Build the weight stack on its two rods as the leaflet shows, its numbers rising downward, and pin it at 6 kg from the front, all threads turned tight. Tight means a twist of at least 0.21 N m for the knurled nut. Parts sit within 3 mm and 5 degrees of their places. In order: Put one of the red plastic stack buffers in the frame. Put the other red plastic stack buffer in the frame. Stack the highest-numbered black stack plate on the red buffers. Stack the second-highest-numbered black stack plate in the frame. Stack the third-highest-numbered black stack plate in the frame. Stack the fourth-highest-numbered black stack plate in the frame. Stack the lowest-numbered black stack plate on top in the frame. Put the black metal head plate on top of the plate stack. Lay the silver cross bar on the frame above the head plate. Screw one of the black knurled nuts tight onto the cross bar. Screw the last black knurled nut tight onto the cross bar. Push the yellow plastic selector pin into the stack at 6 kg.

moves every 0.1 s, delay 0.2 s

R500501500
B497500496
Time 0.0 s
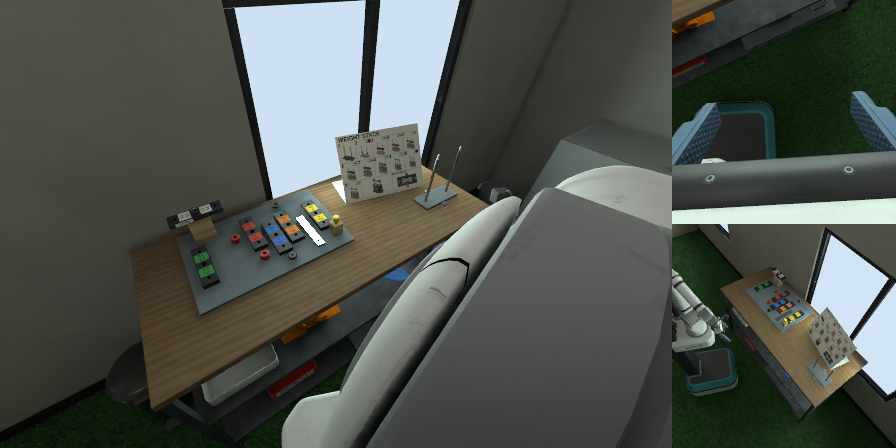C542 R575606342503591541597488520110e515514257 E490543

B490500487
B480501472
B470501456
R501501498 B462501442
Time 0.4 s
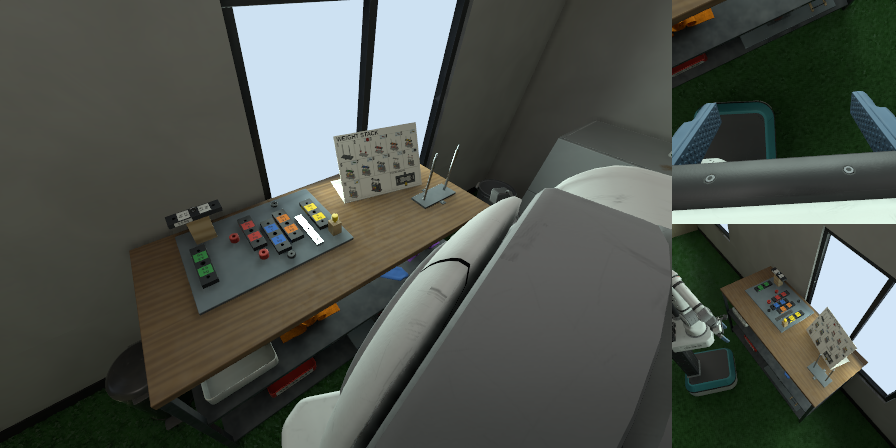C543 R575606342503591541597488520110e515514256 E490543

B457502429
R501501499 B453503419
B452505414
B453506413
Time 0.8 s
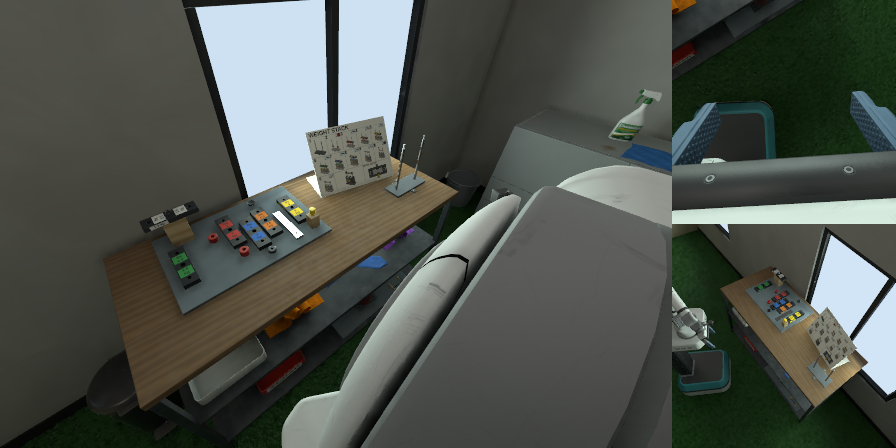C543 R575606341503591541597488520110e515514257 E490543

B458506418
B463508432
B471510453
B483510473
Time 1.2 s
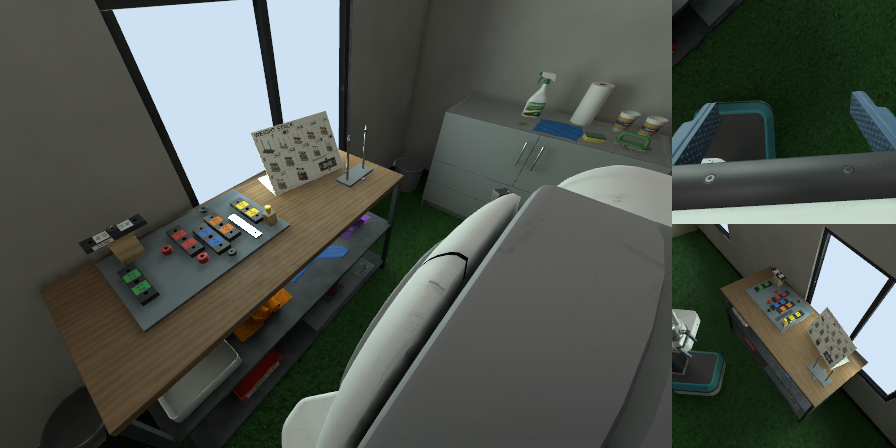C543 R575607341503591541597488520110e514514256 E490543

R500502504 B494511494
B502513503
B509513497
B516513484
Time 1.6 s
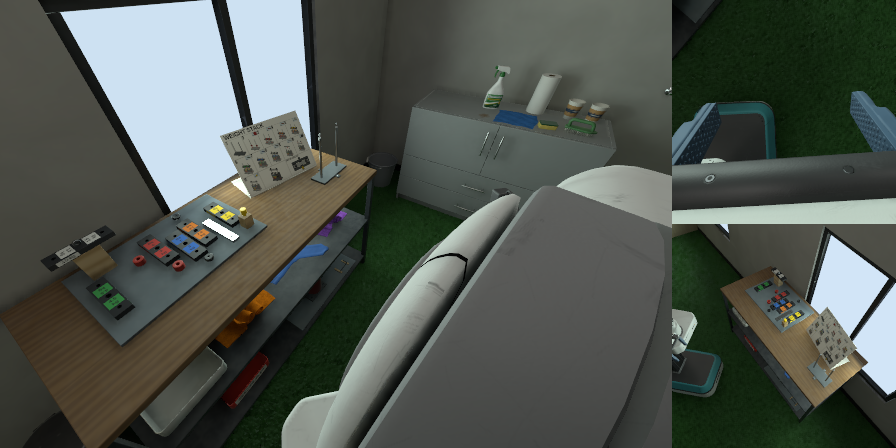C542 R575606342503591541597488520110e515514257 E490543

B523511466
B529510451
B534509436
B540507424
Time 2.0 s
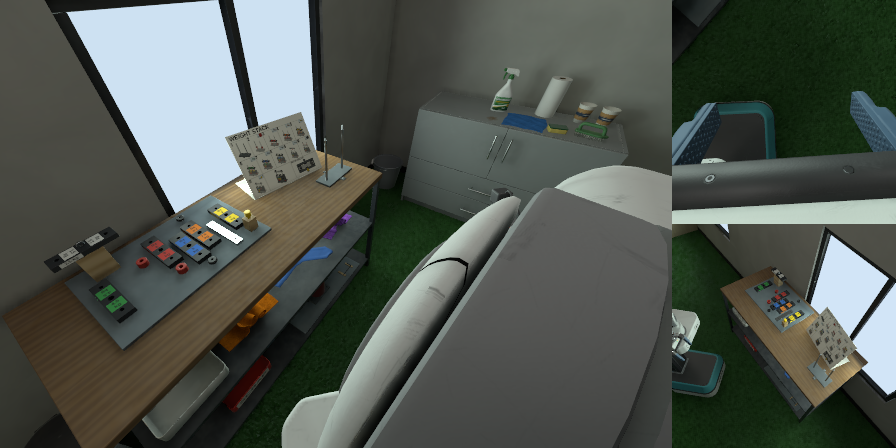C542 R575606342503591542597488520110e515514257 E490543

R501502500 B545506413
R501502501 B549505406
B552503400
B555501395
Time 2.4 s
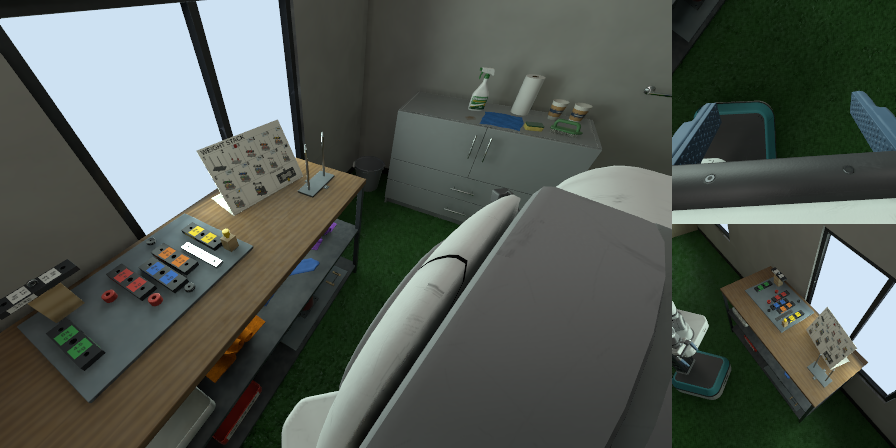C542 R575607341503591541597488520110e515514257 E490543

B557499390
B558498389
R500500499500501500500 B559495387
R501501500 B560493391
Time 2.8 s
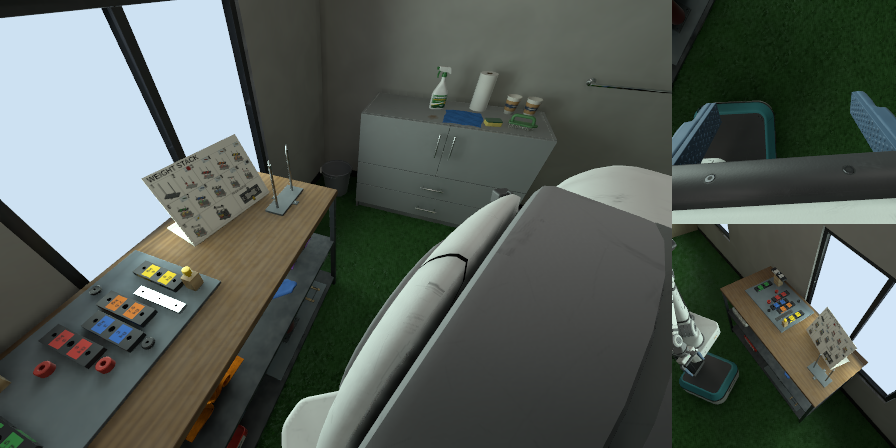C542 R575606342503591541597488520110e515514257 E490543

B557494399
B553494405
B552490417
B548490428
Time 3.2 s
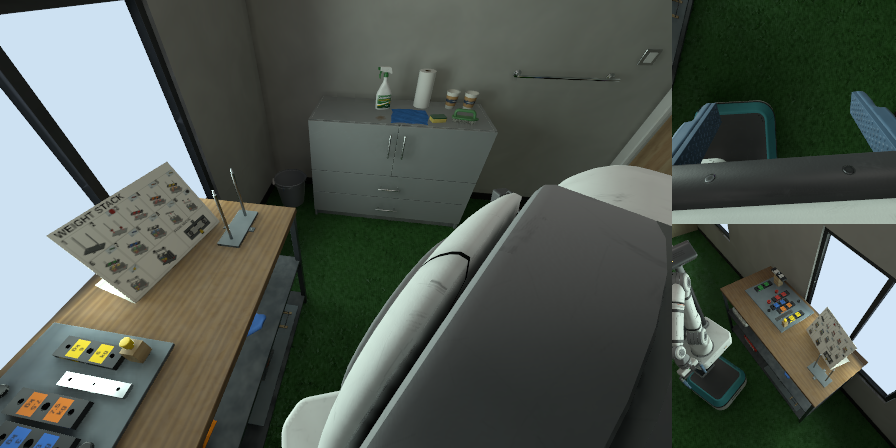C542 R576606342503591542597488520110e516514258 E490543

B540494439
B536491451
R500501500500499500500 B531488472
B523490483
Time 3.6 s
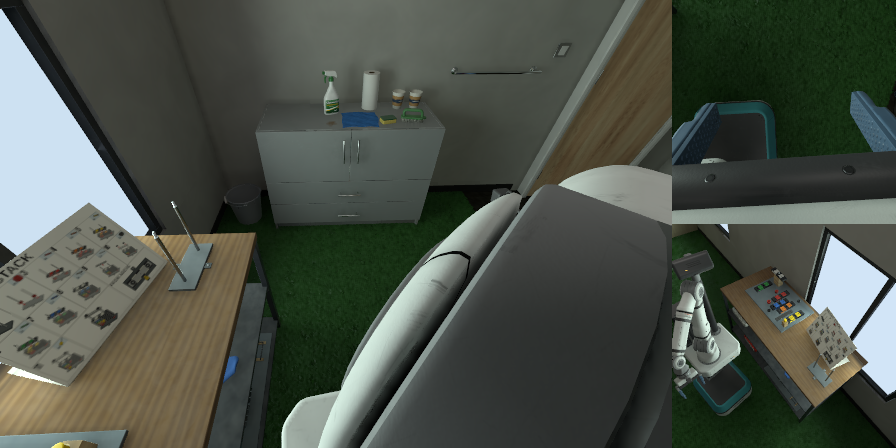C542 R576606342503591542597487519110e516514258 E490543

B516490493
R498499496 B510489501
R501501501 B504489505
B502489510
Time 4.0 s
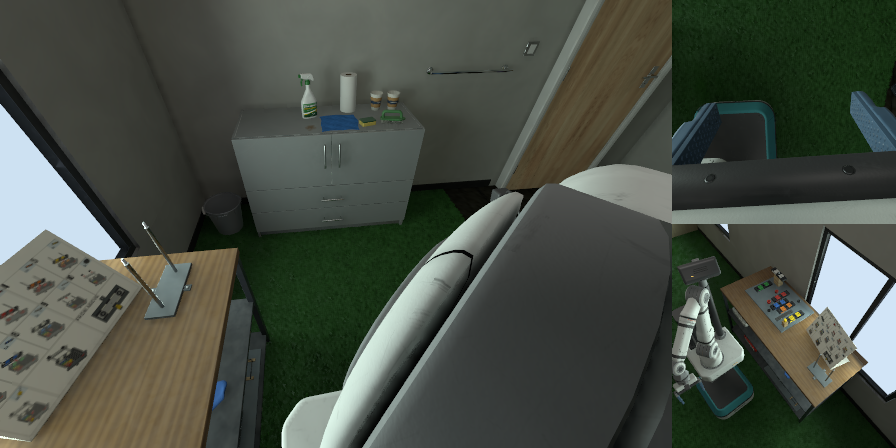C542 R575606342503591541597488520110e515514257 E490543

R499500498 B503489516
B505489526
B507489536
B509489548
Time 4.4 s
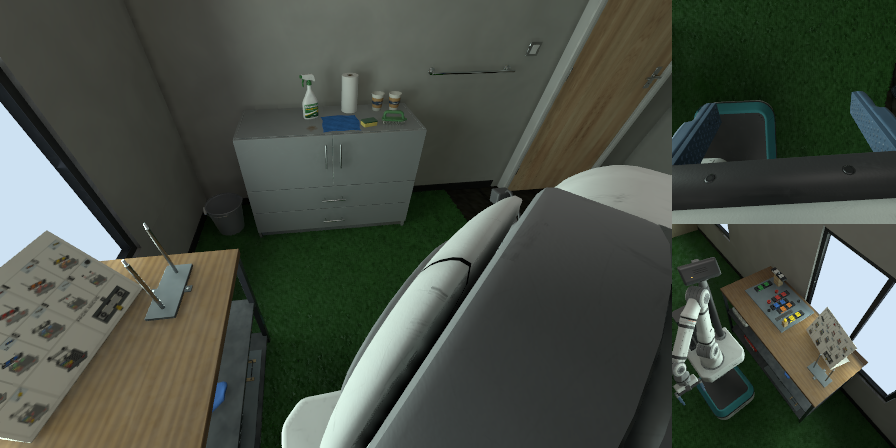C542 R575606342503591541597488520110e515514257 E490543

B510489561
R499501500 B512490573
B514490584
B516490596
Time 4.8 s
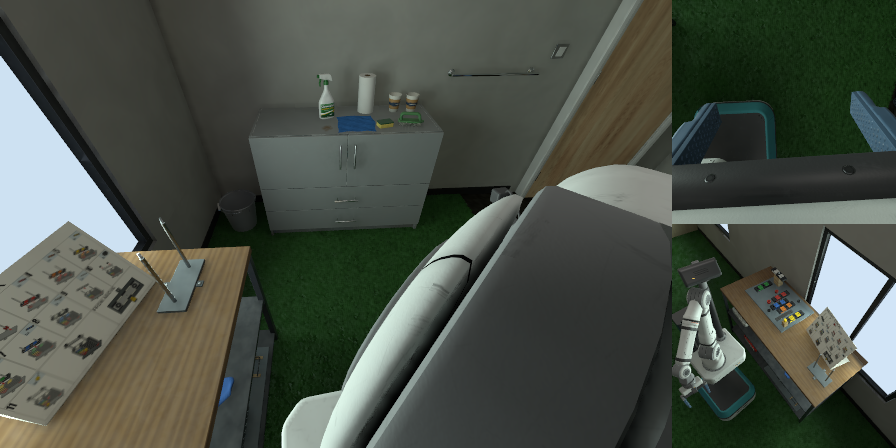C542 R575606342503591541597488520110e515514257 E490543

B518491607
B519491618
R499501501500499500500 B520492628
R500501500 B521493636
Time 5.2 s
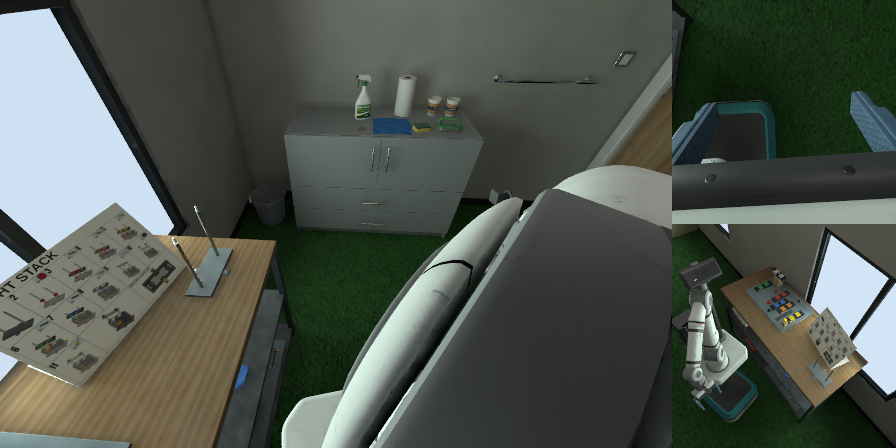C542 R575606342503591541597488520110e515514256 E490543

B522495641
B522494645
B521494648
B524498651
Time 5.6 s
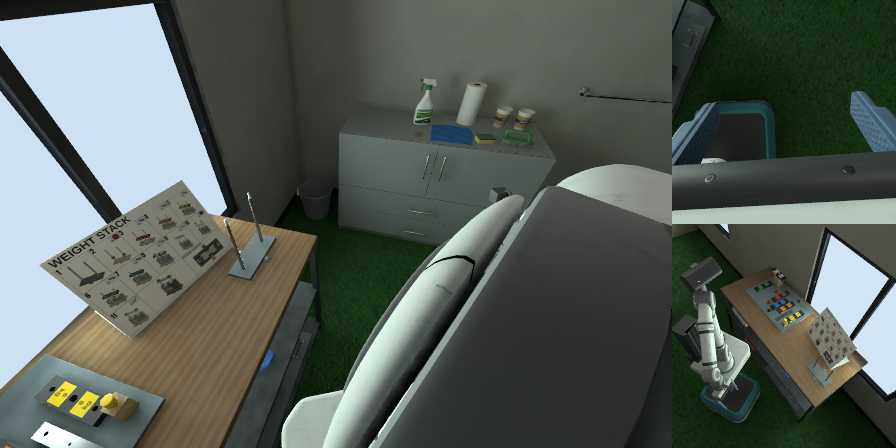C543 R575606342503591541597488521110e516514256 E490543

R496501502 B526500651
B523495642
B523496644
B527502636
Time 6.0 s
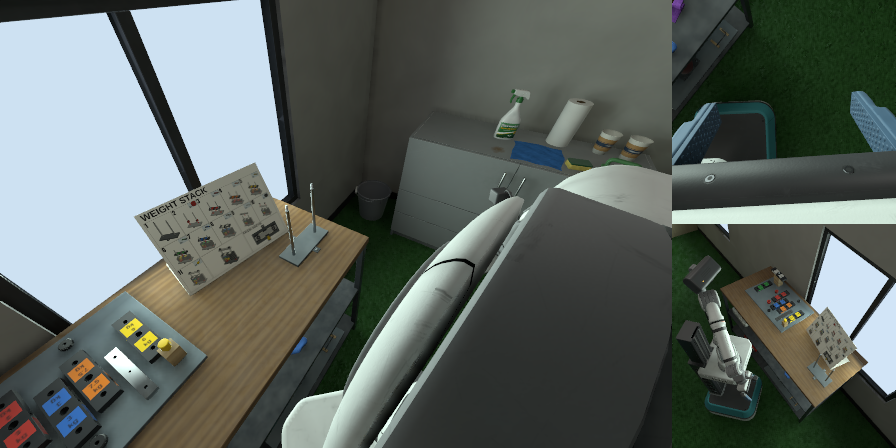C543 R575606342503591541597488521110e516514256 E490543

B526499627
B524494622
B525499622
B524500619
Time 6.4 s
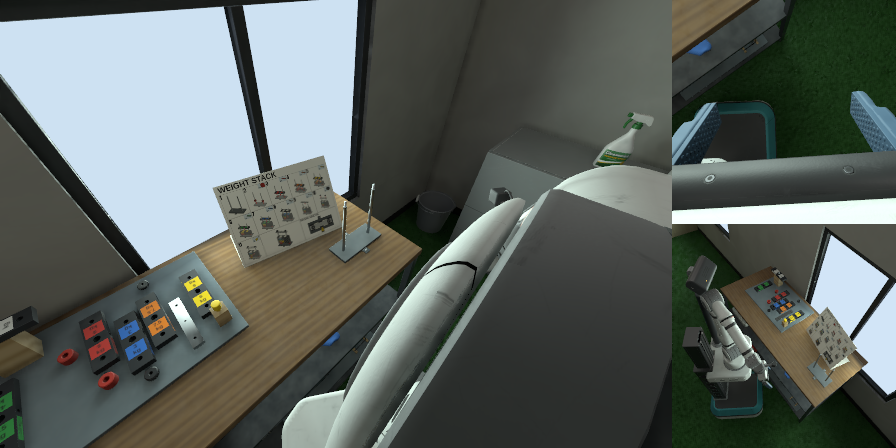C542 R574606342502591541597488521110e513514258 E490543

B520494607
B521497602
B522501593
R491502505 B518496581
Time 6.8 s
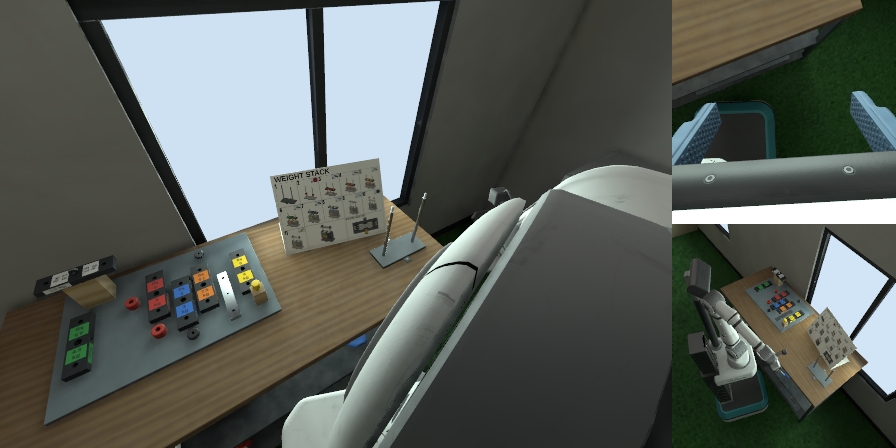C542 R573606343501591542597489522110e512514259 E490543

B515494576
B514497568
R494501503500501499500 B511497559
B508495550
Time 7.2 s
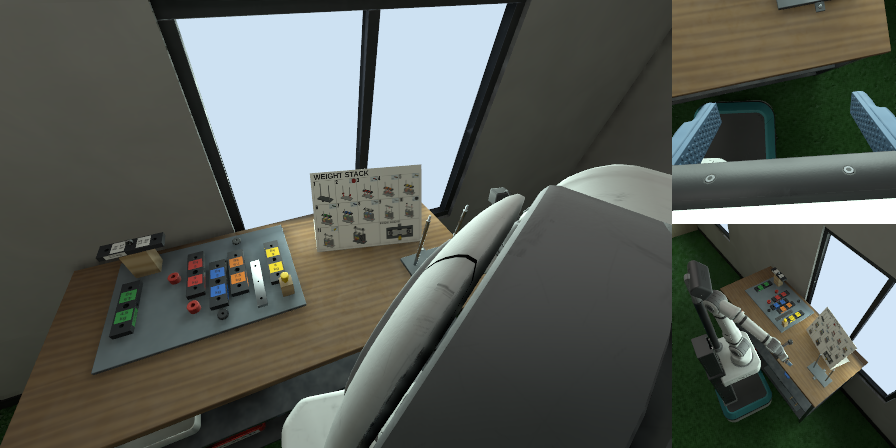C542 R574607342502591541597488521110e514514257 E490543

B507496539
B505497529
R497501502
hold
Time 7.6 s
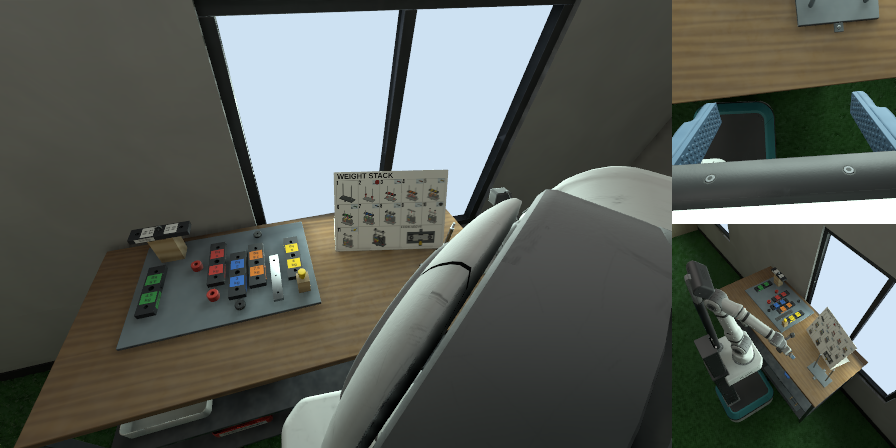C543 R575606342503591541597487520110e516514256 E490543

hold
hold
hold
hold
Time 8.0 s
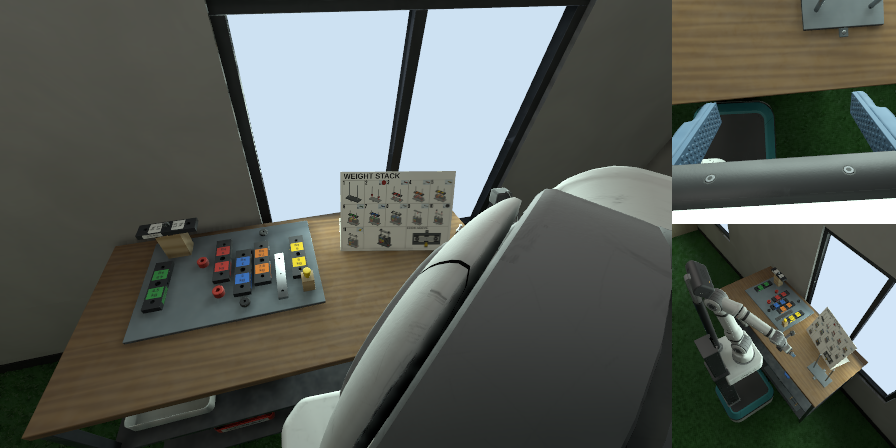C542 R575606342503591541597487520110e515514256 E490543

hold
hold
hold
hold
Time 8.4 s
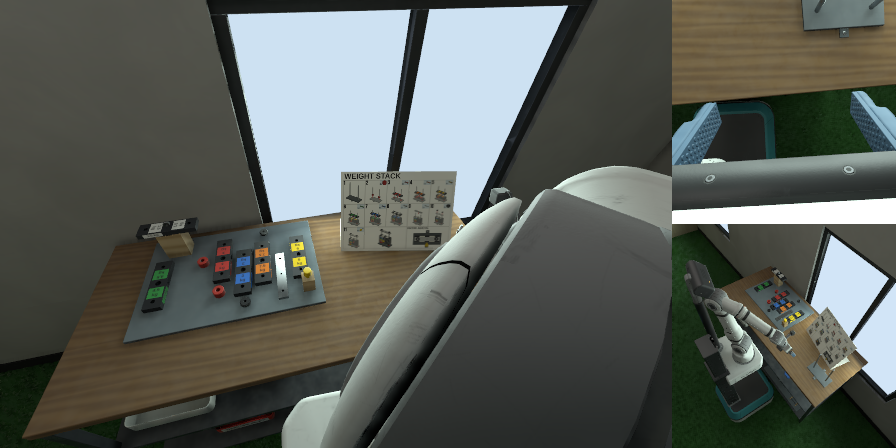C542 R575606342503591541597488520110e515514257 E490543

B500500500 E503500
E515502
E528503
E530503
hold
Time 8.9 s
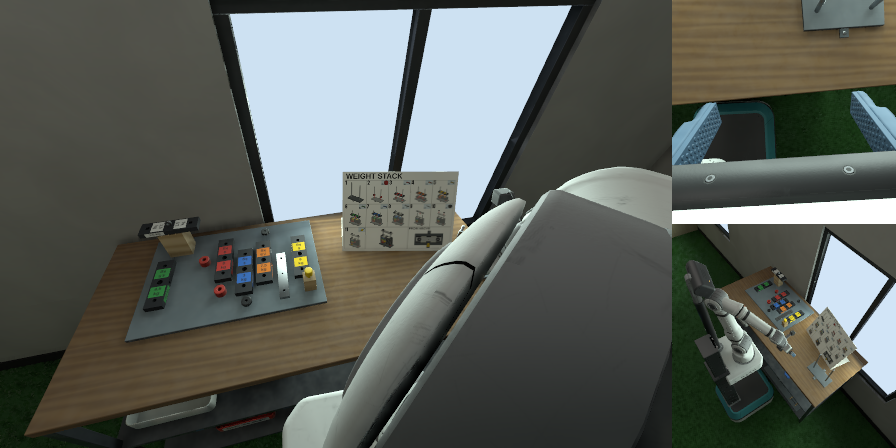C543 R578606339504591541598488517110e516514256 E492544

hold
hold
hold
hold
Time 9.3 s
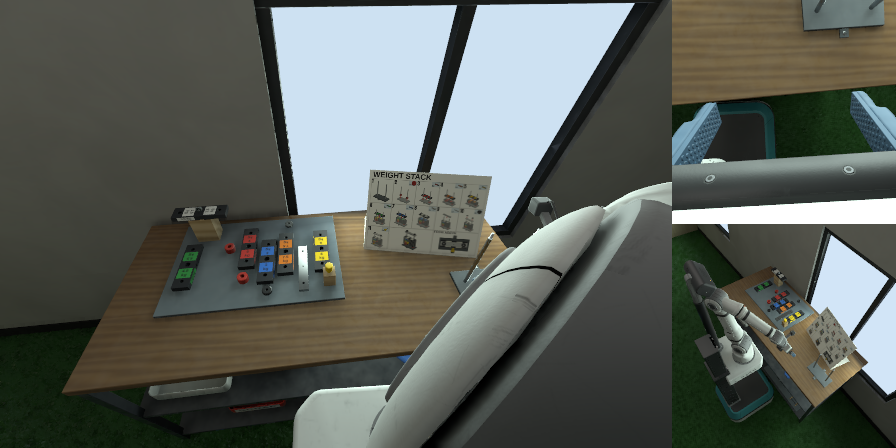C543 R587606332508591541599488509110e517513255 E497544

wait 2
R494503503498491497460
R488505506495480493460
R483507509492470490460
R480507512490463488460
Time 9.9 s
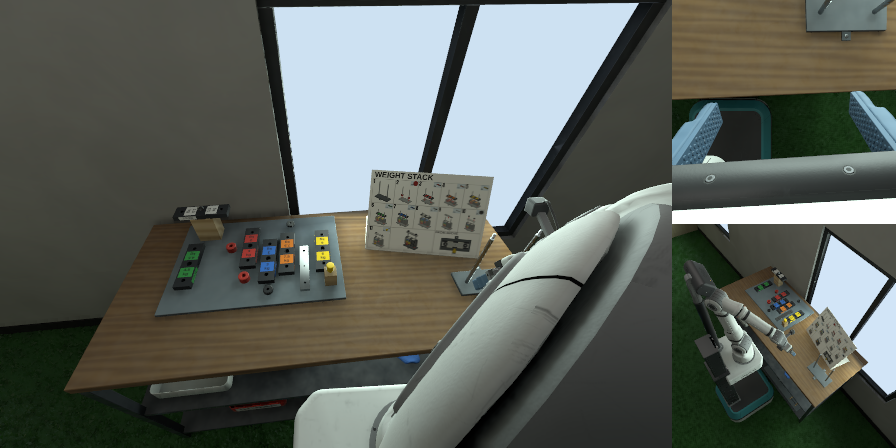C543 R585607334507592539596483523099e519513254 E497544

R478508514489458487464
R479509516489457487500
R480508517490456487500
R481507518490456487500
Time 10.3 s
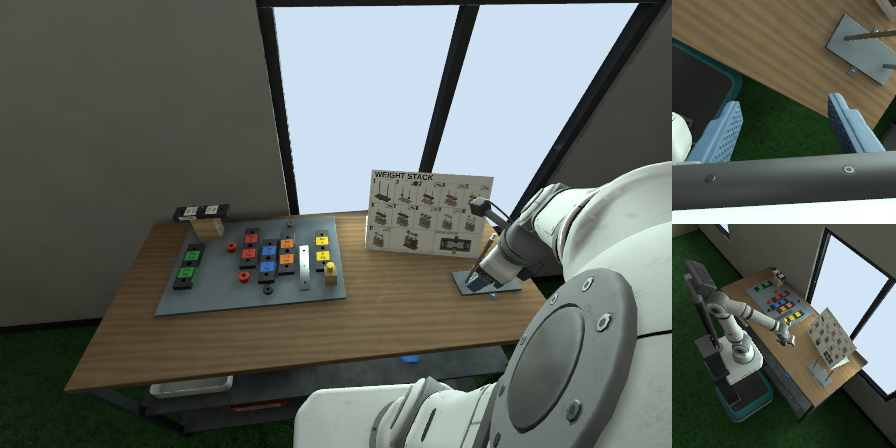C543 R576610340506596527562475575063e526512255 E497544

R480507519490456487500
R480507520490456487500
R480508522490456487500
R479507523490457487500
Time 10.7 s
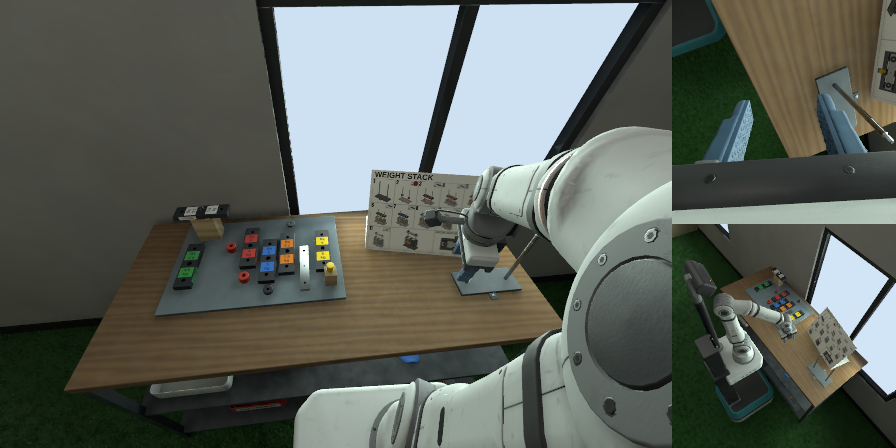C543 R567613348511598517497483599054e533511261 E497544

R477507525490457487500
R476507526490456487500
R473507528490456487500
R471507529491457486500
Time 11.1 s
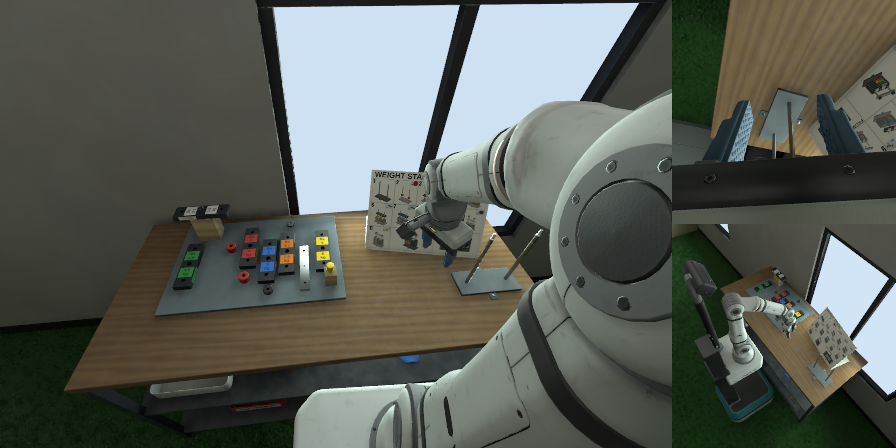C543 R557616358522597512436505577054e537510272 E497544

R468508529491457486500
R465509529490457486500
R461509529490457485500
R458510528491458484500
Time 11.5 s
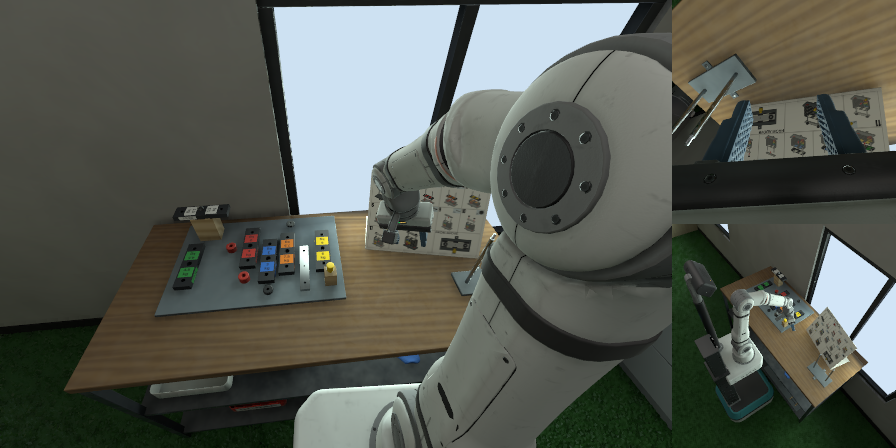C543 R543618371534593517407530521054e535511285 E497544

R455511527491458484500
R452512527491459484500
R448513525492459483500
R445514522492460482500
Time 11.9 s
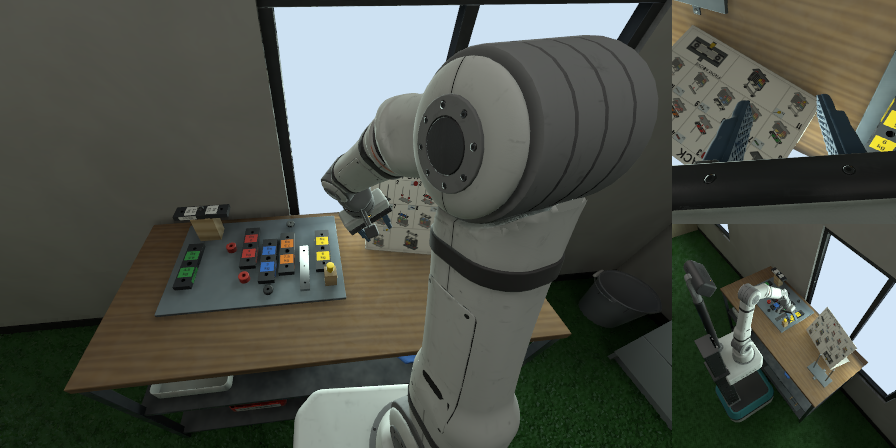C543 R524623383542586528424551459054e526515298 E497544

R441515519493460481500
R439517517493460481500
R436519513493461480500
R434521510494462480500
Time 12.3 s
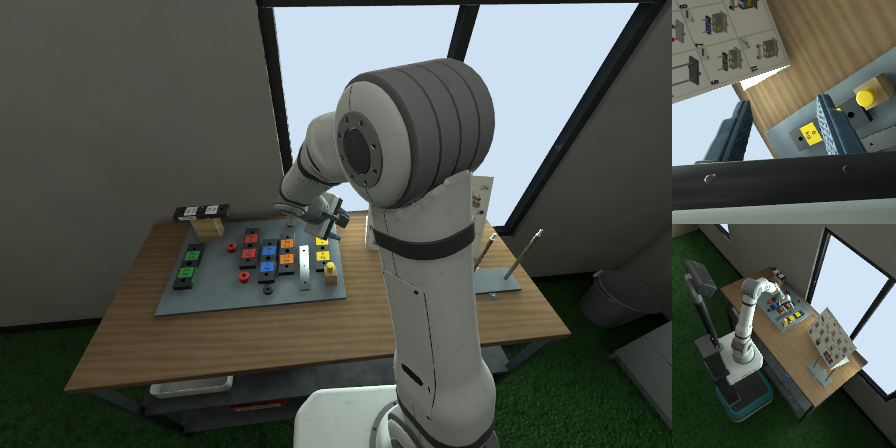C543 R499629391544578545478558422054e512521308 E497544

R431523506495462479500
R430524502495462478500
R430526497496463478500
R431528494497463478500
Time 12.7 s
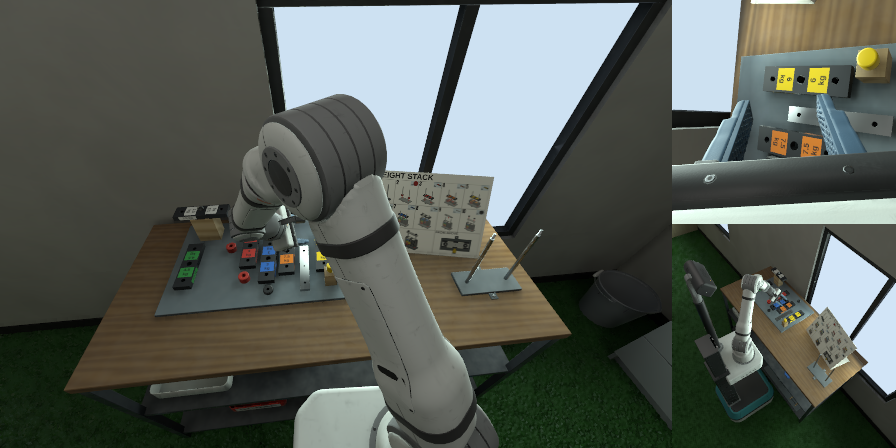C543 R469638394537569562542547422054e493531313 E497544

R432531490499464477500
R434532486500466478500
R441532485500470480500
R452529486500474482500
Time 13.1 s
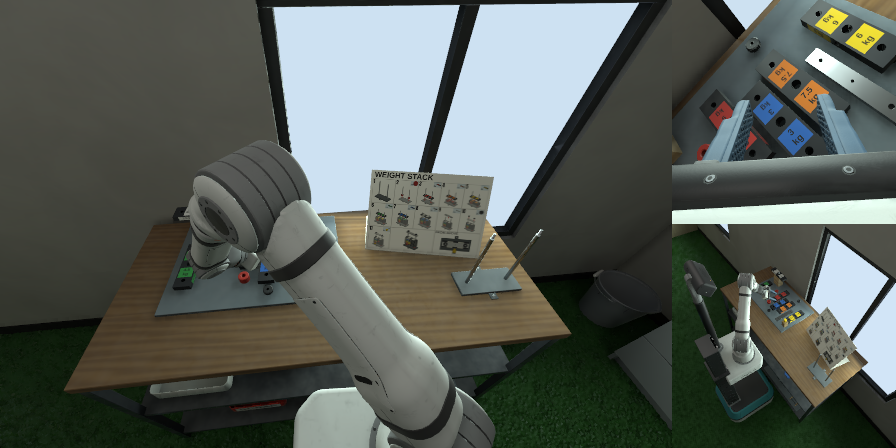C543 R440651389523560576587522457054e475543312 E497544

R466523490501480486500
R477517493501486490500
R489510497500493495500
R497504499
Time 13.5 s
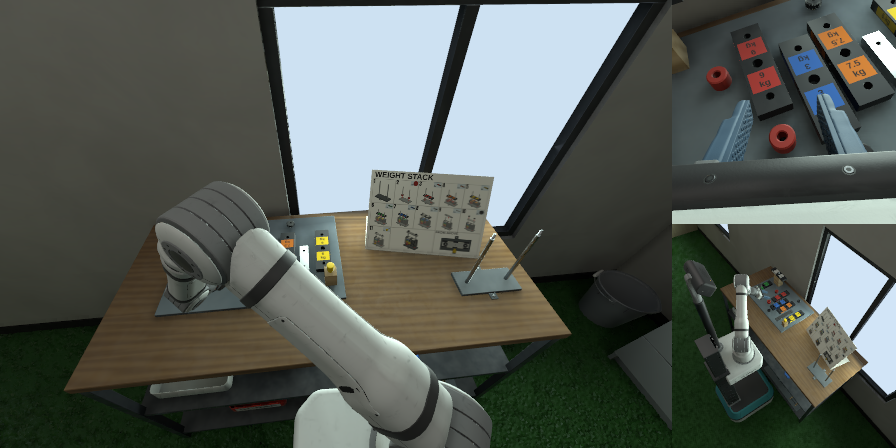C543 R424661385511556582599501486054e465553310 E497544

hold
hold
R501510503
R501521505
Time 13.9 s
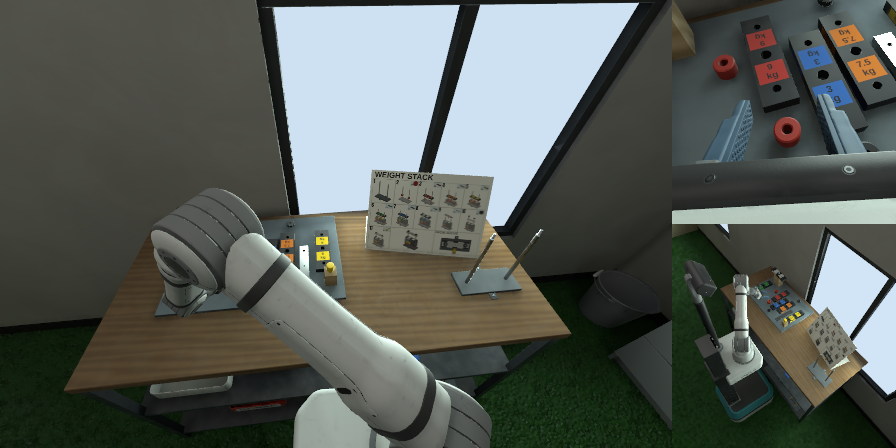C543 R423662384510556582599500488054e464553310 E497544

R500528507
R500531507
R500532507
R500531507
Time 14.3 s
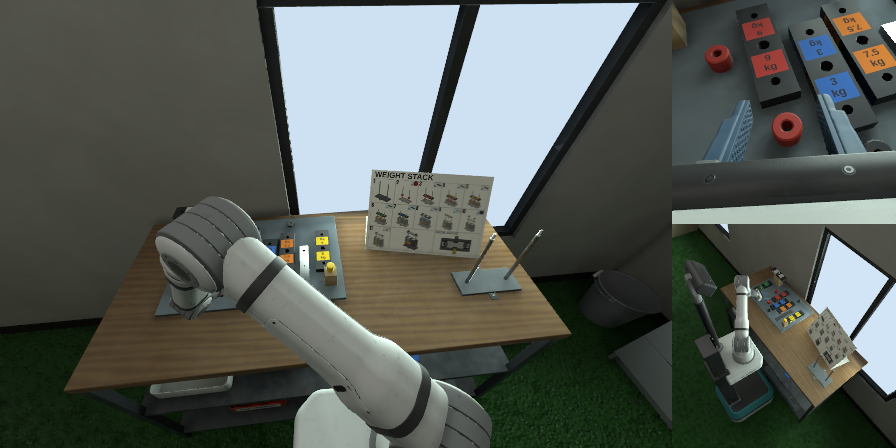C543 R423672387511556582599500487054e461561314 E497544

R500528506
R500524505
R500519504
R500513503
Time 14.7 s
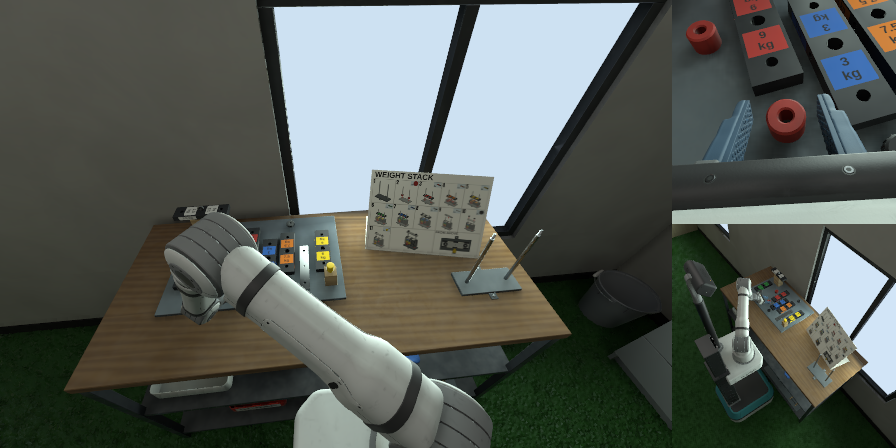C543 R423683389511556582599500487054e458569317 E497544

R501507502
hold
hold
R500501500500500500471
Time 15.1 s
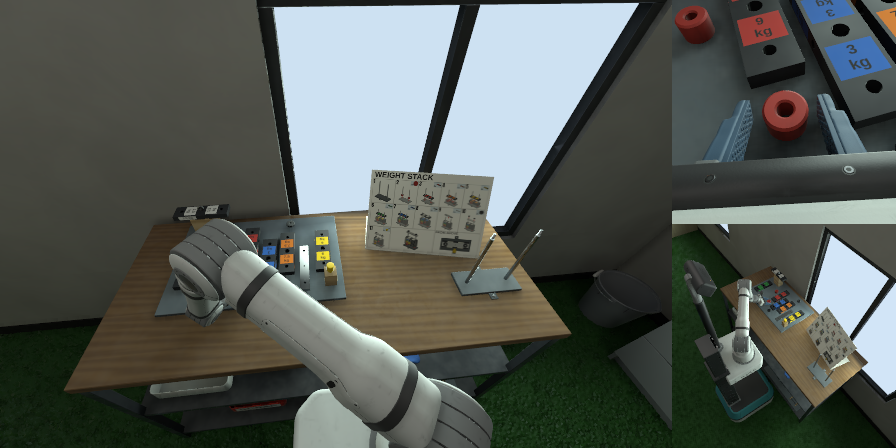C543 R423687391511556582599500487054e457574319 E497544

hold
hold
hold
hold
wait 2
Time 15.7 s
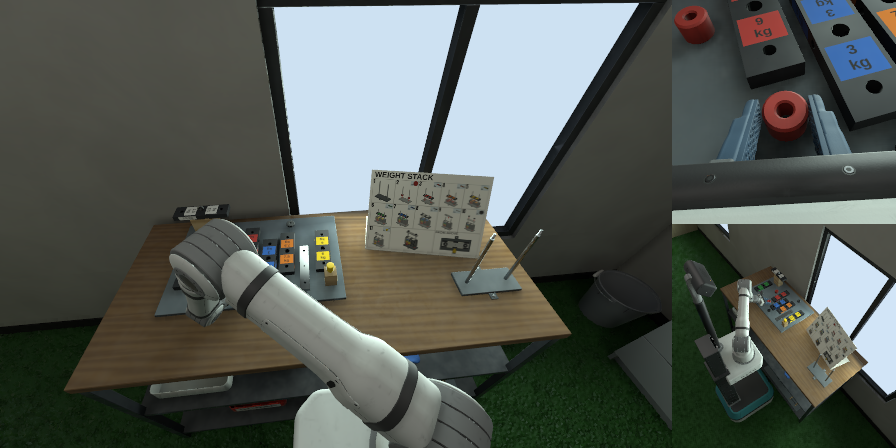C543 R423687391511556582599500487036e457574319 E497544

hold
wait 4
R500494499
R500484499
R503472500
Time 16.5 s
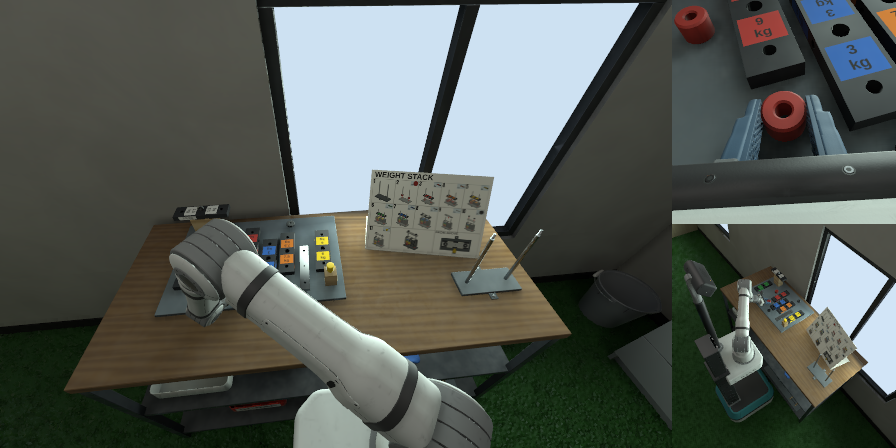C543 R423686390511556582599500487035e457573318 E497544

R507464501
R517458504499499499500
R527456505
R533456506498500499500
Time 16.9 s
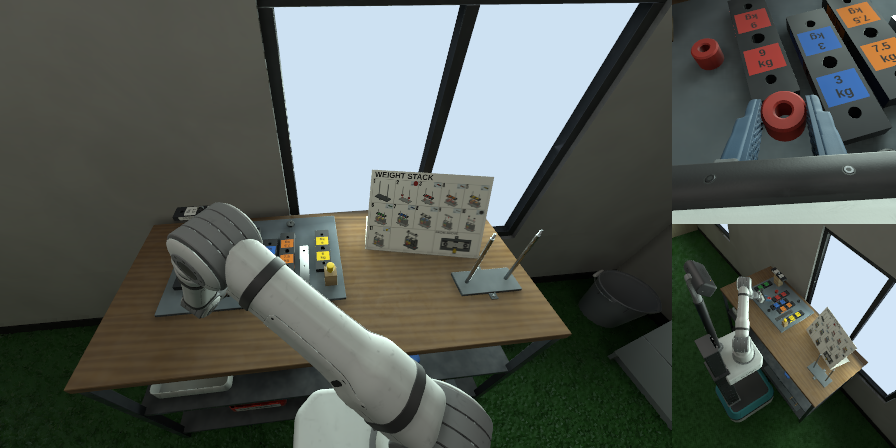C543 R427671391510556582599499488035e463560317 E497544

R535457506498500499500
R536458507
R538458507499500499500
R539459507498499499500
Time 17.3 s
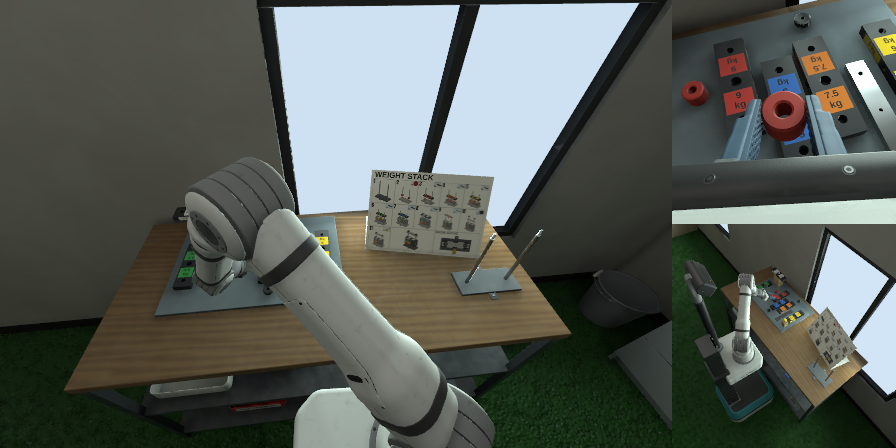C543 R441652394510558581599499489035e478542315 E497544

R539460506
R540462506499499500500
R541464506498499500500
R544466506498499500500
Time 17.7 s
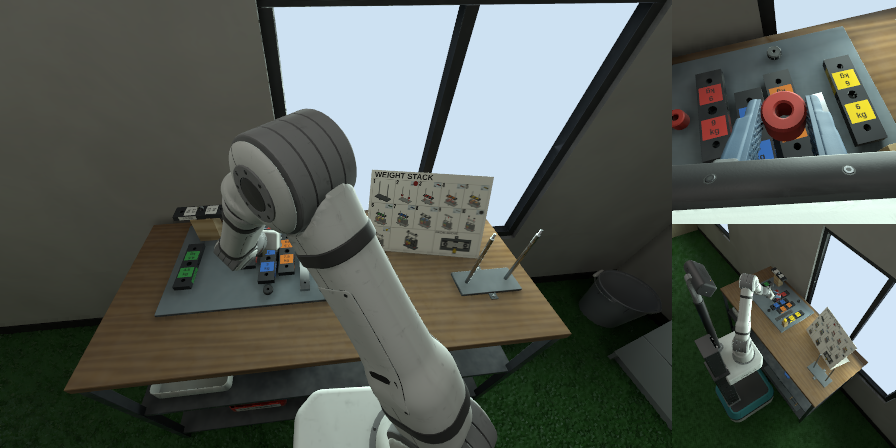C543 R458635397508560580600498491035e496528309 E497544

R546467506499499500500
R547471505498499500500
R549475504498499500500
R552480504497499500500
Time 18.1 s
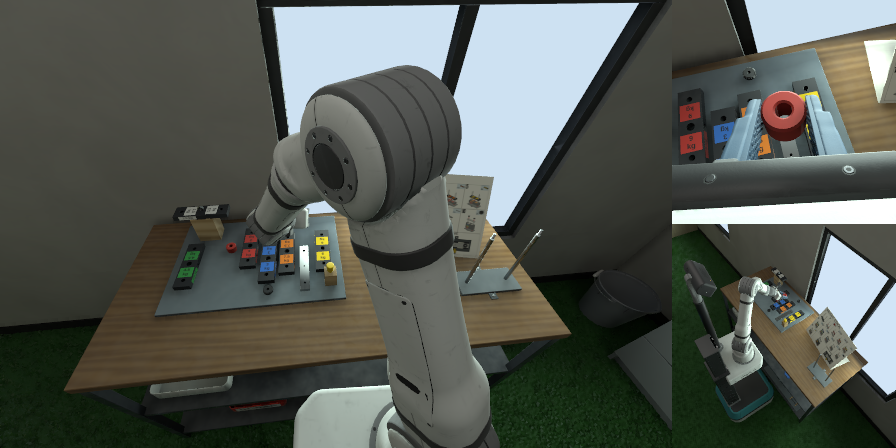C543 R477620399506562578600498493035e513518301 E497544

R554486503496499499500
R556494502495499499500
R556500501495499500500
R556503499495499500500
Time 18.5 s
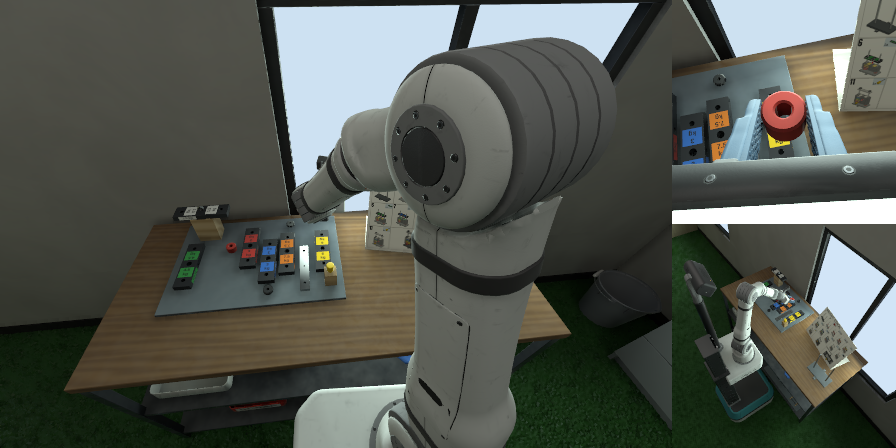C543 R500613400505566575600497496035e527513293 E497544

R557503498495499500500
R557503497496499501500
R556503497497499501500
R554503496498498501500
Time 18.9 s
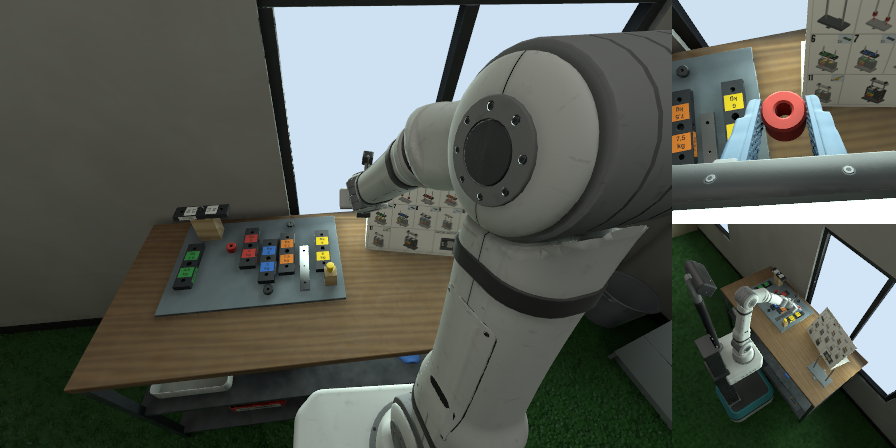C543 R524613400502571570600499498035e534512288 E497544

R552503495499498502500
R552502494500498502500
R554503493501498502500
R555503492502499501500
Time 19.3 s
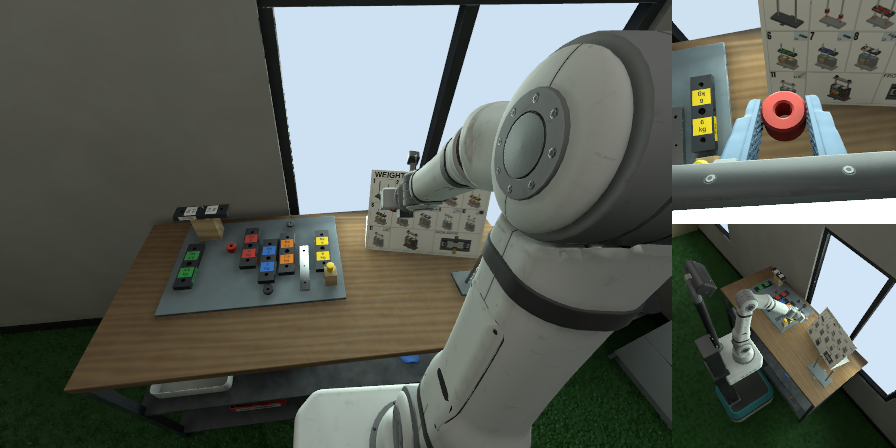C543 R547613398497572569600502502035e539512286 E497544

R555504492503499501500
R555505491504499501500
R555506490504499501500
R555507488504499500500
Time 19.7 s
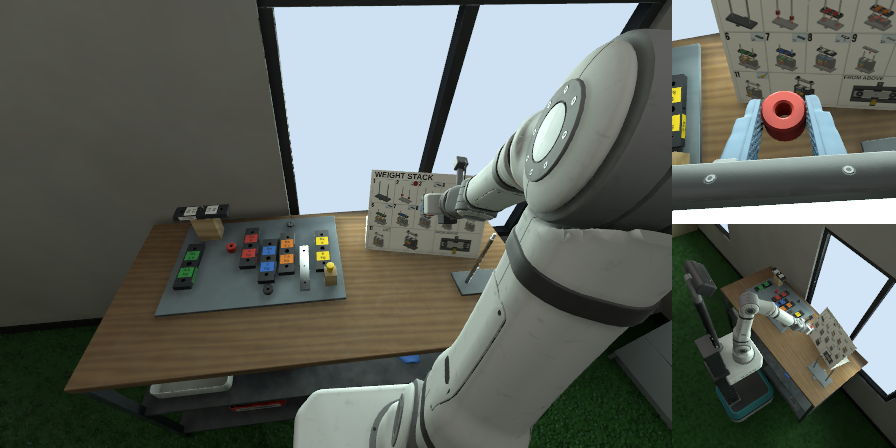C543 R568614395494569572600504504035e543512288 E497544

R554508488504499499500
R554509487504499499500
R554511487504499500500
R554512486504499500500
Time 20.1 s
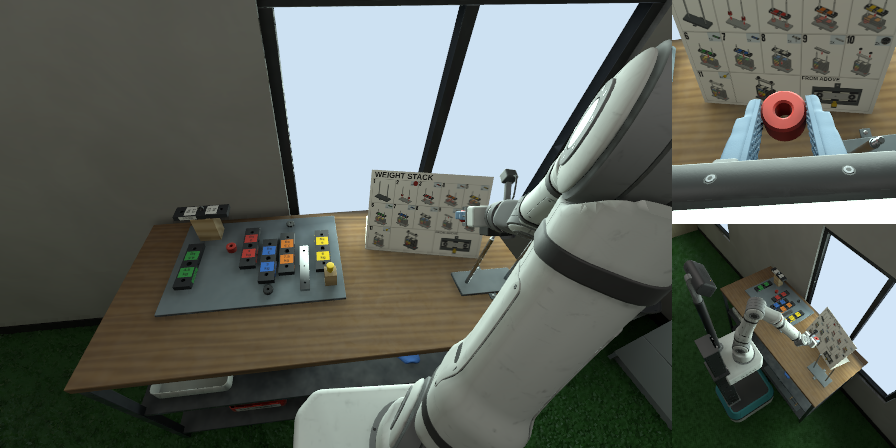C543 R592616390493564576600504506035e553514292 E497544

R553512486504499499500
R551512485504499498500
R549512486504499498500
R540511488504500499500
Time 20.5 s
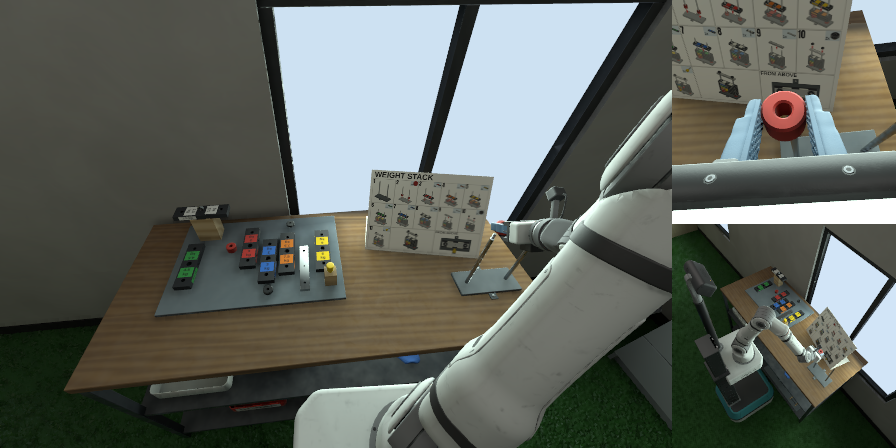C543 R617622383492559580600502509035e571520297 E497544

R529508491503500499500
R515505495
hold
R500501500
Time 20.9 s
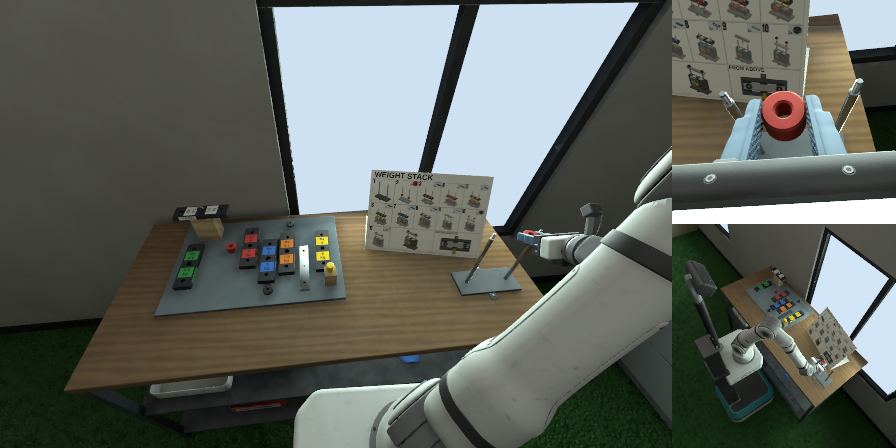C543 R631625379492556583600500510035e581524297 E497544

hold
R501501501
R508500507
R518498514
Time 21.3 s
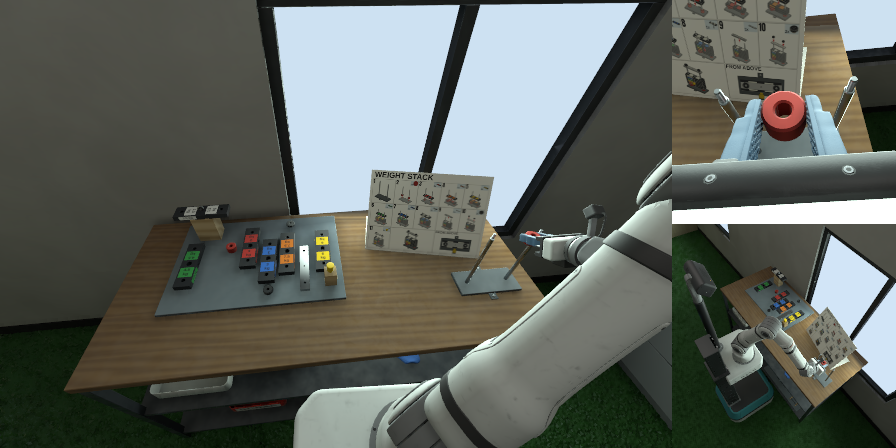C543 R631625379492556583600500509035e581525297 E497544

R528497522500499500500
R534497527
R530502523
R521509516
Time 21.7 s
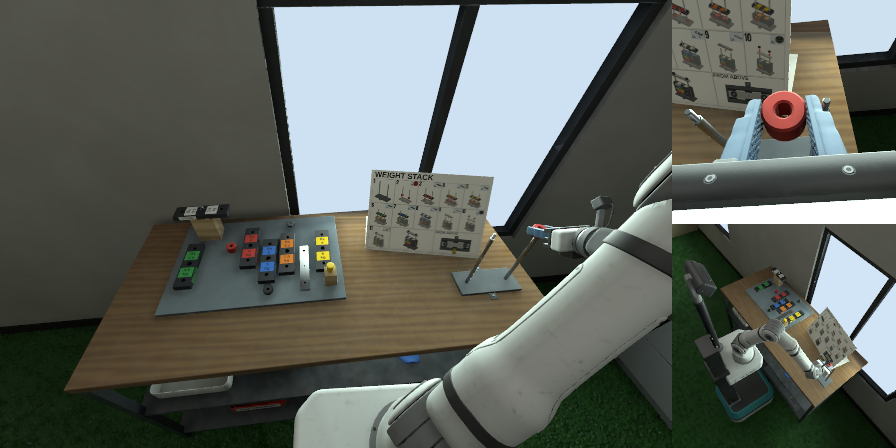C543 R641623387491556582599500511035e587530302 E497544

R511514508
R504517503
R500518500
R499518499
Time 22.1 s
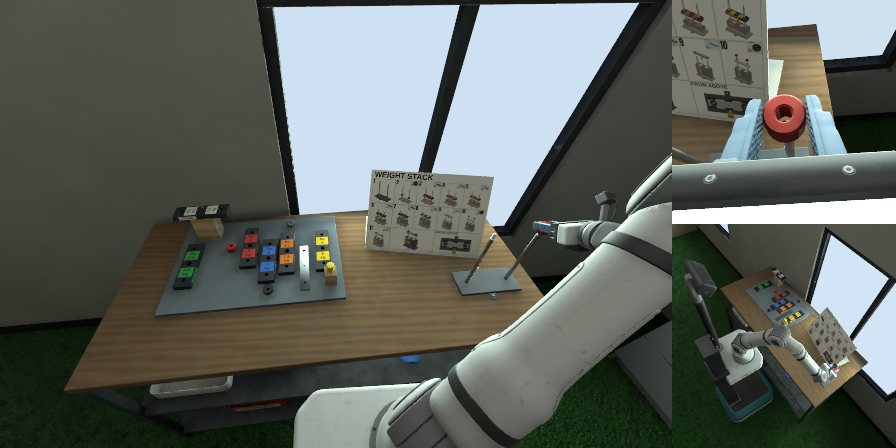C543 R647628392491556583599500510035e593535306 E497544

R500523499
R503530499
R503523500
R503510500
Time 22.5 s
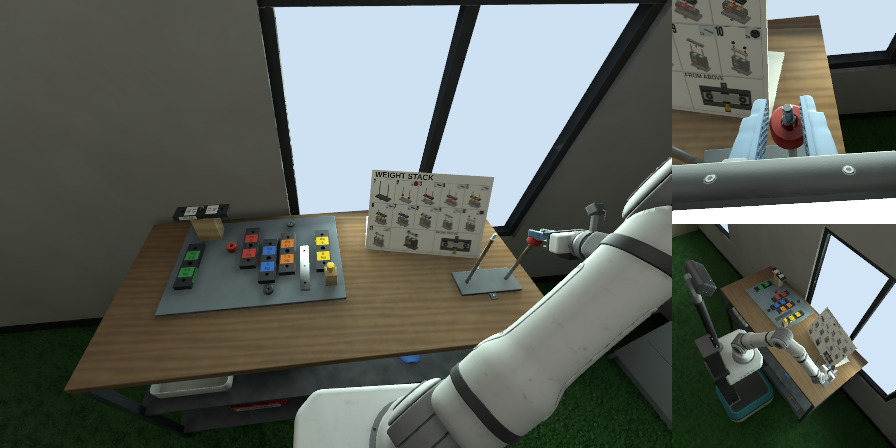C543 R647638392491556583599501511027e597539308 E497544

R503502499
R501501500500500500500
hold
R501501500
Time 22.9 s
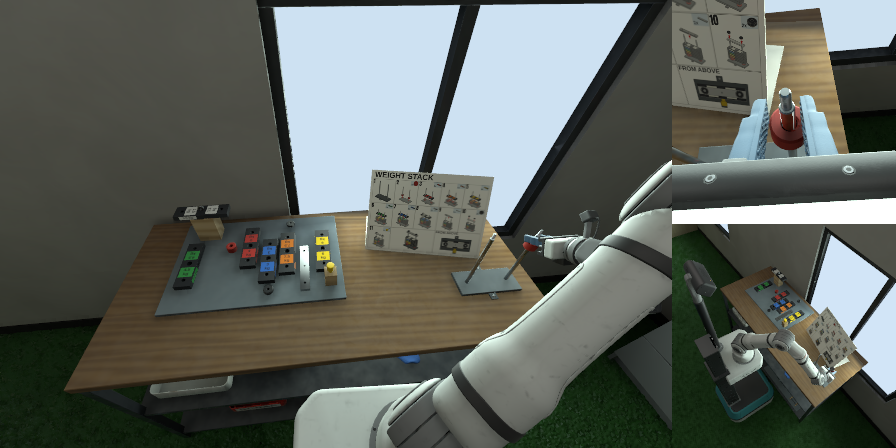C543 R647640392490555583599501511026e598541309 E497544

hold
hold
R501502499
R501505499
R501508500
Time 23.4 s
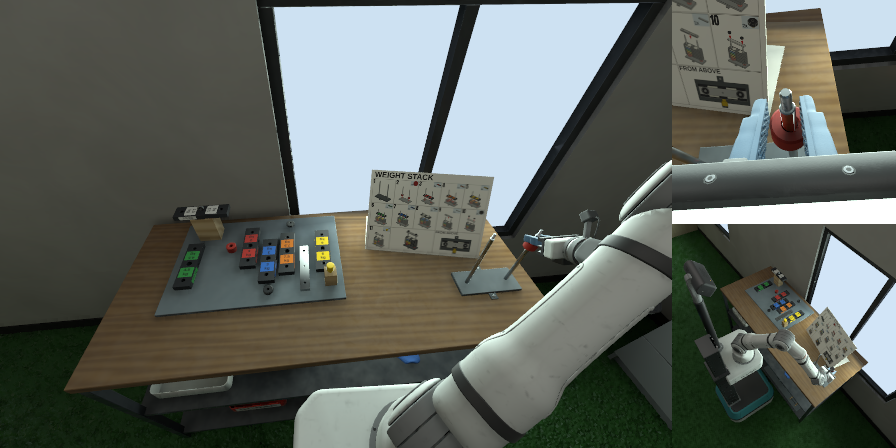C543 R646640392490555583599501511025e598541309 E497544

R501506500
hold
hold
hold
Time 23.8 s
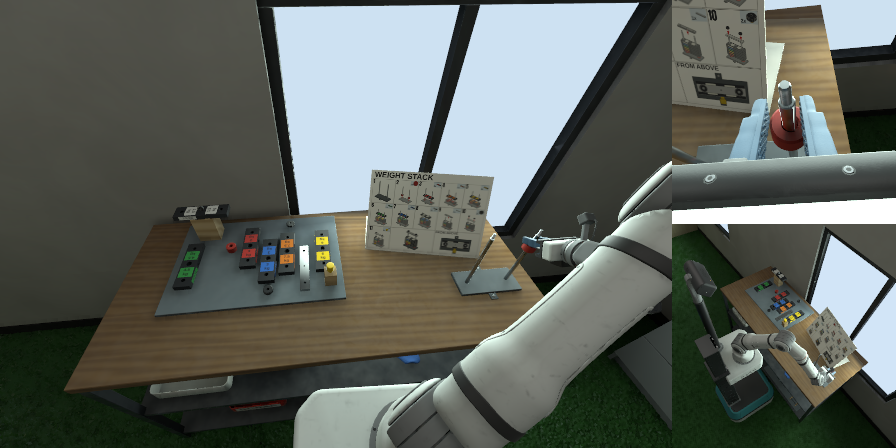C543 R646642392490555583599501511025e599542309 E497544

R501511500
R501521500
R501527500
R501528500
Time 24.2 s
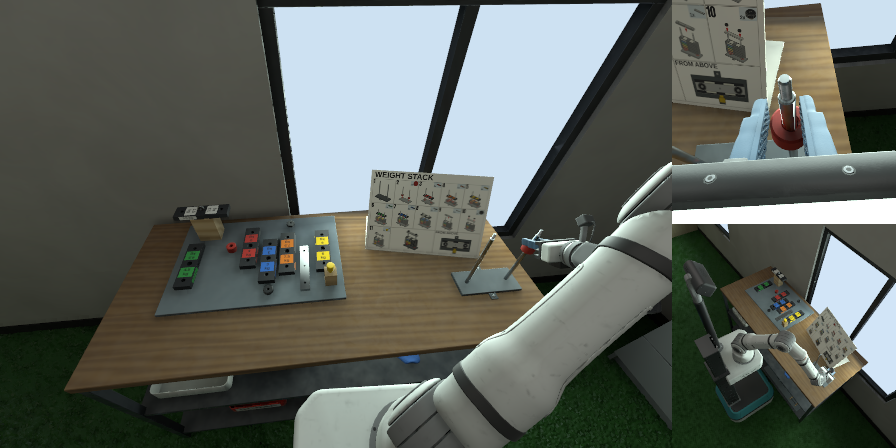C543 R647646392491555583599501511026e600544311 E497544

R501529500
R501529500
R501529500
R501529499
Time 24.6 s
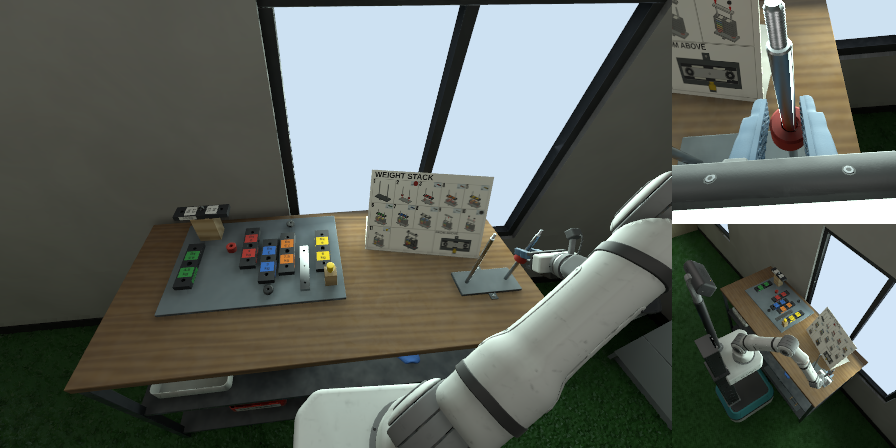C543 R647658392491555583599501511026e605551314 E497544

R501529499
R501528500
R501528500
R501526500
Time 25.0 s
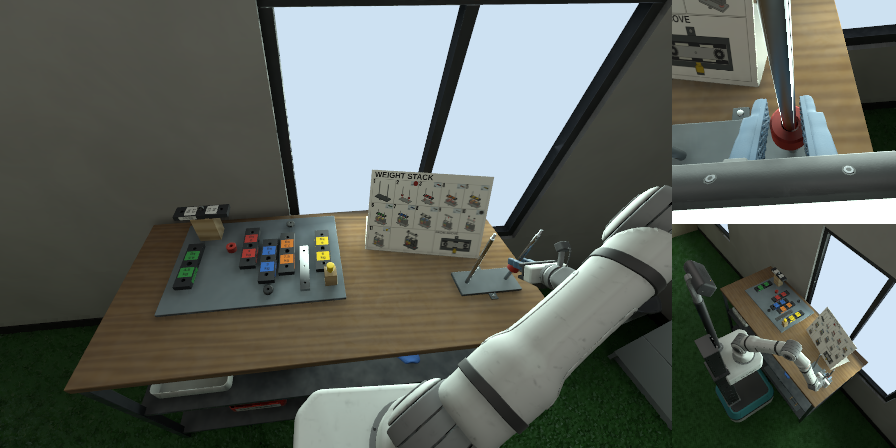C543 R647670392491555583599501511026e610559317 E497544

R501521499
R501515500
R501512500
R501510500
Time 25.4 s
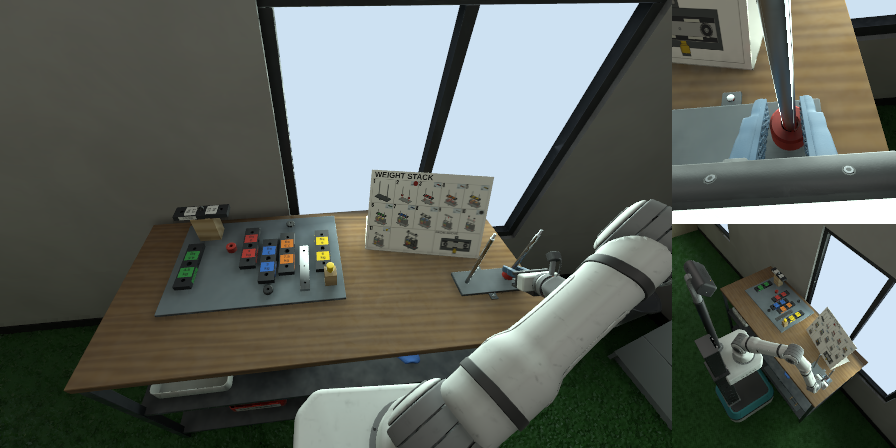C543 R647679392491555583599501511026e613566318 E497544

R501507500
hold
hold
R501503500499500500526
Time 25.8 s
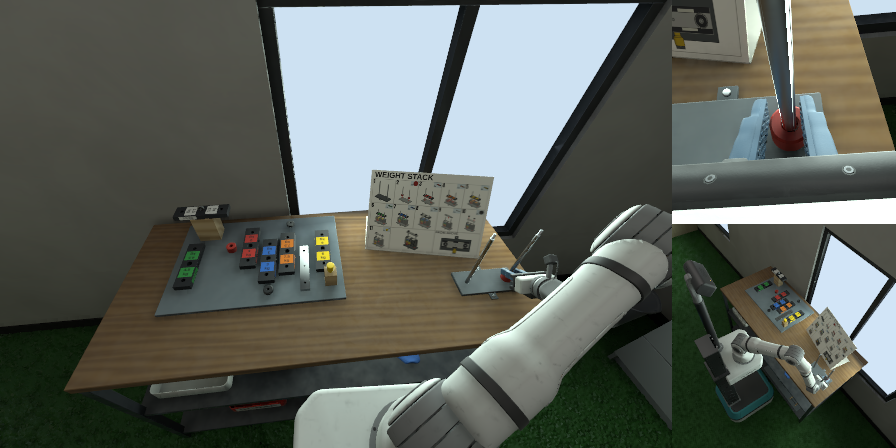C543 R647681392491555583599500511026e614568319 E497544

hold
hold
hold
hold
hold
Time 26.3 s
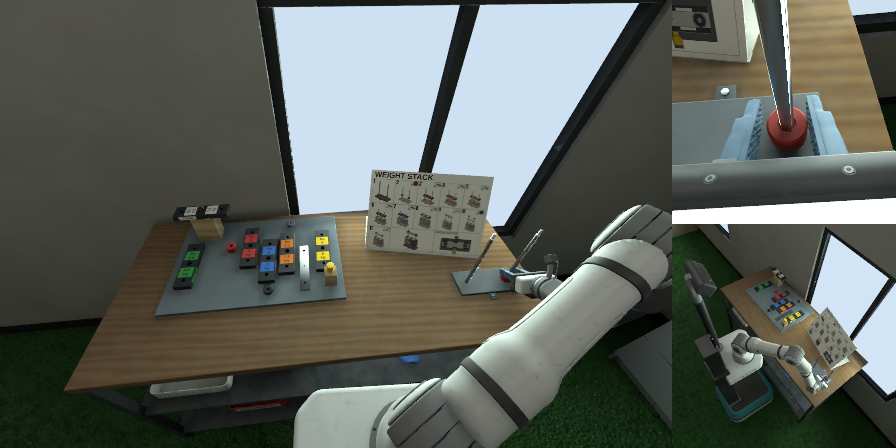C543 R647681392491555583599500511045e614568319 E497544

R500496494
R500487485
R495479474500501501497
R485477464499501501500
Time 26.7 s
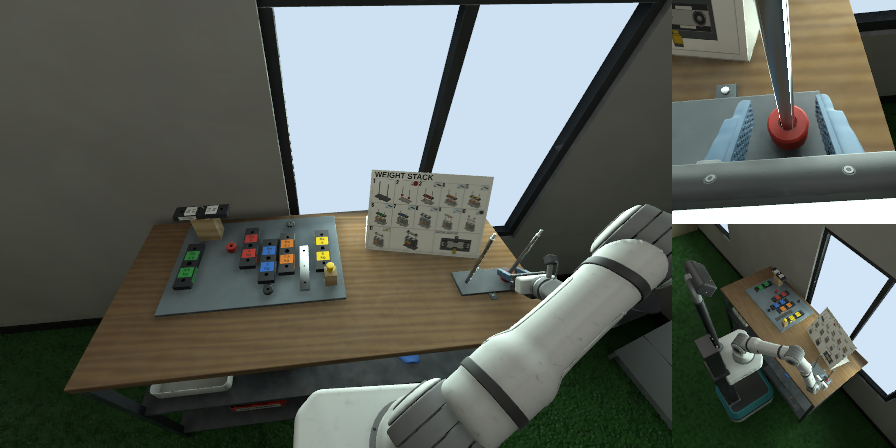C543 R647680390491556583599500511052e613565317 E497544

R471480460497501502500
R457484463496500504500
R447489469495499505500
R441493476494497506500
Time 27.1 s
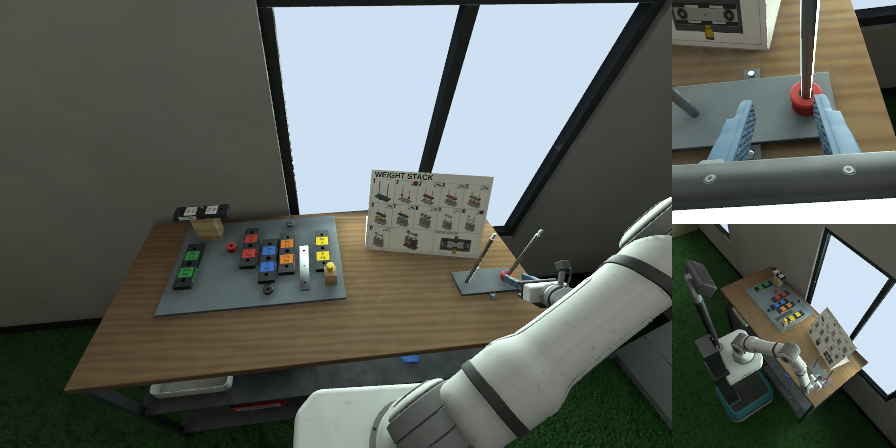C543 R638670376491557581600503509049e608551309 E497544

R437496483493496506500
R436498487492496507500
R435499491490495508500
R435501493488494508500
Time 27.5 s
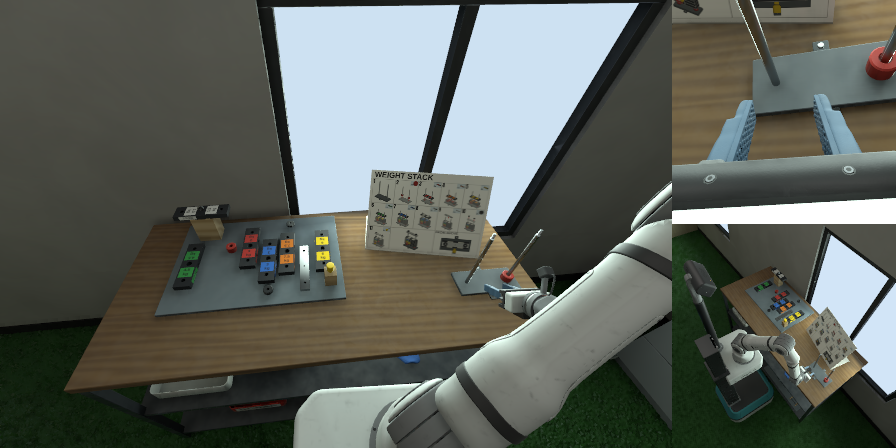C543 R613667366484563576599512511049e598540308 E497544

R434502494486493507500
R434502496484492505500
R436502497482492503500
R437503498481493501500
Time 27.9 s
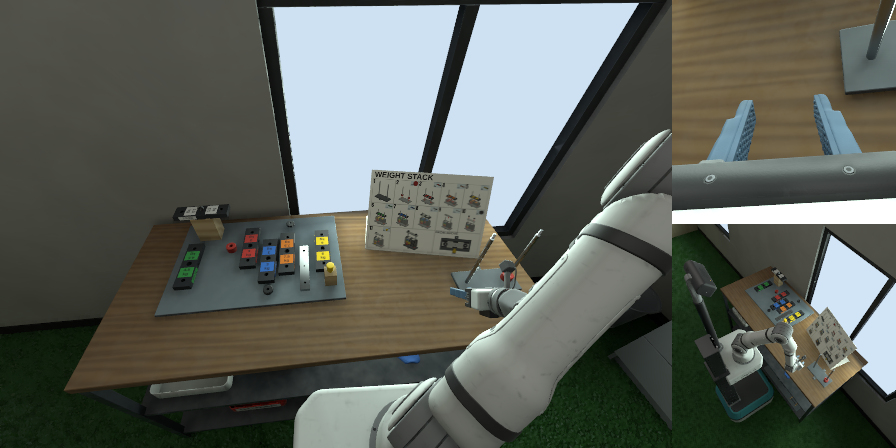C543 R586667363471574561596524516049e583533313 E497544

R438504498480495497500
R439504499481498492500
R446503500485501489500
R458502501490503489500
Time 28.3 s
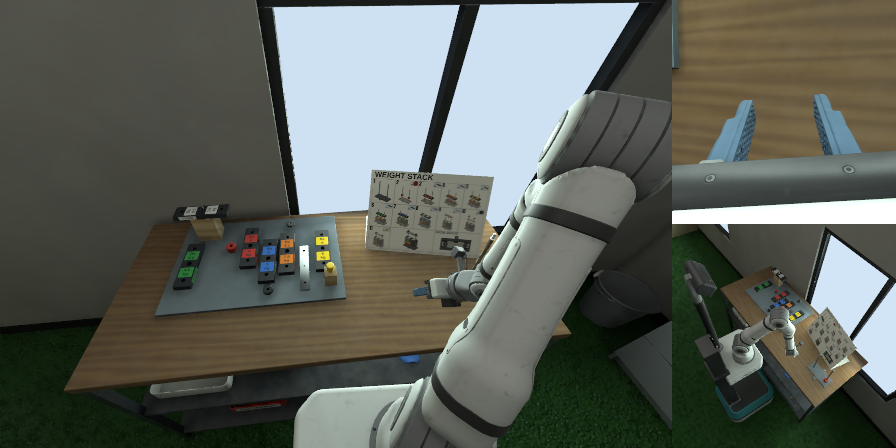C543 R558668362468588535595528517049e561526320 E497544

R467502501494504489500
R467502502496505489500
R460501506499507486500
R454501508503509483500
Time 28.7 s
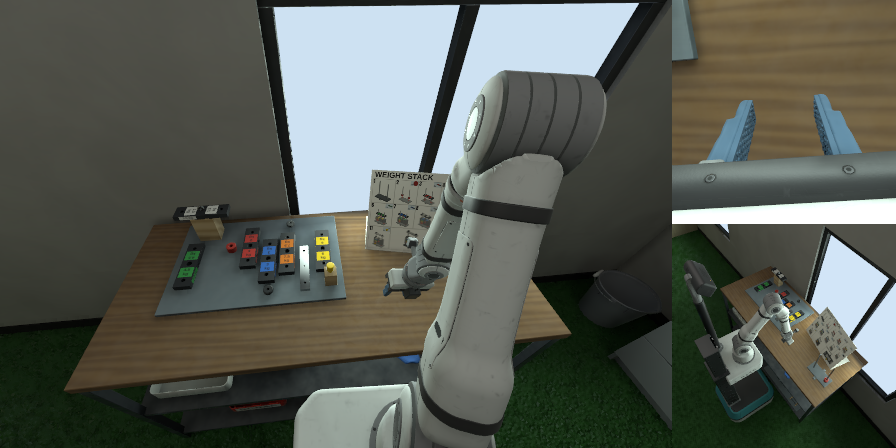C543 R542668363483596523598515510049e546524321 E497544

R456501507506508484500
R462500507509505488500
R466499509511504491500
R461499510513503492500
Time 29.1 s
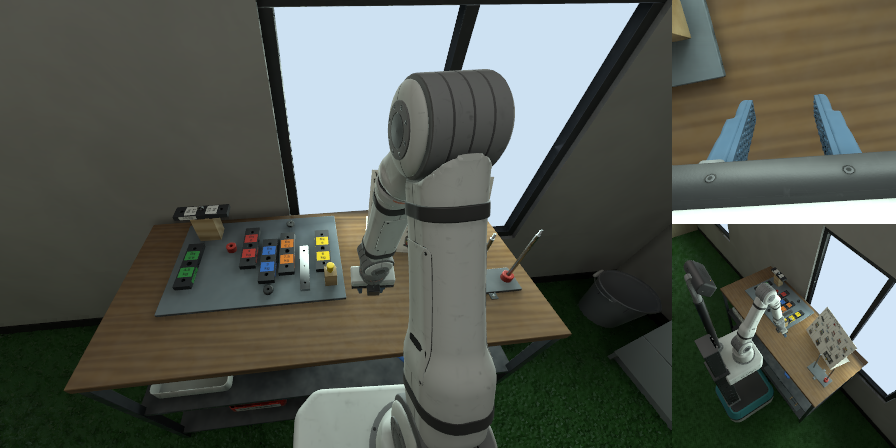C543 R523668366511596527599490498049e522525320 E497544

R450499513517502492500
R441498516521501494500
R438498517521499498500
R438498516519498501500
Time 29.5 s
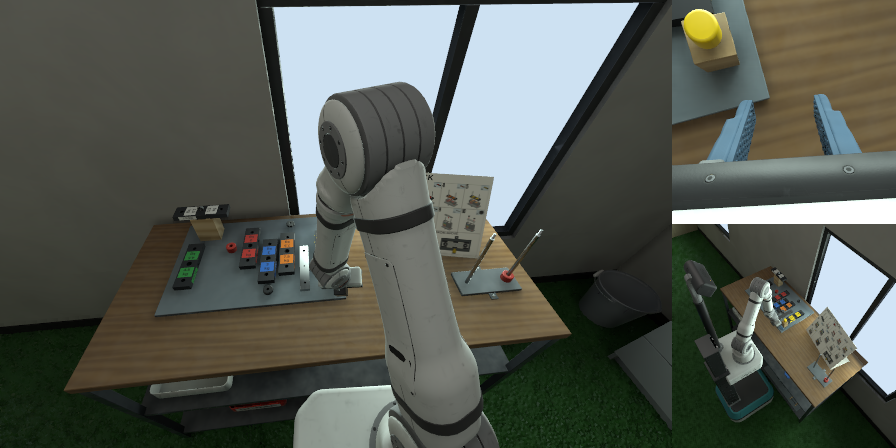C543 R503668371524586546597478490049e502530319 E497544

R438498516517498503500
R438499516515498504500
R438499517513498504500
R439500518511498504500
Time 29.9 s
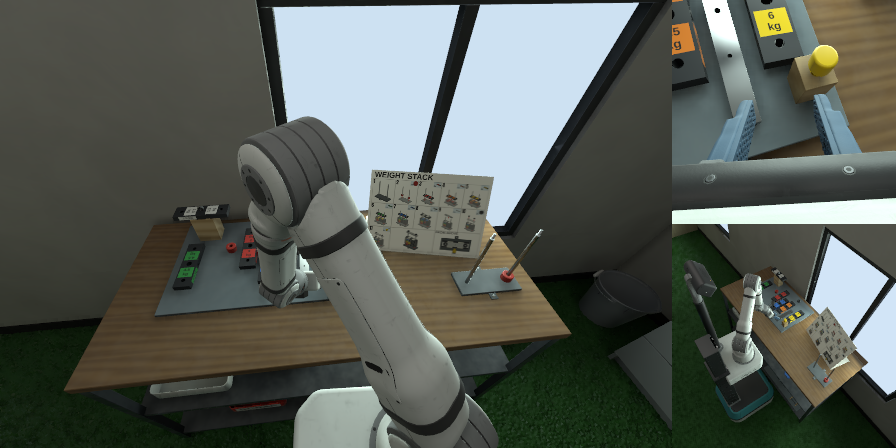C543 R477666378522570568598483486049e484539317 E497544

R440501518509498504500
R441502520507499504500
R441504522505499503500
R443506525504499503500
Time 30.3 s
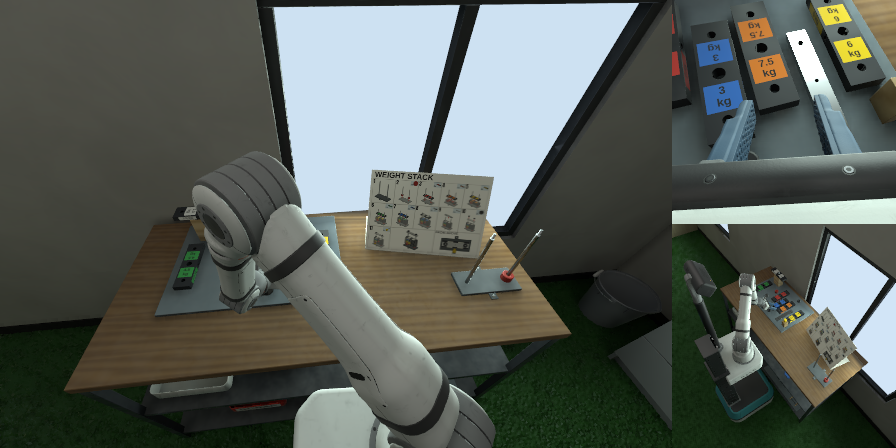C543 R451666385517560578599490486049e472549316 E497544

R445508527504500503500
R447509531503500502500
R449512535502500502500
R454515539502500502500
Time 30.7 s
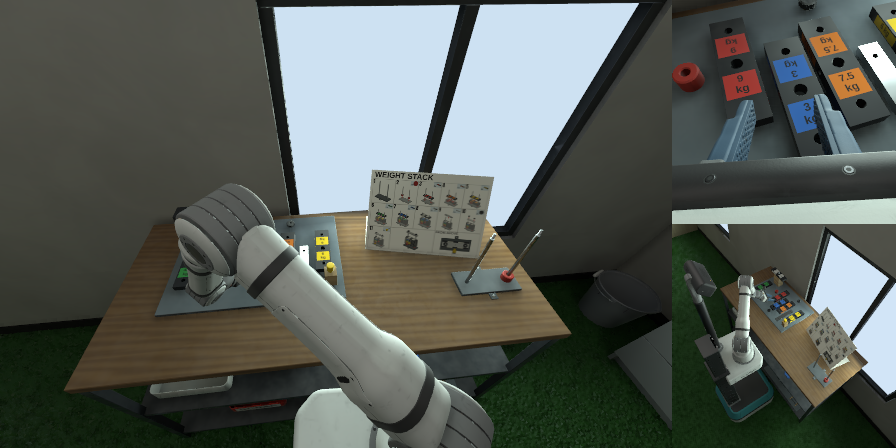C543 R426669396515556582599495485049e462563319 E497544

R461517541502500502500
R469517539502500503500
R480515532
R490510522
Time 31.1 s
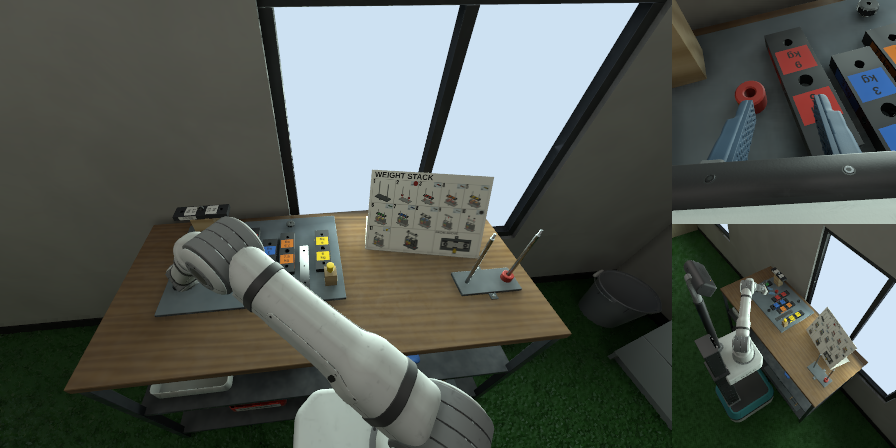C543 R407675412514554583599498484049e457585325 E497544

R496505511
hold
hold
hold
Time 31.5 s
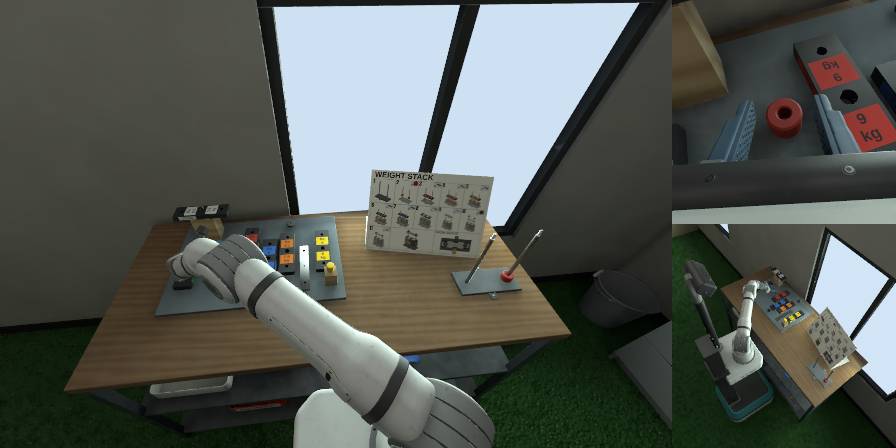C543 R403678420514553584599499484049e456592328 E497544

R501508504500499501500
R501515507
R501518509
R501517508
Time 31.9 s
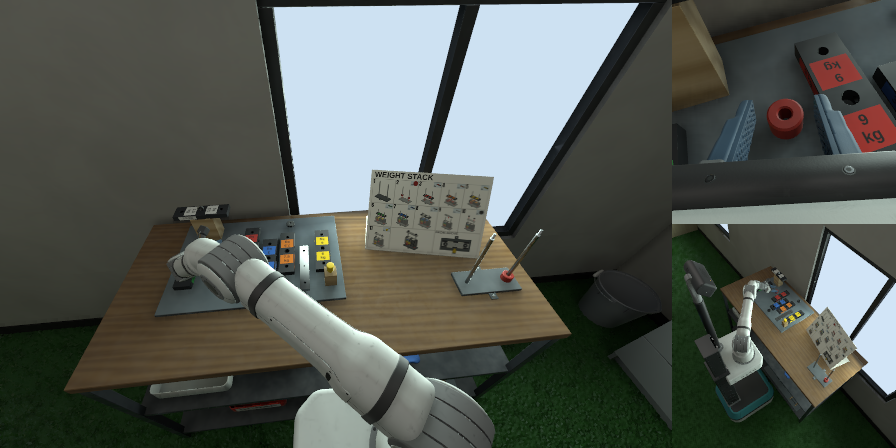C543 R403680421512553584599500485049e456594329 E497544

R501514505
R501511503
R500506501
hold
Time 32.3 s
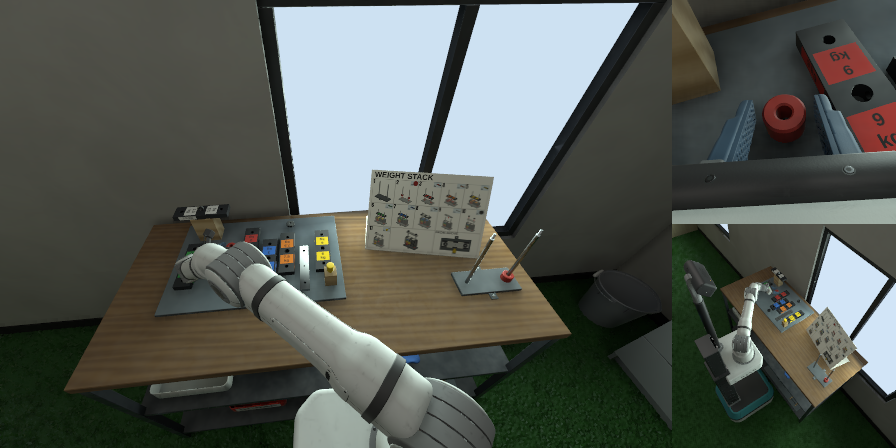C543 R403686424512553584599500485049e457601330 E497544

hold
R500501500501500500476
hold
R500501500500500500500
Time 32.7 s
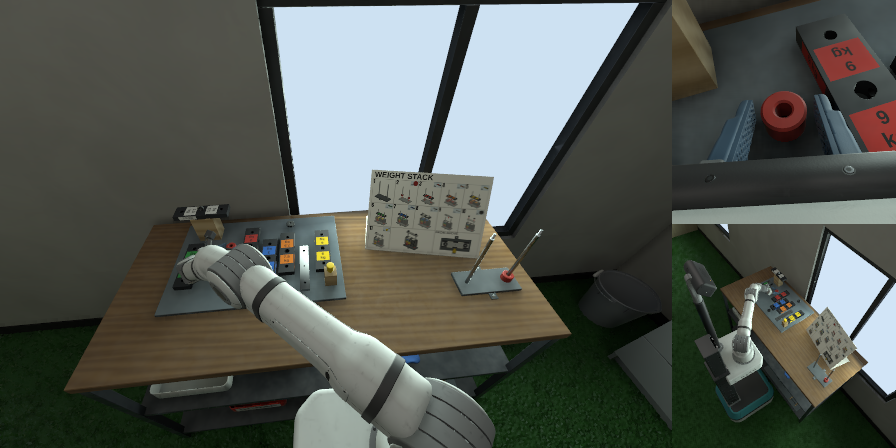C543 R403687424512553584599500485049e456601330 E497544

hold
hold
hold
hold
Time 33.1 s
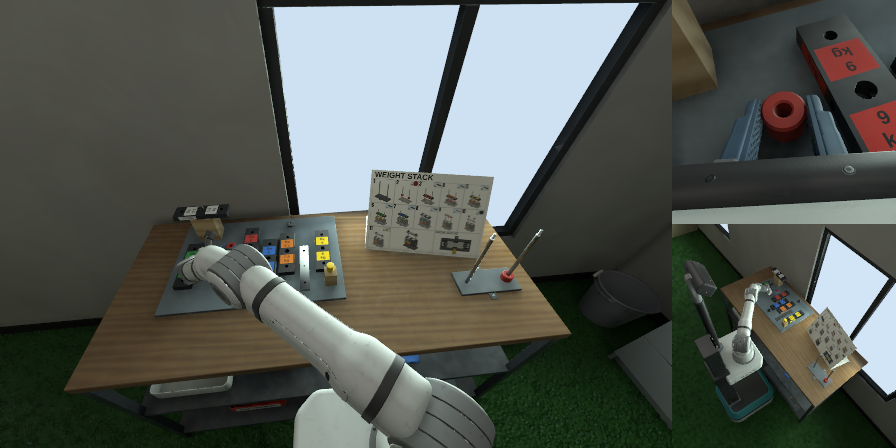C543 R403687424512553584599500485035e456601330 E497544

hold
R500493500
R501484500
R505473498500501500500
R513467495500503500500
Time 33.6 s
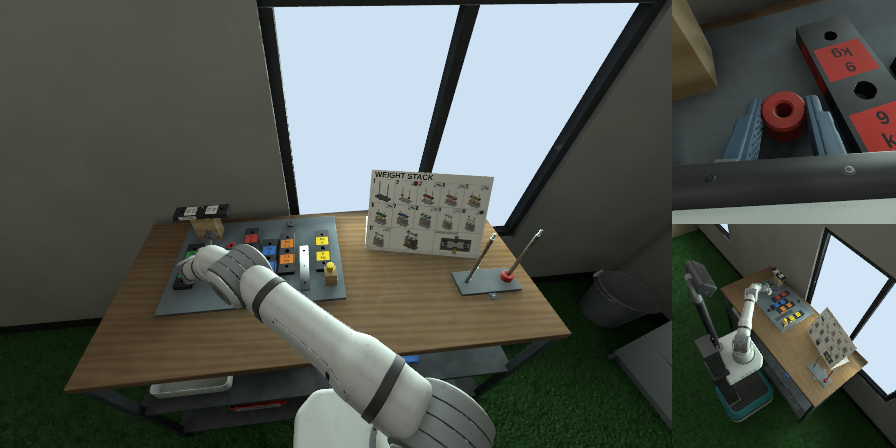C543 R403685424512553584599500486035e457598330 E497544

R529470490499507500500
R545477486498510499500
R553483484498511498500
R555484483498511498500
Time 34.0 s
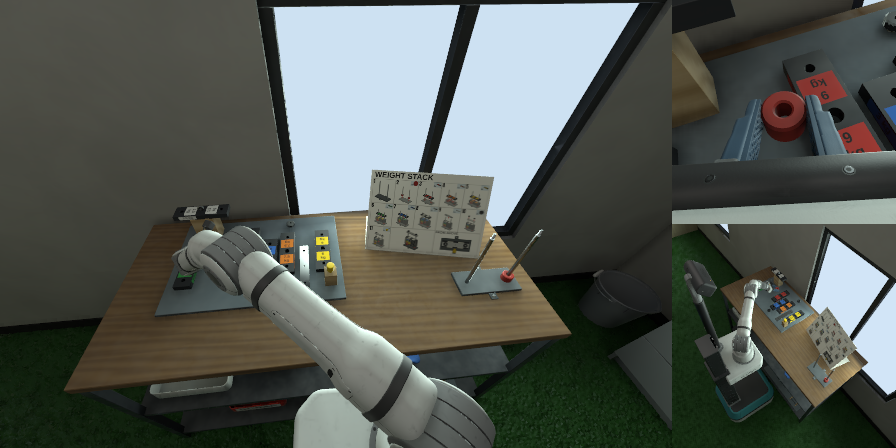C543 R412672421517553583598500479035e461580329 E497544

R555485484499511499500
R556485485499511499500
R556485485499511499500
R556485485499511499500
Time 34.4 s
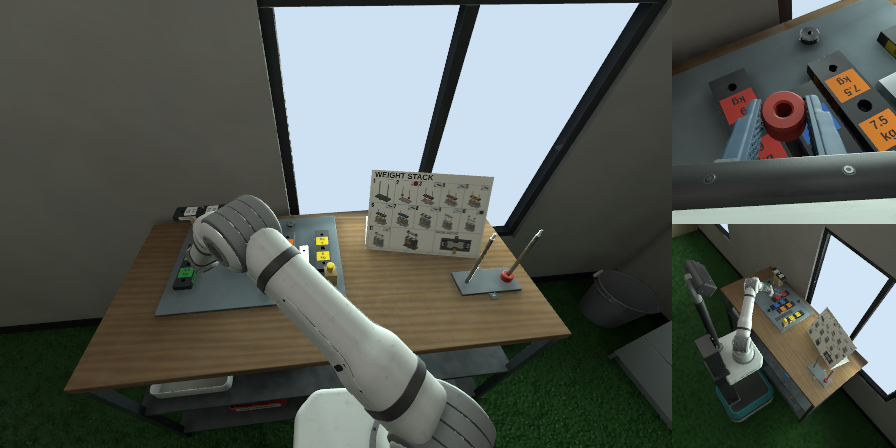C543 R435665414530555578594498465035e468564328 E497544

R556485486500511499500
R556485487500510499500
R556485489500510500500
R556484490500511500500
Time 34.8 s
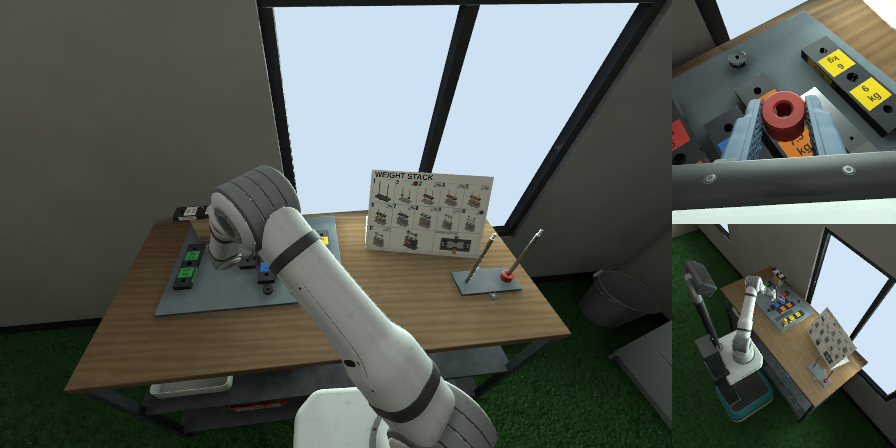C543 R459658408542555572587497451035e478552326 E497544

R556484490500511500500
R556485491500511499500
R557485493500511499500
R556484494500511500500
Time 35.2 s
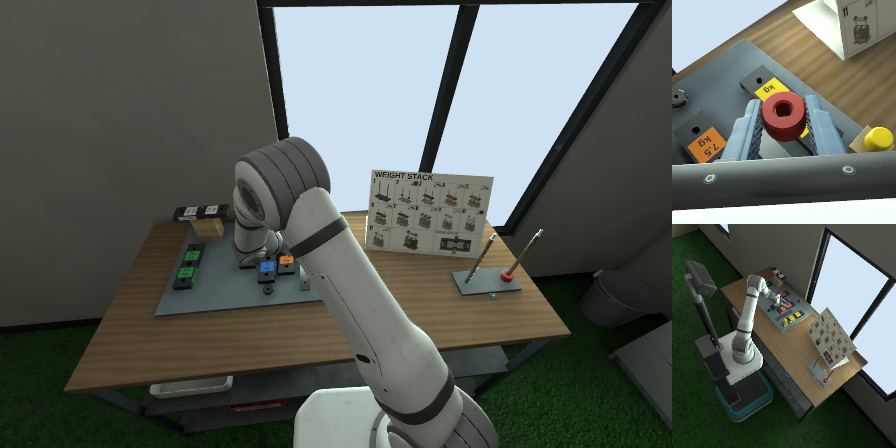C543 R480652404551555566580498440035e486544326 E497544

R556484494500511500500
R556484495500511499500
R556485496500511499500
R556485497500511500500
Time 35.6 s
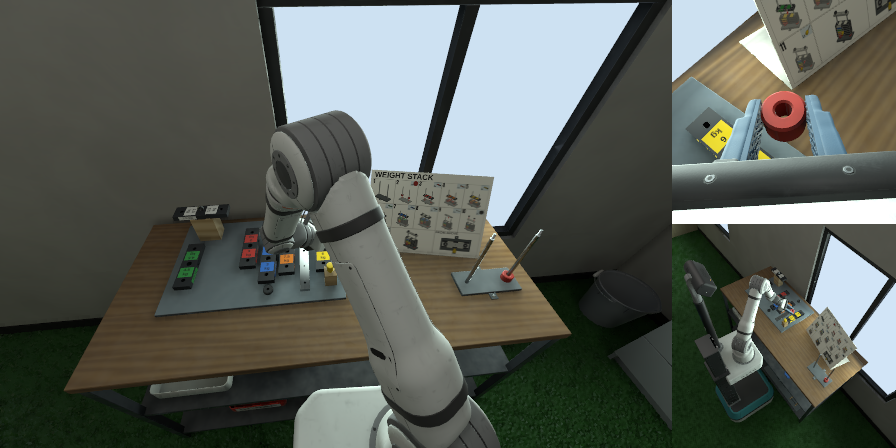C543 R507643401562555556568497427035e501534325 E497544

R556484498500511500500
R556484499500511500500
R555484500500510499500
R555484501500510499500
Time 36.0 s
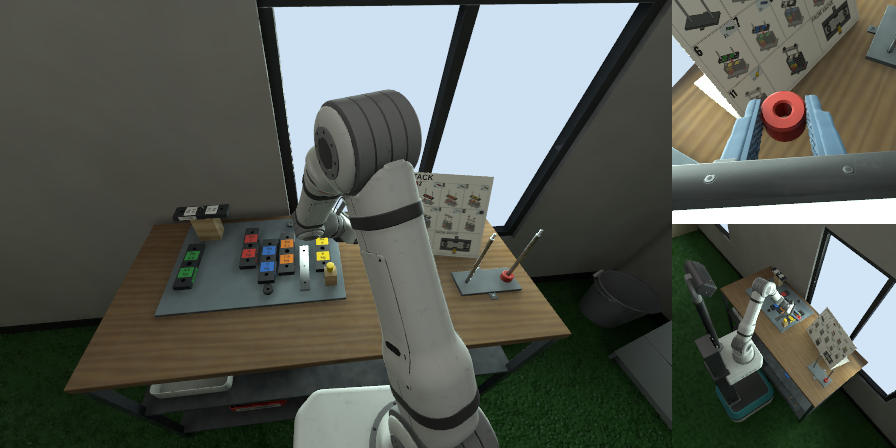C543 R531636400570555545556497417035e514528324 E497544

R554484503500511499500
R554484504501511500500
R554484505501510500500
R554484505501510499500
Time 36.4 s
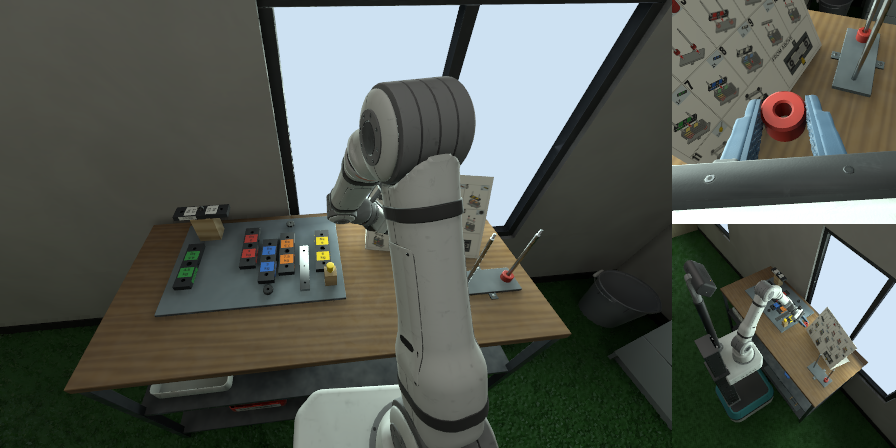C543 R555629401577555534542497409035e525526323 E497544

R554484506501510499500
R554485507501510500500
R554484508501509500500
R553484508501509499500
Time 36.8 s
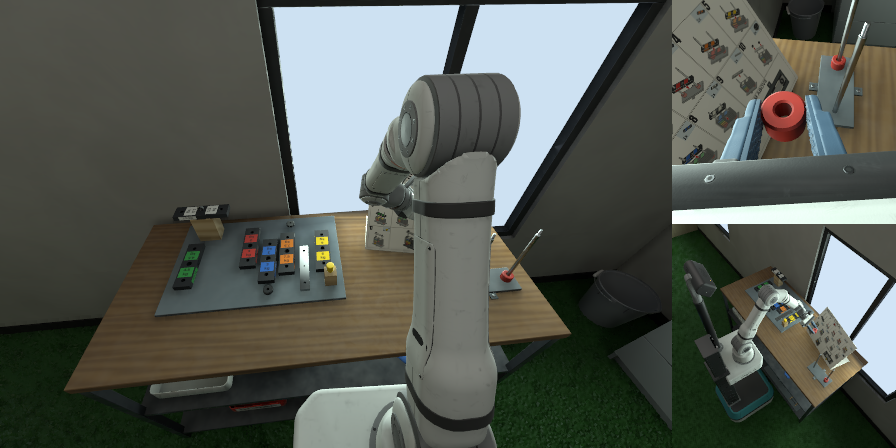C543 R578622403581554523528498404035e535525323 E497544

R550485508501508499500
R547487509501507499500
R538489507501506499500
R526493505501504500500
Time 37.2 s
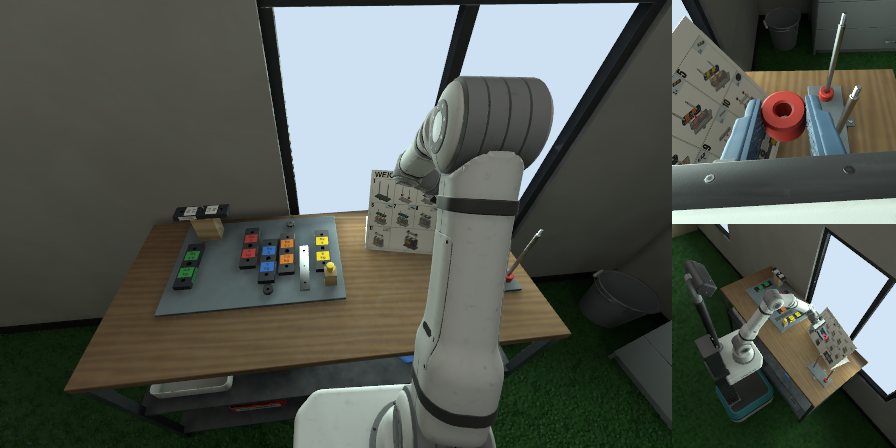C543 R601615407583554513516499401035e544527326 E497544

R513496502501502500500
hold
hold
hold
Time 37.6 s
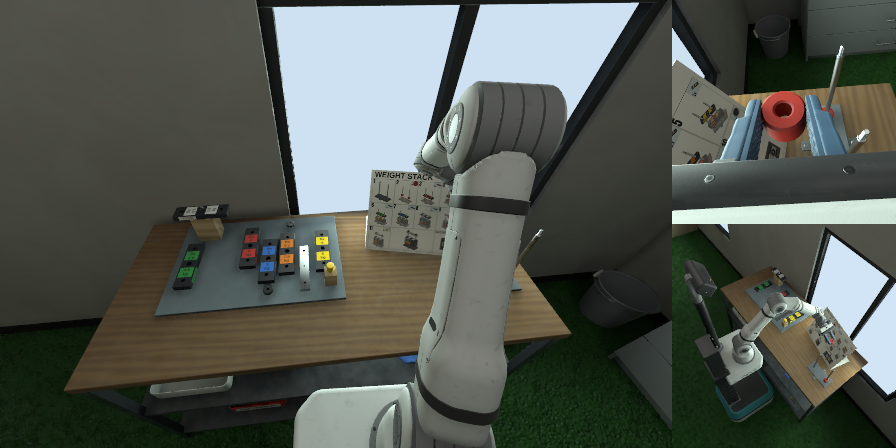C543 R611612409584554509511500401035e547529327 E497544

hold
R502507490
R504513478
R507518468
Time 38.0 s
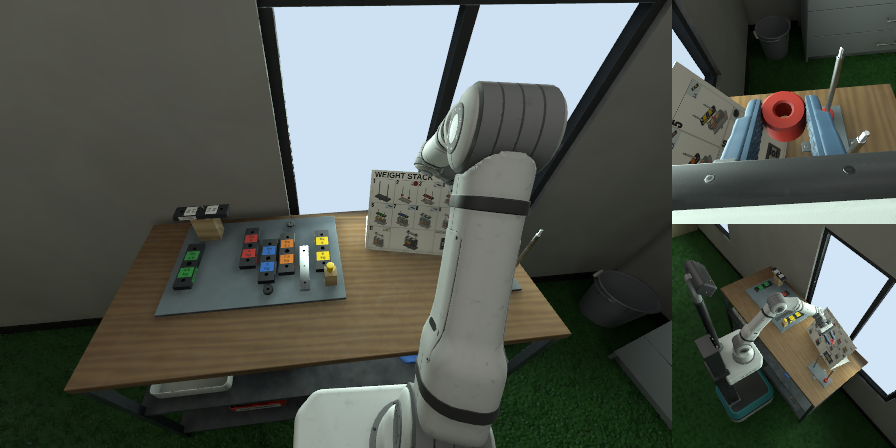C543 R610612408584553509511501401035e547528327 E497544

R509520462
R508522462
R507522466500500500500
R504522479
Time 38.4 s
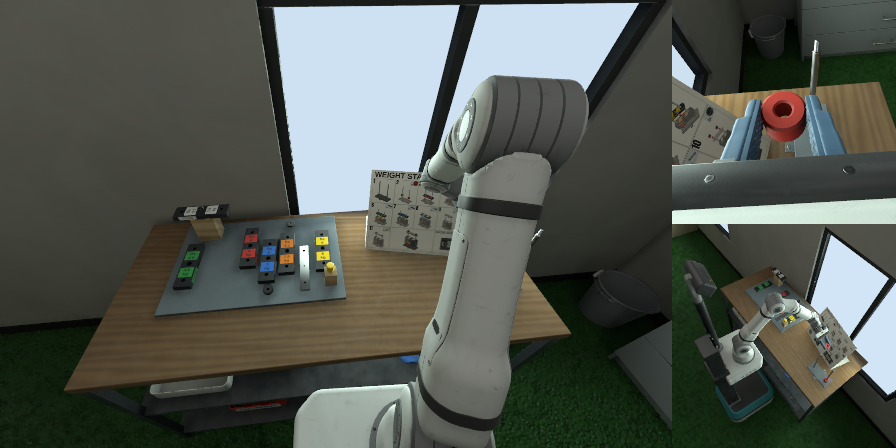C543 R614620394584553509511501401035e549525322 E497544

R502520491
R501519499
R500518500
R500518500
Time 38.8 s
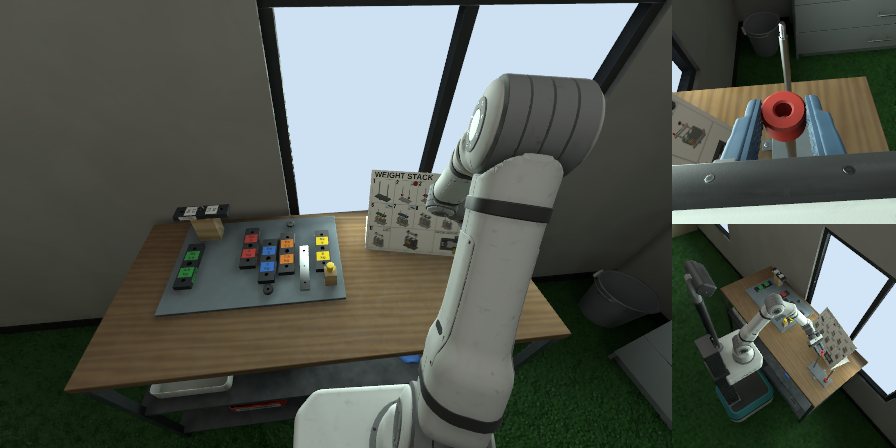C543 R615629387584553509511501401035e551527324 E497544

R500521500
R500528501
R501537502
R500542502
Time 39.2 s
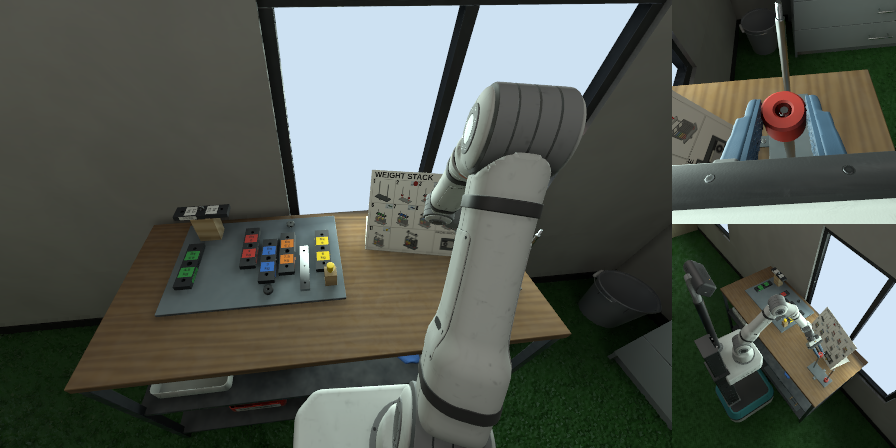C543 R615637387584553509510500401035e553531330 E497544

R500548502500499500500
R500550502
R500550502
R501549503
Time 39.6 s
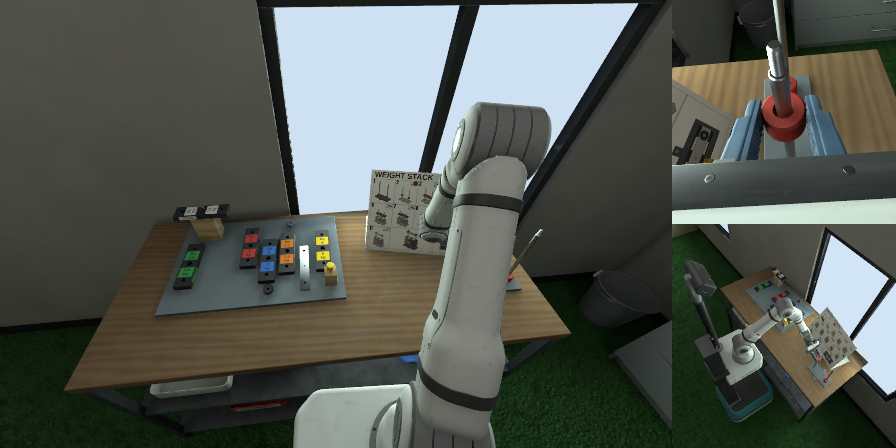C543 R615655386584553509511500401035e556543342 E497544

R500548503
R500543503
R501537503
R500527503501499500500
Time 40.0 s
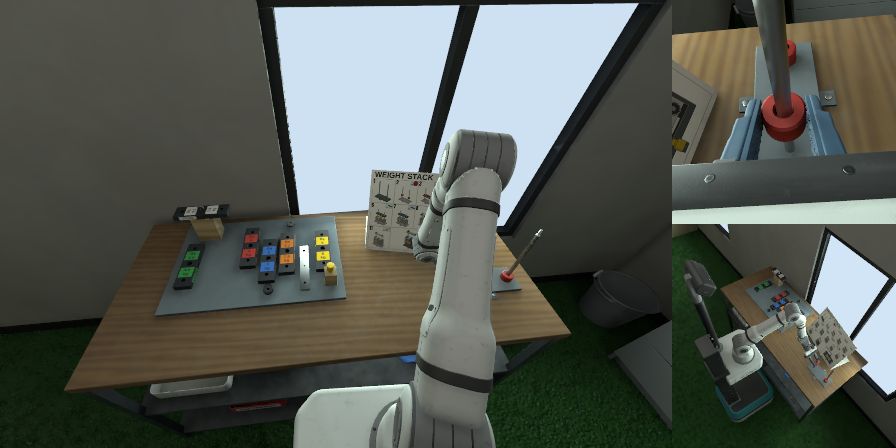C543 R615675386584553509510500401035e558558354 E497544

R500519503
R500514503
R500511503
R500506503
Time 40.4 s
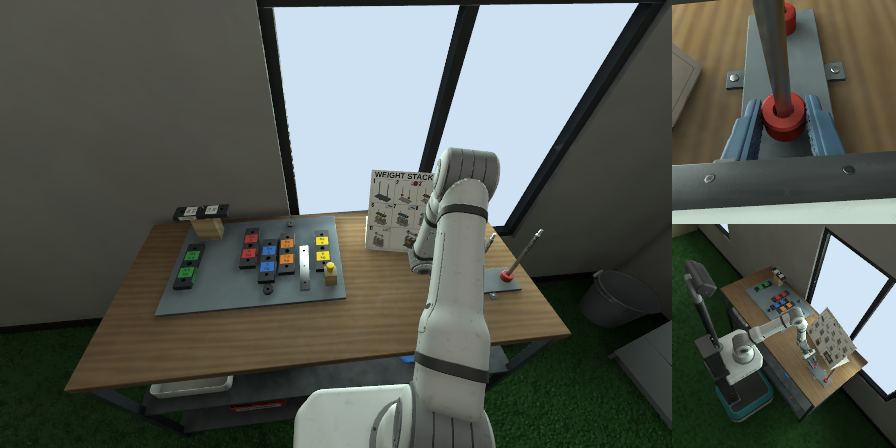C543 R615686386584553509511500401035e560566358 E497544

R500504503
hold
hold
R500504503500500501517
hold
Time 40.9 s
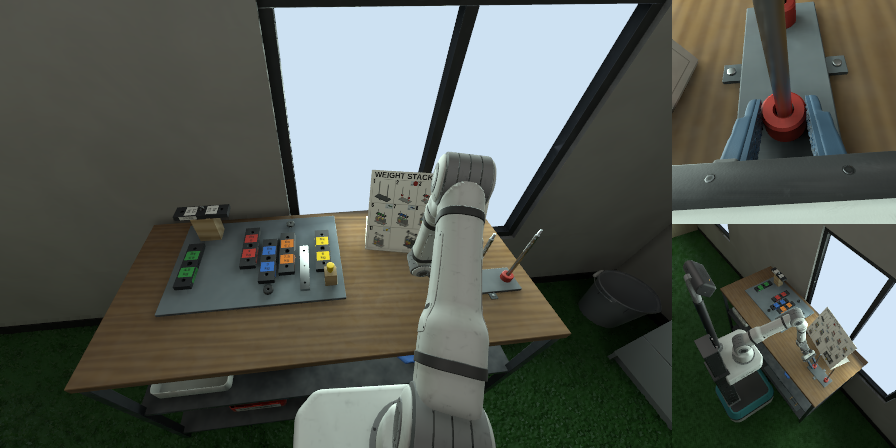C543 R615687386584553509511500401035e560567359 E497544

hold
R501503503
hold
hold
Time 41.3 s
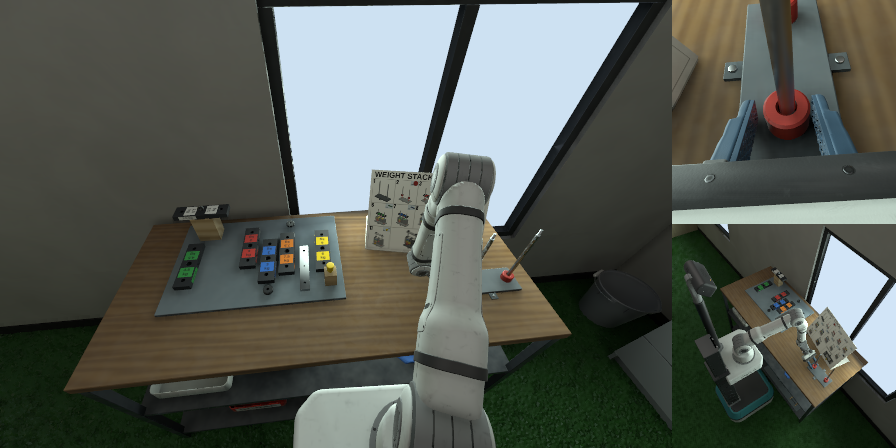C543 R615688387584553509511500401052e560567358 E497544

R495496500
R487487498
R475478499500498499510
R464473502500494498500
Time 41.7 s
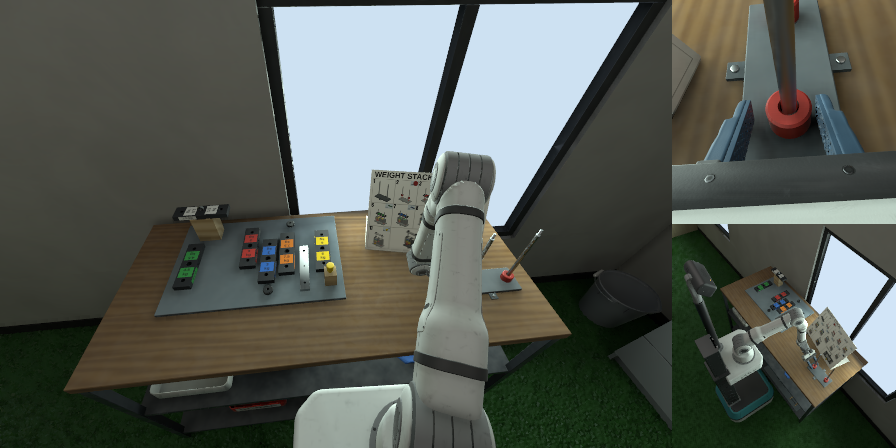C543 R612686386584554509511500401052e557565357 E497544

R456471505500492498500
R451472507500490498500
R448474509500488498500
R447476510500488498500
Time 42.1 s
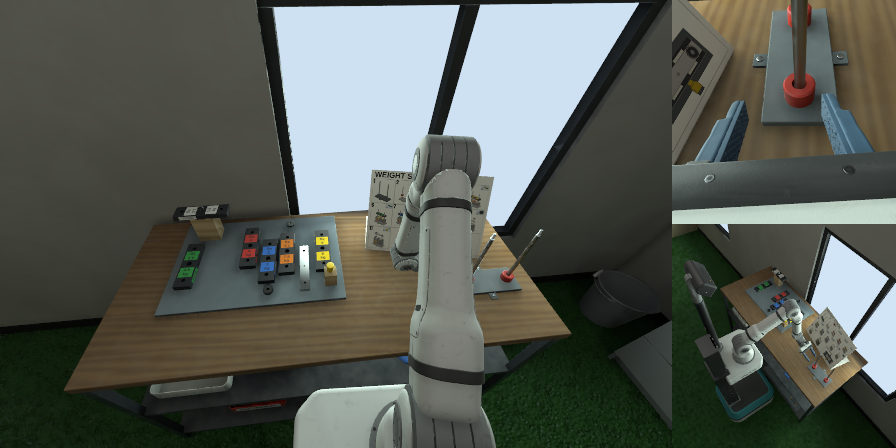C543 R595673388584551519522500402062e543554353 E497544

R446478510501487499500
R445480510501487499500
R444483510501486499500
R443486511501486498500
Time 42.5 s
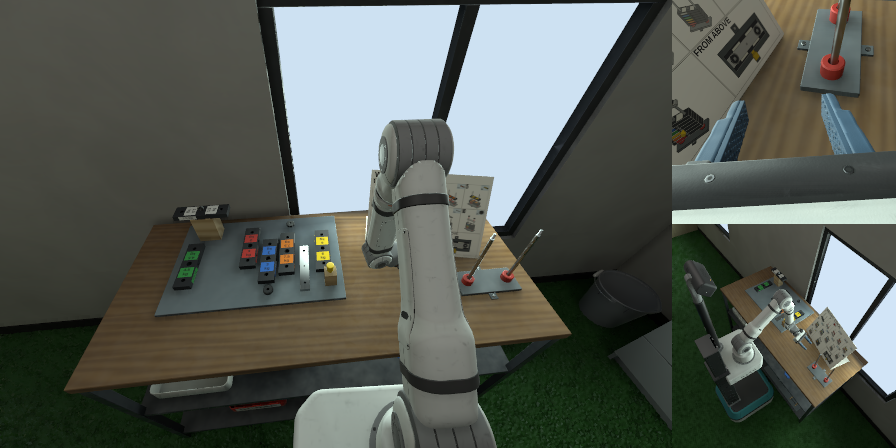C543 R571663393580549535540500408062e528545346 E497544

R443490511501485498500
R441494511501485499500
R440497511501485500500
R440499511500485499500
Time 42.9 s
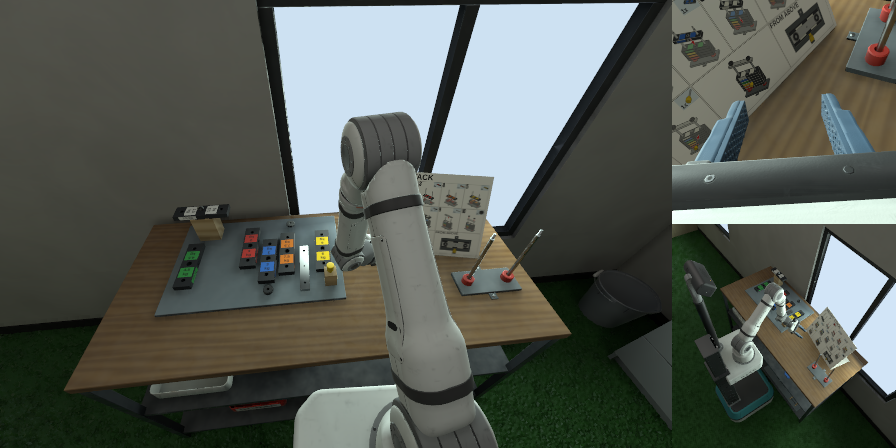C543 R546658397571547552559500419062e513542340 E497544

R440500510500485499500
R440501510501485499500
R439501511502485500500
R439501510502485500500
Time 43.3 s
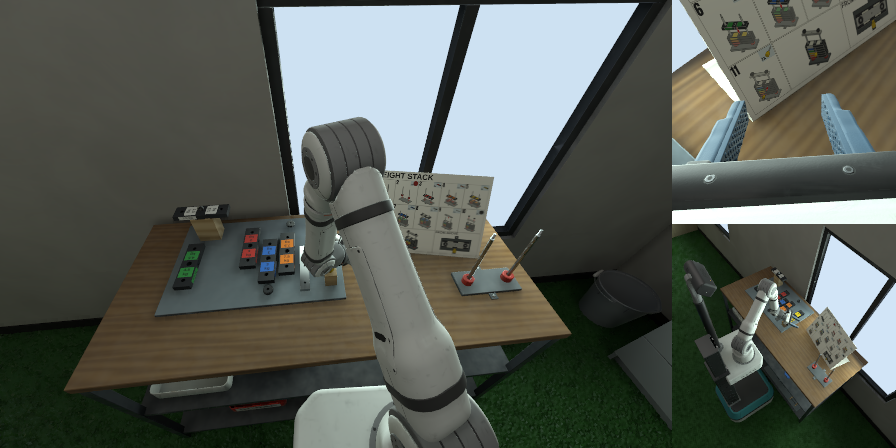C543 R520657402559545567575500434062e501543336 E497544

R439500510502485500500
R440501510502485499500
R439502510502485499500
R439505510502485500500
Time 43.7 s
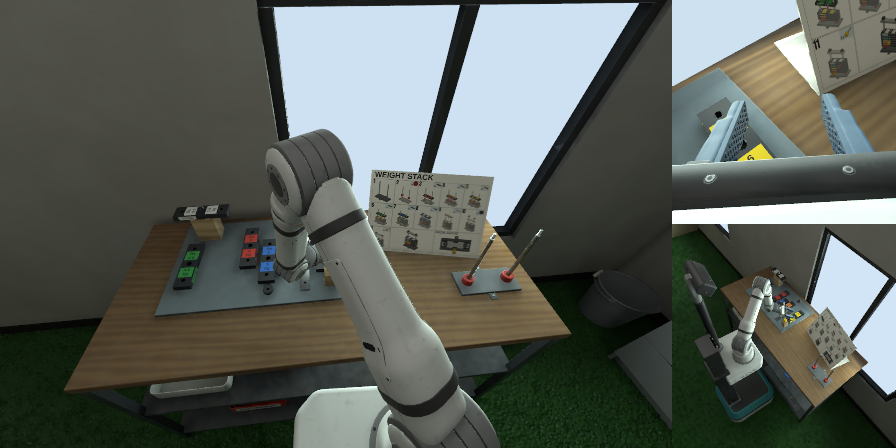C543 R494657406543542580588500452062e490546332 E497544

R439508509502485500500
R440512509502485500500
R441515509502485500500
R442518508501486499500
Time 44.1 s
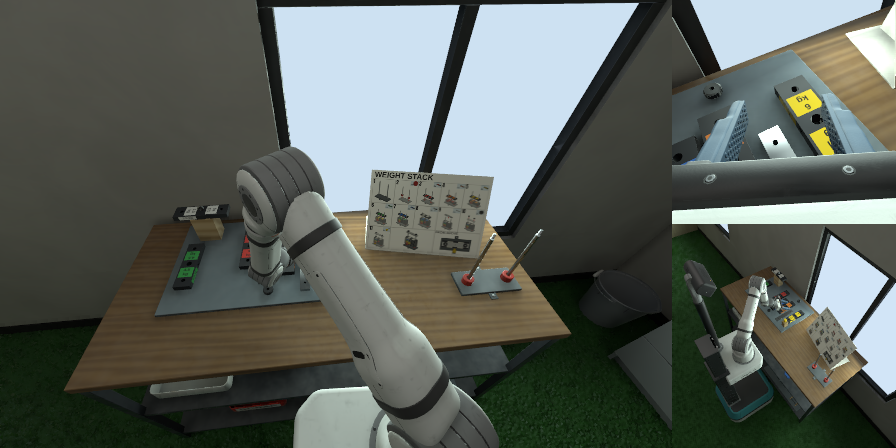C543 R468660410525540588596501472062e480553330 E497544

R442520508501486499500
R442522508501486500500
R445524508502487500500
R447525507502487500500
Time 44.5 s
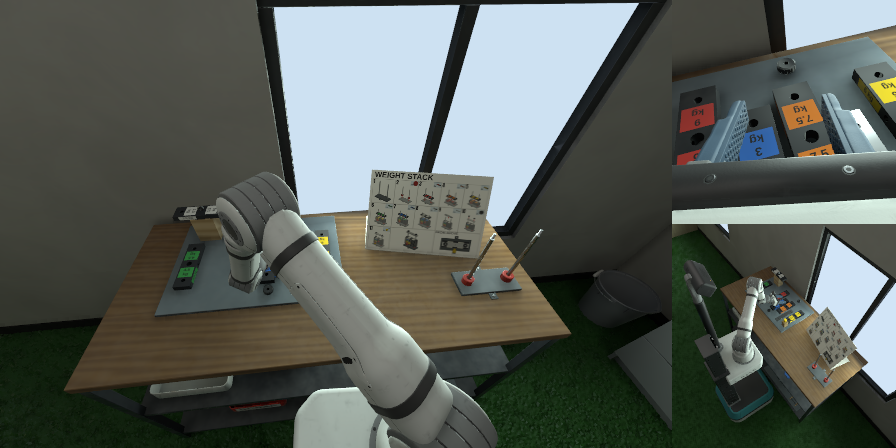C543 R443668414507538592600500492062e471564330 E497544

R455522506501488500500
R466517505501491500500
R479511503501495501500
R492506501
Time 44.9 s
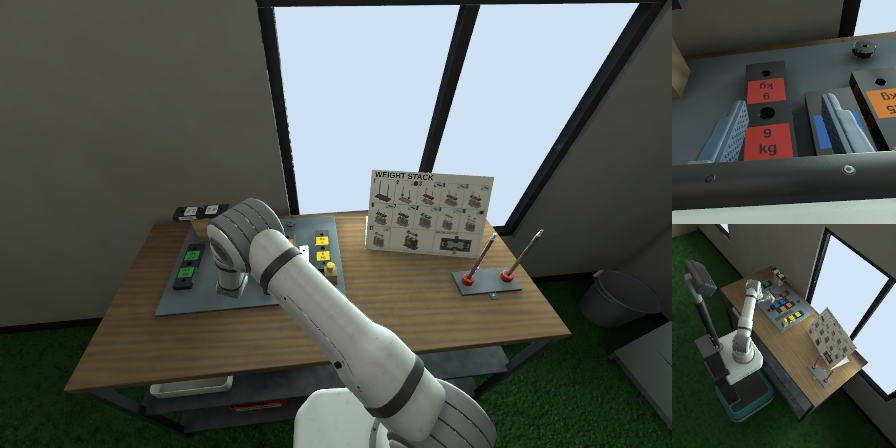C543 R423676416493536593600500508062e464576331 E497544

R499502501500499500500
hold
hold
R501510505
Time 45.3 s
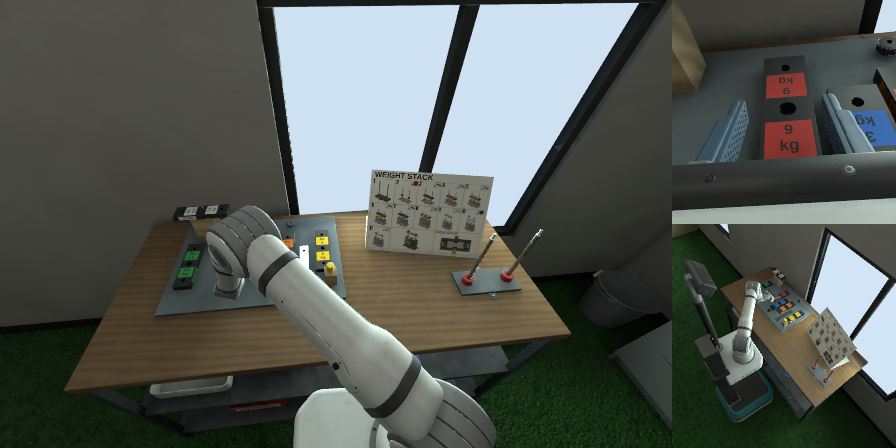C543 R421678417491536593599500510062e464578331 E497544

R501519509499499500500
R499522510
R497517508
R498512506
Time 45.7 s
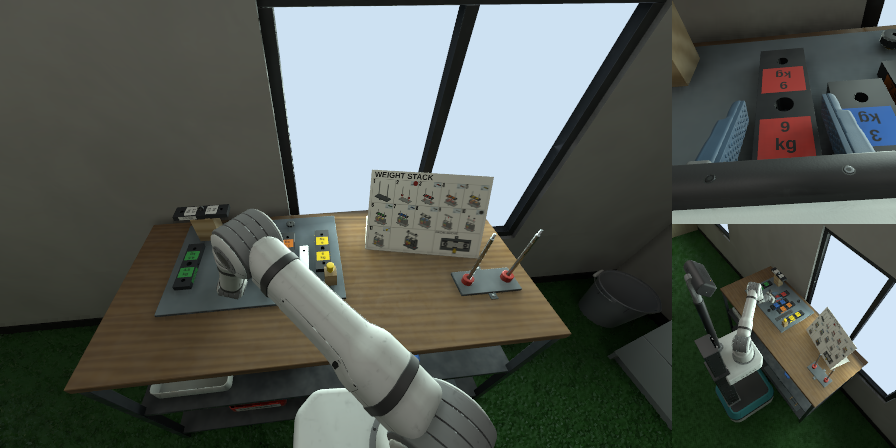C543 R421684420490536593599500511062e464583333 E497544

R499508505
R499504504
hold
hold
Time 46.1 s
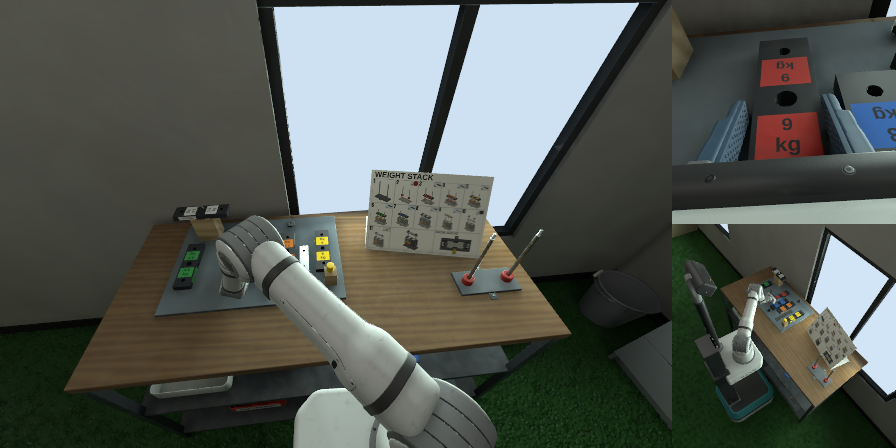C543 R420687422490536593599500511062e463587335 E497544

R500500500500500500480
hold
hold
hold
hold
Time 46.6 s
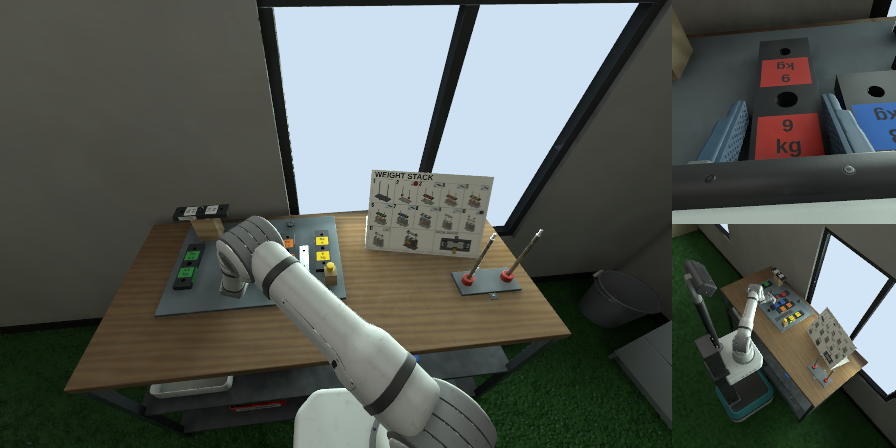C543 R420687422490536593599500511058e463587335 E497544

hold
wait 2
R498499499
R498496499
R498492499500500502500
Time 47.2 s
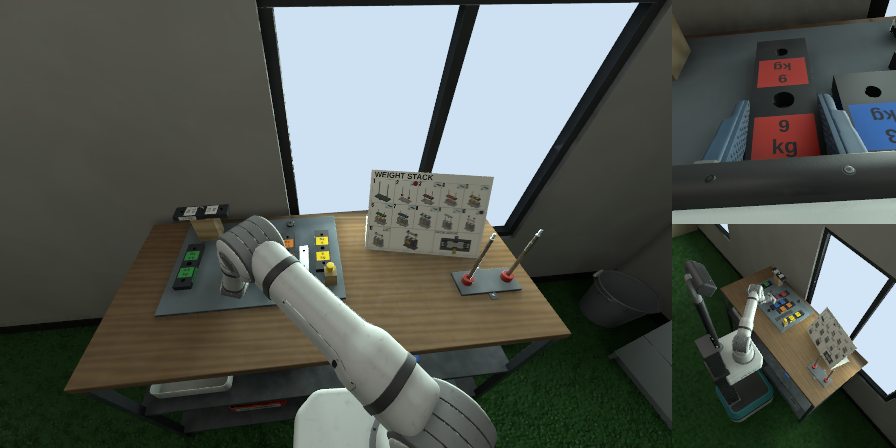C543 R421687422490536593599500510055e463587335 E497544

R498485499500501505500
R500473500499505514500
R503462500500510523500
R512451499500514528500
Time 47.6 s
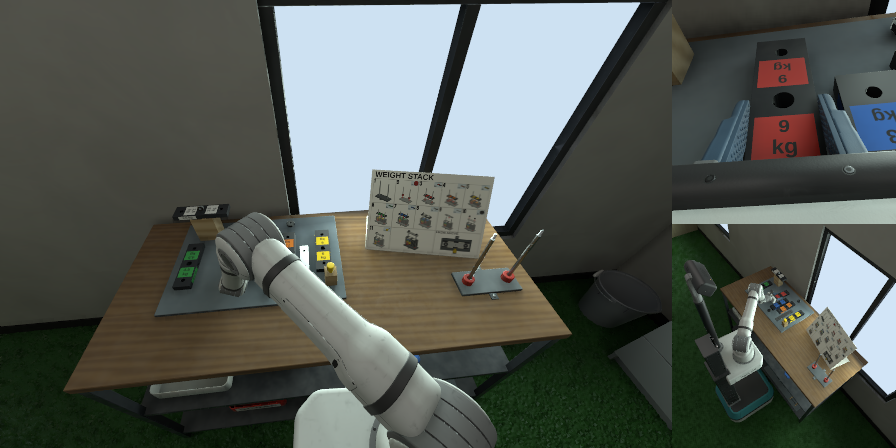C543 R421683421490539592599509507055e465582334 E497544

R522447498500517530500
R530445499501517525500
R534448499502516518500
R534448500503513510500
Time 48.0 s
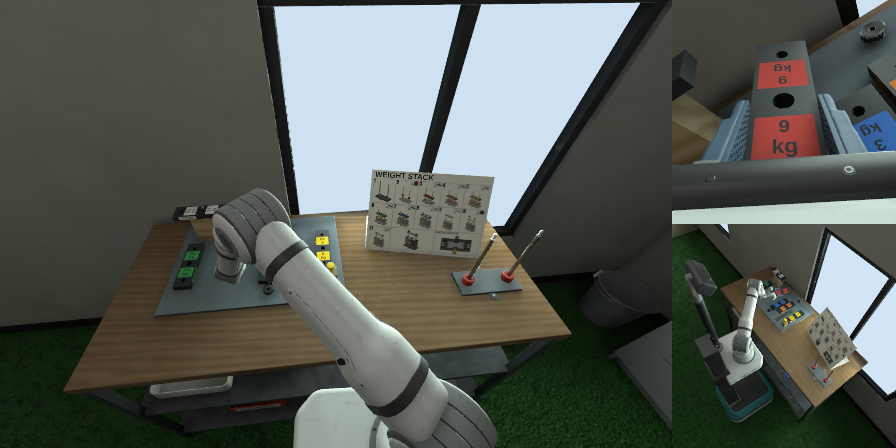C543 R429663421497538592587547483055e471565330 E497544

R536448499503510503500
R538449499503508500500
R539450499503509499500
R540452499503509499500
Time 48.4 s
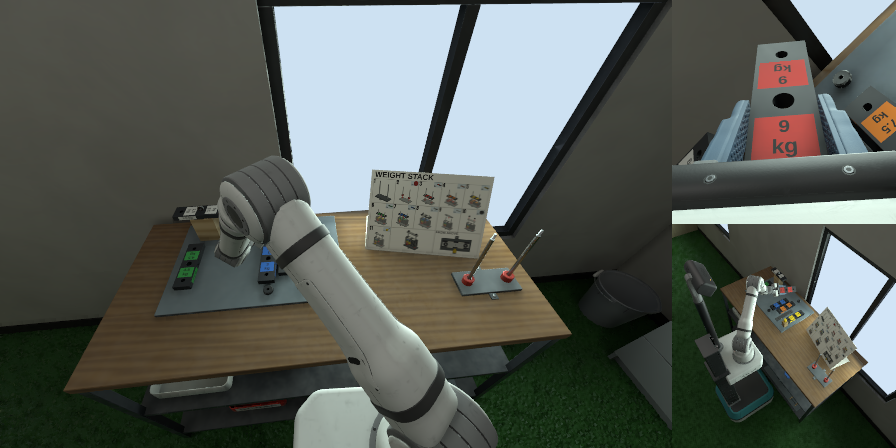C543 R444642421509538592579554470055e481548325 E497544

R542453498503509499500
R546456498504510499500
R548459498504511499500
R551465498503512499500
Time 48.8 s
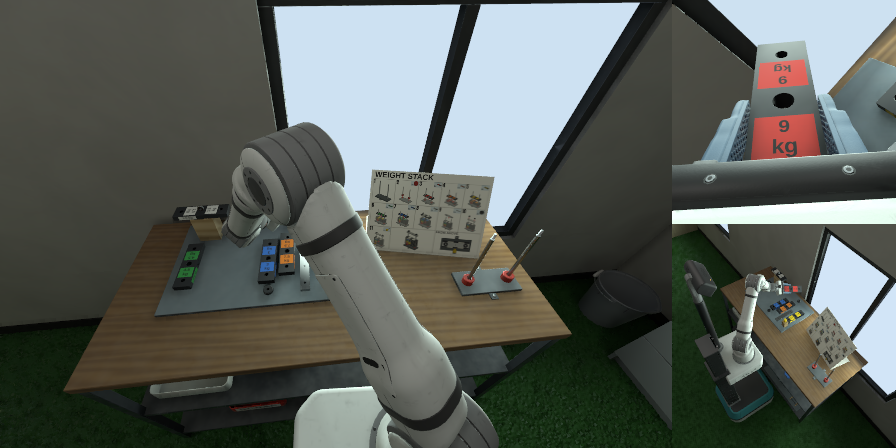C543 R461624421522536591574554461055e492536320 E497544

R555471497502513499500
R559480496501514499500
R561489497501515499500
R561495497501515500500
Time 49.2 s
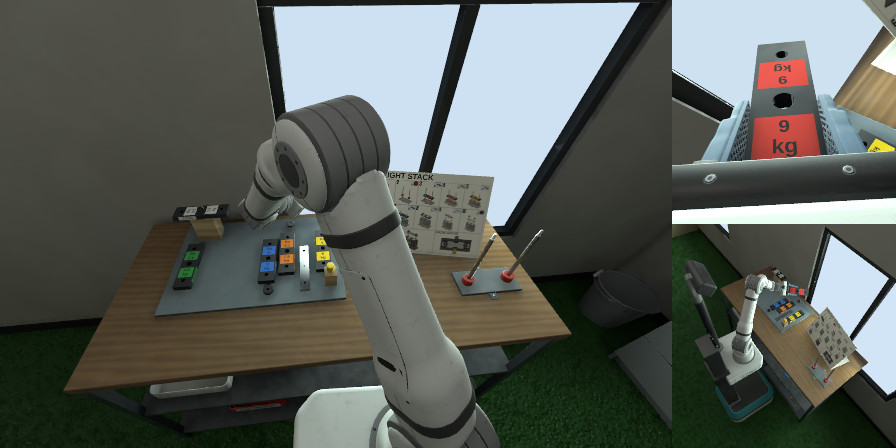C543 R484613420539535585565554447055e502528316 E497544

R561497496500516500500
R562497495500516500500
R562497495501516499500
R561497495501516499500
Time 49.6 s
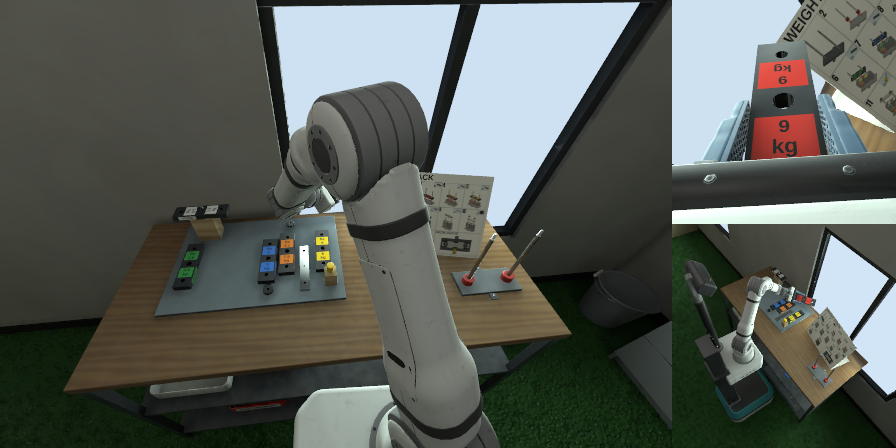C543 R511612419557538573550554433055e510526317 E497544

R560498495501516499500
R560497495501516498500
R561497495501516498500
R560497495501516499500
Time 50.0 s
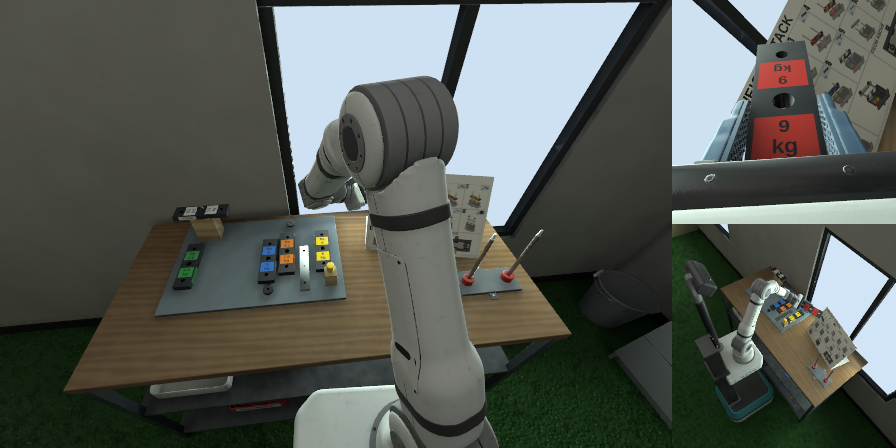C543 R537613417573538557533554422055e518526321 E497544

R560497495501515498500
R559497494501515498500
R559497494499514497500
R559497495492511495500
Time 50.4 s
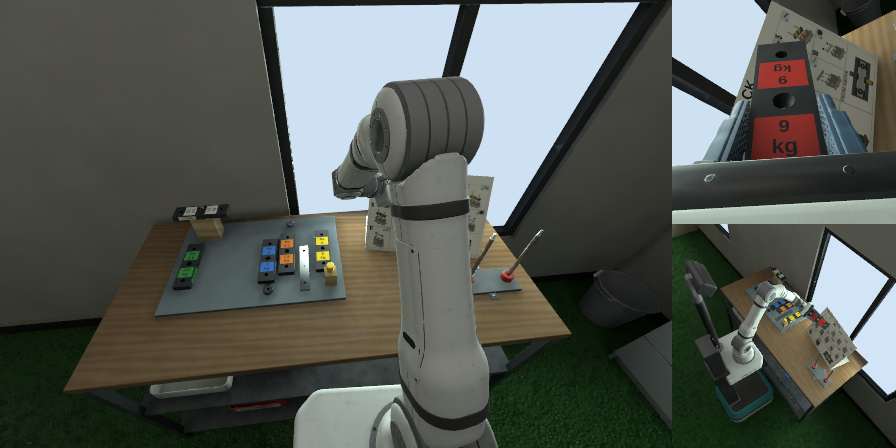C543 R563613415584538539514554417055e526527325 E497544

R558497495483507492500
R556497495475503491500
R552497495471501491500
R542496496473499493500
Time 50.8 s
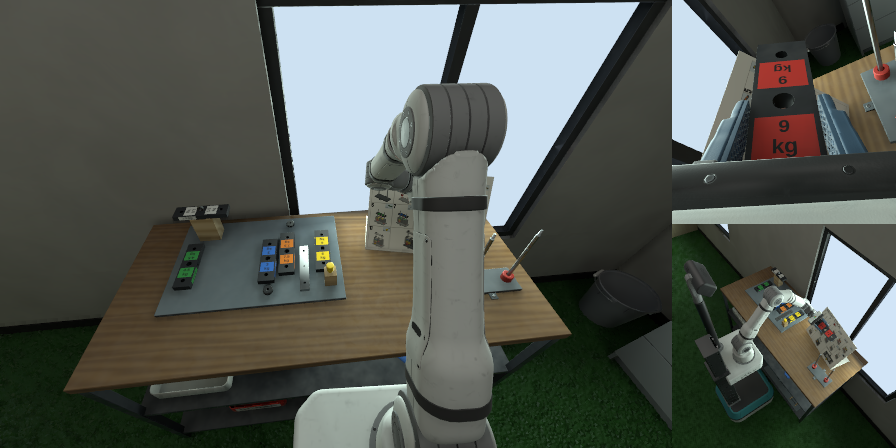C543 R587613414590538520507533406055e536530330 E497544

R529497497477497495500
R514497498486498496500
R504497499495499497500
hold
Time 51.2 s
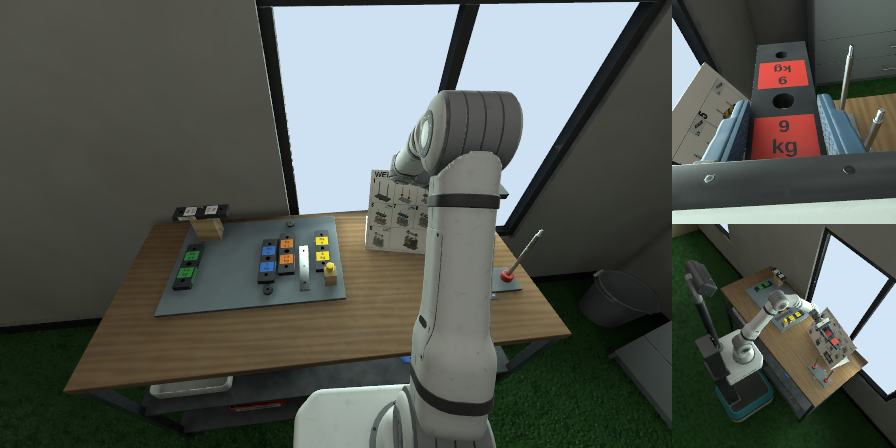C543 R601613412592538510511501401055e541533333 E497544

hold
hold
R499497499500500497500
R504499494
R513503487501500497500
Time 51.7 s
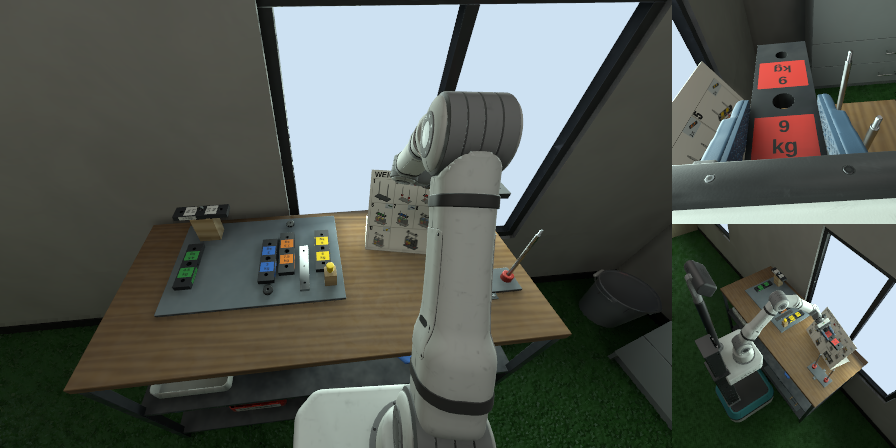C543 R601613413592537510511500401055e541533334 E497544

R524506477
R531509470500500497500
R534511467500500497500
R535511466500501497500
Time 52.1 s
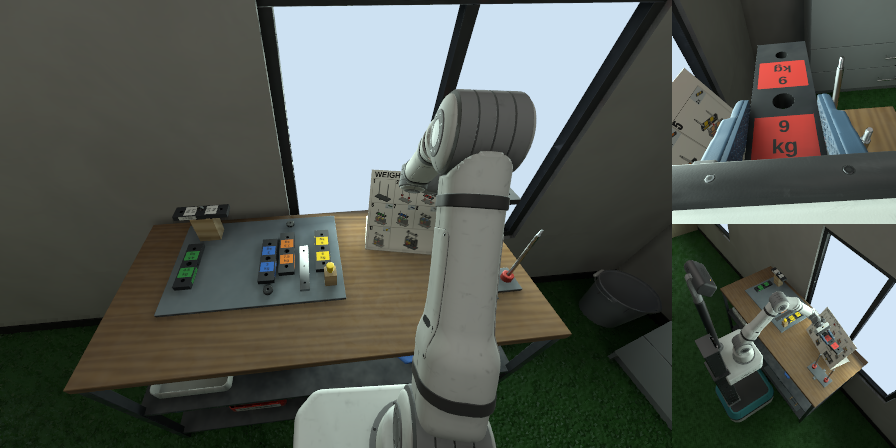C543 R611616405593535511512500401055e546531331 E497544

R535511467501501497500
R532511469501500497500
R524513475500500497500
R512515486
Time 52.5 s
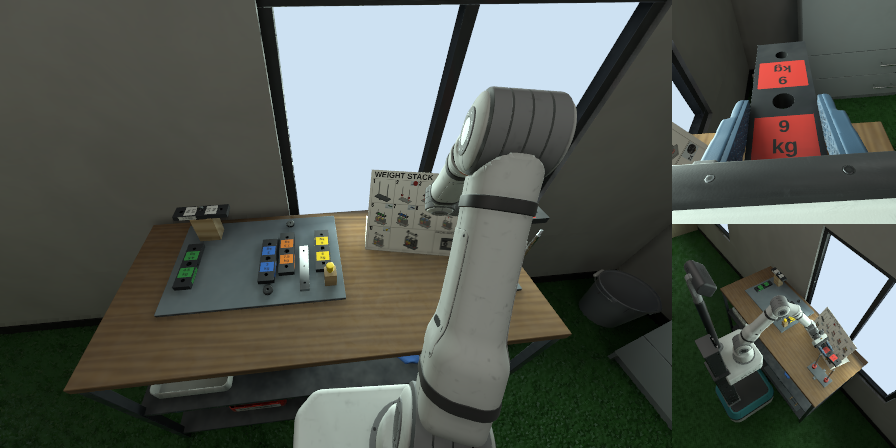C543 R626622391594533511512501401055e554531328 E497544

R503516495
R499515499
R499516499
R499517500
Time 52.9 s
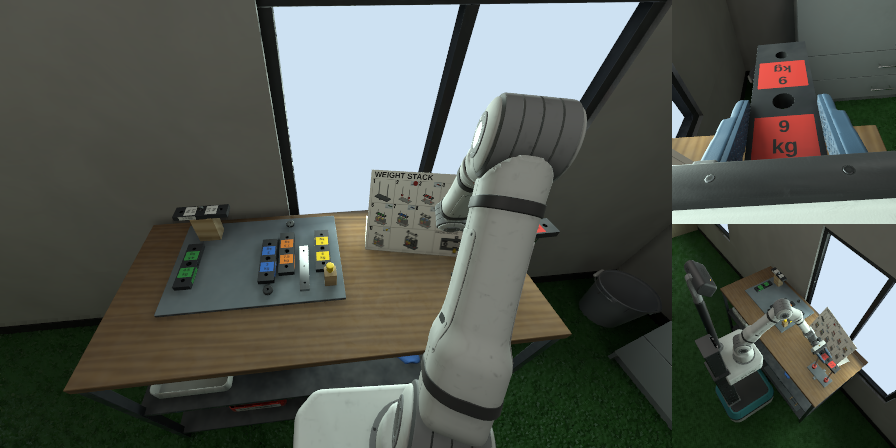C543 R629630387594532511511500401055e557534331 E497544

R499523500
R500535501
R499541501
R499545501
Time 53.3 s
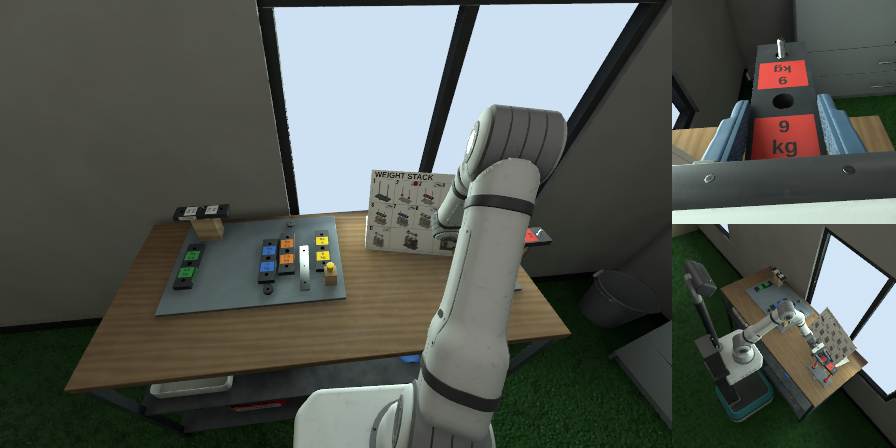C543 R629641387594532510510500401055e560541339 E497544

R499548501
R499550502
R499546502
R499541502
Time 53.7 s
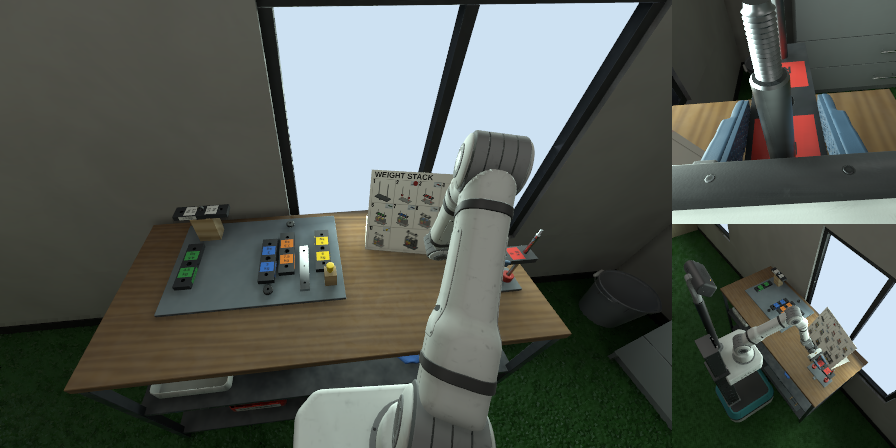C543 R629662387594532510510500401055e564557351 E497544

R499532502
R499523502
R499514502
R499510503
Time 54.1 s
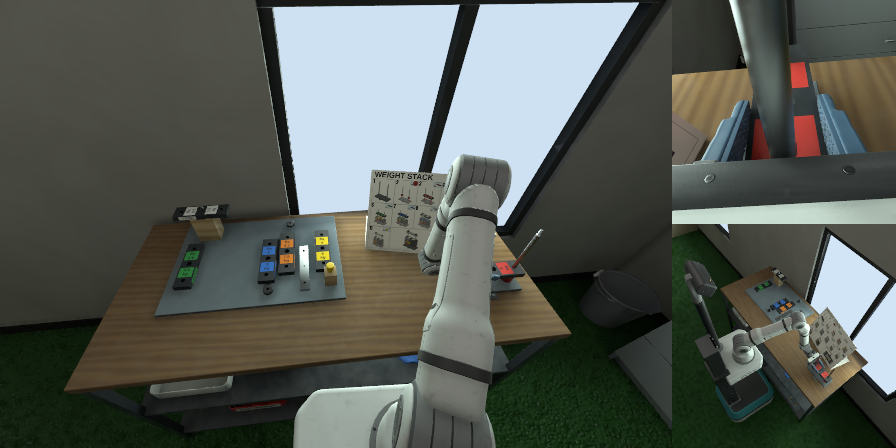C543 R629677387594532509510500401055e566570357 E497544

R499505503
R499502503
hold
hold
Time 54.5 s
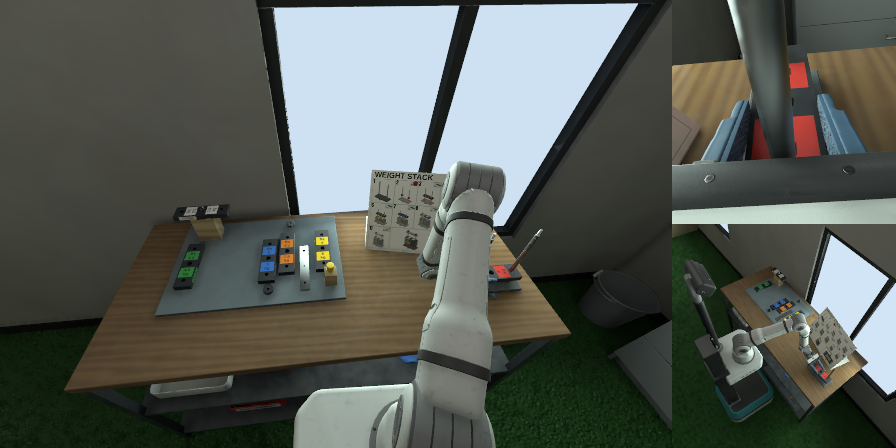C543 R630680388594532510510500401055e566572359 E497544

R499505503500499501516
hold
hold
hold
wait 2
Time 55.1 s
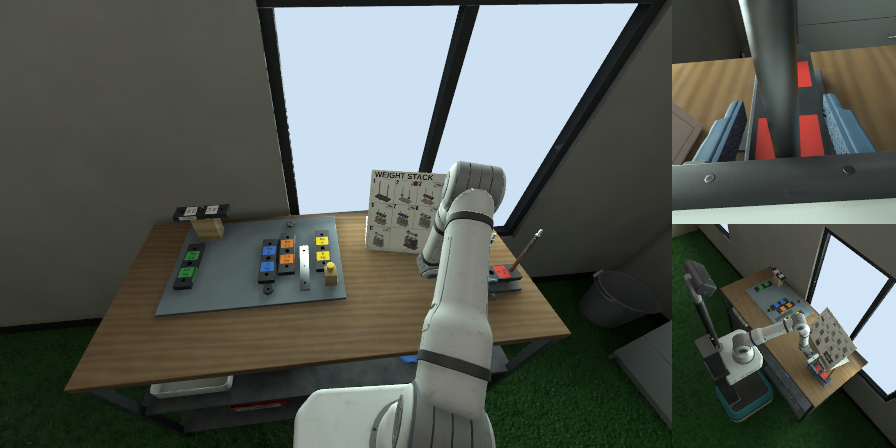C543 R629680388594533511511500401071e566572359 E497544

R495500499
R485494497
R473486496500500499500
R464480496500498500500
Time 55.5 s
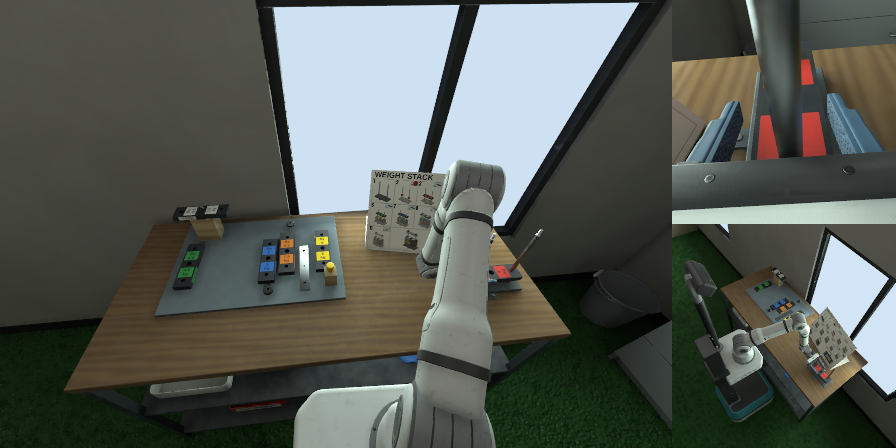C543 R626679388594533511511500401071e564570358 E497544

R458478497499495501497
R454476498499492502500
R451476498499490502500
R449477499499489502500
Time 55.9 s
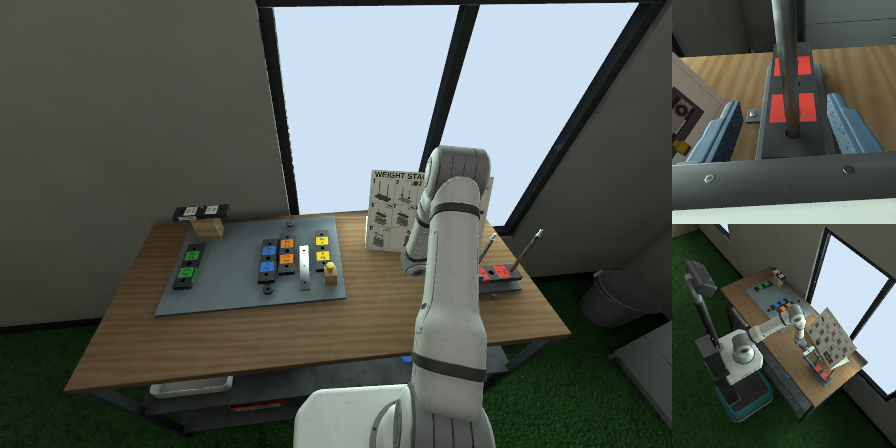C543 R609669387593534517519500402068e551559356 E497544

R448479500498488502500
R447480500498487503500
R446483500498486503500
R445486500498486503500
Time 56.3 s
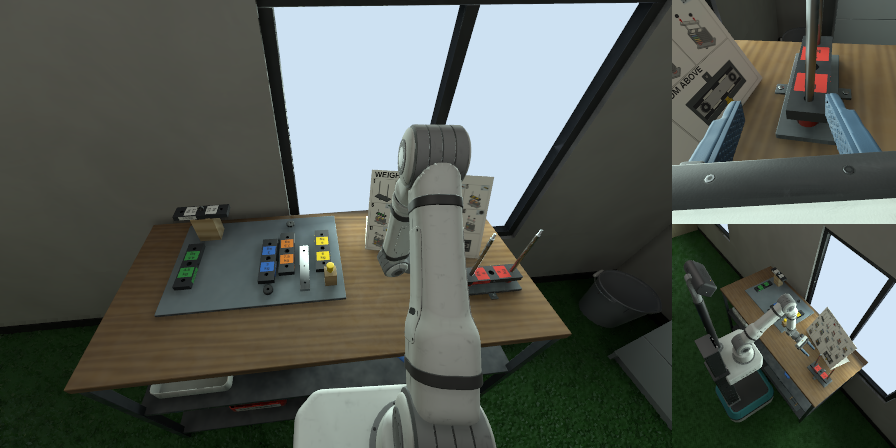C543 R587660387587537533536499407068e536547348 E497544

R444490501498485503500
R443493500498485503500
R442497500498485503500
R441500500497484503500
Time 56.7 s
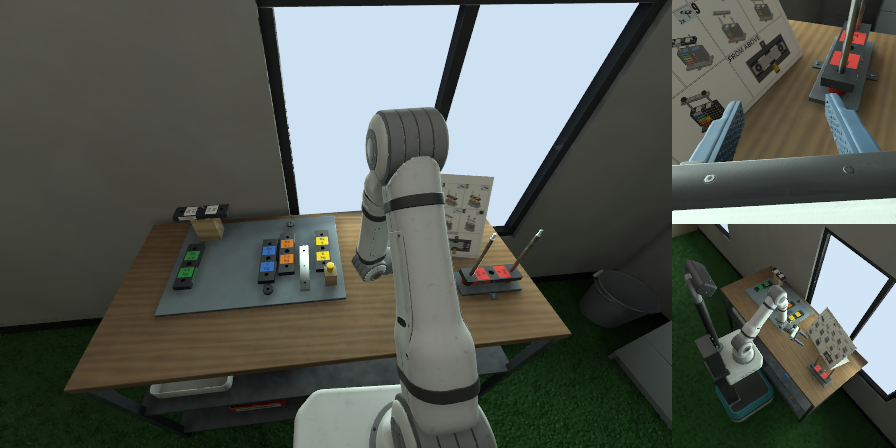C543 R563654387576541550555498417068e522539340 E497544

R441502500497484503500
R441502500497484503500
R440503500497483503500
R440503500498483503500
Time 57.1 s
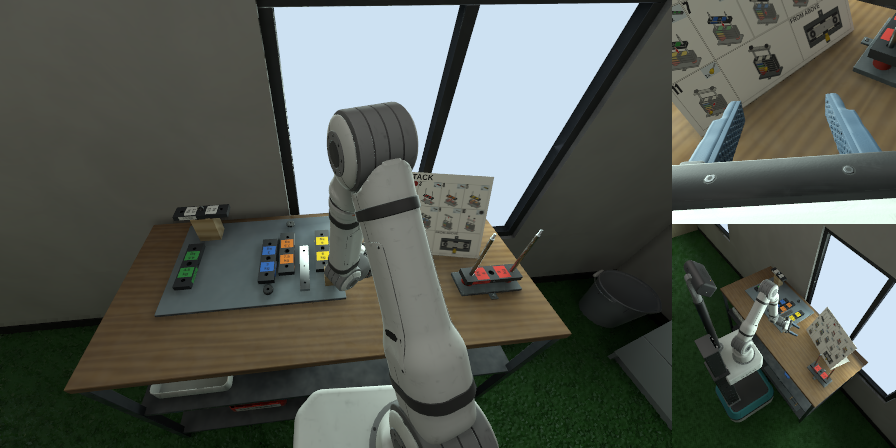C543 R537654387561546564573498432068e509536332 E497544

R440502500498484503500
R440502500498484503500
R440503499498484503500
R441506499498484502500
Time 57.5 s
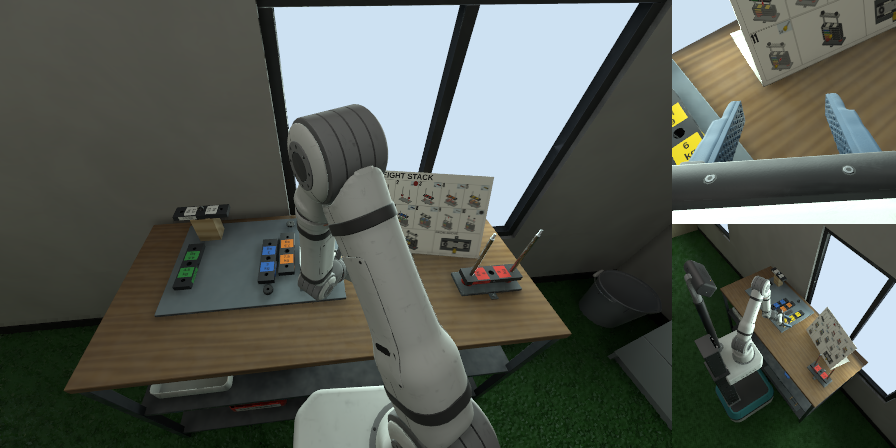C543 R512654387543550575587499451068e499535325 E497544

R441510499497484502500
R441514499497485501500
R442517498497485501500
R443521498496485501500
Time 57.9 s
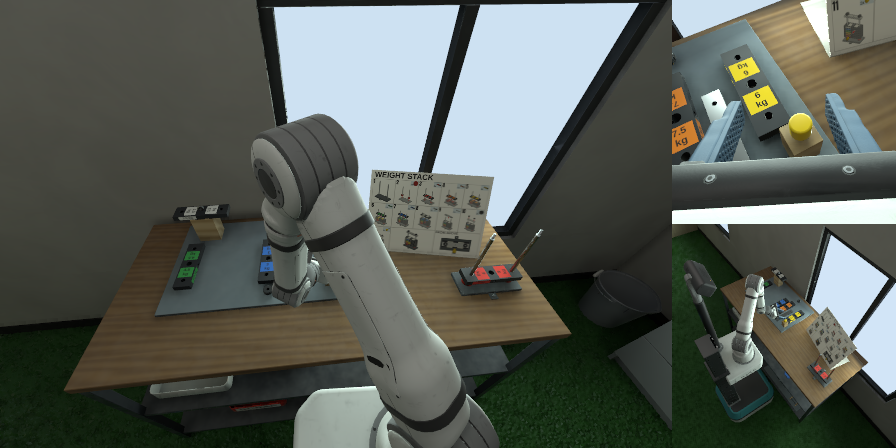C543 R486658386524554581596500472068e490537320 E497544

R445524498496486501500
R446526498497486501500
R448527498497486500500
R450527498496487500500
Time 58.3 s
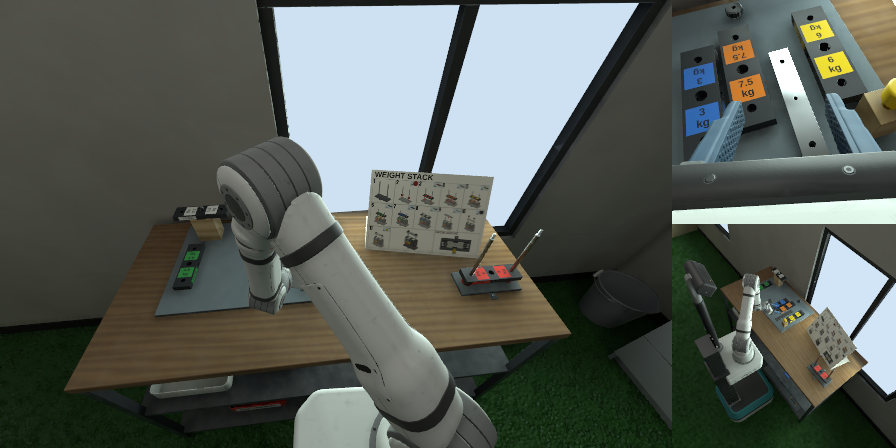C543 R462667385506558581600500492068e480544320 E497544

R458524498497489500500
R468519498498492501500
R481512499499495501500
R492506499
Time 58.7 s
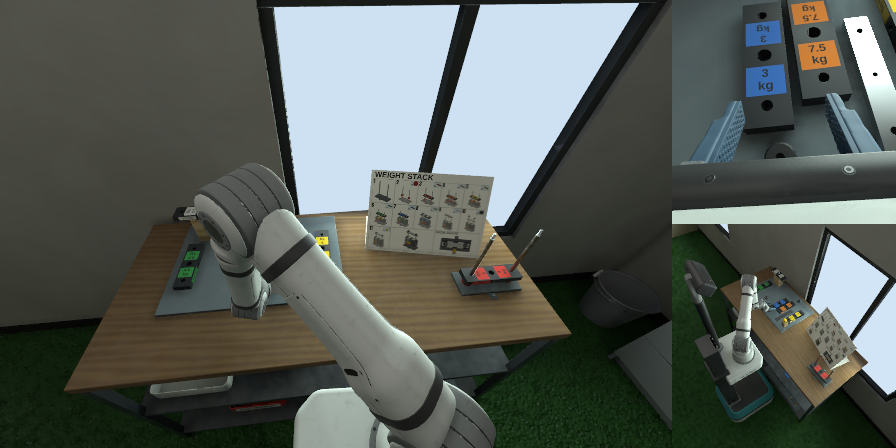C543 R445676384494561579600500508068e472553320 E497544

hold
hold
hold
R500510503
R500518506
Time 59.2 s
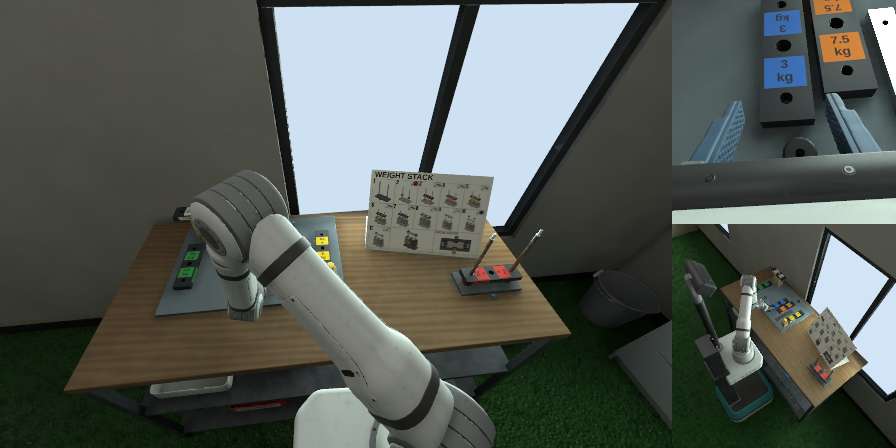C543 R442678384492561579600500510068e471554320 E497544

R500522507500501500500
R500520507
R500515507
R499510507
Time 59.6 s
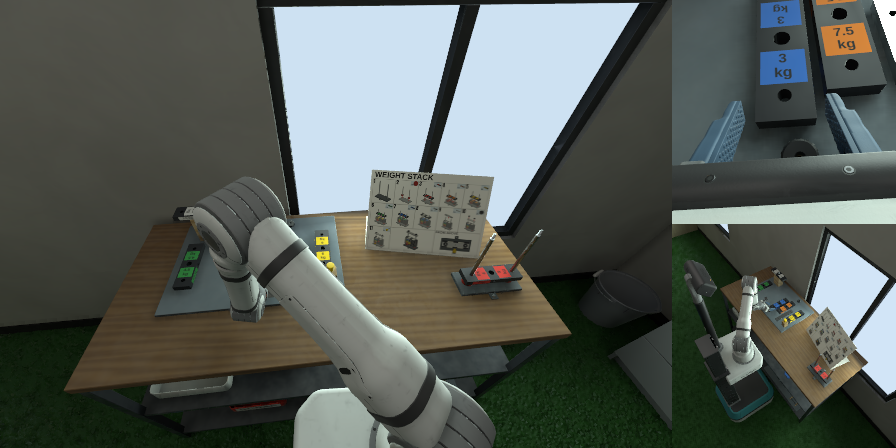C543 R442685386493561579600500509068e468561324 E497544

R500505504
R500502501
hold
R500501500500500500474
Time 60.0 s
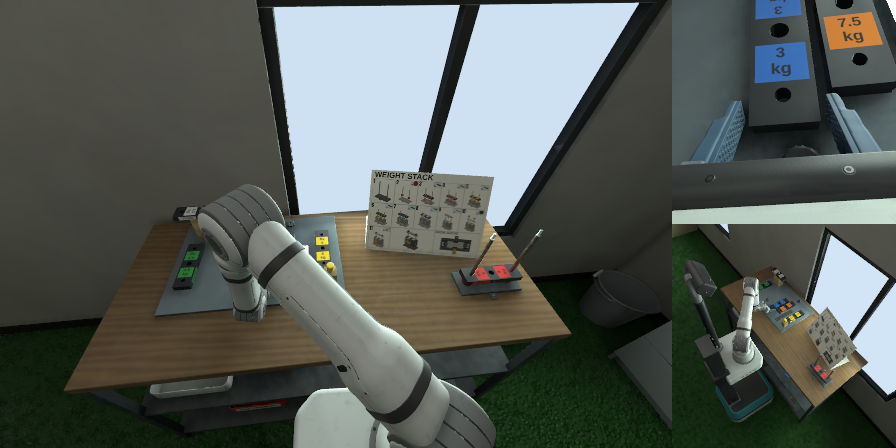C543 R442688389493561579600500509068e468563326 E497544

hold
hold
hold
hold
hold
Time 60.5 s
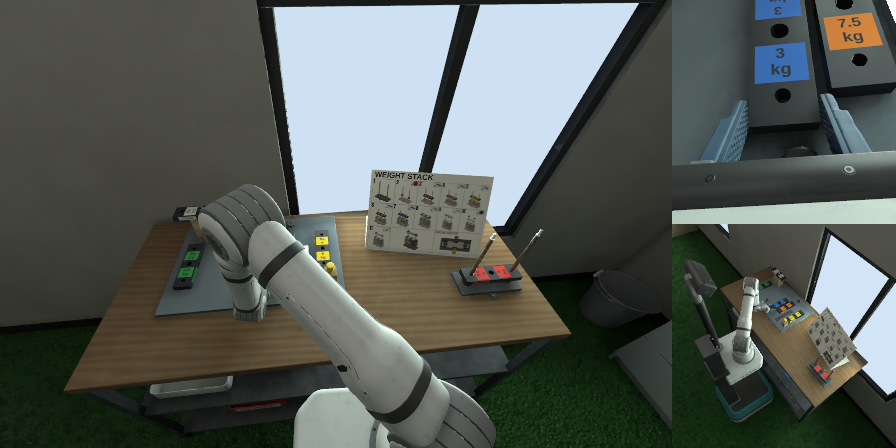C543 R442688389493561579600500509055e468563326 E497544

hold
hold
R495501500500503500500
R491501500500507500500
R487501500500508500500
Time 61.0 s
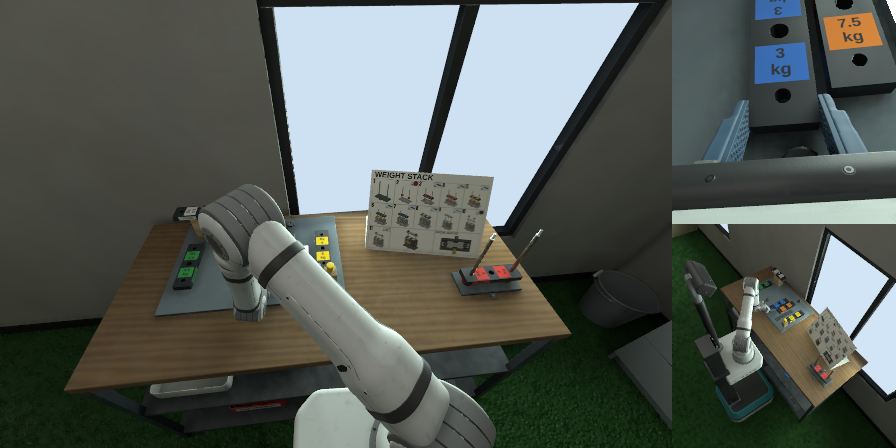C543 R442688389494561579600500507055e467564325 E497544

R486501500500507500500
R486501500500506500500
R485501501500506500500
R485501501500505500500
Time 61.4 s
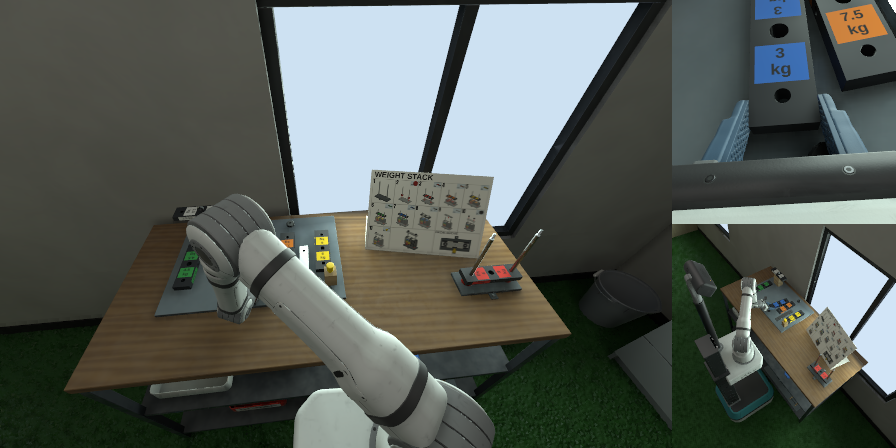C543 R437688389505562579600500493055e463566322 E497544

R486501501500504500514
R490501501500501500500
hold
hold
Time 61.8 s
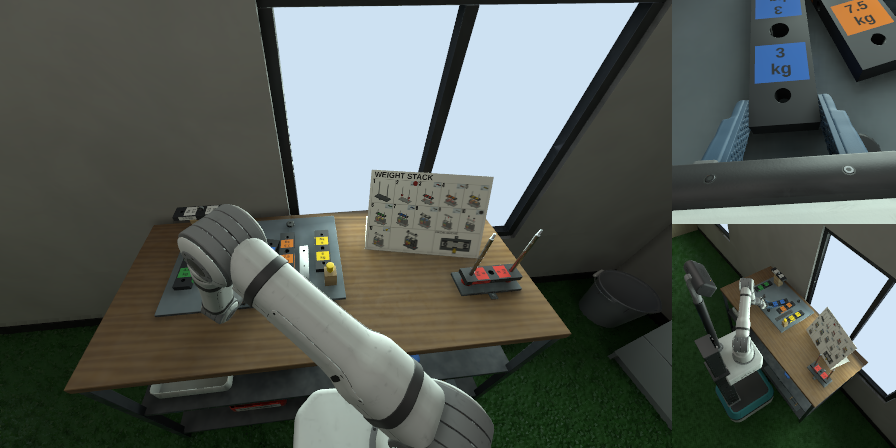C543 R433688389513561578599500484056e460569321 E497544

hold
hold
hold
hold
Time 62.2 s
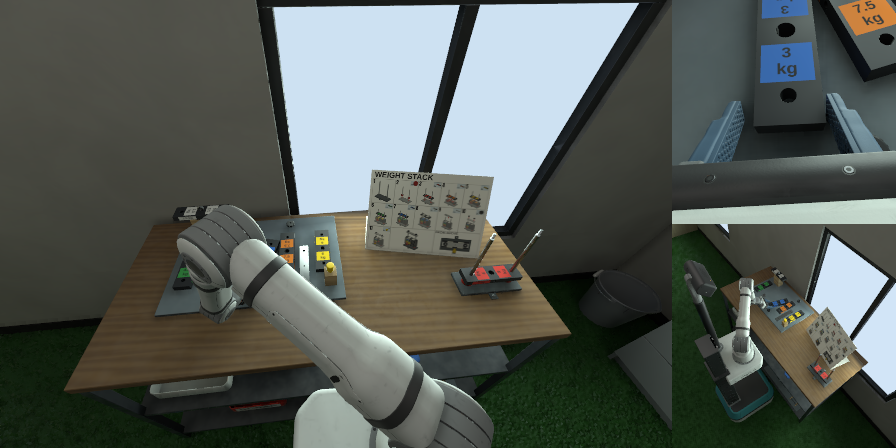C543 R432688389511562578599500486069e460569321 E497544

R500490497
R501478496501500500493
R506465501505497500500
R513461509509494500500
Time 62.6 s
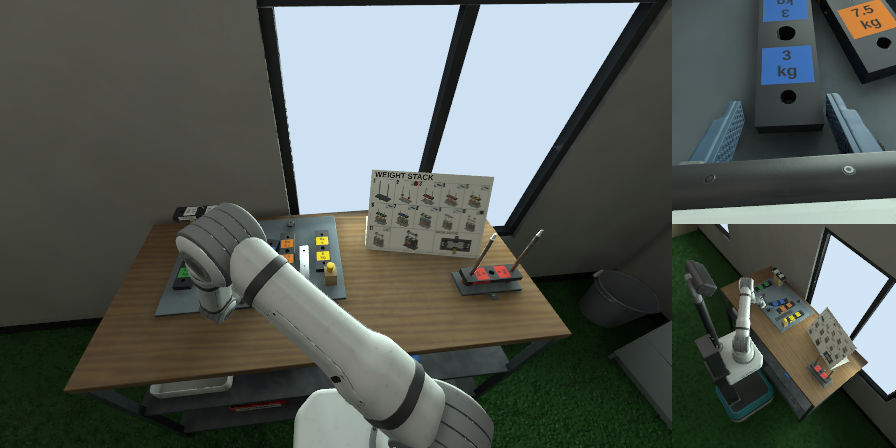C543 R433683388511561578599500486069e462565319 E497544

R522464520512494500500
R529472527513494499500
R534486532512494499500
R535500533510494499500
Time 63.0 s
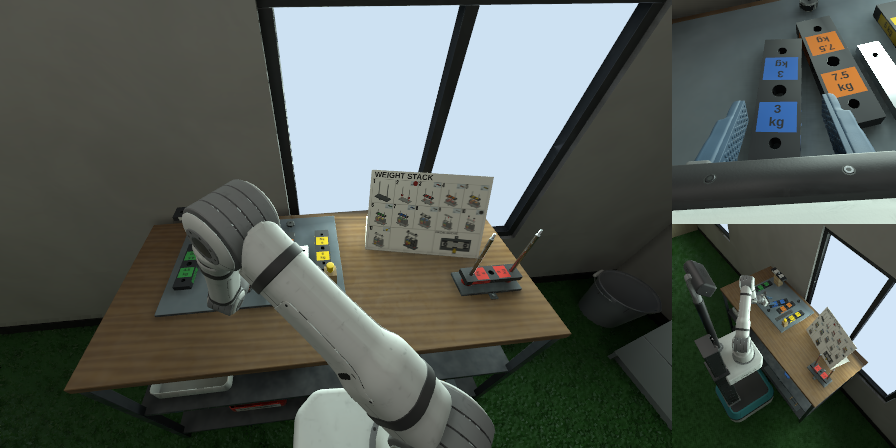C543 R441668396504548588600501495062e470556321 E497544

R531517529508493499500
R523528522506492500500
R516528515503493500500
R510521509502495500500
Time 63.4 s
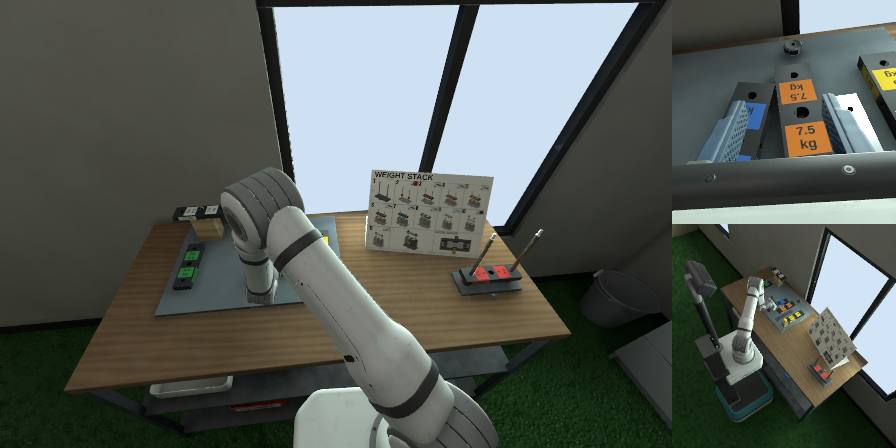C543 R454673408495537593600500506062e476562334 E497544

R505511504501497501500
hold
R500501500
hold
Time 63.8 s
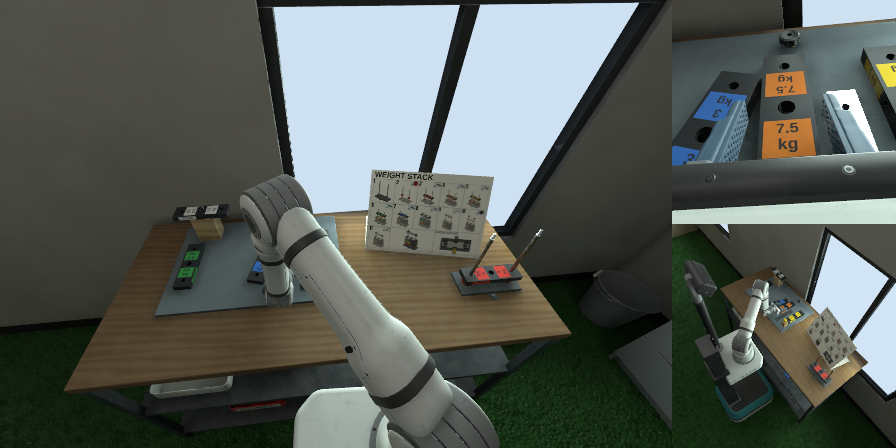C543 R457679410490536593599500511062e477567339 E497544

R500503501
R500509505
R500517508
R499519509
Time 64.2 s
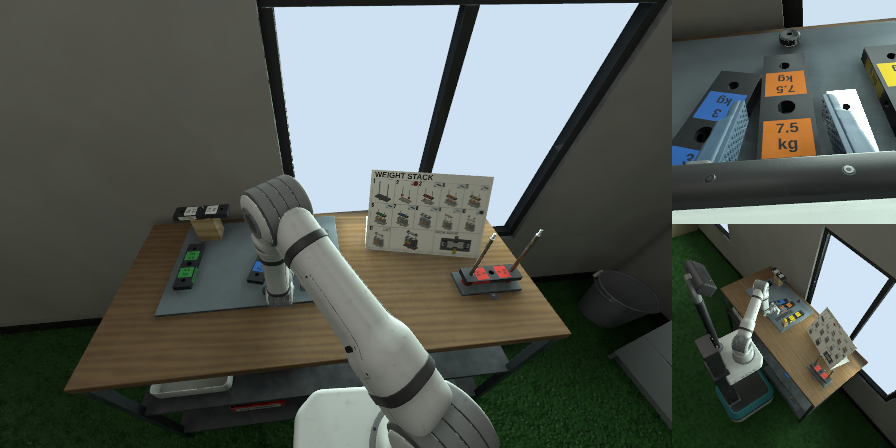C543 R457680411490536593599500510062e477569340 E497544

R499517507
R500512506499500500500
R500507506
R500503504
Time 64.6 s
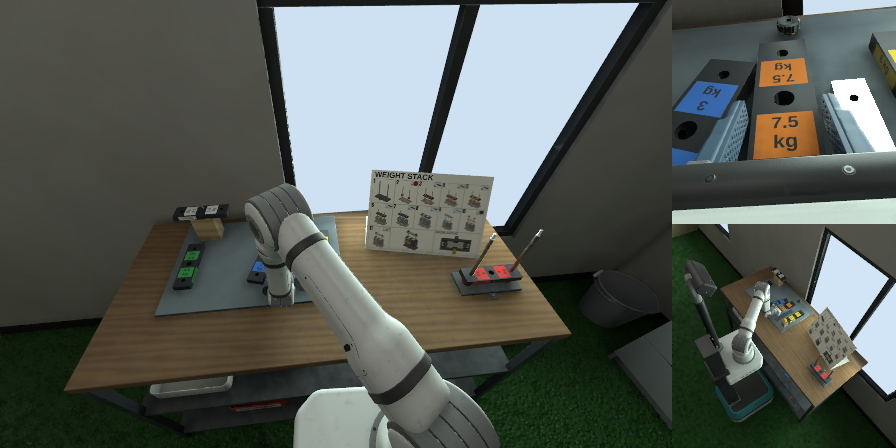C543 R457687414490536593599500510062e477575343 E497544

hold
hold
R500501500500500500480
hold
hold
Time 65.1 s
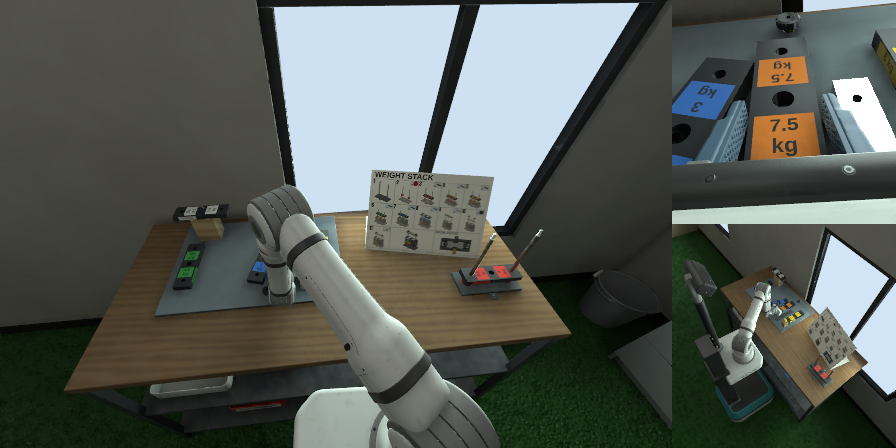C543 R457687415490537593599500510062e477576343 E497544

hold
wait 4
R501499500
R501496500
R502492500500501501500
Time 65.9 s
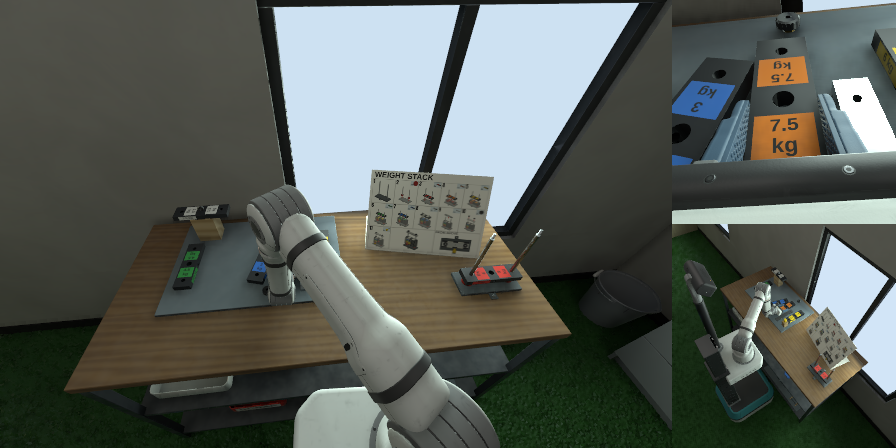C543 R457687415490537593599500510055e477576343 E497544

R502486500500502505500
R502476500500506514500
R503467499500509523500
R510456497500514528500
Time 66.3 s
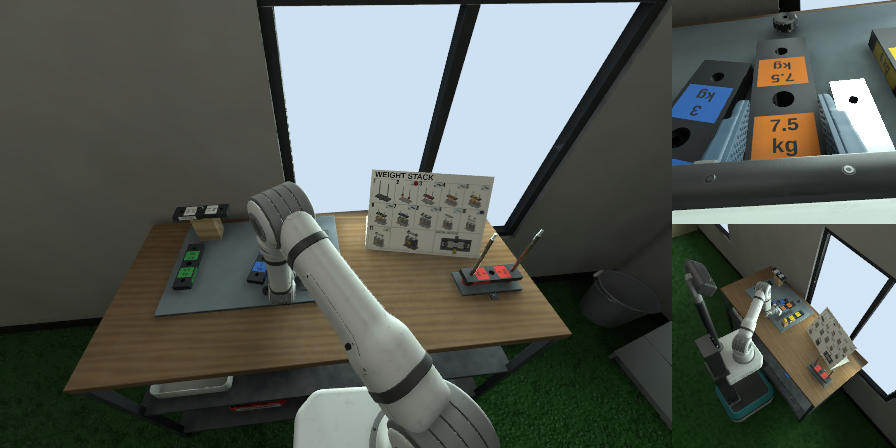C543 R458684415491539592600506508055e479571342 E497544

R518450497500517529500
R525446497502517525500
R530448496502515518500
R533449495502512510500
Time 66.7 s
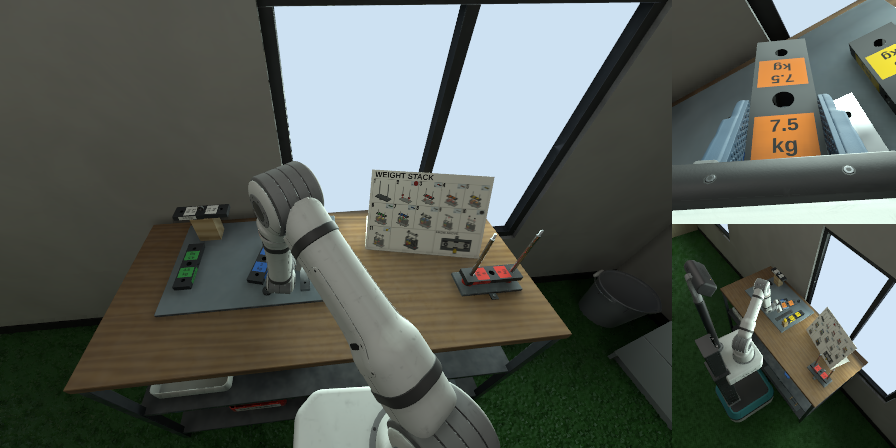C543 R463667415496538592589543486055e485554335 E497544

R534449495503509503500
R535450495504508500500
R536451495504509499500
R538452495503509499500
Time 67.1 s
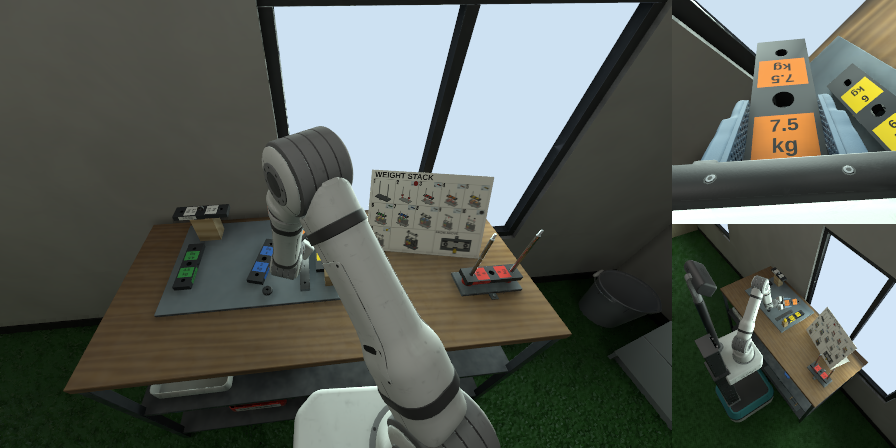C543 R477646413507538592579554472055e497538326 E497544

R539453495503509499500
R542455494504509498500
R545458493504510498500
R548462493504511498500
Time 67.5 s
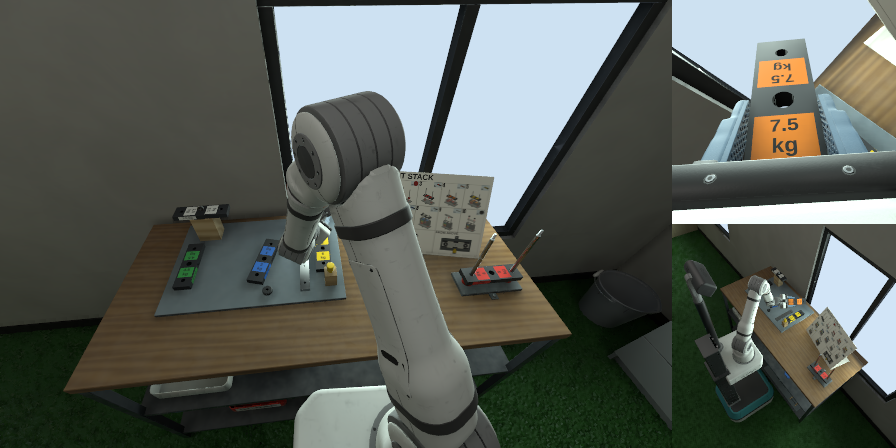C543 R493627411520536591575554462055e509525315 E497544

R551468493503512498500
R555479492502514499500
R558488491501515500500
R560494490500516500500
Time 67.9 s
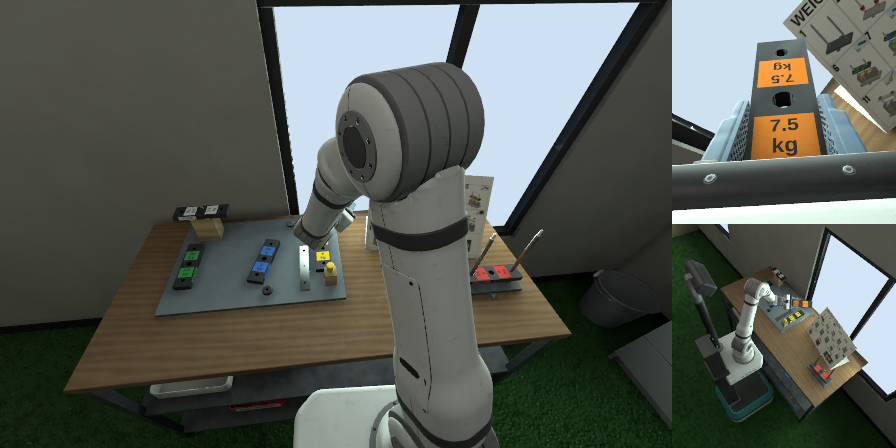C543 R514614408535534587568554451055e519519307 E497544

R560496489500516500500
R560497489501516499500
R559497489501516499500
R559497489501516499500
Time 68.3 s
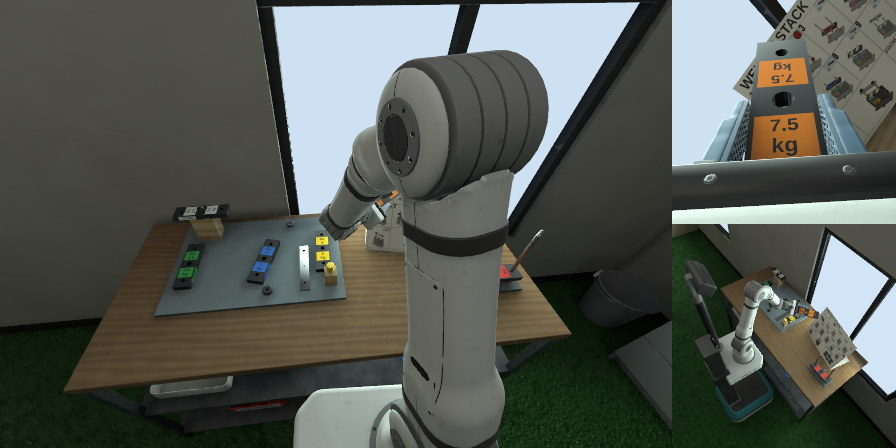C543 R539613404554537576554554436055e526517306 E497544

R559497489501516499500
R559497489501517498500
R558498489501517498500
R558500488501516498500
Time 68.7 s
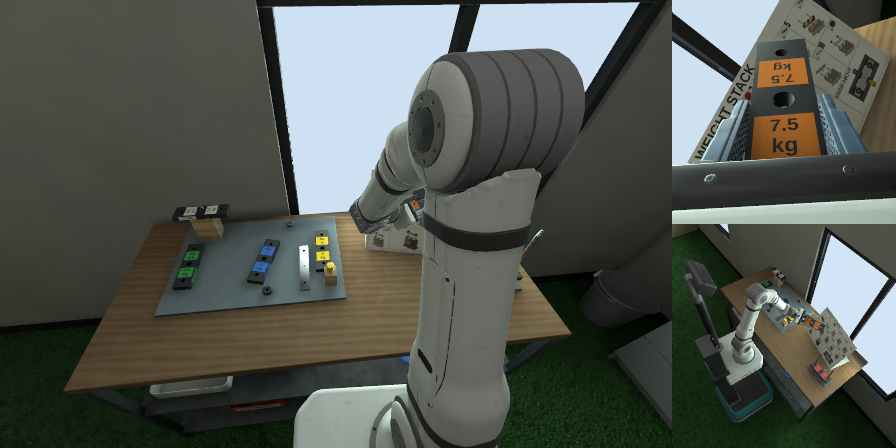C543 R564613400570537561537554424055e532518308 E497544

R558502488501515498500
R557505488501516499500
R556506489499515498500
R556508489491511495500
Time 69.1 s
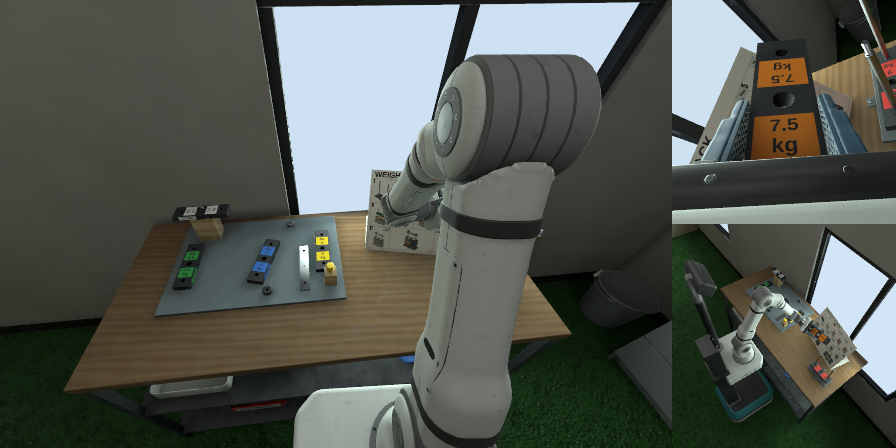C543 R589614395583537542517554418055e539520313 E497544

R555509489482507493500
R553509489475504492500
R549508490471501491500
R538507492473499492500
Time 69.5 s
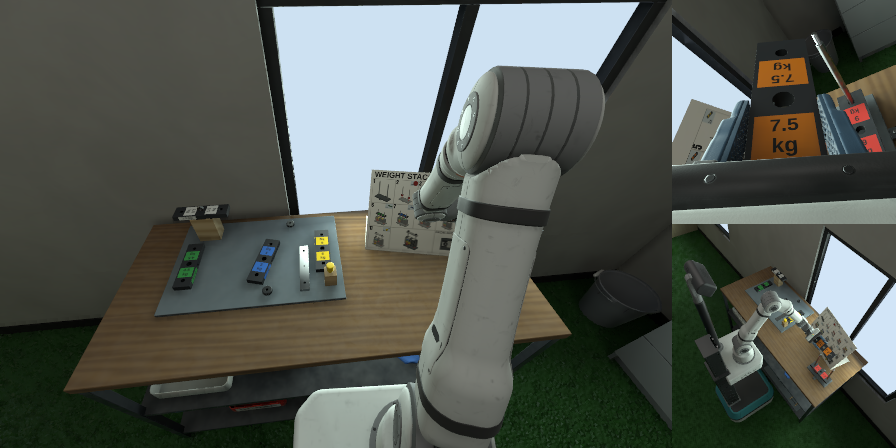C543 R613619391589539523507538408055e549525321 E497544

R527507494477498495500
R513501497486498497500
hold
hold
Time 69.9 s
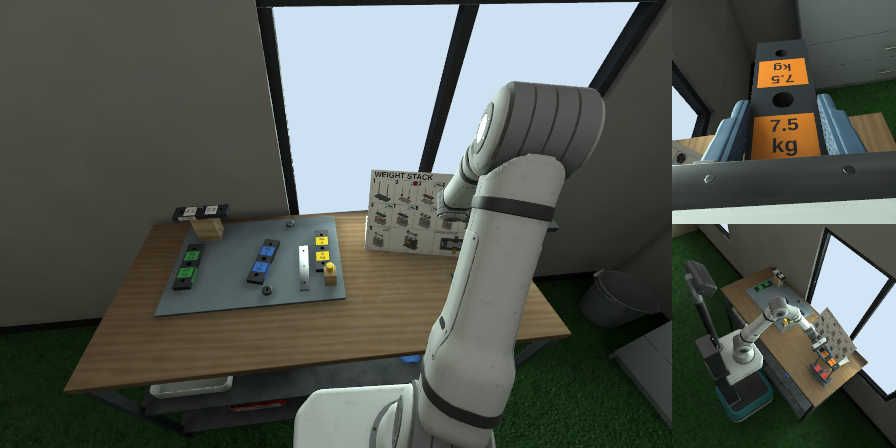C543 R629623388592539510510502401055e556529325 E497544

R498497500500499497500
hold
hold
R499497499500501498500
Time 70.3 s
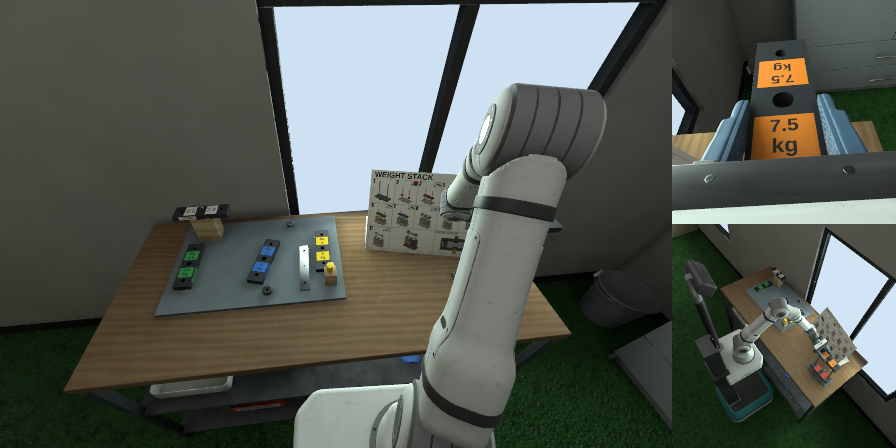C543 R629623388592537511511500401055e556529325 E497544

hold
R499501499500500497500
R499508498501500495500
R499514498
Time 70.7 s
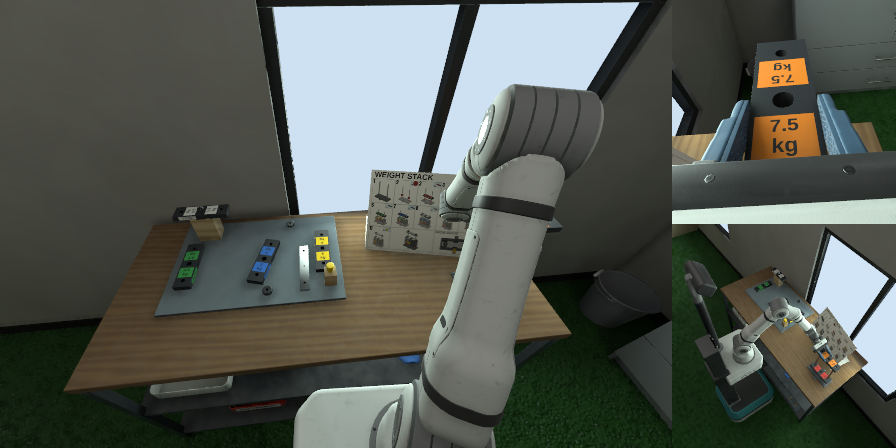C543 R629623388592537510511500401055e556530326 E497544

R499516499500500497500
R499514499
R499514499
R499518499
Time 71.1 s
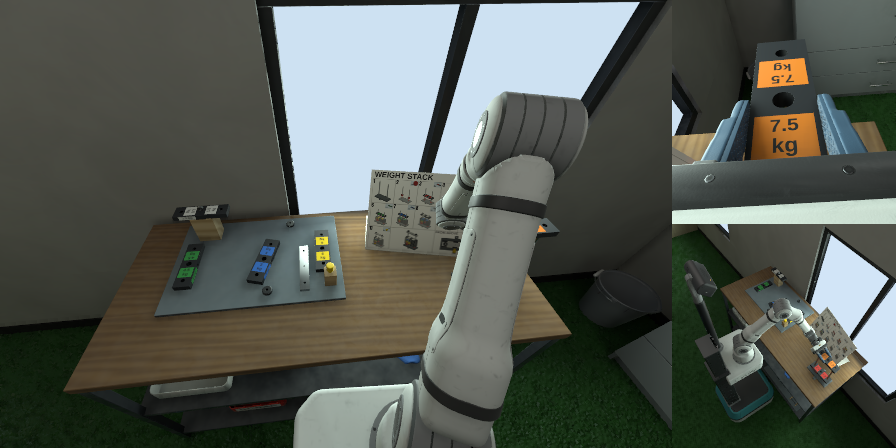C543 R629630388594534510510500401055e557534332 E497544

R499525499
R499537502
R499542501
R499546501
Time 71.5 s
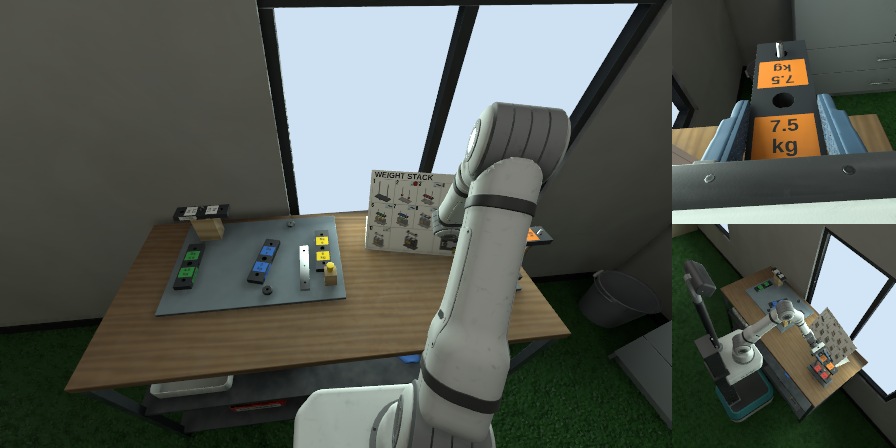C543 R629640387594534509510500400055e560541339 E497544

R499550501
R499545502501499499500
R499541502
R499531502
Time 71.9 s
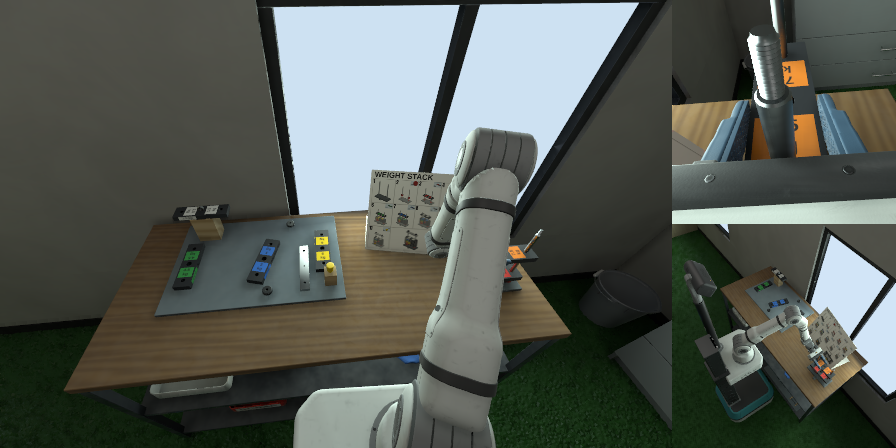C543 R629661387594533509510500401055e564557351 E497544

R499521502
R499513502
R499511502500499499500
R499506502
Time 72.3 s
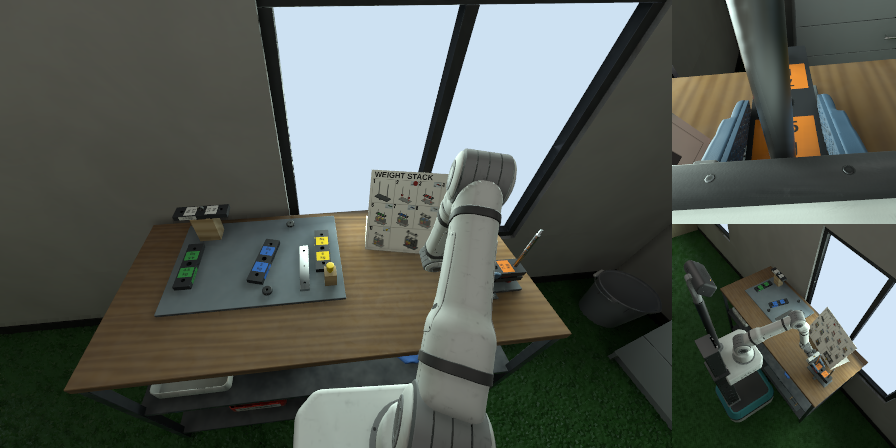C543 R629674387594534510510500401055e565566356 E497544

R499504503
hold
hold
R500506503500499503516
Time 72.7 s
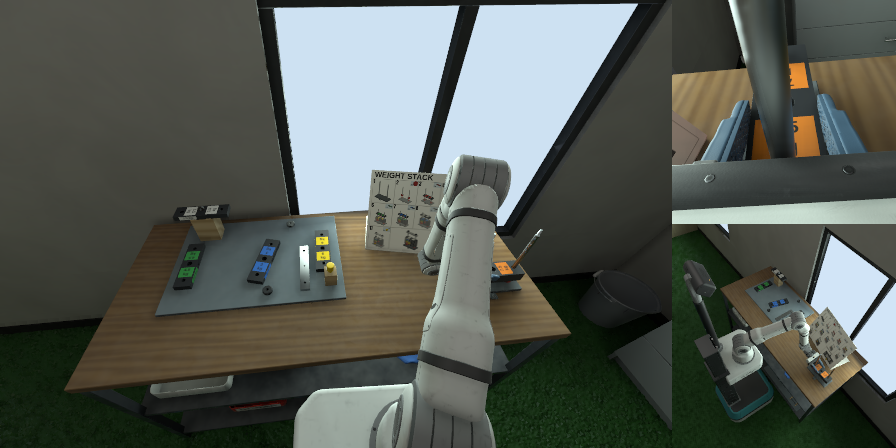C543 R629675388594532510510500401055e566568357 E497544

hold
hold
hold
hold
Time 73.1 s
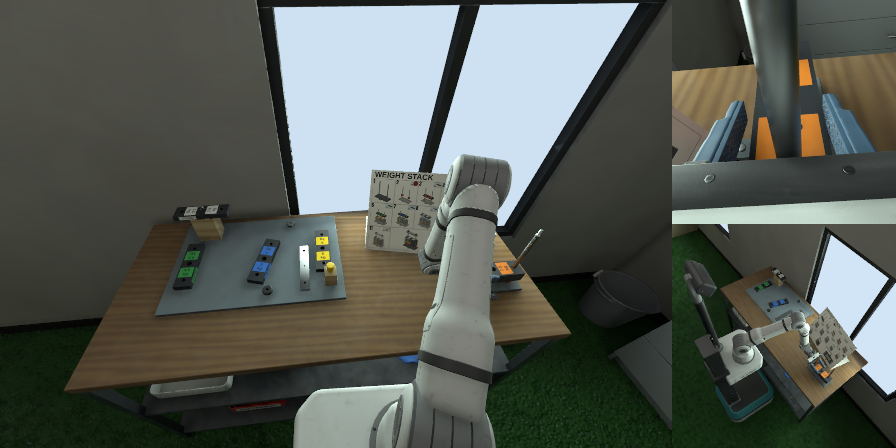C543 R629676388593534511511500401071e566567356 E497544

hold
R495500498
R485494497
R474486494500499500500
R467480491499497501500
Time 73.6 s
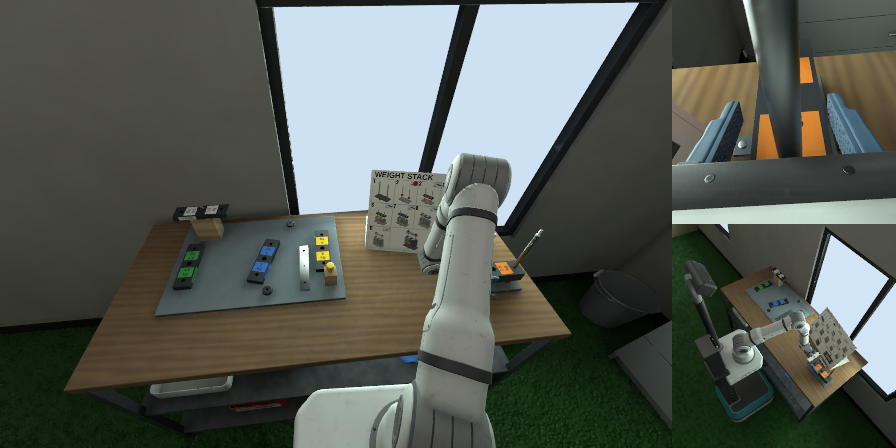C543 R626675388593535511511500401071e563566356 E497544

R462479486497494503503
R459481481496490505500
R454485483495487506500
R448491491494484507500
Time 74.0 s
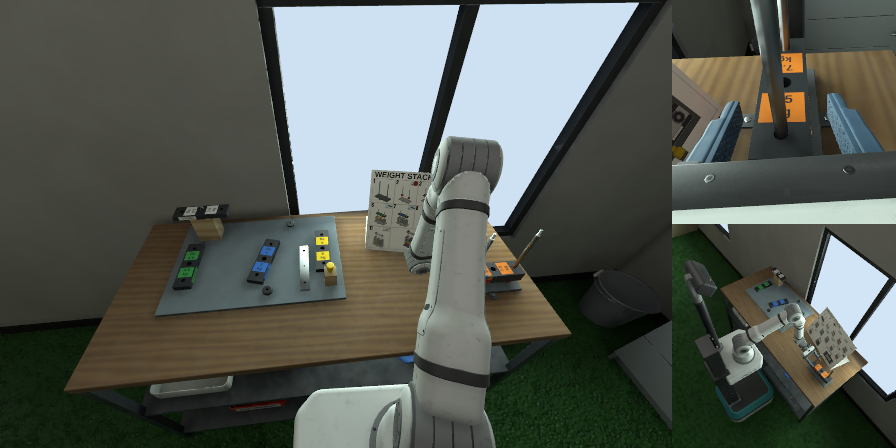C543 R611666383591538518521498402074e553553351 E497544

R444496499495483507500
R442500504495482507500
R442502507495482508500
R442503510495482508500
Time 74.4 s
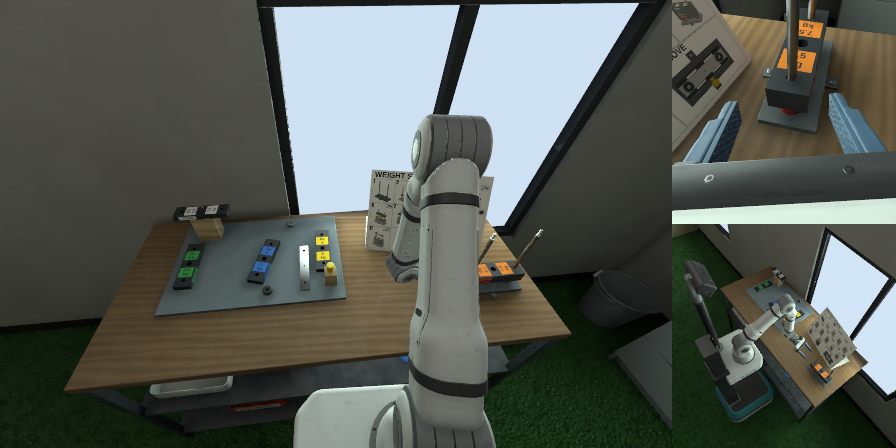C543 R587663381580549536544494411074e540543345 E497544

R442504511496482507500
R441504512496482507500
R441503513496482507500
R442503514495482506500
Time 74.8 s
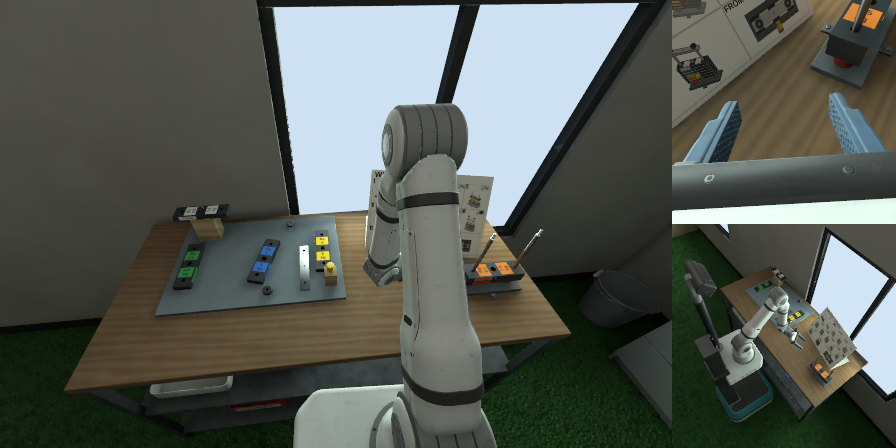C543 R562663386563559551567494426074e528538339 E497544

R442503515495482506500
R442503516495482506500
R442503517496482506500
R442503518496482505500
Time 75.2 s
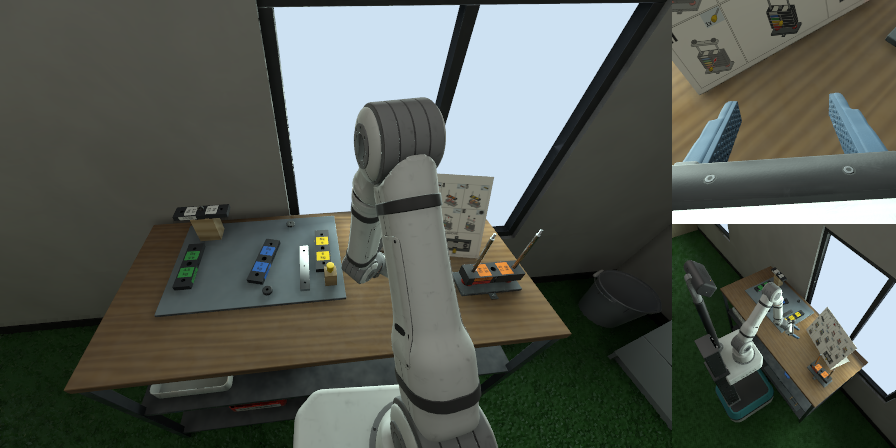C543 R538664392543567561584496445074e519535334 E497544

R443504519495482505500
R443505521494481505500
R446509524494480504500
R448513527494480503500
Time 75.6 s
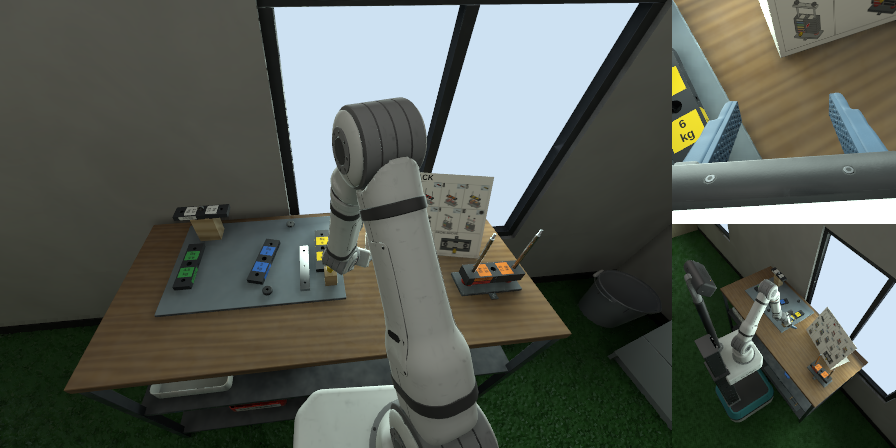C543 R513665400521573564595500469074e513535332 E497544

R454518530494481502500
R461523531494482501500
R472524529494485500500
R482521523495488499500
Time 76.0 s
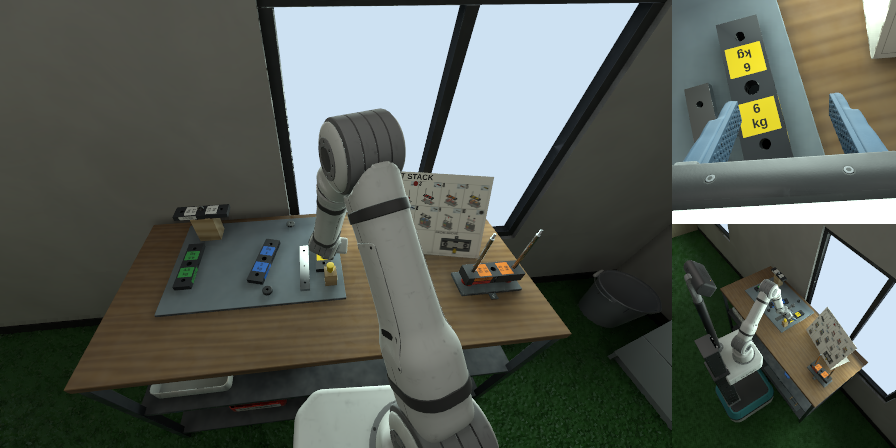C543 R494672412502579561600500496074e509542338 E497544

R491514515498492500500
hold
R500502502
R500501500500500500500
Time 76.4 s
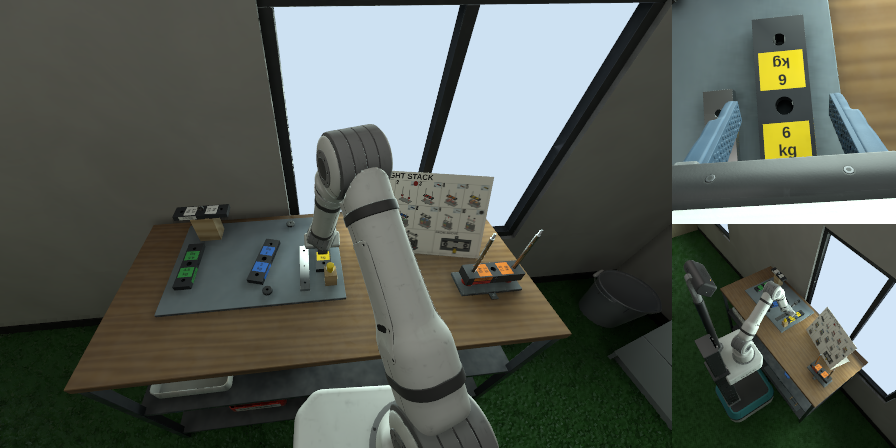C543 R489678418495582557600500508074e508548344 E497544

hold
hold
R500509502
R499517505
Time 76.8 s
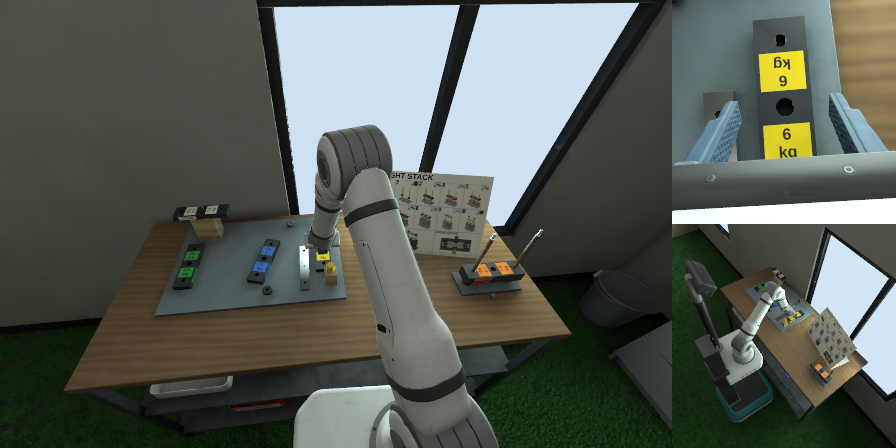C543 R489678418495582557600500508074e508548344 E497544

R499521506499500500500
R499519504
R500515502
R500511502
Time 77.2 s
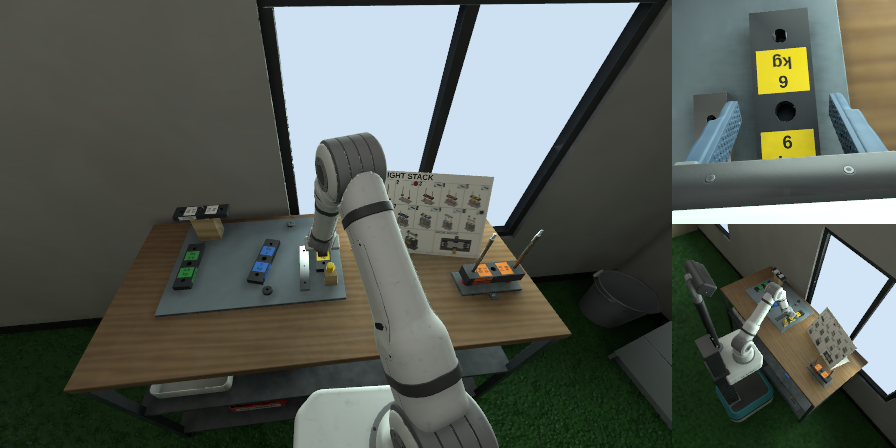C543 R489685420496582557600500508074e507554348 E497544

R500507501
hold
hold
R500500500500500500468
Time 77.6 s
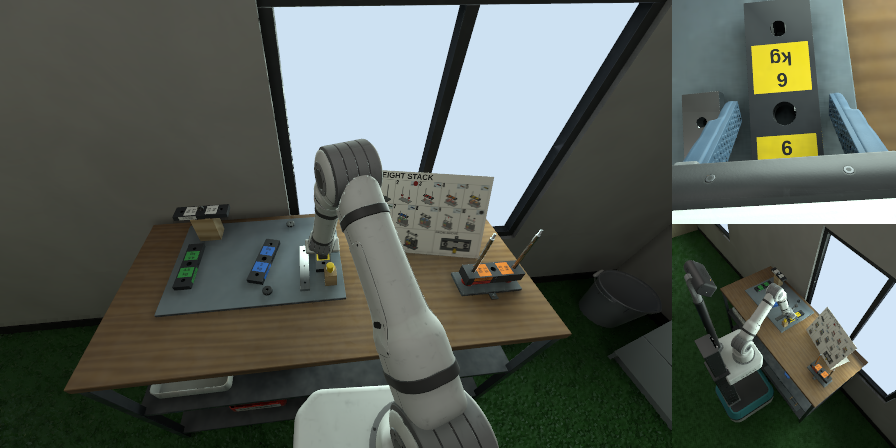C543 R489688421496582557600500508074e506557350 E497544

hold
hold
hold
hold
hold
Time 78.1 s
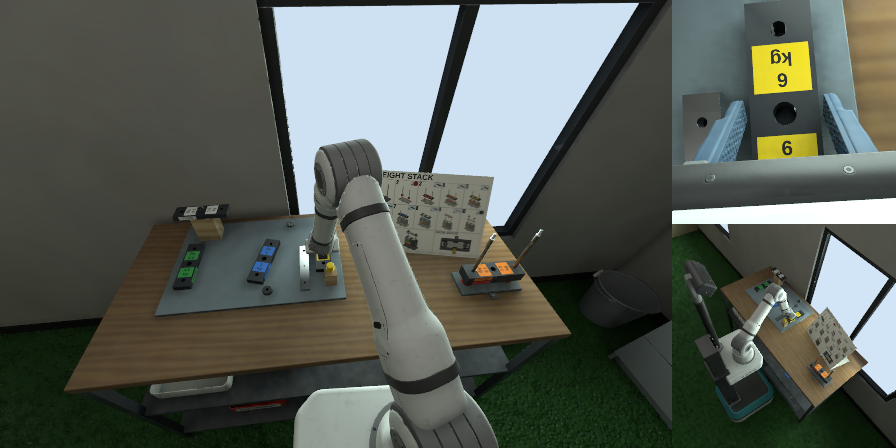C543 R489688421496582557600500508056e506557349 E497544

hold
hold
R499498499
R500495500
R500487500
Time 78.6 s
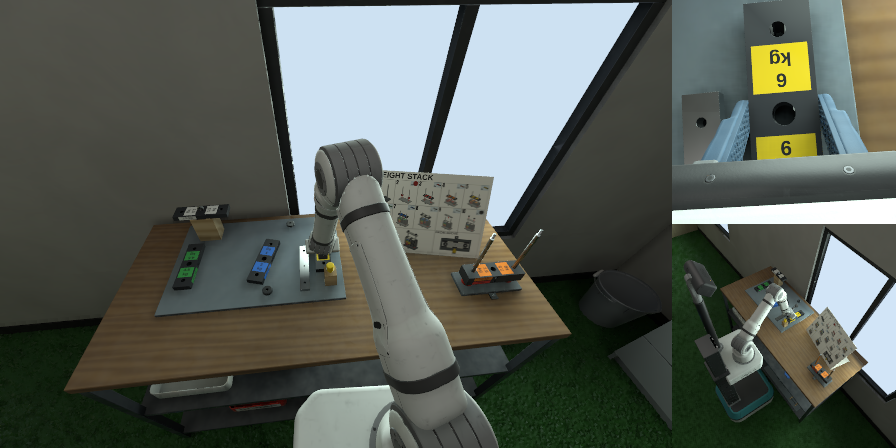C543 R489688421496582557600500508055e506556349 E497544

R500478501501500500500
R501467503502501500500
R502457503502502500500
R504455502502503500500
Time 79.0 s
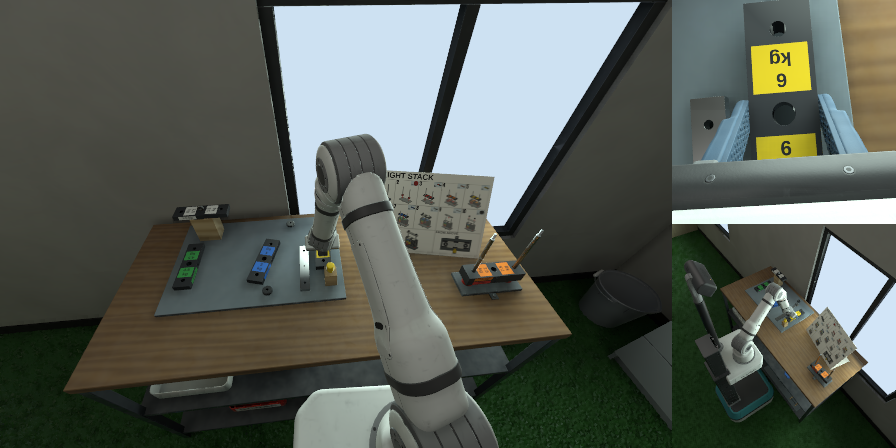C543 R489681421496583556600500507055e508551346 E497544

R507457499502504500500
R512461492501507500500
R517463485501510500500
R523471472501512500500
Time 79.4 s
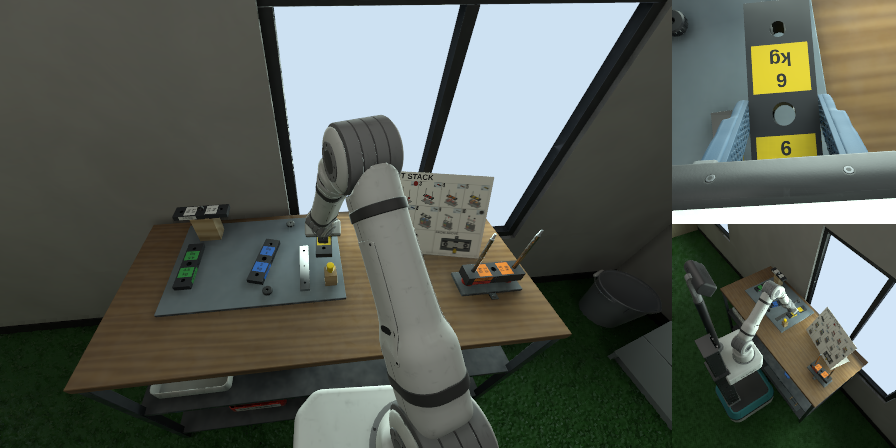C543 R491666422499582557600500502055e510543340 E497544

R528481463501514500500
R531491458501516500500
R533498458501516500500
R536503460501515500500
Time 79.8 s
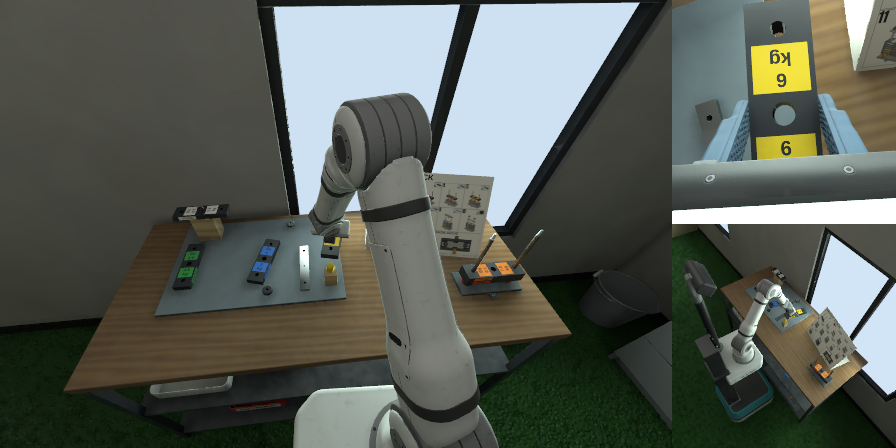C543 R503657407511582556598500480055e515531327 E497544

R539507463501514500500
R541512467501514499500
R541516471501513499500
R540520476501512500500
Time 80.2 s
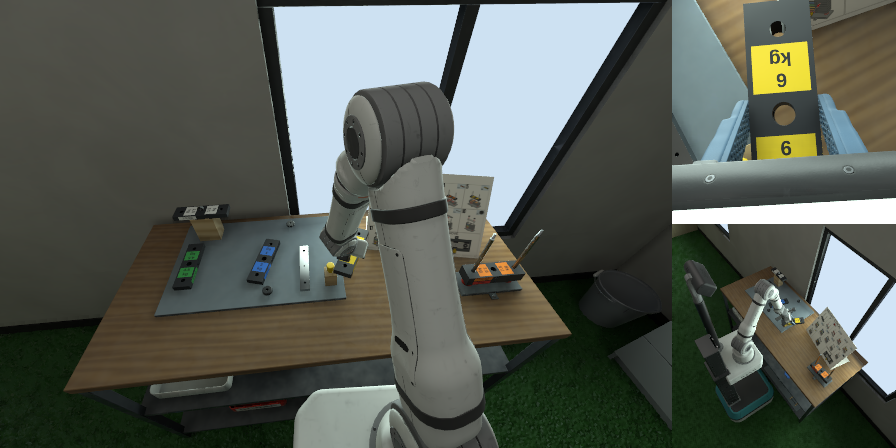C543 R519661392523582553591500459055e518528325 E497544

R539524480501510500500
R534529484500509500500
R527532488500507500500
R519533492500505500500
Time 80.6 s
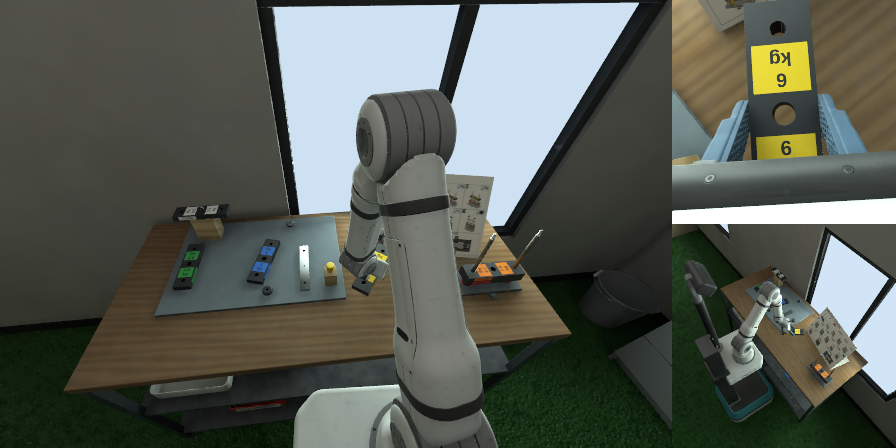C543 R535672384531582548584500446055e522534333 E497544

R513532495501503500500
R507526497
R503520498500501499500
R500513499
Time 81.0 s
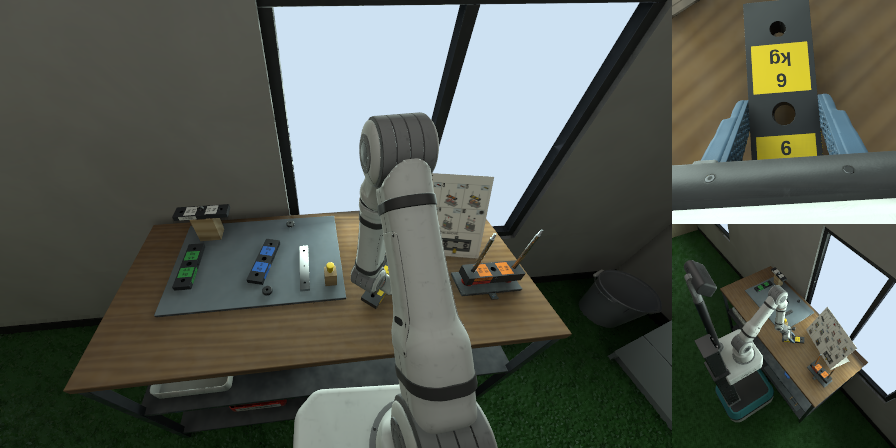C543 R542686382534582547581500441055e524546346 E497544

R499512499501500500510
R500506499501500500509
hold
hold
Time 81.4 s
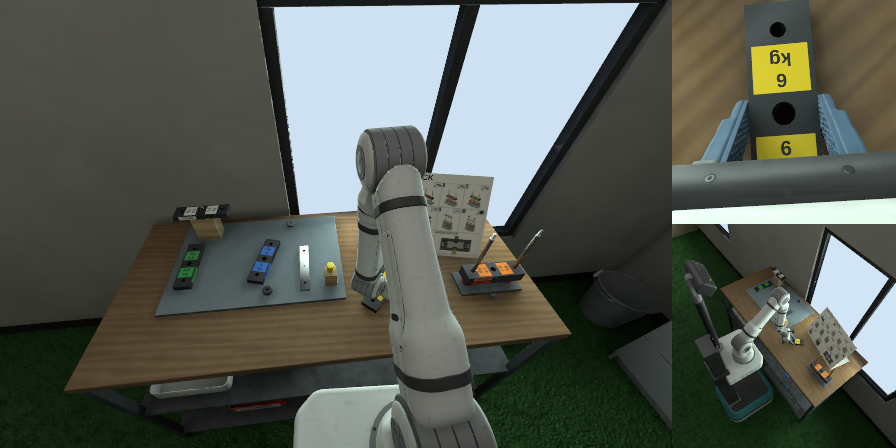C543 R542691383535581547580500441058e523551350 E497544

hold
hold
hold
hold
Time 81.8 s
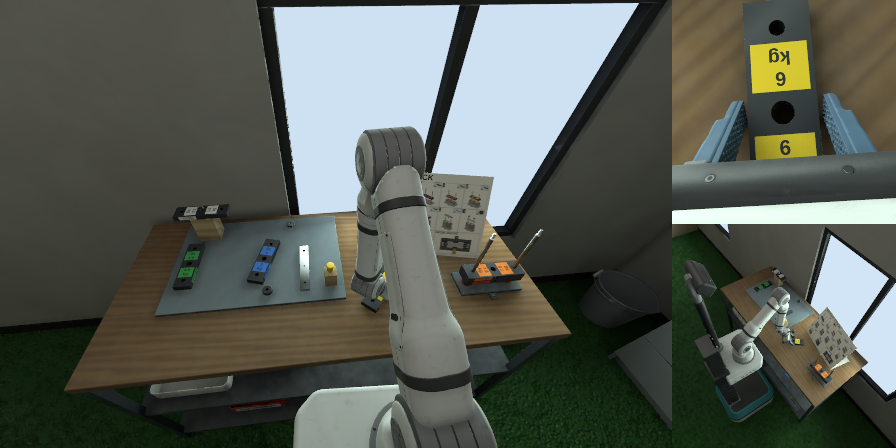C543 R542691382535581547580500441064e523551350 E497544

R499501498504500497500
R498500498508500494500
R497499497510500493500
R497499497510500493500
R497499497511500493500
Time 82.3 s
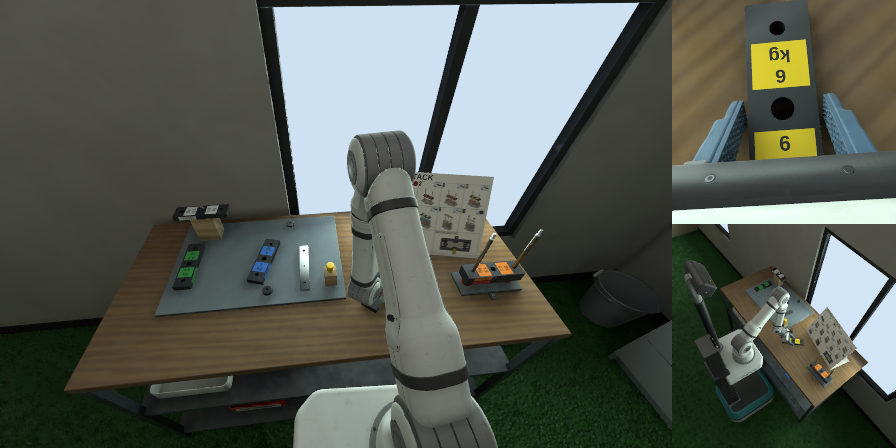C543 R542691382540574554580500441064e518555352 E497544

R497499497511500492500
R497499497511500492500
R497499497510500492500
R498500498510500493500
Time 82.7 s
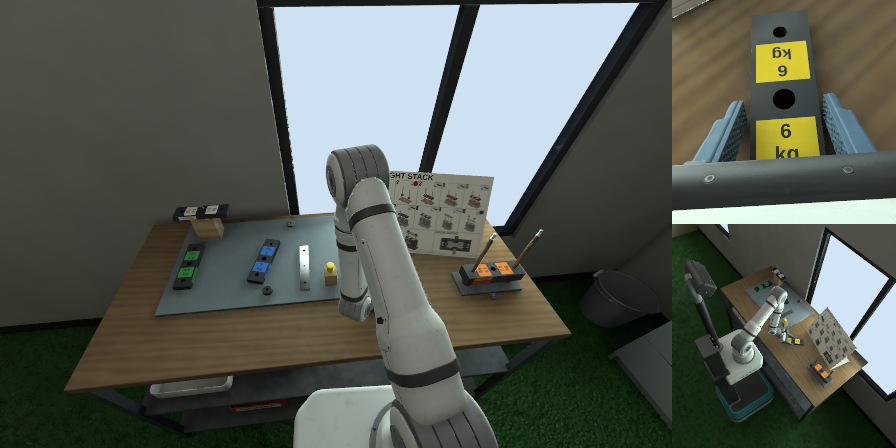C543 R540690380548560565580500440064e508564355 E497544

R499500499509500493500
R500500499509500493500
R500500499509500494500
R500501501507500495500
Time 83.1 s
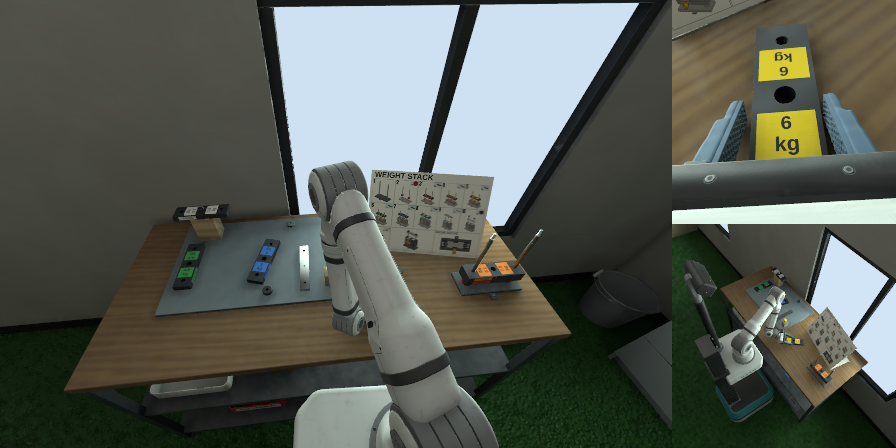C543 R540690380553545572580500440064e501573356 E497544

R502501503505500496500
hold
hold
hold
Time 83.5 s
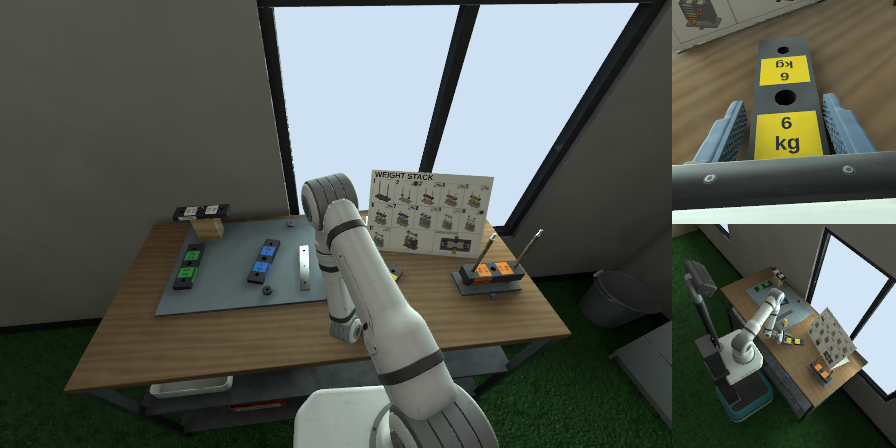C543 R540690380555536575580500441064e498579358 E497544

R500501500500500500478
hold
hold
hold
hold
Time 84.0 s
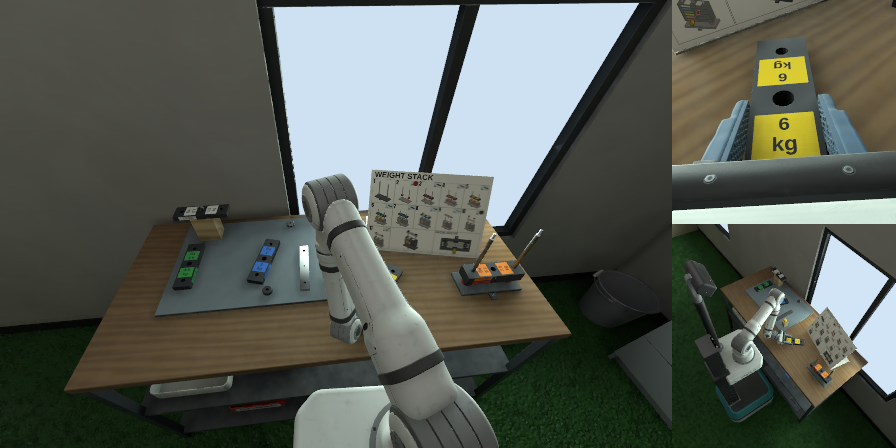C543 R540690380556536575580500440055e498579358 E497544

hold
hold
hold
R499501501500500500510
R499501501500500500507
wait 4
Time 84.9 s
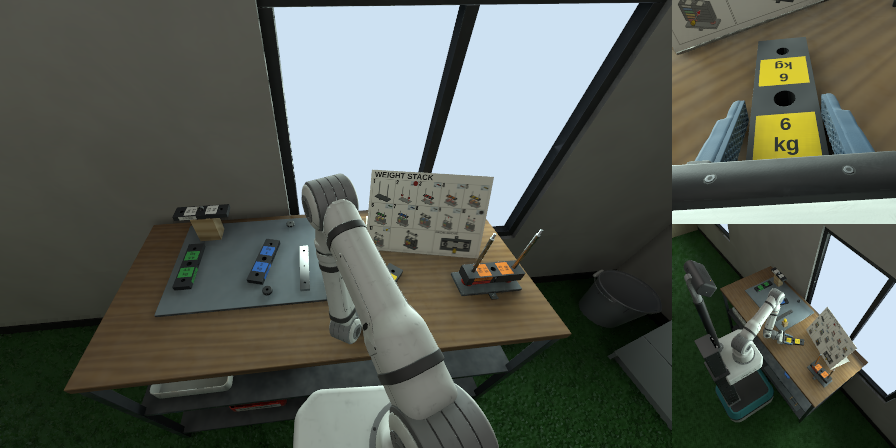C543 R540690381556536575580500440062e498579358 E497544

hold
hold
R501501500
R501501501500500500480
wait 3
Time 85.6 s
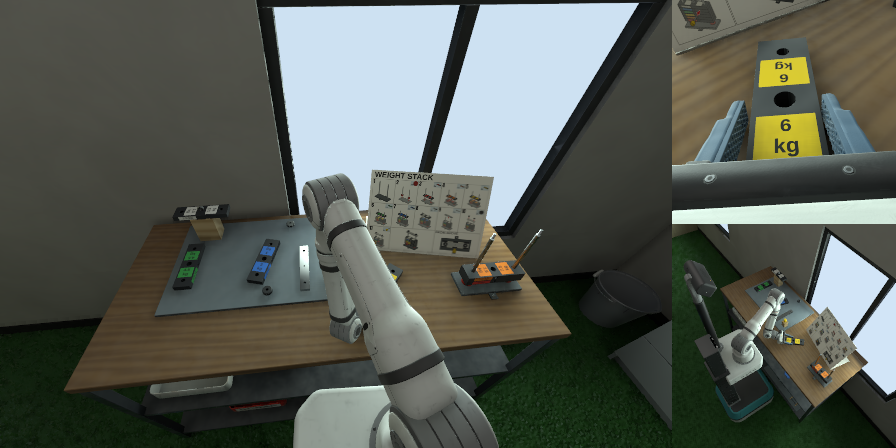C543 R541690381556536575580500440057e499579358 E497544

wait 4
R499498501
R499495501
R499491500
R500485499502500501500
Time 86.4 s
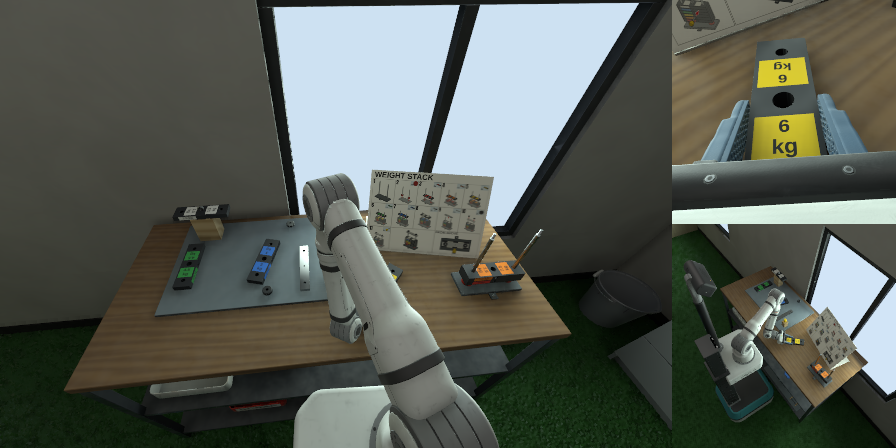C543 R541690381556537574580500440055e499578357 E497544

R501475499508503507500
R502463499513508513500
R508452499519517517500
R514445498522524518500
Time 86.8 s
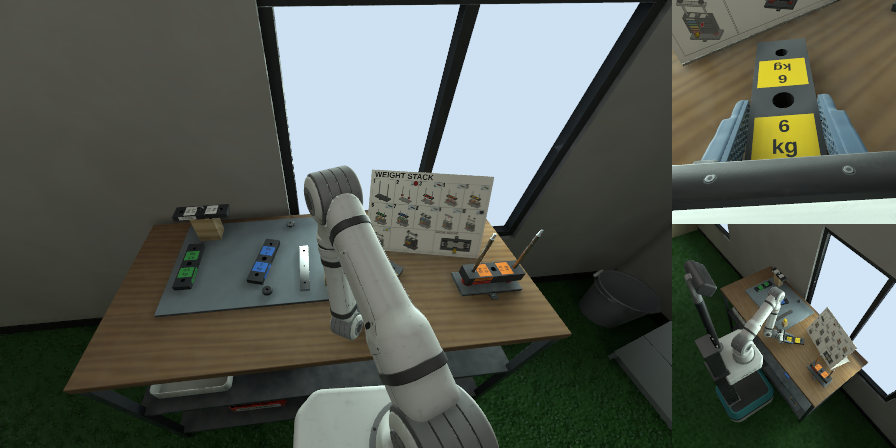C543 R541683381555538574578509438055e501567354 E497544

R518442499523525516500
R520442499521523514500
R521442499513518508500
R522442500506513502500
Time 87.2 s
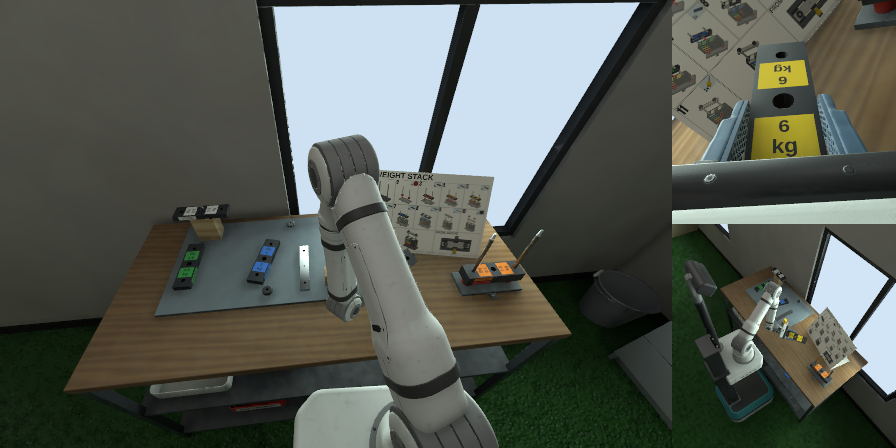C543 R546663381568534565551542425055e505551344 E497544

R522443500502509499500
R523444501501506498500
R526445502501504498500
R529447502502504498500
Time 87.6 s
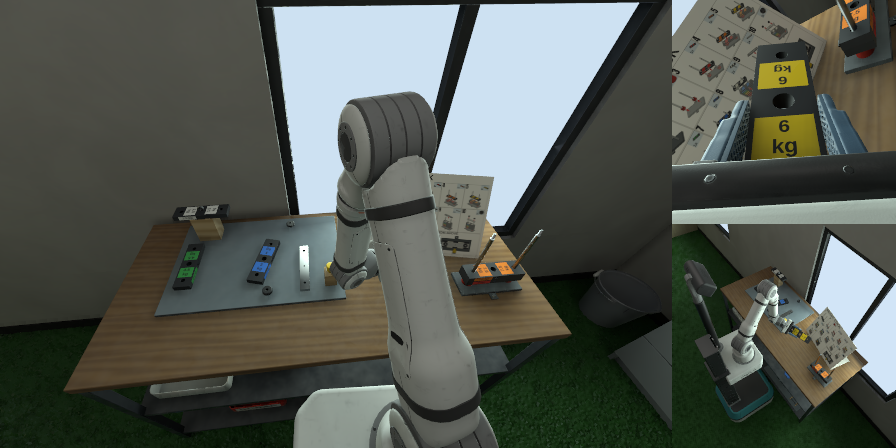C543 R556637381578534552529554421055e520526322 E497544

R536456503502504498500
R544466505501505498500
R551481505500508499500
R555492505501511500500
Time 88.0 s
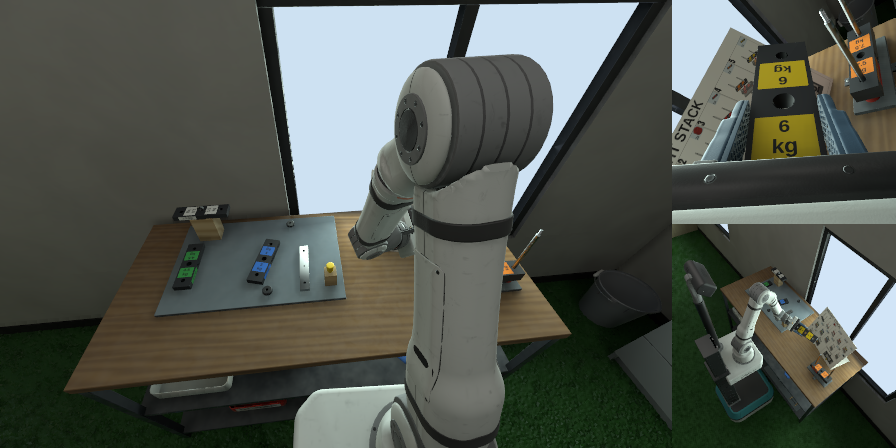C543 R571617383581534548525554420055e532517307 E497544

R557498505501512499500
R557499505499512498500
R557503504492509496500
R556506505483506495500
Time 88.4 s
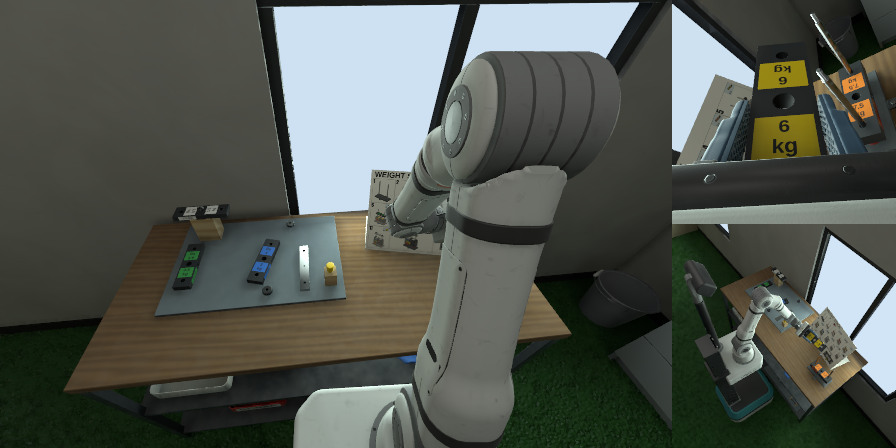C543 R595615385587535534511554416055e541519311 E497544

R553510505475502494500
R548512504471499493500
R538511503473498494500
R526508503478497496500
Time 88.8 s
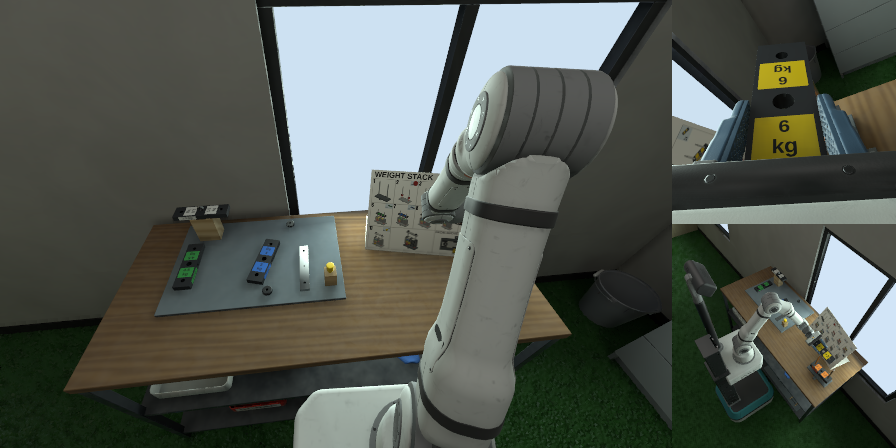C543 R619619387591537517507527404055e551525321 E497544

R512503502487498497500
R502500500
R498498500
R498498500500499498500
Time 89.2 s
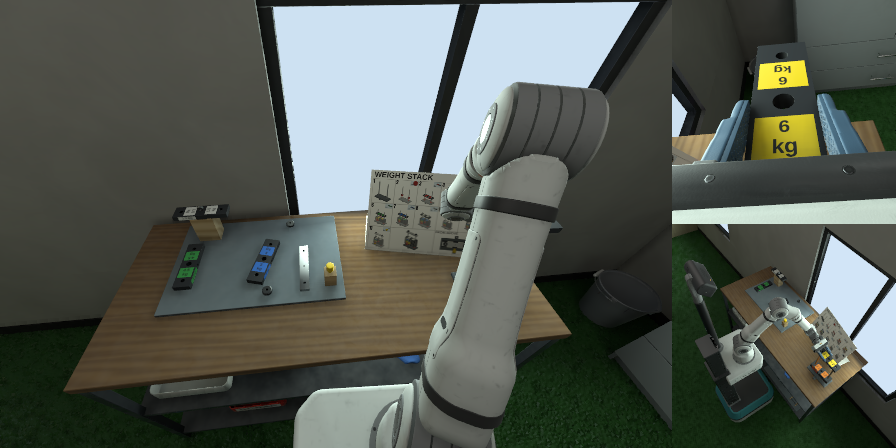C543 R629622388592538510510500401055e555529325 E497544

hold
hold
R499497499501500497500
hold
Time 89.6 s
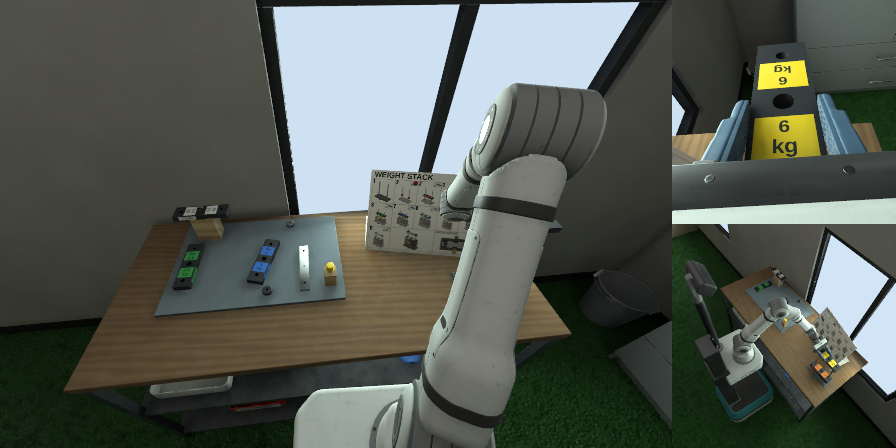C543 R629622388592538510511500401055e555529325 E497544

R499501499500500497500
R498507499501500494500
R498513499501500493500
R499515499
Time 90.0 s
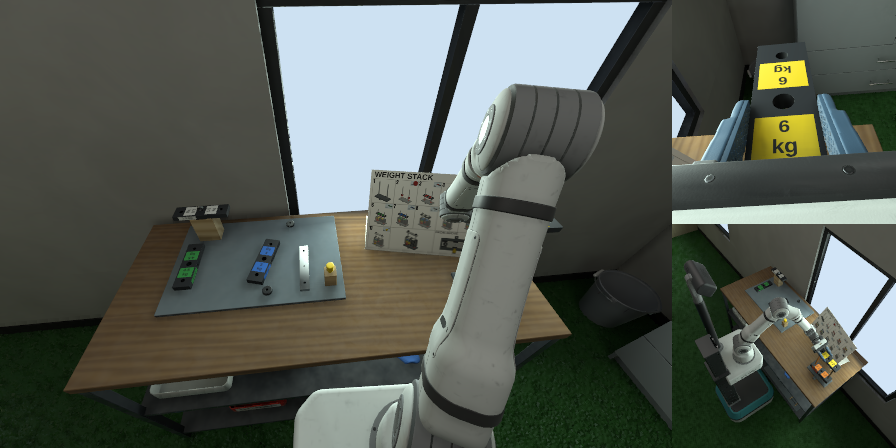C543 R629623388593535510511500401055e556531328 E497544

R500514499
R499514498
R499516499
R499519499
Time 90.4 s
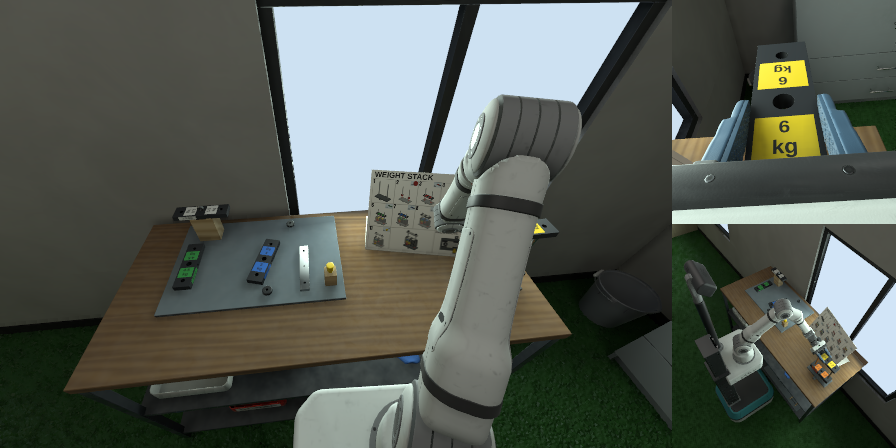C543 R629631388594531511511500401055e558535333 E497544

R499531501
R499538501
R498542501
R499545501
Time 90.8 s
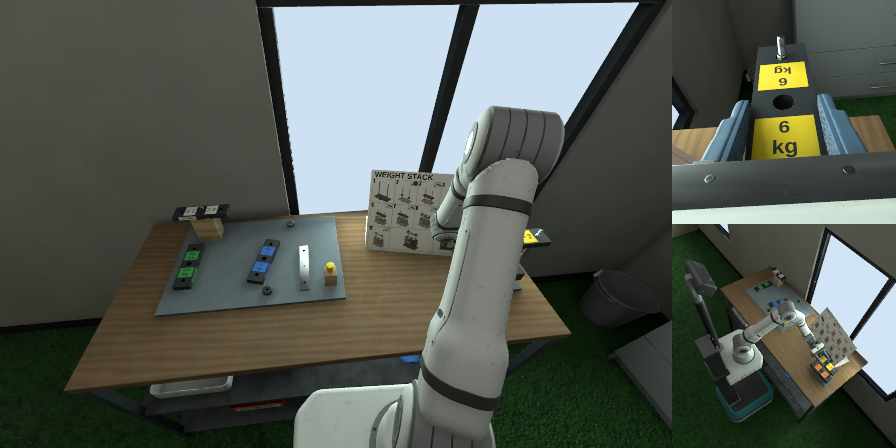C543 R629642387594531510510500401055e560543341 E497544

R499543501
R499536501
R498527502
R498519502
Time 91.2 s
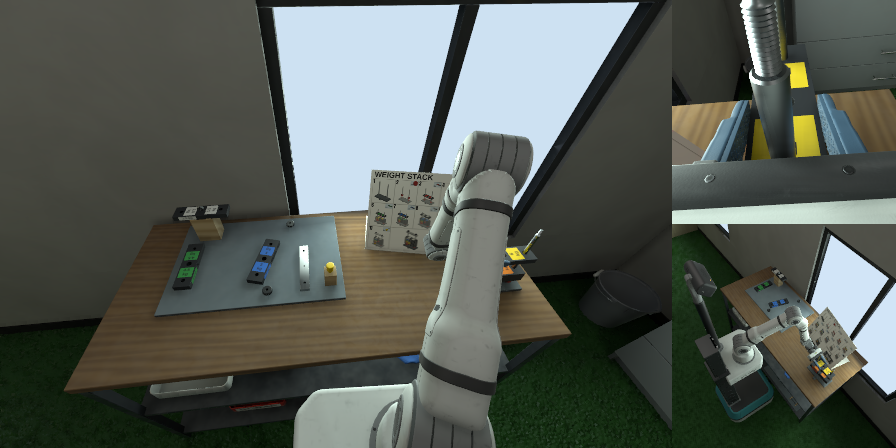C543 R629661387594531510510500401055e563557351 E497544

R499513502
R499509502
R499505502
R499502502
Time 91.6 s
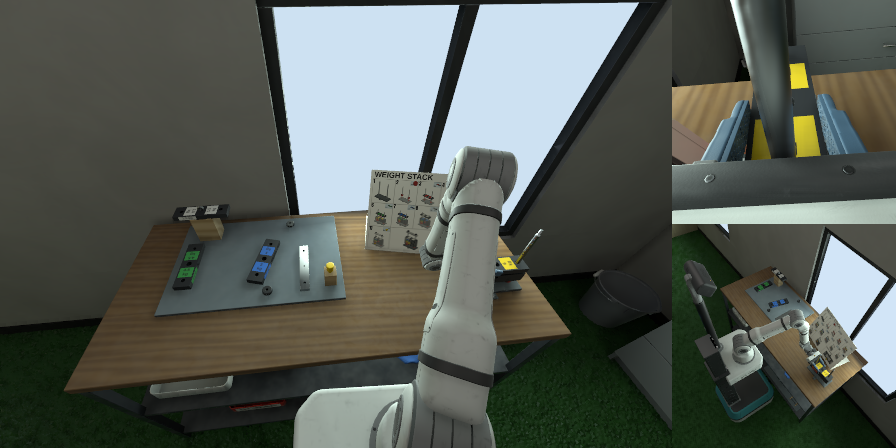C543 R629670387594532509510500401055e565564355 E497544

hold
hold
R499504502500499501516
hold
hold
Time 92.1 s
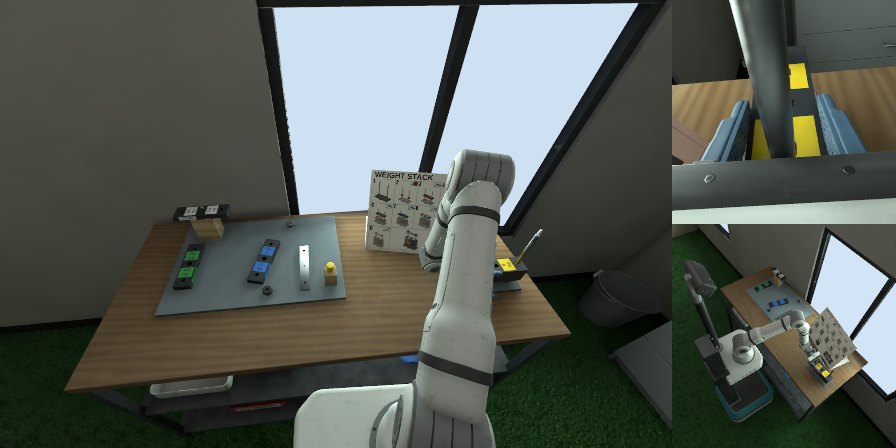C543 R629670388595531510510500401055e565564355 E497544

hold
hold
hold
R495500499
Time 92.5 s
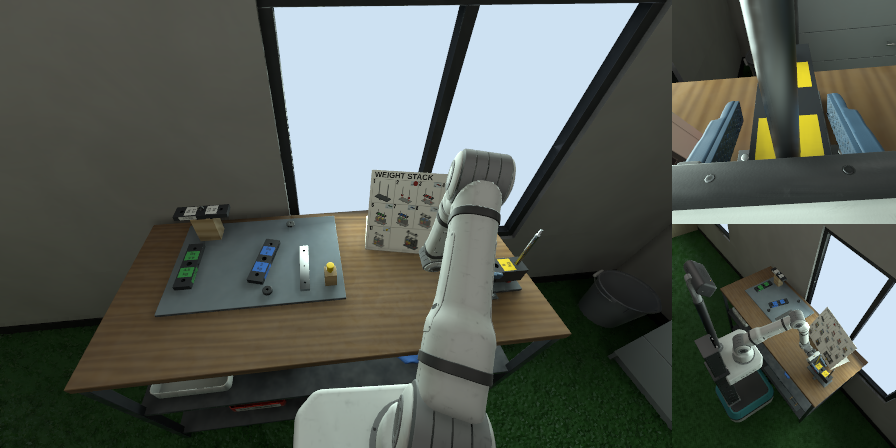C543 R629671388594532511511500401071e565564355 E497544

R485494497
R472487496
R462483496500499499500
R455484498500496500503
R449488500499494500500
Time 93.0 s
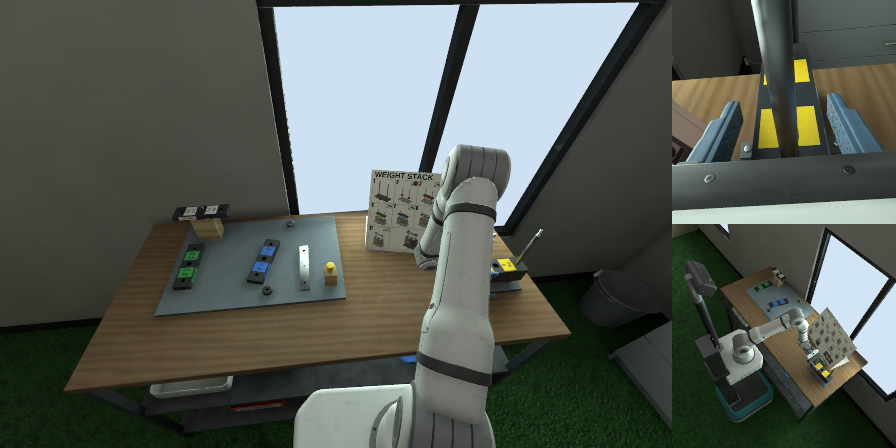C543 R623667387594532511511500401071e560560354 E497544

R445491501498492500500
R443493502499491500500
R443493503499490500500
R443494503499490501500
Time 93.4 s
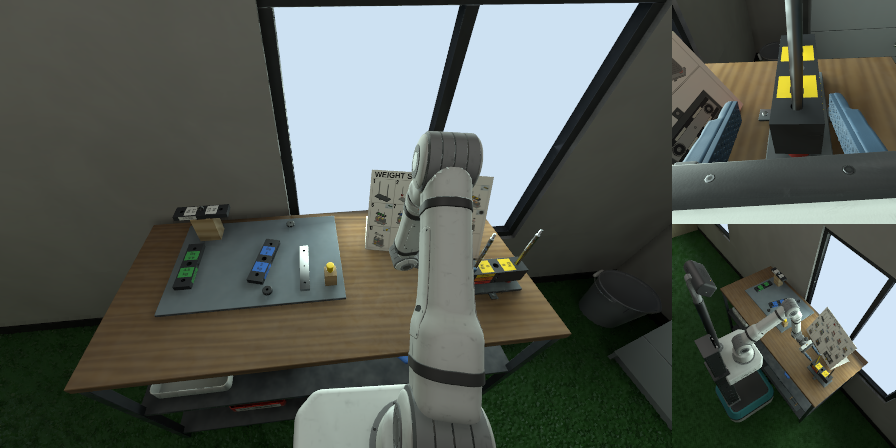C543 R599661388593531520522499402074e540552352 E497544

R443495503499490501500
R442496503499489500500
R442496503500489500500
R442497503500489501500
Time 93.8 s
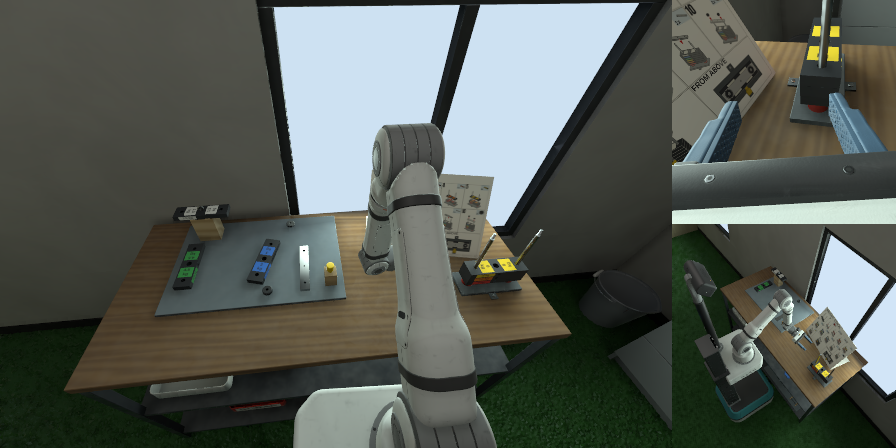C543 R574658389589532534536498407074e523548348 E497544

R443498503500489501500
R442498504500489500500
R442499504500489500500
R441500503499489501500
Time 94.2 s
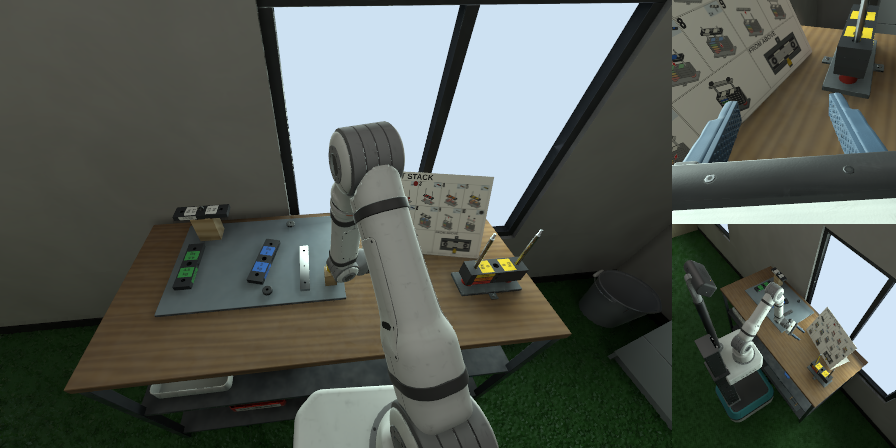C543 R549656390582532548551498414074e506547342 E497544

R442500503499489501500
R442501503500488501500
R442502503500488501500
R441501503500489501500
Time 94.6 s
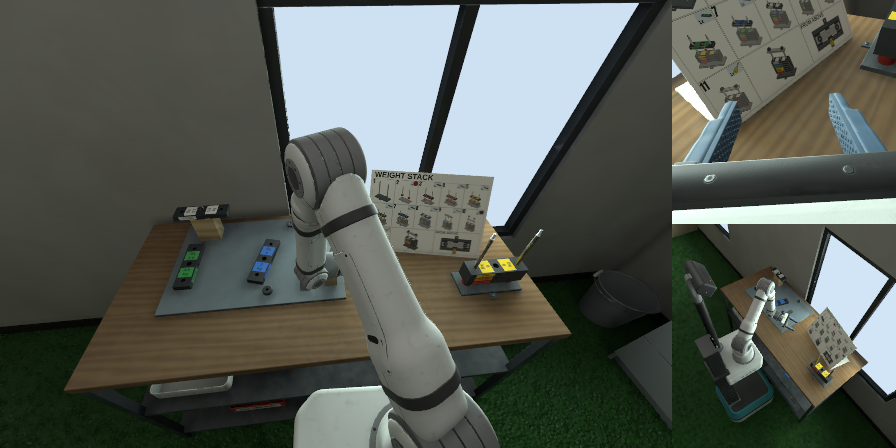C543 R523656392572533560565498424074e493547335 E497544

R441501503500489500500
R441501503500489500500
R441501503500489501500
R441501502500489501500
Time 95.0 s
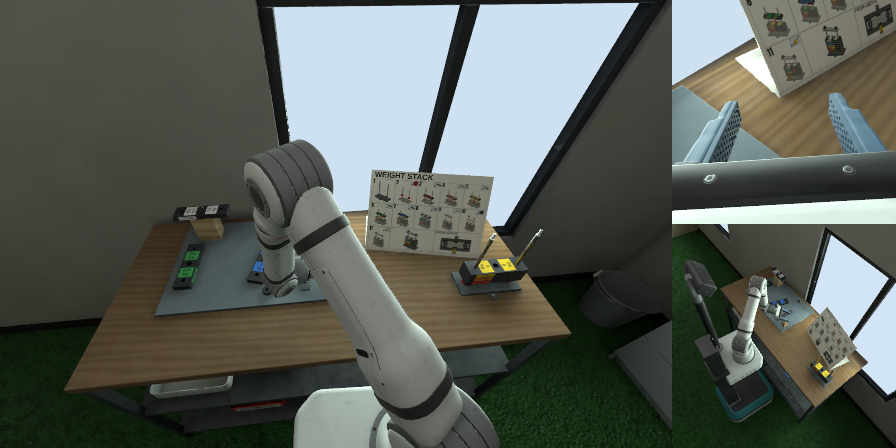C543 R498656393561534572576498435074e482549328 E497544

R441501502500489500500
R441501502500489500500
R441501502500489501500
R441502502500489501500
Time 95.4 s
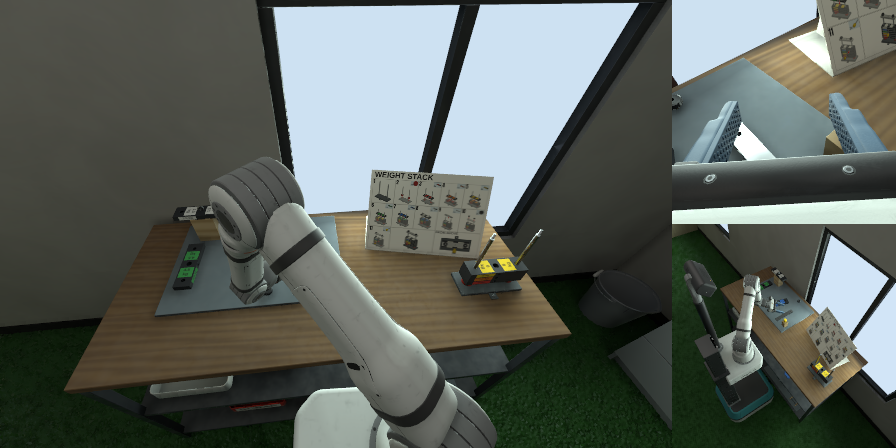C543 R472656394549534580586499448074e473552321 E497544

R441505502499489500500
R441507502499489500500
R442510502500489500500
R441512502500489500500
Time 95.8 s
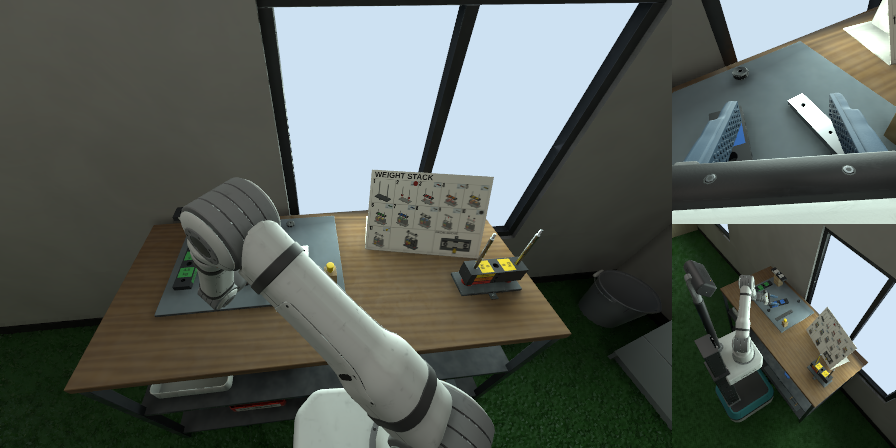C543 R447657395536535587593499462074e465558317 E497544

R442514502499490500500
R443515501499490500500
R443517501499490500500
R443518501499489500500
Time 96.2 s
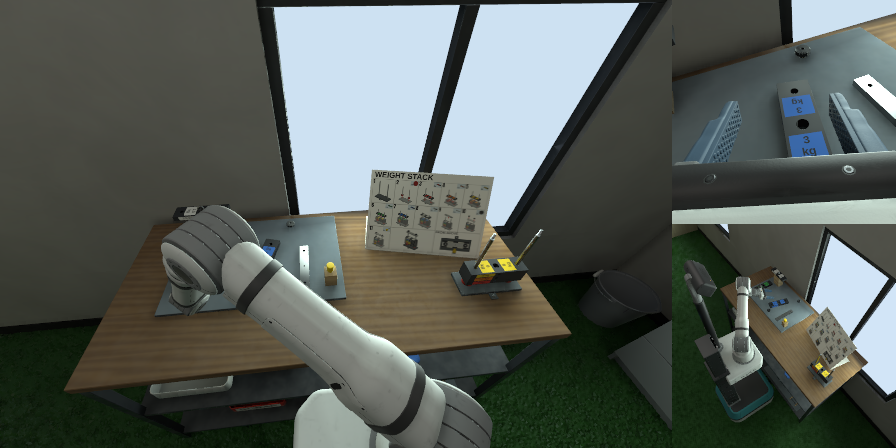C543 R422662396523535591597498476074e457569314 E497544

R444519501500489501500
R444520501500489501500
R445521501500489501500
R447522502500489501500
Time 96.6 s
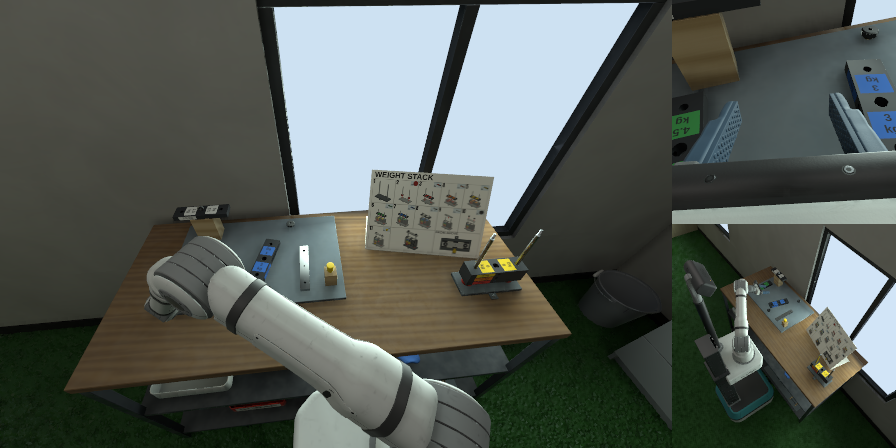C543 R397669396509536593600498491074e450584313 E497544

R455519502500490501500
R466515501500491501500
R479509500500494501500
R491505500
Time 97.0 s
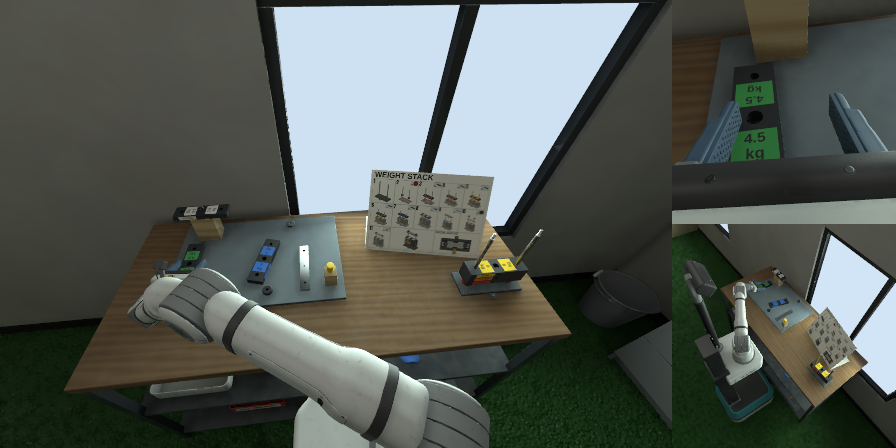C543 R376677396495536593600499506074e446600311 E497544

hold
hold
hold
hold
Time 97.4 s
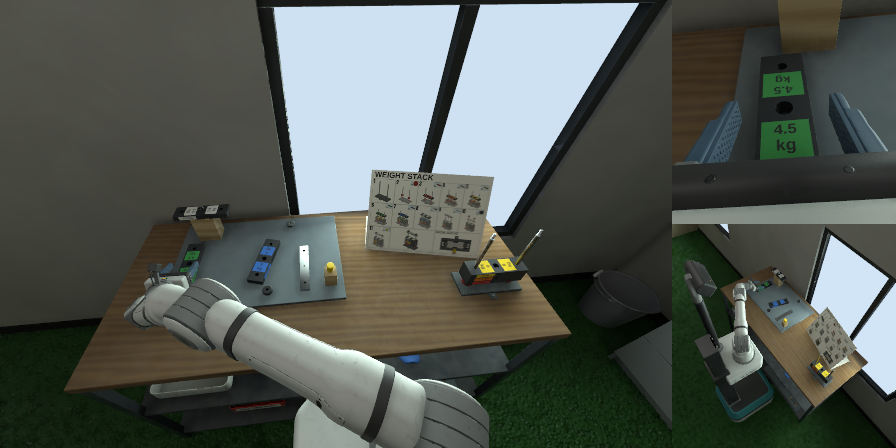C543 R372678396491536593600500509074e445602311 E497544

R499509505
R498518509500499500500
R498521509
R499517506
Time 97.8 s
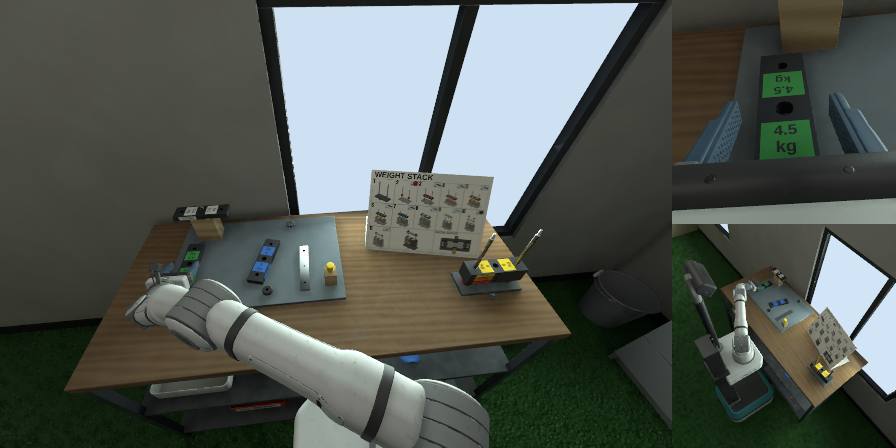C543 R372682398491536593600500510074e446606313 E497544

R500511505
R500507506
R499503505
hold
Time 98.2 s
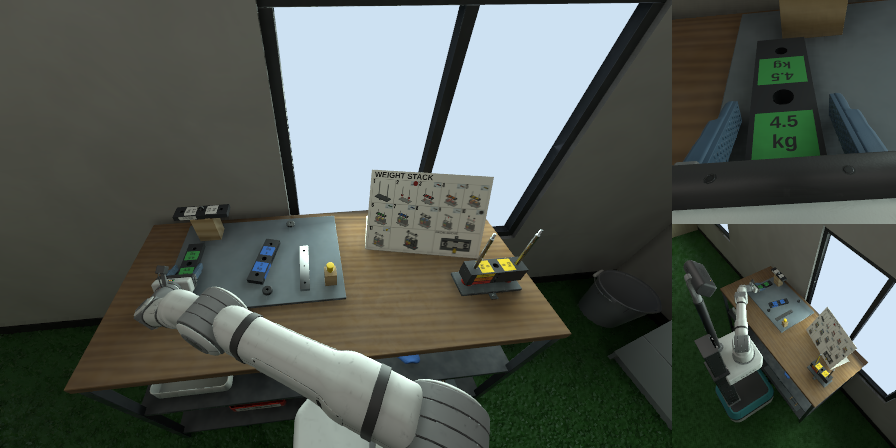C543 R372687401491536593599500510074e446612314 E497544

hold
R500500500500500500468
hold
R500501500
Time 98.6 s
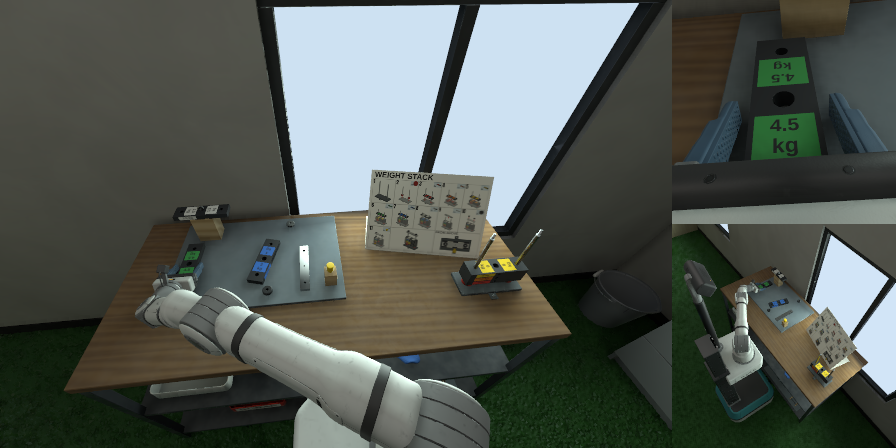C543 R371687401491536593599500510074e446613314 E497544

hold
hold
hold
hold
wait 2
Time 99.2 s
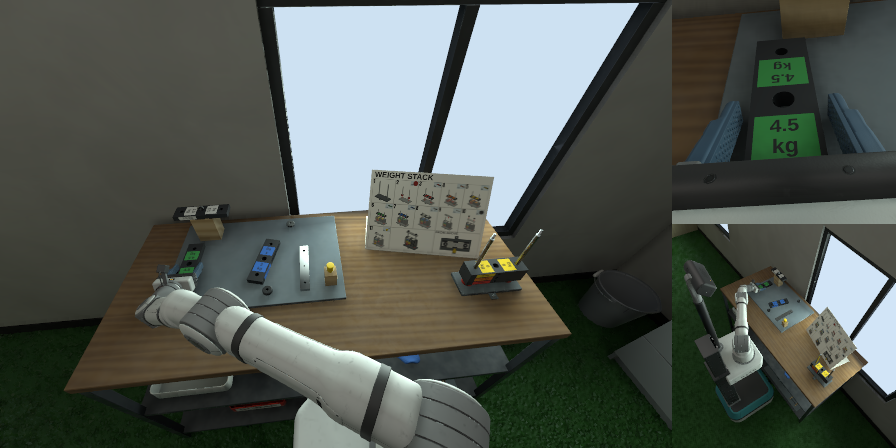C543 R371687401491536593599500510063e446613314 E497544

hold
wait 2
R500499500
R500496500
R500491500500499499500
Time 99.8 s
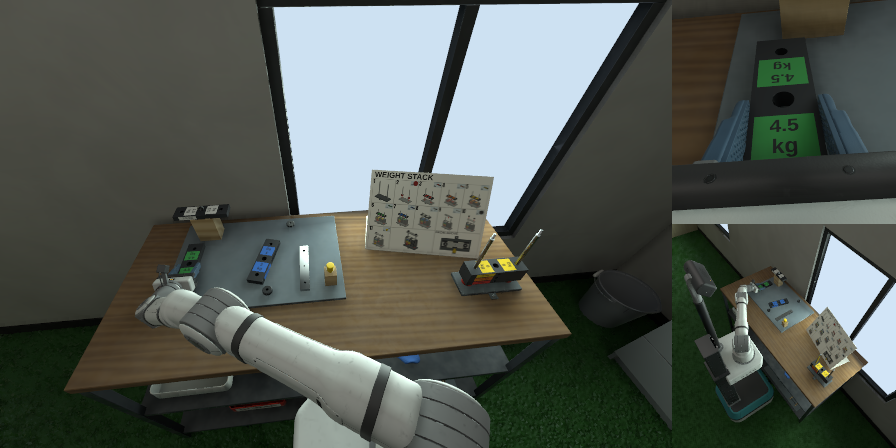C543 R372687401491536593599500510055e446613314 E497544

R500484500501498496500
R501472499502495487500
R505461499504493478500
R518451498504493472500
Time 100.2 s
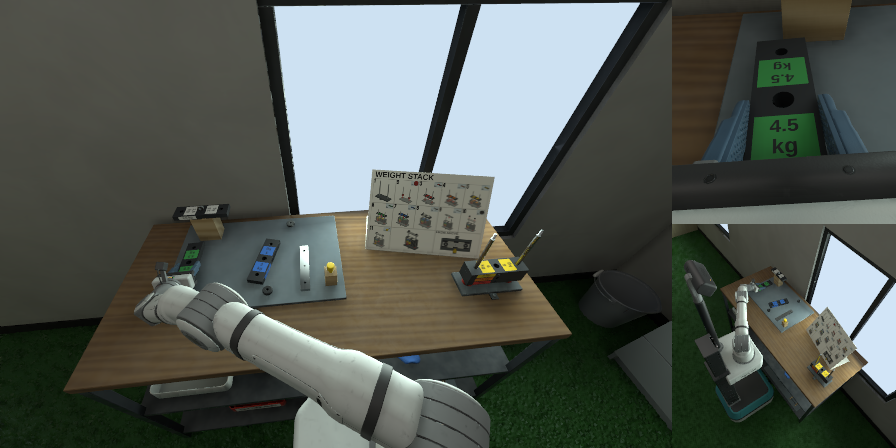C543 R372683401490538592598490514055e447606314 E497544

R531447498504496471500
R541445499503499476500
R545449498502502482500
R547451499502505490500
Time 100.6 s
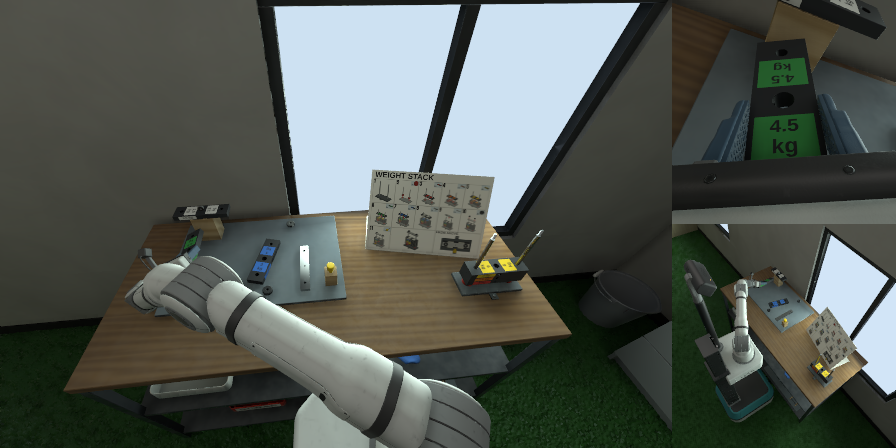C543 R383663400498538592586453521055e451583313 E497544

R547452498502508497500
R549452498502509500500
R550454498502508500500
R551455498503508500500
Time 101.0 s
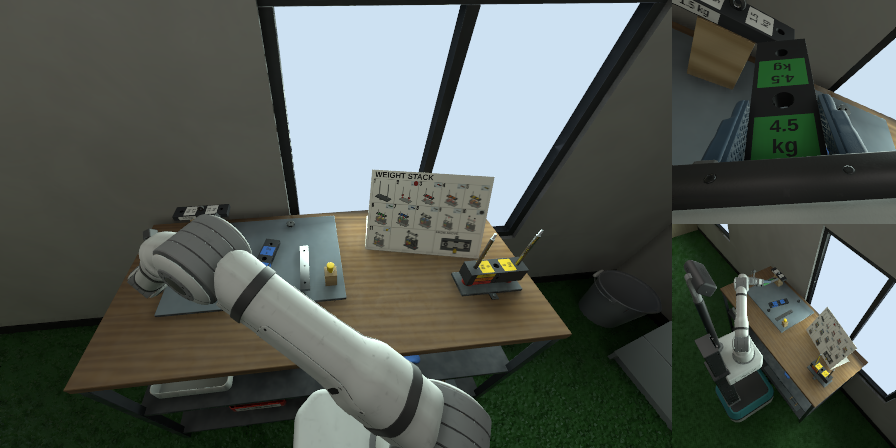C543 R403644400510538592583446514055e460561312 E497544

R552457498503509500500
R554459498502509500500
R556462498502509500500
R558465497503509500500
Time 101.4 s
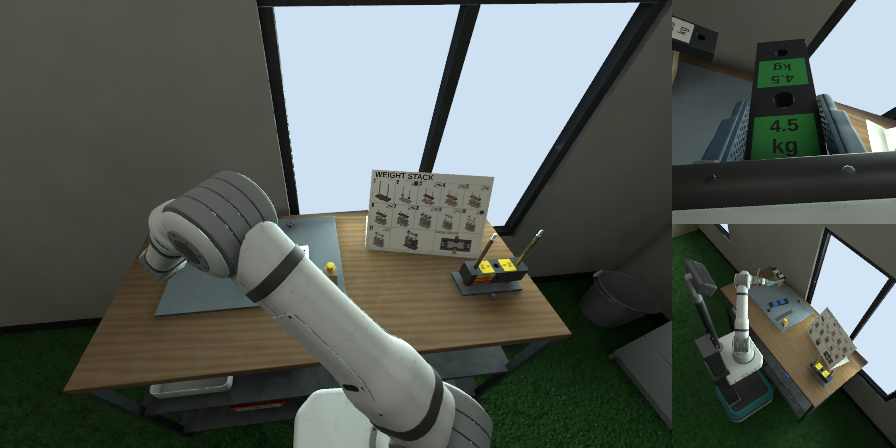C543 R422629399519538591584446505055e470548310 E497544

R560469497503510500500
R562475496502511500500
R564480497502511499500
R565487496502511499500
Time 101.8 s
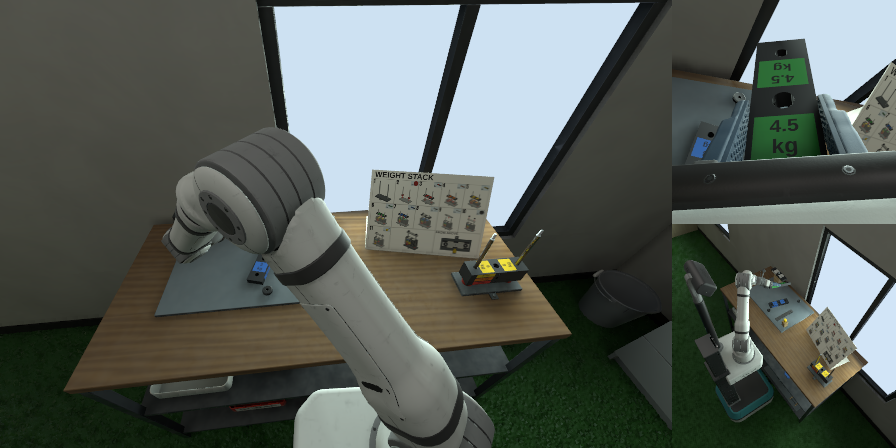C543 R450615399533537587584446492055e487531307 E497544

R565493496502512500500
R566496496501512500500
R566497496501512499500
R566497495501512499500
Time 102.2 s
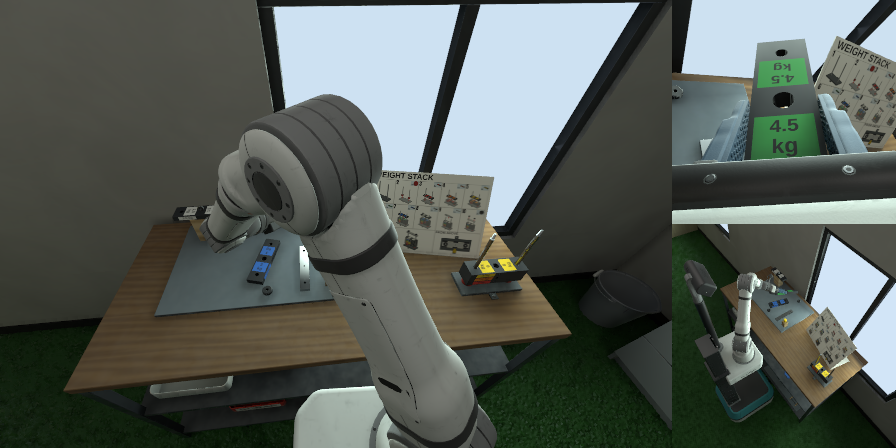C543 R478612397546538580581446478055e499525305 E497544

R565498495501512499500
R565497495502512499500
R565498495502513499500
R565497495502513499500
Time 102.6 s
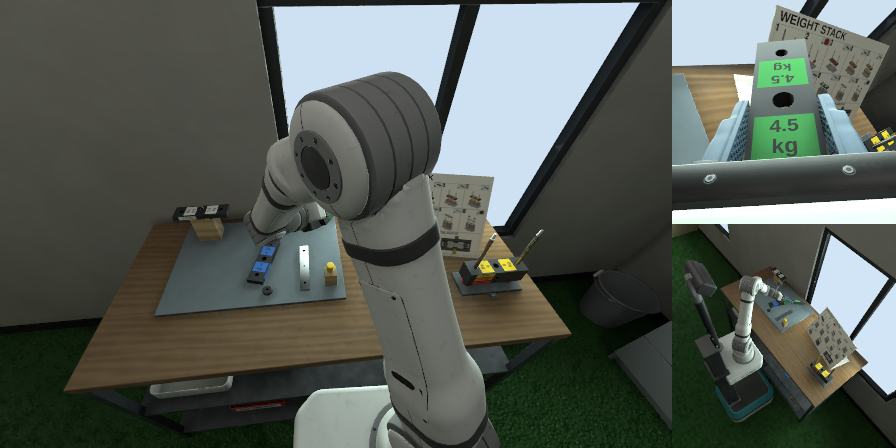C543 R506612396559538571576446465055e509521305 E497544

R565497494501512499500
R565497494501512498500
R565498494502512498500
R564499495502513498500
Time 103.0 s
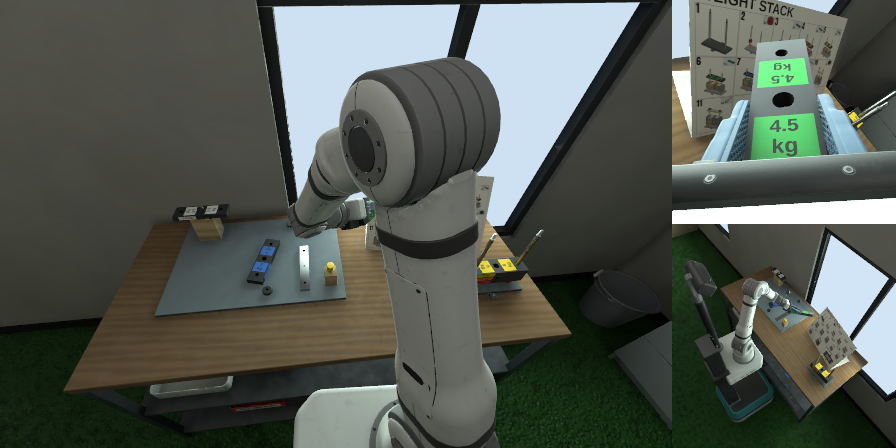C543 R533612394571538559569446452055e519519306 E497544

R564500494501513499500
R564500494501512499500
R563501494501512498500
R563503494501513498500
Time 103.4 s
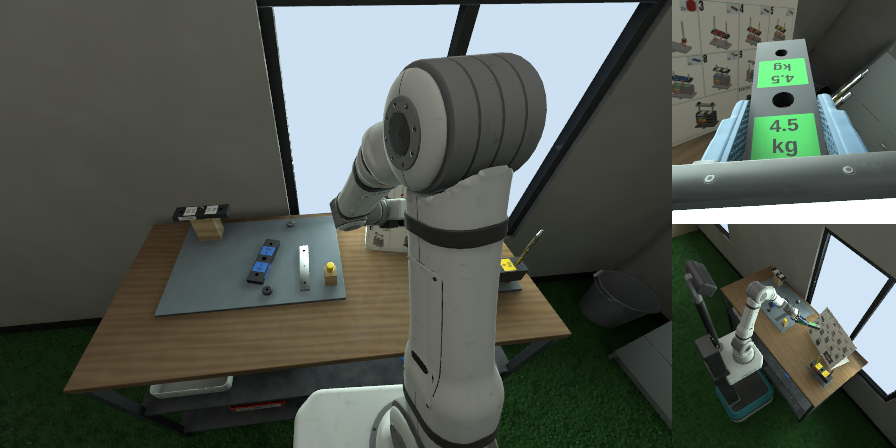C543 R561613393580538546560446441055e528518309 E497544

R563504495501513498500
R563505495501512498500
R562506494503512499500
R562506494510515501500
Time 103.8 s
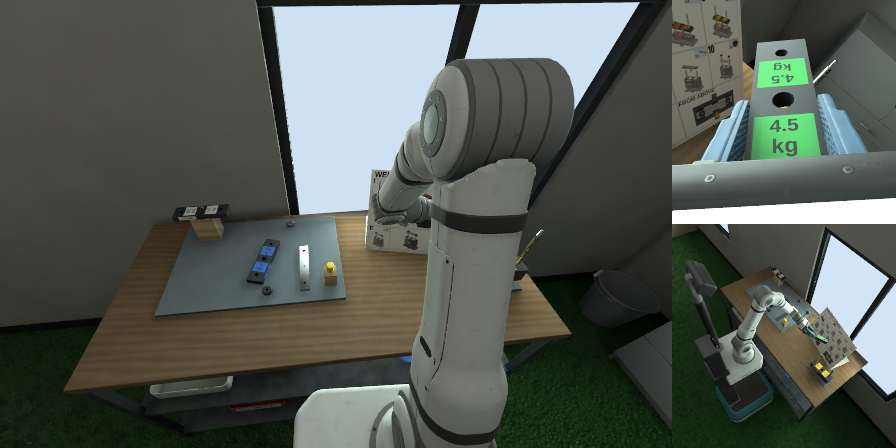C543 R588616391587538530548445431055e537521315 E497544

R561506495518518502500
R559507495526520503500
R555507496530520503500
R544505496529517503500
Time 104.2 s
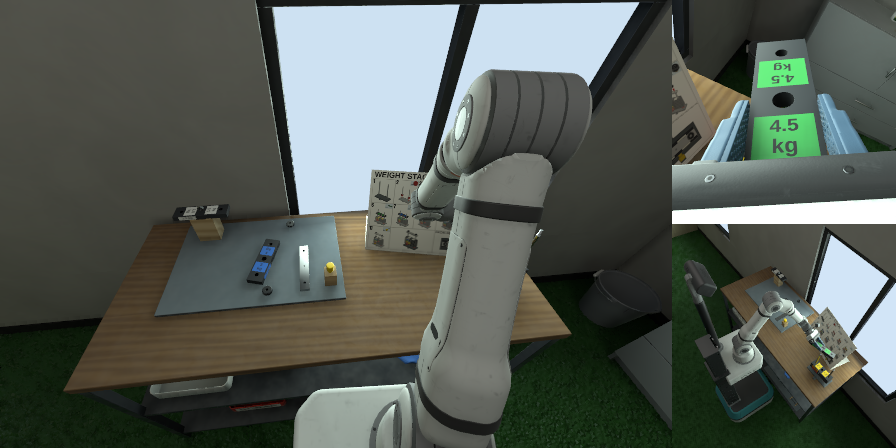C543 R615620389591538516530466411055e548526322 E497544

R530502497525514501500
R514499498515508499500
R504498499506503499500
hold
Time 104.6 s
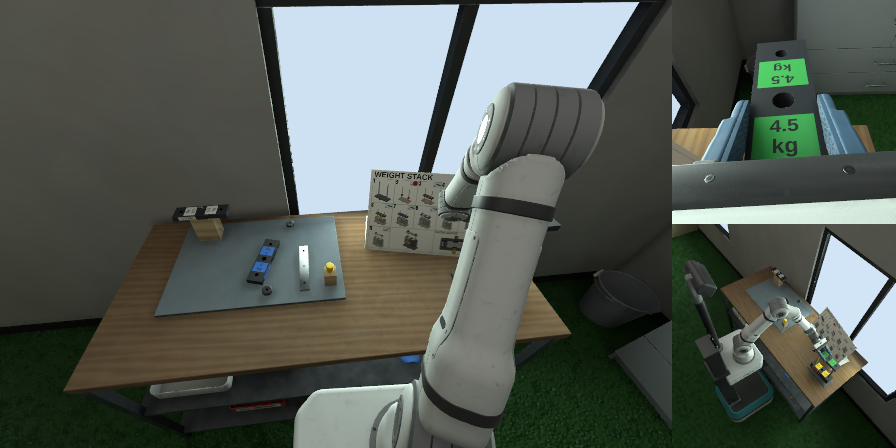C543 R629623388592538510511499401055e555529326 E497544

hold
R499497500500500497500
hold
R499502499501500497500
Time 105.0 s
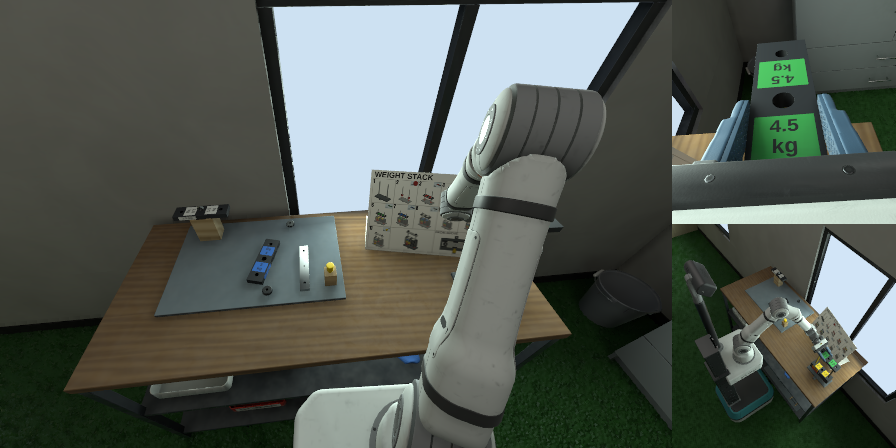C543 R629623388592537510511500401055e556529326 E497544

R498508498501500496500
R498514498501500496500
R499516500
R499515499500500498500
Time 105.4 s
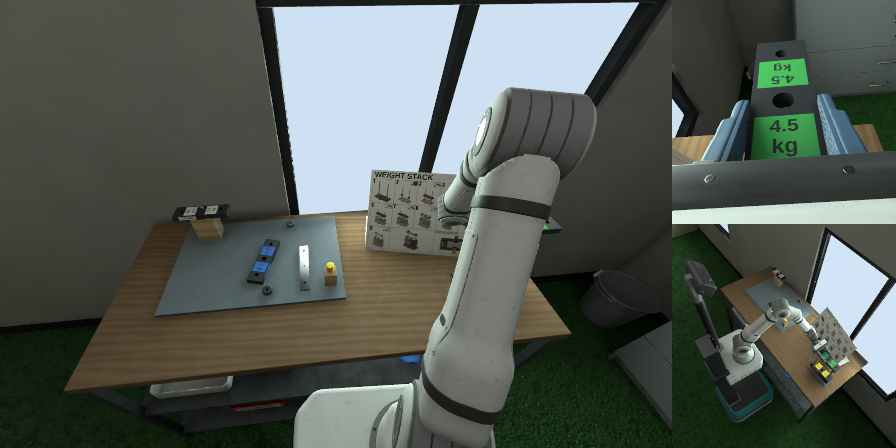C543 R629627388593534510511500401055e556532329 E497544

R499516499
R499519499
R499525499
R499537502
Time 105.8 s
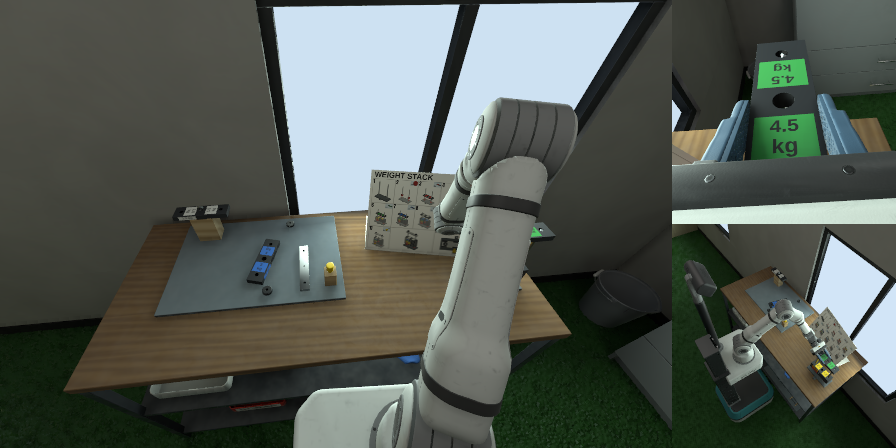C543 R629634388593534510511500401055e558536335 E497544

R499543502
R498544502501499498500
R498543502
R499537502
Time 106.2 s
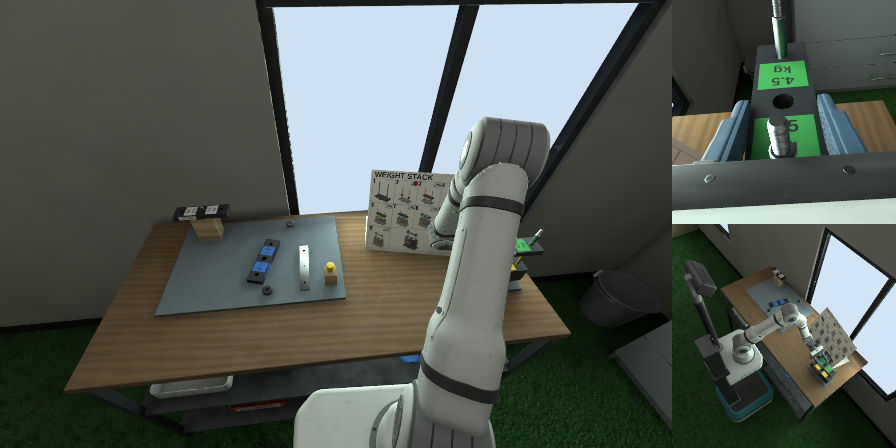C543 R629652388594533510510500401055e562548346 E497544

R499524503
R499516503
R499511503501499500500
R499506503
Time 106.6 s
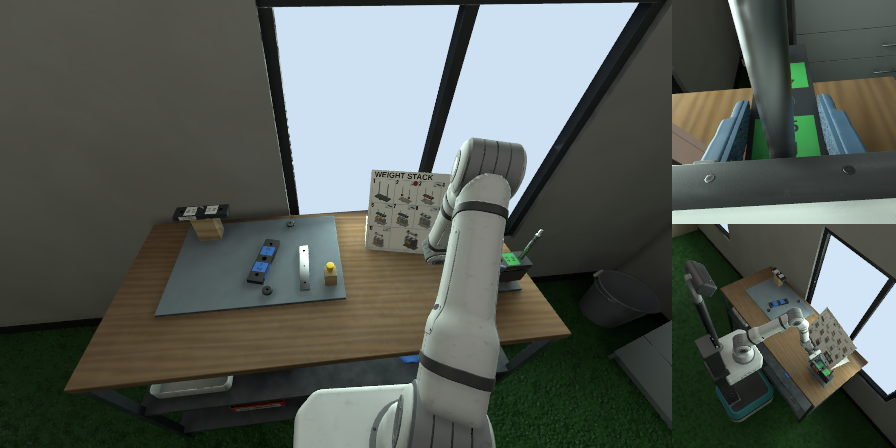C543 R629665387594533509510500401055e564558352 E497544

R499504503500499500500
hold
hold
R500505503500499502516
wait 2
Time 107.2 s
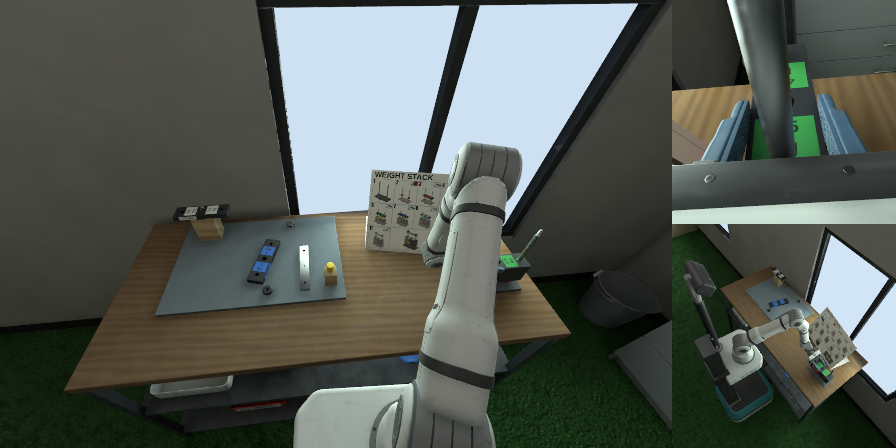C543 R629666388594533510510500401055e564559353 E497544

R500504500
hold
hold
R495500498
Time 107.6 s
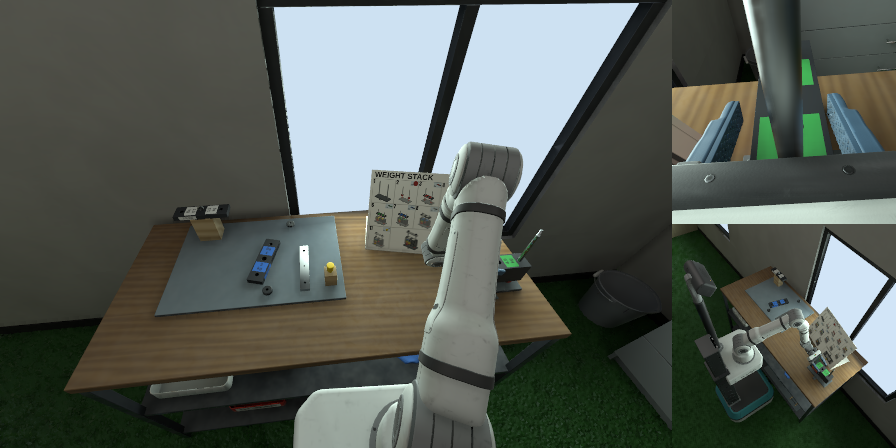C543 R629666389593534511511500401071e564559352 E497544

R485494497
R473486497
R464481496500498500500
R458480498500496500503
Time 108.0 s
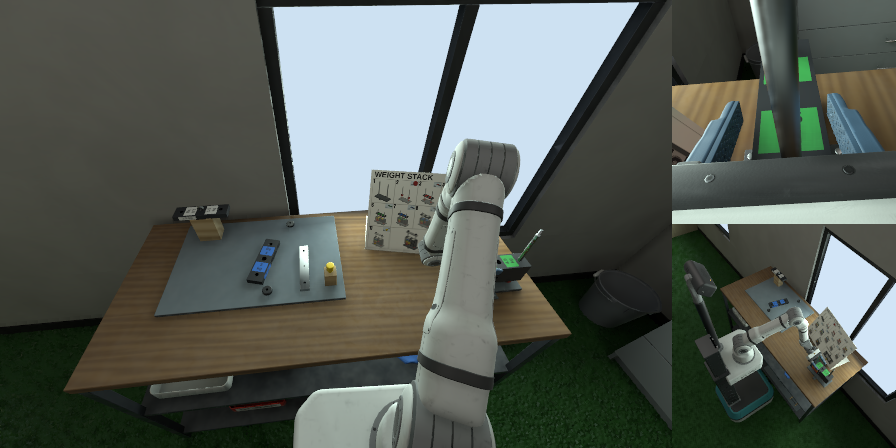C543 R623663388593534511511500401071e560556351 E497544

R453481501499494500500
R449483504499492500500
R447484504499490500500
R446486504500490500500
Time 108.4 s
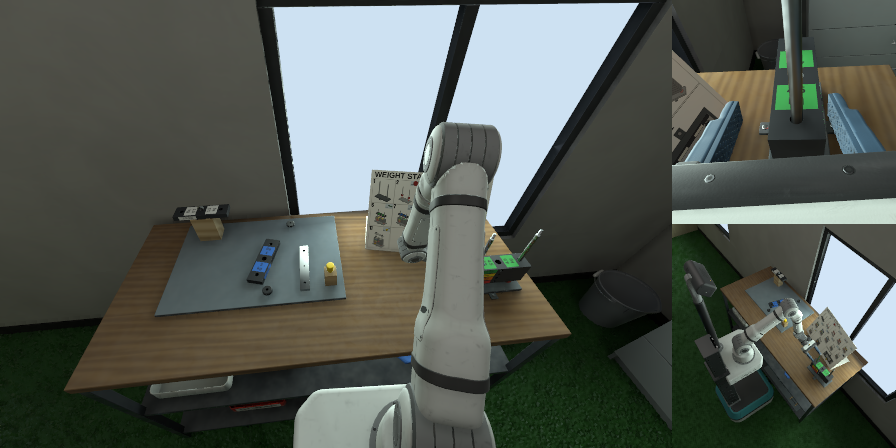C543 R603655388592534519520500402074e546547347 E497544

R445488505500489500500
R445489506500489500500
R445490505500489500500
R444493505500488500500
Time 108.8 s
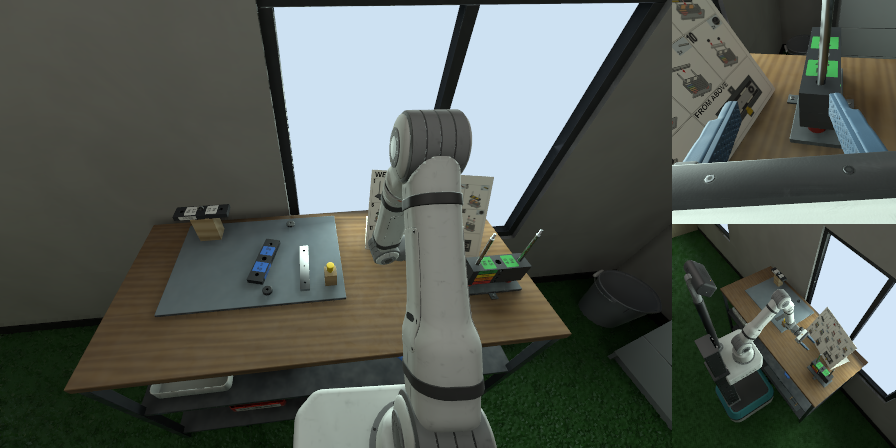C543 R580649390588534533536499407074e531540342 E497544

R444495506499488500500
R443498506499488500500
R443500505500487501500
R443501505500487501500
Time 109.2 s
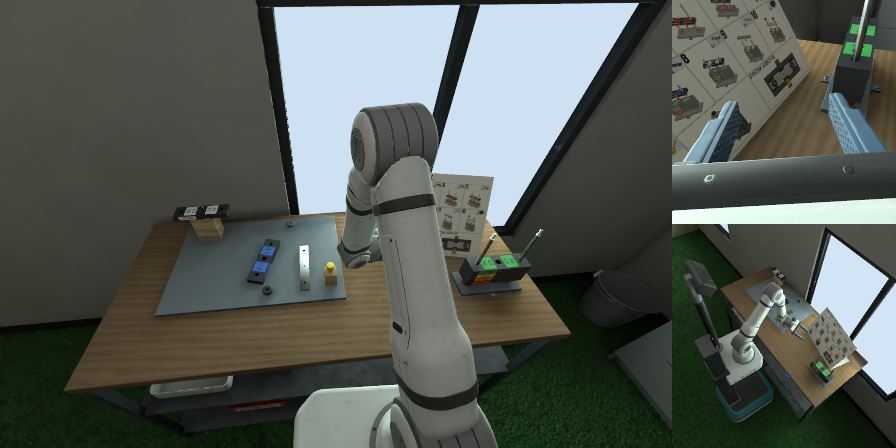C543 R558646392582534546550499413074e520538338 E497544

R443501505500488500500
R443501506500488500500
R442501506500487501500
R442501505500487501500
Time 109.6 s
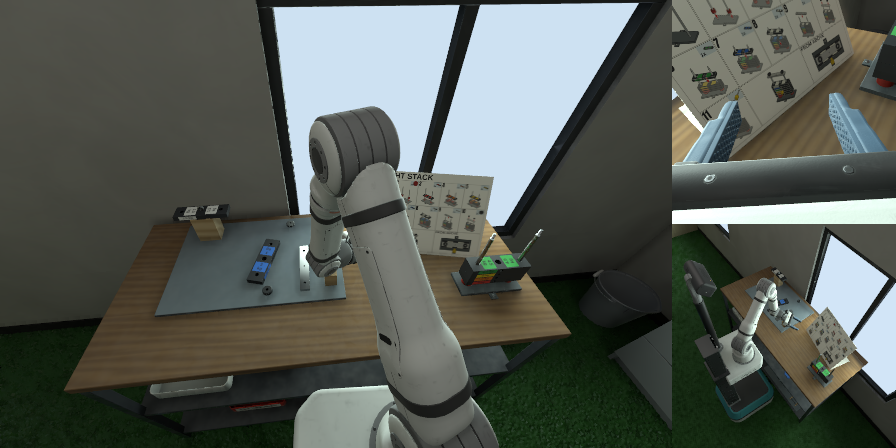C543 R530646395570535562566499425074e504538331 E497544

R443501504501487500500
R442502505501488500500
R442503505501488501500
R443507505501488501500
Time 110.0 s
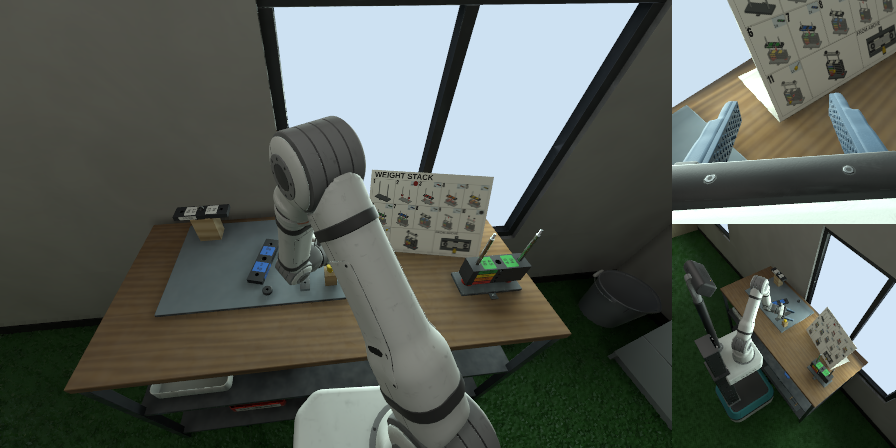C543 R505646397558534574579500439074e493540326 E497544

R444512504500488500500
R445518504499488500500
R446522504499489500500
R448525504499489500500
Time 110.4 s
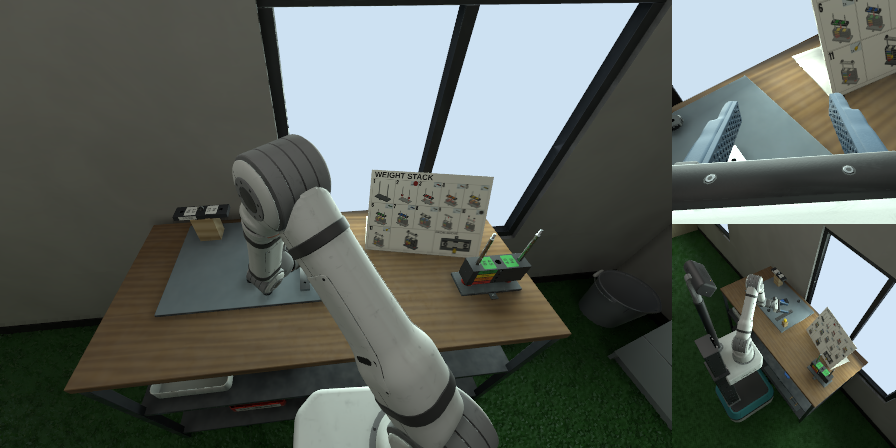C543 R481650399544534583588500453074e482545324 E497544

R449528504499489500500
R450530503499490501500
R451532502500490501500
R453533503500490500500
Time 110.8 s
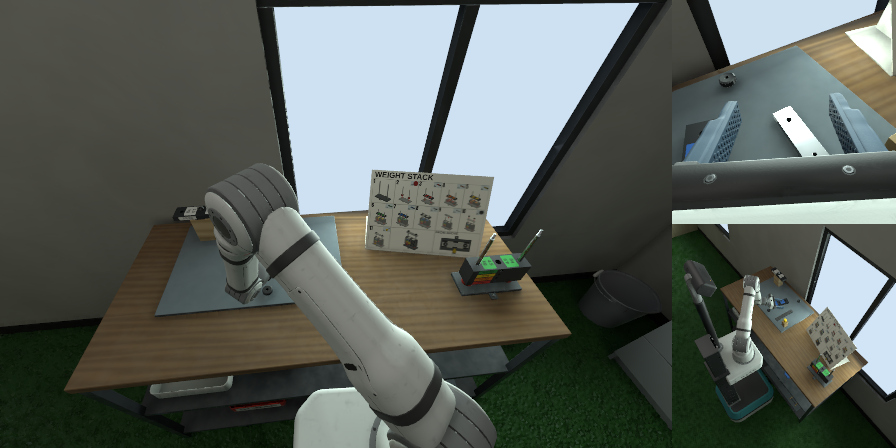C543 R459662400531536588594500467074e471557324 E497544

R456533503500490500500
R463529502499492500500
R473523501499494501500
R483514501500496501500
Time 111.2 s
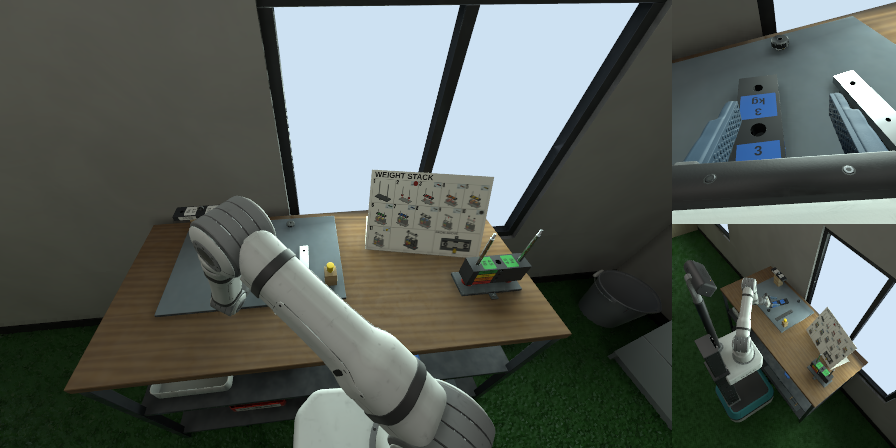C543 R440675401519536591598499480074e462570324 E497544

R493507501
R499502500500499500500
hold
R500500500
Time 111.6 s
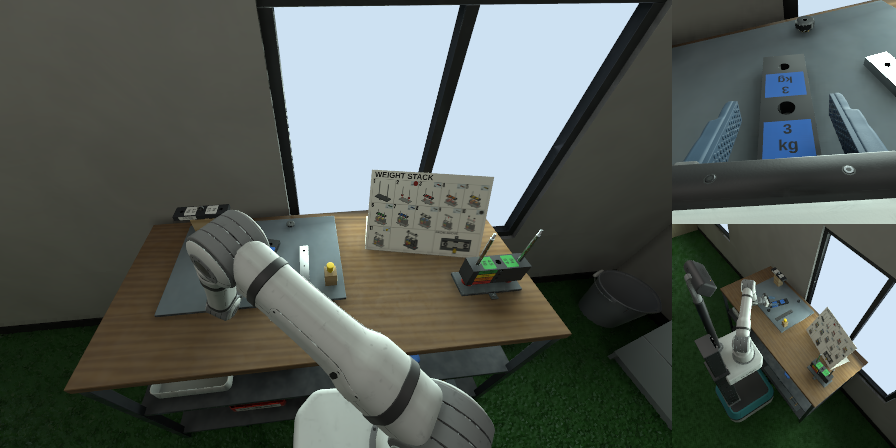C543 R436678402516536592599500483074e460574324 E497544

R500505503
R501514507
R502520509
R502519508
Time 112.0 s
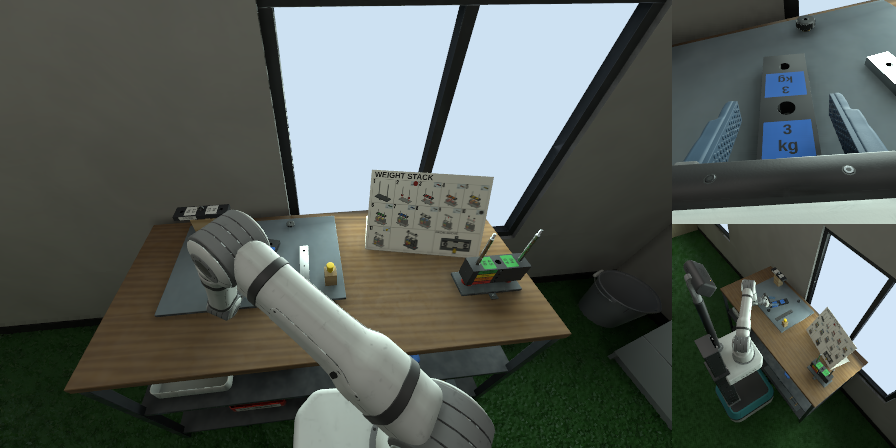C543 R436681403516536592599500483074e460576326 E497544

R502514506
R502509506
R501506505
hold
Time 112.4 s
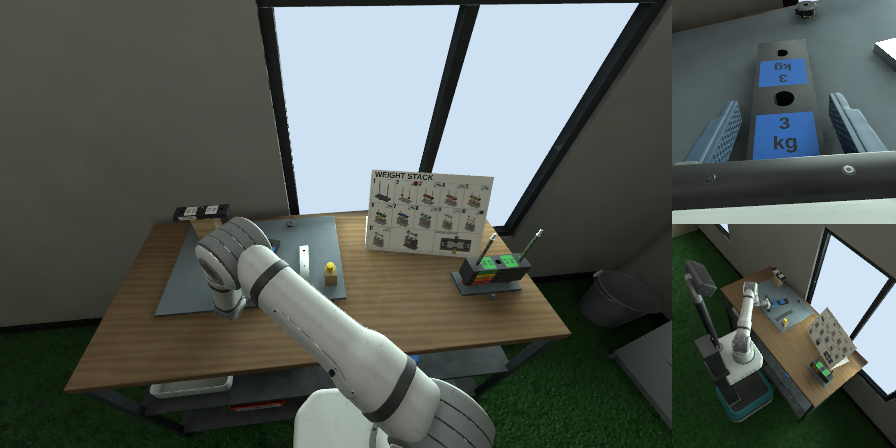C543 R437687406516536592599500483074e460582328 E497544

R500501500
R500500500500500500468
hold
hold
hold
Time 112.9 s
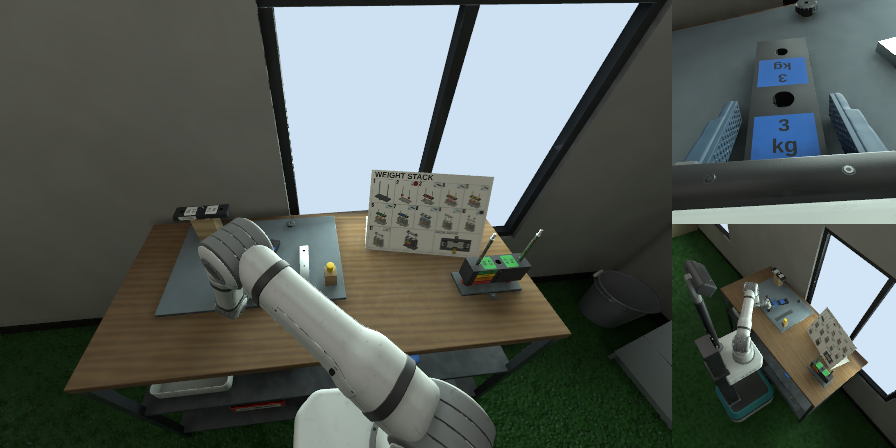C543 R437687407516536592599500483068e460582329 E497544

hold
hold
hold
hold
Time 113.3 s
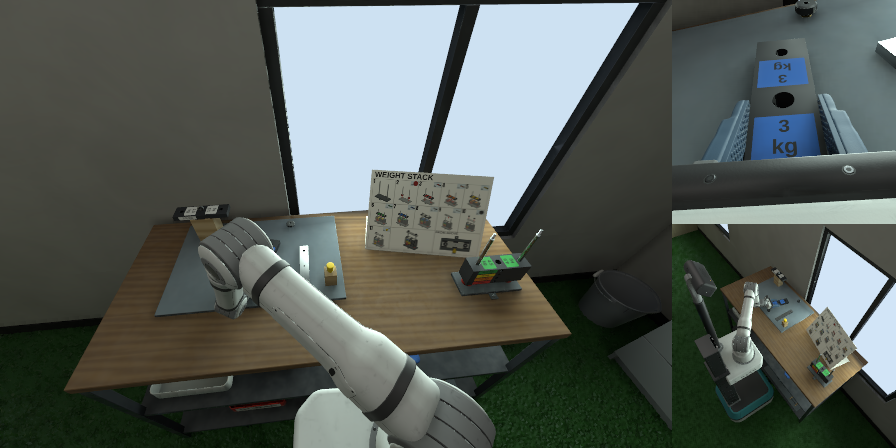C543 R437687407516536592599500483055e460582329 E497544

R500499500
R500496500
R500491500500500502500
R500485500501502505500
R501474500503506513500
R502465499506509522500
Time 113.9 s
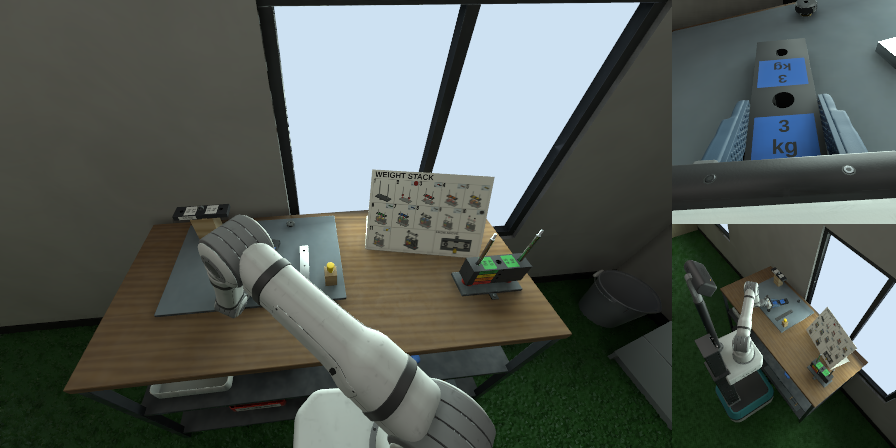C543 R437685406516538591598503482055e461579328 E497544

R513453497508513528500
R523447497508516529500
R531446497507516524500
R535449497506514517500
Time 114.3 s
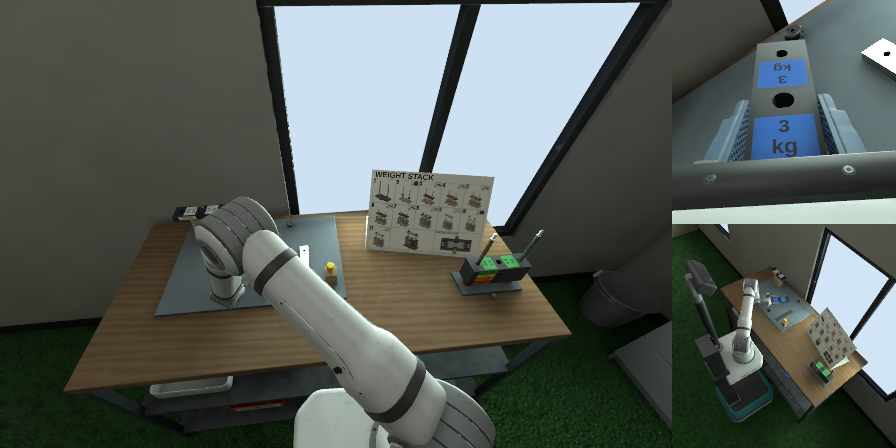C543 R442668406519538591585540466055e467564325 E497544

R536450497505511509500
R537450497503508502500
R539451497502507499500
R540452496503507499500
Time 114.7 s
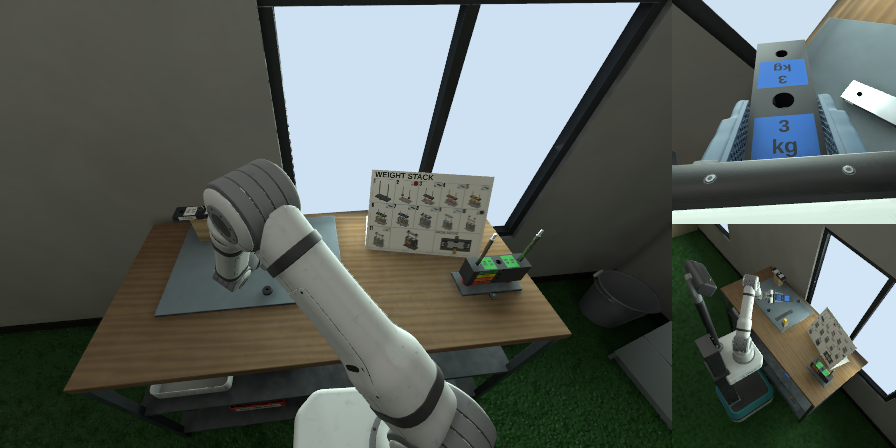C543 R457648405528538588571554455055e478547321 E497544

R542453496503507499500
R543455496503507498500
R546457496503508498500
R548460495502508498500
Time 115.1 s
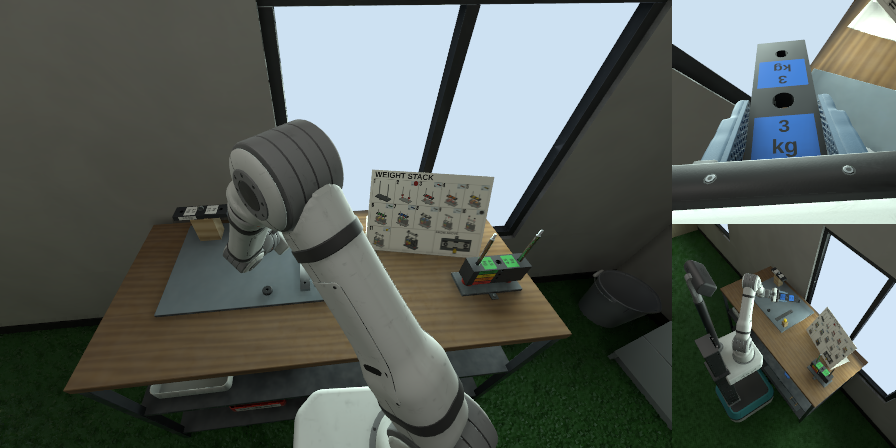C543 R474629404537537586566554448055e492533315 E497544

R551465495502509498500
R554470495502510498500
R556479494502511499500
R558486494502512499500
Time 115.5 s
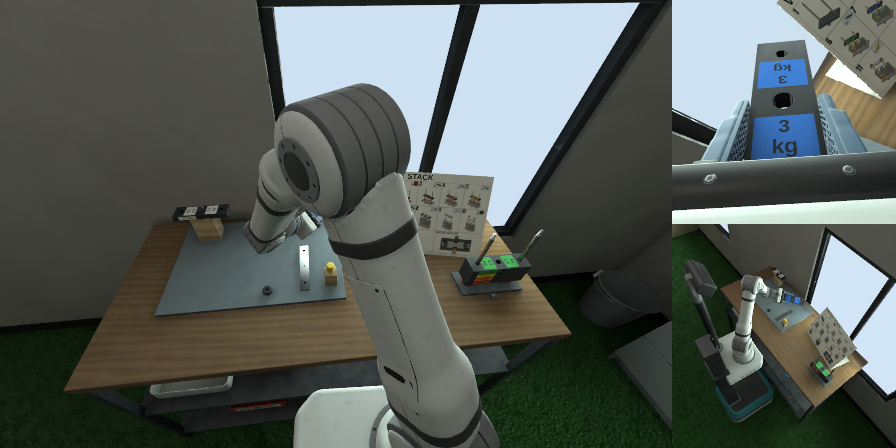C543 R496615402548536580559554440055e506523308 E497544

R560493493501512499500
R561496493500512500500
R561498493501513500500
R560497493501513499500
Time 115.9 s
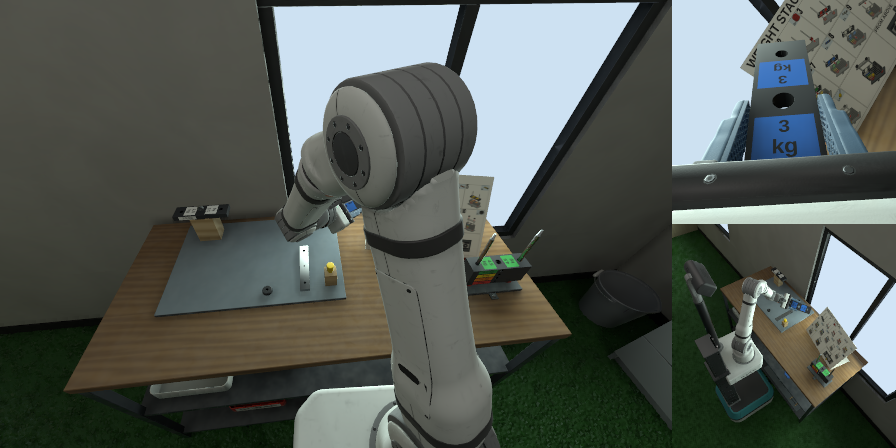C543 R521612400561537570548554431055e516519306 E497544

R559498493501513498500
R559497492501513499500
R560497492501512499500
R560497493501512498500
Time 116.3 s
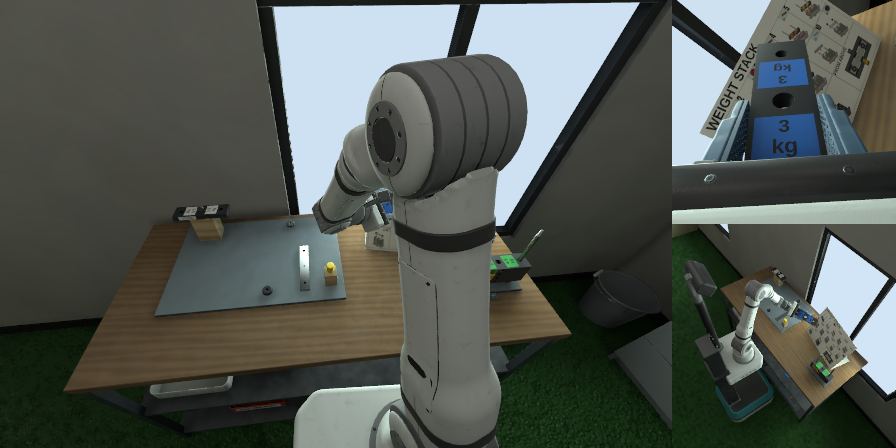C543 R547612397573538557533554423055e524518308 E497544

R559499493501513498500
R558500493501513498500
R558501492501512498500
R558503492501512498500
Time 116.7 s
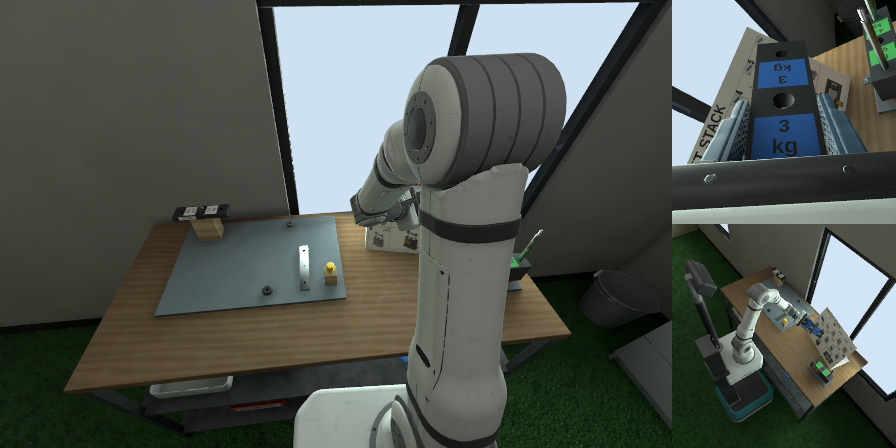C543 R573613394582537543518554418055e532519311 E497544

R558505493500512498500
R557506493499511498500
R557507493491507496500
R556507493482503493500
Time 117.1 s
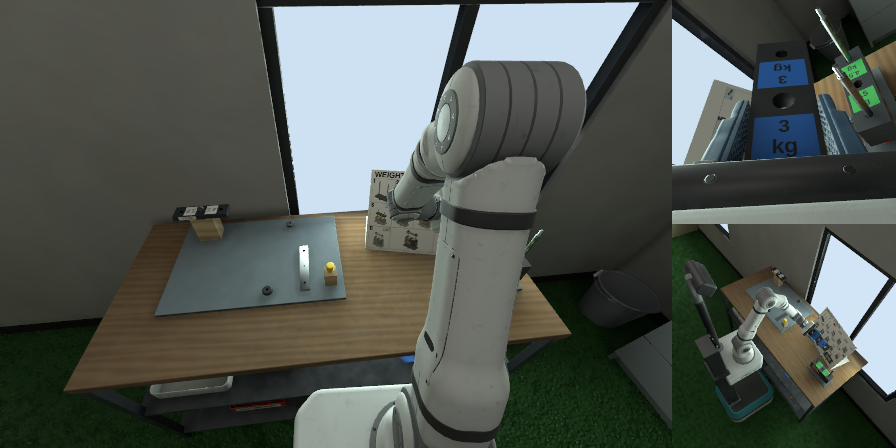C543 R598616391588538528504553416055e541522316 E497544

R554508493475500492500
R550509494471498493500
R541506495472496494500
R529503496477496495500
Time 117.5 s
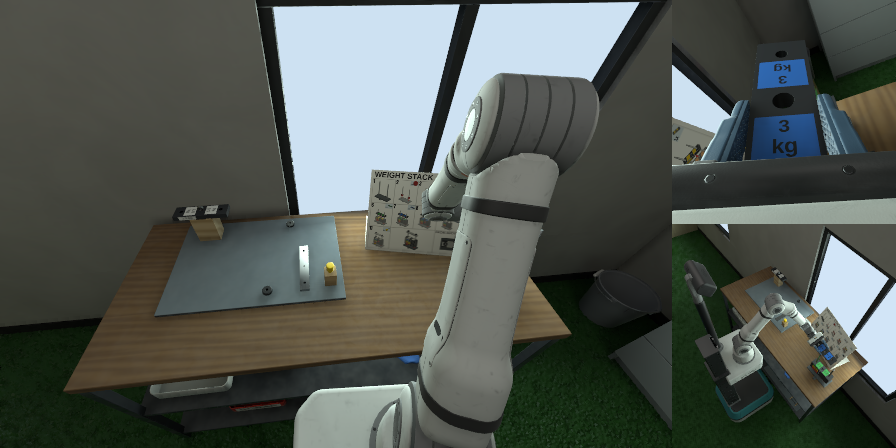C543 R621621389591538514506522403055e551527323 E497544

R514500498487497496500
hold
R498497500499499498500
R498497500
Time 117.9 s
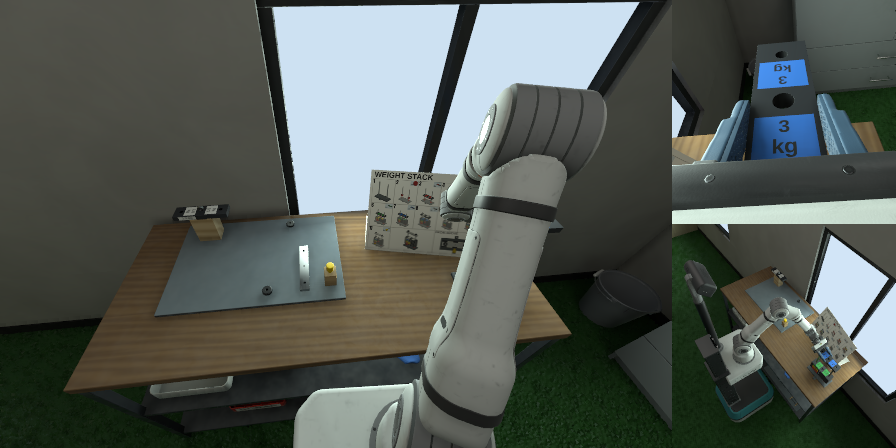C543 R629623388592537510511501401055e556529325 E497544

R499497500500500497500
hold
hold
hold
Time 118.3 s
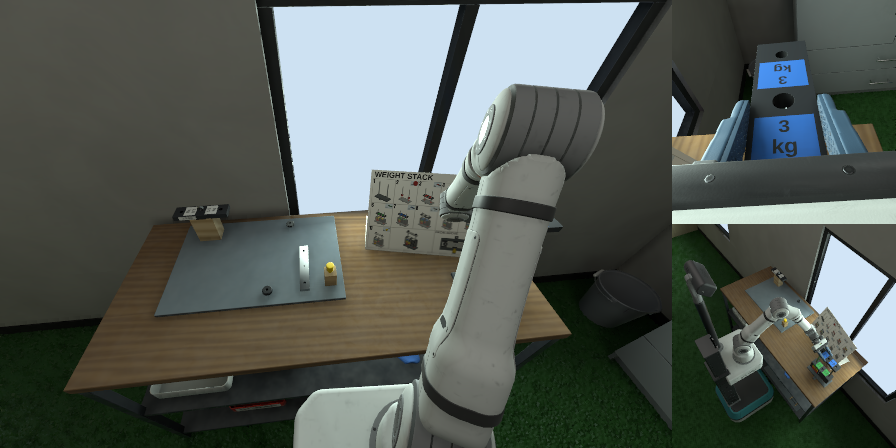C543 R629623388593536510511500401055e556529326 E497544

hold
R499496498
hold
R499496498
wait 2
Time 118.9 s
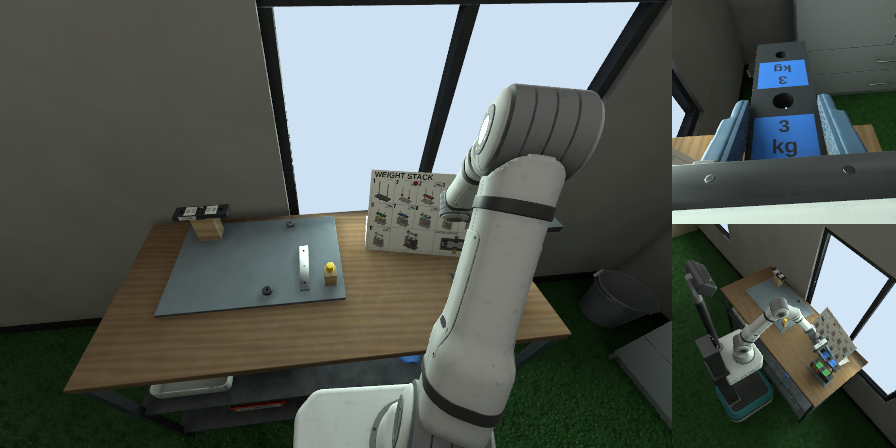C543 R629622388593536510511500401055e556529326 E497544

R499505499501500496500
R499512499501500495500
R498516499
R499514499
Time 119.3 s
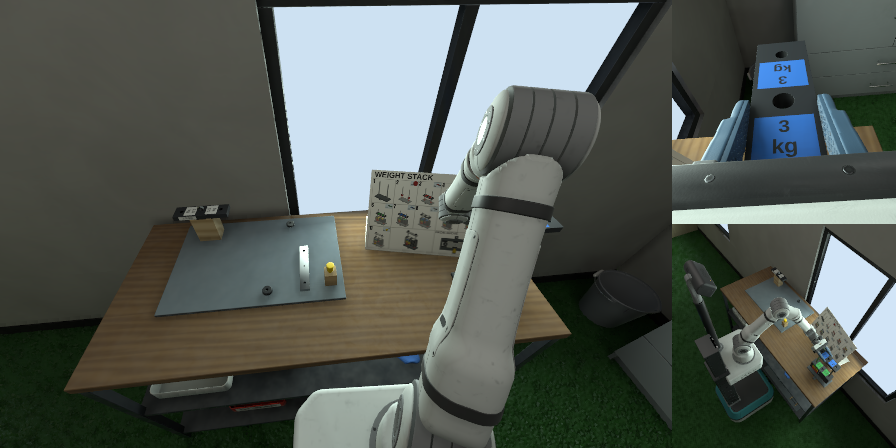C543 R629625388594534511511500401055e556531328 E497544

R499513498
R499515499
R499518499
R498523499
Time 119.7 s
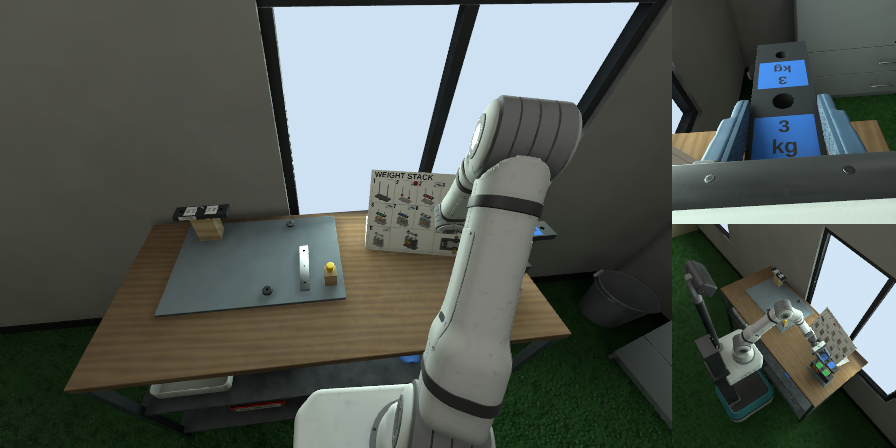C543 R629632388594534510511500401055e558535333 E497544

R499535502
R499539501
R498539501
R499535501
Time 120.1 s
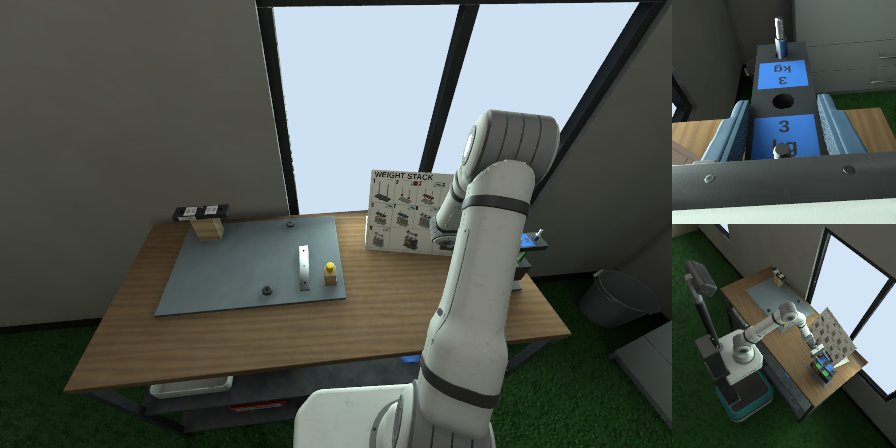C543 R629646388594533510510500401055e561544342 E497544

R499524501
R499516501
R499510501
R499508502
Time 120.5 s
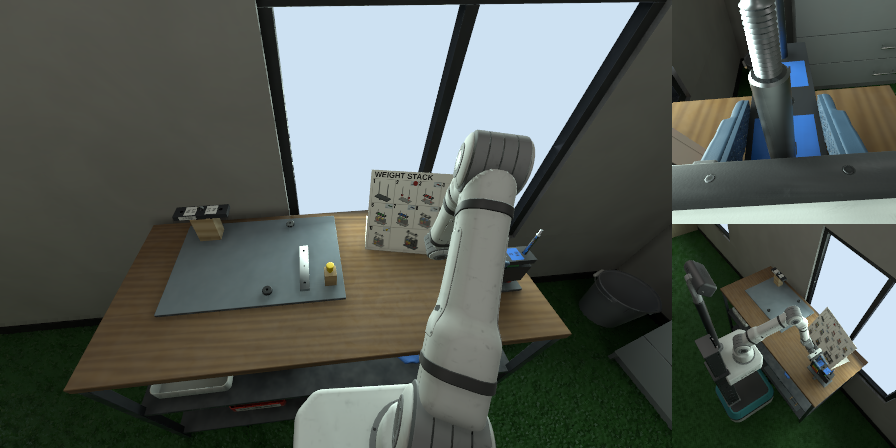C543 R629659387594533510510500401055e563553348 E497544

R499503502
hold
hold
R499502502500499501516
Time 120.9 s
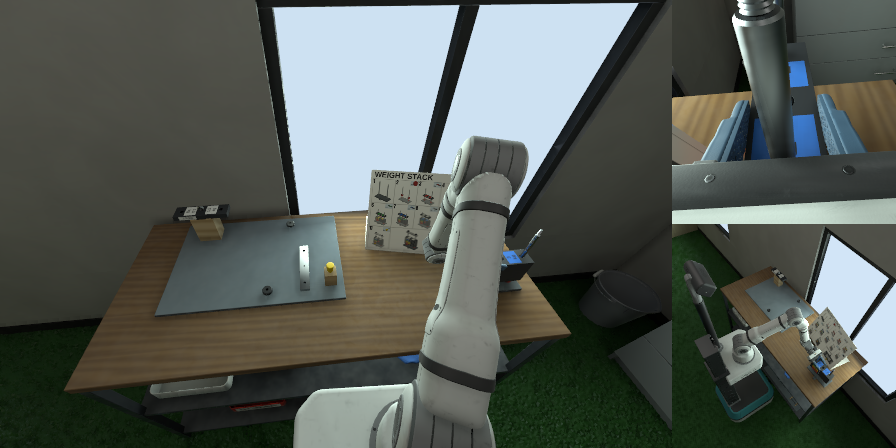C543 R629661388594533510510500401055e563556350 E497544

hold
hold
hold
R500502498
hold
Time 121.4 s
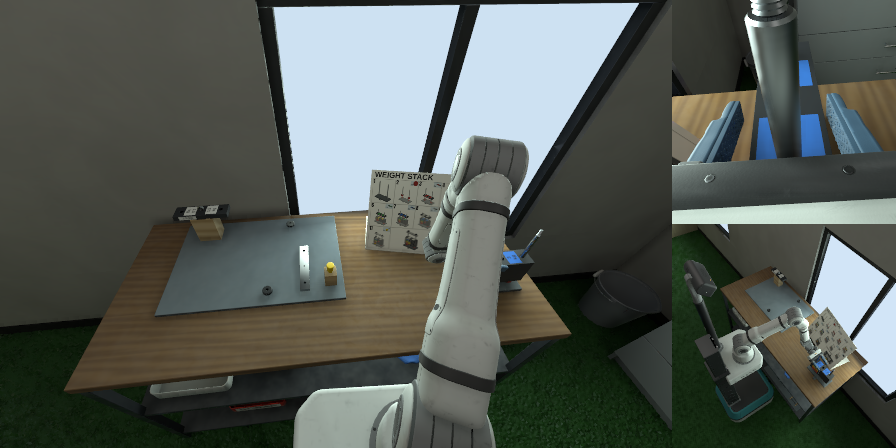C543 R629661388594533510511500401071e563555350 E497544

R495498498
R485492497
R476482497500501500500
R471473496499503502500
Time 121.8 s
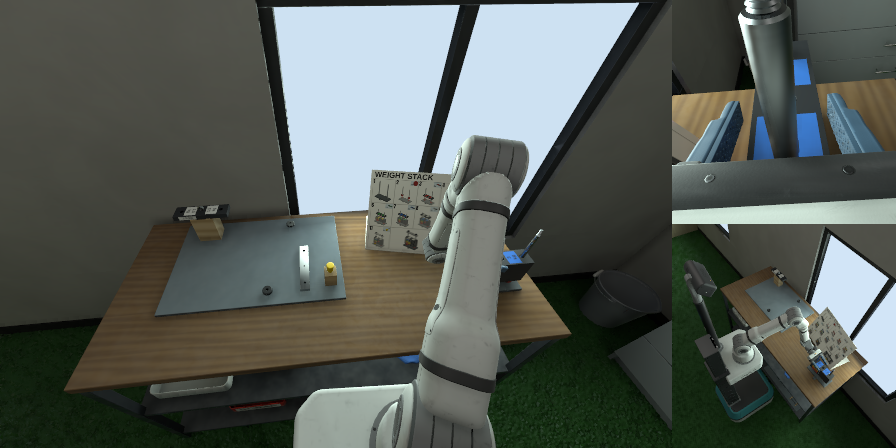C543 R627661387594534510511500401071e561554349 E497544

R476464495498506504503
R487454494499511507500
R495449494501514510500
R498448494503515513500
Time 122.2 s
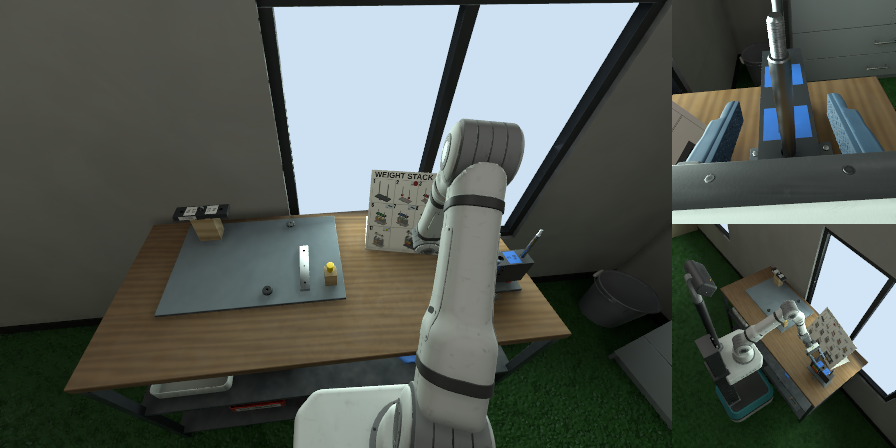C543 R617647386593538504505499400071e553541341 E497544

R497456493504515515500
R496469492505516518500
R495483492506516521500
R495492493507517523500
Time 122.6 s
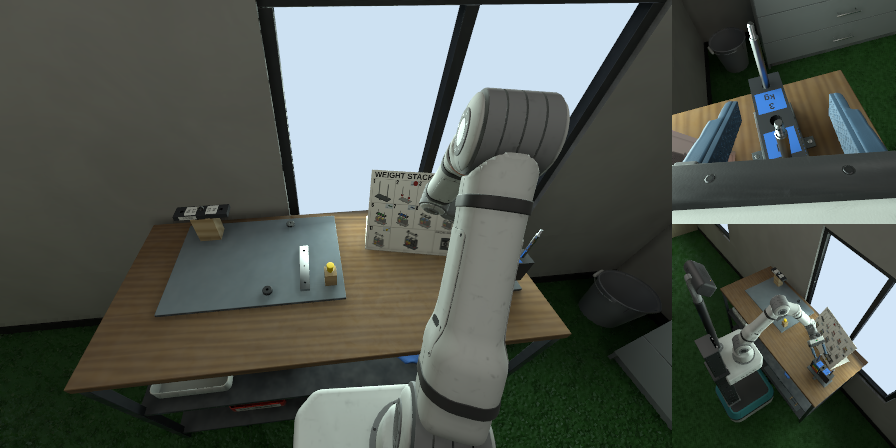C543 R616627384582555487483503401074e551528326 E497544

R493492493509517524500
R492486493511518524500
R492479493513518524500
R492473495515518523500
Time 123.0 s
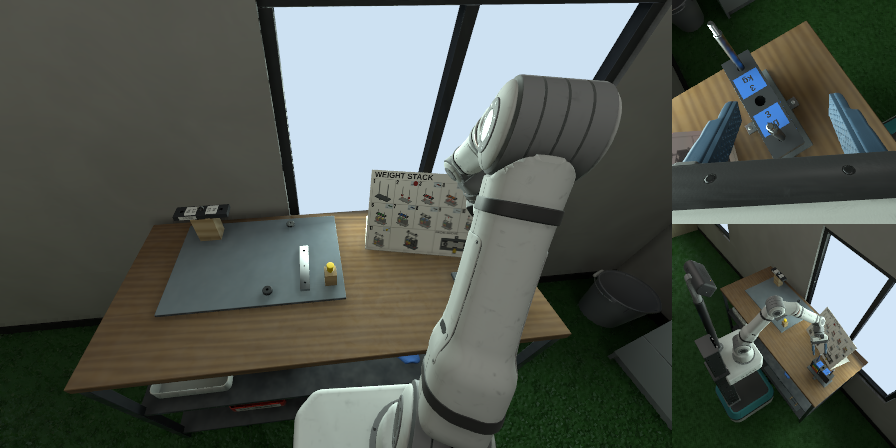C543 R613621381555581479458504409074e555524317 E497544

R492472497515518523500
R492476499515517522500
R494482500513514519500
R496488500510510515500
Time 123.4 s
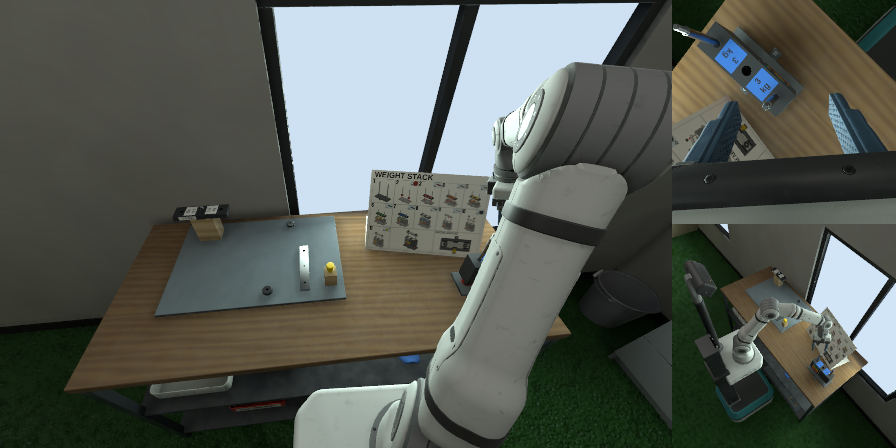C543 R610610379519597489435504424074e558520308 E497544

R497494500506506510500
hold
hold
R499501500
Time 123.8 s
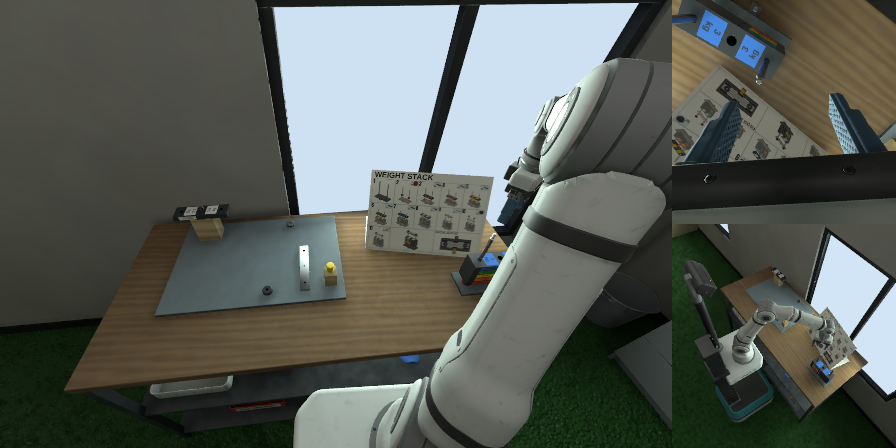C543 R608605379500600500425500434074e559519305 E497544

hold
hold
hold
R500503500
hold
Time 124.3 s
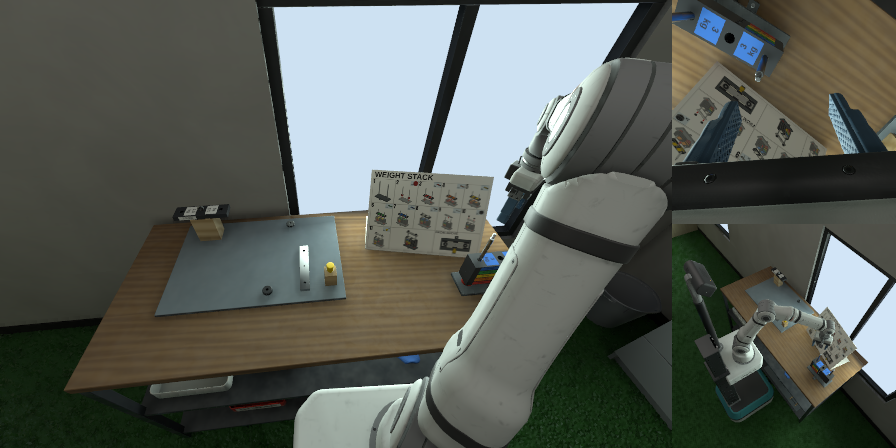C543 R608605379500600500425500434074e559519305 E497544

hold
hold
B498500502
B494500507
B487500515
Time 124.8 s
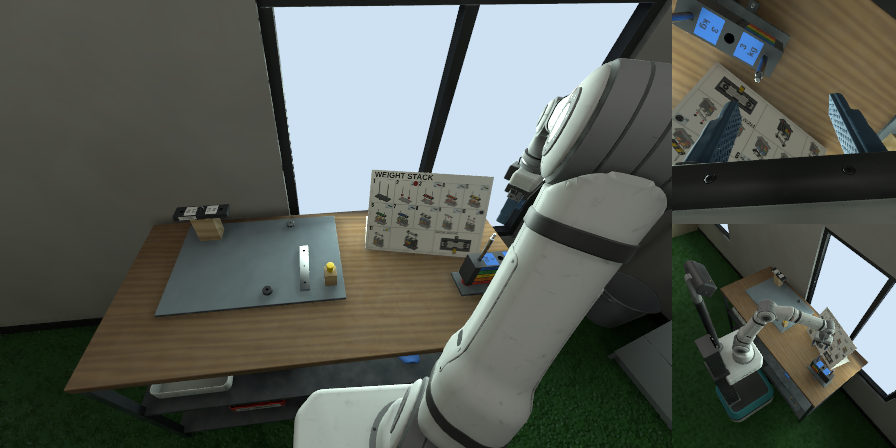C543 R608605379500600500425500434074e559519304 E497544

B480500526
R500500499 B473500536
R499501500 B467500546
B461499556
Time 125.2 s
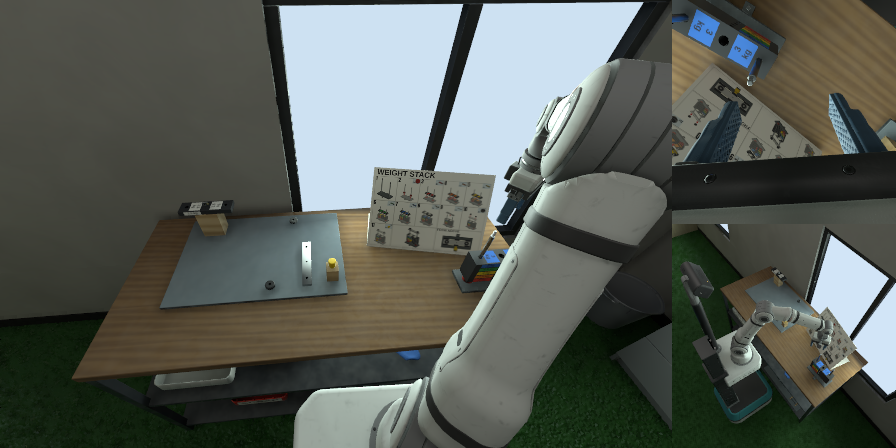C543 R608605379500600500425500434074e559519303 E497544

B456499566
B451499574
R499501500 B447498582
B445497590
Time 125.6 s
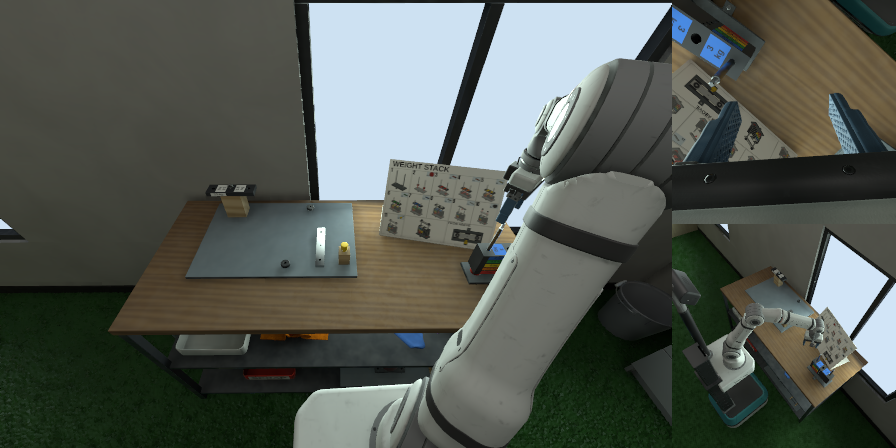C543 R608605379500600500425500434074e559519302 E497544

B443496596
B442495600
B441494603
B442494604
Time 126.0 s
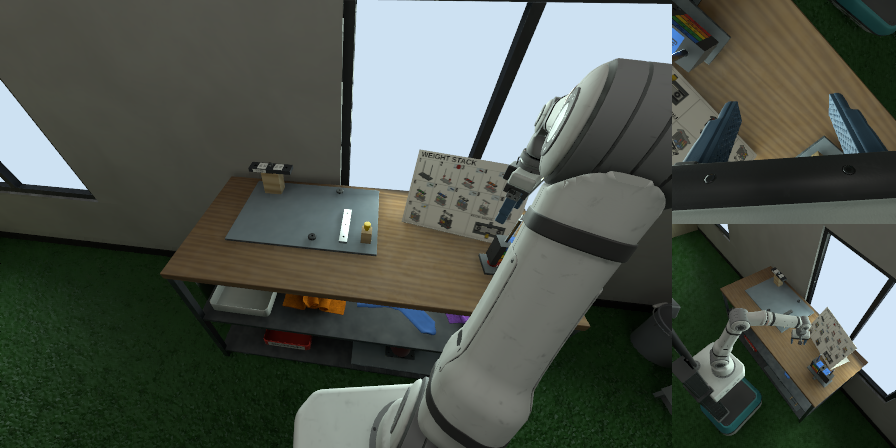C543 R608605379500600500425500434074e559519302 E497544

R499501501 B443492603
B444490600
B448492591
R501501500 B453494581
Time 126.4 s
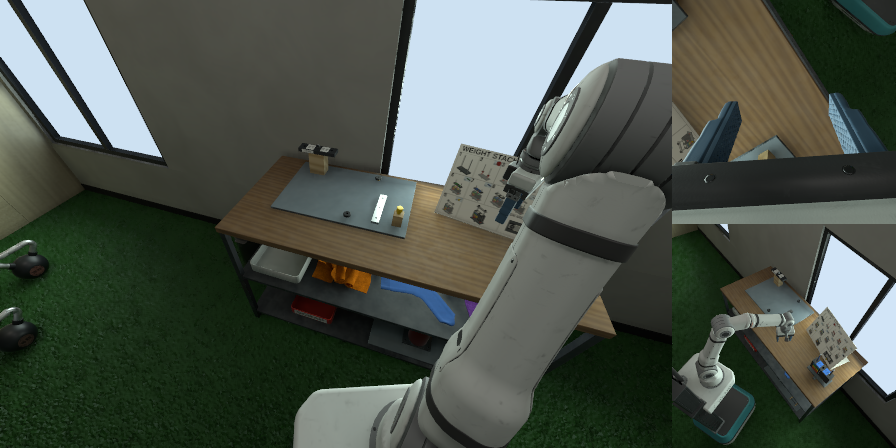C543 R608605379500600500425500434074e559519302 E497544

B456491572
R503501498 B460491558
B468494544
R498502503 B474494536
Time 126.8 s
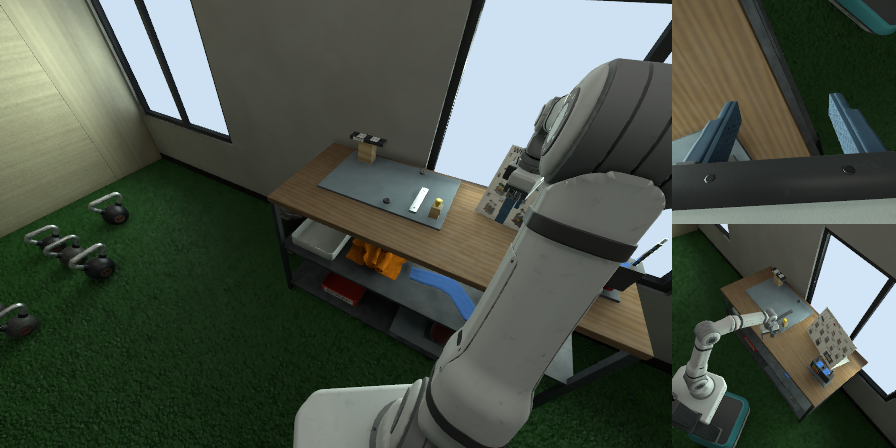C543 R608605380500600500425500434074e558519304 E497544

B479492520
B488493507
R502501500
B502494502
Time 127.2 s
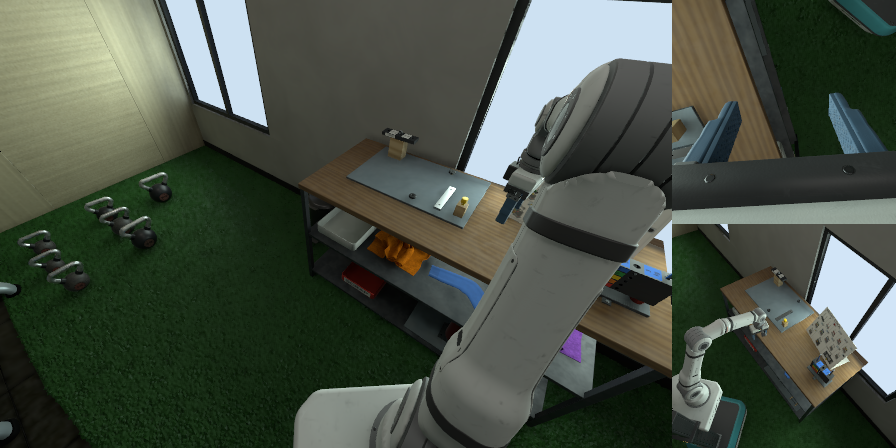C543 R608605380500600500425500434074e559519306 E497544

B507494508
B513494516
B519494527
R499502503 B524495540
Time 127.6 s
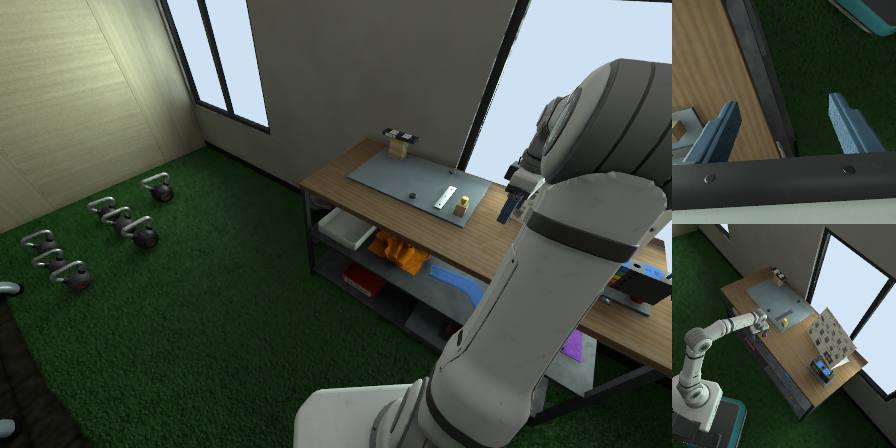C543 R608605379500600500425500434074e559519306 E497544

R499502501 B529496555
B535498568
R498501502 B539500579
B543501586
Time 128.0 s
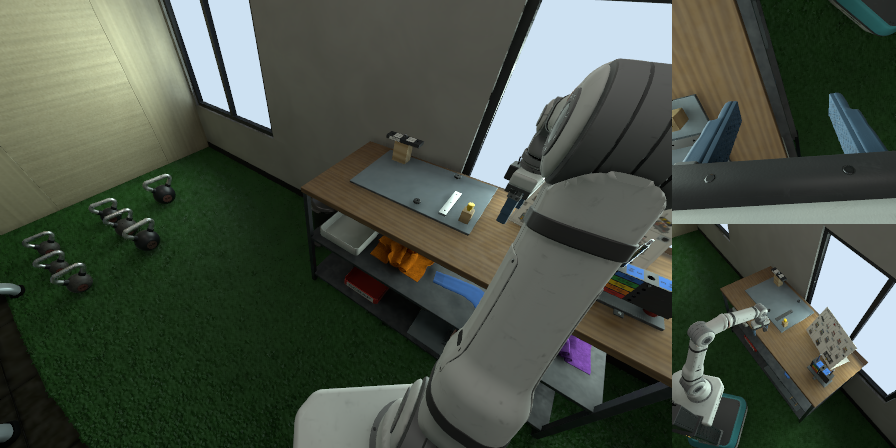C543 R608605379500600500425500434074e558519308 E497544

R500501500 B547503589
B551506593
R497502502 B553507593
B553508593
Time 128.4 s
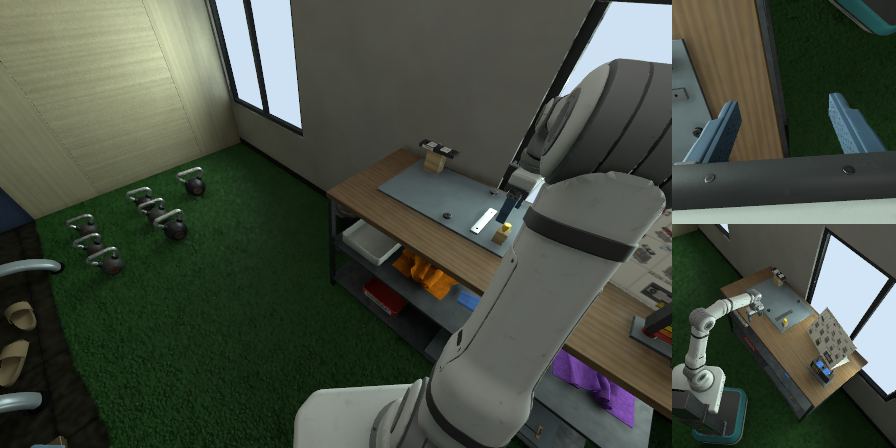C543 R608605380500600500425500434074e558519309 E497544

B553511587
B553513578
B551513570
R503500497 B550515559
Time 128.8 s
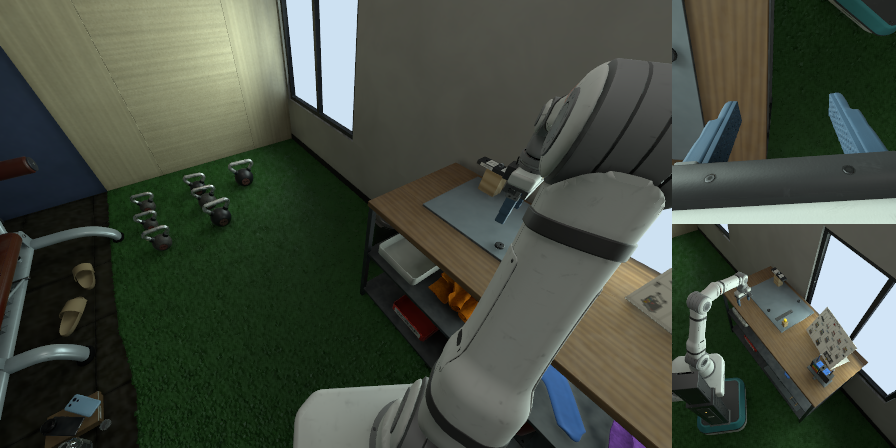C543 R608605380500600500425500434074e558519308 E497544

B549517546
B544517543
B539518539
B535520529
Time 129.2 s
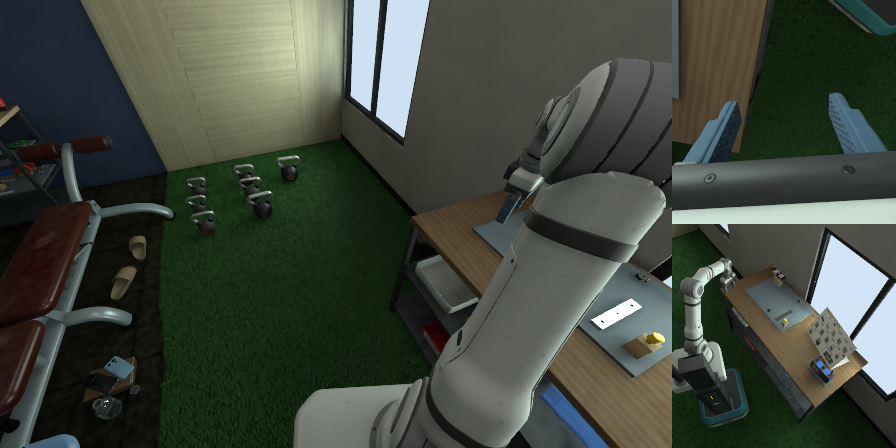C543 R608605379500600500425500434074e559519307 E497544

B529521525
R500501499 B523521522
B518523515
B512524507
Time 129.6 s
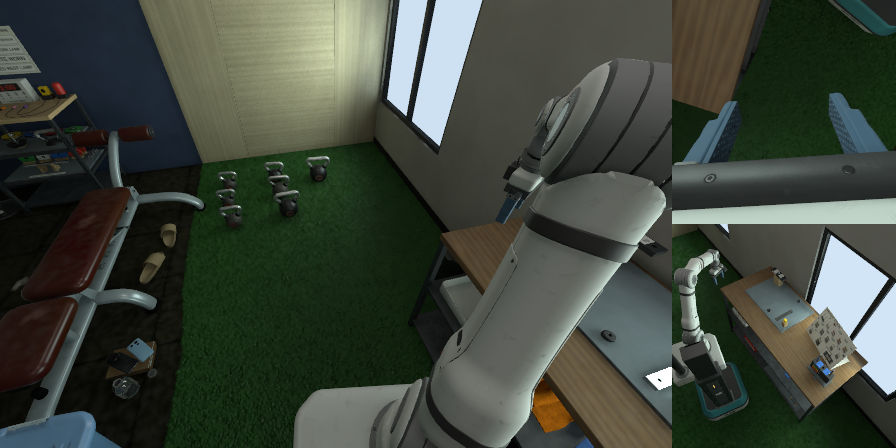C543 R608605379500600500425500434074e559519306 E497544

B505524500
B500525492
R501500497 B499525486
B501525479
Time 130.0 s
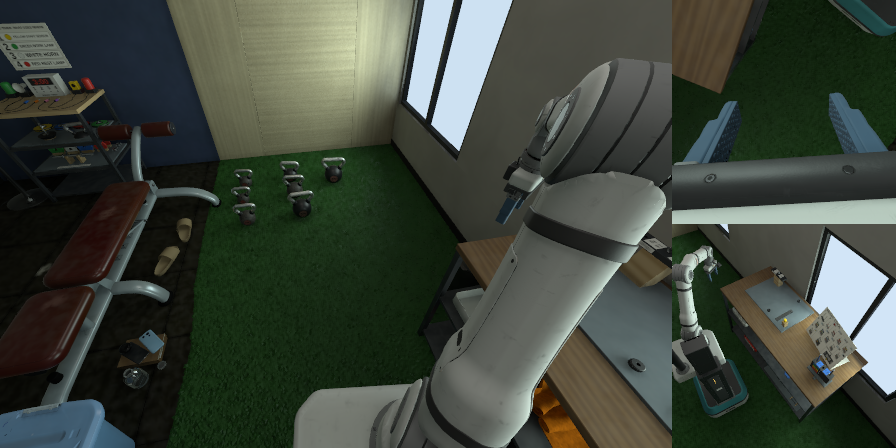C543 R608605379500600500425500434074e559519305 E497544

R501502501 B504525469
B506524456
R501501499500501500500 B509524440
B513522426
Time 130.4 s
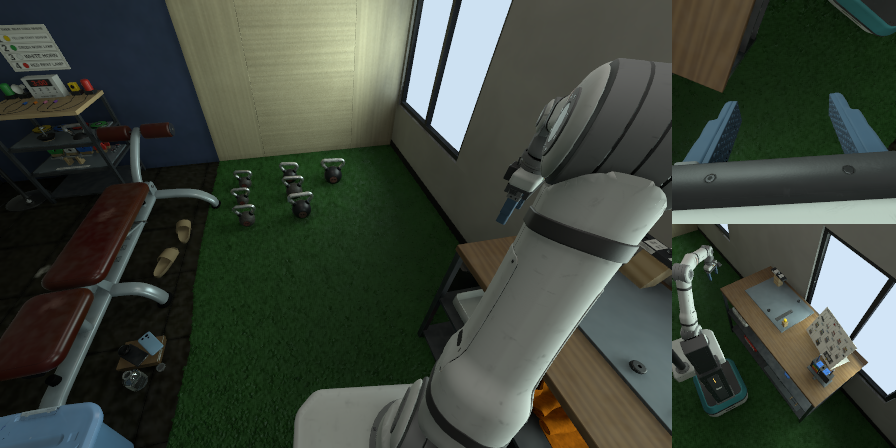C543 R608605379500600500425500434074e560519305 E497544

R501501500 B516521414
B518520403
B520519392
R501501499 B523516383
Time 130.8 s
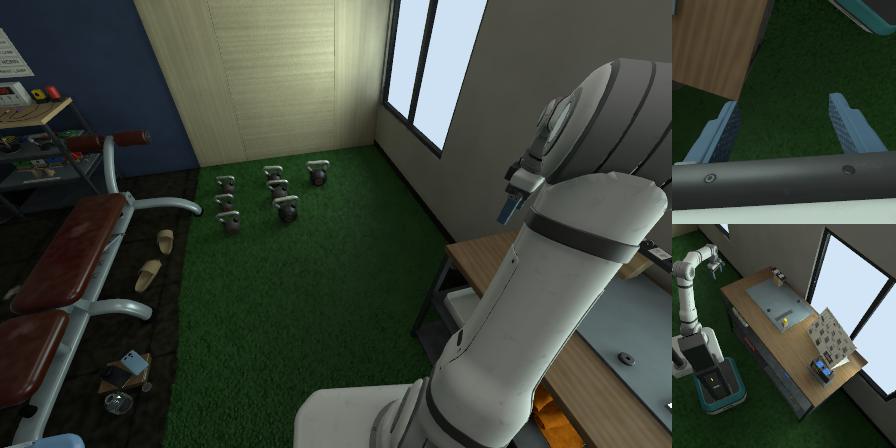C543 R609605379500600500424500435074e560519305 E497544

B525514374
B526512367
R499499498 B528509361
R501500499 B530504358
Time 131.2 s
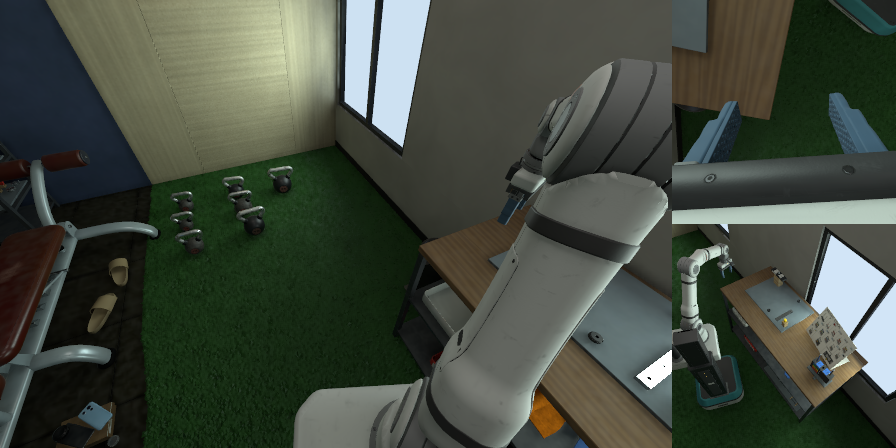C543 R609606379500600500424500435074e560519305 E497544

B532502352
B531501349
B534496352
B538489364
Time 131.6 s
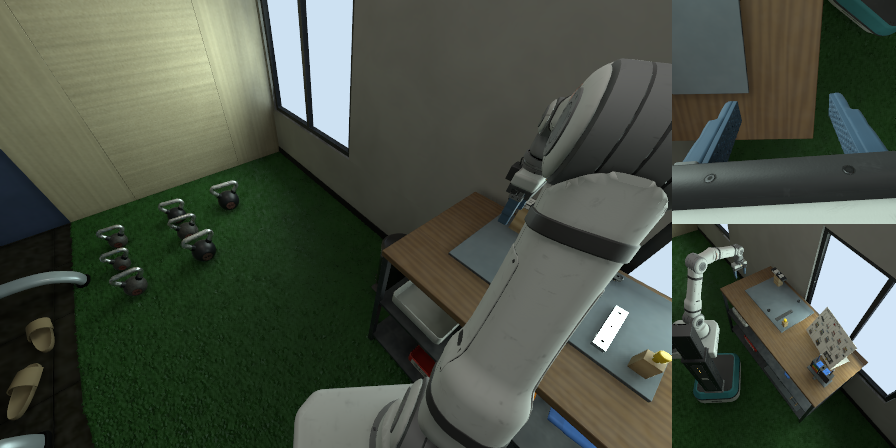C543 R609606379500600500424500434074e561519304 E497544

B536492374
B532495381
R495494493 B535487399
B534483416
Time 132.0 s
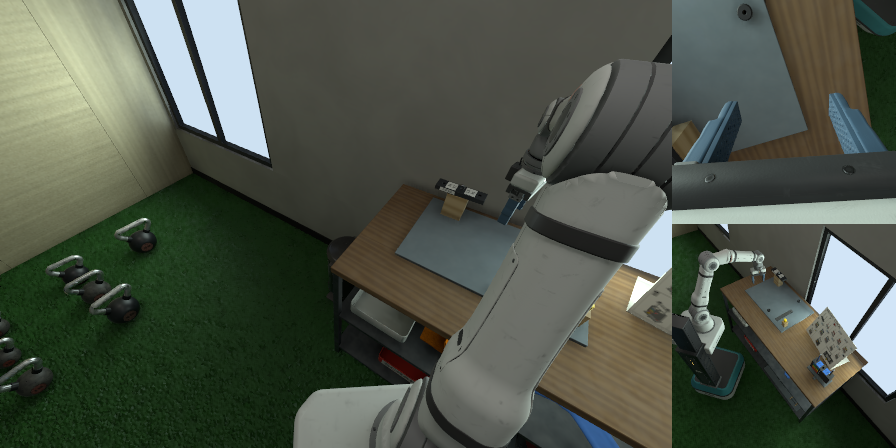C544 R608607378499600499425499434074e558519303 E497544

B528490429
R491494492 B527487435
B527481450
B524482446
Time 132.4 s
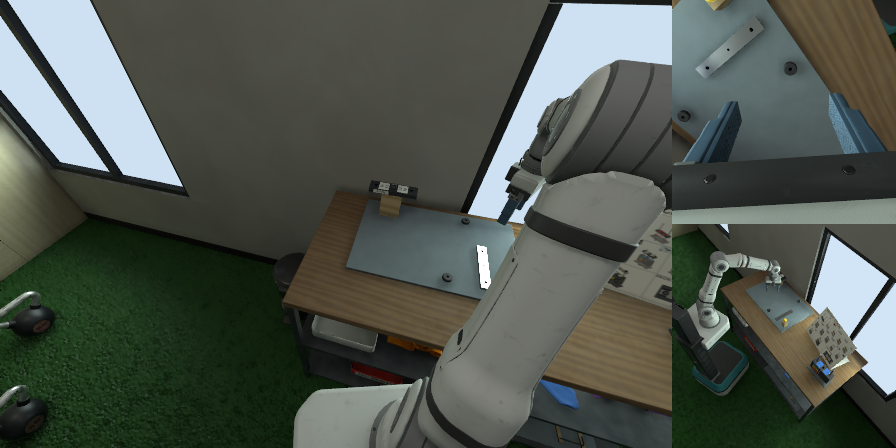C543 R610604379500600500424500435074e562519307 E497544

B520484445
B518480454
B515477462
R503504503 B511478466
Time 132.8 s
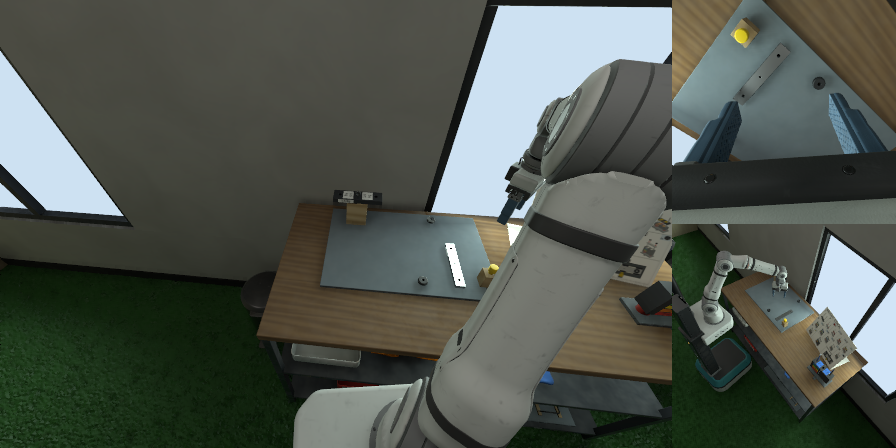C543 R609604379500600500424501435074e562519307 E497544

B509477473
B507474486
B504474493
R499501500 B500474498
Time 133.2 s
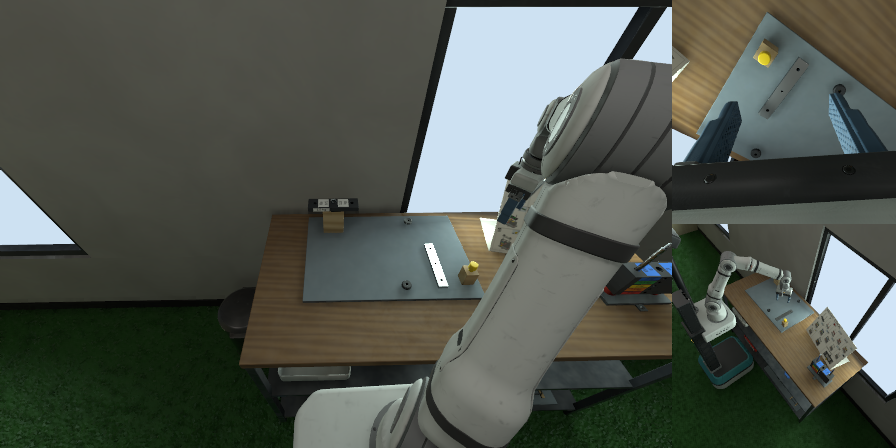C543 R609605379500600500424500435074e560519306 E497544

hold
hold
R501502501
hold
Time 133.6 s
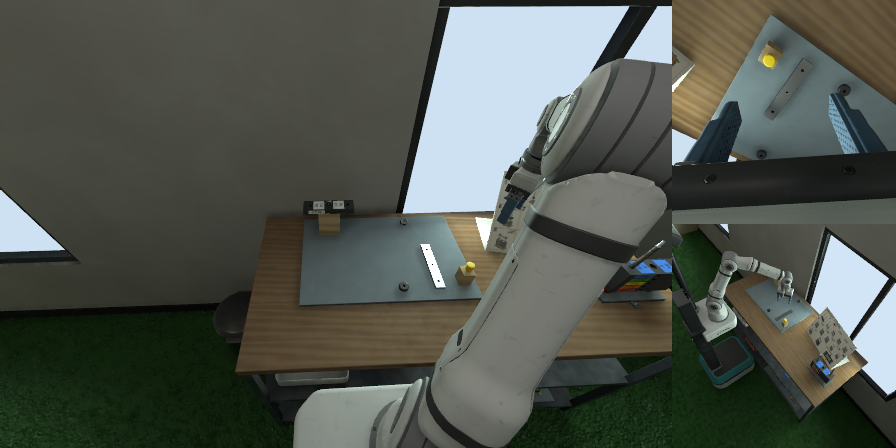C543 R608605379500600500424500435074e559519305 E497544

hold
hold
hold
R498502501 B500500500
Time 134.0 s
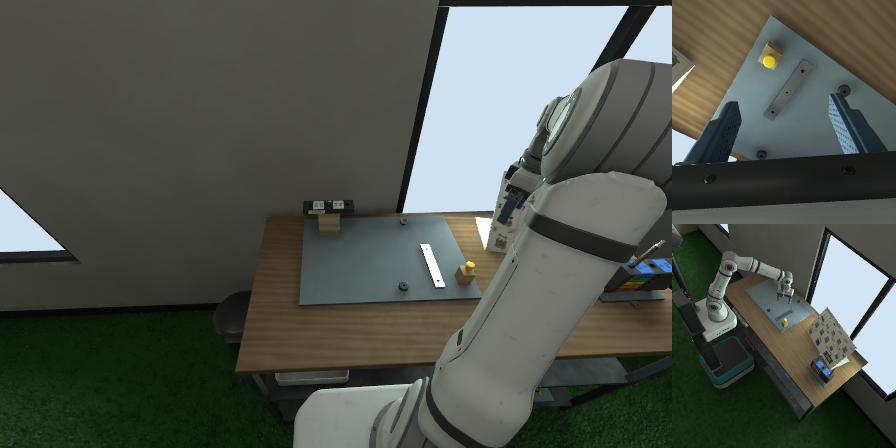C543 R609605379500600500424500435074e559519305 E497544

R491505505500498500500
R481509512499495501500
R470514519499493501500
R462517523499491501500
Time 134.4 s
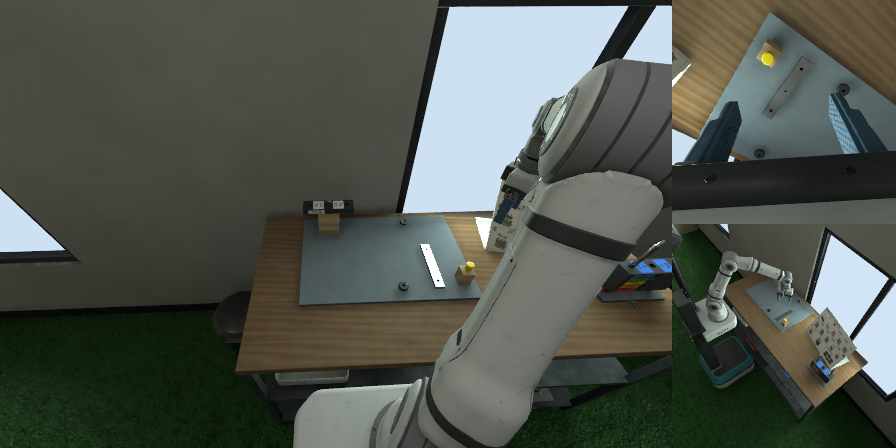C543 R604607382500600499427499432074e559519307 E497544

R458519525499490501500
R457520527499490501500
R457520527499490501500
R457520527499490501500
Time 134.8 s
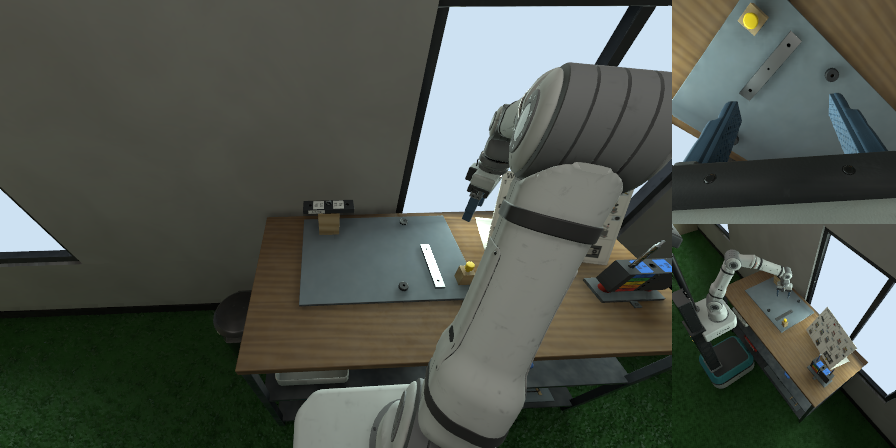C543 R587614393499600497437497423074e555522314 E497544

R456519527500490501500
R456520527500490500500
R457520527500490500500
R457520527500490501500
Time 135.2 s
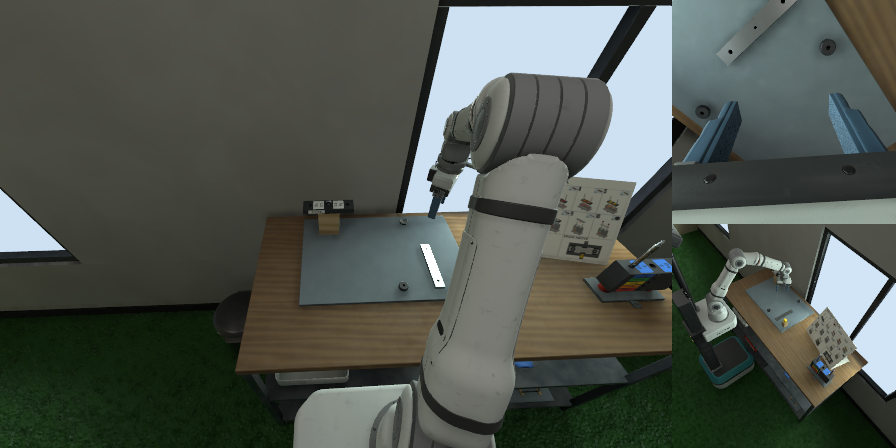C543 R568623404499600496449496414074e549526324 E497544

R457520527500490501500
R457520527500489501500
R456519527500489500500
R457519527500490500500
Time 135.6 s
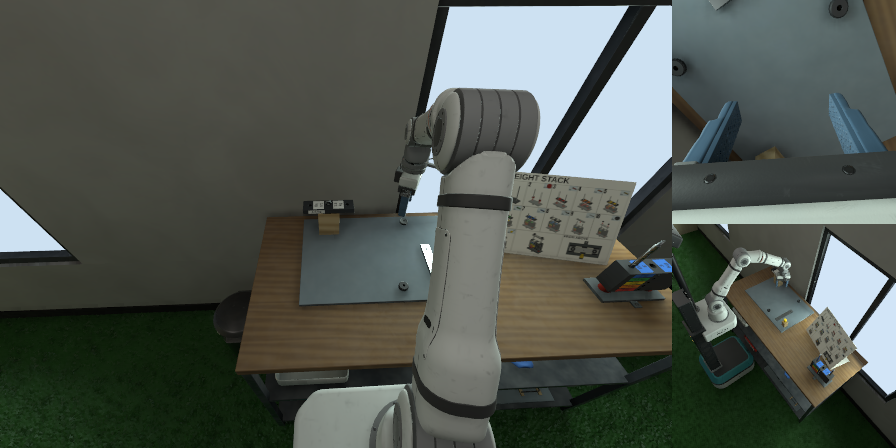C543 R550631416499600495463495407074e543534335 E497544

R457520527500490501500
R457520528500490501500
R457520528500490500500
R456520527501490500500
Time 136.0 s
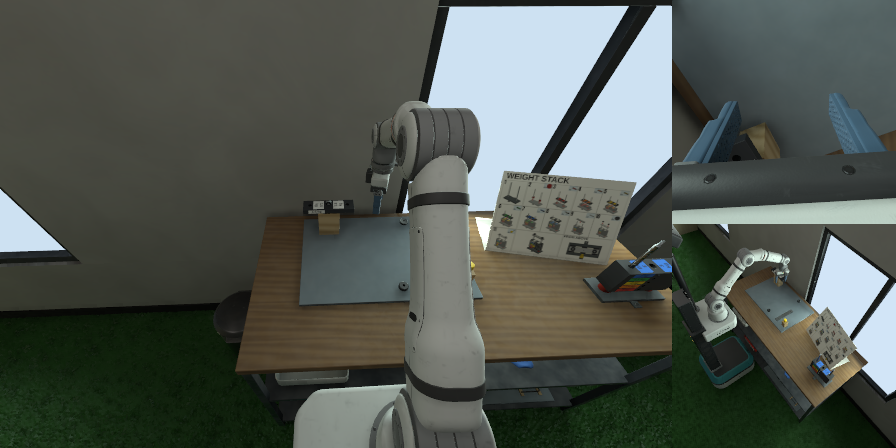C543 R531639428500600494478494403074e534544346 E497544

R456520527502490501500
R457520528502491501500
R459519527503491500500
R462518525503491500500
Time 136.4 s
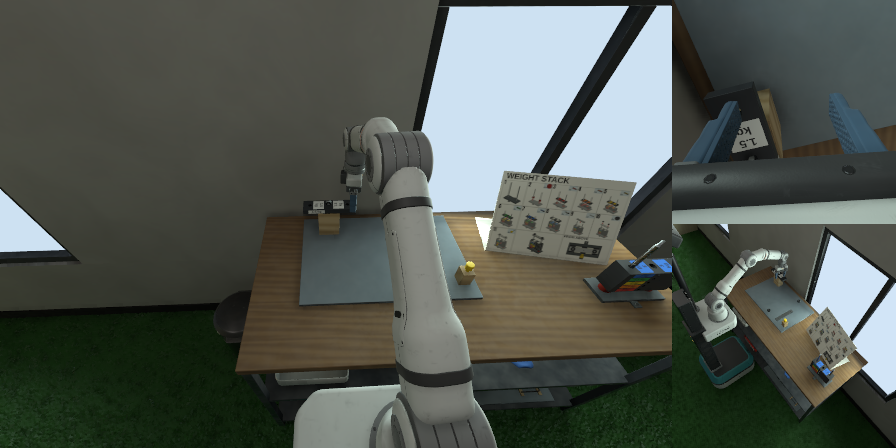C543 R512647440500600495492495400074e525558356 E497544

R469514520503493501500
R479510514503496501500
R489505507502498501500
R496502502
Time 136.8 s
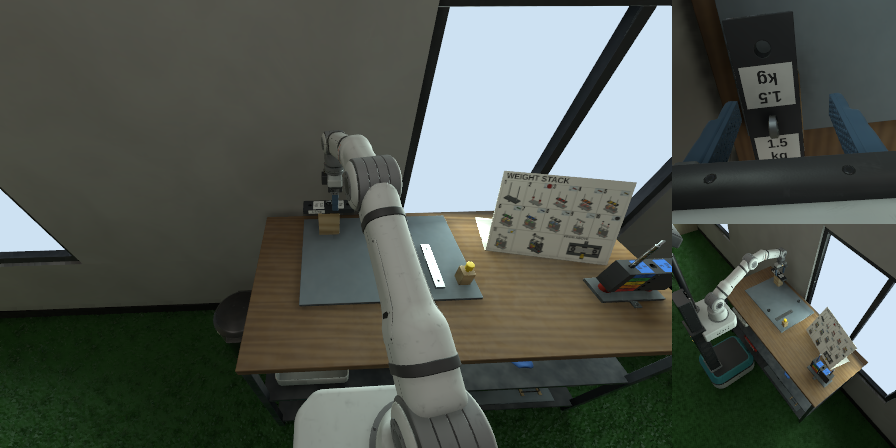C543 R499653448500600499503499400074e518571361 E497544

hold
hold
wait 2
R501500500
hold
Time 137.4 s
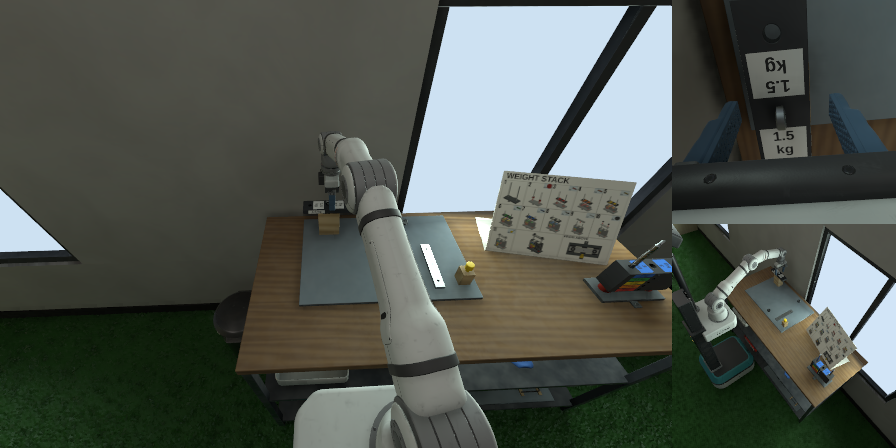C543 R498653449500600500503500400074e517572361 E497544

hold
hold
R493505501
R488510503500499500500
R490514503
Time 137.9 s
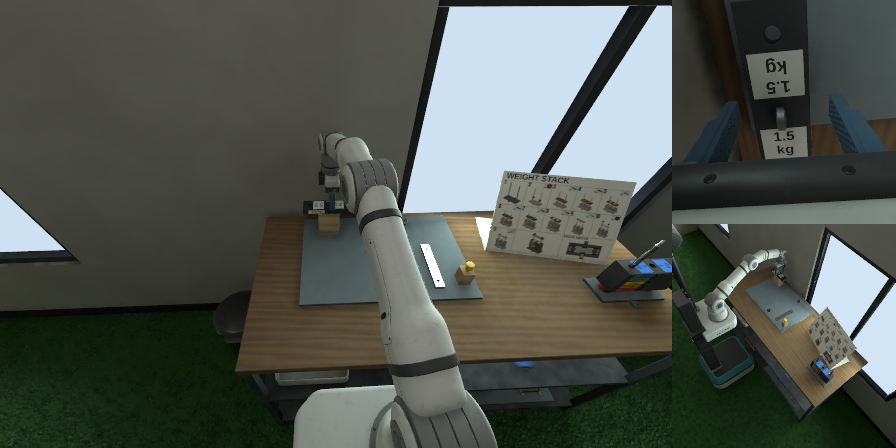C543 R498653449500600500503500400074e517572361 E497544

R496514501
R500513499
R500512499
R500508500
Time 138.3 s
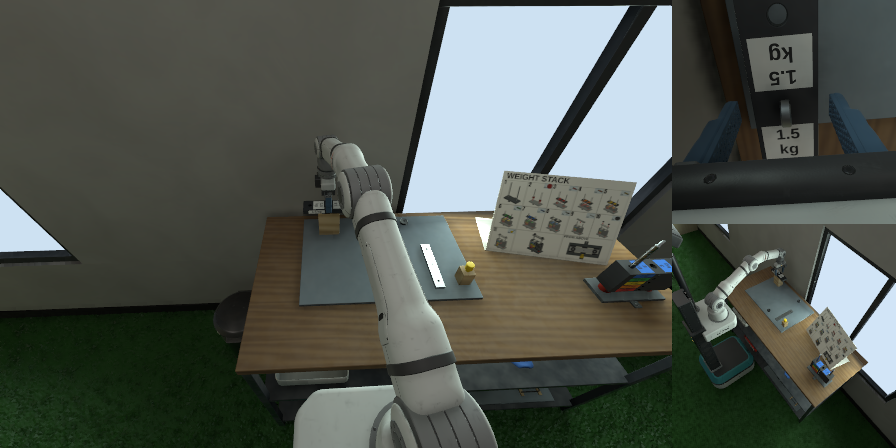C543 R494659450500600500504500400074e515577363 E497544

hold
hold
R500501500501500500468
R500501500
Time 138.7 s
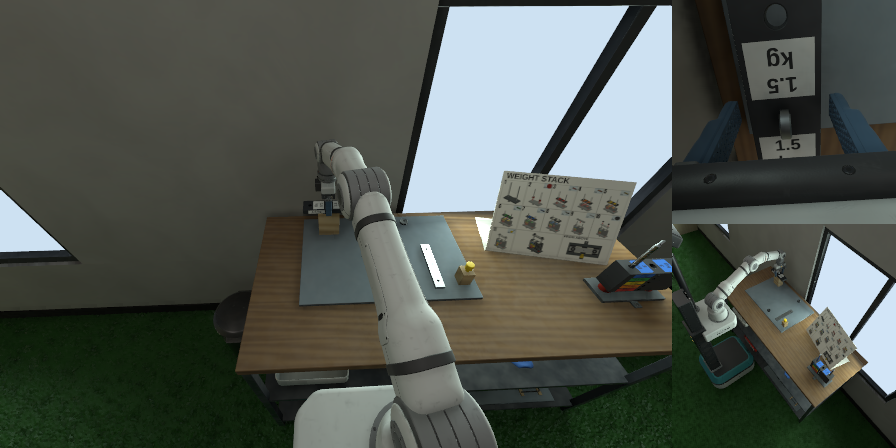C543 R494661450500600500504500400074e515578363 E497544

R500500500500500500500
hold
hold
hold
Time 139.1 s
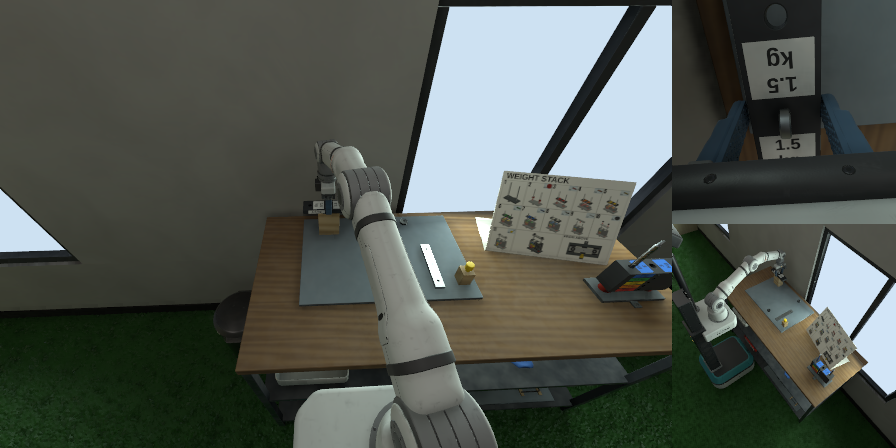C543 R494661450500600500504500400055e515577363 E497544

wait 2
R500499500
R500496501
R500492500
R500486500
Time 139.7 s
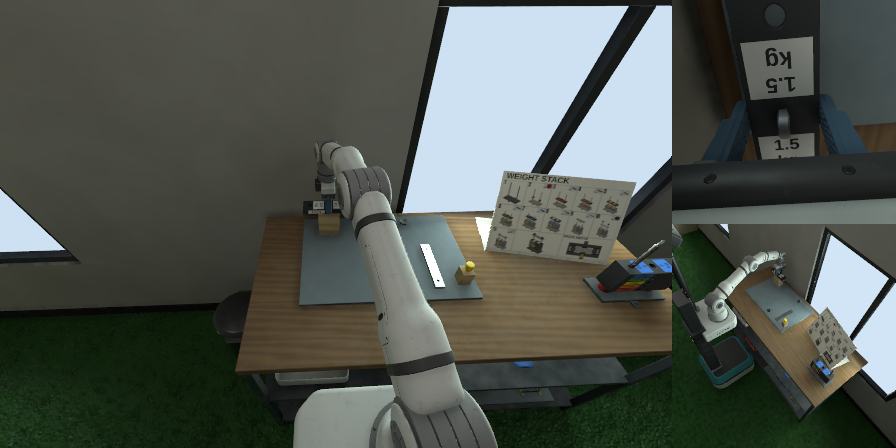C543 R494661450500600500504500400055e515577363 E497544

R500476500
R500466500
R500455499
R500454499
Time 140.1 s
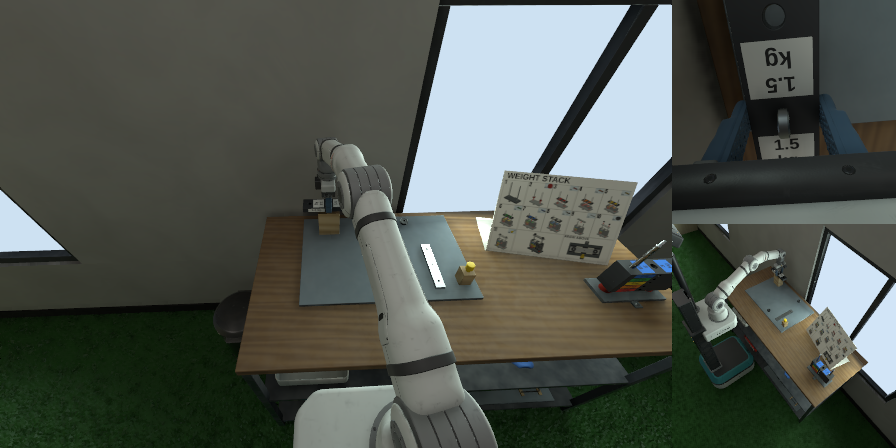C543 R495656450500600499504499400055e516574361 E497544

R500454499
R500457498
R500456498
R501456493
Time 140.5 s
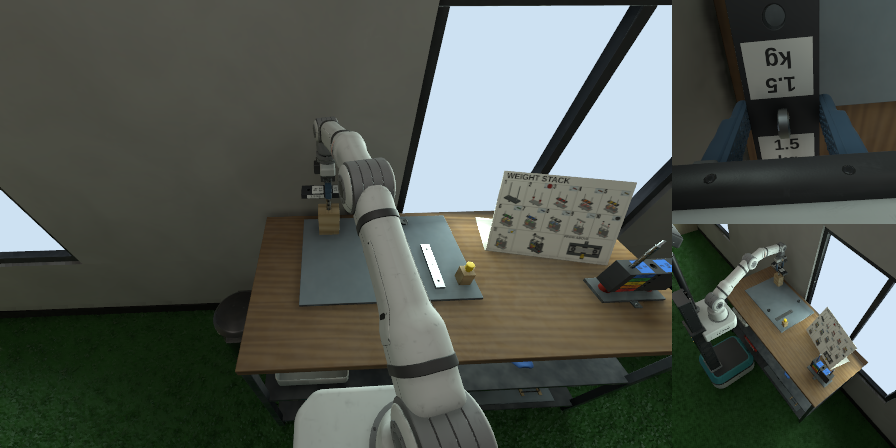C543 R494639450500600500504500400055e516569359 E497544

R504454483500500500500
R507452472499500500500
R509452464498500499500
R509454462498500499500
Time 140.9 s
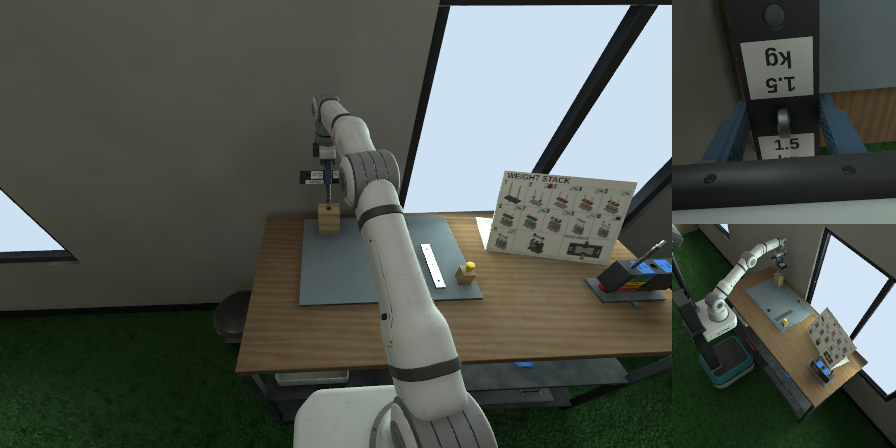C543 R495622445500600499504499400055e518558353 E497544

R509455462
R509454462
R509455462501500501500
R508458465502500501500
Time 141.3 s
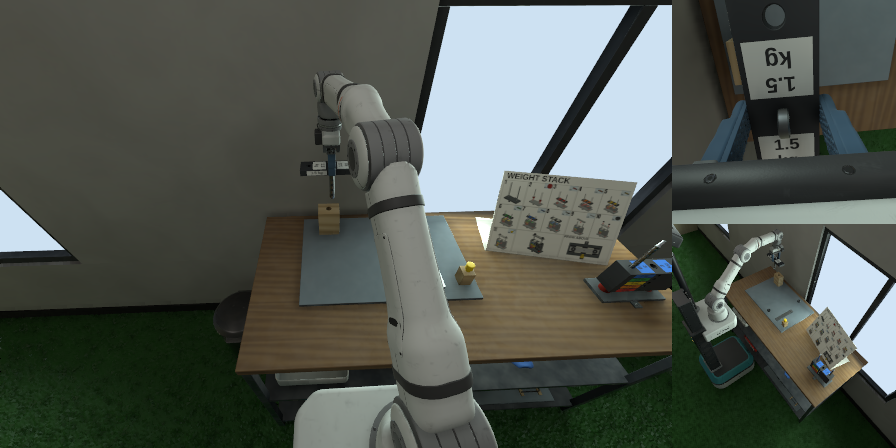C543 R499604430501600497504497400055e521539339 E497544

R507466473502500500500
R505475481
R502486490501500500500
hold
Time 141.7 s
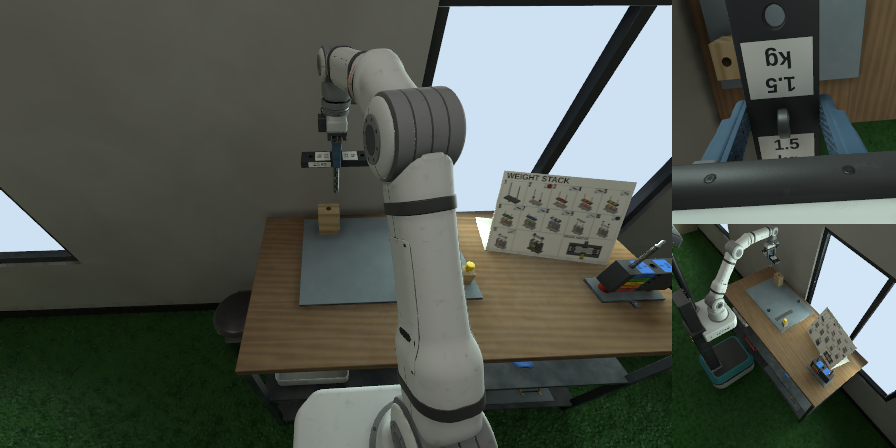C543 R502590418500600500504500400055e524528326 E497544

hold
hold
B498500498
B493500492
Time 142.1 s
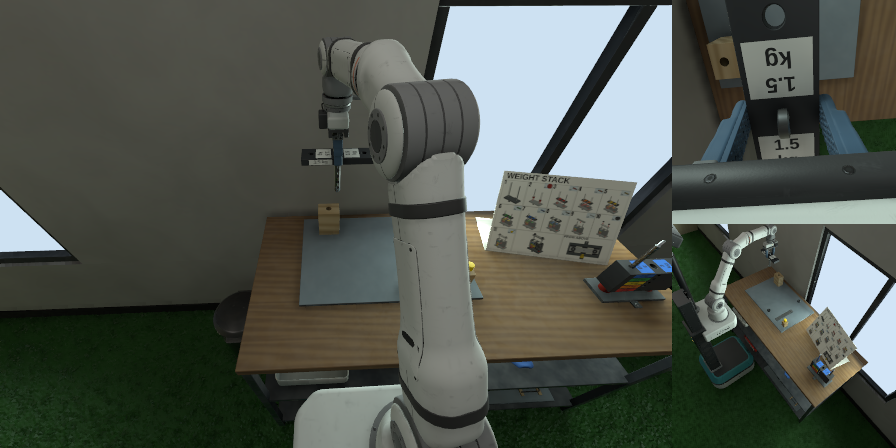C543 R502588416500600500504500400055e524528325 E497544

B486500483
B478501471
R502494497 B470501459
B463500451
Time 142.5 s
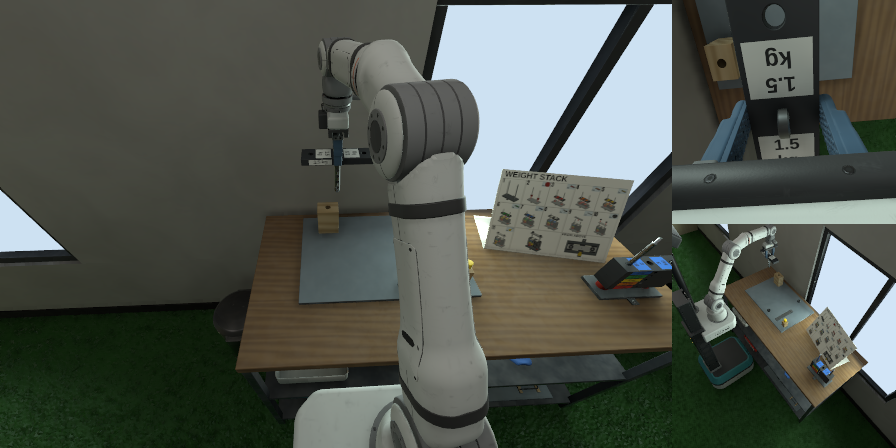C543 R502589416500600500504500400055e525528323 E497544

R502495498 B456499440
B451500428
B447499417
R502495498500501500500 B443500407
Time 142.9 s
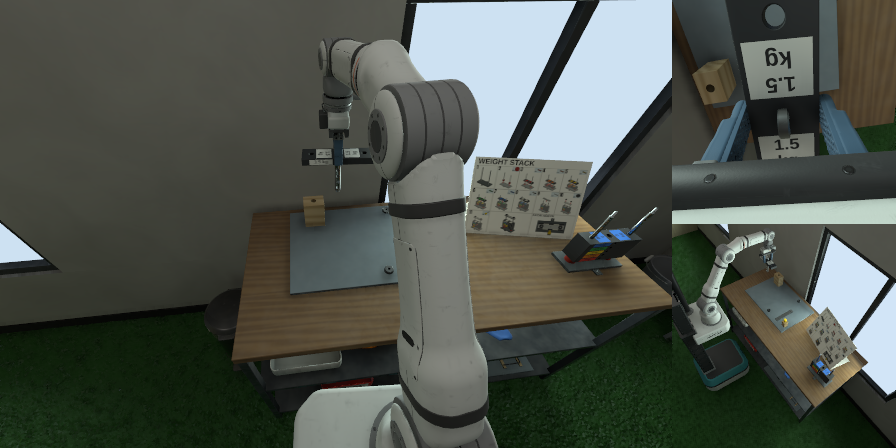C543 R503588416500600500504500400055e525528322 E497544

R501496499 B440501398
R502495498 B439500393
B439500391
B439500388
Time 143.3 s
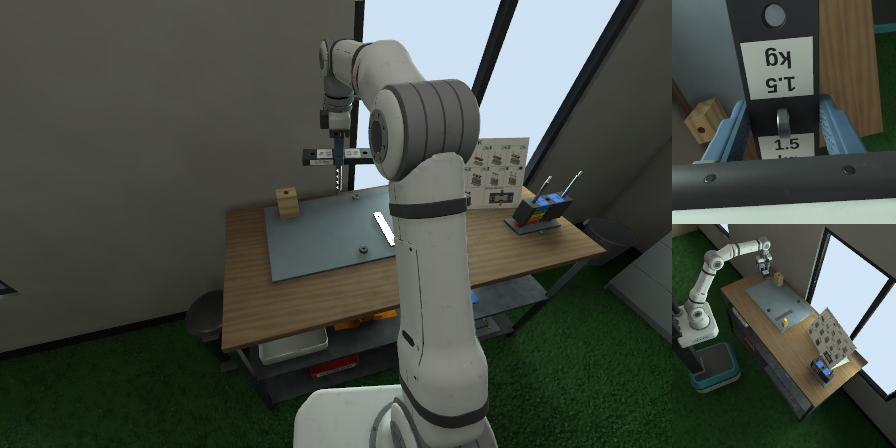C543 R503588417500600500503500400055e525528322 E497544

B442499388
B446499390
B450499393
B454499396
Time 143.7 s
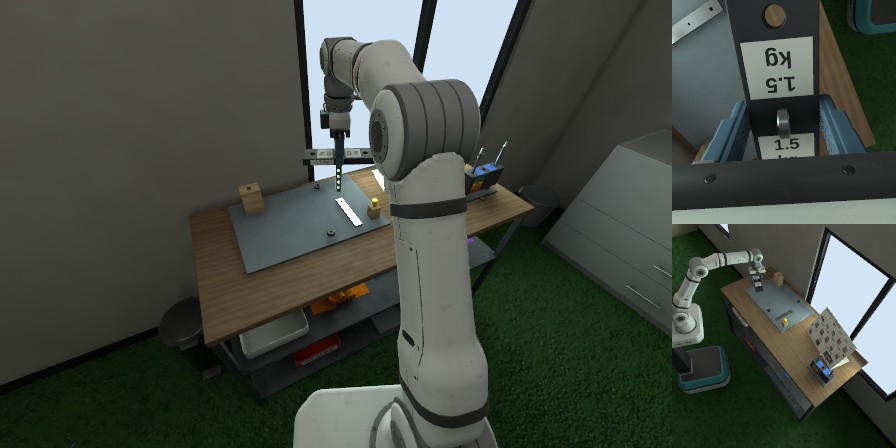C543 R503588417500600500503500400055e526528323 E497544

B461498404
B467498410
B473498417
R499496500 B480497427
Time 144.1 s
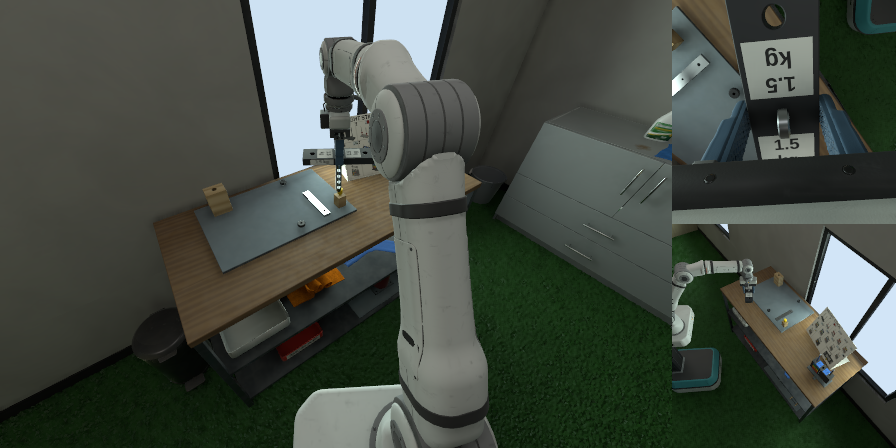C543 R503588417500600500503500400055e525528324 E497544

R499495499 B488496440
hold
R500497500 B503495468
R498496498 B509494474
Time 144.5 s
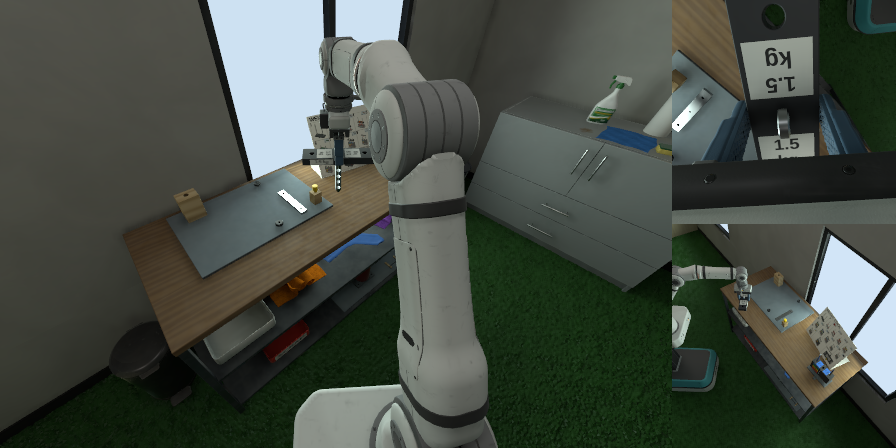C543 R503588417500600500503500400055e525528326 E497544

B515493477
B520492478
B526492479
B530491479
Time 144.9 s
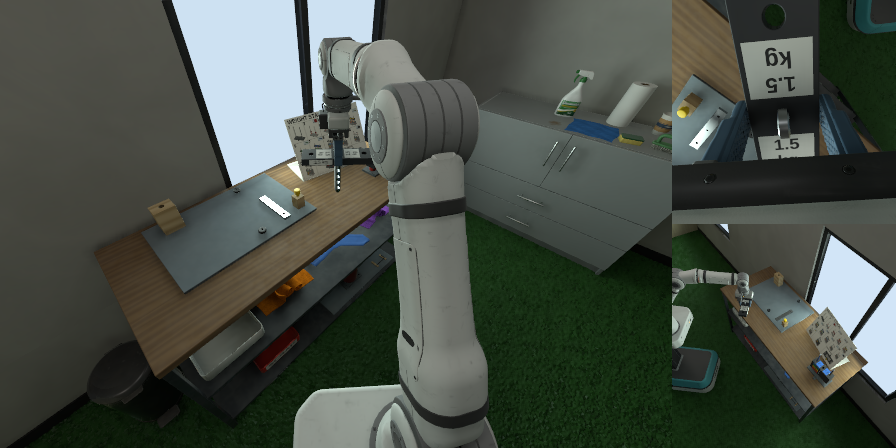C543 R503588416500600500503500400055e525528327 E497544

R499495499 B535490476
B539489470
B543488464
B545488459
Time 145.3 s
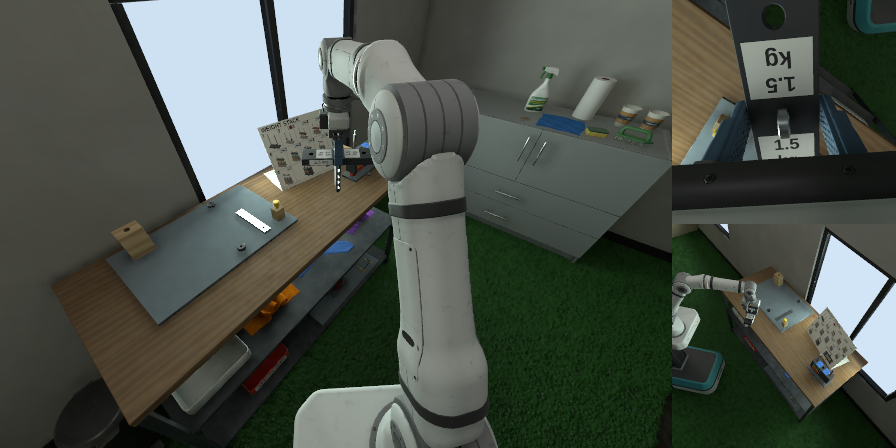C543 R503588416500600500503500400055e525528328 E497544

R501495499 B547486457
B548484455
B549482454
B550480452
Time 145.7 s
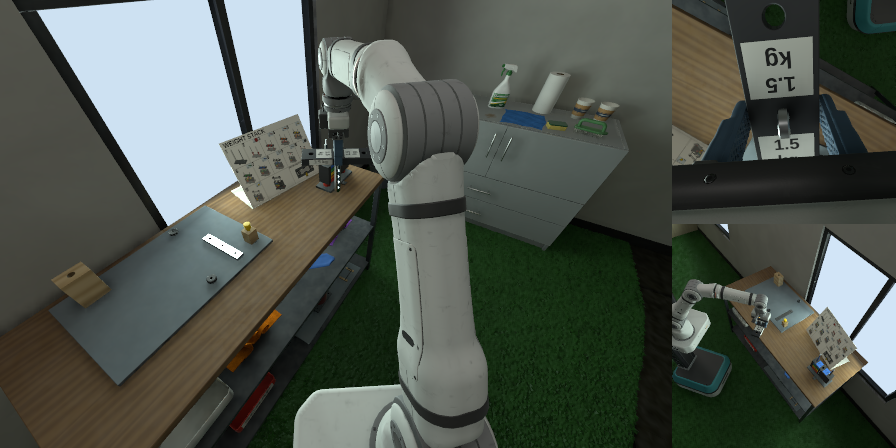C543 R503588417500600500503500400055e525528328 E497544

R502496499 B548479452
B547477455
B544474459
B541472463
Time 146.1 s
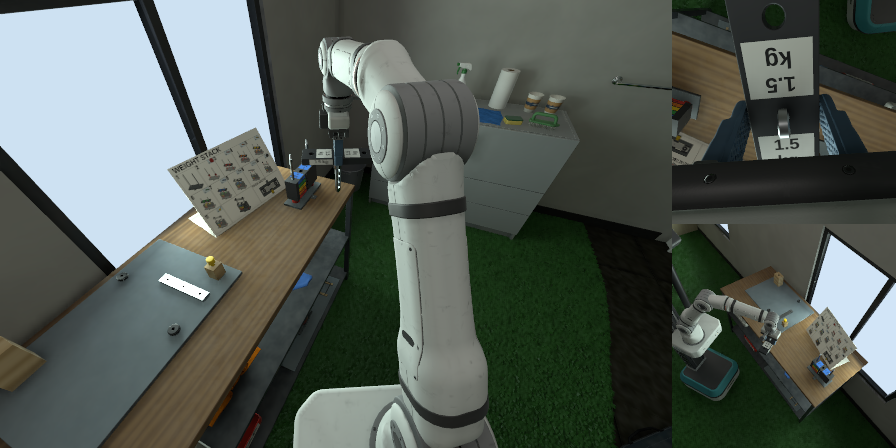C543 R503588417500600500503500400055e525528328 E497544

B538470467
B534468473
R500495497 B529467478
B524465484
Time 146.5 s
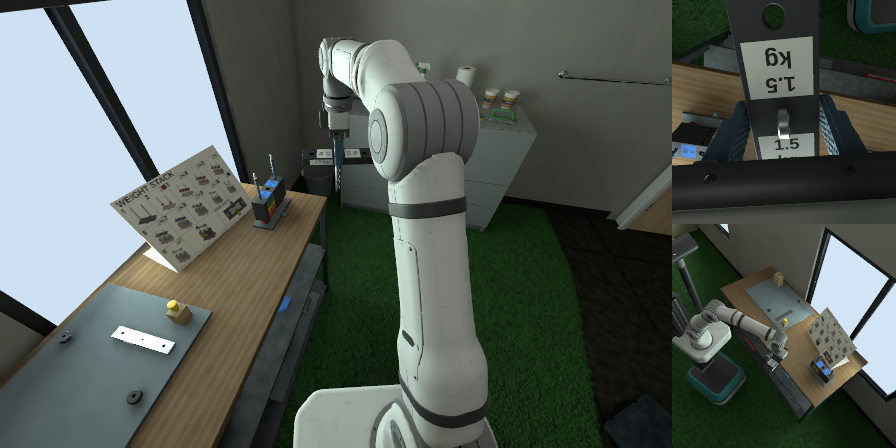C543 R503588417500600500503500400055e525528327 E497544

B518463492
R500495498500499500500 B512462499
B506461506
R499494496
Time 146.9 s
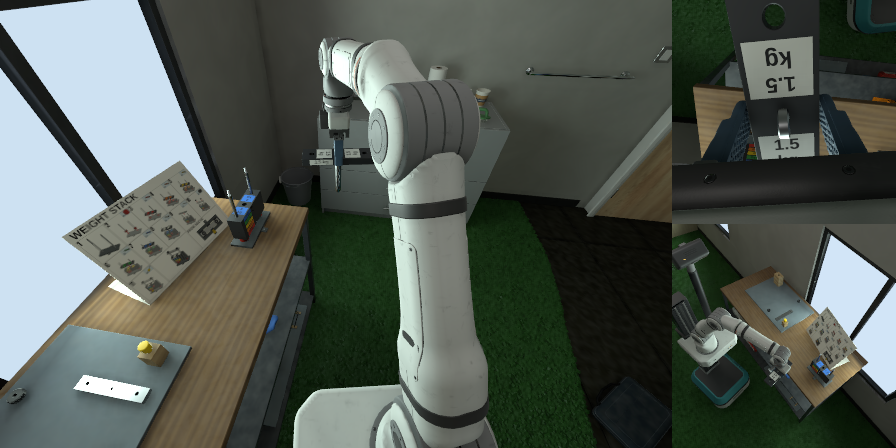C543 R503589416500600500504500400055e524528325 E497544

B499459520
B500460523
B502460532
B504461546
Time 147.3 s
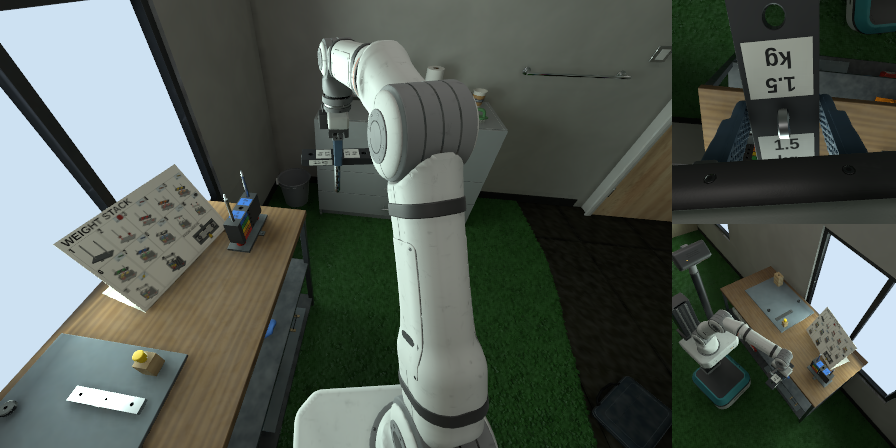C543 R502588416500600500504500400055e524528326 E497544

R499495498 B507461562
R497494497 B509463576
R498495499 B512465588
R499496499 B514467599
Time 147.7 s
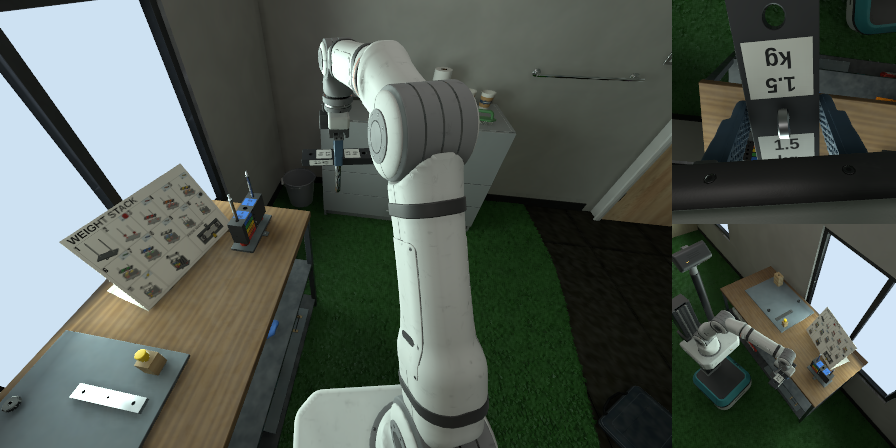C543 R502588416500600500504500400055e523528326 E497544

R499495498 B517470609
B518473616
R498496498 B520477624
B523481628
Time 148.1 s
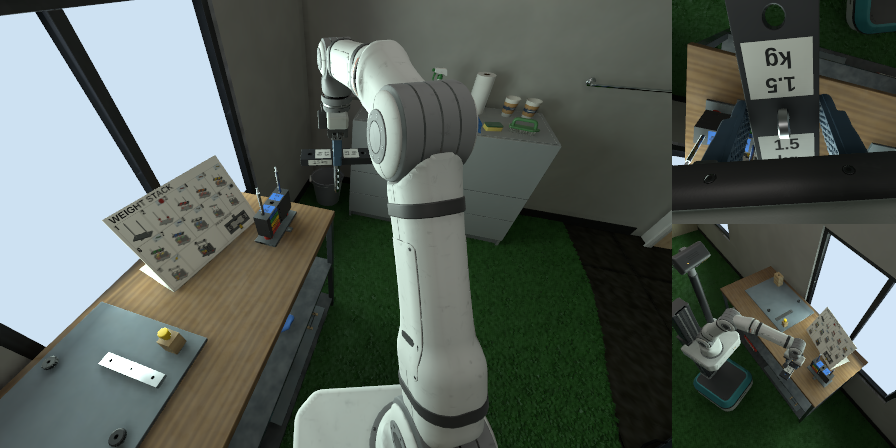C543 R502588416500600500504500400055e522528326 E497544

B525486631
R500495499 B527491635
B528495640
B529499642
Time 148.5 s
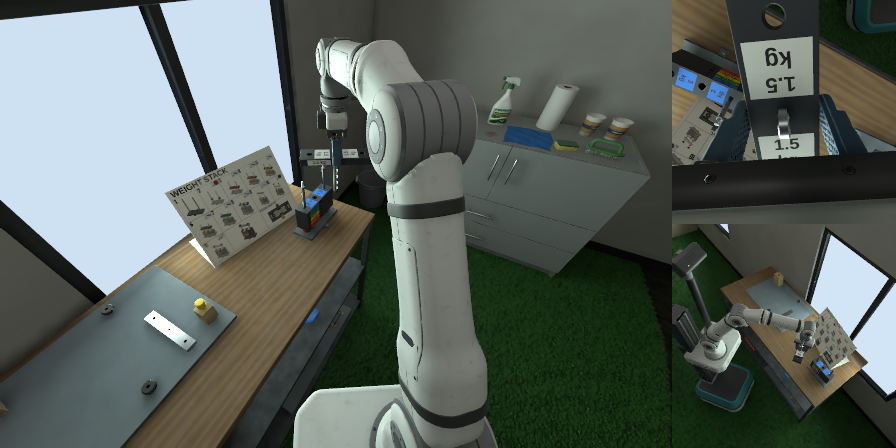C543 R502588416500600500504500400055e522528326 E497544

B530505638
B532511627
B532514615
B532519603
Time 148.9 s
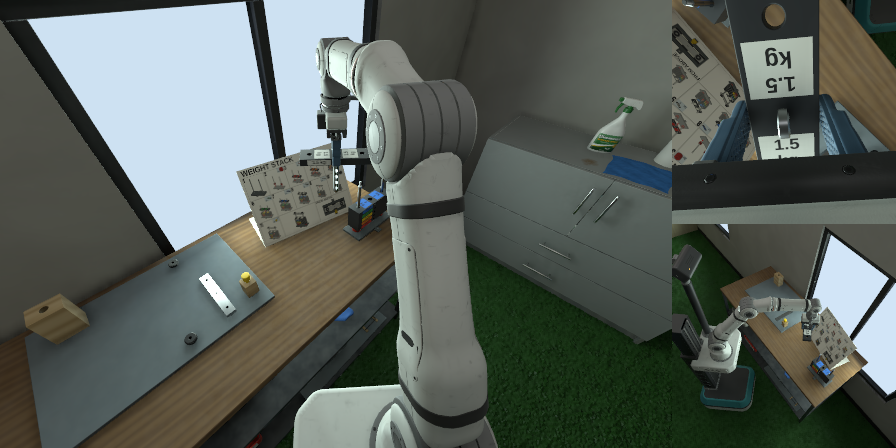C543 R501588416500600500504500400055e521528326 E497544

B530523587
R502495499 B528527575
B526531567
B524535560
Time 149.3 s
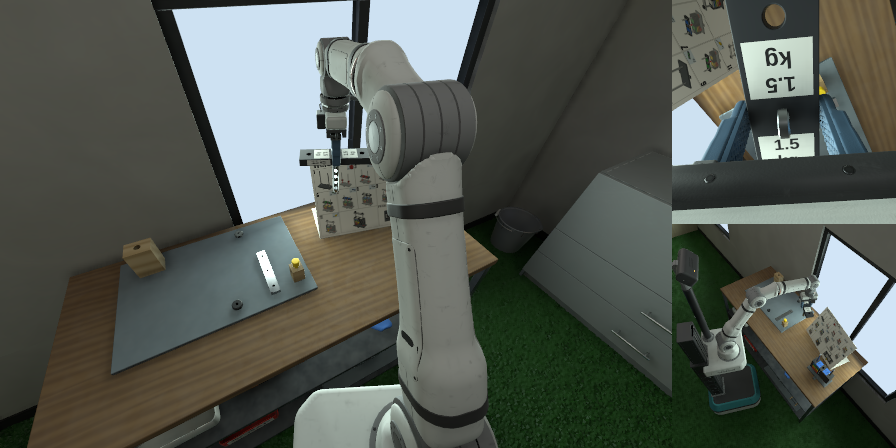C543 R501588416500600500504500400055e522528326 E497544

B521538555
B519541552
B516543547
B513546538
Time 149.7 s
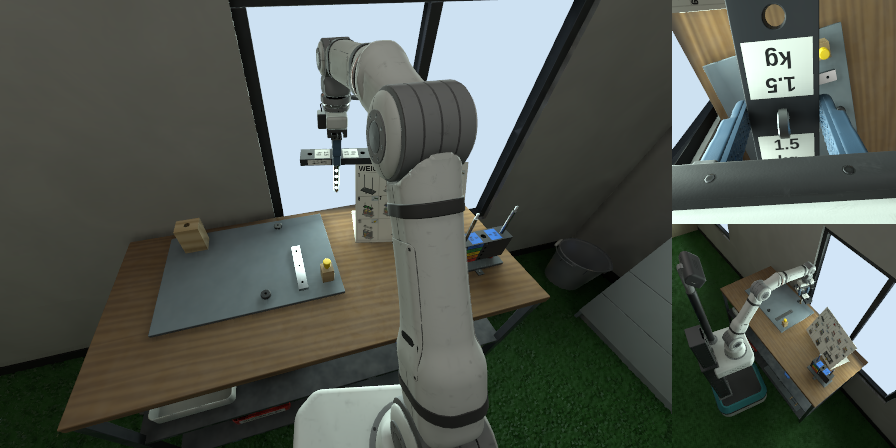C543 R501588416500600500504500400055e522528326 E497544

R502495498 B510548528
B507551519
B504552511
B501553501
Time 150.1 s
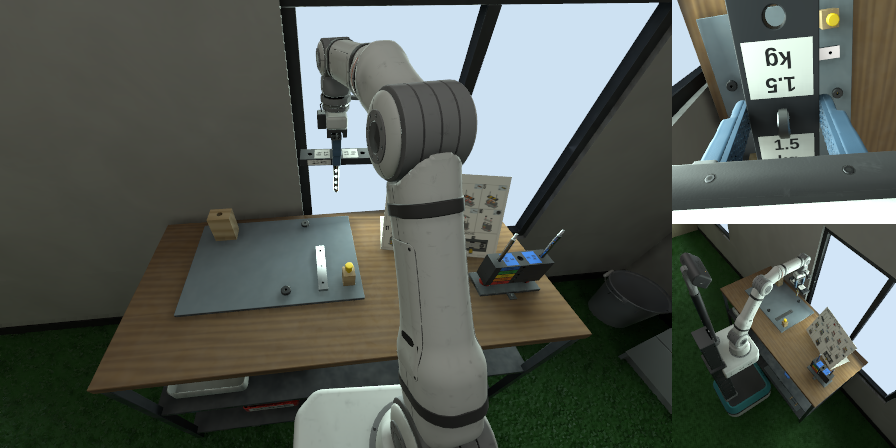C543 R502588416500600500504500400055e523528326 E497544

hold
R503494498
hold
R500495498
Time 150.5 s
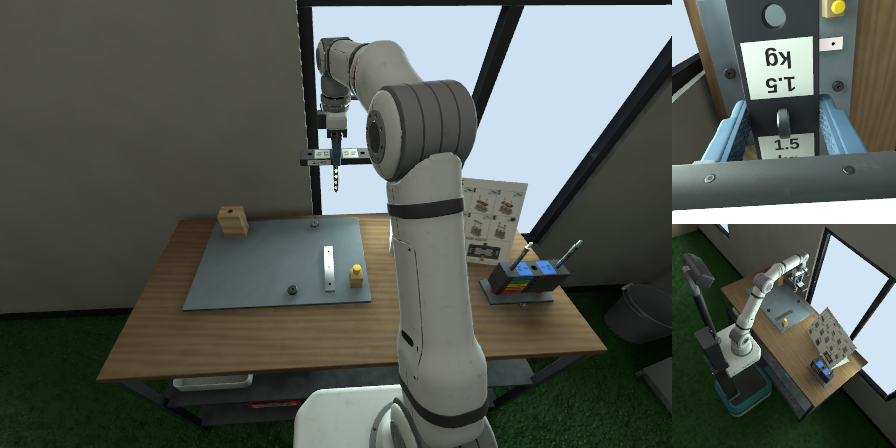C543 R502588416500600500504500400055e524528325 E497544

hold
hold
R500495498
hold
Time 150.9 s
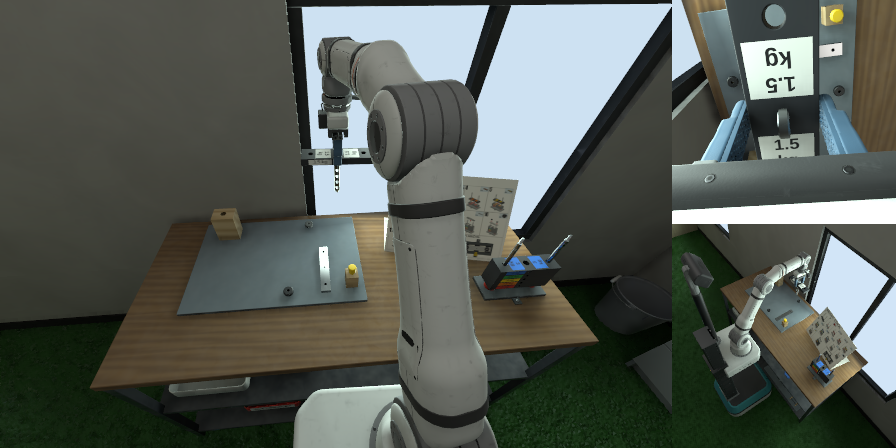C543 R502588416500600500504500400055e524528325 E497544

hold
R502495498
R504495497500503500500 B500500500
R512497493499510500500
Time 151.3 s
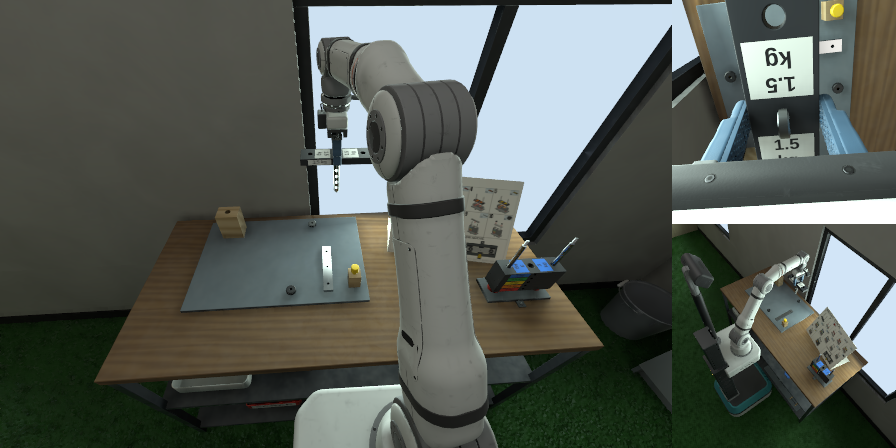C543 R502588416500600500504500400055e524528325 E497544

R523499488499519500500
R538500482499529499500
R546501478498536499500
R549503478498539499500
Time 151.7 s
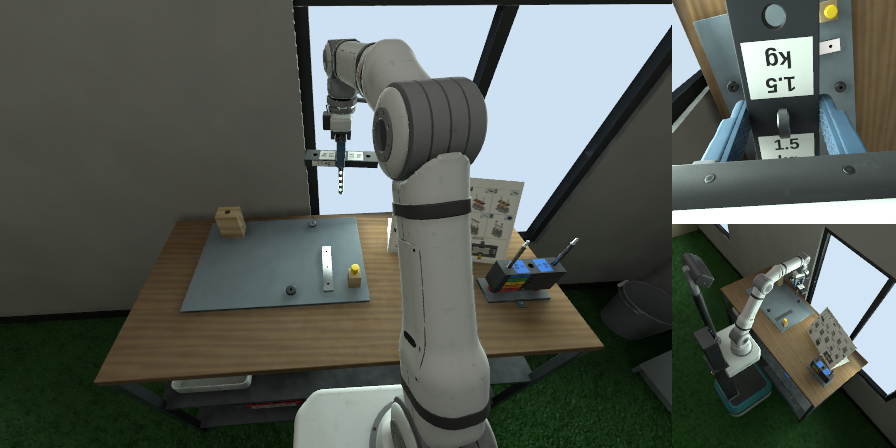C543 R509590413500600499483499401055e528525321 E497544

R549503478499540499500
R550502477499540498500
R550502476499540498500
R549503478499540498500
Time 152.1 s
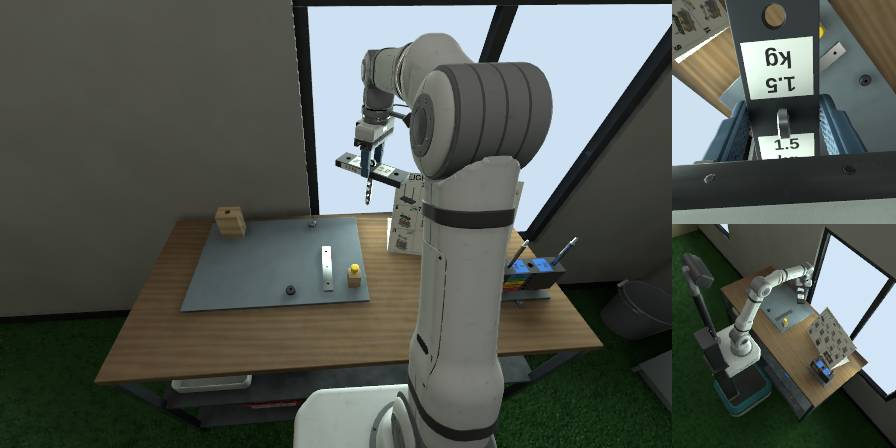C543 R530593404499600497431497428055e536520313 E497544

R549504478499540499500
R549503478500540499500
R550503478499541498500
R550502478499541498500
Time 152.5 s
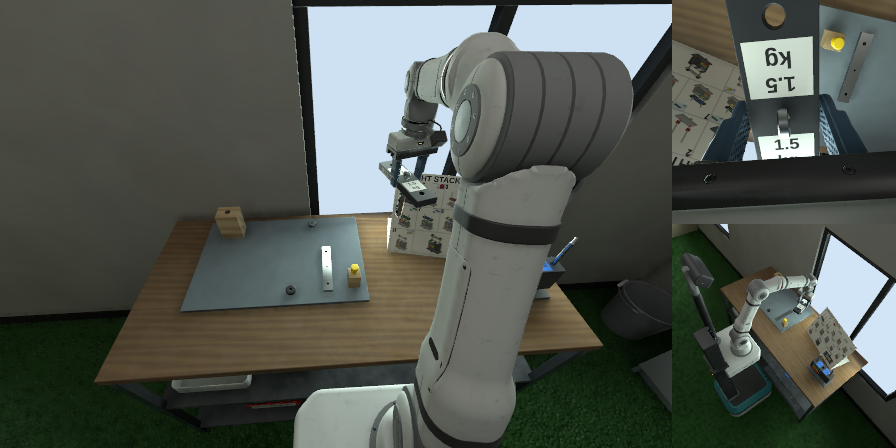C543 R551596395498600496402498481055e542517306 E497544

R549503478499541499500
R549503478500540499500
R549503478500540498500
R549504479499541498500
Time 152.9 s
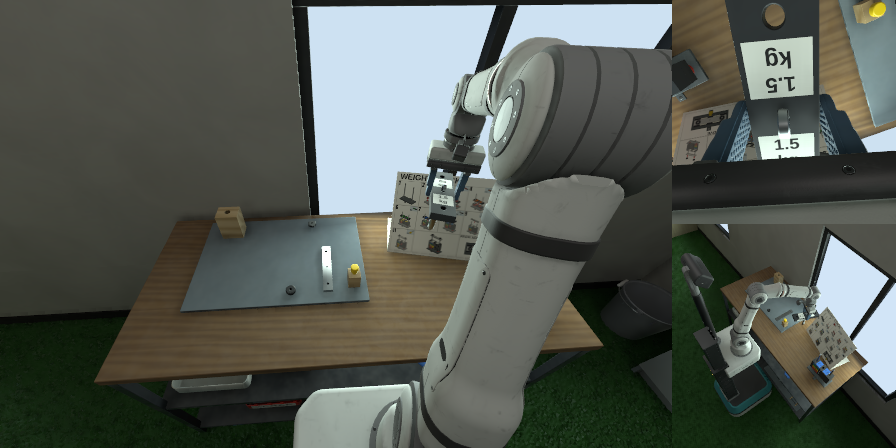C543 R572599386497600496409499542055e547516302 E497544

R549504480499541499500
R550504479499540499500
R550503478500540499500
R549503479500541499500
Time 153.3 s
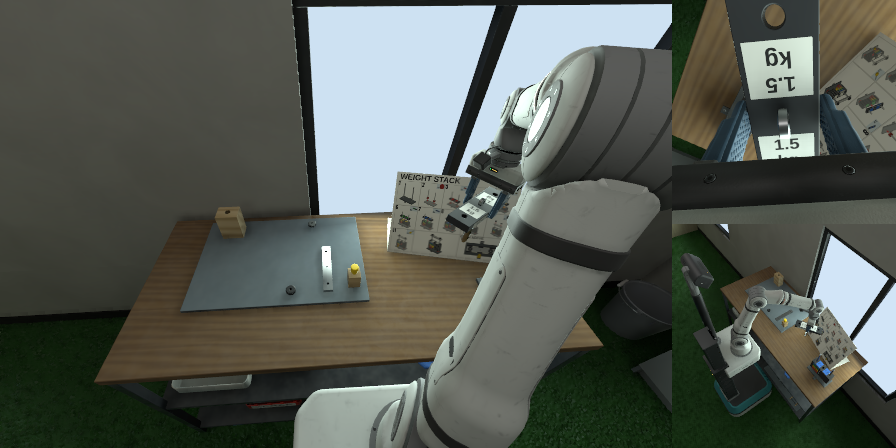C543 R594603377497600497451501587055e554517300 E497544

R549503480500540499500
R547503481500538498500
R542502482501534498500
R532501486501526499500
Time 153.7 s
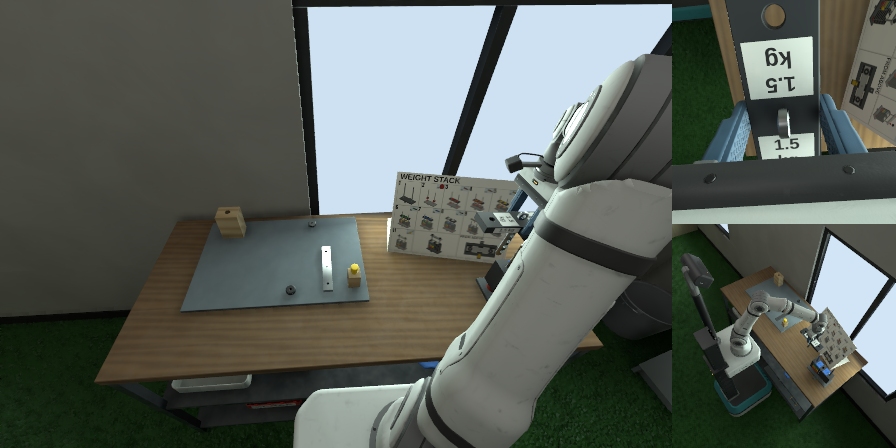C543 R615606368497600499510501600055e562518300 E497544

R522499491501517499500
R511497496500508500500
R502496499500502500500
hold
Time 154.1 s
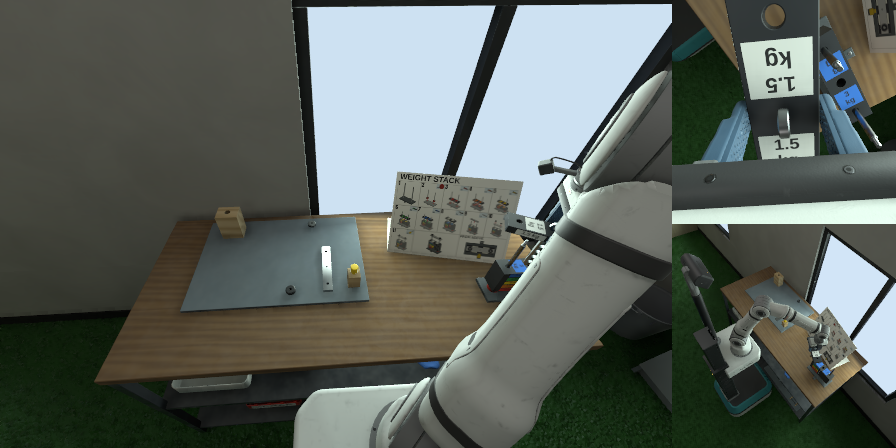C543 R628608363498600501544500590055e566520300 E497544

hold
hold
hold
R499495499
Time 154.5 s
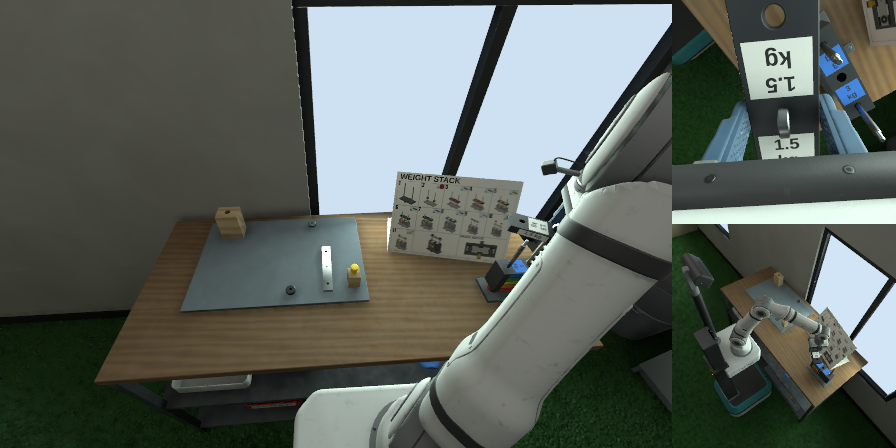C543 R628608363498600501544500590055e566520300 E497544

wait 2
R508498506500494500500
R519500514500487500500
R530503523500481500500
R536506528501477500500
R536510528501476499500
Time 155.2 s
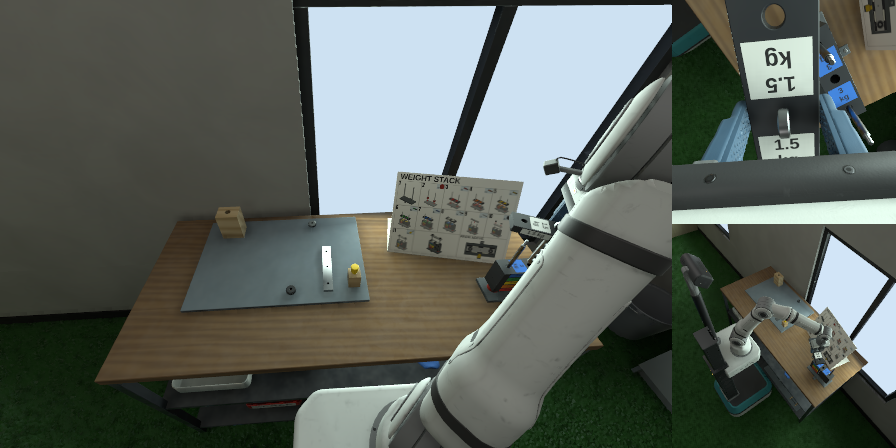C543 R633609368497600501532500595055e573524306 E497544

R533515526501478499500
R522524518500485500500
R511531509500492500500
R503528502
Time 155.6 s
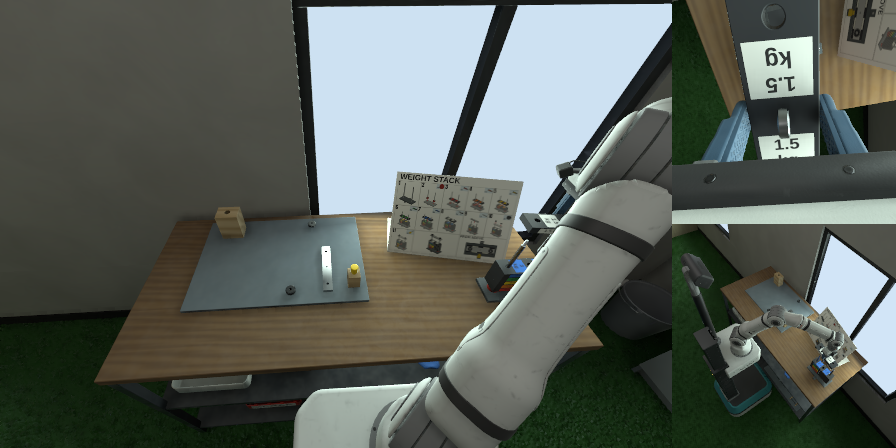C543 R648616379498600501498499600055e585536317 E497544

R500519499
R499514498
R499513499
R499513499
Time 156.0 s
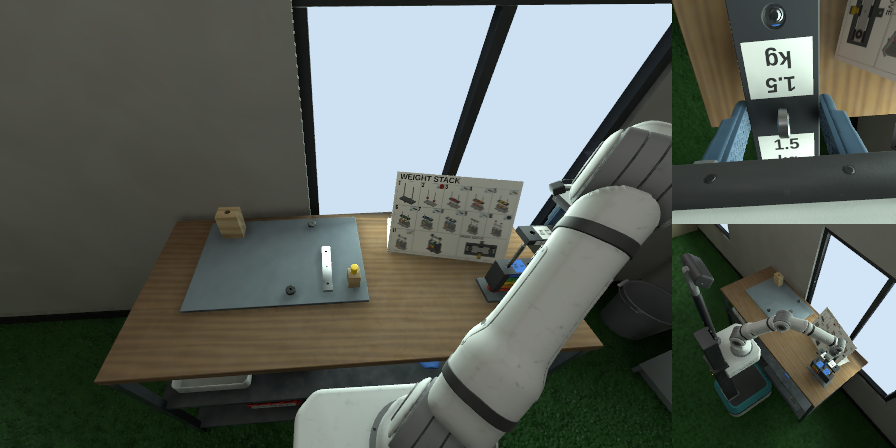C543 R650629381498600500494499600055e588540319 E497544

R499515499
R499522499
R498531499
R499533499
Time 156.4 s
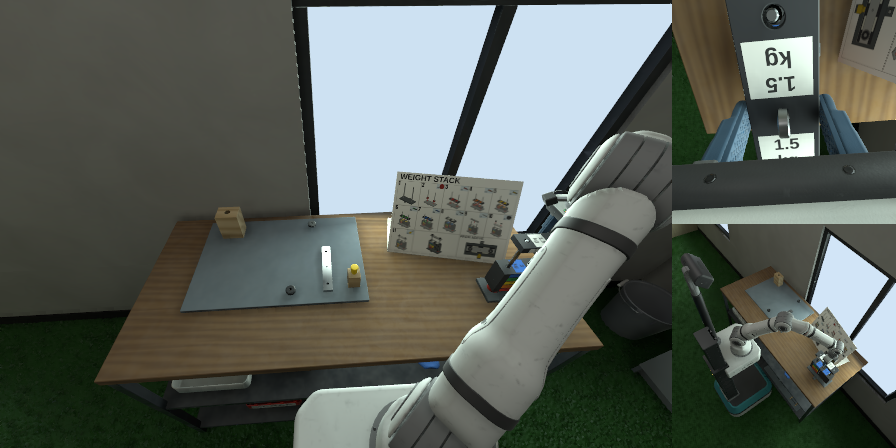C543 R650637381498600501494499600055e590543321 E497544

R499531499
R499523499
R499515499
R499508499
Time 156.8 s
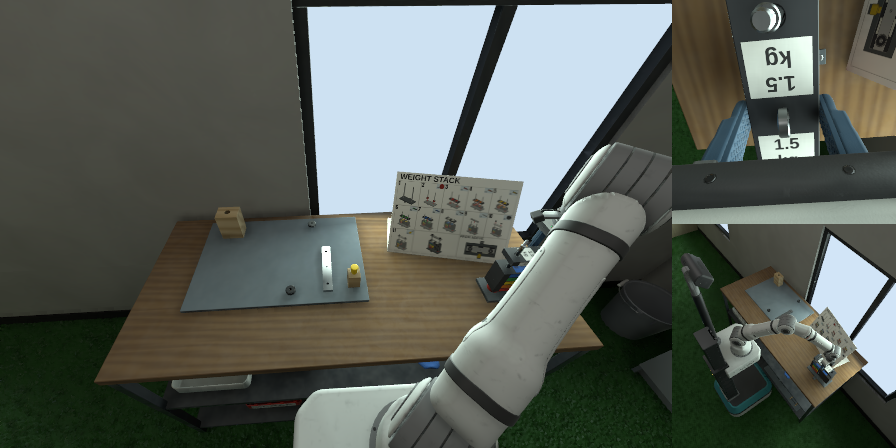C543 R650653381498600500494500600055e593548324 E497544

R500505499
R500501498
hold
hold
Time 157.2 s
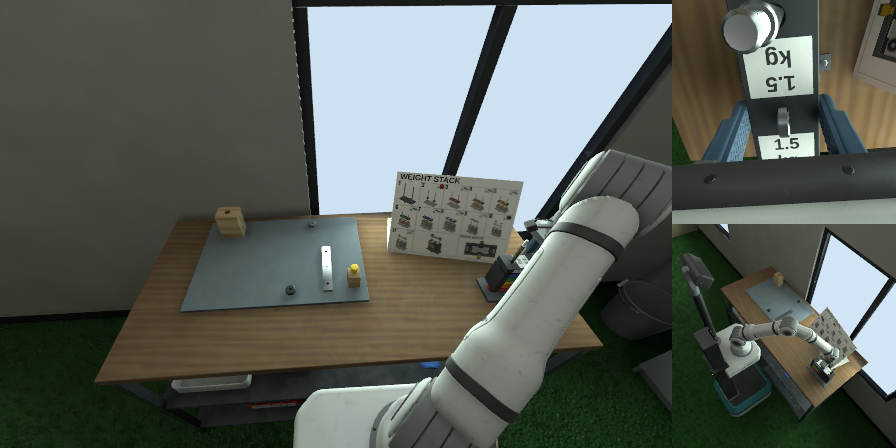C543 R650658381498600500494500600055e594550325 E497544

R499495499
hold
R499496499
R499498499
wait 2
R500503499500499500516
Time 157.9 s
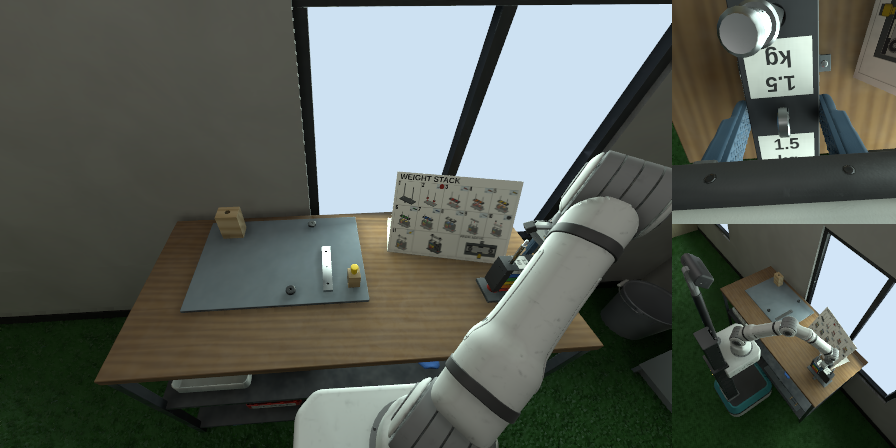C543 R650659381498600501495499600055e595550326 E497544

hold
hold
R500502499500500500500
R499501499
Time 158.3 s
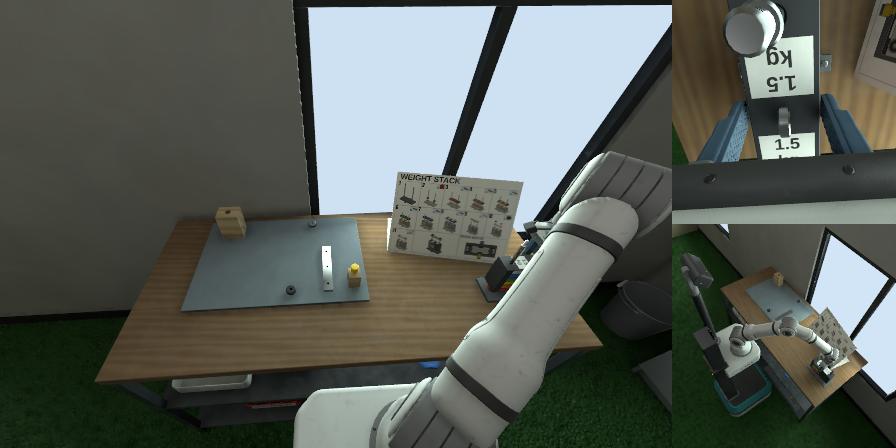C543 R650659381498600501494499600069e595550326 E497544

hold
R500495500
R500483500
R500470500
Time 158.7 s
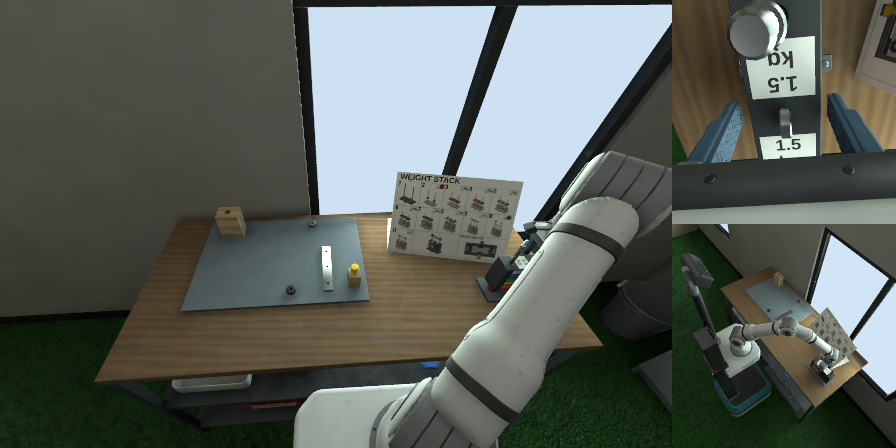C543 R650658381498600501494499600071e595550326 E497544

R499460499
R499456500
R499455500
R492458503499492501479
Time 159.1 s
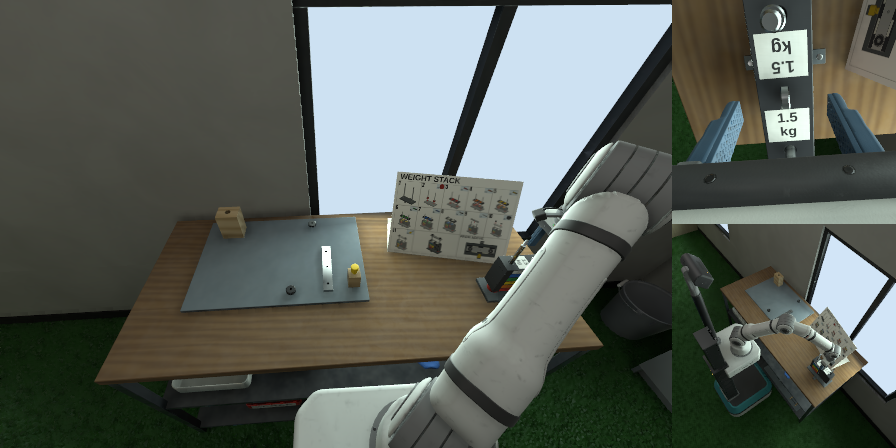C543 R650642381498600501494499600071e591543322 E497544

R479463508497480501500
R464472513495468502500
R454481517494461503500
R449487518493457504500
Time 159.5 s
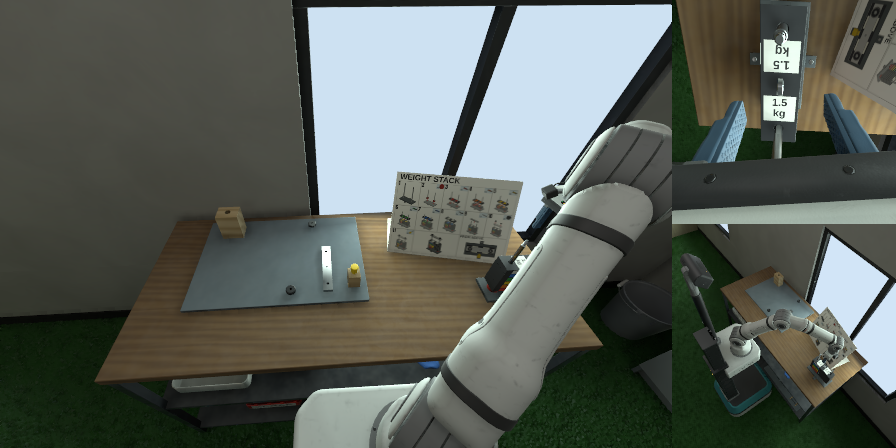C543 R642626384497600496468502595056e584538321 E497544

R448490517492456504500
R448491516492455503500
R449493514491455502500
R450494513491455501500
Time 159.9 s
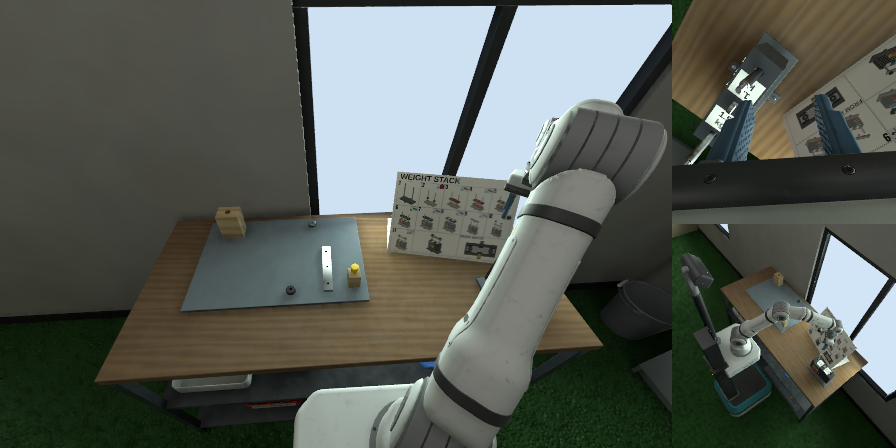C543 R620621391499599484417509554050e572535326 E497544

R451496512490456499500
R452497510490457498500
R454498509490457497500
R456500508490458495500
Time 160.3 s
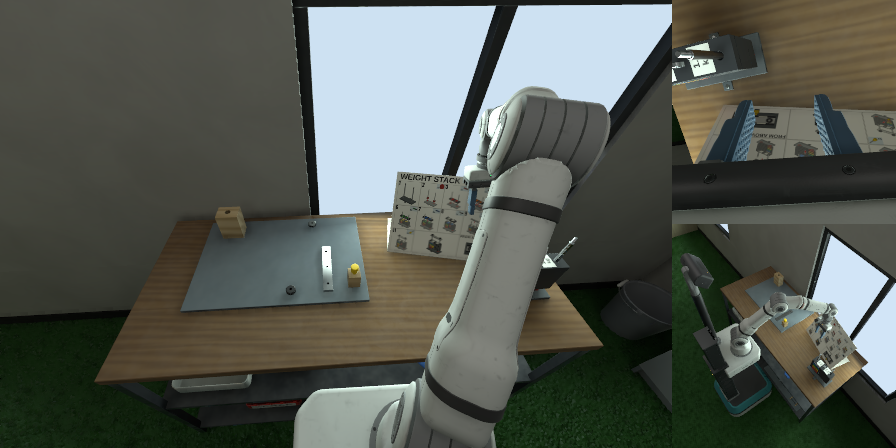C543 R598618397516595474401513490050e559532329 E497544

R456500507491459494500
R456499507492460492500
R457499505492461491500
R459499505494462490500
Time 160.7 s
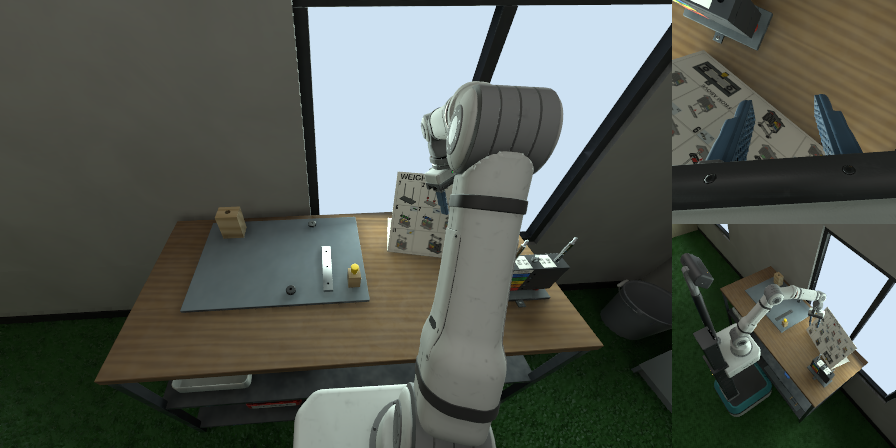C543 R579618400540589478428516433050e544529328 E497544

R460499506496463489500
R459499505497464488500
R459500504498465487500
R459504503500465487500
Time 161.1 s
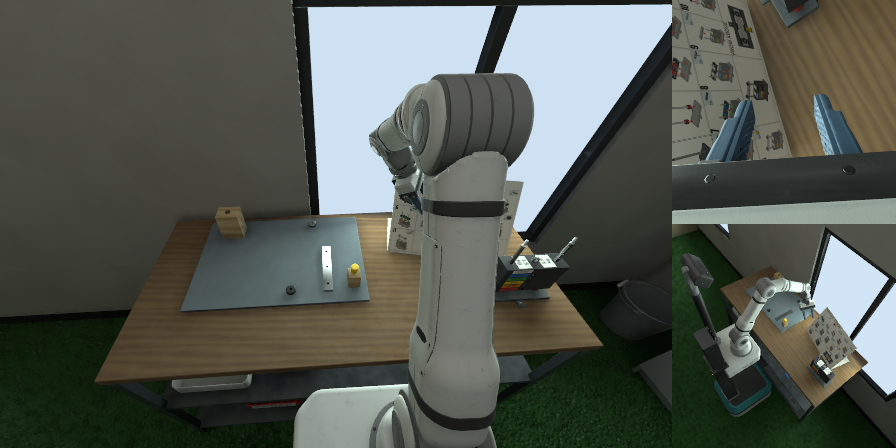C543 R561617403561579501478518404050e532524322 E497544

R458511502500465488500
R456520501499465489500
R455529501499465490500
R456536500499466491500
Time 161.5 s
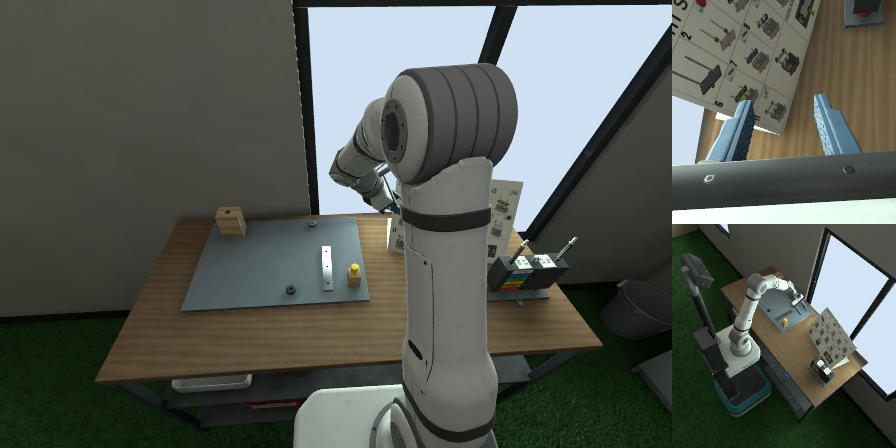C543 R542621404566567534532516407050e524522316 E497544

R458540498498468492500
R460542497498470493500
R462542497498472494500
R464542497499474495500
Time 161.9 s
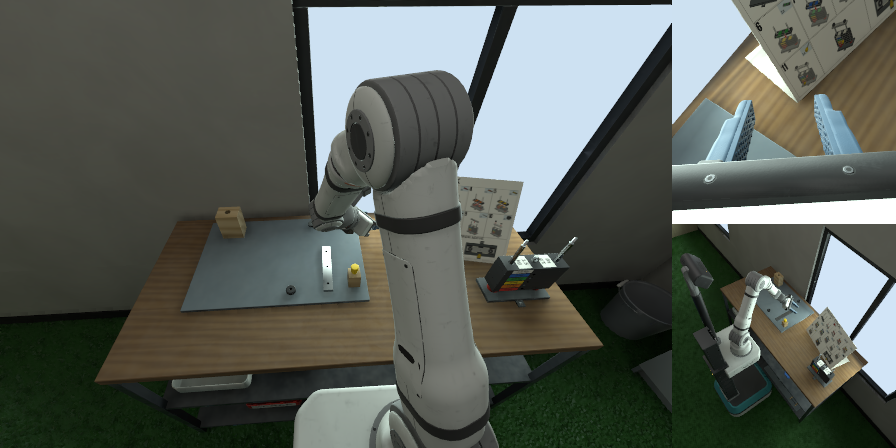C543 R524637402551561561573507432050e516525319 E497544

R466543497499475495500
R467544496499475496500
R468544496500475497500
R468543496500476499500
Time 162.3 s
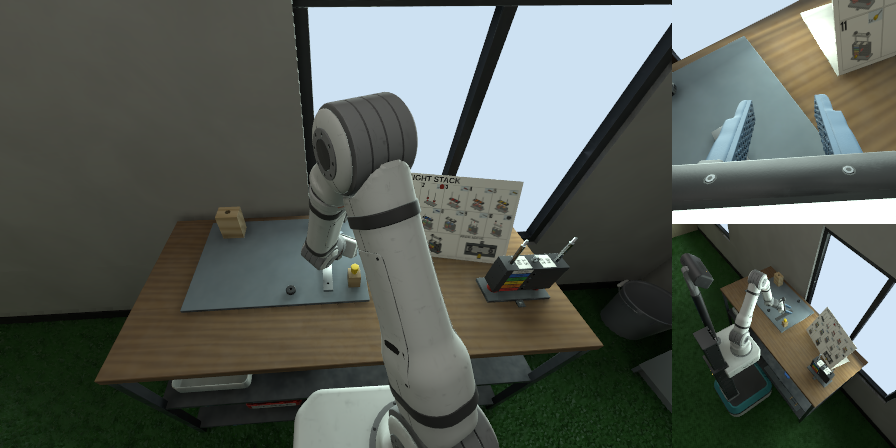C543 R509656400530559575593498464050e507534328 E497544

R469543495500477501500
R474538496501480502500
R480530497501484503500
R487519498501490503500
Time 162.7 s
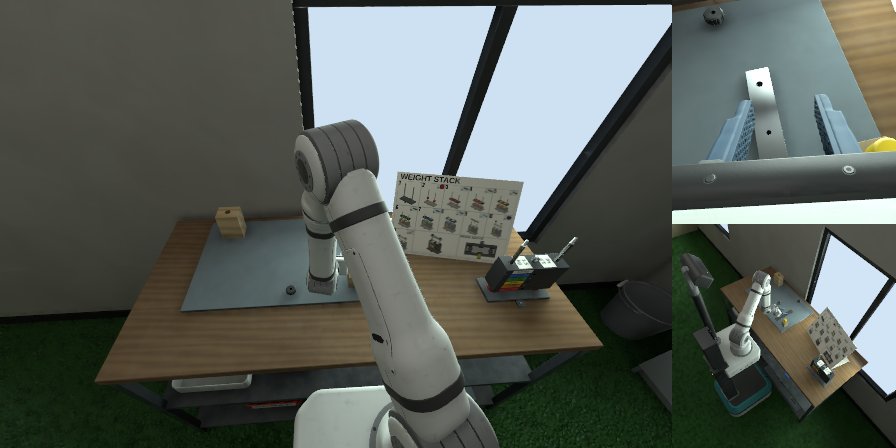C543 R496673398504559581600498497050e500547339 E497544

R495509500
hold
R500500501500499500500
hold
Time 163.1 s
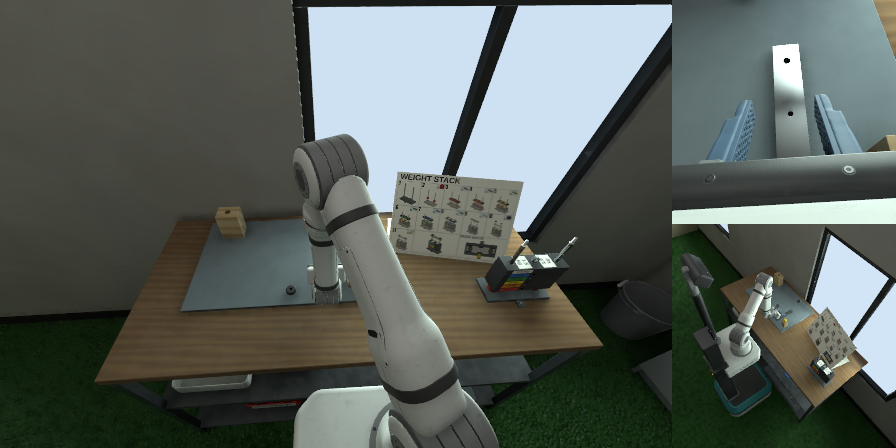C543 R493678397495558581600500506050e499552343 E497544

R501501500500500500500
R501505504
R502512511
R503517512
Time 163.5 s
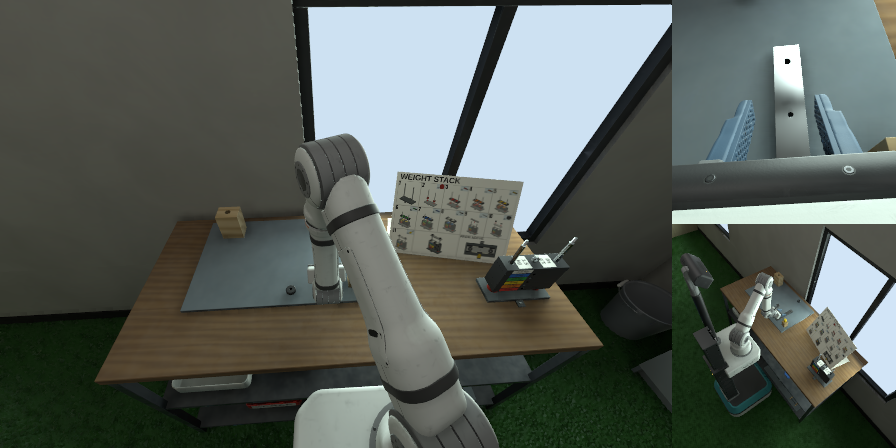C543 R493679398495558581600500506050e500552343 E497544

R502517508
R500515503
R500514501
R500511501
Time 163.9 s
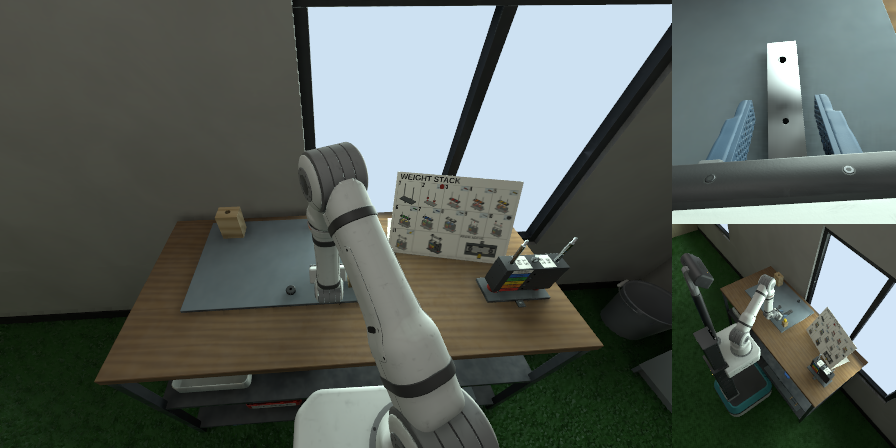C543 R494685402495558581600500506050e500558348 E497544

R500506501
hold
hold
R500501500500499500469
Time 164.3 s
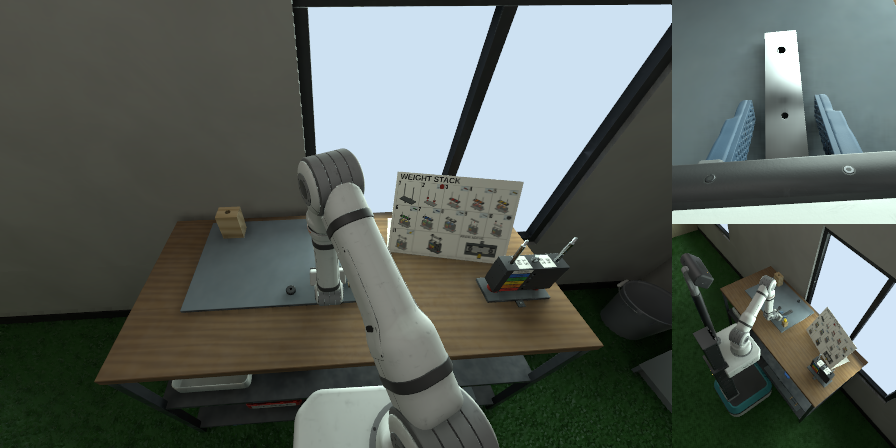C543 R494688402495558581600500506050e499561349 E497544

hold
hold
hold
hold
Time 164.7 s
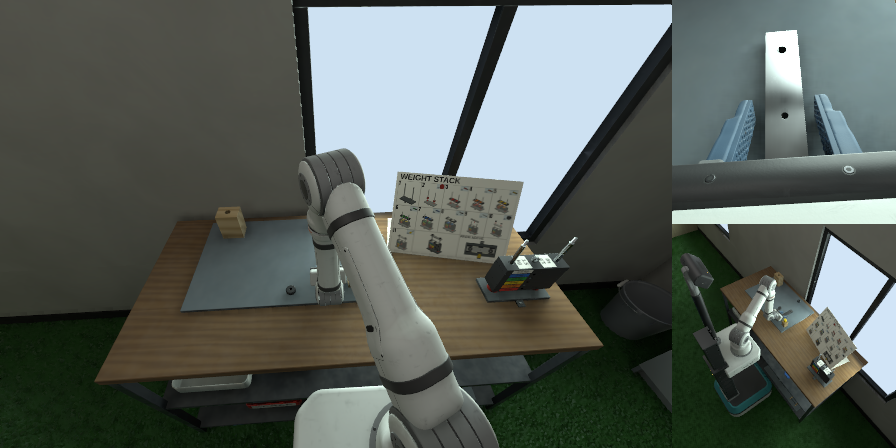C543 R494688402494558581600500507041e499561350 E497544

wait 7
R501501500
hold
hold
hold
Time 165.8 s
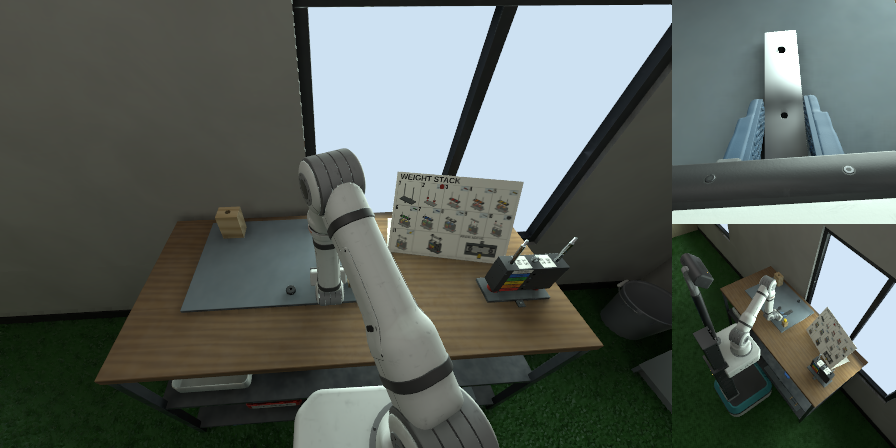C543 R494688402494558581600500507032e500561350 E497544

R500493500
R501484500
R502471500500501500500
R506461500501503499500
R514454500501505498500
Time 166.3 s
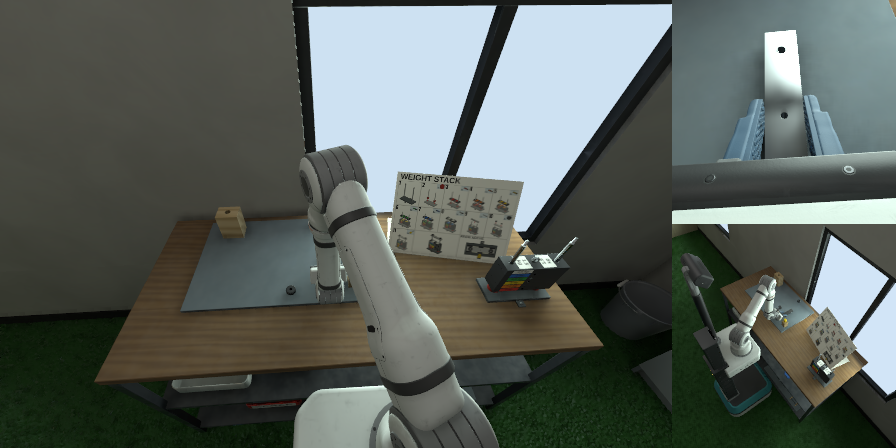C543 R494683402494559581600500507032e502554346 E497544

R523451501500508498500
R529450502500509499500
R531450502501509499500
R533451501501509499500
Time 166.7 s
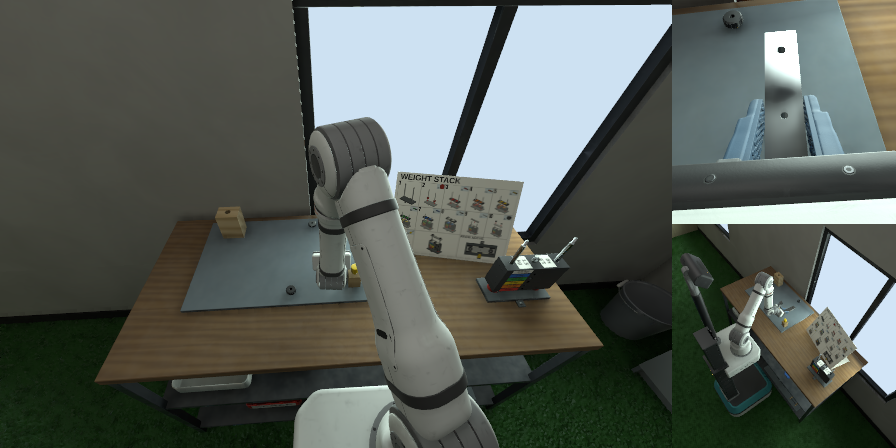C543 R501663402503558581600498498032e510536333 E497544

R533452500501510500500
R534453500502510501500
R535454501503510501500
R538455500504510501500
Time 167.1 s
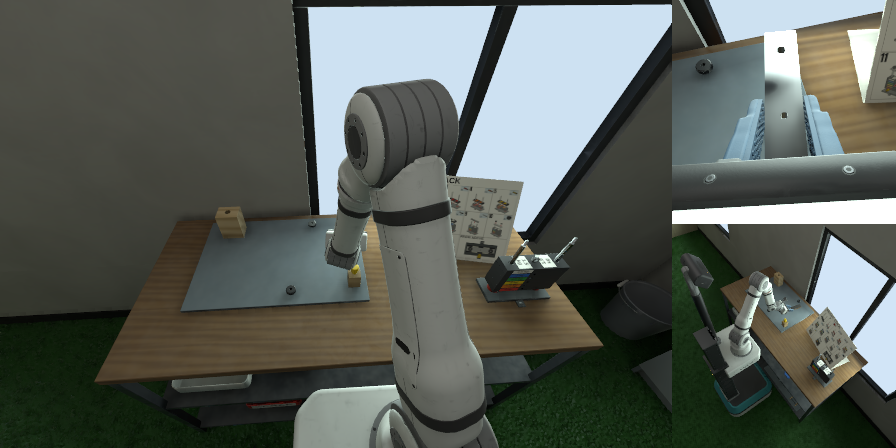C543 R515642403514557581599498485032e521523316 E497544

R540457499504511501500
R544460498504512501500
R547465497504513501500
R552475494502515501500
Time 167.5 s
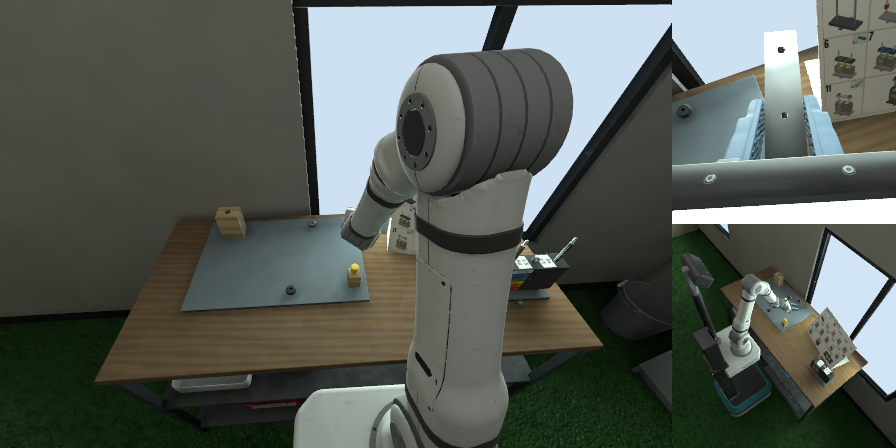C543 R531622403525554581595501470032e530515301 E497544

R556484491501516500500
R558493489499517500500
R559499486498518501500
R559502483498518501500
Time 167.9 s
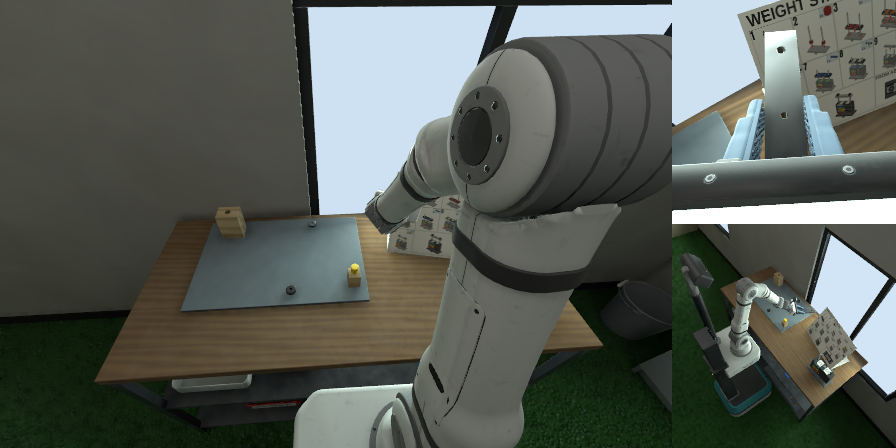C543 R554612400541552575587504451032e536513293 E497544

R559502481499519500500
R558502478499519500500
R557502476499519500500
R555502473499519500500
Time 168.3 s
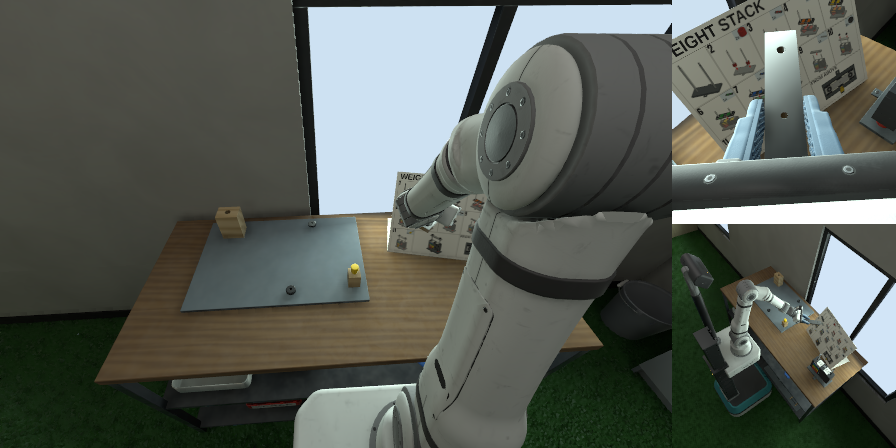C543 R579612392558555561571504429032e539513293 E497544

R554503470499519500500
R552504468498519500500
R551504467498519501500
R550504465499519501500
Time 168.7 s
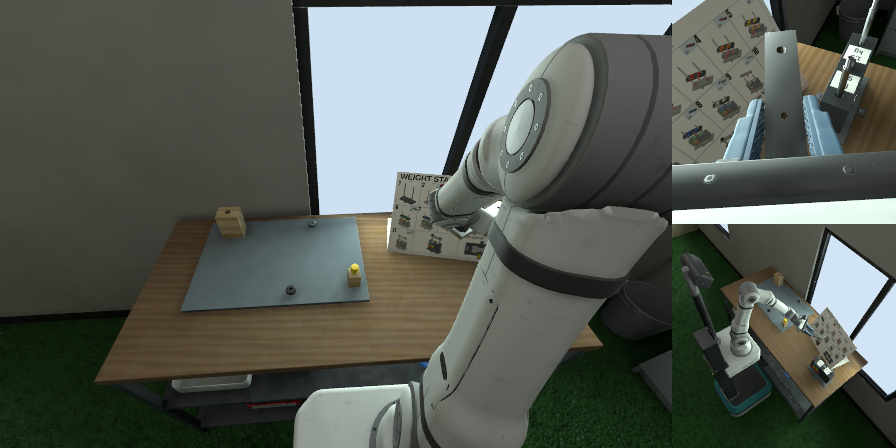C543 R603613380571556542549503413032e544513294 E497544

R549505464499519500500
R546505464499518500500
R542506466499516501500
R534504472499513501500
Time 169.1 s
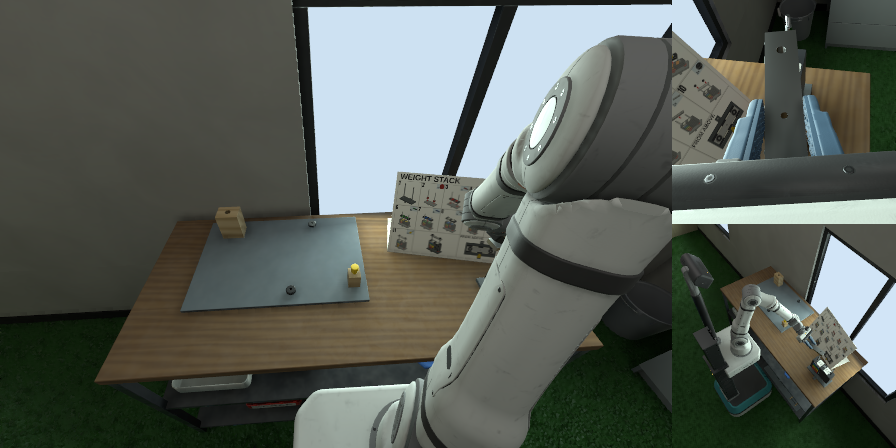C543 R624614366579558520524502403032e550514295 E497544

R524503479499510500500
R512503489
hold
hold
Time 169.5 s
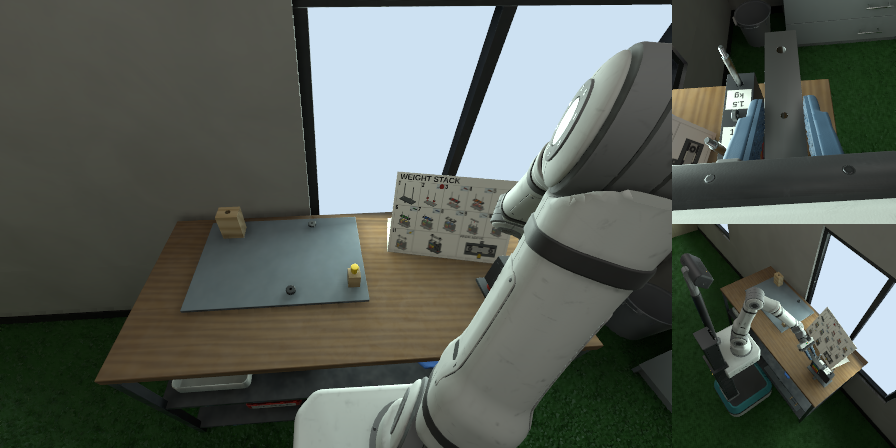C543 R637616355581559506507501400032e554515296 E497544

hold
R506504512
R513508524
R519512535
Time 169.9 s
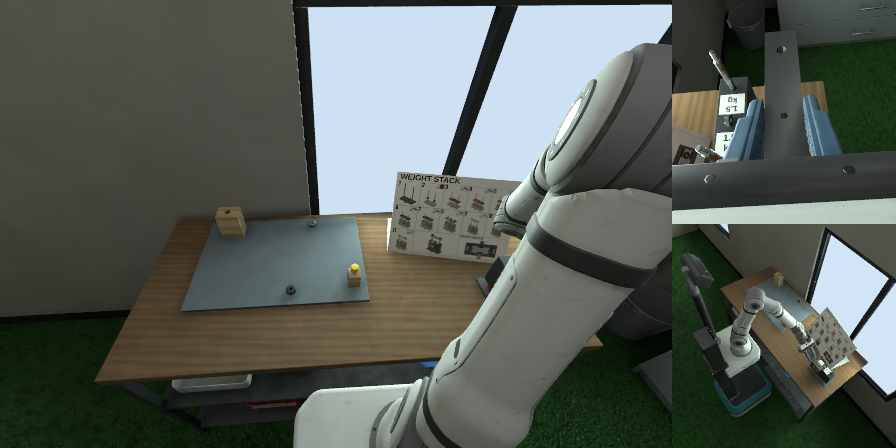C543 R637616355581559506507501400032e555516298 E497544

R522513541
R522513542500500500500
R521514540
R516515529
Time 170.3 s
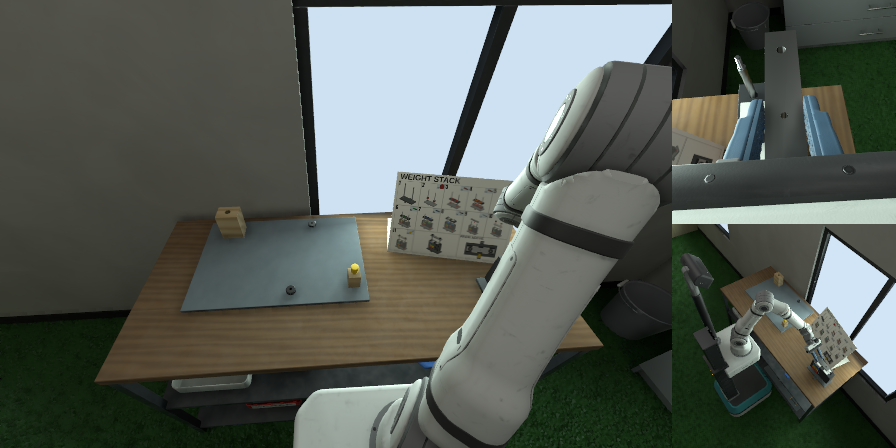C543 R646620370581559505506501400032e563523312 E497544

R509515517
R503513507
R501511502
R500510500
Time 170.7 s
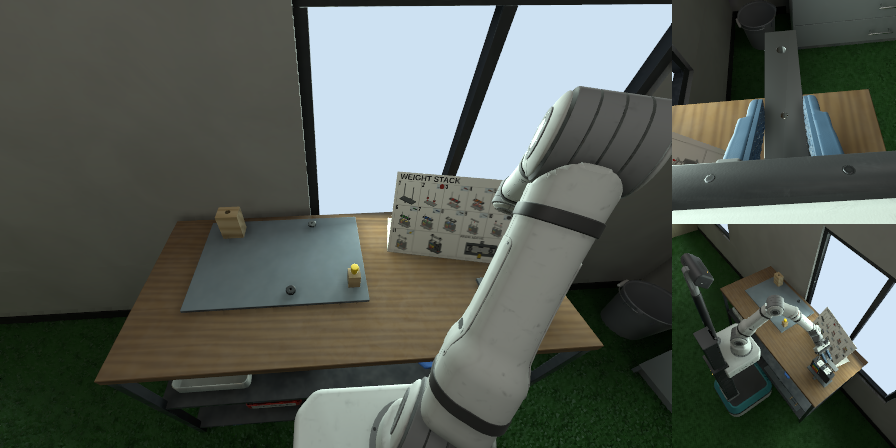C543 R651627381581559505506501400032e568529320 E497544

R500511499
R500515499
R500518499
R500516499
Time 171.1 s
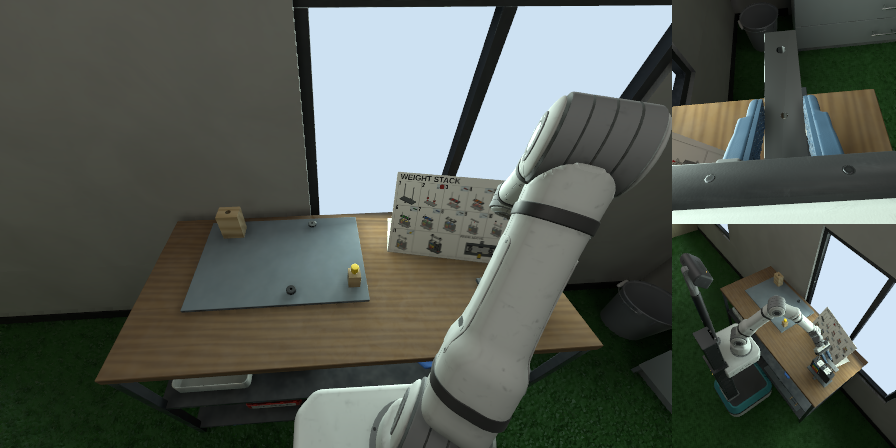C543 R652629382582558506506501400032e569531322 E497544

hold
hold
R501508500499500501500
R501500499
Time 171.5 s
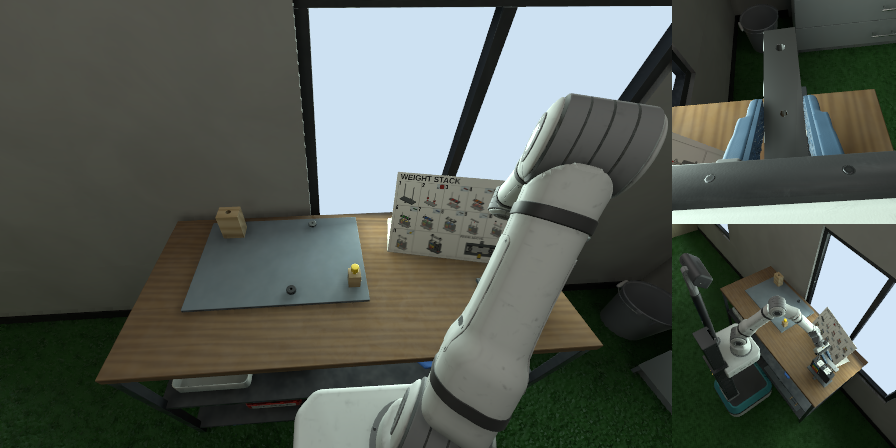C543 R652630382581558506506501400032e569531323 E497544

R502495499500500500500
R502491498
hold
R499498500500500499500
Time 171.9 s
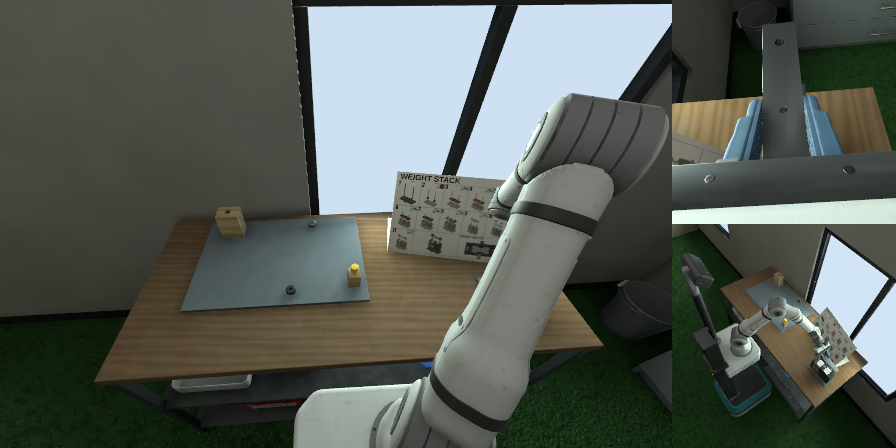C543 R652629381581558505506500400032e568530321 E497544

hold
hold
R500505499
R500509499
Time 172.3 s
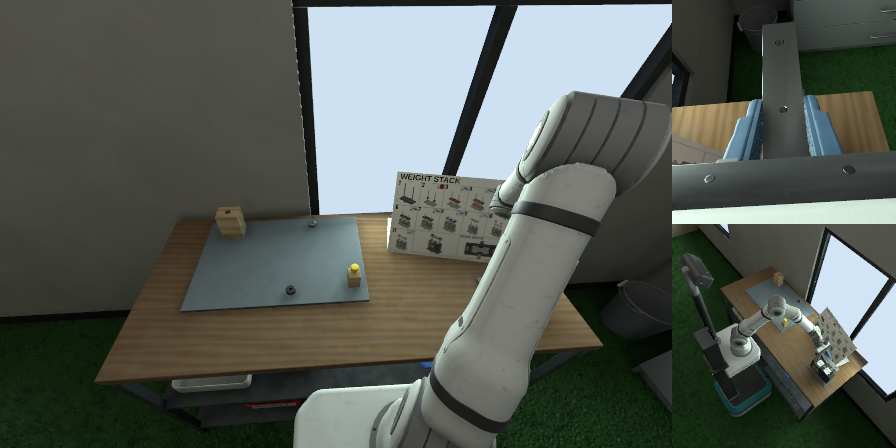C543 R652628381582557505506500400032e568530321 E497544

R500510500
R499508500
hold
R500502500
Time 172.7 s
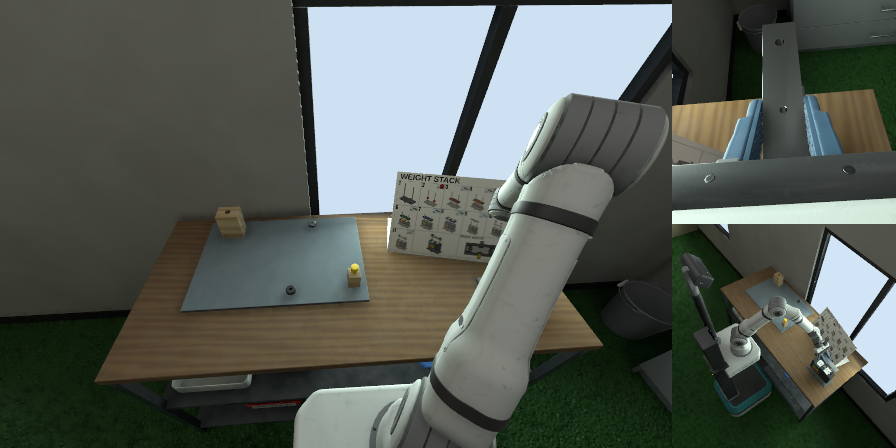C543 R652631381582557505506500400032e569531323 E497544

hold
hold
R500505500
R500509500
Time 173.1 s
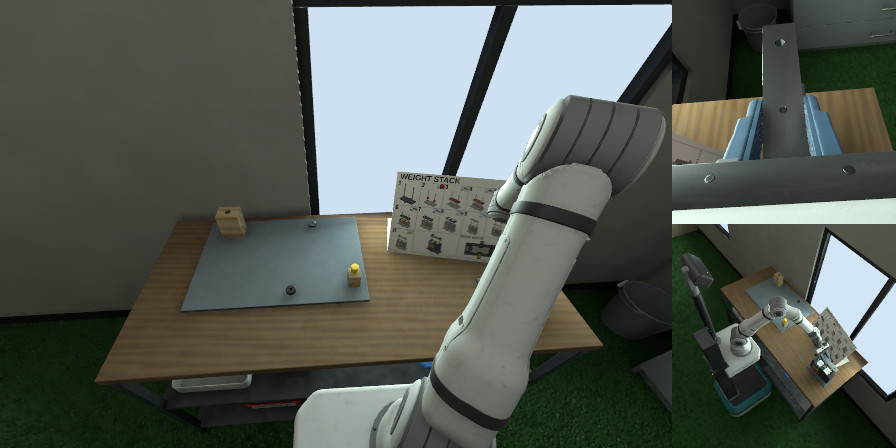C543 R652632381582557505506501400032e569531323 E497544

R500511500
R500510500
hold
R500502500
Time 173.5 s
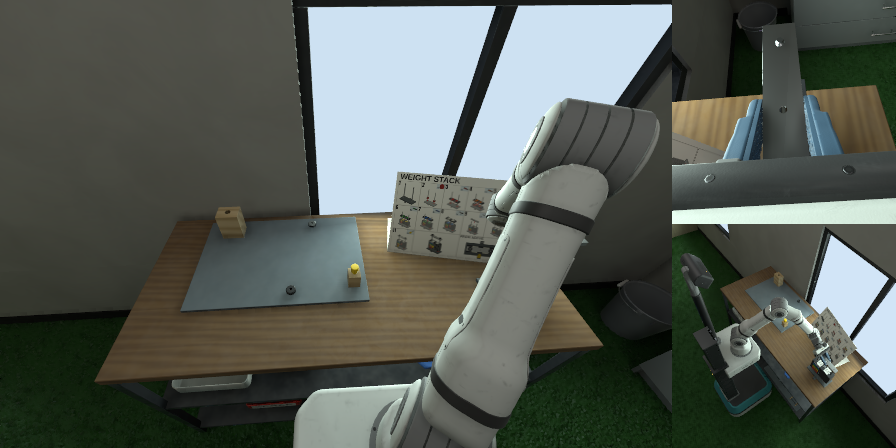C543 R652636381582557505506500400032e571533325 E497544

hold
hold
R500502500500500500516
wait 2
R500502500
hold
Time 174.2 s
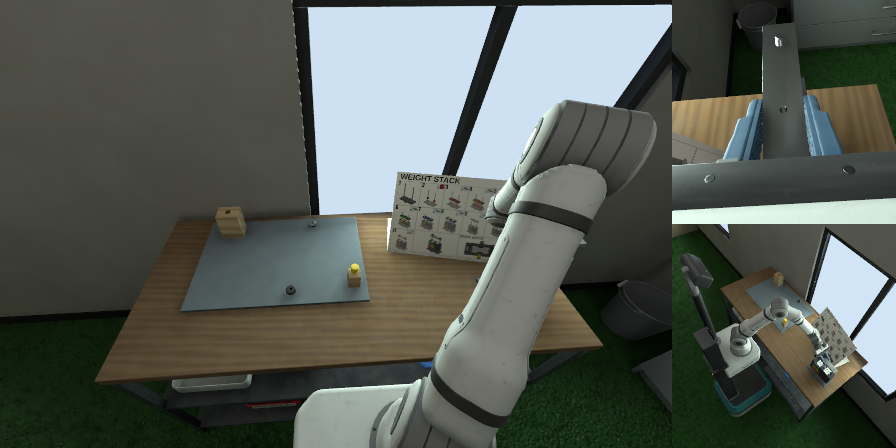C543 R652636381582557505506501400040e571533325 E497544

hold
R495497499
R487489499500500500500
R476482499500499501500
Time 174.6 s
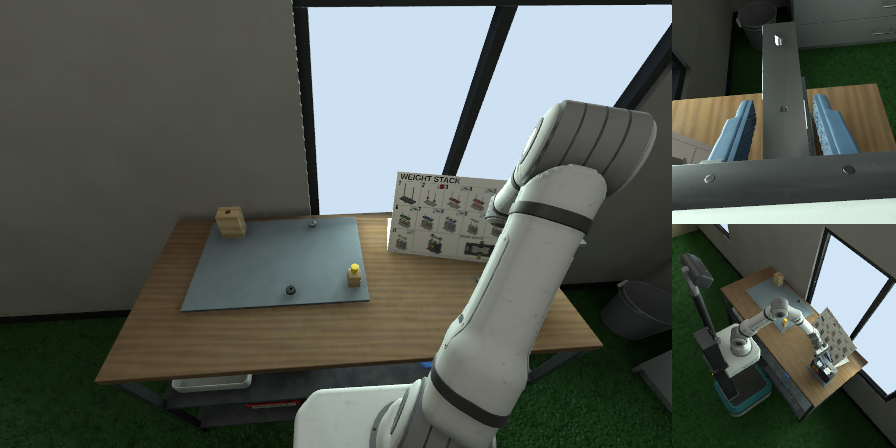C543 R652636381582558505506500400048e570533325 E497544

R464479499499497503500
R455480499498495505503
R449483499498494507500
R446486500497493508500
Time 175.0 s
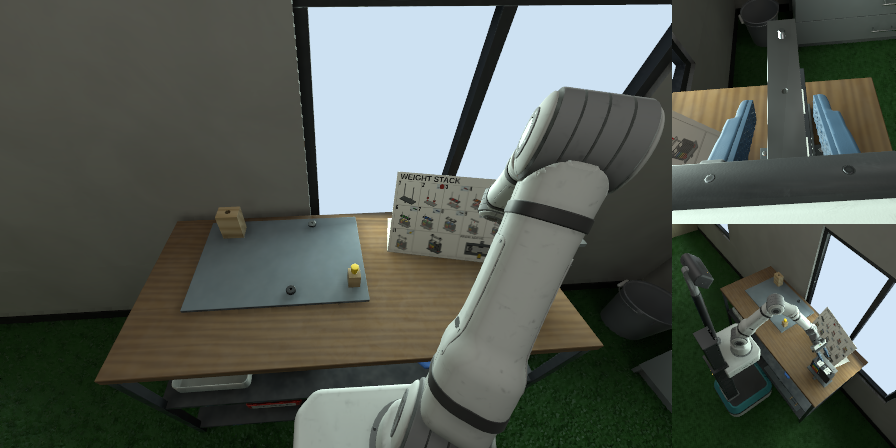C543 R639628381580560508510500400048e561525317 E497544

R445488501497492508500
R444490501498491508500
R444492500498491508500
R444493500497491508500
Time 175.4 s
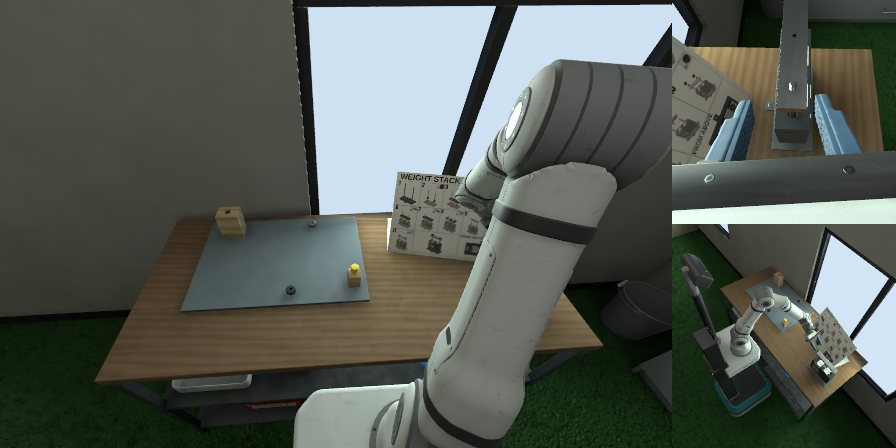C543 R616621381572568514521498402051e549518307 E497544

R443495501497490508500
R442498501497490509500
R442500501497490509500
R442501501496490509500
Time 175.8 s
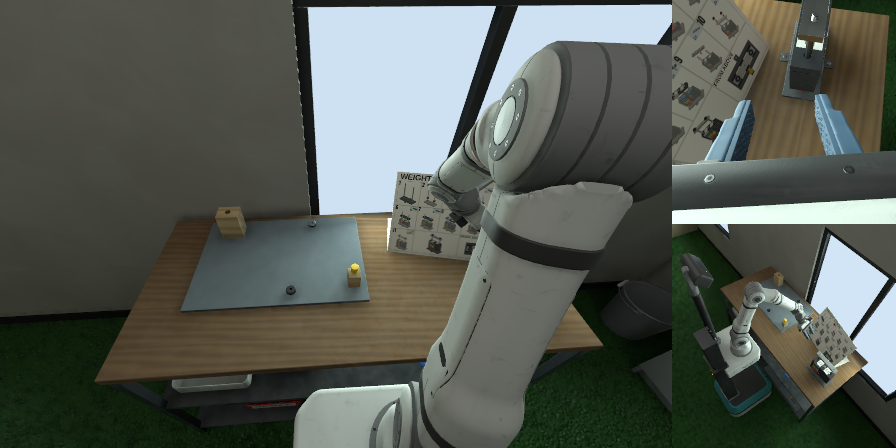C543 R592618381562576521534498406051e541514297 E497544

R441502501496490508500
R441503501496490508500
R441504500495490509500
R442503500495489509500
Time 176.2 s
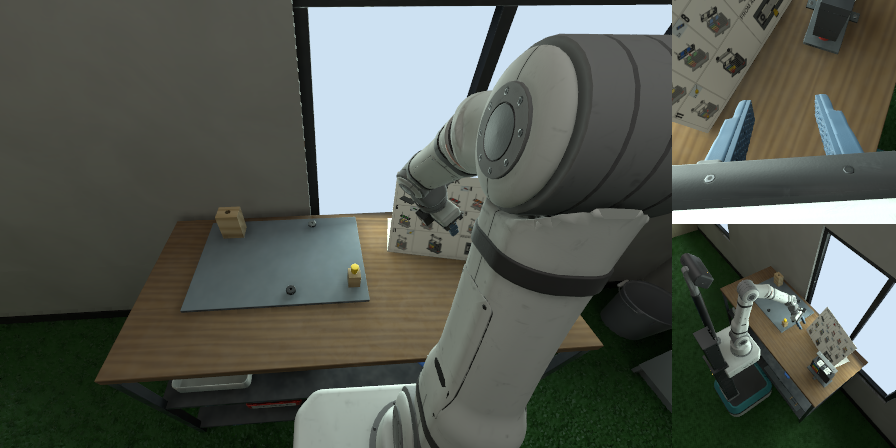C543 R567618382549583525548498412051e537513292 E497544

R442502501496489508500
R441503501496489508500
R441504500496490509500
R442508500496490508500
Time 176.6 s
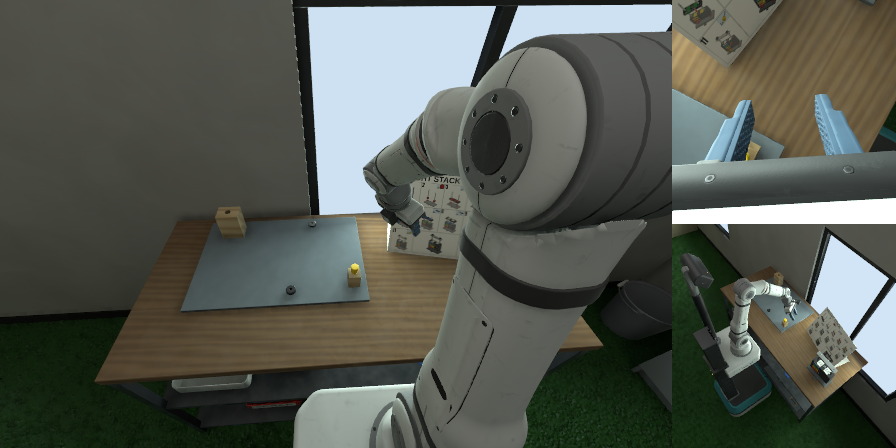C543 R542618382536590526561499421051e533512291 E497544

R444515500495490508500
R446523500493490507500
R450531500492491506500
R453536499492491506500
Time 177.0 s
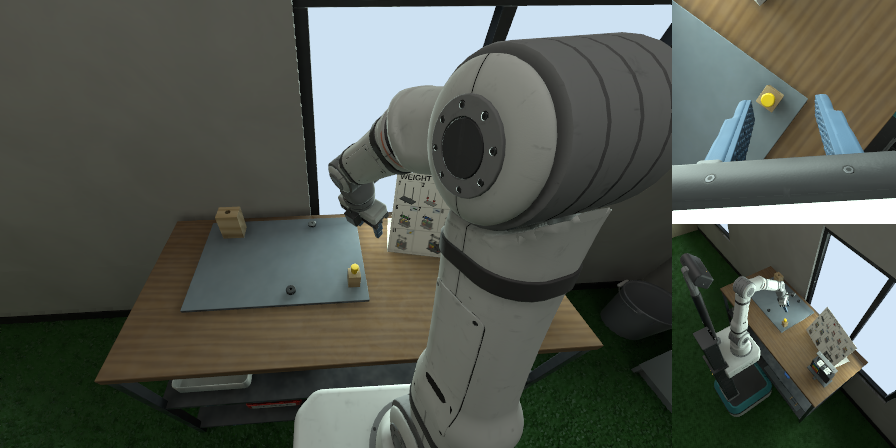C543 R518622381522595524572501431051e528514296 E497544

R456540499492492506500
R459542499493493505500
R461544499493493504500
R462545499494493504500
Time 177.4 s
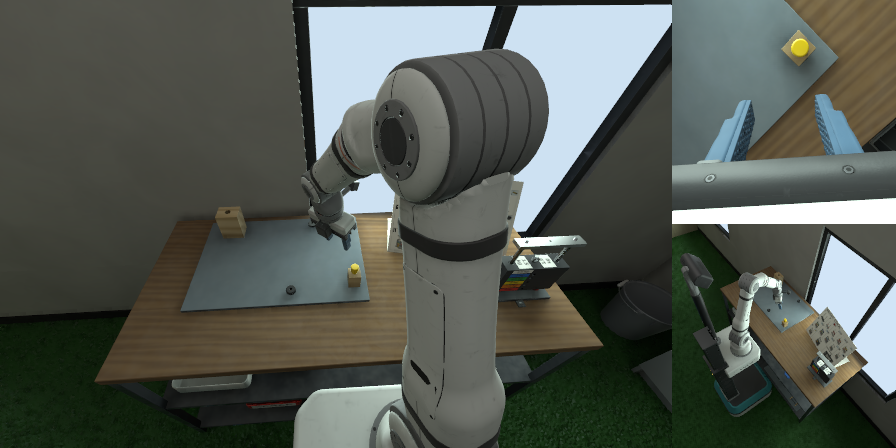C543 R498637381513598515580499440051e519520310 E497544

R464546499495494504500
R466547499495494504500
R467548499495494504500
R468547500496495504500
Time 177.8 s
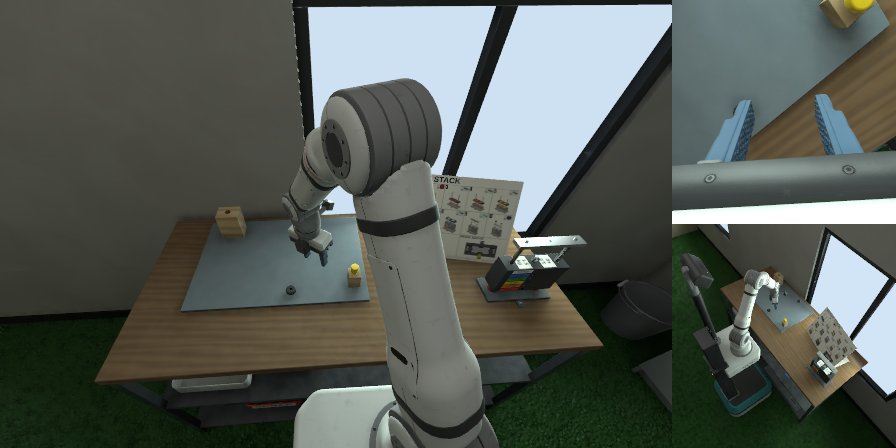C543 R483656380507600507585498448051e507530323 E497544

R471545500497495504500
R475538500498496503500
R481530500498497502500
R488520500499498502500
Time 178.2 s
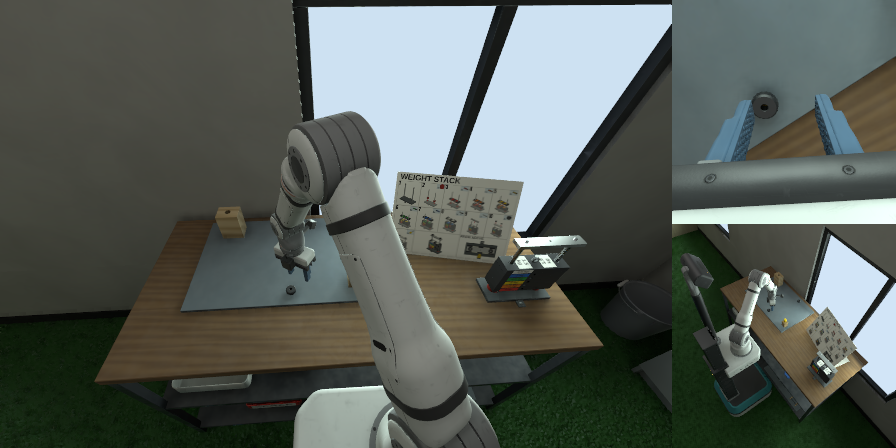C543 R470675380502600502589499455051e497543333 E497544

hold
hold
hold
R500502500
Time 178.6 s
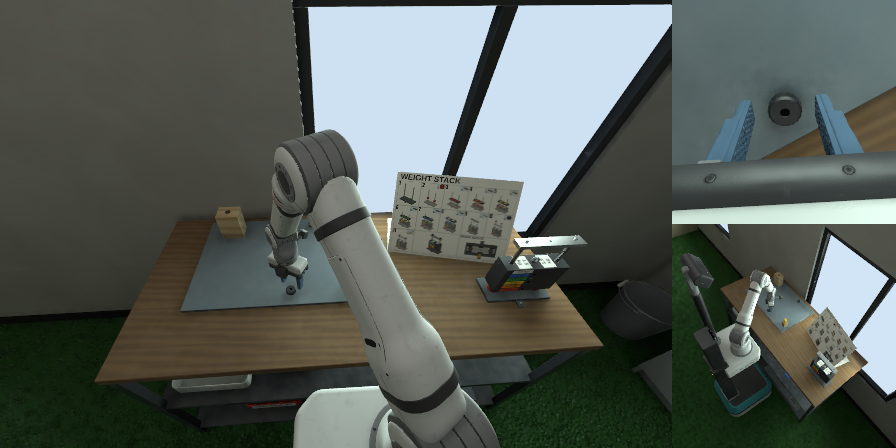C543 R465682380500600500590500457051e495547335 E497544

R500503499
R497509494
R495516490
R496519492
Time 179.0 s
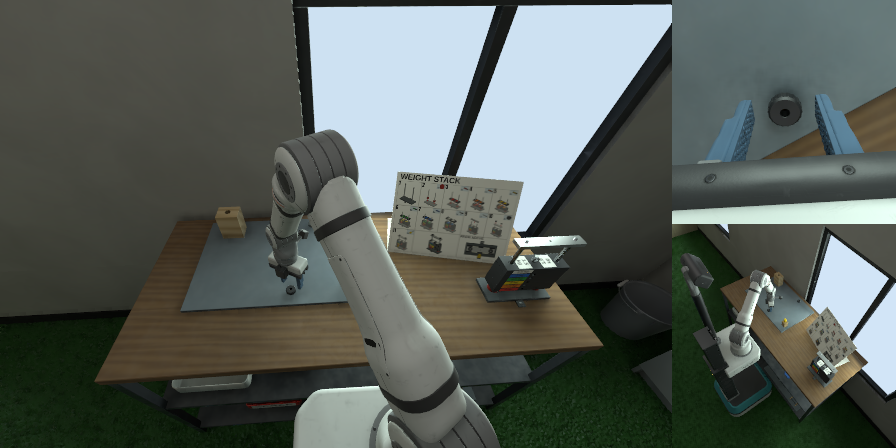C543 R465682380500600501590500457051e494547335 E497544

R499516497
R500509500
hold
hold
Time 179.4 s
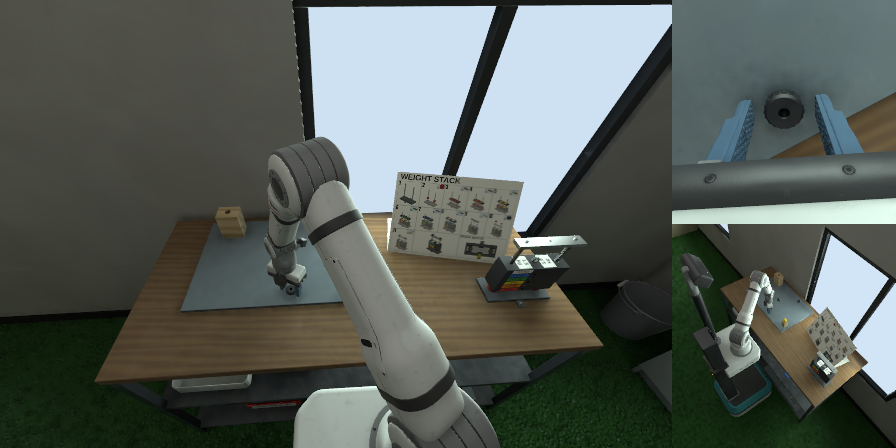C543 R464689377500600500590500457051e491551337 E497544

R500501500500500500470
hold
hold
hold
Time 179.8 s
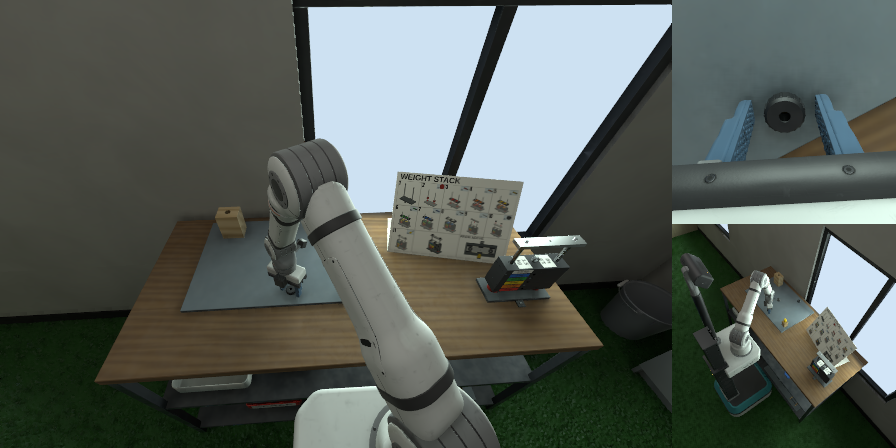C543 R464689377500600500590500457044e491551337 E497544

hold
hold
hold
hold
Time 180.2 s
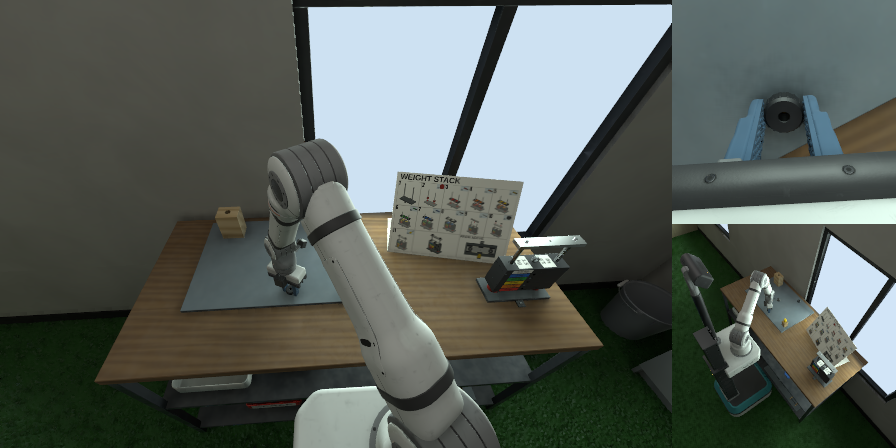C543 R464689377500600500590500457031e491551337 E497544

R500493500
R501484500
R503472499
R506463499
R515456500499501500500
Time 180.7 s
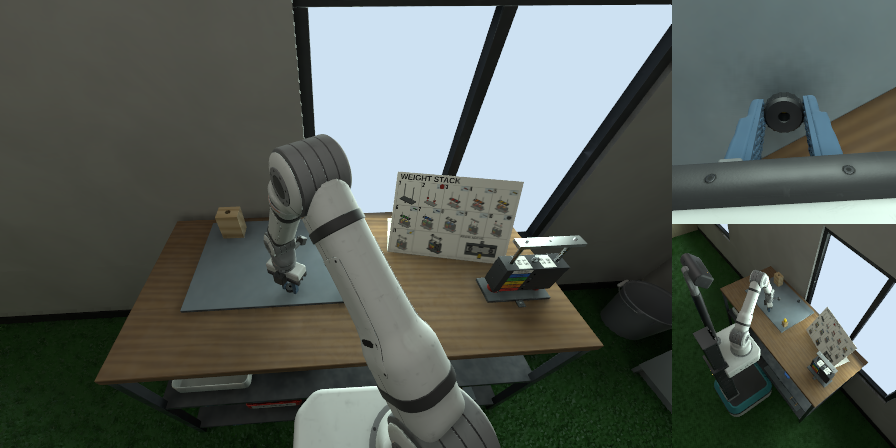C543 R464682377500600501590500457031e494546334 E497544

R525454500498502500500
R532455500498503500500
R534456499499503499500
R535456500499503499500
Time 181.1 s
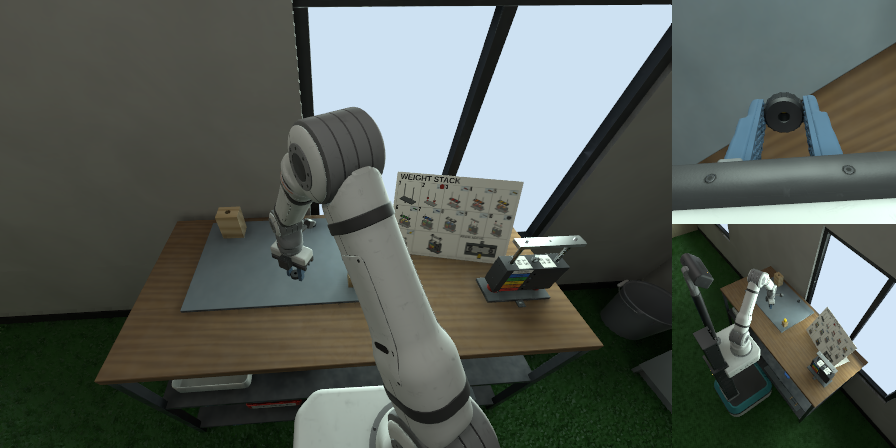C543 R474663377499600499589500455031e505533326 E497544

R535457500500503500500
R537458500500504500500
R538459500500504500500
R539461501500504500500
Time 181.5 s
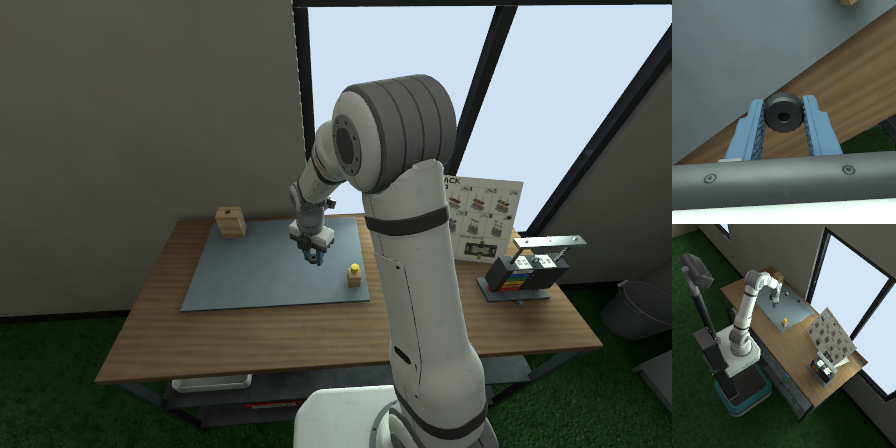C543 R489643377499600499587500450031e517522314 E497544

R541462501500504500500
R543464501501504500500
R545467501501504500500
R547471501501504499500
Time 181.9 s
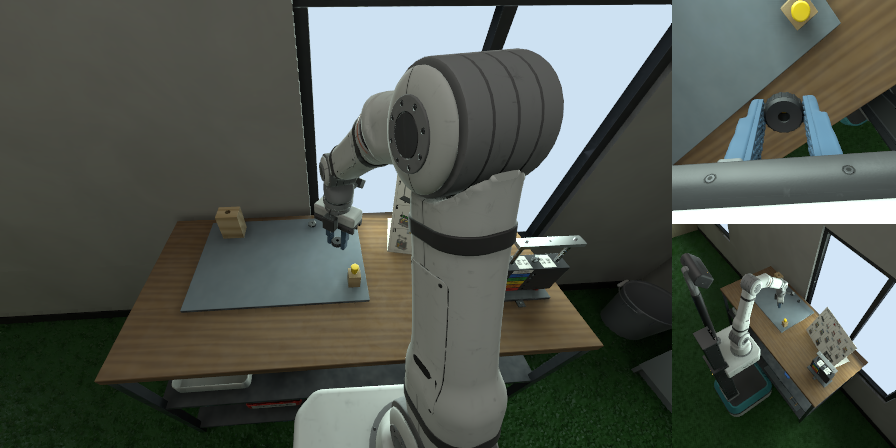C543 R507627377498600500583502445031e528516303 E497544

R549475502500505499500
R553482501500506499500
R555489501499506499500
R556495501498506498500
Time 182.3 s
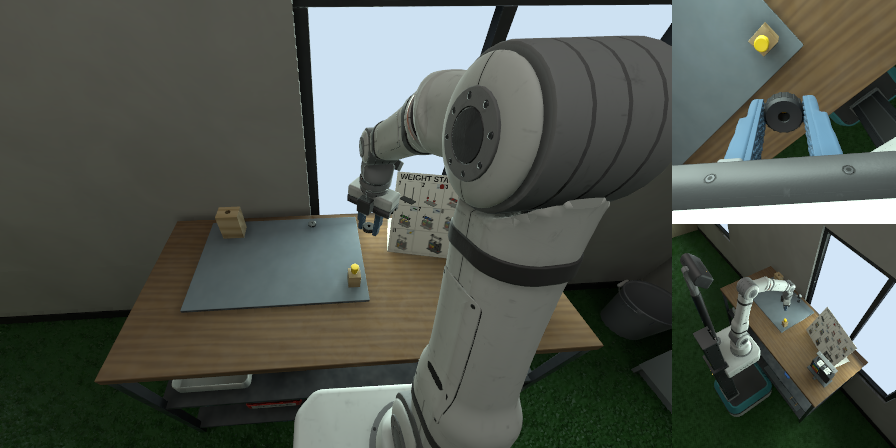C543 R528615378498600501579502439031e535513295 E497544

R557500502498506498500
R557502502499506499500
R557502501499506499500
R557501501499506499500
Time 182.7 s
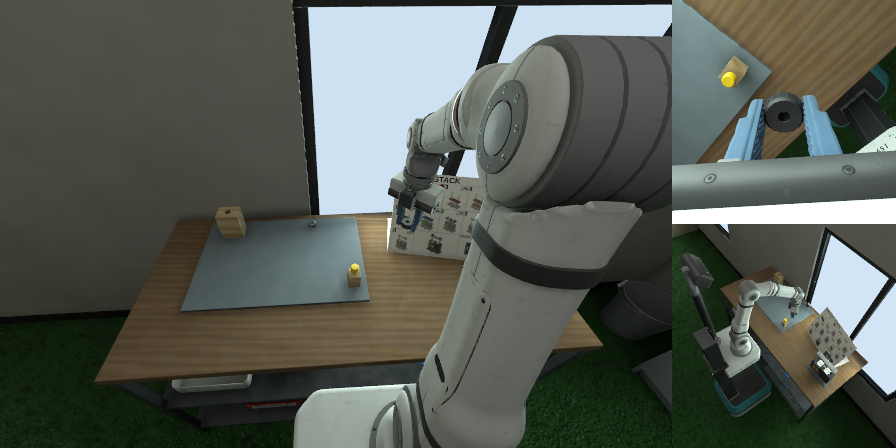C543 R552614378499600499573500432031e541514296 E497544

R557501502499506499500
R558502502499506499500
R558502502500506499500
R557502502500506499500
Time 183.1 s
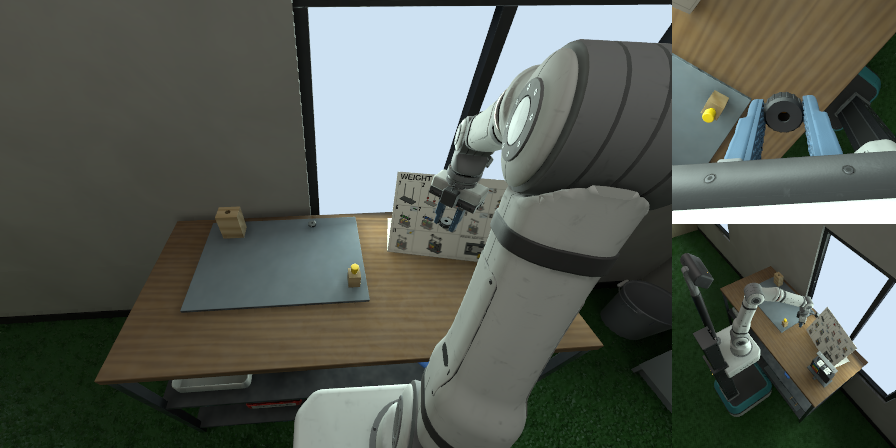C543 R577614378500600497567498426031e548515300 E497544

R557503502500505499500
R557504502500505500500
R557506502500506500500
R557508502500506499500
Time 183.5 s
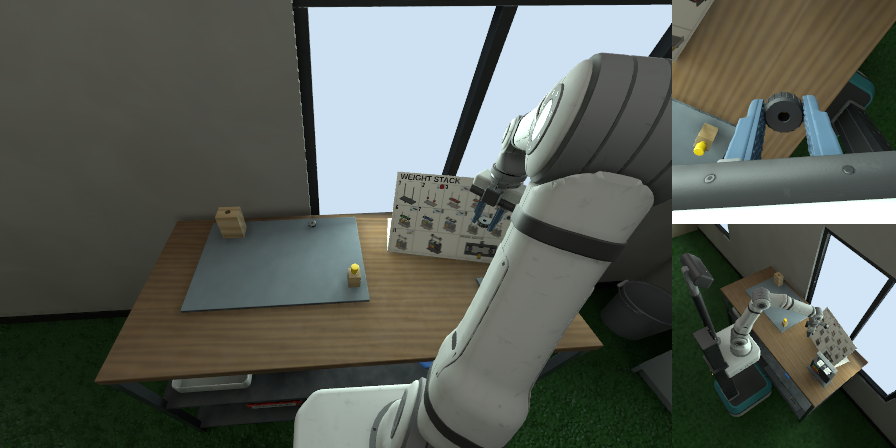C543 R601614378499600497561498421031e558519306 E497544

R557509502500505499500
R556510501500505500500
R556511501500506500500
R556512502501506499500
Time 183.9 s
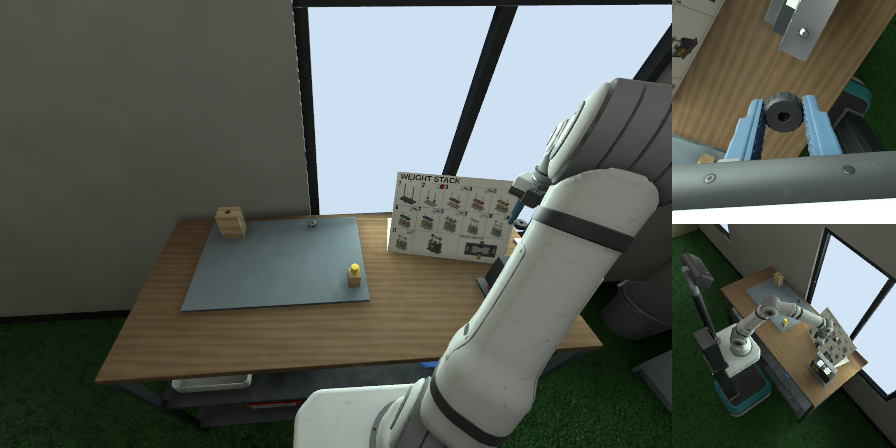C543 R626617379499600497554498416031e571526313 E497544

R555513502501506499500
R553514502501505499500
R550513502502504499500
R540511502502503499500
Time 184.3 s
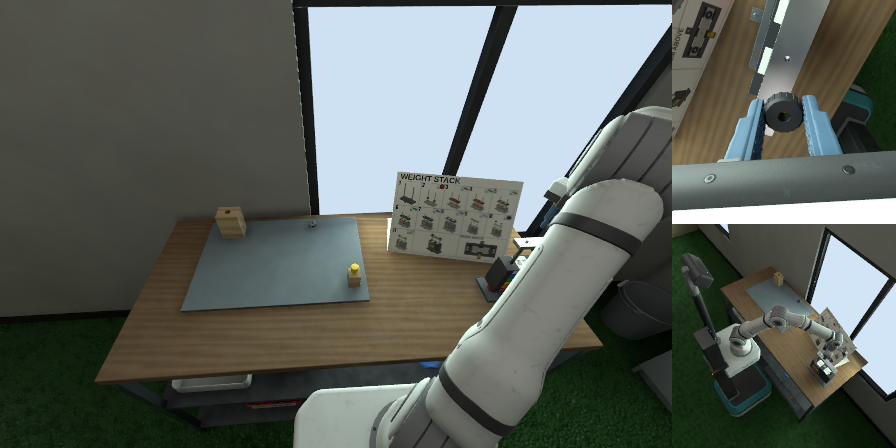C543 R649622379499600498547499411031e586537318 E497544

R528508501
R514505501501500499500
hold
hold
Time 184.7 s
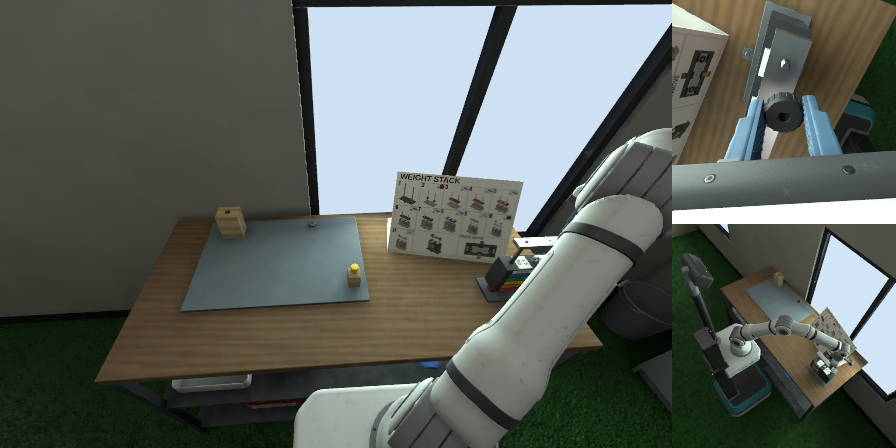C543 R662626380499600500544500410031e594545320 E497544

hold
R508503503
R515505506
R515509506
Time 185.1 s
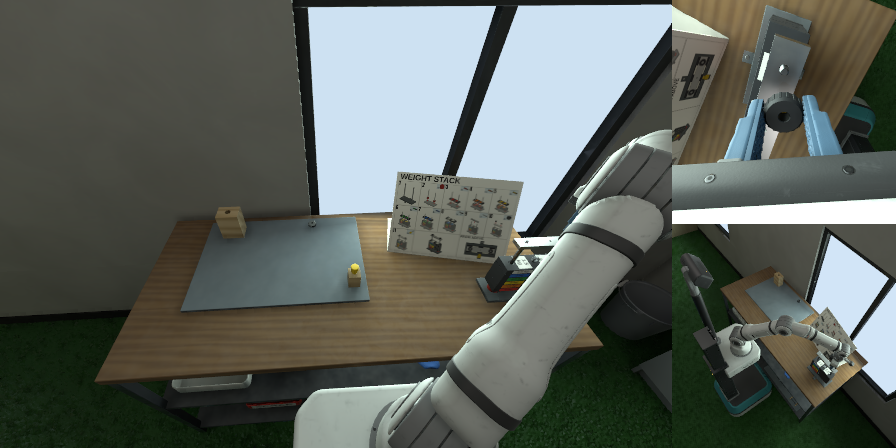C543 R663625380500600500544500410031e595546321 E497544

R509511504
R504509501
R502507500
R500507500
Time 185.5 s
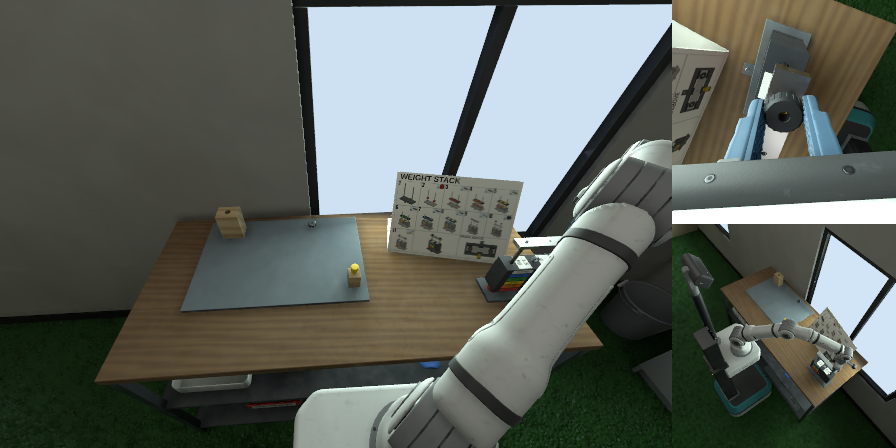C543 R668629382500600500544500410031e598551323 E497544

R499506500
R500504500
hold
hold
R500504500500525500500
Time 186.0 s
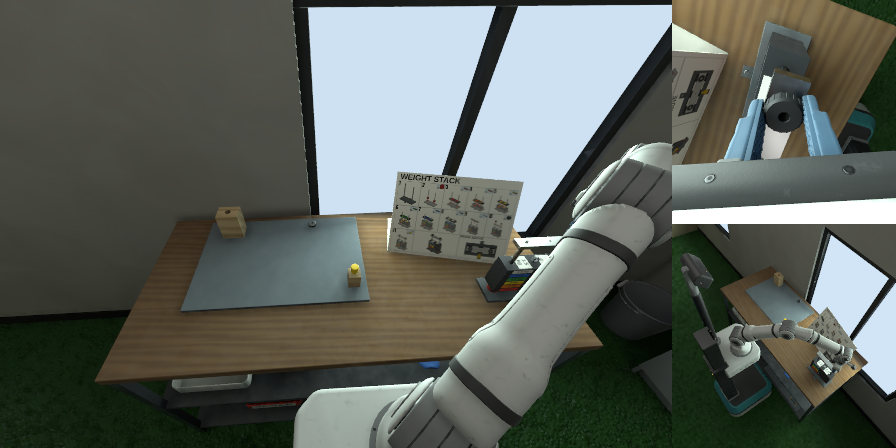C543 R668630382500600500544500410031e599551323 E497544

R500504500500550500500
R500504500500560500500
R500504500499560500500
R500504500499560500500
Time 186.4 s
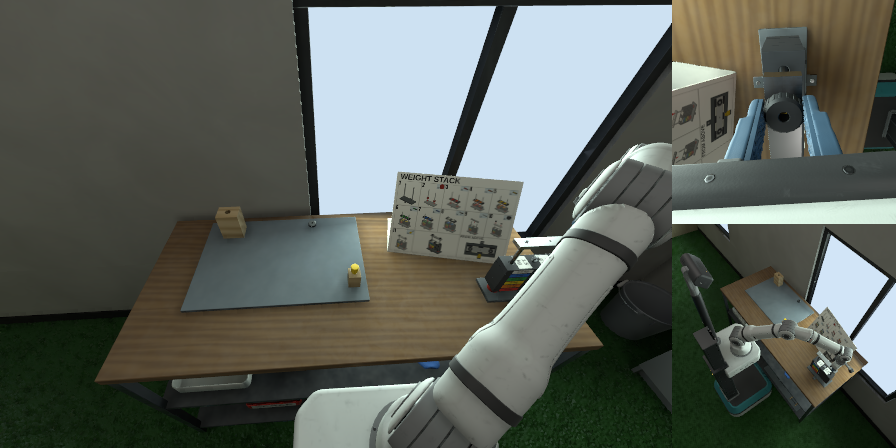C543 R668630382500600501489501401031e599551323 E497544

R500504500499561500500
R500504500499561500500
R499504500499561500500
R499504500499561500500
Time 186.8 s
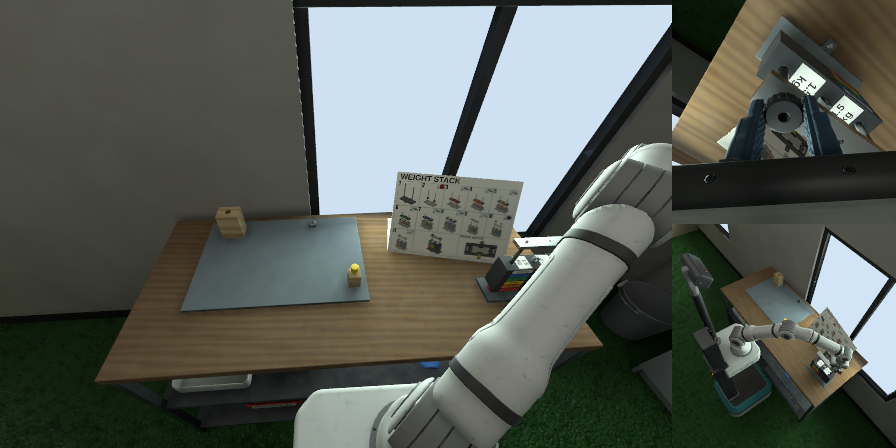C543 R668630382500600501416501446031e599551323 E497544

R499503500499561500500
R499503500499560500500
R499503500499560500500
R499503500499561500500
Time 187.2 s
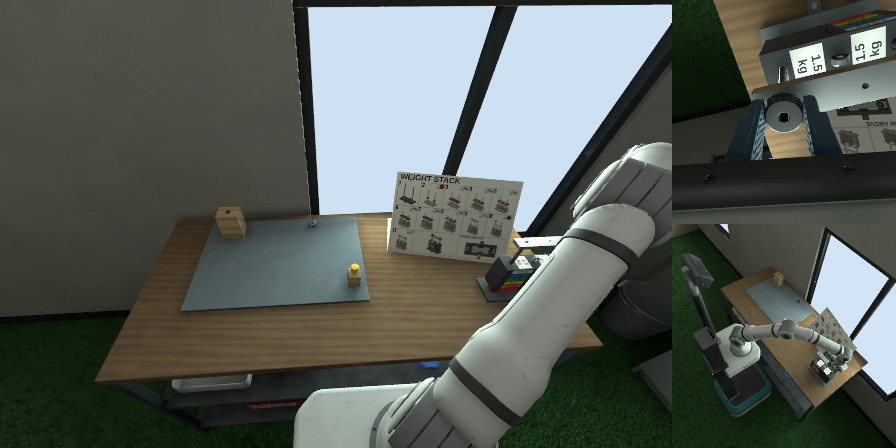C543 R668630382500600501405500532031e598551323 E497544

R499503500499561500500
R499503500499561500500
R499502500499561500500
R499502500499560500500
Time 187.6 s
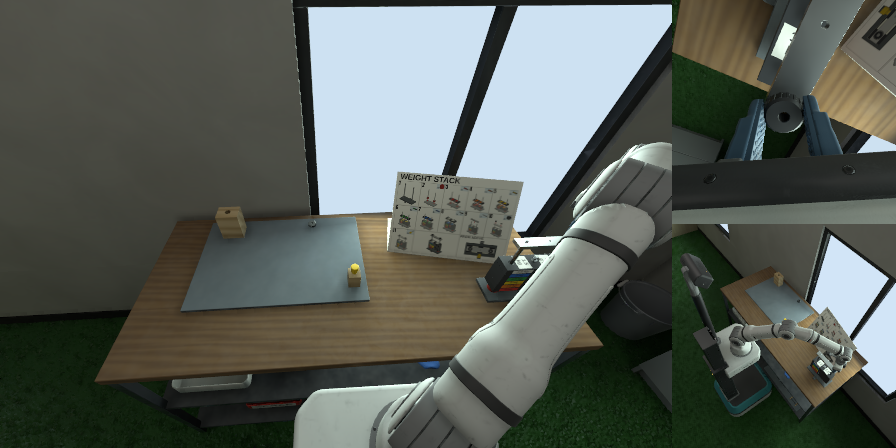C543 R668631382500600501465499594031e598551323 E497544

R499501500499560500500
R499501500499560500500
R499501501499560500500
R499500501499560500500
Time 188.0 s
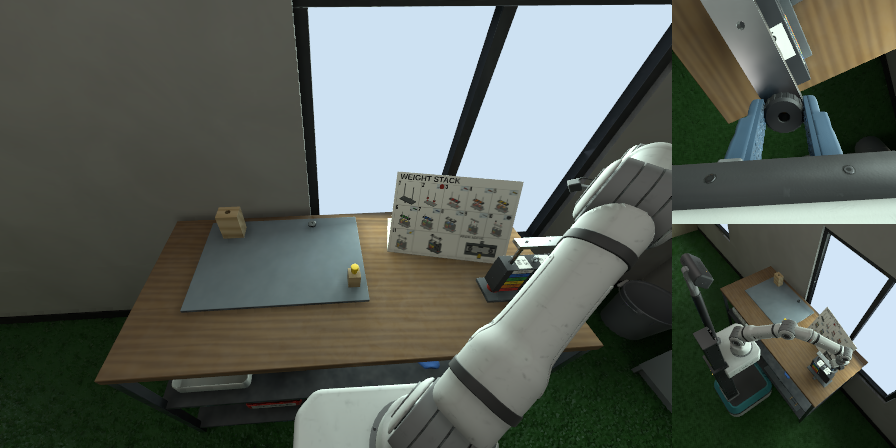C543 R668631382501600501551499586031e598551323 E497544

R499500501500560500500
R500499501500560500500
R500499501500560500500
R500499500500560500500
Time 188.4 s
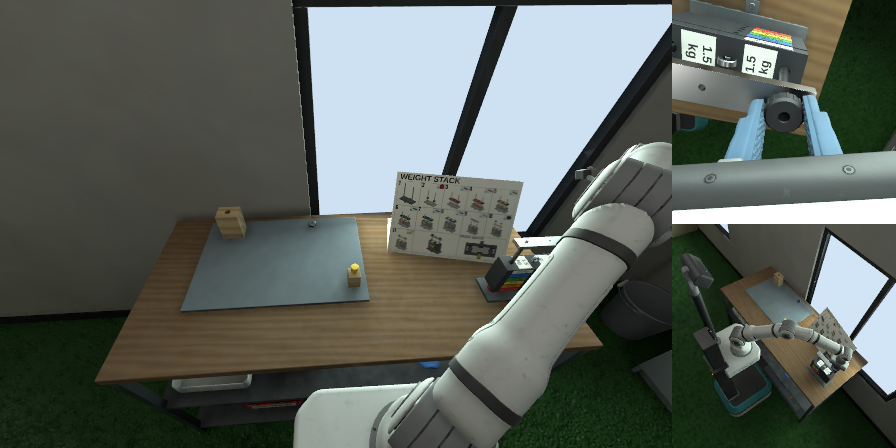C543 R668631382500600500599500514031e598551323 E497544

R500498500500556500500
R500498500500536500500
hold
R500498500500502500500
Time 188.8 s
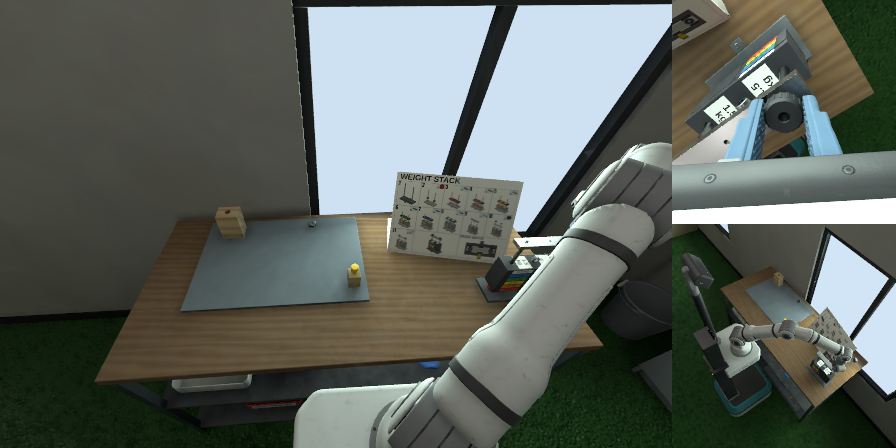C543 R668631382500600500583500444031e598551323 E497544

hold
R500498500500500500510
hold
hold
hold
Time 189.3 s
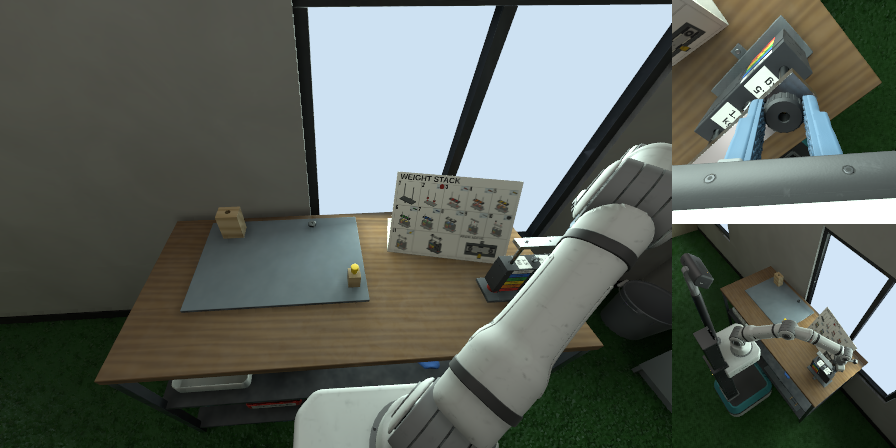C543 R668630382500600501582500442036e598551323 E497544

hold
hold
hold
R500503500500476500500
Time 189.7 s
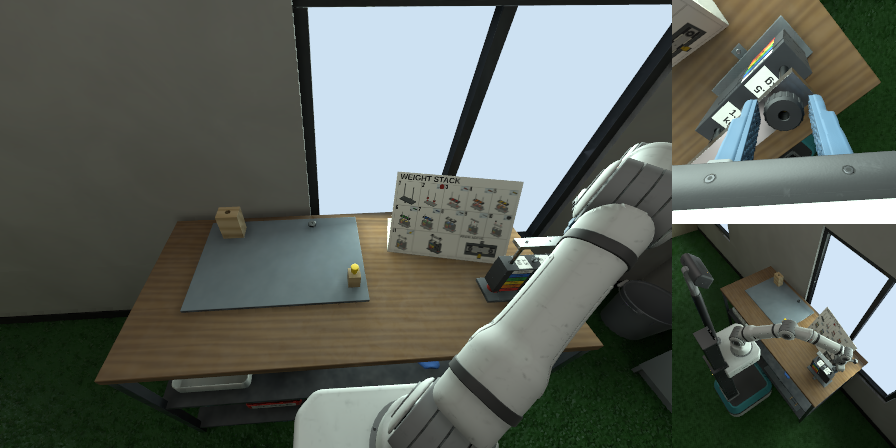C543 R668630382500600501582500442041e599551323 E497544

R500504500500451500500
R499503499500441500500
R499501499500440501500
R500501500501440501500
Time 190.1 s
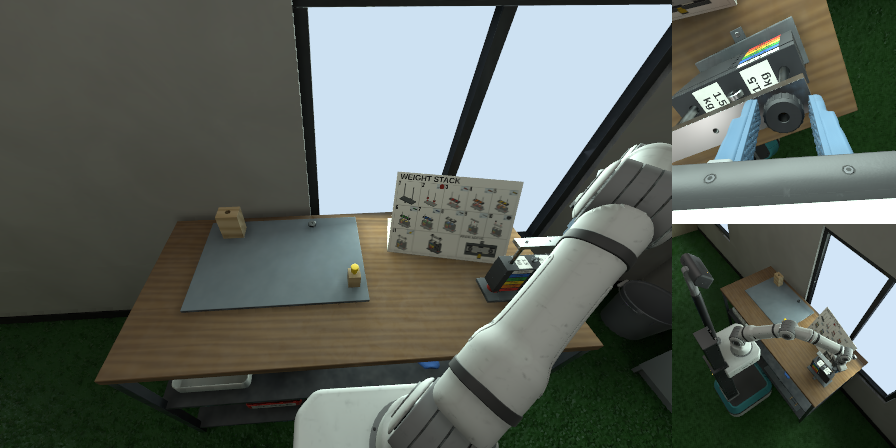C543 R668631382500600500600500495041e598551323 E497544

R500502500501440501500
R500501500500440500500
R500500500500440500500
R500501500501440500500
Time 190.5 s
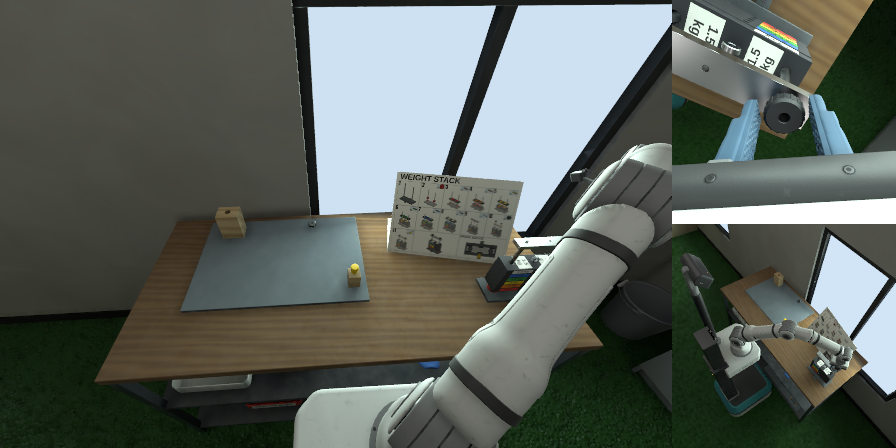C543 R668631382500600500574500567041e599551323 E497544

R500501499501440501500
R500500499500440500500
R500501500500440500500
R500502501500440500500
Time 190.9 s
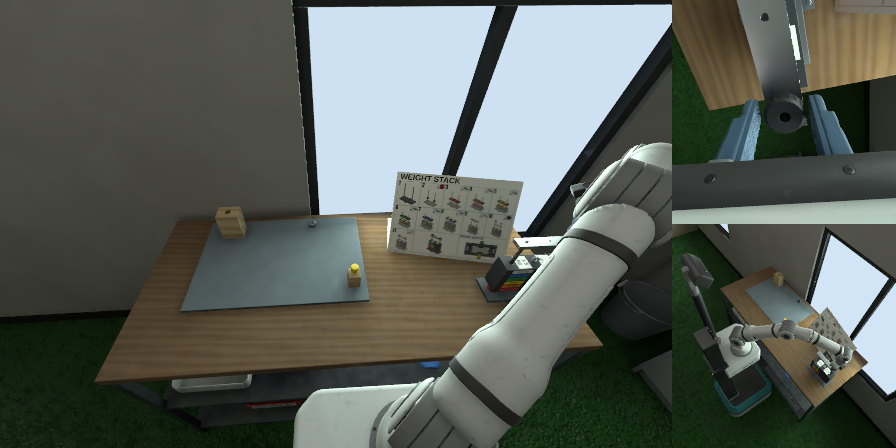C543 R668631382500600501484499599041e599551323 E497544

R500501500500440500500
R500501500500440500500
R500501500500441501500
R500501500500441501500
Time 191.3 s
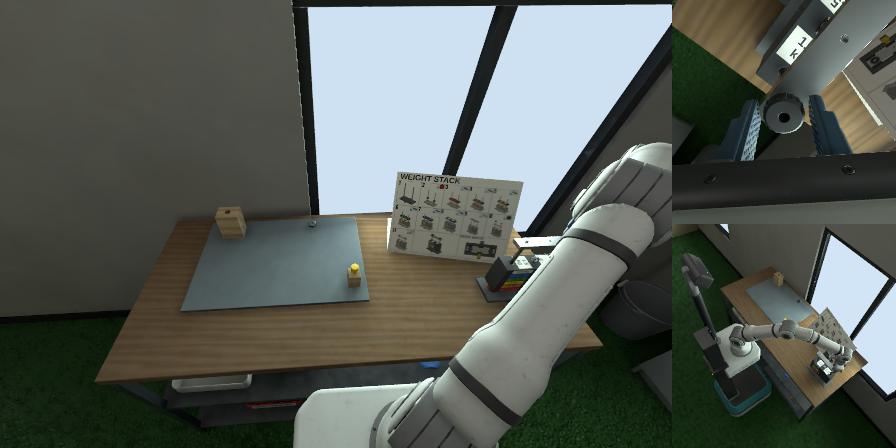C543 R668631382500600500413500549041e598551323 E497544

R500501500500440500500
R499500499501440500500
R499501499501440500500
R501501500500440500500
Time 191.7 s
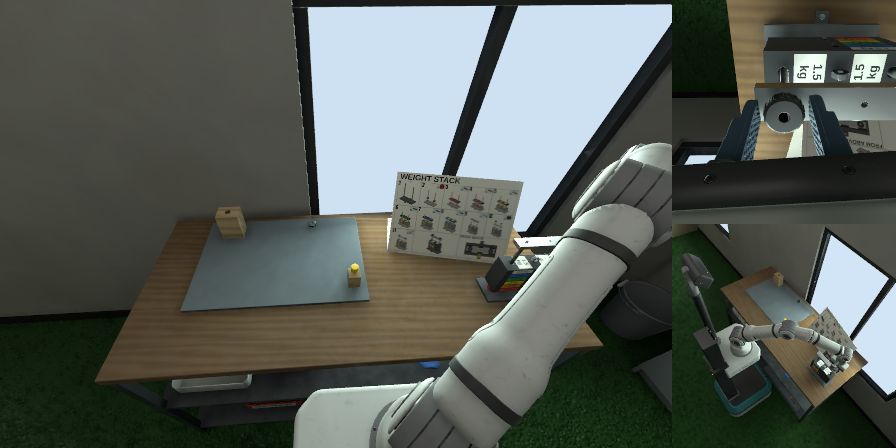C543 R668631382500600500407500464041e599551323 E497544

R501501500500440500500
R500501500500440501500
R500501500500440501500
R500501500501440500500
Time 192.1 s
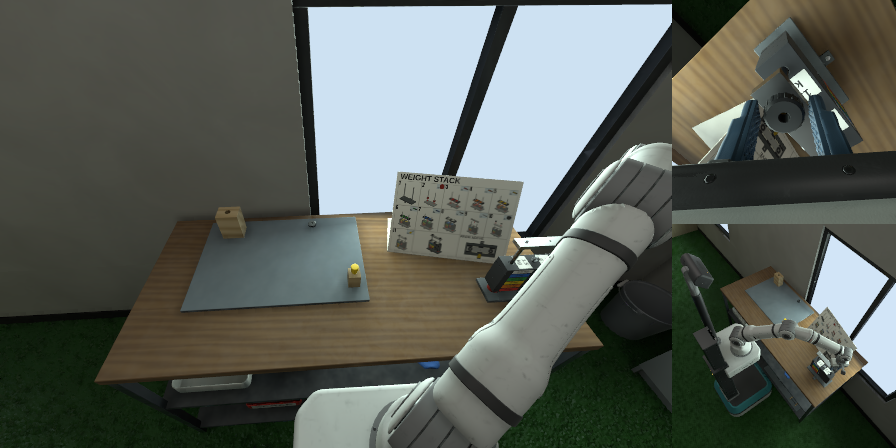C543 R668631382500600500469500405041e599551323 E497544

R499501500501444500480
R499500499500465500500
R500501500500487500500
hold
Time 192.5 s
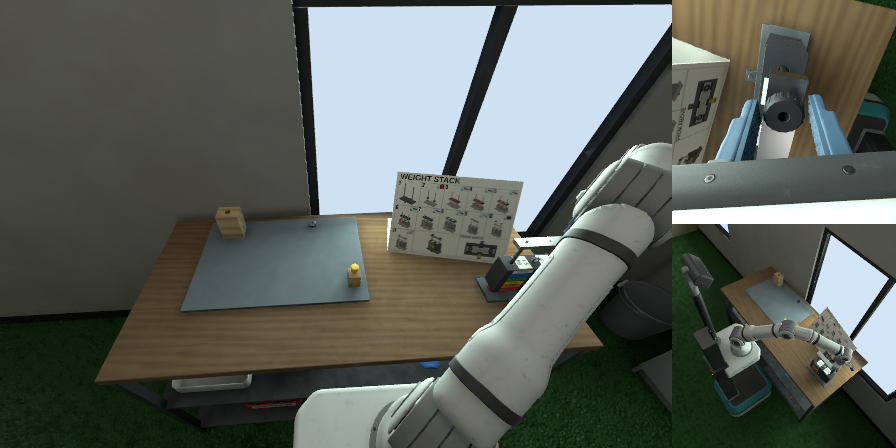C543 R668631382500600500542500409032e599551323 E497544

hold
hold
R501501500500525500500
R501501500500550500500
R501501500500559500500
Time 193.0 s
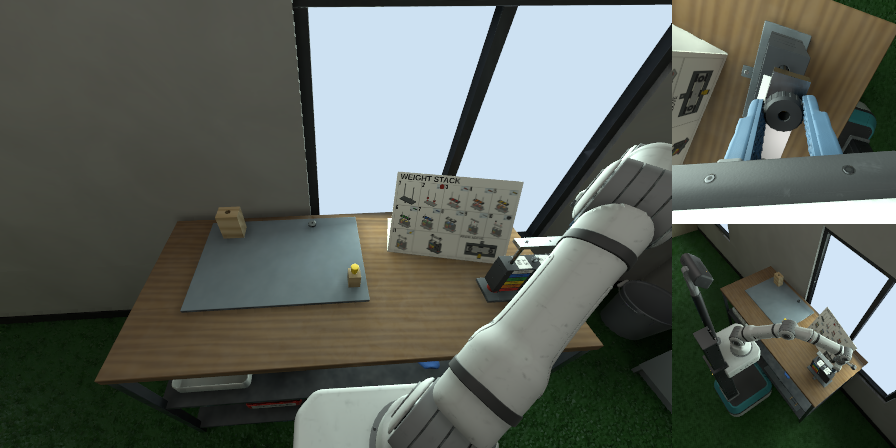C543 R668631382500600500540500408031e599551323 E497544

R501501500500560499500
R501501499499561499500
R501501499499561500500
R500501499499560500500
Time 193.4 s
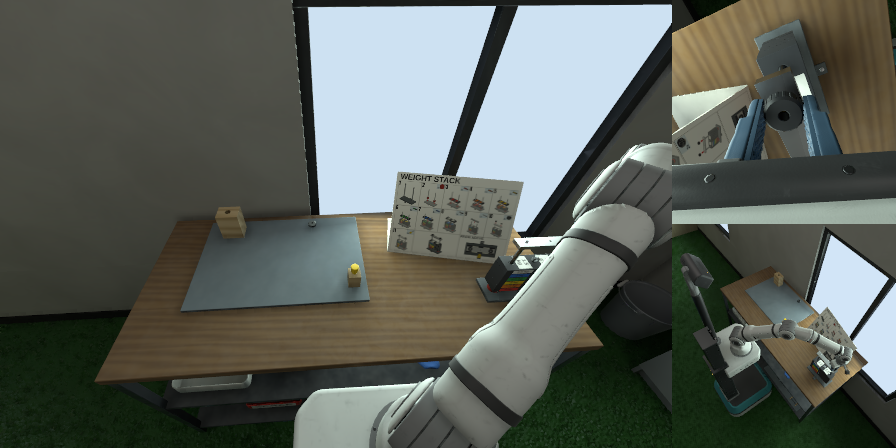C543 R668631382500600501456501410031e599551323 E497544

R500501499499560500500
R500501499499560500500
R500501499499560500500
R500501499499560500500
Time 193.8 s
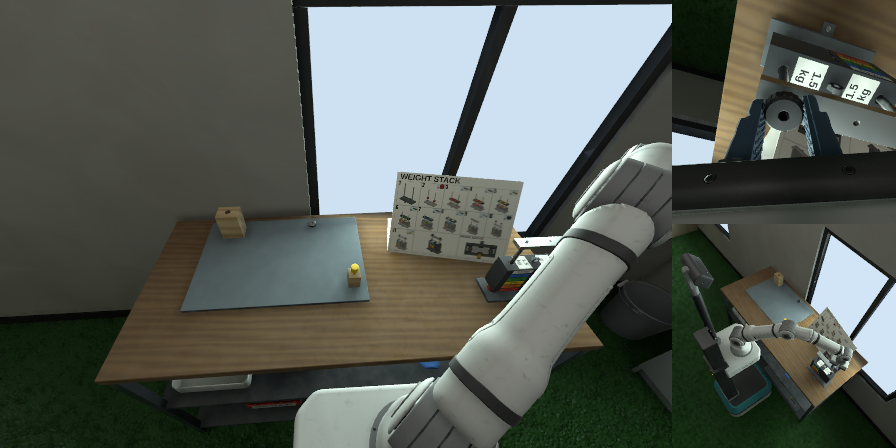C543 R668631382500600501402500478031e598551323 E497544

R499501499499560500500
R499501499499560500500
R499501499499560500500
R499501499499560500500
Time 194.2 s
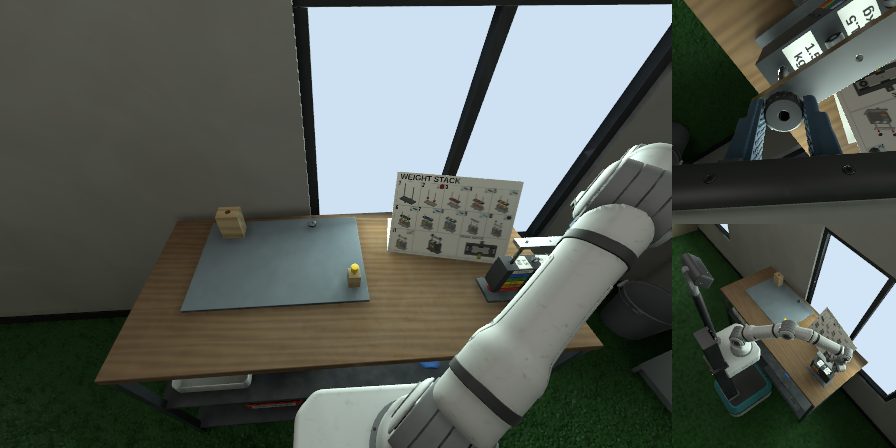C543 R668631382500600501422500562031e598551323 E497544

R499501499499560500500
R499501499499560500500
R499501499499560500500
R499501500499560500500
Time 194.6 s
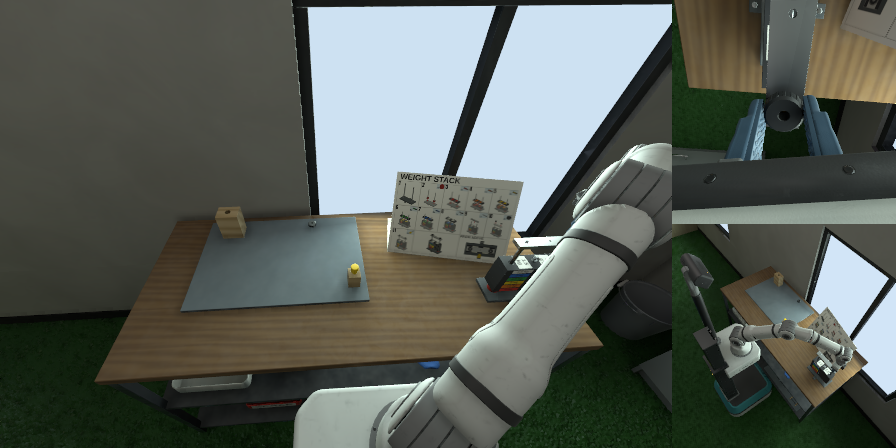C543 R668631382500600501499499600031e599551323 E497544

R499501500499560500500
R499501500499560500500
R499501500499560500500
R499500500499560500500
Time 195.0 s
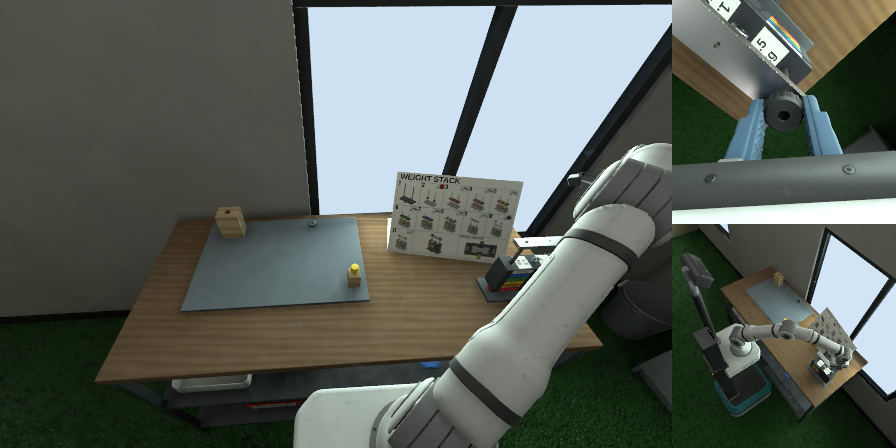C543 R668631382500600501577499564031e599551323 E497544

R499500500499560500500
R499500501500560500500
R500500501500555500510
R500500501500535500500
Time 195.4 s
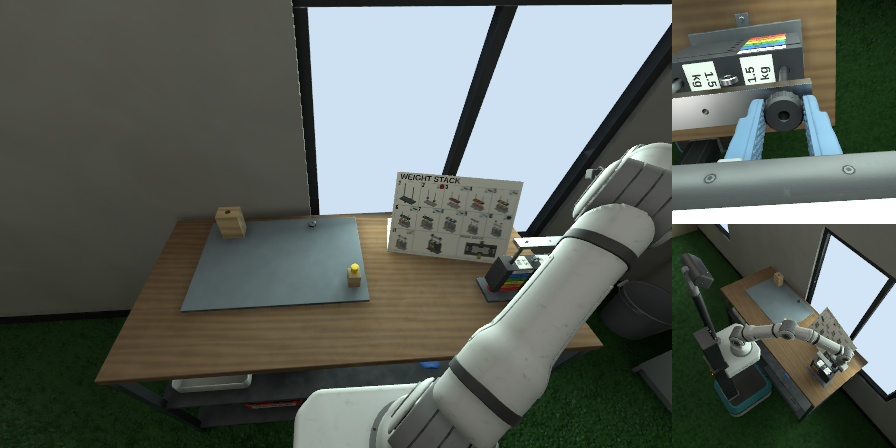C543 R668631382500600500598500481031e598551323 E497544

R500500500500513500500
hold
R500501500500500500500
hold
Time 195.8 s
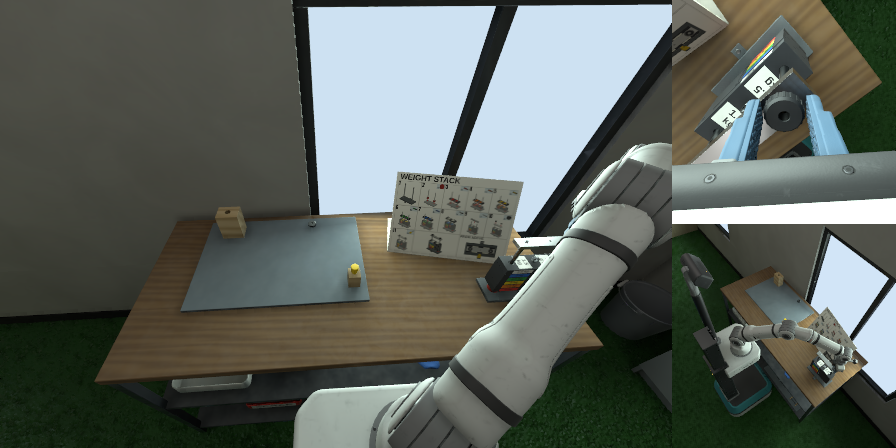C543 R668631382500600500581500442041e599551323 E497544

hold
hold
R500502499500475500500
R500502499500450500500
R500502500500441500500
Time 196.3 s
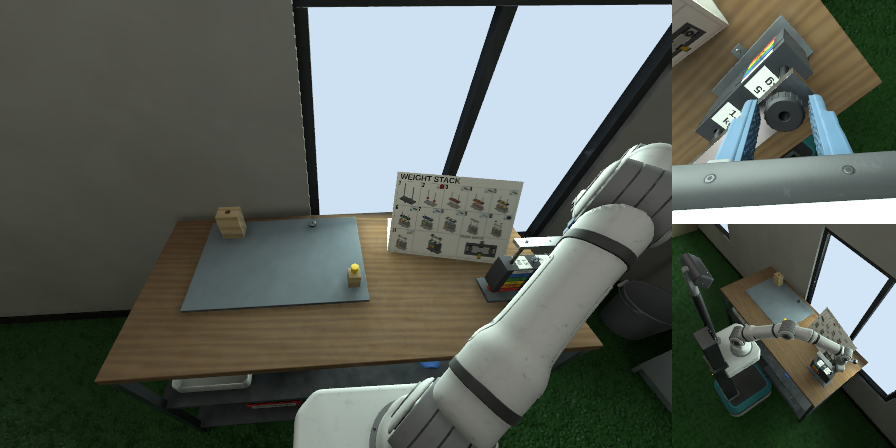C543 R668631382500600500589500454041e599551323 E497544

R500501500501441500500
R500501500501440501500
R500500500500440501500
R500501500500440500500
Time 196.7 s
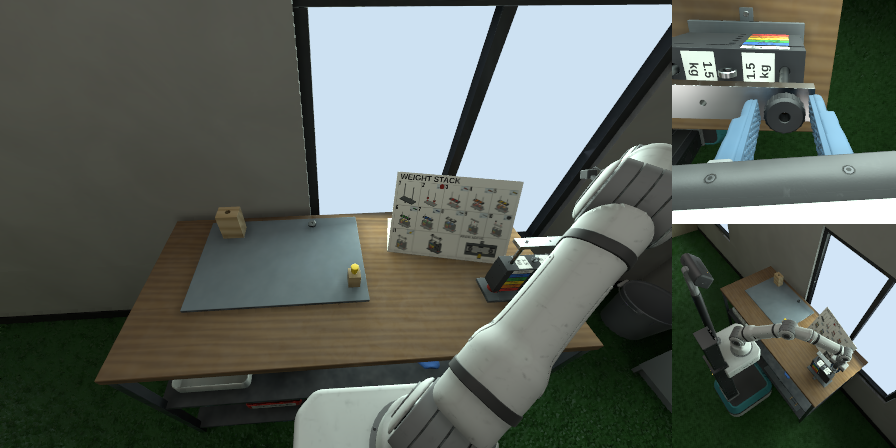C543 R668631382500600501592500539041e599551323 E497544

R500501500500440500500
R500501499500440500500
R500501500500440501500
R500501500501440501500
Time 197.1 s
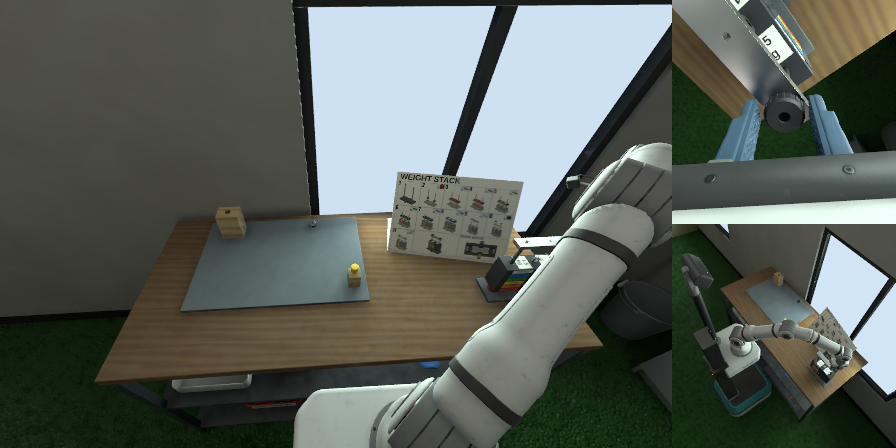C543 R668631382500600500528500596041e599551323 E497544

R500501500501440501500
R500501500500440500500
R500501500500440500500
R499501500500440500500
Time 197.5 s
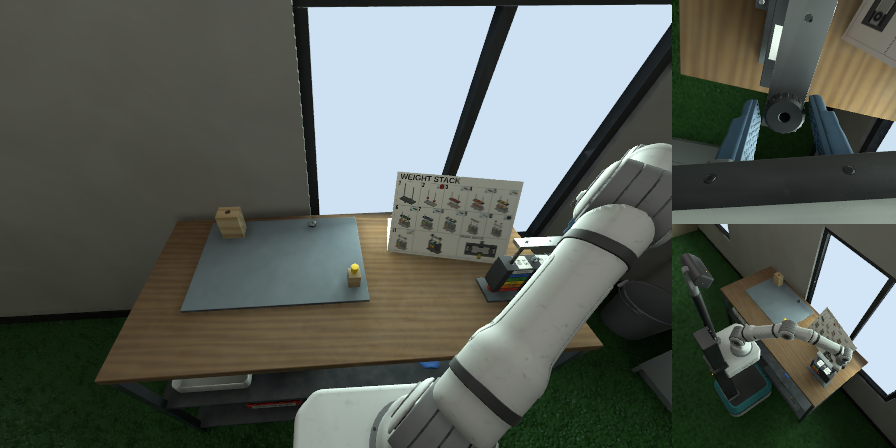C543 R668631382500600500443500582041e599551323 E497544

R500501499500441500500
R500501500500441500500
R500501500500440501500
R500501500501440501500
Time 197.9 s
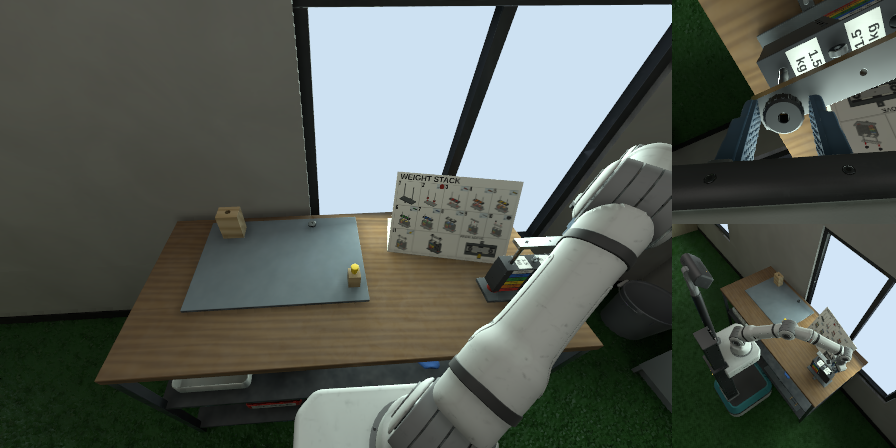C543 R668631382500600500400500508041e599551323 E497544

R500501500501440500500
R500500500500440500500
R500501500500440500500
R500501500500440500500
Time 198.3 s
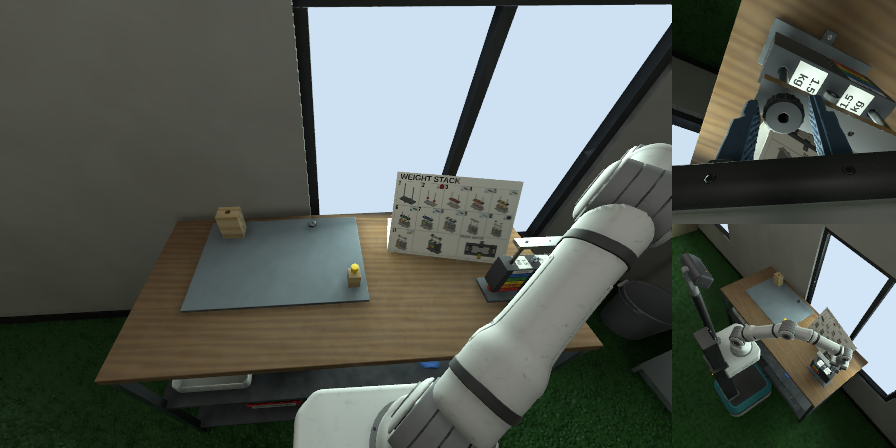C543 R668631382500600500431500427041e599551323 E497544

R500501499501440500500
R500501500501440501500
R500501500500444501480
R500501500500465500500
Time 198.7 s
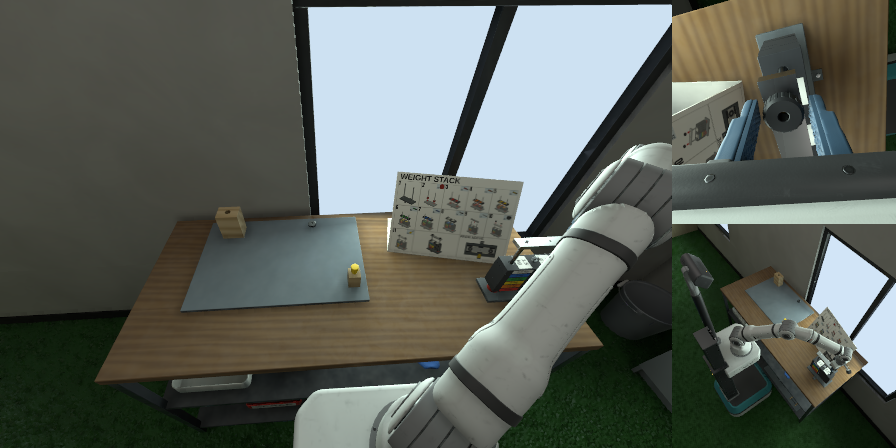C543 R668631382500600501513501401041e599551323 E497544

R499501500500487500500
hold
hold
hold
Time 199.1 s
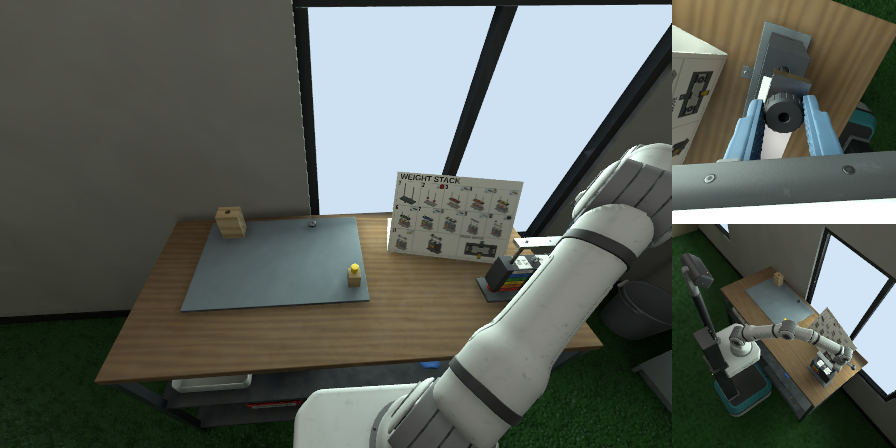C543 R668631382500600500544500410031e599552323 E497544

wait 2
R500501500500525500500
R500501500500550500500
R500501500500559499500
R500501500499559499500
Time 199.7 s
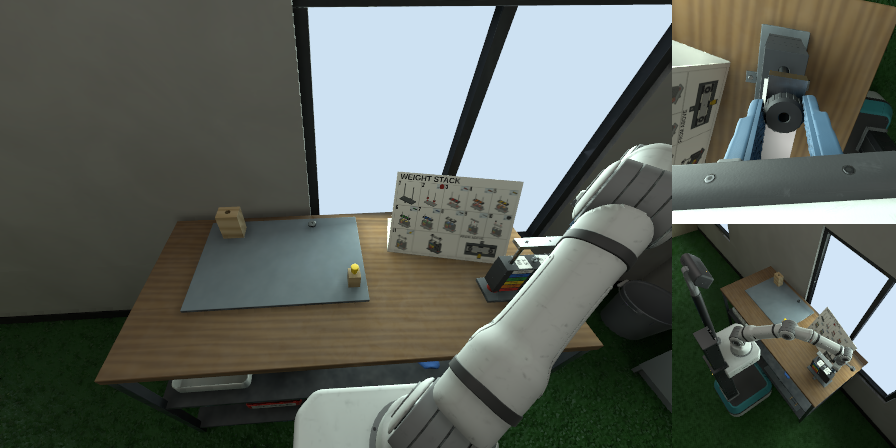C543 R668631382500600500509501400031e599552323 E497544

R500500500499560500500
R500500500499560500500
R500500500499560500500
R500500500499560500500
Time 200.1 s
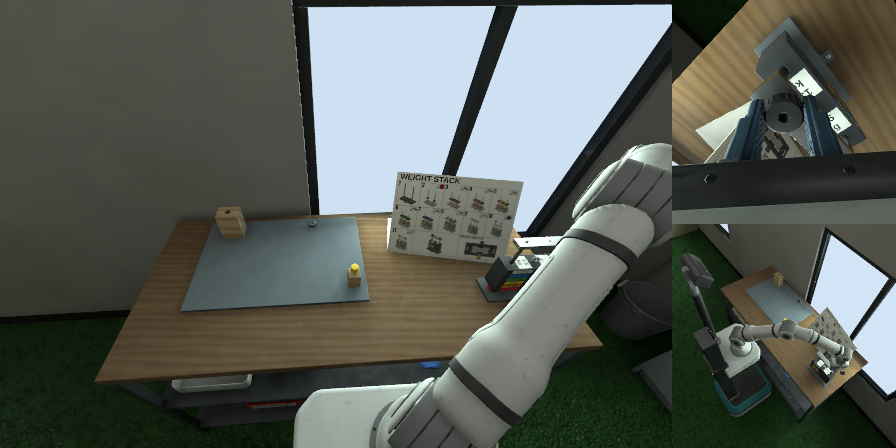C543 R668631382500600501429501430031e599551323 E497544

R500500500499560500500
R500500500499560500500
R500500500500560500500
R500500500500560500500
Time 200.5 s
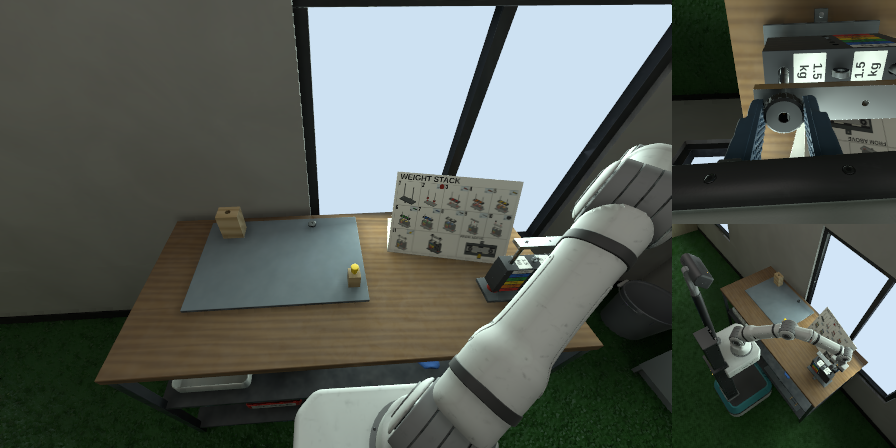C543 R668631382500600500401500511031e599551323 E497544

R500500500499560500500
R500500500499560500500
R500500500500560499500
R500500500500560499500
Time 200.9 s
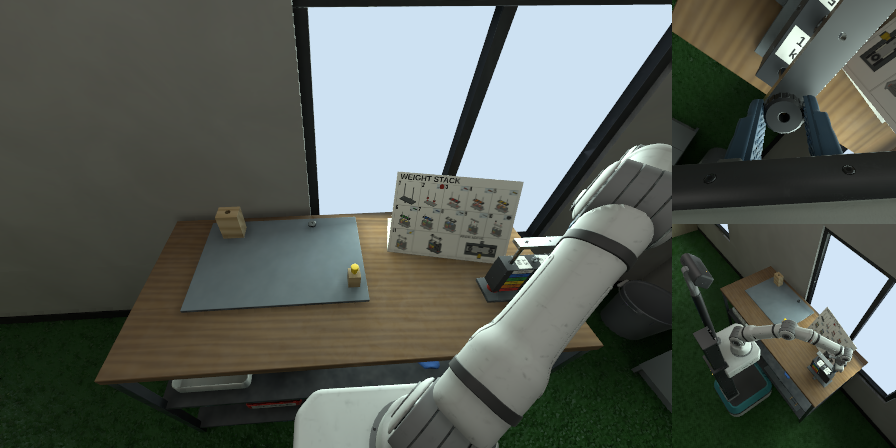C543 R668631382499600500446499584031e599552323 E497544

R500500500499560499500
R500500500499560500500
R500500500499560500500
R500500500499560500500
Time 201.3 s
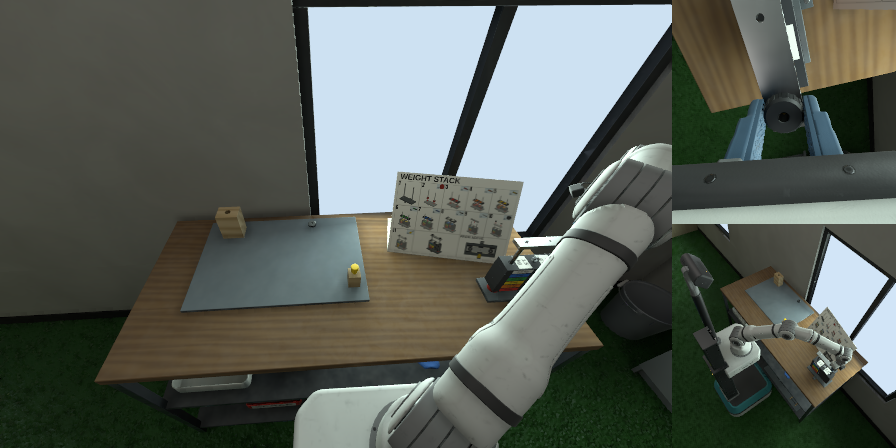C543 R668631382500600501531499595031e599551323 E497544

R500500500499560500500
R500500500499560500500
R500500500499560500500
R500500500499560500500
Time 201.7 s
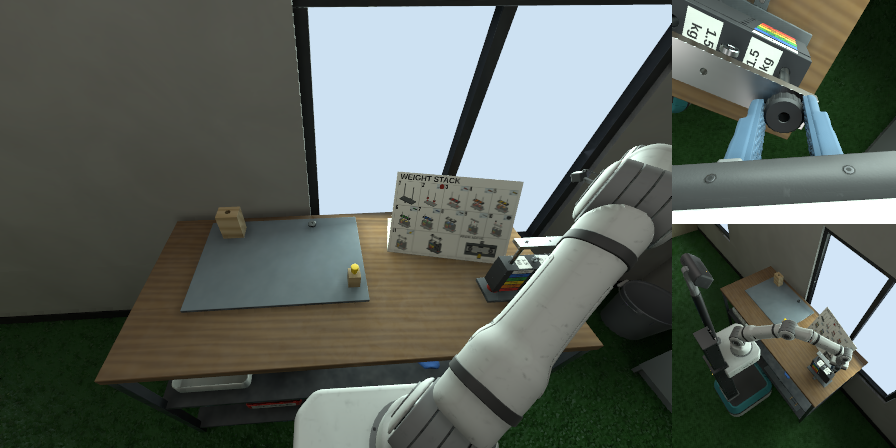C543 R668631382500600501593500536031e599551323 E497544

R500500500499560500500
R500500500499556499510
R500500500500535499509
R500500500500513500500
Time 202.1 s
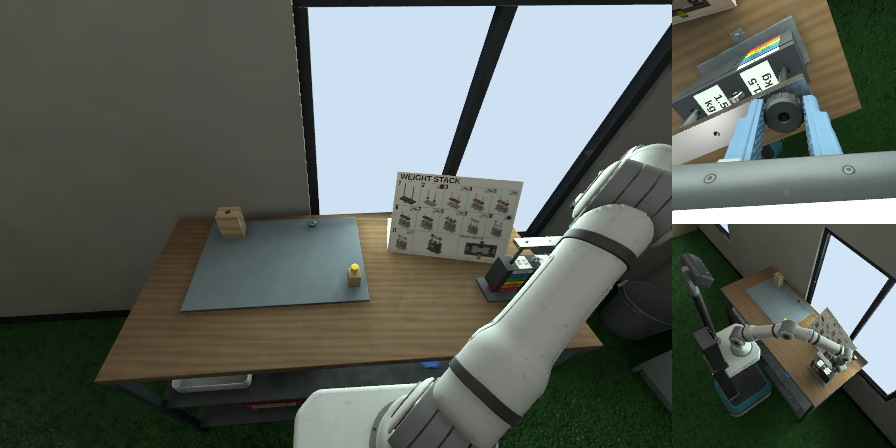C543 R668631382500600500588500452031e599552323 E497544

hold
hold
hold
hold
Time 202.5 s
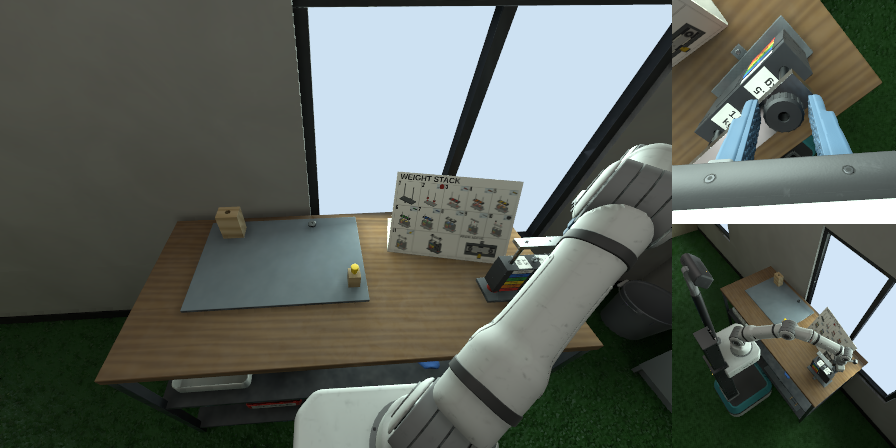C543 R668631382500600500581500442040e599552323 E497544

R499501499500475500500
R500502500500451500500
R500501500501441500500
R500501500501440501500
R500501499500440500500
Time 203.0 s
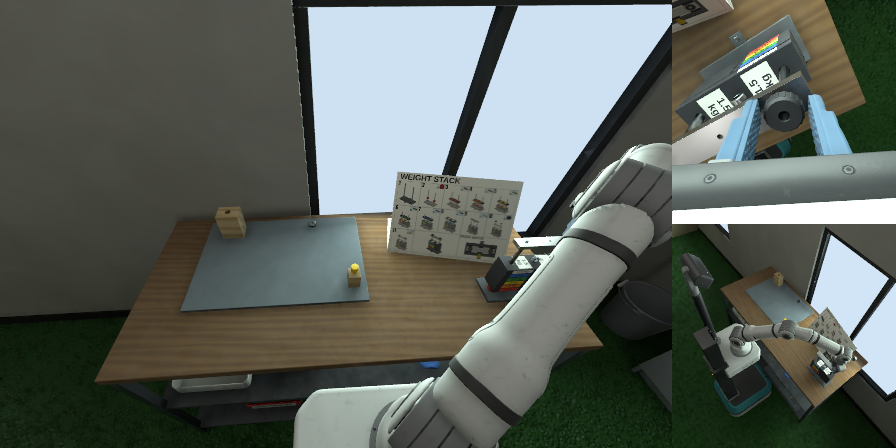C543 R668631382500600500599500484040e599551323 E497544

R500502500500440500500
R500501500500440500500
R500501500500440501500
R500501500500440501500
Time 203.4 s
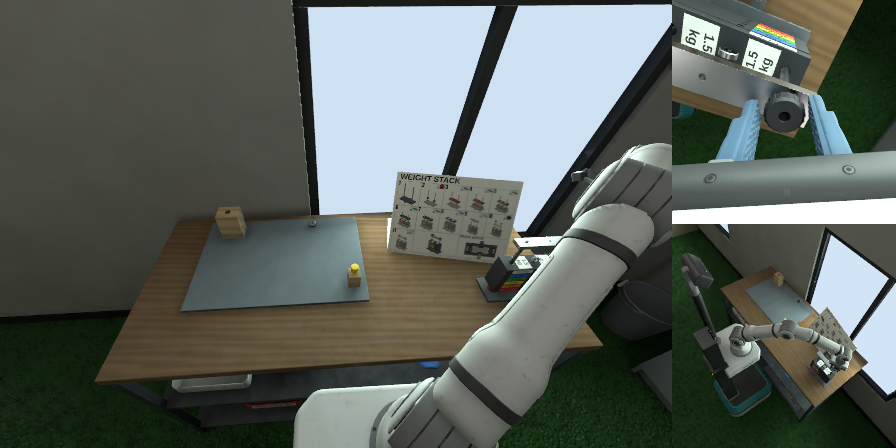C543 R668631382500600500574500567040e599551323 E497544

R500501500501440501500
R500501500501440500500
R500500499500441500500
R499501500500441500500
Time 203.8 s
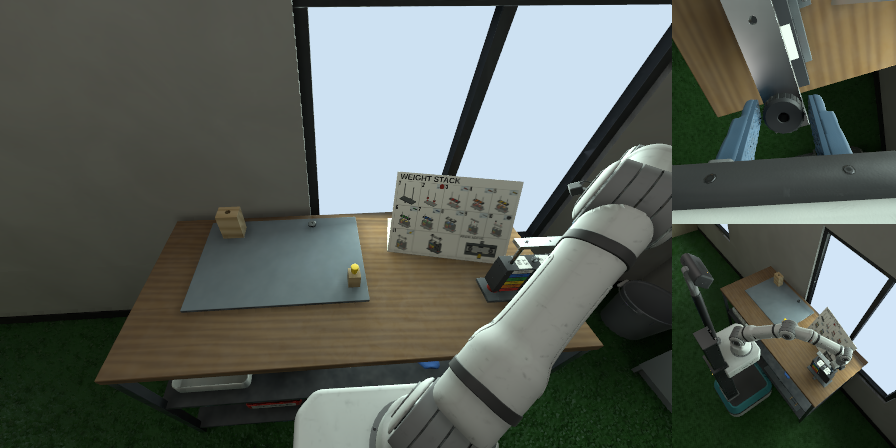C543 R668631382500600501495499600040e599551323 E497544

R500501500500440500500
R500501500500440500500
R500501500500440501500
R500501500500440501500
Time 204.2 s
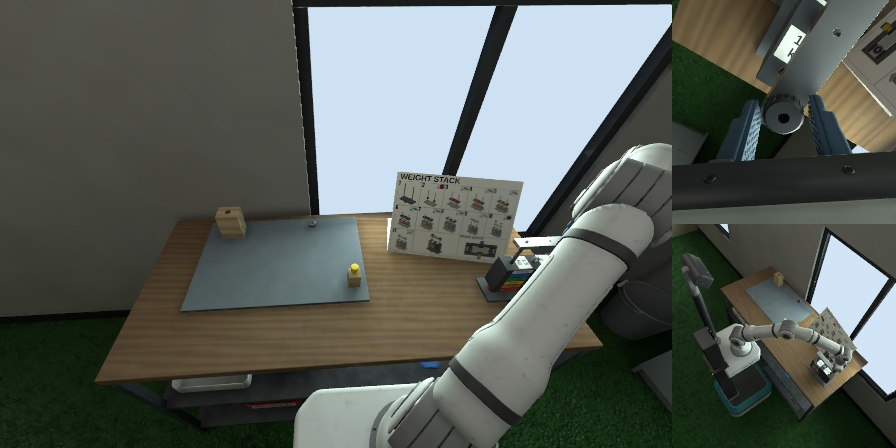C543 R668631382500600500419500559040e598551323 E497544

R500501500501440500500
R500500499501440500500
R500500499500440500500
R500502500500440500500
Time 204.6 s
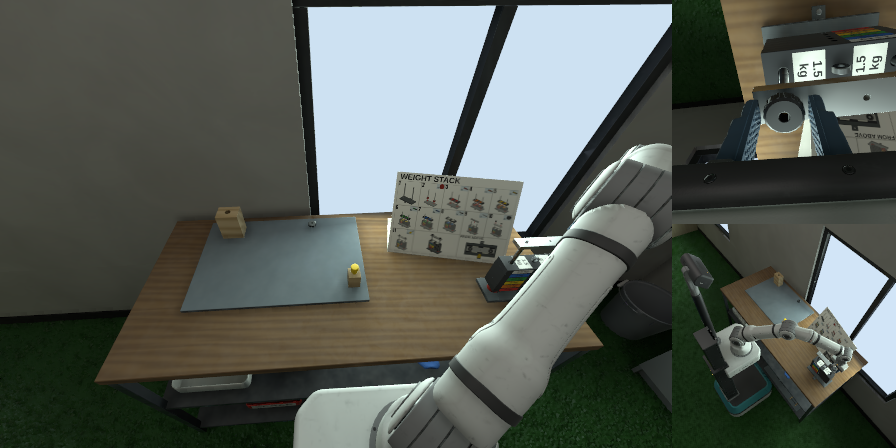C543 R668631382500600501403500474040e599551323 E497544

R500502501500440500500
R500501500500440500500
R500500500500440501500
R500501500501440501500
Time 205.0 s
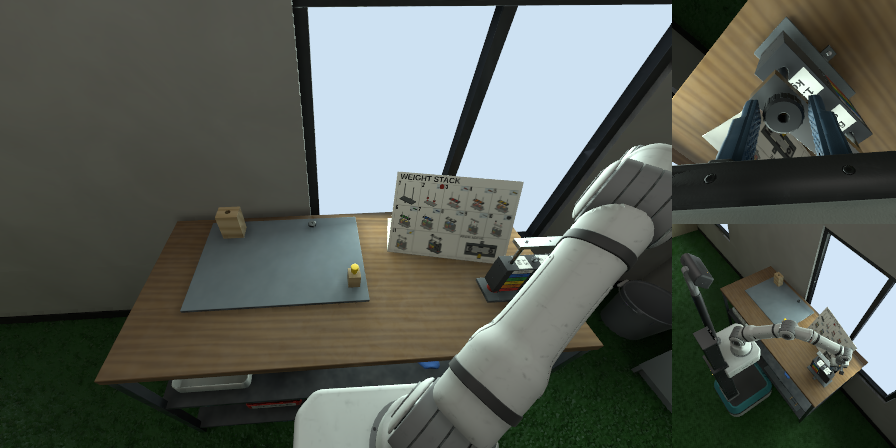C543 R668631382500600500459500409040e599551323 E497544

R500501500501445500481
R500501499500465500500
R499500500500487500500
R500501500
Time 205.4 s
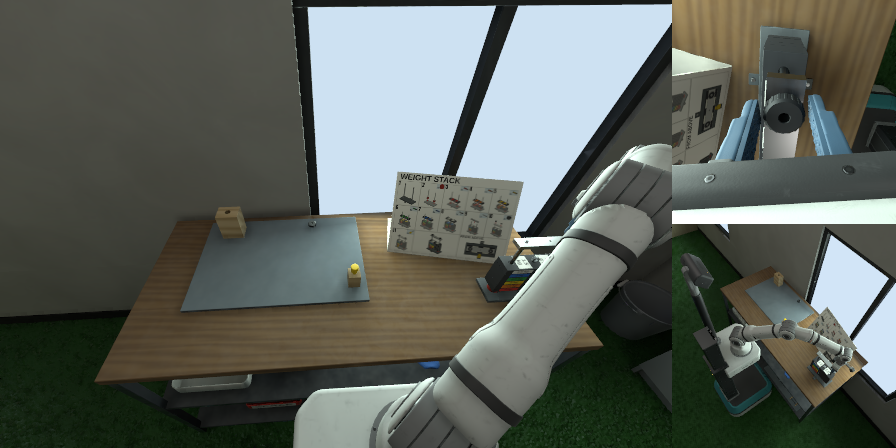C543 R668631382500600500539500408040e599551323 E497544

hold
hold
hold
hold
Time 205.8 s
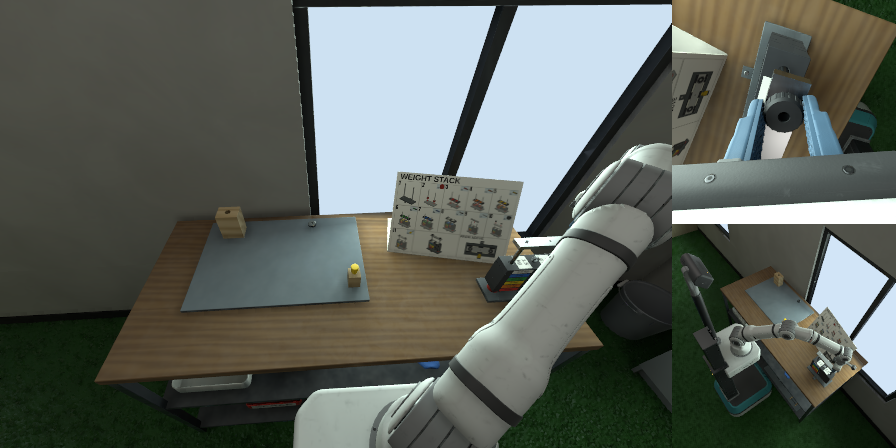C543 R668631382500600500543500410031e599551323 E497544

R500501500500525500500
R500501500500549500500
R500501500500559500500
R500501500500560499500
R500501500499560499500
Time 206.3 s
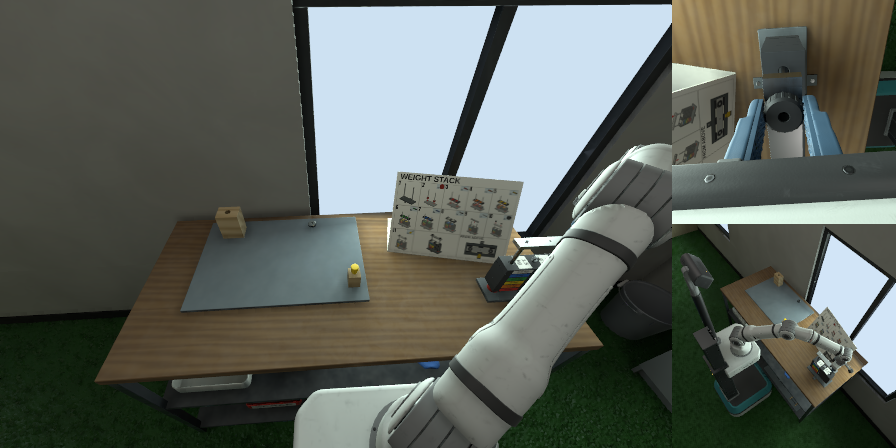C543 R668631382500600501487501401031e599551323 E497544

R500501499499560500500
R500501499499560500500
R500501499499560500500
R500501499499560500500
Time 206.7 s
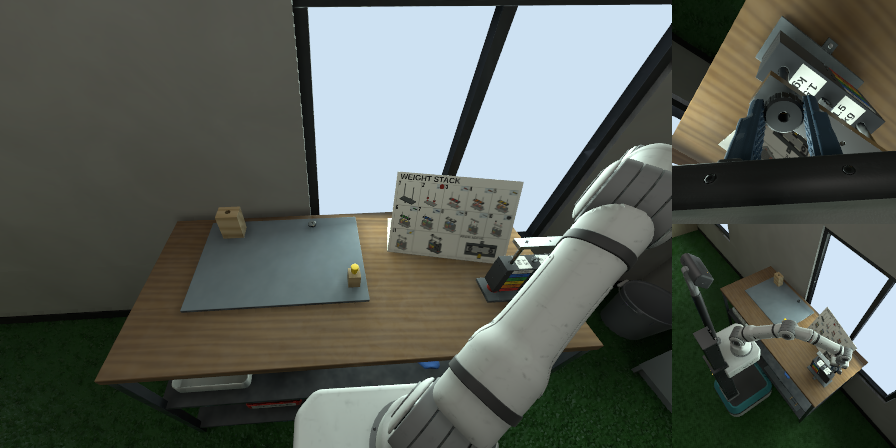C543 R668631382500600501415500447031e599551323 E497544

R500501499499560500500
R500500499499560500500
R500500499499560500500
R500500499499560500500
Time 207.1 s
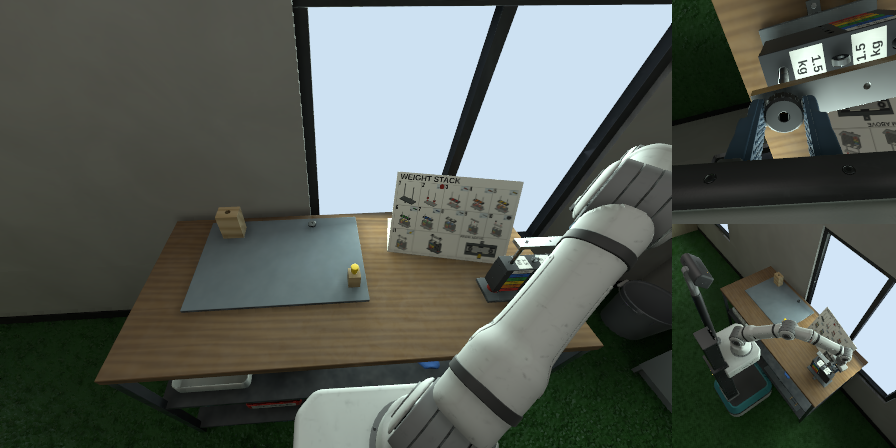C543 R668631382500600501406500533031e599551323 E497544

R499500499499560499500
R499500499499560499500
R499500499499560500500
R499500499499560500500
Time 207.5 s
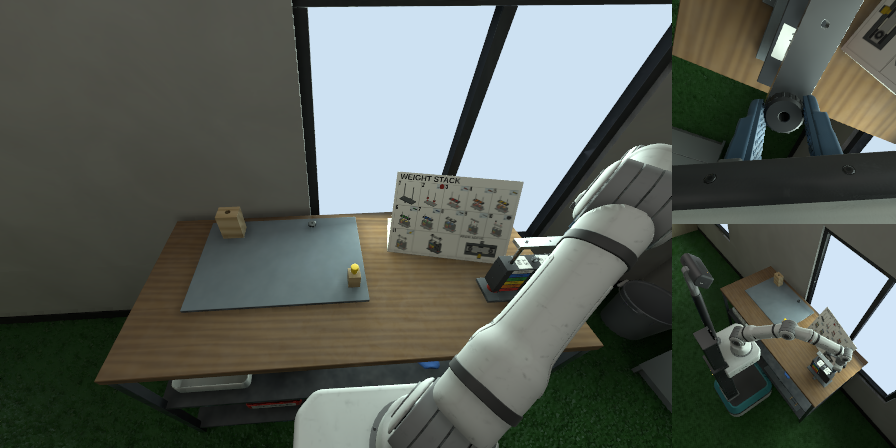C543 R668631382500600501466499594031e598551323 E497544

R499500500499560500500
R499500500499560500500
R499500500499560500500
R499500500499560500500
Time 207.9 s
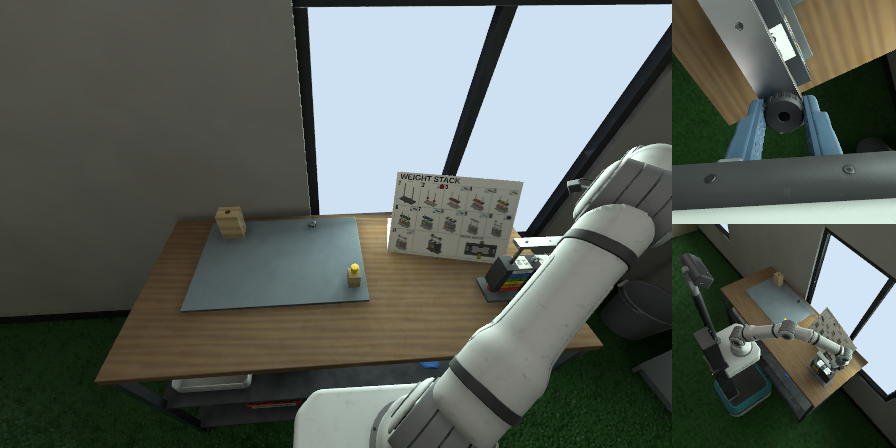C543 R668631382500600501552499586031e599551323 E497544

R499500500499559500500
R499500500499559500500
R499500500499560500500
R500500500500560500500
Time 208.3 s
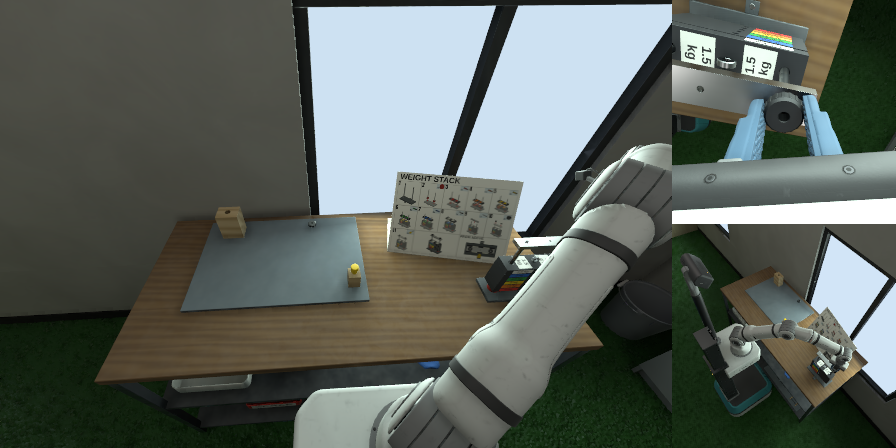C543 R668631382500600501599500514031e598551323 E497544

R500500500500556500510
R500500500500536500500
hold
hold
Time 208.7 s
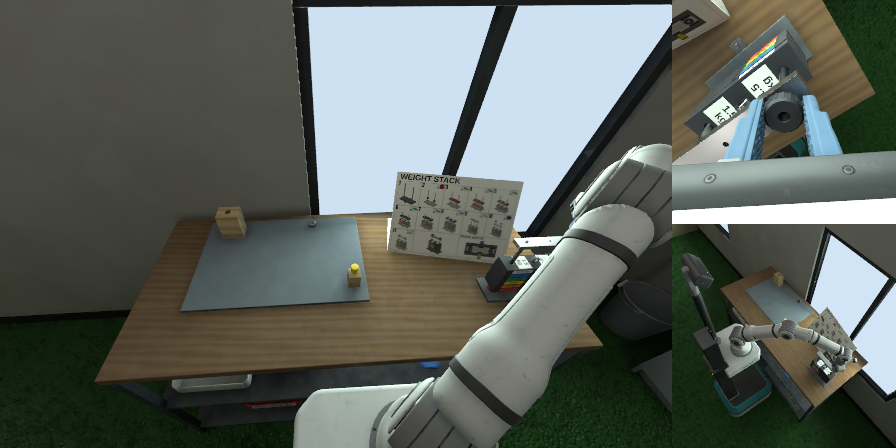C543 R668631382500600501582500443036e599551323 E497544

hold
hold
R500502500500477500500
R500502500500453500500
R500502500500444500500
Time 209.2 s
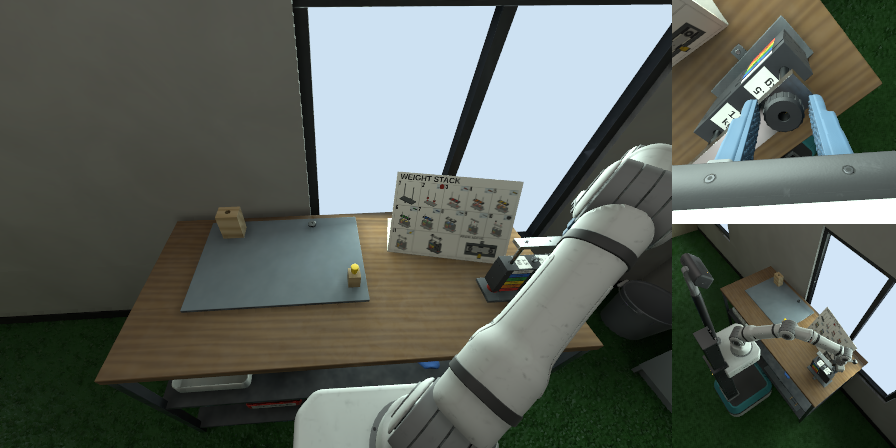C543 R668631382500600501588500453041e599551323 E497544

R499501500500443500500
R499501499500443500500
R500500500500443501500
R500501500500443501500
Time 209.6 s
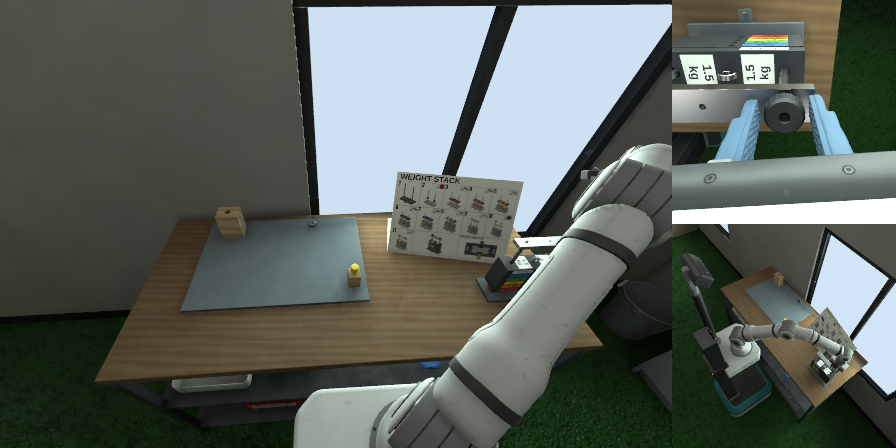C543 R668632382500600500594499534041e598551323 E497544

R500502500501443501500
R500501499501443500500
R500500499500443500500
R500501500500443500500
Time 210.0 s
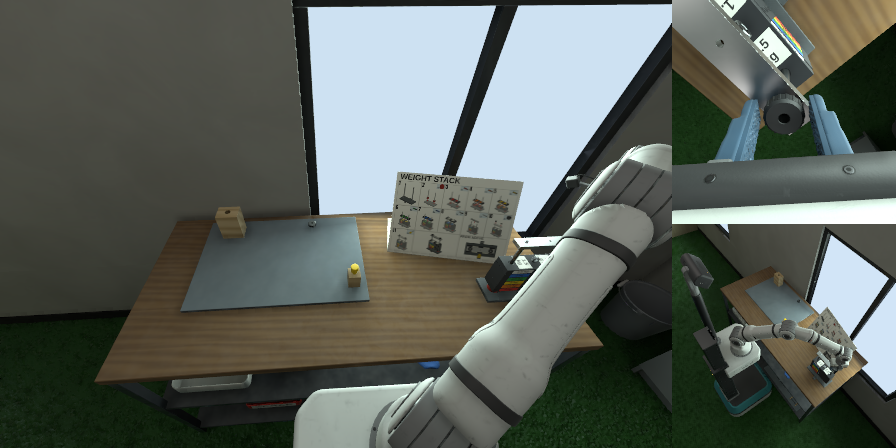C543 R668632382500600501536499593041e599551323 E497544

R500501501500443501500
R500501500500443501500
R500501499500443500500
R500501499501443500500
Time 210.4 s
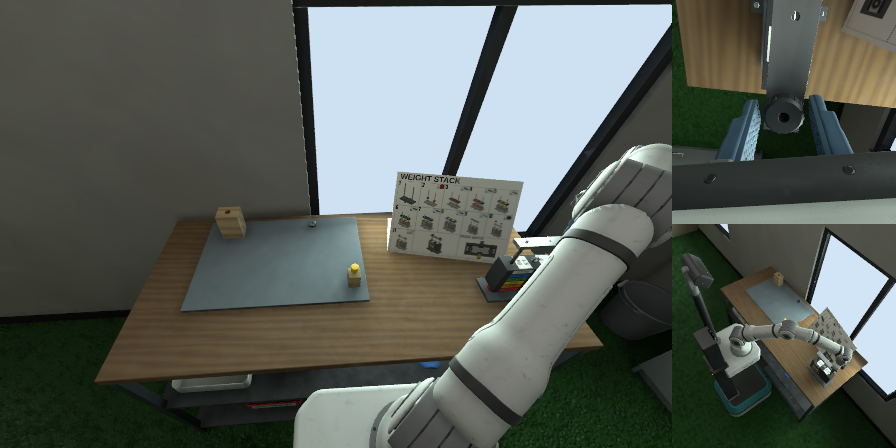C543 R668632382500600500454500589041e599552323 E497544

R500500500501443500500
R500501500500443500500
R500501500500447500480
R500501500500467500500
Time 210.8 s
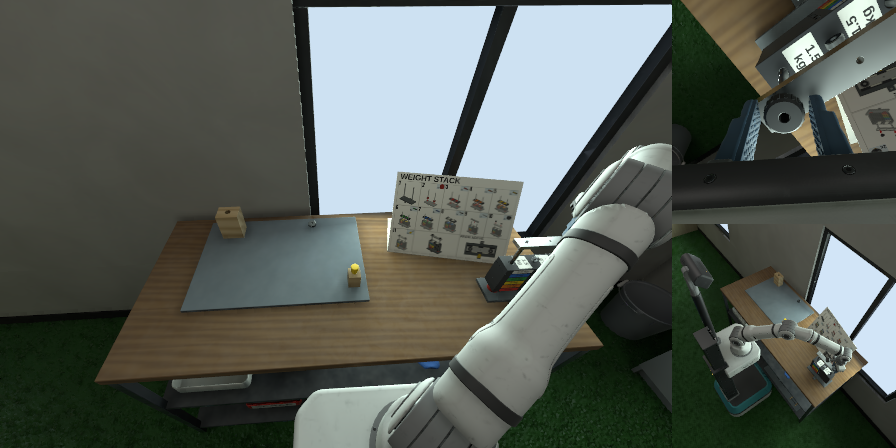C543 R668631382500600501403500525041e599551323 E497544

R500501500500488500500
hold
hold
hold
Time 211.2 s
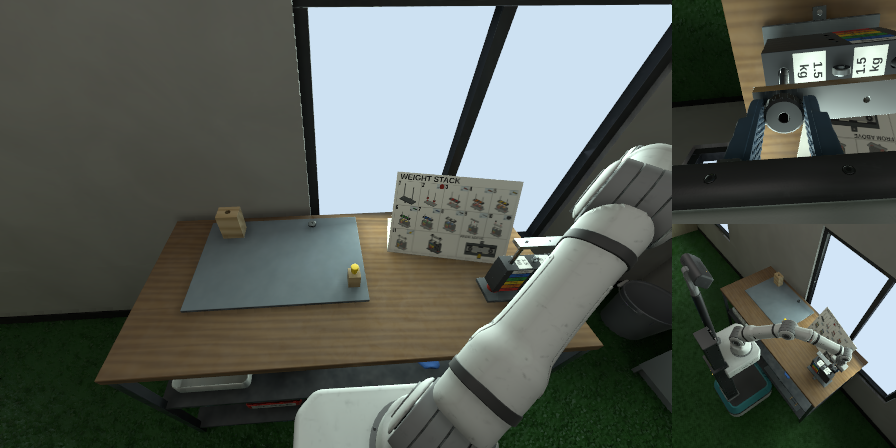C543 R668631382500600501400500495031e599551323 E497544

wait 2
R500501500500522500500
R500501500500544500500
R500501500500553500500
R500501500499553500500
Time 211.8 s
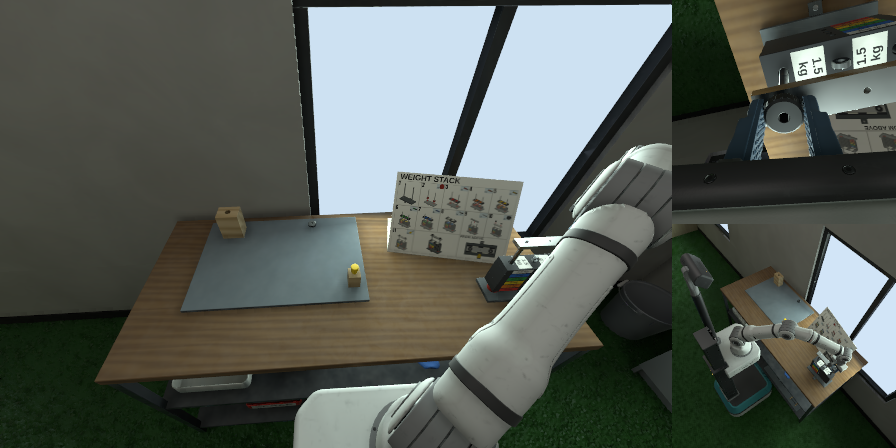C543 R668631382500600501404500527031e599551323 E497544

R500501500499554500500
R500501500500554500500
R500501500500553499500
R500501500499553499500
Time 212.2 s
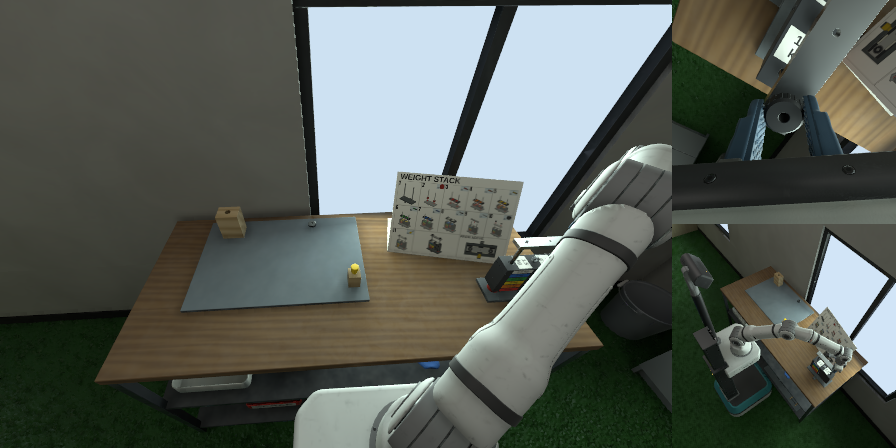C543 R668631382500600501452499587031e599551323 E497544

R500501500499554500500
R500501500499554500500
R500501500499553500500
R500501499499553500500
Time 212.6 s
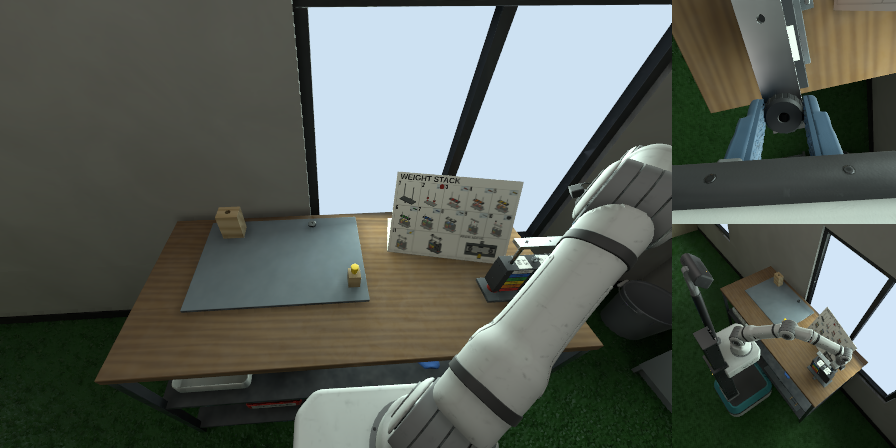C543 R668632382500600501528499596031e599551323 E497544

R500501499499554500500
R500501499499554500500
R500501499499554500500
R500501500499551500500
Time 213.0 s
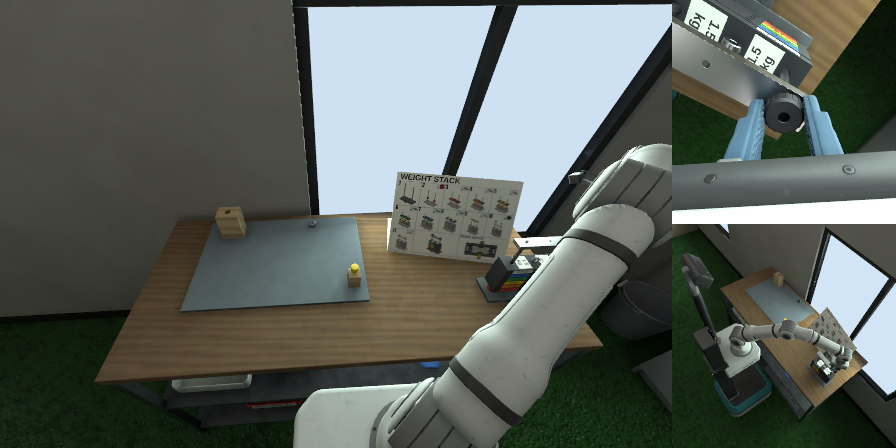C543 R668632382500600501588500548031e599551323 E497544

R499501500500533500500
R500501500500513499500
R500501499500503500500
hold
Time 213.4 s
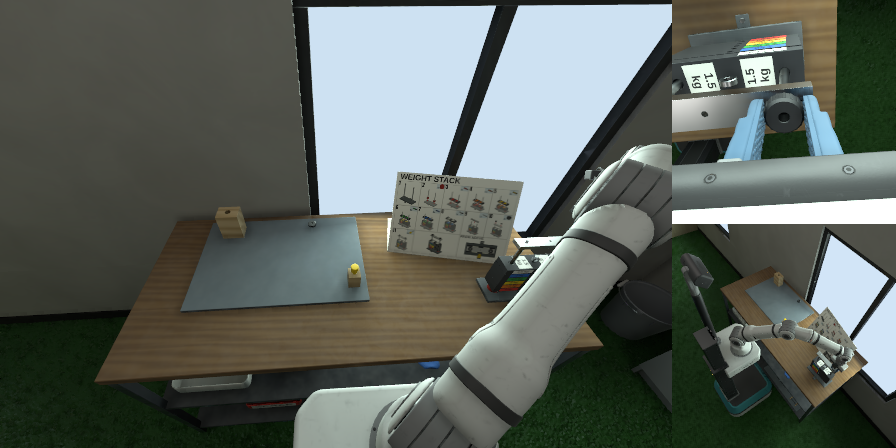C543 R668632382500600501600500502031e599551323 E497544

hold
R500501499500506500500
R500501499500510500500
R499501500500512500500
R499501500500512500500
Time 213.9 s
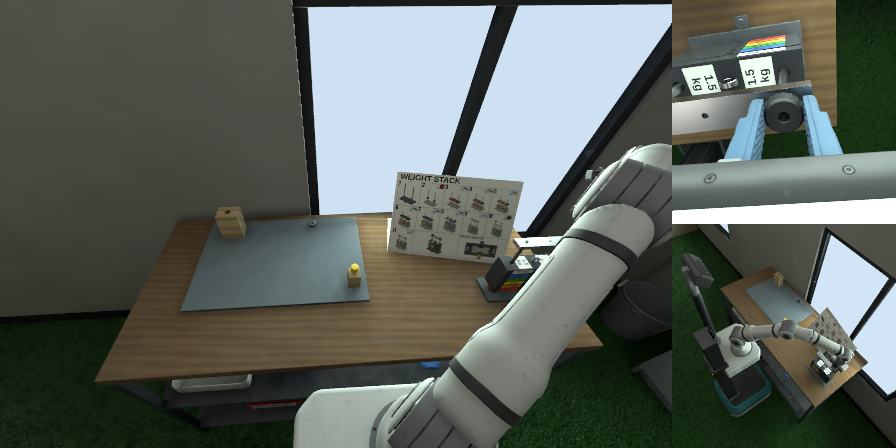C543 R668632382500600501600500497031e599551323 E497544

R500501500500508500500
hold
hold
R500501500500501500515
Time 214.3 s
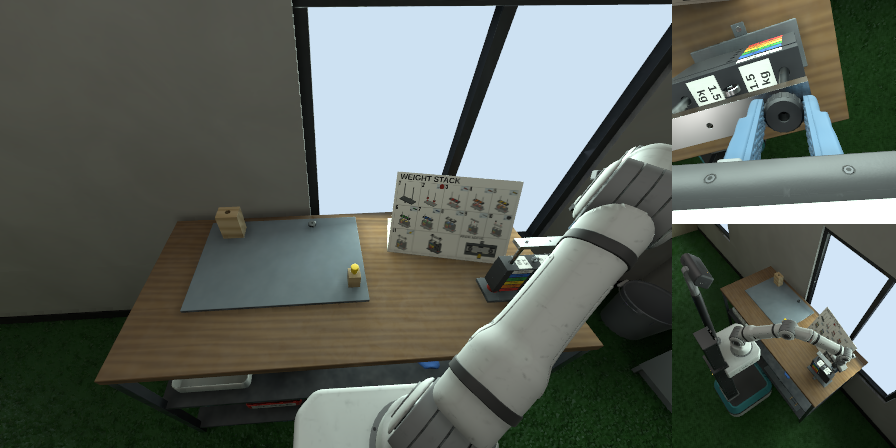C543 R668632382500600501599500485031e599551323 E497544

hold
hold
hold
hold
hold
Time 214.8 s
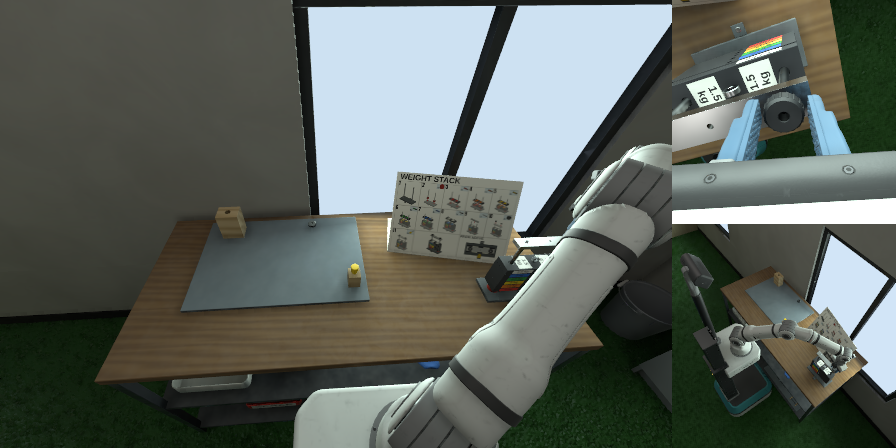C543 R668632382500600501599500484046e599551323 E497544

R500499500
R499489500
R497477501500499500504
R485470505500492500500
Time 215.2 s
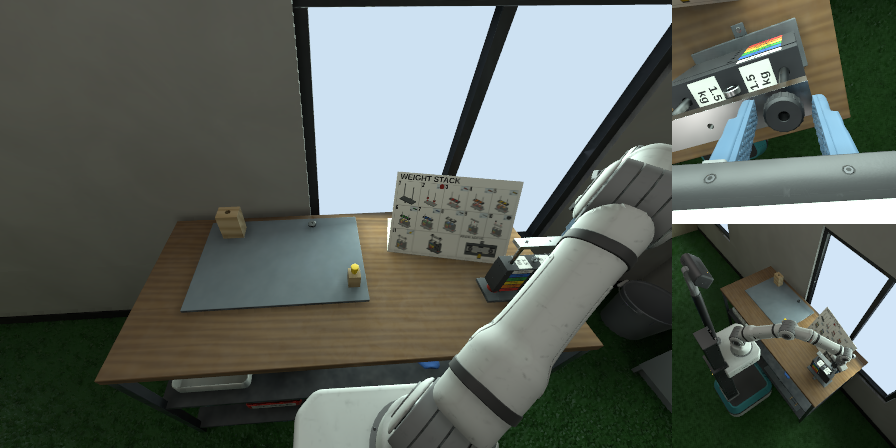C543 R668630382500600501599500484046e598551322 E497544

R472471509500484500500
R459476514499478501500
R452482516498474502500
R450486518499473502500
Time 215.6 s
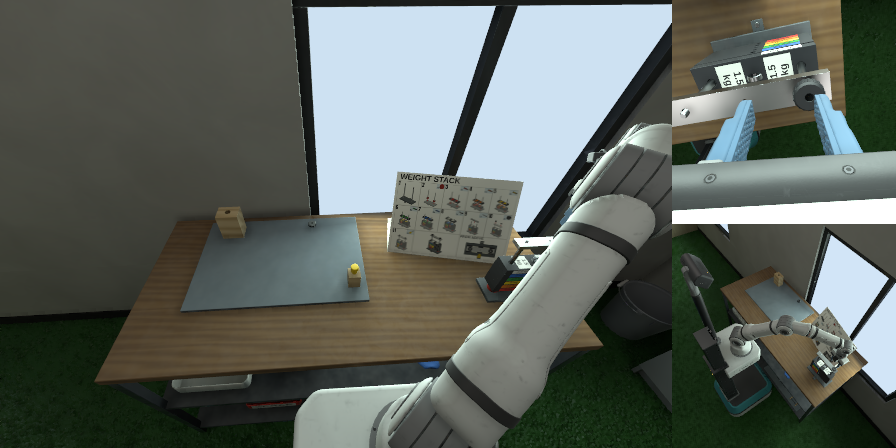C543 R657617386500600500600500504050e591543322 E497544

R449487518499473501500
R448487517500472501500
R448489518500472501500
R449491518500472501500
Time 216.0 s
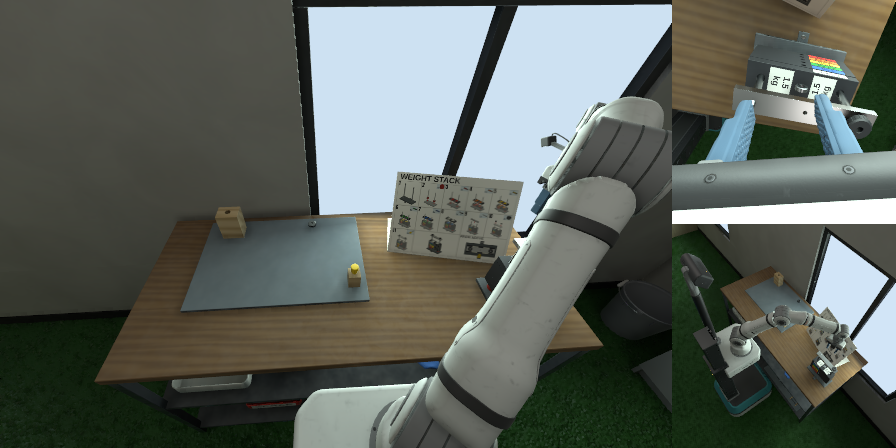C543 R635611394499600499590501544050e578536323 E497544

R449492519500472501500
R448493519500471502500
R448496518499471502500
R448498518500472501500
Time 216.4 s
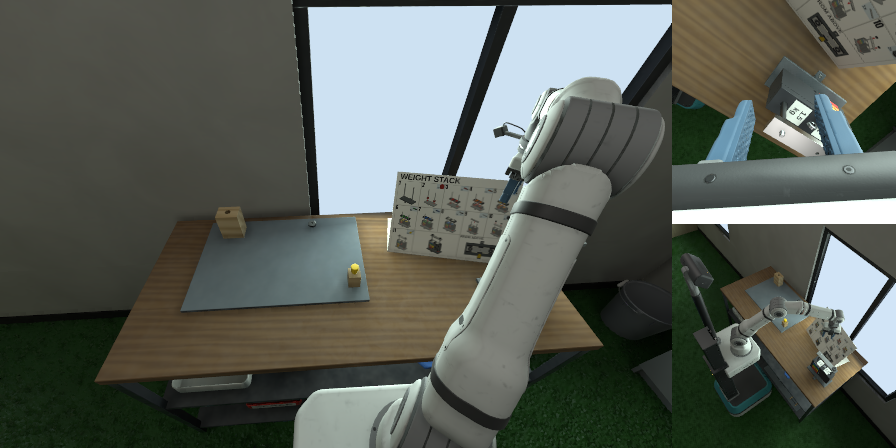C543 R613607402499600498563502577050e568531324 E497544

R447499519500472501500
R447500519500471501500
R448501519500471501500
R448501519500471502500
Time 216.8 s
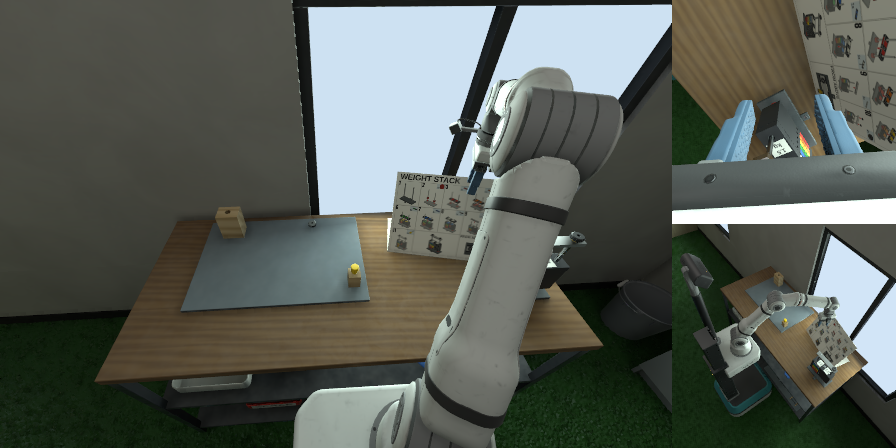C543 R590606410500600497525503597050e558530326 E497544

R448501519500471502500
R448501519501471501500
R448501519501472501500
R447501519501472501500
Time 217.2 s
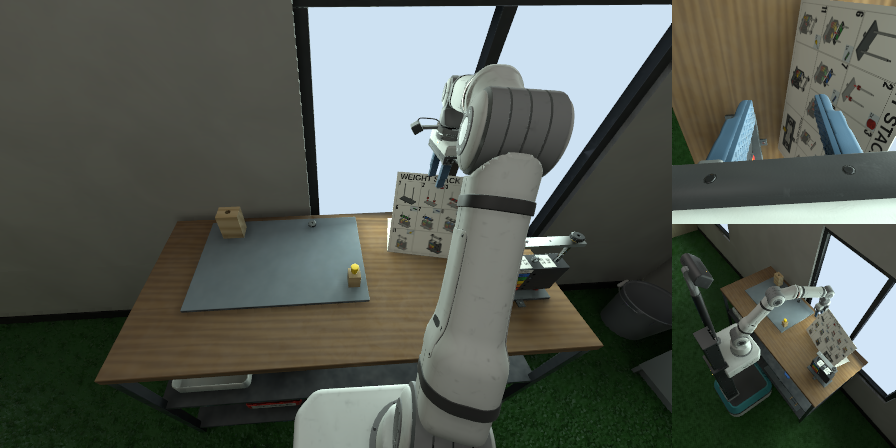C543 R567606418500600497482503598050e549531330 E497544

R448502519502472501500
R448504519502472501500
R449508519501473500500
R450516519500473500500
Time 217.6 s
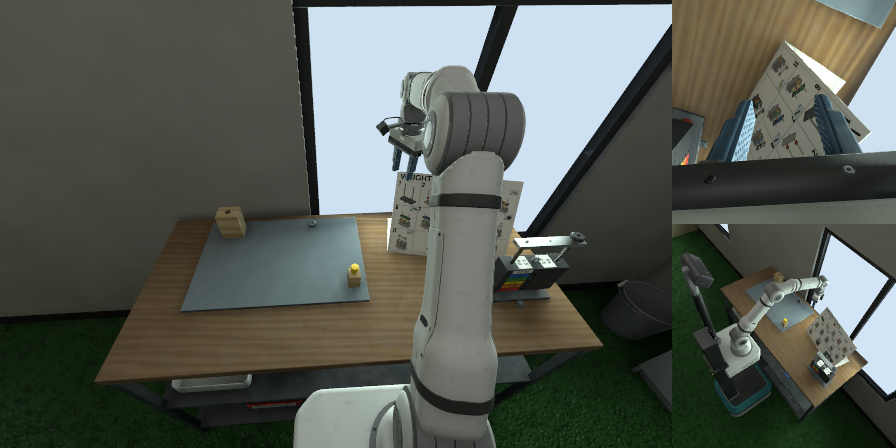C543 R545607427500600499443501582050e540534335 E497544

R452523518500474501500
R455529516499475501500
R457532515499477501500
R459536515499478501500
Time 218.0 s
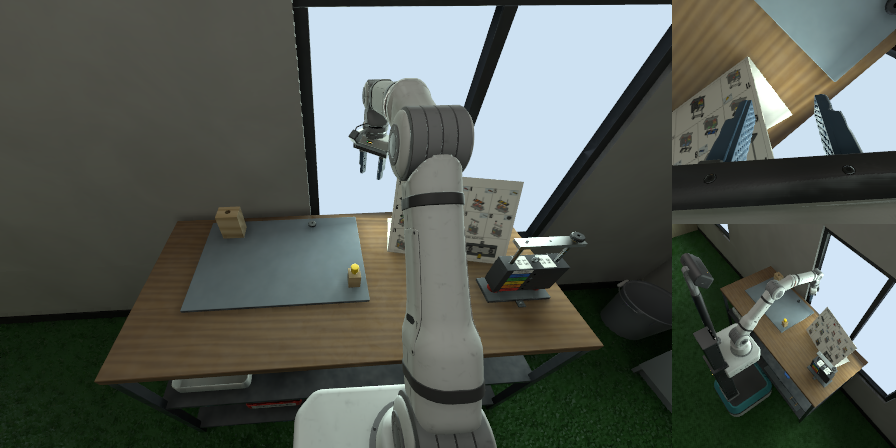C543 R526614433500600499419501558050e533539341 E497544

R461538514499478500500
R463539513499479500500
R463541513499480501500
R464542513499480501500
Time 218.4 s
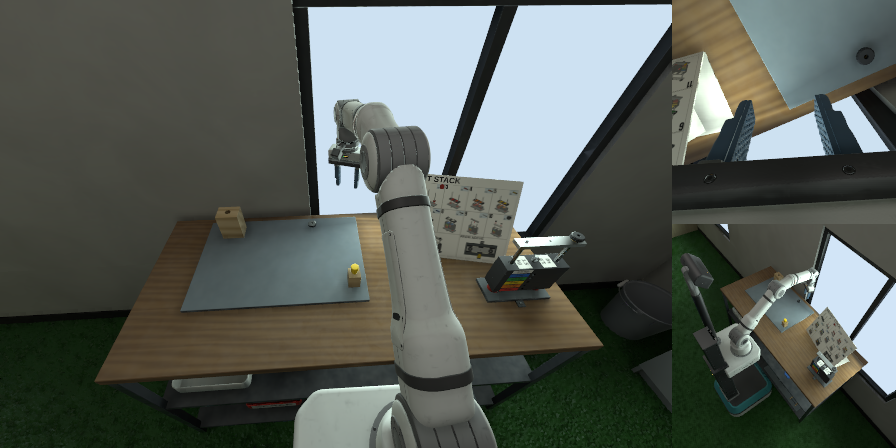C543 R507631440501600496403502524050e522554353 E497544

R466543513500481501500
R466544512501482501500
R467544512501482501500
R470543512502483501500
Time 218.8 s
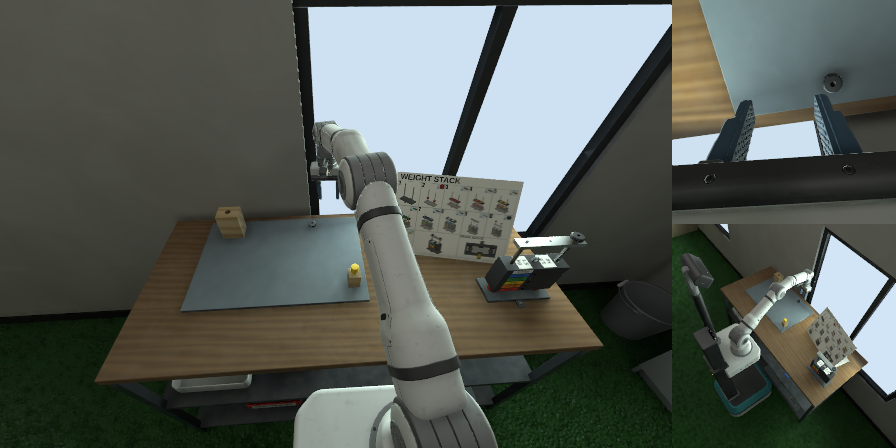C543 R492649446502600496400501496050e514571360 E497544

R472540511502484502500
R478532509503488502500
R484524506503491501500
R492513503
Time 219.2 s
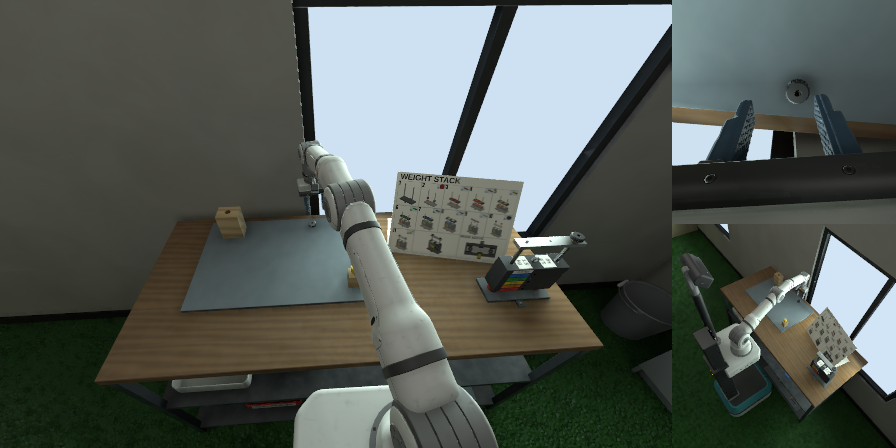C543 R480666450500600499404500473050e507589364 E497544

R498505501
R500500501
hold
hold
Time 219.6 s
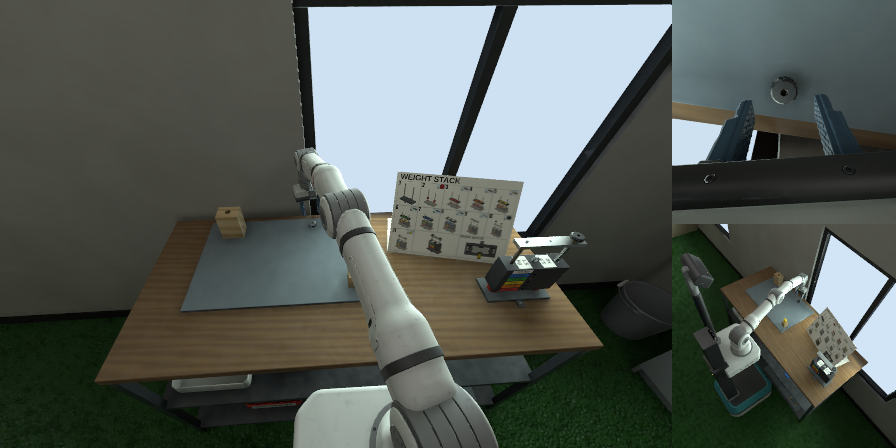C543 R478669451500600500405500469050e506592364 E497544

B503500500
B506500500
B506500500
hold
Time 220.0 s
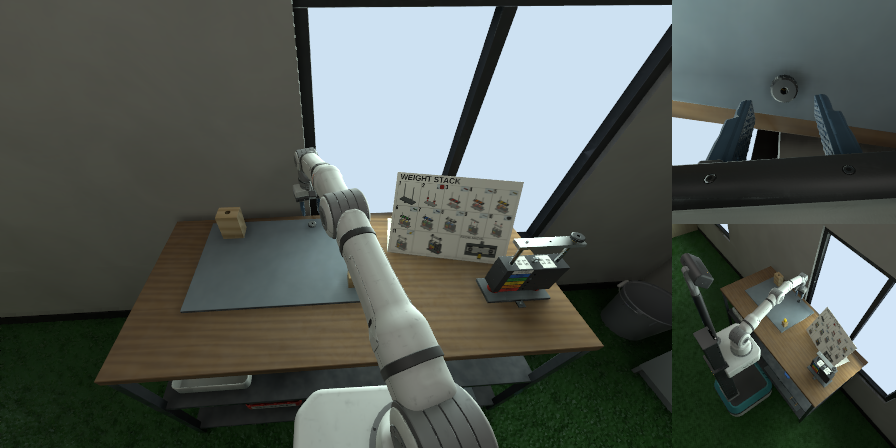C543 R478669451500600501405500469050e506592365 E497544

hold
hold
hold
hold
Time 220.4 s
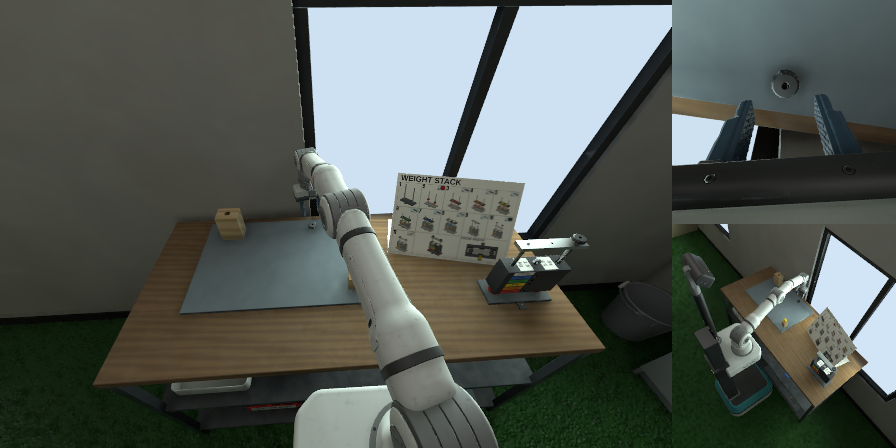C543 R478669452500600501405500469050e506592365 E497544

R500505500e500504500
R500513500e500511500
R500522500e500517500
R500524499e500519500
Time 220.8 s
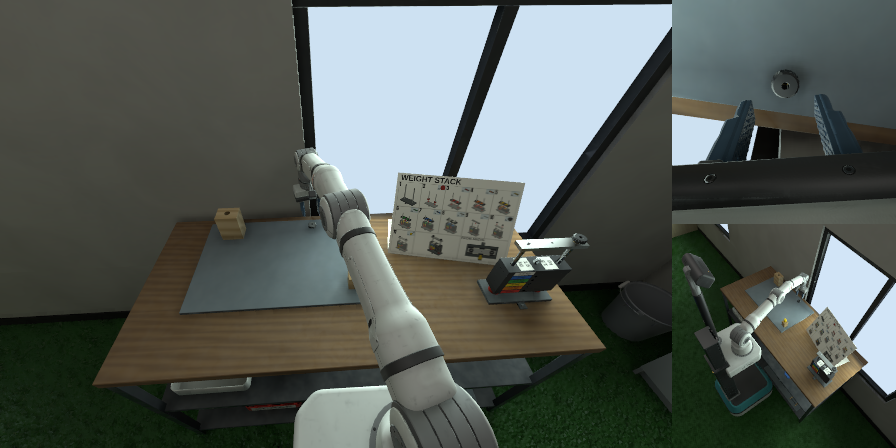C543 R478669452500600501405500469050e506593365 E497544

R500522499e500519500
R500517500e500518499
R500509500e500511499
hold
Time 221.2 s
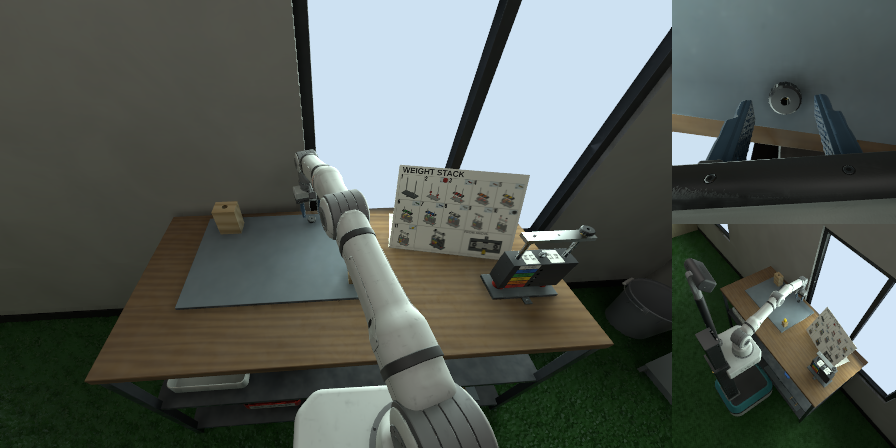C543 R478670451500600500405500469050e506593364 E497544

hold
hold
hold
R499511504
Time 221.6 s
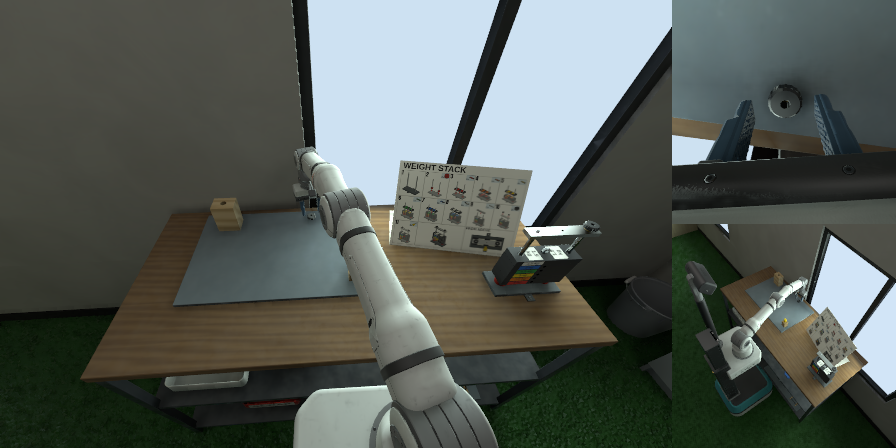C543 R478668451500600500405500469050e506592364 E497544

R498520507
R499523505
R500516502
R500508500
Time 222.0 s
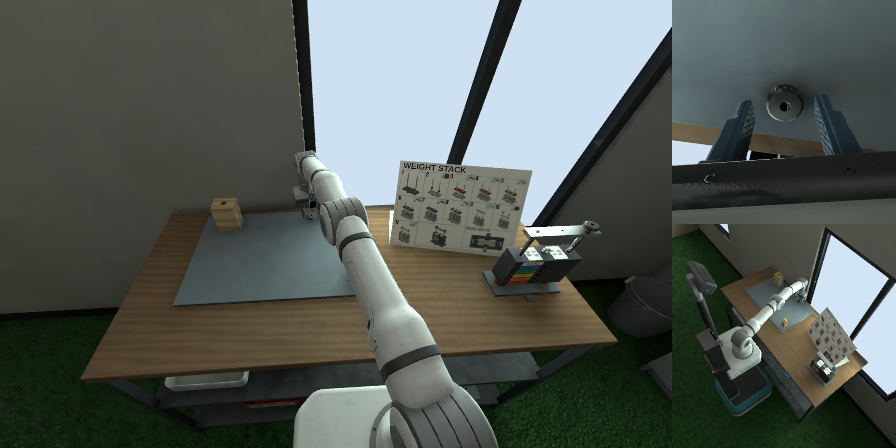C543 R477675453500600500405500469050e506601365 E497544

hold
hold
R500500499500500500470
hold
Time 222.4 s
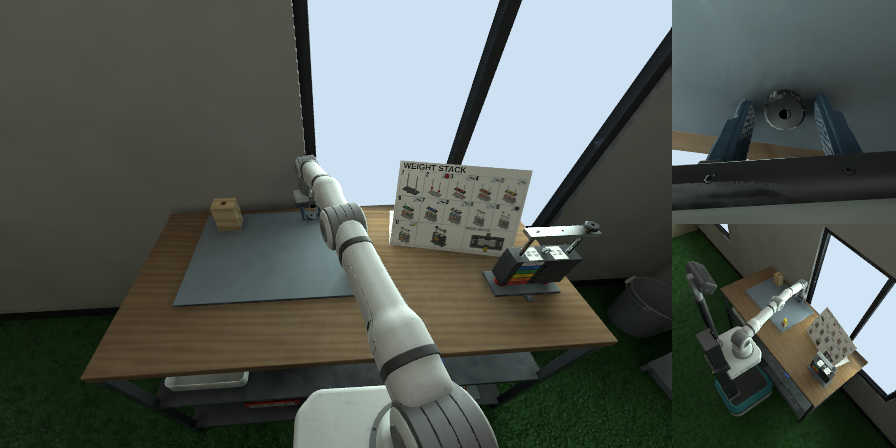C543 R477677453500600500405500469050e506603366 E497544

R500501500
hold
hold
hold
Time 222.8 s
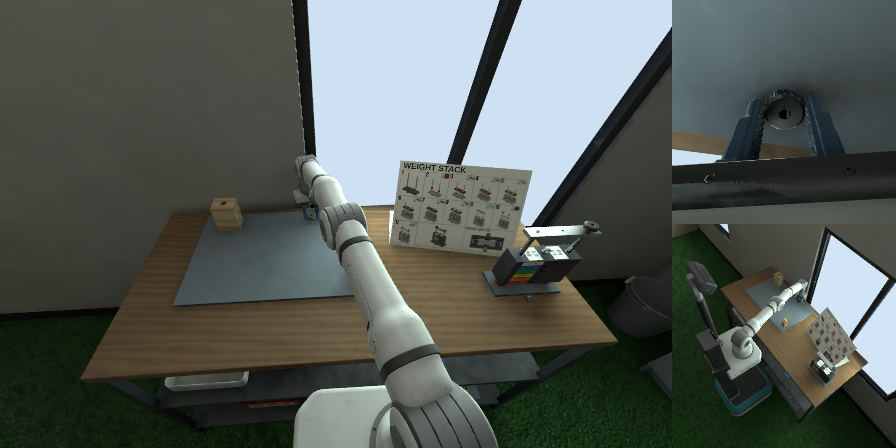C543 R477676453500600500405500469031e506603366 E497544

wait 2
R500493500
R501484499
R502470498500498500500
R505460495499497500500
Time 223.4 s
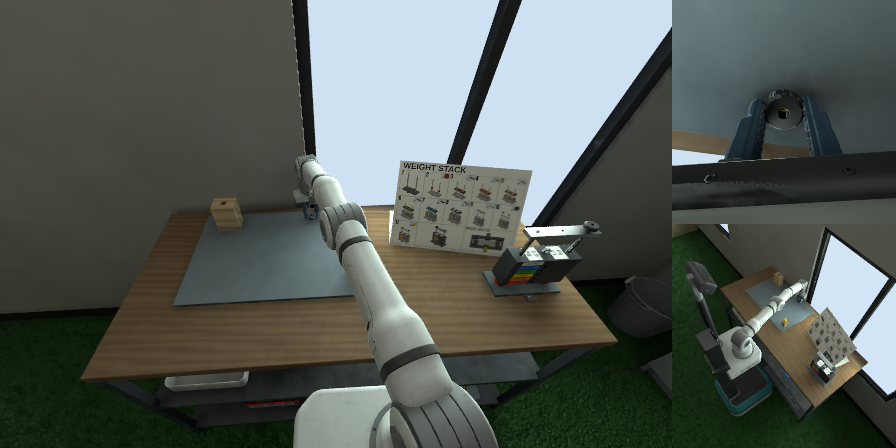C543 R477674453500600500405500469031e506600365 E497544

R513455486497494500500
R520454478496491500500
R525453474496489500500
R526455473497488501500
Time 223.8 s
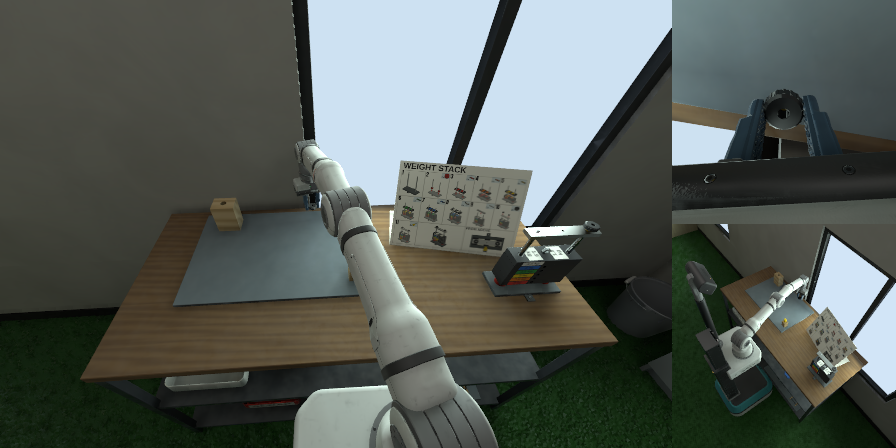C543 R481658449500600498407500463031e509580362 E497544

R527457472498488501500
R529457472499488501500
R530458472500487501500
R531460471501486501500
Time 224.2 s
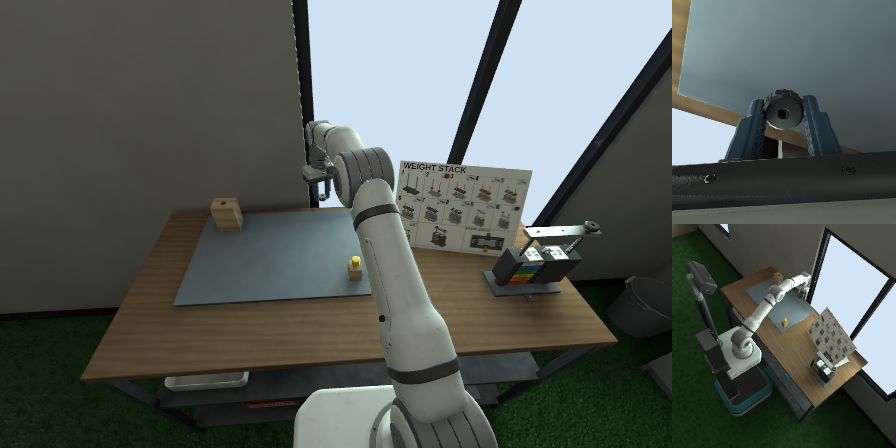C543 R492638438500600495415497447031e516555352 E497544

R533463470501486502500
R536466470501486501500
R539471470501485501500
R541476468500484501500
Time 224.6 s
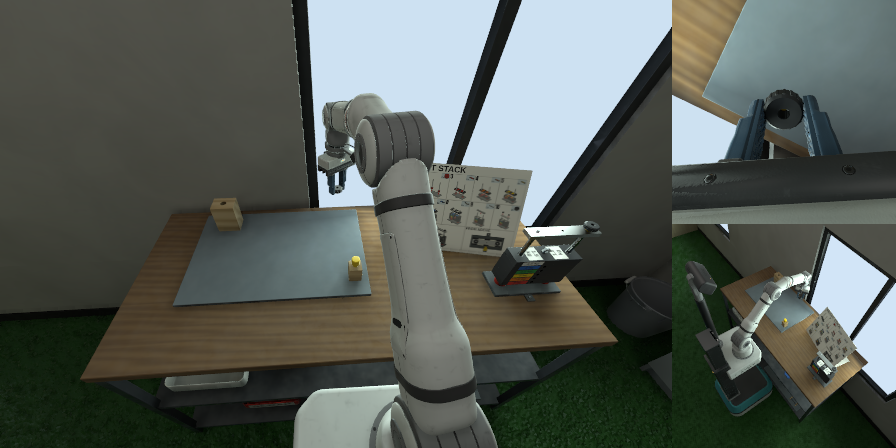C543 R506621426498600497428497431031e525536337 E497544

R544484467499483500500
R547492467499483500500
R549498469499483500500
R550500470499483500500
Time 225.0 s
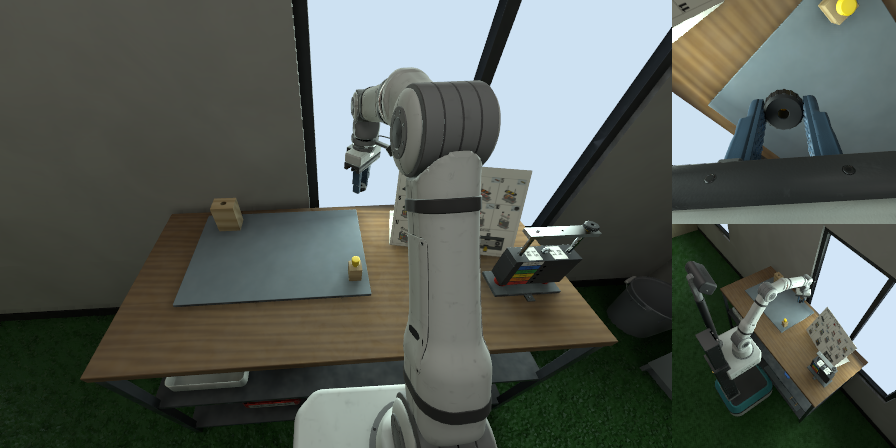C543 R524612412498600497446497416031e534525323 E497544

R551501471499482500500
R552501473499482501500
R552501475499482501500
R553501476500483500500
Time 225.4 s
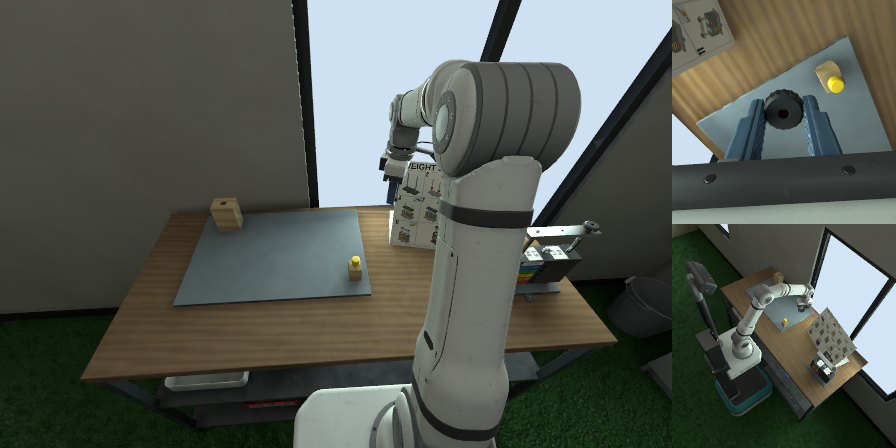C543 R546611399498600496470496405031e541520313 E497544

R554501478500483500500
R554501480500482500500
R555502482501482500500
R555502483501483501500
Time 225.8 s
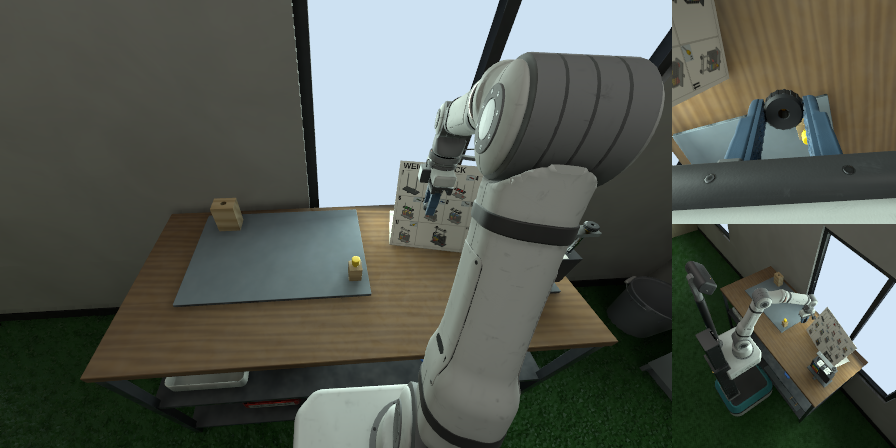C543 R569611389498600496495496400031e548518308 E497544

R556502485501483501500
R557503487501482500500
R557503488501482499500
R556502488501483500500
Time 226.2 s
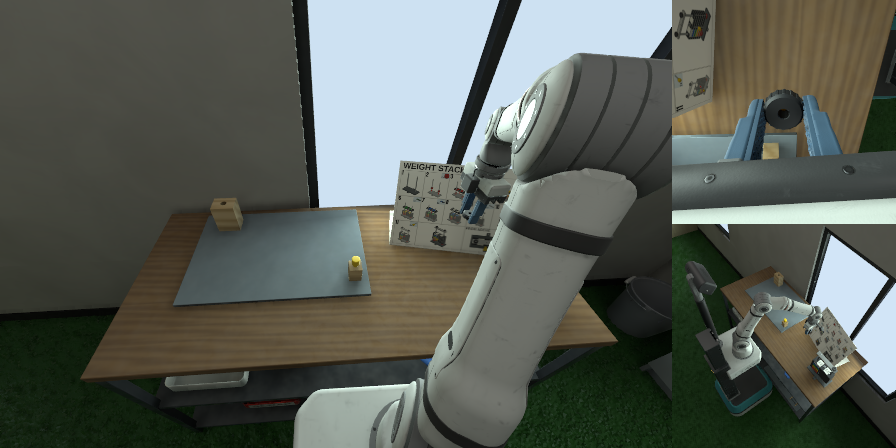C543 R593612382498600497522497402031e556519307 E497544

R555503490502483500500
R552503492502484499500
R541503493502487499500
R529502495501490499500
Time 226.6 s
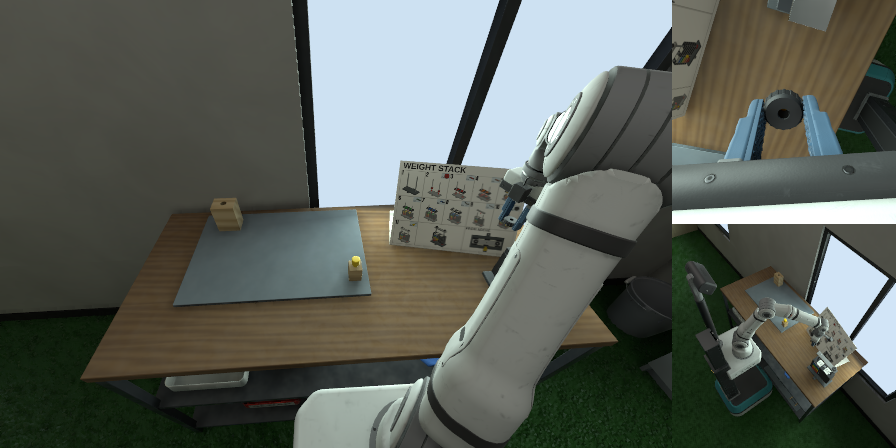C543 R617613377498600498546499411031e566522308 E497544

R516501498501495499500
hold
hold
hold
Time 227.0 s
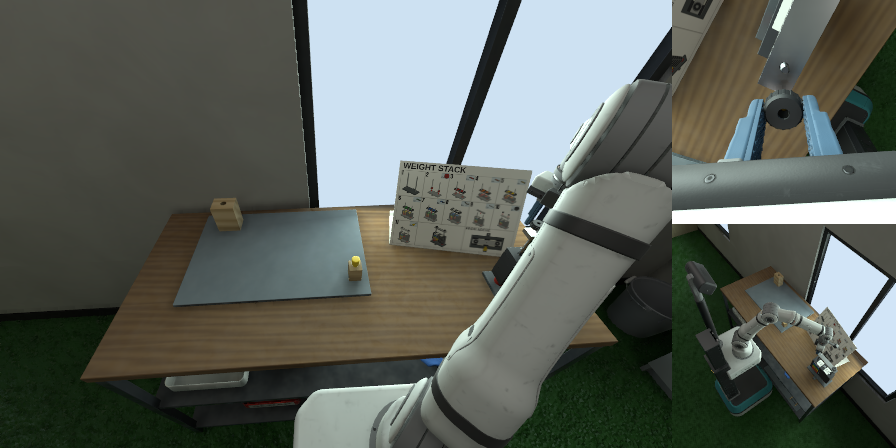C543 R628613375500600500556500417031e570524309 E497544

R507504504500499500500
R513506507
R513509507
R507511504
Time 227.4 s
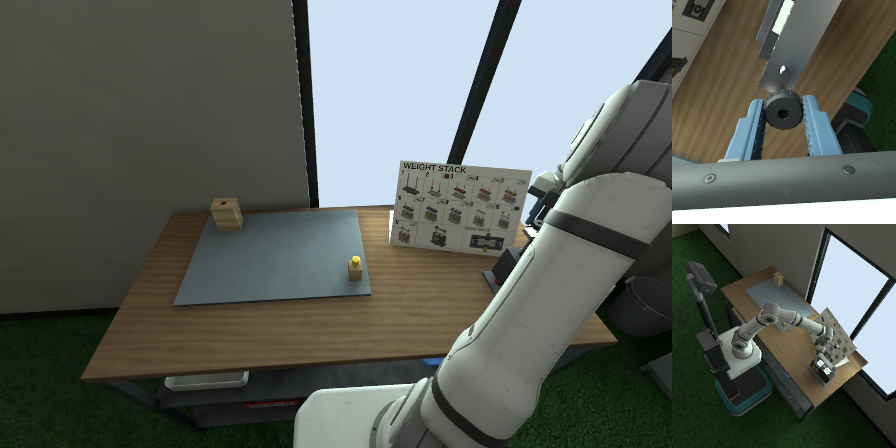C543 R630614376500600500557500418031e572525311 E497544

R503509501
R501507500
R500506500
R499506501
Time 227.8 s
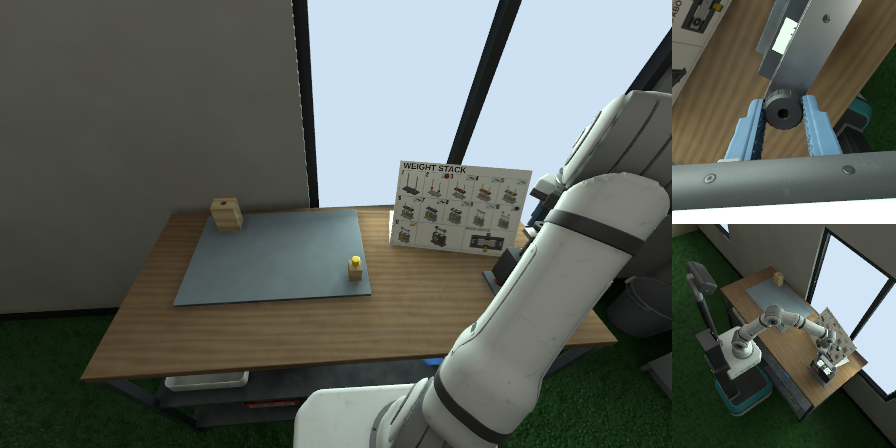C543 R632617378500600500557500418031e574527312 E497544

hold
hold
R499506501500524500500
R499506501500549500500
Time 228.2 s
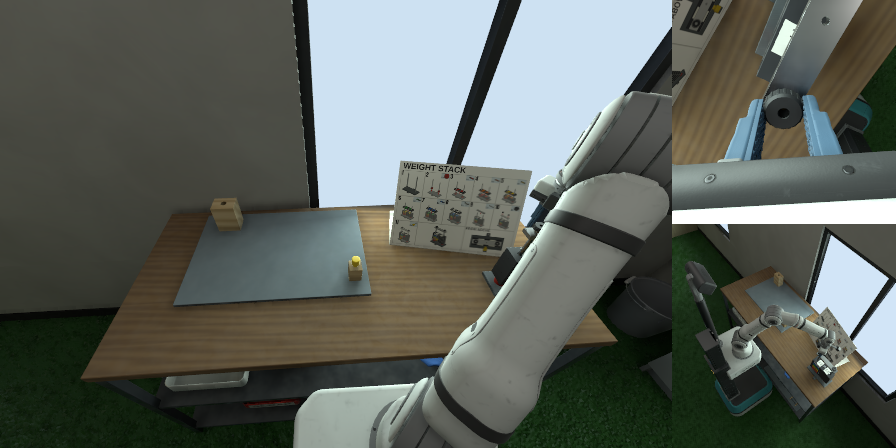C543 R633618378500600500557500418031e574527313 E497544

R499506501499560500500
R499506501499561500500
R499506501499561500500
R499506500499560500500
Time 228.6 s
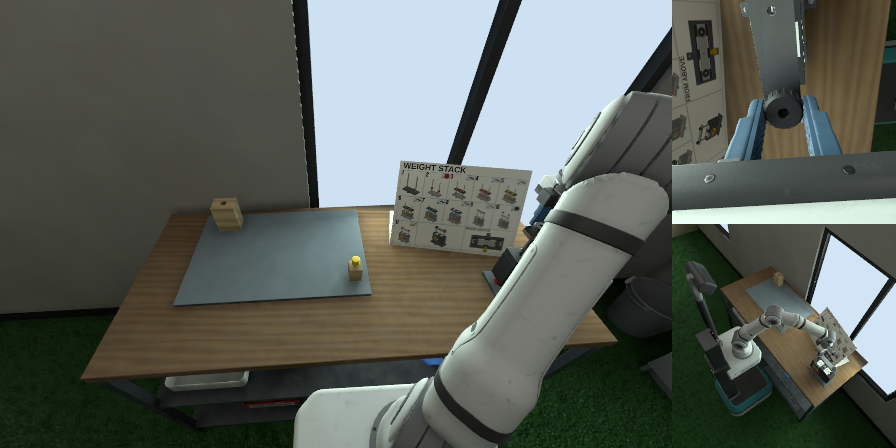C543 R633618378500600501481501402031e574527313 E497544

R499506500499560500500
R499506500499561500500
R499506500499561500500
R499506499499561500500
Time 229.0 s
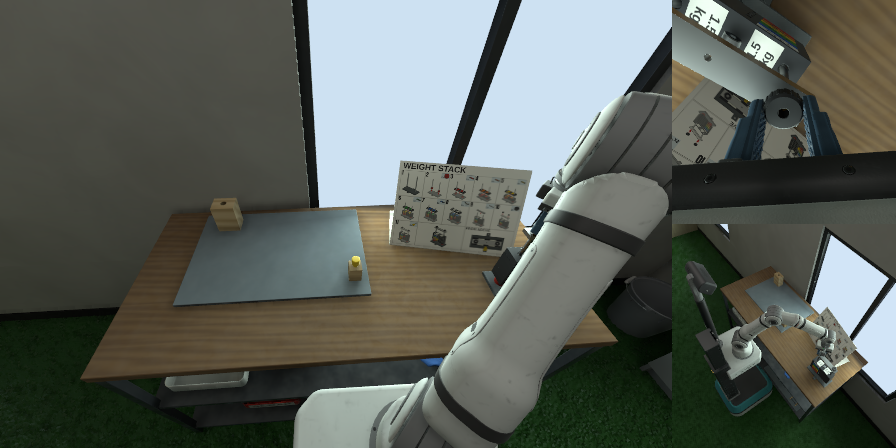C543 R633618379500600501412501453031e574527313 E497544

R499506499499561500500
R499506499499561500500
R498505499499561500500
R498505499499561500500
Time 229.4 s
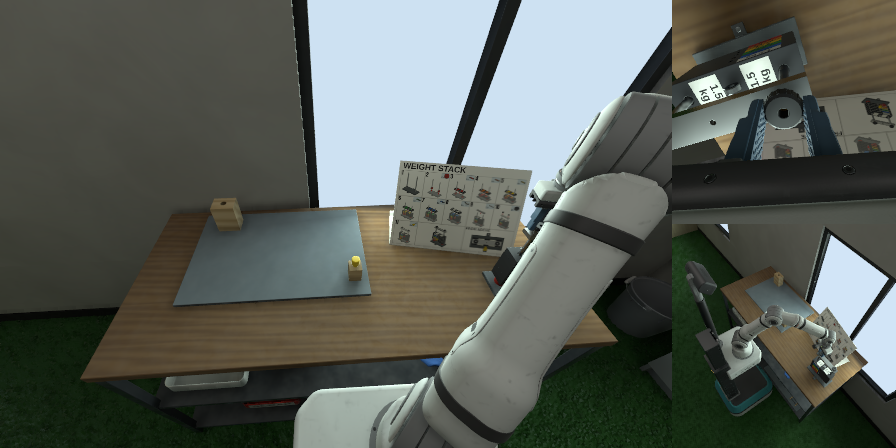C543 R633618379501600501408500539031e574528313 E497544

R498504499499561501500
R498504499499560501500
R497503499499560500500
R497503499499561500500
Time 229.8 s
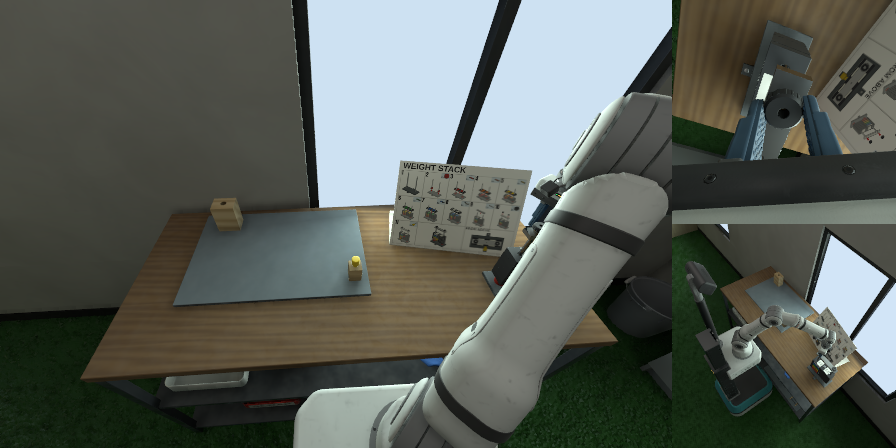C543 R634618378500600500472500596031e575528313 E497544

R497502500500561500500
R497502500500561500500
R497501500499561500500
R497501500499561500500
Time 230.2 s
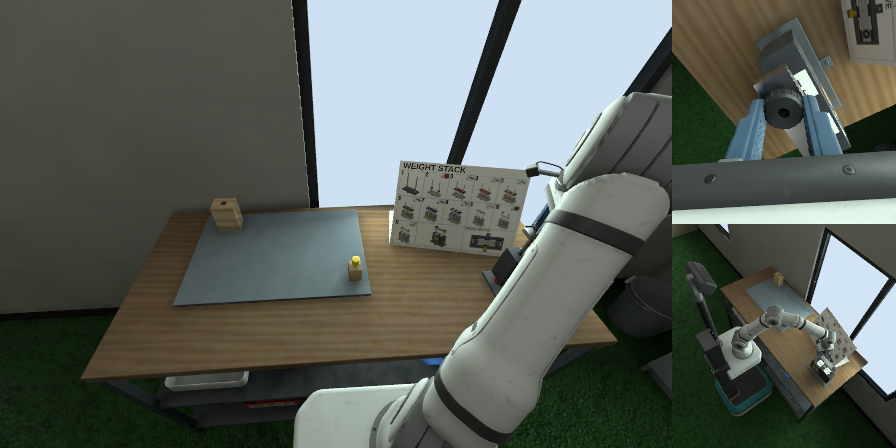C543 R633618378500600500557499582031e574528313 E497544

R497500501500560500500
R497500501500560500500
R497499501500561500500
R498499501500557499500
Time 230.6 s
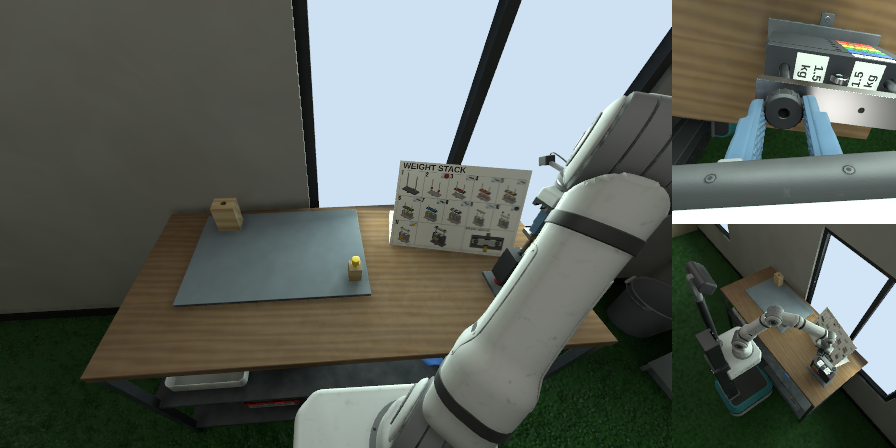C543 R633618377500600500600500507031e574527312 E497544

R498498501500536499500
R499498501500514500500
hold
hold
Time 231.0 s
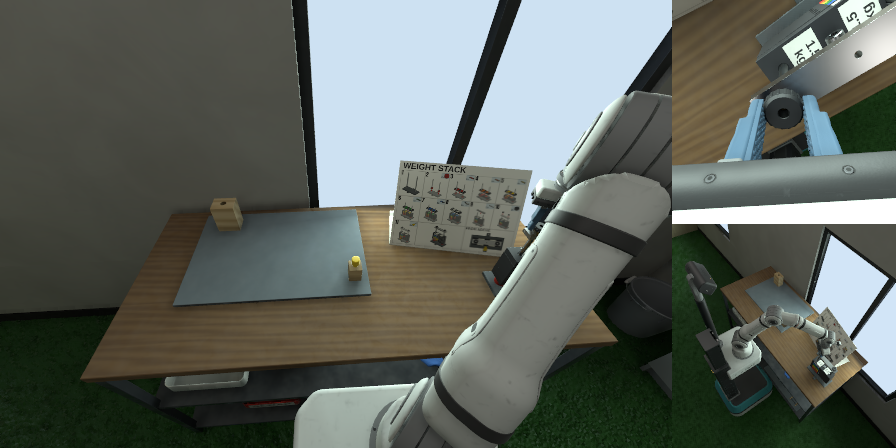C543 R633618377500600500589500454031e574527312 E497544

R499498501500500500510
hold
hold
hold
hold
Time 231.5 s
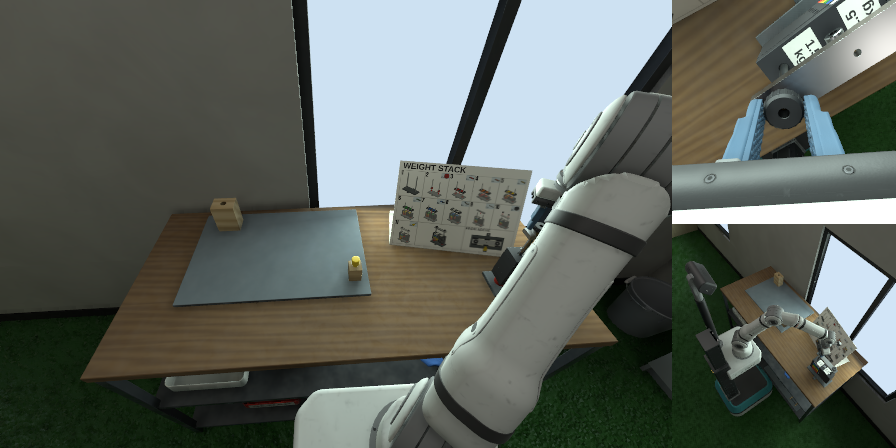C543 R633617378500600500589500454041e574527312 E497544

hold
R500503500500475500500
R501504501500451500500
R501504501500441500500
R500502500500440501500
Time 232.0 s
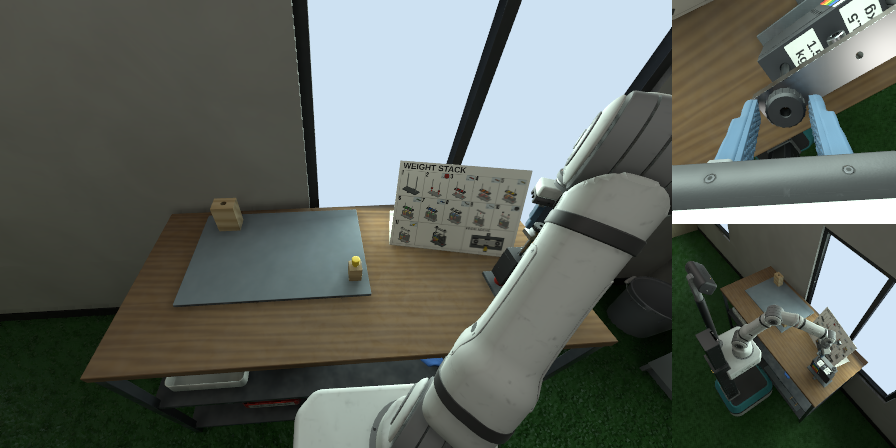C543 R633617378500600500597500477041e574527312 E497544

R499501499500440501500
R500501499501440501500
R500501500501440501500
R500500500500440500500
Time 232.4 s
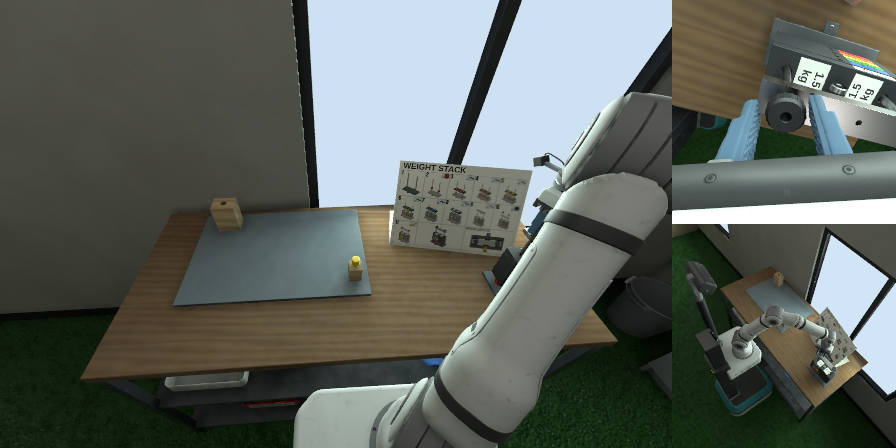C543 R633618378500600500579500561041e574528312 E497544

R500501500500440500500
R500501500500440501500
R500501500500440501500
R500501500500440501500
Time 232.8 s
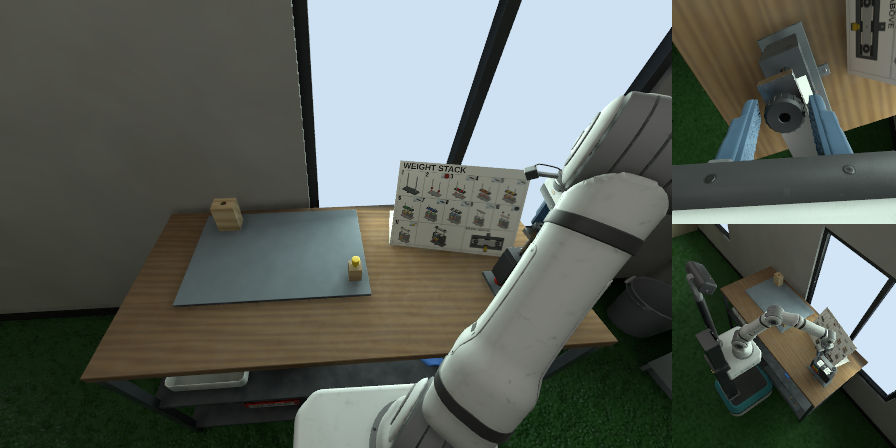C543 R633618378500600500503500600041e574528313 E497544

R500501500501440500500
R500501500501441500500
R500501499500441501500
R500501500500440501500
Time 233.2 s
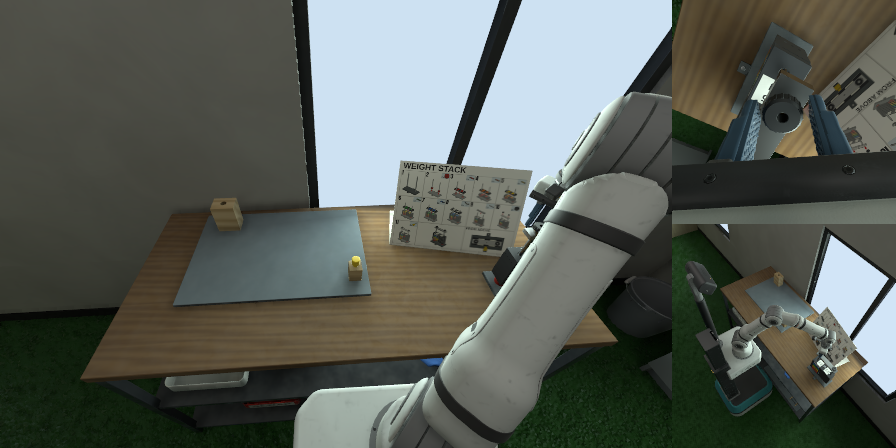C543 R633618378500600500424500565041e574527312 E497544

R500501500500440500500
R500501500500440500500
R500501500500440500500
R500501500500440501500
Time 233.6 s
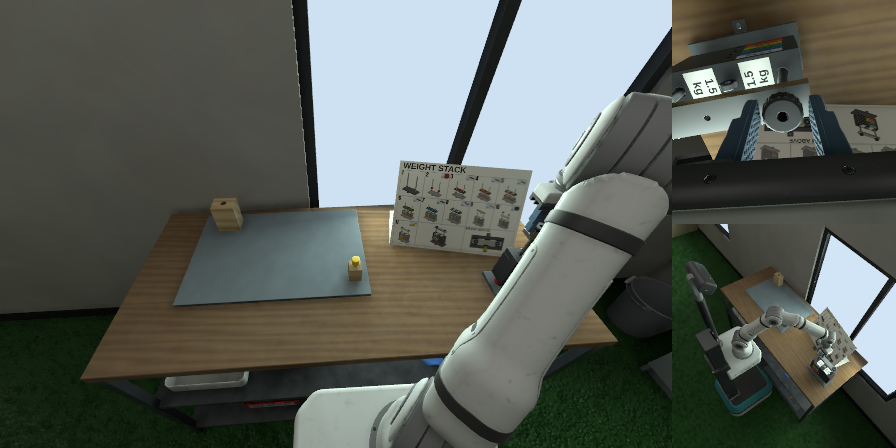C543 R633618378500600500402500482041e574528313 E497544

R500501499500440501500
R500501500501440501500
R500501500501440501500
R500501500501440500500
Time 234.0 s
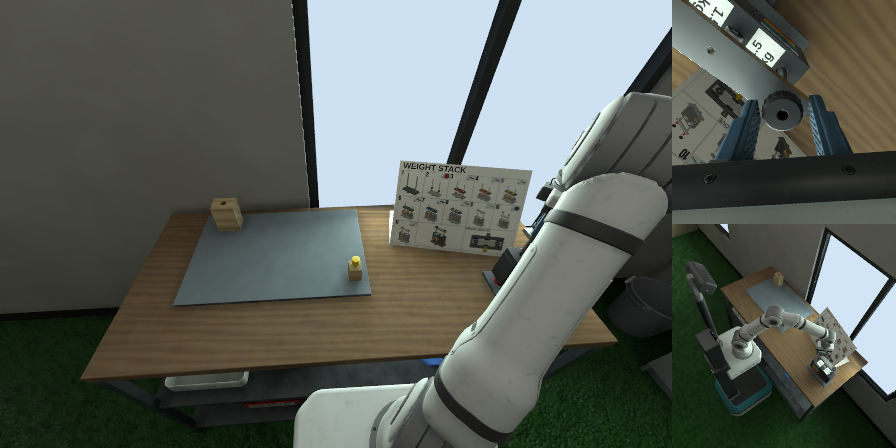C543 R633618378500600500452500412041e575528313 E497544

R500501500501440500500
R500501500500444500480
R500501500500465500500
hold
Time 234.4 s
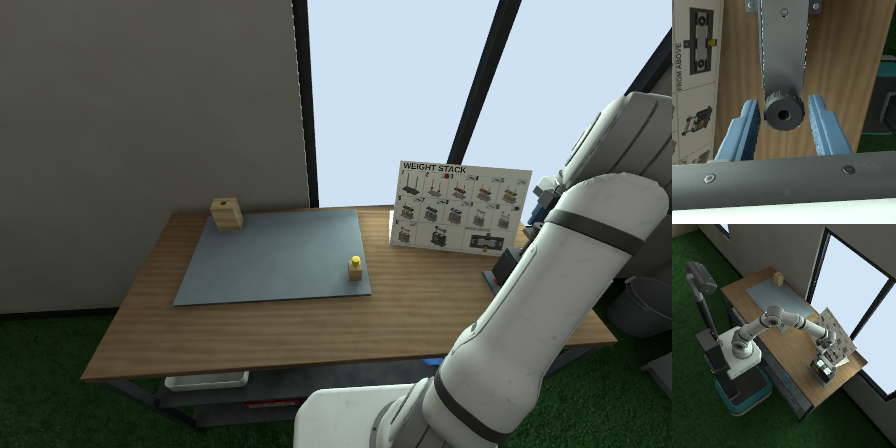C543 R633618378500600500537500407041e574528313 E497544

R500500499500498500500
hold
R500501500
hold
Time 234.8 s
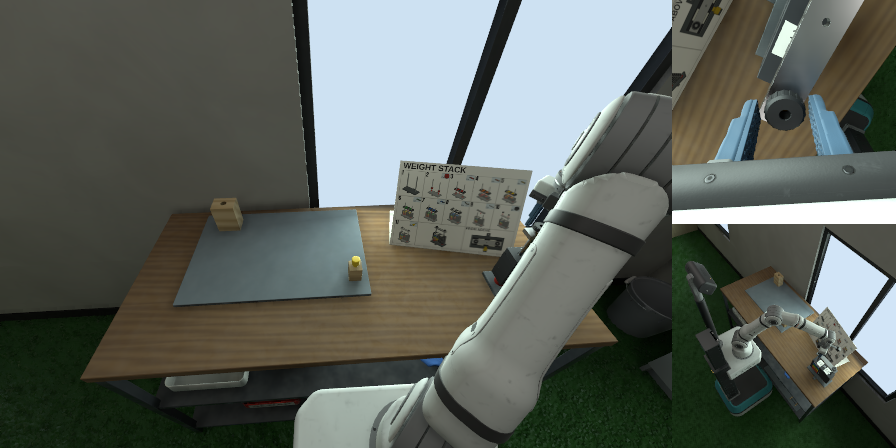C543 R633618378500600500556500417035e574527312 E497544

hold
hold
hold
R500501500500525500500
R500501500500550500500
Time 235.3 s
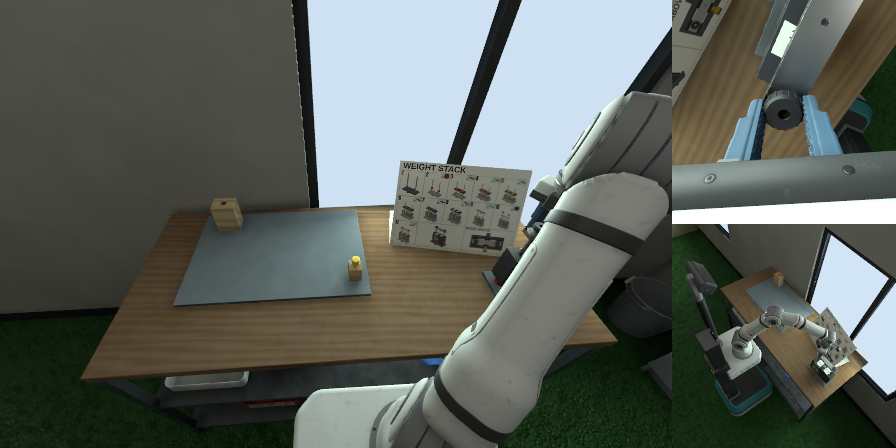C543 R633618378500600500556500417031e574527313 E497544

R500501500500559500500
R500501500499560499500
R500501500499560499500
R500501499499560499500
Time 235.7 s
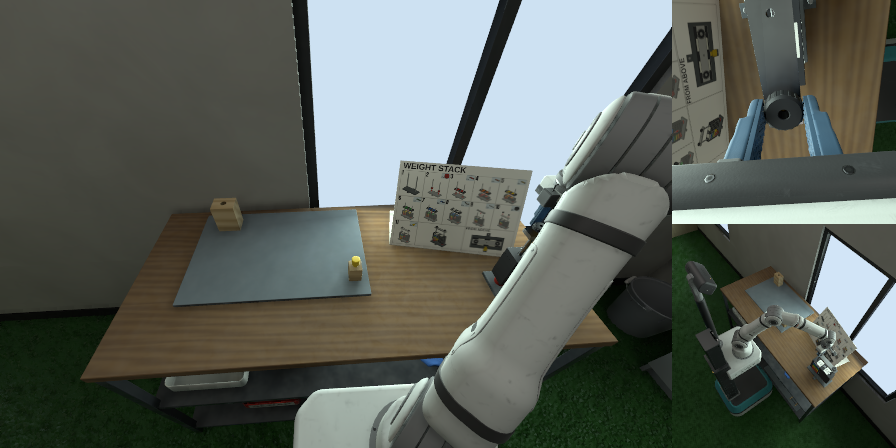C543 R633618378500600500491500400031e574527312 E497544

R500501499499560500500
R500501499499560500500
R500501499499560499500
R499501498499560499500
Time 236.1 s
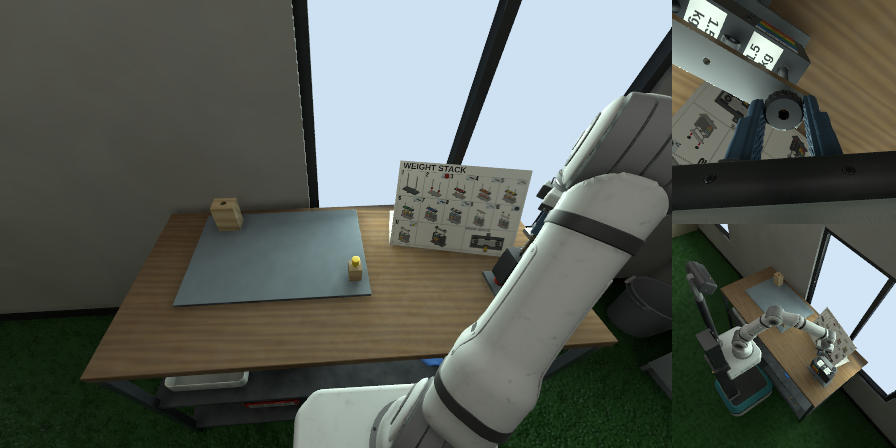C543 R633618378500600500411500454031e574528312 E497544

R499501498499560500500
R499501498500560500500
R498501498500560500500
R498501498499560500500
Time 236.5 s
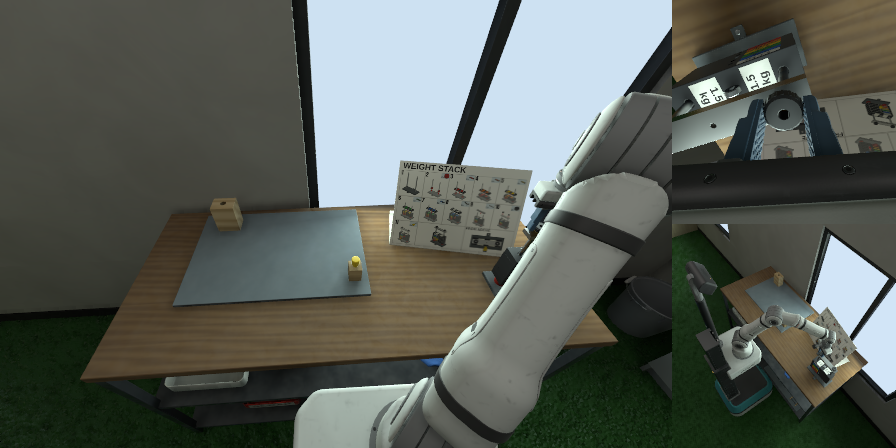C543 R633618378500600501408500540031e574528312 E497544

R498501498499560500500
R498501499499560500500
R497501499499560500500
R497501499499560500500
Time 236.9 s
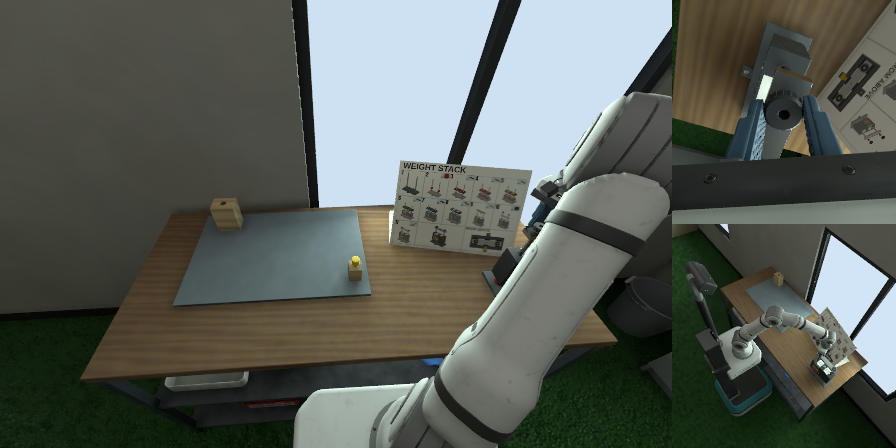C543 R633618378500600501463499593031e574528312 E497544

R497501499499560500500
R497501500499560500500
R497501500499560500500
R498500500499559500500
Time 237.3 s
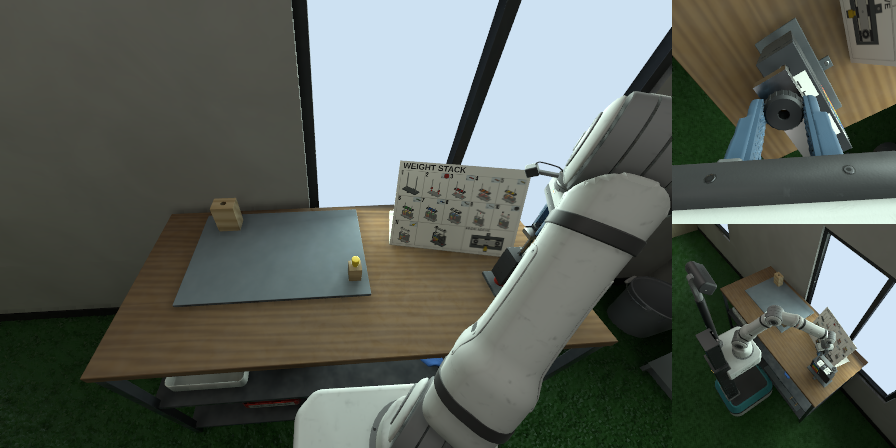C543 R633618378500600501558499581031e574527312 E497544

R498500501499559500500
R498500501500560500500
R498500501500560500500
R499500501500556500510
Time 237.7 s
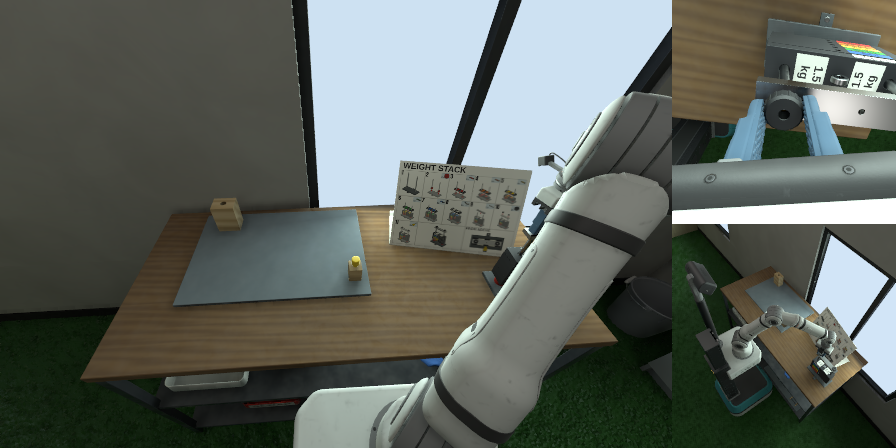C543 R633618378500600500600500506031e574528313 E497544

R499500501500535500509
R499500501500513500500
hold
hold
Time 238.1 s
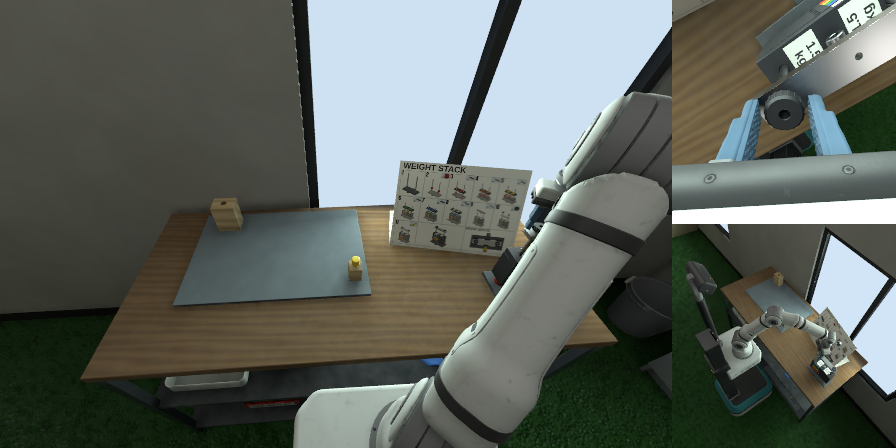C543 R633618378500600500589500454040e574528312 E497544

hold
R500502500500475500500
R500502500500451500500
R500502500500441500500
R500501499501440501500
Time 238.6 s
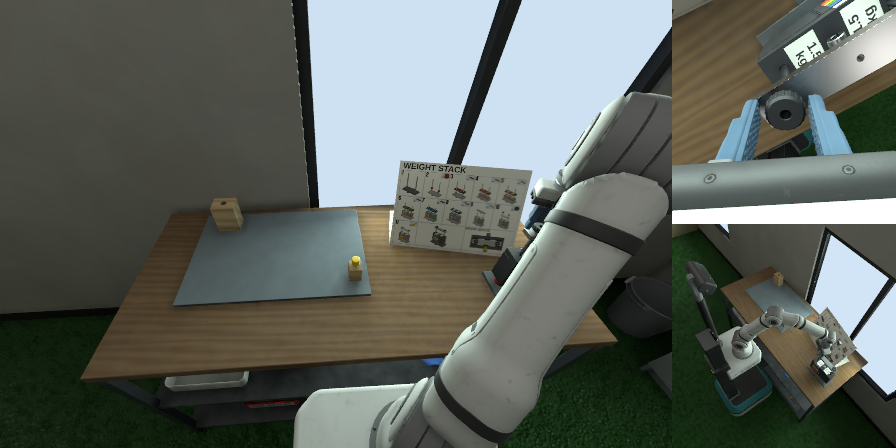C543 R633618378500600500597500477040e574528313 E497544

R500501499500440501500
R500501500500440501500
R500501501500440501500
R500501500501440501500
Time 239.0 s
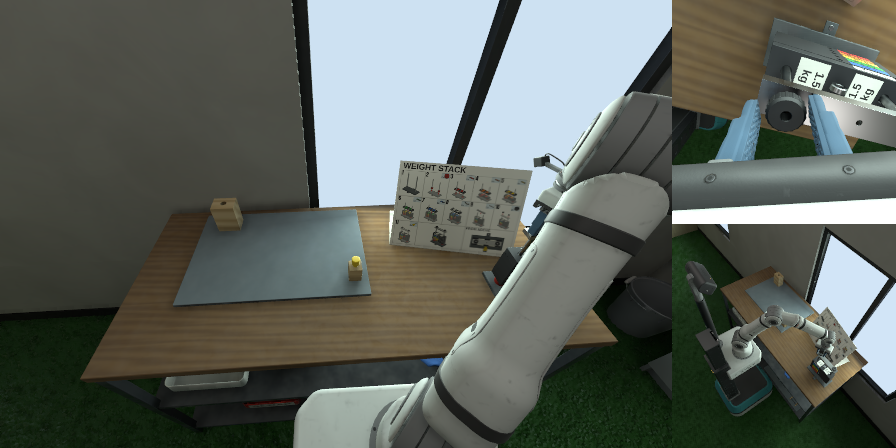C543 R633618378500600500579500561040e574528313 E497544

R500501499501440501500
R500501499500440500500
R500501500500440500500
R500501500500440501500
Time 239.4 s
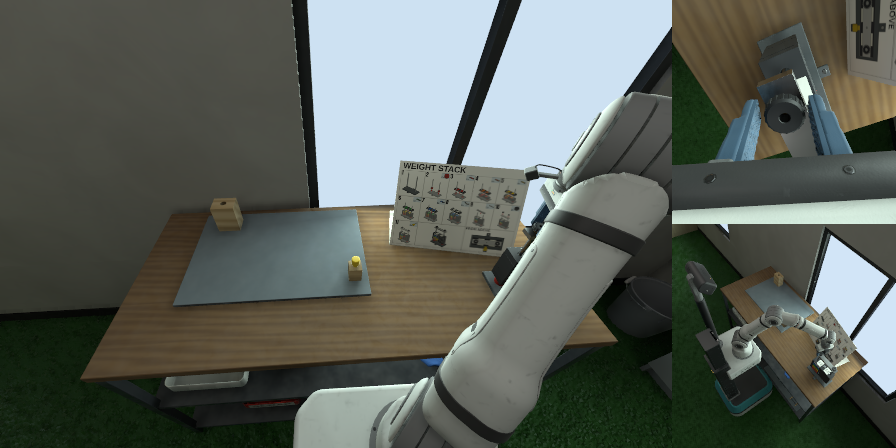C543 R633618378500600500503500600040e574528313 E497544

R500501500500441501500
R500501500501441500500
R500501500501440500500
R500500500500440501500
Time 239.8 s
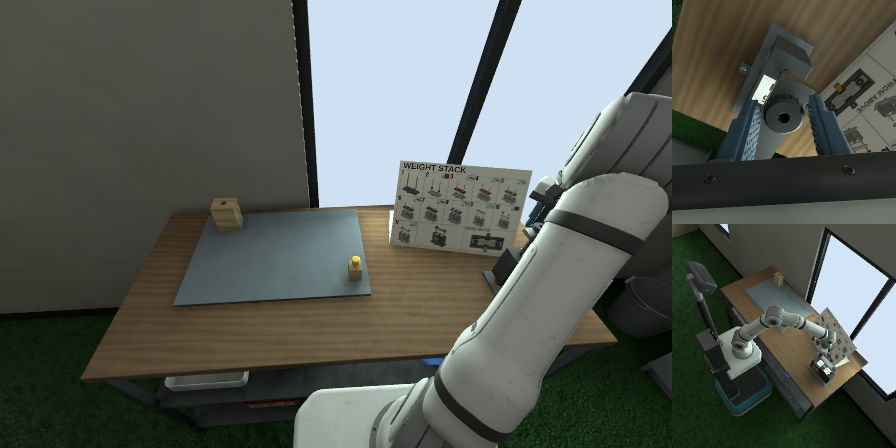C543 R633618378500600500424500565040e574528312 E497544

R500501500500440501500
R500501500500440500500
R500501499500440500500
R500501500500440500500
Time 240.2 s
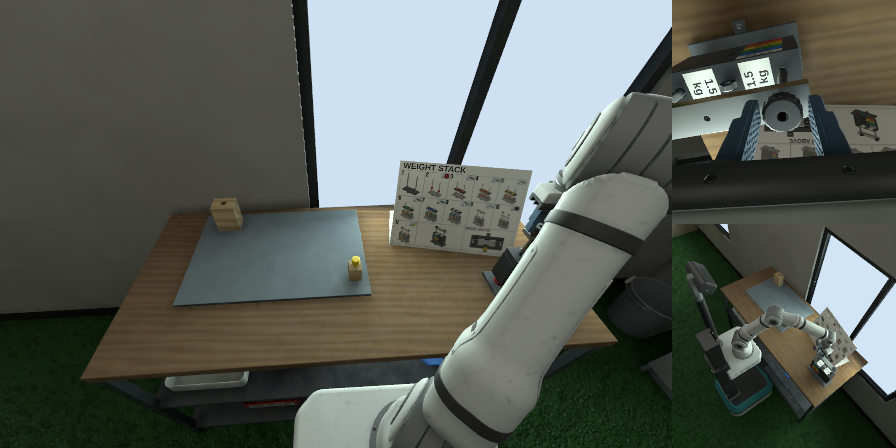C543 R633618378500600500402500482040e574528312 E497544

R500501500500440501500
R500501500501440501500
R500501500501440501500
R500501500500440500500
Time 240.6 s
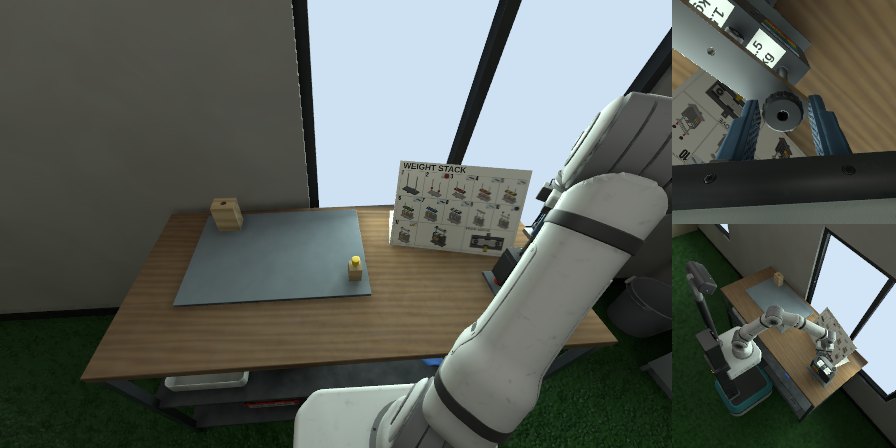C543 R633618378500600500452500412040e574528313 E497544

R500501500500440500500
R500501500501445501481
R500501499501465501500
R500501500500487500500
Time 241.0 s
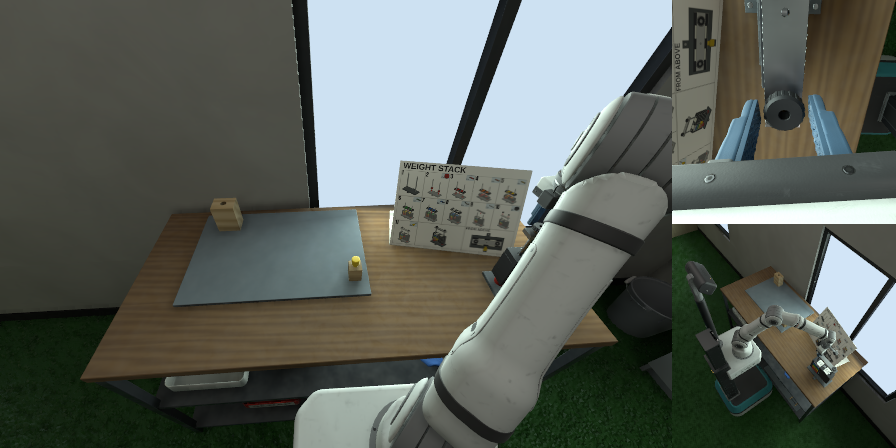C543 R633618378500600500537500407040e575528313 E497544

hold
hold
hold
hold
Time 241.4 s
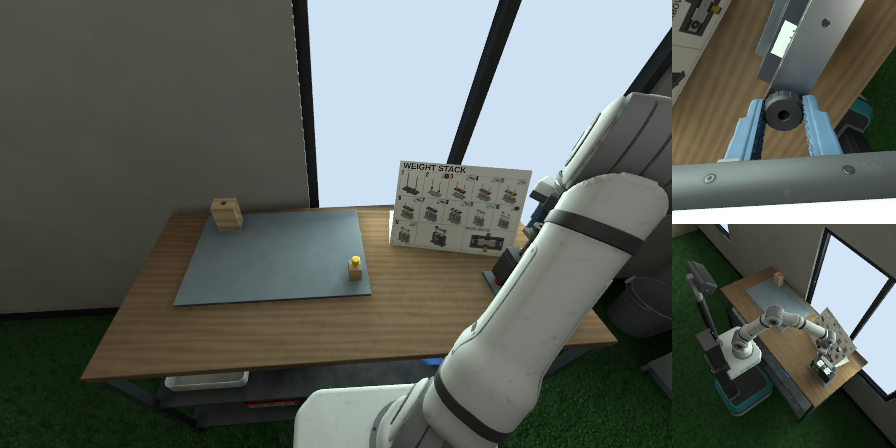C543 R633618378500600500556500417031e574528313 E497544

hold
R500501500500525499500
R500501500500549499500
R500501500499559499500
R500501500499560499500
R500500500499560499500
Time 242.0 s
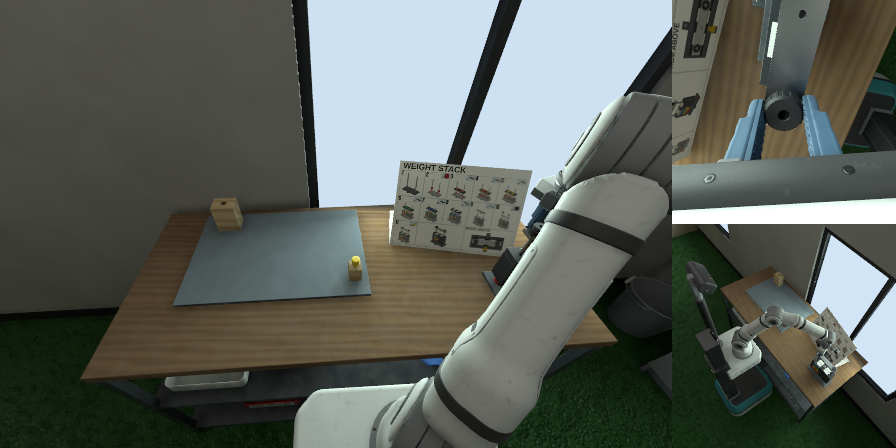C543 R633618378500600500513500401031e574528312 E497544

R500500499499560500500
R500500499499560500500
R500500499499560499500
R499500499499560500500
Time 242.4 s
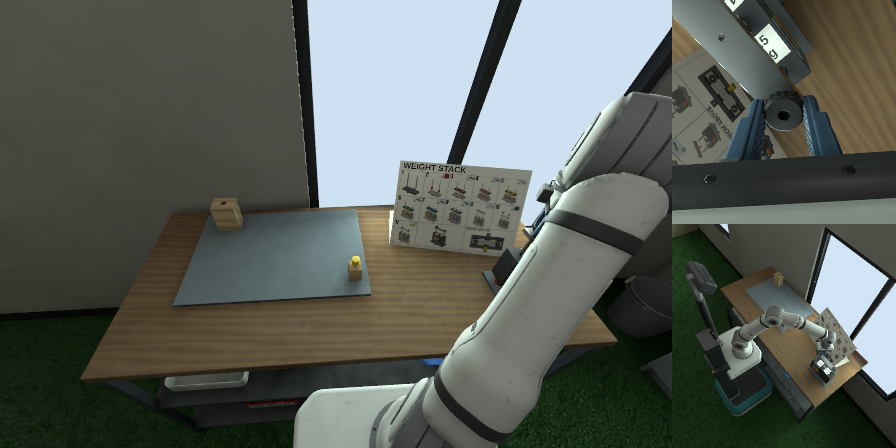C543 R633618378500600501431500428031e574528312 E497544

R499500499499560500500
R499500498499560500500
R499500498499560500500
R498500498499560500500
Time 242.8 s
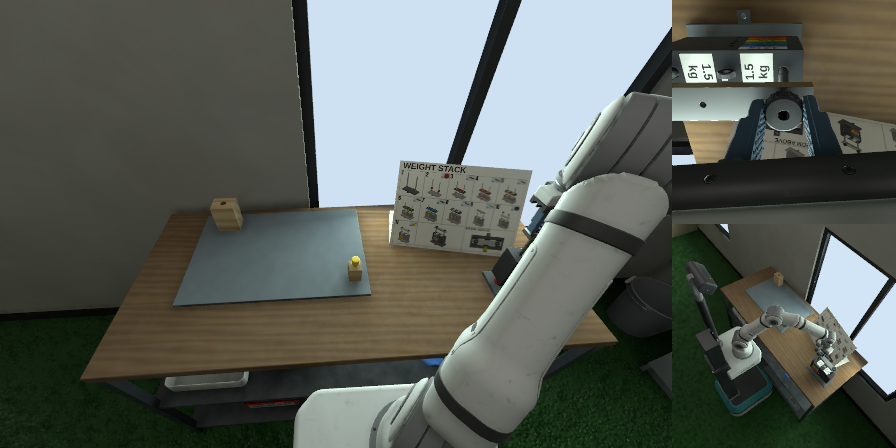C543 R633618378500600501400500508031e574528312 E497544

R498500498499560500500
R498500499499560500500
R498500499499560500500
R498500499499560500500
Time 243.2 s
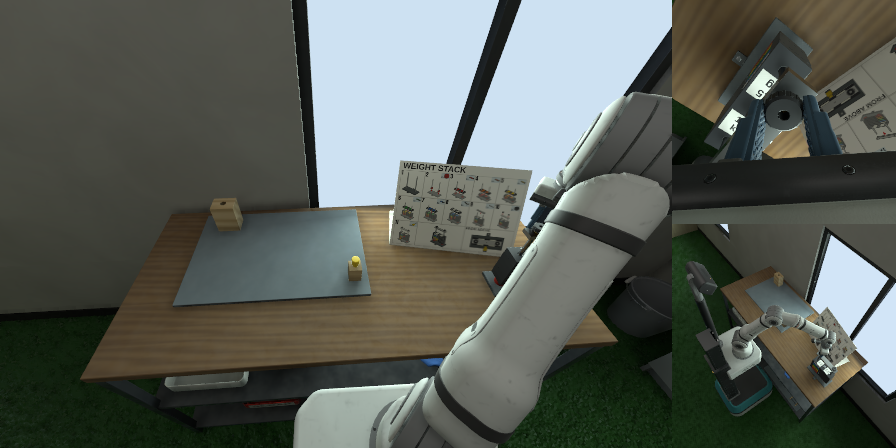C543 R633618378500600501443499582031e574528312 E497544

R498500499498560500500
R497500499498560500500
R497500500499560500500
R498500500499560500500
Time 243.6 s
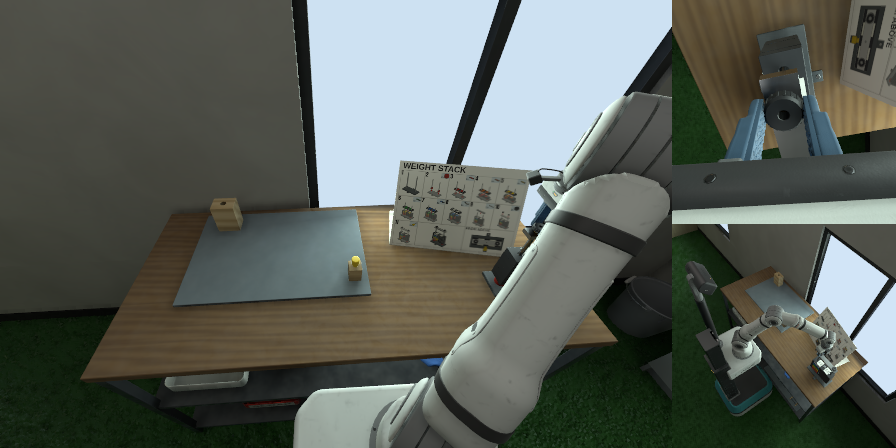C543 R633618378500600501528499596031e574528312 E497544

R498500500499560500500
R498500500499560500500
R498500501500560500500
R498500501500560499500
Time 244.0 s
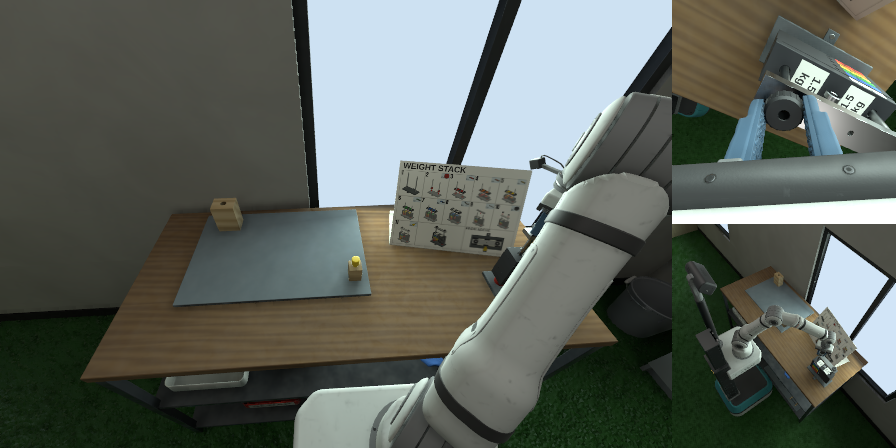C543 R633619378500600500592500538031e574528312 E497544

R499500501499556499510
R499500501500535500500
R499500501500513500500
hold
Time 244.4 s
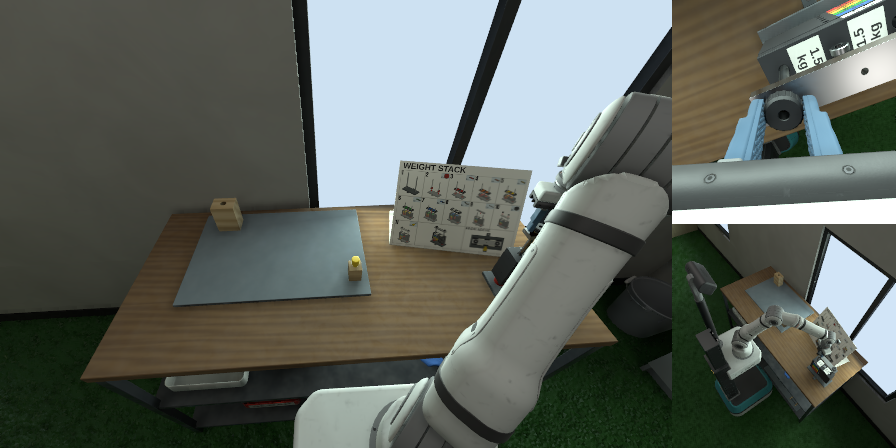C543 R633618378500600500591500458037e575528313 E497544

hold
hold
R500501499500475500500
R500502499500450500500
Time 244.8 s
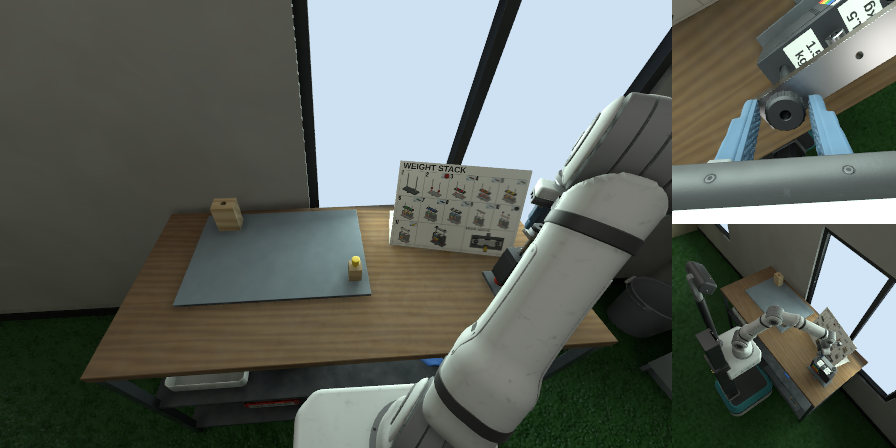C543 R633618378500600500589500454041e575528313 E497544

R500502500501441500500
R500501500501440501500
R500500500500440501500
R500501500500440500500
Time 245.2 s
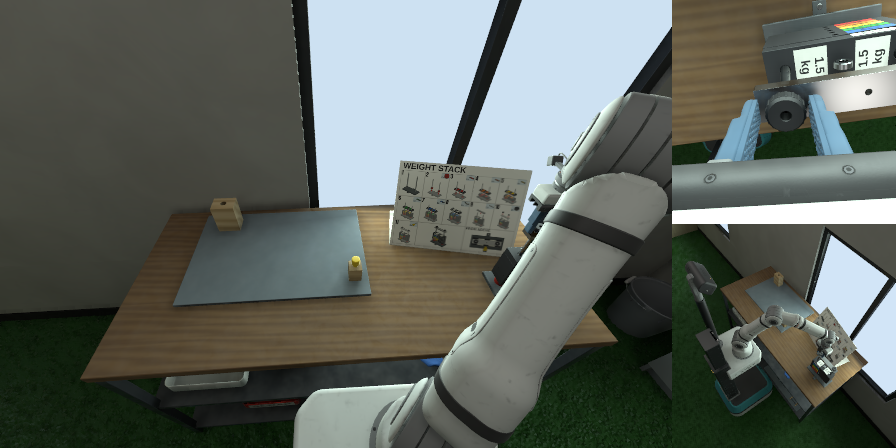C543 R633619378500600500598500520041e574528312 E497544

R500501500500440500500
R500501500500440501500
R500501500500440501500
R500501500500440501500
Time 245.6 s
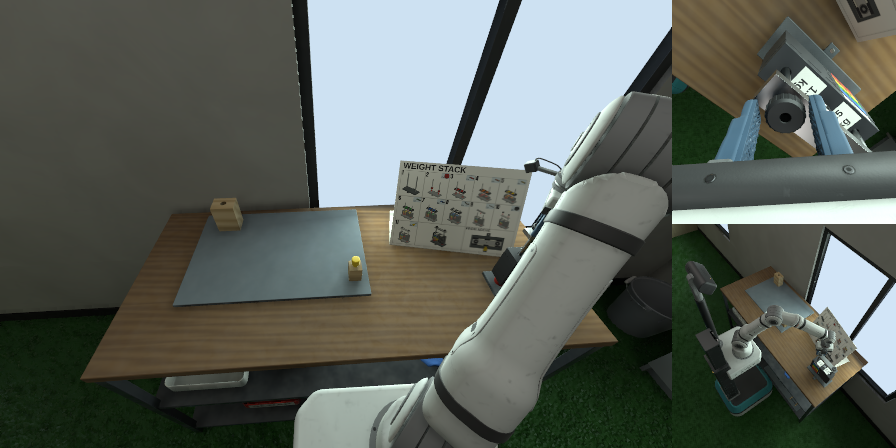C543 R633618378500600500545500589041e574528313 E497544

R500501499501440501500
R500501499501440501500
R500501500500440500500
R500501500500440500500
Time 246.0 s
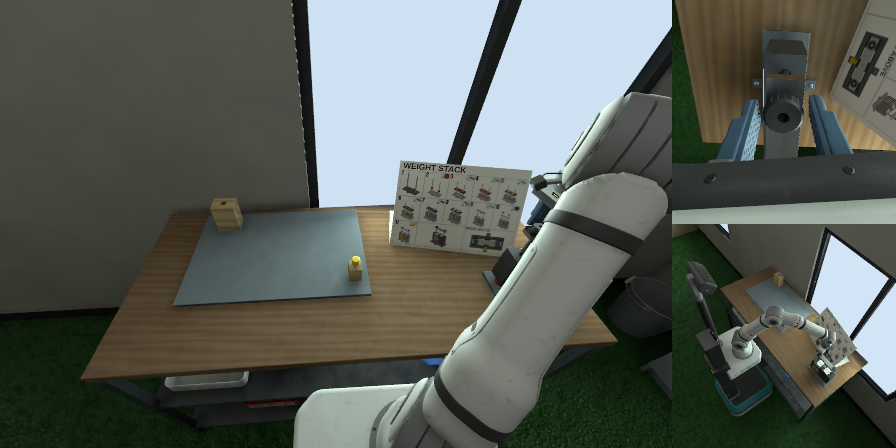C543 R633619378500600500459500591041e575528312 E497544

R500501500500441500500
R500501500500441501500
R500501500500440501500
R500501500500440501500
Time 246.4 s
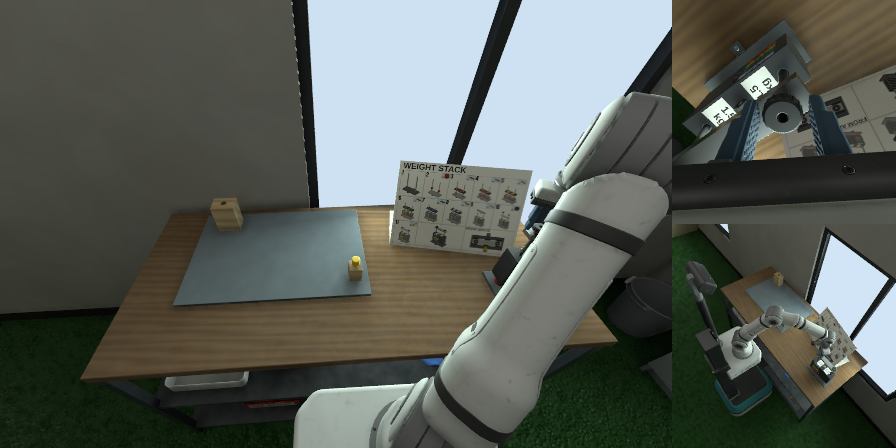C543 R633618378500600500404500527041e574528313 E497544

R500501500501440500500
R500501500501440500500
R500501500500440500500
R500501500500440501500
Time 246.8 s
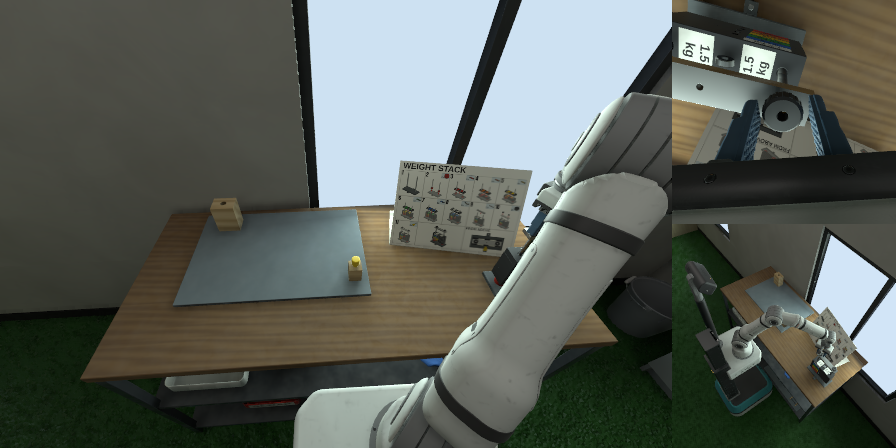C543 R633619378500600500419500442041e574528313 E497544

R500501500500440501500
R500501499501440500500
R500501500501440500500
R500500500500444501480
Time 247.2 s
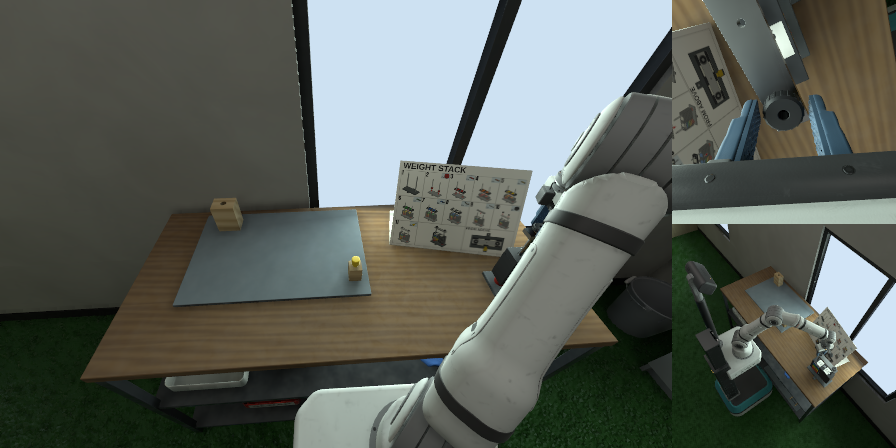C543 R633619378500600500494500400041e574528313 E497544

R500501500500465501500
R500501500500487500500
hold
hold
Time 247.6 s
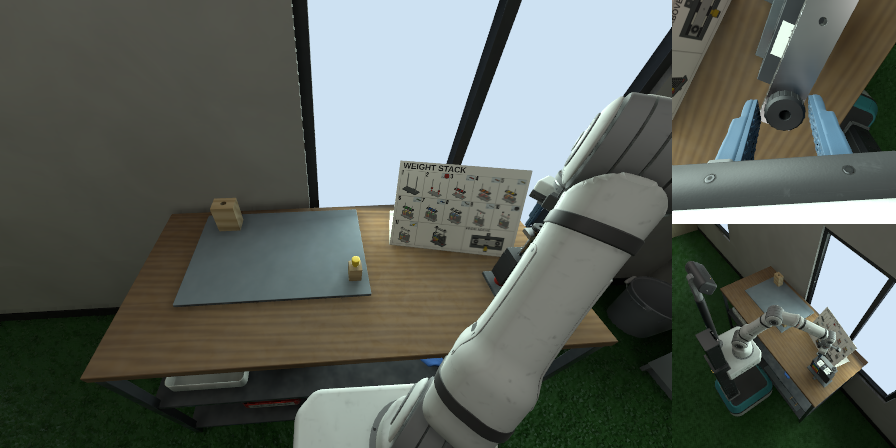C543 R633619378500600500556500417032e574528313 E497544

hold
hold
hold
R500501500500525500500
R500501500500550499500
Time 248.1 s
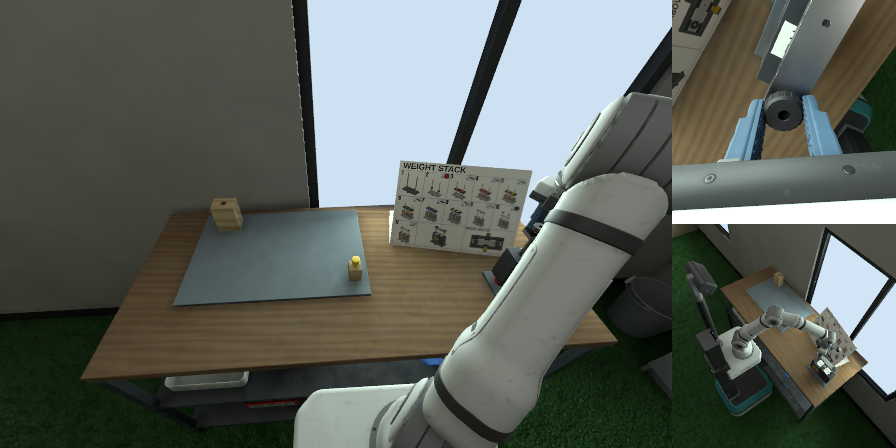C543 R633619378500600500556500417031e574528313 E497544

R500501500500559499500
R500500500499560499500
R500500500499560499500
R500500499499560499500
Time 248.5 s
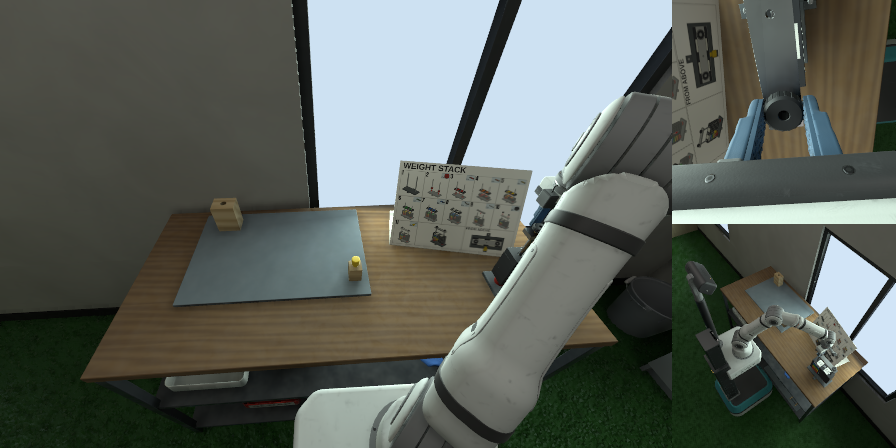C543 R633619378500600500480500402031e574528313 E497544

R500500499499560500500
R500500499499560500500
R499500499499560500500
R499500499499560500500
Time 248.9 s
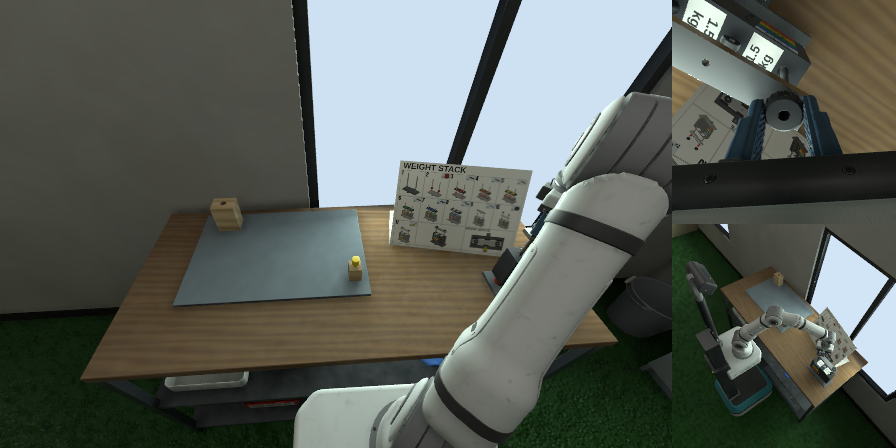C543 R633619378500600500411500454031e574528312 E497544

R499500499499560500500
R499500499499560499500
R499500499499560499500
R498500499499560500500
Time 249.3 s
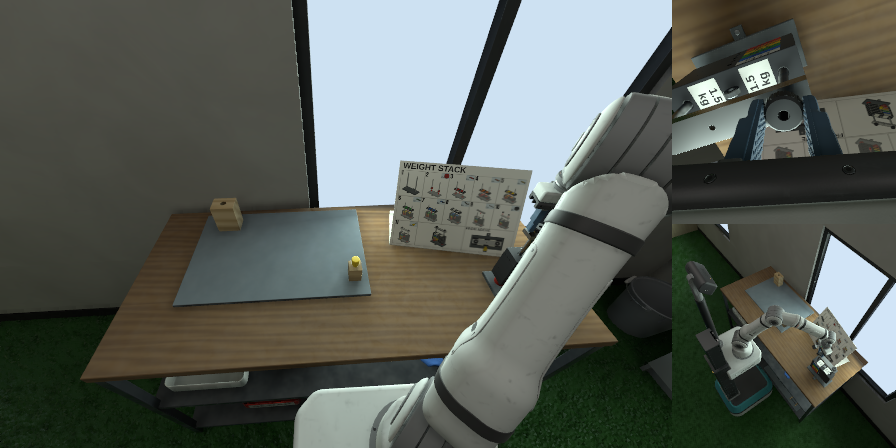C543 R633619378500600500408500540031e574528313 E497544

R498500499500560500500
R498500499500560499500
R498500499499560500500
R498500499499560500500
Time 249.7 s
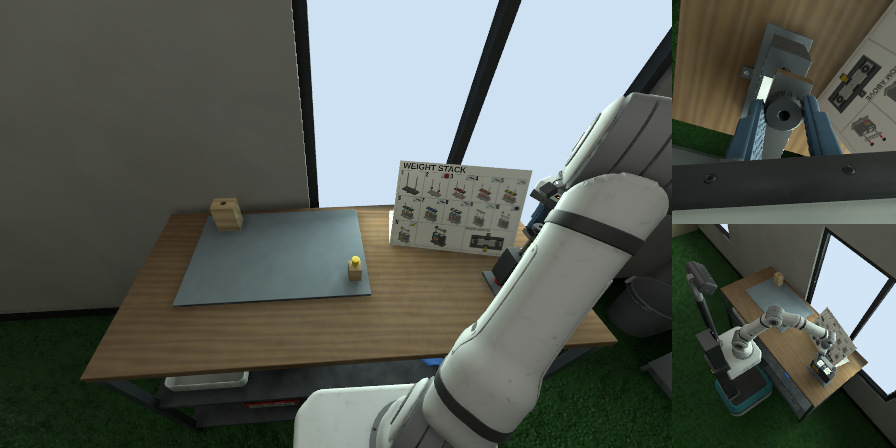C543 R633619378500600501474500596031e574528312 E497544

R498500500499560500500
R498500500499560500500
R498500500499560500500
R498500500499560500500
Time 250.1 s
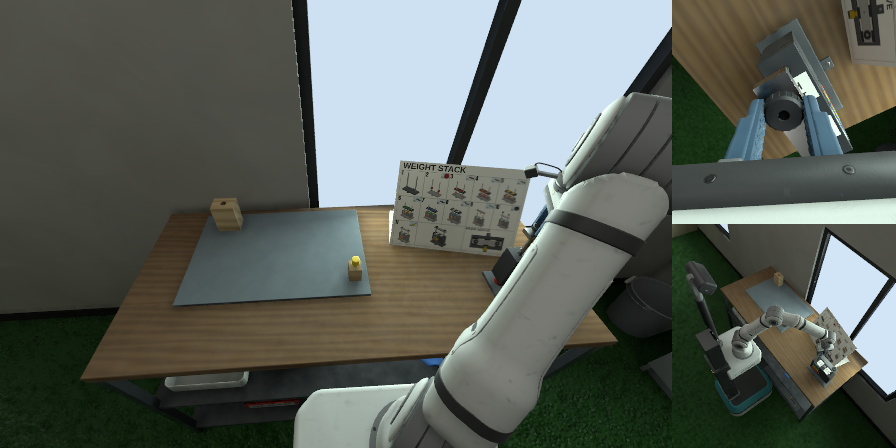C543 R633619378500600500558500581031e574528313 E497544

R498500500499560500500
R498500500500560499500
R498500500500560499500
R499500501500556500510
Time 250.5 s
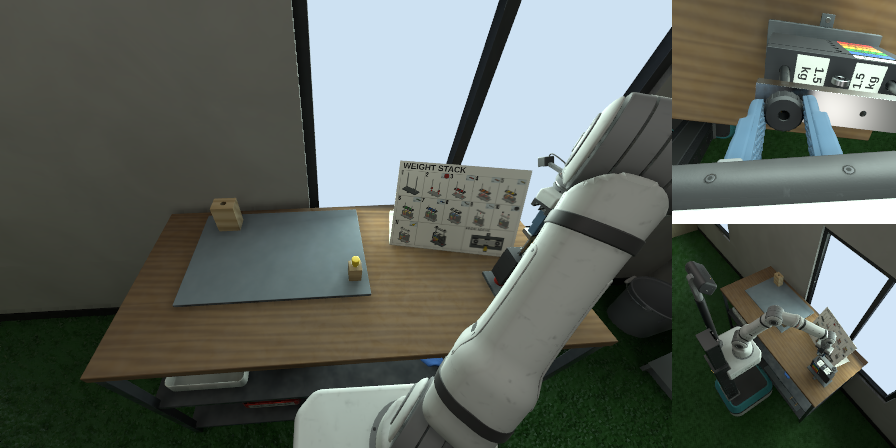C543 R633619378500600500600500506031e574528312 E497544

R499500501500535500500
R499500500500513500500
hold
hold
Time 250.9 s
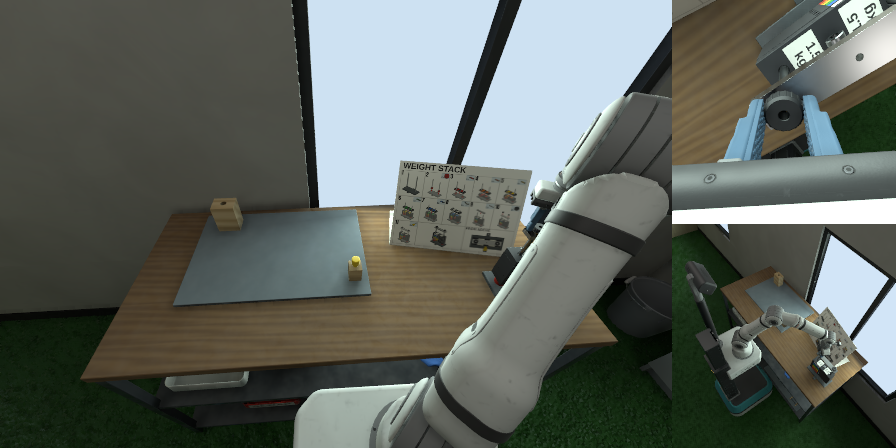C543 R633619378500600500589500454040e574528312 E497544

R500501500
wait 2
R500501500500476500500
R500502500500453500500
R500502500500444500500
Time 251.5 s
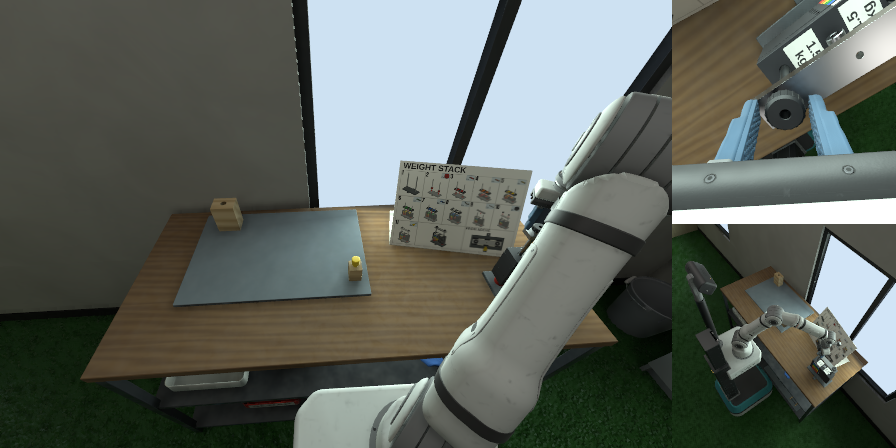C543 R633618378500600500594500466041e574528313 E497544

R500502500500443500500
R500501500500443501500
R500501500500443501500
R500501500500443501500
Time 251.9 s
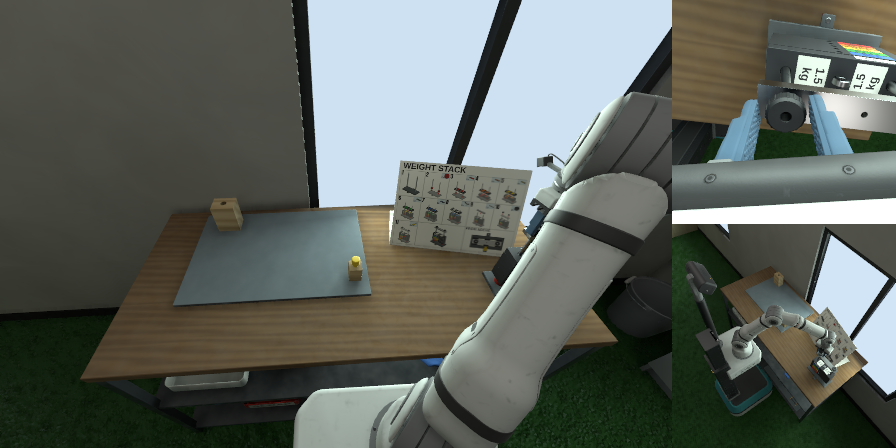C543 R633619378500600500588500547041e574528313 E497544

R500501499500443501500
R500500500501443501500
R500501500501443501500
R500501500500443500500
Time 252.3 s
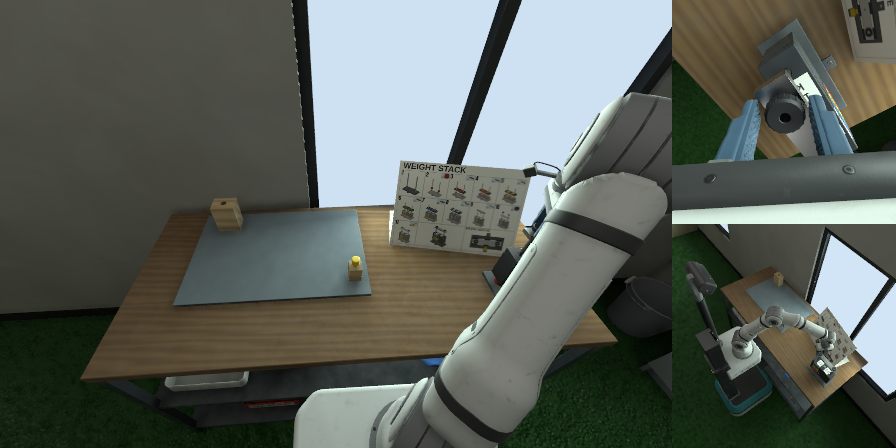C543 R633619378500600500523500597041e575528313 E497544

R500501500500443500500
R500501500500443501500
R500501499500443501500
R500501500501443500500
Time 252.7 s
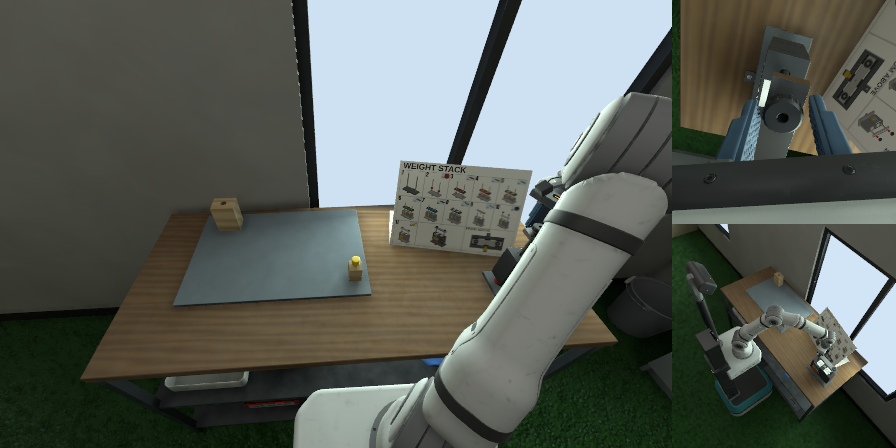C543 R633619378500600500451500587041e575528313 E497544

R500501500501443500500
R500501500500443501500
R500501500500447501480
R500501500500467500500
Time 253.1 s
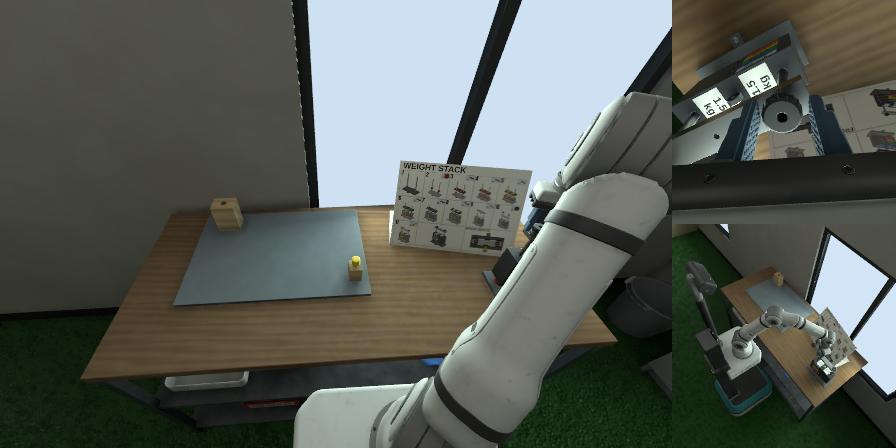C543 R633619378500600500401500511041e575528313 E497544

R500500499500488500500
R500501500500498500500
hold
hold
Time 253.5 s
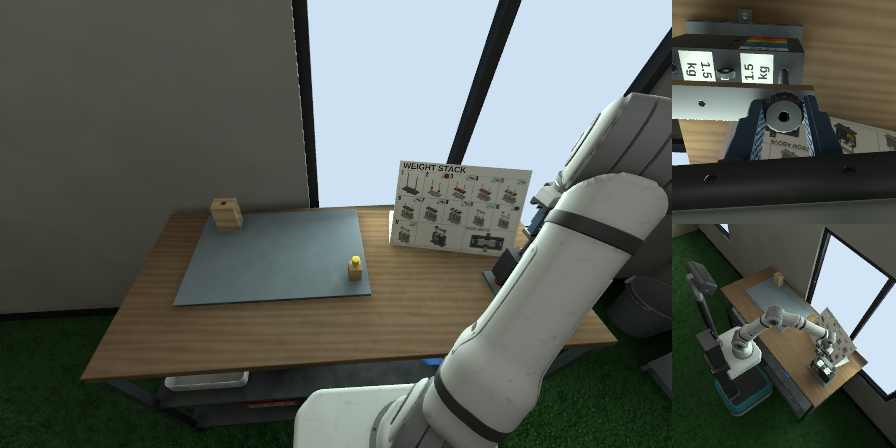C543 R633619378500600500402500481031e575528313 E497544

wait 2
R499501500500522500500
R499501500500545500500
R499501500500554499500
R499501500499554499500
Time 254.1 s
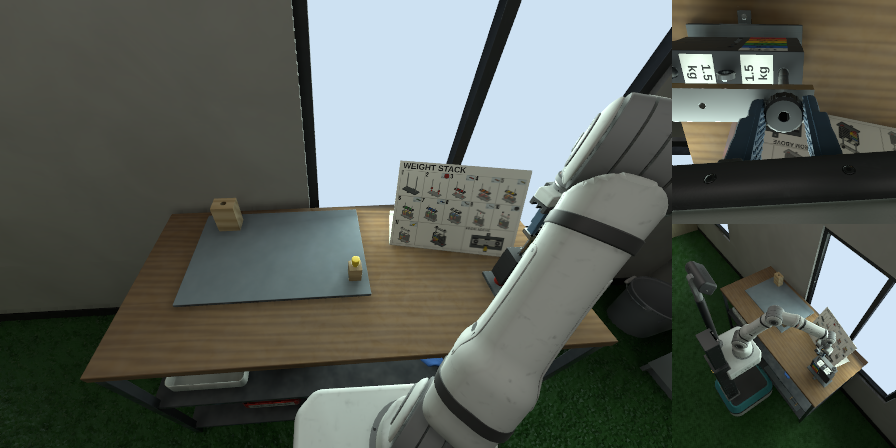C543 R633619378500600500400500502031e575528313 E497544

R499500500499554499500
R499500500499554499500
R499500500500554499500
R499500500500554499500
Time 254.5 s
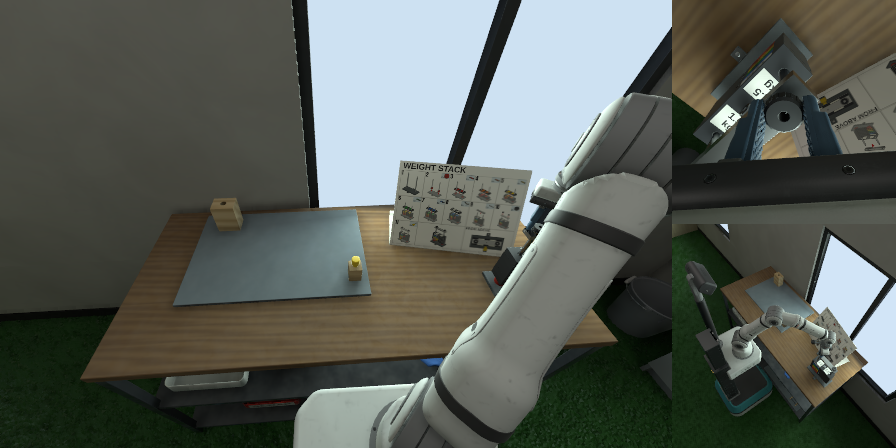C543 R633619378500600500431500573031e574528313 E497544

R499500500499554499500
R499500500499554500500
R499500500499554500500
R499500500499554500500
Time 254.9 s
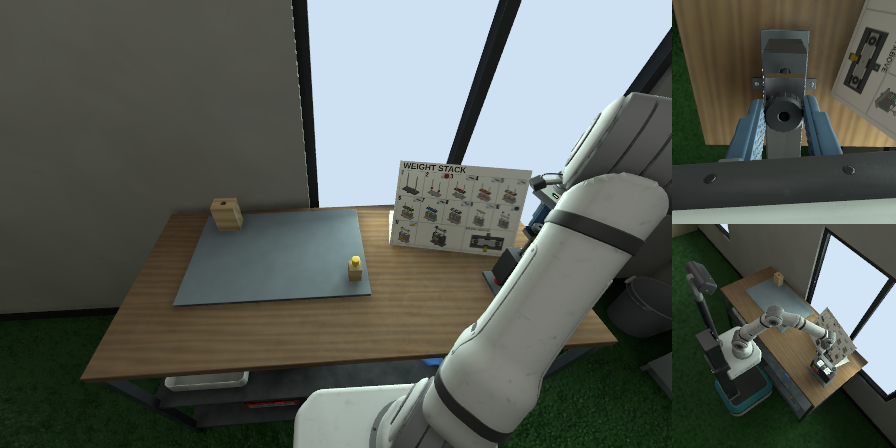C543 R633619378500600500504500600031e574528313 E497544

R499500500499554500500
R499500500499554500500
R499500500499554500500
R499500499499551499500
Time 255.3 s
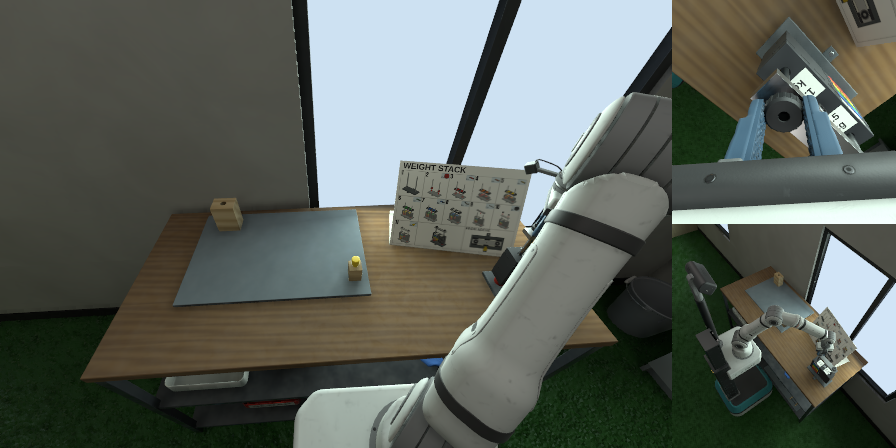C543 R633619378500600500574500567031e575528313 E497544

R499500498499533499500
R499500499500513501500
R499500499500503501500
hold
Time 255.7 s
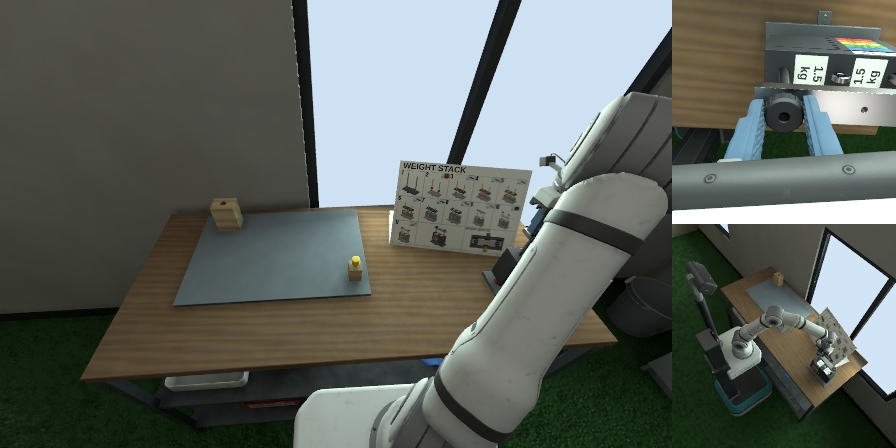C543 R633619378501600500599499516031e574528313 E497544

R499501499500501500500
R499501499500505500500
R499501499500510500500
R499501499499512500500
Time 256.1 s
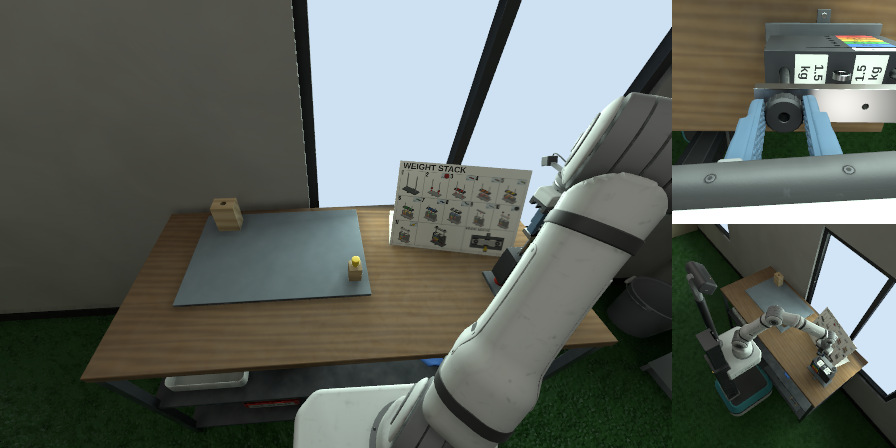C543 R633619378500600501599500515031e574528313 E497544

R499501498499512500500
R499501499500508500500
hold
hold
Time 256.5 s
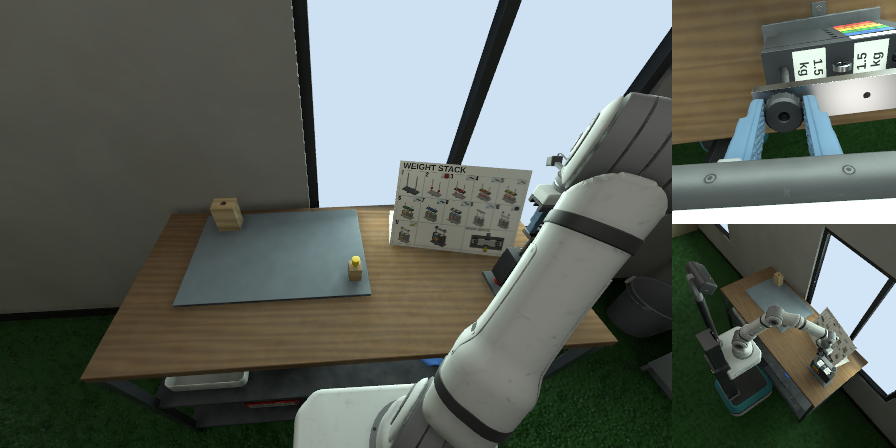C543 R633619378501600500600499498031e574528313 E497544

R499501499500504501500
R499501499500507501500
R499501499500509500500
R499500500500509500500
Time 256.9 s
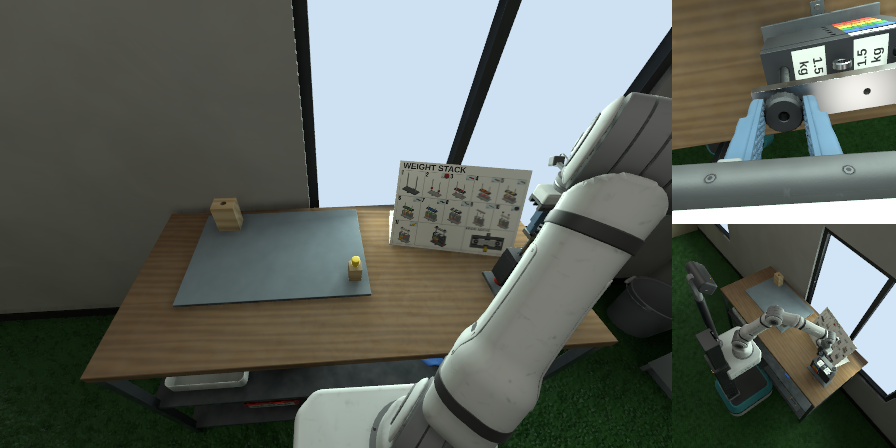C543 R633619378500600500600500493031e574528313 E497544

R499501500500509500500
R499501500500509500500
hold
hold
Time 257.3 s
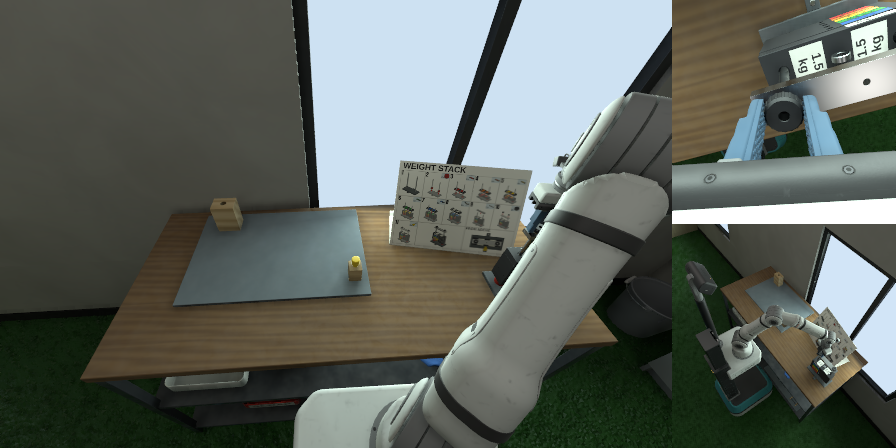C543 R633619378500600500598500481031e574528313 E497544

hold
R499501499500501501515
hold
hold
R499500500500501500500
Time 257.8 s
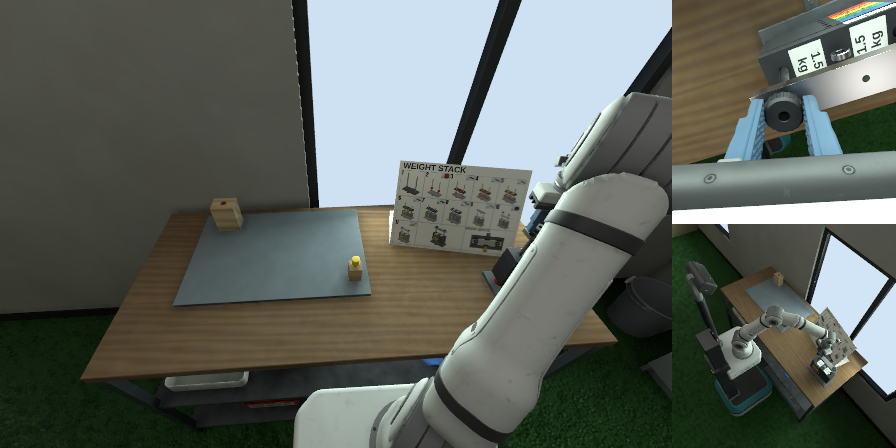C543 R633619378500600500598500479037e575528313 E497544

hold
R500501500
R500495500
R500482500
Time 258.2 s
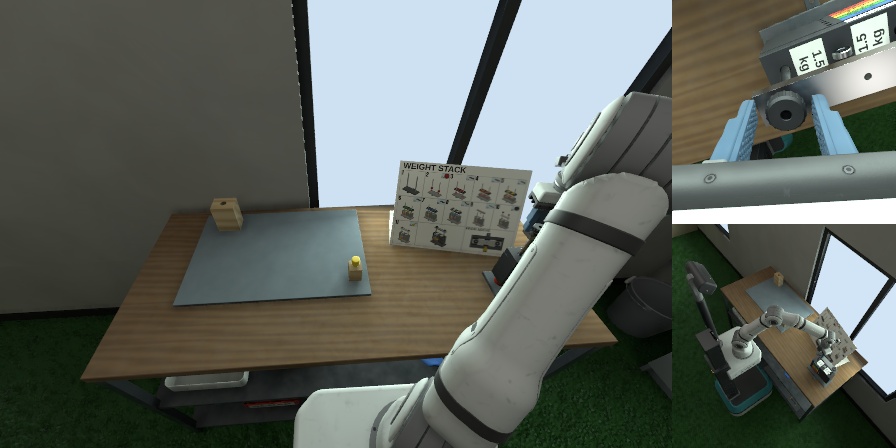C543 R633619378500600500598500479046e574528313 E497544

R490473501503496500500
R474472502507489501500
R458477503511483503500
R447484504512479504500
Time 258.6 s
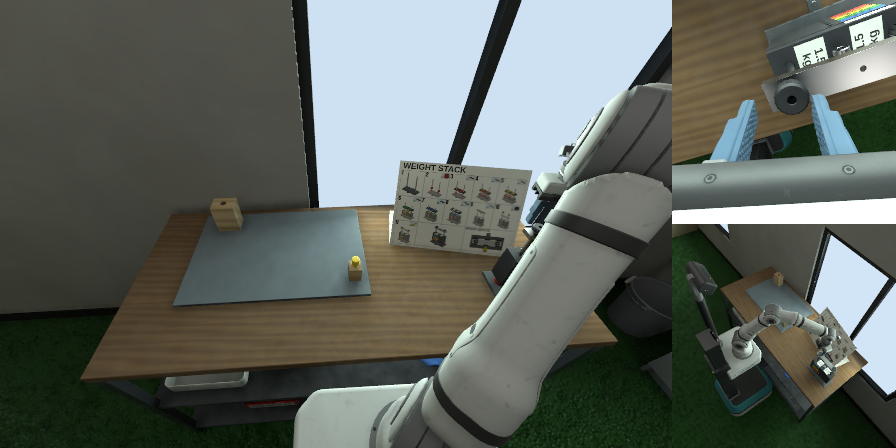C543 R628609378499600505599501486046e569523308 E497544

R442490504512478504500
R440493505513478504500
R439495504514478505500
R439497504513478506500
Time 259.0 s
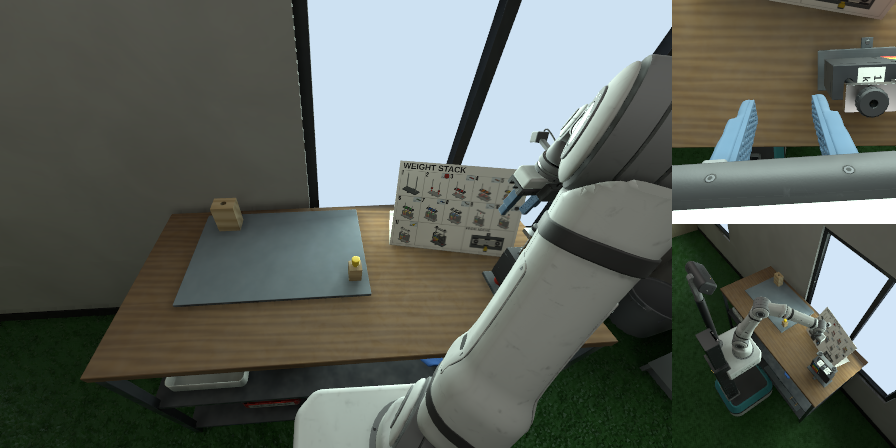C543 R604603380490597522598506518046e557516297 E497544

R439499504513479506500
R439500504513479506500
R438500503513479507500
R438499503513479507500
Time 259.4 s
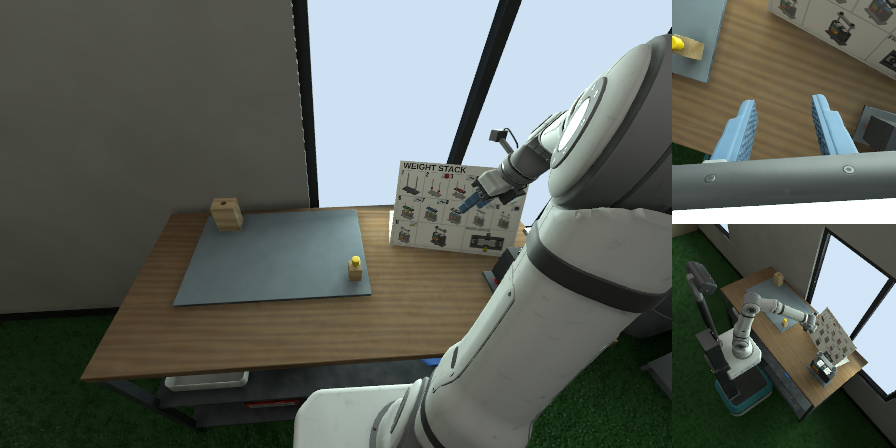C543 R578602382475590534587506549046e548513289 E497544

R440506502513479508500
R443517501511480509500
R449529501508482509500
R455538502506484509500
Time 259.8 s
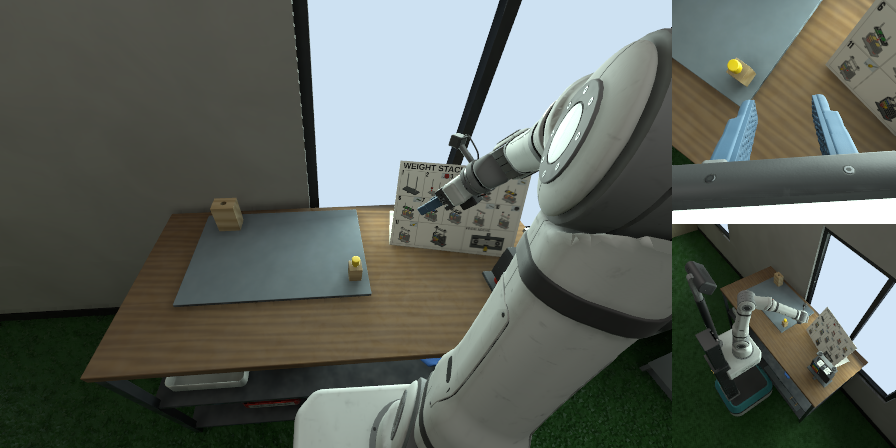C543 R552604383455580539568503573046e544512287 E497544

R460544501505486509500
R464547500504487509500
R467549500504489508500
R469551500504490507500
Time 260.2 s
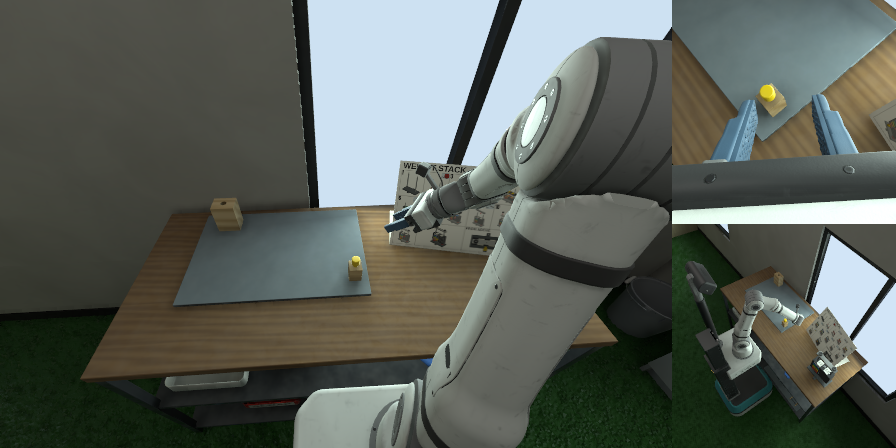C543 R535622383438571533550504586046e548516301 E497544

R472550500505491506500
R475548500505492505500
R479542500504494504500
R484533500503496503500
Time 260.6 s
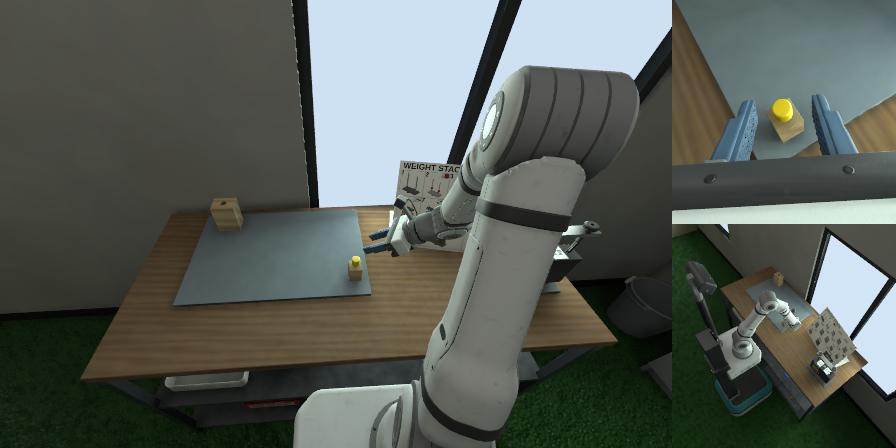C543 R522643383428563528538502593046e551525321 E497544

R490521500502498501500
R496509500501499500500
hold
hold
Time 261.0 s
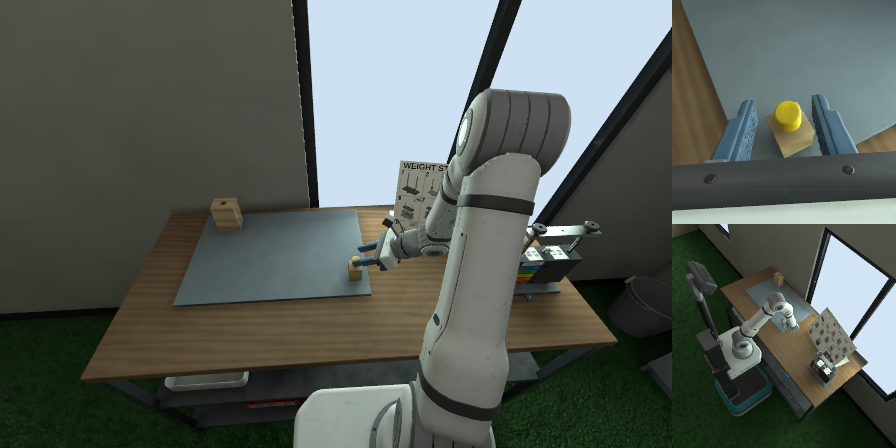C543 R517652383425561527534500594046e552532331 E497544

R500501500
R498507501
R495517503
R494522505
R494520504
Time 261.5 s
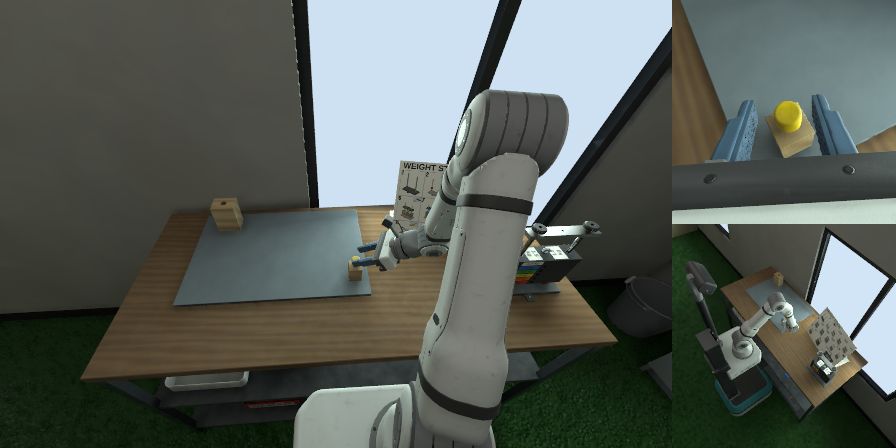C543 R517654384425561527534500594046e552534334 E497544

R496513501
R499506500
hold
hold
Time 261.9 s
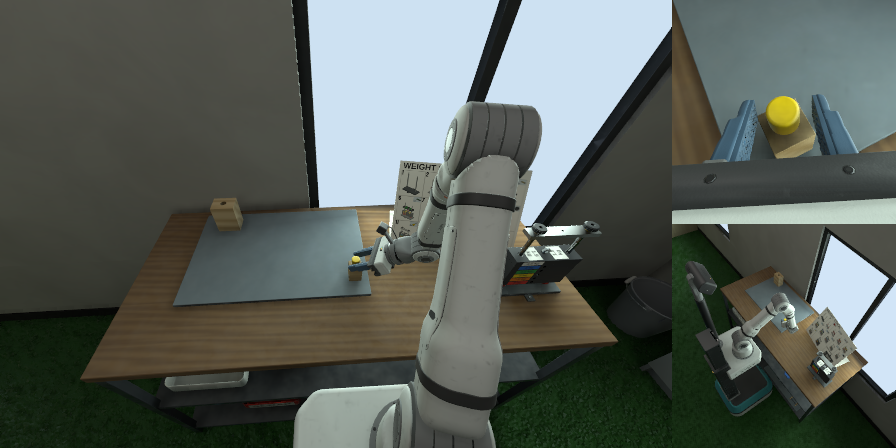C543 R515661385425561526533500594046e552538338 E497544

R500501499500500500469
hold
R500501500
hold
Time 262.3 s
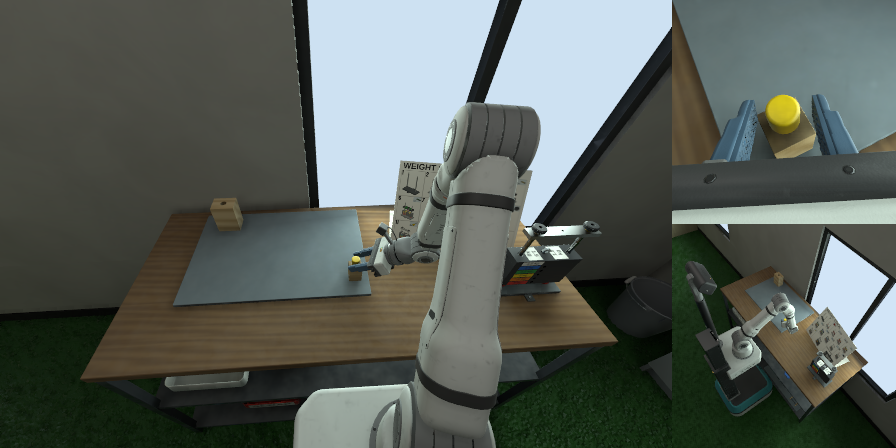C543 R515661385425561526533500594041e552538338 E497544

hold
hold
hold
hold
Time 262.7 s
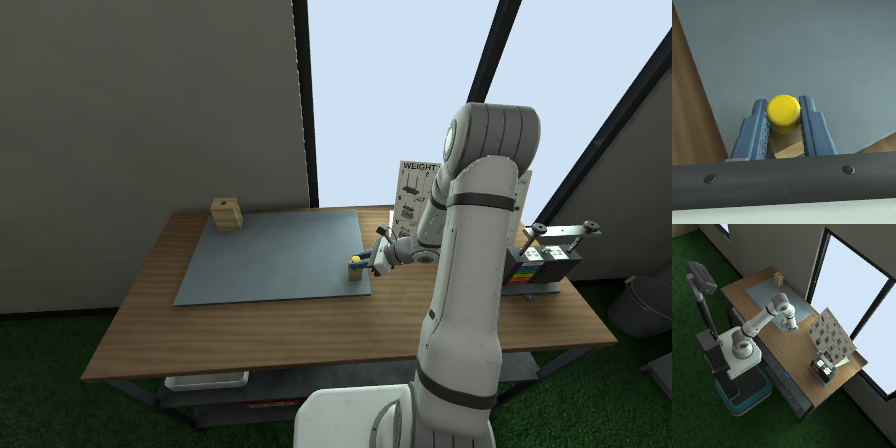C543 R515661385425561526533500594025e552538338 E497544

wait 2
R500493500
R500484500
R500473499
R501466498501499500500
R509465492502496497500
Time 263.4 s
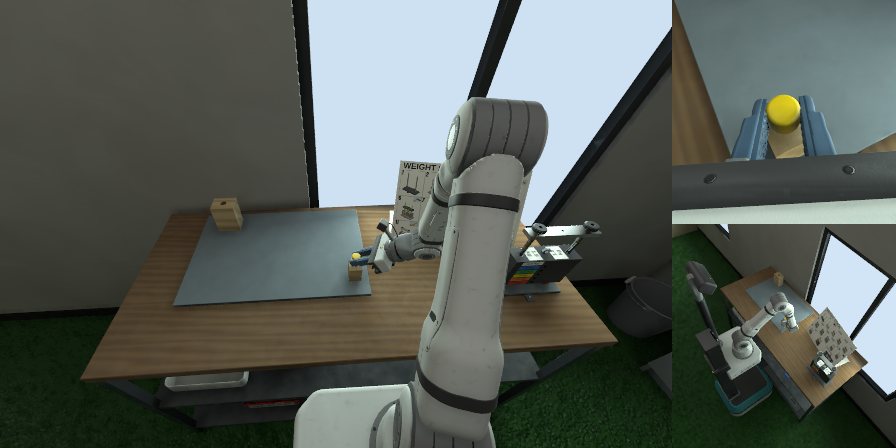C543 R515654385425561527534500594025e551533333 E497544

R519470485504492493500
R532486475505488489500
R541503468506485485500
R547511467507483483500
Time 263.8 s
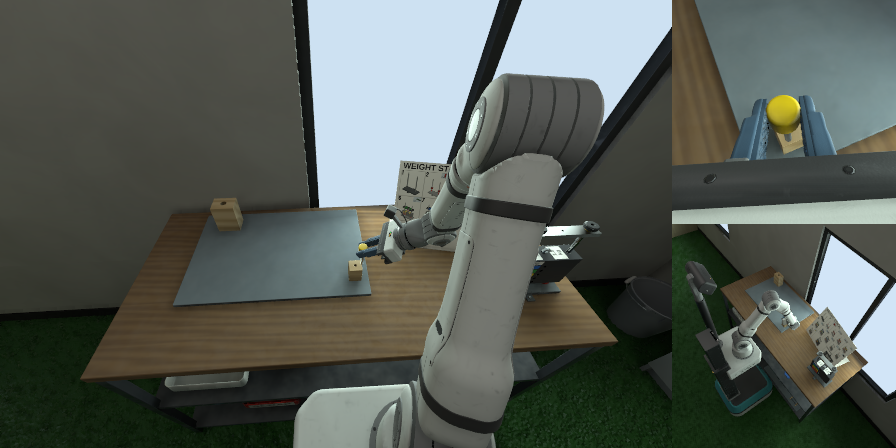C543 R523642379429567522523492597025e551524319 E497544

R549513468508482482500
R550513469509481481500
R551513471510481481500
R553512473511480480500
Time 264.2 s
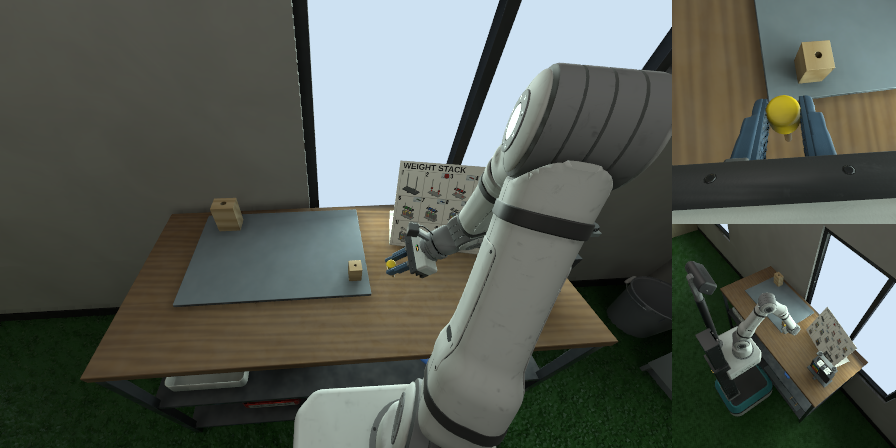C543 R543646365443581515494478597025e555521311 E497544

R554512476512480480500
R555512479512480480500
R556512481512480480500
R556512484512480481500
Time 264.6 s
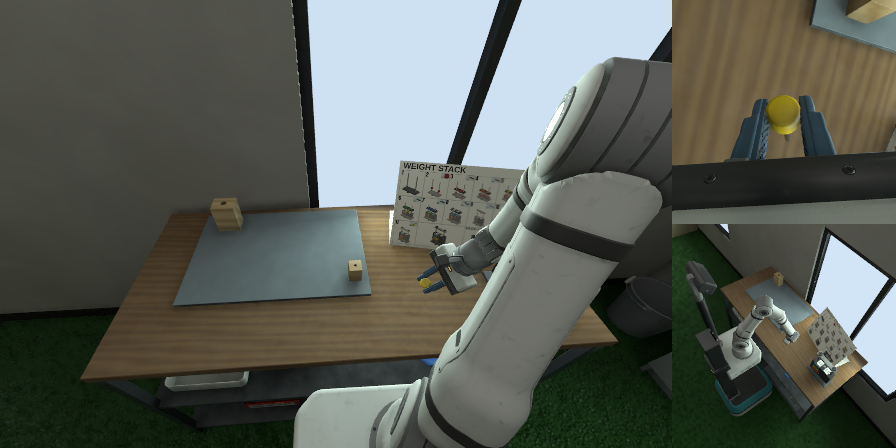C543 R566650355463592517459468586025e559519304 E497544

R557511487511480481500
R558511489510480481500
R558511491509480482500
R558510494508481484500
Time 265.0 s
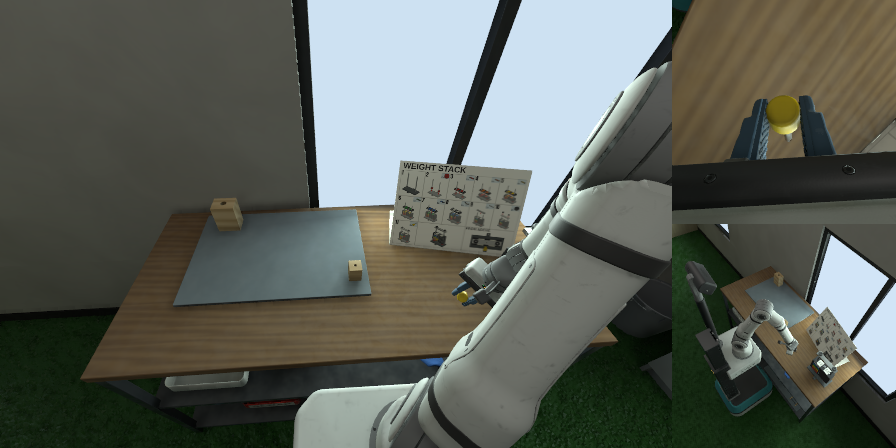C543 R590654348483596524429471564025e566519300 E497544

R558510497508481486500
R558510500509481488500
R557509502510481489500
R557509504511481490500
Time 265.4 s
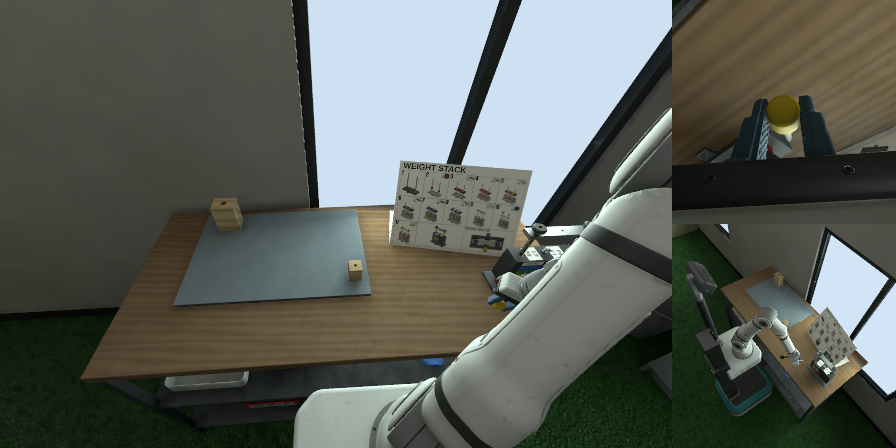C543 R612657346494595531411481541025e574522299 E497544

R556508506513481491500
R554507507515482491500
R550506507516484491500
R540505507514488492500
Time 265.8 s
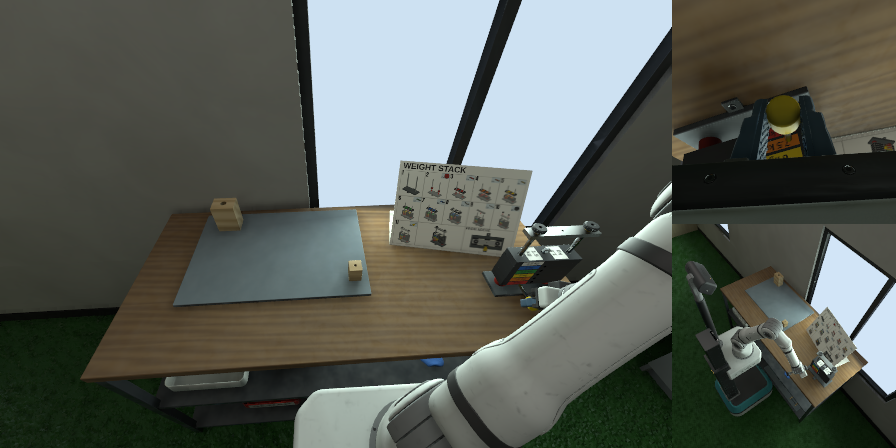C543 R638661348495588548401491508025e594533298 E497544

R528504506511492493500
R514502503506496496500
hold
hold
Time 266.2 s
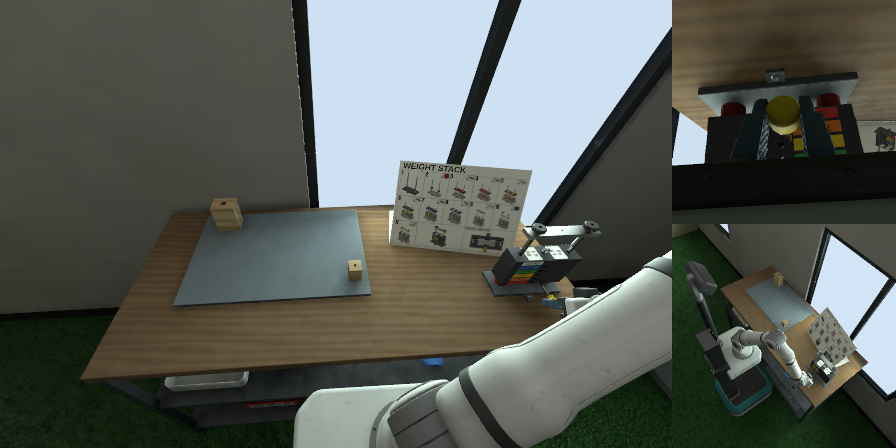C543 R651662350496580560400500494025e603540296 E497544

hold
hold
R502501507501500500500
R504501513
R503502514501500500500
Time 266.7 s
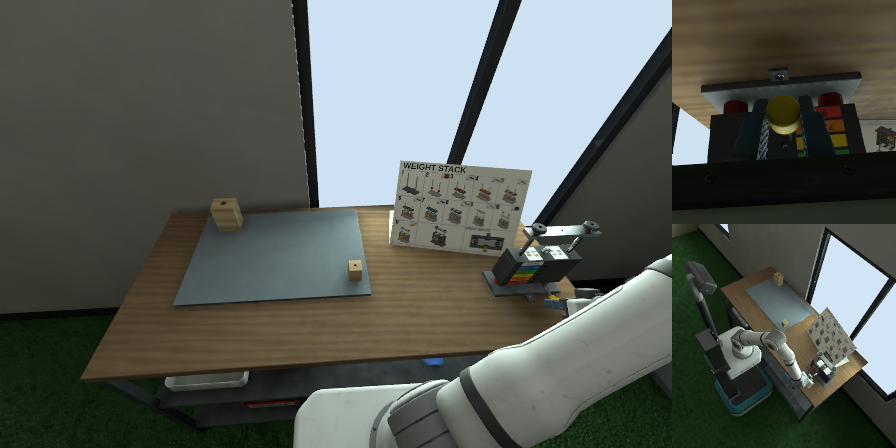C543 R652662352496579561400500494025e603540296 E497544

R501502511
R500501510501500500500
R500501511
R499501512
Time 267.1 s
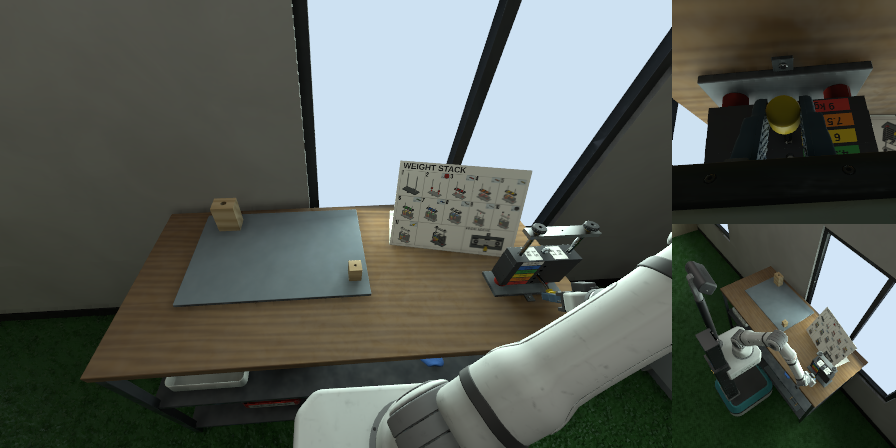C543 R652662357496579562400500494025e604541299 E497544

R499501513
R499501514
R499501515
R499501515
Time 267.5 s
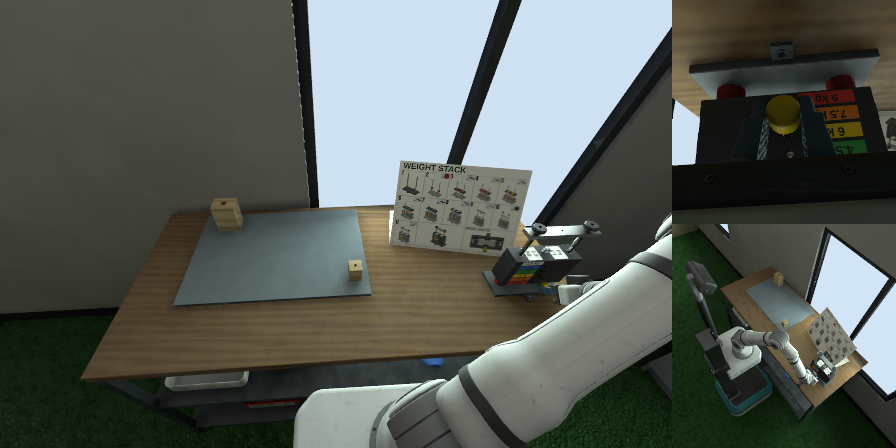C543 R652662362496579562400500494025e603542302 E497544

R499501515
R499501513
R500501510
R500501506
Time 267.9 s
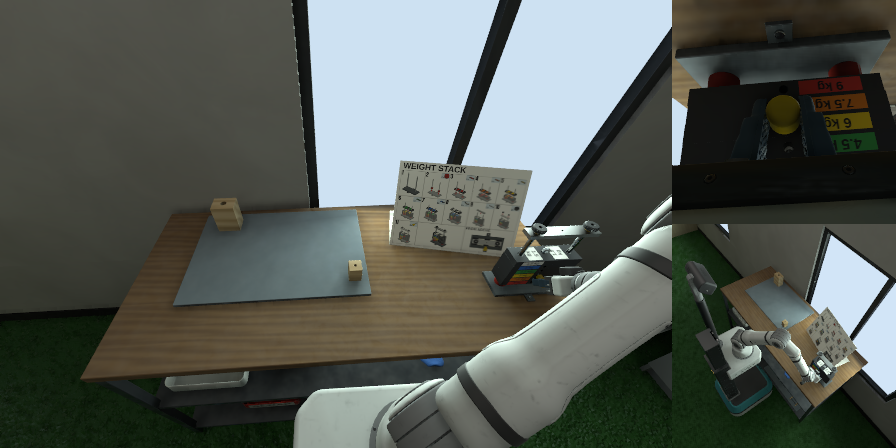C543 R652662369496579562400500494025e603543305 E497544

hold
hold
R500502506501500500518
hold
hold
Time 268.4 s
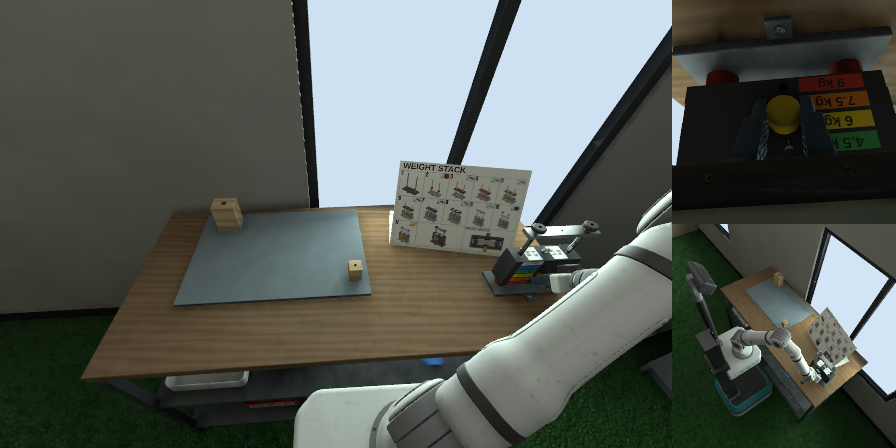C543 R652662369496579561400500494025e603543306 E497544

R500502505
hold
hold
R500499497500499500518
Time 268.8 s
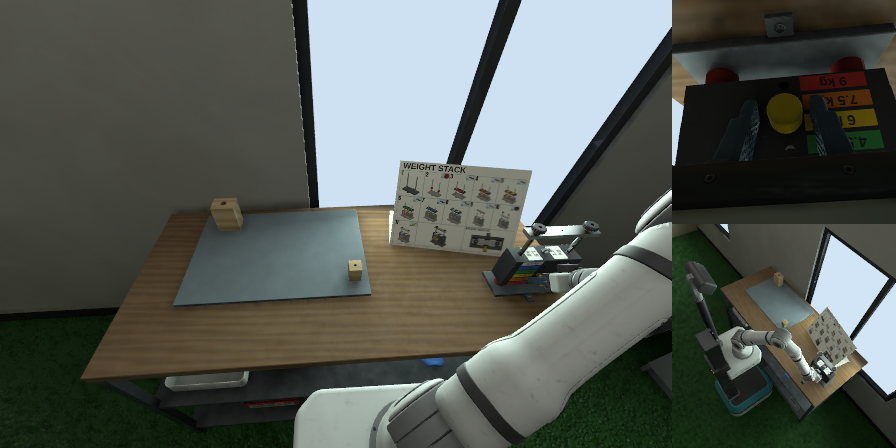C543 R652662370496579561400500494043e603544306 E497544

R500494487
R501490477
R502486471
R502480471
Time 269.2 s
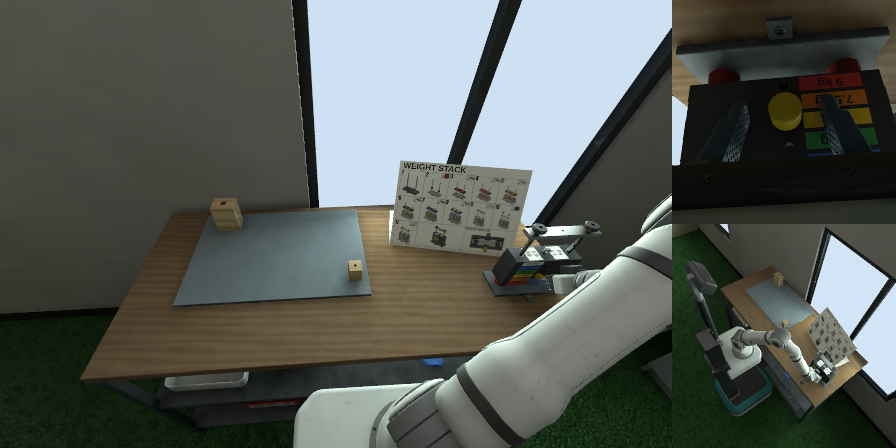C543 R652660365496579561400500493061e602541303 E497544

R501472473
R501466476
R501462480500500500500
R502465484
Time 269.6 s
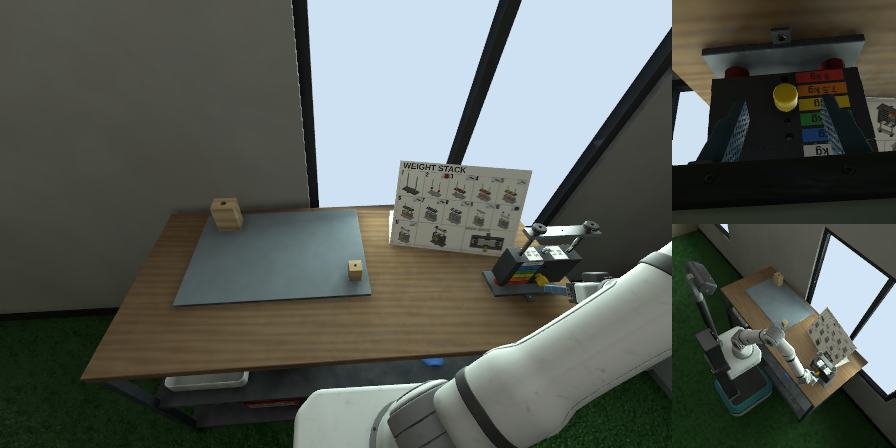C543 R653648353496579562400500494061e596533294 E497544

R501472488
R500482493
R500493497
hold
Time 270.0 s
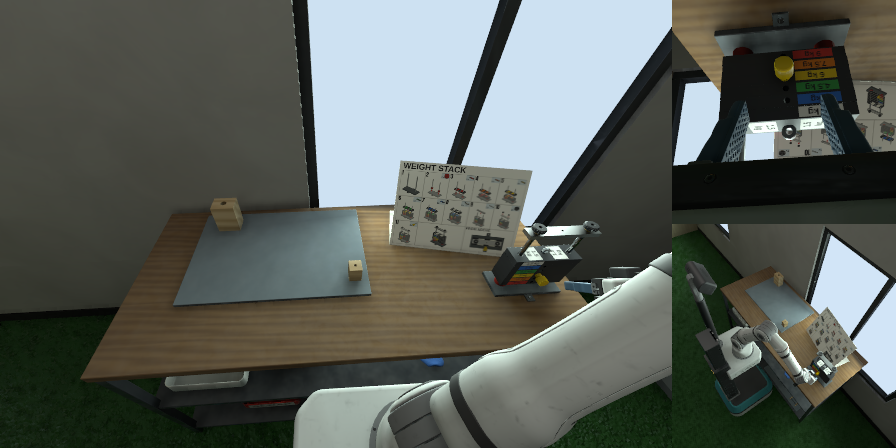C543 R653635348496579562400500494061e590527289 E497544

hold
hold
hold
hold
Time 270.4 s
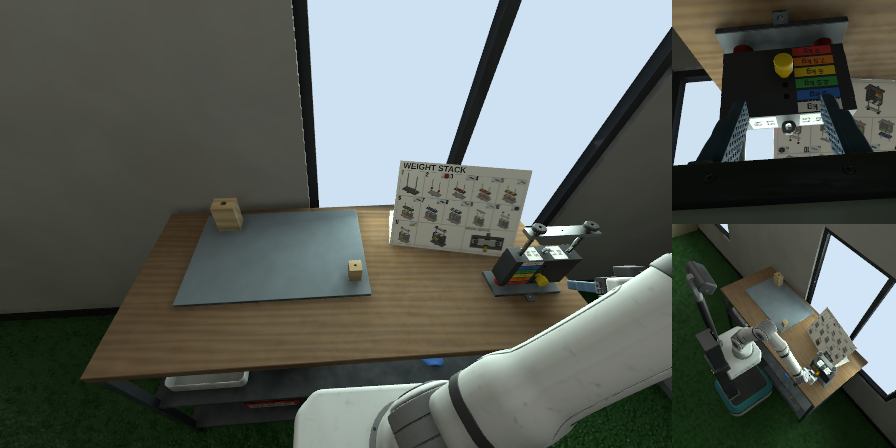C543 R653635347496579562400500494061e589527289 E497544

hold
hold
hold
hold
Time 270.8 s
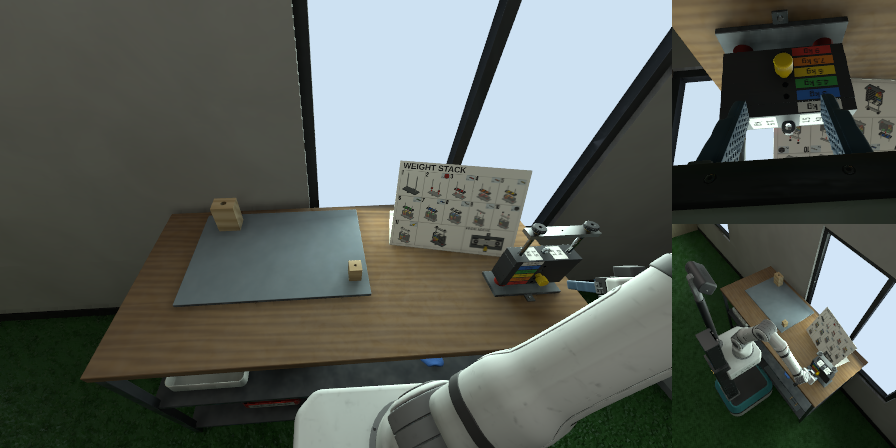C543 R653635348496579562400500494061e589527289 E497544

hold
hold
hold
hold
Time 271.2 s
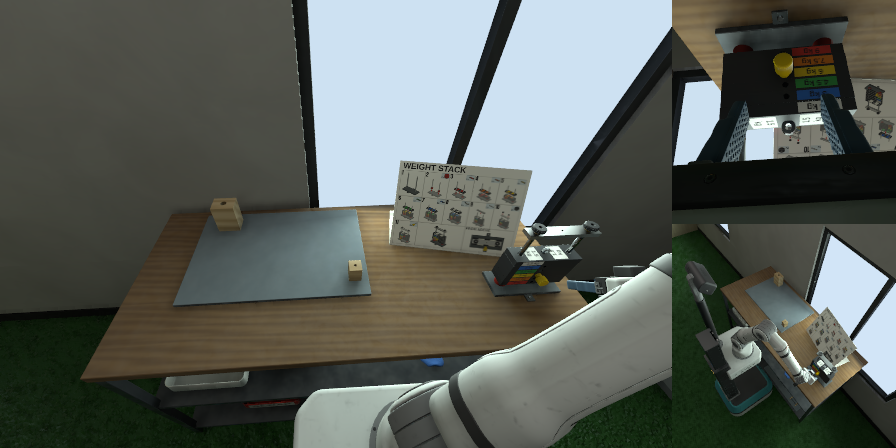C543 R653635348496579562400500494061e589527289 E497544

done
